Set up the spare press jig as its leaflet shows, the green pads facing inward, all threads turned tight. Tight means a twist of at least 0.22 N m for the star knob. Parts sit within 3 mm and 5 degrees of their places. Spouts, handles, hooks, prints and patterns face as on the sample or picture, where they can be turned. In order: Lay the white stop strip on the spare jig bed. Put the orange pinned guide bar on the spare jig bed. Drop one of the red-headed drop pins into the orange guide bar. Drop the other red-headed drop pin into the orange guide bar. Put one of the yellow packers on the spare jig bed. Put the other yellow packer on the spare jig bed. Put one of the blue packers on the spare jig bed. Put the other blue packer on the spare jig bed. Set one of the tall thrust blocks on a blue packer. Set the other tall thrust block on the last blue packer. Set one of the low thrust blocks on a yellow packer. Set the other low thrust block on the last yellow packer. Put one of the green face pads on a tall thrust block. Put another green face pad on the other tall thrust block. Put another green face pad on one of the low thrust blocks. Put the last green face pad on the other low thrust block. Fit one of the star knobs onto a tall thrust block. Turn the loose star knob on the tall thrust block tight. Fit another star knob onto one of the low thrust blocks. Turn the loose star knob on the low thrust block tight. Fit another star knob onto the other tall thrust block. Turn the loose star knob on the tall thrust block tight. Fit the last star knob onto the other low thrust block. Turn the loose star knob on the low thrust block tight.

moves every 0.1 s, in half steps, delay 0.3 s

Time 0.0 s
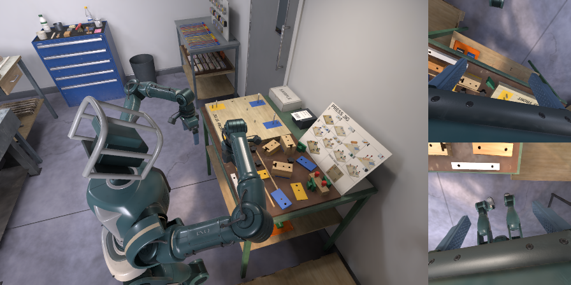C544 R512680395500600501549501413110e518637320 L466689457499600500451499587110e403647494

hold
R500494500 L500494500
R500480500e500482500 L500480500e500482500
R500466500e500464500 L500466500e500464500
R500460500e500456500 L500460500e500456500
R500466500e500464500 L500466500e500464500
R500482500e500480500 L500480500e500480500
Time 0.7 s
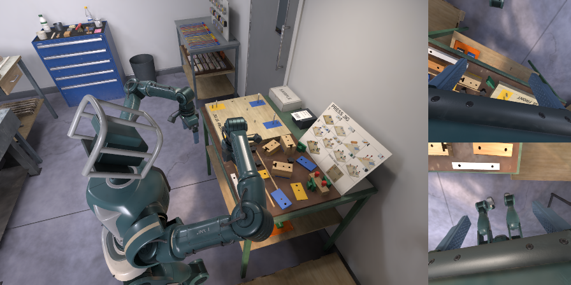C544 R512676395500600501549501413110e518633320 L466685457499600500451500587110e403643494

hold
hold
hold
R500498500 L500500500
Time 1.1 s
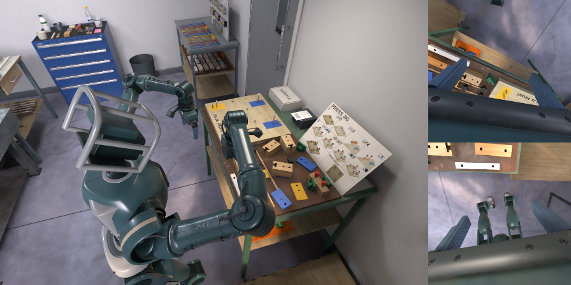C544 R512672394500600501549501413110e518628320 L466681457499600500451499587110e403638494

hold
B500501497
B500504490
B501508480
B502512470
B503516461
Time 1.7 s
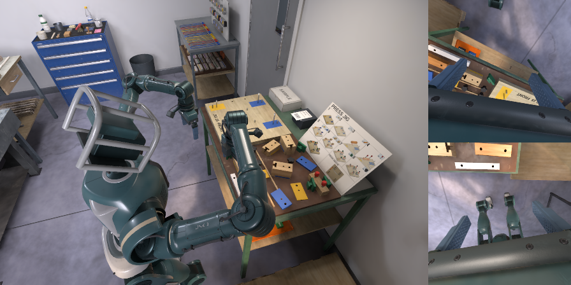C544 R512671394500600501549501413110e518628320 L466681457499600500451500587110e403638494

B503520452
B503523444
B504525437
B505527431
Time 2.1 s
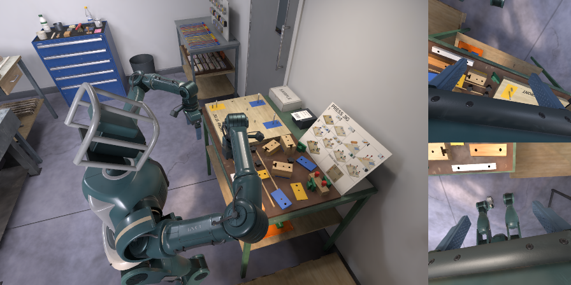C544 R513671390500600501540501408110e509628314 L473681457499600500460499592110e416638501

B506529426
B506531422
B506532419
B506533416
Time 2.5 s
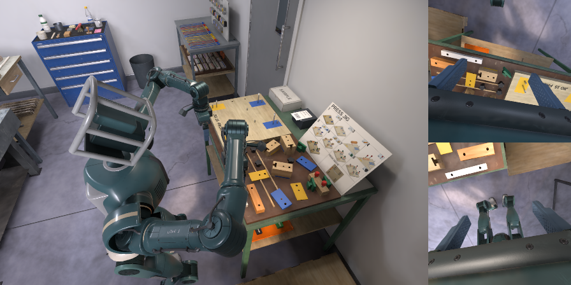C544 R512671382500600501525501403110e498628309 L483681455499600500475499597110e432638507

B506533416
B506534416
B506533417
B506532421
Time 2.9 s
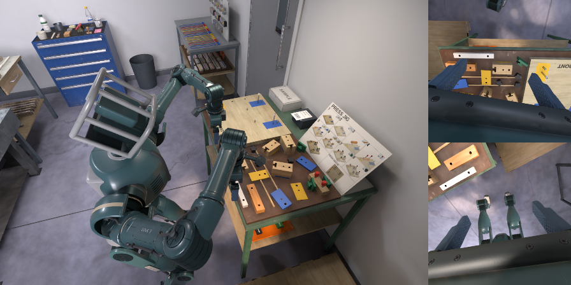C544 R508671370500600501498501400110e473628303 L500681448499600501501499600110e468638512

B506530424
B505528430
B504526435
B504523442
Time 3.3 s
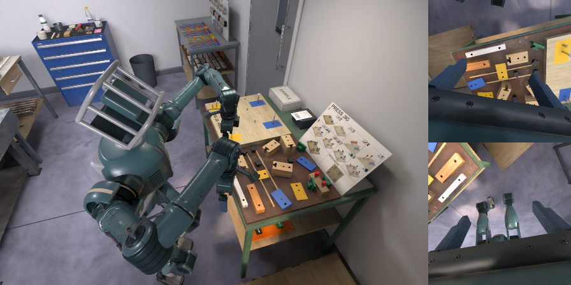C544 R503671362501600501477501403110e457628303 L511681440499600501522500597110e490638509

B503520450
B503516459
B502513467
B501509477
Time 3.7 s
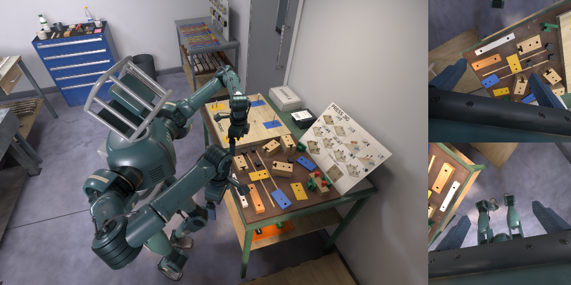C544 R497671355501600501457501409110e438628307 L521681429499600501542500591110e517638501

B500505487
hold
hold
hold
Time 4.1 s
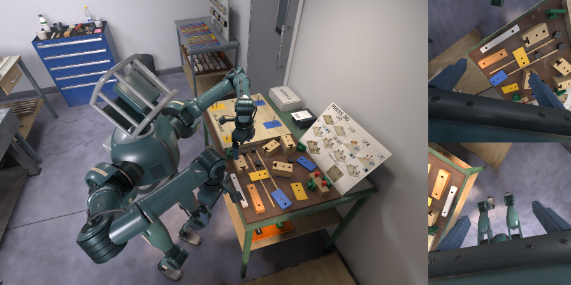C544 R494671352501600501450501414110e432628309 L524681424499600501550499587110e525638497

hold
hold
L503500497499500499500
L508502491495500497500
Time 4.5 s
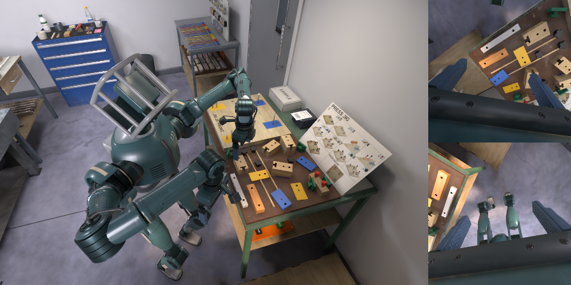C544 R494671352501600501449501414110e432628309 L524681424500600501550500586110e525638497

L512506484490500495500
L518508476488502492500
L525508467484504491500
L529506461480504486500
L535506455474504483500
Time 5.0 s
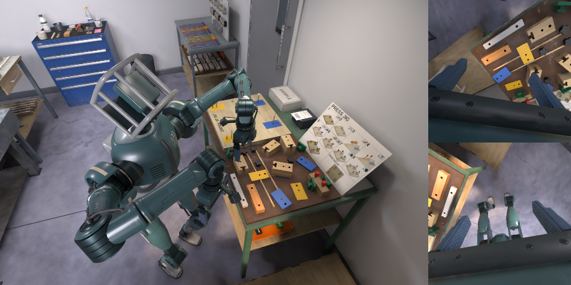C544 R494671352501600501449501414110e432628309 L527682421503600495551503586110e525639497

L543504449471506480500
L546498443469508477500e501508504
L549492438466510474500
L549486435462514470500
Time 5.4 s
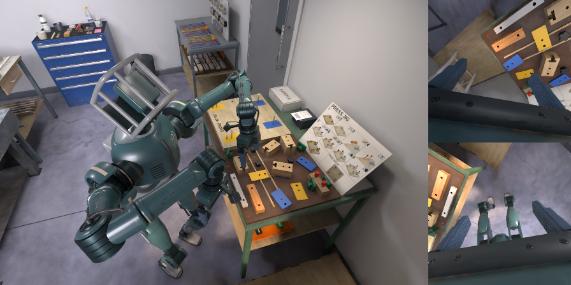C544 R494671352501600501449501414110e432628309 L534683411515596478555511583110e526642497

L548478433461518468500
L546468432460520464500
L541460431458524459500
L529452434457528455500e502522509
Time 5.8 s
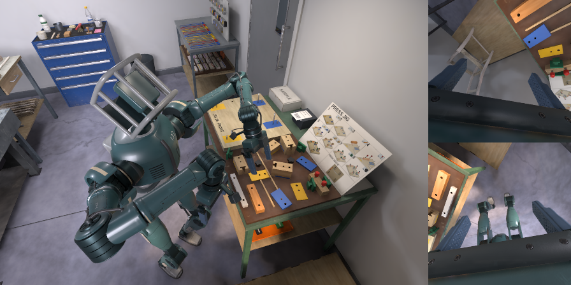C544 R494671352501600501449501414110e432628309 L545681398530583453565518573110e527645498

L518446439457532452500e501520510
L505440442459534451500e502524511
L487436450459538448500e501524510
L467436457461544444500e501524510
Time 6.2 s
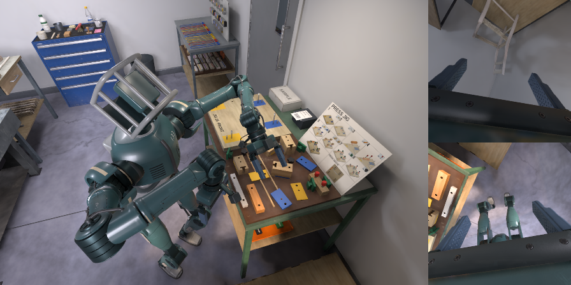C544 R494671352501600501449501414110e432628309 L552671384540553425583514554110e528649499

L447438467464548438500e501524510
L426442477467550436500e501524507
L406452488470554433500
L387464496473558430500
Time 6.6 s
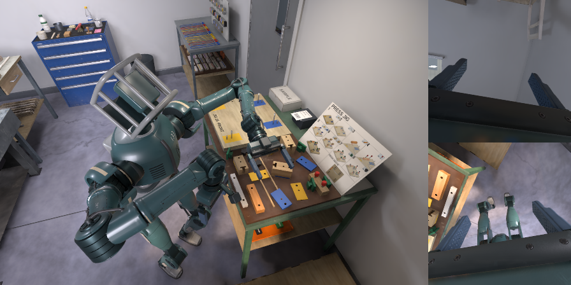C544 R494671352501600501449501414110e432628309 L548660375530520407595492529110e528653501

L375480510474562426500e503518500
L368500524480564424500e503516497
L373522535486562424500e503512497
L383544543492560424500e503506495
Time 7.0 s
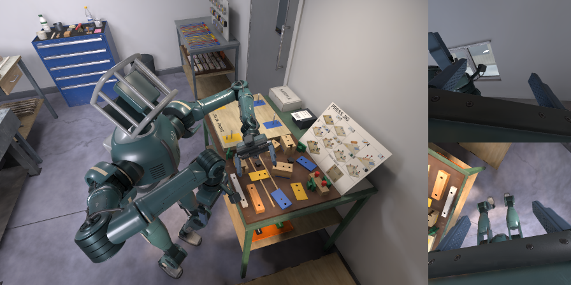C544 R494671352501600501449501414110e432628309 L528650373494494400585448498110e528657502

L395562551494560425500e505506490
L415580557500558425500e505506490
L440590562504556427500e505502490
L462600563508552425500e505500490
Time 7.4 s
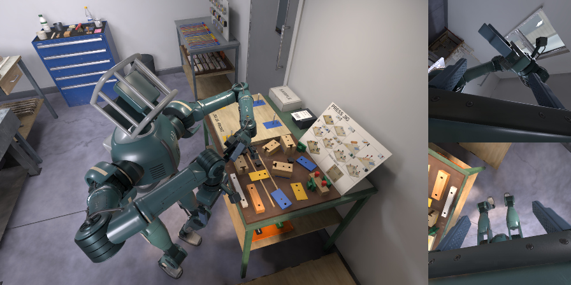C544 R494671352501600501449501414110e432628309 L499658381445506417530408473110e529660501

L487600563511548428500e506506489
L509598564515544433500e505504490
L529594563519538435500e505504490
L545582556520532439500e505504493
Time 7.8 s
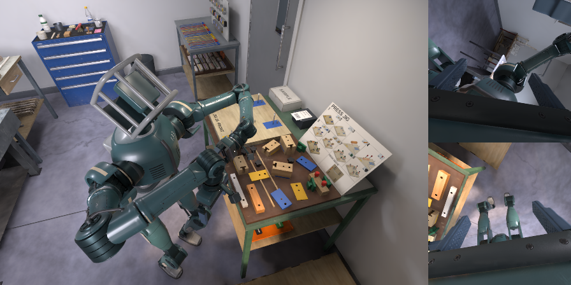C544 R494671352501600501449501414110e432628310 L490678394431545443469411468110e530661499

L555570553520528442500e505504493
L562560549521524446500e505504493
L565548546521518449500e503504495
L567536542521514454500e502498493
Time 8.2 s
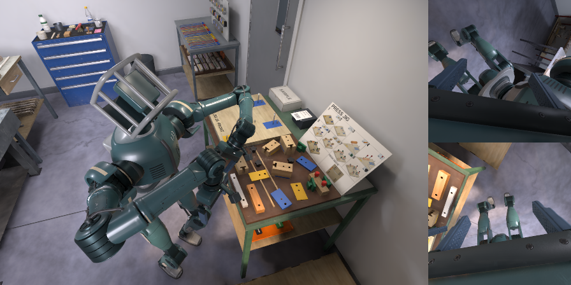C544 R494671352501600501449501414110e432628309 L498695406448579467426439470110e530662498

L564526539519512459500e502500496
L560516535518510463500e502500493
L554510530516506467500e502500493
L544506525514504474500e502500493
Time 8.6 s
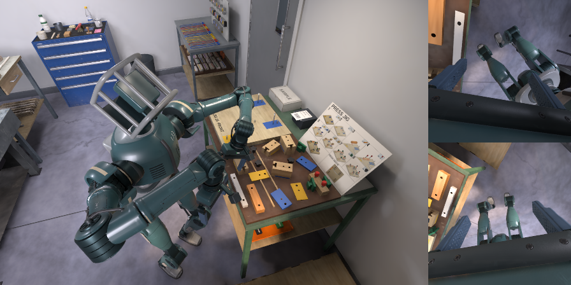C544 R494672352501600501449501414110e432628309 L511704415475596486408471473110e531663497

L537502521513504478500e503506497
L529500514509502484500
L519500510505500488500
L511500506503500492500
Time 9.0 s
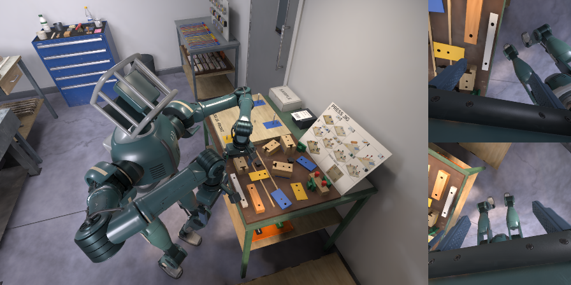C544 R494671352501600501449501414110e432628309 L521705421494600497403493475110e531663496

hold
hold
L500500500
hold
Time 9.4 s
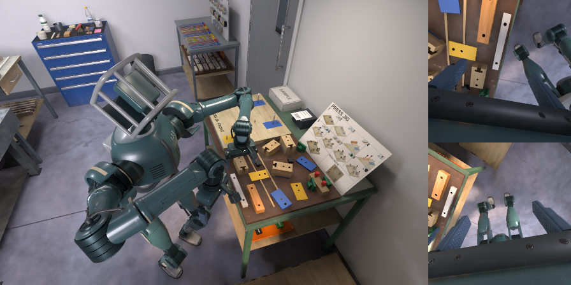C544 R494671352501600501449501414110e432628309 L524705423500600500403500475110e531663496

L500500500500500500460
L499496499500500500460
L496498498500500500460
L497530500500500500460
L497570500500500500460
L500606500500498503460
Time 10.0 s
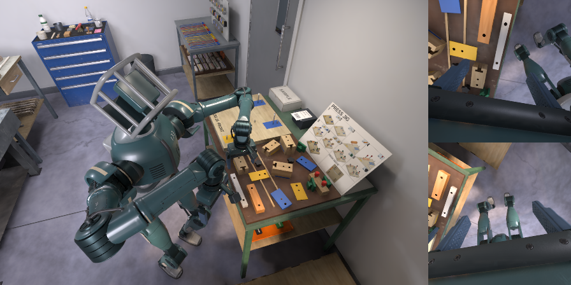C544 R494671352501600501449501414110e432628309 L523705423500600500403500475092e531663496

L499624499499498501465
L499628499
L499618499
L500592500
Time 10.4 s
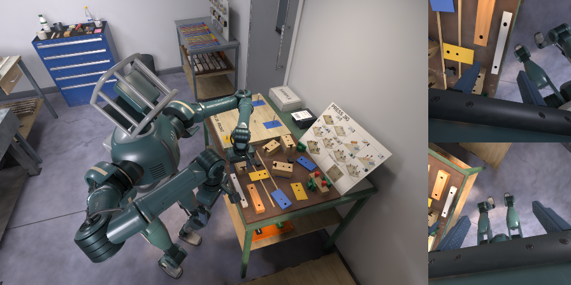C544 R494671352501600501449501414110e432628309 L523721423499600500403499475056e531671497

L500564500
L500532500
L500512500
hold
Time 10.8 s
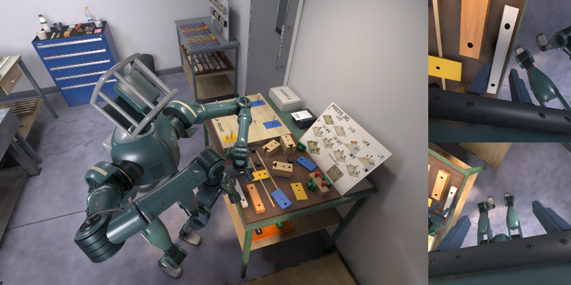C544 R494671352501600501449501414110e432628309 L523742423500600500403500475035e531678496

hold
L501514501500498500504
L501528501e500506500
L500536503e500506497
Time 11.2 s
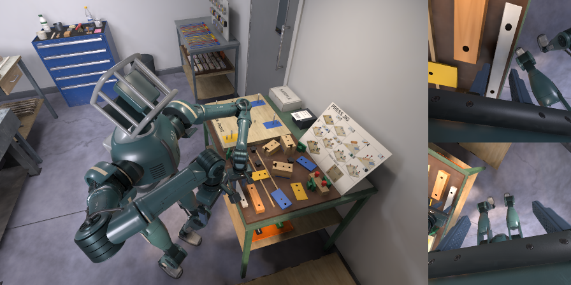C544 R494671352501600501449501414110e432628309 L523746423500600500403500475035e530680496

L500532500
L500530500
L500526500
L500514500
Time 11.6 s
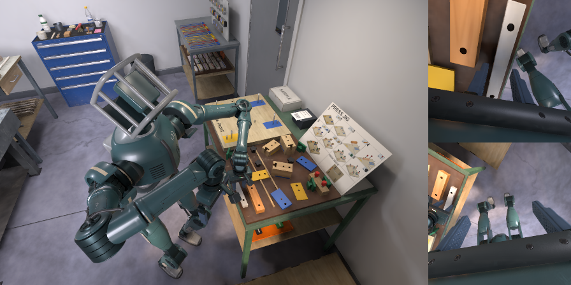C544 R494671352501600501449501414110e432628309 L523752423500600500403500474039e530682496

hold
hold
L500500500500500500461
hold
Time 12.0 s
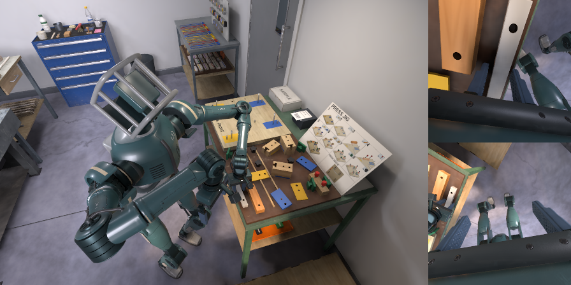C544 R494671352501600501449501414110e432628309 L523756423500600500403500474039e530683495

hold
hold
hold
hold
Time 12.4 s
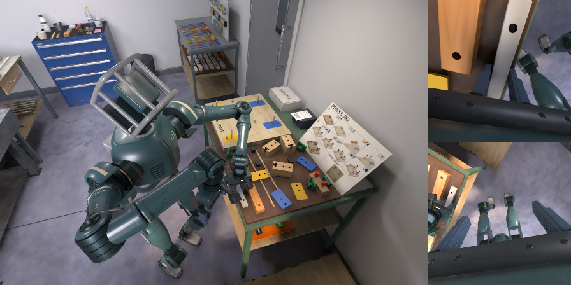C544 R494671352501600501449501414110e432628309 L523756423500600500403500474025e530683495

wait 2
L500482500
L501460501
L505438509
L513424523
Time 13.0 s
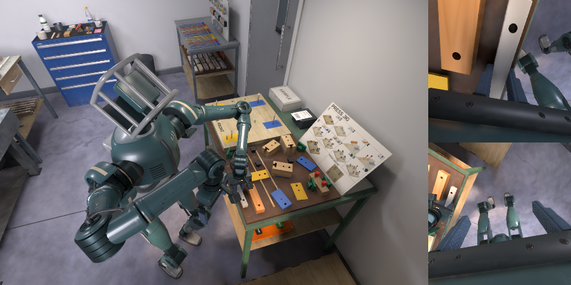C544 R494671352501600501449501414110e432628309 L523756423500600500403500474024e530683495

L527422551
L538430579
L545456602
L547480613501500501500
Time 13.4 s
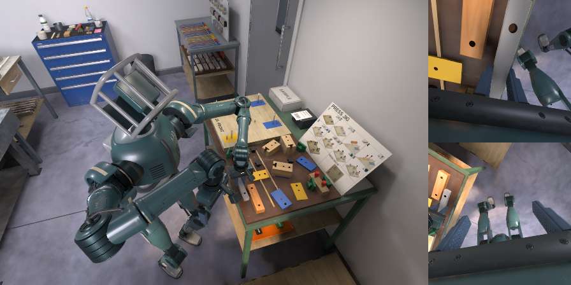C544 R494671352501600501449501414110e432628309 L526741428500600500403500474024e528677503

L546496617
L541500621
L538500624
L535500624
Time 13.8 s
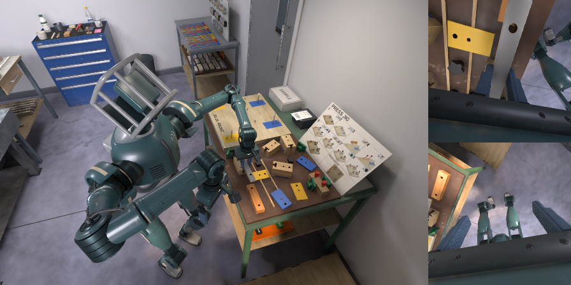C544 R494671352501600501449501414110e432628309 L535734451499600500404499474024e514671522

L533500624
L530500624e430488541
L527500623e433492533
L526500625e443496524
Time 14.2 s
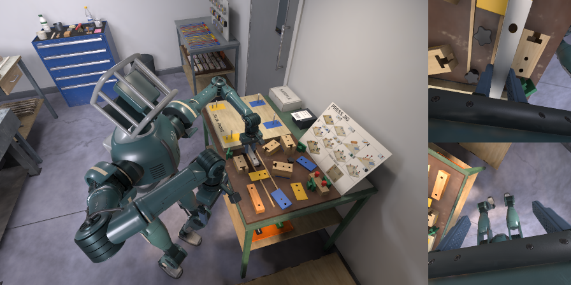C544 R494671352501600501449501414110e432628309 L542735477500600500404500474024e497667535

L525500628501500501500
L526500625
L527500623
L526500625e481498506
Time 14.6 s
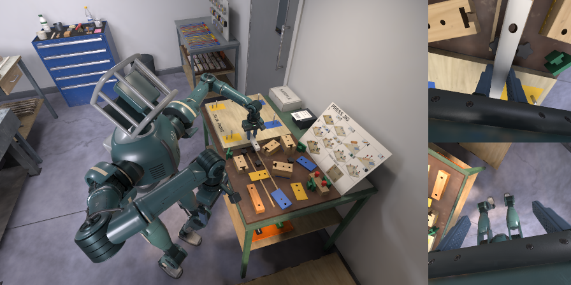C544 R494671352501600501449501414110e432628310 L548735504499600500404499473024e484666541

L527500626500500500500e491502502
L527500623e504506499
L527504618e517508495
L527506605
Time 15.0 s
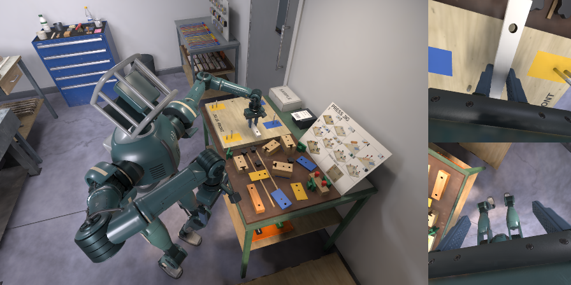C544 R494671352501600501449501414110e432628309 L553735531499600500404499473024e481665542

L521512578
L516516548
L509512522
hold
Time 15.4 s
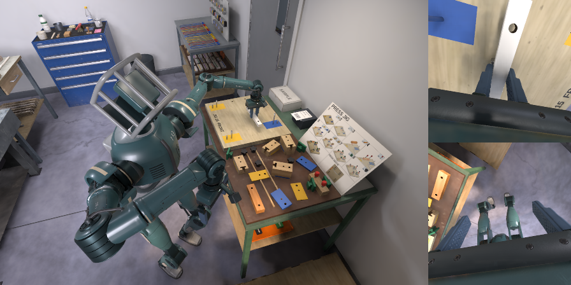C544 R494671352501600501449501414110e432628309 L557736553499600500404499473024e485666540

hold
hold
hold
L495504521
L488510540
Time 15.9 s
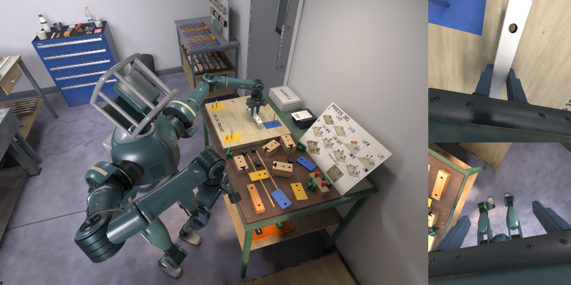C544 R494671352501600501449501414110e432628309 L558738556499600501404500473024e487667540

L486514553500500497500
L487514552
L491512538
L496512514
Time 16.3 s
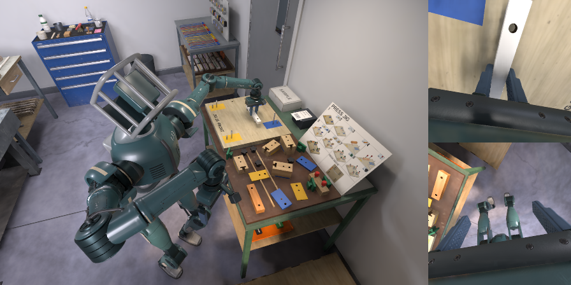C544 R494671352501600501449501414110e432628309 L556739562500600501404500474024e487667540

L500512503
L500512500
L500508500
hold
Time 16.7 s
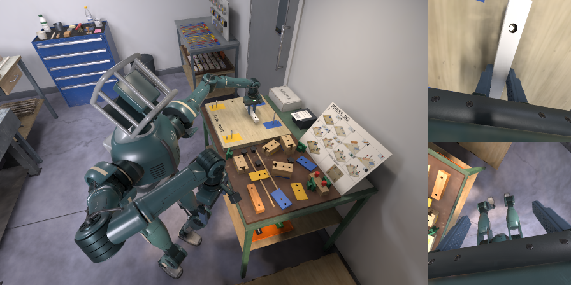C544 R494671352501600501449501414110e432628309 L555742567501600501404501474024e488667539

hold
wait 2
L500514500
L500526500
L500522500
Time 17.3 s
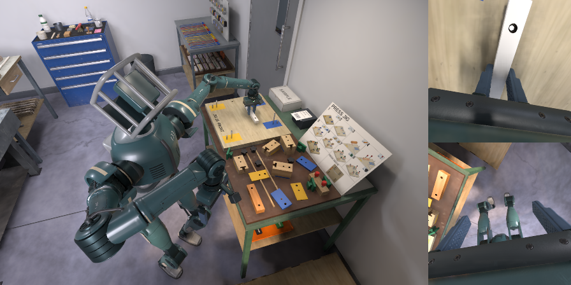C544 R494671352501600501449501414110e432628309 L555743567501600501403501474024e488667539

hold
hold
hold
L501500499500500500513
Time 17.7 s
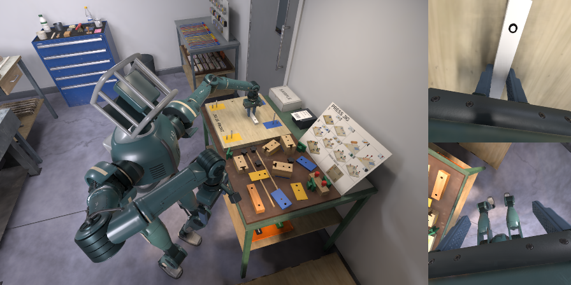C544 R494671352501600501449501414110e432628309 L555747568501600501404501474024e490667539

hold
hold
hold
L499490501
L499472501
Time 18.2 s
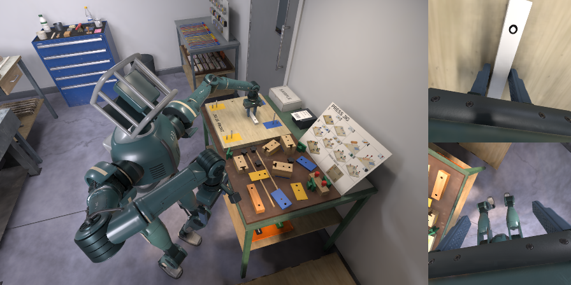C544 R494671352501600501449501414110e432628309 L555747567501600501403501474037e490667539

L499462487500500500517
L496466463e470496511
L493476429e464498514
L490488399
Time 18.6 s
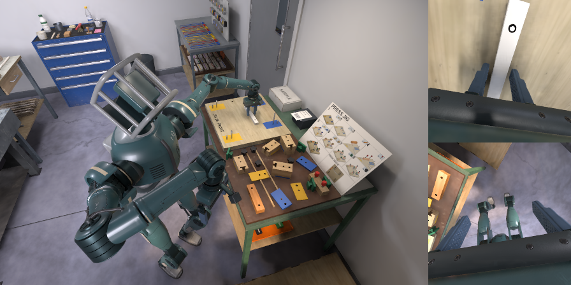C544 R494671352501600501449501414110e432628309 L555743567501600501404501474041e489667539

L487496380
L486500373501502501500
L488500369
L487502372e509502498
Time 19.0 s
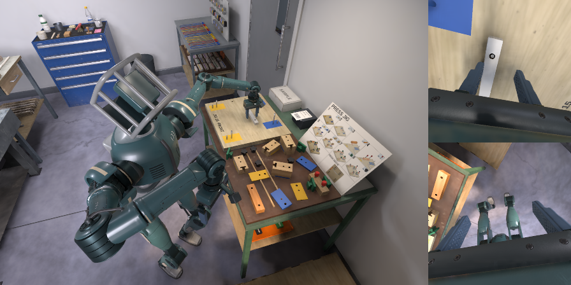C544 R494671352501600501449501414110e432628310 L553739547501600501404501474054e481665542

L488500369e517508495
L488500369e527508492
L486500370497502500500e540508485
L486500370
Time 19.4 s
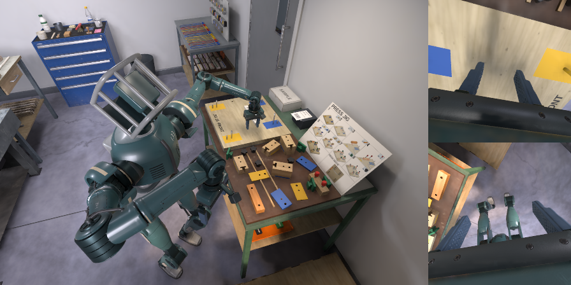C544 R494672352501600501449501414110e432628310 L551739523501600502403501475054e481665542

L487500372
L487500372
L487500372
L488500369500502500500
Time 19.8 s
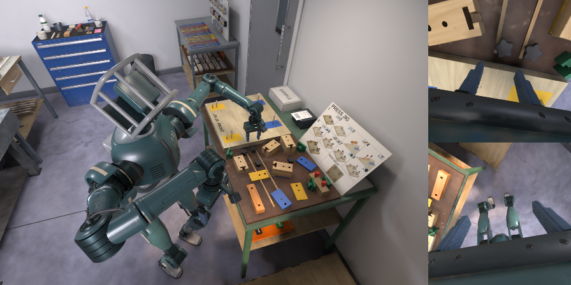C544 R494671352501600500449501414110e432628310 L549739495501600501403501476054e489666539

L489500370
L489500370
L488500369e583512418
L488500369499502501500e577512409
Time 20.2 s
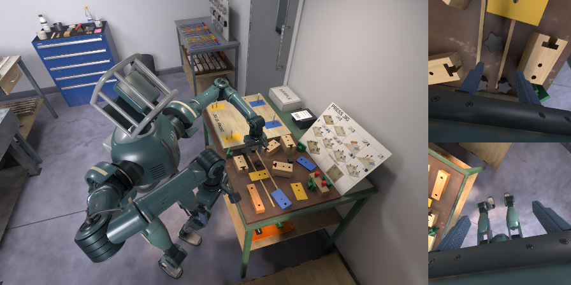C544 R494671352501600500449501414110e432628310 L547739465500600501403501477054e508670527

L489498370e571512399
L487500372
L487504375
L488510382
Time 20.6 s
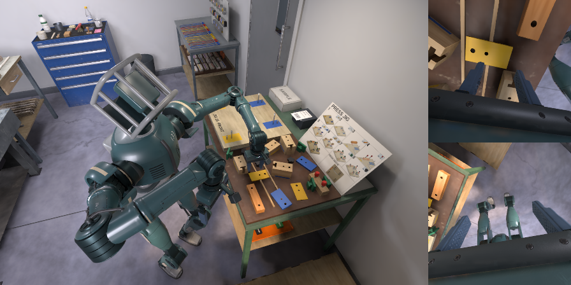C544 R494671352501600500449501414110e432628310 L545739441500600500403500477054e521673514

L490520407
L495530446
L498530477
hold
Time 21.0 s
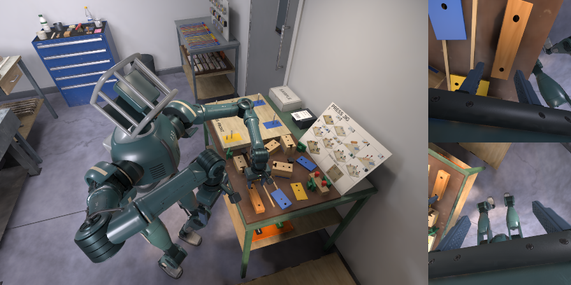C544 R494672352501600501449501414110e432628309 L542741413499600501403499477054e534677487

L501504499
hold
hold
L502518496499500499500
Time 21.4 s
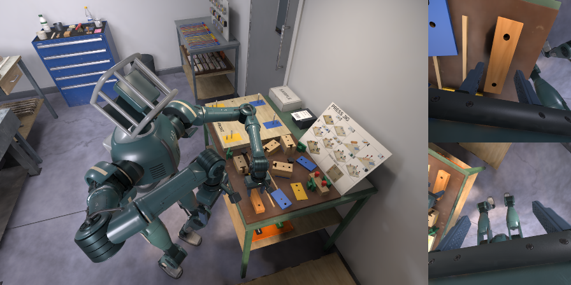C544 R494671352501600501449501414110e432628309 L542745410500600500403500477054e534679483

L502534493
L502542496
L501536499
L500524500
hold
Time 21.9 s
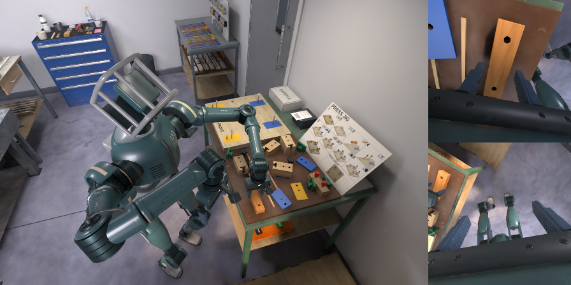C544 R494671352501600501449501414110e432628309 L542749410500600500403500477054e534681483

hold
L500498500500500500460
L500498500500500500460
L500500500500500500460
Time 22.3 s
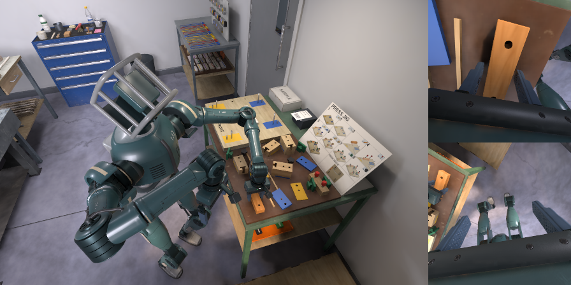C544 R494671352501600501449501414110e432628309 L542754409500600500403500478054e534683482

L500500500500500500460
L500500500500500500490
L500500500500500500490
L500500500500500500490
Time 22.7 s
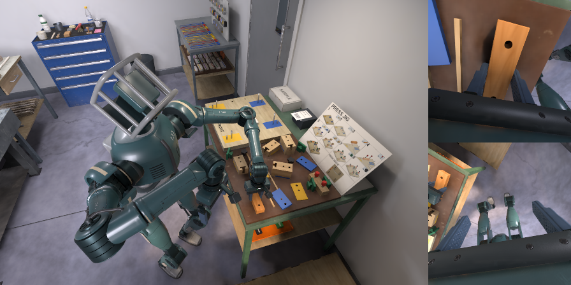C544 R494671352501600501449501414110e432628309 L542754409500600500403500478040e534683482

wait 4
L500482500
L500462500
L501438499e505464506
L500426500e505460506
L500430500e503472506
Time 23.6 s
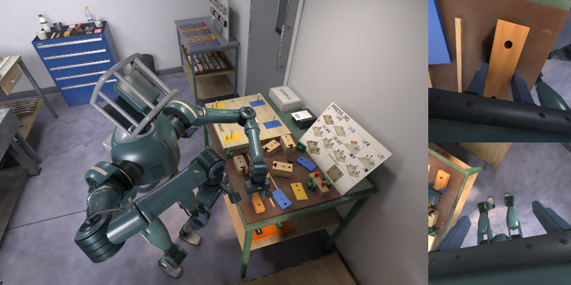C544 R494671352501600501449501414110e432628309 L543750409500600500403500477039e534682483

L499450501e501482504
L501474501
hold
L500498500
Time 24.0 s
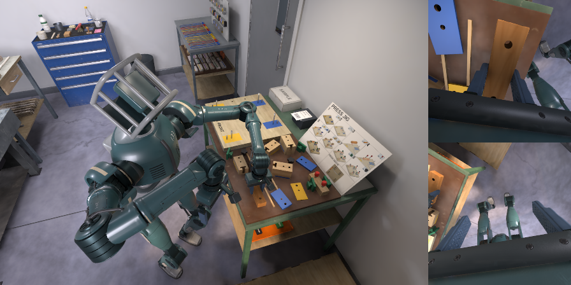C544 R494671352501600501449501414110e432628309 L542737409500600499403500478039e535675484

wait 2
B497503500
B492509500
B486515500
B480521500
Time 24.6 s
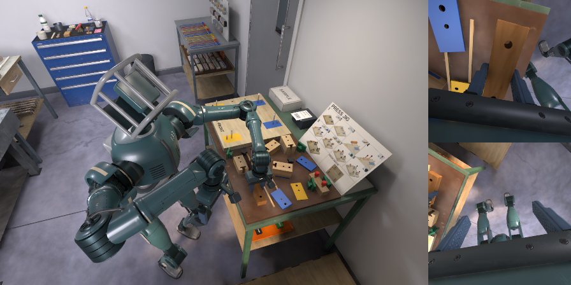C544 R494671352501600501449501414110e432628310 L542736409500600500403500478039e535675484

B474526500
B470531500
B468534500
B467536501
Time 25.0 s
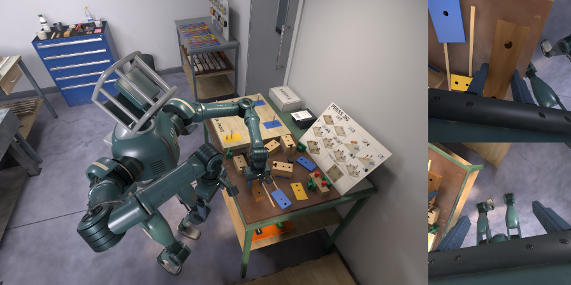C544 R492672361501600501449501414110e429628321 L540736418500600500403500478039e532675495

B465537501
B465536500
B467534500
B470532500
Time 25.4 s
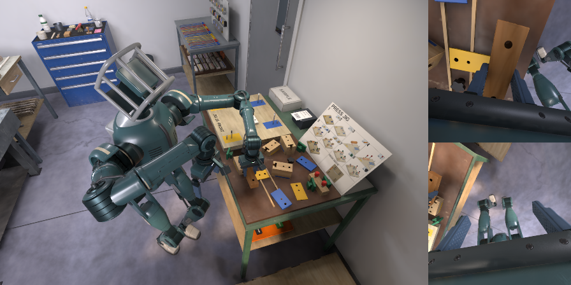C544 R487672380501600501450501414110e425628341 L536736438500600500403500477039e528675515

B473529500
B477524500
B482518500
L500500497 B488512500
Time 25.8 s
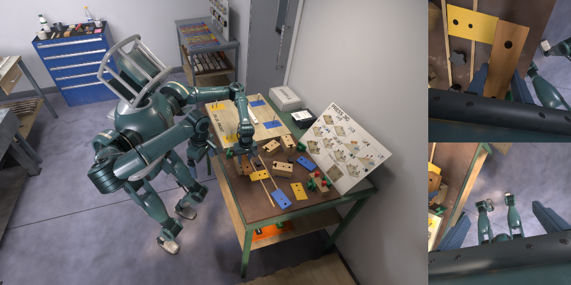C544 R483671398501600501450501414110e422628355 L532736455500600500403500477039e524675529

B495506500
hold
hold
hold
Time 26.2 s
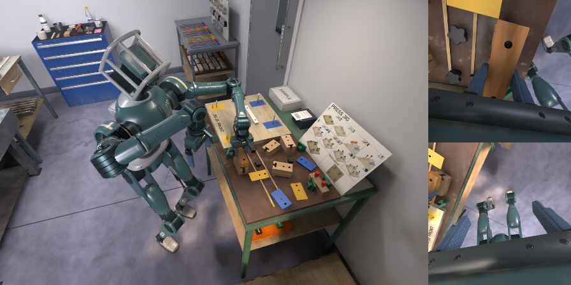C544 R480671410501600500450501414110e419628367 L529736467500600499403500477039e522675541

hold
hold
hold
L500482508
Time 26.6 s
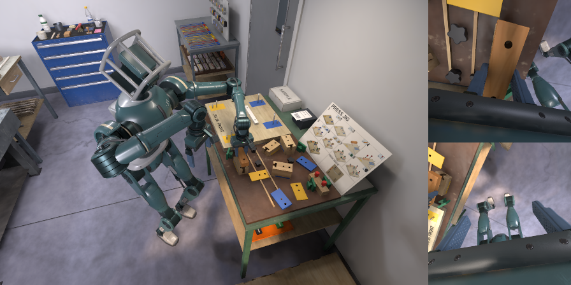C544 R481671409501600501450501414110e419628367 L529736467500600500403500477039e522675541

L502464523
L504456553500498500500
L507458583500494500500
L509466610500484500500
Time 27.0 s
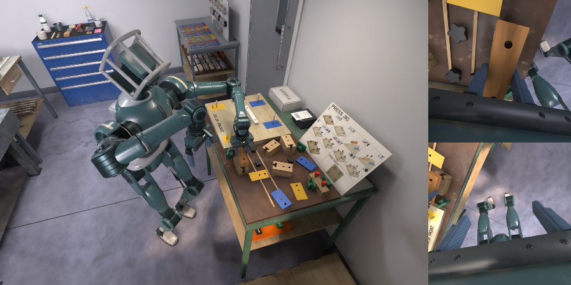C544 R481672409501600501450501414110e419628367 L529735467500600500403500477039e522674542

L510474625500476500500
L509484634501466501500
L509490634501456501500
L509496634501450501500
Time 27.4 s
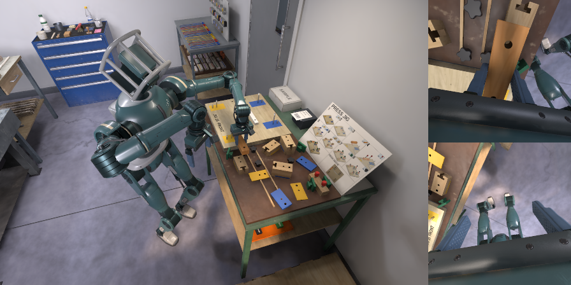C544 R481671409501600501450501414110e419628367 L531726486500600499405500470039e513670563

L509498634501448499500
L509498634501448499500
L509500634501448501500
L509500634501448501500
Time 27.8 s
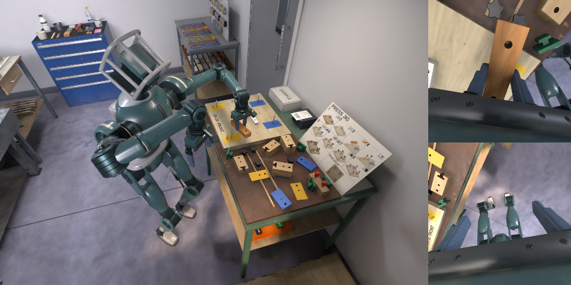C544 R481671409501600501450501414110e419628367 L532724511500600499416499445039e501669579

L511500632500448500500e418496544
L511498632501448499500e426500534
L509498634500446500500e436502525
L509500634501446501500e447498518
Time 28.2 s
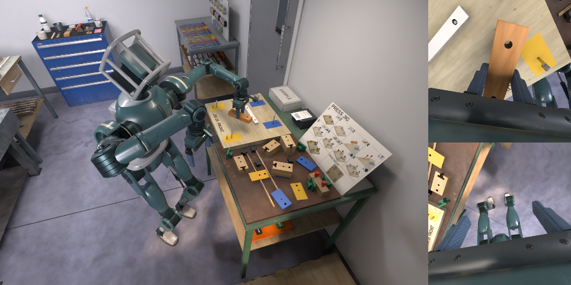C544 R481671409501600501450501414110e419628367 L534724543500600500447500415039e477667595

L509504634501448501500e460498512
L512508634503448500500e470498508
L511514632501450499500e478500506
L511522632501456499500e489500502
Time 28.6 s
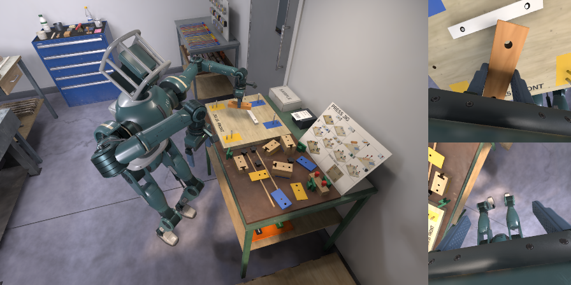C544 R481671409501600501450501414110e419628367 L536724571500600499483499401039e466667600

L510532625500464500500e503502500
L509552610500476500500e516504497
L510566590501488499500e526506496
L507566558501496499500
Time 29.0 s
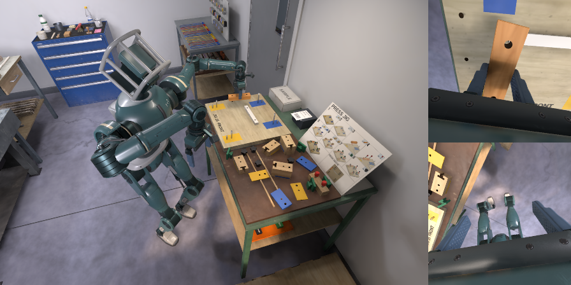C544 R481672409501600501450501414110e419628367 L537728600500600499518499402039e463667600

L506550524
L501528504
L501510499
hold
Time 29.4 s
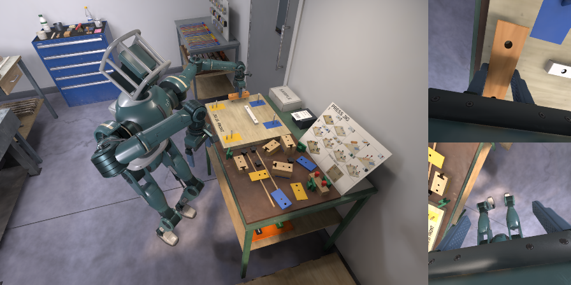C544 R481671409501600501450501414110e419628367 L538740616500600499527499404039e468668599

hold
hold
hold
L502498496
hold
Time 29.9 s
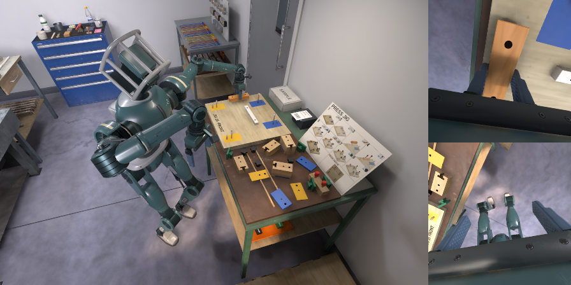C544 R481671409501600501450501414110e419628367 L538743617500600500526500403039e468668599

hold
hold
L500504500
L497508500501500499500
L497510500
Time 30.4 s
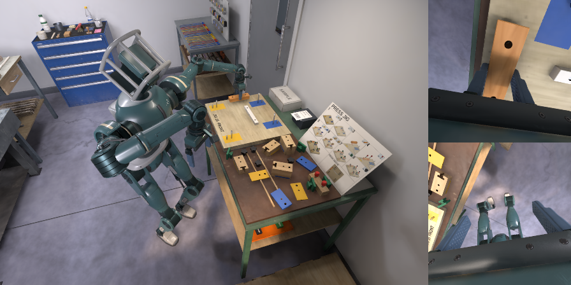C544 R481671409501600501450501414110e419628367 L538742616500600500526500403039e468668599

L499510501
L500506500
hold
hold
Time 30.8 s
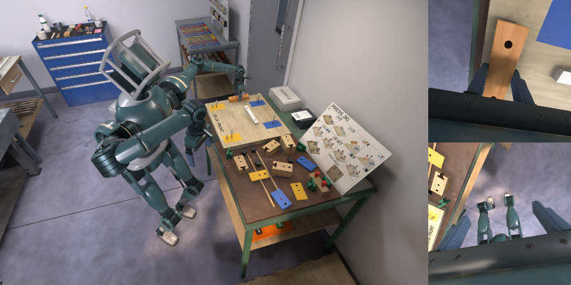C544 R481671409501600501450501414110e419628367 L538744616501600500526500403039e468668599

L500502500500500500513
hold
hold
hold
L500496500
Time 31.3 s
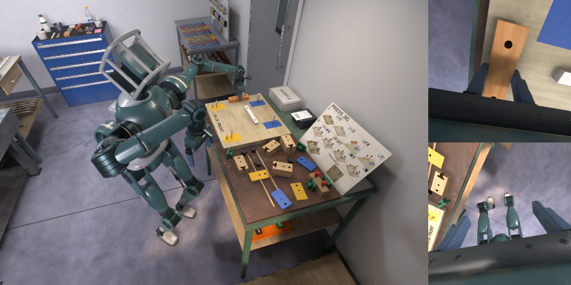C544 R481671409501600501450501414110e419628367 L538745616501600501526500403045e468668599

L500484500
L500468500
L499448501
L500434500
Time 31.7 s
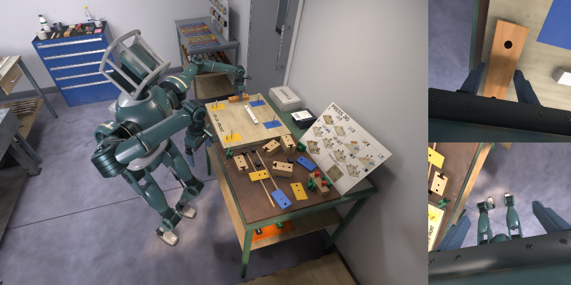C544 R481671409501600501450501414110e419628367 L538744616501600500526500403052e468668599

L500424500e487500504
L500422500
L500438500
L500458500
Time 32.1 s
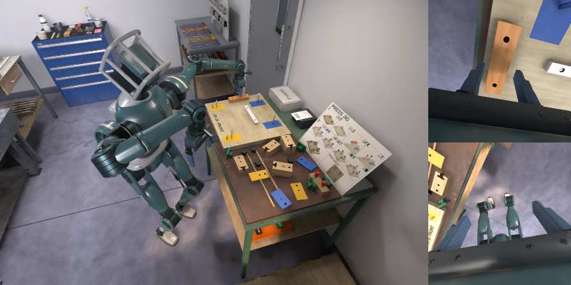C544 R481671409501600501450501414110e419628367 L538731616501600501526500403052e465667600

L500480500
L500492500
hold
hold
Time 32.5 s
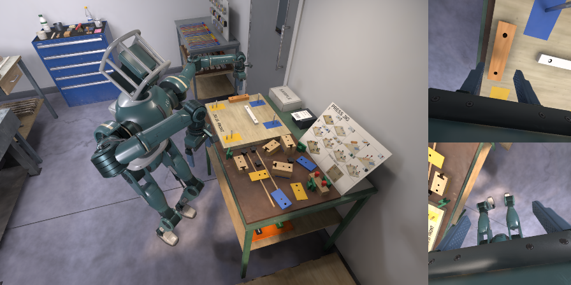C544 R481671409501600501450501414110e419628367 L538721616501600500526500403052e465667600

hold
hold
hold
L500502503
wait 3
B503499497
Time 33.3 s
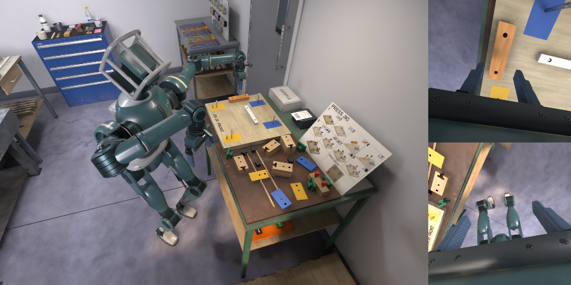C544 R481671409501600501450501414110e419628367 L538721616501600500526500403052e465667600

B511496488
B522492475
B534488462
B544485451
B552481442
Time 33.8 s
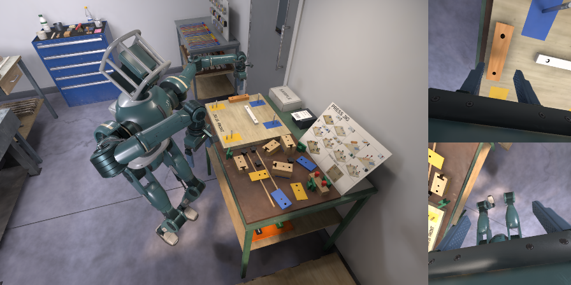C544 R480671408501600500448501414110e419628365 L541721614501600500525500403052e467667598

B557479435
L499498499 B562476430
B563476429
B562476429
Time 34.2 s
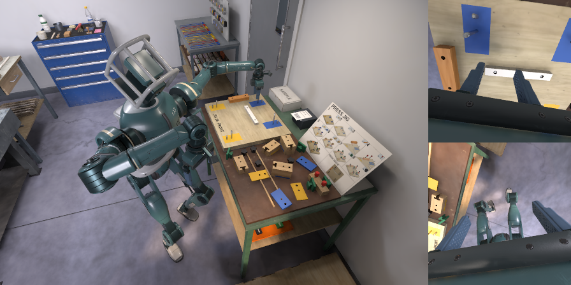C544 R482671384501600500438501422110e414628351 L569721580501600500512500401052e494667574

B559477432
B554479438
B546483447
B537487457
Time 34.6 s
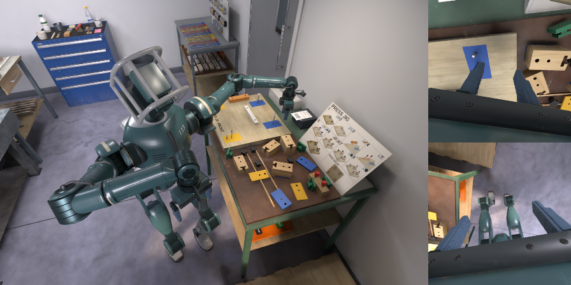C544 R477672347501600500423501437110e404628329 L602721522501600500491500400052e528667532

B527491469
B516494482
hold
hold
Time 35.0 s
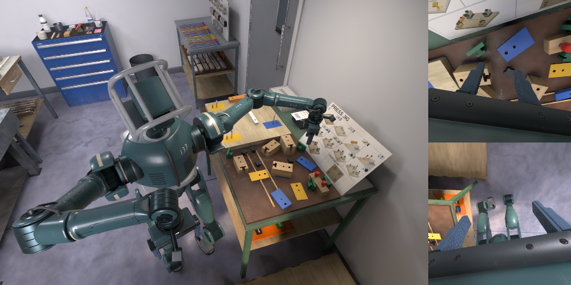C544 R467672320501600500414501450110e393628314 L619721472501600500475500403052e547667494

hold
hold
hold
hold
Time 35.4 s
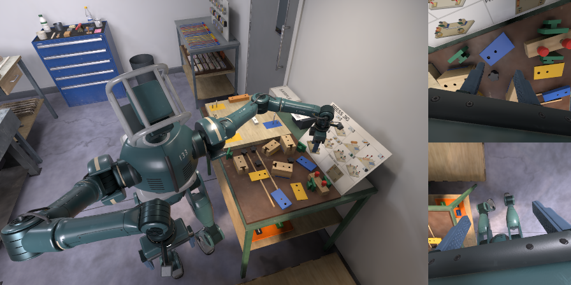C544 R465671316501600500412501453110e390628312 L621721463501600500472500404052e550667487

hold
hold
L501492486500500500483
L500484470500498500500
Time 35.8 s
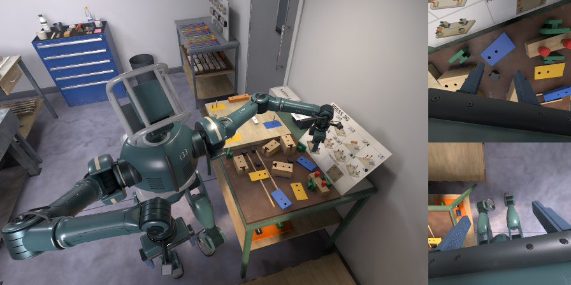C544 R465671316501600500412501453110e390628312 L621721463501600500472500404052e550667487

L501484451500492500500
L502492434501486501500
L504508411501480501500
L504526400500476500500
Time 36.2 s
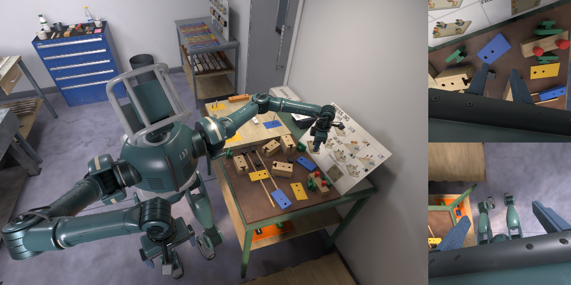C544 R465671316501600500412501453110e390628312 L622719458501600500473500404035e551666486

L503554419500482500500
L502574448500488500500
L500570476
L499550490499498501500
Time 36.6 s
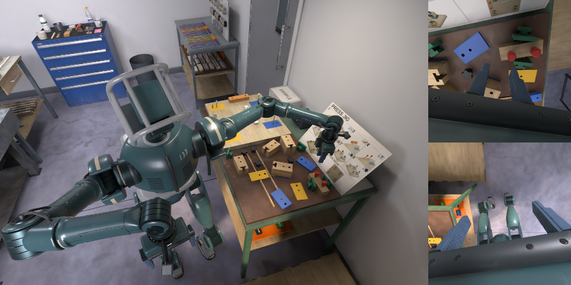C544 R465671316501600500412501453110e390628312 L623724438500600500488500401035e559667477

L500526497
hold
hold
hold
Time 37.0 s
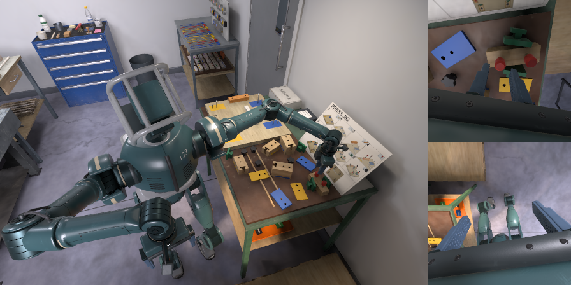C544 R465671316501600500412501453110e390628312 L623734435500600500491500400035e560667474

hold
hold
L499498501
hold
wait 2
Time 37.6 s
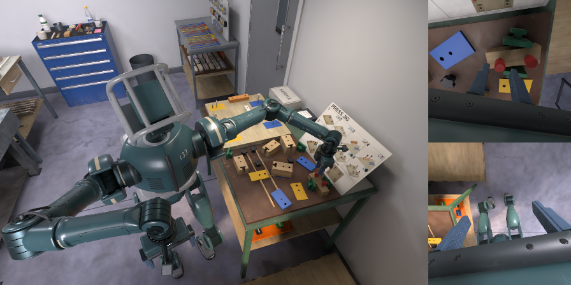C544 R465671316501600500412501453110e390628312 L623735435500600500491500400035e560667474

L500516500501498499500
L500532500500498497500
L501540499
L501536499
L500522500
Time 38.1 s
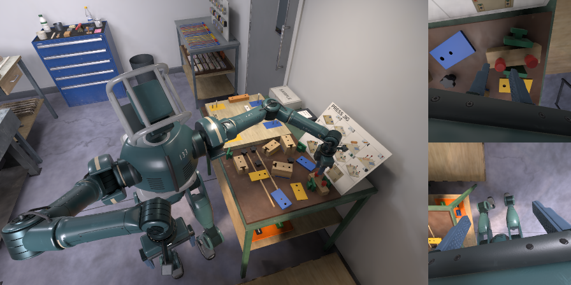C544 R465671316501600500412501453110e390628312 L623737435501600500492500400035e560667474

hold
hold
L500500500500500500465
hold
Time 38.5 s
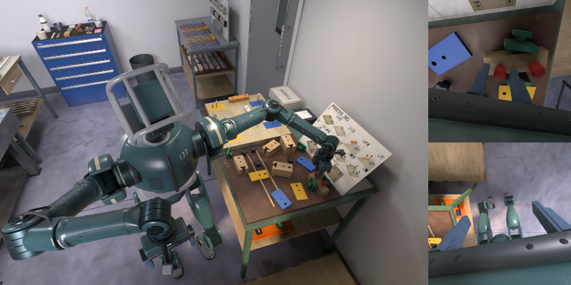C544 R465671316501600500412501453110e390628312 L623743435501600500492500400035e561667473

hold
hold
hold
hold
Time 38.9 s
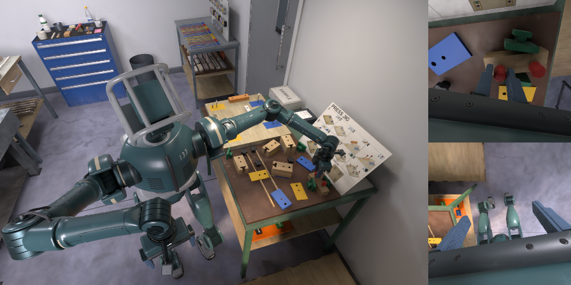C544 R465671316501600500412501453110e390628312 L623743435501600500492500400021e561667473

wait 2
L500480500
L500460500
L500446500
L500442500e495502510
L500436500e497504508
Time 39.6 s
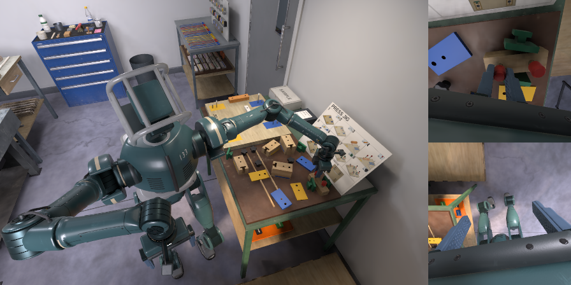C544 R465671316501600500412501453110e390628312 L623740435501600500492500400020e561667474

L500426500e497504505
L500410500
L500400500
L500412500
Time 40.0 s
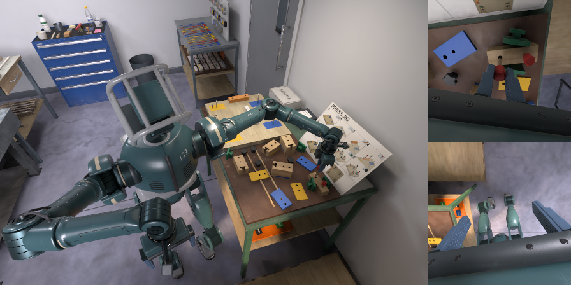C544 R465672316501600500412501453110e390629312 L623729435501600500492500400020e560667475

L500440500
L500470500
hold
hold
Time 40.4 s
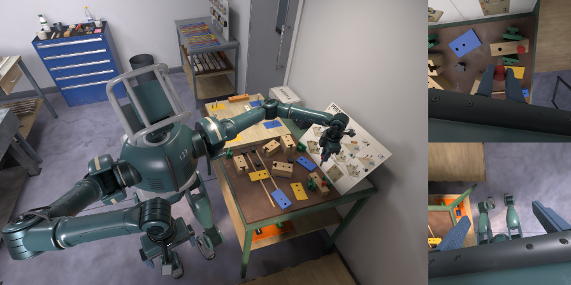C544 R465671316501600500412501453110e390628312 L623709435501600499492500400020e560667474

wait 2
B499500501
B495502504
B487505511
B476509519
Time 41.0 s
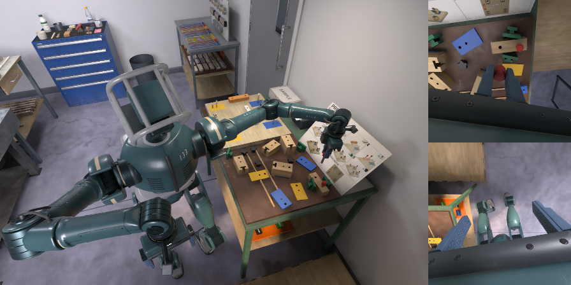C544 R465671316501600500412501453110e390628312 L623707435501600500492500400020e560667474

B466512528
B458514535
B450516542
B443518547
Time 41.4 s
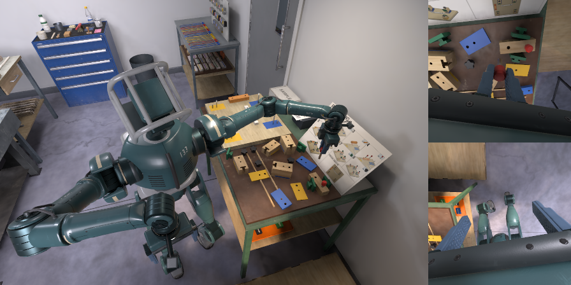C544 R467672321501600501413501450110e392629316 L621707445501600500495500400020e558667483

B439520551
B435521554
B434521555
B433521555
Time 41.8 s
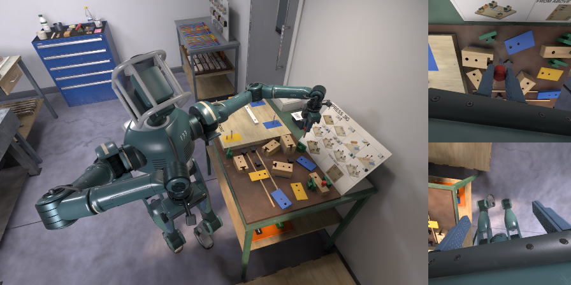C544 R474672351501600500421501439110e403628337 L611707494501600500508500400020e540667528

B434521555
B437521553
B441519549
B447517544
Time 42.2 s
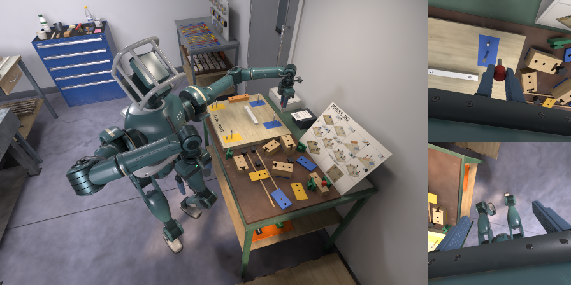C544 R478672386501600500432501427110e410628361 L590707550501600500524500403020e515667572

B454515538
B463513532
B472510524
B482507516
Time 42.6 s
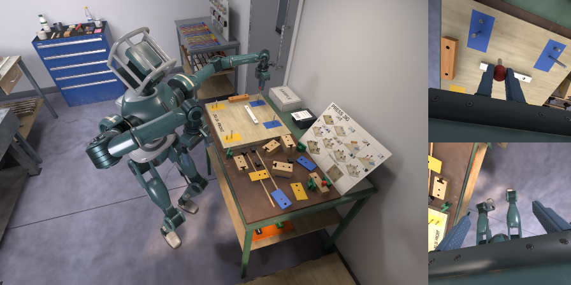C544 R477671417501600500443501418110e412628381 L565707594501600500537499407020e489667604

B492503507
hold
hold
hold
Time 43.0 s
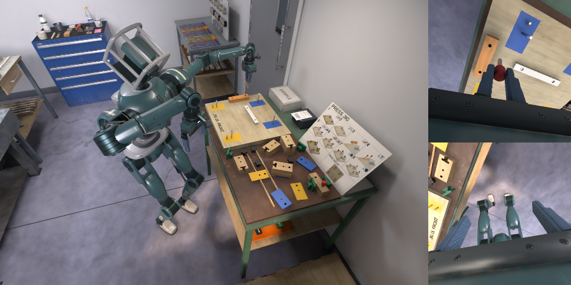C544 R475671431501600500448501415110e413628389 L551707613501600500543499410020e478667615

hold
L495488512500502500500
L492482524500506500500
L489502536500516500500
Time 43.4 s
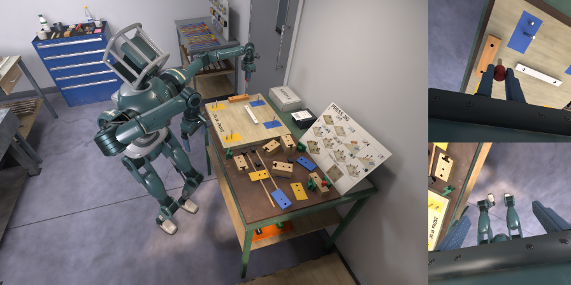C544 R475671430501600501448501415110e413628389 L552707613501600500543500410020e478667615

L488536543501522501500
L491572532501520501500
L495588518500516500500
L498578507
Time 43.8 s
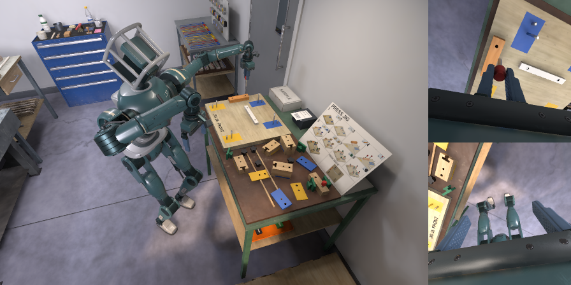C544 R475671430501600501448501415110e413628389 L550706618501600500536500407020e476667616

L500556503
L500528500500500500500
hold
hold
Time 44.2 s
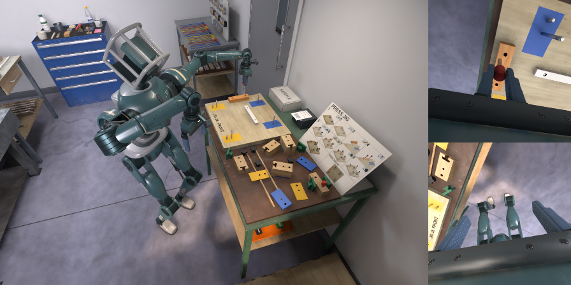C544 R475671430501600501448501415110e413628389 L549722622500600501527501404020e474666617

hold
hold
hold
L501500499
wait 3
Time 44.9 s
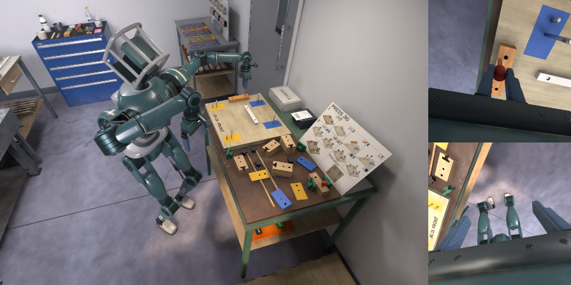C544 R475671430501600501448501415110e413628389 L549725622500600501527501404020e474666617

L506502489
L513506478
L511510482
L505510493
L500512500
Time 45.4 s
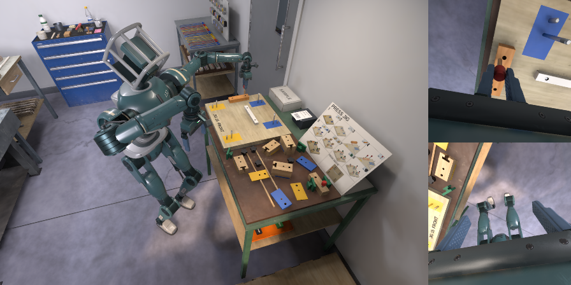C544 R475671430501600500448501415110e413628389 L550725621500600501527500404020e475667617

L500510500
L500506500
hold
hold
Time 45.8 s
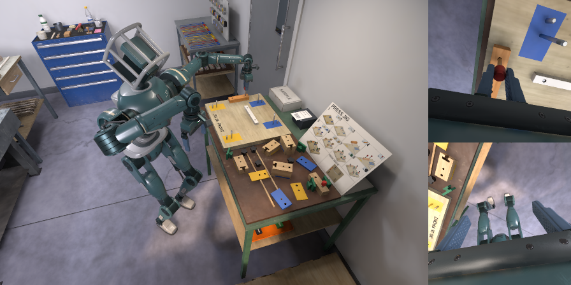C544 R475671430501600501448501415110e413628389 L551727619500600501527501404020e476667616

L500500500
L500502500
L500516500
L500530500
L500542500
L501544499
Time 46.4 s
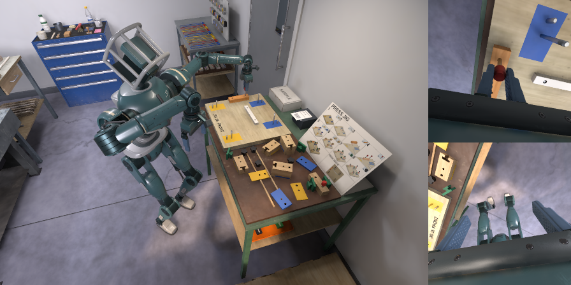C544 R475671430501600501448501415110e413628389 L551729619500600501527501404020e476667616

L501540499
L501534499
L501520499
hold
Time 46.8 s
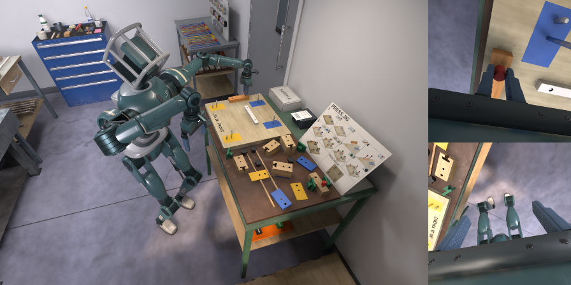C544 R475671430501600501448501415110e413628389 L551738619500600501527501404020e478667615

hold
hold
L500502500
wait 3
L500500500
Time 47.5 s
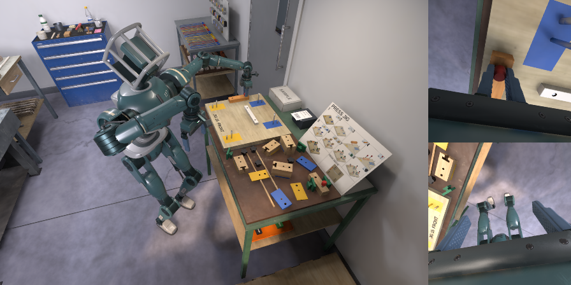C544 R475671430501600501448501415110e413628389 L551740619500600501527501404020e478667615

hold
hold
hold
L500500500500500500513
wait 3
L500496500
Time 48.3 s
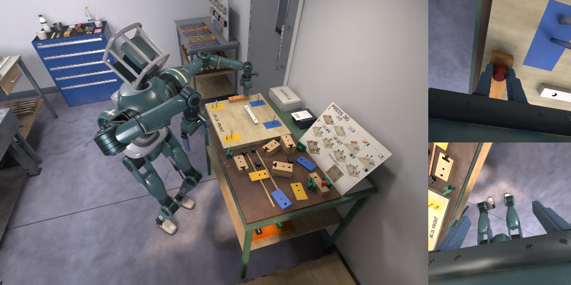C544 R475671430501600501448501415110e413628389 L551740619500600501527501404033e478667615

L501480499
L500460497
L499434499
L500420500
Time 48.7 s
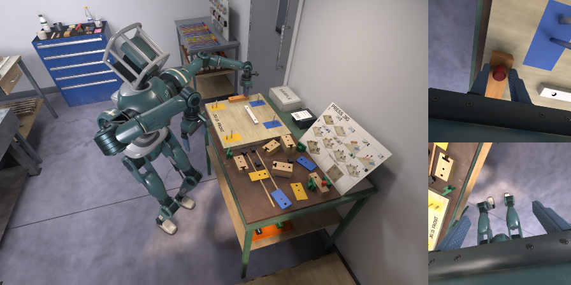C544 R475671430501600501448501415110e413628389 L551739619500600501527501404033e478667615

L500428500
L500448500
L500472500
hold
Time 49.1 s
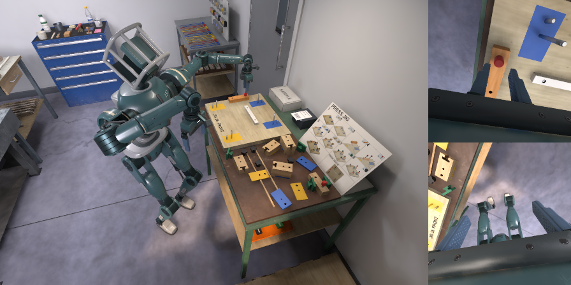C544 R475671430501600501448501415110e413628389 L551724619500600501527501404033e476666616

hold
hold
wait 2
L500502503
hold
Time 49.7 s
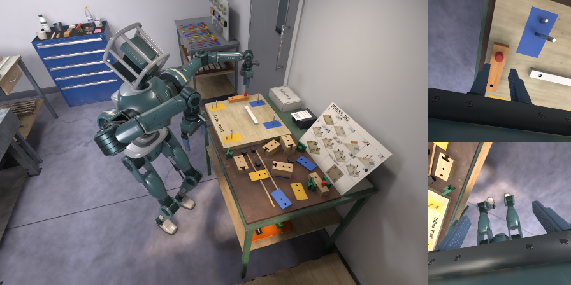C544 R475671430501600501448501415110e413628389 L551720619500600501527501404033e476666616

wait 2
B504498497
B513493489
B525485479
B536478469
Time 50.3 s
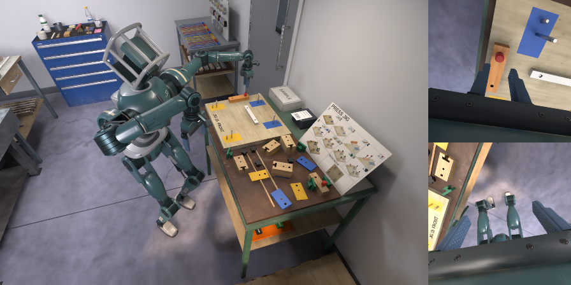C544 R475671430501600500448501415110e413628388 L551720619500600501527501404033e477666615

B546472461
B552469456
B554468454
B552469455
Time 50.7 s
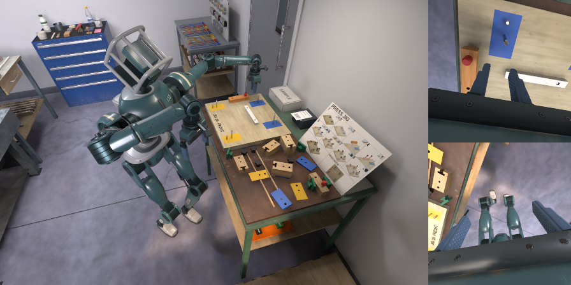C544 R476671410501600500441501419110e410628374 L567720592500600500519500402033e493666595

B547471459
L499500501499500499500 B540475466
B530482475
L498500504 B517490485
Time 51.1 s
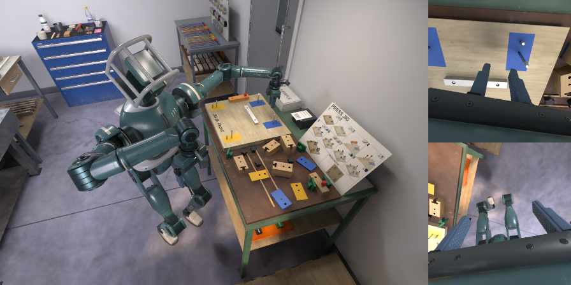C544 R475672378501600501431501428110e405628351 L589720546500600501506501400033e515666559

B508496492
B510498492
B522495483
B537490472
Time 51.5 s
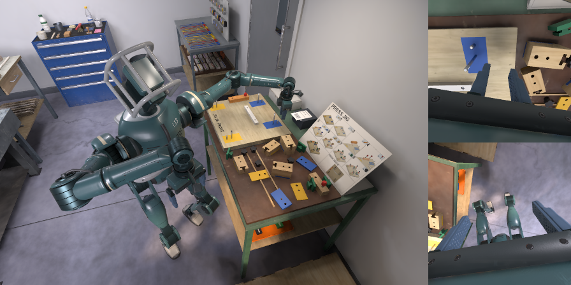C544 R473672364501600501427501431110e402629342 L595720527501600501501501400033e522666545

B549485464
B557483458
B560482455
B560482455
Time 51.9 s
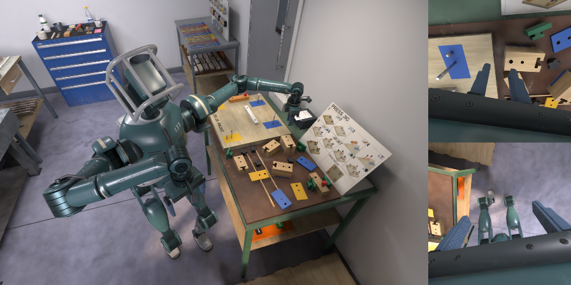C544 R472671349501600500423501437110e400628331 L607720502501600500494500400033e535666524

B555484459
B547486465
B535490473
B522494483
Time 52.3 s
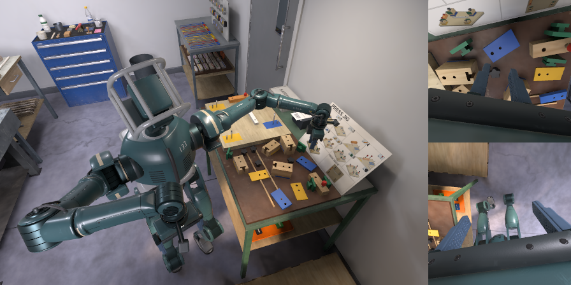C544 R469672320501600500415501447110e395628311 L622720454501600500481500402033e554666486

hold
hold
hold
hold
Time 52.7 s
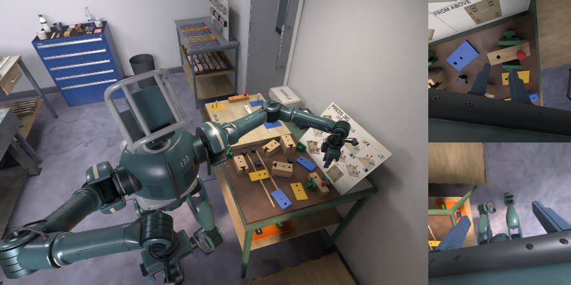C544 R467672307501600500412501452110e392629303 L627720433501600500475501403033e560666469

hold
hold
hold
hold
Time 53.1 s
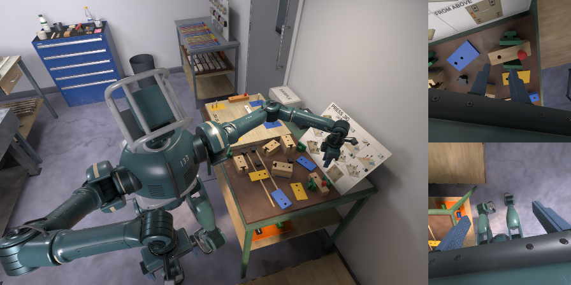C544 R467672308501600500412501452110e392628304 L627720434501600500476500403033e560666469

L500498497500500500503
L499490487500498500500
L500482473500496500500
L500492452500488500500
L499514439501480501500
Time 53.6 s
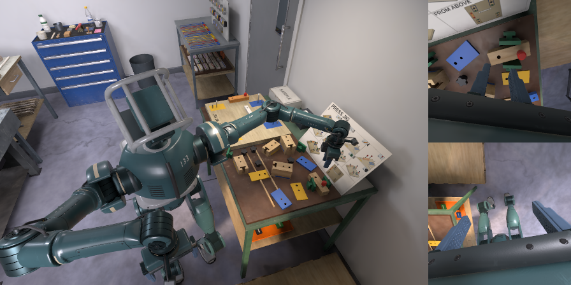C544 R467671308501600500412501452110e392628304 L627720434501600500475500403033e560666469

L500552446501480501500
L501580465501484501500
L499578484499490501500
L500554494
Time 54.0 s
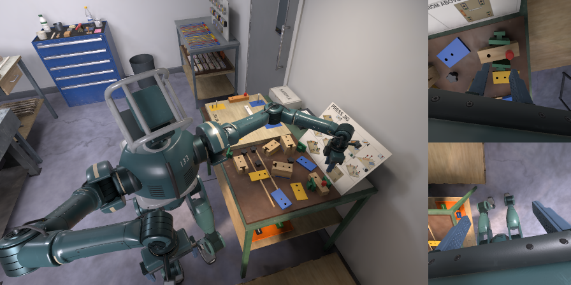C544 R467671308501600500412501452110e392628303 L627719425500600500483500401036e563667465

L500526500
L500508500
hold
hold
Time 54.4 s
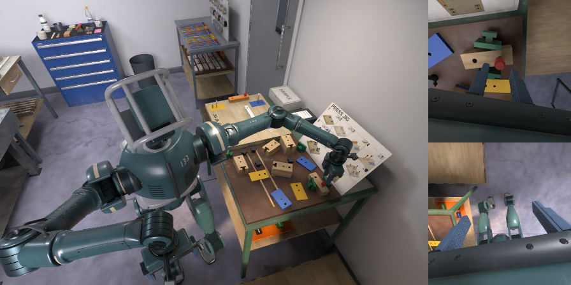C544 R467671308501600500412501452110e392628304 L627734420499600500491500400036e565668461

hold
L500516500501500499500
L500532500
L499540501
L500534500
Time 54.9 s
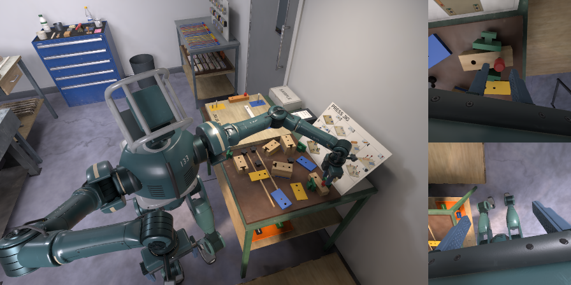C544 R467671308501600500412501452110e392628303 L627736420500600500491500400036e565668461

L500520500
hold
L500500500
L500500500499500499464
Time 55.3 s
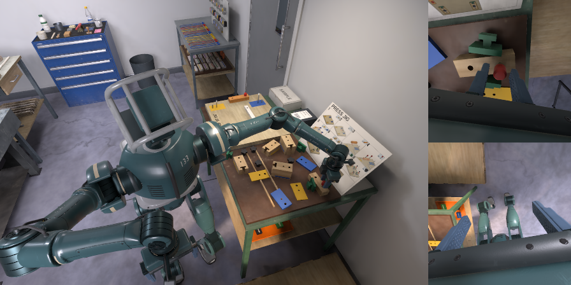C544 R467671308501600500412501452110e392628304 L627743421500600500491500400036e566669459

hold
hold
hold
hold
hold
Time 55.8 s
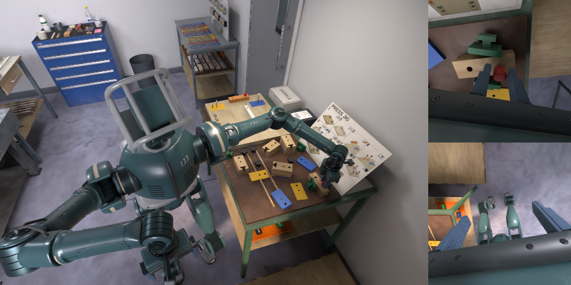C544 R467671308501600500412501452110e392628304 L627743421501600500491500400022e566669460

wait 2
L500482500
L500462500
L500448500
L500444500
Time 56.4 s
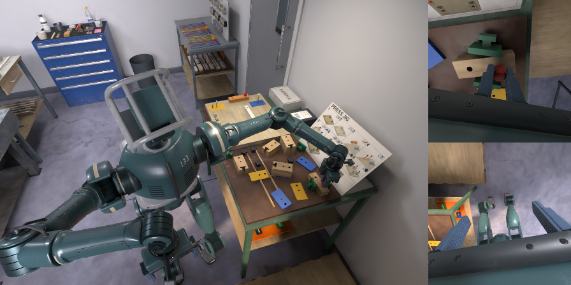C544 R467671308501600500412501452110e392628304 L627742421501600500491500400020e566669460

L500442500
L500440500
L500444500
L500452500
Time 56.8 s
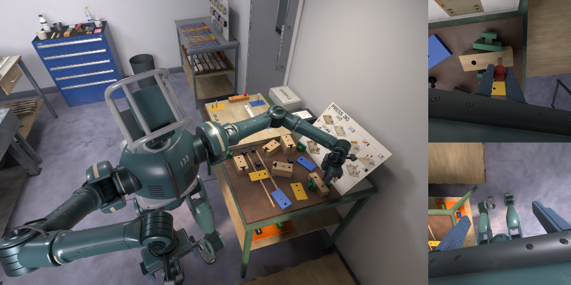C544 R467671308501600500412501452110e392628303 L627732421501600500491500400020e565667462

L500472500
hold
hold
hold
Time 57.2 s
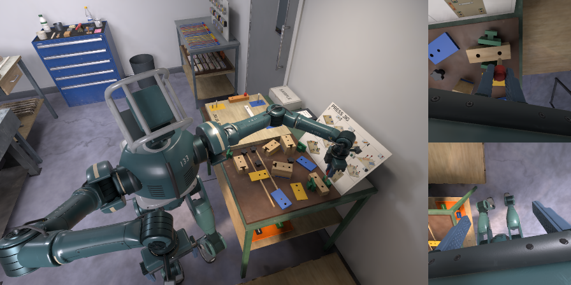C544 R467671308501600500412501452110e392628303 L627722420501600500491500400020e564667462

L500500500 B497500503
B489501512
B476502525
L500500506500500500500 B464502538
B453502549
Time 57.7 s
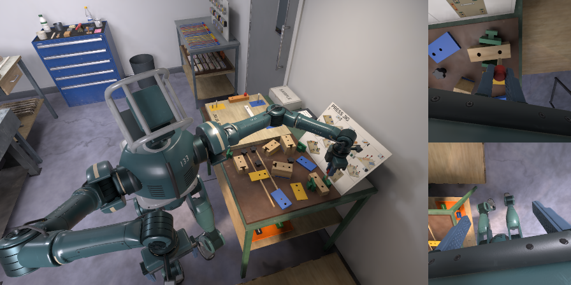C544 R467672308501600500412501452110e392628304 L627721421501600500492500400020e564667463

L499498501 B445502559
B438502567
B434502570
B433502571
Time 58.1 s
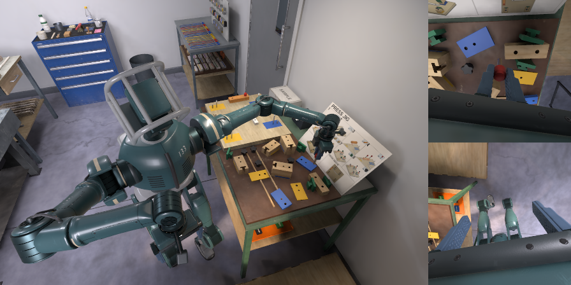C544 R471671324501600500418501443110e397628311 L619721452501600500502500400020e552667487

B434501571
B438501567
B444501560
B453502550
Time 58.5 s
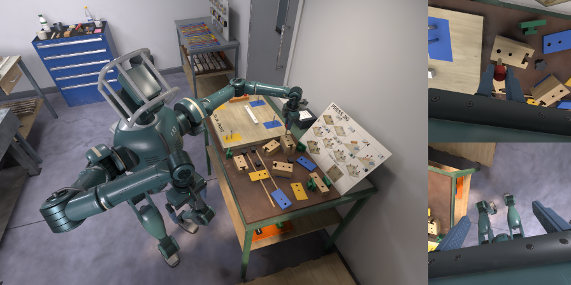C544 R474671355501600500431501428110e404628329 L593721510500600500521500402020e521667531

B462502541
B475502528
B487501515
hold
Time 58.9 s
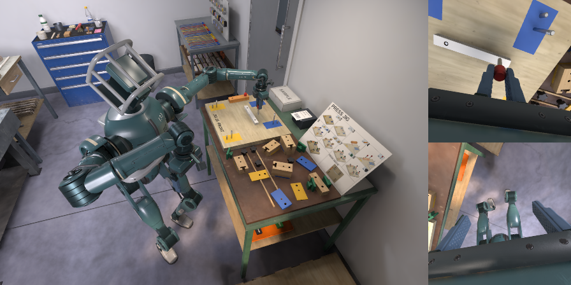C544 R471671384501600500445501417110e407628344 L561721557501600500539500408020e486667565

hold
hold
L499500501
hold
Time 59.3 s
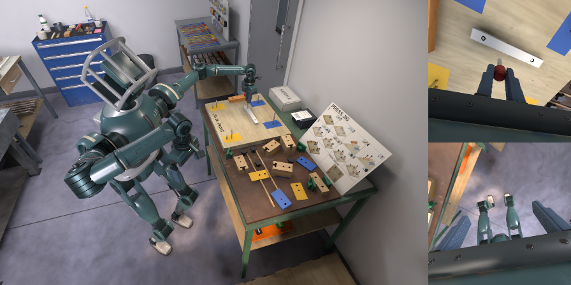C544 R470671391501600500449501414110e408628349 L550721570501600500543500410020e475667573

hold
L499498501
L492492515
L481484533500502500500
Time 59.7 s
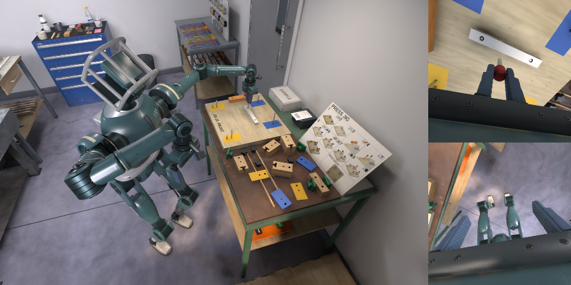C544 R470671391501600501449501414110e408628349 L550721570500600500543500410020e475667573

L467484556500506500500
L455490575500510500500
L443496599499514501500
L436500608499516501500
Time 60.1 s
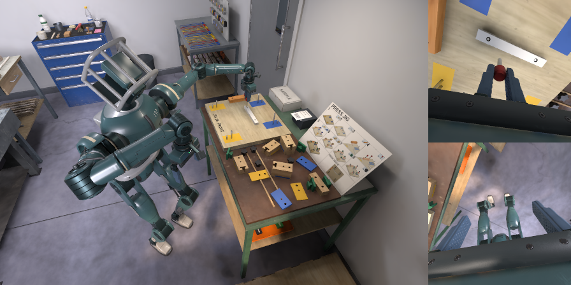C544 R470671391501600501449501414110e408628349 L546718576500600501542500409020e471666576

L436506611500516500500e452492519
L440512601500516500500e461498513
L458522573
L473526545500504500500
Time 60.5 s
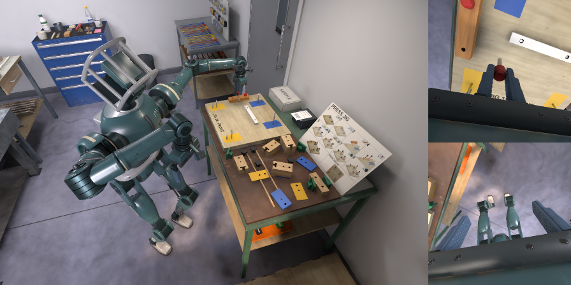C544 R470671391501600501449501414110e408628349 L535718595500600500533500406020e463663579

L489518521
hold
hold
hold
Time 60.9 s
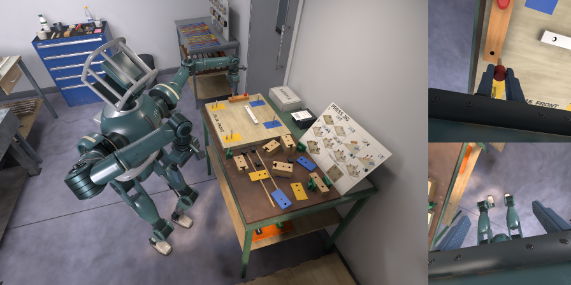C544 R470671391501600501449501414110e408629349 L526723609500600500527500404020e457663581

hold
hold
L501498499
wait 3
L499510514
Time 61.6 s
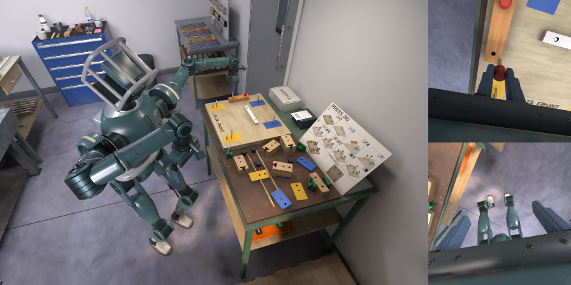C544 R470671391501600501449501414110e408629349 L526722609500600500527500404020e457663581

L499520525501500499500
L499522523
L499516511
L500512503
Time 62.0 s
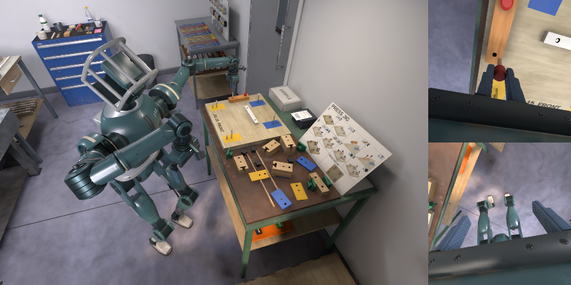C544 R470671391501600501449501414110e408629349 L526724611500600500527500404020e458663581

L501512501
hold
L500502500
hold
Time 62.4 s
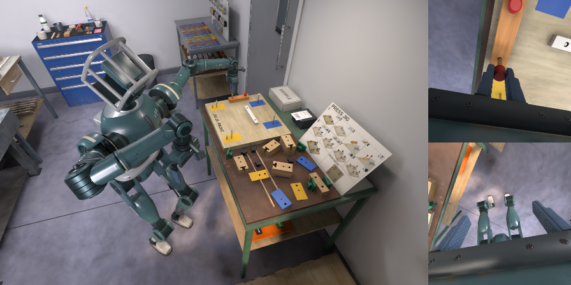C544 R470671391501600501449501414110e408629349 L526727613501600501527501404020e458664581

hold
L500516500
L500532500
L500542500
L500542500
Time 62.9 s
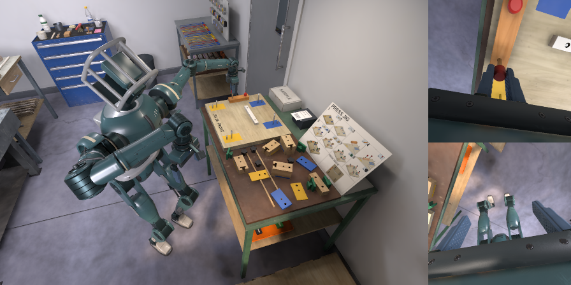C544 R470671391501600501449501414110e408629349 L526729613501600501527501404020e459664581

L501540499
L501534499
L500520500
hold
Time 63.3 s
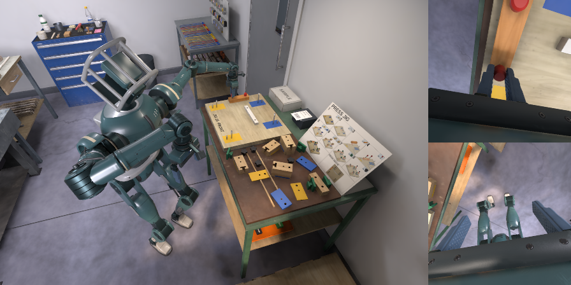C544 R470671391501600501449501414110e408629349 L526738613501600501527501404020e461665580

hold
hold
L501502501
hold
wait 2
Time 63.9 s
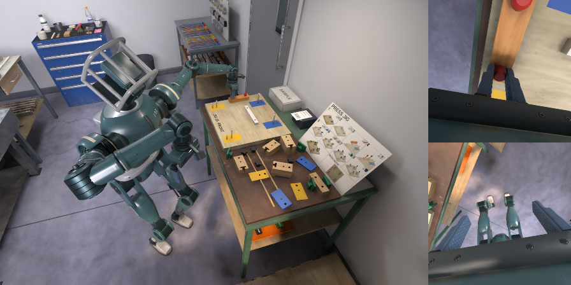C544 R470671391501600501449501414110e408629349 L526740613501600501527501404020e461665580

L500500500
hold
hold
hold
L500500500500500500513
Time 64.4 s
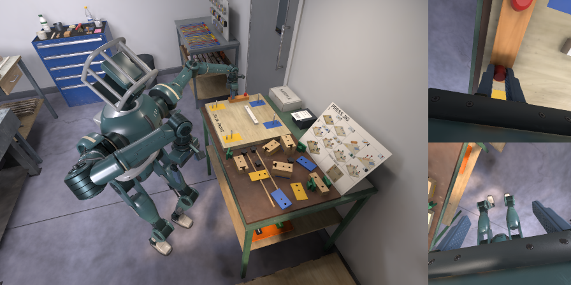C544 R470671391501600501449501414110e408629349 L526740613501600501527501404020e462665580

hold
hold
hold
L500496500
L500482500
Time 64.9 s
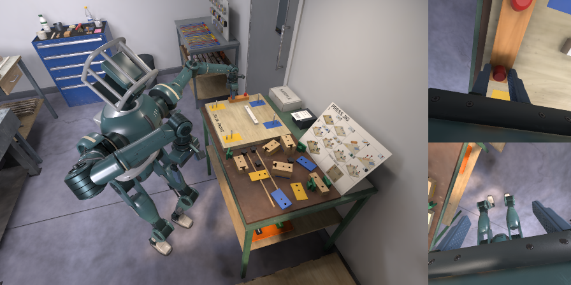C544 R470671391501600501449501414110e408629349 L526740613501600501527501404033e461665580

L502468493500500500536
L504462472
L509466444
L511474410
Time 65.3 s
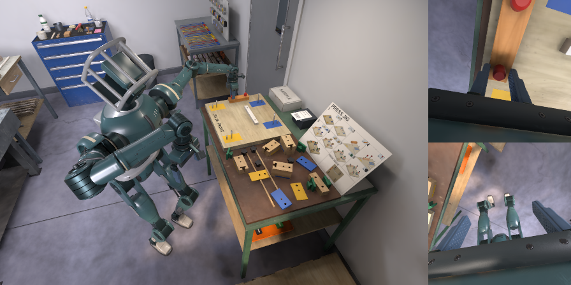C544 R470671391501600501449501414110e408629349 L526737613501600501527501404033e460665580

L515484385
L517492372
L517496372501502501500e509506498
L519498371
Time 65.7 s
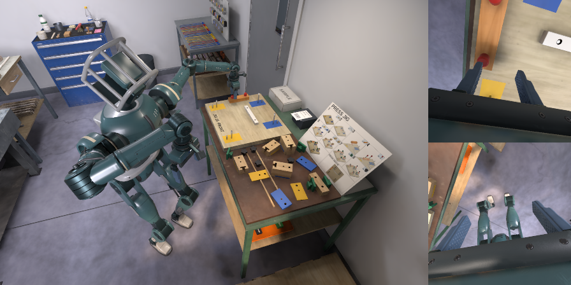C544 R470671391501600500449501414110e408629349 L528731599501600501527501404068e456662581

L519498368
L517498369
L517500369
L519500371497502500500
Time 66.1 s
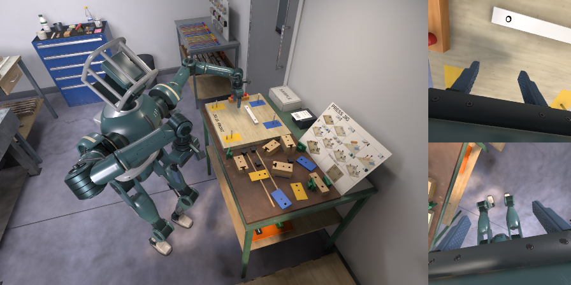C544 R470671391501600500449501414110e408629349 L533730572500600502526501404069e461663580

L519500371
L517500372500502500500
L519500371
L519500368
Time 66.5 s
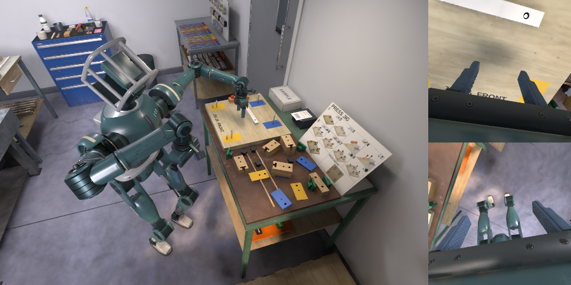C544 R470671391501600500449501414110e408629349 L537730544500600501525500403069e472666575

L519500371
L519500371e575524428
L519500371499502499500e573518419
L519500368e567516413
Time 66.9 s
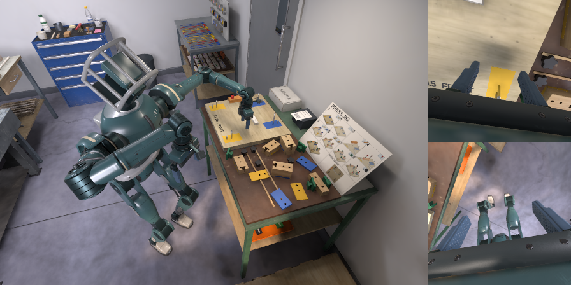C544 R470671391501600500449501414110e408629349 L541730516500600501525501403069e488672564

L519502368500502500500e564518403
L519506371e557516396
L519512371
L517520372499502499500
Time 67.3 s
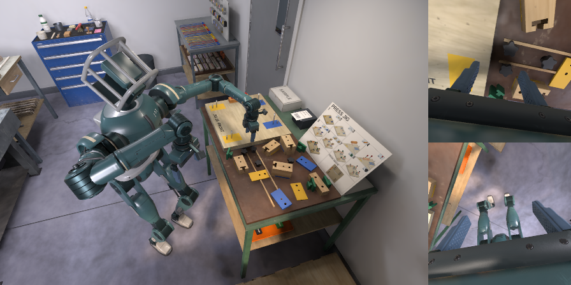C544 R470672391501600500449501414110e408629349 L545730489500600501524501403069e502676546

L516532376
L516548389
L512560409
L507560445
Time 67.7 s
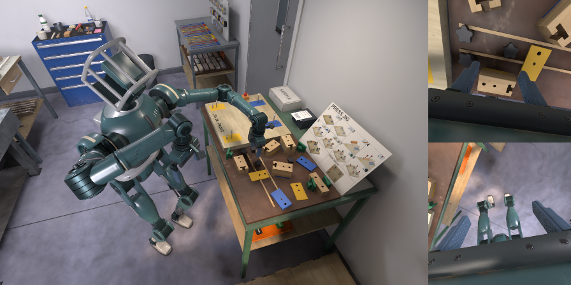C544 R470671391501600500449501414110e408629349 L549732465500600501523501403069e510679528

L504548475
L503526495
L500510500499500501500
hold
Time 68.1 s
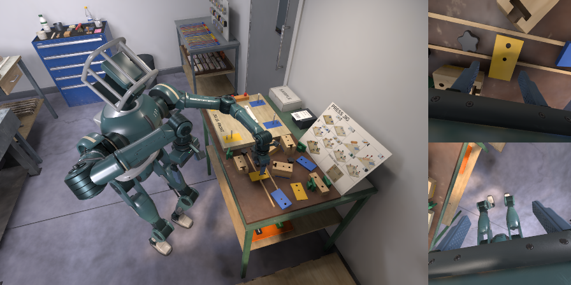C544 R470671391501600501449501414110e408629349 L552744446500600501523501403069e512685508

hold
hold
hold
hold
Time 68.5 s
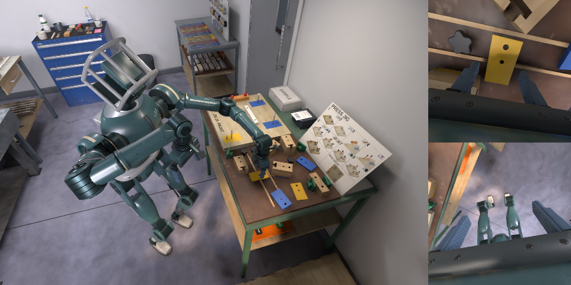C544 R470671391501600501449501414110e408629349 L552747446499600500523500403069e512685508

L500500503
hold
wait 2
L502518496
L503536495499500499500
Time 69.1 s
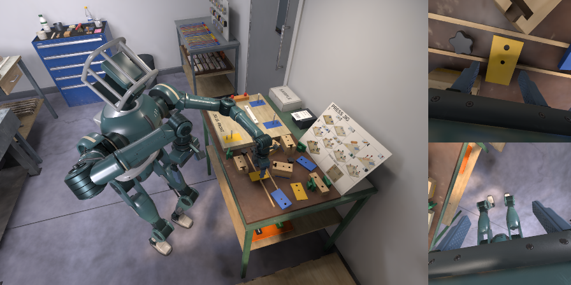C544 R470671391501600501449501414110e408629349 L552747446499600500523500403069e512685508

L503542495
L502534496
L500518497
hold
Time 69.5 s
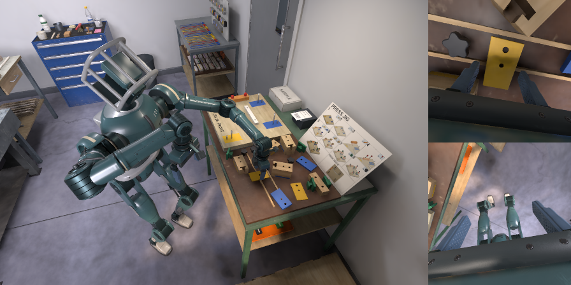C544 R470671391501600501449501414110e408629349 L552752445500600500523500403069e511688507

L500500500
L500500500500500500460
L500500500500500500460
L500500500500500500460
L500500500500500500460
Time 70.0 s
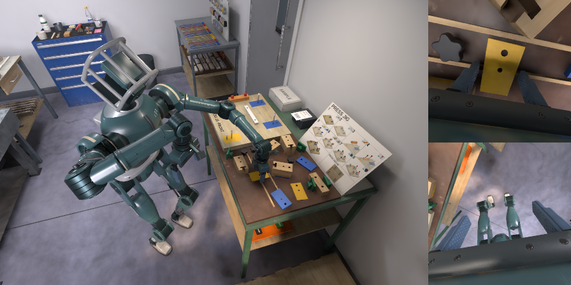C544 R470671391501600501449501414110e408629349 L552755445500600500523500403069e511689506

L500500500500500500490
L500500500500500500490
L500500500500500500490
hold
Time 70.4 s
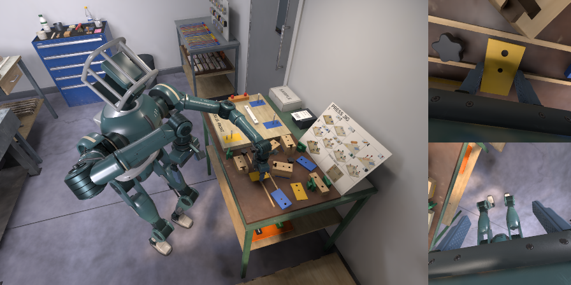C544 R470671391501600501449501414110e408629349 L552755445500600500523500403054e511689506

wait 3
L499480501
L498456504
L496430514
L489414526501506499500
L479406551501526499500
L469410570501550501500
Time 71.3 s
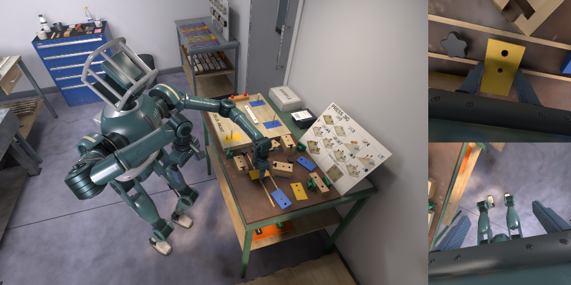C544 R470671391501600501449501414110e408629349 L552747446500600500523500403054e512685509

L467434577500574503500
L469458573500592503500
L471478566501600501500
L471484564501602501500
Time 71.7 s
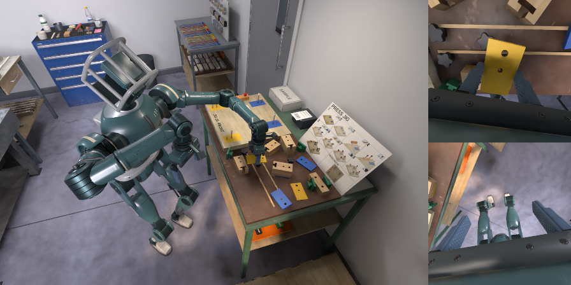C544 R470671391501600501449501414110e408629349 L546729459501600500490500401054e511678525

L472490562500600500500
L474494561500600500500
L474498561501602501500
L473498559501600501500e468486558
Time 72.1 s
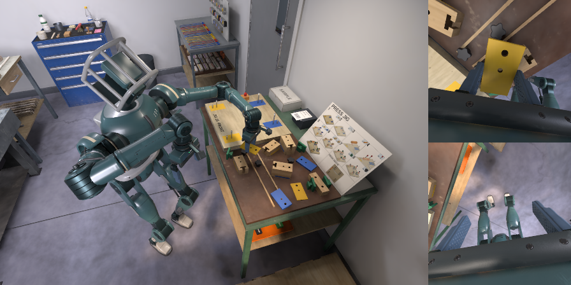C544 R470671391501600501449501414110e408629349 L540725472501600500427500432054e506676539

L473500559500600503500e467486553
L475500560500600503500e464486553
L475502560501600501500
L473504559500602500500
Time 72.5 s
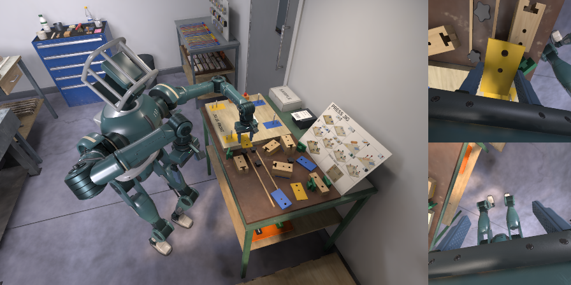C544 R470671391501600501449501414110e408629349 L534725485500600500400500498054e499673551

L473504559500602500500
L474506561501598501500
L469510568501592501500
L466516573500584503500
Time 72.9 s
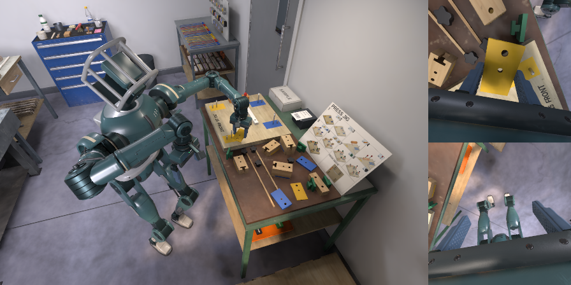C544 R470671391501600501449501414110e408629349 L528725497500600500424501565054e490671562

L471522564499556501500
L481524541500526500500
L492518521
hold
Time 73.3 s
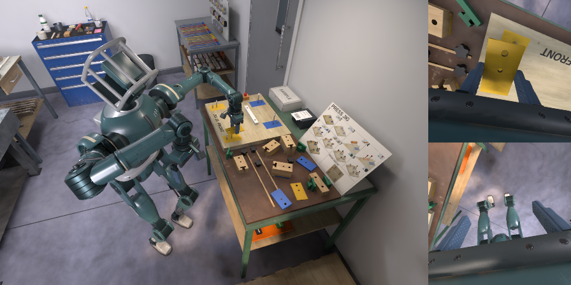C544 R470671391501600501449501414110e408629349 L522728511500600500471500596054e478669572

hold
hold
L500502500
L499506499
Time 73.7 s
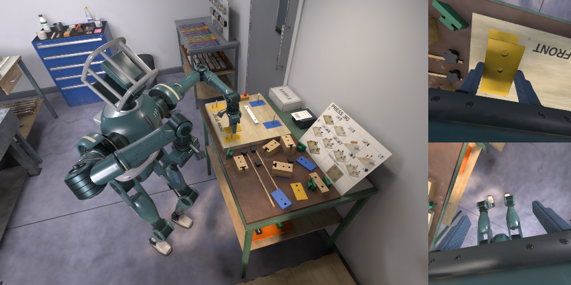C544 R470671391501600501449501414110e408629349 L521731514500600500474500597054e476668573

L499510499
L499510499
L499510499499500499500
L499510499
L500510500
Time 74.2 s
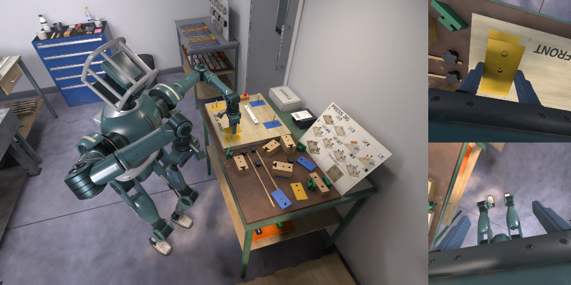C544 R470671391501600501449501414110e408629349 L520732514500600500474500597054e476668573

L500510500
L501510499
L500510500
L500510500
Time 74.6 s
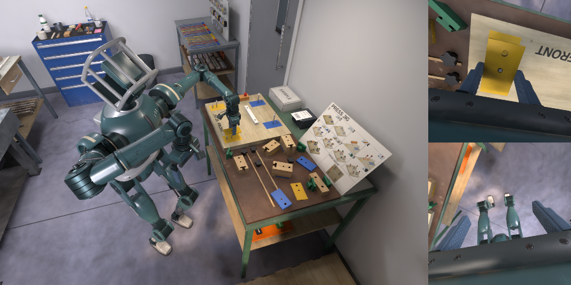C544 R470671391501600501449501414110e408629349 L520735513501600500474501597054e476668573

L500506497
L503504497
L503502500
L501502501
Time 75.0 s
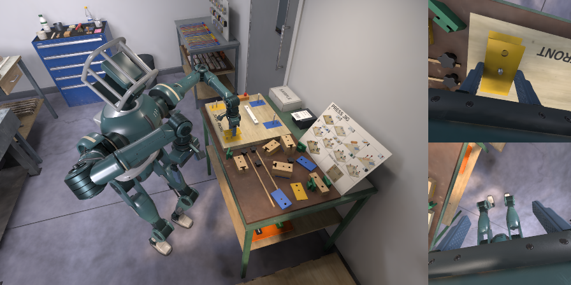C544 R470671391501600501449501414110e408629349 L520736513501600500474500597054e476668573

L499502501
L496504501
L497506500
L501506499
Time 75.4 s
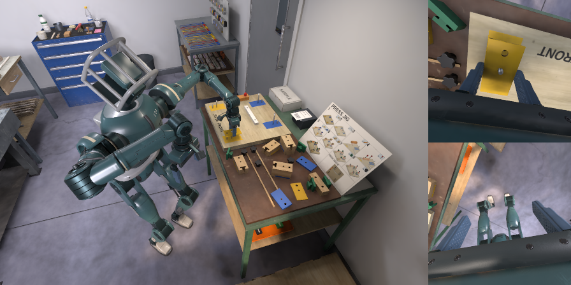C544 R470671391501600501449501414110e408629349 L521737513501600500474501597054e477668573

hold
hold
L500512500
L500526500
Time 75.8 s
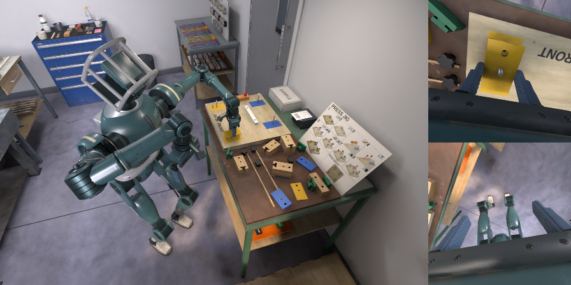C544 R470671391501600501449501414110e408629349 L521738513501600500474500597054e477668573

L500534500
L501534499
L499534499
L500532500
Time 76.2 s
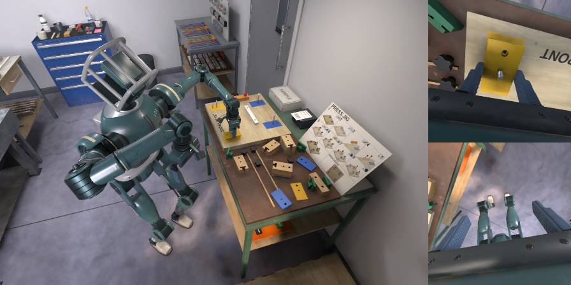C544 R470671391501600501449501414110e408629349 L521742514501600500474500597054e477669572

L501522499
hold
hold
hold
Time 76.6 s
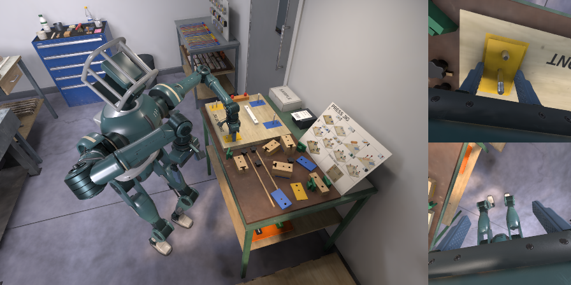C544 R470671391501600501449501414110e408629349 L521748514501600500474500597054e478670571

L500500500
hold
hold
hold
L501500499500500500513
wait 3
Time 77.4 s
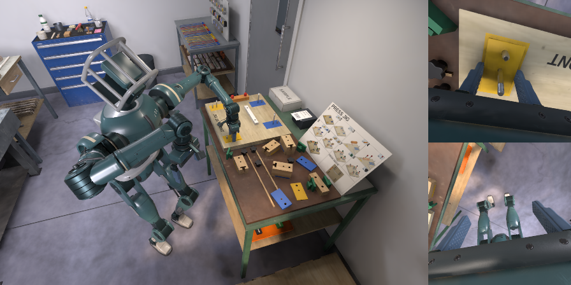C544 R470671391501600501449501414110e408629349 L521748514501600500474500597054e479670571

L499494501
L499476501
L500452500
L500426500
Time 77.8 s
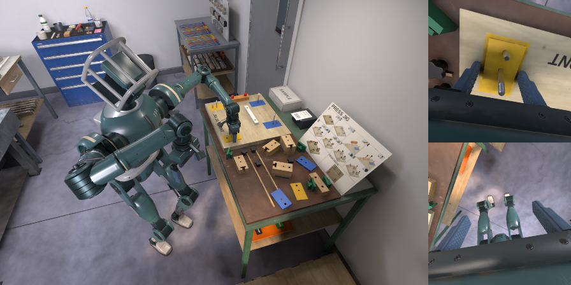C544 R470671391501600501449501414110e408629349 L521748513501600500474500597067e479670571

L500416500
L500426500
L499452501
L500478500
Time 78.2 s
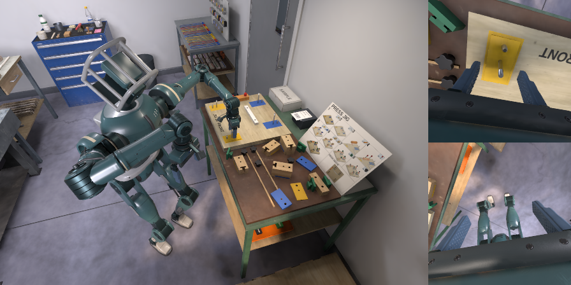C544 R470671391501600501449501414110e408629349 L521734513501600499474501597067e476668573

hold
L500500500
hold
B502499500
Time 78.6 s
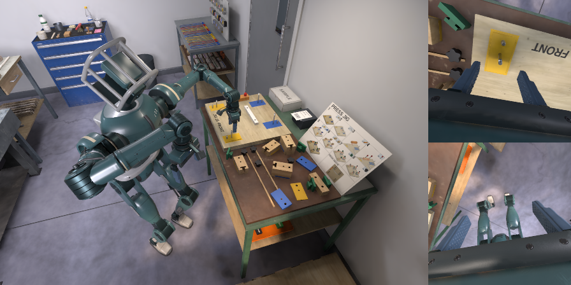C544 R470671391501600501449501414110e408629349 L521727513501600499474501597067e475667573

B509497500
B520494500
B533490500
B544486500
B553483500
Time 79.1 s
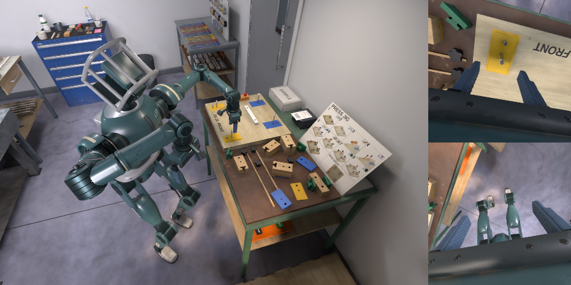C544 R472671389501600500449501414110e411628346 L523727511501600499474501597067e478667570

B559481501
B562480501
B563479500
B561480500
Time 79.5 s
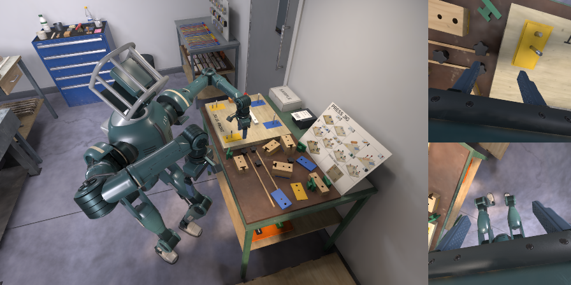C544 R487671372501600500449501414110e425629330 L537727494501600499474501597067e492667554

B557482500
B551484500
B540487500
B530490500
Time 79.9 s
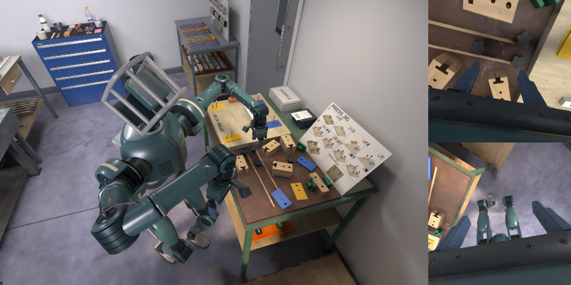C544 R505671351501600501449501414110e443629309 L556727474501600500474501597067e511667533

B518494500
hold
hold
hold
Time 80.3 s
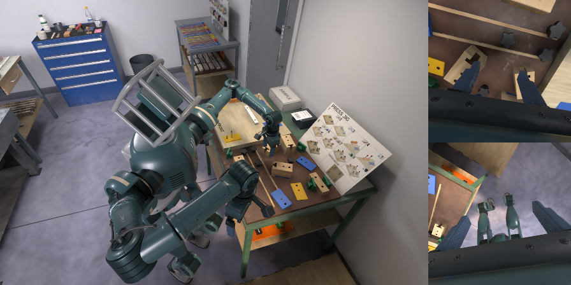C544 R515672340500600501449501414110e453629299 L565727463501600500474500597067e520667523

hold
hold
hold
hold
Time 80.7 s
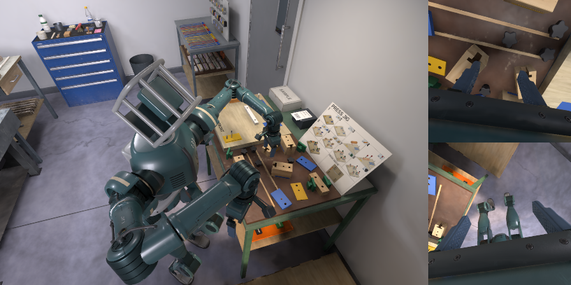C544 R514671341501600500449501414110e453629299 L565727463501600500474501597067e520667523

L509492486500498500503
L523486469500494500500
L538486447500478500500
L549490432500458500500
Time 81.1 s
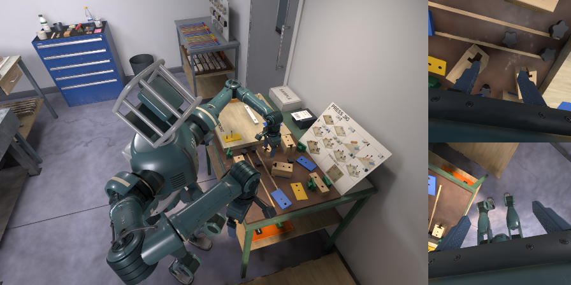C544 R514671341501600500449501414110e453629299 L566727462501600500474501596068e521668522

L560494420500434500500
L566496412500414500500
L566500406501404499500
L565504407501402499500
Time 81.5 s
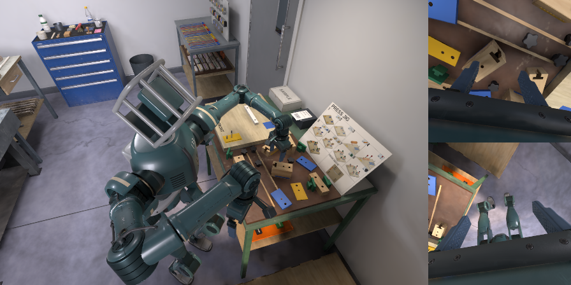C544 R514671341501600500449501414110e453629299 L576725449500600500448500585070e535672512

L565512410499402499500e555514405
L565524410499406499500e545512406
L558546421500424497500
L549566432500446497500
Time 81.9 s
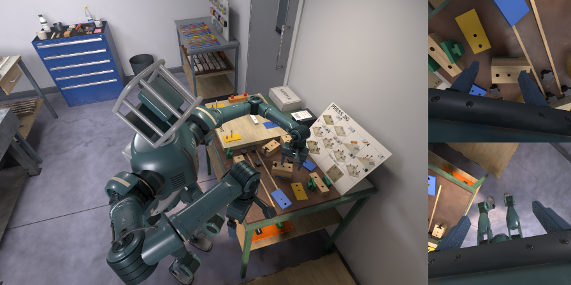C544 R514671341501600500449501414110e453628299 L590726430499600500405499531070e549677492

L532568458499472499500
L514554482499490499500
L504530496
L500512500
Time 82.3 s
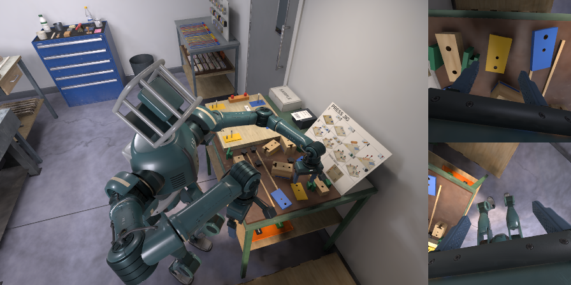C544 R515671341501600500449501414110e453628299 L599735417500600501400500492070e554680477

hold
L501500501500500500500
L501500501
L500502500
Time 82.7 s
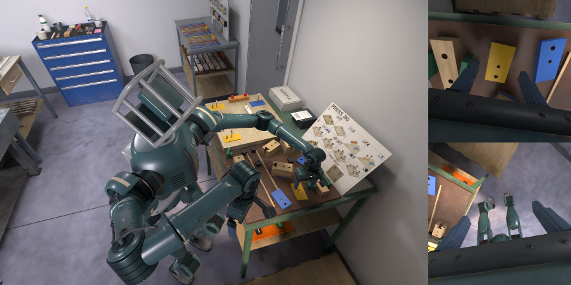C544 R514671341501600501449501414110e453628299 L600741415500600500401500490070e554683474

L499520501
L499542501
L499558501
L497562503500502500500
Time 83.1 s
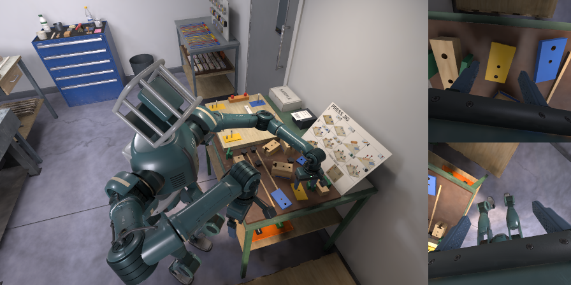C544 R514671341501600501449501414110e453629299 L600742416500600500401500489070e554684474

L499554501
L499540501
L500522500
hold
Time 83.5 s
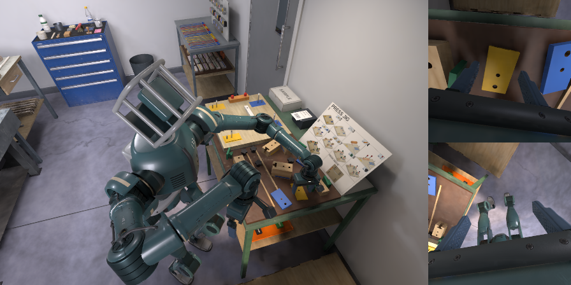C544 R514671341501600501449501414110e453629299 L600753416500600500400500490070e554688474

hold
L500500500500500500460
L500500500500500500460
L500500500500500500460
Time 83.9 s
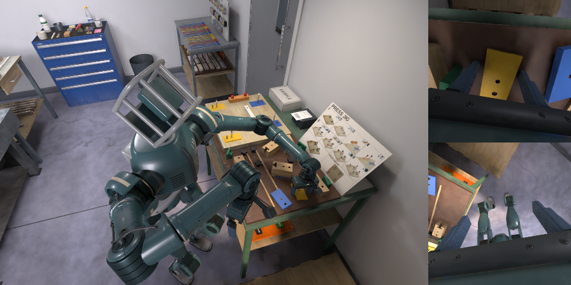C544 R514671341501600501449501414110e453628299 L600757416501600500400501490070e553690473

L500500500500500500460
L500500500500500500490
L500500500500500500490
L500500500500500500490
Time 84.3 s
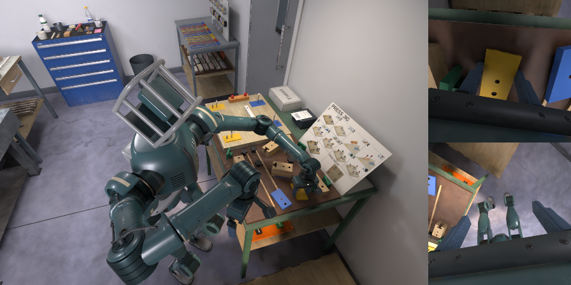C544 R514671341501600501449501414110e453629299 L600757416501600500400501490054e553690473

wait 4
L500480500
L500458500
L500428503
L497412508
L487398530
L473400557500498500500
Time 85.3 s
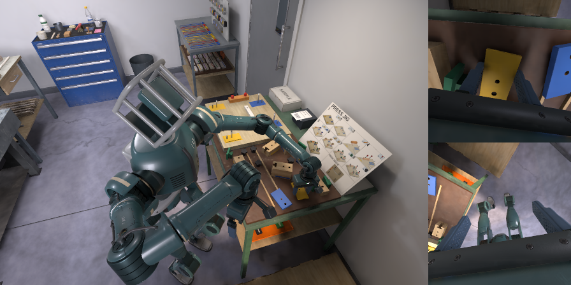C544 R515671341501600501449501414110e453629299 L600753416501600500400501490054e553688474

L458424585500492500500
L447460606501488501500
L444486617501480501500
L442498621501474501500
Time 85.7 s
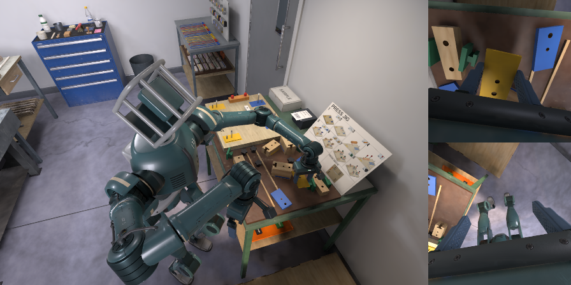C544 R515671341501600501449501414110e453629299 L596731424501600500401501489054e551679487

L442500621500468503500
L442500621500464503500
L442502621501462501500
L444502620501460501500
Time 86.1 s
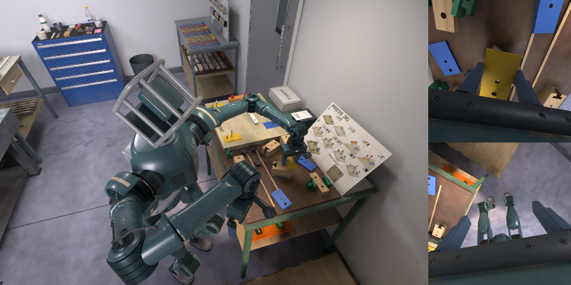C544 R515671341501600501449501414110e453629299 L584728448501600500403501474054e536674510

L444500620500460500500e393458563
L445500622500460500500e389458550
L445500619499460501500e392460538
L445502622501460501500e395460527
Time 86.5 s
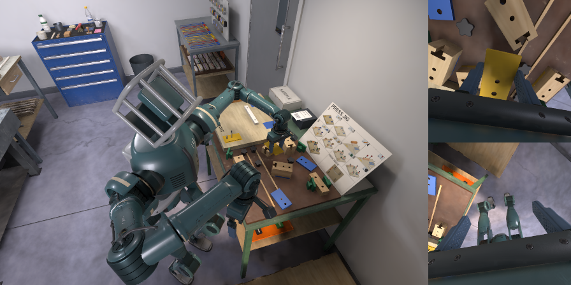C544 R515671341501600501449501414110e453628299 L572728473500600500415501448054e514665526

L444500620501460501500e400466517
L444500620500460500500e402472510
L444500620500460500500e409476503
L444500620500460500500e418482498
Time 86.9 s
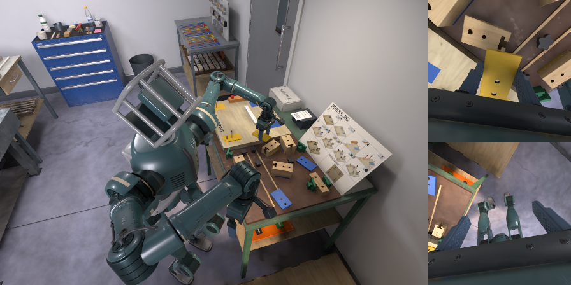C544 R514671341501600501449501414110e453629299 L560728498500600500433500426054e492657532

L444500617501460501500e427490496
L442498619500460500500
L441500617500460500500
L438500617500460500500
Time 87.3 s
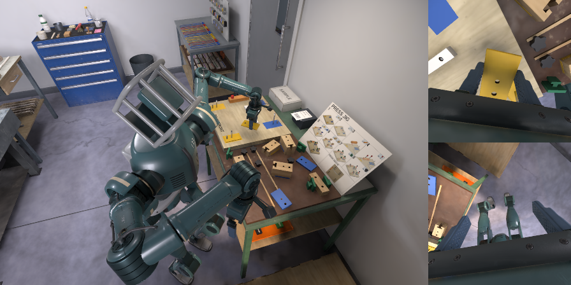C544 R514672341501600501449501414110e453629299 L547728524500600500458500409054e474653532

L437500615501460501500e465504494
L437500615501460501500e472510496
L437500615500462500500e479512497
L434498612500466500500e490512501
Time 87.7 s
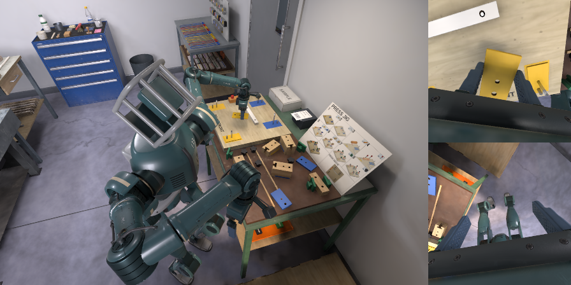C544 R514671341501600501449501414110e453629299 L534728548501600499486499401054e464652530

L431500612501470501500e496516501
L430500611501474501500e508522506
L433504605501482499500
L438508593501490499500
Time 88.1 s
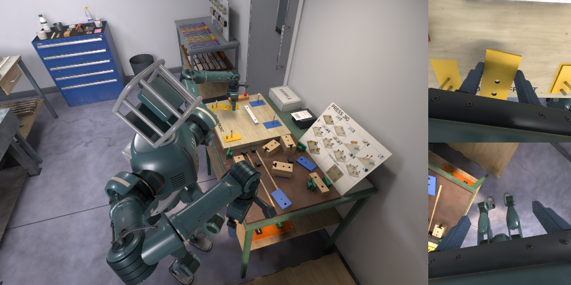C544 R514671341501600501449501414110e453628299 L522728569501600499510499400054e461654530

L452512570
L471516545501498501500
L487512522
hold
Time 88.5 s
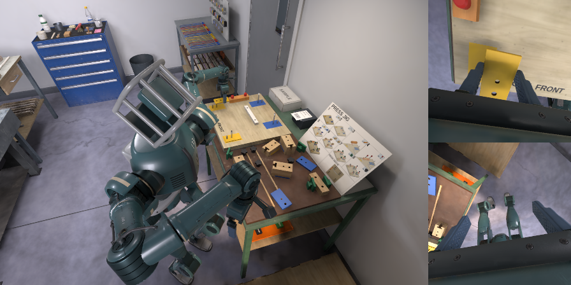C544 R514671341501600501449501414110e453629299 L505729593501600499525499403054e465661532

hold
hold
L499500501
L494502503
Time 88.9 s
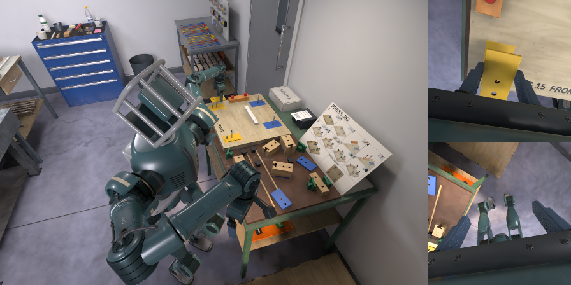C544 R514671341501600501449501414110e453629299 L503731597500600500525500403054e467663532

L491504502501500499500
L491506502503500500500
L494508503
L499510501
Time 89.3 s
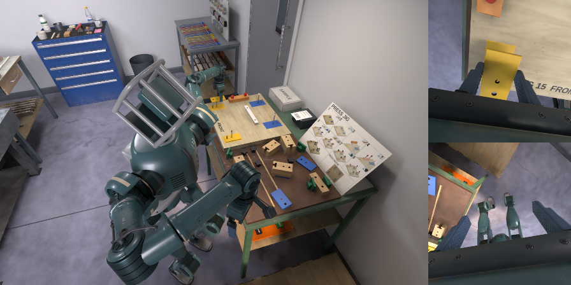C544 R515671341501600501449501414110e453629299 L502731597500600500525500403054e466663532

L500512500
L500510500
L501512501
L501510501
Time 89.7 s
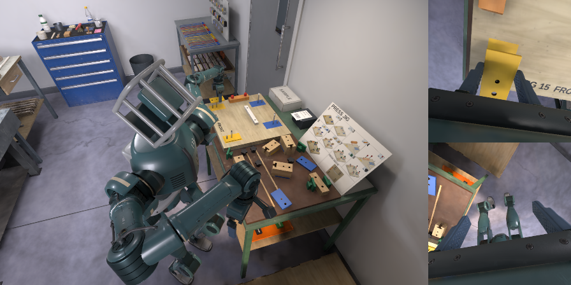C544 R515671341501600501449501414110e453629299 L501733597500600501525501403054e466664532

L501512501
L500512500
L501508499
L501504499
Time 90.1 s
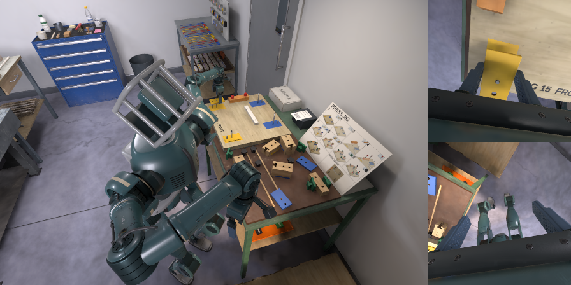C544 R514671341501600501449501414110e453629299 L501735597500600501525501403054e466665532

L501502501
L501502504
L500502503
L499504501
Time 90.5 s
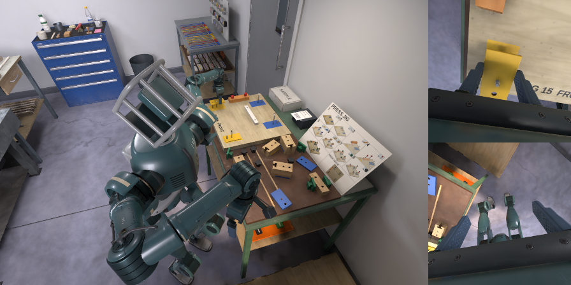C544 R514671341501600501449501414110e453629299 L501737597500600501525501403054e466665532

hold
L501506501
hold
hold
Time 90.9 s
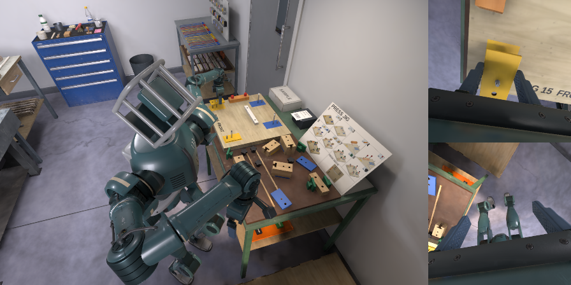C544 R514672341501600501449501414110e453629299 L501737597500600501525501403054e466666532

hold
L503502500
L503500500
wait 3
L501500501
L499500501
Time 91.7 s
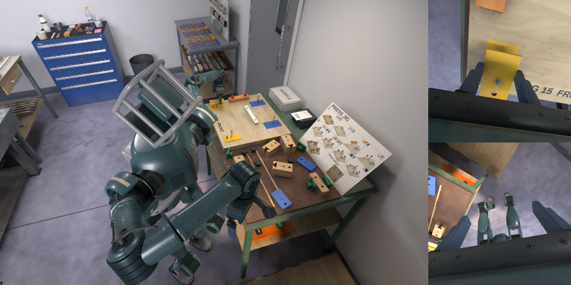C544 R514671341501600501449501414110e453629299 L501737597500600501525501403054e466666532

L498500504
L501502504
L503502503
hold
L500502500
L499502499
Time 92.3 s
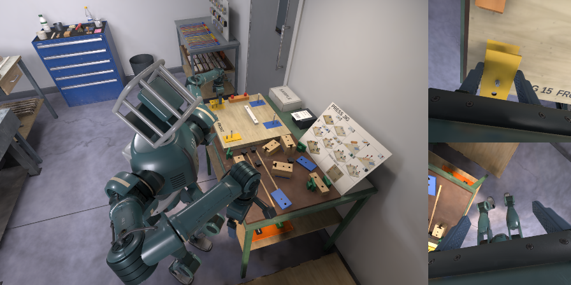C544 R514671341501600501449501414110e453629299 L501737597500600501525501403054e467666532

hold
L500502500
L501500501
L501502501
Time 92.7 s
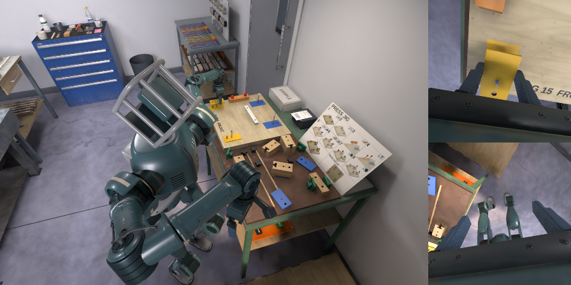C544 R514671341501600501449501414110e453629299 L501737597500600501525501403054e466665532

L501504501
hold
hold
L501514501
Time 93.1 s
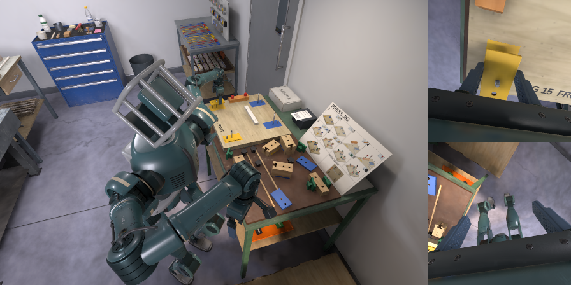C544 R514671341501600501449501414110e453629299 L501737597500600501525501403054e466666532

L500528500
L500534500
L501534501
L501534501
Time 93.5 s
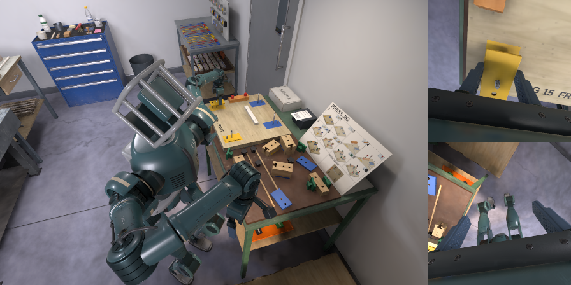C544 R514671341501600501449501414110e453629299 L501740597500600501525501403054e467667532

L501534501
L501522501
L501508501
hold
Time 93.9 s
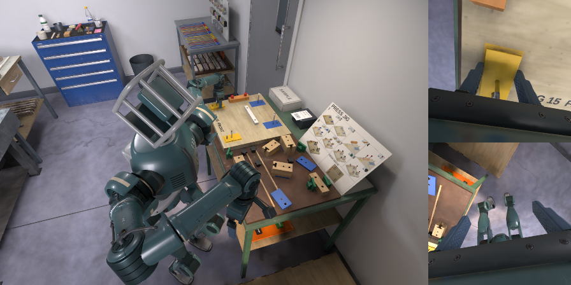C544 R514671341501600501449501414110e453629299 L501746597500600501525501403054e468670533

hold
L500500500500500500500
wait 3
L500502500500500500513
hold
hold
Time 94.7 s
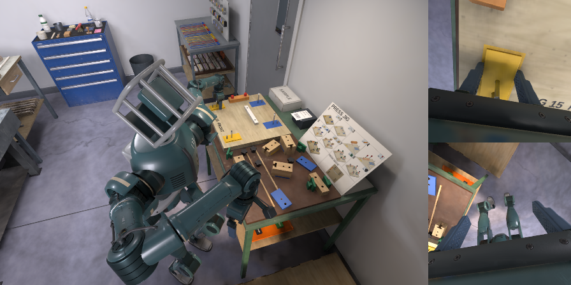C544 R514671341501600501449501414110e453629299 L501748597500600501525501403054e468672533

hold
L500494500
L501476501
L507462493500500500495
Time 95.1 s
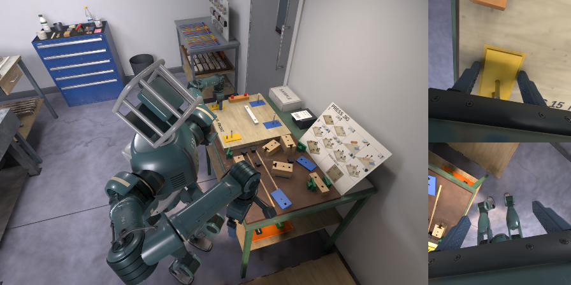C544 R514671341501600501449501414110e453629299 L501748597500600501525501403067e468672533

L524460470
L544468444500502500500
L567478419500506500500
L579486400501510499500e488460495
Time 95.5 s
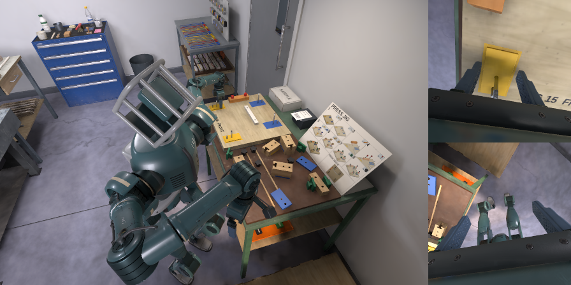C544 R514671341501600501449501414110e453629299 L503742595500600501525501403062e466667532

L581492390503516500500e493470495
L577496388503522500500
L575498385503528500500
L570500384503530500500
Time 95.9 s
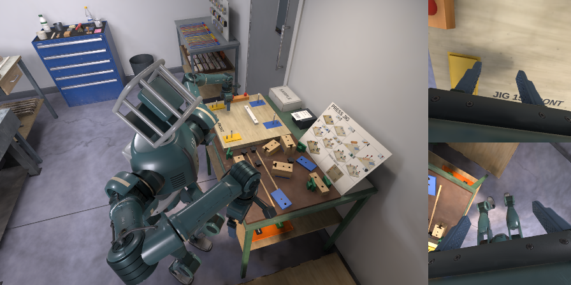C544 R515671341501600500449501414110e453628299 L519738576500600503518502402062e463658531

L566500382504532499500e527488503
L563500382504534499500e531498505
L561500379503534497500
L558502376503534497500
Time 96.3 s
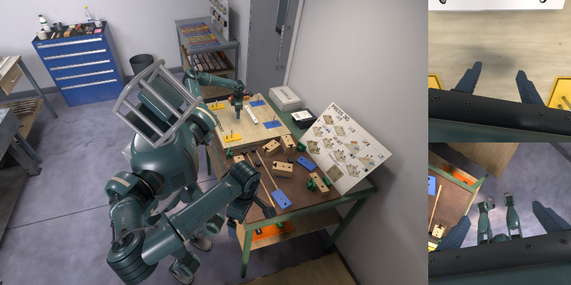C544 R514671341501600500449501414110e453628299 L532738555501600505500505400062e466654531

L554500374503532497500
L550500375504532499500e561512505
L547500372503534497500
L546500371503534497500
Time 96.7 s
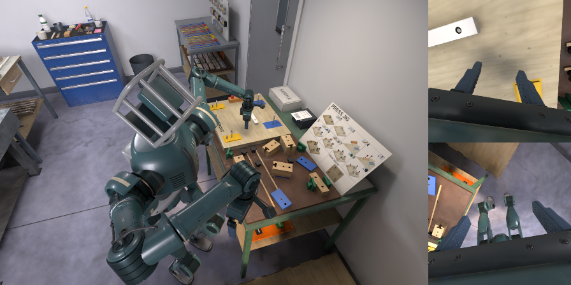C544 R514671341501600500449501414110e453628299 L545738529504600508476508403062e474653532

L540500371503532497500
L537500368503532497500
L534500370503532497500
L531500370502534496500
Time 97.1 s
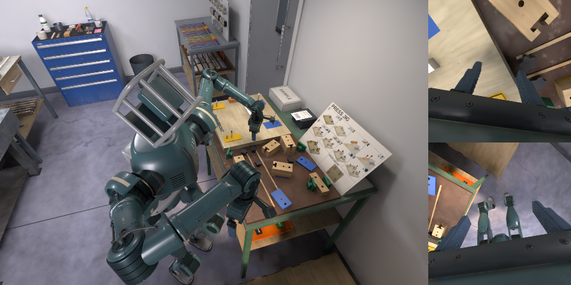C544 R514671341501600500449501414110e453628299 L557738499508599509451512414062e494657532

L530500366503534495500
L527498366503532495500
L525500363502532496500
L523500364502532496500
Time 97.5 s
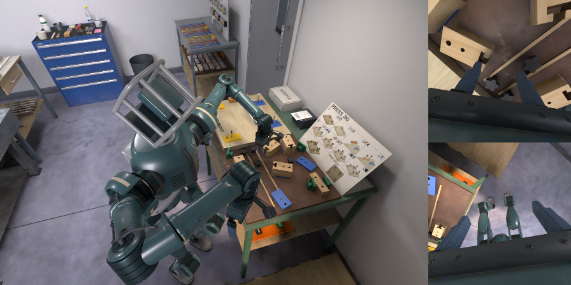C544 R514671341501600500449501414110e453628299 L564738471512599509432515428062e515665525

L520502364502532496500e594540410
L518504364500530497500
L516508362500524497500
L512518366500518497500
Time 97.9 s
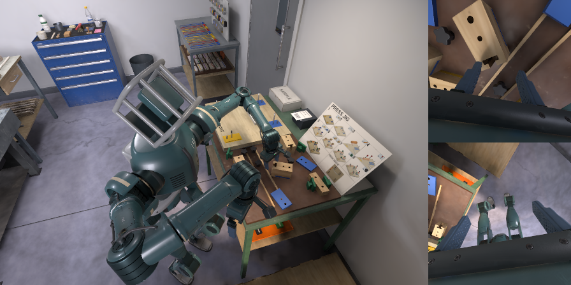C544 R515671341501600500449501414110e453629299 L569738443517598508418519446062e537676509

L511526375500512497500
L507534394499508499500
L503538431
L502536463
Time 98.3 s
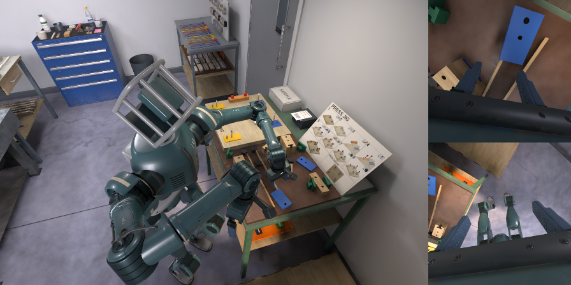C544 R515671341501600500449501414110e453629299 L572741418519598506412520458062e548681491

hold
L500506497
hold
hold
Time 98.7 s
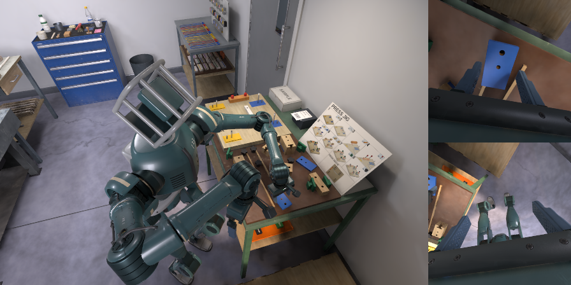C544 R515671341501600500449501414110e453629299 L573748405520598505411520460062e553687476

L507512499
L513524496
L511530498
L507524499
L503514500
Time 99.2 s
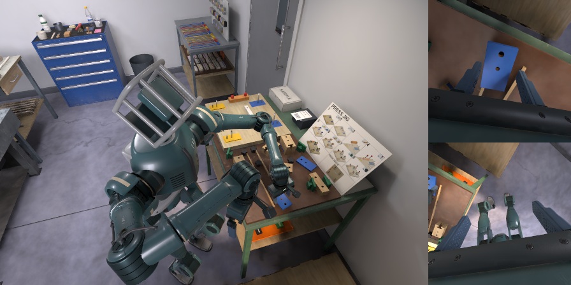C544 R514671341501600501449501414110e453629299 L574749405520598505411520459062e553688475

hold
L501500499
L501500499500500500460
L500500500500500500460
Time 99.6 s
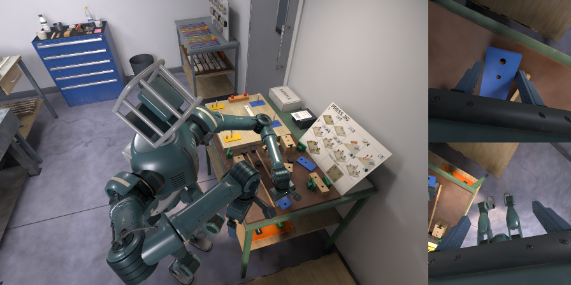C544 R514671341501600501449501414110e453629299 L575754404520598505411520460062e553689475

L500500500500500500460
L500500500500500500490
L500500500500500500490
L500500500500500500490
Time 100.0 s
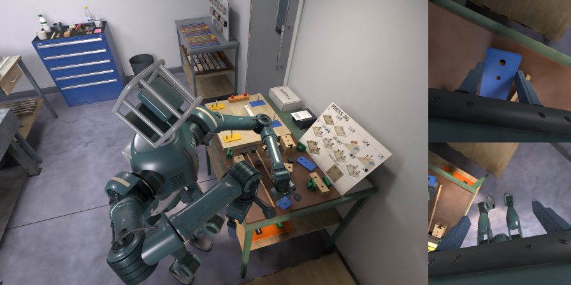C544 R515671341501600501449501414110e453629299 L575754404520598505411520460055e553689474

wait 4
L500480500
L501456504
L502428514
L504412529
L508400554500498500500
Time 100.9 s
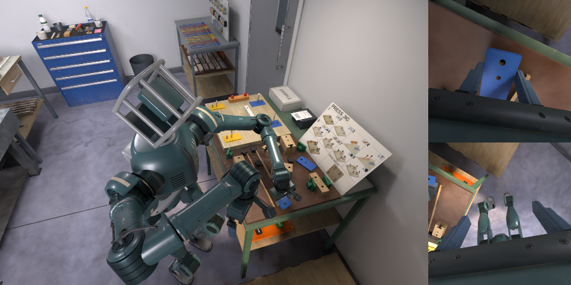C544 R515671341501600501449501414110e453629299 L575751404520598505411520460054e553688475

L510404580500494500500e482452573
L514420603501486501500e471454582
L516440617501476504500
L516460626500466506500
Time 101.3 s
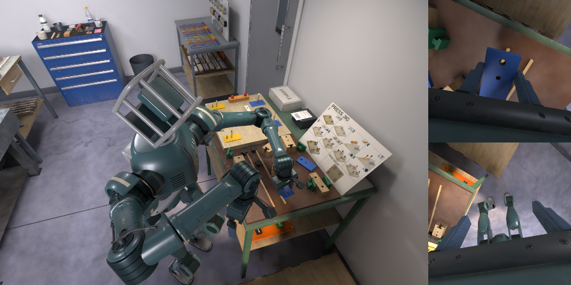C544 R515671341501600501449501414110e453629299 L576735410520598505411520459054e553682481

L515474631497458505500
L517486633497454505500
L515492631498452507500
L515498631497450508500
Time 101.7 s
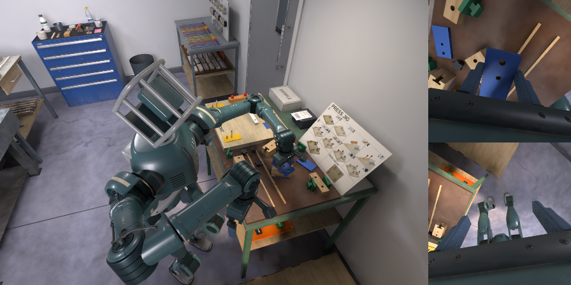C544 R515672341501600501449501414110e453628298 L579721437516598508420518442054e541673504

L517500633495450507500
L518500631496452504500
L517500633496452504500
L515500628494452503500
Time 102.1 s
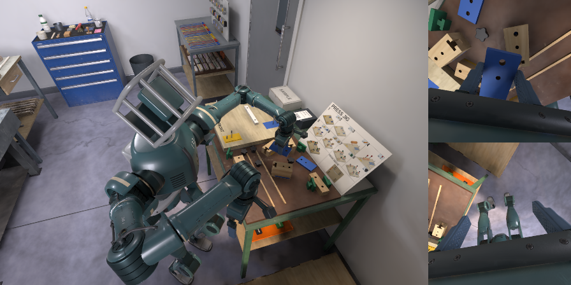C544 R515671341501600501449501414110e453628298 L582719465508599509445512417054e527669518

L517500630494452503500
L518502629494452503500e472496517
L518502629494450503500e482502510
L520502627493454501500
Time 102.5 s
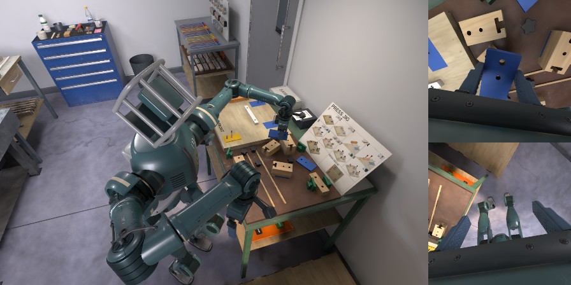C544 R514671341501600501449501414110e453628298 L585719493503600506477507403054e517666525

L518502629494458500500
L517506624497468500500
L518508610497480500500
L514512584500490500500
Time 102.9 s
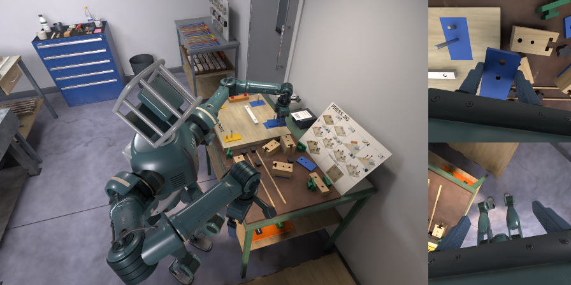C544 R515671341501600501449501414110e453628299 L589720520500600501511501401054e514666526

L510512556500496500500
L507508526
L504504507
hold
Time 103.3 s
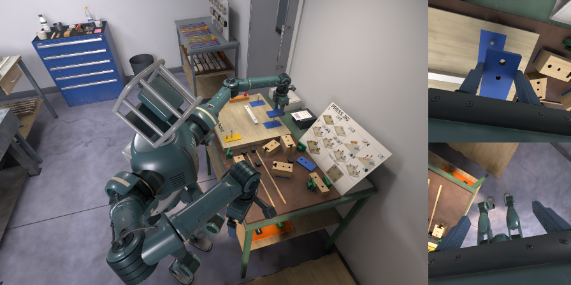C544 R515671341501600501449501414110e453628299 L591721540500600499525499403054e518667524

hold
hold
hold
hold
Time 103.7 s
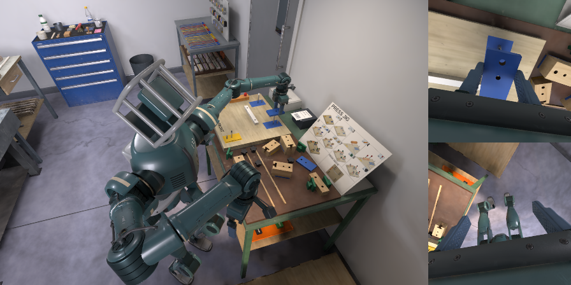C544 R514671341501600501449501414110e453628299 L591723544500600500525500403054e520667523

hold
L501500499
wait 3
L499500501
L496502504501498499500
L493506507
L494508505
L497508503
L500510500
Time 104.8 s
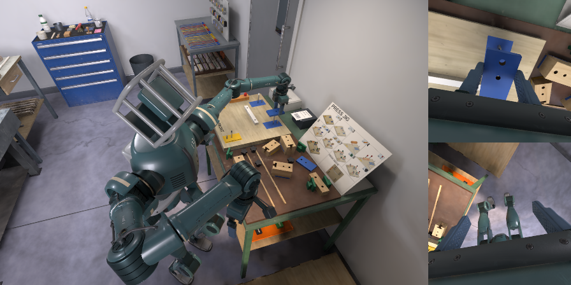C544 R515671341501600501449501414110e453628299 L591723544500600500525500403054e519667523

L500510500
L500510500
L500510500
L500510500
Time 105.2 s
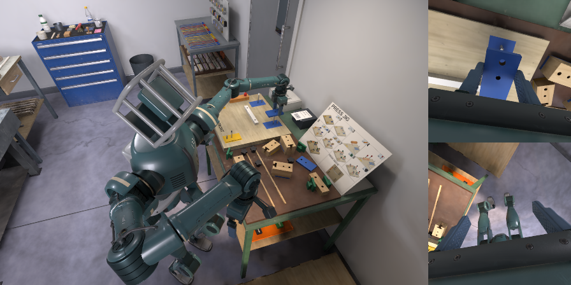C544 R515671341501600501449501414110e453628299 L591725545501600500526500403054e519667524

L500510500
L500508500
L500506503
L499504501
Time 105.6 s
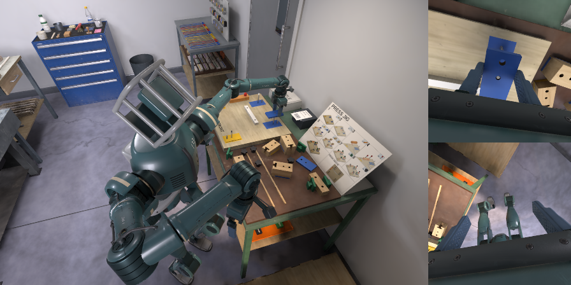C544 R515671341501600501449501414110e453628299 L591727545501600500526500403054e519667523

L497502497
L500502497
L504502499500500500500
L503502500
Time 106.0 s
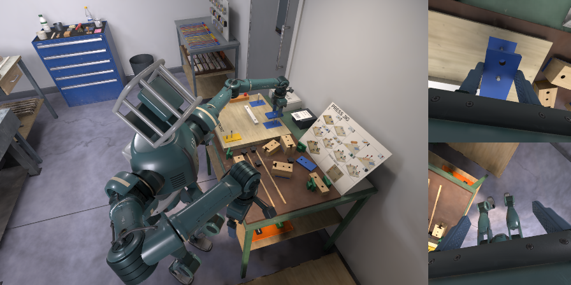C544 R514671341501600501449501414110e453628299 L590728545501600500526500403054e519667524

L500504500
hold
hold
hold
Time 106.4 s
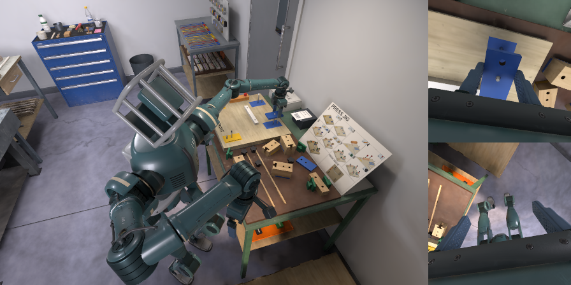C544 R514671341501600501449501414110e453628299 L591729545501600500526500403054e519667523

L500518500
L500536500
L500548500
L500548500
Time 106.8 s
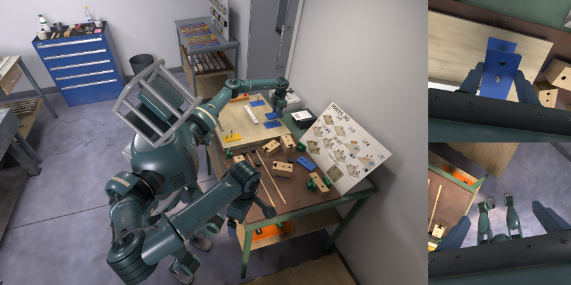C544 R514671341501600501449501414110e453628299 L591729545501600500526500403054e519667523

L500542500
L500536500
L500536500
L500536500
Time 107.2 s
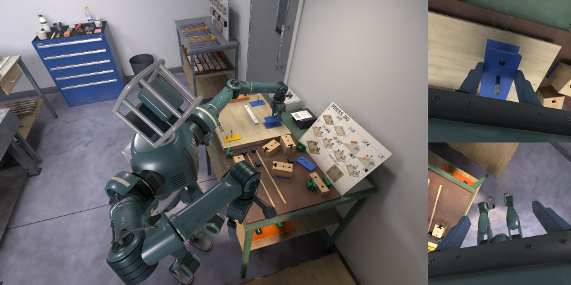C544 R515671341501600501449501414110e453628299 L591738545501600500526500403054e520668523

L500524500
hold
hold
hold
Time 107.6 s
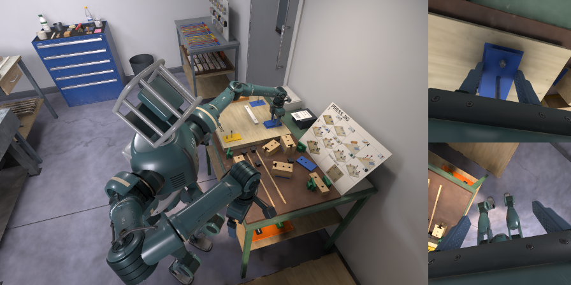C544 R514671341501600501449501414110e453628299 L591746545501600500526500403054e523670521

L501502501
hold
hold
hold
L500500500
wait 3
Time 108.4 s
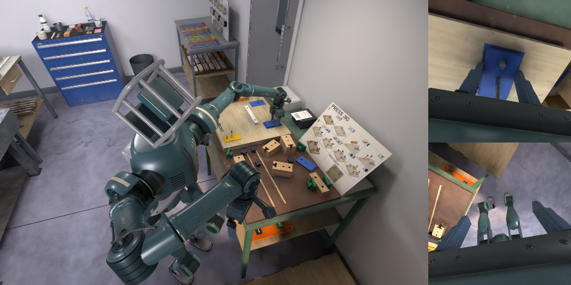C544 R514671341501600501449501414110e453629299 L591746545501600501526500403054e523670521

L500500500500500500513
hold
hold
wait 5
L500496500
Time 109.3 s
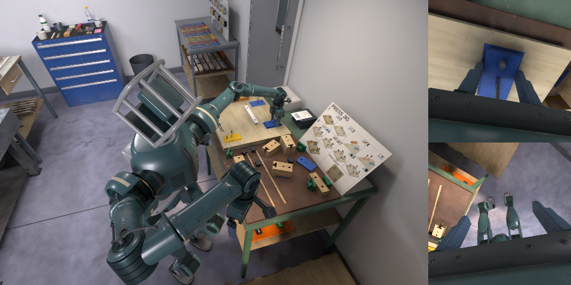C544 R514671341501600501449501414110e453628299 L591746545501600501526500403065e522670521

L500482500
L500462500
L500440500500500500503
L502422496
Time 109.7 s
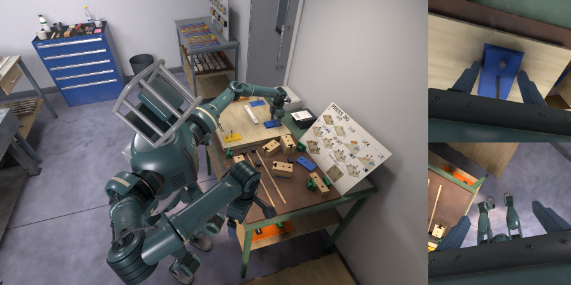C544 R515671341501600501449501414110e453628299 L591745545501600501526500403067e522670521

L508404476500498500500
L518400451500490500500
L529420418501468501500
L539448393501442501500
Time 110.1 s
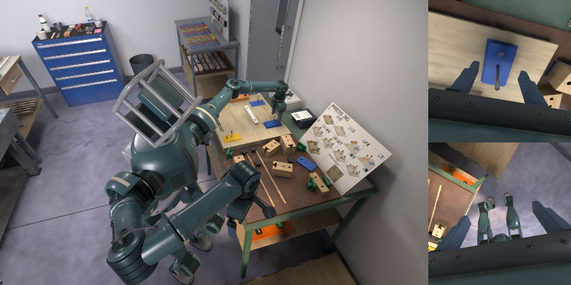C544 R514671341501600500449501414110e453628299 L591729543501600500526500404070e519667523

L544472381501420501500
L544484378500406500500
L542492379500400500500
L542498382500398500500
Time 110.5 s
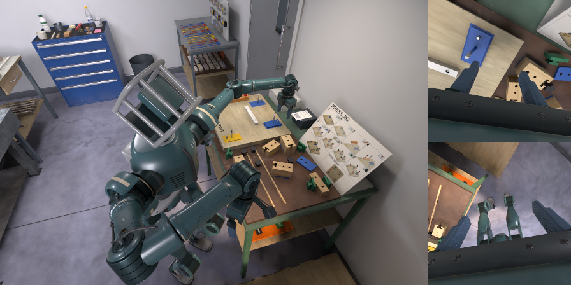C544 R514671341501600500449501414110e453628299 L598717526501600501553500415070e522667522

L541506383500400500500
L542516382500398500500e556512442
L542530385500398500500e552514438
L540546389500404500500e552516432
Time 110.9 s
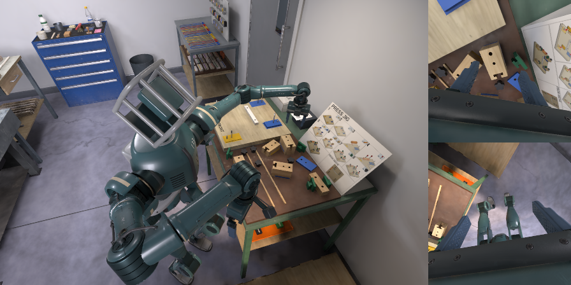C544 R514671341501600500449501414110e453628299 L607716501500600501595500470070e532671514

L535572399500418500500e545526433
L532592413500436500500e532536437
L522608438499460499500
L515608460499480499500
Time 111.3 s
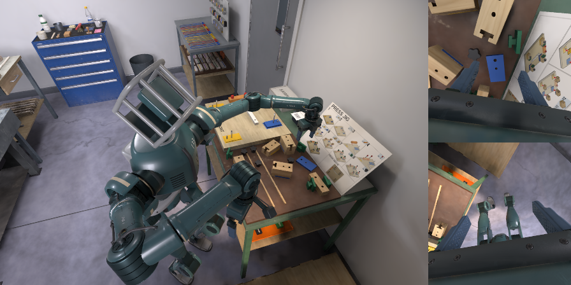C544 R514671341501600500449501414110e453628299 L617725475499600501590500544070e546675497

L507588481500492500500
L502560493
L500528500
L500508500
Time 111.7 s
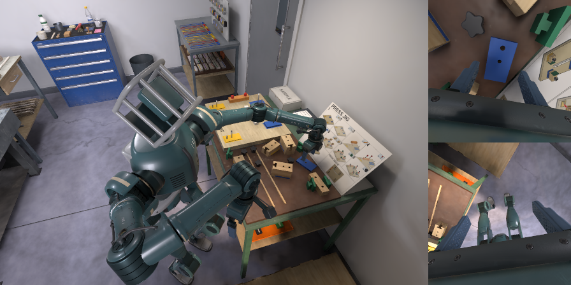C544 R515671341501600500449501414110e453628299 L621746465499600500579500561070e550684487

hold
L500500500
hold
hold
hold
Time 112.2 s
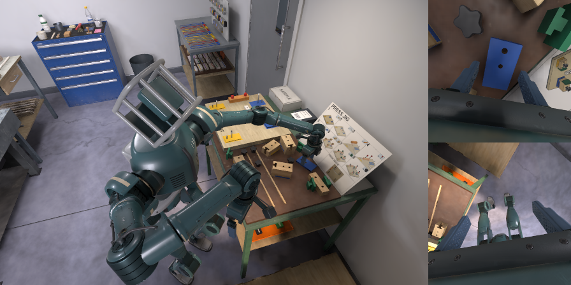C544 R514671341501600501449501414110e453628299 L621750465500600500579500561070e550685486

L500498503
hold
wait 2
L502512496499500499500
L503522495499500496500
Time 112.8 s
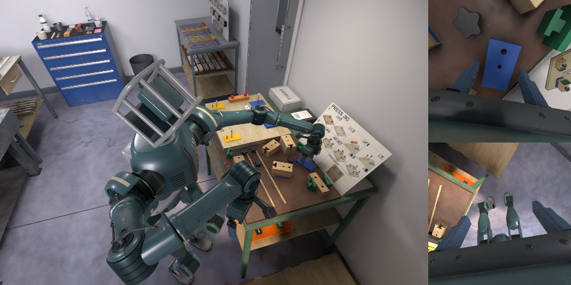C544 R514671341501600501449501414110e453628299 L621750465500600500579500561070e550685487

L502526496
L500522500
L500514500
hold
hold
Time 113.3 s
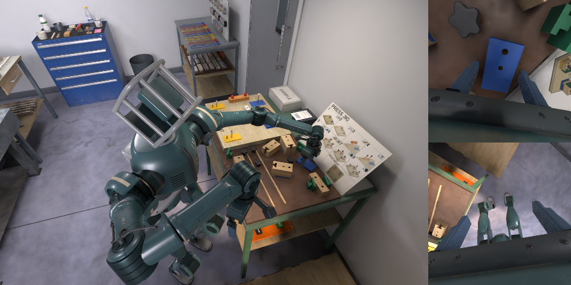C544 R515671341501600501449501414110e453628299 L621754465502600500579499561070e550687486

L500498500500500500460
L500500500500500500460
L501500501500500500460
L501500501500500500460
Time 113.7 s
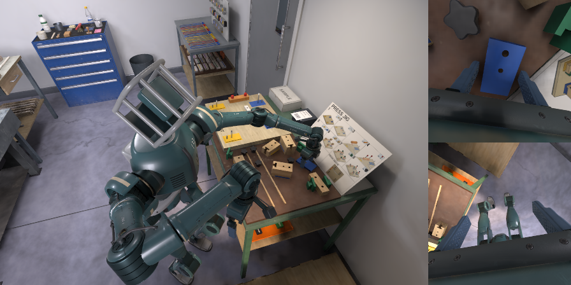C544 R514671341501600501449501414110e453628299 L621755465501600500579499561070e550687486

L500500500500500500490
L500500500500500500490
L500500500500500500490
hold
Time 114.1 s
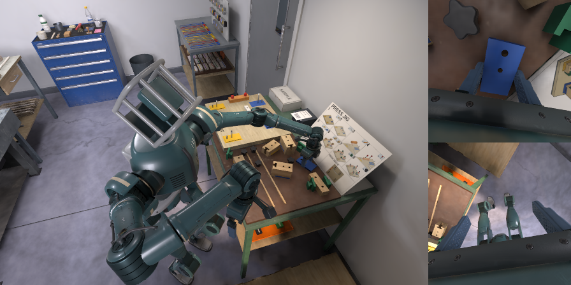C544 R514671341501600501449501414110e453628299 L621755465501600500579499561054e550687486

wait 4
L500478500
L500454500
L500424503
L500408500
L500416500
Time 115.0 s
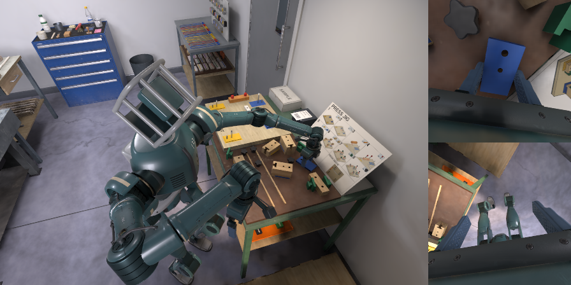C544 R515671341501600501449501414110e453628299 L621754465501600500579499561054e550687486

L500438500
L500468503
hold
hold
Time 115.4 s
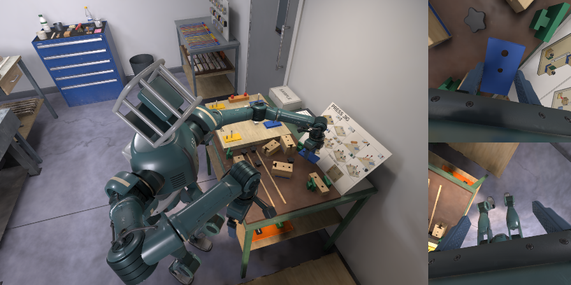C544 R514671341501600501449501414110e453628299 L621736465502600500579499561054e550679490

L500500497
hold
B497503500
B491509500
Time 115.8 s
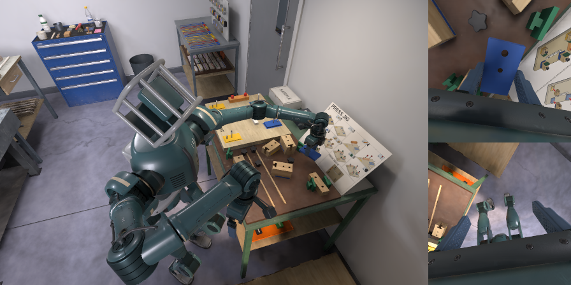C544 R515671341501600501449501414110e453628299 L621733465501600500579499561054e550679490

B484516500
L500500506500500500500 B477522500
B472526500
B468530500
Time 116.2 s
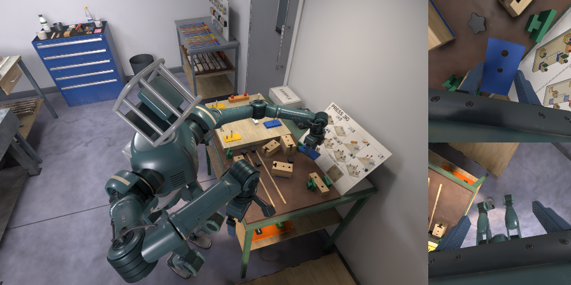C544 R513672345501600501449501414110e452628303 L620733469501600500579499561054e548679494

B464534500
B462536500
B462537500
B463535500
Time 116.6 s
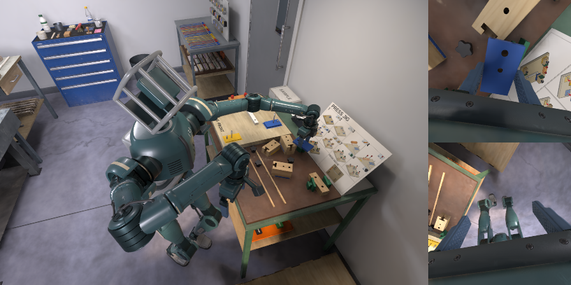C544 R509672360501600501449501414110e448628315 L616733484501600500579499561054e545679506

L500500497 B464534499
B467531499
B471528500
B477522500
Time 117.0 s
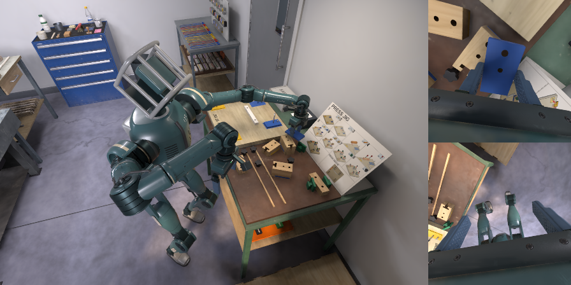C544 R502671384501600501449501414110e441628341 L609733507501600500579499561054e538679532

B483517500
B489511500
hold
hold
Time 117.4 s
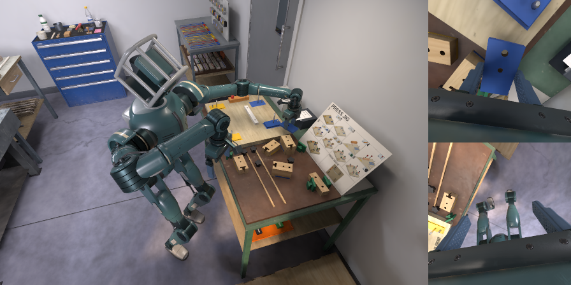C544 R498671398501600500449501414110e437628355 L605733521501600500579499561054e534679546

hold
hold
hold
hold
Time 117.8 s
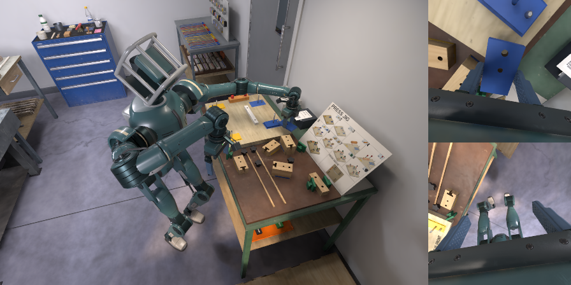C544 R498671399501600500449501414110e436628357 L605733523501600500579499561054e533679548

hold
L500480503
L495460510
L488442529500504500500
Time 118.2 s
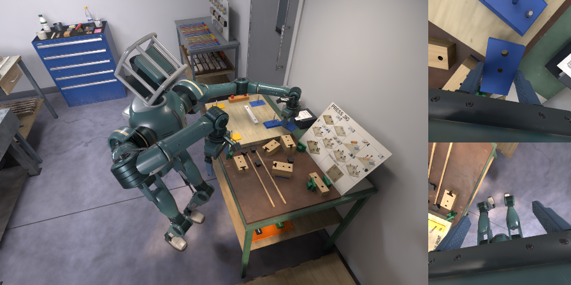C544 R498671399501600501449501414110e436628357 L605733523501600500579499561054e534679547

L480440553500512500500
L468452585500536500500
L457470608500562500500
L452488618499582501500
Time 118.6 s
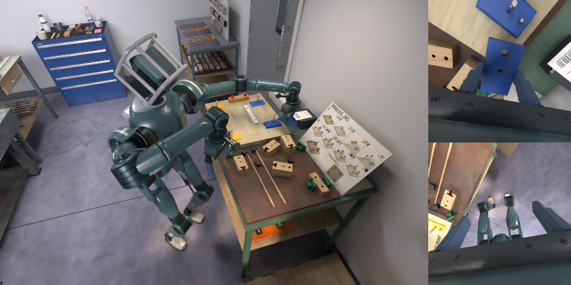C544 R498671399501600501449501414110e436628357 L603723528501600500582499558054e531675553

L452496615499592501500
L455500612499598501500
L455500612500600500500
L454500614500600500500
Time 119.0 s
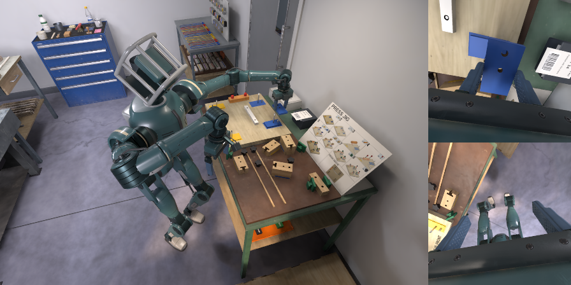C544 R498671399501600501449501414110e436628357 L593719552501600499600499508054e520672568

L454500614500598500500
L457500614500598500500
L455502612500596500500
L456504609500584500500
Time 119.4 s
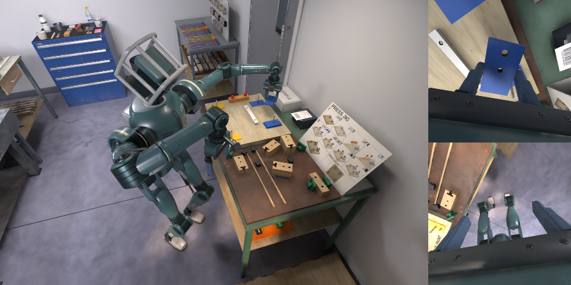C544 R498671399501600501449501414110e436628357 L584719572500600499585499448054e511669576

L459506607500566500500
L468512582500540500500
L479516554501518499500
L490512522
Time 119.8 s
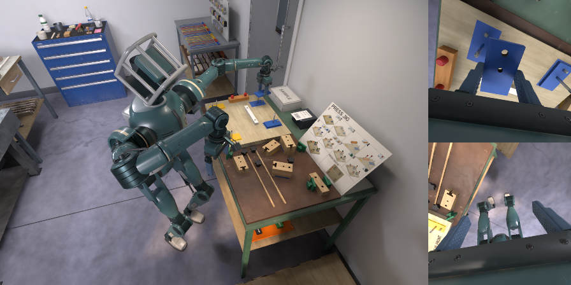C544 R498671399501600501449501414110e436628357 L573720598499600499534500406054e501665582

L498504507
hold
L500500500
hold
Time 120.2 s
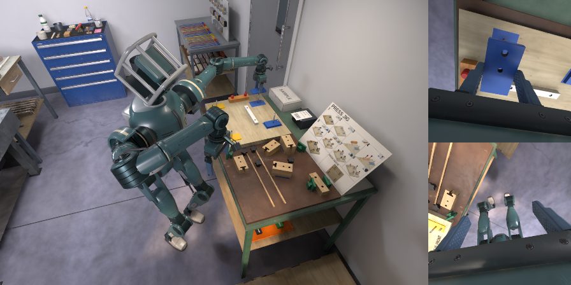C544 R498671399501600501449501414110e436628357 L571722606500600500526500404054e499664583

hold
L499500499
L500500497
hold
L500500500499502501500
L500500500
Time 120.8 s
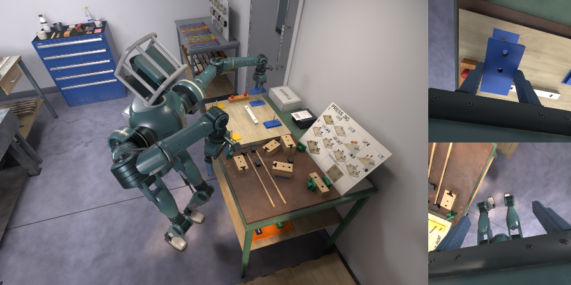C544 R498671399501600501449501414110e436628357 L570722605500600500526500404054e499664583

L500500500500500500500
L500502497
L502504496
L502508493
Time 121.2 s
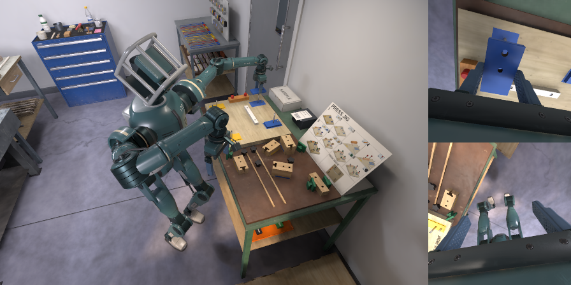C544 R498671399501600501449501414110e436628357 L571722605499600500526500403054e500664583

L503510495
L501510499
L500510500499502499500
L500510500
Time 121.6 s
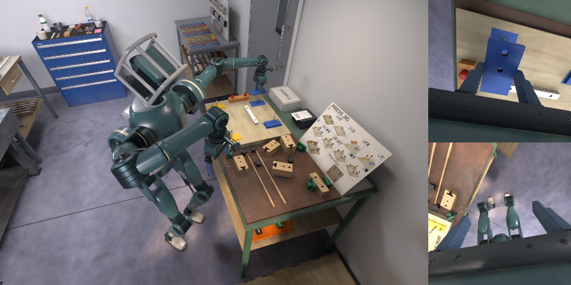C544 R498671399501600501449501414110e436628357 L571724604499600500526500403054e500664583

L500510500500500500500
L500510500
L500510500
L500510500
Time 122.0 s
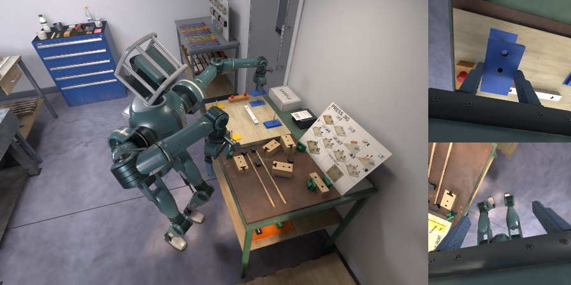C544 R498671399501600501449501414110e436628357 L571725604500600499525499403054e500664583

L499508501
L500506503
L500502500
L497502497
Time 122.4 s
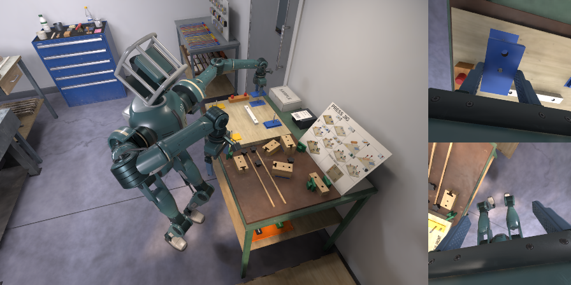C544 R498671399501600501449501414110e436628357 L571728604500600500525500403054e500665583

L500502497
L504500499
L503502500
L499504501
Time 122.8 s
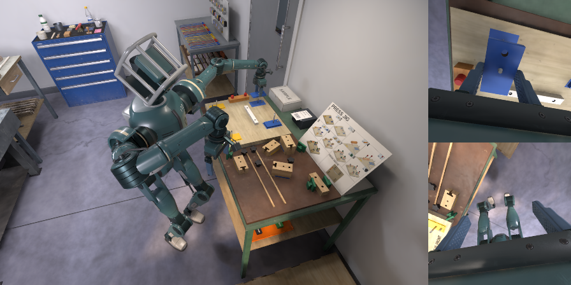C544 R498671399501600501449501414110e436628357 L571728604500600500525500403054e500665583

hold
hold
hold
L500518500
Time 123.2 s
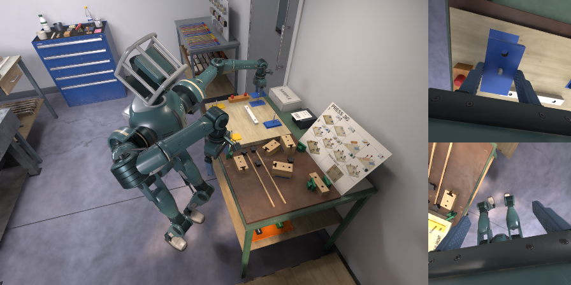C544 R498671399501600501449501414110e436628357 L571729604500600500525500403054e500665583

L500536500
L500548500
L500546497
L499542499
L500536500
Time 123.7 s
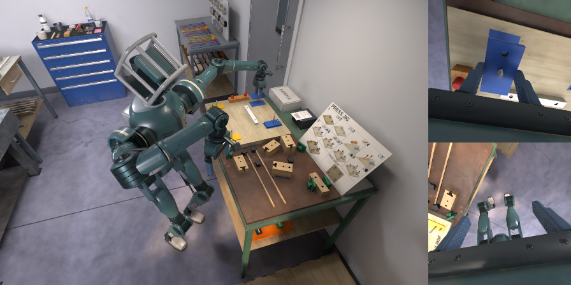C544 R498671399501600501449501414110e436628357 L571734604500600500525500403054e501666582

L500536500
L500536500
L500524500
hold
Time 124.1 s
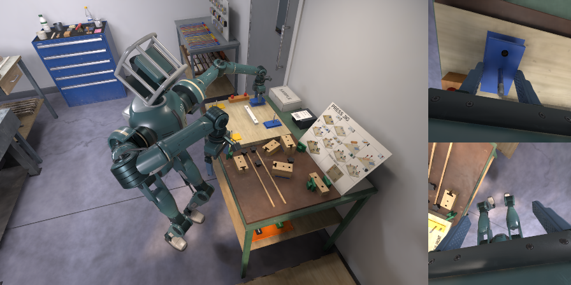C544 R498671399501600501449501414110e436628357 L571743604500600500525500403054e503667581

hold
hold
L501502501
hold
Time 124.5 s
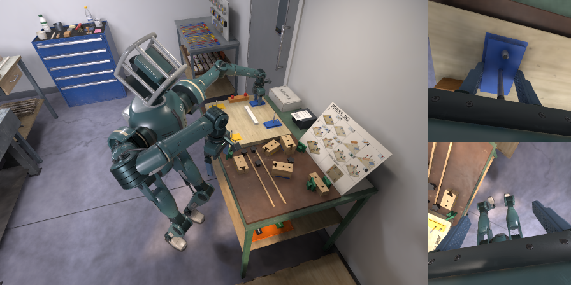C544 R498672399501600501449501414110e436628357 L571746604500600500525500403054e504668581

hold
hold
L500500500
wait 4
L500500500500500500513
hold
hold
hold
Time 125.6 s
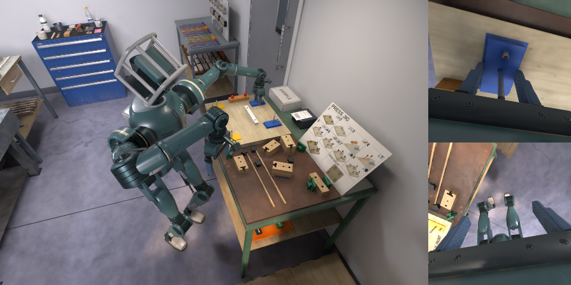C544 R498671399501600501449501414110e436628357 L571746605500600500525500403054e504668581

L500492500
L499476499
L499454499
L499432499500500500503
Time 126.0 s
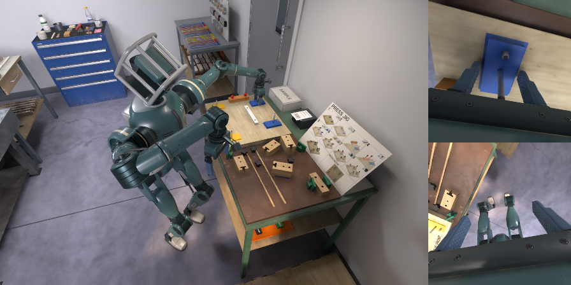C544 R498671399501600501449501414110e436628357 L571745605500600500525500403067e504668581

L501416486
L502404463
L504420429500502500500
L505458394500504500500
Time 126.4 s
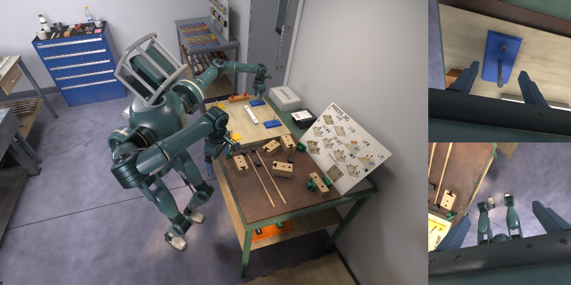C544 R498671399501600500449501414110e436628357 L571732603500600500525500403070e500665583

L506490371500508500500
L506500366501512501500
L506500366500514500500
L508500364499516501500
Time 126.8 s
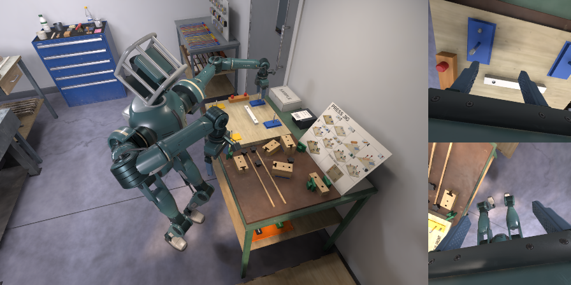C544 R498671399501600500449501414110e436628357 L572722583501600500522500403070e498662584

L508500367499516501500
L508502364500516500500
L506500366500516500500
L506500366500518500500
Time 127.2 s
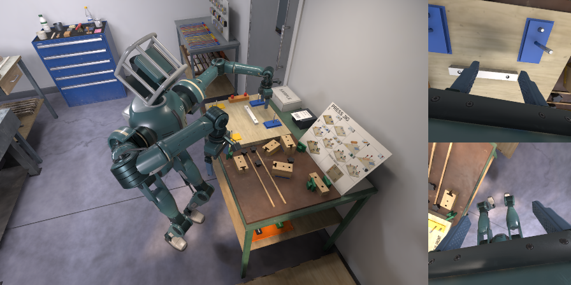C544 R498671399501600500449501414110e436628357 L574722558500600500513500401070e502665582

L509500366499518499500e564530446
L509500366499516499500
L509498366500516500500
L506500369500516500500
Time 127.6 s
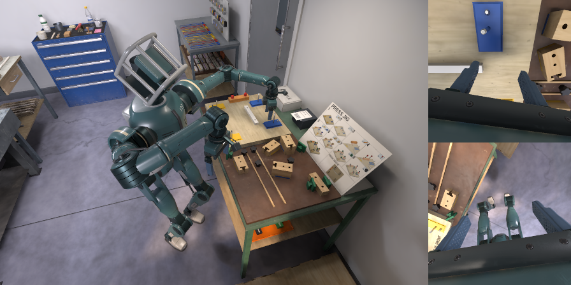C544 R498671399501600500449501414110e436629357 L576722526500600500499500400070e517673571

L506500366499516501500
L508500367499516501500
L508500364500516500500
L508500364499516499500
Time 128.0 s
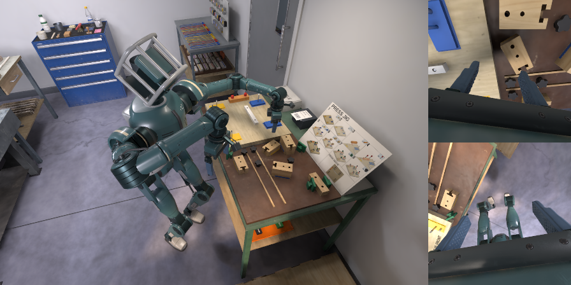C544 R498671399501600500449501414110e436629357 L578722502500600500489500401070e527677559

L508500364499514499500
L506502366500510500500
L505522383500508500500
L505556410
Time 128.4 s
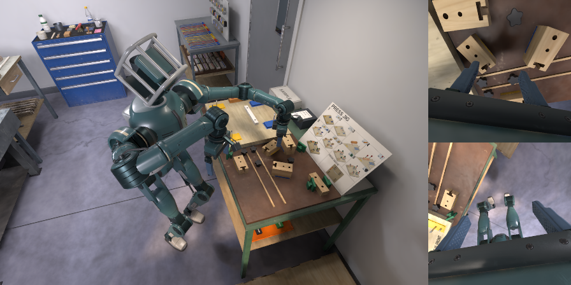C544 R498671399501600500449501414110e436629357 L580722470500600500477500403070e539681530

L503574444
L501568477
L500546497
hold
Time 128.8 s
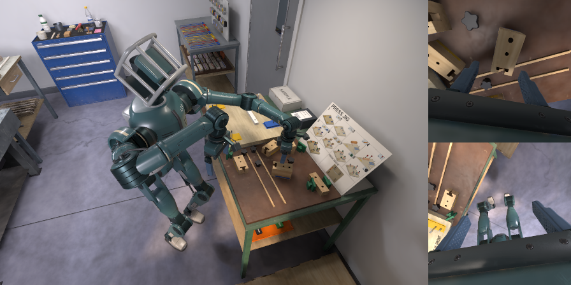C544 R498671399501600500449501414110e436629357 L581729451499600501473500404070e541682514

L501504501
hold
hold
hold
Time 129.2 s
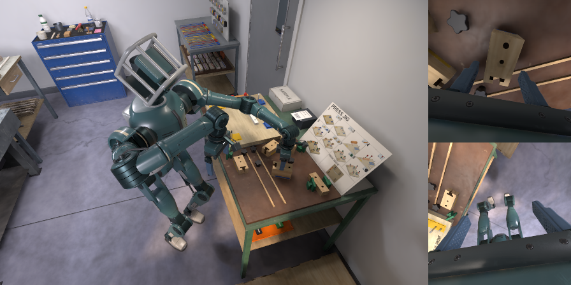C544 R498671399501600501449501414110e436629357 L581737449500600500473500404070e540686511

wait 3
L506512497
L512526495499500499500
L509536495
L503536497
L500534500
L500530500
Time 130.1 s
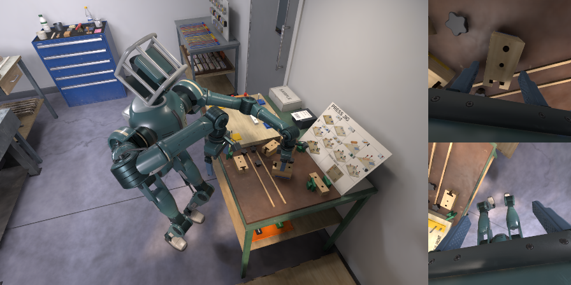C544 R498671399501600501449501414110e436629357 L583740449500600500473500404070e539688510

L501518499
hold
hold
L499500501500500500460
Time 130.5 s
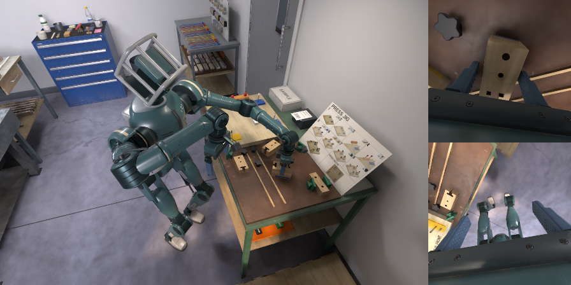C544 R498671399501600501449501414110e436629357 L583747449500600500473500404070e539690509

L499500501500500500460
L500500500500500500460
L500500500500500500460
L500500500500500500490
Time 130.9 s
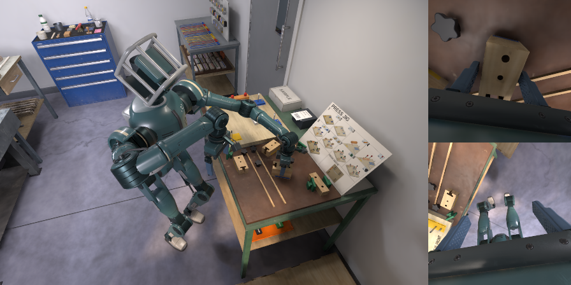C544 R498671399501600501449501414110e436629357 L583747449501600500473500404061e539690509

L500500500500500500490
L500500500500500500490
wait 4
L501480501
L501456504
L501428513
L499408525
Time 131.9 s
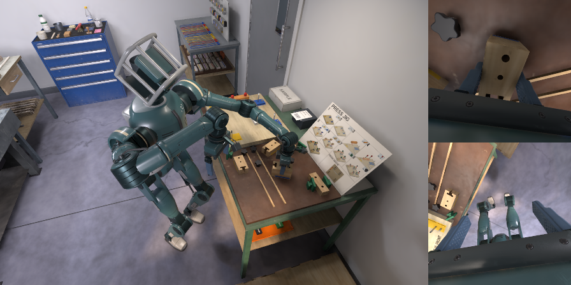C544 R498671399501600501449501414110e436629357 L583747449500600500473500404055e539690510

L497396548
L496398573500498500500
L494412599501496501500
L494432613501494501500
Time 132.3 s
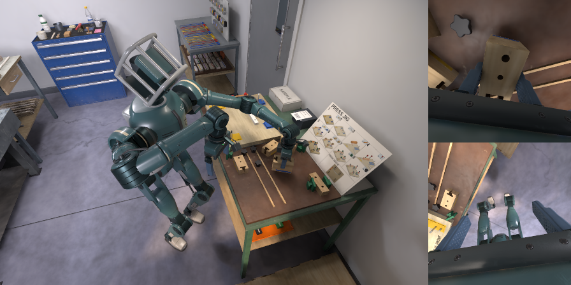C544 R498671399501600501449501414110e436629357 L583731452501600499473500404055e541683516

L494452626501490501500
L492468633500486500500
L492482636500484500500
L491490637500484500500
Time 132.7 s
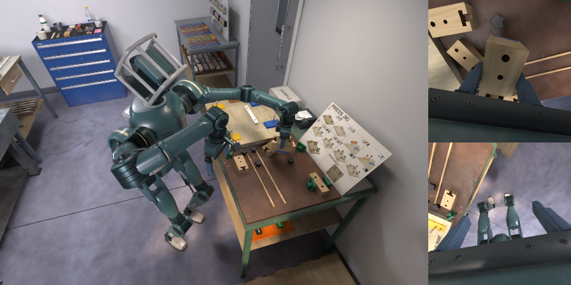C544 R498671399501600501449501414110e436629357 L581715473500600500476500403055e538677535

L492496636501484501500
L491498634501482501500
L492498633500482500500
L492498636500484500500
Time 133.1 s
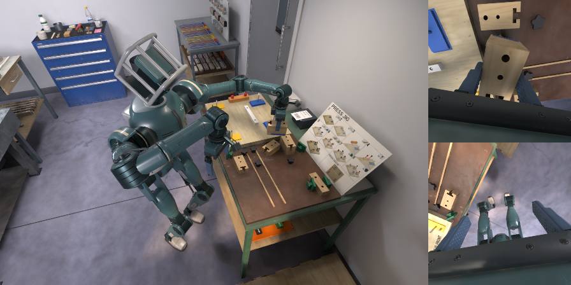C544 R498671399501600501449501414110e436629357 L580711498501600499486499401055e531676552

L492500636500484500500
L492500633501482501500
L492500633500482500500
L492498633500484500500
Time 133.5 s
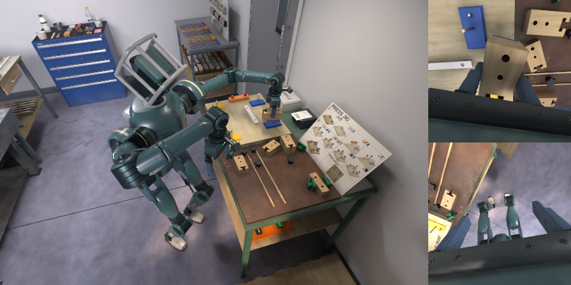C544 R498671399501600501449501414110e436629357 L577711530501600499500499400055e515671573

L492498633500484500500
L494500634500484500500
L492502633500484500500
L492502633500486500500
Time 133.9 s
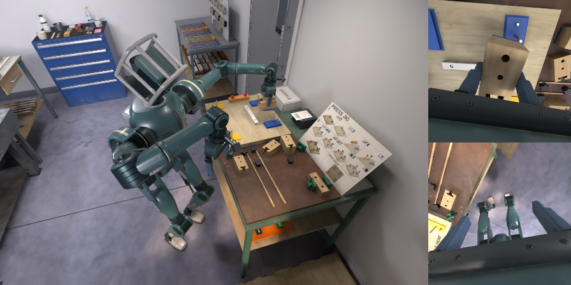C544 R498671399501600501449501414110e436629357 L575711558500600499512499401055e503666581

L494504629501490501500
L493508616503492500500
L495512588
L497512559
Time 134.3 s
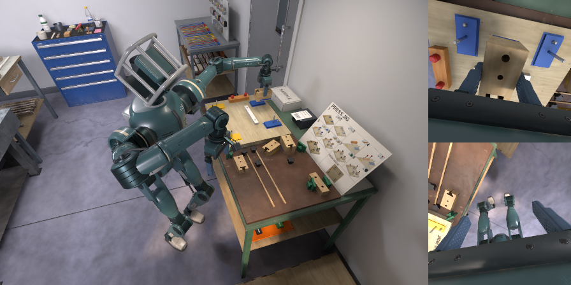C544 R498671399501600501449501414110e436629357 L573712586500600499523499403055e499663583

L500508527500500500500
hold
hold
hold
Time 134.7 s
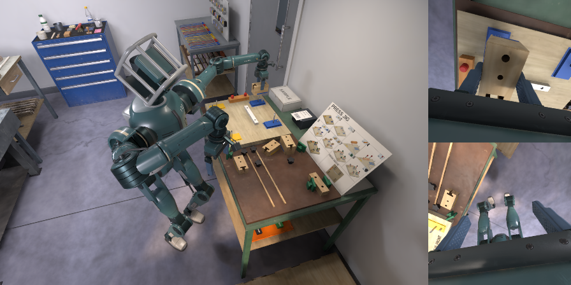C544 R498671399501600501449501414110e436629357 L572714603500600500526500403055e500664583

hold
L500498500
L499500501
L494502503
L493504504501500499500
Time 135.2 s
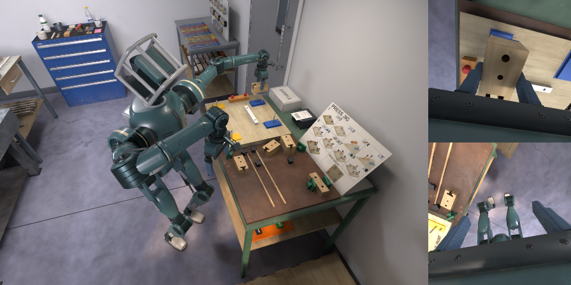C544 R498671399501600501449501414110e436629357 L572714604500600500526500403055e500664583

L494506503
L499508501
L500510500
L500510500
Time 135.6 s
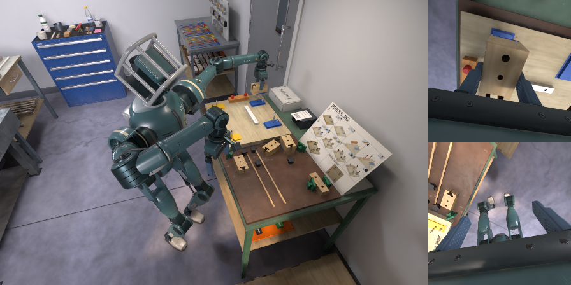C544 R498671399501600501449501414110e436629357 L571715604501600500526500403055e499663583

L500508500
L500508500
L500510500
L500510500
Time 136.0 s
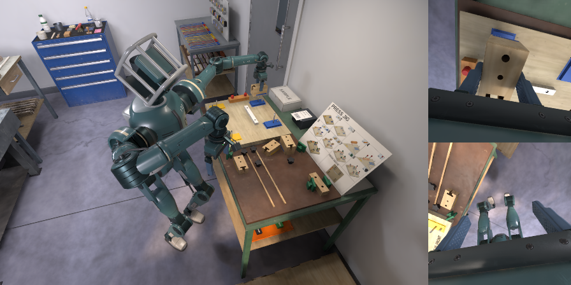C544 R498671399501600501449501414110e436629357 L571717604501600500525500403055e499663583

hold
L499502501
L499500499
L497502497
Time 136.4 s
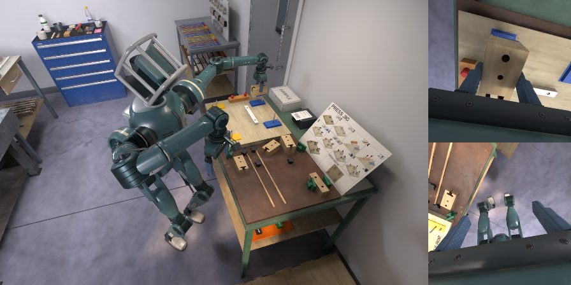C544 R498671399501600501449501414110e436629357 L571720604501600500525500403055e499663583

L503502497
hold
L501500501
L499502501
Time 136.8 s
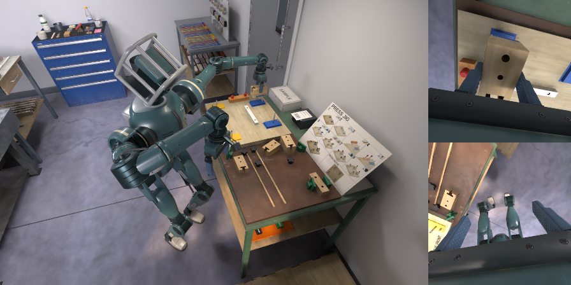C544 R498671399501600501449501414110e436629357 L571720604501600501525500403055e498663584

hold
L500500500
hold
hold
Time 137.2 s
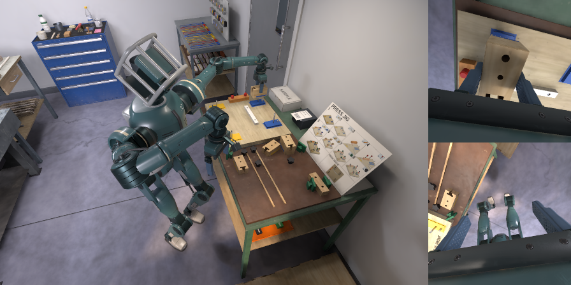C544 R498671399501600501449501414110e436629357 L571721604501600500525500403055e499663583

L500518500
L500536500
L500548500
L500550500
L500546500
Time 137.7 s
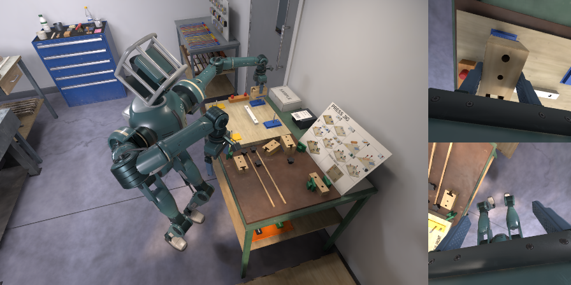C544 R498671399501600501449501414110e436629357 L571724604501600500525500403055e499664583

L500538500
L500524500
hold
hold
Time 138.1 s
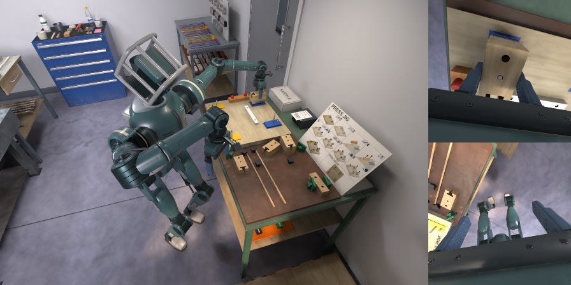C544 R498671399501600501449501414110e436629357 L571733604501600501525500403055e500664583

hold
L501500501
hold
hold
hold
L500500500
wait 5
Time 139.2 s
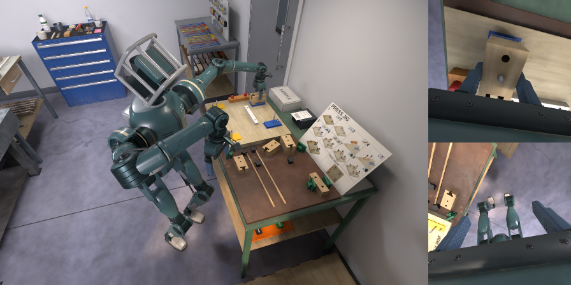C544 R498671399501600501449501414110e436629357 L571735604501600501525500403055e501665583

hold
hold
L500500500500500500512
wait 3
L500498500
L500484500
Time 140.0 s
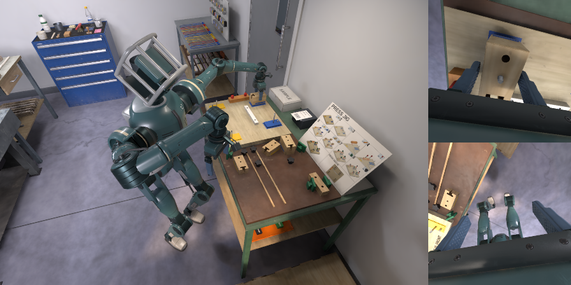C544 R498671399501600501449501414110e436629357 L571735604501600501525500403067e501665583

L500466497
L502448487
L507438472499502499500
L516446434500510500500
L527464395500522500500
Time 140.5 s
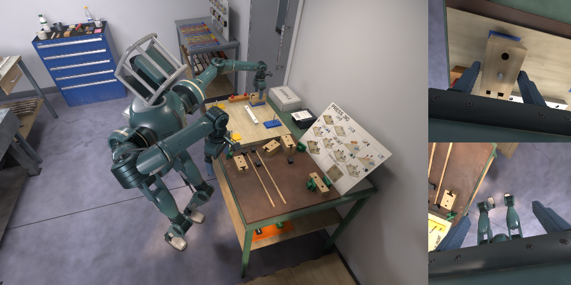C544 R498671399501600501449501414110e436629357 L571731604501600501525500403067e500664583

L533480372500540500500
L534486367500556500500
L533492369499566501500
L534496367499572501500
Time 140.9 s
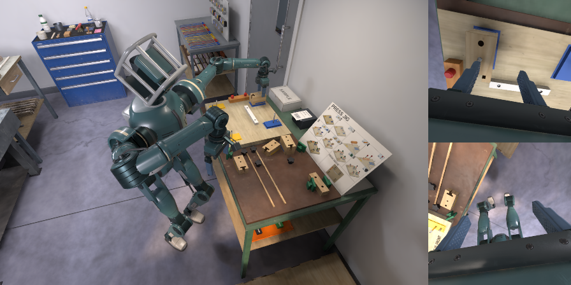C544 R498671399501600500449501414110e436629357 L576720588502600500514500401067e501664582

L534500367500574500500
L533500369500572500500
L533500369499572501500
L534502367499574501500
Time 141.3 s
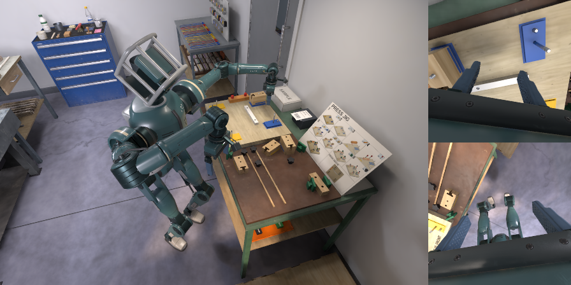C544 R498671399501600500449501414110e436629357 L582719563501600500472500404067e509669578

L534506367500572500500e562520423
L534510367500572500500
L534518370500568500500
L531530373500562500500
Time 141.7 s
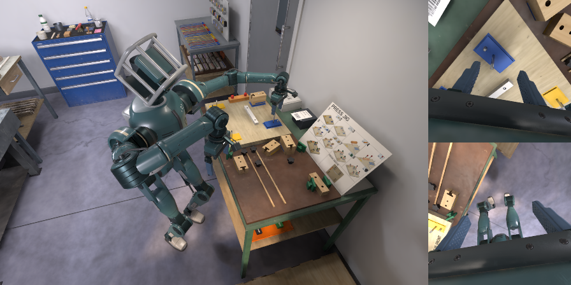C544 R498671399501600500449501414110e436629357 L590719535500600500427500431067e522676565

L529548386499544499500
L524562401499528499500
L518564436500512500500
L509554468500504500500
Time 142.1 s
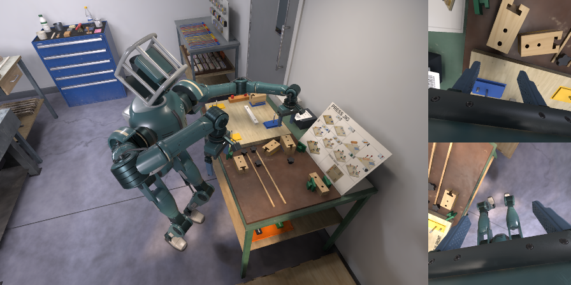C544 R498671399501600500449501414110e436629357 L597723508499600500403499474067e534680546

L503534492
hold
hold
hold
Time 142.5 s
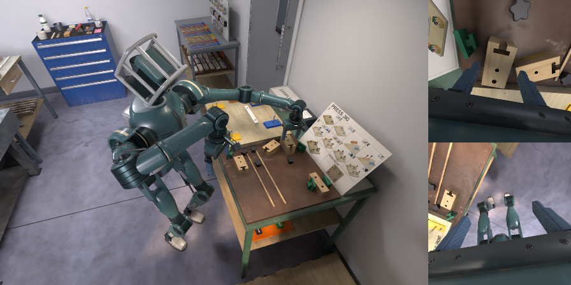C544 R498671399501600501449501414110e436629357 L601735493499600501401499487067e538684532

L501514499499500499500
L504528496
L503536497
L500536497
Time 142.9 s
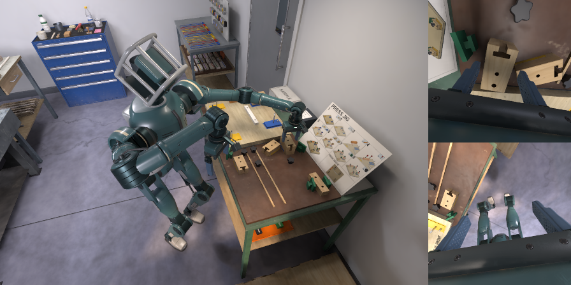C544 R498671399501600501449501414110e436629357 L601737493500600500401500487067e538685532

L500534500
L500528500
L500518500
hold
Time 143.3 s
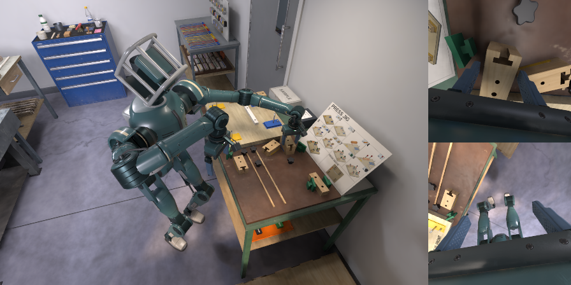C544 R498671399501600501449501414110e436629357 L602744493500600500401500487067e538688531

hold
L500498500499500499460
L500500500499500499460
L500500500500500500460
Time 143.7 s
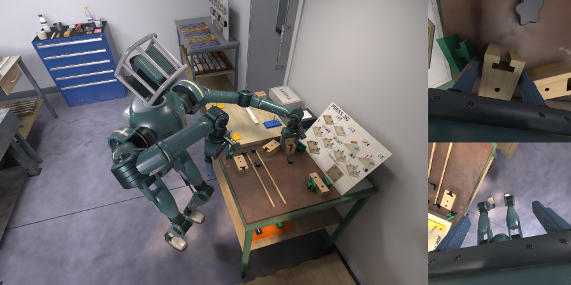C544 R498671399501600501449501414110e436629357 L602747493500600500401500487067e537689531

L500500500500500500460
L500500500500500500490
L500500500500500500490
L500500500501500501490
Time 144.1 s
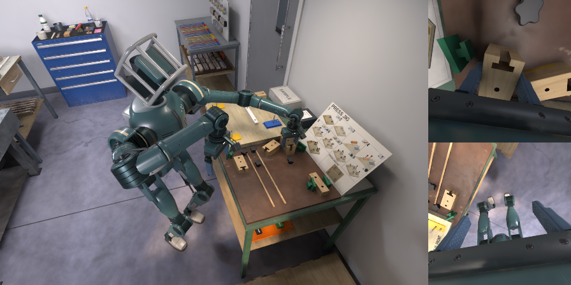C544 R498671399501600501449501414110e436629357 L602747493501600500401501487055e537689531

hold
hold
hold
hold
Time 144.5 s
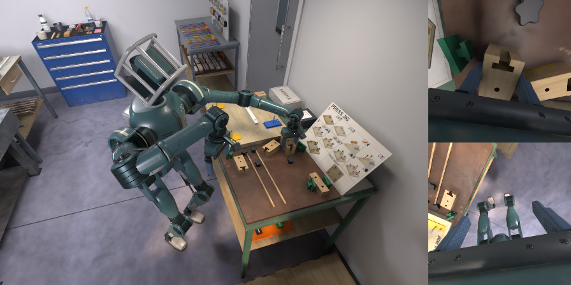C544 R498671399501600501449501414110e436629357 L602747493501600500401501487055e537689531

L499480501
L500458503
L500428506
L495410512501502499500
L491392529501508499500
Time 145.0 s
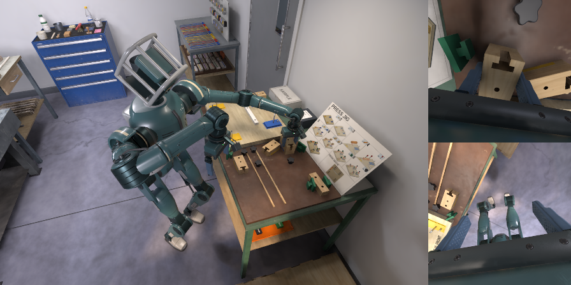C544 R498671399501600501449501414110e436629357 L602743493500600500401500487055e538687532

L484386549500518500500
L476398569499546501500
L471422585499574501500
L469456592500590500500
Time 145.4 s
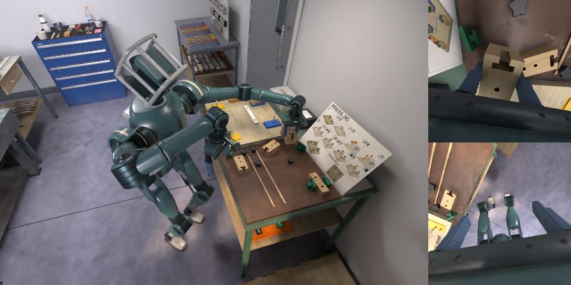C544 R498671399501600501449501414110e436629357 L600726497501600500400501491055e538682536

L468478593500596500500
L468494593500598503500
L469498592500596503500
L469502592501592501500
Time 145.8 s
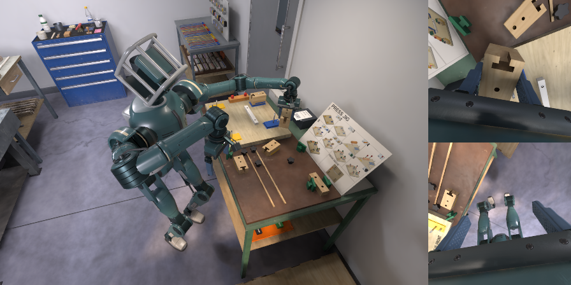C544 R498671399501600501449501414110e436629357 L593711517501600499414501551055e530675554

L469506589500584500500
L475512571500556500500
L483514550501528501500
L492510524
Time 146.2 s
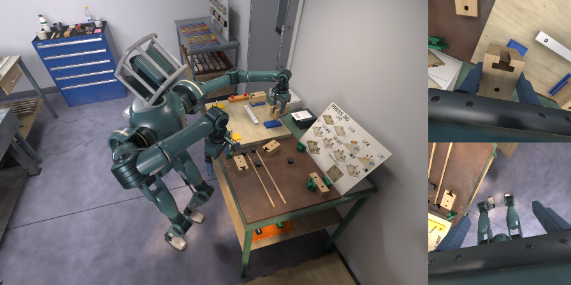C544 R498671399501600501449501414110e436629357 L586712536500600499463501593055e521672567

L498504510500502500500
L500498500
hold
hold
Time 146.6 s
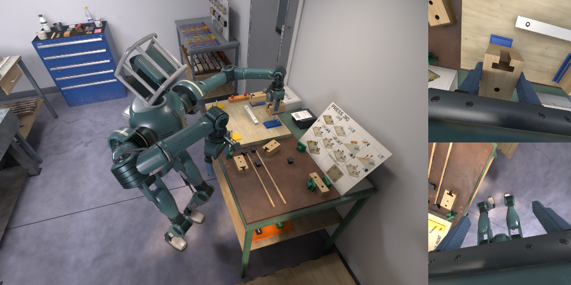C544 R498671399501600501449501414110e436629357 L584714542499600500475500597055e517672571

hold
hold
L501500499
hold
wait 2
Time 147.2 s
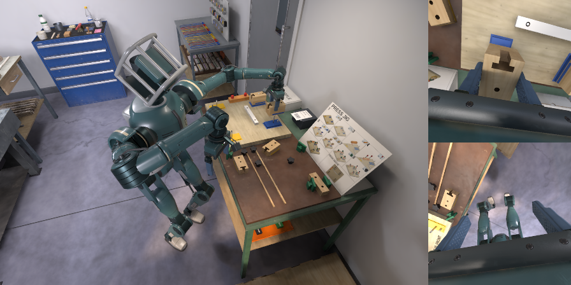C544 R498671399501600501449501414110e436629357 L584714542499600500475500597055e517672571

L499500499
L499504499500500497500
L497508500
L497510500
L499510499
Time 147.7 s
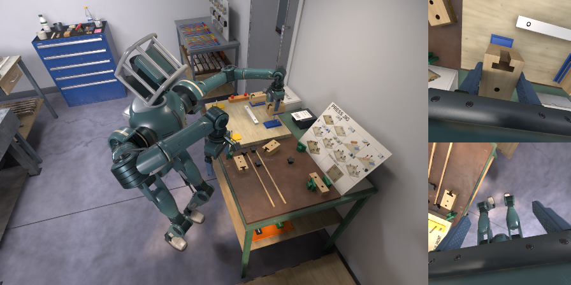C544 R498671399501600501449501414110e436629357 L584715542500600500475500597055e517672571

L500510500
L500510500
L500508500
L500508500
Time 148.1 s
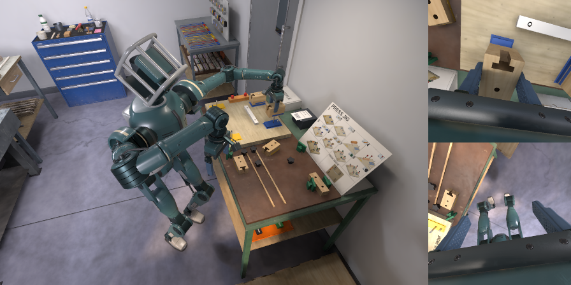C544 R498671399501600501449501414110e436629357 L584717542500600500475500597055e516672572

L499508499
L500508500
L499506501
hold
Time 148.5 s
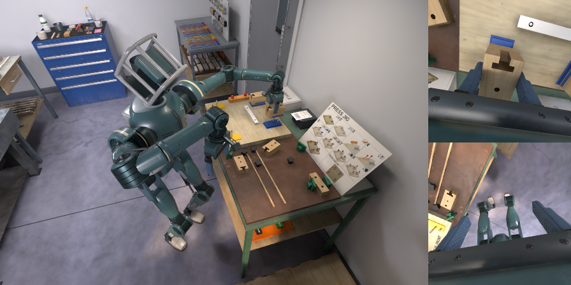C544 R498671399501600501449501414110e436629357 L584719542500600500475500597055e516672572

L499500499
L500500494
L502500496
L504500499
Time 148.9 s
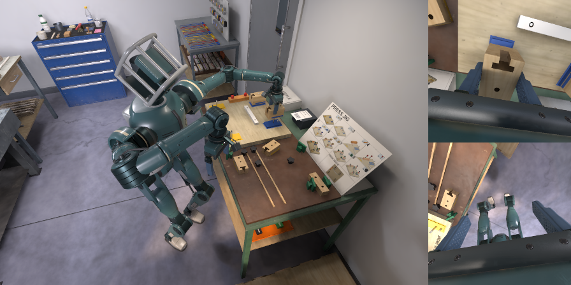C544 R498671399501600501449501414110e436629357 L584720542500600500475500597055e515672572

L503502500
L500502500
hold
hold
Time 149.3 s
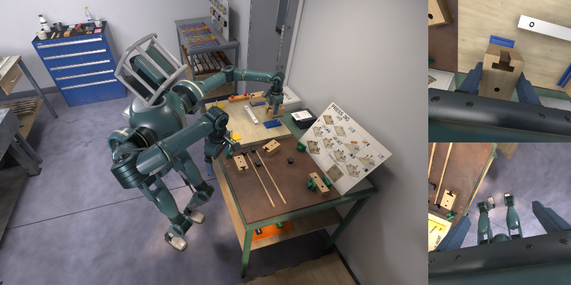C544 R498671399501600501449501414110e436629357 L584721542500600500474500597055e516672572

hold
L499518499
L499536499
L500548500
L501550499
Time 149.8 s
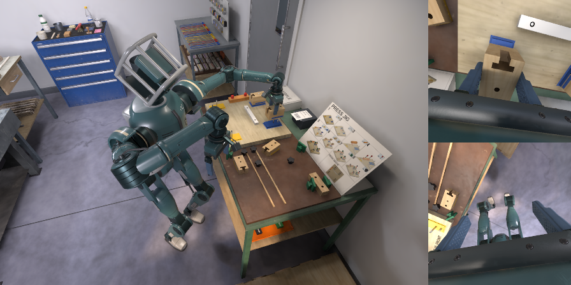C544 R498671399501600501449501414110e436629357 L584721542500600500474500597055e516672572

L500548497
L499540499
L499524499
hold
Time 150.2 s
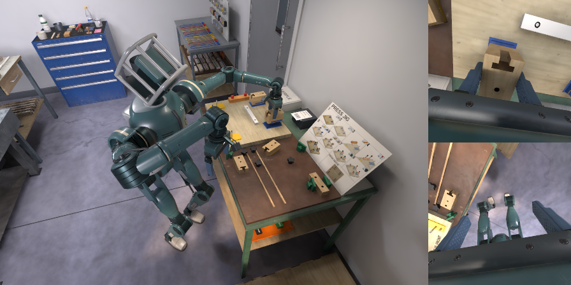C544 R498671399501600501449501414110e436629357 L584731542500600500474500597055e515674572

hold
hold
L500500500
hold
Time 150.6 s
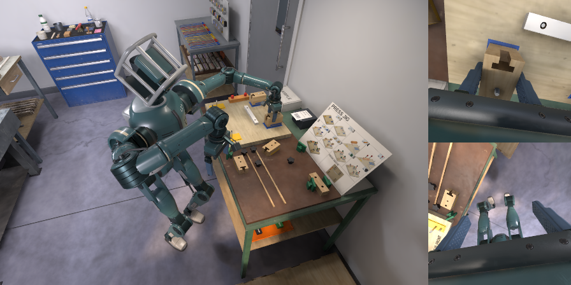C544 R498671399501600501449501414110e436629357 L584735542500600500474500597055e515674572

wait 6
L500500500500500500512
hold
hold
hold
L500496500
L500480500
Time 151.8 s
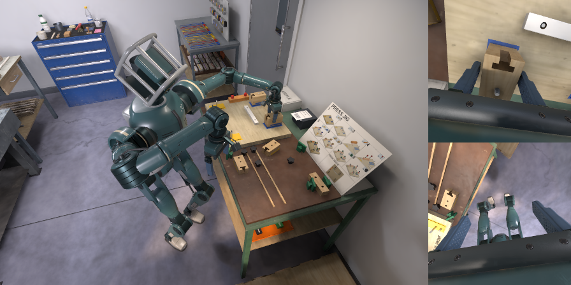C544 R498671399501600501449501414110e436629357 L584735542500600500474500597067e515674572

L500464497
L497452481
L494454457500496500503
L488472417501484501500
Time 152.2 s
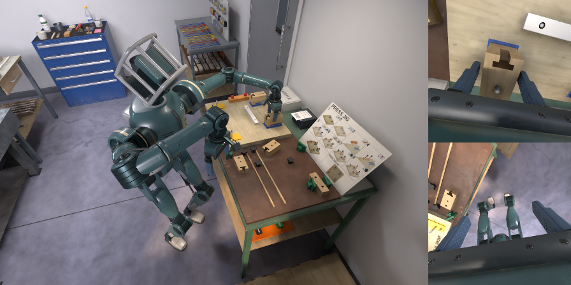C544 R498671399501600501449501414110e436629357 L584732542500600500474500597067e515674572

L481490386501474501500
L479500371500468500500
L478500367500464500500
L479500368500464500500
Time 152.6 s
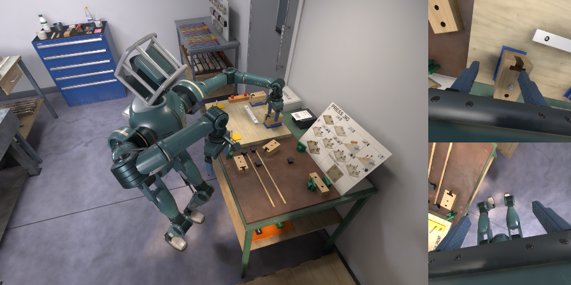C544 R498671399501600500449501414110e436629357 L582725530500600500467500594070e518674570

L480510376500468500500
L487548413500478500500
L490580450500488500500
L497582481
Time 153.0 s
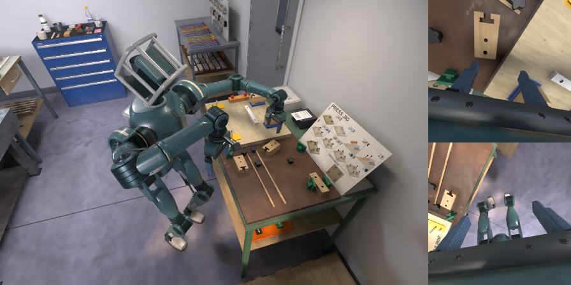C544 R498671399501600500449501414110e436629357 L578726499500600500443500582070e529680555

L499558496
L500530500
hold
hold
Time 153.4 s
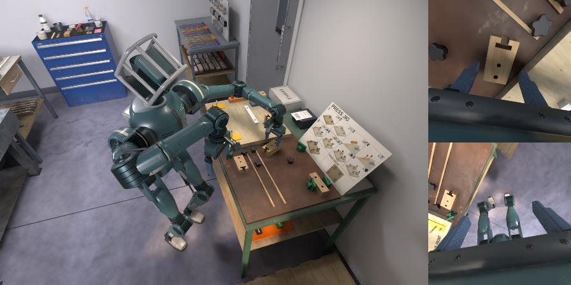C544 R498671399501600500449501414110e436629357 L576741492500600501439499579070e530686551

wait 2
L501512501499500499500
L503526500
L501536501
L500534500
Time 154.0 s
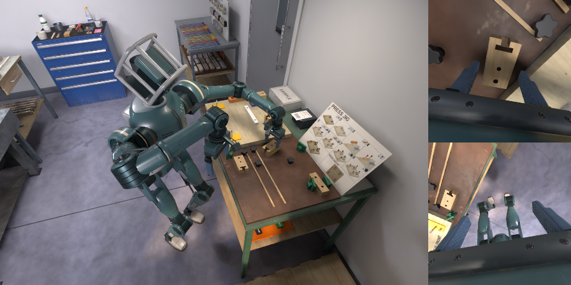C544 R498671399501600501449501414110e436629357 L576742492500600500439500579070e530686551

L500532500
L500528500
L500516500
hold
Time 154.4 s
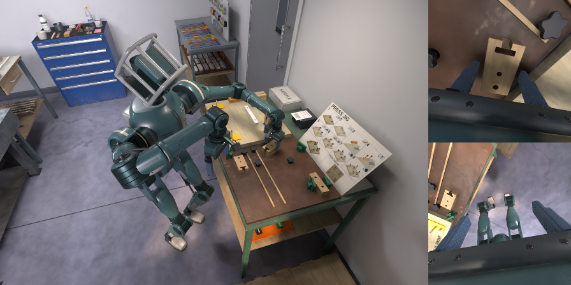C544 R498671399501600501449501414110e436629357 L577748493501600500439500579070e530688551

hold
L500500500500500500460
L500500500500500500460
L500500500500500500460
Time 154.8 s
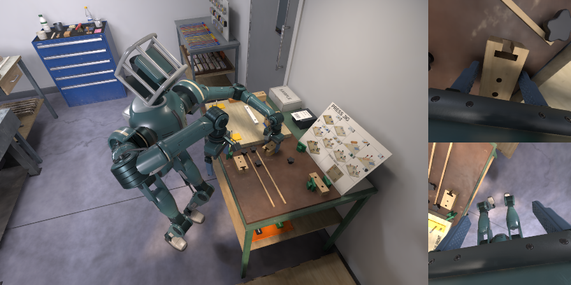C544 R498671399501600501449501414110e436629357 L577752493501600500439500579070e530690550

L500500500500500500460
L500500500500500500490
L500500500500500500490
L500500500500500500490
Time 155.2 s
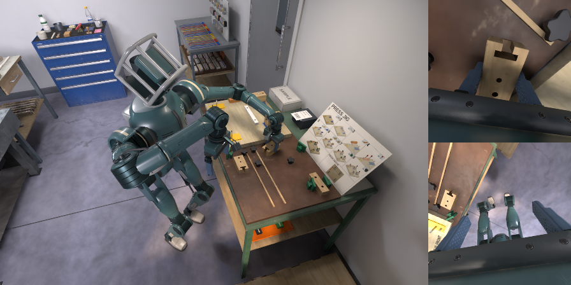C544 R498671399501600501449501414110e436629357 L577752493501600500439500579055e530690550

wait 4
L500484500
L500466500
L501446499
L500438500
L500444500
L500458500
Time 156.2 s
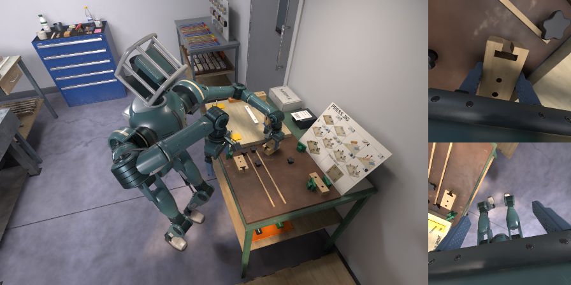C544 R498671399501600501449501414110e436629357 L577747493501600500439500579054e530689551

L500478500
L500492500
hold
hold
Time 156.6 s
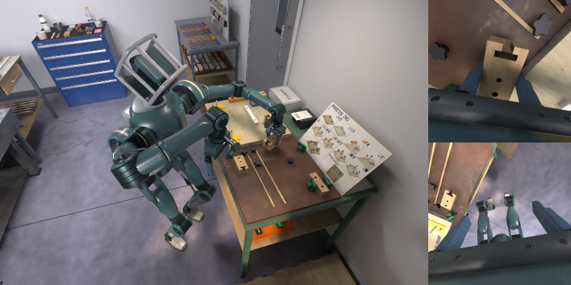C544 R498671399501600501449501414110e436629357 L577737492501600500439501579054e530685551

B496501500
B484503500
L499498501 B468506500
L496496504499500499500 B455509500
B449511500
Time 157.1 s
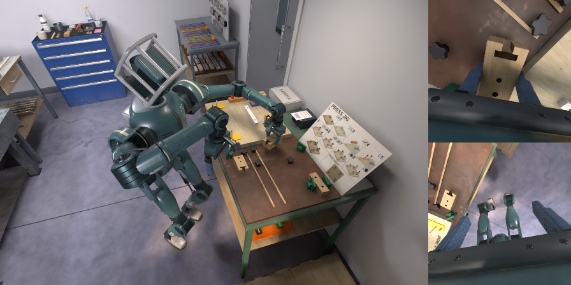C544 R498672399500600501449501414110e436629357 L576737493500600500439500579054e530685552

B452510500
B463507500
B480504500
hold
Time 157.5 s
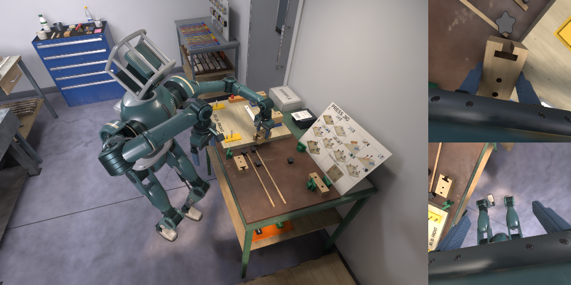C544 R483671412501600501449501414110e424629368 L562737506501600499439501579054e518685563

hold
hold
hold
hold
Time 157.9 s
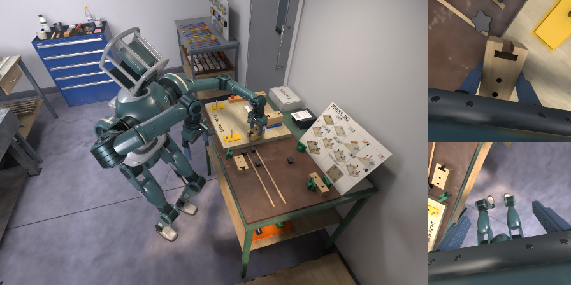C544 R478672417501600500449501414110e416629375 L557737511501600500439501579054e510685570

hold
L500496500
L497478503
L494458508
L483442526500496500500
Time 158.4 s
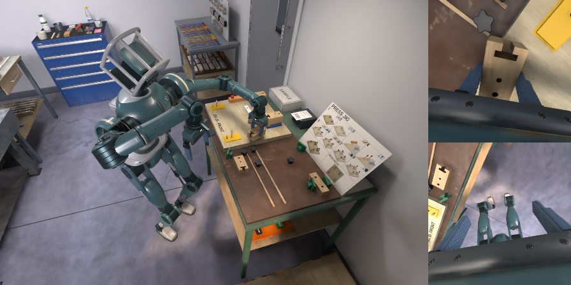C544 R478671417501600501449501414110e416629375 L557737511501600500439501579054e510685570

L469438549500486500500
L450452577500462500500
L438470596500436500500
L435488598501414501500
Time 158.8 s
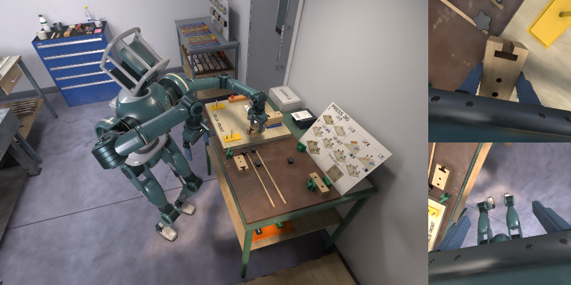C544 R478672417501600501449501414110e416629375 L555730513501600500438501579054e509682572

L440496591501404501500
L443500586500400503500
L443500583499402501500
L441500584501400501500
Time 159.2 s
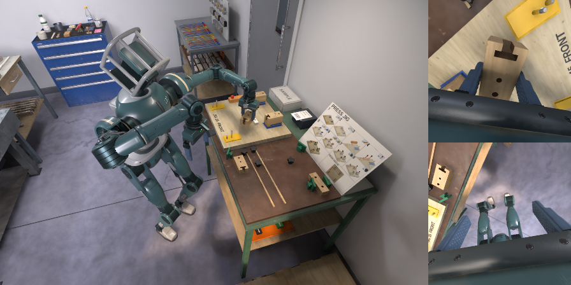C544 R478671417501600501449501414110e416629375 L543722531501600500412501547054e496674590

L441500584501400501500e407446540
L443500586501400501500e403450533
L444500585500402500500e401452524
L444500585500400500500e403452514
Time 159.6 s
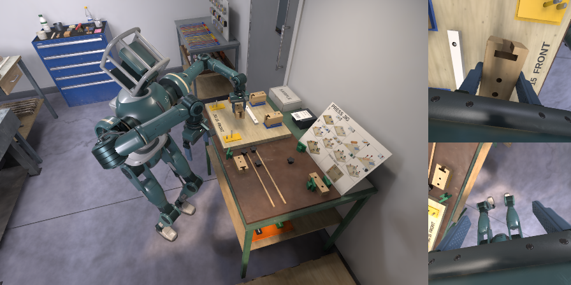C544 R478671417501600501449501414110e416629375 L531722549501600500403501477054e478662602

L444500585500400500500e406458506
L443498583501400501500e405460502
L443498586501404501500e410464495
L441502590500416500500e410470489
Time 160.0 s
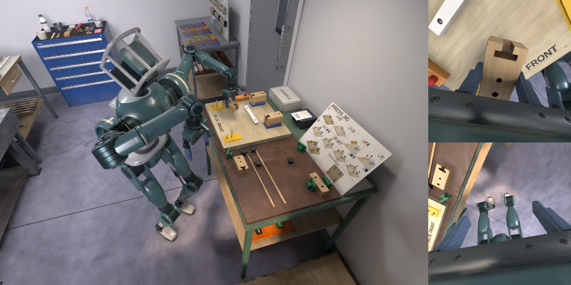C544 R478671417501600501449501414110e416629375 L519723567500600500443500418054e458652607

L440506591500434500500e417476485
L450512574501460501500e441488488
L468516548501482501500
L486512523
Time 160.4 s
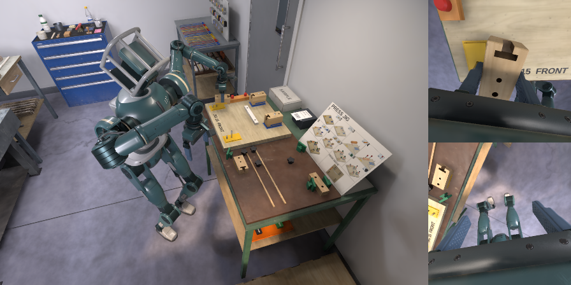C544 R478671417501600501449501414110e416629375 L506723585500600499507499400054e438644606

hold
hold
hold
hold
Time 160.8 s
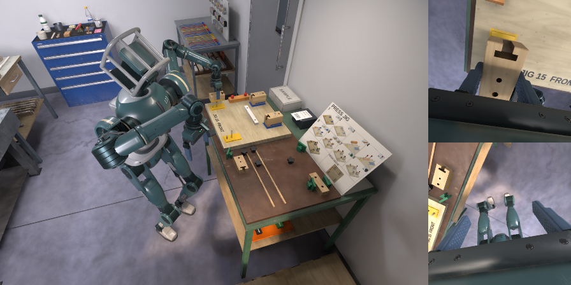C544 R478671417501600501449501414110e416629375 L498726596500600500527500404054e429643604

hold
L500504500
L500508500501502499500
L500510500
L501508499
L500508500
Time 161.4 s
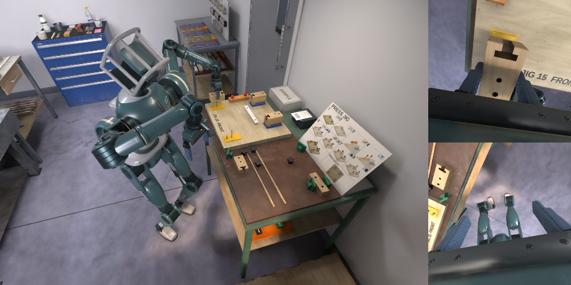C544 R478671417501600501449501414110e416629375 L498726596500600500526500403054e430643604

L500510500
L500510500
L500508500
L500508500
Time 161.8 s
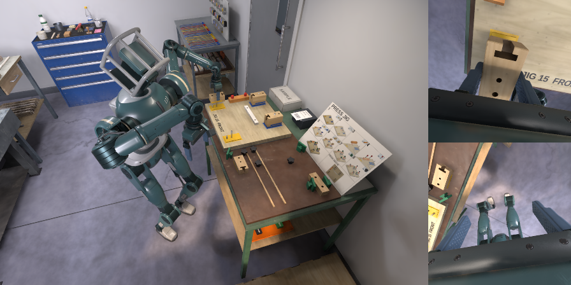C544 R478671417501600501449501414110e416629375 L498728596500600500525500403054e430643605

L500508500
L500508497
hold
L501502499
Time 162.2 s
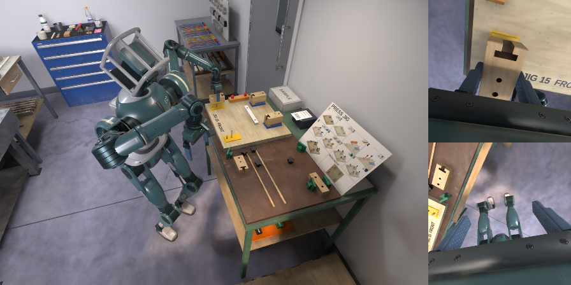C544 R478671417501600501449501414110e416629375 L498730596501600500525500403054e431644605

L503500503
L500502503
L496502501
L499502499
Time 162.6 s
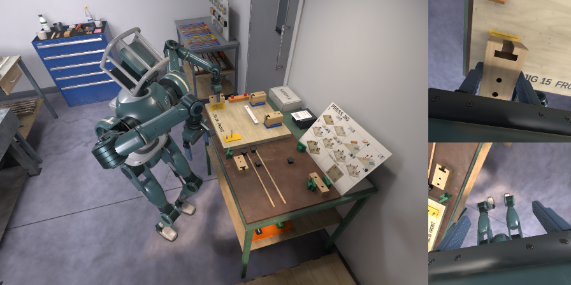C544 R478671417501600501449501414110e416629375 L498731596500600501525500403054e432644605

L501502499
hold
hold
hold
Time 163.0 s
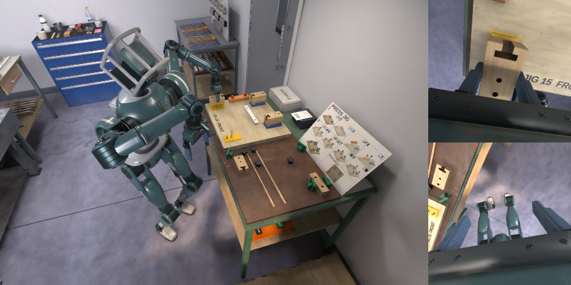C544 R478671417501600501449501414110e416629375 L498732596501600500525500403054e431644605

L500518500
L500536500
L500546500e514520509
L500540500e512516508
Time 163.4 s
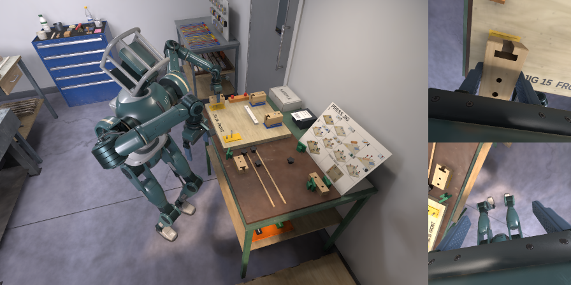C544 R478671417501600501449501414110e416629375 L498733596501600501525500403054e432644605

L501524499
hold
hold
hold
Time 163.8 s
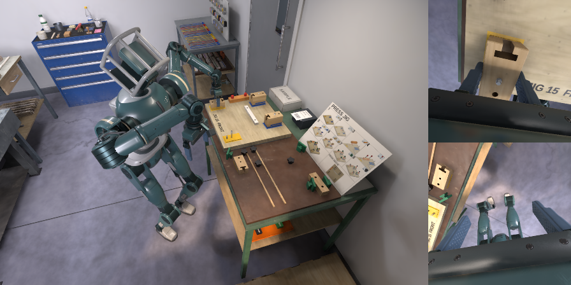C544 R478671417501600501449501414110e416629375 L498741596500600500525500403055e436647607

L500500500
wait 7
L500500500500500500513
hold
hold
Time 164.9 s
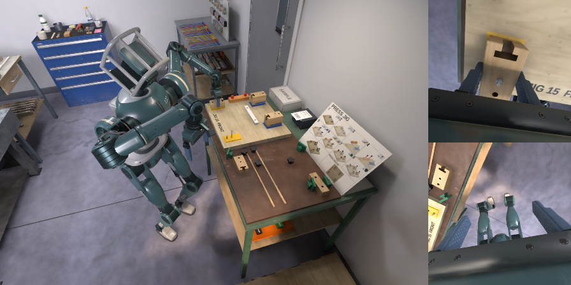C544 R478671417501600501449501414110e416629375 L498741596500600500525500403054e435647607

hold
hold
L500490500
L501472499
L506454492
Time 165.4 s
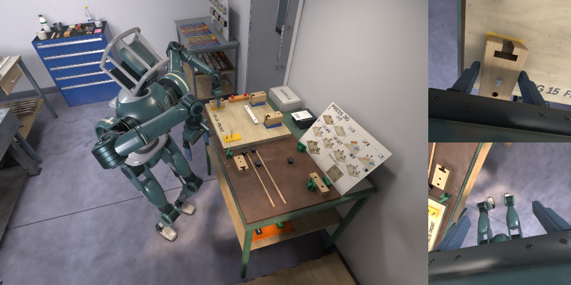C544 R478671417501600501449501414110e416629375 L498741596500600500525500403067e435647607

L512444481
L528452451500504500500
L547468418500512500500e551510509
L557484393500524500500e580524512
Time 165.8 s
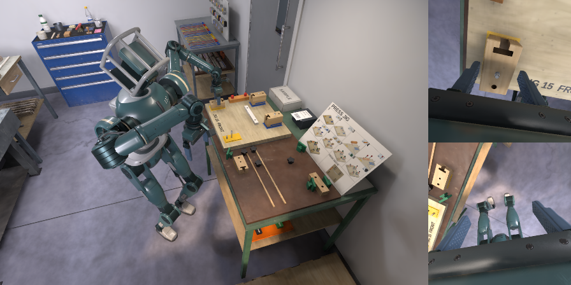C544 R478671417501600501449501414110e416629375 L500732594501600500525500403067e434644605

L556494383500536500500e596530508
L549500378500546500500e606538502
L542500376500552500500
L537500373499554501500
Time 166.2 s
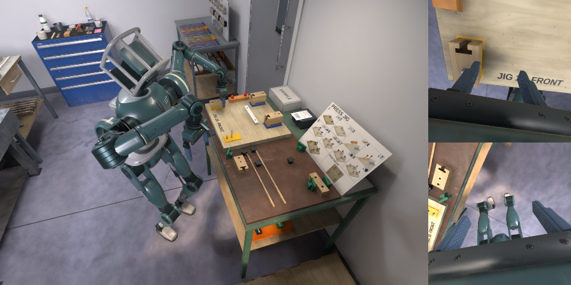C544 R478671417501600500449501414110e416629375 L511728574501600500509500400067e449648607

L531500373497554500500
L528500373499554499500
L523500370500554500500
L520500369500552500500
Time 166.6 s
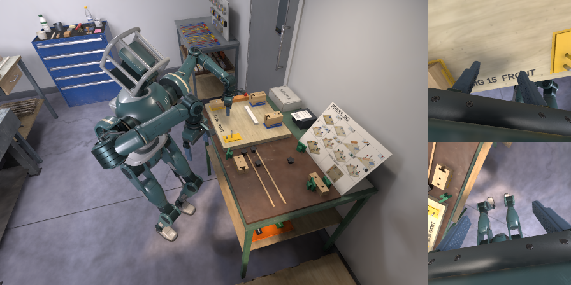C544 R478671417501600500449501414110e416629375 L519728547500600500471500404067e472659604

L516500368499554499500
L512500366499554499500
L510500367500554500500e586554389
L510500367500554500500e576538378
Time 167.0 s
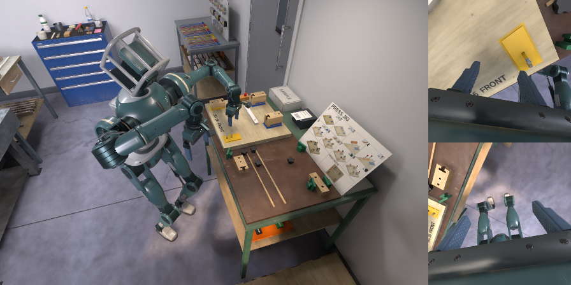C544 R478671417501600500449501414110e416629375 L524728520500600500436500423067e497676589

L511498365500556500500
L510502367499550501500
L510508367499542501500
L510526379499530499500
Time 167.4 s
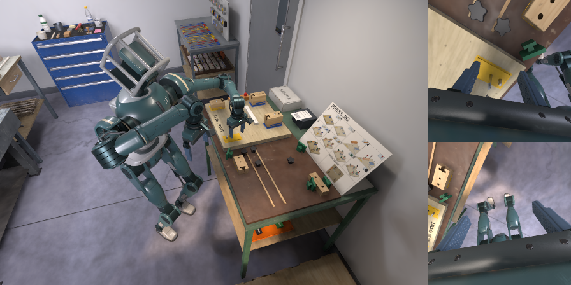C544 R478672417501600500449501414110e416629375 L526728492500600501412500453067e513685564

L509548396499518499500
L508560428497510500500
L505558466
L502540490
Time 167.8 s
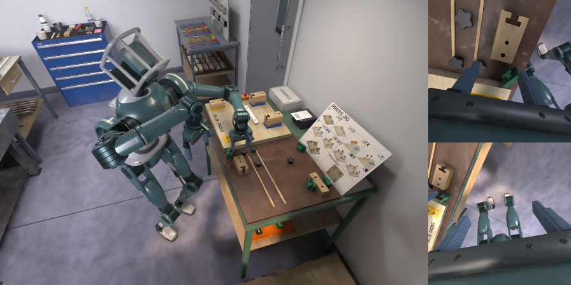C544 R478671417501600500449501414110e416629375 L529733467500600501403500475067e519689540

L500518497
L500504500
hold
hold
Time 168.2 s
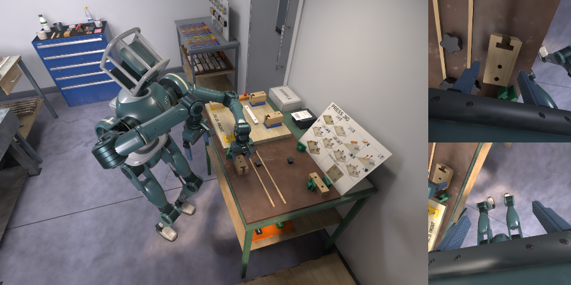C544 R478671417501600500449501414110e416629375 L529741462500600500403500477067e518693536

hold
L500514497
L502530496
L500538497
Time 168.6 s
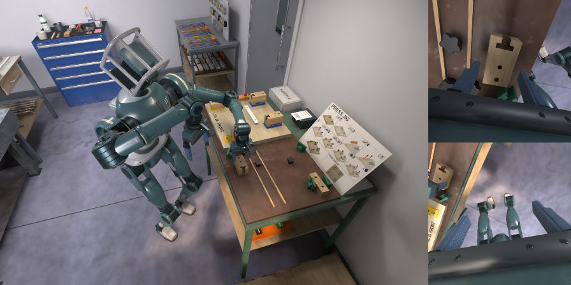C544 R478671417501600501449501414110e416629375 L529741462500600500403500477067e518693536

L500536500
L500532500
L500528500
L500518500
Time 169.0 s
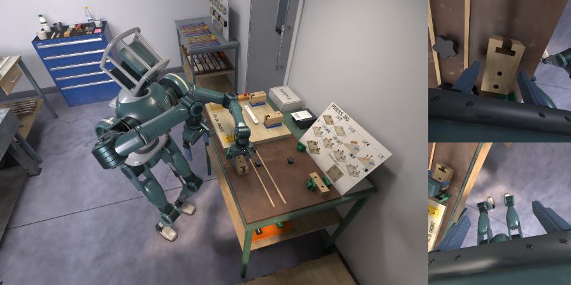C544 R478671417501600501449501414110e416629375 L530748462500600500403500477067e517695536

hold
hold
L500500500500500500460
L500500500500500500460
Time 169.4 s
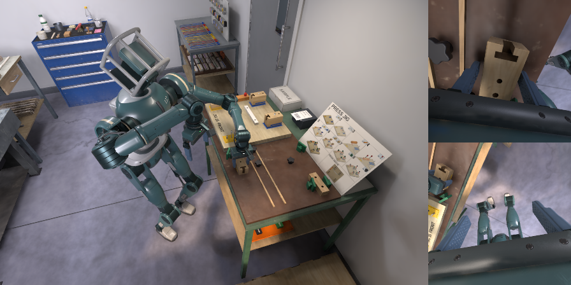C544 R478671417501600501449501414110e416629375 L530752462500600500403500477067e516697536

L500500500500500500460
L499500499500500500460
L500500500500500500490
L500500500500500500490
L500500500500500500490
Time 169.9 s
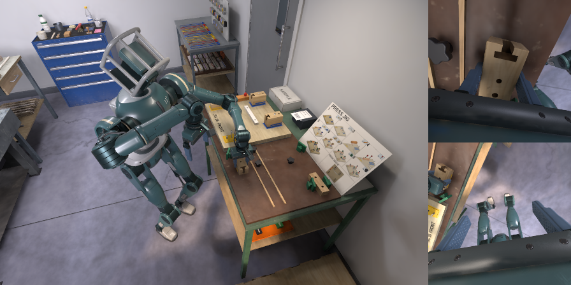C544 R478671417501600501449501414110e416629375 L530752462500600500403500477055e516697536

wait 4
L500480500
L500458503
L500432508501498499500
L497414521500494500500
L493404544500480500500
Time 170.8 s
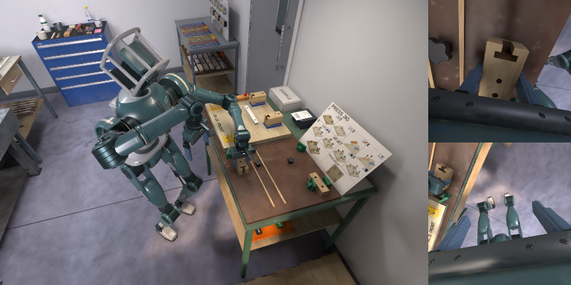C544 R478671417501600501449501414110e416629375 L529751462500600500403500477054e516696536

L491404567500462500500
L488428583500436500500e499456574
L488454589500414500500e491460586
L485478588501404501500
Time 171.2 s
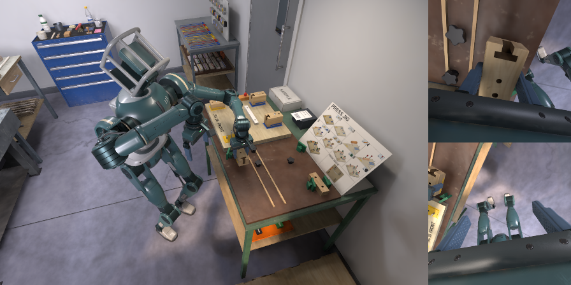C544 R478671417501600501449501414110e416629375 L529734466500600499404500471054e518690540

L485492586501402501500
L487500587501402501500
L487502587500402500500
L487504587500406500500
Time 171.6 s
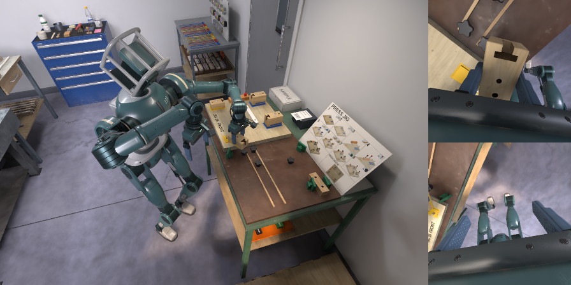C544 R478672417501600501449501414110e416629375 L525723486501600499441500419054e515683561

L487506584500416500500
L489512572501442501500
L491514551501472501500
L496510525500490500500
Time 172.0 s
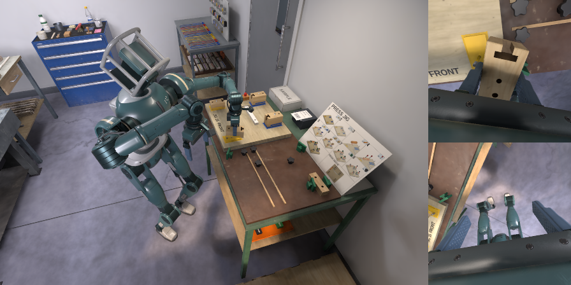C544 R478671417501600501449501414110e416629375 L522723504501600500506500400054e505679579

hold
L500500500
hold
L500500500
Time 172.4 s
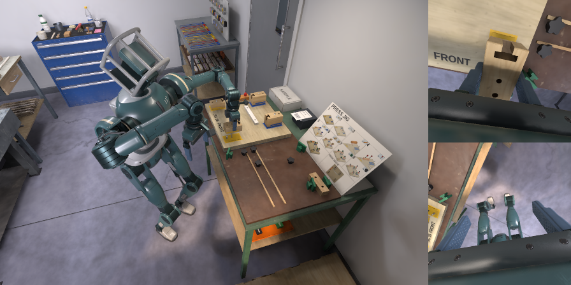C544 R478671417501600501449501414110e416629375 L521726513500600500526499403054e500677585

L500504500
L499508499501502501500
L499510499
L500510500500500500500
L500510500
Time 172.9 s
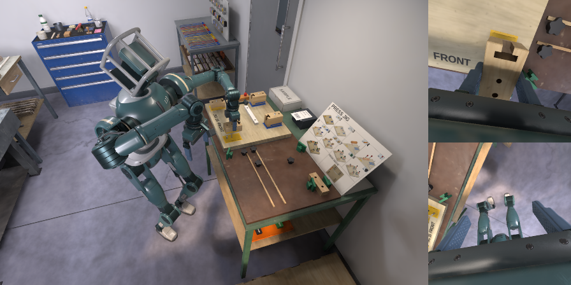C544 R478671417501600501449501414110e416629375 L521726513500600500526500403054e501678585

L500510500
L500510500
L500508500
L500508500
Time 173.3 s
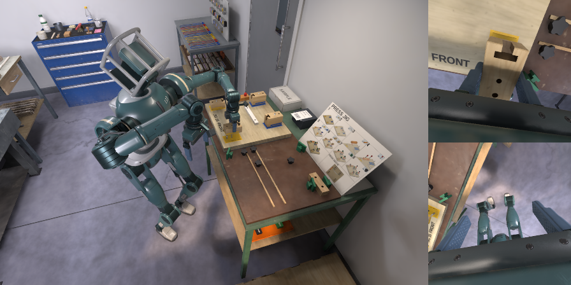C544 R478671417501600501449501414110e416629375 L521729513500600500525500403054e500678585

L500510500
L500508497
L500504497
L501502499
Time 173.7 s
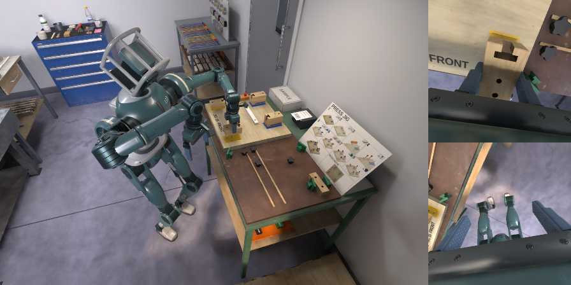C544 R478671417501600501449501414110e416629375 L521731513500600500525500403054e500678585

L501502501
L499502501
L496504501
L497504500
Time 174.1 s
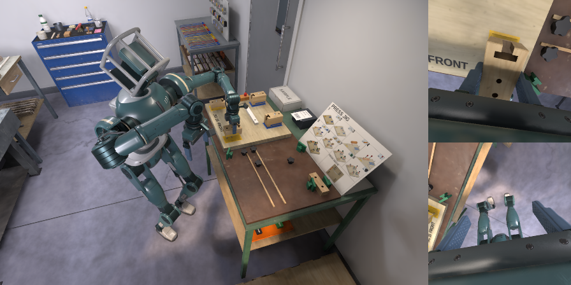C544 R478671417501600501449501414110e416629375 L521732513500600500525500403054e500679585

L500506500
L501504499
hold
hold
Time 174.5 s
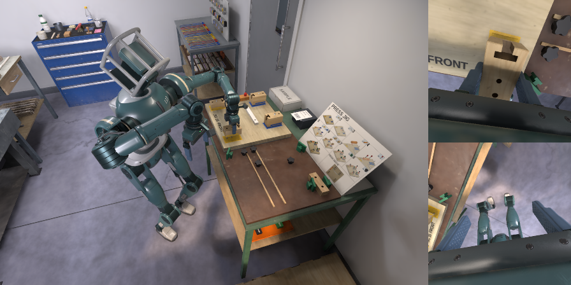C544 R478672417501600501449501414110e416629375 L521733513500600500525500403054e500679585

L500518500
L500536500
L500544500
L500540500
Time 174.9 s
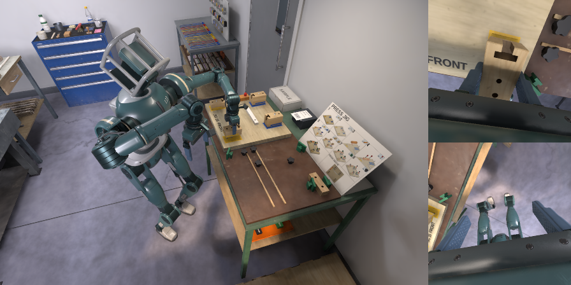C544 R478671417501600501449501414110e416629375 L521734513500600500525500403054e500679585

L500524500
hold
hold
hold
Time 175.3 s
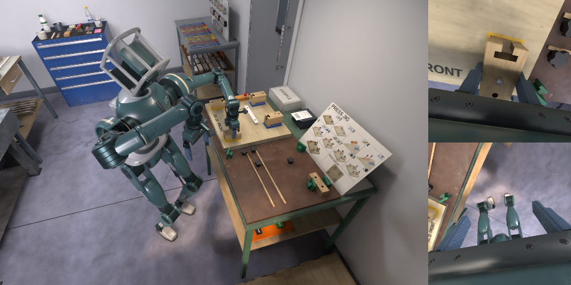C544 R478671417501600501449501414110e416629375 L521742513500600500525500403055e500681585

L500500500
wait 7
L500500500500500500513
hold
hold
hold
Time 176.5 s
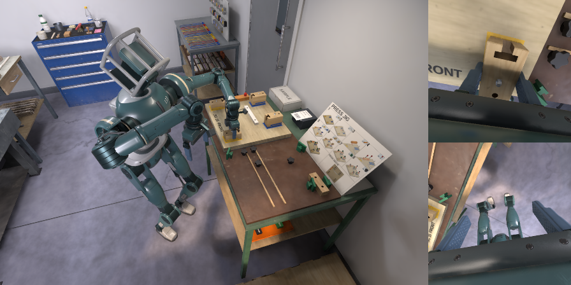C544 R478671417501600501449501414110e416629375 L521742513500600500525500403054e500681585

L500496500
L500484500
L499468499
L499456496
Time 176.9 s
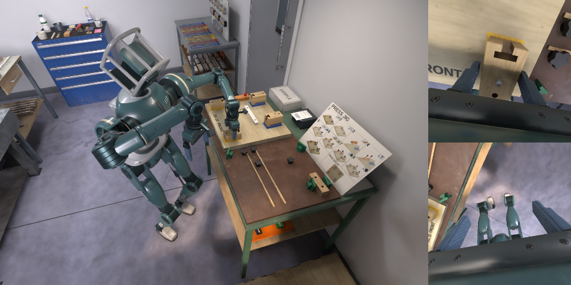C544 R478671417501600501449501414110e416629375 L521741513500600500525500403067e500681585

L495450483500504500500
L487456450500522500500
L479468417500542500500
L475490397501560501500
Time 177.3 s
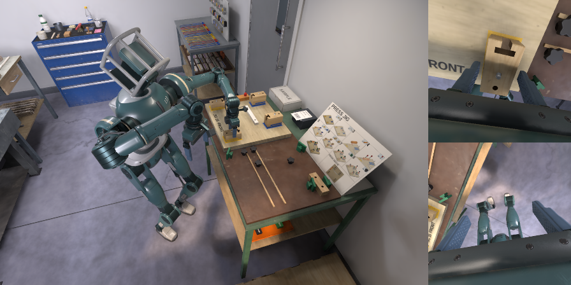C544 R478671417501600501449501414110e416629375 L520736513500600500525500403067e500680585

L473510395501566501500
L477536411500556500500
L484554434499538499500
L489556464500520500500
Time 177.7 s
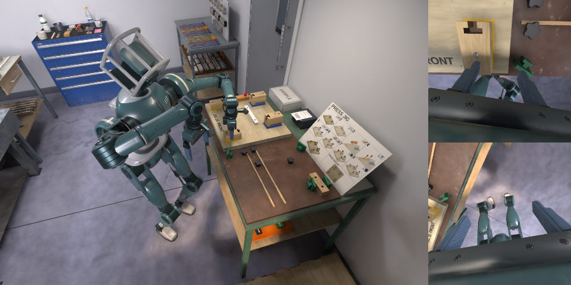C544 R478671417501600500449501414110e416629375 L516730495500600500492500400067e512687566

L495544486
L500524497
hold
hold
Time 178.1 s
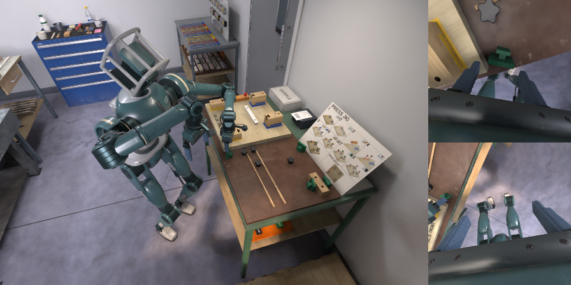C544 R478671417501600500449501414110e416629375 L513740483500600501468501405067e514693557

hold
L500512500497498500500
L500524500
L499530501
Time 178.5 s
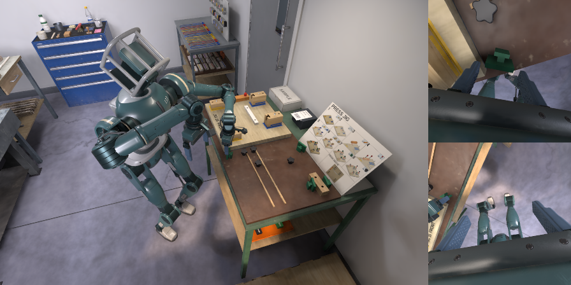C544 R478671417501600501449501414110e416629375 L513742483500600501468501405067e514693557

L499526501
L500516500
hold
hold
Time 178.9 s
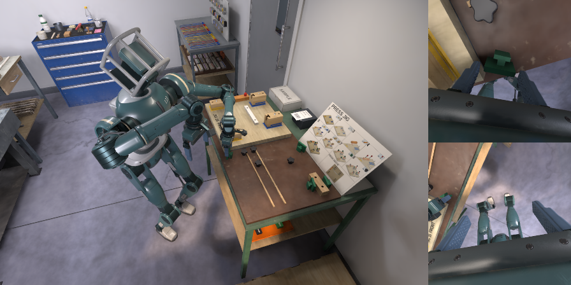C544 R478671417501600501449501414110e416629375 L513747483500600500469500405067e513695558

L500500500500500500460
L500500500500500500460
L500500500500500500460
L500500500500500500460
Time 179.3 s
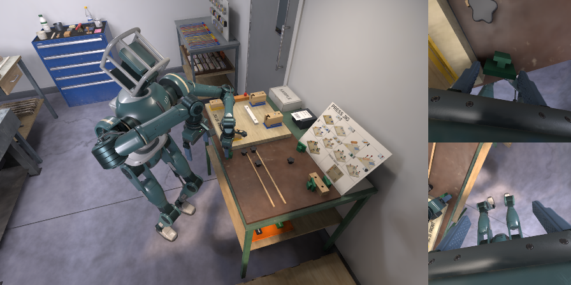C544 R478671417501600501449501414110e416629375 L513748483500600500469500405065e512695558

L500500500500500500490
L500500500500500500490
L500500500500500500490
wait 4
L500480500
L501458504
L505434512e508466509
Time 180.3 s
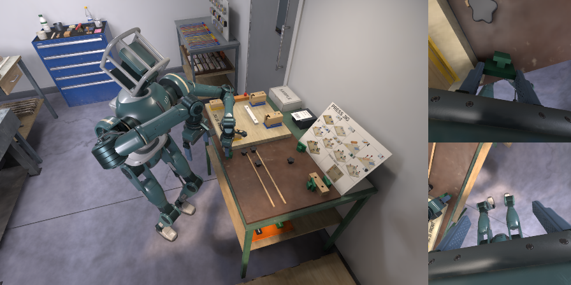C544 R478671417501600501449501414110e416629375 L513748483500600500469500405054e512695558

L510418526
L520406549500498500500
L529406571
L537420593501494501500
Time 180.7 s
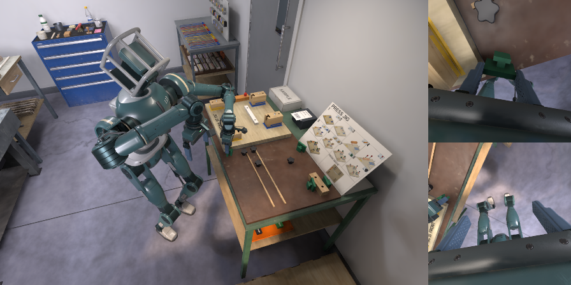C544 R478671417501600501449501414110e416629375 L513740484500600499469499405054e513692559

L542440607501488501500
L546458615501484501500
L547472619501480499500
L548486620501478499500
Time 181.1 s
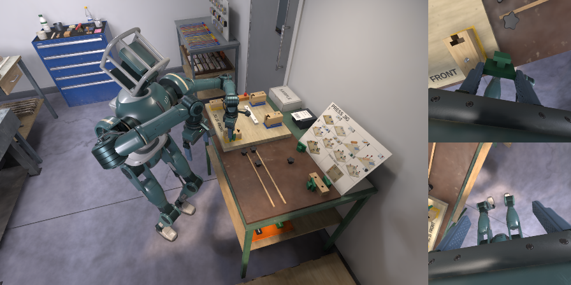C544 R478671417501600501449501414110e416629375 L519721498500600499471499404054e510682571

L550494622500478500500
L550498622500478500500
L550498622501478499500
L548500620501478499500
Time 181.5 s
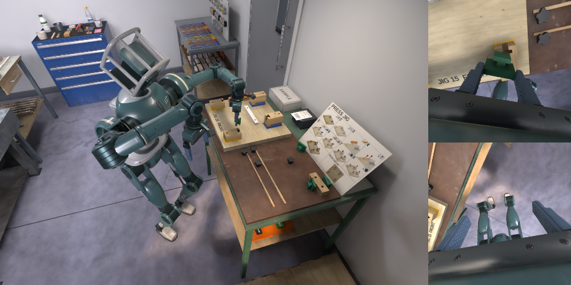C544 R478671417501600501449501414110e416629375 L528714522500600499485499401054e497673589

L548500620500476500500
L548502623500476500500
L550502622501478499500e481496512
L550502622503478500500
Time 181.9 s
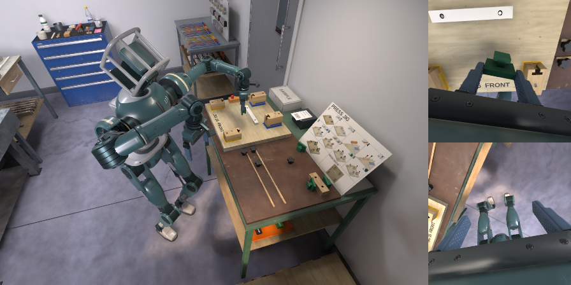C544 R478671417501600501449501414110e416629375 L540714552500600499503499400054e482665600

L550502619501480499500
L547506616500484500500
L544508606500490500500
L534512577
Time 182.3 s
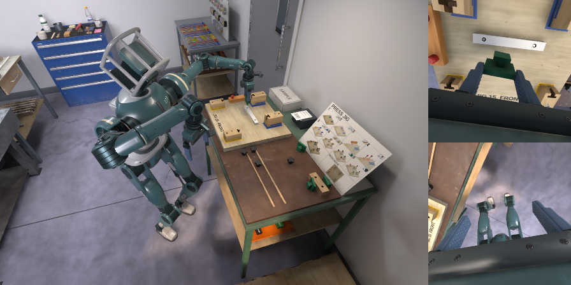C544 R478671417501600501449501414110e416629375 L550714578500600500519499402054e479664602

L523514549501498499500
L512510522
L504504507
hold
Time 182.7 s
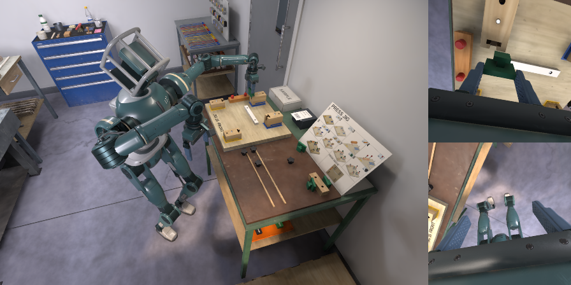C544 R478671417501600501449501414110e416629375 L557716597500600499525499403054e482665600

hold
L501504501
L501510507501500499500
L500514506
L500512503
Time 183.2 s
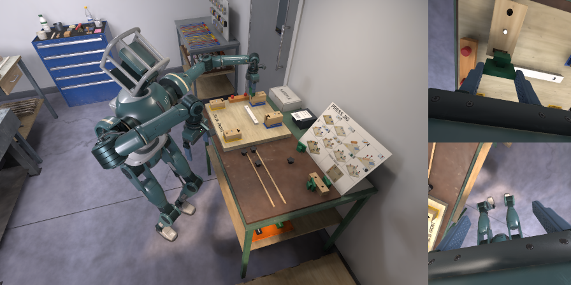C544 R478671417501600501449501414110e416629375 L558717600501600500526500403054e483666599

hold
L501502499
hold
hold
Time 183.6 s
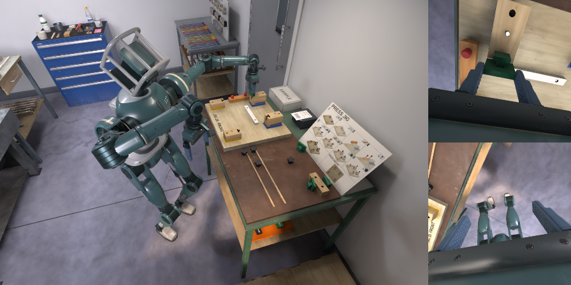C544 R478671417501600501449501414110e416629375 L558720601501600501526500403054e483666600

L500516500
L500532500
L500538500
L500534500
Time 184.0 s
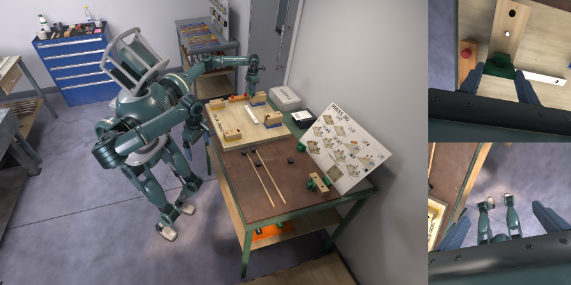C544 R478671417501600501449501414110e416629375 L558721601501600500526500403054e483666600

L500520500
hold
hold
L501504501500500500513
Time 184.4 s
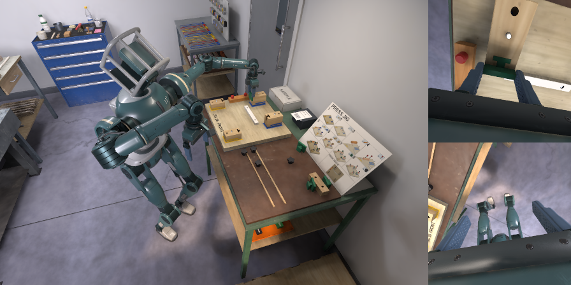C544 R478671417501600501449501414110e416629375 L558727601502600501526500403054e483666600

hold
L500502500
hold
L500496500
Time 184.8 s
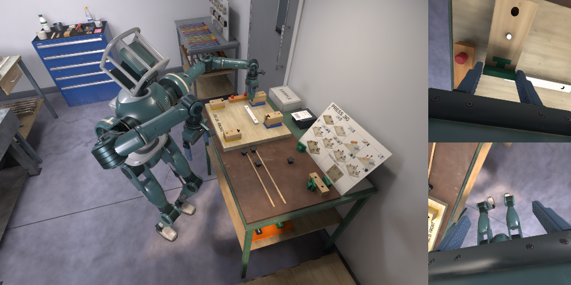C544 R478671417501600501449501414110e416629375 L559728601502600501526500403067e483666600

L500482500
L500466500
L500456500
L500460500
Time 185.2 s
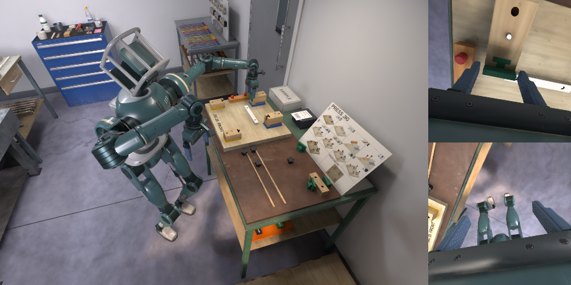C544 R478671417501600501449501414110e416629375 L558727601502600501526500403067e483666600

L500474500
hold
L500500500
hold
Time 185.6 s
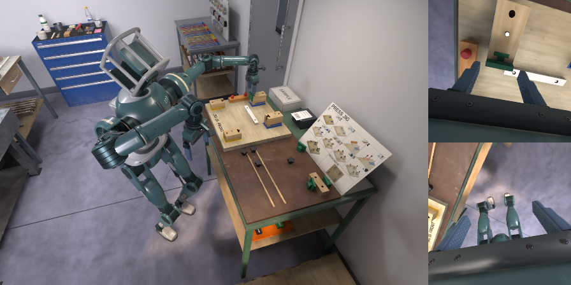C544 R478671417501600501449501414110e416629375 L558718601502600500526500403067e483666600

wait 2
B502499499
B509496495
B518491490
B528486485
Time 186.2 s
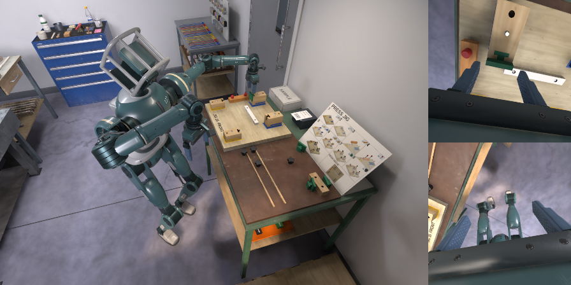C544 R478671417501600501449501414110e416629375 L558718601502600500526500403067e483666600

B537481480
B545477476
B551474473
B555472470
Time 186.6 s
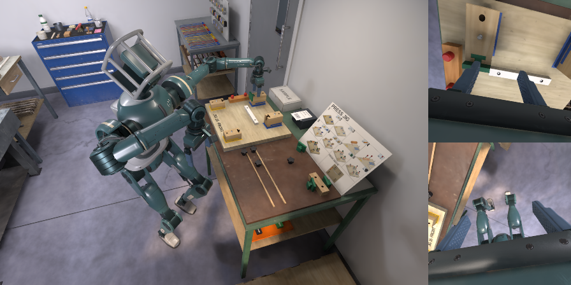C544 R481671405501600500446501416110e418629365 L569718584502600500522500402067e494666586

B559469468
B561468467
B562467466
B560469466
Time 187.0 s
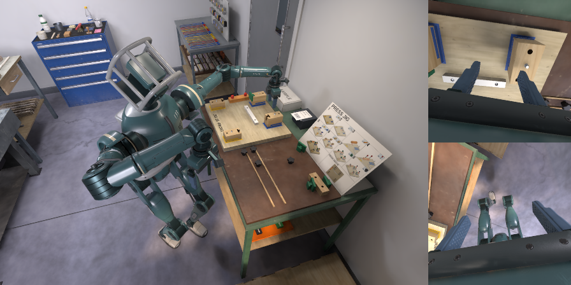C544 R487671376501600500439501421110e420629342 L590719548502600500513500401067e515666556

B558470468
B554472470
B548475474
L499500501500500500500 B542479477
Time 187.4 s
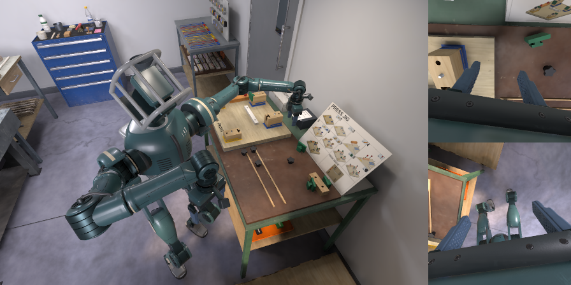C544 R490671343501600500431501427110e420629316 L610718504502600500504500400067e536666520

L500500503 B533483482
B525487486
B515492492
hold
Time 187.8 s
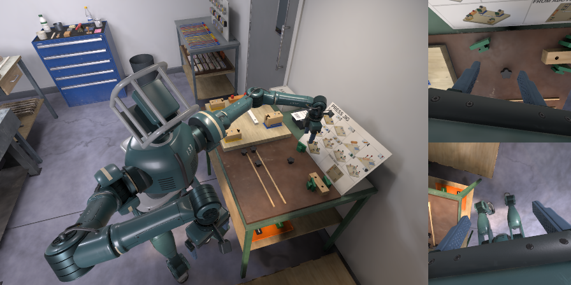C544 R491672320501600501426501432110e419629298 L621719472501600500497500400067e548666493

hold
L500500500500500500503 B500500500
L505492485
L511484464
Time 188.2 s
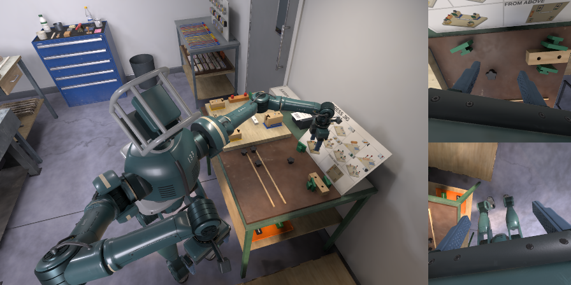C544 R490671316501600500425501433110e419629294 L623718466501600500495500400067e550666488

L517484441500498500500
L523490423
L530498398499496501500
L533508384499494501500
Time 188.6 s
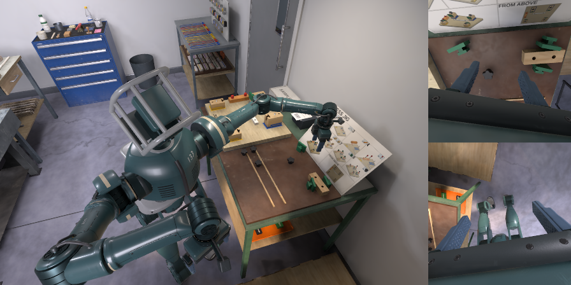C544 R490672315501600500425501433110e419629294 L624716461501600501495501400070e552667486

L532536388500494500500
L528566402500494500500
L521590433
L514600458
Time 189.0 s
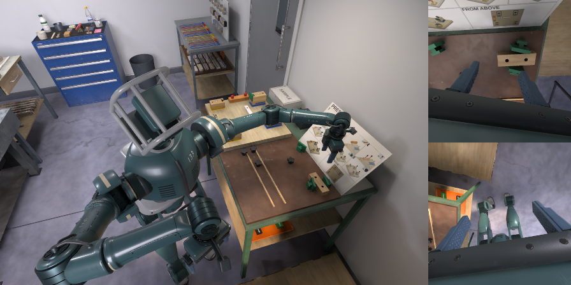C544 R490671315501600500425501433110e419629294 L631717439500600499499499400070e561673472

L505586482
L502558493500500500500
L500530500
L500510500
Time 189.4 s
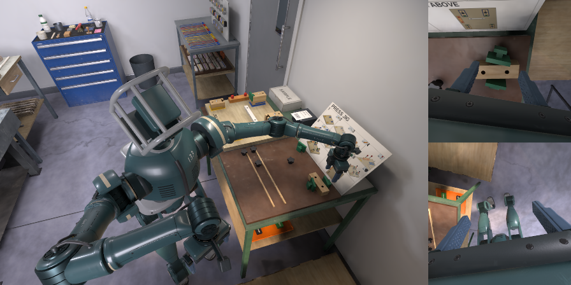C544 R490671315501600500425501433110e419629294 L635737426500600500501500400070e566682457

hold
hold
hold
L497510505
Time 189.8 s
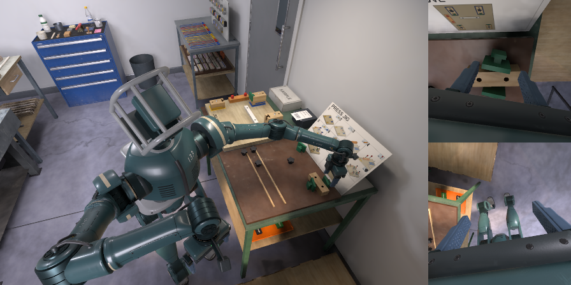C544 R490671315501600500425501433110e419629294 L635741426500600500501500400070e566683457

L494522511500500497500
L492528509
L497526503
L500518500
hold
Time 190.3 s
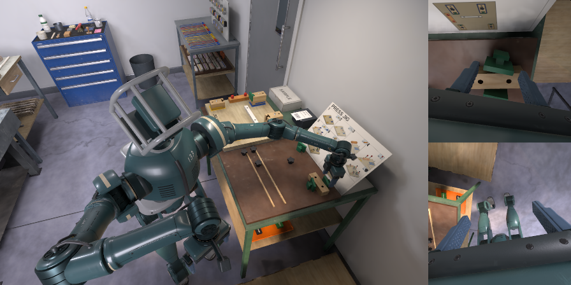C544 R490671315501600500425501433110e419629294 L634745428502600500501500400070e565684459

hold
L500498500500500500460
L500500500500500500460
L500500500500500500460
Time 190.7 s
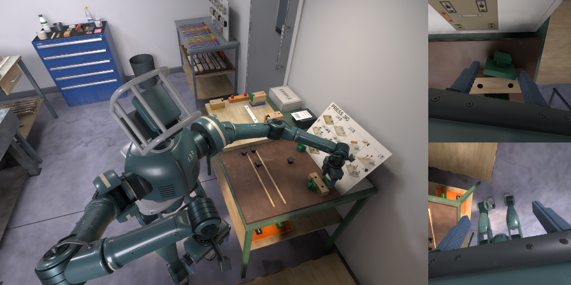C544 R490671315501600500425501433110e419629294 L634747428501600500501500400070e565685459

L500500500500500500460
L500500500500500500490
L500500500500500500490
L500500500500500500490
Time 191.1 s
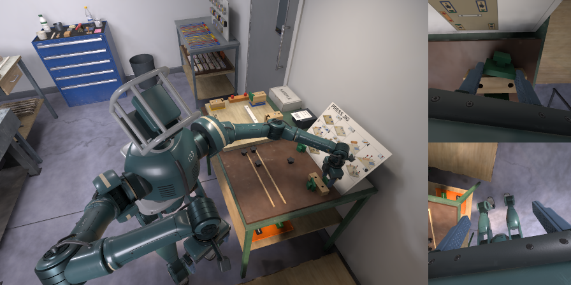C544 R490671315501600500425501433110e419629294 L634747428501600500501500400054e565685459

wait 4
L500482500
L500460500
L500434500
L500416503
L494398514
L486386529
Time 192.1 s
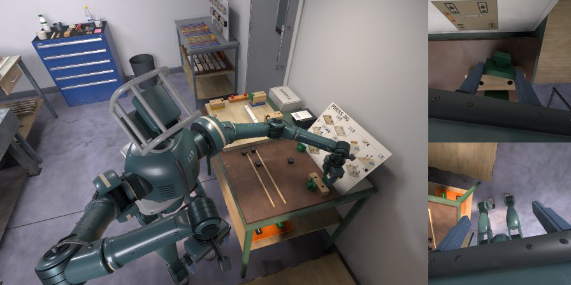C544 R490671315501600500425501433110e419629294 L634743428501600500501500400054e565684459

L470402559
L457432587501498501500
L447464606501494501500
L443486613499492501500
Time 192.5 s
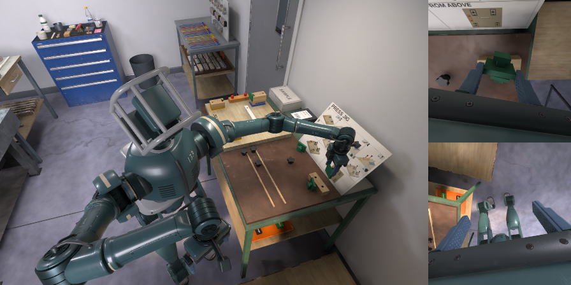C544 R490671315501600500425501433110e419629294 L632720432502600500501500400054e564675467

L440498616499492501500
L441500614499492501500e420446582
L440500616501490501500
L441500614500490500500
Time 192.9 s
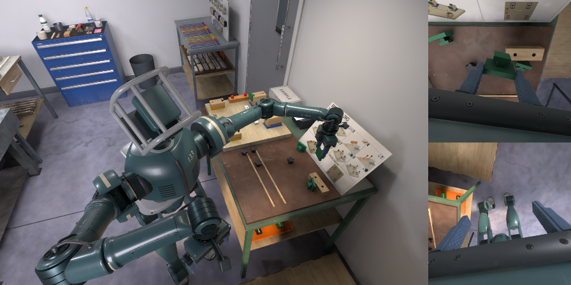C544 R490671315501600500425501433110e419629294 L622713451502600500504500400054e554668483

L441500614501490501500
L442500616499492501500e424474541
L442500616499492501500e427484536
L441500617500490500500e426486531
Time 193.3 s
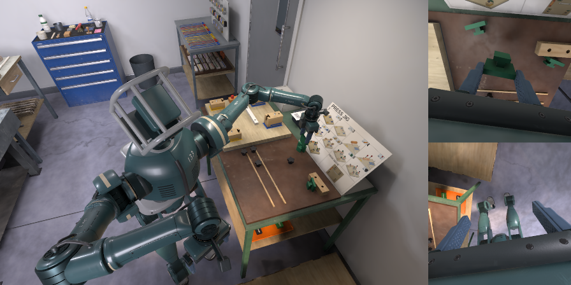C544 R490671315501600500425501433110e419629294 L607713478502600500512500401054e533655500

L441498614501490501500e433490525
L441498614501490501500
L444500614500492500500
L442500616500492500500
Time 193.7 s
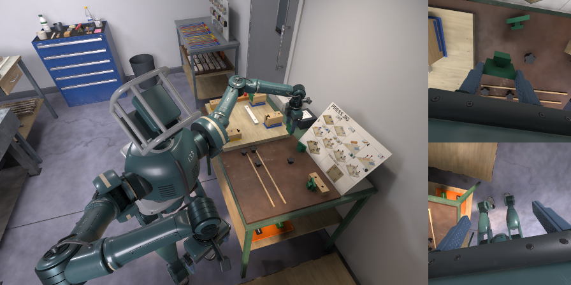C544 R490671315501600500425501433110e419629294 L596713499501600499518499402054e522653506

L446502607500494500500e461508511
L451506598e470512508
L463514573e484514506
L476516548501498501500
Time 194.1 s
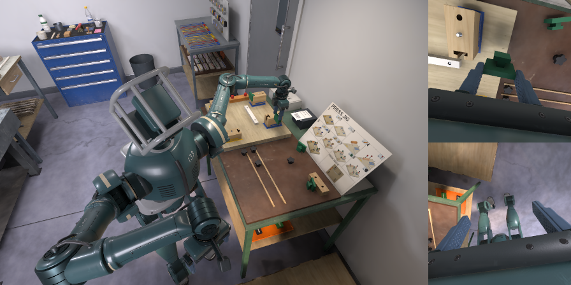C544 R490671315501600500425501433110e419629294 L582713526501600499525499403054e508652510

L490510522
hold
L501500499
hold
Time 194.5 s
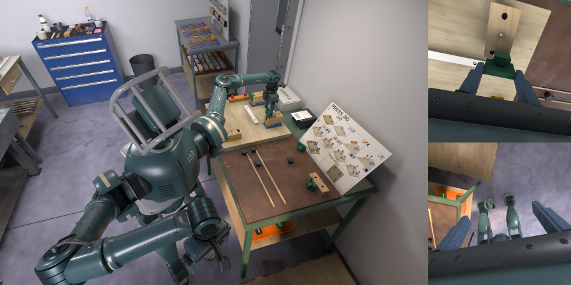C544 R490671315501600500425501433110e419629294 L575716540500600500526499403054e506654511

L499502499
L496504498501498499500
L493508498
L494510500500498497500
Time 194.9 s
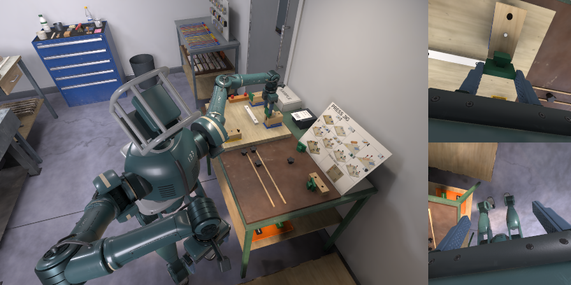C544 R490671315501600500425501433110e419629294 L575716540500600500526500403054e506654511

L497510500
L500510500
L501508499
L500506500
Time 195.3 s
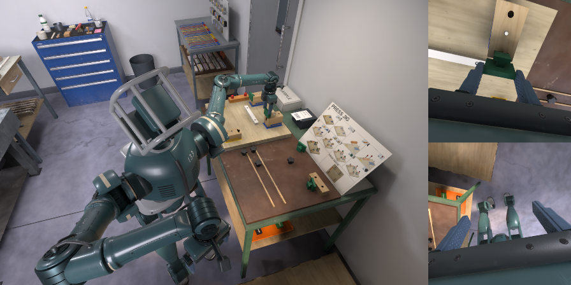C544 R490671315501600500425501433110e419629294 L574718540502600500527500404054e504655511

L500502500
hold
hold
L500516500
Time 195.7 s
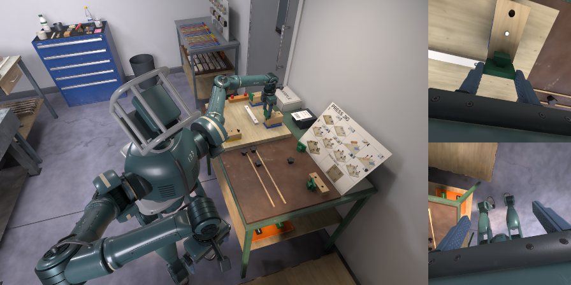C544 R490671315501600500425501433110e419629294 L574720540502600500527500404054e504655511

L500532500
L500538500
L503532500
L500520500
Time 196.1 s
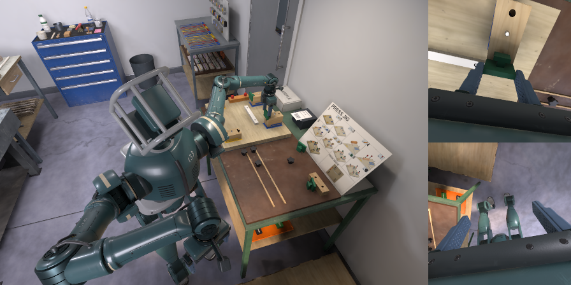C544 R490671315501600500425501433110e419629294 L574723540502600500527500404054e505657511

hold
hold
hold
L501502501500500500500
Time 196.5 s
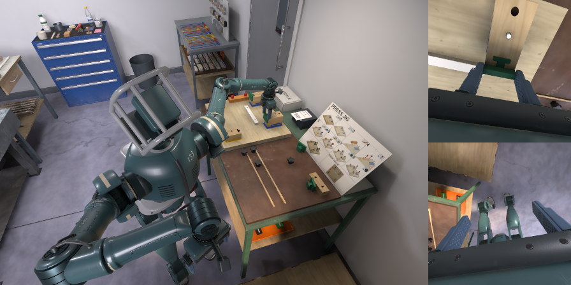C544 R490671315501600500425501433110e419629294 L574727540502600501527500404054e505658511

hold
hold
hold
L500502500500500500513
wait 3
L500492500
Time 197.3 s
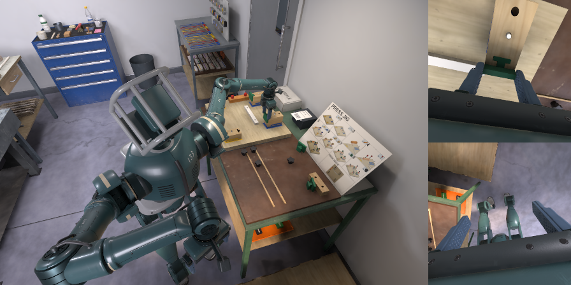C544 R490671315501600500425501433110e419629294 L574727540502600500527500404059e505658511

L501476499
L508466491
L524470473501498501500
L548480452501496501503
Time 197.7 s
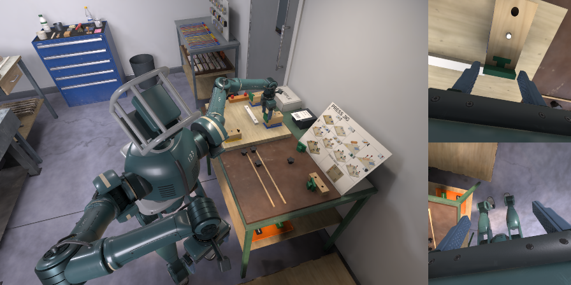C544 R490671315501600500425501433110e419629294 L574725540502600500527500404067e505657511

L569490430500492500500
L583494415500486500500e566504484
L587498409499482501500
L589500407499480501500
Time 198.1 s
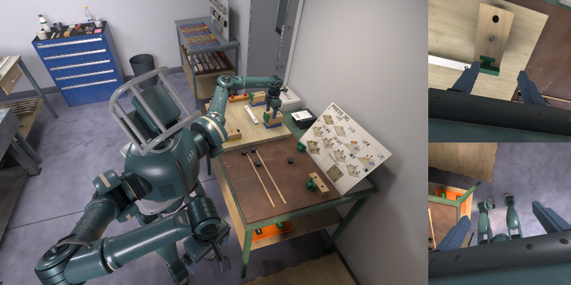C544 R490671315501600500425501433110e419629294 L583720531502600501530500405070e511654509

L587506409500480500500
L587516409500482500500
L586532413500482500500
L577552421500484500500
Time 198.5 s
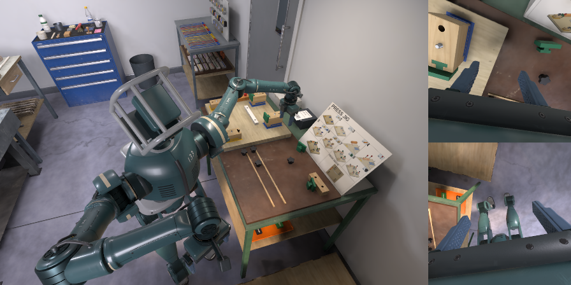C544 R490671315501600500425501433110e419629294 L602720512501600500543500410070e528656504

L560572438500490500500
L541578458500494500500
L521566479
L507544493
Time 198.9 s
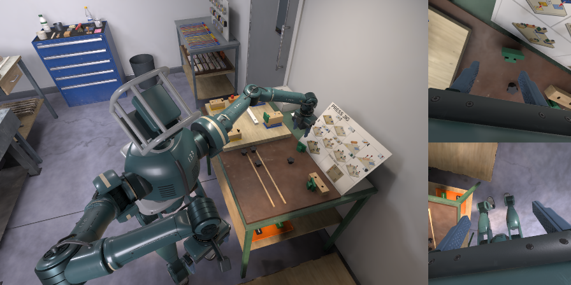C544 R490671315501600500425501433110e419629294 L617728497500600500552500415070e541661496

L501520499
L500506500
hold
hold
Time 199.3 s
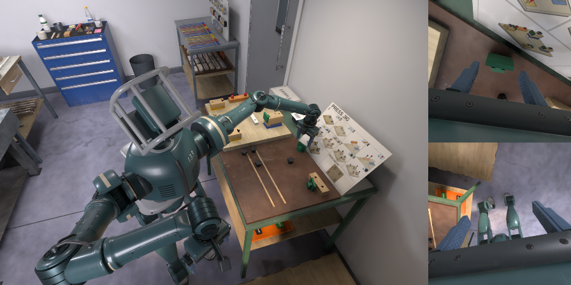C544 R490671315501600500425501433110e419629294 L621741493500600500554500416070e549666490

hold
L501514501
L503528503
L501534501
L500530500
L500516500
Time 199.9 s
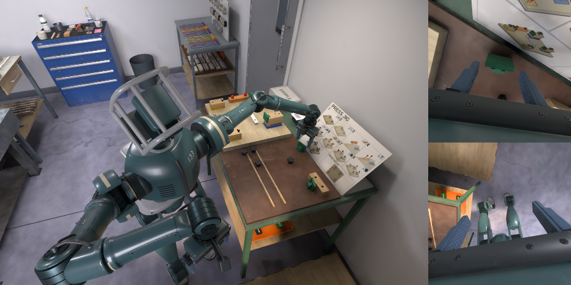C544 R490671315501600500425501433110e419629294 L621741493501600500554500416070e549666489

L500506500
hold
L500500500500500500460
L500500500500500500460
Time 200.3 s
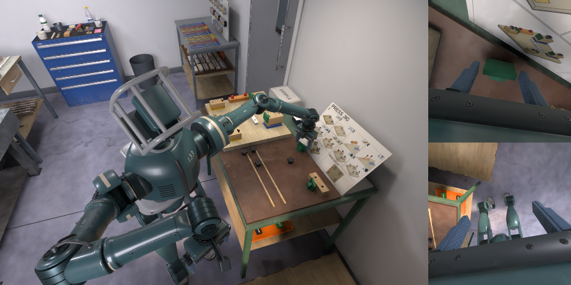C544 R490671315501600500425501433110e419629294 L621747493501600501554500416070e550668488

L500500500500500500460
L500500500500500500460
L500500500500500500490
L500500500500500500490
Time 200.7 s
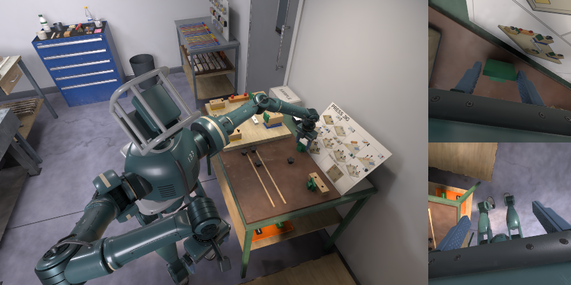C544 R490671315501600500425501433110e419629294 L621747493501600500554500416055e550668488

L500500500500500500490
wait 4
L500478500
L500450500
L500416500
L500392500
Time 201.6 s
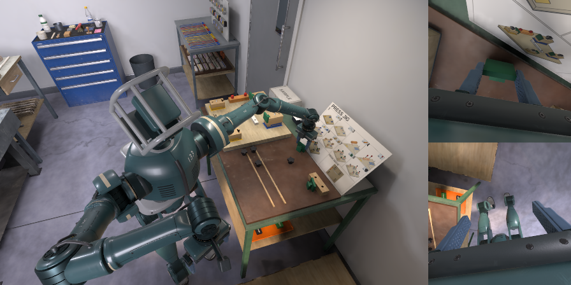C544 R490671315501600500425501433110e419629294 L621746493500600500554500416054e550668488

L501378501e484490515
L500380503501500499500e488498511
L500406500e497500503
L499434501500500500500
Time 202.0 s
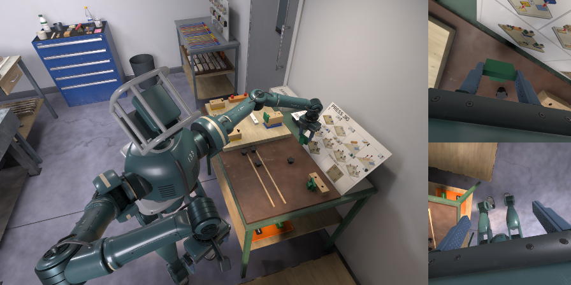C544 R490671315501600500425501433110e419629294 L621728493501600500554500416054e547664491

L500468500
hold
hold
hold
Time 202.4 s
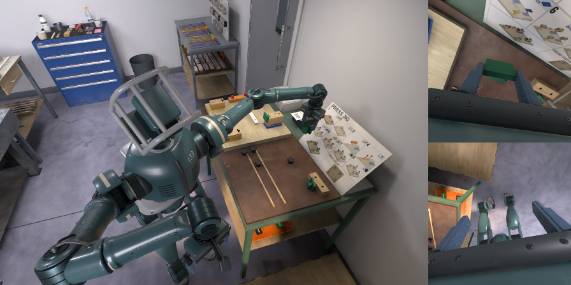C544 R490671315501600500425501433110e419629294 L621711493501600500554500416054e546664492

hold
B500500501
B497502510
B492505526
B487509544
B483511557
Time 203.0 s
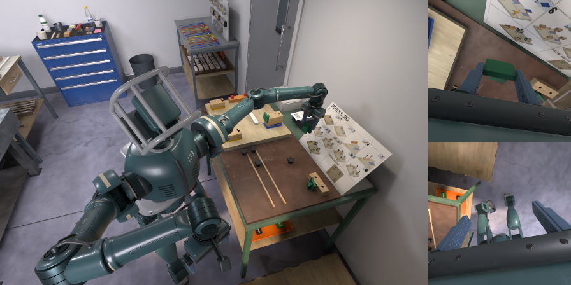C544 R491672316501600501426501433110e419629294 L620710495501600501554500416054e545664493

B480512565
B480512565
B482511559
B486508546
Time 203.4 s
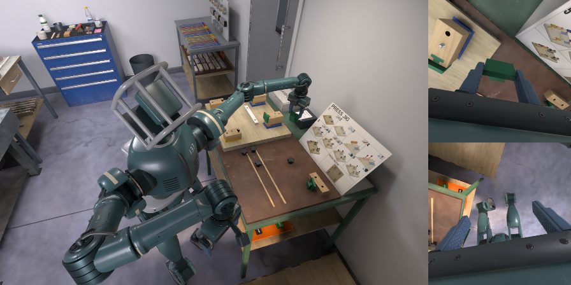C544 R501671330501600501435501424110e431629298 L606711524501600501565500424054e535664509

B491505529
hold
hold
hold
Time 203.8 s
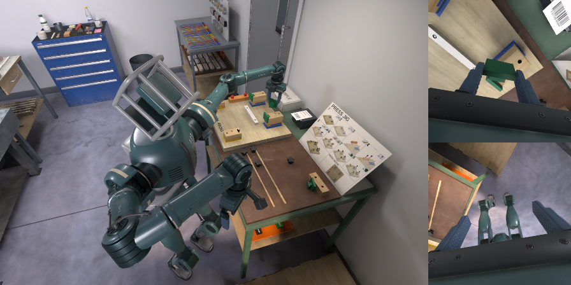C544 R511671349501600500449500414110e449629307 L583711558501600500576499435054e512664534

hold
hold
hold
hold
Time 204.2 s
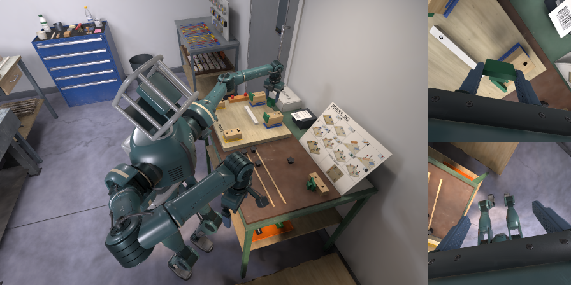C544 R511672349501600501449501414110e449629307 L583710557501600501576500435054e512664534

L484494509
L465488521500502500500
L440486538500506500500
L422488548500510500500
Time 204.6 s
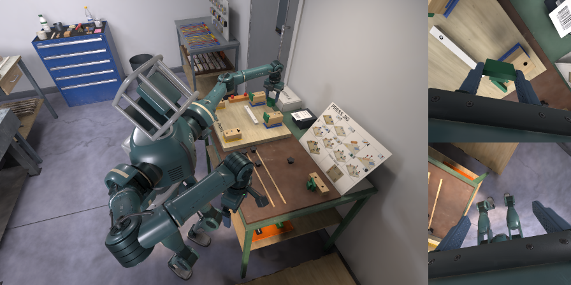C544 R511671349501600501449501414110e449629307 L583710558501600501576500435054e512664534

L403492560499520501500e419482524
L391494567499528501500e410490519
L383498573499534501500e409492515
L384498571499534501500e416492508
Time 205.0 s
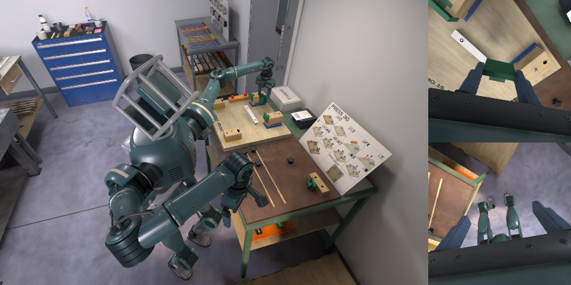C544 R511671349501600501449501414110e449629307 L569708566501600501573500431054e501660538

L384500571499536501500e423500504
L384506571500536500500
L384516571500536500500
L388526570500534500500
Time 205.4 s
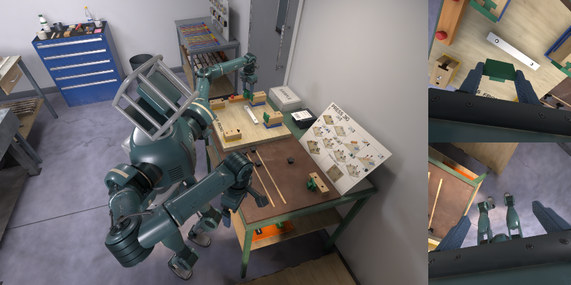C544 R511671349501600501449501414110e449629307 L542708582500600500551500414054e479658541

L400542562500526500500
L418556552500518500500e474530501
L447558534e483534499
L476550516
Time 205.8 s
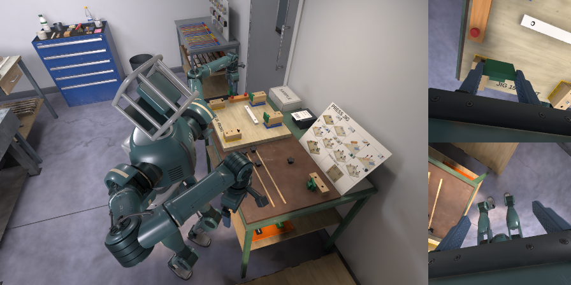C544 R511671349501600501449501414110e449629307 L518713596501600500530500405054e468660541

L493530504
hold
hold
hold
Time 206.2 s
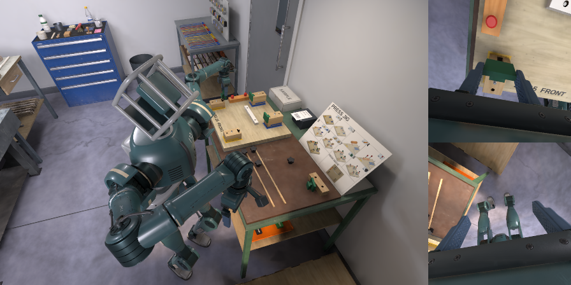C544 R511671349501600501449501414110e449629307 L511724601500600500527500404054e466666541

L502504496501502501500
L505510493
L503512495501502501500
L501512499
L500510500
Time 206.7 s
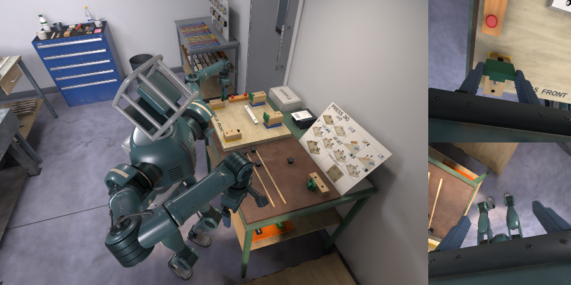C544 R511671349501600501449501414110e449629307 L511724600500600500526501403054e465666541

L500508500
L500506500
hold
hold
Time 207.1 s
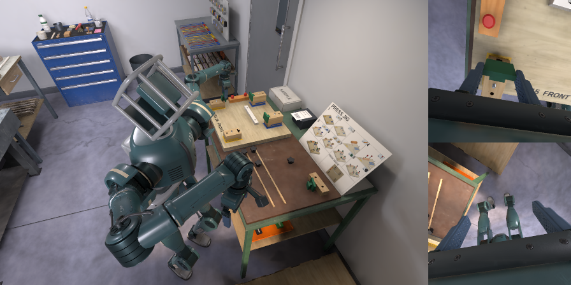C544 R511671349501600501449501414110e449629307 L511727600499600501525501403054e465667541

hold
L500514500
L500530500
L500538500
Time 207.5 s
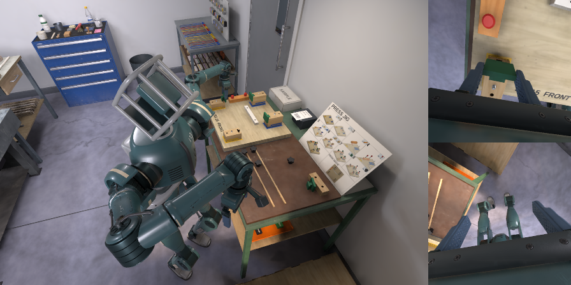C544 R511671349501600501449501414110e449629307 L511727600499600501525501403054e465667541

L500534500
L500520500
hold
hold
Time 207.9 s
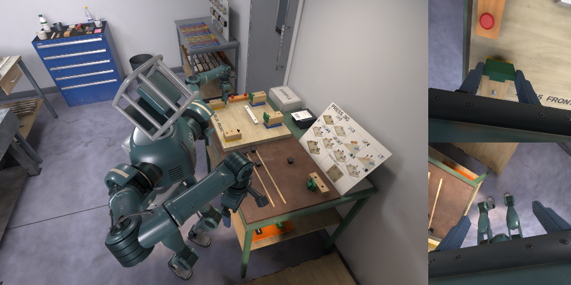C544 R511671349501600501449501414110e449629307 L511734600499600501525501403054e465670541

hold
L500502500500500500513
hold
hold
hold
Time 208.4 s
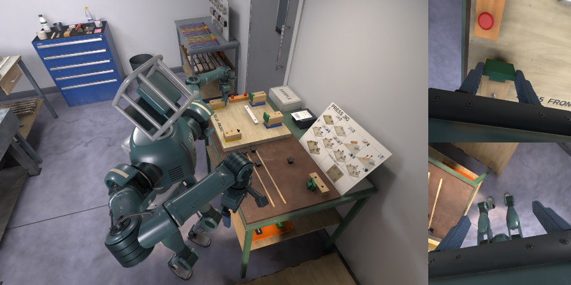C544 R511671349501600501449501414110e449629307 L511735600499600501525501403055e466671541

L500488500
L501470499
L511462482500500500460
L525468456500498500460e476490494
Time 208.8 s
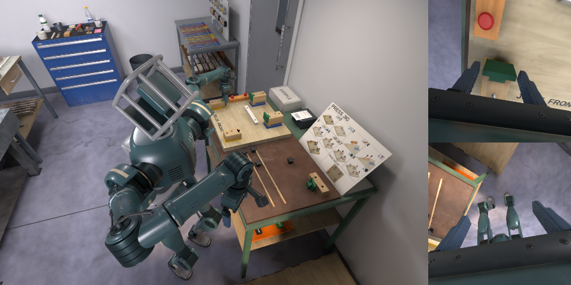C544 R511671349501600501449501414110e449629307 L511734600499600501525501403067e465670541

L541480426500496500461
L557490401500492500500
L564496389500488500500
L568500383500482500500e503492500
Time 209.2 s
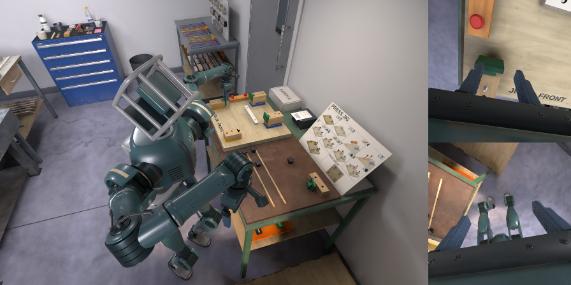C544 R511671349501600500449501414110e449629307 L516728591500600501527501404045e462668540

L568500383500478500500e517498504
L566500385500474500500e527502506
L568500383500470500500e535498506
L568502383499468499500e549500507
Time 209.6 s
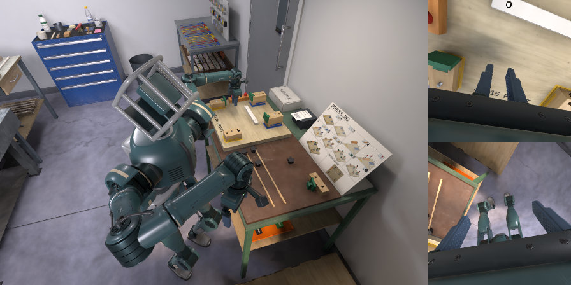C544 R511672349501600500449501414110e449629307 L528728571499600501536501407024e461665540

L569500385499470499500e562500506
L568500383500470500500e569504505
L566502385500470500500
L568500383499468499500
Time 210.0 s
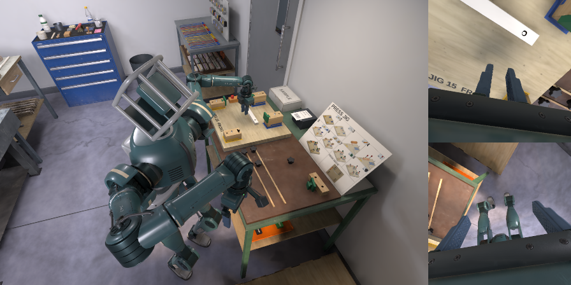C544 R511671349501600501449501414110e449629307 L545727543500600501557501418024e471665541

L567500386499468499500
L567500386500468500500e599512484
L568500383500468500500
L569500385499470499500
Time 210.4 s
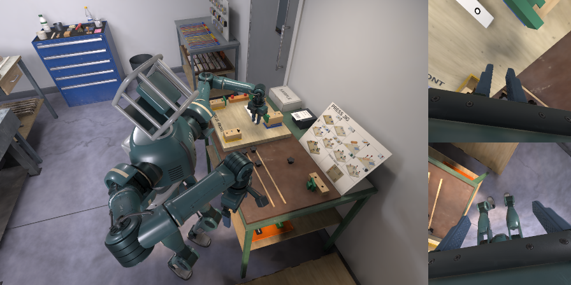C544 R511671349501600500449501414110e449628307 L559728519500600501573501432024e489665541

L569500385499470499500
L568500383500470500500
L566500385500470500500
L568500383499468499500
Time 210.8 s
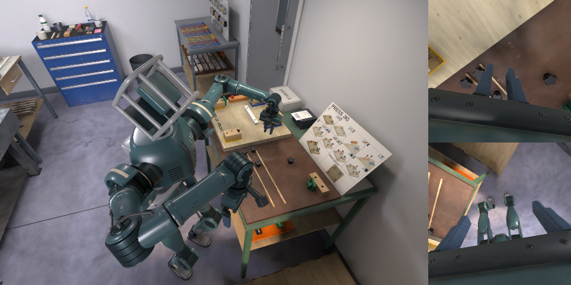C544 R511671349501600500449501414110e449629307 L574728495499600500586501450024e511668534

L567500386499468499500
L568500383500470497500e589504410
L568500383501472499500
L568498383500474497500
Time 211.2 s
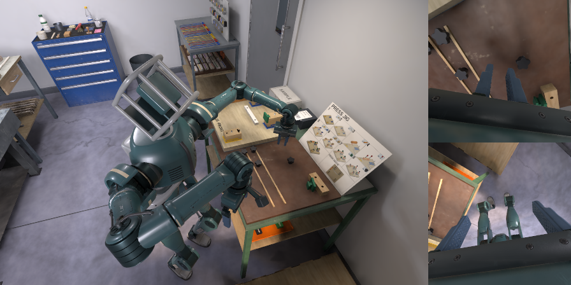C544 R511671349501600500449501414110e449629307 L589728471499600500595501470024e532671519

L566502385499478499500
L566506385500482500500
L563522393500488500500
L553548407499492499500
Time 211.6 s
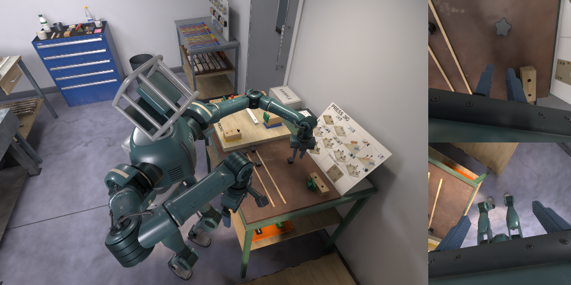C544 R511671349501600500449501414110e449629307 L603728446500600500599500489024e548671497

L538562434
L520560466
L509544489
L503522500
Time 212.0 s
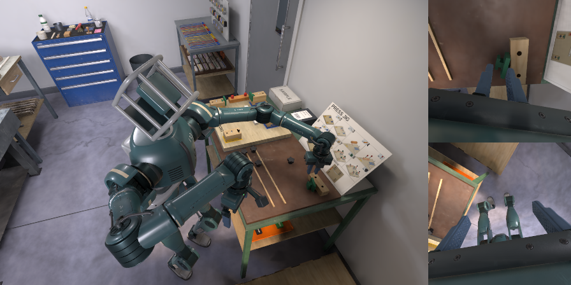C544 R511671349501600500449501414110e449629307 L614736427499600500600501496024e555675472

hold
hold
hold
L506512500
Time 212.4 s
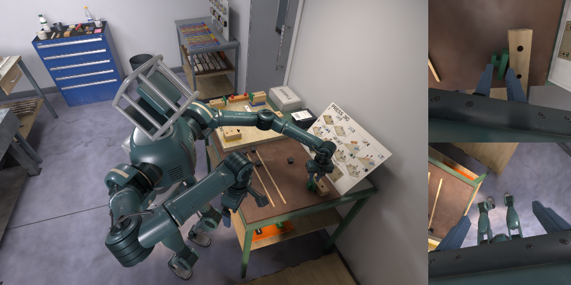C544 R511671349501600500449501414110e449629307 L615741426500600500600500496024e555678469

L510524499
L509530498
L504528499
L500516500
hold
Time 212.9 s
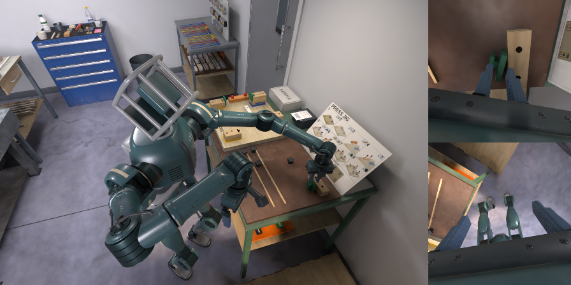C544 R511671349501600501449501414110e449629307 L617744426500600500600500495024e555680466

hold
L500500500499500499476
hold
hold
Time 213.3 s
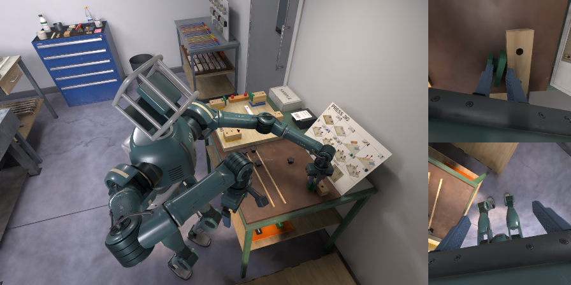C544 R511671349501600501449501414110e449629307 L617747426500600500600500495024e554681466

hold
hold
hold
L499482501
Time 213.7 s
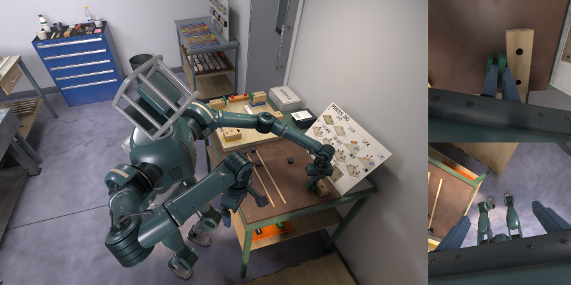C544 R511671349501600501449501414110e449629307 L617747426501600499600499495009e554681466

L496460504
L488438513
L479426527
L460420549500498500500
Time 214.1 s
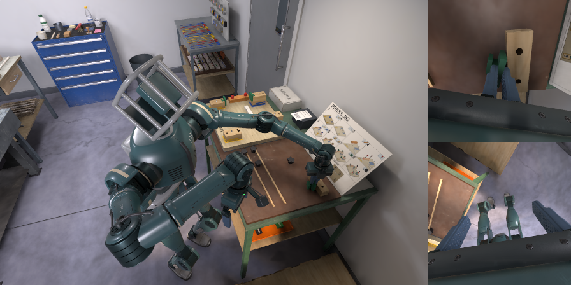C544 R511671349501600501449501414110e449629307 L617744426501600499600499495009e555679468

L442424568
L430440584501496501500
L423456591501492501500
L418472595501490501500
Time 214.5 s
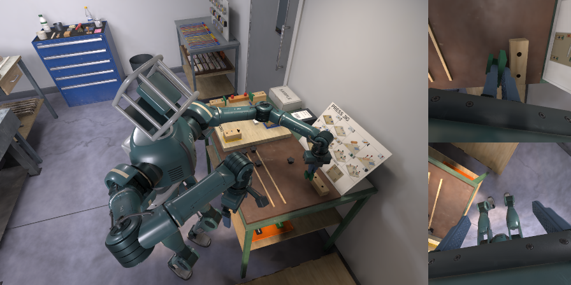C544 R511671349501600501449501414110e449629307 L609728435502600499600498496009e552672485

L415482597501490501500
L417492596500488503500
L415496597500488503500
L415500597501488501500
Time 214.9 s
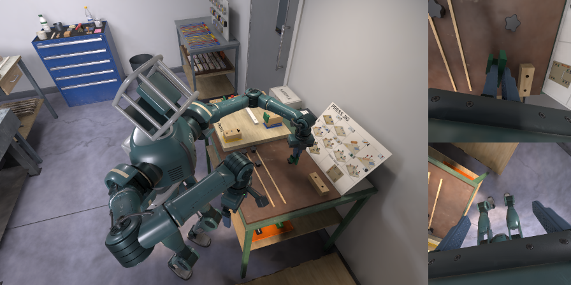C544 R511671349501600501449501414110e449629307 L592721454502600500600498502009e541670509

L415502600501488501500
L415502600500488503500
L417500596499488501500e386496564
L417500596500488500500e378502555
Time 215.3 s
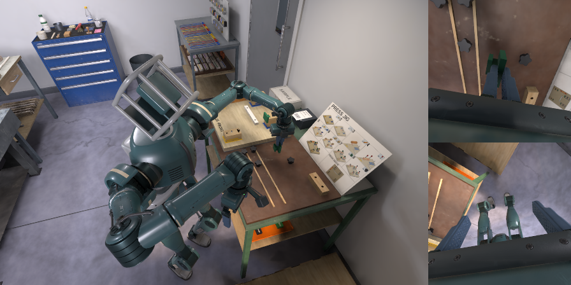C544 R511671349501600501449501414110e449629307 L576720471501600500599499510009e528669524

L417502596501490501500e377504543
L417504596500490503500e372502531
L417504596500490503500e367500519
L420506590501492501500e375498507
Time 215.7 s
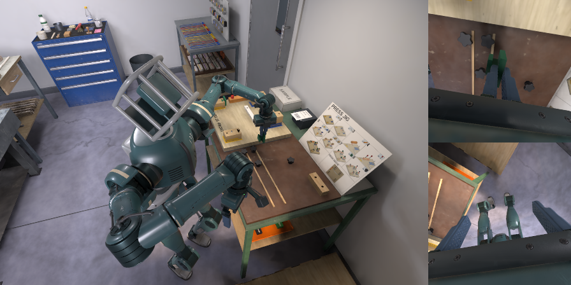C544 R511671349501600501449501414110e449629307 L558720491501600499598499519009e503668538

L429508580501494501500e387500499
L447510561
L467512541
L483508520
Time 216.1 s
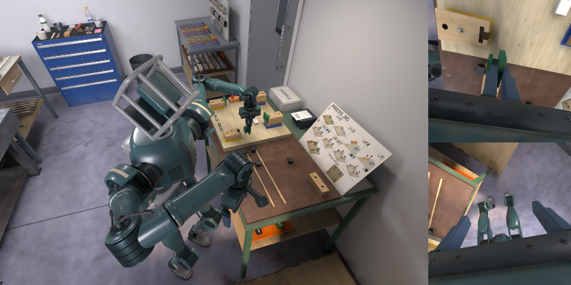C544 R511672349501600501449501414110e449629307 L541722510501600500597500525009e476668542

hold
hold
hold
L497504497499500499500
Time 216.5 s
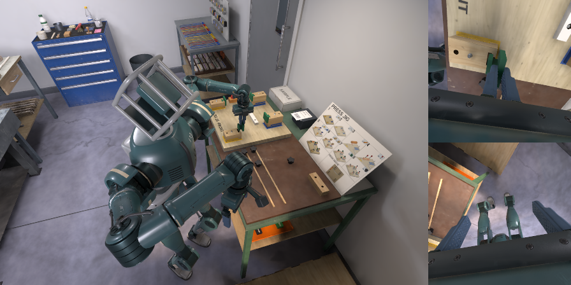C544 R511671349501600501449501414110e449629307 L534723518500600500597500525009e463668541

L495508494
L496510496500500497500
L499510499
L500510500
L500510500
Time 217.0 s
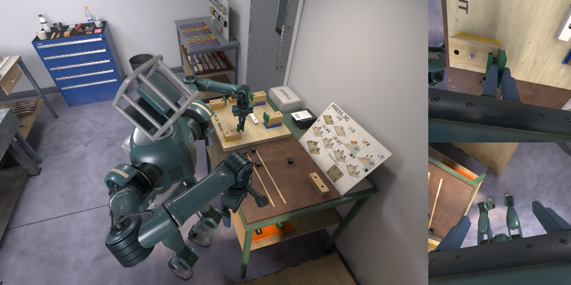C544 R511671349501600501449501414110e449629307 L534724517501600499597499525009e462668540

hold
hold
hold
L500516500
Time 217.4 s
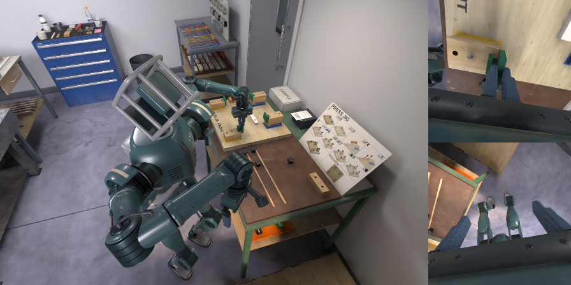C544 R511671349501600501449501414110e449629307 L534727517502600500597499525009e462668540

L500532500e501508501
Re501504499 L500538500e503512500
L501532499
L500518500
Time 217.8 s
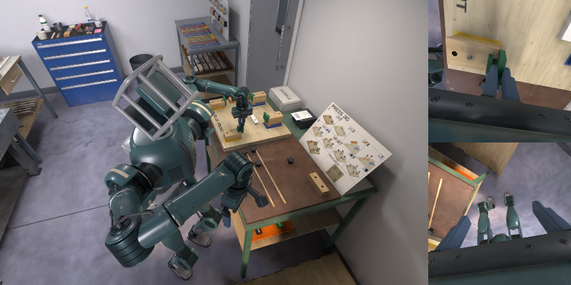C544 R511671349501600501449501414110e449629307 L534728517502600500597498525009e462668540

L500508500
hold
hold
L500500500
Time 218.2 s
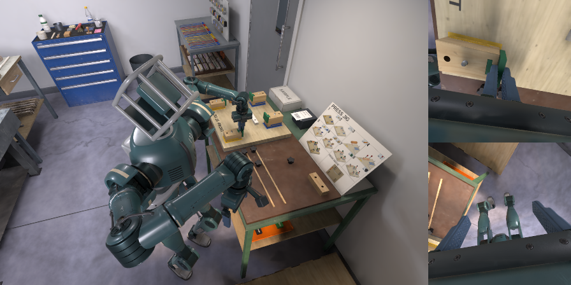C544 R511671349501600501449501414110e449629307 L534734517502600500597499525009e462670540

hold
hold
hold
L500500500500500500513
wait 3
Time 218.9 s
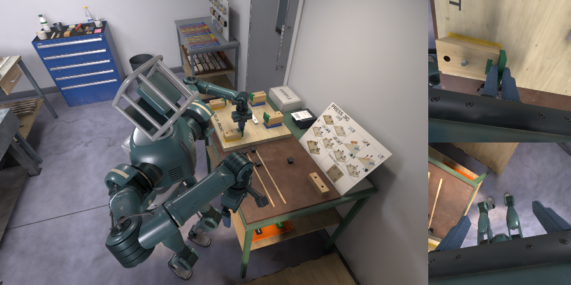C544 R511671349501600501449501414110e449629307 L534734517502600500597499525014e462670540

L500494500
L500480500
L505470493500500500523
L514470480
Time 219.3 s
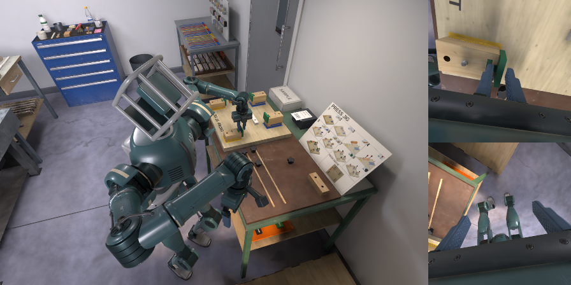C544 R511671349501600501449501414110e449629307 L534734517502600500597499525022e462670540

L526476458
L543486434500498500500e577502509
L554500419501494501500e604504506
L557524414501494501500e615502499
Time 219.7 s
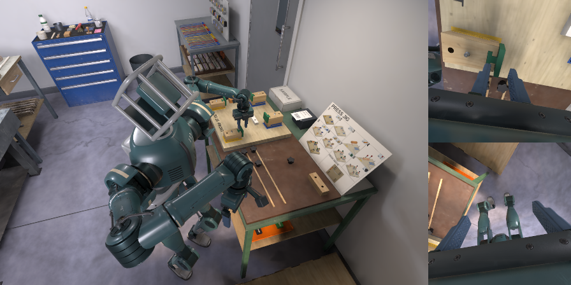C544 R511671349501600501449501414110e449629307 L537728512502600499597499525040e467669541

Re500498500 L551548422500494503500e605502492
L536570447e580500490
L522574470e553498490
Re501502499 L508562488e527500494
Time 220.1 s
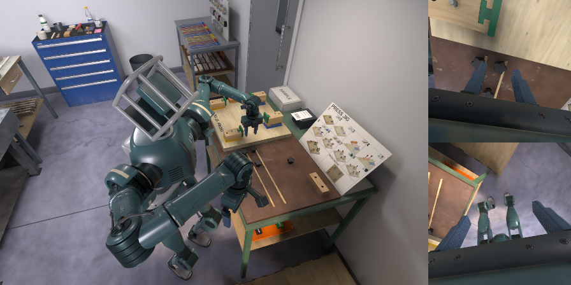C544 R511671349501600501449501414110e449629307 L548732496500600500596500529045e489669541

L503540495
L500518500
hold
hold
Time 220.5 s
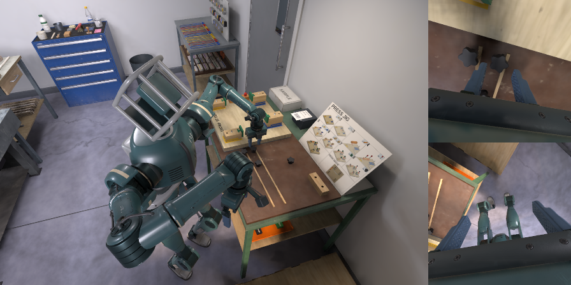C544 R511671349501600501449501414110e449629307 L551744492499600500595501530045e497669540

hold
L500514500
L500528500499500499500
L500534503
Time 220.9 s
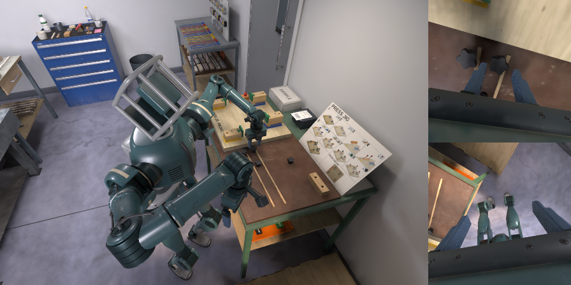C544 R511671349501600501449501414110e449629307 L551746492500600500595500530045e497669539

L500530500
L500518500
L500506500
hold
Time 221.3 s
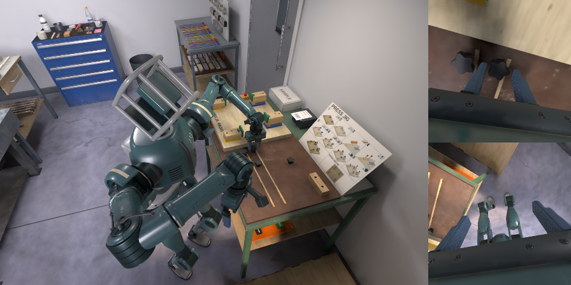C544 R511671349501600501449501414110e449629307 L551752492500600499595500530045e499669539

L500500500500500500460
L500500500500500500460
L500500500500500500460
L500500500500500500463
hold
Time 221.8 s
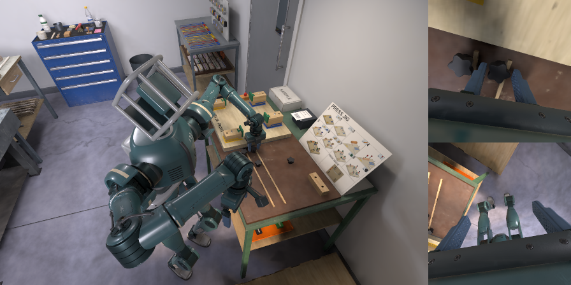C544 R511671349501600501449501414110e449629307 L551752492500600499595500530040e499669539

hold
L500480500
L501456501
L505428506
L508408512e471506507
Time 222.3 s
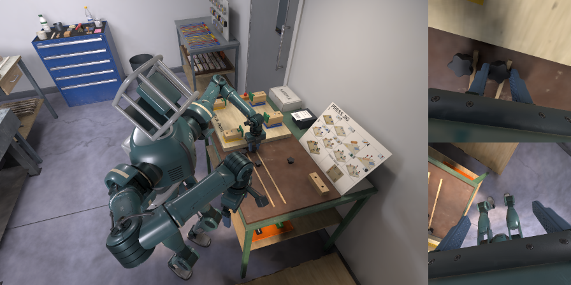C544 R511671349501600501449501414110e449629307 L551752492500600500595500530037e499669539

L518392527501496501500e478512506
L530384540501490501500
L546394561500474500500
L561416580500456500500
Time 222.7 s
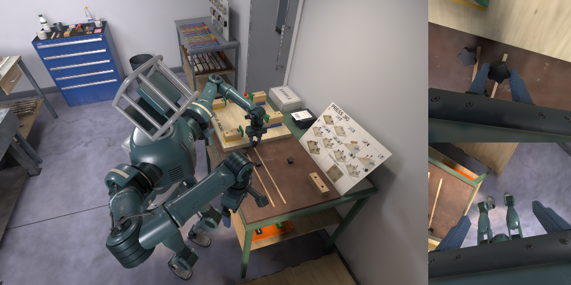C544 R511671349501600501449501414110e449629307 L552736494501600499595500530036e494670540

L572444596500438500500e524500494
L579468604501428499500e533500492
L583488608501424499500e545498487
L584502610501426499500e555496483
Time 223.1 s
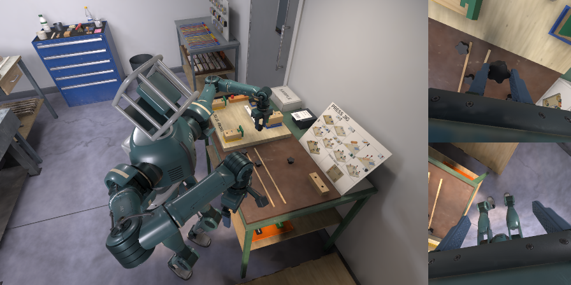C544 R511671349501600501449501414110e449629307 L562716508500600499586500551036e496669540

L580514605501436499500e561496478
L575520596503446500500e562496474
L554526570503464500500e549498477
L533530543501478499500
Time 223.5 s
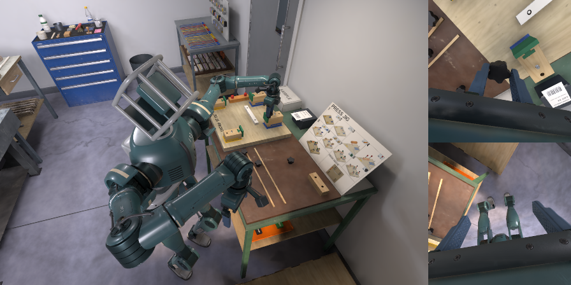C544 R511671349501600501449501414110e449629307 L579714530500600499549501587036e506669536

L516522521503490497500
hold
hold
hold
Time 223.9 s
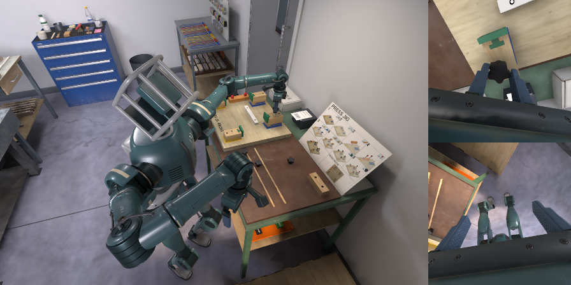C544 R511672349501600501449501414110e449629307 L588719543500600499527501596036e514669533

L500506503
L500512503
L500514503
L499512501499500499500
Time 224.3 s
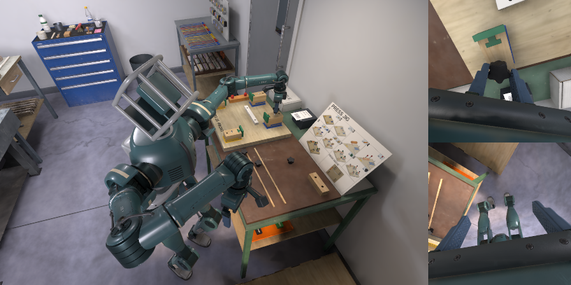C544 R511671349501600501449501414110e449629307 L588720544501600500527499596036e514669533

L499510501
L500512500
hold
hold
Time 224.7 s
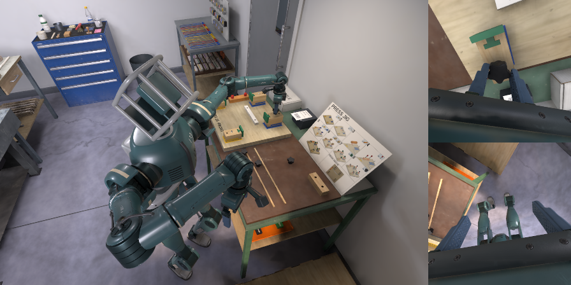C544 R511671349501600501449501414110e449629307 L588722544502600500527500596037e514669533

hold
L501502499500548500500
L501500499500596500500
L501500499500620500500
L501500499500622500500
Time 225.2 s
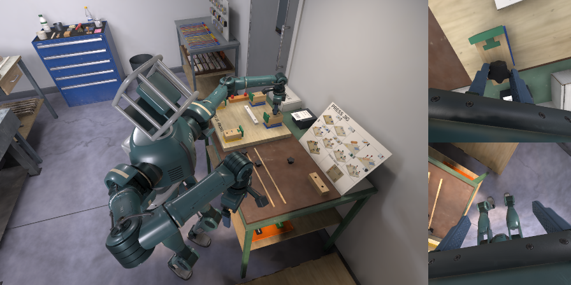C544 R511671349501600501449501414110e449629307 L588723544501600500527500596036e513669533

L501500499501620499500
L501500499501620499500
L501500499500620500500
L500500497500620500500e501504501
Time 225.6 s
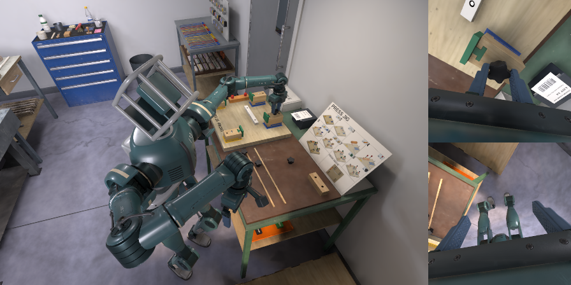C544 R511671349501600501449501414110e449629307 L588723544501600500591499542036e514668533

L499500499501622499500
L499500499500622500500
L499500499500620500500
L499500499500620500500
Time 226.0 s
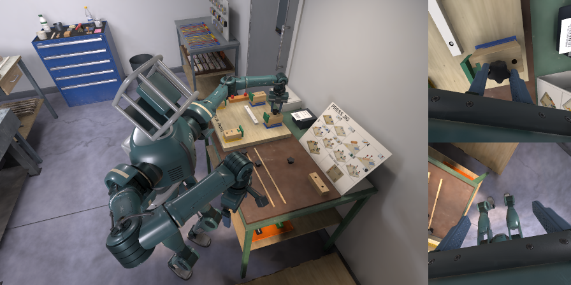C544 R511671349501600501449501414110e449629307 L588723544501600500595499469036e514668533

L499500499500620500500
L500500500500620500500
Re501500499 L499500501500620500500e499506501
L499500501500620500500
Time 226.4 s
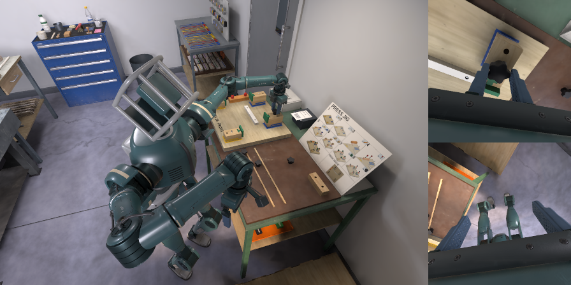C544 R511671349501600501449501414110e449630307 L588723544500600500527500404036e514668533

L499500501500622500500
L499500501501620499500
L499500501500620500500
L501500501500620500500
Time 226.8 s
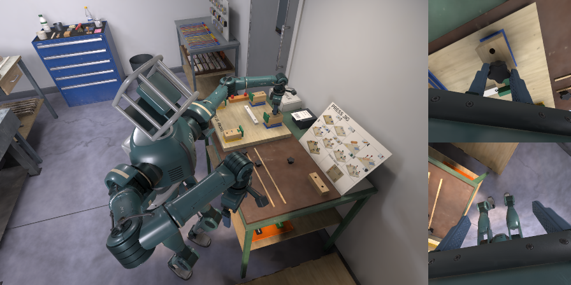C544 R511671349501600501449501414110e450630307 L588723544500600500453500412036e514669533

L501500501501620499500
L501500501500614500500
L501500501500588500500e499506501
Re499496501 L501500501501560499500
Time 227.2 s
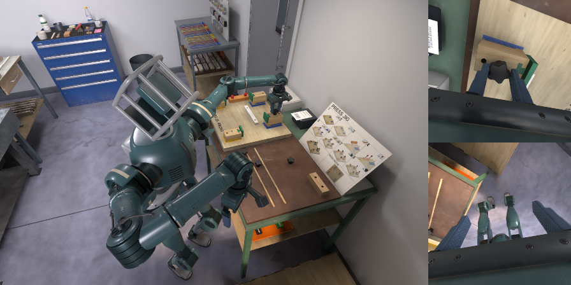C544 R511671349501600501449501414110e450630307 L588723544501600501402501478036e513668533

L501500501500544500500
L501500501500540500500
L501500501501540499500e500506503
L501500501500544500500
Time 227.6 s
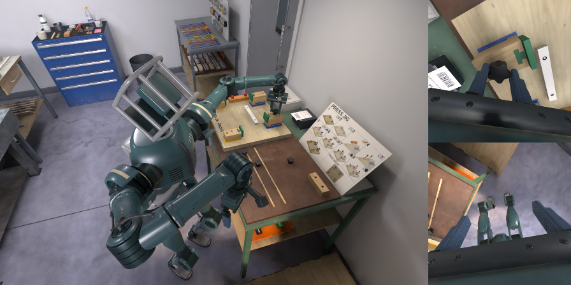C544 R511671349501600501449501414110e449629307 L588723544501600501411501545036e513668533

L501500501500572500500
L501500501501592499500
L501500501501568499500
hold
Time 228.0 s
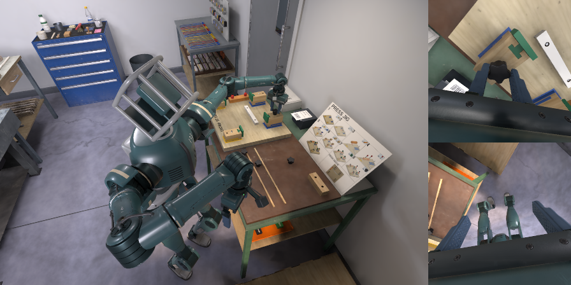C544 R511672349501600501449501414110e449630307 L588723544501600501426500567037e513669533

hold
L500500500500500500500
hold
L500500500500500500516
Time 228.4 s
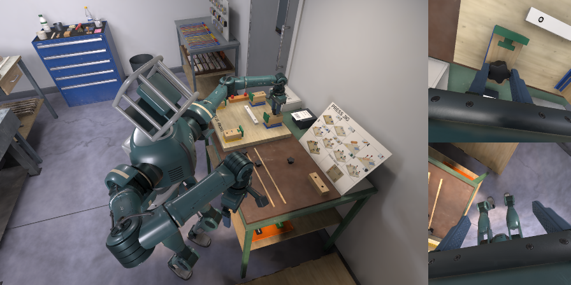C544 R511671349501600501449501414110e449629307 L588723544501600500462500593036e513668533

hold
hold
hold
L500500500500492500500
L500500500500452500500
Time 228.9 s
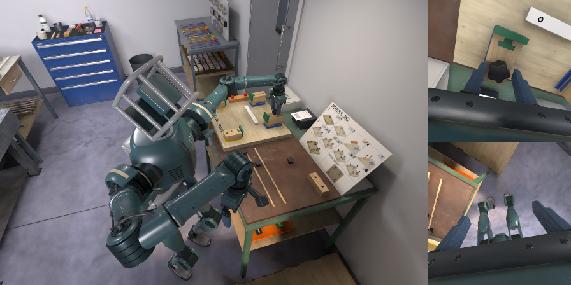C544 R511671349501600501449501414110e449629307 L588723544501600500462500593053e513668533

L500502500500408500500
L501502499500384500500
L501500499500380500500
Re501500499 L500500500500380500500e500506500
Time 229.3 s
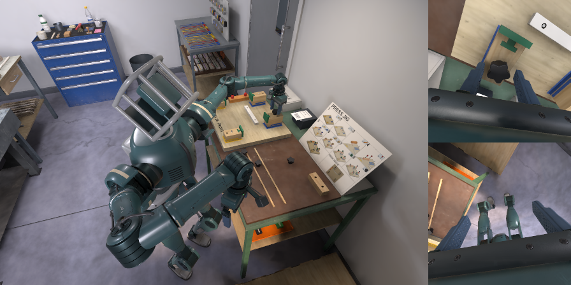C544 R511671349501600501449501414110e449629307 L588723544501600501434500575052e513668533

L500500500500380500500
L501500499500378500500
L500500500500378500500
L499500499500378500500
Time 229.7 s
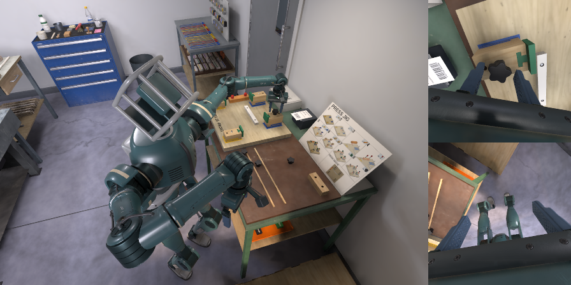C544 R511671349501600501449501414110e449629307 L588723544501600501401501510052e513668533

L497500500500380500500
L500500500500380500500
L500500500501380499500
L501500499500378500500e499504501
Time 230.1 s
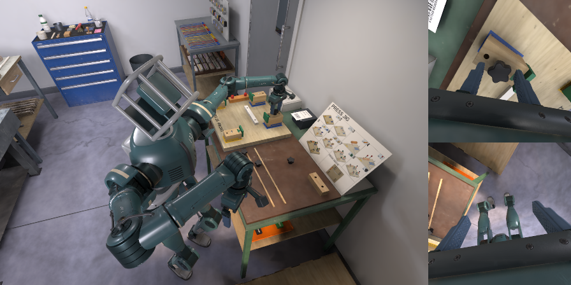C544 R511671349501600501449501414110e449630307 L588723544500600501437501423052e514668533

L500500500500380500500
L500500500500380500500
L500500500500380500500
L500500500500378500500
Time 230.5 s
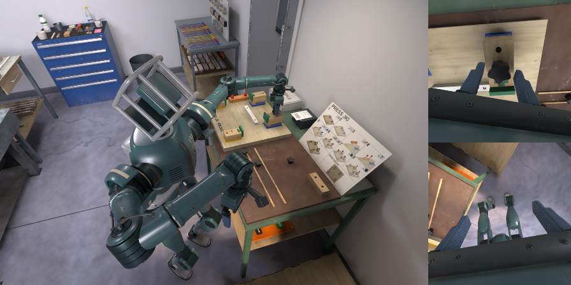C544 R511672349501600501449501414110e449630307 L588723544500600500518500402052e514669533

L500500500500378500500
L501500499500380500500
Re501500499 L499500499500378500500e499506501
L499500499500378500500
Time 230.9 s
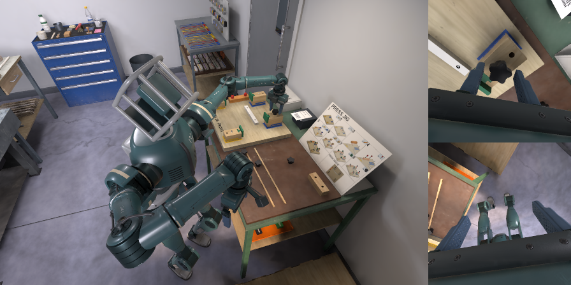C544 R511671349501600501449501414110e449630307 L588723544500600500587500450052e514668533

L501500499500380500500
L500502500501380501500
L501500499500380500500
L500500500500378500500
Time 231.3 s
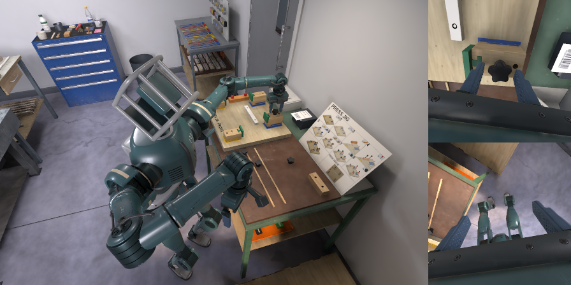C544 R511671349501600501449501414110e450630307 L588723544501600500597499524052e513669533

L500500500500386500460
L500500500500428500460
L500500500500472500460
L500500500500496500460
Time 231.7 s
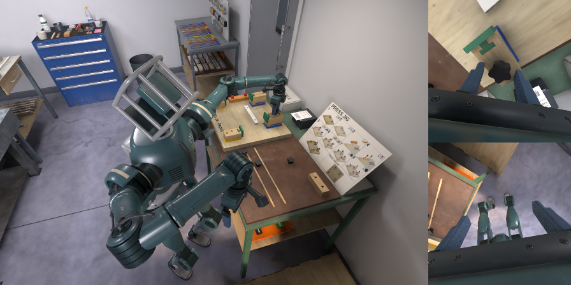C544 R511671349501600501449501414110e450630307 L588723544501600500536499593049e513668533

hold
hold
L500500500500508500500
L499500501500548500500
Re500498500 L499500501500592500500e499506501
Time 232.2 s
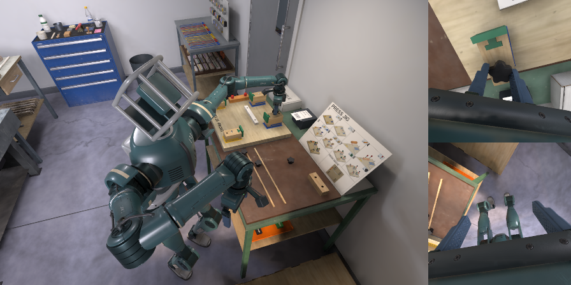C544 R511671349501600501449501414110e450630307 L588723544501600500524499597037e513668533

L499500501501616501500
L499500501501622501500
L499500501500620500500
L500500503500620500500
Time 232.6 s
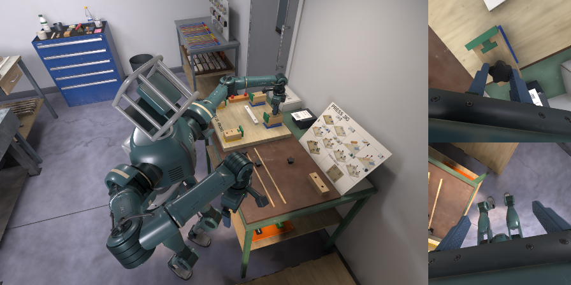C544 R511671349501600501449501414110e450630307 L588723543501600500563499577037e513669533

L500500503501620499500
L500500503501620499500
L500500503501622499500e501504501
L503500503501622499500
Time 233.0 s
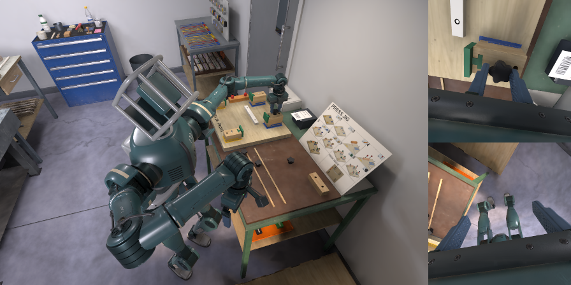C544 R511671349501600501449501414110e450630307 L588723544501600500600499502037e513668533

L503500503501620499500
L503500503501622499500
L504500502501620499500
L503500500501620499500
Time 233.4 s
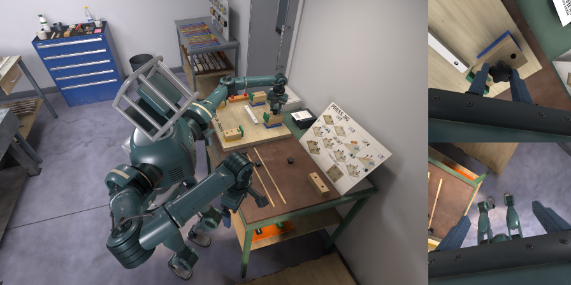C544 R511671349501600501449501414110e450630307 L588723544501600500565500424037e513669533

L503500500501622499500
L503500500500622500500
Re501500499 L503500500500622500500e501506499
Re499492501 L503500497501622499500
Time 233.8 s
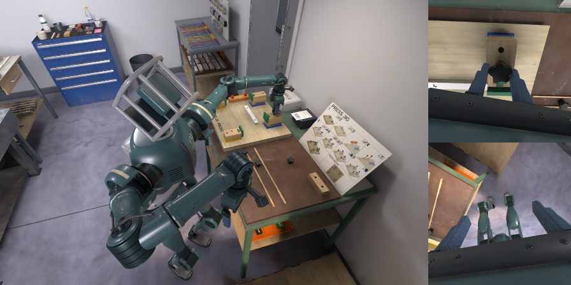C544 R511671349501600501449501414110e450630307 L588723544501600500485500401037e514668533

L503500497500620500500
L503500497500620500500
L501500499500622500500
L500500497500622500500
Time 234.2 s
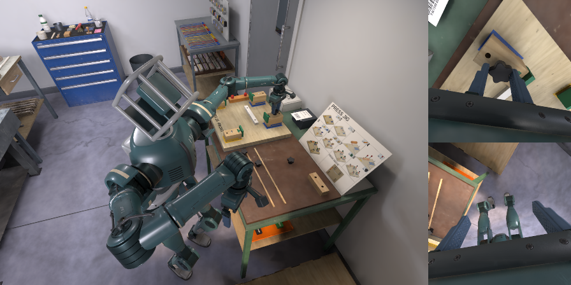C544 R511671349501600500449501414110e449629307 L588723544501600500414501448037e514668533

L500500497500622500500
L500500497500622500500
L500500497500622500500e499506501
L499500499500614500500
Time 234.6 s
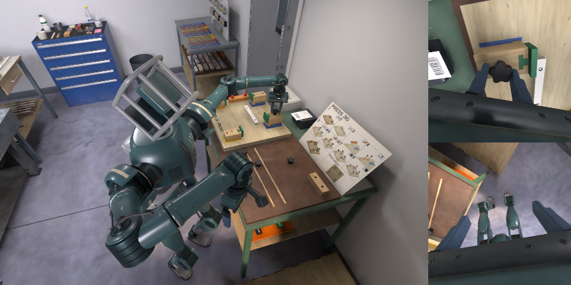C544 R511671349501600500449501414110e449629307 L588723544501600501405501532037e514668533

L499500499500572500500
hold
L499500499500504500500
hold
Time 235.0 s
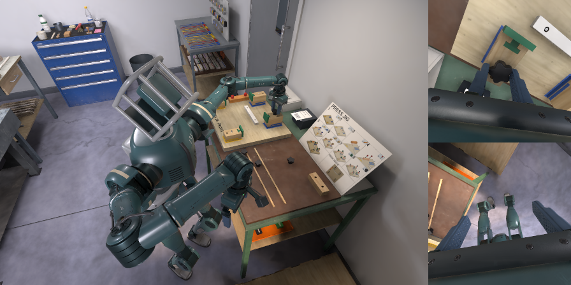C544 R511672349501600500449501414110e449630307 L588723544501600501453500588037e514669533

L499500499500500500515
hold
hold
hold
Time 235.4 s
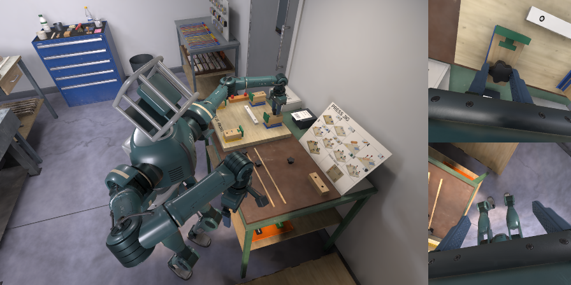C544 R511671349501600500449501414110e449629307 L588723544501600501464500593037e514669533

L501500501500492500500
L501500501500452500500
L500500500500408500500
L500500500500386500500
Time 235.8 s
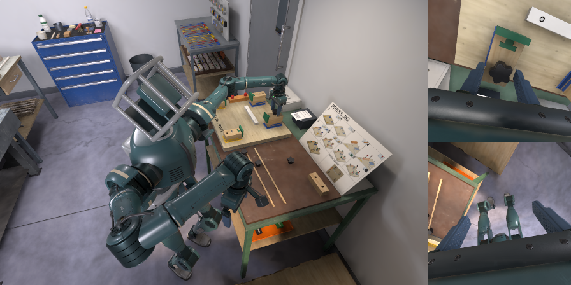C544 R511671349501600501449501414110e449630307 L588723543501600501463500593052e514669533

L500500500500380500500
L500500500499378499500
L500500500499378499500
L499500501500380500500
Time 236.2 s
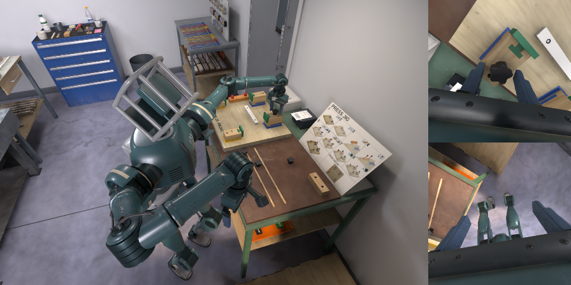C544 R511671349501600501449501414110e449630307 L588723544501600501421500561052e514668533

L501500501500378500500
L500500500500378500500e501504501
L500500500500380500500
L500500500500380500500
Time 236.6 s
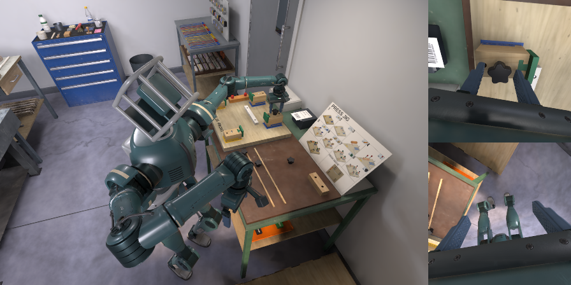C544 R511671349501600501449501414110e449630307 L588723544501600501405501468052e514668533

L500500500500378500500
L500500500500380500500
L501500501500380500500
L500500503500378500500
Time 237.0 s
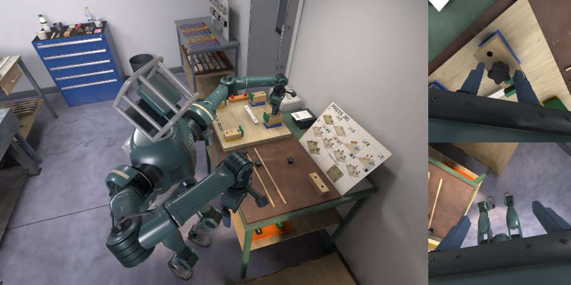C544 R511671349501600501449501414110e449630307 L588723544501600501464501407052e514668533

L499500501500380500500e497504503
L500500500500378500500
L500500500500380500500
L500500500500380500500
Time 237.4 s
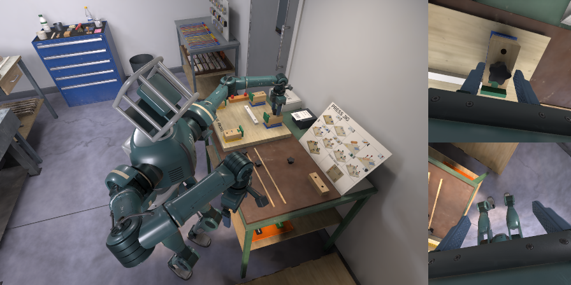C544 R511671349501600501449501414110e449630307 L588723544501600500548500412052e514668533

L500500500500380500500
L500500500500380500500
L500500500500378500500
Re501500499 L499500501500378500500e499506501
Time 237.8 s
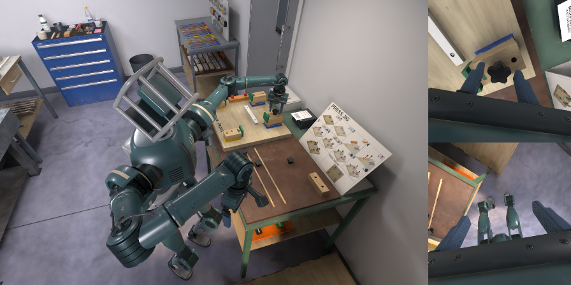C544 R511671349501600501449501414110e449630307 L588723544501600500598499479052e514668533

L500500500500378500500
L501500499500380500500
L500502500500388500460
L500500500500428500460
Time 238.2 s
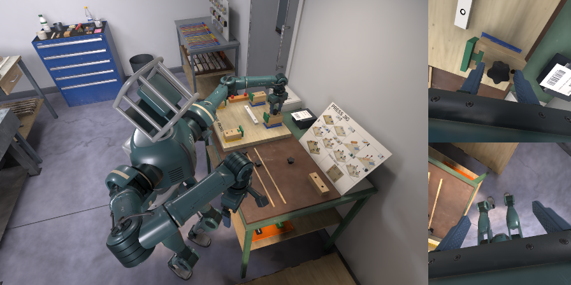C544 R511671349501600501449501414110e449630307 L588723544501600500578499562052e514669533

L499500501500472500460
L500500500500496500461
hold
hold
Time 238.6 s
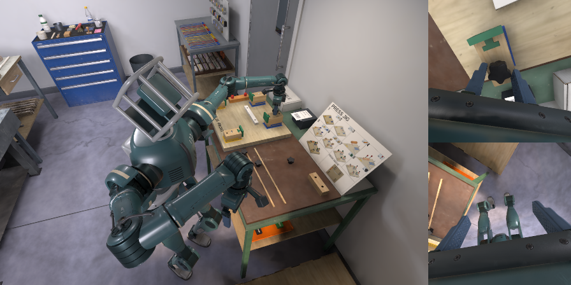C544 R511671349501600501449501414110e449630307 L588724544501600501526499597038e514668533

L500500500500508500500
L500500500500548500500
L500500500500592500500
L501500499500616500500
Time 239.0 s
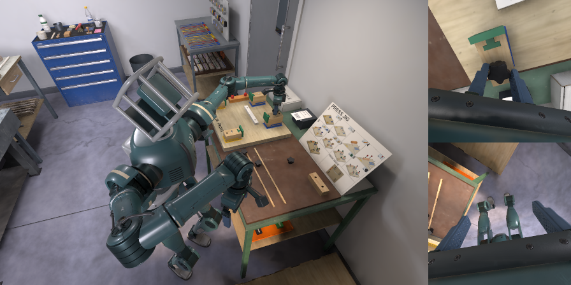C544 R511671349501600501449501414110e449630307 L588724544501600501526499597037e514668533

L501500499500620500500
L501500499500622500500
L501500499500622500500
L500500500500620500500e499504501
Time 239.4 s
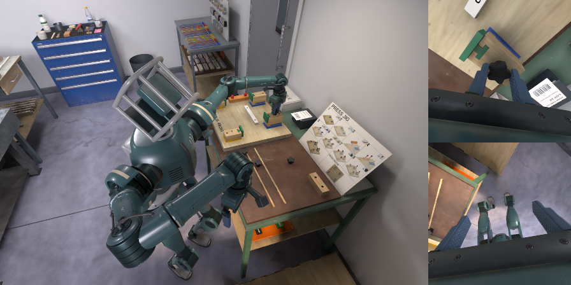C544 R511671349501600501449501414110e449630307 L588723544501600500579499561037e514668533

L500500500500620500500
L500500500500620500500
L500500500500620500500
L500500500500620500500
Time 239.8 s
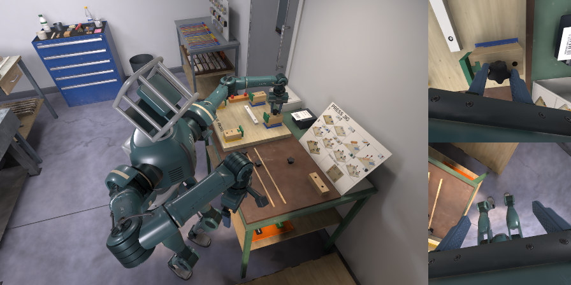C544 R511672349501600501449501414110e449630307 L588724544501600500595499469037e514668533

L500500500500622500500
L500500500501620499500
Re501500499 L500500500501622499500e497506503
L500500500500620500500
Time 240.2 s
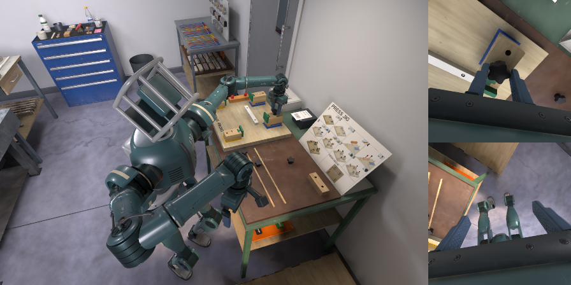C544 R511671349501600501449501414110e449630307 L588724544501600500538500407037e514668533

L500500500500622500500
L500500500500622500500
L500500500500620500500
L500500500500622500500
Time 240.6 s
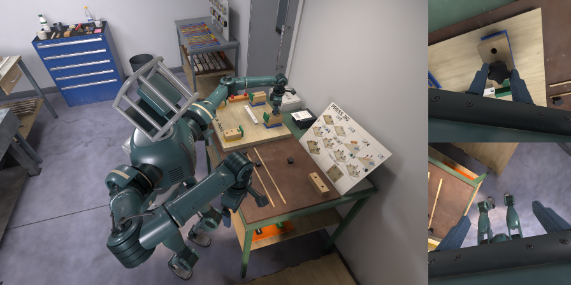C544 R511671349501600501449501414110e450630307 L588724544501600500463500407037e514669533

L500500500500622500500
L500500500500620500500
L500500500500620500500
L501500501500620500500e499504501
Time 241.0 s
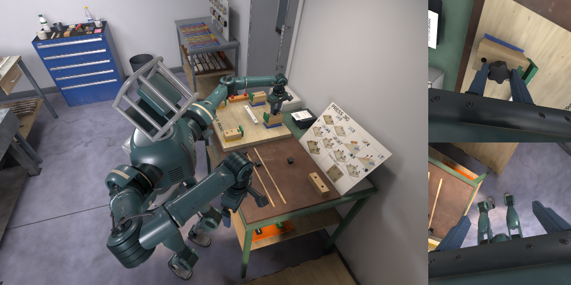C544 R511671349501600501449501414110e449630307 L588724544501600501405501469037e513668533

L501500501500620500500
L501500501500620500500
L501500501500614500500
L500500500500574500500
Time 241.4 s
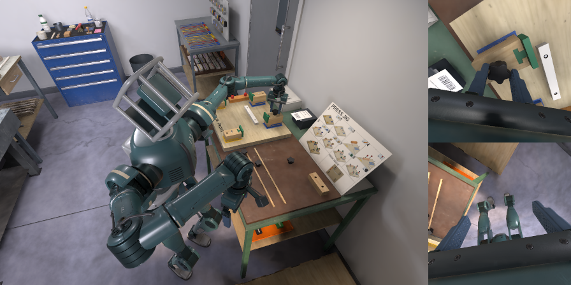C544 R511672349501600501449501414110e449630307 L588724544501600501414500552037e513668533

hold
L500500500500504500500
hold
L500500500500500500515
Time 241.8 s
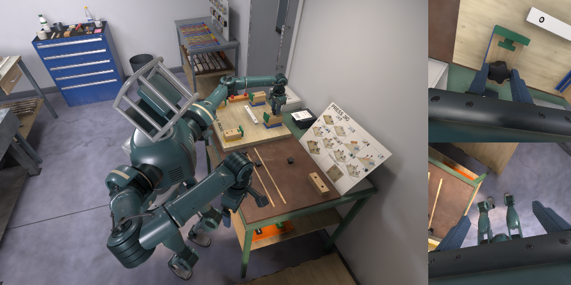C544 R511671349501600501449501414110e449630307 L588724544501600501463500593037e514668533

hold
hold
hold
L500500500500492500500
L500500500500452500500
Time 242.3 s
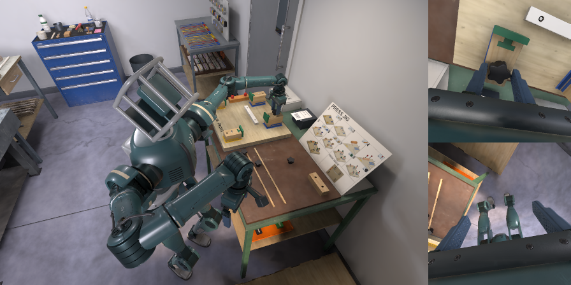C544 R511671349501600501449501414110e449630307 L588724544501600501463500593047e514668533

L500500500500408500500
L500500500500384500500
Re501500499 L500500500500380500500e499506501
L500498500500380500500
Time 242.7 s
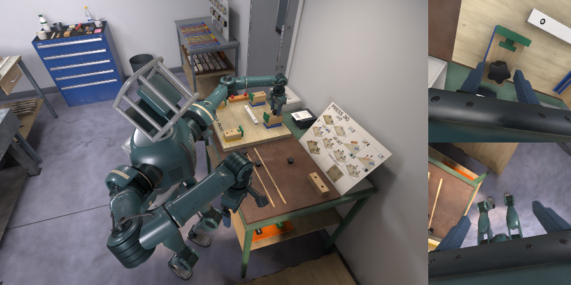C544 R511671349501600501449501414110e449630307 L588724544501600501443500582052e514668533

L501498499499380499500
L500502500500380500500
L500500500500378500500
L499500499500378500500
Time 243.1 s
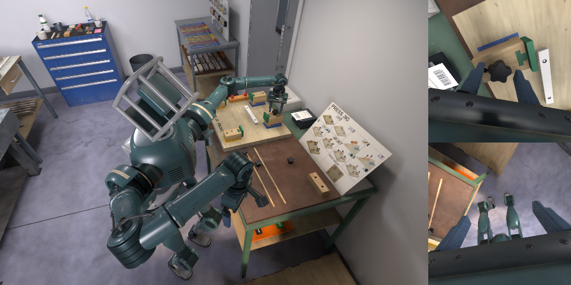C544 R511671349501600501449501414110e450630307 L588724544501600500401501511052e514668533

L499500499500378500500
L500500500500378500500
L501500499500380500500
L501500499500378500500e499506501
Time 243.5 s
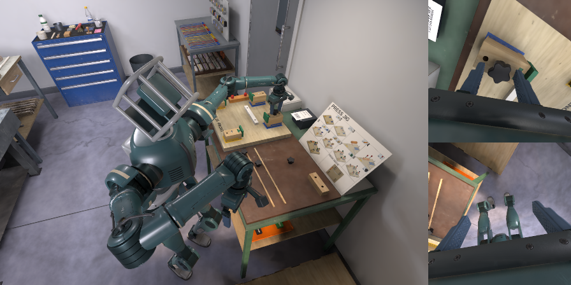C544 R511671349501600501449501414110e450630307 L588724544501600501428501431052e513668533

Re497494503 L500500500500380500500
L500500500500382500500
L500500500500378500500
L500500497500378500500
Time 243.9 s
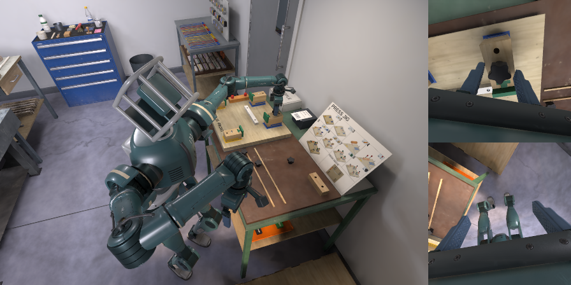C544 R511672349501600501449501414110e450631307 L588724544501600500496501400052e514668533

L500500500500380500500e497504503
L500500500500378500500
L500500500500378500500
L500500500500380500500
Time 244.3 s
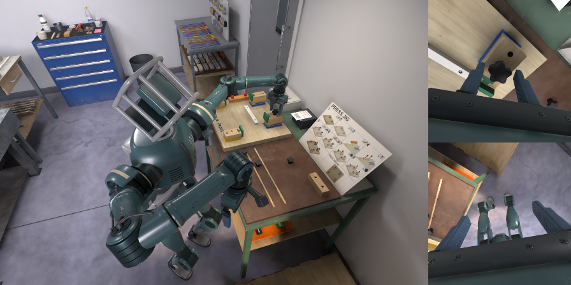C544 R511671349501600500449501414110e449630307 L588724544501600500580500440052e514668533

L500500500500380500500
L500500500500378500500
L500500497500380500500
Re501500499 L499500499500380500500e499506501
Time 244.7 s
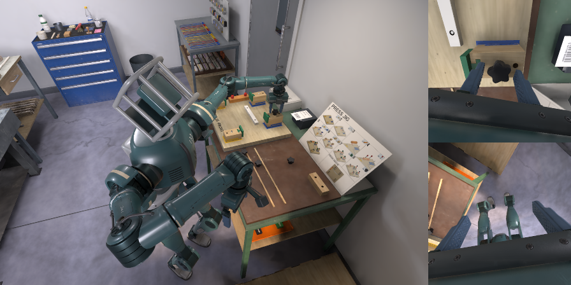C544 R511671349501600501449501414110e449630307 L588724544501600500597499523052e513668533

L500500500500386500460
L501500499499426499460
L500500500500470500460
L500498500500496500461
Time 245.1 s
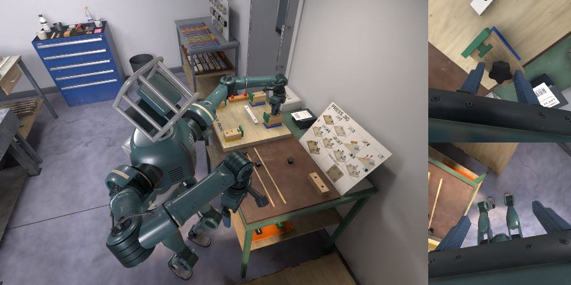C544 R511671349501600501449501414110e449630307 L588724544501600500546499589052e513669533

hold
hold
L500498500500508500500
L499500501500548500500
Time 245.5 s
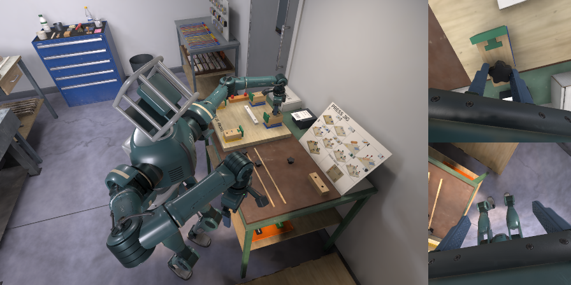C544 R511671349501600501449501414110e449630307 L588724544501600500525499597037e513668533

L499500501500592500500
L499500501500616500500
L499500501500620500500
L499500501500620500500
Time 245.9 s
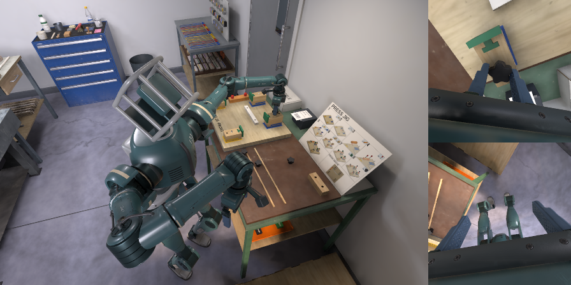C544 R511671349501600501449501414110e449630307 L588724544501600500546499589037e513668533

L500500503500622500500
L500500503500620500500
L500500503501620499500e500506503
L500500503501622499500
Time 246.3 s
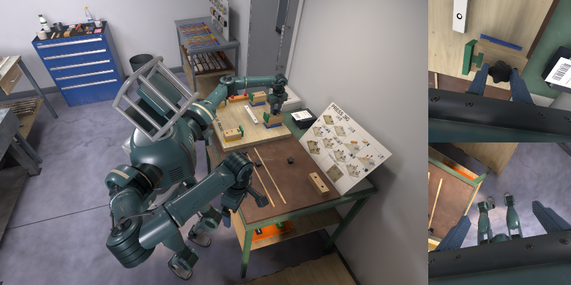C544 R511671349501600501449501414110e449630307 L588724544501600500599499512037e513668533

L501500501501622499500
L503500503500622500500
L503500503500620500500
L504500502501620499500
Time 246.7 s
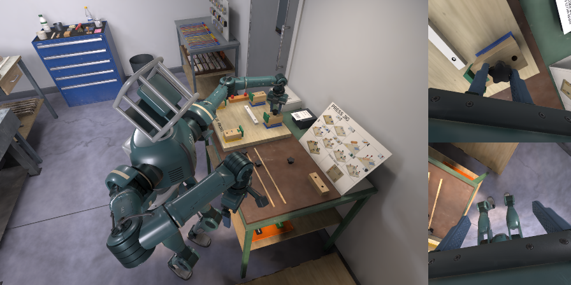C544 R511671349501600501449501414110e449630307 L588724544501600500573499432037e513668533

L503500500501620499500
L503500500501620499500
L503500500501620499500
L503500500501622499500
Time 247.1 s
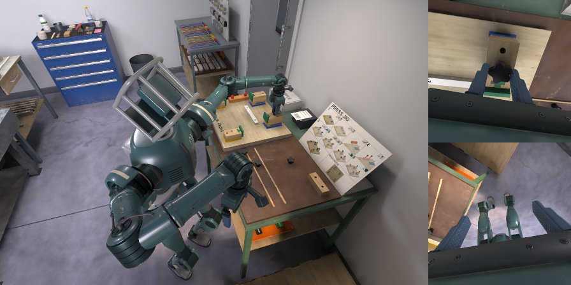C544 R511671349501600501449501414110e449630307 L588724544501600500495500400037e514668533

L504500499500620500500e501506501
L503500497500622500500
L503500497500620500500
L501500499500622500500
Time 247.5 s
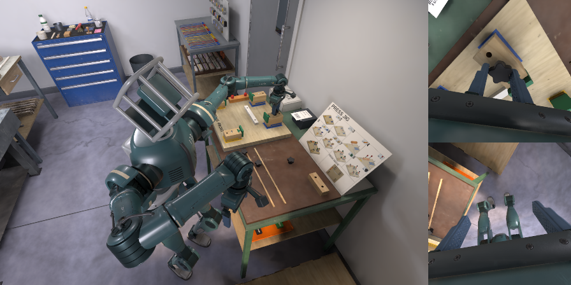C544 R511671349501600501449501414110e449630307 L588724544500600500421501439037e514668533

L500500497499622499500
L500500497500620500500
L500500497500620500500
L500500497500620500500
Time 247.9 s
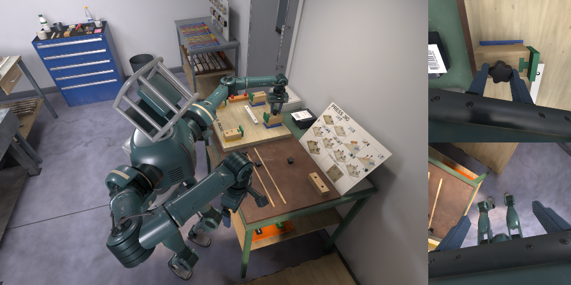C544 R511671349501600501449501414110e449630307 L588724544501600501402501522037e514668533

L499500499500614500500
Re501500499 L499498499500572500500e499506501
L499498499500530500500
hold
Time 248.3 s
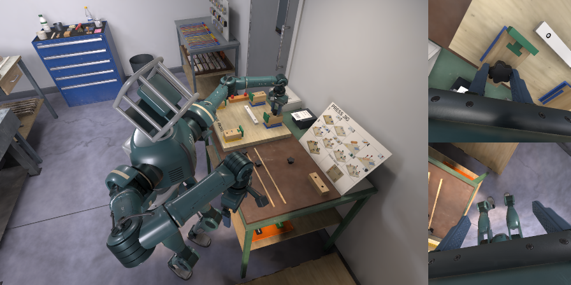C544 R511671349501600501449501414110e449630307 L588724544501600501451500587037e514668533

hold
L500498500500500500515
hold
hold
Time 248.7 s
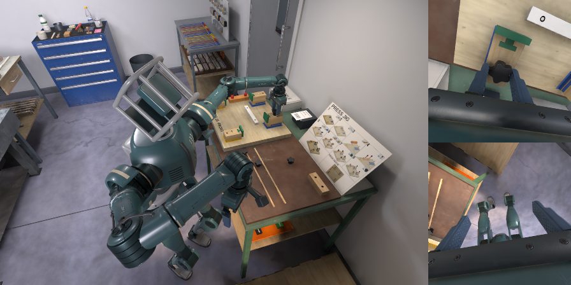C544 R511671349501600501449501414110e449630307 L588724544501600501463500593037e514669533

hold
L500502500500492500500
L500500500500456500500
L500500500500416500500
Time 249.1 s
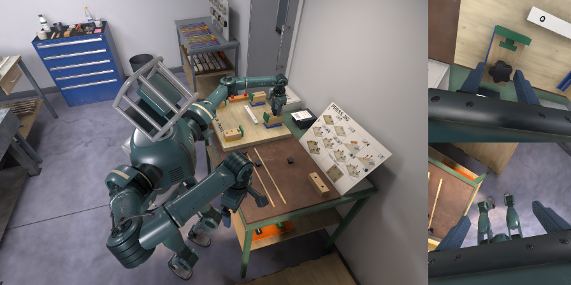C544 R511671349501600501449501414110e449630307 L588724544501600501463500593052e514669533

L500500500500396500500
L500500500500392500500
L500500500499390499500
L500500500499390499500
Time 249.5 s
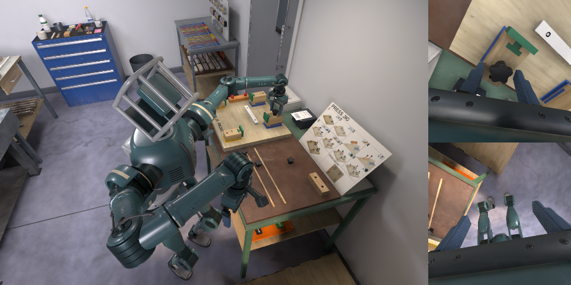C544 R511671349501600501449501414110e449630307 L588724544501600501423500564052e514668533

L500500500500390500500
L500500500500392500500
L500500500500392500500
L500500500500392500500e499506501
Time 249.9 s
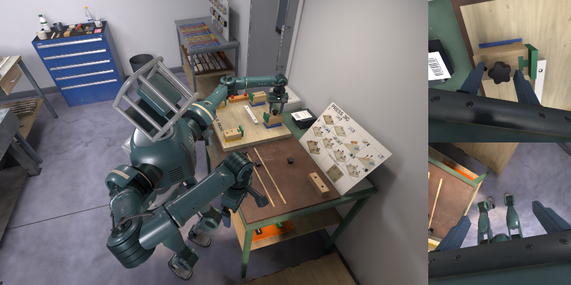C544 R511671349501600501449501414110e449630307 L588724544501600501400501491052e514668533

Re499494501 L500500500500390500500
L500500500500390500500e500502503
L500500500500392500500
L500502500500392500500
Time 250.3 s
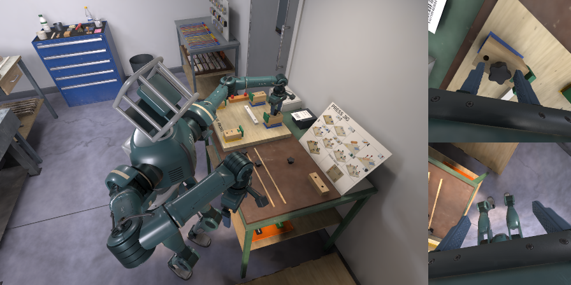C544 R511672349501600501449501414110e449630307 L588724544501600501436501423052e514668533

L500500500500390500500
L500500500500398500460
L500500500500434500460
L500500500500474500460
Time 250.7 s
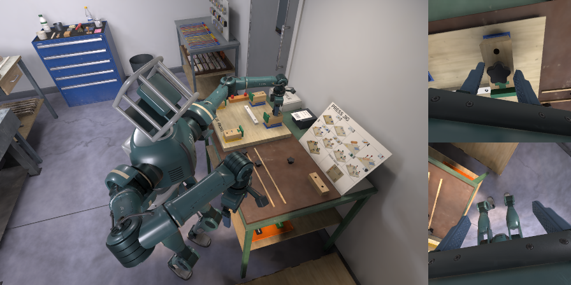C544 R511671349501600500449501414110e449630307 L588724544501600500509500400052e514668533

L500500500500496500462
L500500500500508500500
L499500499500544500500
L499500499500584500500
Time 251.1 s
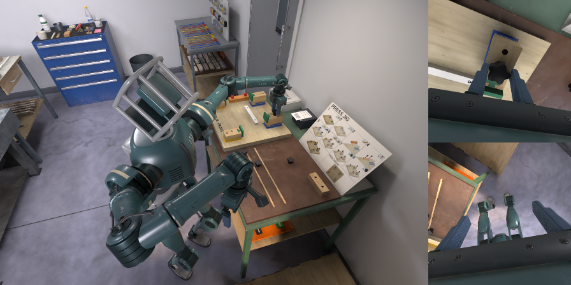C544 R511671349501600501449501414110e449630307 L588724544501600500537500407037e514668533

L499500499500606500500e497504503
L497500500500610500500
L499500501500610500500
L499500501500610500500
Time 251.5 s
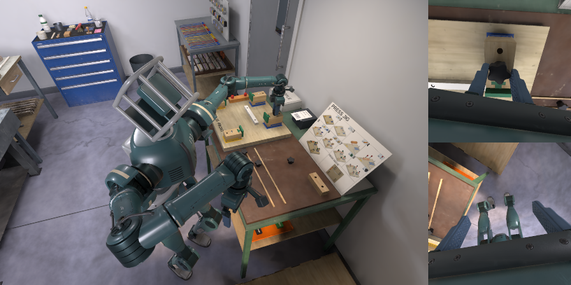C544 R511672349501600501449501414110e449630307 L588724544501600501489501401037e514668533

L499500501500608500500
L499500501500610500500
L499500501500610500500
L500500503500610500500
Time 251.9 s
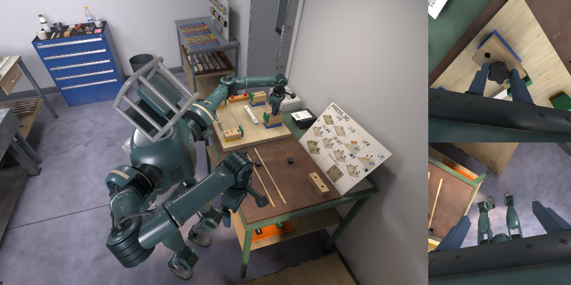C544 R511671349501600501449501414110e449630307 L588724544501600501422501438037e513668533

Re501500499 L500500503500608500500e500506500
L500500503500606500500
L501500501500582500500
L501500501500556500500
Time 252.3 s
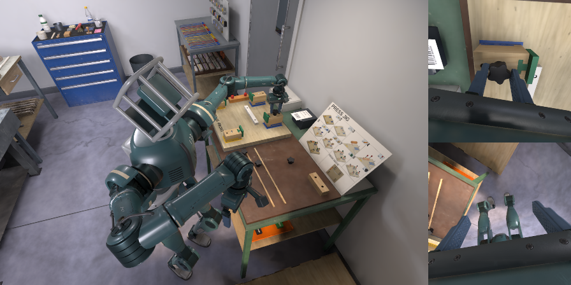C544 R511671349501600501449501414110e449630307 L588724544501600501400501502037e513668533

L501500501500542500500
L501500501500540500500
L501500501500542500500
L501500501500538500500
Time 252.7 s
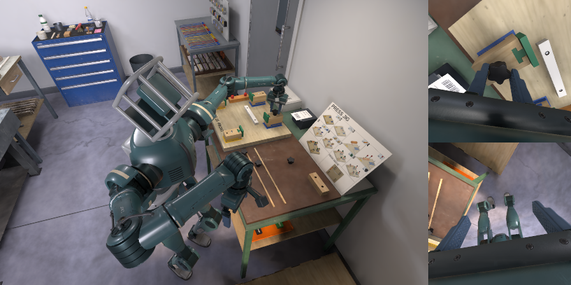C544 R511671349501600501449501414110e449630307 L588724544501600500415501553037e513668533

L501500501500524500500
hold
hold
L501500501500504500513
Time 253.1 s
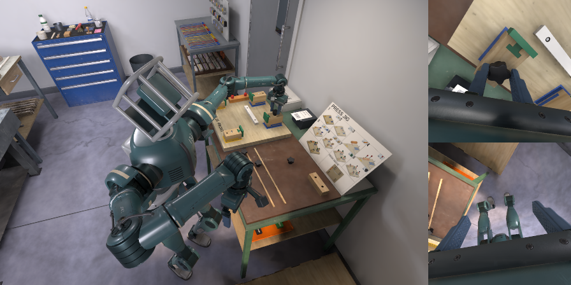C544 R511671349501600501449501414110e449630307 L588724544501600500433500574037e513668533

hold
hold
hold
L500496500
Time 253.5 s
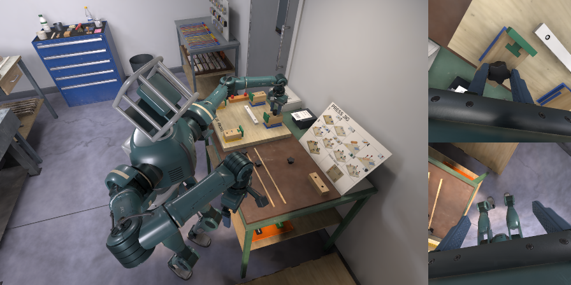C544 R511671349501600501449501414110e449630307 L588724544501600500434500575048e513668533

L499480499
L497466494501498499500
L489466475501494499500
L477474451500488500503
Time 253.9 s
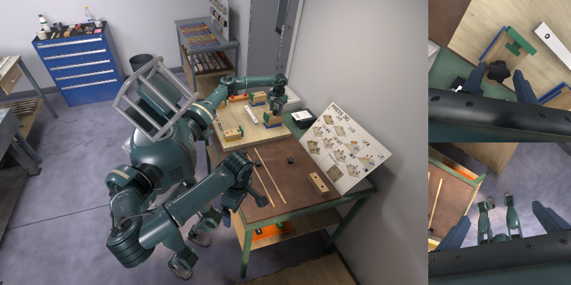C544 R511671349501600501449501414110e449630307 L588723544501600500434500575050e513668533

L466484426500464500500e469502517
L458492408500438500500e468504515
L457498407500418500500
L458500414499410501500
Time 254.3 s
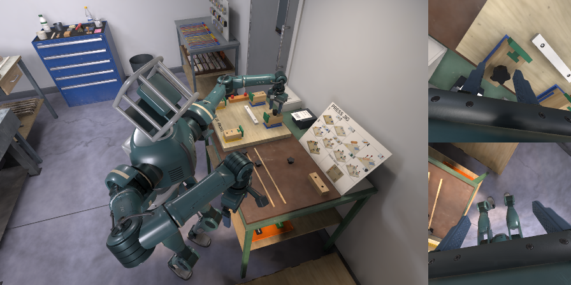C544 R511671349501600501449501414110e449630307 L584717535501600501425500567053e509668535

L461500417499406501500
L462500416500404500500
L462500416500404500500e499502501
L462500416500404500500e504504499
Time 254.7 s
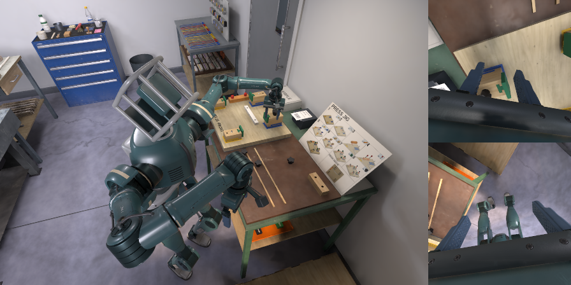C544 R511671349501600501449501414110e449630307 L576717518501600501402501519053e505667537

L464500417499406501500e510502496
L464502417499406499500e514504495
L464502417499404499500
L464502417499404499500
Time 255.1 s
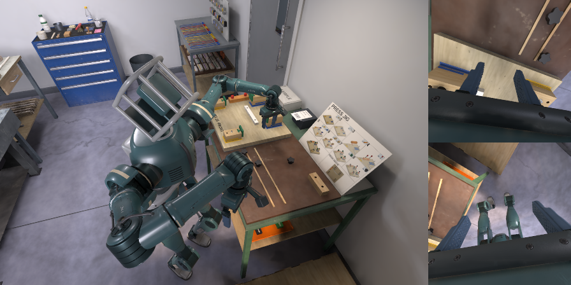C544 R511671349501600500449501414110e449630307 L568717498500600501416500446053e505667537

L462508416500406500500
L462520416500408500500
L465550422499424499500
L470582430499444499500
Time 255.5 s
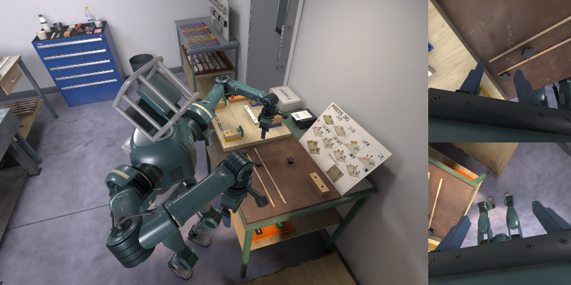C544 R511671349501600500449501414110e449630307 L560717480500600501469501405053e510668535

L480602454499468501500
L490602477499486501500
L497584494
L500558500499498499500
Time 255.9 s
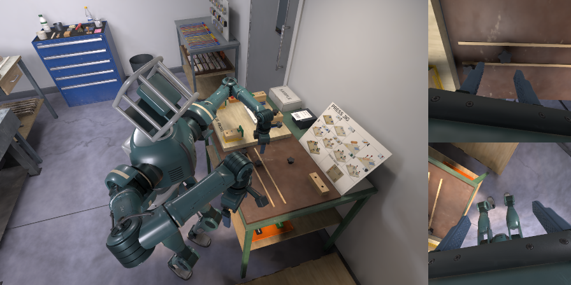C544 R511671349501600501449501414110e449630307 L554732466500600501510501400053e518669531

L500528500
hold
hold
hold
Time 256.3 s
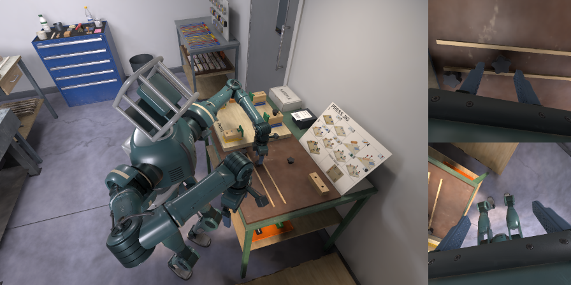C544 R511671349501600500449501414110e449630307 L554745465500600500512500401053e520671529

hold
L501516499
L502530496
L500536497
L501532499
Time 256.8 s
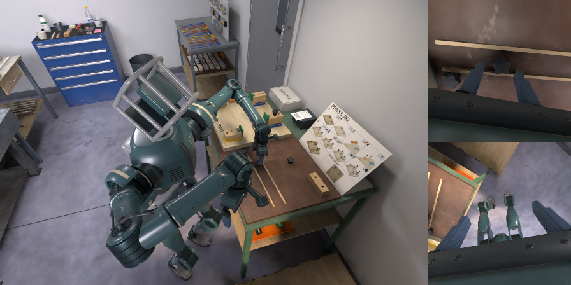C544 R511671349501600501449501414110e449630307 L554746465500600500512500401053e520671529

L500518500
L500506500
hold
L500500500500498500460
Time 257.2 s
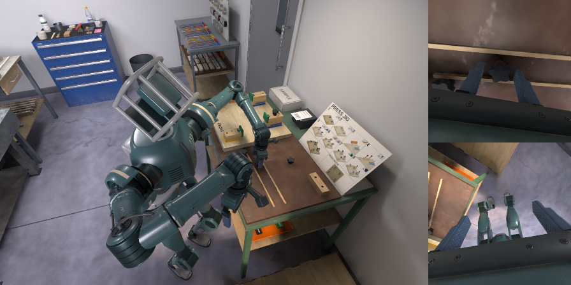C544 R511671349501600501449501414110e449630307 L554753465500600500512500401053e523672528

L500500500500500500460
L500500500500500500460
L500500500500500500460
L500500500500500500490
L500500500500500500490
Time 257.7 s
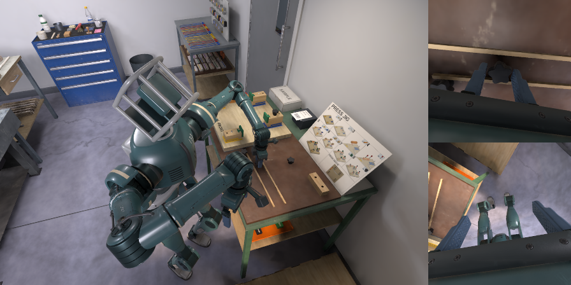C544 R511671349501600501449501414110e449630307 L554753465500600500512500401037e523672528

L500500500500500500490
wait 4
L500478503
L498454507
L496428522500498500500
L493414541501496501500
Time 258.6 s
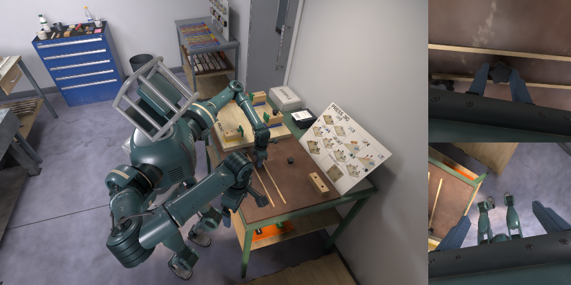C544 R511671349501600501449501414110e449630307 L554751465500600500512500401037e522672528

L489412572501488501500e423478542
L482420597500474500500e397484547
L476440615500450500500e379482544
L475458625500428500500e378482531
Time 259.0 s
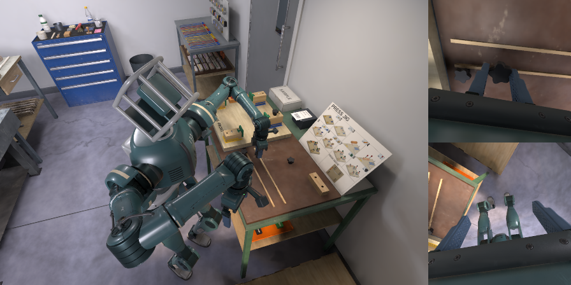C544 R511672349501600501449501414110e449630307 L553735473500600500517500401037e511667534

L475476622501412501500e393484518
L475482613501404501500e405488510
L474492609501400501500e413492505
L471498609503398500500
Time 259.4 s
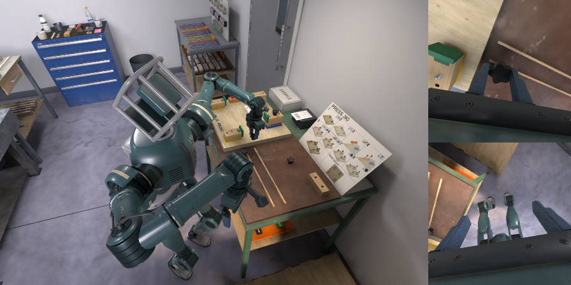C544 R511672349501600501449501414110e449630307 L548725495501600500553499415037e492665540

L468500606503400500500
L468500606500400500500e437492492
L466498603500400500500e444498491
L462500604500400500500e451498490
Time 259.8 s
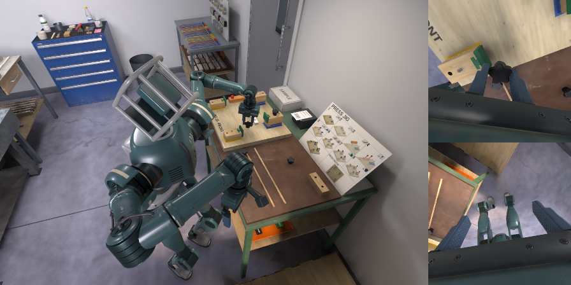C544 R511671349501600501449501414110e449630307 L541724521500600500598500481037e469662541

L459500604503400500500e455492489
L457500602503400500500e465496491
L455500599501400501500e471494491
L452500599500400500500e474494491
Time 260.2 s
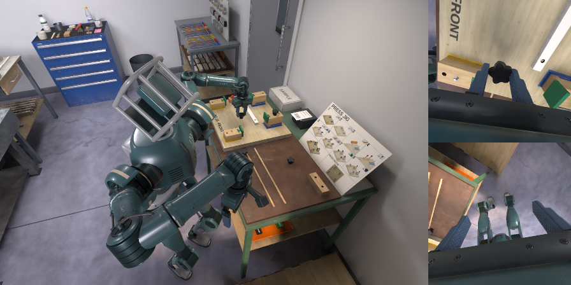C544 R511671349501600501449501414110e449630307 L534724540500600499590500543037e461661539

L446500599500400500500e481496493
L445500597503400500500e485498495
L439502597501408501500e489502497
L432504598501418501500e493504498
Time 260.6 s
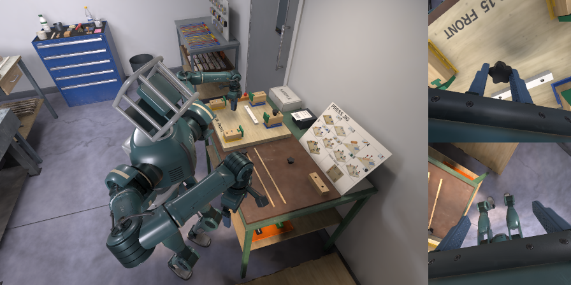C544 R511671349501600501449501414110e449630307 L522724564500600499529501596037e453660537

L425506599500432500500e493508498
L427508592501448499500e499510501
L441510569503464500500e504510504
L461512546501478501500
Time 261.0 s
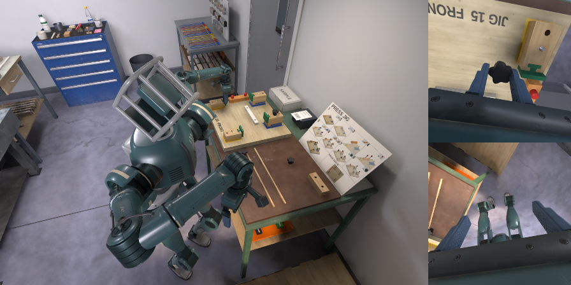C544 R511672349501600501449501414110e449630307 L509724582500600499475501597037e451661537

L482508522501490501500
hold
hold
hold
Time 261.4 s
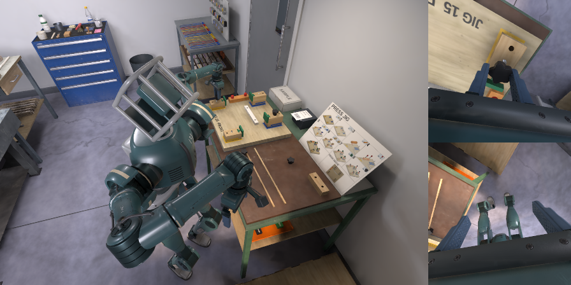C544 R511672349501600501449501414110e449630307 L498726595500600500452500588037e452663537

L496504501501500499500
L493506501
L493510501
L497510500
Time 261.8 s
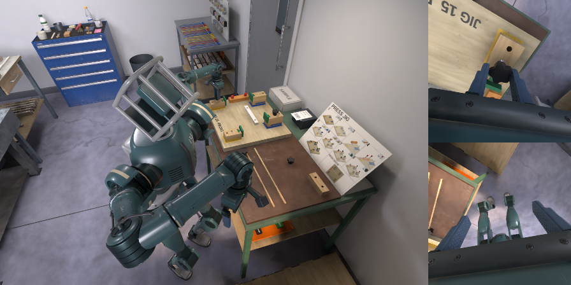C544 R511671349501600501449501414110e449630307 L497727595500600501452499588037e451663537

L500512500
L500510500
L500506500
hold
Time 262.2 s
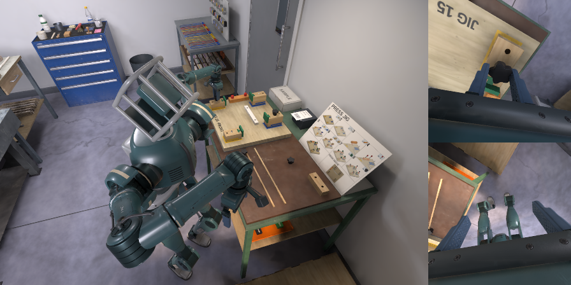C544 R511671349501600501449501414110e449630307 L496729595500600501452499588037e451664537

hold
L500500500501548499500
L500500500501596499500e494512500
L500500500500620500500
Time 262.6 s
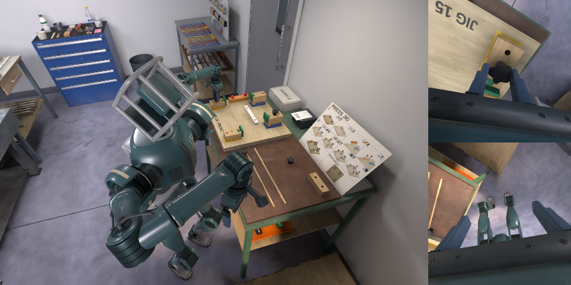C544 R511671349501600501449501414110e449630307 L496730595500600501452499588037e451664537

L500500500500622500500
L500500500500620500500
L501500501500620500500e500510500
L501500501500620500500
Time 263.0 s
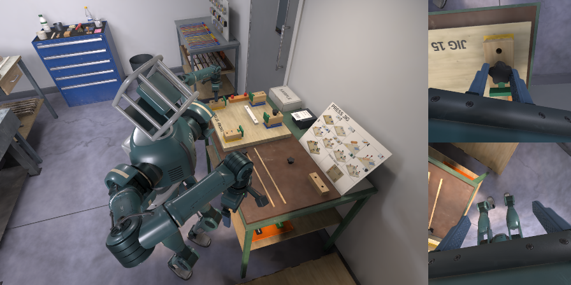C544 R511671349501600501449501414110e449629307 L496730595500600501526499597037e450666537

L501500501500620500500
L501500501500622500500
L501500501500620500500e500508500
L501500501500622500500
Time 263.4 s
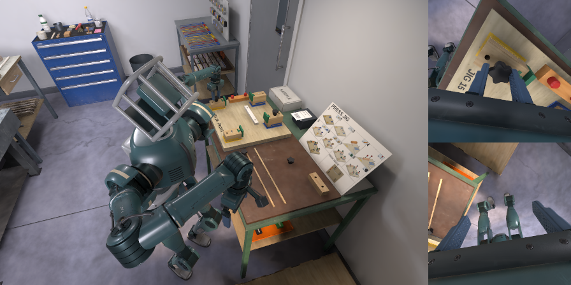C544 R511671349501600501449501414110e449630307 L496730596500600501590499543037e450667537

L501500501500622500500
L501500501500622500500
L503500500500622500500e500508500
L503500500500620500500
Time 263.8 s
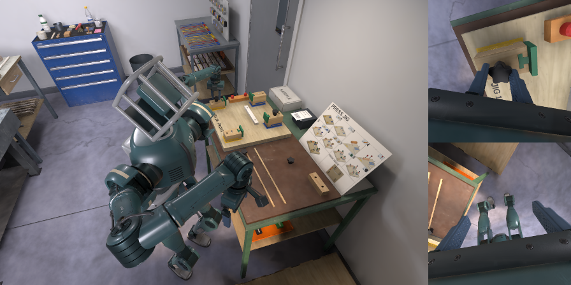C544 R511671349501600501449501414110e449630307 L496730596500600501591500459037e450668537

L503500500500620500500
L503500500500622500500
L503500500500622500500e500506500
L503500500500622500500
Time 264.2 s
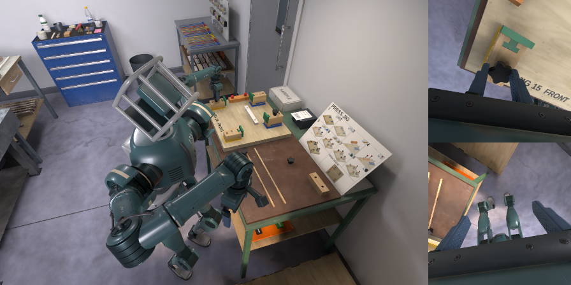C544 R511671349501600501449501414110e449630307 L496730596500600501528501404037e450668537

L503500500500622500500
L501500499500622500500e497506500
L501500499500620500500
L501500499500620500500
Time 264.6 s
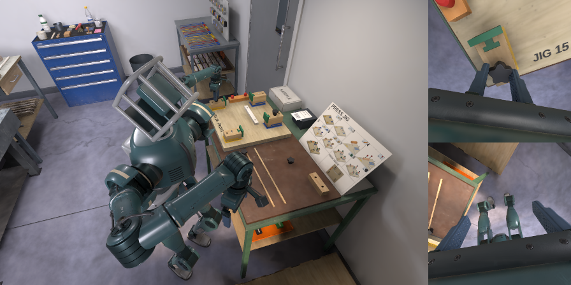C544 R511671349501600501449501414110e449630307 L497730596500600501444501417037e450669537

L501500499500620500500
L501500499500620500500e497504500
L500500500500612500500
L500500500500572500500
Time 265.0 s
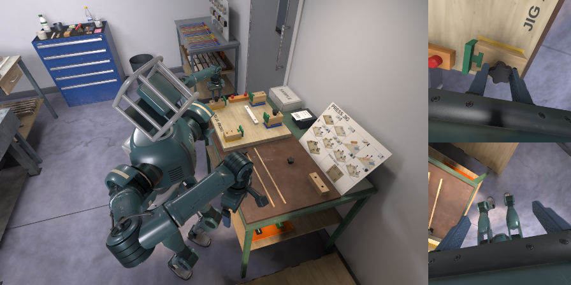C544 R511671349501600501449501414110e449630307 L497730596500600501401501489037e450669537

L500500500501530499500
hold
L501500501500500500500
hold
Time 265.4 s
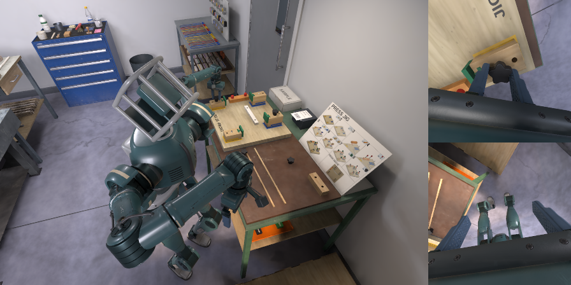C544 R511671349501600501449501414110e449630307 L497730595501600501409500541037e450670537

hold
L501500501500500500516
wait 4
L500500500
hold
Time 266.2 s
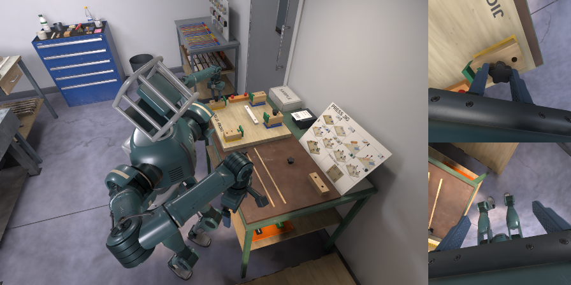C544 R511671349501600501449501414110e449630307 L497730595500600501409500542037e450670537

hold
L500500500500492500500
L500500500500452500500
L500500500500406500500e497502500
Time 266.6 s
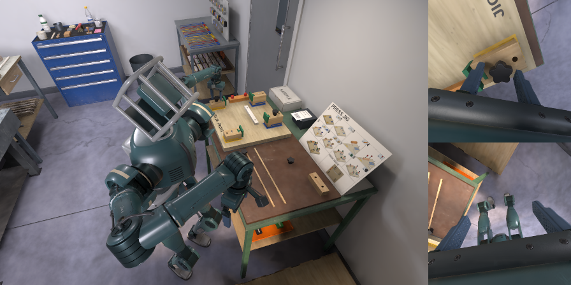C544 R511671349501600501449501414110e449630307 L497730595501600501409500542053e450670537

L500500500500384500500
L500500500500380500500
L499500501500380500500e500498500
L499500501500378500500
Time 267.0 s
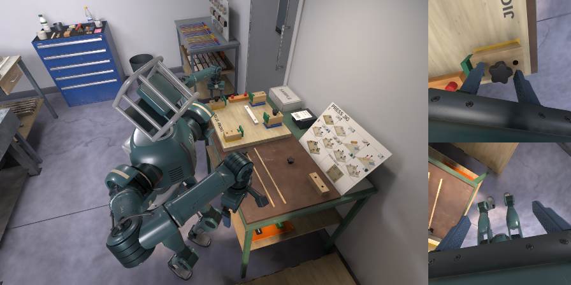C544 R511671349501600501449501414110e449630307 L497730595500600501400500509053e450669537

L499500501500378500500e500502500
L500500500500380500500
L500500500501378499500
L500500500501380499500e497500500
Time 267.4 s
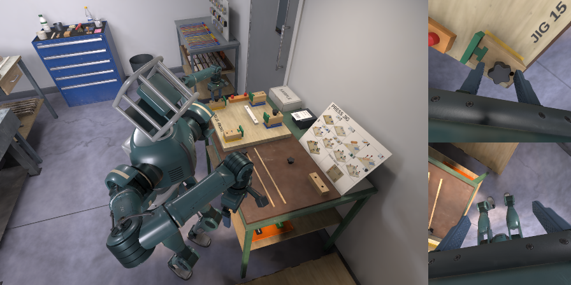C544 R511672349501600501449501414110e449630307 L497730596500600501429501430053e450669537

L500500500500380500500
L500500500499378499500
L500500500500380500500e500500500
L499500501500378500500
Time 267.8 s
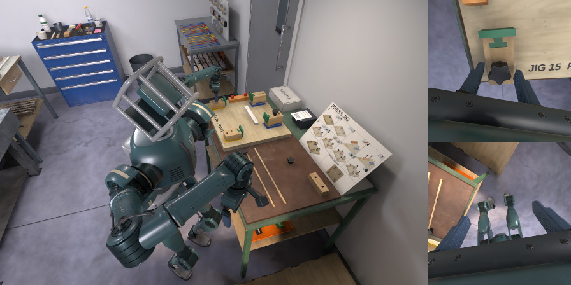C544 R511671349501600501449501414110e449630307 L496730596501600501518501402053e450669537

L500500500500378500500
L500500500500378500500
L500500500499380499500e500500500
L500500500499380499500
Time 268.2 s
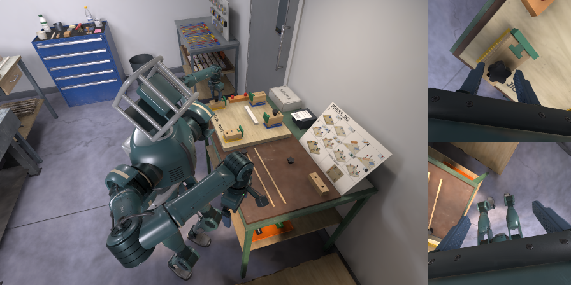C544 R511671349501600501449501414110e449630307 L496730596500600501587500451053e450668537

L499500501500380500500
L500500500500378500500e501496501
L500500500500378500500
L500500500500380500500
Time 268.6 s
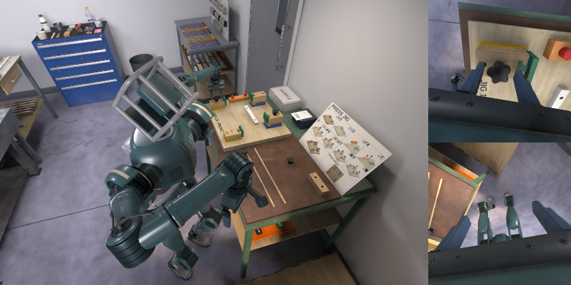C544 R511671349501600501449501414110e449630307 L496730596501600501594499535053e450667537

L499500501500380500500e500498500
L500500500499380499500
L500500500499378499500
L500500500500386500460
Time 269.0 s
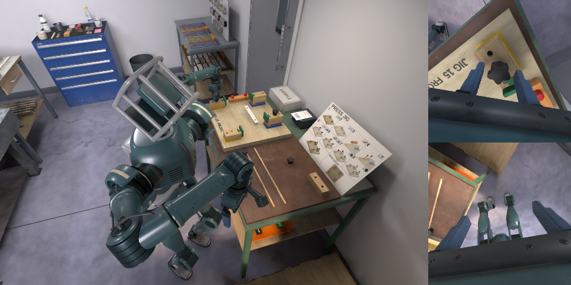C544 R511671349501600501449501414110e449630307 L496730596501600501534499594053e450666537

L500500500500428500460
L500500500500470500460e501502501
L500500500500494500460
L500500500500500500490
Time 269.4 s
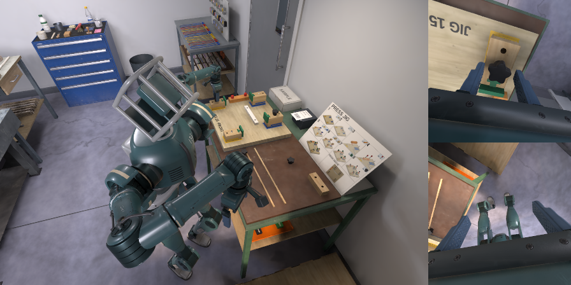C544 R511671349501600501449501414110e449630307 L496730596501600501461499592051e451665537

L500500500500502500490
L500500500500510500490
L500500500500548500500
L501500499500592500500
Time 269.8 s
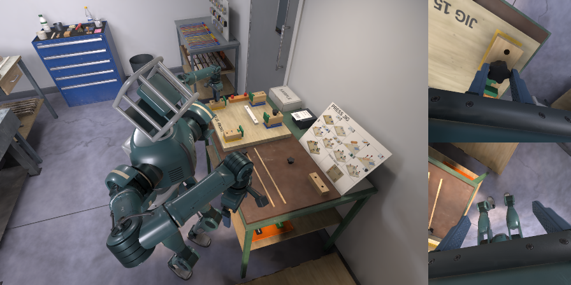C544 R511671349501600501449501414110e449630307 L496730596501600501449499586037e451665537

L503500500500616500500e501510501
L503500500500620500500
L501500499500622500500
L500500500501622501500e501506501
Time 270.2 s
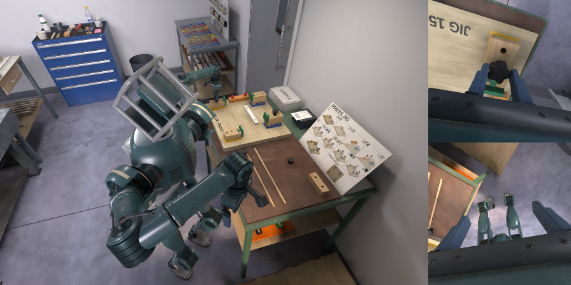C544 R511671349501600501449501414110e449630307 L496730596501600501491499600037e451666537

L500500500501622501500
L500500500501620501500
L500500500501622501500e499508501
L500500500501620501500
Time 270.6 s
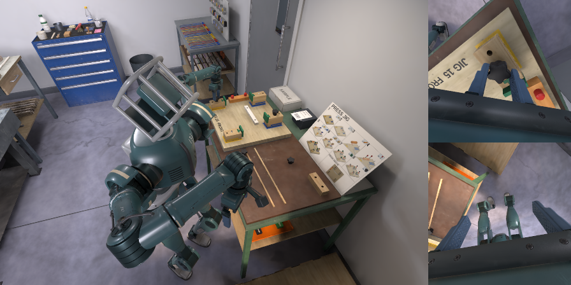C544 R511672349501600501449501414110e449631307 L497730596501600501570499571037e451667537

L500500500500622500500
L500500500501620499500
L500500500501622499500e496506498
L500500500501620499500
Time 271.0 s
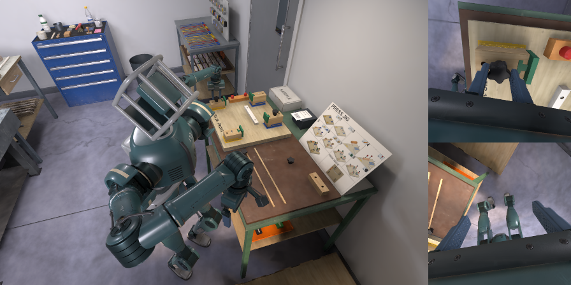C544 R511671349501600501449501414110e449629307 L497730595500600500600500503037e450668537

L500500500501620499500
L501500501501622499500e496506498
L501500501501622499500
L501500501501620499500
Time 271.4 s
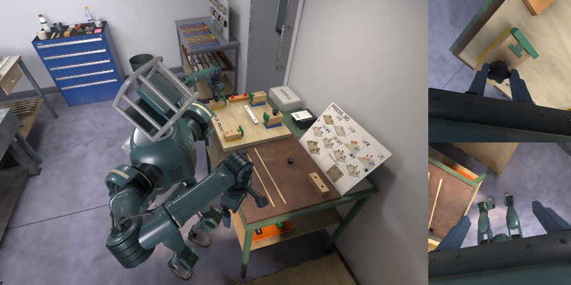C544 R511671349501600501449501414110e449630307 L496730595500600500558500419037e450668537

L501500501501620499500
L501500501501620499500e497506500
L501500501501622499500
L501500501501622499500
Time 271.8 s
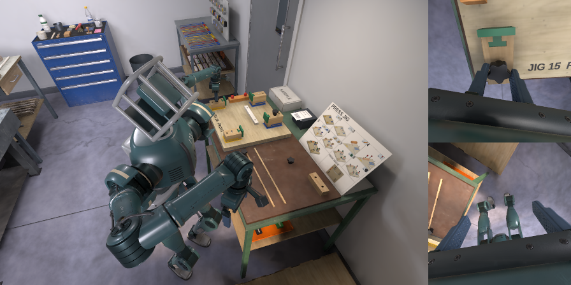C544 R511671349501600501449501414110e449630307 L496730595500600501486501401037e450669537

L501500501500620500500e500504500
L501500501500616500500
L501500501501590499500
L501500501500560500500
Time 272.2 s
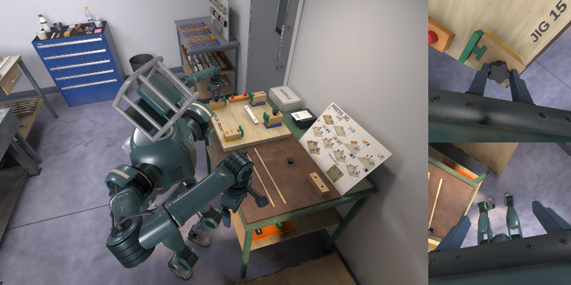C544 R511671349501600501449501414110e449630307 L496730596500600501410501456037e450669537

L500500500500544500500
L500500500501540499500
L500500500500540500500
L500500500500536500500
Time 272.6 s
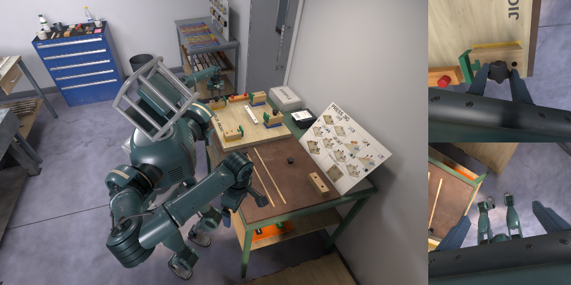C544 R511671349501600501449501414110e449630307 L496730596500600501401500513037e450669537

L500500500500524500500e499506501
hold
hold
L500500500500500500515
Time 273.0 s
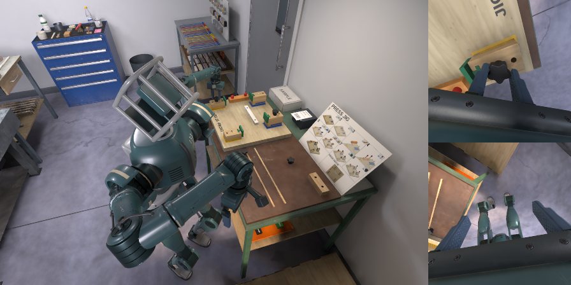C544 R511671349501600501449501414110e449630307 L496730596500600501408500539037e450670537

hold
hold
hold
L501500499500492500500
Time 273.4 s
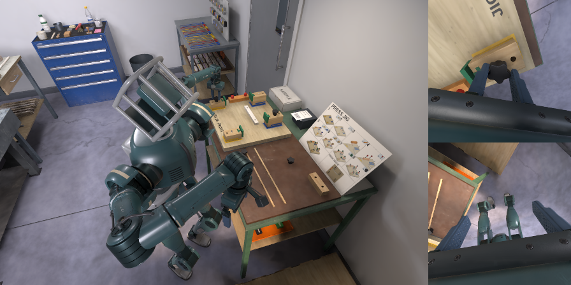C544 R511671349501600501449501414110e449630307 L496730596500600501409500541043e450670537

L501500499500450500500
L500500500500408500500
L500500500500386500500e501500501
L500500500500380500500
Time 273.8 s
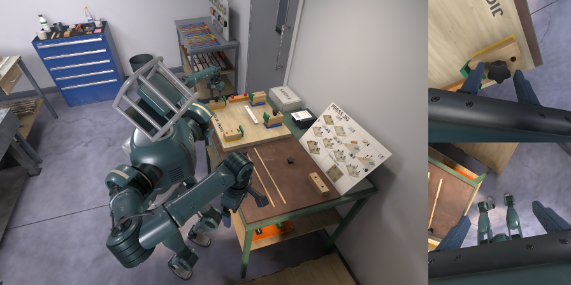C544 R511671349501600501449501414110e449630307 L496730596500600501407500536052e450670537

L500500500501378499500e497502500
L500500500501378499500
L500500500499378499500
L500500500499380499500e501502501
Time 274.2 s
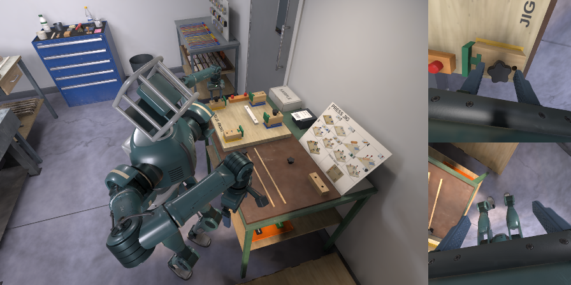C544 R511671349501600501449501414110e449630307 L496730596500600501410500457052e450669537

L500500500500380500500
L500500500500378500500
L500500500500380500500e500498500
L500500500500380500500
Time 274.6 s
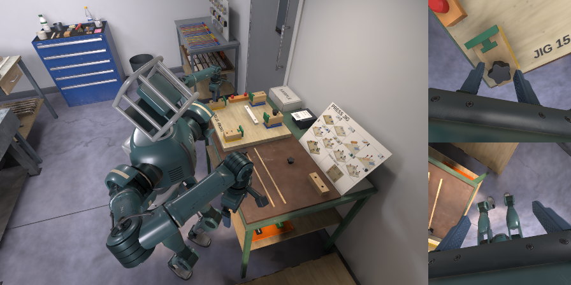C544 R511672349501600501449501414110e449630307 L496730596501600501476501403052e450669537

L501500499500378500500
L500500500500378500500e499498499
L501500499500380500500
L500500500500380500500
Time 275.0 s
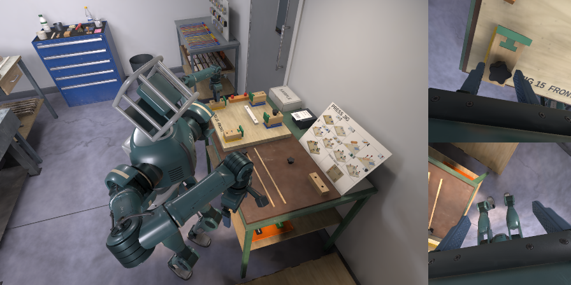C544 R511671349501600501449501414110e449630307 L496730596500600501558500419052e450668537

L500500500500380500500e499498499
L500500500500380500500
L501500499499378499500
L500500500500378500500e499498499
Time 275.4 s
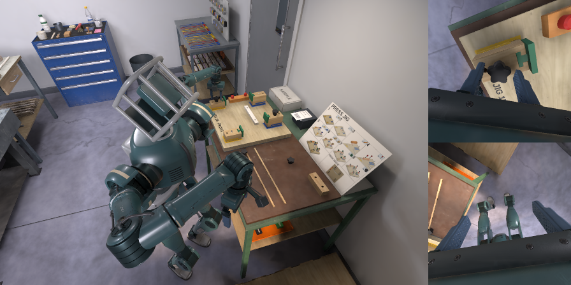C544 R511671349501600501449501414110e449630307 L496730596500600501600500492052e450668537

L500500500500380500500
L500500500500380500500
L500500500500378500500
L501500499500380500500e500498500
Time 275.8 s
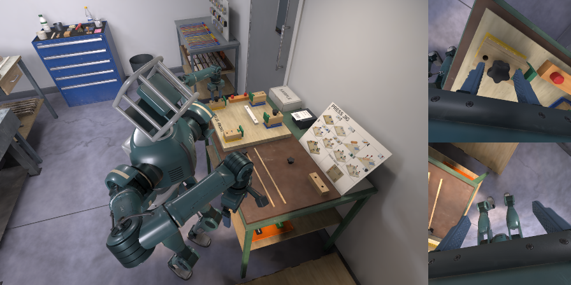C544 R511671349501600501449501414110e449630307 L496730596501600501578499563052e450667537

L501500499500380500500
L500500500499388499460
L500500500500428500460
L500500500500472500460
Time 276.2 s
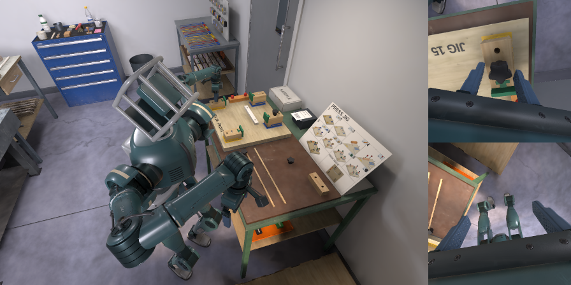C544 R511671349501600501449501414110e449630307 L497730595501600501491499600052e450666537

L500500500500494500462
L500500500500508500500
L499500499500550500500
L499500499500592500500e497508500
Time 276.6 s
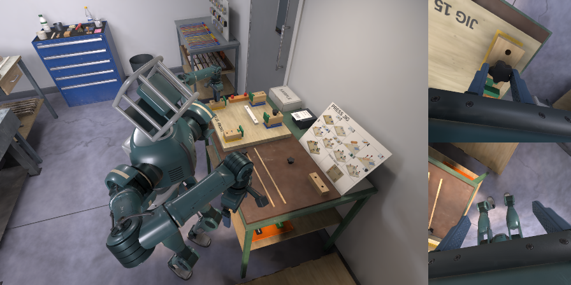C544 R511671349501600501449501414110e449630307 L497730596501600501450499587037e451665537

L499500499500616500500
L497500500500620500500e497512500
L499500501500620500500
L499500501500620500500
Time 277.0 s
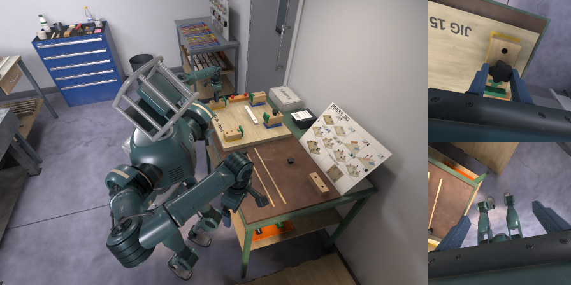C544 R511672349501600501449501414110e449630307 L497730595501600501492499600037e450666537

L499500501500620500500
L500500503500622500500e499510499
L500500503500622500500
L500500503500622500500
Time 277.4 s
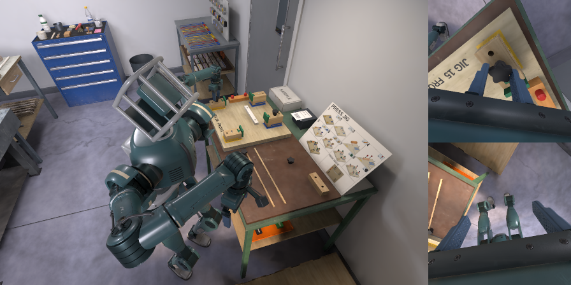C544 R511671349501600501449501414110e449630307 L496730595501600501571499571037e450667537

L500500503501620499500
L501500504501622499500e501504501
L503500503501620501500
L503500503501620499500e501506501
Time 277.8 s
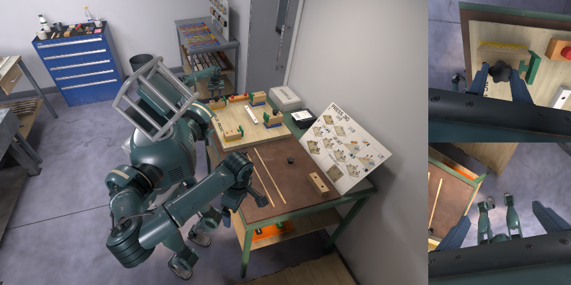C544 R511671349501600501449501414110e449630307 L496730595500600500600500502037e450668537

L503500503501622499500
L503500503501620499500
L504500502501622499500e499508501
L504500502501622499500
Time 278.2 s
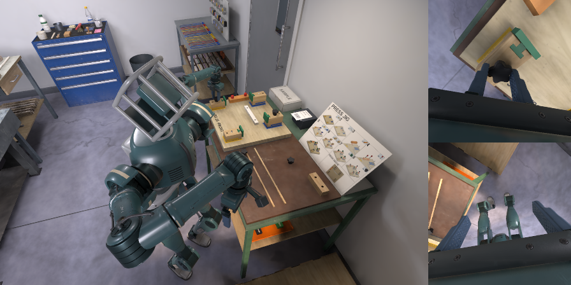C544 R511672349501600501449501414110e449630307 L496731596500600500558500418037e450669537

L504500502501622499500
L504500499501620499500
L504500499501622499500e497504500
L504500499501622499500
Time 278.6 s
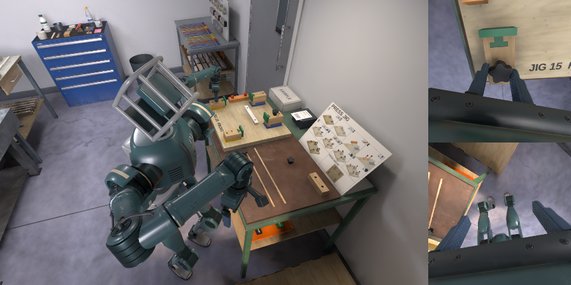C544 R511671349501600501449501414110e449630307 L496731596500600501475501403037e450669537

L504500499501622499500
L503500497500622500500e497504500
L503500497500622500500
L501500499500614500500
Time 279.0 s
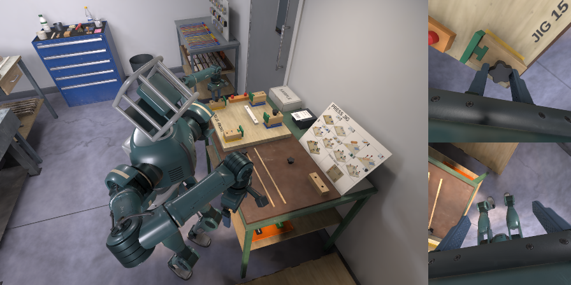C544 R511671349501600501449501414110e449630307 L496731596500600501410501457037e450669537

L501500499500572500500
L501500499500528500500
hold
hold
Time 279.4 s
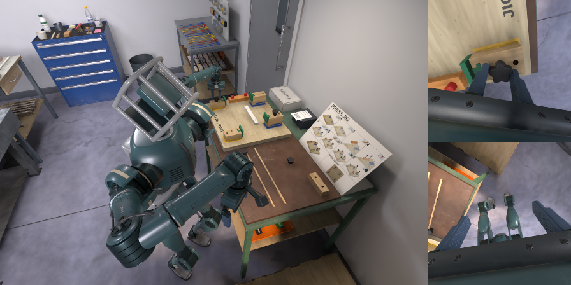C544 R511671349501600501449501414110e449630307 L497731596500600501404500530037e450670537

L501500499500500500515
hold
hold
hold
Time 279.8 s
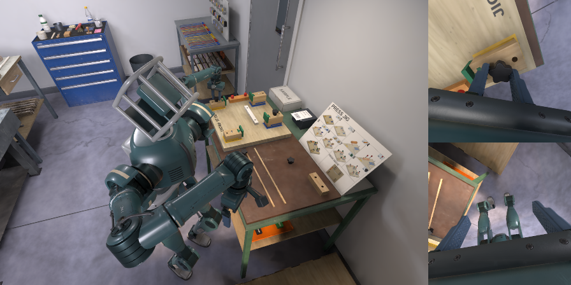C544 R511671349501600501449501414110e449630307 L497731596500600501409500541037e450669537

L499500501500492500500
L499500501500452500500e497504500
L499500501500406500500
L500500500500382500500e497502500
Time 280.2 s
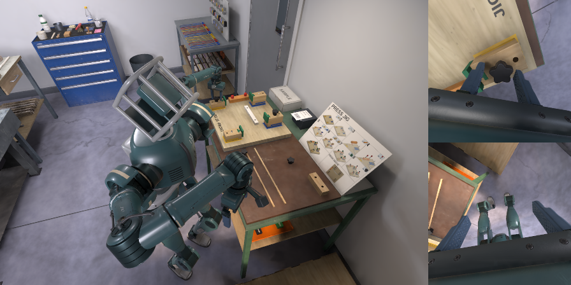C544 R511671349501600501449501414110e449630307 L497731596500600501409500541052e450669537

L500500500500380500500
L500500500500380497500
L500500500501378499500e497500500
L497500500500380500500
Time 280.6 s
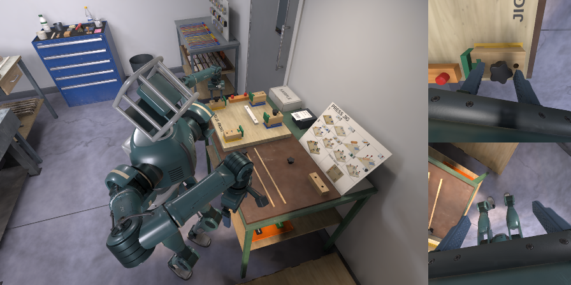C544 R511671349501600501449501414110e449630307 L497731596500600501403500477052e450670537

L500500500499380499500
L500500500499378499500e500498500
L500500500500380500500
L500500500500380500500e501500501
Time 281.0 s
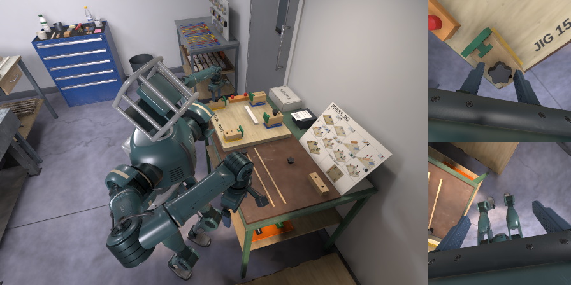C544 R511671349501600501449501414110e449630307 L497731596500600501445501417052e450669537

L500500500500380500500
L499500501500378500500
L499500501500378500500e500500500
L500500500499380499500
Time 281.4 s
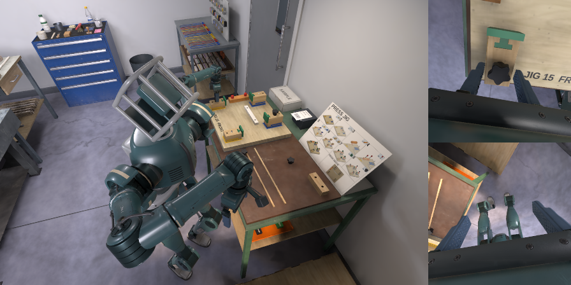C544 R511671349501600501449501414110e449630307 L497731596501600501528501404052e450669537

L500500500499380499500
L497500500500380500500e499500501
L500500500500378500500
L500500500500378500500
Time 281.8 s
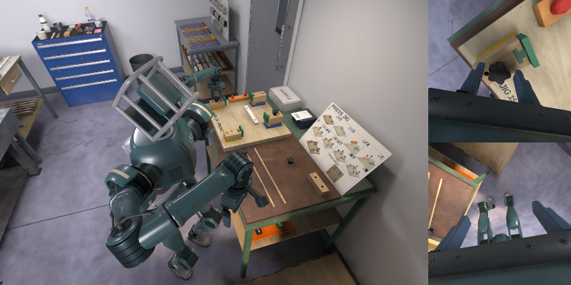C544 R511671349501600501449501414110e449630307 L497731596501600501592500460052e450669537

L500500500499380501500
L500500500500380500500e500498500
L500500500500380500500
L500500500500380500500
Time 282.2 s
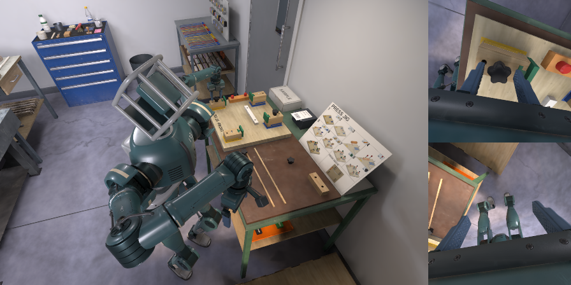C544 R511672349501600501449501414110e449629307 L496731596500600501584499554052e451667537

L500500500500380500500
L500500500500378500500e499500499
L500500500500386500460
L500500500499426499460
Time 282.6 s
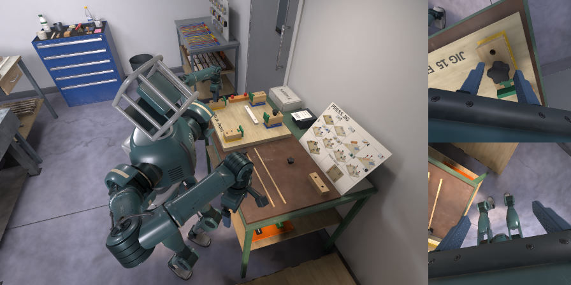C544 R511671349501600501449501414110e449629307 L496731596500600501513499599052e451666537

L499500501500472500460
L499500501500496500460
hold
hold
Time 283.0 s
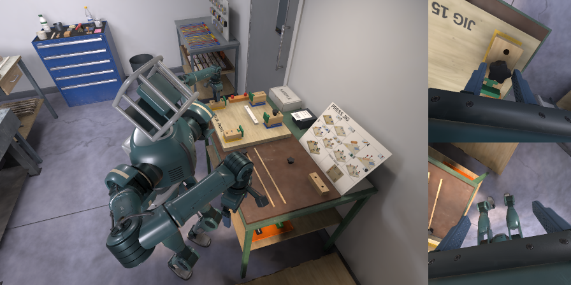C544 R511671349501600501449501414110e449630307 L496731596501600501452500588041e451666537

L499500499500508500500
L500500500500548500500
L500500500500594500500
L500500500500616500500e501508501
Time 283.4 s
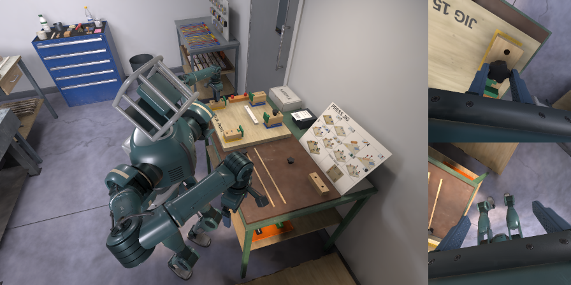C544 R511671349501600501449501414110e449630307 L496731596501600501451500587037e451666537

L500500500500620500500
L500500500500622500500
L500500500500620500500e501506501
L500500500500622500500
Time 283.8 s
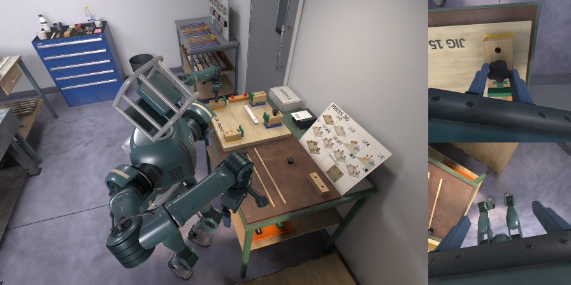C544 R511672349501600501449501414110e449630307 L497731596501600501514499599037e451666537

L500500500500620500500
L500500500500620500500e500504500
L501500501501622499500
L501500501501622499500
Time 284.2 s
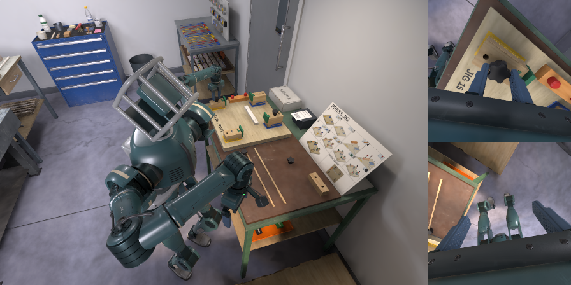C544 R511671349501600501449501414110e449630307 L497731596501600500585499553037e451668537

L501500501501622499500e497506500
L501500501501622499500
L501500501501622499500
L501500501501622499500e497506500
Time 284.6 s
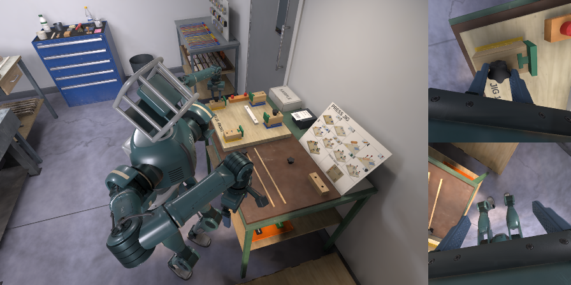C544 R511671349501600501449501414110e449630307 L496731595500600500592500460037e450668537

L501500501501622499500
L501500501501620499500
L501500501501622499500e497504500
L501500501501622499500
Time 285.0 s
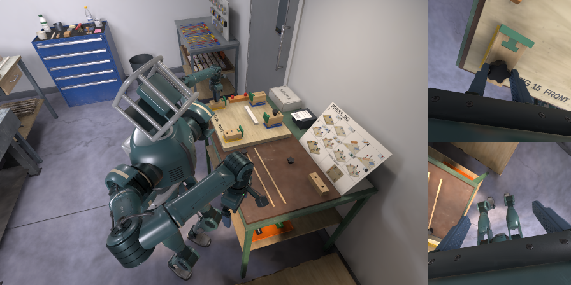C544 R511672349501600501449501414110e449630307 L496731595500600501528501404037e450669537

L501500501501620499500
L503500500500622500500e500502500
L503500500500622500500
L503500500500622500500
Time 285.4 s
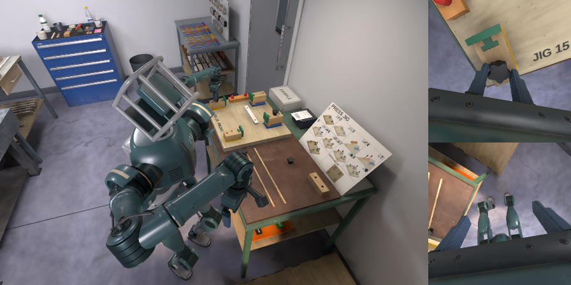C544 R511671349501600501449501414110e449630307 L496731596500600501445501417037e450669537

L503500500500620500500e499504501
L503500500500620500500
L501500499500612500500
L501500499500574500500
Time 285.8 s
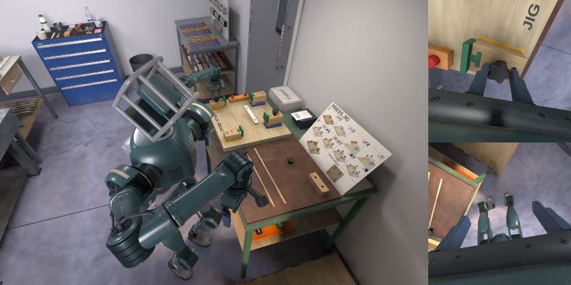C544 R511671349501600500449501414110e449630307 L496731596500600501401500489037e450670537

L501500499500528500500
hold
hold
L501500499500500500515
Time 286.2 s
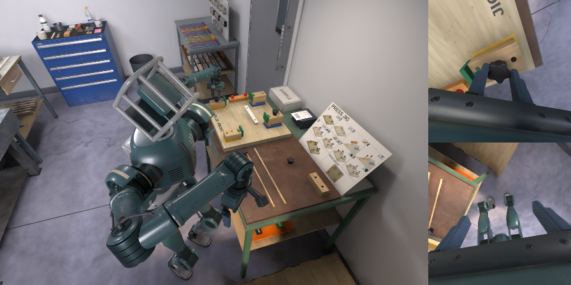C544 R511671349501600500449501414110e449630307 L496731596501600501409500542037e450670537

hold
hold
L497500500
L497500500500492500500
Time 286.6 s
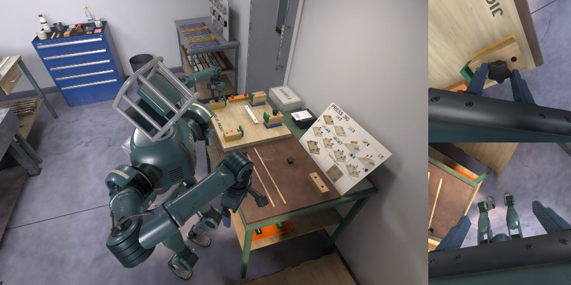C544 R511671349501600501449501414110e449630307 L496731596501600501409500542050e450670537

L499500501500456500500e499506501
L500500500500416500500
L500500500500396500500
L500498500500392500500e499498501
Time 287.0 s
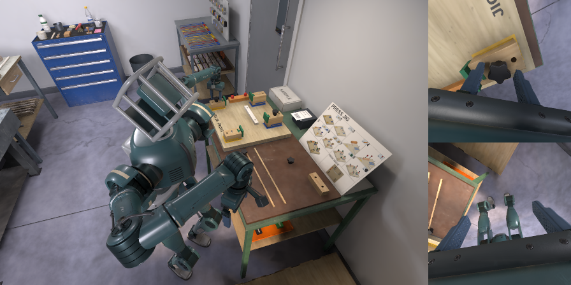C544 R511672349501600501449501414110e449630307 L496731596500600501405500531052e450670537

L500500500500392500500
L500500500500390500500
L500500500500392500500e499500501
L500500500501392499500
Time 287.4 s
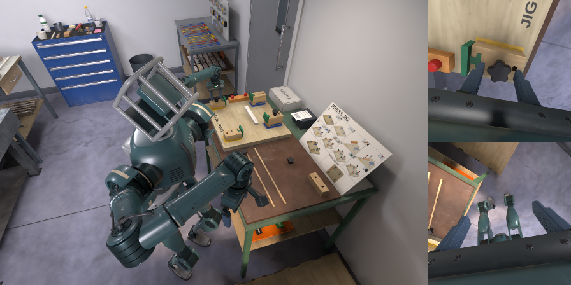C544 R511671349501600501449501414110e449630307 L496731596500600501406501465052e450670537

L500500500501392499500
L500500500499390499500e500500500
L500500500499390499500
L500500500500392500500
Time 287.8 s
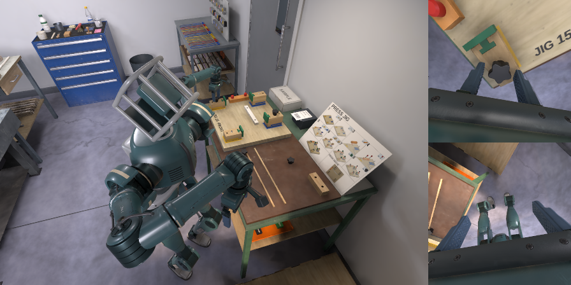C544 R511671349501600501449501414110e449630307 L496731596500600501458501409052e450670537

L500500500500392500500e501498501
L500500500500390500500
L500500500500390500500e501502501
L500500500500398500460
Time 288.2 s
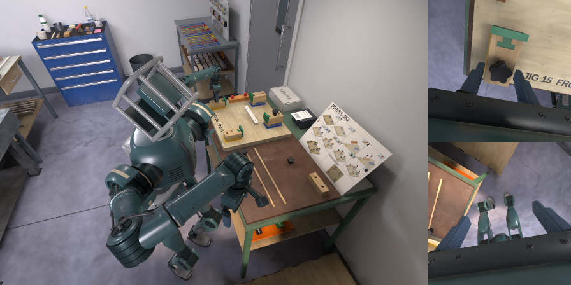C544 R511671349501600501449501414110e449630307 L496731596500600501544501410052e450669537

L500500500500436500460
L500500500500474500460
L500500500500496500460
L500500500500500500490
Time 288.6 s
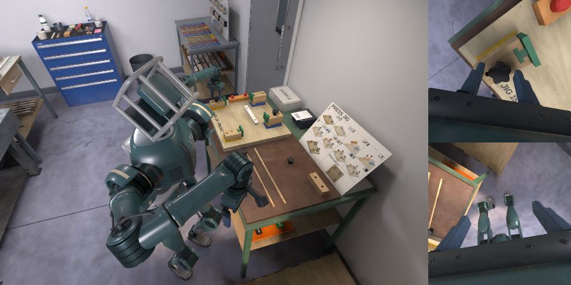C544 R511671349501600501449501414110e449630307 L496731596500600501590500457042e450669537

L500500500500502500490
L500500500500508500490
L500500500500544500500
L500500500500582500500
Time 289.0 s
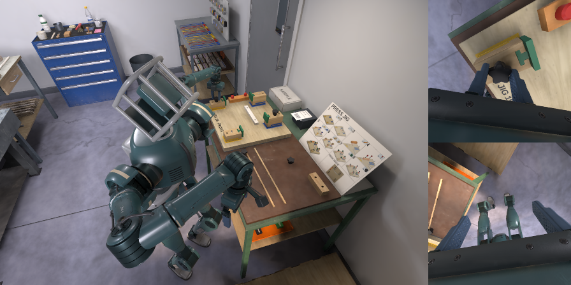C544 R511671349501600501449501414110e449630307 L496731596500600501591500458037e450668537

L500500500500602500500e499510501
L500500500500606500500
L500500500500608500500
L501500501500608500500
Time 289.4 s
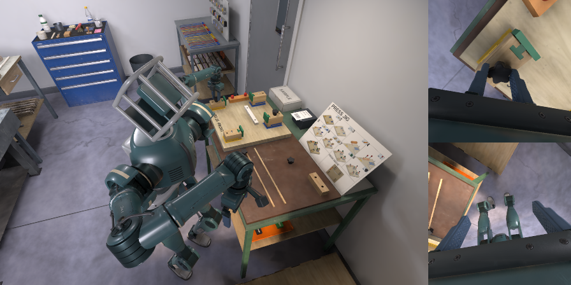C544 R511671349501600501449501414110e449630307 L496731596500600501568501427037e450668537

L501500501500608500500
L501500501500608500500e500506500
L501500501501608501500
L501500501501608501500
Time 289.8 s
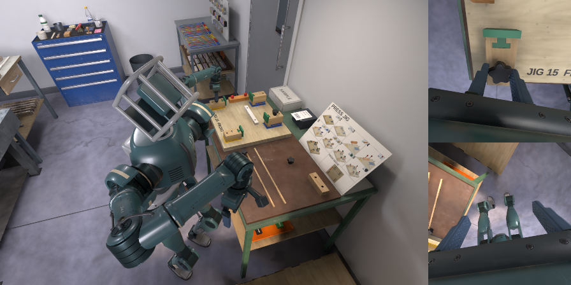C544 R511671349501600501449501414110e449630307 L496731596501600501497501400037e450669537

L501500501500608500500
L501500501500604500500e499504501
L501500501500582500500
L501500501500556500500
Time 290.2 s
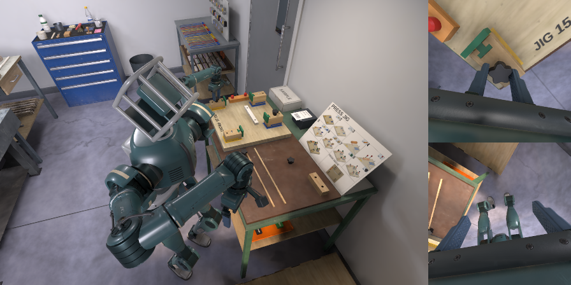C544 R511671349501600501449501414110e449630307 L497731596501600501422501438037e450669537

L501500501500544500500
L501500501501540499500
L501500501501540499500
L501500501501538499500
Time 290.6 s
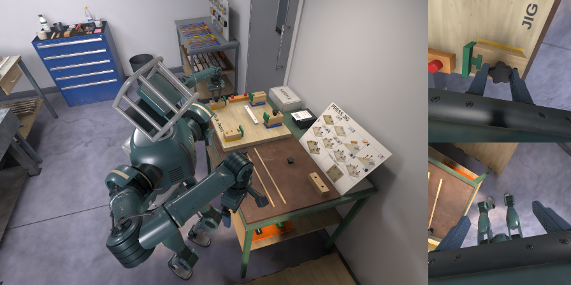C544 R511671349501600501449501414110e449630307 L497731596501600501403501477037e450670537

L501500501500526500500
hold
hold
L501500501500502500513
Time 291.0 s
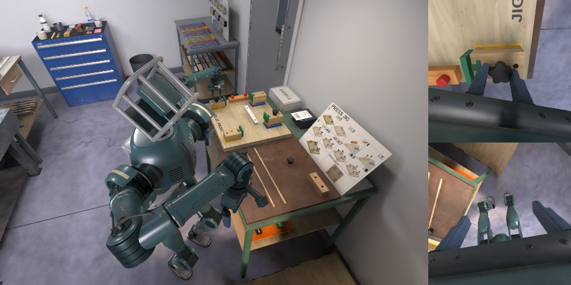C544 R511671349501600501449501414110e449630307 L497731595501600501400501504037e450670537

hold
hold
hold
L500496500
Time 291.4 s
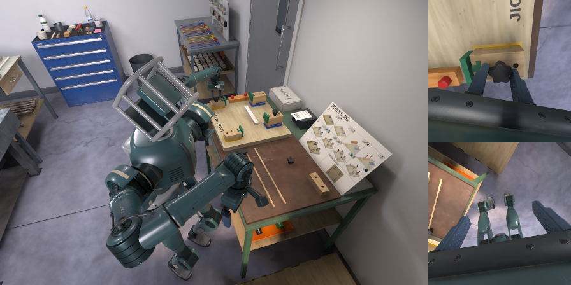C544 R511671349501600501449501414110e449630307 L497731596501600501400501505047e450670537

L501482499
L506466495e495492497
L521464476501498501500e495482497
L542476451501494501503e495452494
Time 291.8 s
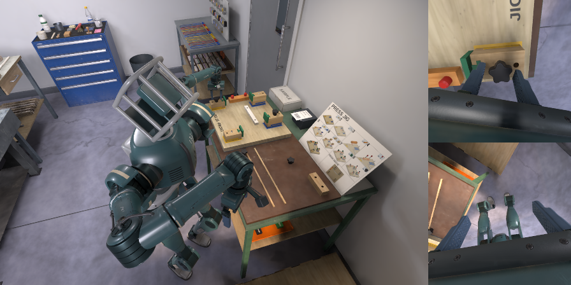C544 R511671349501600501449501414110e449630307 L497730596501600501400501506050e450669537

L564488424500480500500e504436496
L576494408500462500500e507450496
L584498399500440500500e518472502
L587500396500422500500
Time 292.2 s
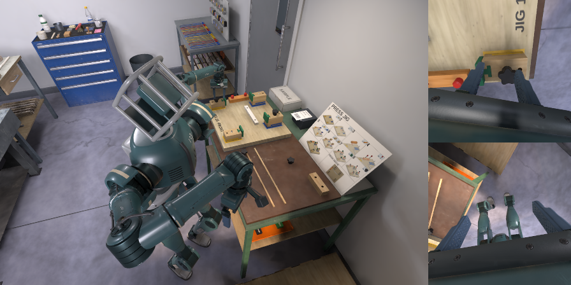C544 R511671349501600501449501414110e449630307 L505724587500600502400500499053e450660536

L582500397500410500500
L579500400500404500500
L581500398500400500500e555484510
L580502397499400499500
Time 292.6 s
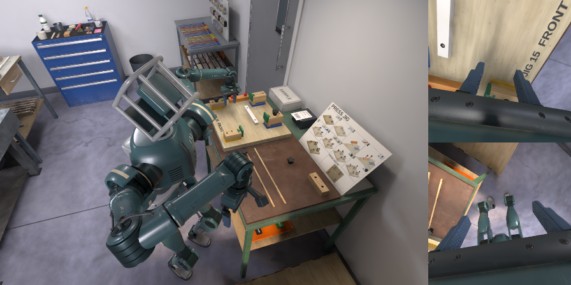C544 R511671349501600500449501414110e449630307 L521724568500600502409500458053e453656537

L580500397500400497500
L578500398501400499500
L578500398500400500500e586500503
L578500398500402500500e588514502
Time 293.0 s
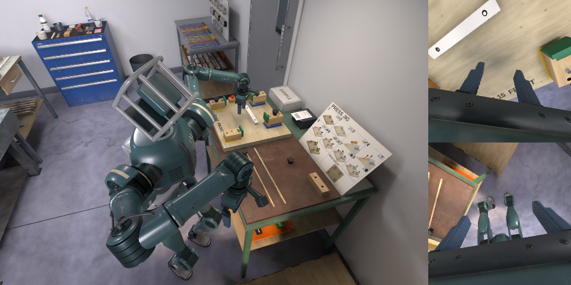C544 R511671349501600500449501414110e449630307 L540723544499600501466501406053e468650539

L577500397501400499500
L577500397501400499500
L578500395501400499500
L578500398501402499500
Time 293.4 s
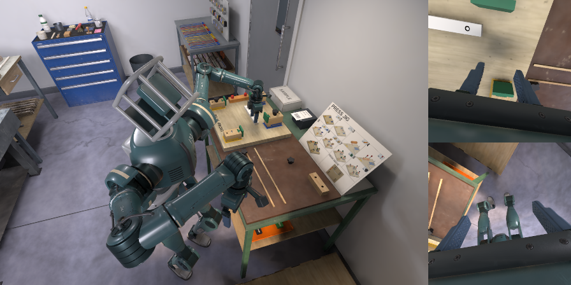C544 R511671349501600500449501414110e449630307 L557723523499600501535501407053e487652539

L577500397500400497500
L578500398500402497500
L580500397500406500500
L581504396500414500500
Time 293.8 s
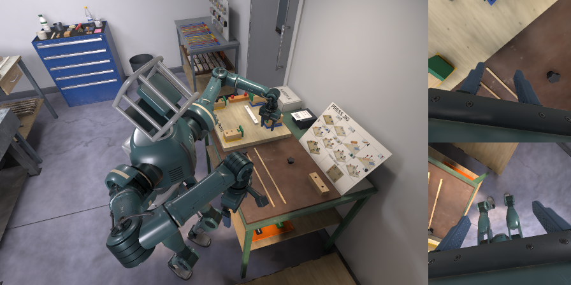C544 R511671349501600500449501414110e449630307 L574723501499600500588501452053e508660535

L580522397501432499500
L572542404500452497500e581556420
L554572428499472499500
L535590455499486499500
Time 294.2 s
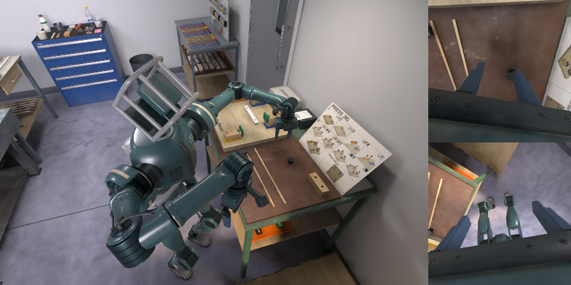C544 R511671349501600500449501414110e449630307 L589724482499600500600501506053e525672526

L517586480
L505562493
L500532500501500499500
hold
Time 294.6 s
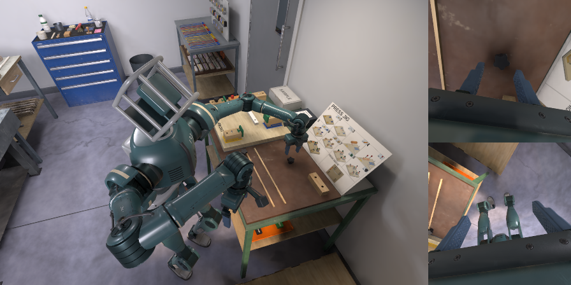C544 R511671349501600500449501414110e449630307 L599741468499600499597501524053e538684511

hold
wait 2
L504516499
L510530499
L507536499
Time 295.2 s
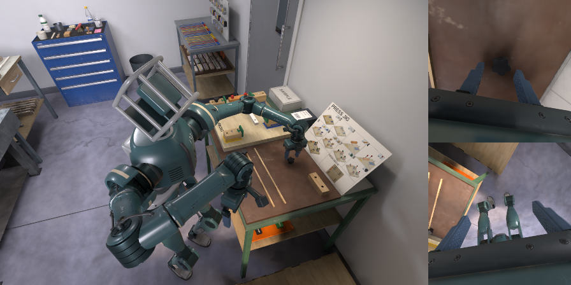C544 R511671349501600501449501414110e449630307 L599745468500600500597500524053e538685511

L503532500
L500520500
hold
hold
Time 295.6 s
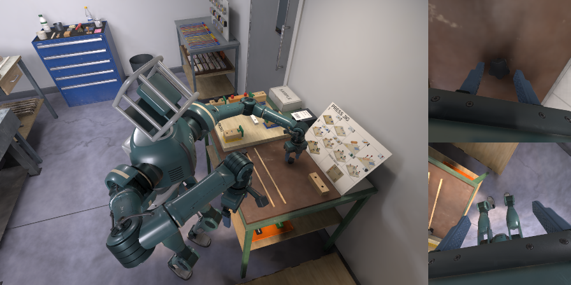C544 R511671349501600501449501414110e449630307 L600750468500600500597500524053e539687509

L500500500500500500460
L500500500500500500460
L500500500500500500460
L500500500500500500460
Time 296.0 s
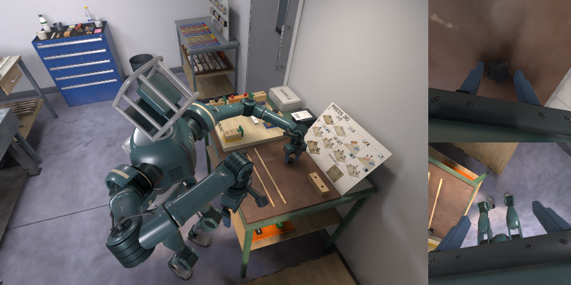C544 R511671349501600501449501414110e449630307 L600753468500600500597500524053e539688509

L500498500500500500490
L500498500500500500490
L500500500499500499490
L500500500
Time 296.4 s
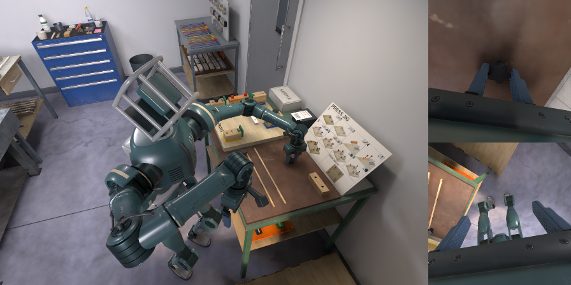C544 R511671349501600501449501414110e449630307 L600753468500600500597500524037e539688509

L500500500500500500500
hold
hold
hold
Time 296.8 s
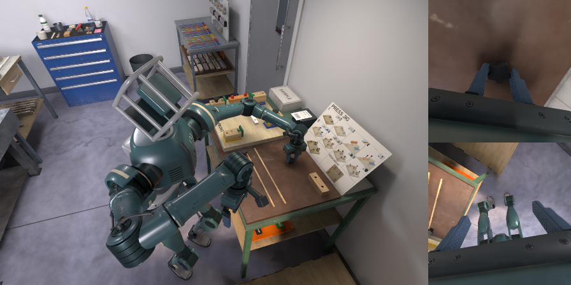C544 R511671349501600501449501414110e449630307 L600753468500600500597500524037e538688509

hold
L500482500
L500462500
L500440500
L499422501
L501404501
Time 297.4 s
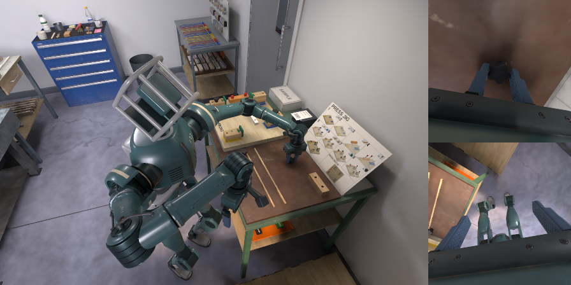C544 R511671349501600501449501414110e449630307 L601750468500600500597500524037e538687510

L500392500
L500396500
L499406501
L500428500
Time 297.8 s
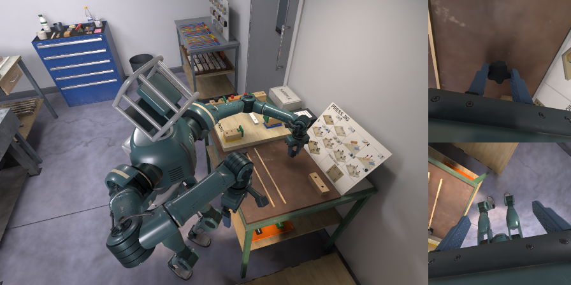C544 R511671349501600501449501414110e449630307 L601733468500600500597500524037e539682511

L500454500
L501478501
hold
hold
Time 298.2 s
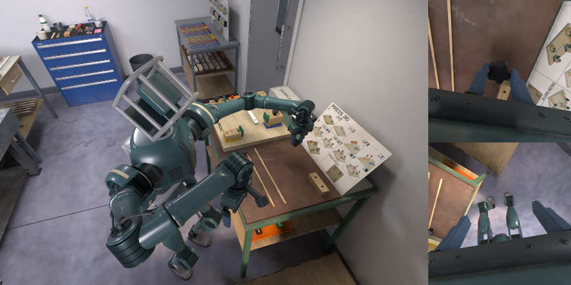C544 R511671349501600501449501414110e449630307 L600715468500600499597500524037e540678509

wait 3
B498502500
B493507500
L500500500 B488512500
B484516500
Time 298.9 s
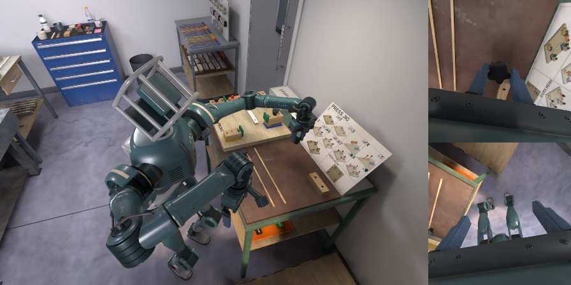C544 R511671349501600501449501414110e449630307 L600714468500600500597500524037e541678509

B479521500
B475525500
B472529500
B469532500
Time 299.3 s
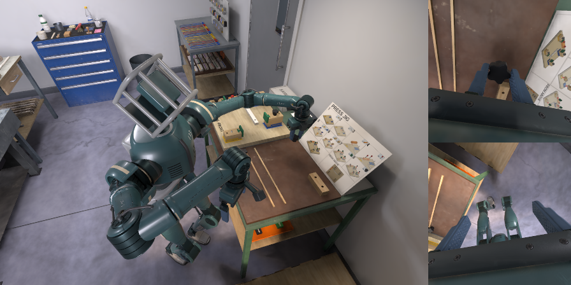C544 R509671356501600501449501414110e447630316 L599714476500600500597500524037e538678518

B466534500
B463536500
B463537500
B462539500
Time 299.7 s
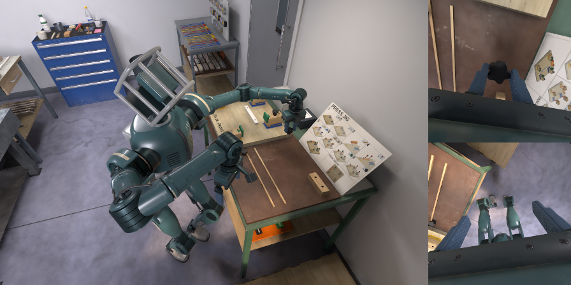C544 R505672373501600501449501414110e443630334 L595714492500600500597500524037e534678536

B462539500
B462538500
B463537500
B465536500
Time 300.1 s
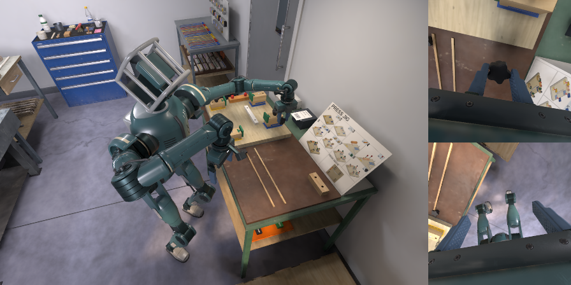C544 R500671392501600501449501414110e439630350 L590714512500600500597500524037e530678552

B467534500
B469531500
B473527500
B477523500
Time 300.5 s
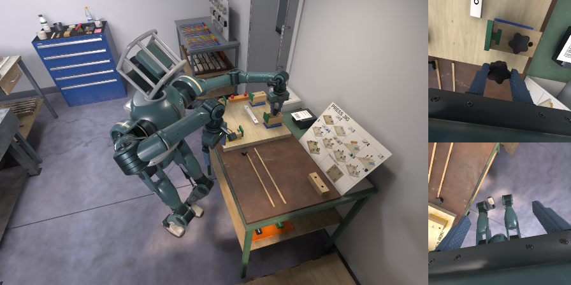C544 R495671414501600500449501414110e434630372 L585714533500600500597500524037e525678574

B481519499
B485515500
B490510500
B495505500
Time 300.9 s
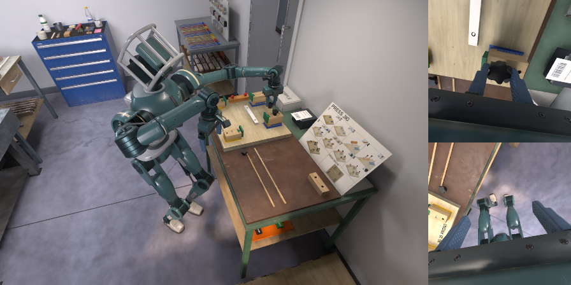C544 R491671430501600500449501414110e430630388 L581714549500600499597500524037e521678590

hold
hold
hold
hold
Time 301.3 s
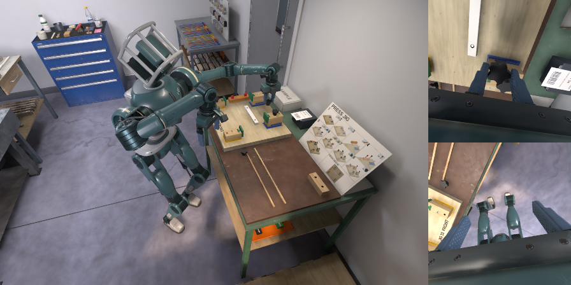C544 R490671436501600500449501414110e428630394 L579714556500600499597500524037e519678596

L500498503
L498492515
L495486534500496500500
L494486556500486500500
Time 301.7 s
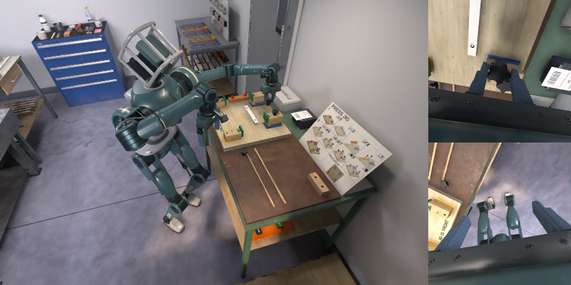C544 R490671436501600501449501414110e428630394 L579714555500600500597500524037e519678596

L491490577500474500500
L489496599500456500500
L486498614500440500500
L486502625500432500500
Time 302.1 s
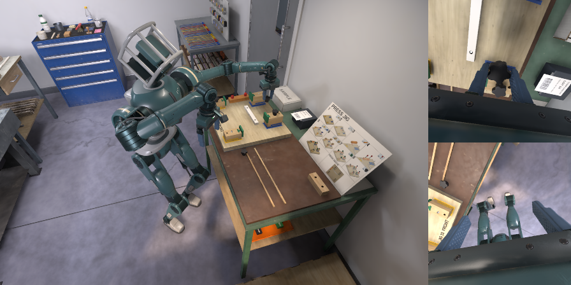C544 R490671436501600501449501414110e428630394 L578711566500600500594500534037e515676602

L486508625501432501500
L486520614501442501500
L489532599500454500500
L492538566500474500500
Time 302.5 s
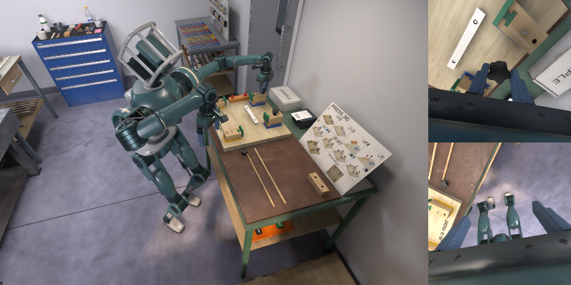C544 R490671436501600501449501414110e428630394 L575711588500600499574500568037e507672611

L495536534500490500500
L499524511
hold
hold
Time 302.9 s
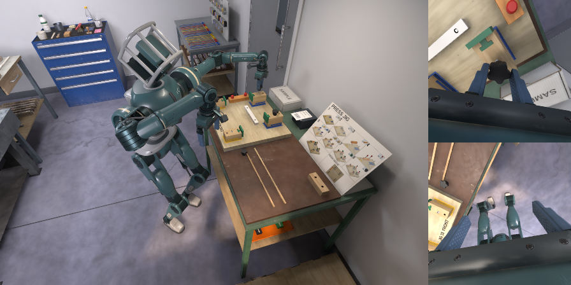C544 R490671436501600501449501414110e428630394 L573719607500600499552500586037e499668617

L499500499
hold
L499500499
L499502490501500499500
L500504482500500497500
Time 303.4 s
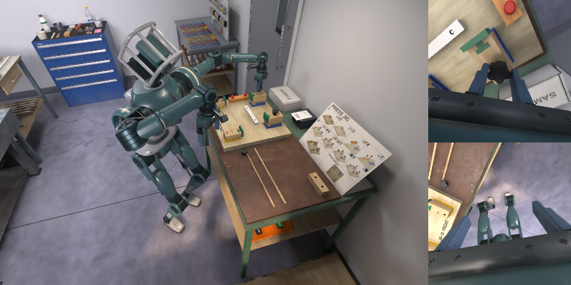C544 R490671436501600501449501414110e428630394 L573720607500600500552500585037e498668617

L501508486
L500512494
L501514499
L500512500
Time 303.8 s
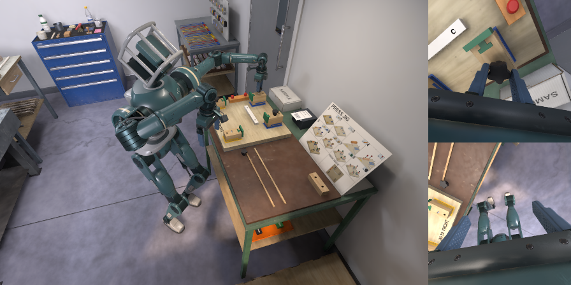C544 R490671436501600501449501414110e428630394 L572720605501600500552499585037e498667617

L500506500
hold
hold
L499502499500548500500
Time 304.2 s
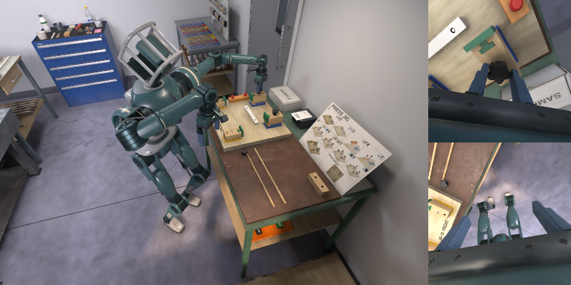C544 R490671436501600501449501414110e428630394 L573723604501600500552500585037e498668617

L500502497501596499500
L500500497501618499500
L499500499501622499500
L499502499501624499500
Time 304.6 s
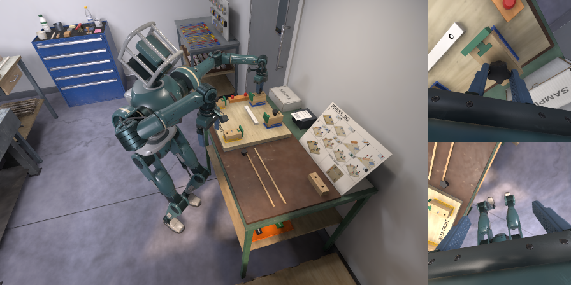C544 R490671436501600501449501414110e428630394 L573723604501600500576499565037e498668617

L499502499500622500500
L499502499500622500500
L499502499499622499500
L499500499499620499500
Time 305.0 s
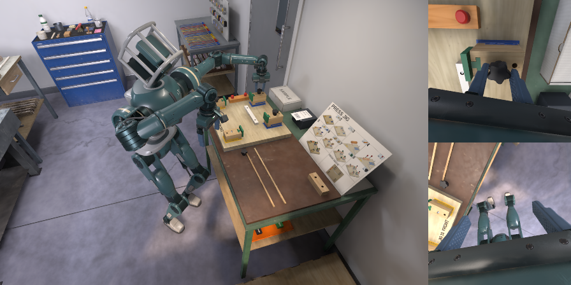C544 R490671436501600501449501414110e428630394 L573723604501600500599499484037e499668617

L499500499500622500500
L499500499499622499500
L497500500499622499500
L497500500500622500500
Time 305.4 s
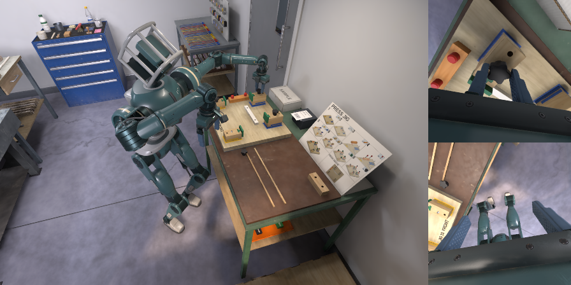C544 R490671436501600501449501414110e428630394 L573723604500600500560500420037e499668617

L497500500500622500500
L499500501500620500500
L499500501500620500500
L499500501500620500500
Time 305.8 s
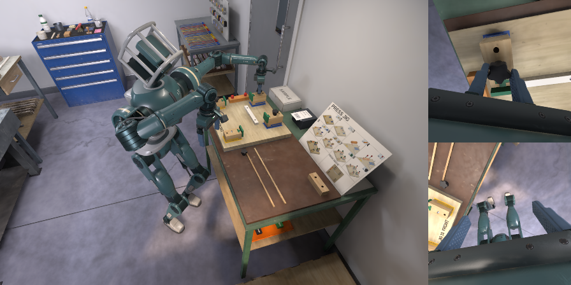C544 R490671436501600501449501414110e428630394 L572723604501600501466501406037e498668617

L499500501500616500500
L500500500500590500500
L500500500500560500500
L500500500500544500500
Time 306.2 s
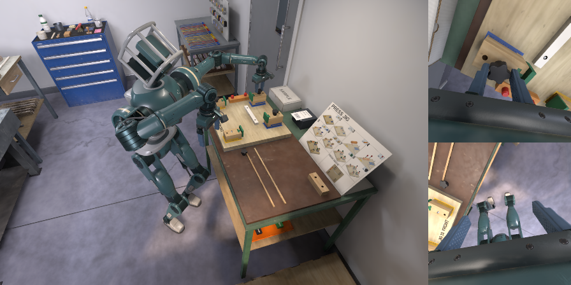C544 R490671436501600501449501414110e428630394 L572723604501600501407501464037e498667617

L500500500500540500500
L500500500500540500500
L500500500500546500500
L500500500500572500500
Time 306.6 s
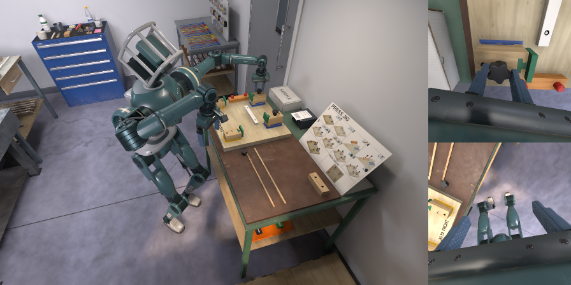C544 R490671436501600501449501414110e428630394 L572723604501600501400501497037e498667617

L500502500500600500500
L500502500500616500500
L500502500500622500500
L500500500500622500500
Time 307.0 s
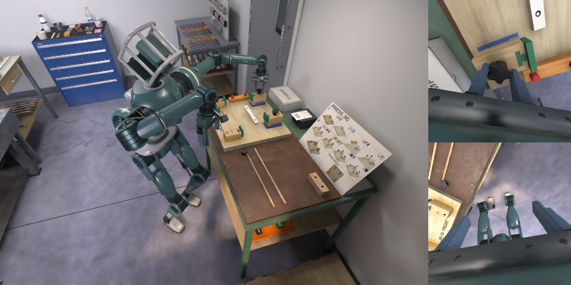C544 R490671436501600501449501414110e428630394 L572723604501600501408501540037e498667617

L501500499500614500500
L500500500500574500500
hold
hold
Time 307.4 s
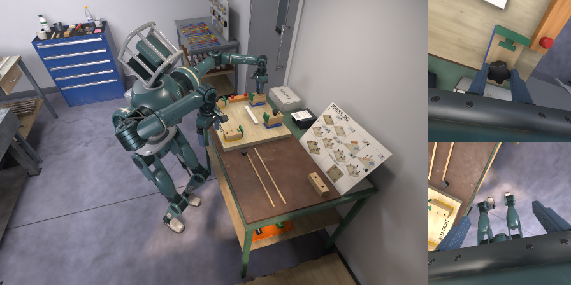C544 R490671436501600501449501414110e428630394 L573723605502600500480500598037e498667617

L500500500500500500500
hold
L500500500500500500515
hold
hold
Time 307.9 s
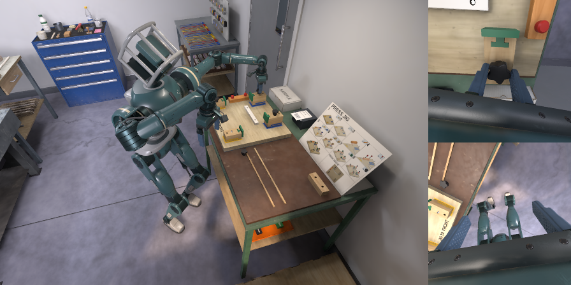C544 R490671436501600501449501414110e428630394 L573723604502600500492500600037e498667617

hold
L500500500500492500500
L500500500500452500500
L500500500500408500500
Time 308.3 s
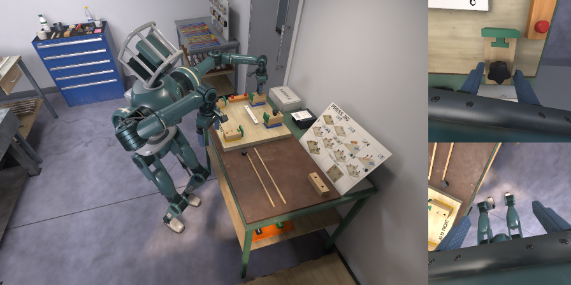C544 R490671436501600501449501414110e428630394 L573723604502600500492500600052e498667617

L499500499500384500500
L499500499500378500500
L500500500500378500500
L500500500500380500500
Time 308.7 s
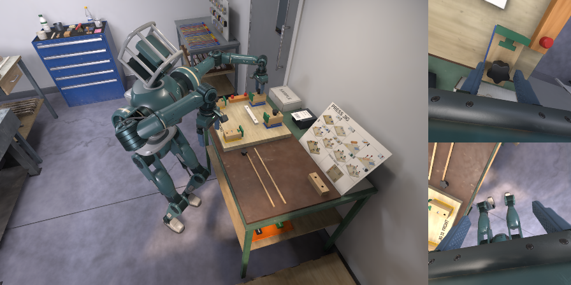C544 R490671436501600501449501414110e428630394 L573723604502600501451500587052e498667617

L500500500500380500500
L500500500500380500500
L500500500500378500500
L499500499500380500500
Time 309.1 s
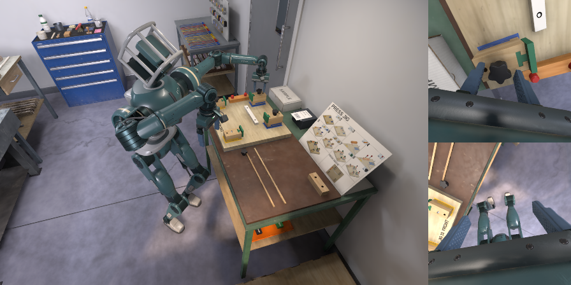C544 R490671436501600501449501414110e428630394 L573723604501600501400501508052e498667617

L499500499500380500500
L500500500500378500500
L500500500500380500500
L500500500500380500500
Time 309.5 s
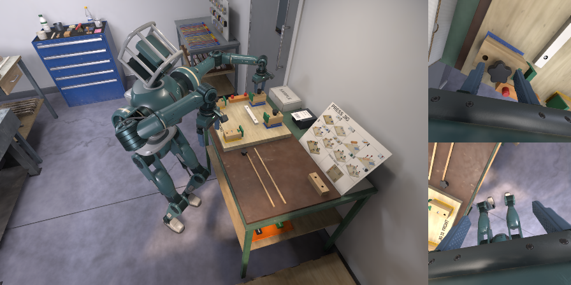C544 R490671436501600501449501414110e428630394 L572723604500600501430501429052e499667617

L500500500500380500500
L500500500500380500500
L501500499500380500500
L501498499500380500500
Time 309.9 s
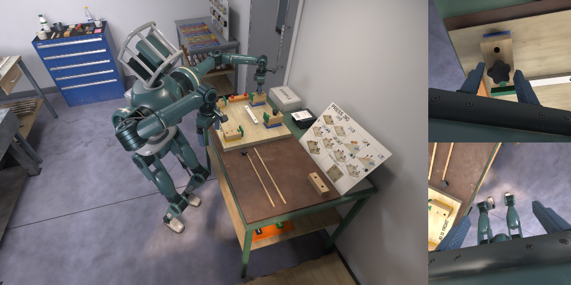C544 R490671436501600501449501414110e428630394 L572723604500600500509500400052e499667617

L500500500500380500500
L500500500500380500500
L499500499500380500500
L499500499500380500500
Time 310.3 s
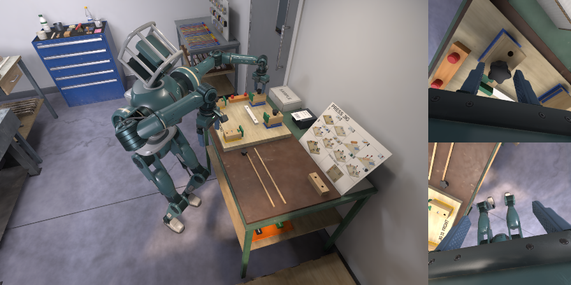C544 R490671436501600501449501414110e428630394 L573723604501600499582499443052e498666617

L500500500500380500500
L500500500500380500500
L500500500499380501500
L500500500499388501460
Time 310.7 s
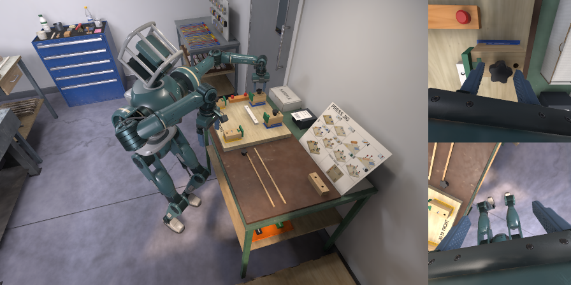C544 R490671436501600501449501414110e428630394 L572723604502600500599498515052e498666617

L500500500500426500460
L499500499500470500460
L500500500500496500460
L500500500500500500490
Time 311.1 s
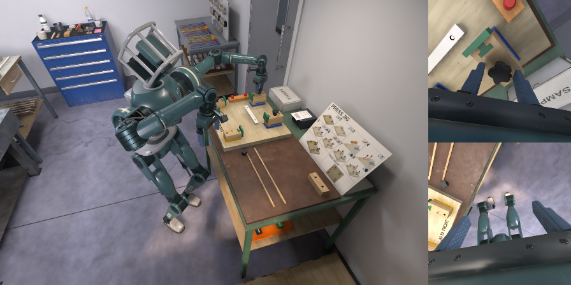C544 R490671436501600501449501414110e428630394 L572723604502600500554499584042e498666617

L500500500500500500490
L500500500500508500490
L500500500500550500500
L500500500500594500500
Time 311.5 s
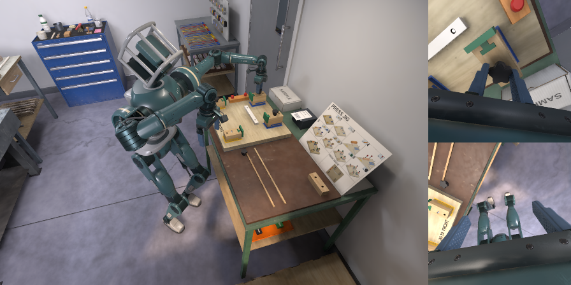C544 R490671436501600501449501414110e428630394 L572723604502600500552499585037e498666617

L500500500500616500500
L500500500500620500500
L500500500500620500500e501506501
L500500500501622499500
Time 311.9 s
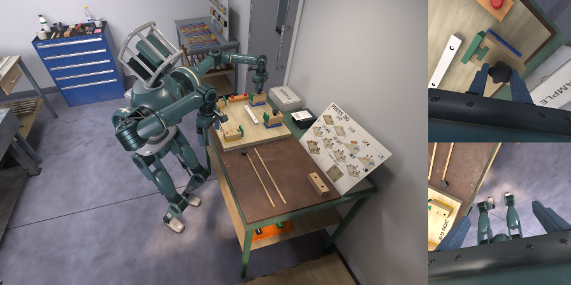C544 R490671436501600501449501414110e428630394 L572723604502600500584499554037e498666617

L500500500501622499500
L500500500500620500500
L500500500500622500500
L500500500501620499500
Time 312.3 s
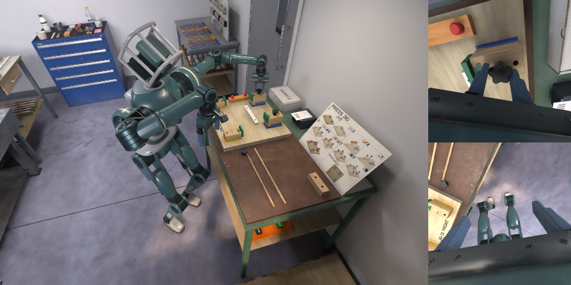C544 R490671436501600501449501414110e428630394 L572723604501600500596499471037e498666617

L500500500500622500500
L500500500500622500500
L500500500500620500500
L500500500500620500500
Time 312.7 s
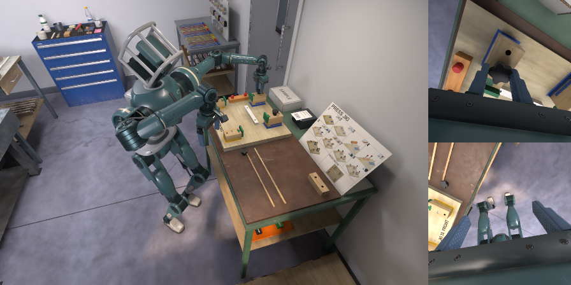C544 R490671436501600500449501414110e428630394 L573723604501600500529500404037e498667617

L500500500500620500500
L500500500500620500500
L499500499500622500500
L499500499500622500500
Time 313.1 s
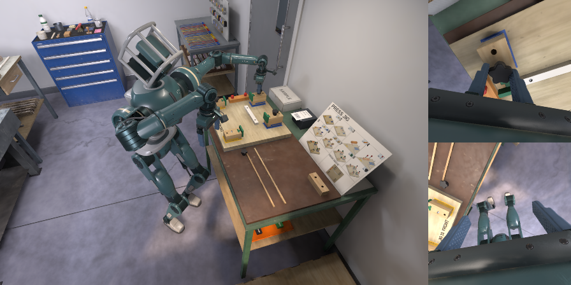C544 R490671436501600501449501414110e428630394 L573723604501600500446501416037e499667617

L499500499500622500500
L499500499500622500500
L499500499500620500500
L499500499500622500500
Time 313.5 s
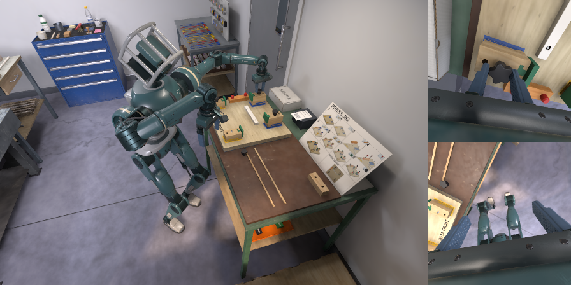C544 R490671436501600501449501414110e428630394 L573723604501600501401501488037e499667616

L499500499500620500500
L499500499500620500500
L499500499500620500500
L499500499500614500500
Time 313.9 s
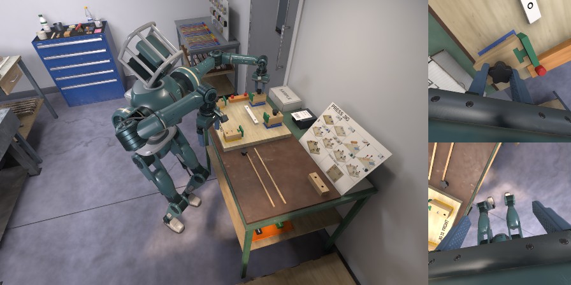C544 R490671436501600501449501414110e428630394 L573723604501600501420500559037e499667617

L500500500500574500500
L500500500500530500500
hold
hold
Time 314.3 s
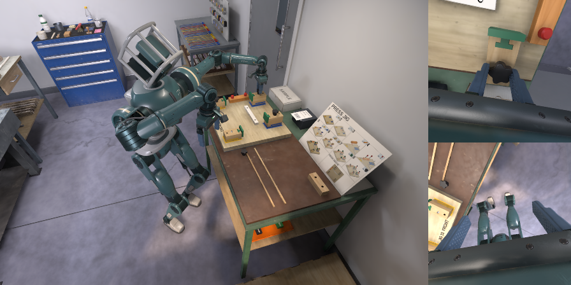C544 R490671436501600501449501414110e428630394 L573723604501600501491499600037e498666617

L500500500500500500515
hold
hold
hold
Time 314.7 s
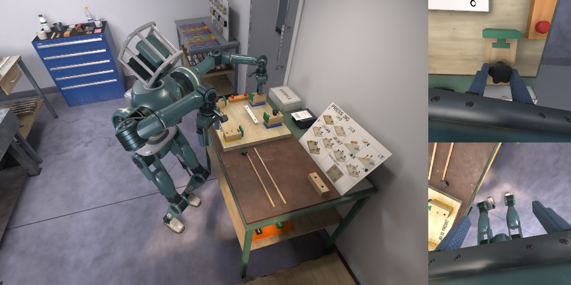C544 R490671436501600501449501414110e428630394 L573723604501600501494499600038e498666617

L500500500500492500500
L500500500500450500500
L500500500500406500500
L500500500500384500500
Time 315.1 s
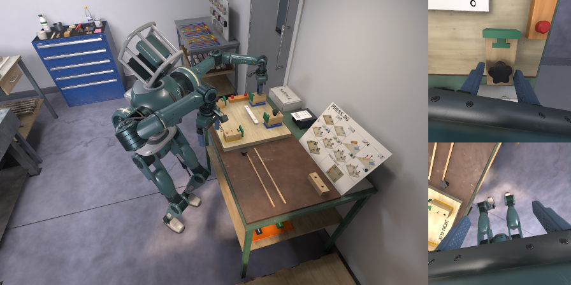C544 R490671436501600501449501414110e428630394 L573723604501600501493499600052e498666617

L500500500500380500500
L500500500500380500500
L500500500500380500500
L501500501499380499500
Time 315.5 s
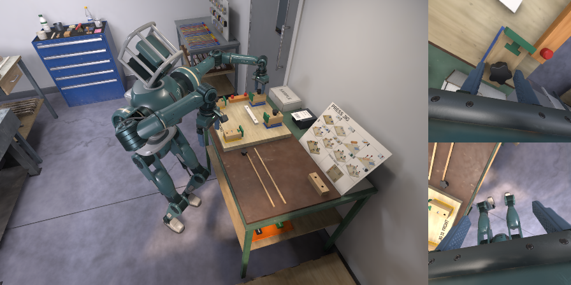C544 R490671436501600501449501414110e428630394 L573723604501600501434500575052e498666617

L501500501499380499500
L499500501500378500500
L500500500499380501500
L500500500500380500500
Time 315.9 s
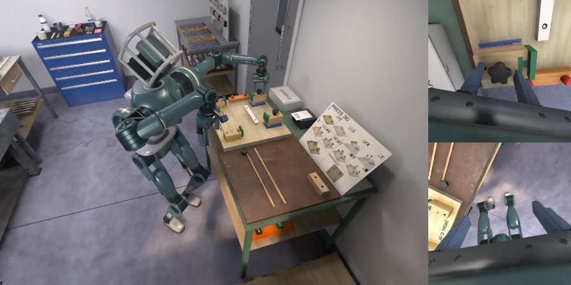C544 R490671436501600501449501414110e428630394 L573723604501600501400501498052e499666617

L500500500500380500500
L500500500500378500500
L500500500500378500500
L500500500500378500500
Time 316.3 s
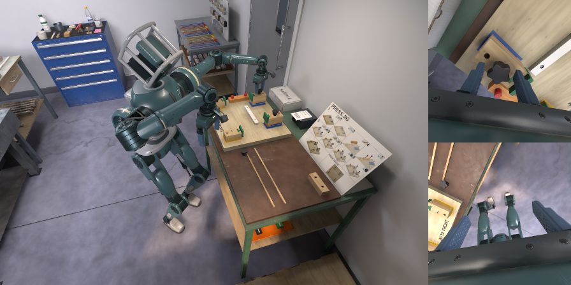C544 R490671436501600501449501414110e428630394 L573723604501600500437501423052e499666617

L500500500500380500500
L501500501500380500500
L501500501500378500500
L500500500500380500500
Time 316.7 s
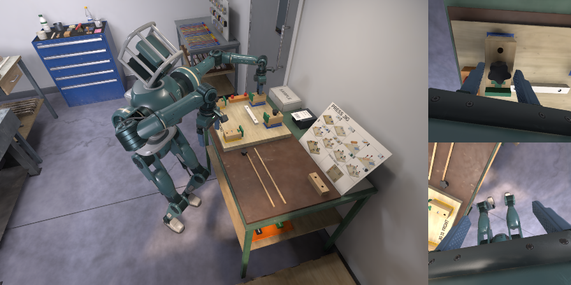C544 R490671436501600501449501414110e428630394 L573723604501600500529500404052e498666617

L500500500500380500500
L500500500500380500500
L500500500500378500500
L500500500500378500500
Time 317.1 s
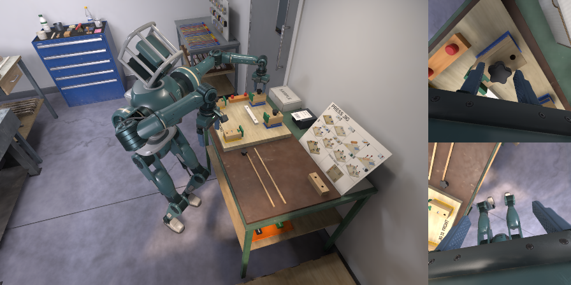C544 R490671436501600501449501414110e428630394 L573723604501600500592499461052e498666617

L500500500500380500500
L501500501500380500500
L501500501500388500460
L500500500499428501460
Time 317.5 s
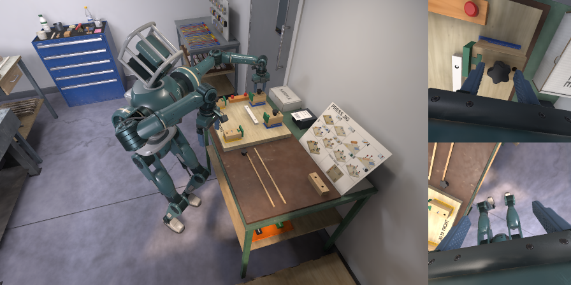C544 R490671436501600501449501414110e428630394 L573723604502600501594498535052e498665617

L500500500499470499460
L500500500499494499460
hold
hold
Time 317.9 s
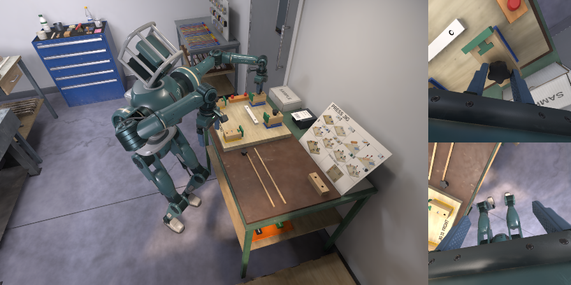C544 R490671436501600501449501414110e428630394 L573723604502600500553499585037e498665617

L500500500500510500500
L500500500500550500500
L500500500500592500500
L499500499500614500500
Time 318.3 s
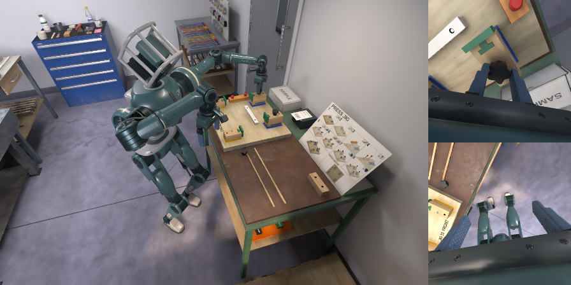C544 R490671436501600501449501414110e428630394 L573723604502600500555499584037e498665617

L499500499500620500500
L499500499500622500500
L499500499501622499500
L499500499501622499500
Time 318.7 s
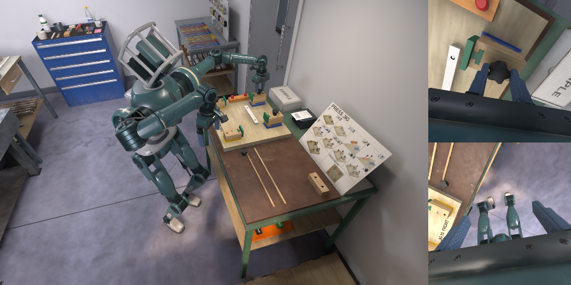C544 R490671436501600501449501414110e428630394 L573723604501600500597499525037e498665617

L499500499500620500500
L499500499500622500500
L499500499499622499500
L499500499499620499500
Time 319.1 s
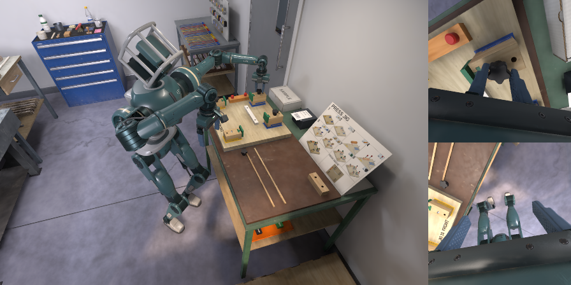C544 R490671436501600501449501414110e428630394 L573723604501600500587499451037e499666617

L499500499499622499500
L499500499499622499500e500502503
L499500499499622499500
L499500501499622499500
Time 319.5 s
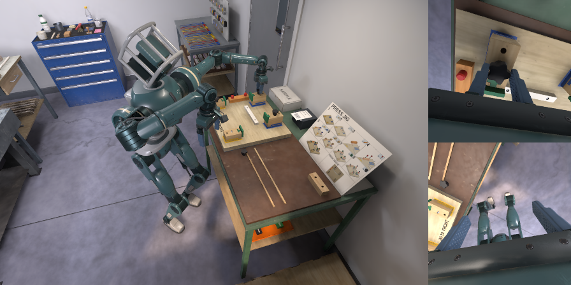C544 R490671436501600501449501414110e428630394 L573723604501600500508500400037e499666617

L499500501499620499500
L499500501500620500500
L500500500500622500500
L500500500500622500500
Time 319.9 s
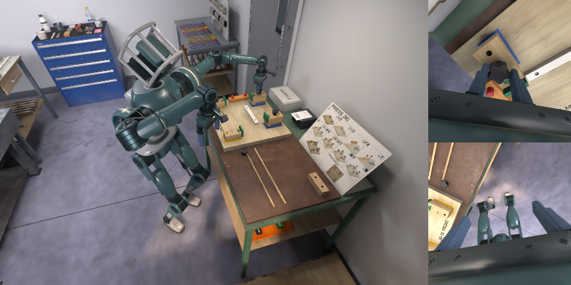C544 R490671436501600501449501414110e428630394 L572723604501600500429501430037e498666617

L500500500500622500500
L500500500500620500500
L500500500500620500500
L500500500500620500500
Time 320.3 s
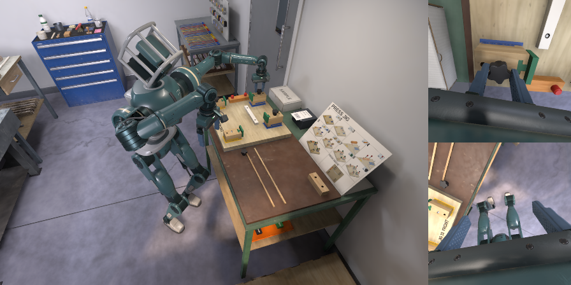C544 R490671436501600501449501414110e428630394 L572723604501600501401501510036e498666617

L500500500500622500500
L500500500500620500500
L500500500500614500500
L500500500500574500500
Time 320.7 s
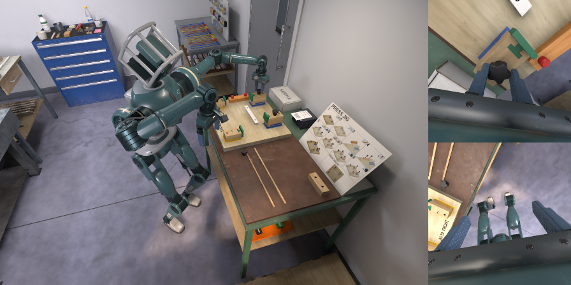C544 R490671436501600501449501414110e428630394 L573723604501600501434500576036e498665617

hold
L500500500500504500500
hold
L500500500500500500516
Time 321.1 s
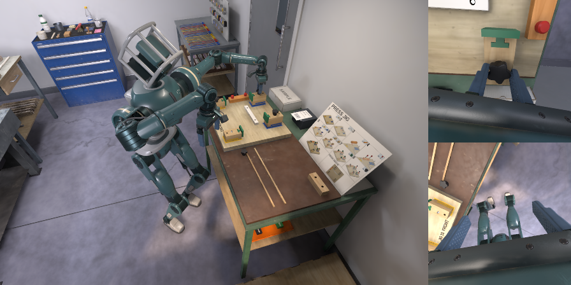C544 R490671436501600501449501414110e428630394 L573723604501600501494499600036e498665617

hold
hold
hold
L500500500500492500500
L500500500500452500500
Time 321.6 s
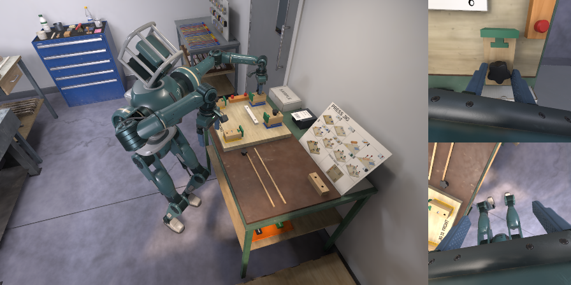C544 R490671436501600501449501414110e428630394 L573723604501600501494499600051e498666617

L500500500500408500500
L500500500500384500500
L499500499500378500500
L499500499500378500500
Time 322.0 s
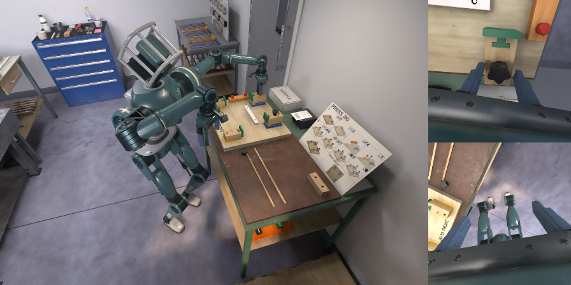C544 R490671436501600501449501414110e428630394 L573723604501600501481499598053e498666617

L500500500500378500500
L500500500500380500500
L500500500500380500500
L499500499500378500500
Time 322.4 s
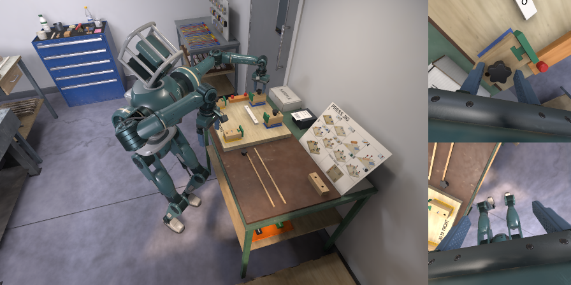C544 R490671436501600501449501414110e428630394 L573723604501600501409500541053e498666617

L500500500499380499500
L500500500499380499500e500502503
L500500500500380500500
L501500499500380500500
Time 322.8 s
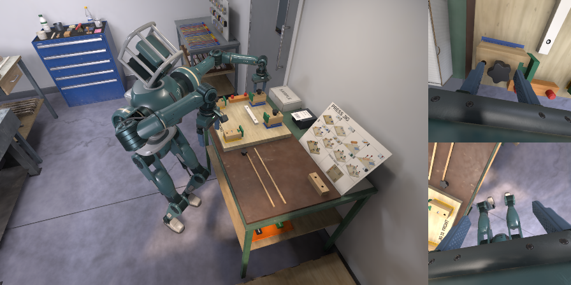C544 R490671436501600501449501414110e428630394 L573723604501600501410501456053e498665617

L500500500500380500500
L499500499500378500500
L499500499499378501500
L500500500499380501500
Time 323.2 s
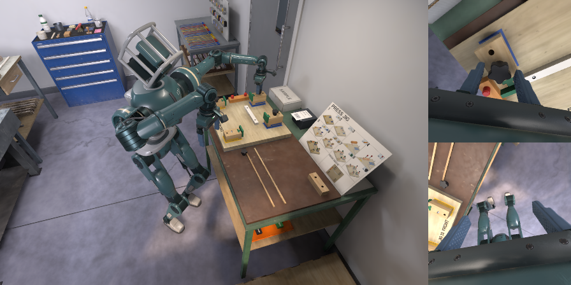C544 R490671436501600501449501414110e428630394 L573723604501600500475500403053e498666617

L500500500500380500500
L500500500500378500500
L500500500500380500500
L500500500500380500500
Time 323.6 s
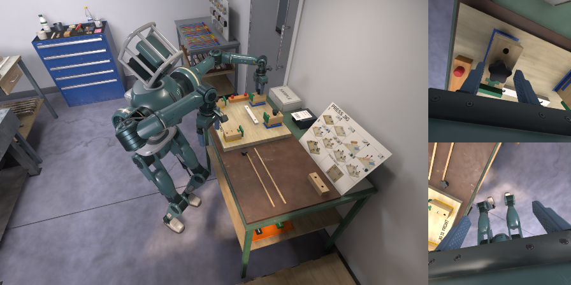C544 R490671436501600501449501414110e428630394 L572723604501600499558499419053e498665617

L500500500501380501500
L500498500499380501500
L500500500499378501500
L500500500500378500500
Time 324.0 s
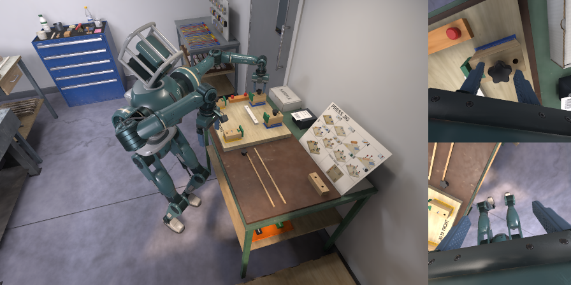C544 R490671436501600501449501414110e428630394 L573723604502600500600498492053e498665617

L499500499500388500460
L500500500500428500460
L500500500500472500460
L500502500500496500462
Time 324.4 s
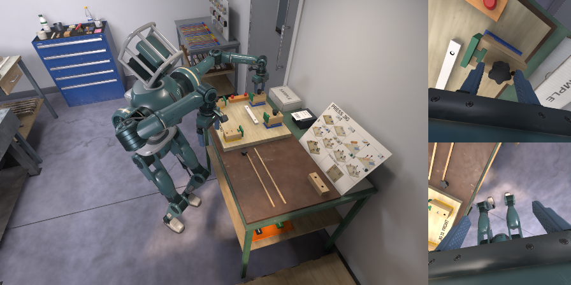C544 R490671436501600501449501414110e428630394 L573723604502600500571498571051e498665617

L500502500500508500500
L500502500500548500500
L500502500500592500500
L500502500500616500500
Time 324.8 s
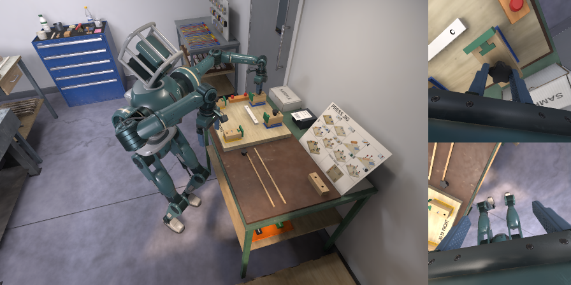C544 R490671436501600501449501414110e428630394 L573723604502600500554499584037e498665617

L500502500500620500500
L500502500500622500500
L500502500500622500500
L500502500500620500500
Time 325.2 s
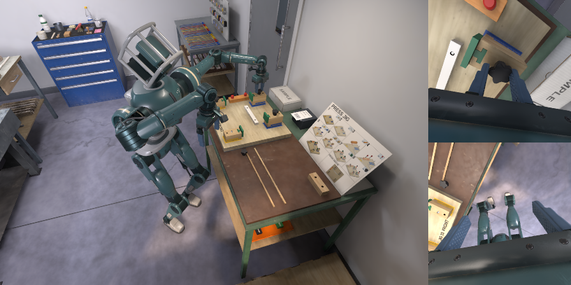C544 R490671436501600501449501414110e428630394 L572723604502600500594498535037e498665617

L500502500500620500500
L500502500500620500500
L500502500500622500500
L500502500500622500500
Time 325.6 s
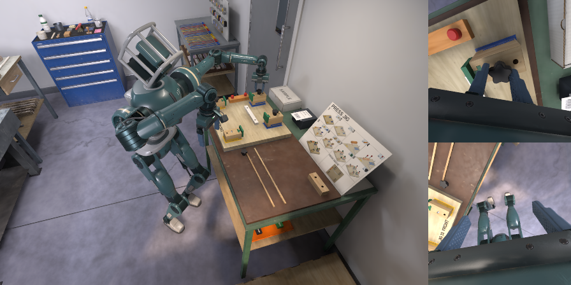C544 R490671436501600501449501414110e428630394 L573723604501600500587499451037e498665617

L500502500500622500500
L500502500499620499500
L500502500499620499500
L500502500500622500500
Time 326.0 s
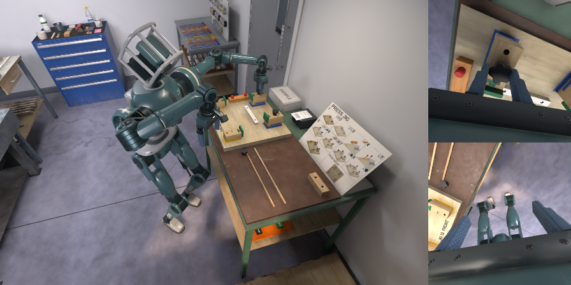C544 R490671436501600501449501414110e428630394 L573723604501600500518500402037e499666617

L501502499500622500500
L500502500500622500500
L500502500500620500500
L499502499500622500500
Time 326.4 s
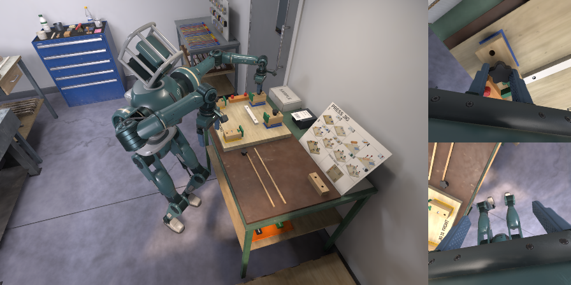C544 R490671436501600501449501414110e428630394 L573723604501600500437500423037e499666616

L499502499499622499500
L499502499499620499500
L499502499500620500500
L499502499500620500500e497502503
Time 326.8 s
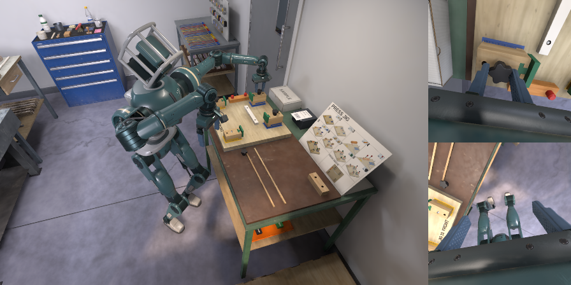C544 R490671436501600501449501414110e428630394 L573723604501600501401501488037e499667616

L499502499499620499500
L499502499499622499500
L499502499499614499500
L500502500500574500500
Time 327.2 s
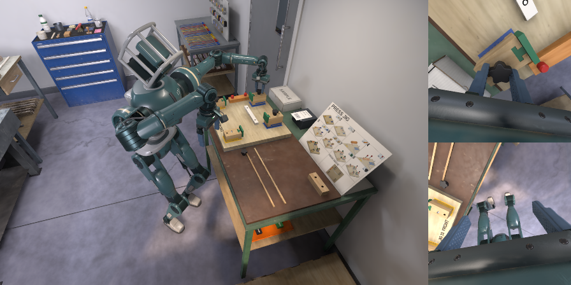C544 R490672436501600501449501414110e428630394 L573723604501600501434500575037e499666617

L500500500500528500500
hold
hold
L500500500500500500516
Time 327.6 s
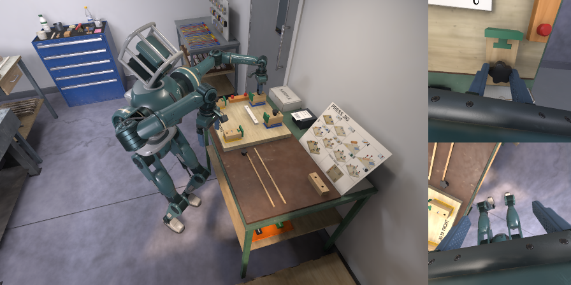C544 R490671436501600501449501414110e428630394 L573723604501600501491499600037e498666617

hold
hold
hold
L500500500500492500500
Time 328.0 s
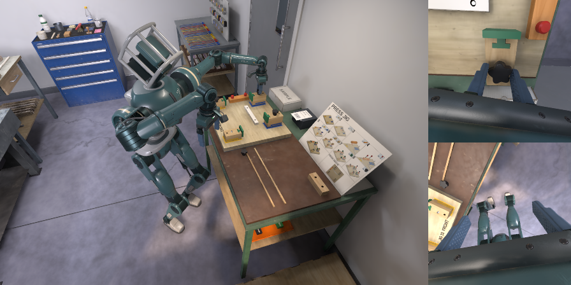C544 R490671436501600501449501414110e428630394 L573724604501600501493499600043e498666617

L500500500500456500500
L500500500500416500500
L500500500500396500500
L500500500499392499500
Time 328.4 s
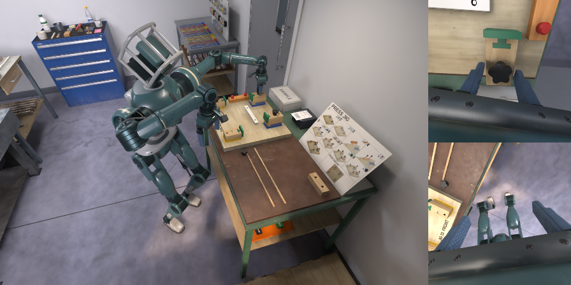C544 R490671436501600501449501414110e428630394 L573724604501600501488499599053e498666617

L500500500499390499500
L500500500500390500500
L500500500500392500500
L500500500500390500500
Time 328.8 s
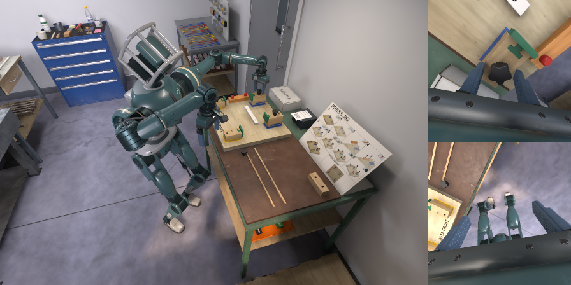C544 R490671436501600501449501414110e428630394 L573724604502600501418501558053e498665617

L500500500500392500500
L500500500499392501500
L500500500499392501500
L500500500500390500500
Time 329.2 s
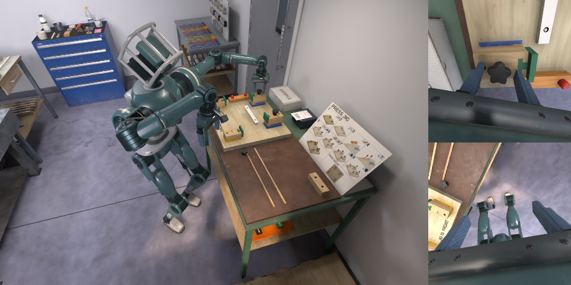C544 R490671436501600501449501414110e428630394 L573723604501600501401501483053e498666617

L500500500500390500500
L500500500500392500500
L500500500500392500500
L500500500500398500460
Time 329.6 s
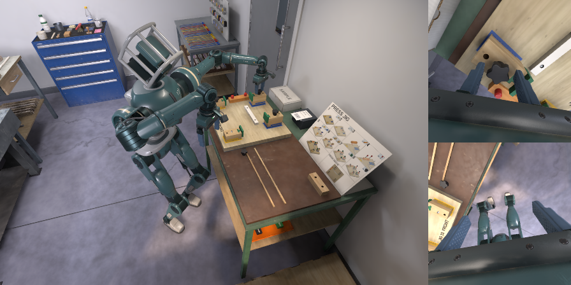C544 R490671436501600501449501414110e428630394 L573724604501600500435501424053e499666617

L500500500500434500460
L500500500500474500460
L500500500500496500460
L500500500500502500490
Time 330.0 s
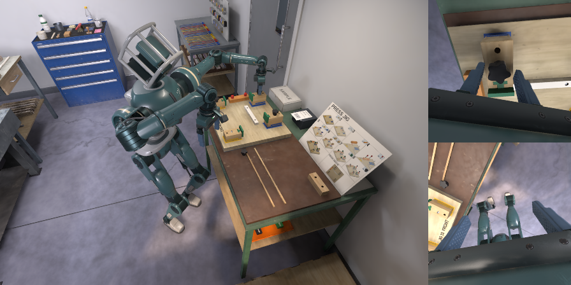C544 R490671436501600501449501414110e428630394 L573724604501600500502500400048e498665617

L500500500500502500490
L500500500500508500490
L500500500500542500500e501508501
L500500500500582500500
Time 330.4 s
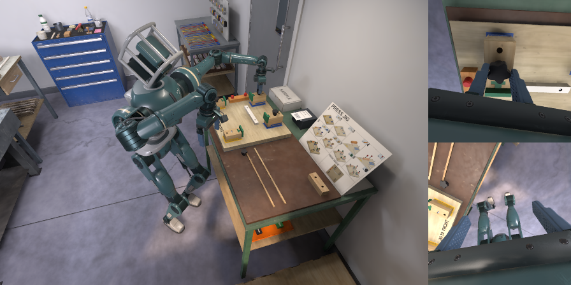C544 R490671436501600501449501414110e428630394 L573724604501600500507500400037e498665617

L500500500500604500500
L500500500500608500500
L500500500500606500500
L500500500500608500500
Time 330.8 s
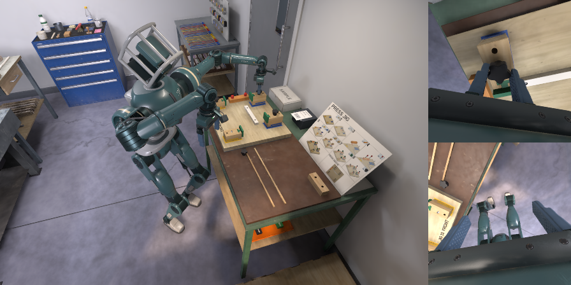C544 R490671436501600501449501414110e428630394 L572724604501600500459500409037e498666617

L500500500500608500500
L500500500500608500500
L500500500500608500500
L500500500500606500500
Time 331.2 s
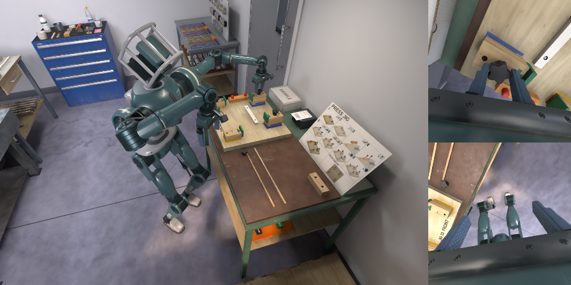C544 R490671436501600500449501414110e428630394 L572724604501600500407501463037e498666617

L500500500499606499500
L500500500499604499500
L500500500500582500500
L499500499500556500500
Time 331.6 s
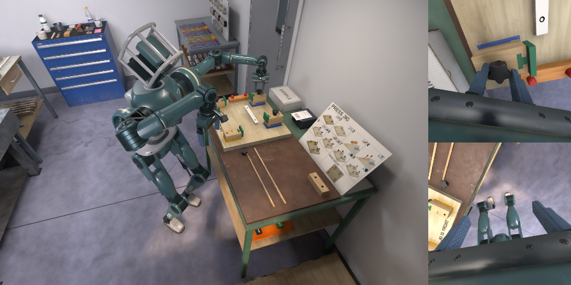C544 R490671436501600500449501414110e428630394 L572724604501600501408500538037e498666617

L499500499499542499500
L499500499499540499500
L499500499500540500500
L499500499500538500500
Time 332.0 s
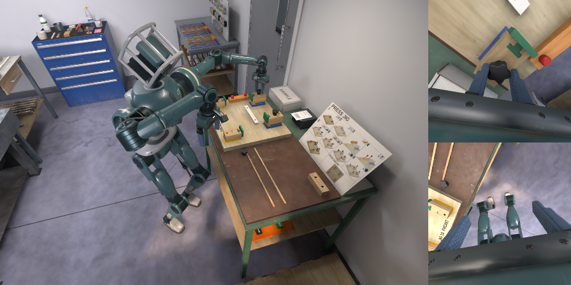C544 R490671436501600501449501414110e428630394 L573724604501600501435500576037e498666617

L499500499500526500500
hold
hold
L499500499500502500514
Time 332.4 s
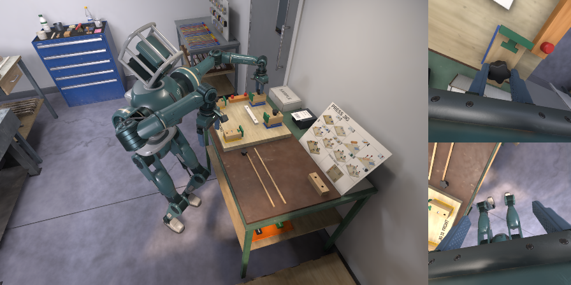C544 R490671436501600501449501414110e428630394 L573724604502600501455500589037e498666617

hold
L499500501500502500500
hold
L500496500
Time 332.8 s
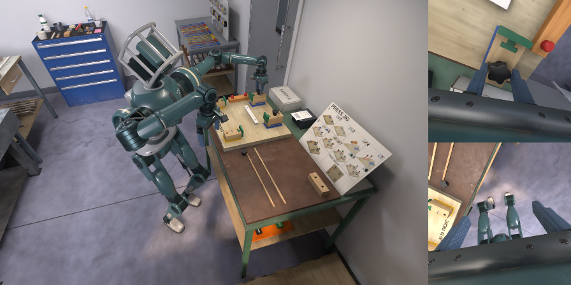C544 R490671436501600501449501414110e428630394 L573724604502600501456500590050e498666617

L500478500
L500458500
L501446501
L500450500
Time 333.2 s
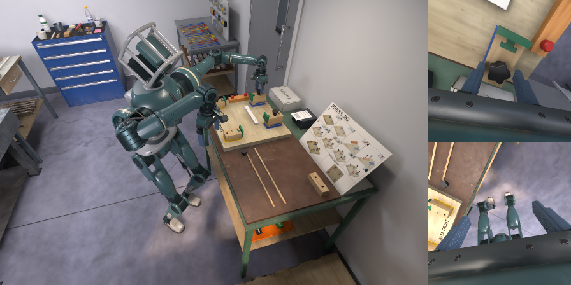C544 R490671436501600501449501414110e428630394 L573722604501600501457500590051e498665617

L500468500
hold
hold
hold
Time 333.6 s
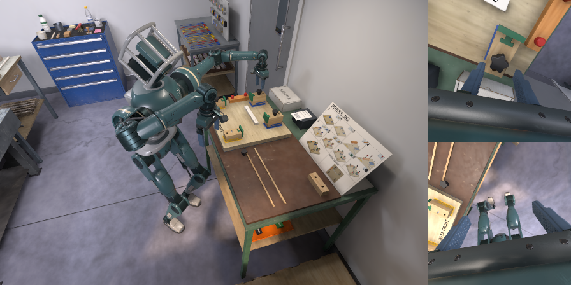C544 R490671436501600501449501414110e428630394 L573713604502600501457500590051e498665617

hold
hold
L500502500
hold
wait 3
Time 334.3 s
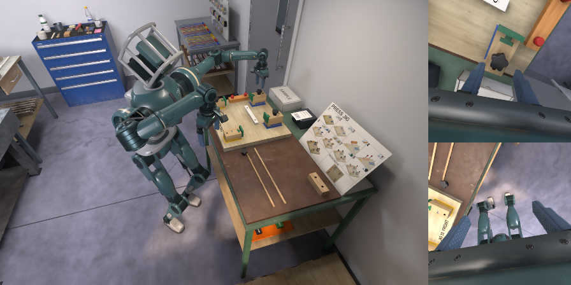C544 R490671436501600501449501414110e428630394 L573713604501600501457500590051e498666617

hold
L499500501
hold
L500500503e500506503
L500502503e500510503
L500502503e501508501
L497502503e501506501
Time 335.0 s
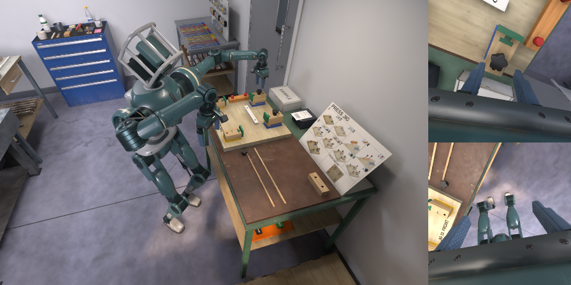C544 R490671436501600501449501414110e428630394 L572713605501600501457500590051e498666617

L499500501500498500500e501506501
Le501506501
hold
hold
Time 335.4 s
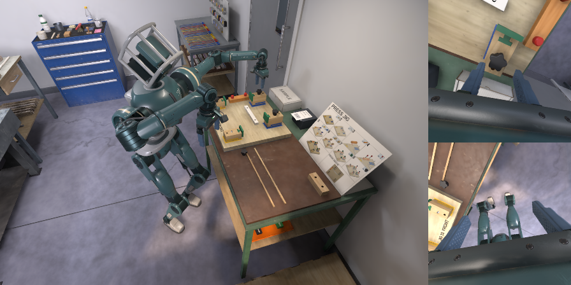C544 R490672436501600501449501414110e428630394 L572713605501600500456500590051e498667617

hold
L501498499500502500500e503504500
L503498497e504504499
L503498497e504504499
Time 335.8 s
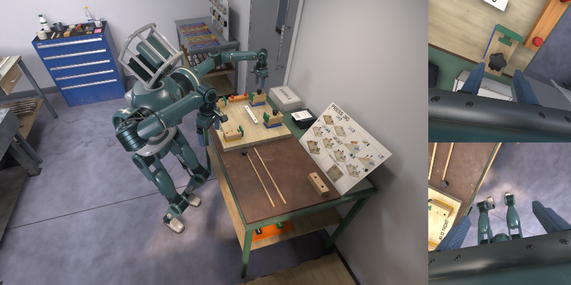C544 R490671436501600501449501414110e428630395 L572713605501600500456500590051e498668617

L501498499e503502500
L501498499e503502500
Le501500501
Le501500501
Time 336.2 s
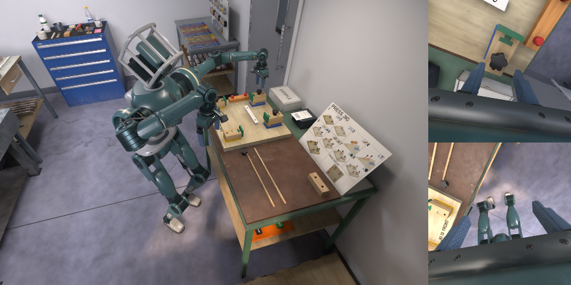C544 R490671436501600500449501414110e428630395 L572713605501600500456500590051e499668617

Le501502501
hold
hold
hold
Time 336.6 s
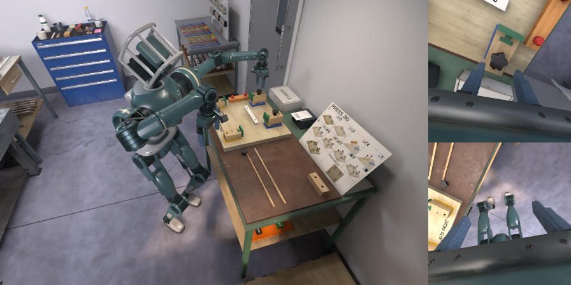C544 R490672436501600501449501414110e428630395 L573713605501600500456500590051e499669616

hold
hold
L499500499
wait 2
L500500497
L495494483
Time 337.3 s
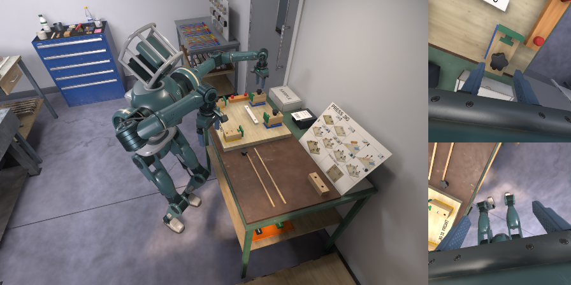C544 R490671436501600501449501414110e428630395 L572713604501600500456500590051e499669617

L488488462500498500500
L477488435500488500500
L471490411500476500500
L464492390501452501500
L462494379500430500500
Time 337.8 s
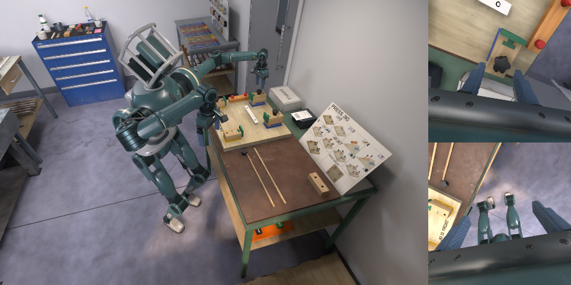C544 R490671436501600500449501414110e428630395 L571711599501600500455500589051e498668617

L460498377500414500500
L463498383500406500500
L464500387500404500500
L465500389500402500500
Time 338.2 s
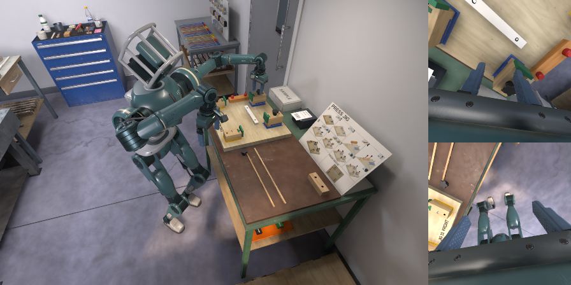C544 R490671436501600500449501414110e428630395 L564710575501600501425500566051e502671614

L465498389500402500500
L463500386499400499500e553528436
L461502384499398499500e550506436
L463502383499398499500e549488435
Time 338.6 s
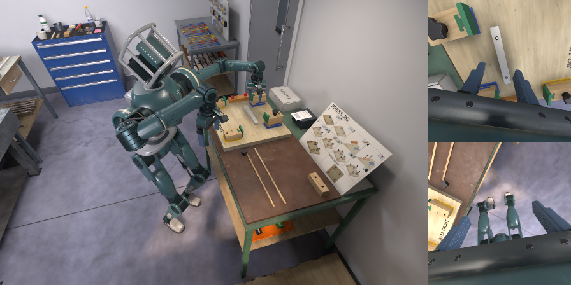C544 R490671436501600500449501414110e428630395 L556710552500600501400500503051e513679604

L464506382499398499500e548478430
L463514383497398500500e544486423
L464526385497398500500e539500420
L464540385499402499500e535504413
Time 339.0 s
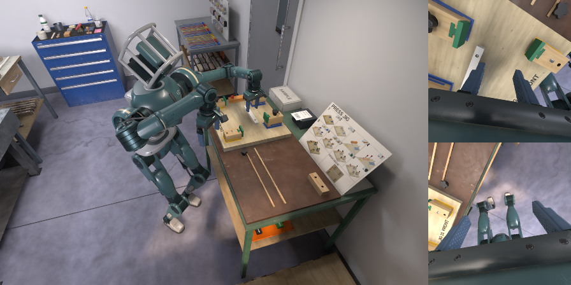C544 R490671436501600500449501414110e428631395 L549710527500600501423501436051e523678590

L465560392500418500500e528514414
L466582399499436499500
L476600422499460499500
L483608448499478501500
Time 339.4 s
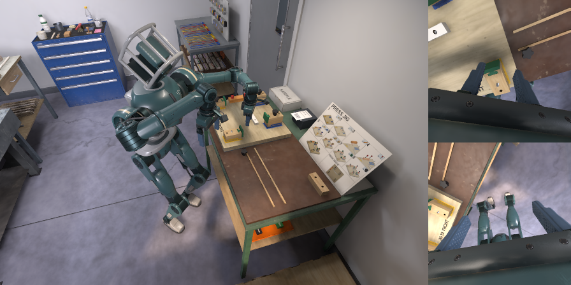C544 R490671436501600500449501414110e428630395 L541717503500600500482500402051e531678572

L492594473499490501500
L498568489
L500538497
L500514500
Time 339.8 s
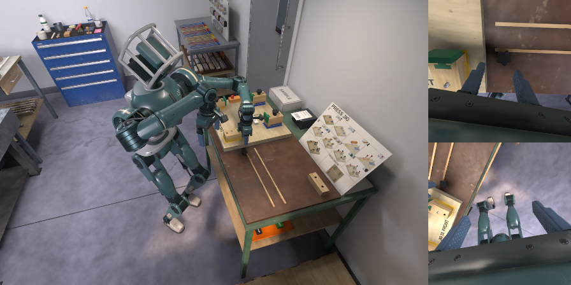C544 R490671436501600501449501414110e428631395 L537735489500600500508501400051e532686563

hold
hold
hold
hold
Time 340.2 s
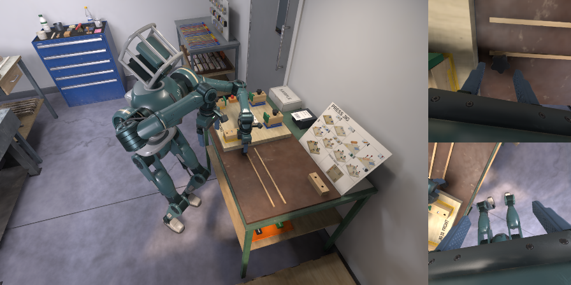C544 R490671436501600501449501414110e428631395 L536744487500600500509500400051e531690561

L501498501
L501496501
hold
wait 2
L500520497500498500500
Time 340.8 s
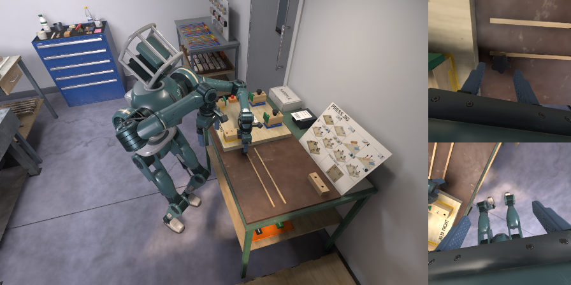C544 R490671436501600501449501414110e428631395 L536744487500600500509500400051e531690562

L500538494
L500544494500498500500
L500538497
L500524500
hold
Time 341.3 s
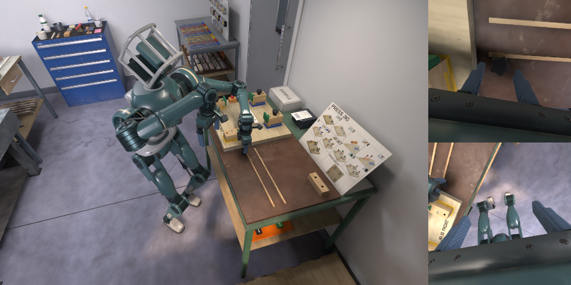C544 R490671436501600501449501414110e428631395 L537747487500600500510500400051e531691561

hold
L500498500500500500460
L500498500500500500460
L500500500500500500460
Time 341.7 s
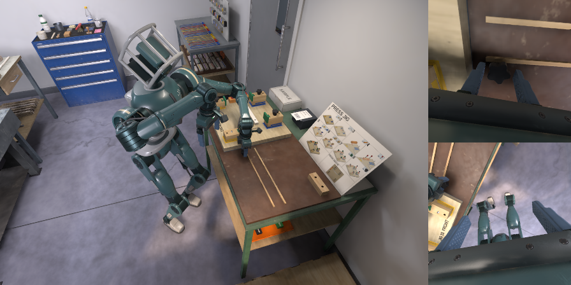C544 R490671436501600501449501414110e428631395 L537753486500600500510500401051e530694561

L500500500500500500460
hold
hold
hold
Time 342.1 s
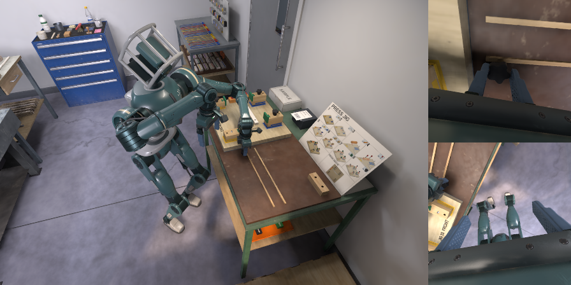C544 R490671436501600501449501414110e428631395 L537753486500600500510500401037e530694561

hold
L500482500
L499464501
L498444504
L497430508500498500500
L492410518500492500500
L483402529500480500500
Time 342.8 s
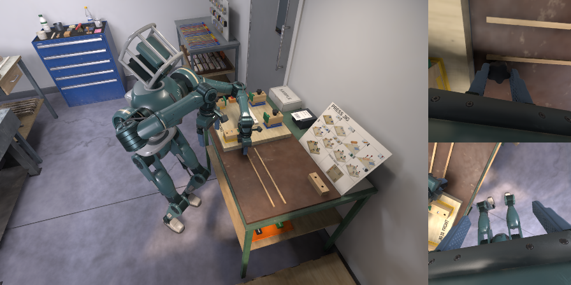C544 R490671436501600501449501414110e428631395 L536748487500600500510500401037e531691561

L473416545500456500500
L466442558500432500500
L464470562501418501500e488484556
L464490562501414501500e485486559
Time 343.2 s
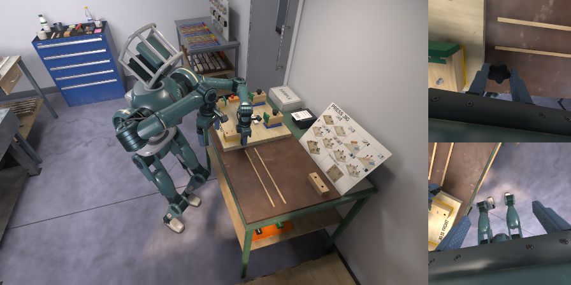C544 R490671436501600501449501414110e428631395 L534729491500600499521499402037e532684567

L462502563503416500500e481496560
L464508562501422499500e478498560
L470512548500448500500e479502546
L480518534501472501500e484504536
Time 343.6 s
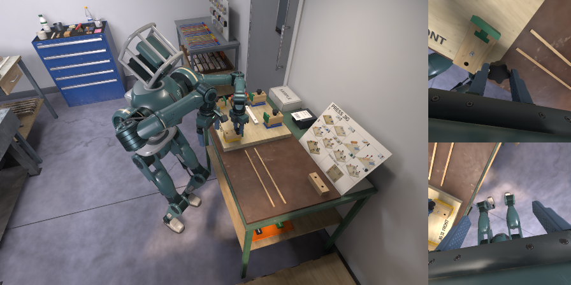C544 R490672436501600501449501414110e428631395 L526724504500600499571499430037e528682579

L491512516
hold
L500500500500500500500
L500500500
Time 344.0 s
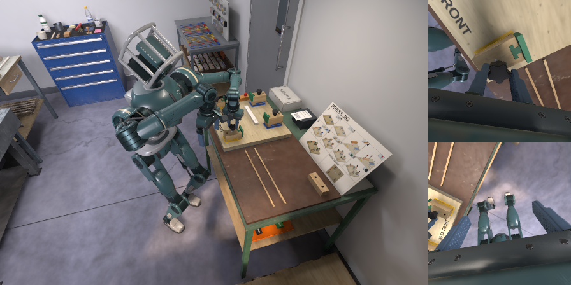C544 R490671436501600501449501414110e428630395 L520726513500600500590500457037e525682586

L500502500
L499506499499500501500
L497510497
L499512499
L499512499
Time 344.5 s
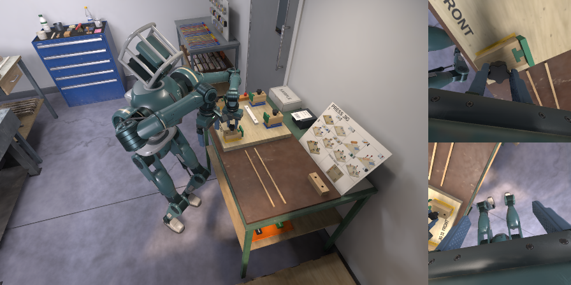C544 R490671436501600501449501414110e428630395 L520727513500600500590500457037e525682587

L499510499
L499508499
L500506500
hold
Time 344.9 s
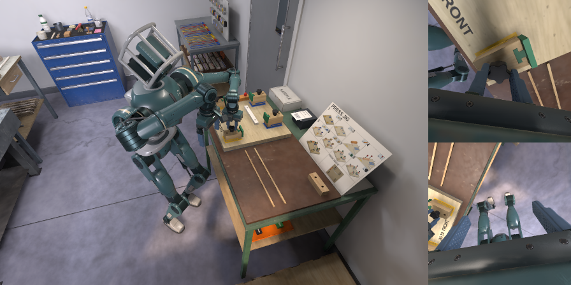C544 R490671436501600501449501414110e428630395 L520729513500600500590500457037e525683587

hold
L500502500499548499500
L499502499499598499500
L499502499500622500500
L499502499500620500500
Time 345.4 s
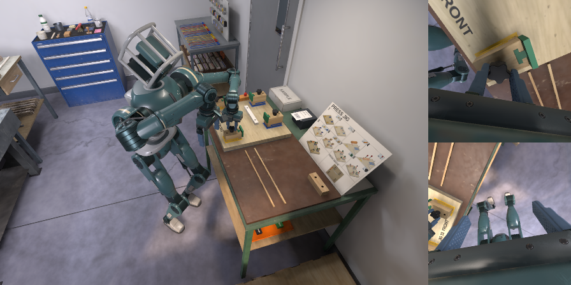C544 R490671436501600500449501414110e428630395 L520730513500600500590500457037e524683587

L499502499500622500500
L499502501500622500500e500492503
L499502501499622501500
L499502501500622500500
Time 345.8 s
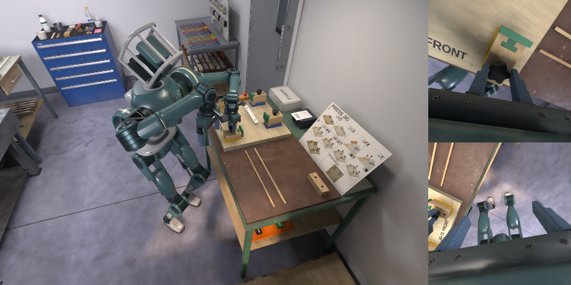C544 R490671436501600501449501414110e428630395 L520730512500600500526500403037e525683587

L499502501500622500500
L499502501500622500500
L499502501500622500500
L500502503500620500500e500490503
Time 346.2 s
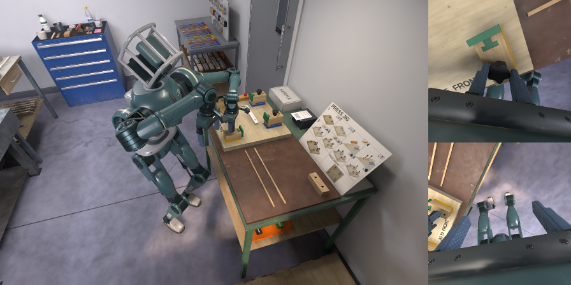C544 R490671436501600501449501414110e428630395 L519730512500600499443500418037e525682587

L500502503500620500500
L500502503500622500500
L500502503500620500500
L501502501501620501500
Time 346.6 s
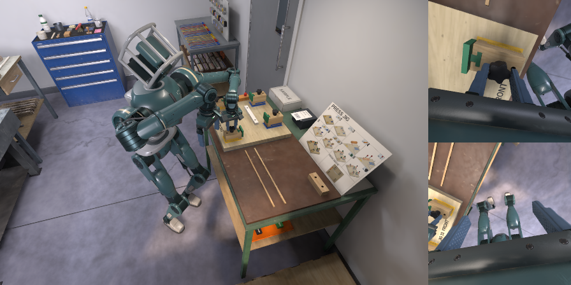C544 R490672436501600501449501414110e428631395 L519730513500600499400500491037e525681587

L501502501501620501500
L501502501500622500500
L501502501500622500500
L501502501500620500500e500492500
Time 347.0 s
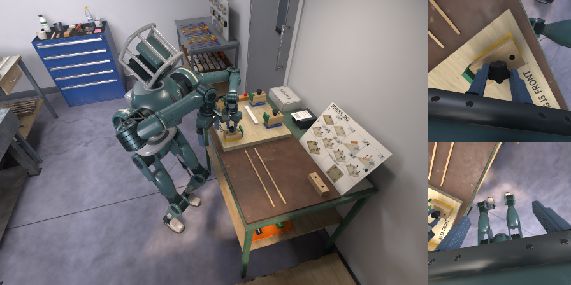C544 R490671436501600501449501414110e428631395 L519730513500600499429500571037e524681588

L503502500500622500500
L503502500500622500500
L503502500500620500500
L503502500500620500500
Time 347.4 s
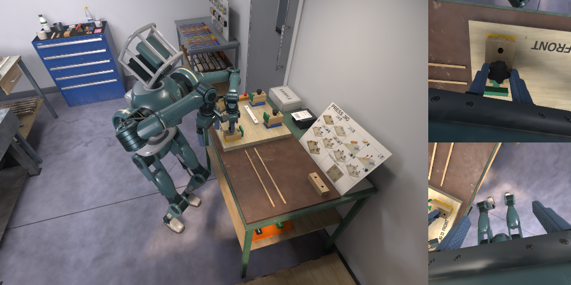C544 R490671436501600501449501414110e428630395 L519730513499600499509501600037e524680588

L501502499500620500500
L501502499500612500500
L501502499500574500500e501494499
hold
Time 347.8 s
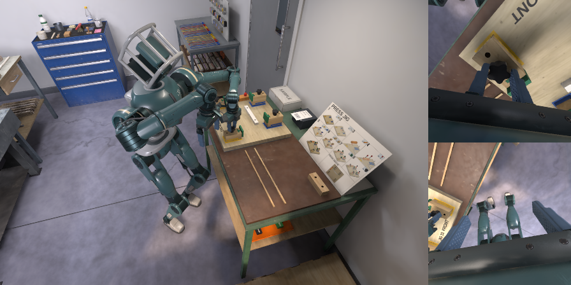C544 R490671436501600501449501414110e428631395 L520730513499600499582501558037e525680588

hold
hold
L500500500500500500500
hold
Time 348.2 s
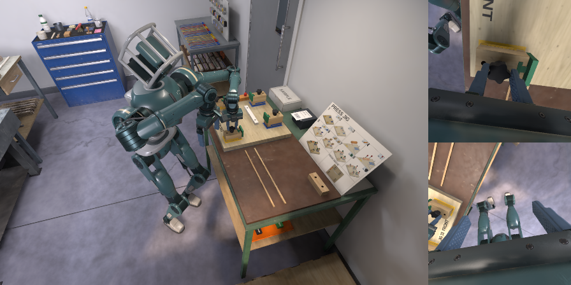C544 R490671436501600501449501414110e428630395 L520730513499600500598501518037e525679588

hold
hold
L500500500500500500516
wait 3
L500500500500482500500
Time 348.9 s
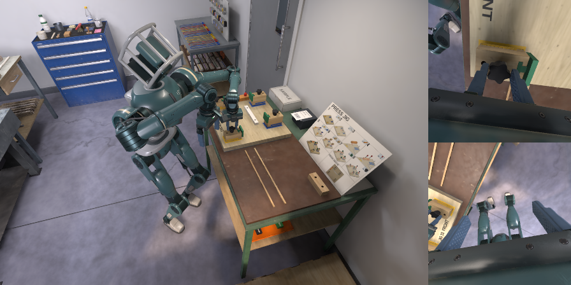C544 R490671436501600501449501414110e428630395 L520730513499600500598501518043e525679588

L501502499500436500500
L501502499500398500500
L500500500500382500500
L499500501500380500500
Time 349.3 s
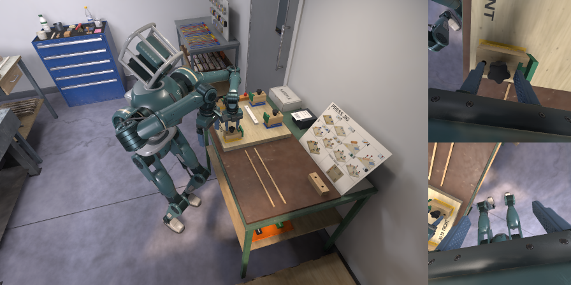C544 R490671436501600501449501414110e428630395 L520730513499600500596501528053e525679588

L497500500500378500500
L499500499500380500500e500500500
L500500500500378500500
L500500500500380500500
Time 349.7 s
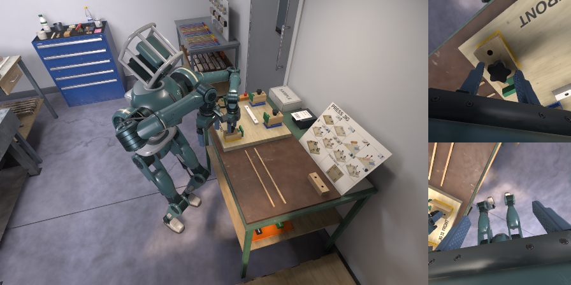C544 R490671436501600501449501414110e428630395 L520730513499600499544501590053e525680588

L500502500500380500500
L500500500500380500500e500500500
L500500500500380500500
L500500500500380500500
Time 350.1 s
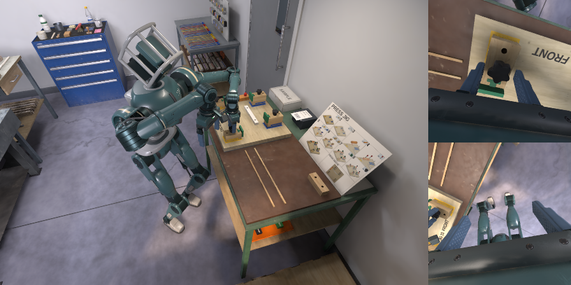C544 R490671436501600501449501414110e428630394 L520730513499600499459500591053e524681588

L500500500500380500500
L500500500500378500500e500500503
L497500500500378500500
L497500500500380500500
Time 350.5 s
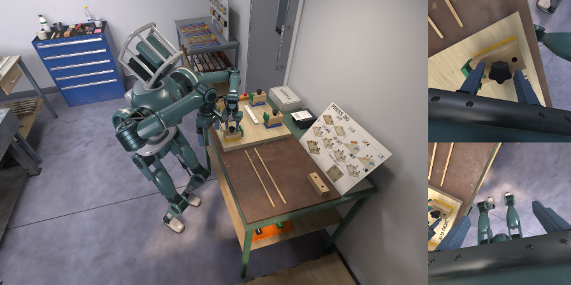C544 R490671436501600501449501414110e428630394 L520730513500600499402500518053e524682587

L500500500500380500500
L500500500500378500500
L500500500500380500500e500500500
L500500500500380500500
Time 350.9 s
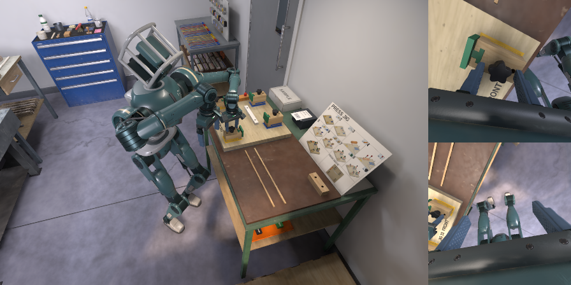C544 R490671436501600501449501414110e428630395 L519730513500600499423499436053e524682587

L500500500500380500500
L500500500499378501500
L500500500500380500500e501496501
L500500500500380500500
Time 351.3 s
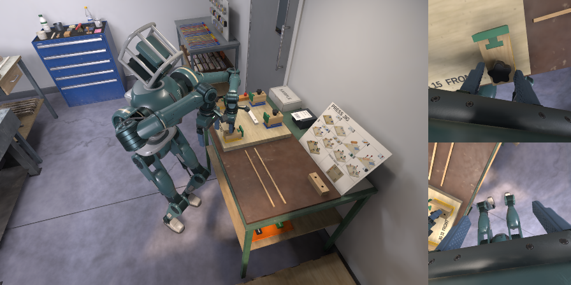C544 R490671436501600500449501414110e428630394 L519730513500600499500499400053e524683587

L499500499500380500500
L497500500500398500460
L499500501501442501460
L500500500501480501460
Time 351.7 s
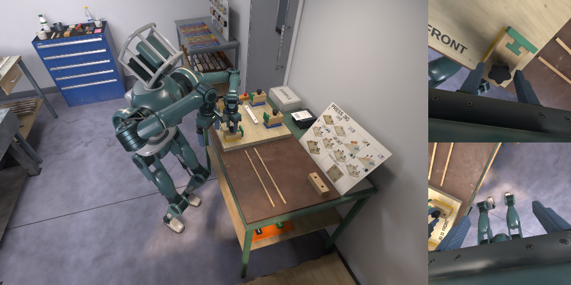C544 R490671436501600501449501414110e428630395 L519730513500600499576499435053e524683587

L501500499500498500500
L500500500500502500460
L501500501500500500461
hold
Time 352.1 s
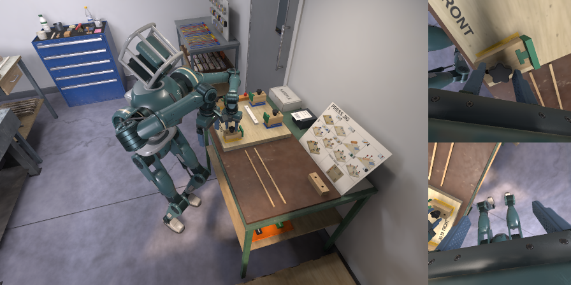C544 R490671436501600501449501414110e428630395 L519730513500600500590500457043e524683587

hold
L501500501500518500500
L501500501500564500500
L501500501500602500500
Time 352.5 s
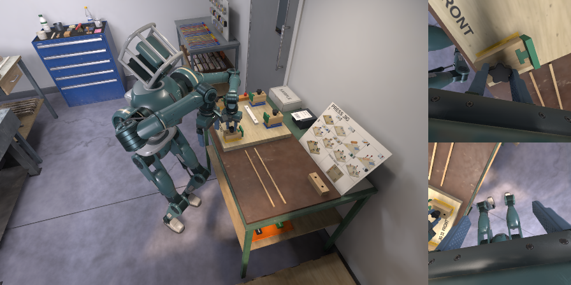C544 R490671436501600501449501414110e428630395 L519730513500600500590500457037e524683587

L501500501500618500500
L503500500500622500500
L503500500500620500500e501488504
L503500500500620500500
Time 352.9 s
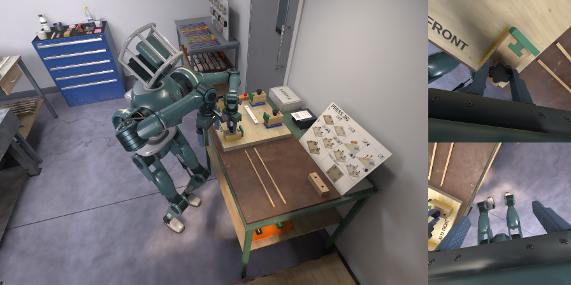C544 R490671436501600501449501414110e428630395 L519730513500600500549500413037e524683587

L503500500500622500500
L503500500500620500500
L503500497500620500500
L503500497500620500500
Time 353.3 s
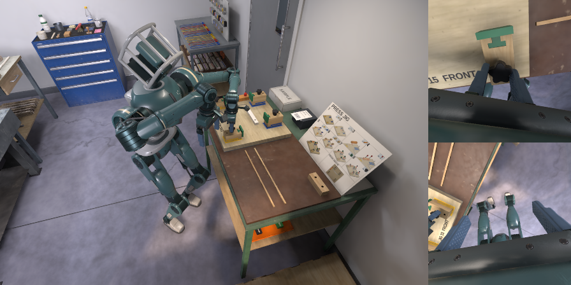C544 R490671436501600501449501414110e428630395 L519730513500600500465499406037e524682588

L503500497500622500500
L503500497500620500500
L500500497500622500500
L500500497500620500500e503490497
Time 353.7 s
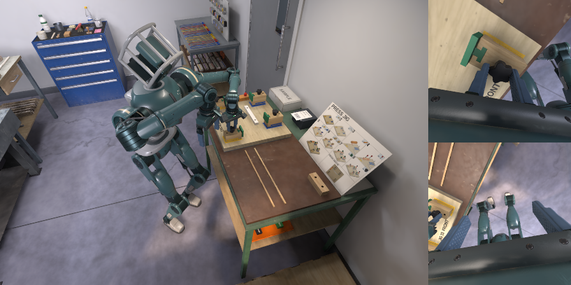C544 R490671436501600500449501414110e428630395 L520730513500600500410500456037e524682588

L500500497500622500500
L500500497500622500500
L499500499500620500500
L499500499500622500500
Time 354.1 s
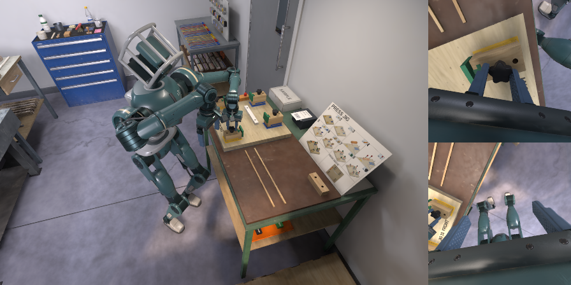C544 R490672436501600501449501414110e428631395 L520730513500600500414500550037e525681587

L499500499500622500500
L499500499500620500500
L497500500500620500500
L497500500500622500500e500494500
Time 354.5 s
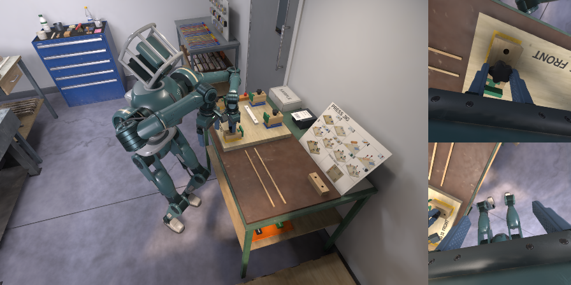C544 R490671436501600501449501414110e428631395 L520730512500600499483501598037e525681587

L499500501500622500500
L499500501500622500500
L499500501500620500500
L499500501500602500500
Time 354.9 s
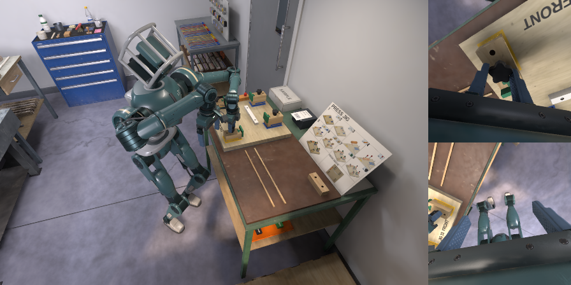C544 R490671436501600501449501414110e428630394 L519730512500600499564501577037e525680587

L499500501500560500500
hold
hold
L500500500500500500515
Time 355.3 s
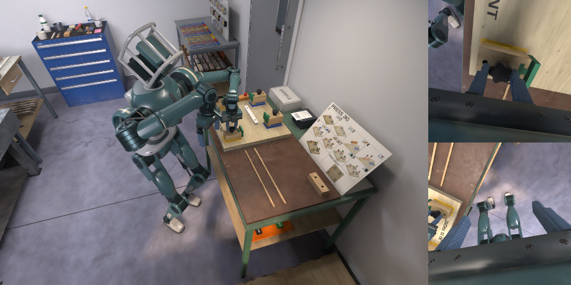C544 R490672436501600501449501414110e428630394 L519730513500600499598500519037e525680587

hold
hold
hold
L500500500500496500500
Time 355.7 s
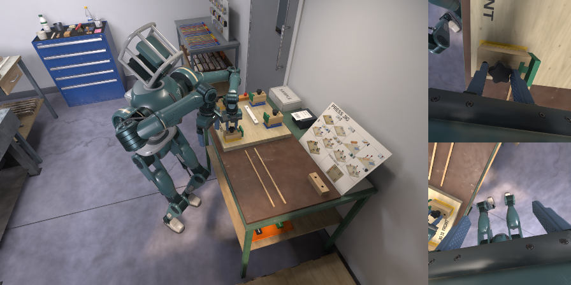C544 R490671436501600501449501414110e428630394 L519730513500600499598500518049e525680587

L501500501500460500500
L501500501500414500500e500496500
L500500500500388500500
L500500500500380500500
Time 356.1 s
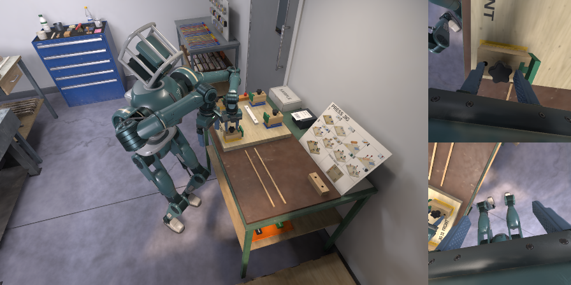C544 R490671436501600501449501414110e428630394 L519730513500600499596501528052e525680587

L500500500500380500500
L501500499500378500500
L501500499500380500500e501496499
L500500500500380500500
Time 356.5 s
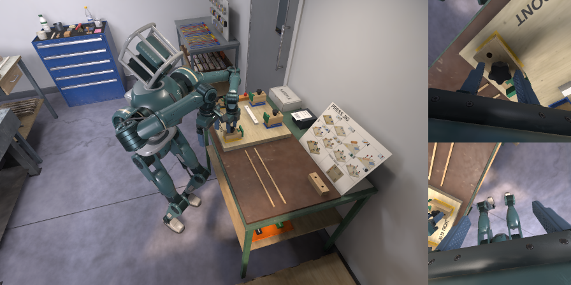C544 R490671436501600501449501414110e428630395 L519731513500600500553501585052e525680587

L500498500500380500500
L500500500500378500500
L500500500500380500500
L500500500500380500500
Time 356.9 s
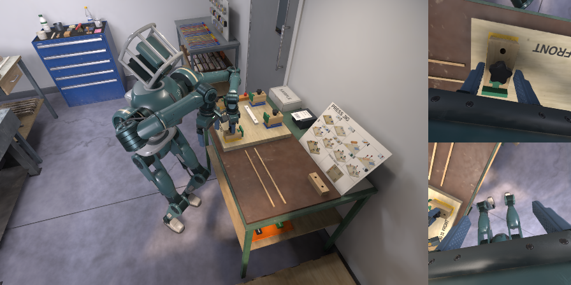C544 R490671436501600501449501414110e428631395 L519730513500600500459500591052e525681587

L500500500500380500500
L500500500500380500500
L500500500500378500500e500496503
L500500500500378500500
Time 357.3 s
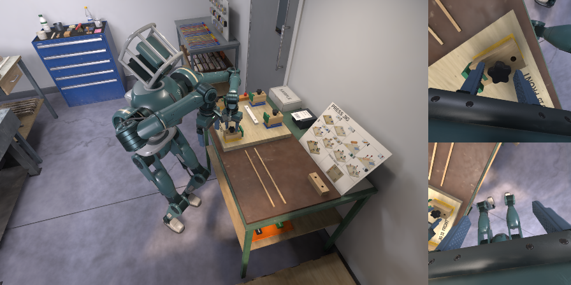C544 R490671436501600501449501414110e428631395 L519730513499600500404500528052e525682587

L501500499500380500500
L501500499500378500500
L501500501500380500500
L501500501500380500500
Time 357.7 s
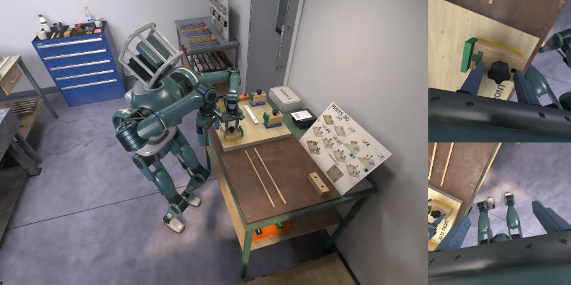C544 R490671436501600501449501414110e428630395 L519730513499600499412499453052e525681587

L500500500500380500500
L500500500500378500500e500498500
L500500500500380500500
L500500500500378500500
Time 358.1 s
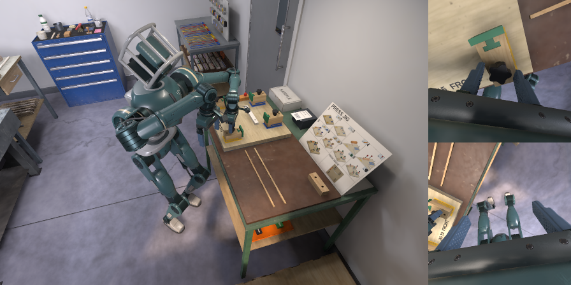C544 R490671436501600501449501414110e428630395 L520730513500600499489499401052e524683587

L500500500500380500500
L500500500501384501460
L501500499500420500460
L501500499500464500460
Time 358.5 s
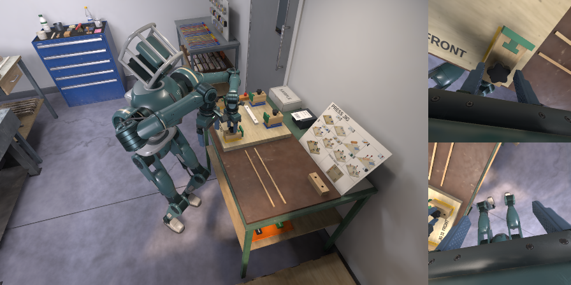C544 R490671436501600501449501414110e428630395 L520730513500600499569499428052e524683587

L500500500500492500460
L500500500500500500490
L500500500500500500490
L500500500500504500490
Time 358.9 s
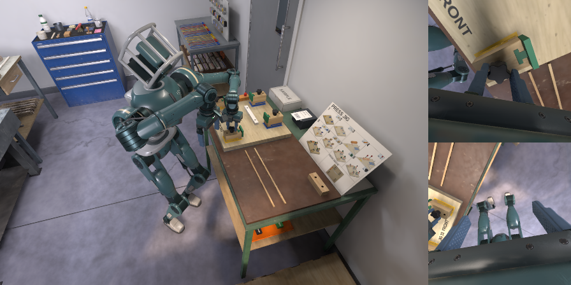C544 R490671436501600501449501414110e428630395 L520730513500600499590500457037e524684587

L501500499500540500500
L500500497500586500500
L499500499500612500500e501492499
L499500499500620500500
L499500499500622500500
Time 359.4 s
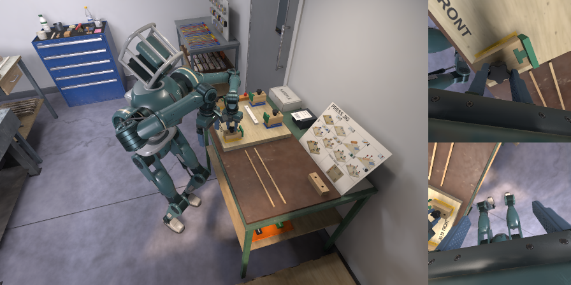C544 R490671436501600501449501414110e428630395 L520730513500600499580500441037e524684587

L499500499500622500500
L499500499500620500500
L500500500500620500500
L500500500500622500500e501492501
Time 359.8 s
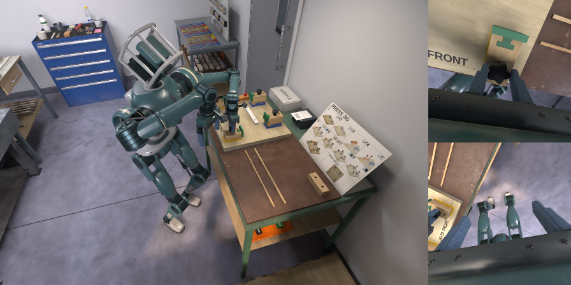C544 R490671436501600500449501414110e428630395 L519730512500600499507499400037e524683587

L500500500500620500500
L500500500500622500500
L500500500500622500500
L500500500500622500500
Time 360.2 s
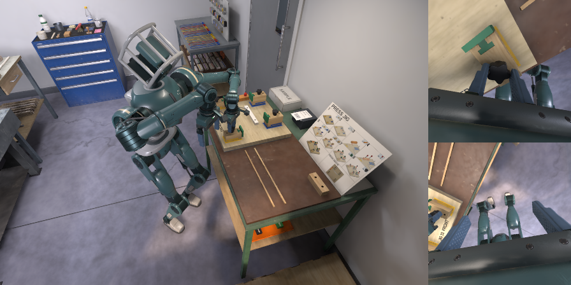C544 R490672436501600501449501414110e428631395 L519730513499600499429499430037e525682587

L501500501500620500500
L501500501500620500500e500492503
L501500501500620500500
L501500501500622500500
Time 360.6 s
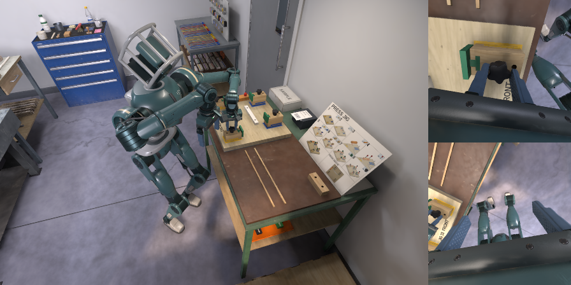C544 R490671436501600501449501414110e428630395 L519730513499600500400499510037e525682587

L501500501500620500500
L503500500500622500500
L503500500500622500500
L503500500500622500500e501490501
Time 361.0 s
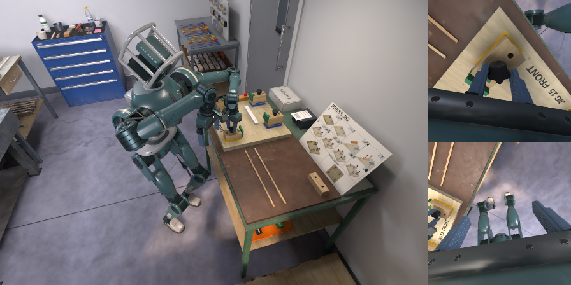C544 R490671436501600500449501414110e428630395 L519731513500600500443500582037e524681587

L501500499500620500500
L501500499500620500500
L501500499500622500500
L501500499500622500500
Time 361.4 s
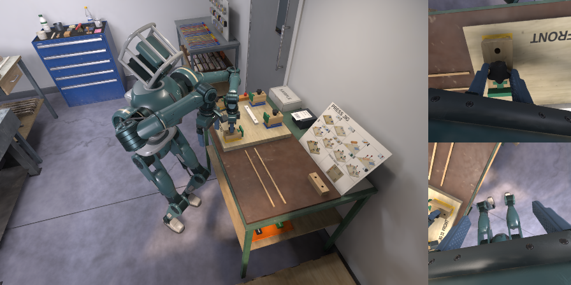C544 R490672436501600501449501414110e428631395 L520731513500600500526500597037e525680588

L501500499500618500500
L501500499500582500500
L501500499500536500500
hold
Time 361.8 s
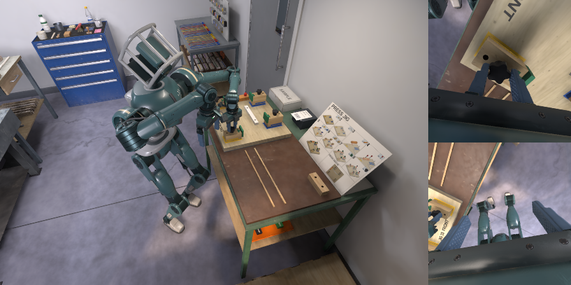C544 R490671436501600501449501414110e428631395 L520731513500600500585500552037e525680588

hold
L500500500500500500515
hold
hold
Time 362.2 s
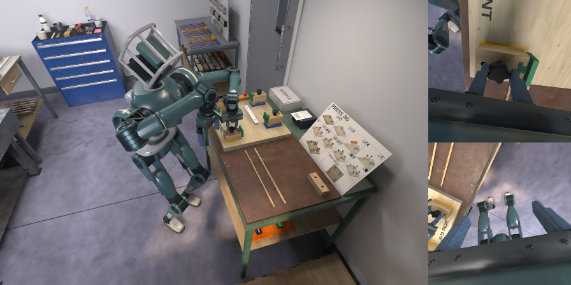C544 R490671436501600500449501414110e428631395 L520731513500600499598500517037e525680588

L500500500
L500500500500496500500
L500500500500460500500
L500500500500414500500e500498500
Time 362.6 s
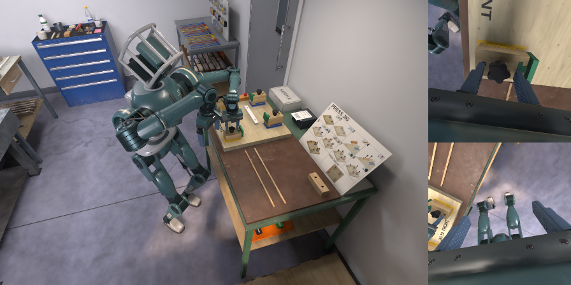C544 R490671436501600501449501414110e428631395 L520731513500600499599500517052e525680588

L500500500500388500500
L500500500500380500500
L499502501500378500500
L500500500500380500500
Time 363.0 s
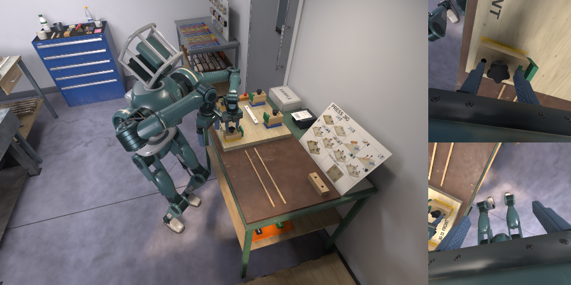C544 R490671436501600501449501414110e428630395 L520731513500600500584500554052e525680587

L499500499500378500500e501498501
L499500499500378500500
L500500500500380500500
L500500500500380500500
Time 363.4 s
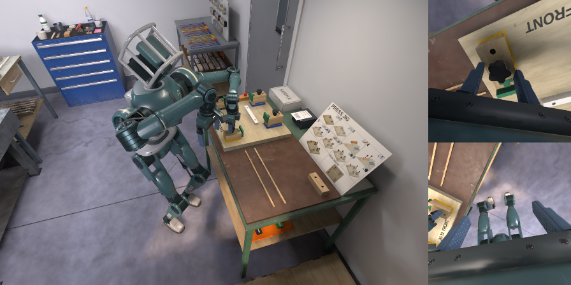C544 R490671436501600501449501414110e428630395 L520731513500600500513500599052e525681587

L500500500500378500500
L499500501500378500500
L500500500500380500500e500496503
L500500500500380500500
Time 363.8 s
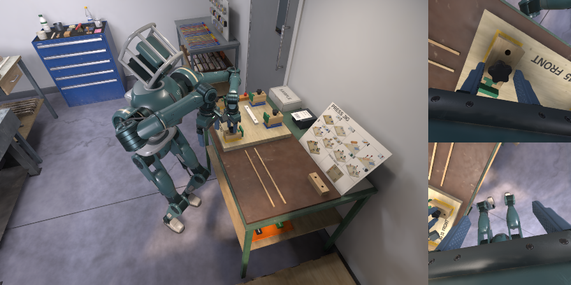C544 R490671436501600501449501414110e428630395 L520731513500600500441500581052e525681587

L500500500500380500500
L499500501500380500500
L500500500500380500500
L500500500500378500500
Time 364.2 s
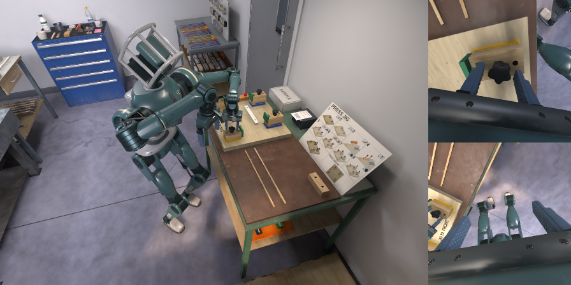C544 R490671436501600501449501414110e428630395 L520731513499600500400499496052e524682587

L500500500500378500500
L499500499501378499500
L499500499500380500500e500500497
L497500500500380500500
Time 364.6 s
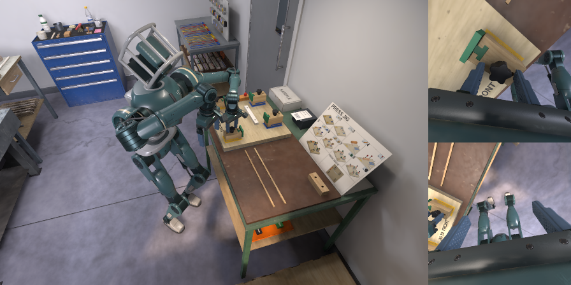C544 R490671436501600501449501414110e428630395 L519731513499600499439499421052e524683588

L499500501500380500500
L500500500500380500500
L500500500500380500500e500500500
L500500500500382500460
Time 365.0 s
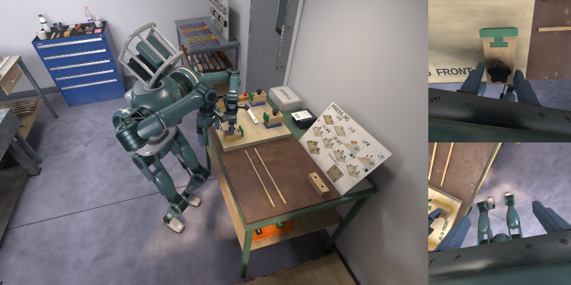C544 R490671436501600501449501414110e428630395 L519731513500600499521499402052e524683587

L500500500500418500460
L500500500500464500460
L500500500500492500460
L500500500500504500500
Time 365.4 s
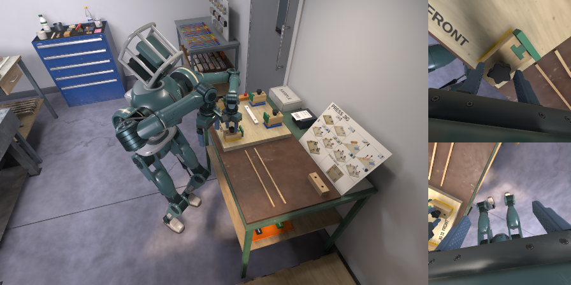C544 R490671436501600501449501414110e428630394 L519731513500600499586499449044e524684587

L500500500500540500500
L501500501500586500500
L501500501500612500500
L503500500500620500500
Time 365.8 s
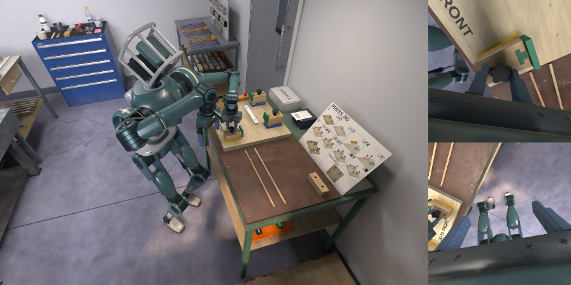C544 R490671436501600501449501414110e428630394 L519731513500600499588500453037e524684587

L503500500500622500500e501490501
L503500500500620500500
L501500499500620500500
L501500499500620500500
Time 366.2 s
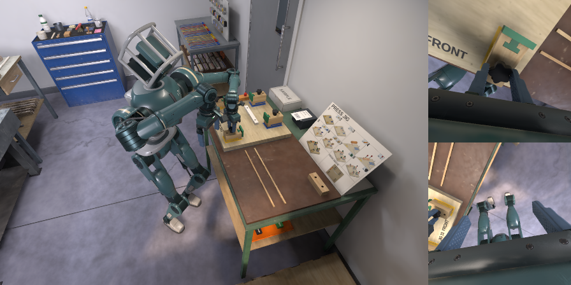C544 R490671436501600501449501414110e428630394 L519731513500600499528499404037e524683588

L501500499500620500500
L501500499500622500500
L501500499500620500500
L501500499500620500500e503490497
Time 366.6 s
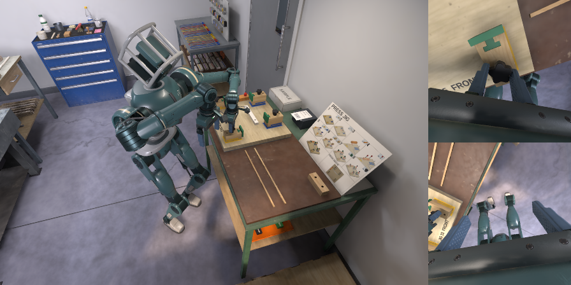C544 R490671436501600501449501414110e428630394 L520731513499600499445499416037e524683588

L501500499500622500500
L500500497500620500500
L500500497500620500500
L500500497500622500500
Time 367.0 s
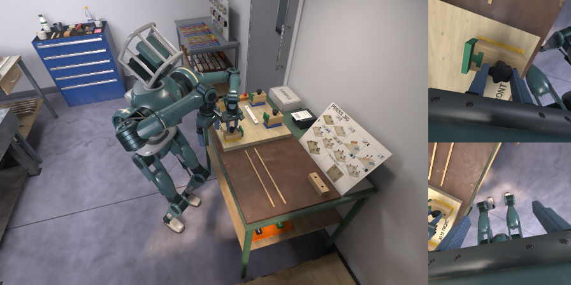C544 R490672436501600500449501414110e428631395 L520731513499600499401499488037e525681587

L499500499500622500500
L499500499500620500500
L499500499500620500500
L499500499500620500500e501492501
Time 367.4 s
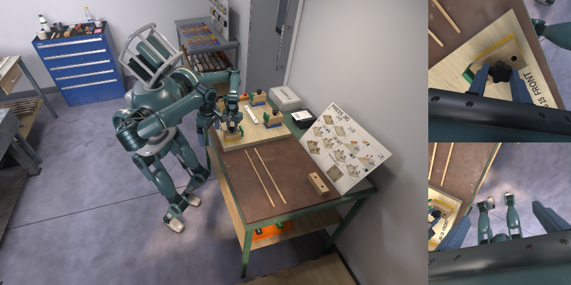C544 R490671436501600500449501414110e428631395 L520731513499600500427500568037e525681587

L499500499500622500500
L500500500500622500500
L500500500500622500500
L500500500500622500500
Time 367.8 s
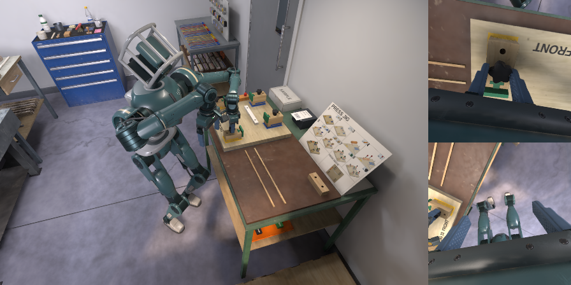C544 R490671436501600500449501414110e428630395 L519731512500600500504500600037e525680587

L500500500500620500500
L500500500500616500500
L500500500500582500500e500494503
L500500500500536500500
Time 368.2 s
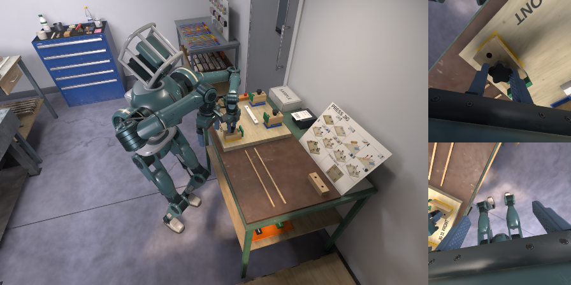C544 R490671436501600501449501414110e428630395 L519731513500600500572500569037e525680587

hold
hold
L500500500500500500515
hold
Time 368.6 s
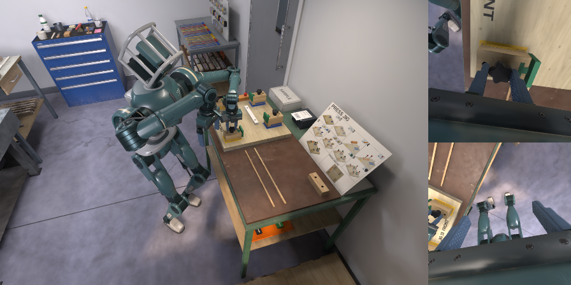C544 R490671436501600501449501414110e428630394 L519731513500600500598500518037e525680587

hold
hold
L500500500500496500500
L500500500500464500500
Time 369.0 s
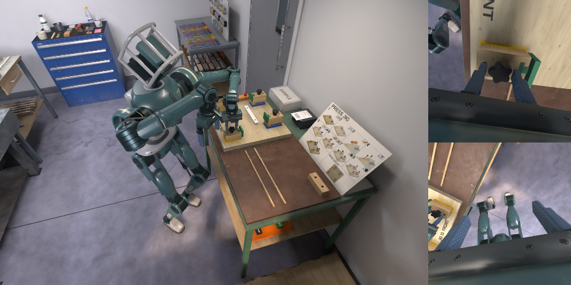C544 R490671436501600501449501414110e428630394 L519731513500600499598500518049e525680587

L500500500500424500500
L500500500500398500500
L500500500500392500500
L500500500500390500500e501496501
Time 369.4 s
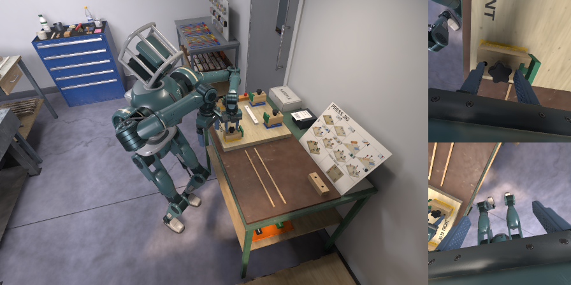C544 R490671436501600501449501414110e428630394 L519731513500600500594500534052e525680587

L500500500500390500500
L500500500500392500500
L500500500500390500500
L500500500500392500500
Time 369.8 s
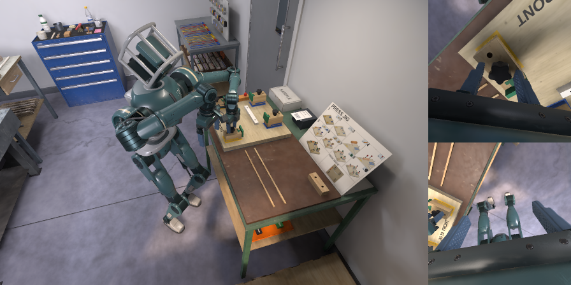C544 R490672436501600501449501414110e428630395 L519731513500600500551500586052e525680587

L500500500500392500500
L500500500500392500500
L500500500500392500500
L500500500500392500500e500496503
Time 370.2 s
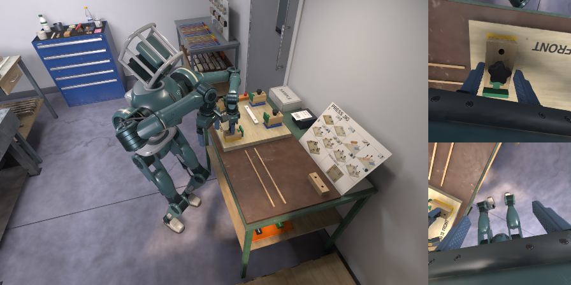C544 R490671436501600501449501414110e428630395 L519731513500600500476500597052e525681587

L500500500499390499500
L500500500500390500500
L500502500500394500460
L500500500500426500460
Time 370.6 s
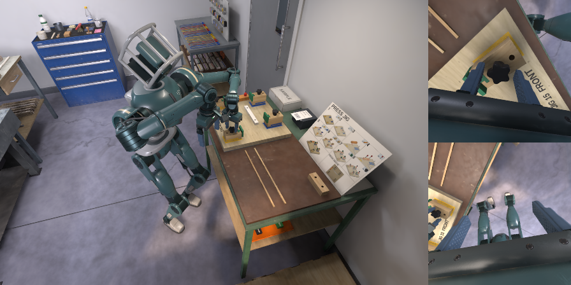C544 R490671436501600501449501414110e428630395 L519731513499600500410499543052e525681587

L500500500500468500460
L500500500500494500462
L500500500500502500500
L500500500500536500500
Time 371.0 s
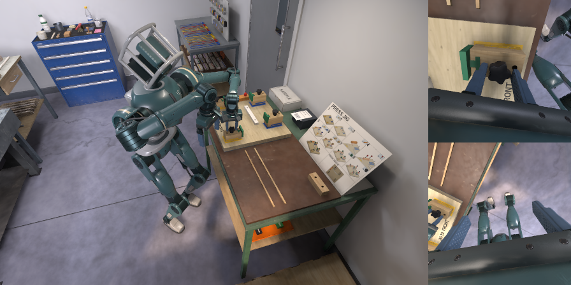C544 R490671436501600501449501414110e428630395 L519731513499600500402499483038e524682587

L500500500500578500500
L501500501500602500500
L501500501500608500500
L501500501500608500500e500494503
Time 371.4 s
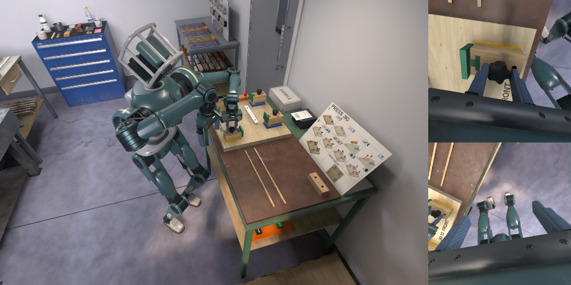C544 R490671436501600501449501414110e428630395 L519731513499600500400499499037e524682587

L501500501500608500500
L501500501500608500500
L501500501500608500500
L503500500500608500500
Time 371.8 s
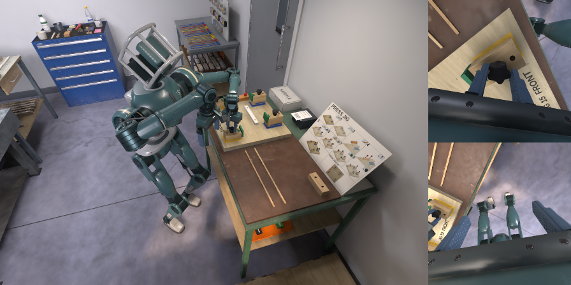C544 R490671436501600501449501414110e428630395 L519731513499600500421500561037e524682587

L503500500500608500500e501490501
L503500500500608500500
L503500500500606500500
L501500499500586500500
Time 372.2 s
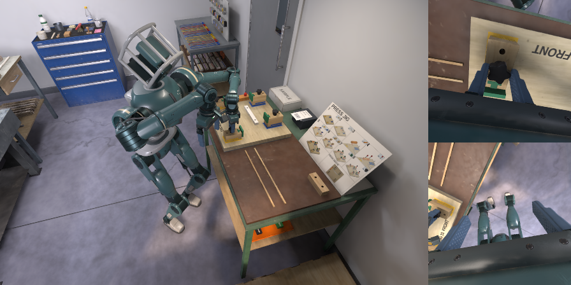C544 R490671436501600501449501414110e428630395 L519731513500600500497500600037e525681588

L501500499500562500500
L501500499500546500500
L501500499500540500500
L501500499500540500500
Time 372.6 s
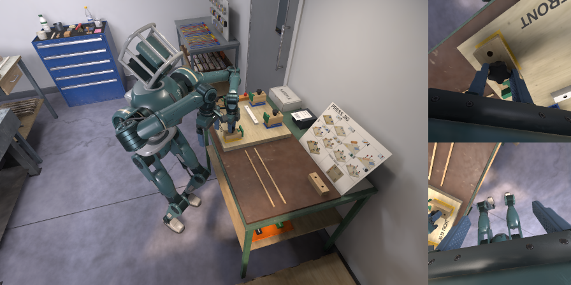C544 R490671436501600501449501414110e428630395 L520731513500600500560500580037e525680588

L501500499500540500500
L501500499500528500500
hold
hold
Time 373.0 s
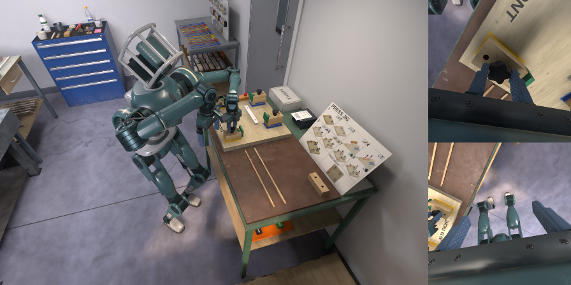C544 R490671436501600501449501414110e428630395 L520731513500600500580500559037e525680588

L501500499500502500513
hold
L500500500
hold
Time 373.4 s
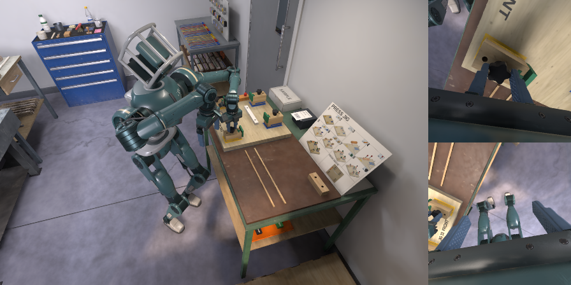C544 R490671436501600500449501414110e428630395 L520731513500600500585500553037e525680588

L499498501
L500484500
L500462500
L500434500
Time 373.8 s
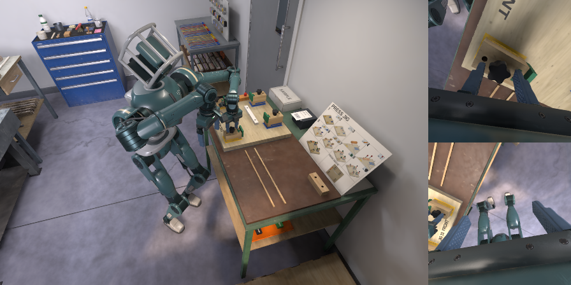C544 R490671436501600501449501414110e428630395 L520731513500600500585500552050e525680587

L497410500500500500530
L469410493
Re499500499 L434426484e519464461
L427450482
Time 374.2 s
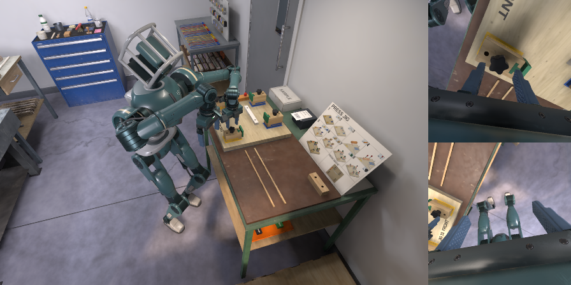C544 R490671436501600501449501414110e428630395 L520718513500600499585500552054e526676587

L443472487
L466490492
L487498498
hold
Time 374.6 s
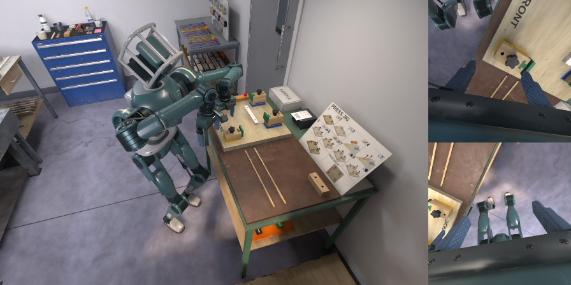C544 R490671436501600501449501414110e428630395 L507706509500600499585500552080e529670579

hold
hold
hold
hold
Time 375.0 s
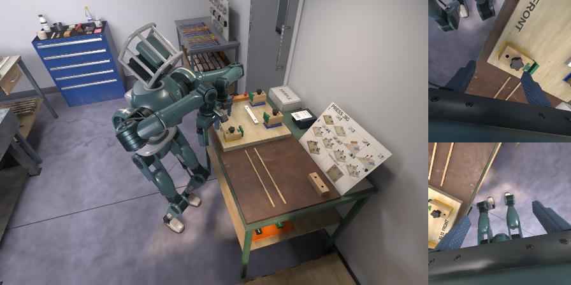C544 R490671436501600501449501414110e428630395 L505706509500600500585501552080e530670578

hold
hold
hold
hold
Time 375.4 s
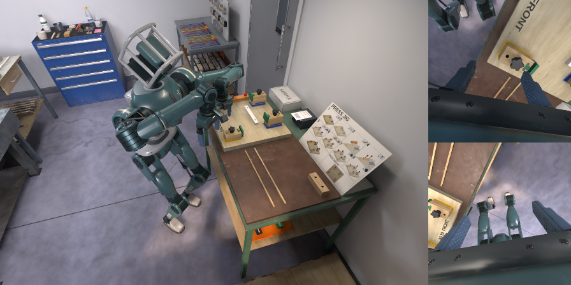C544 R490671436501600501449501414110e428630395 L505706509500600500585501552080e530670578

hold
hold
hold
hold
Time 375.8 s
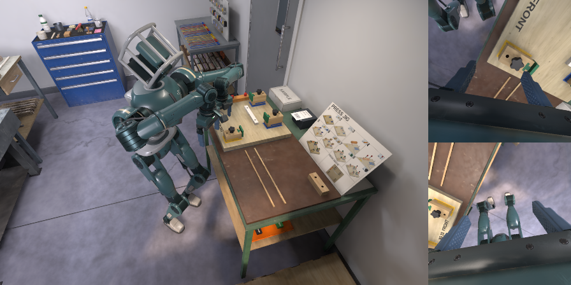C544 R490671436501600501449501414110e428630395 L505706509500600500585501552080e530670578

done
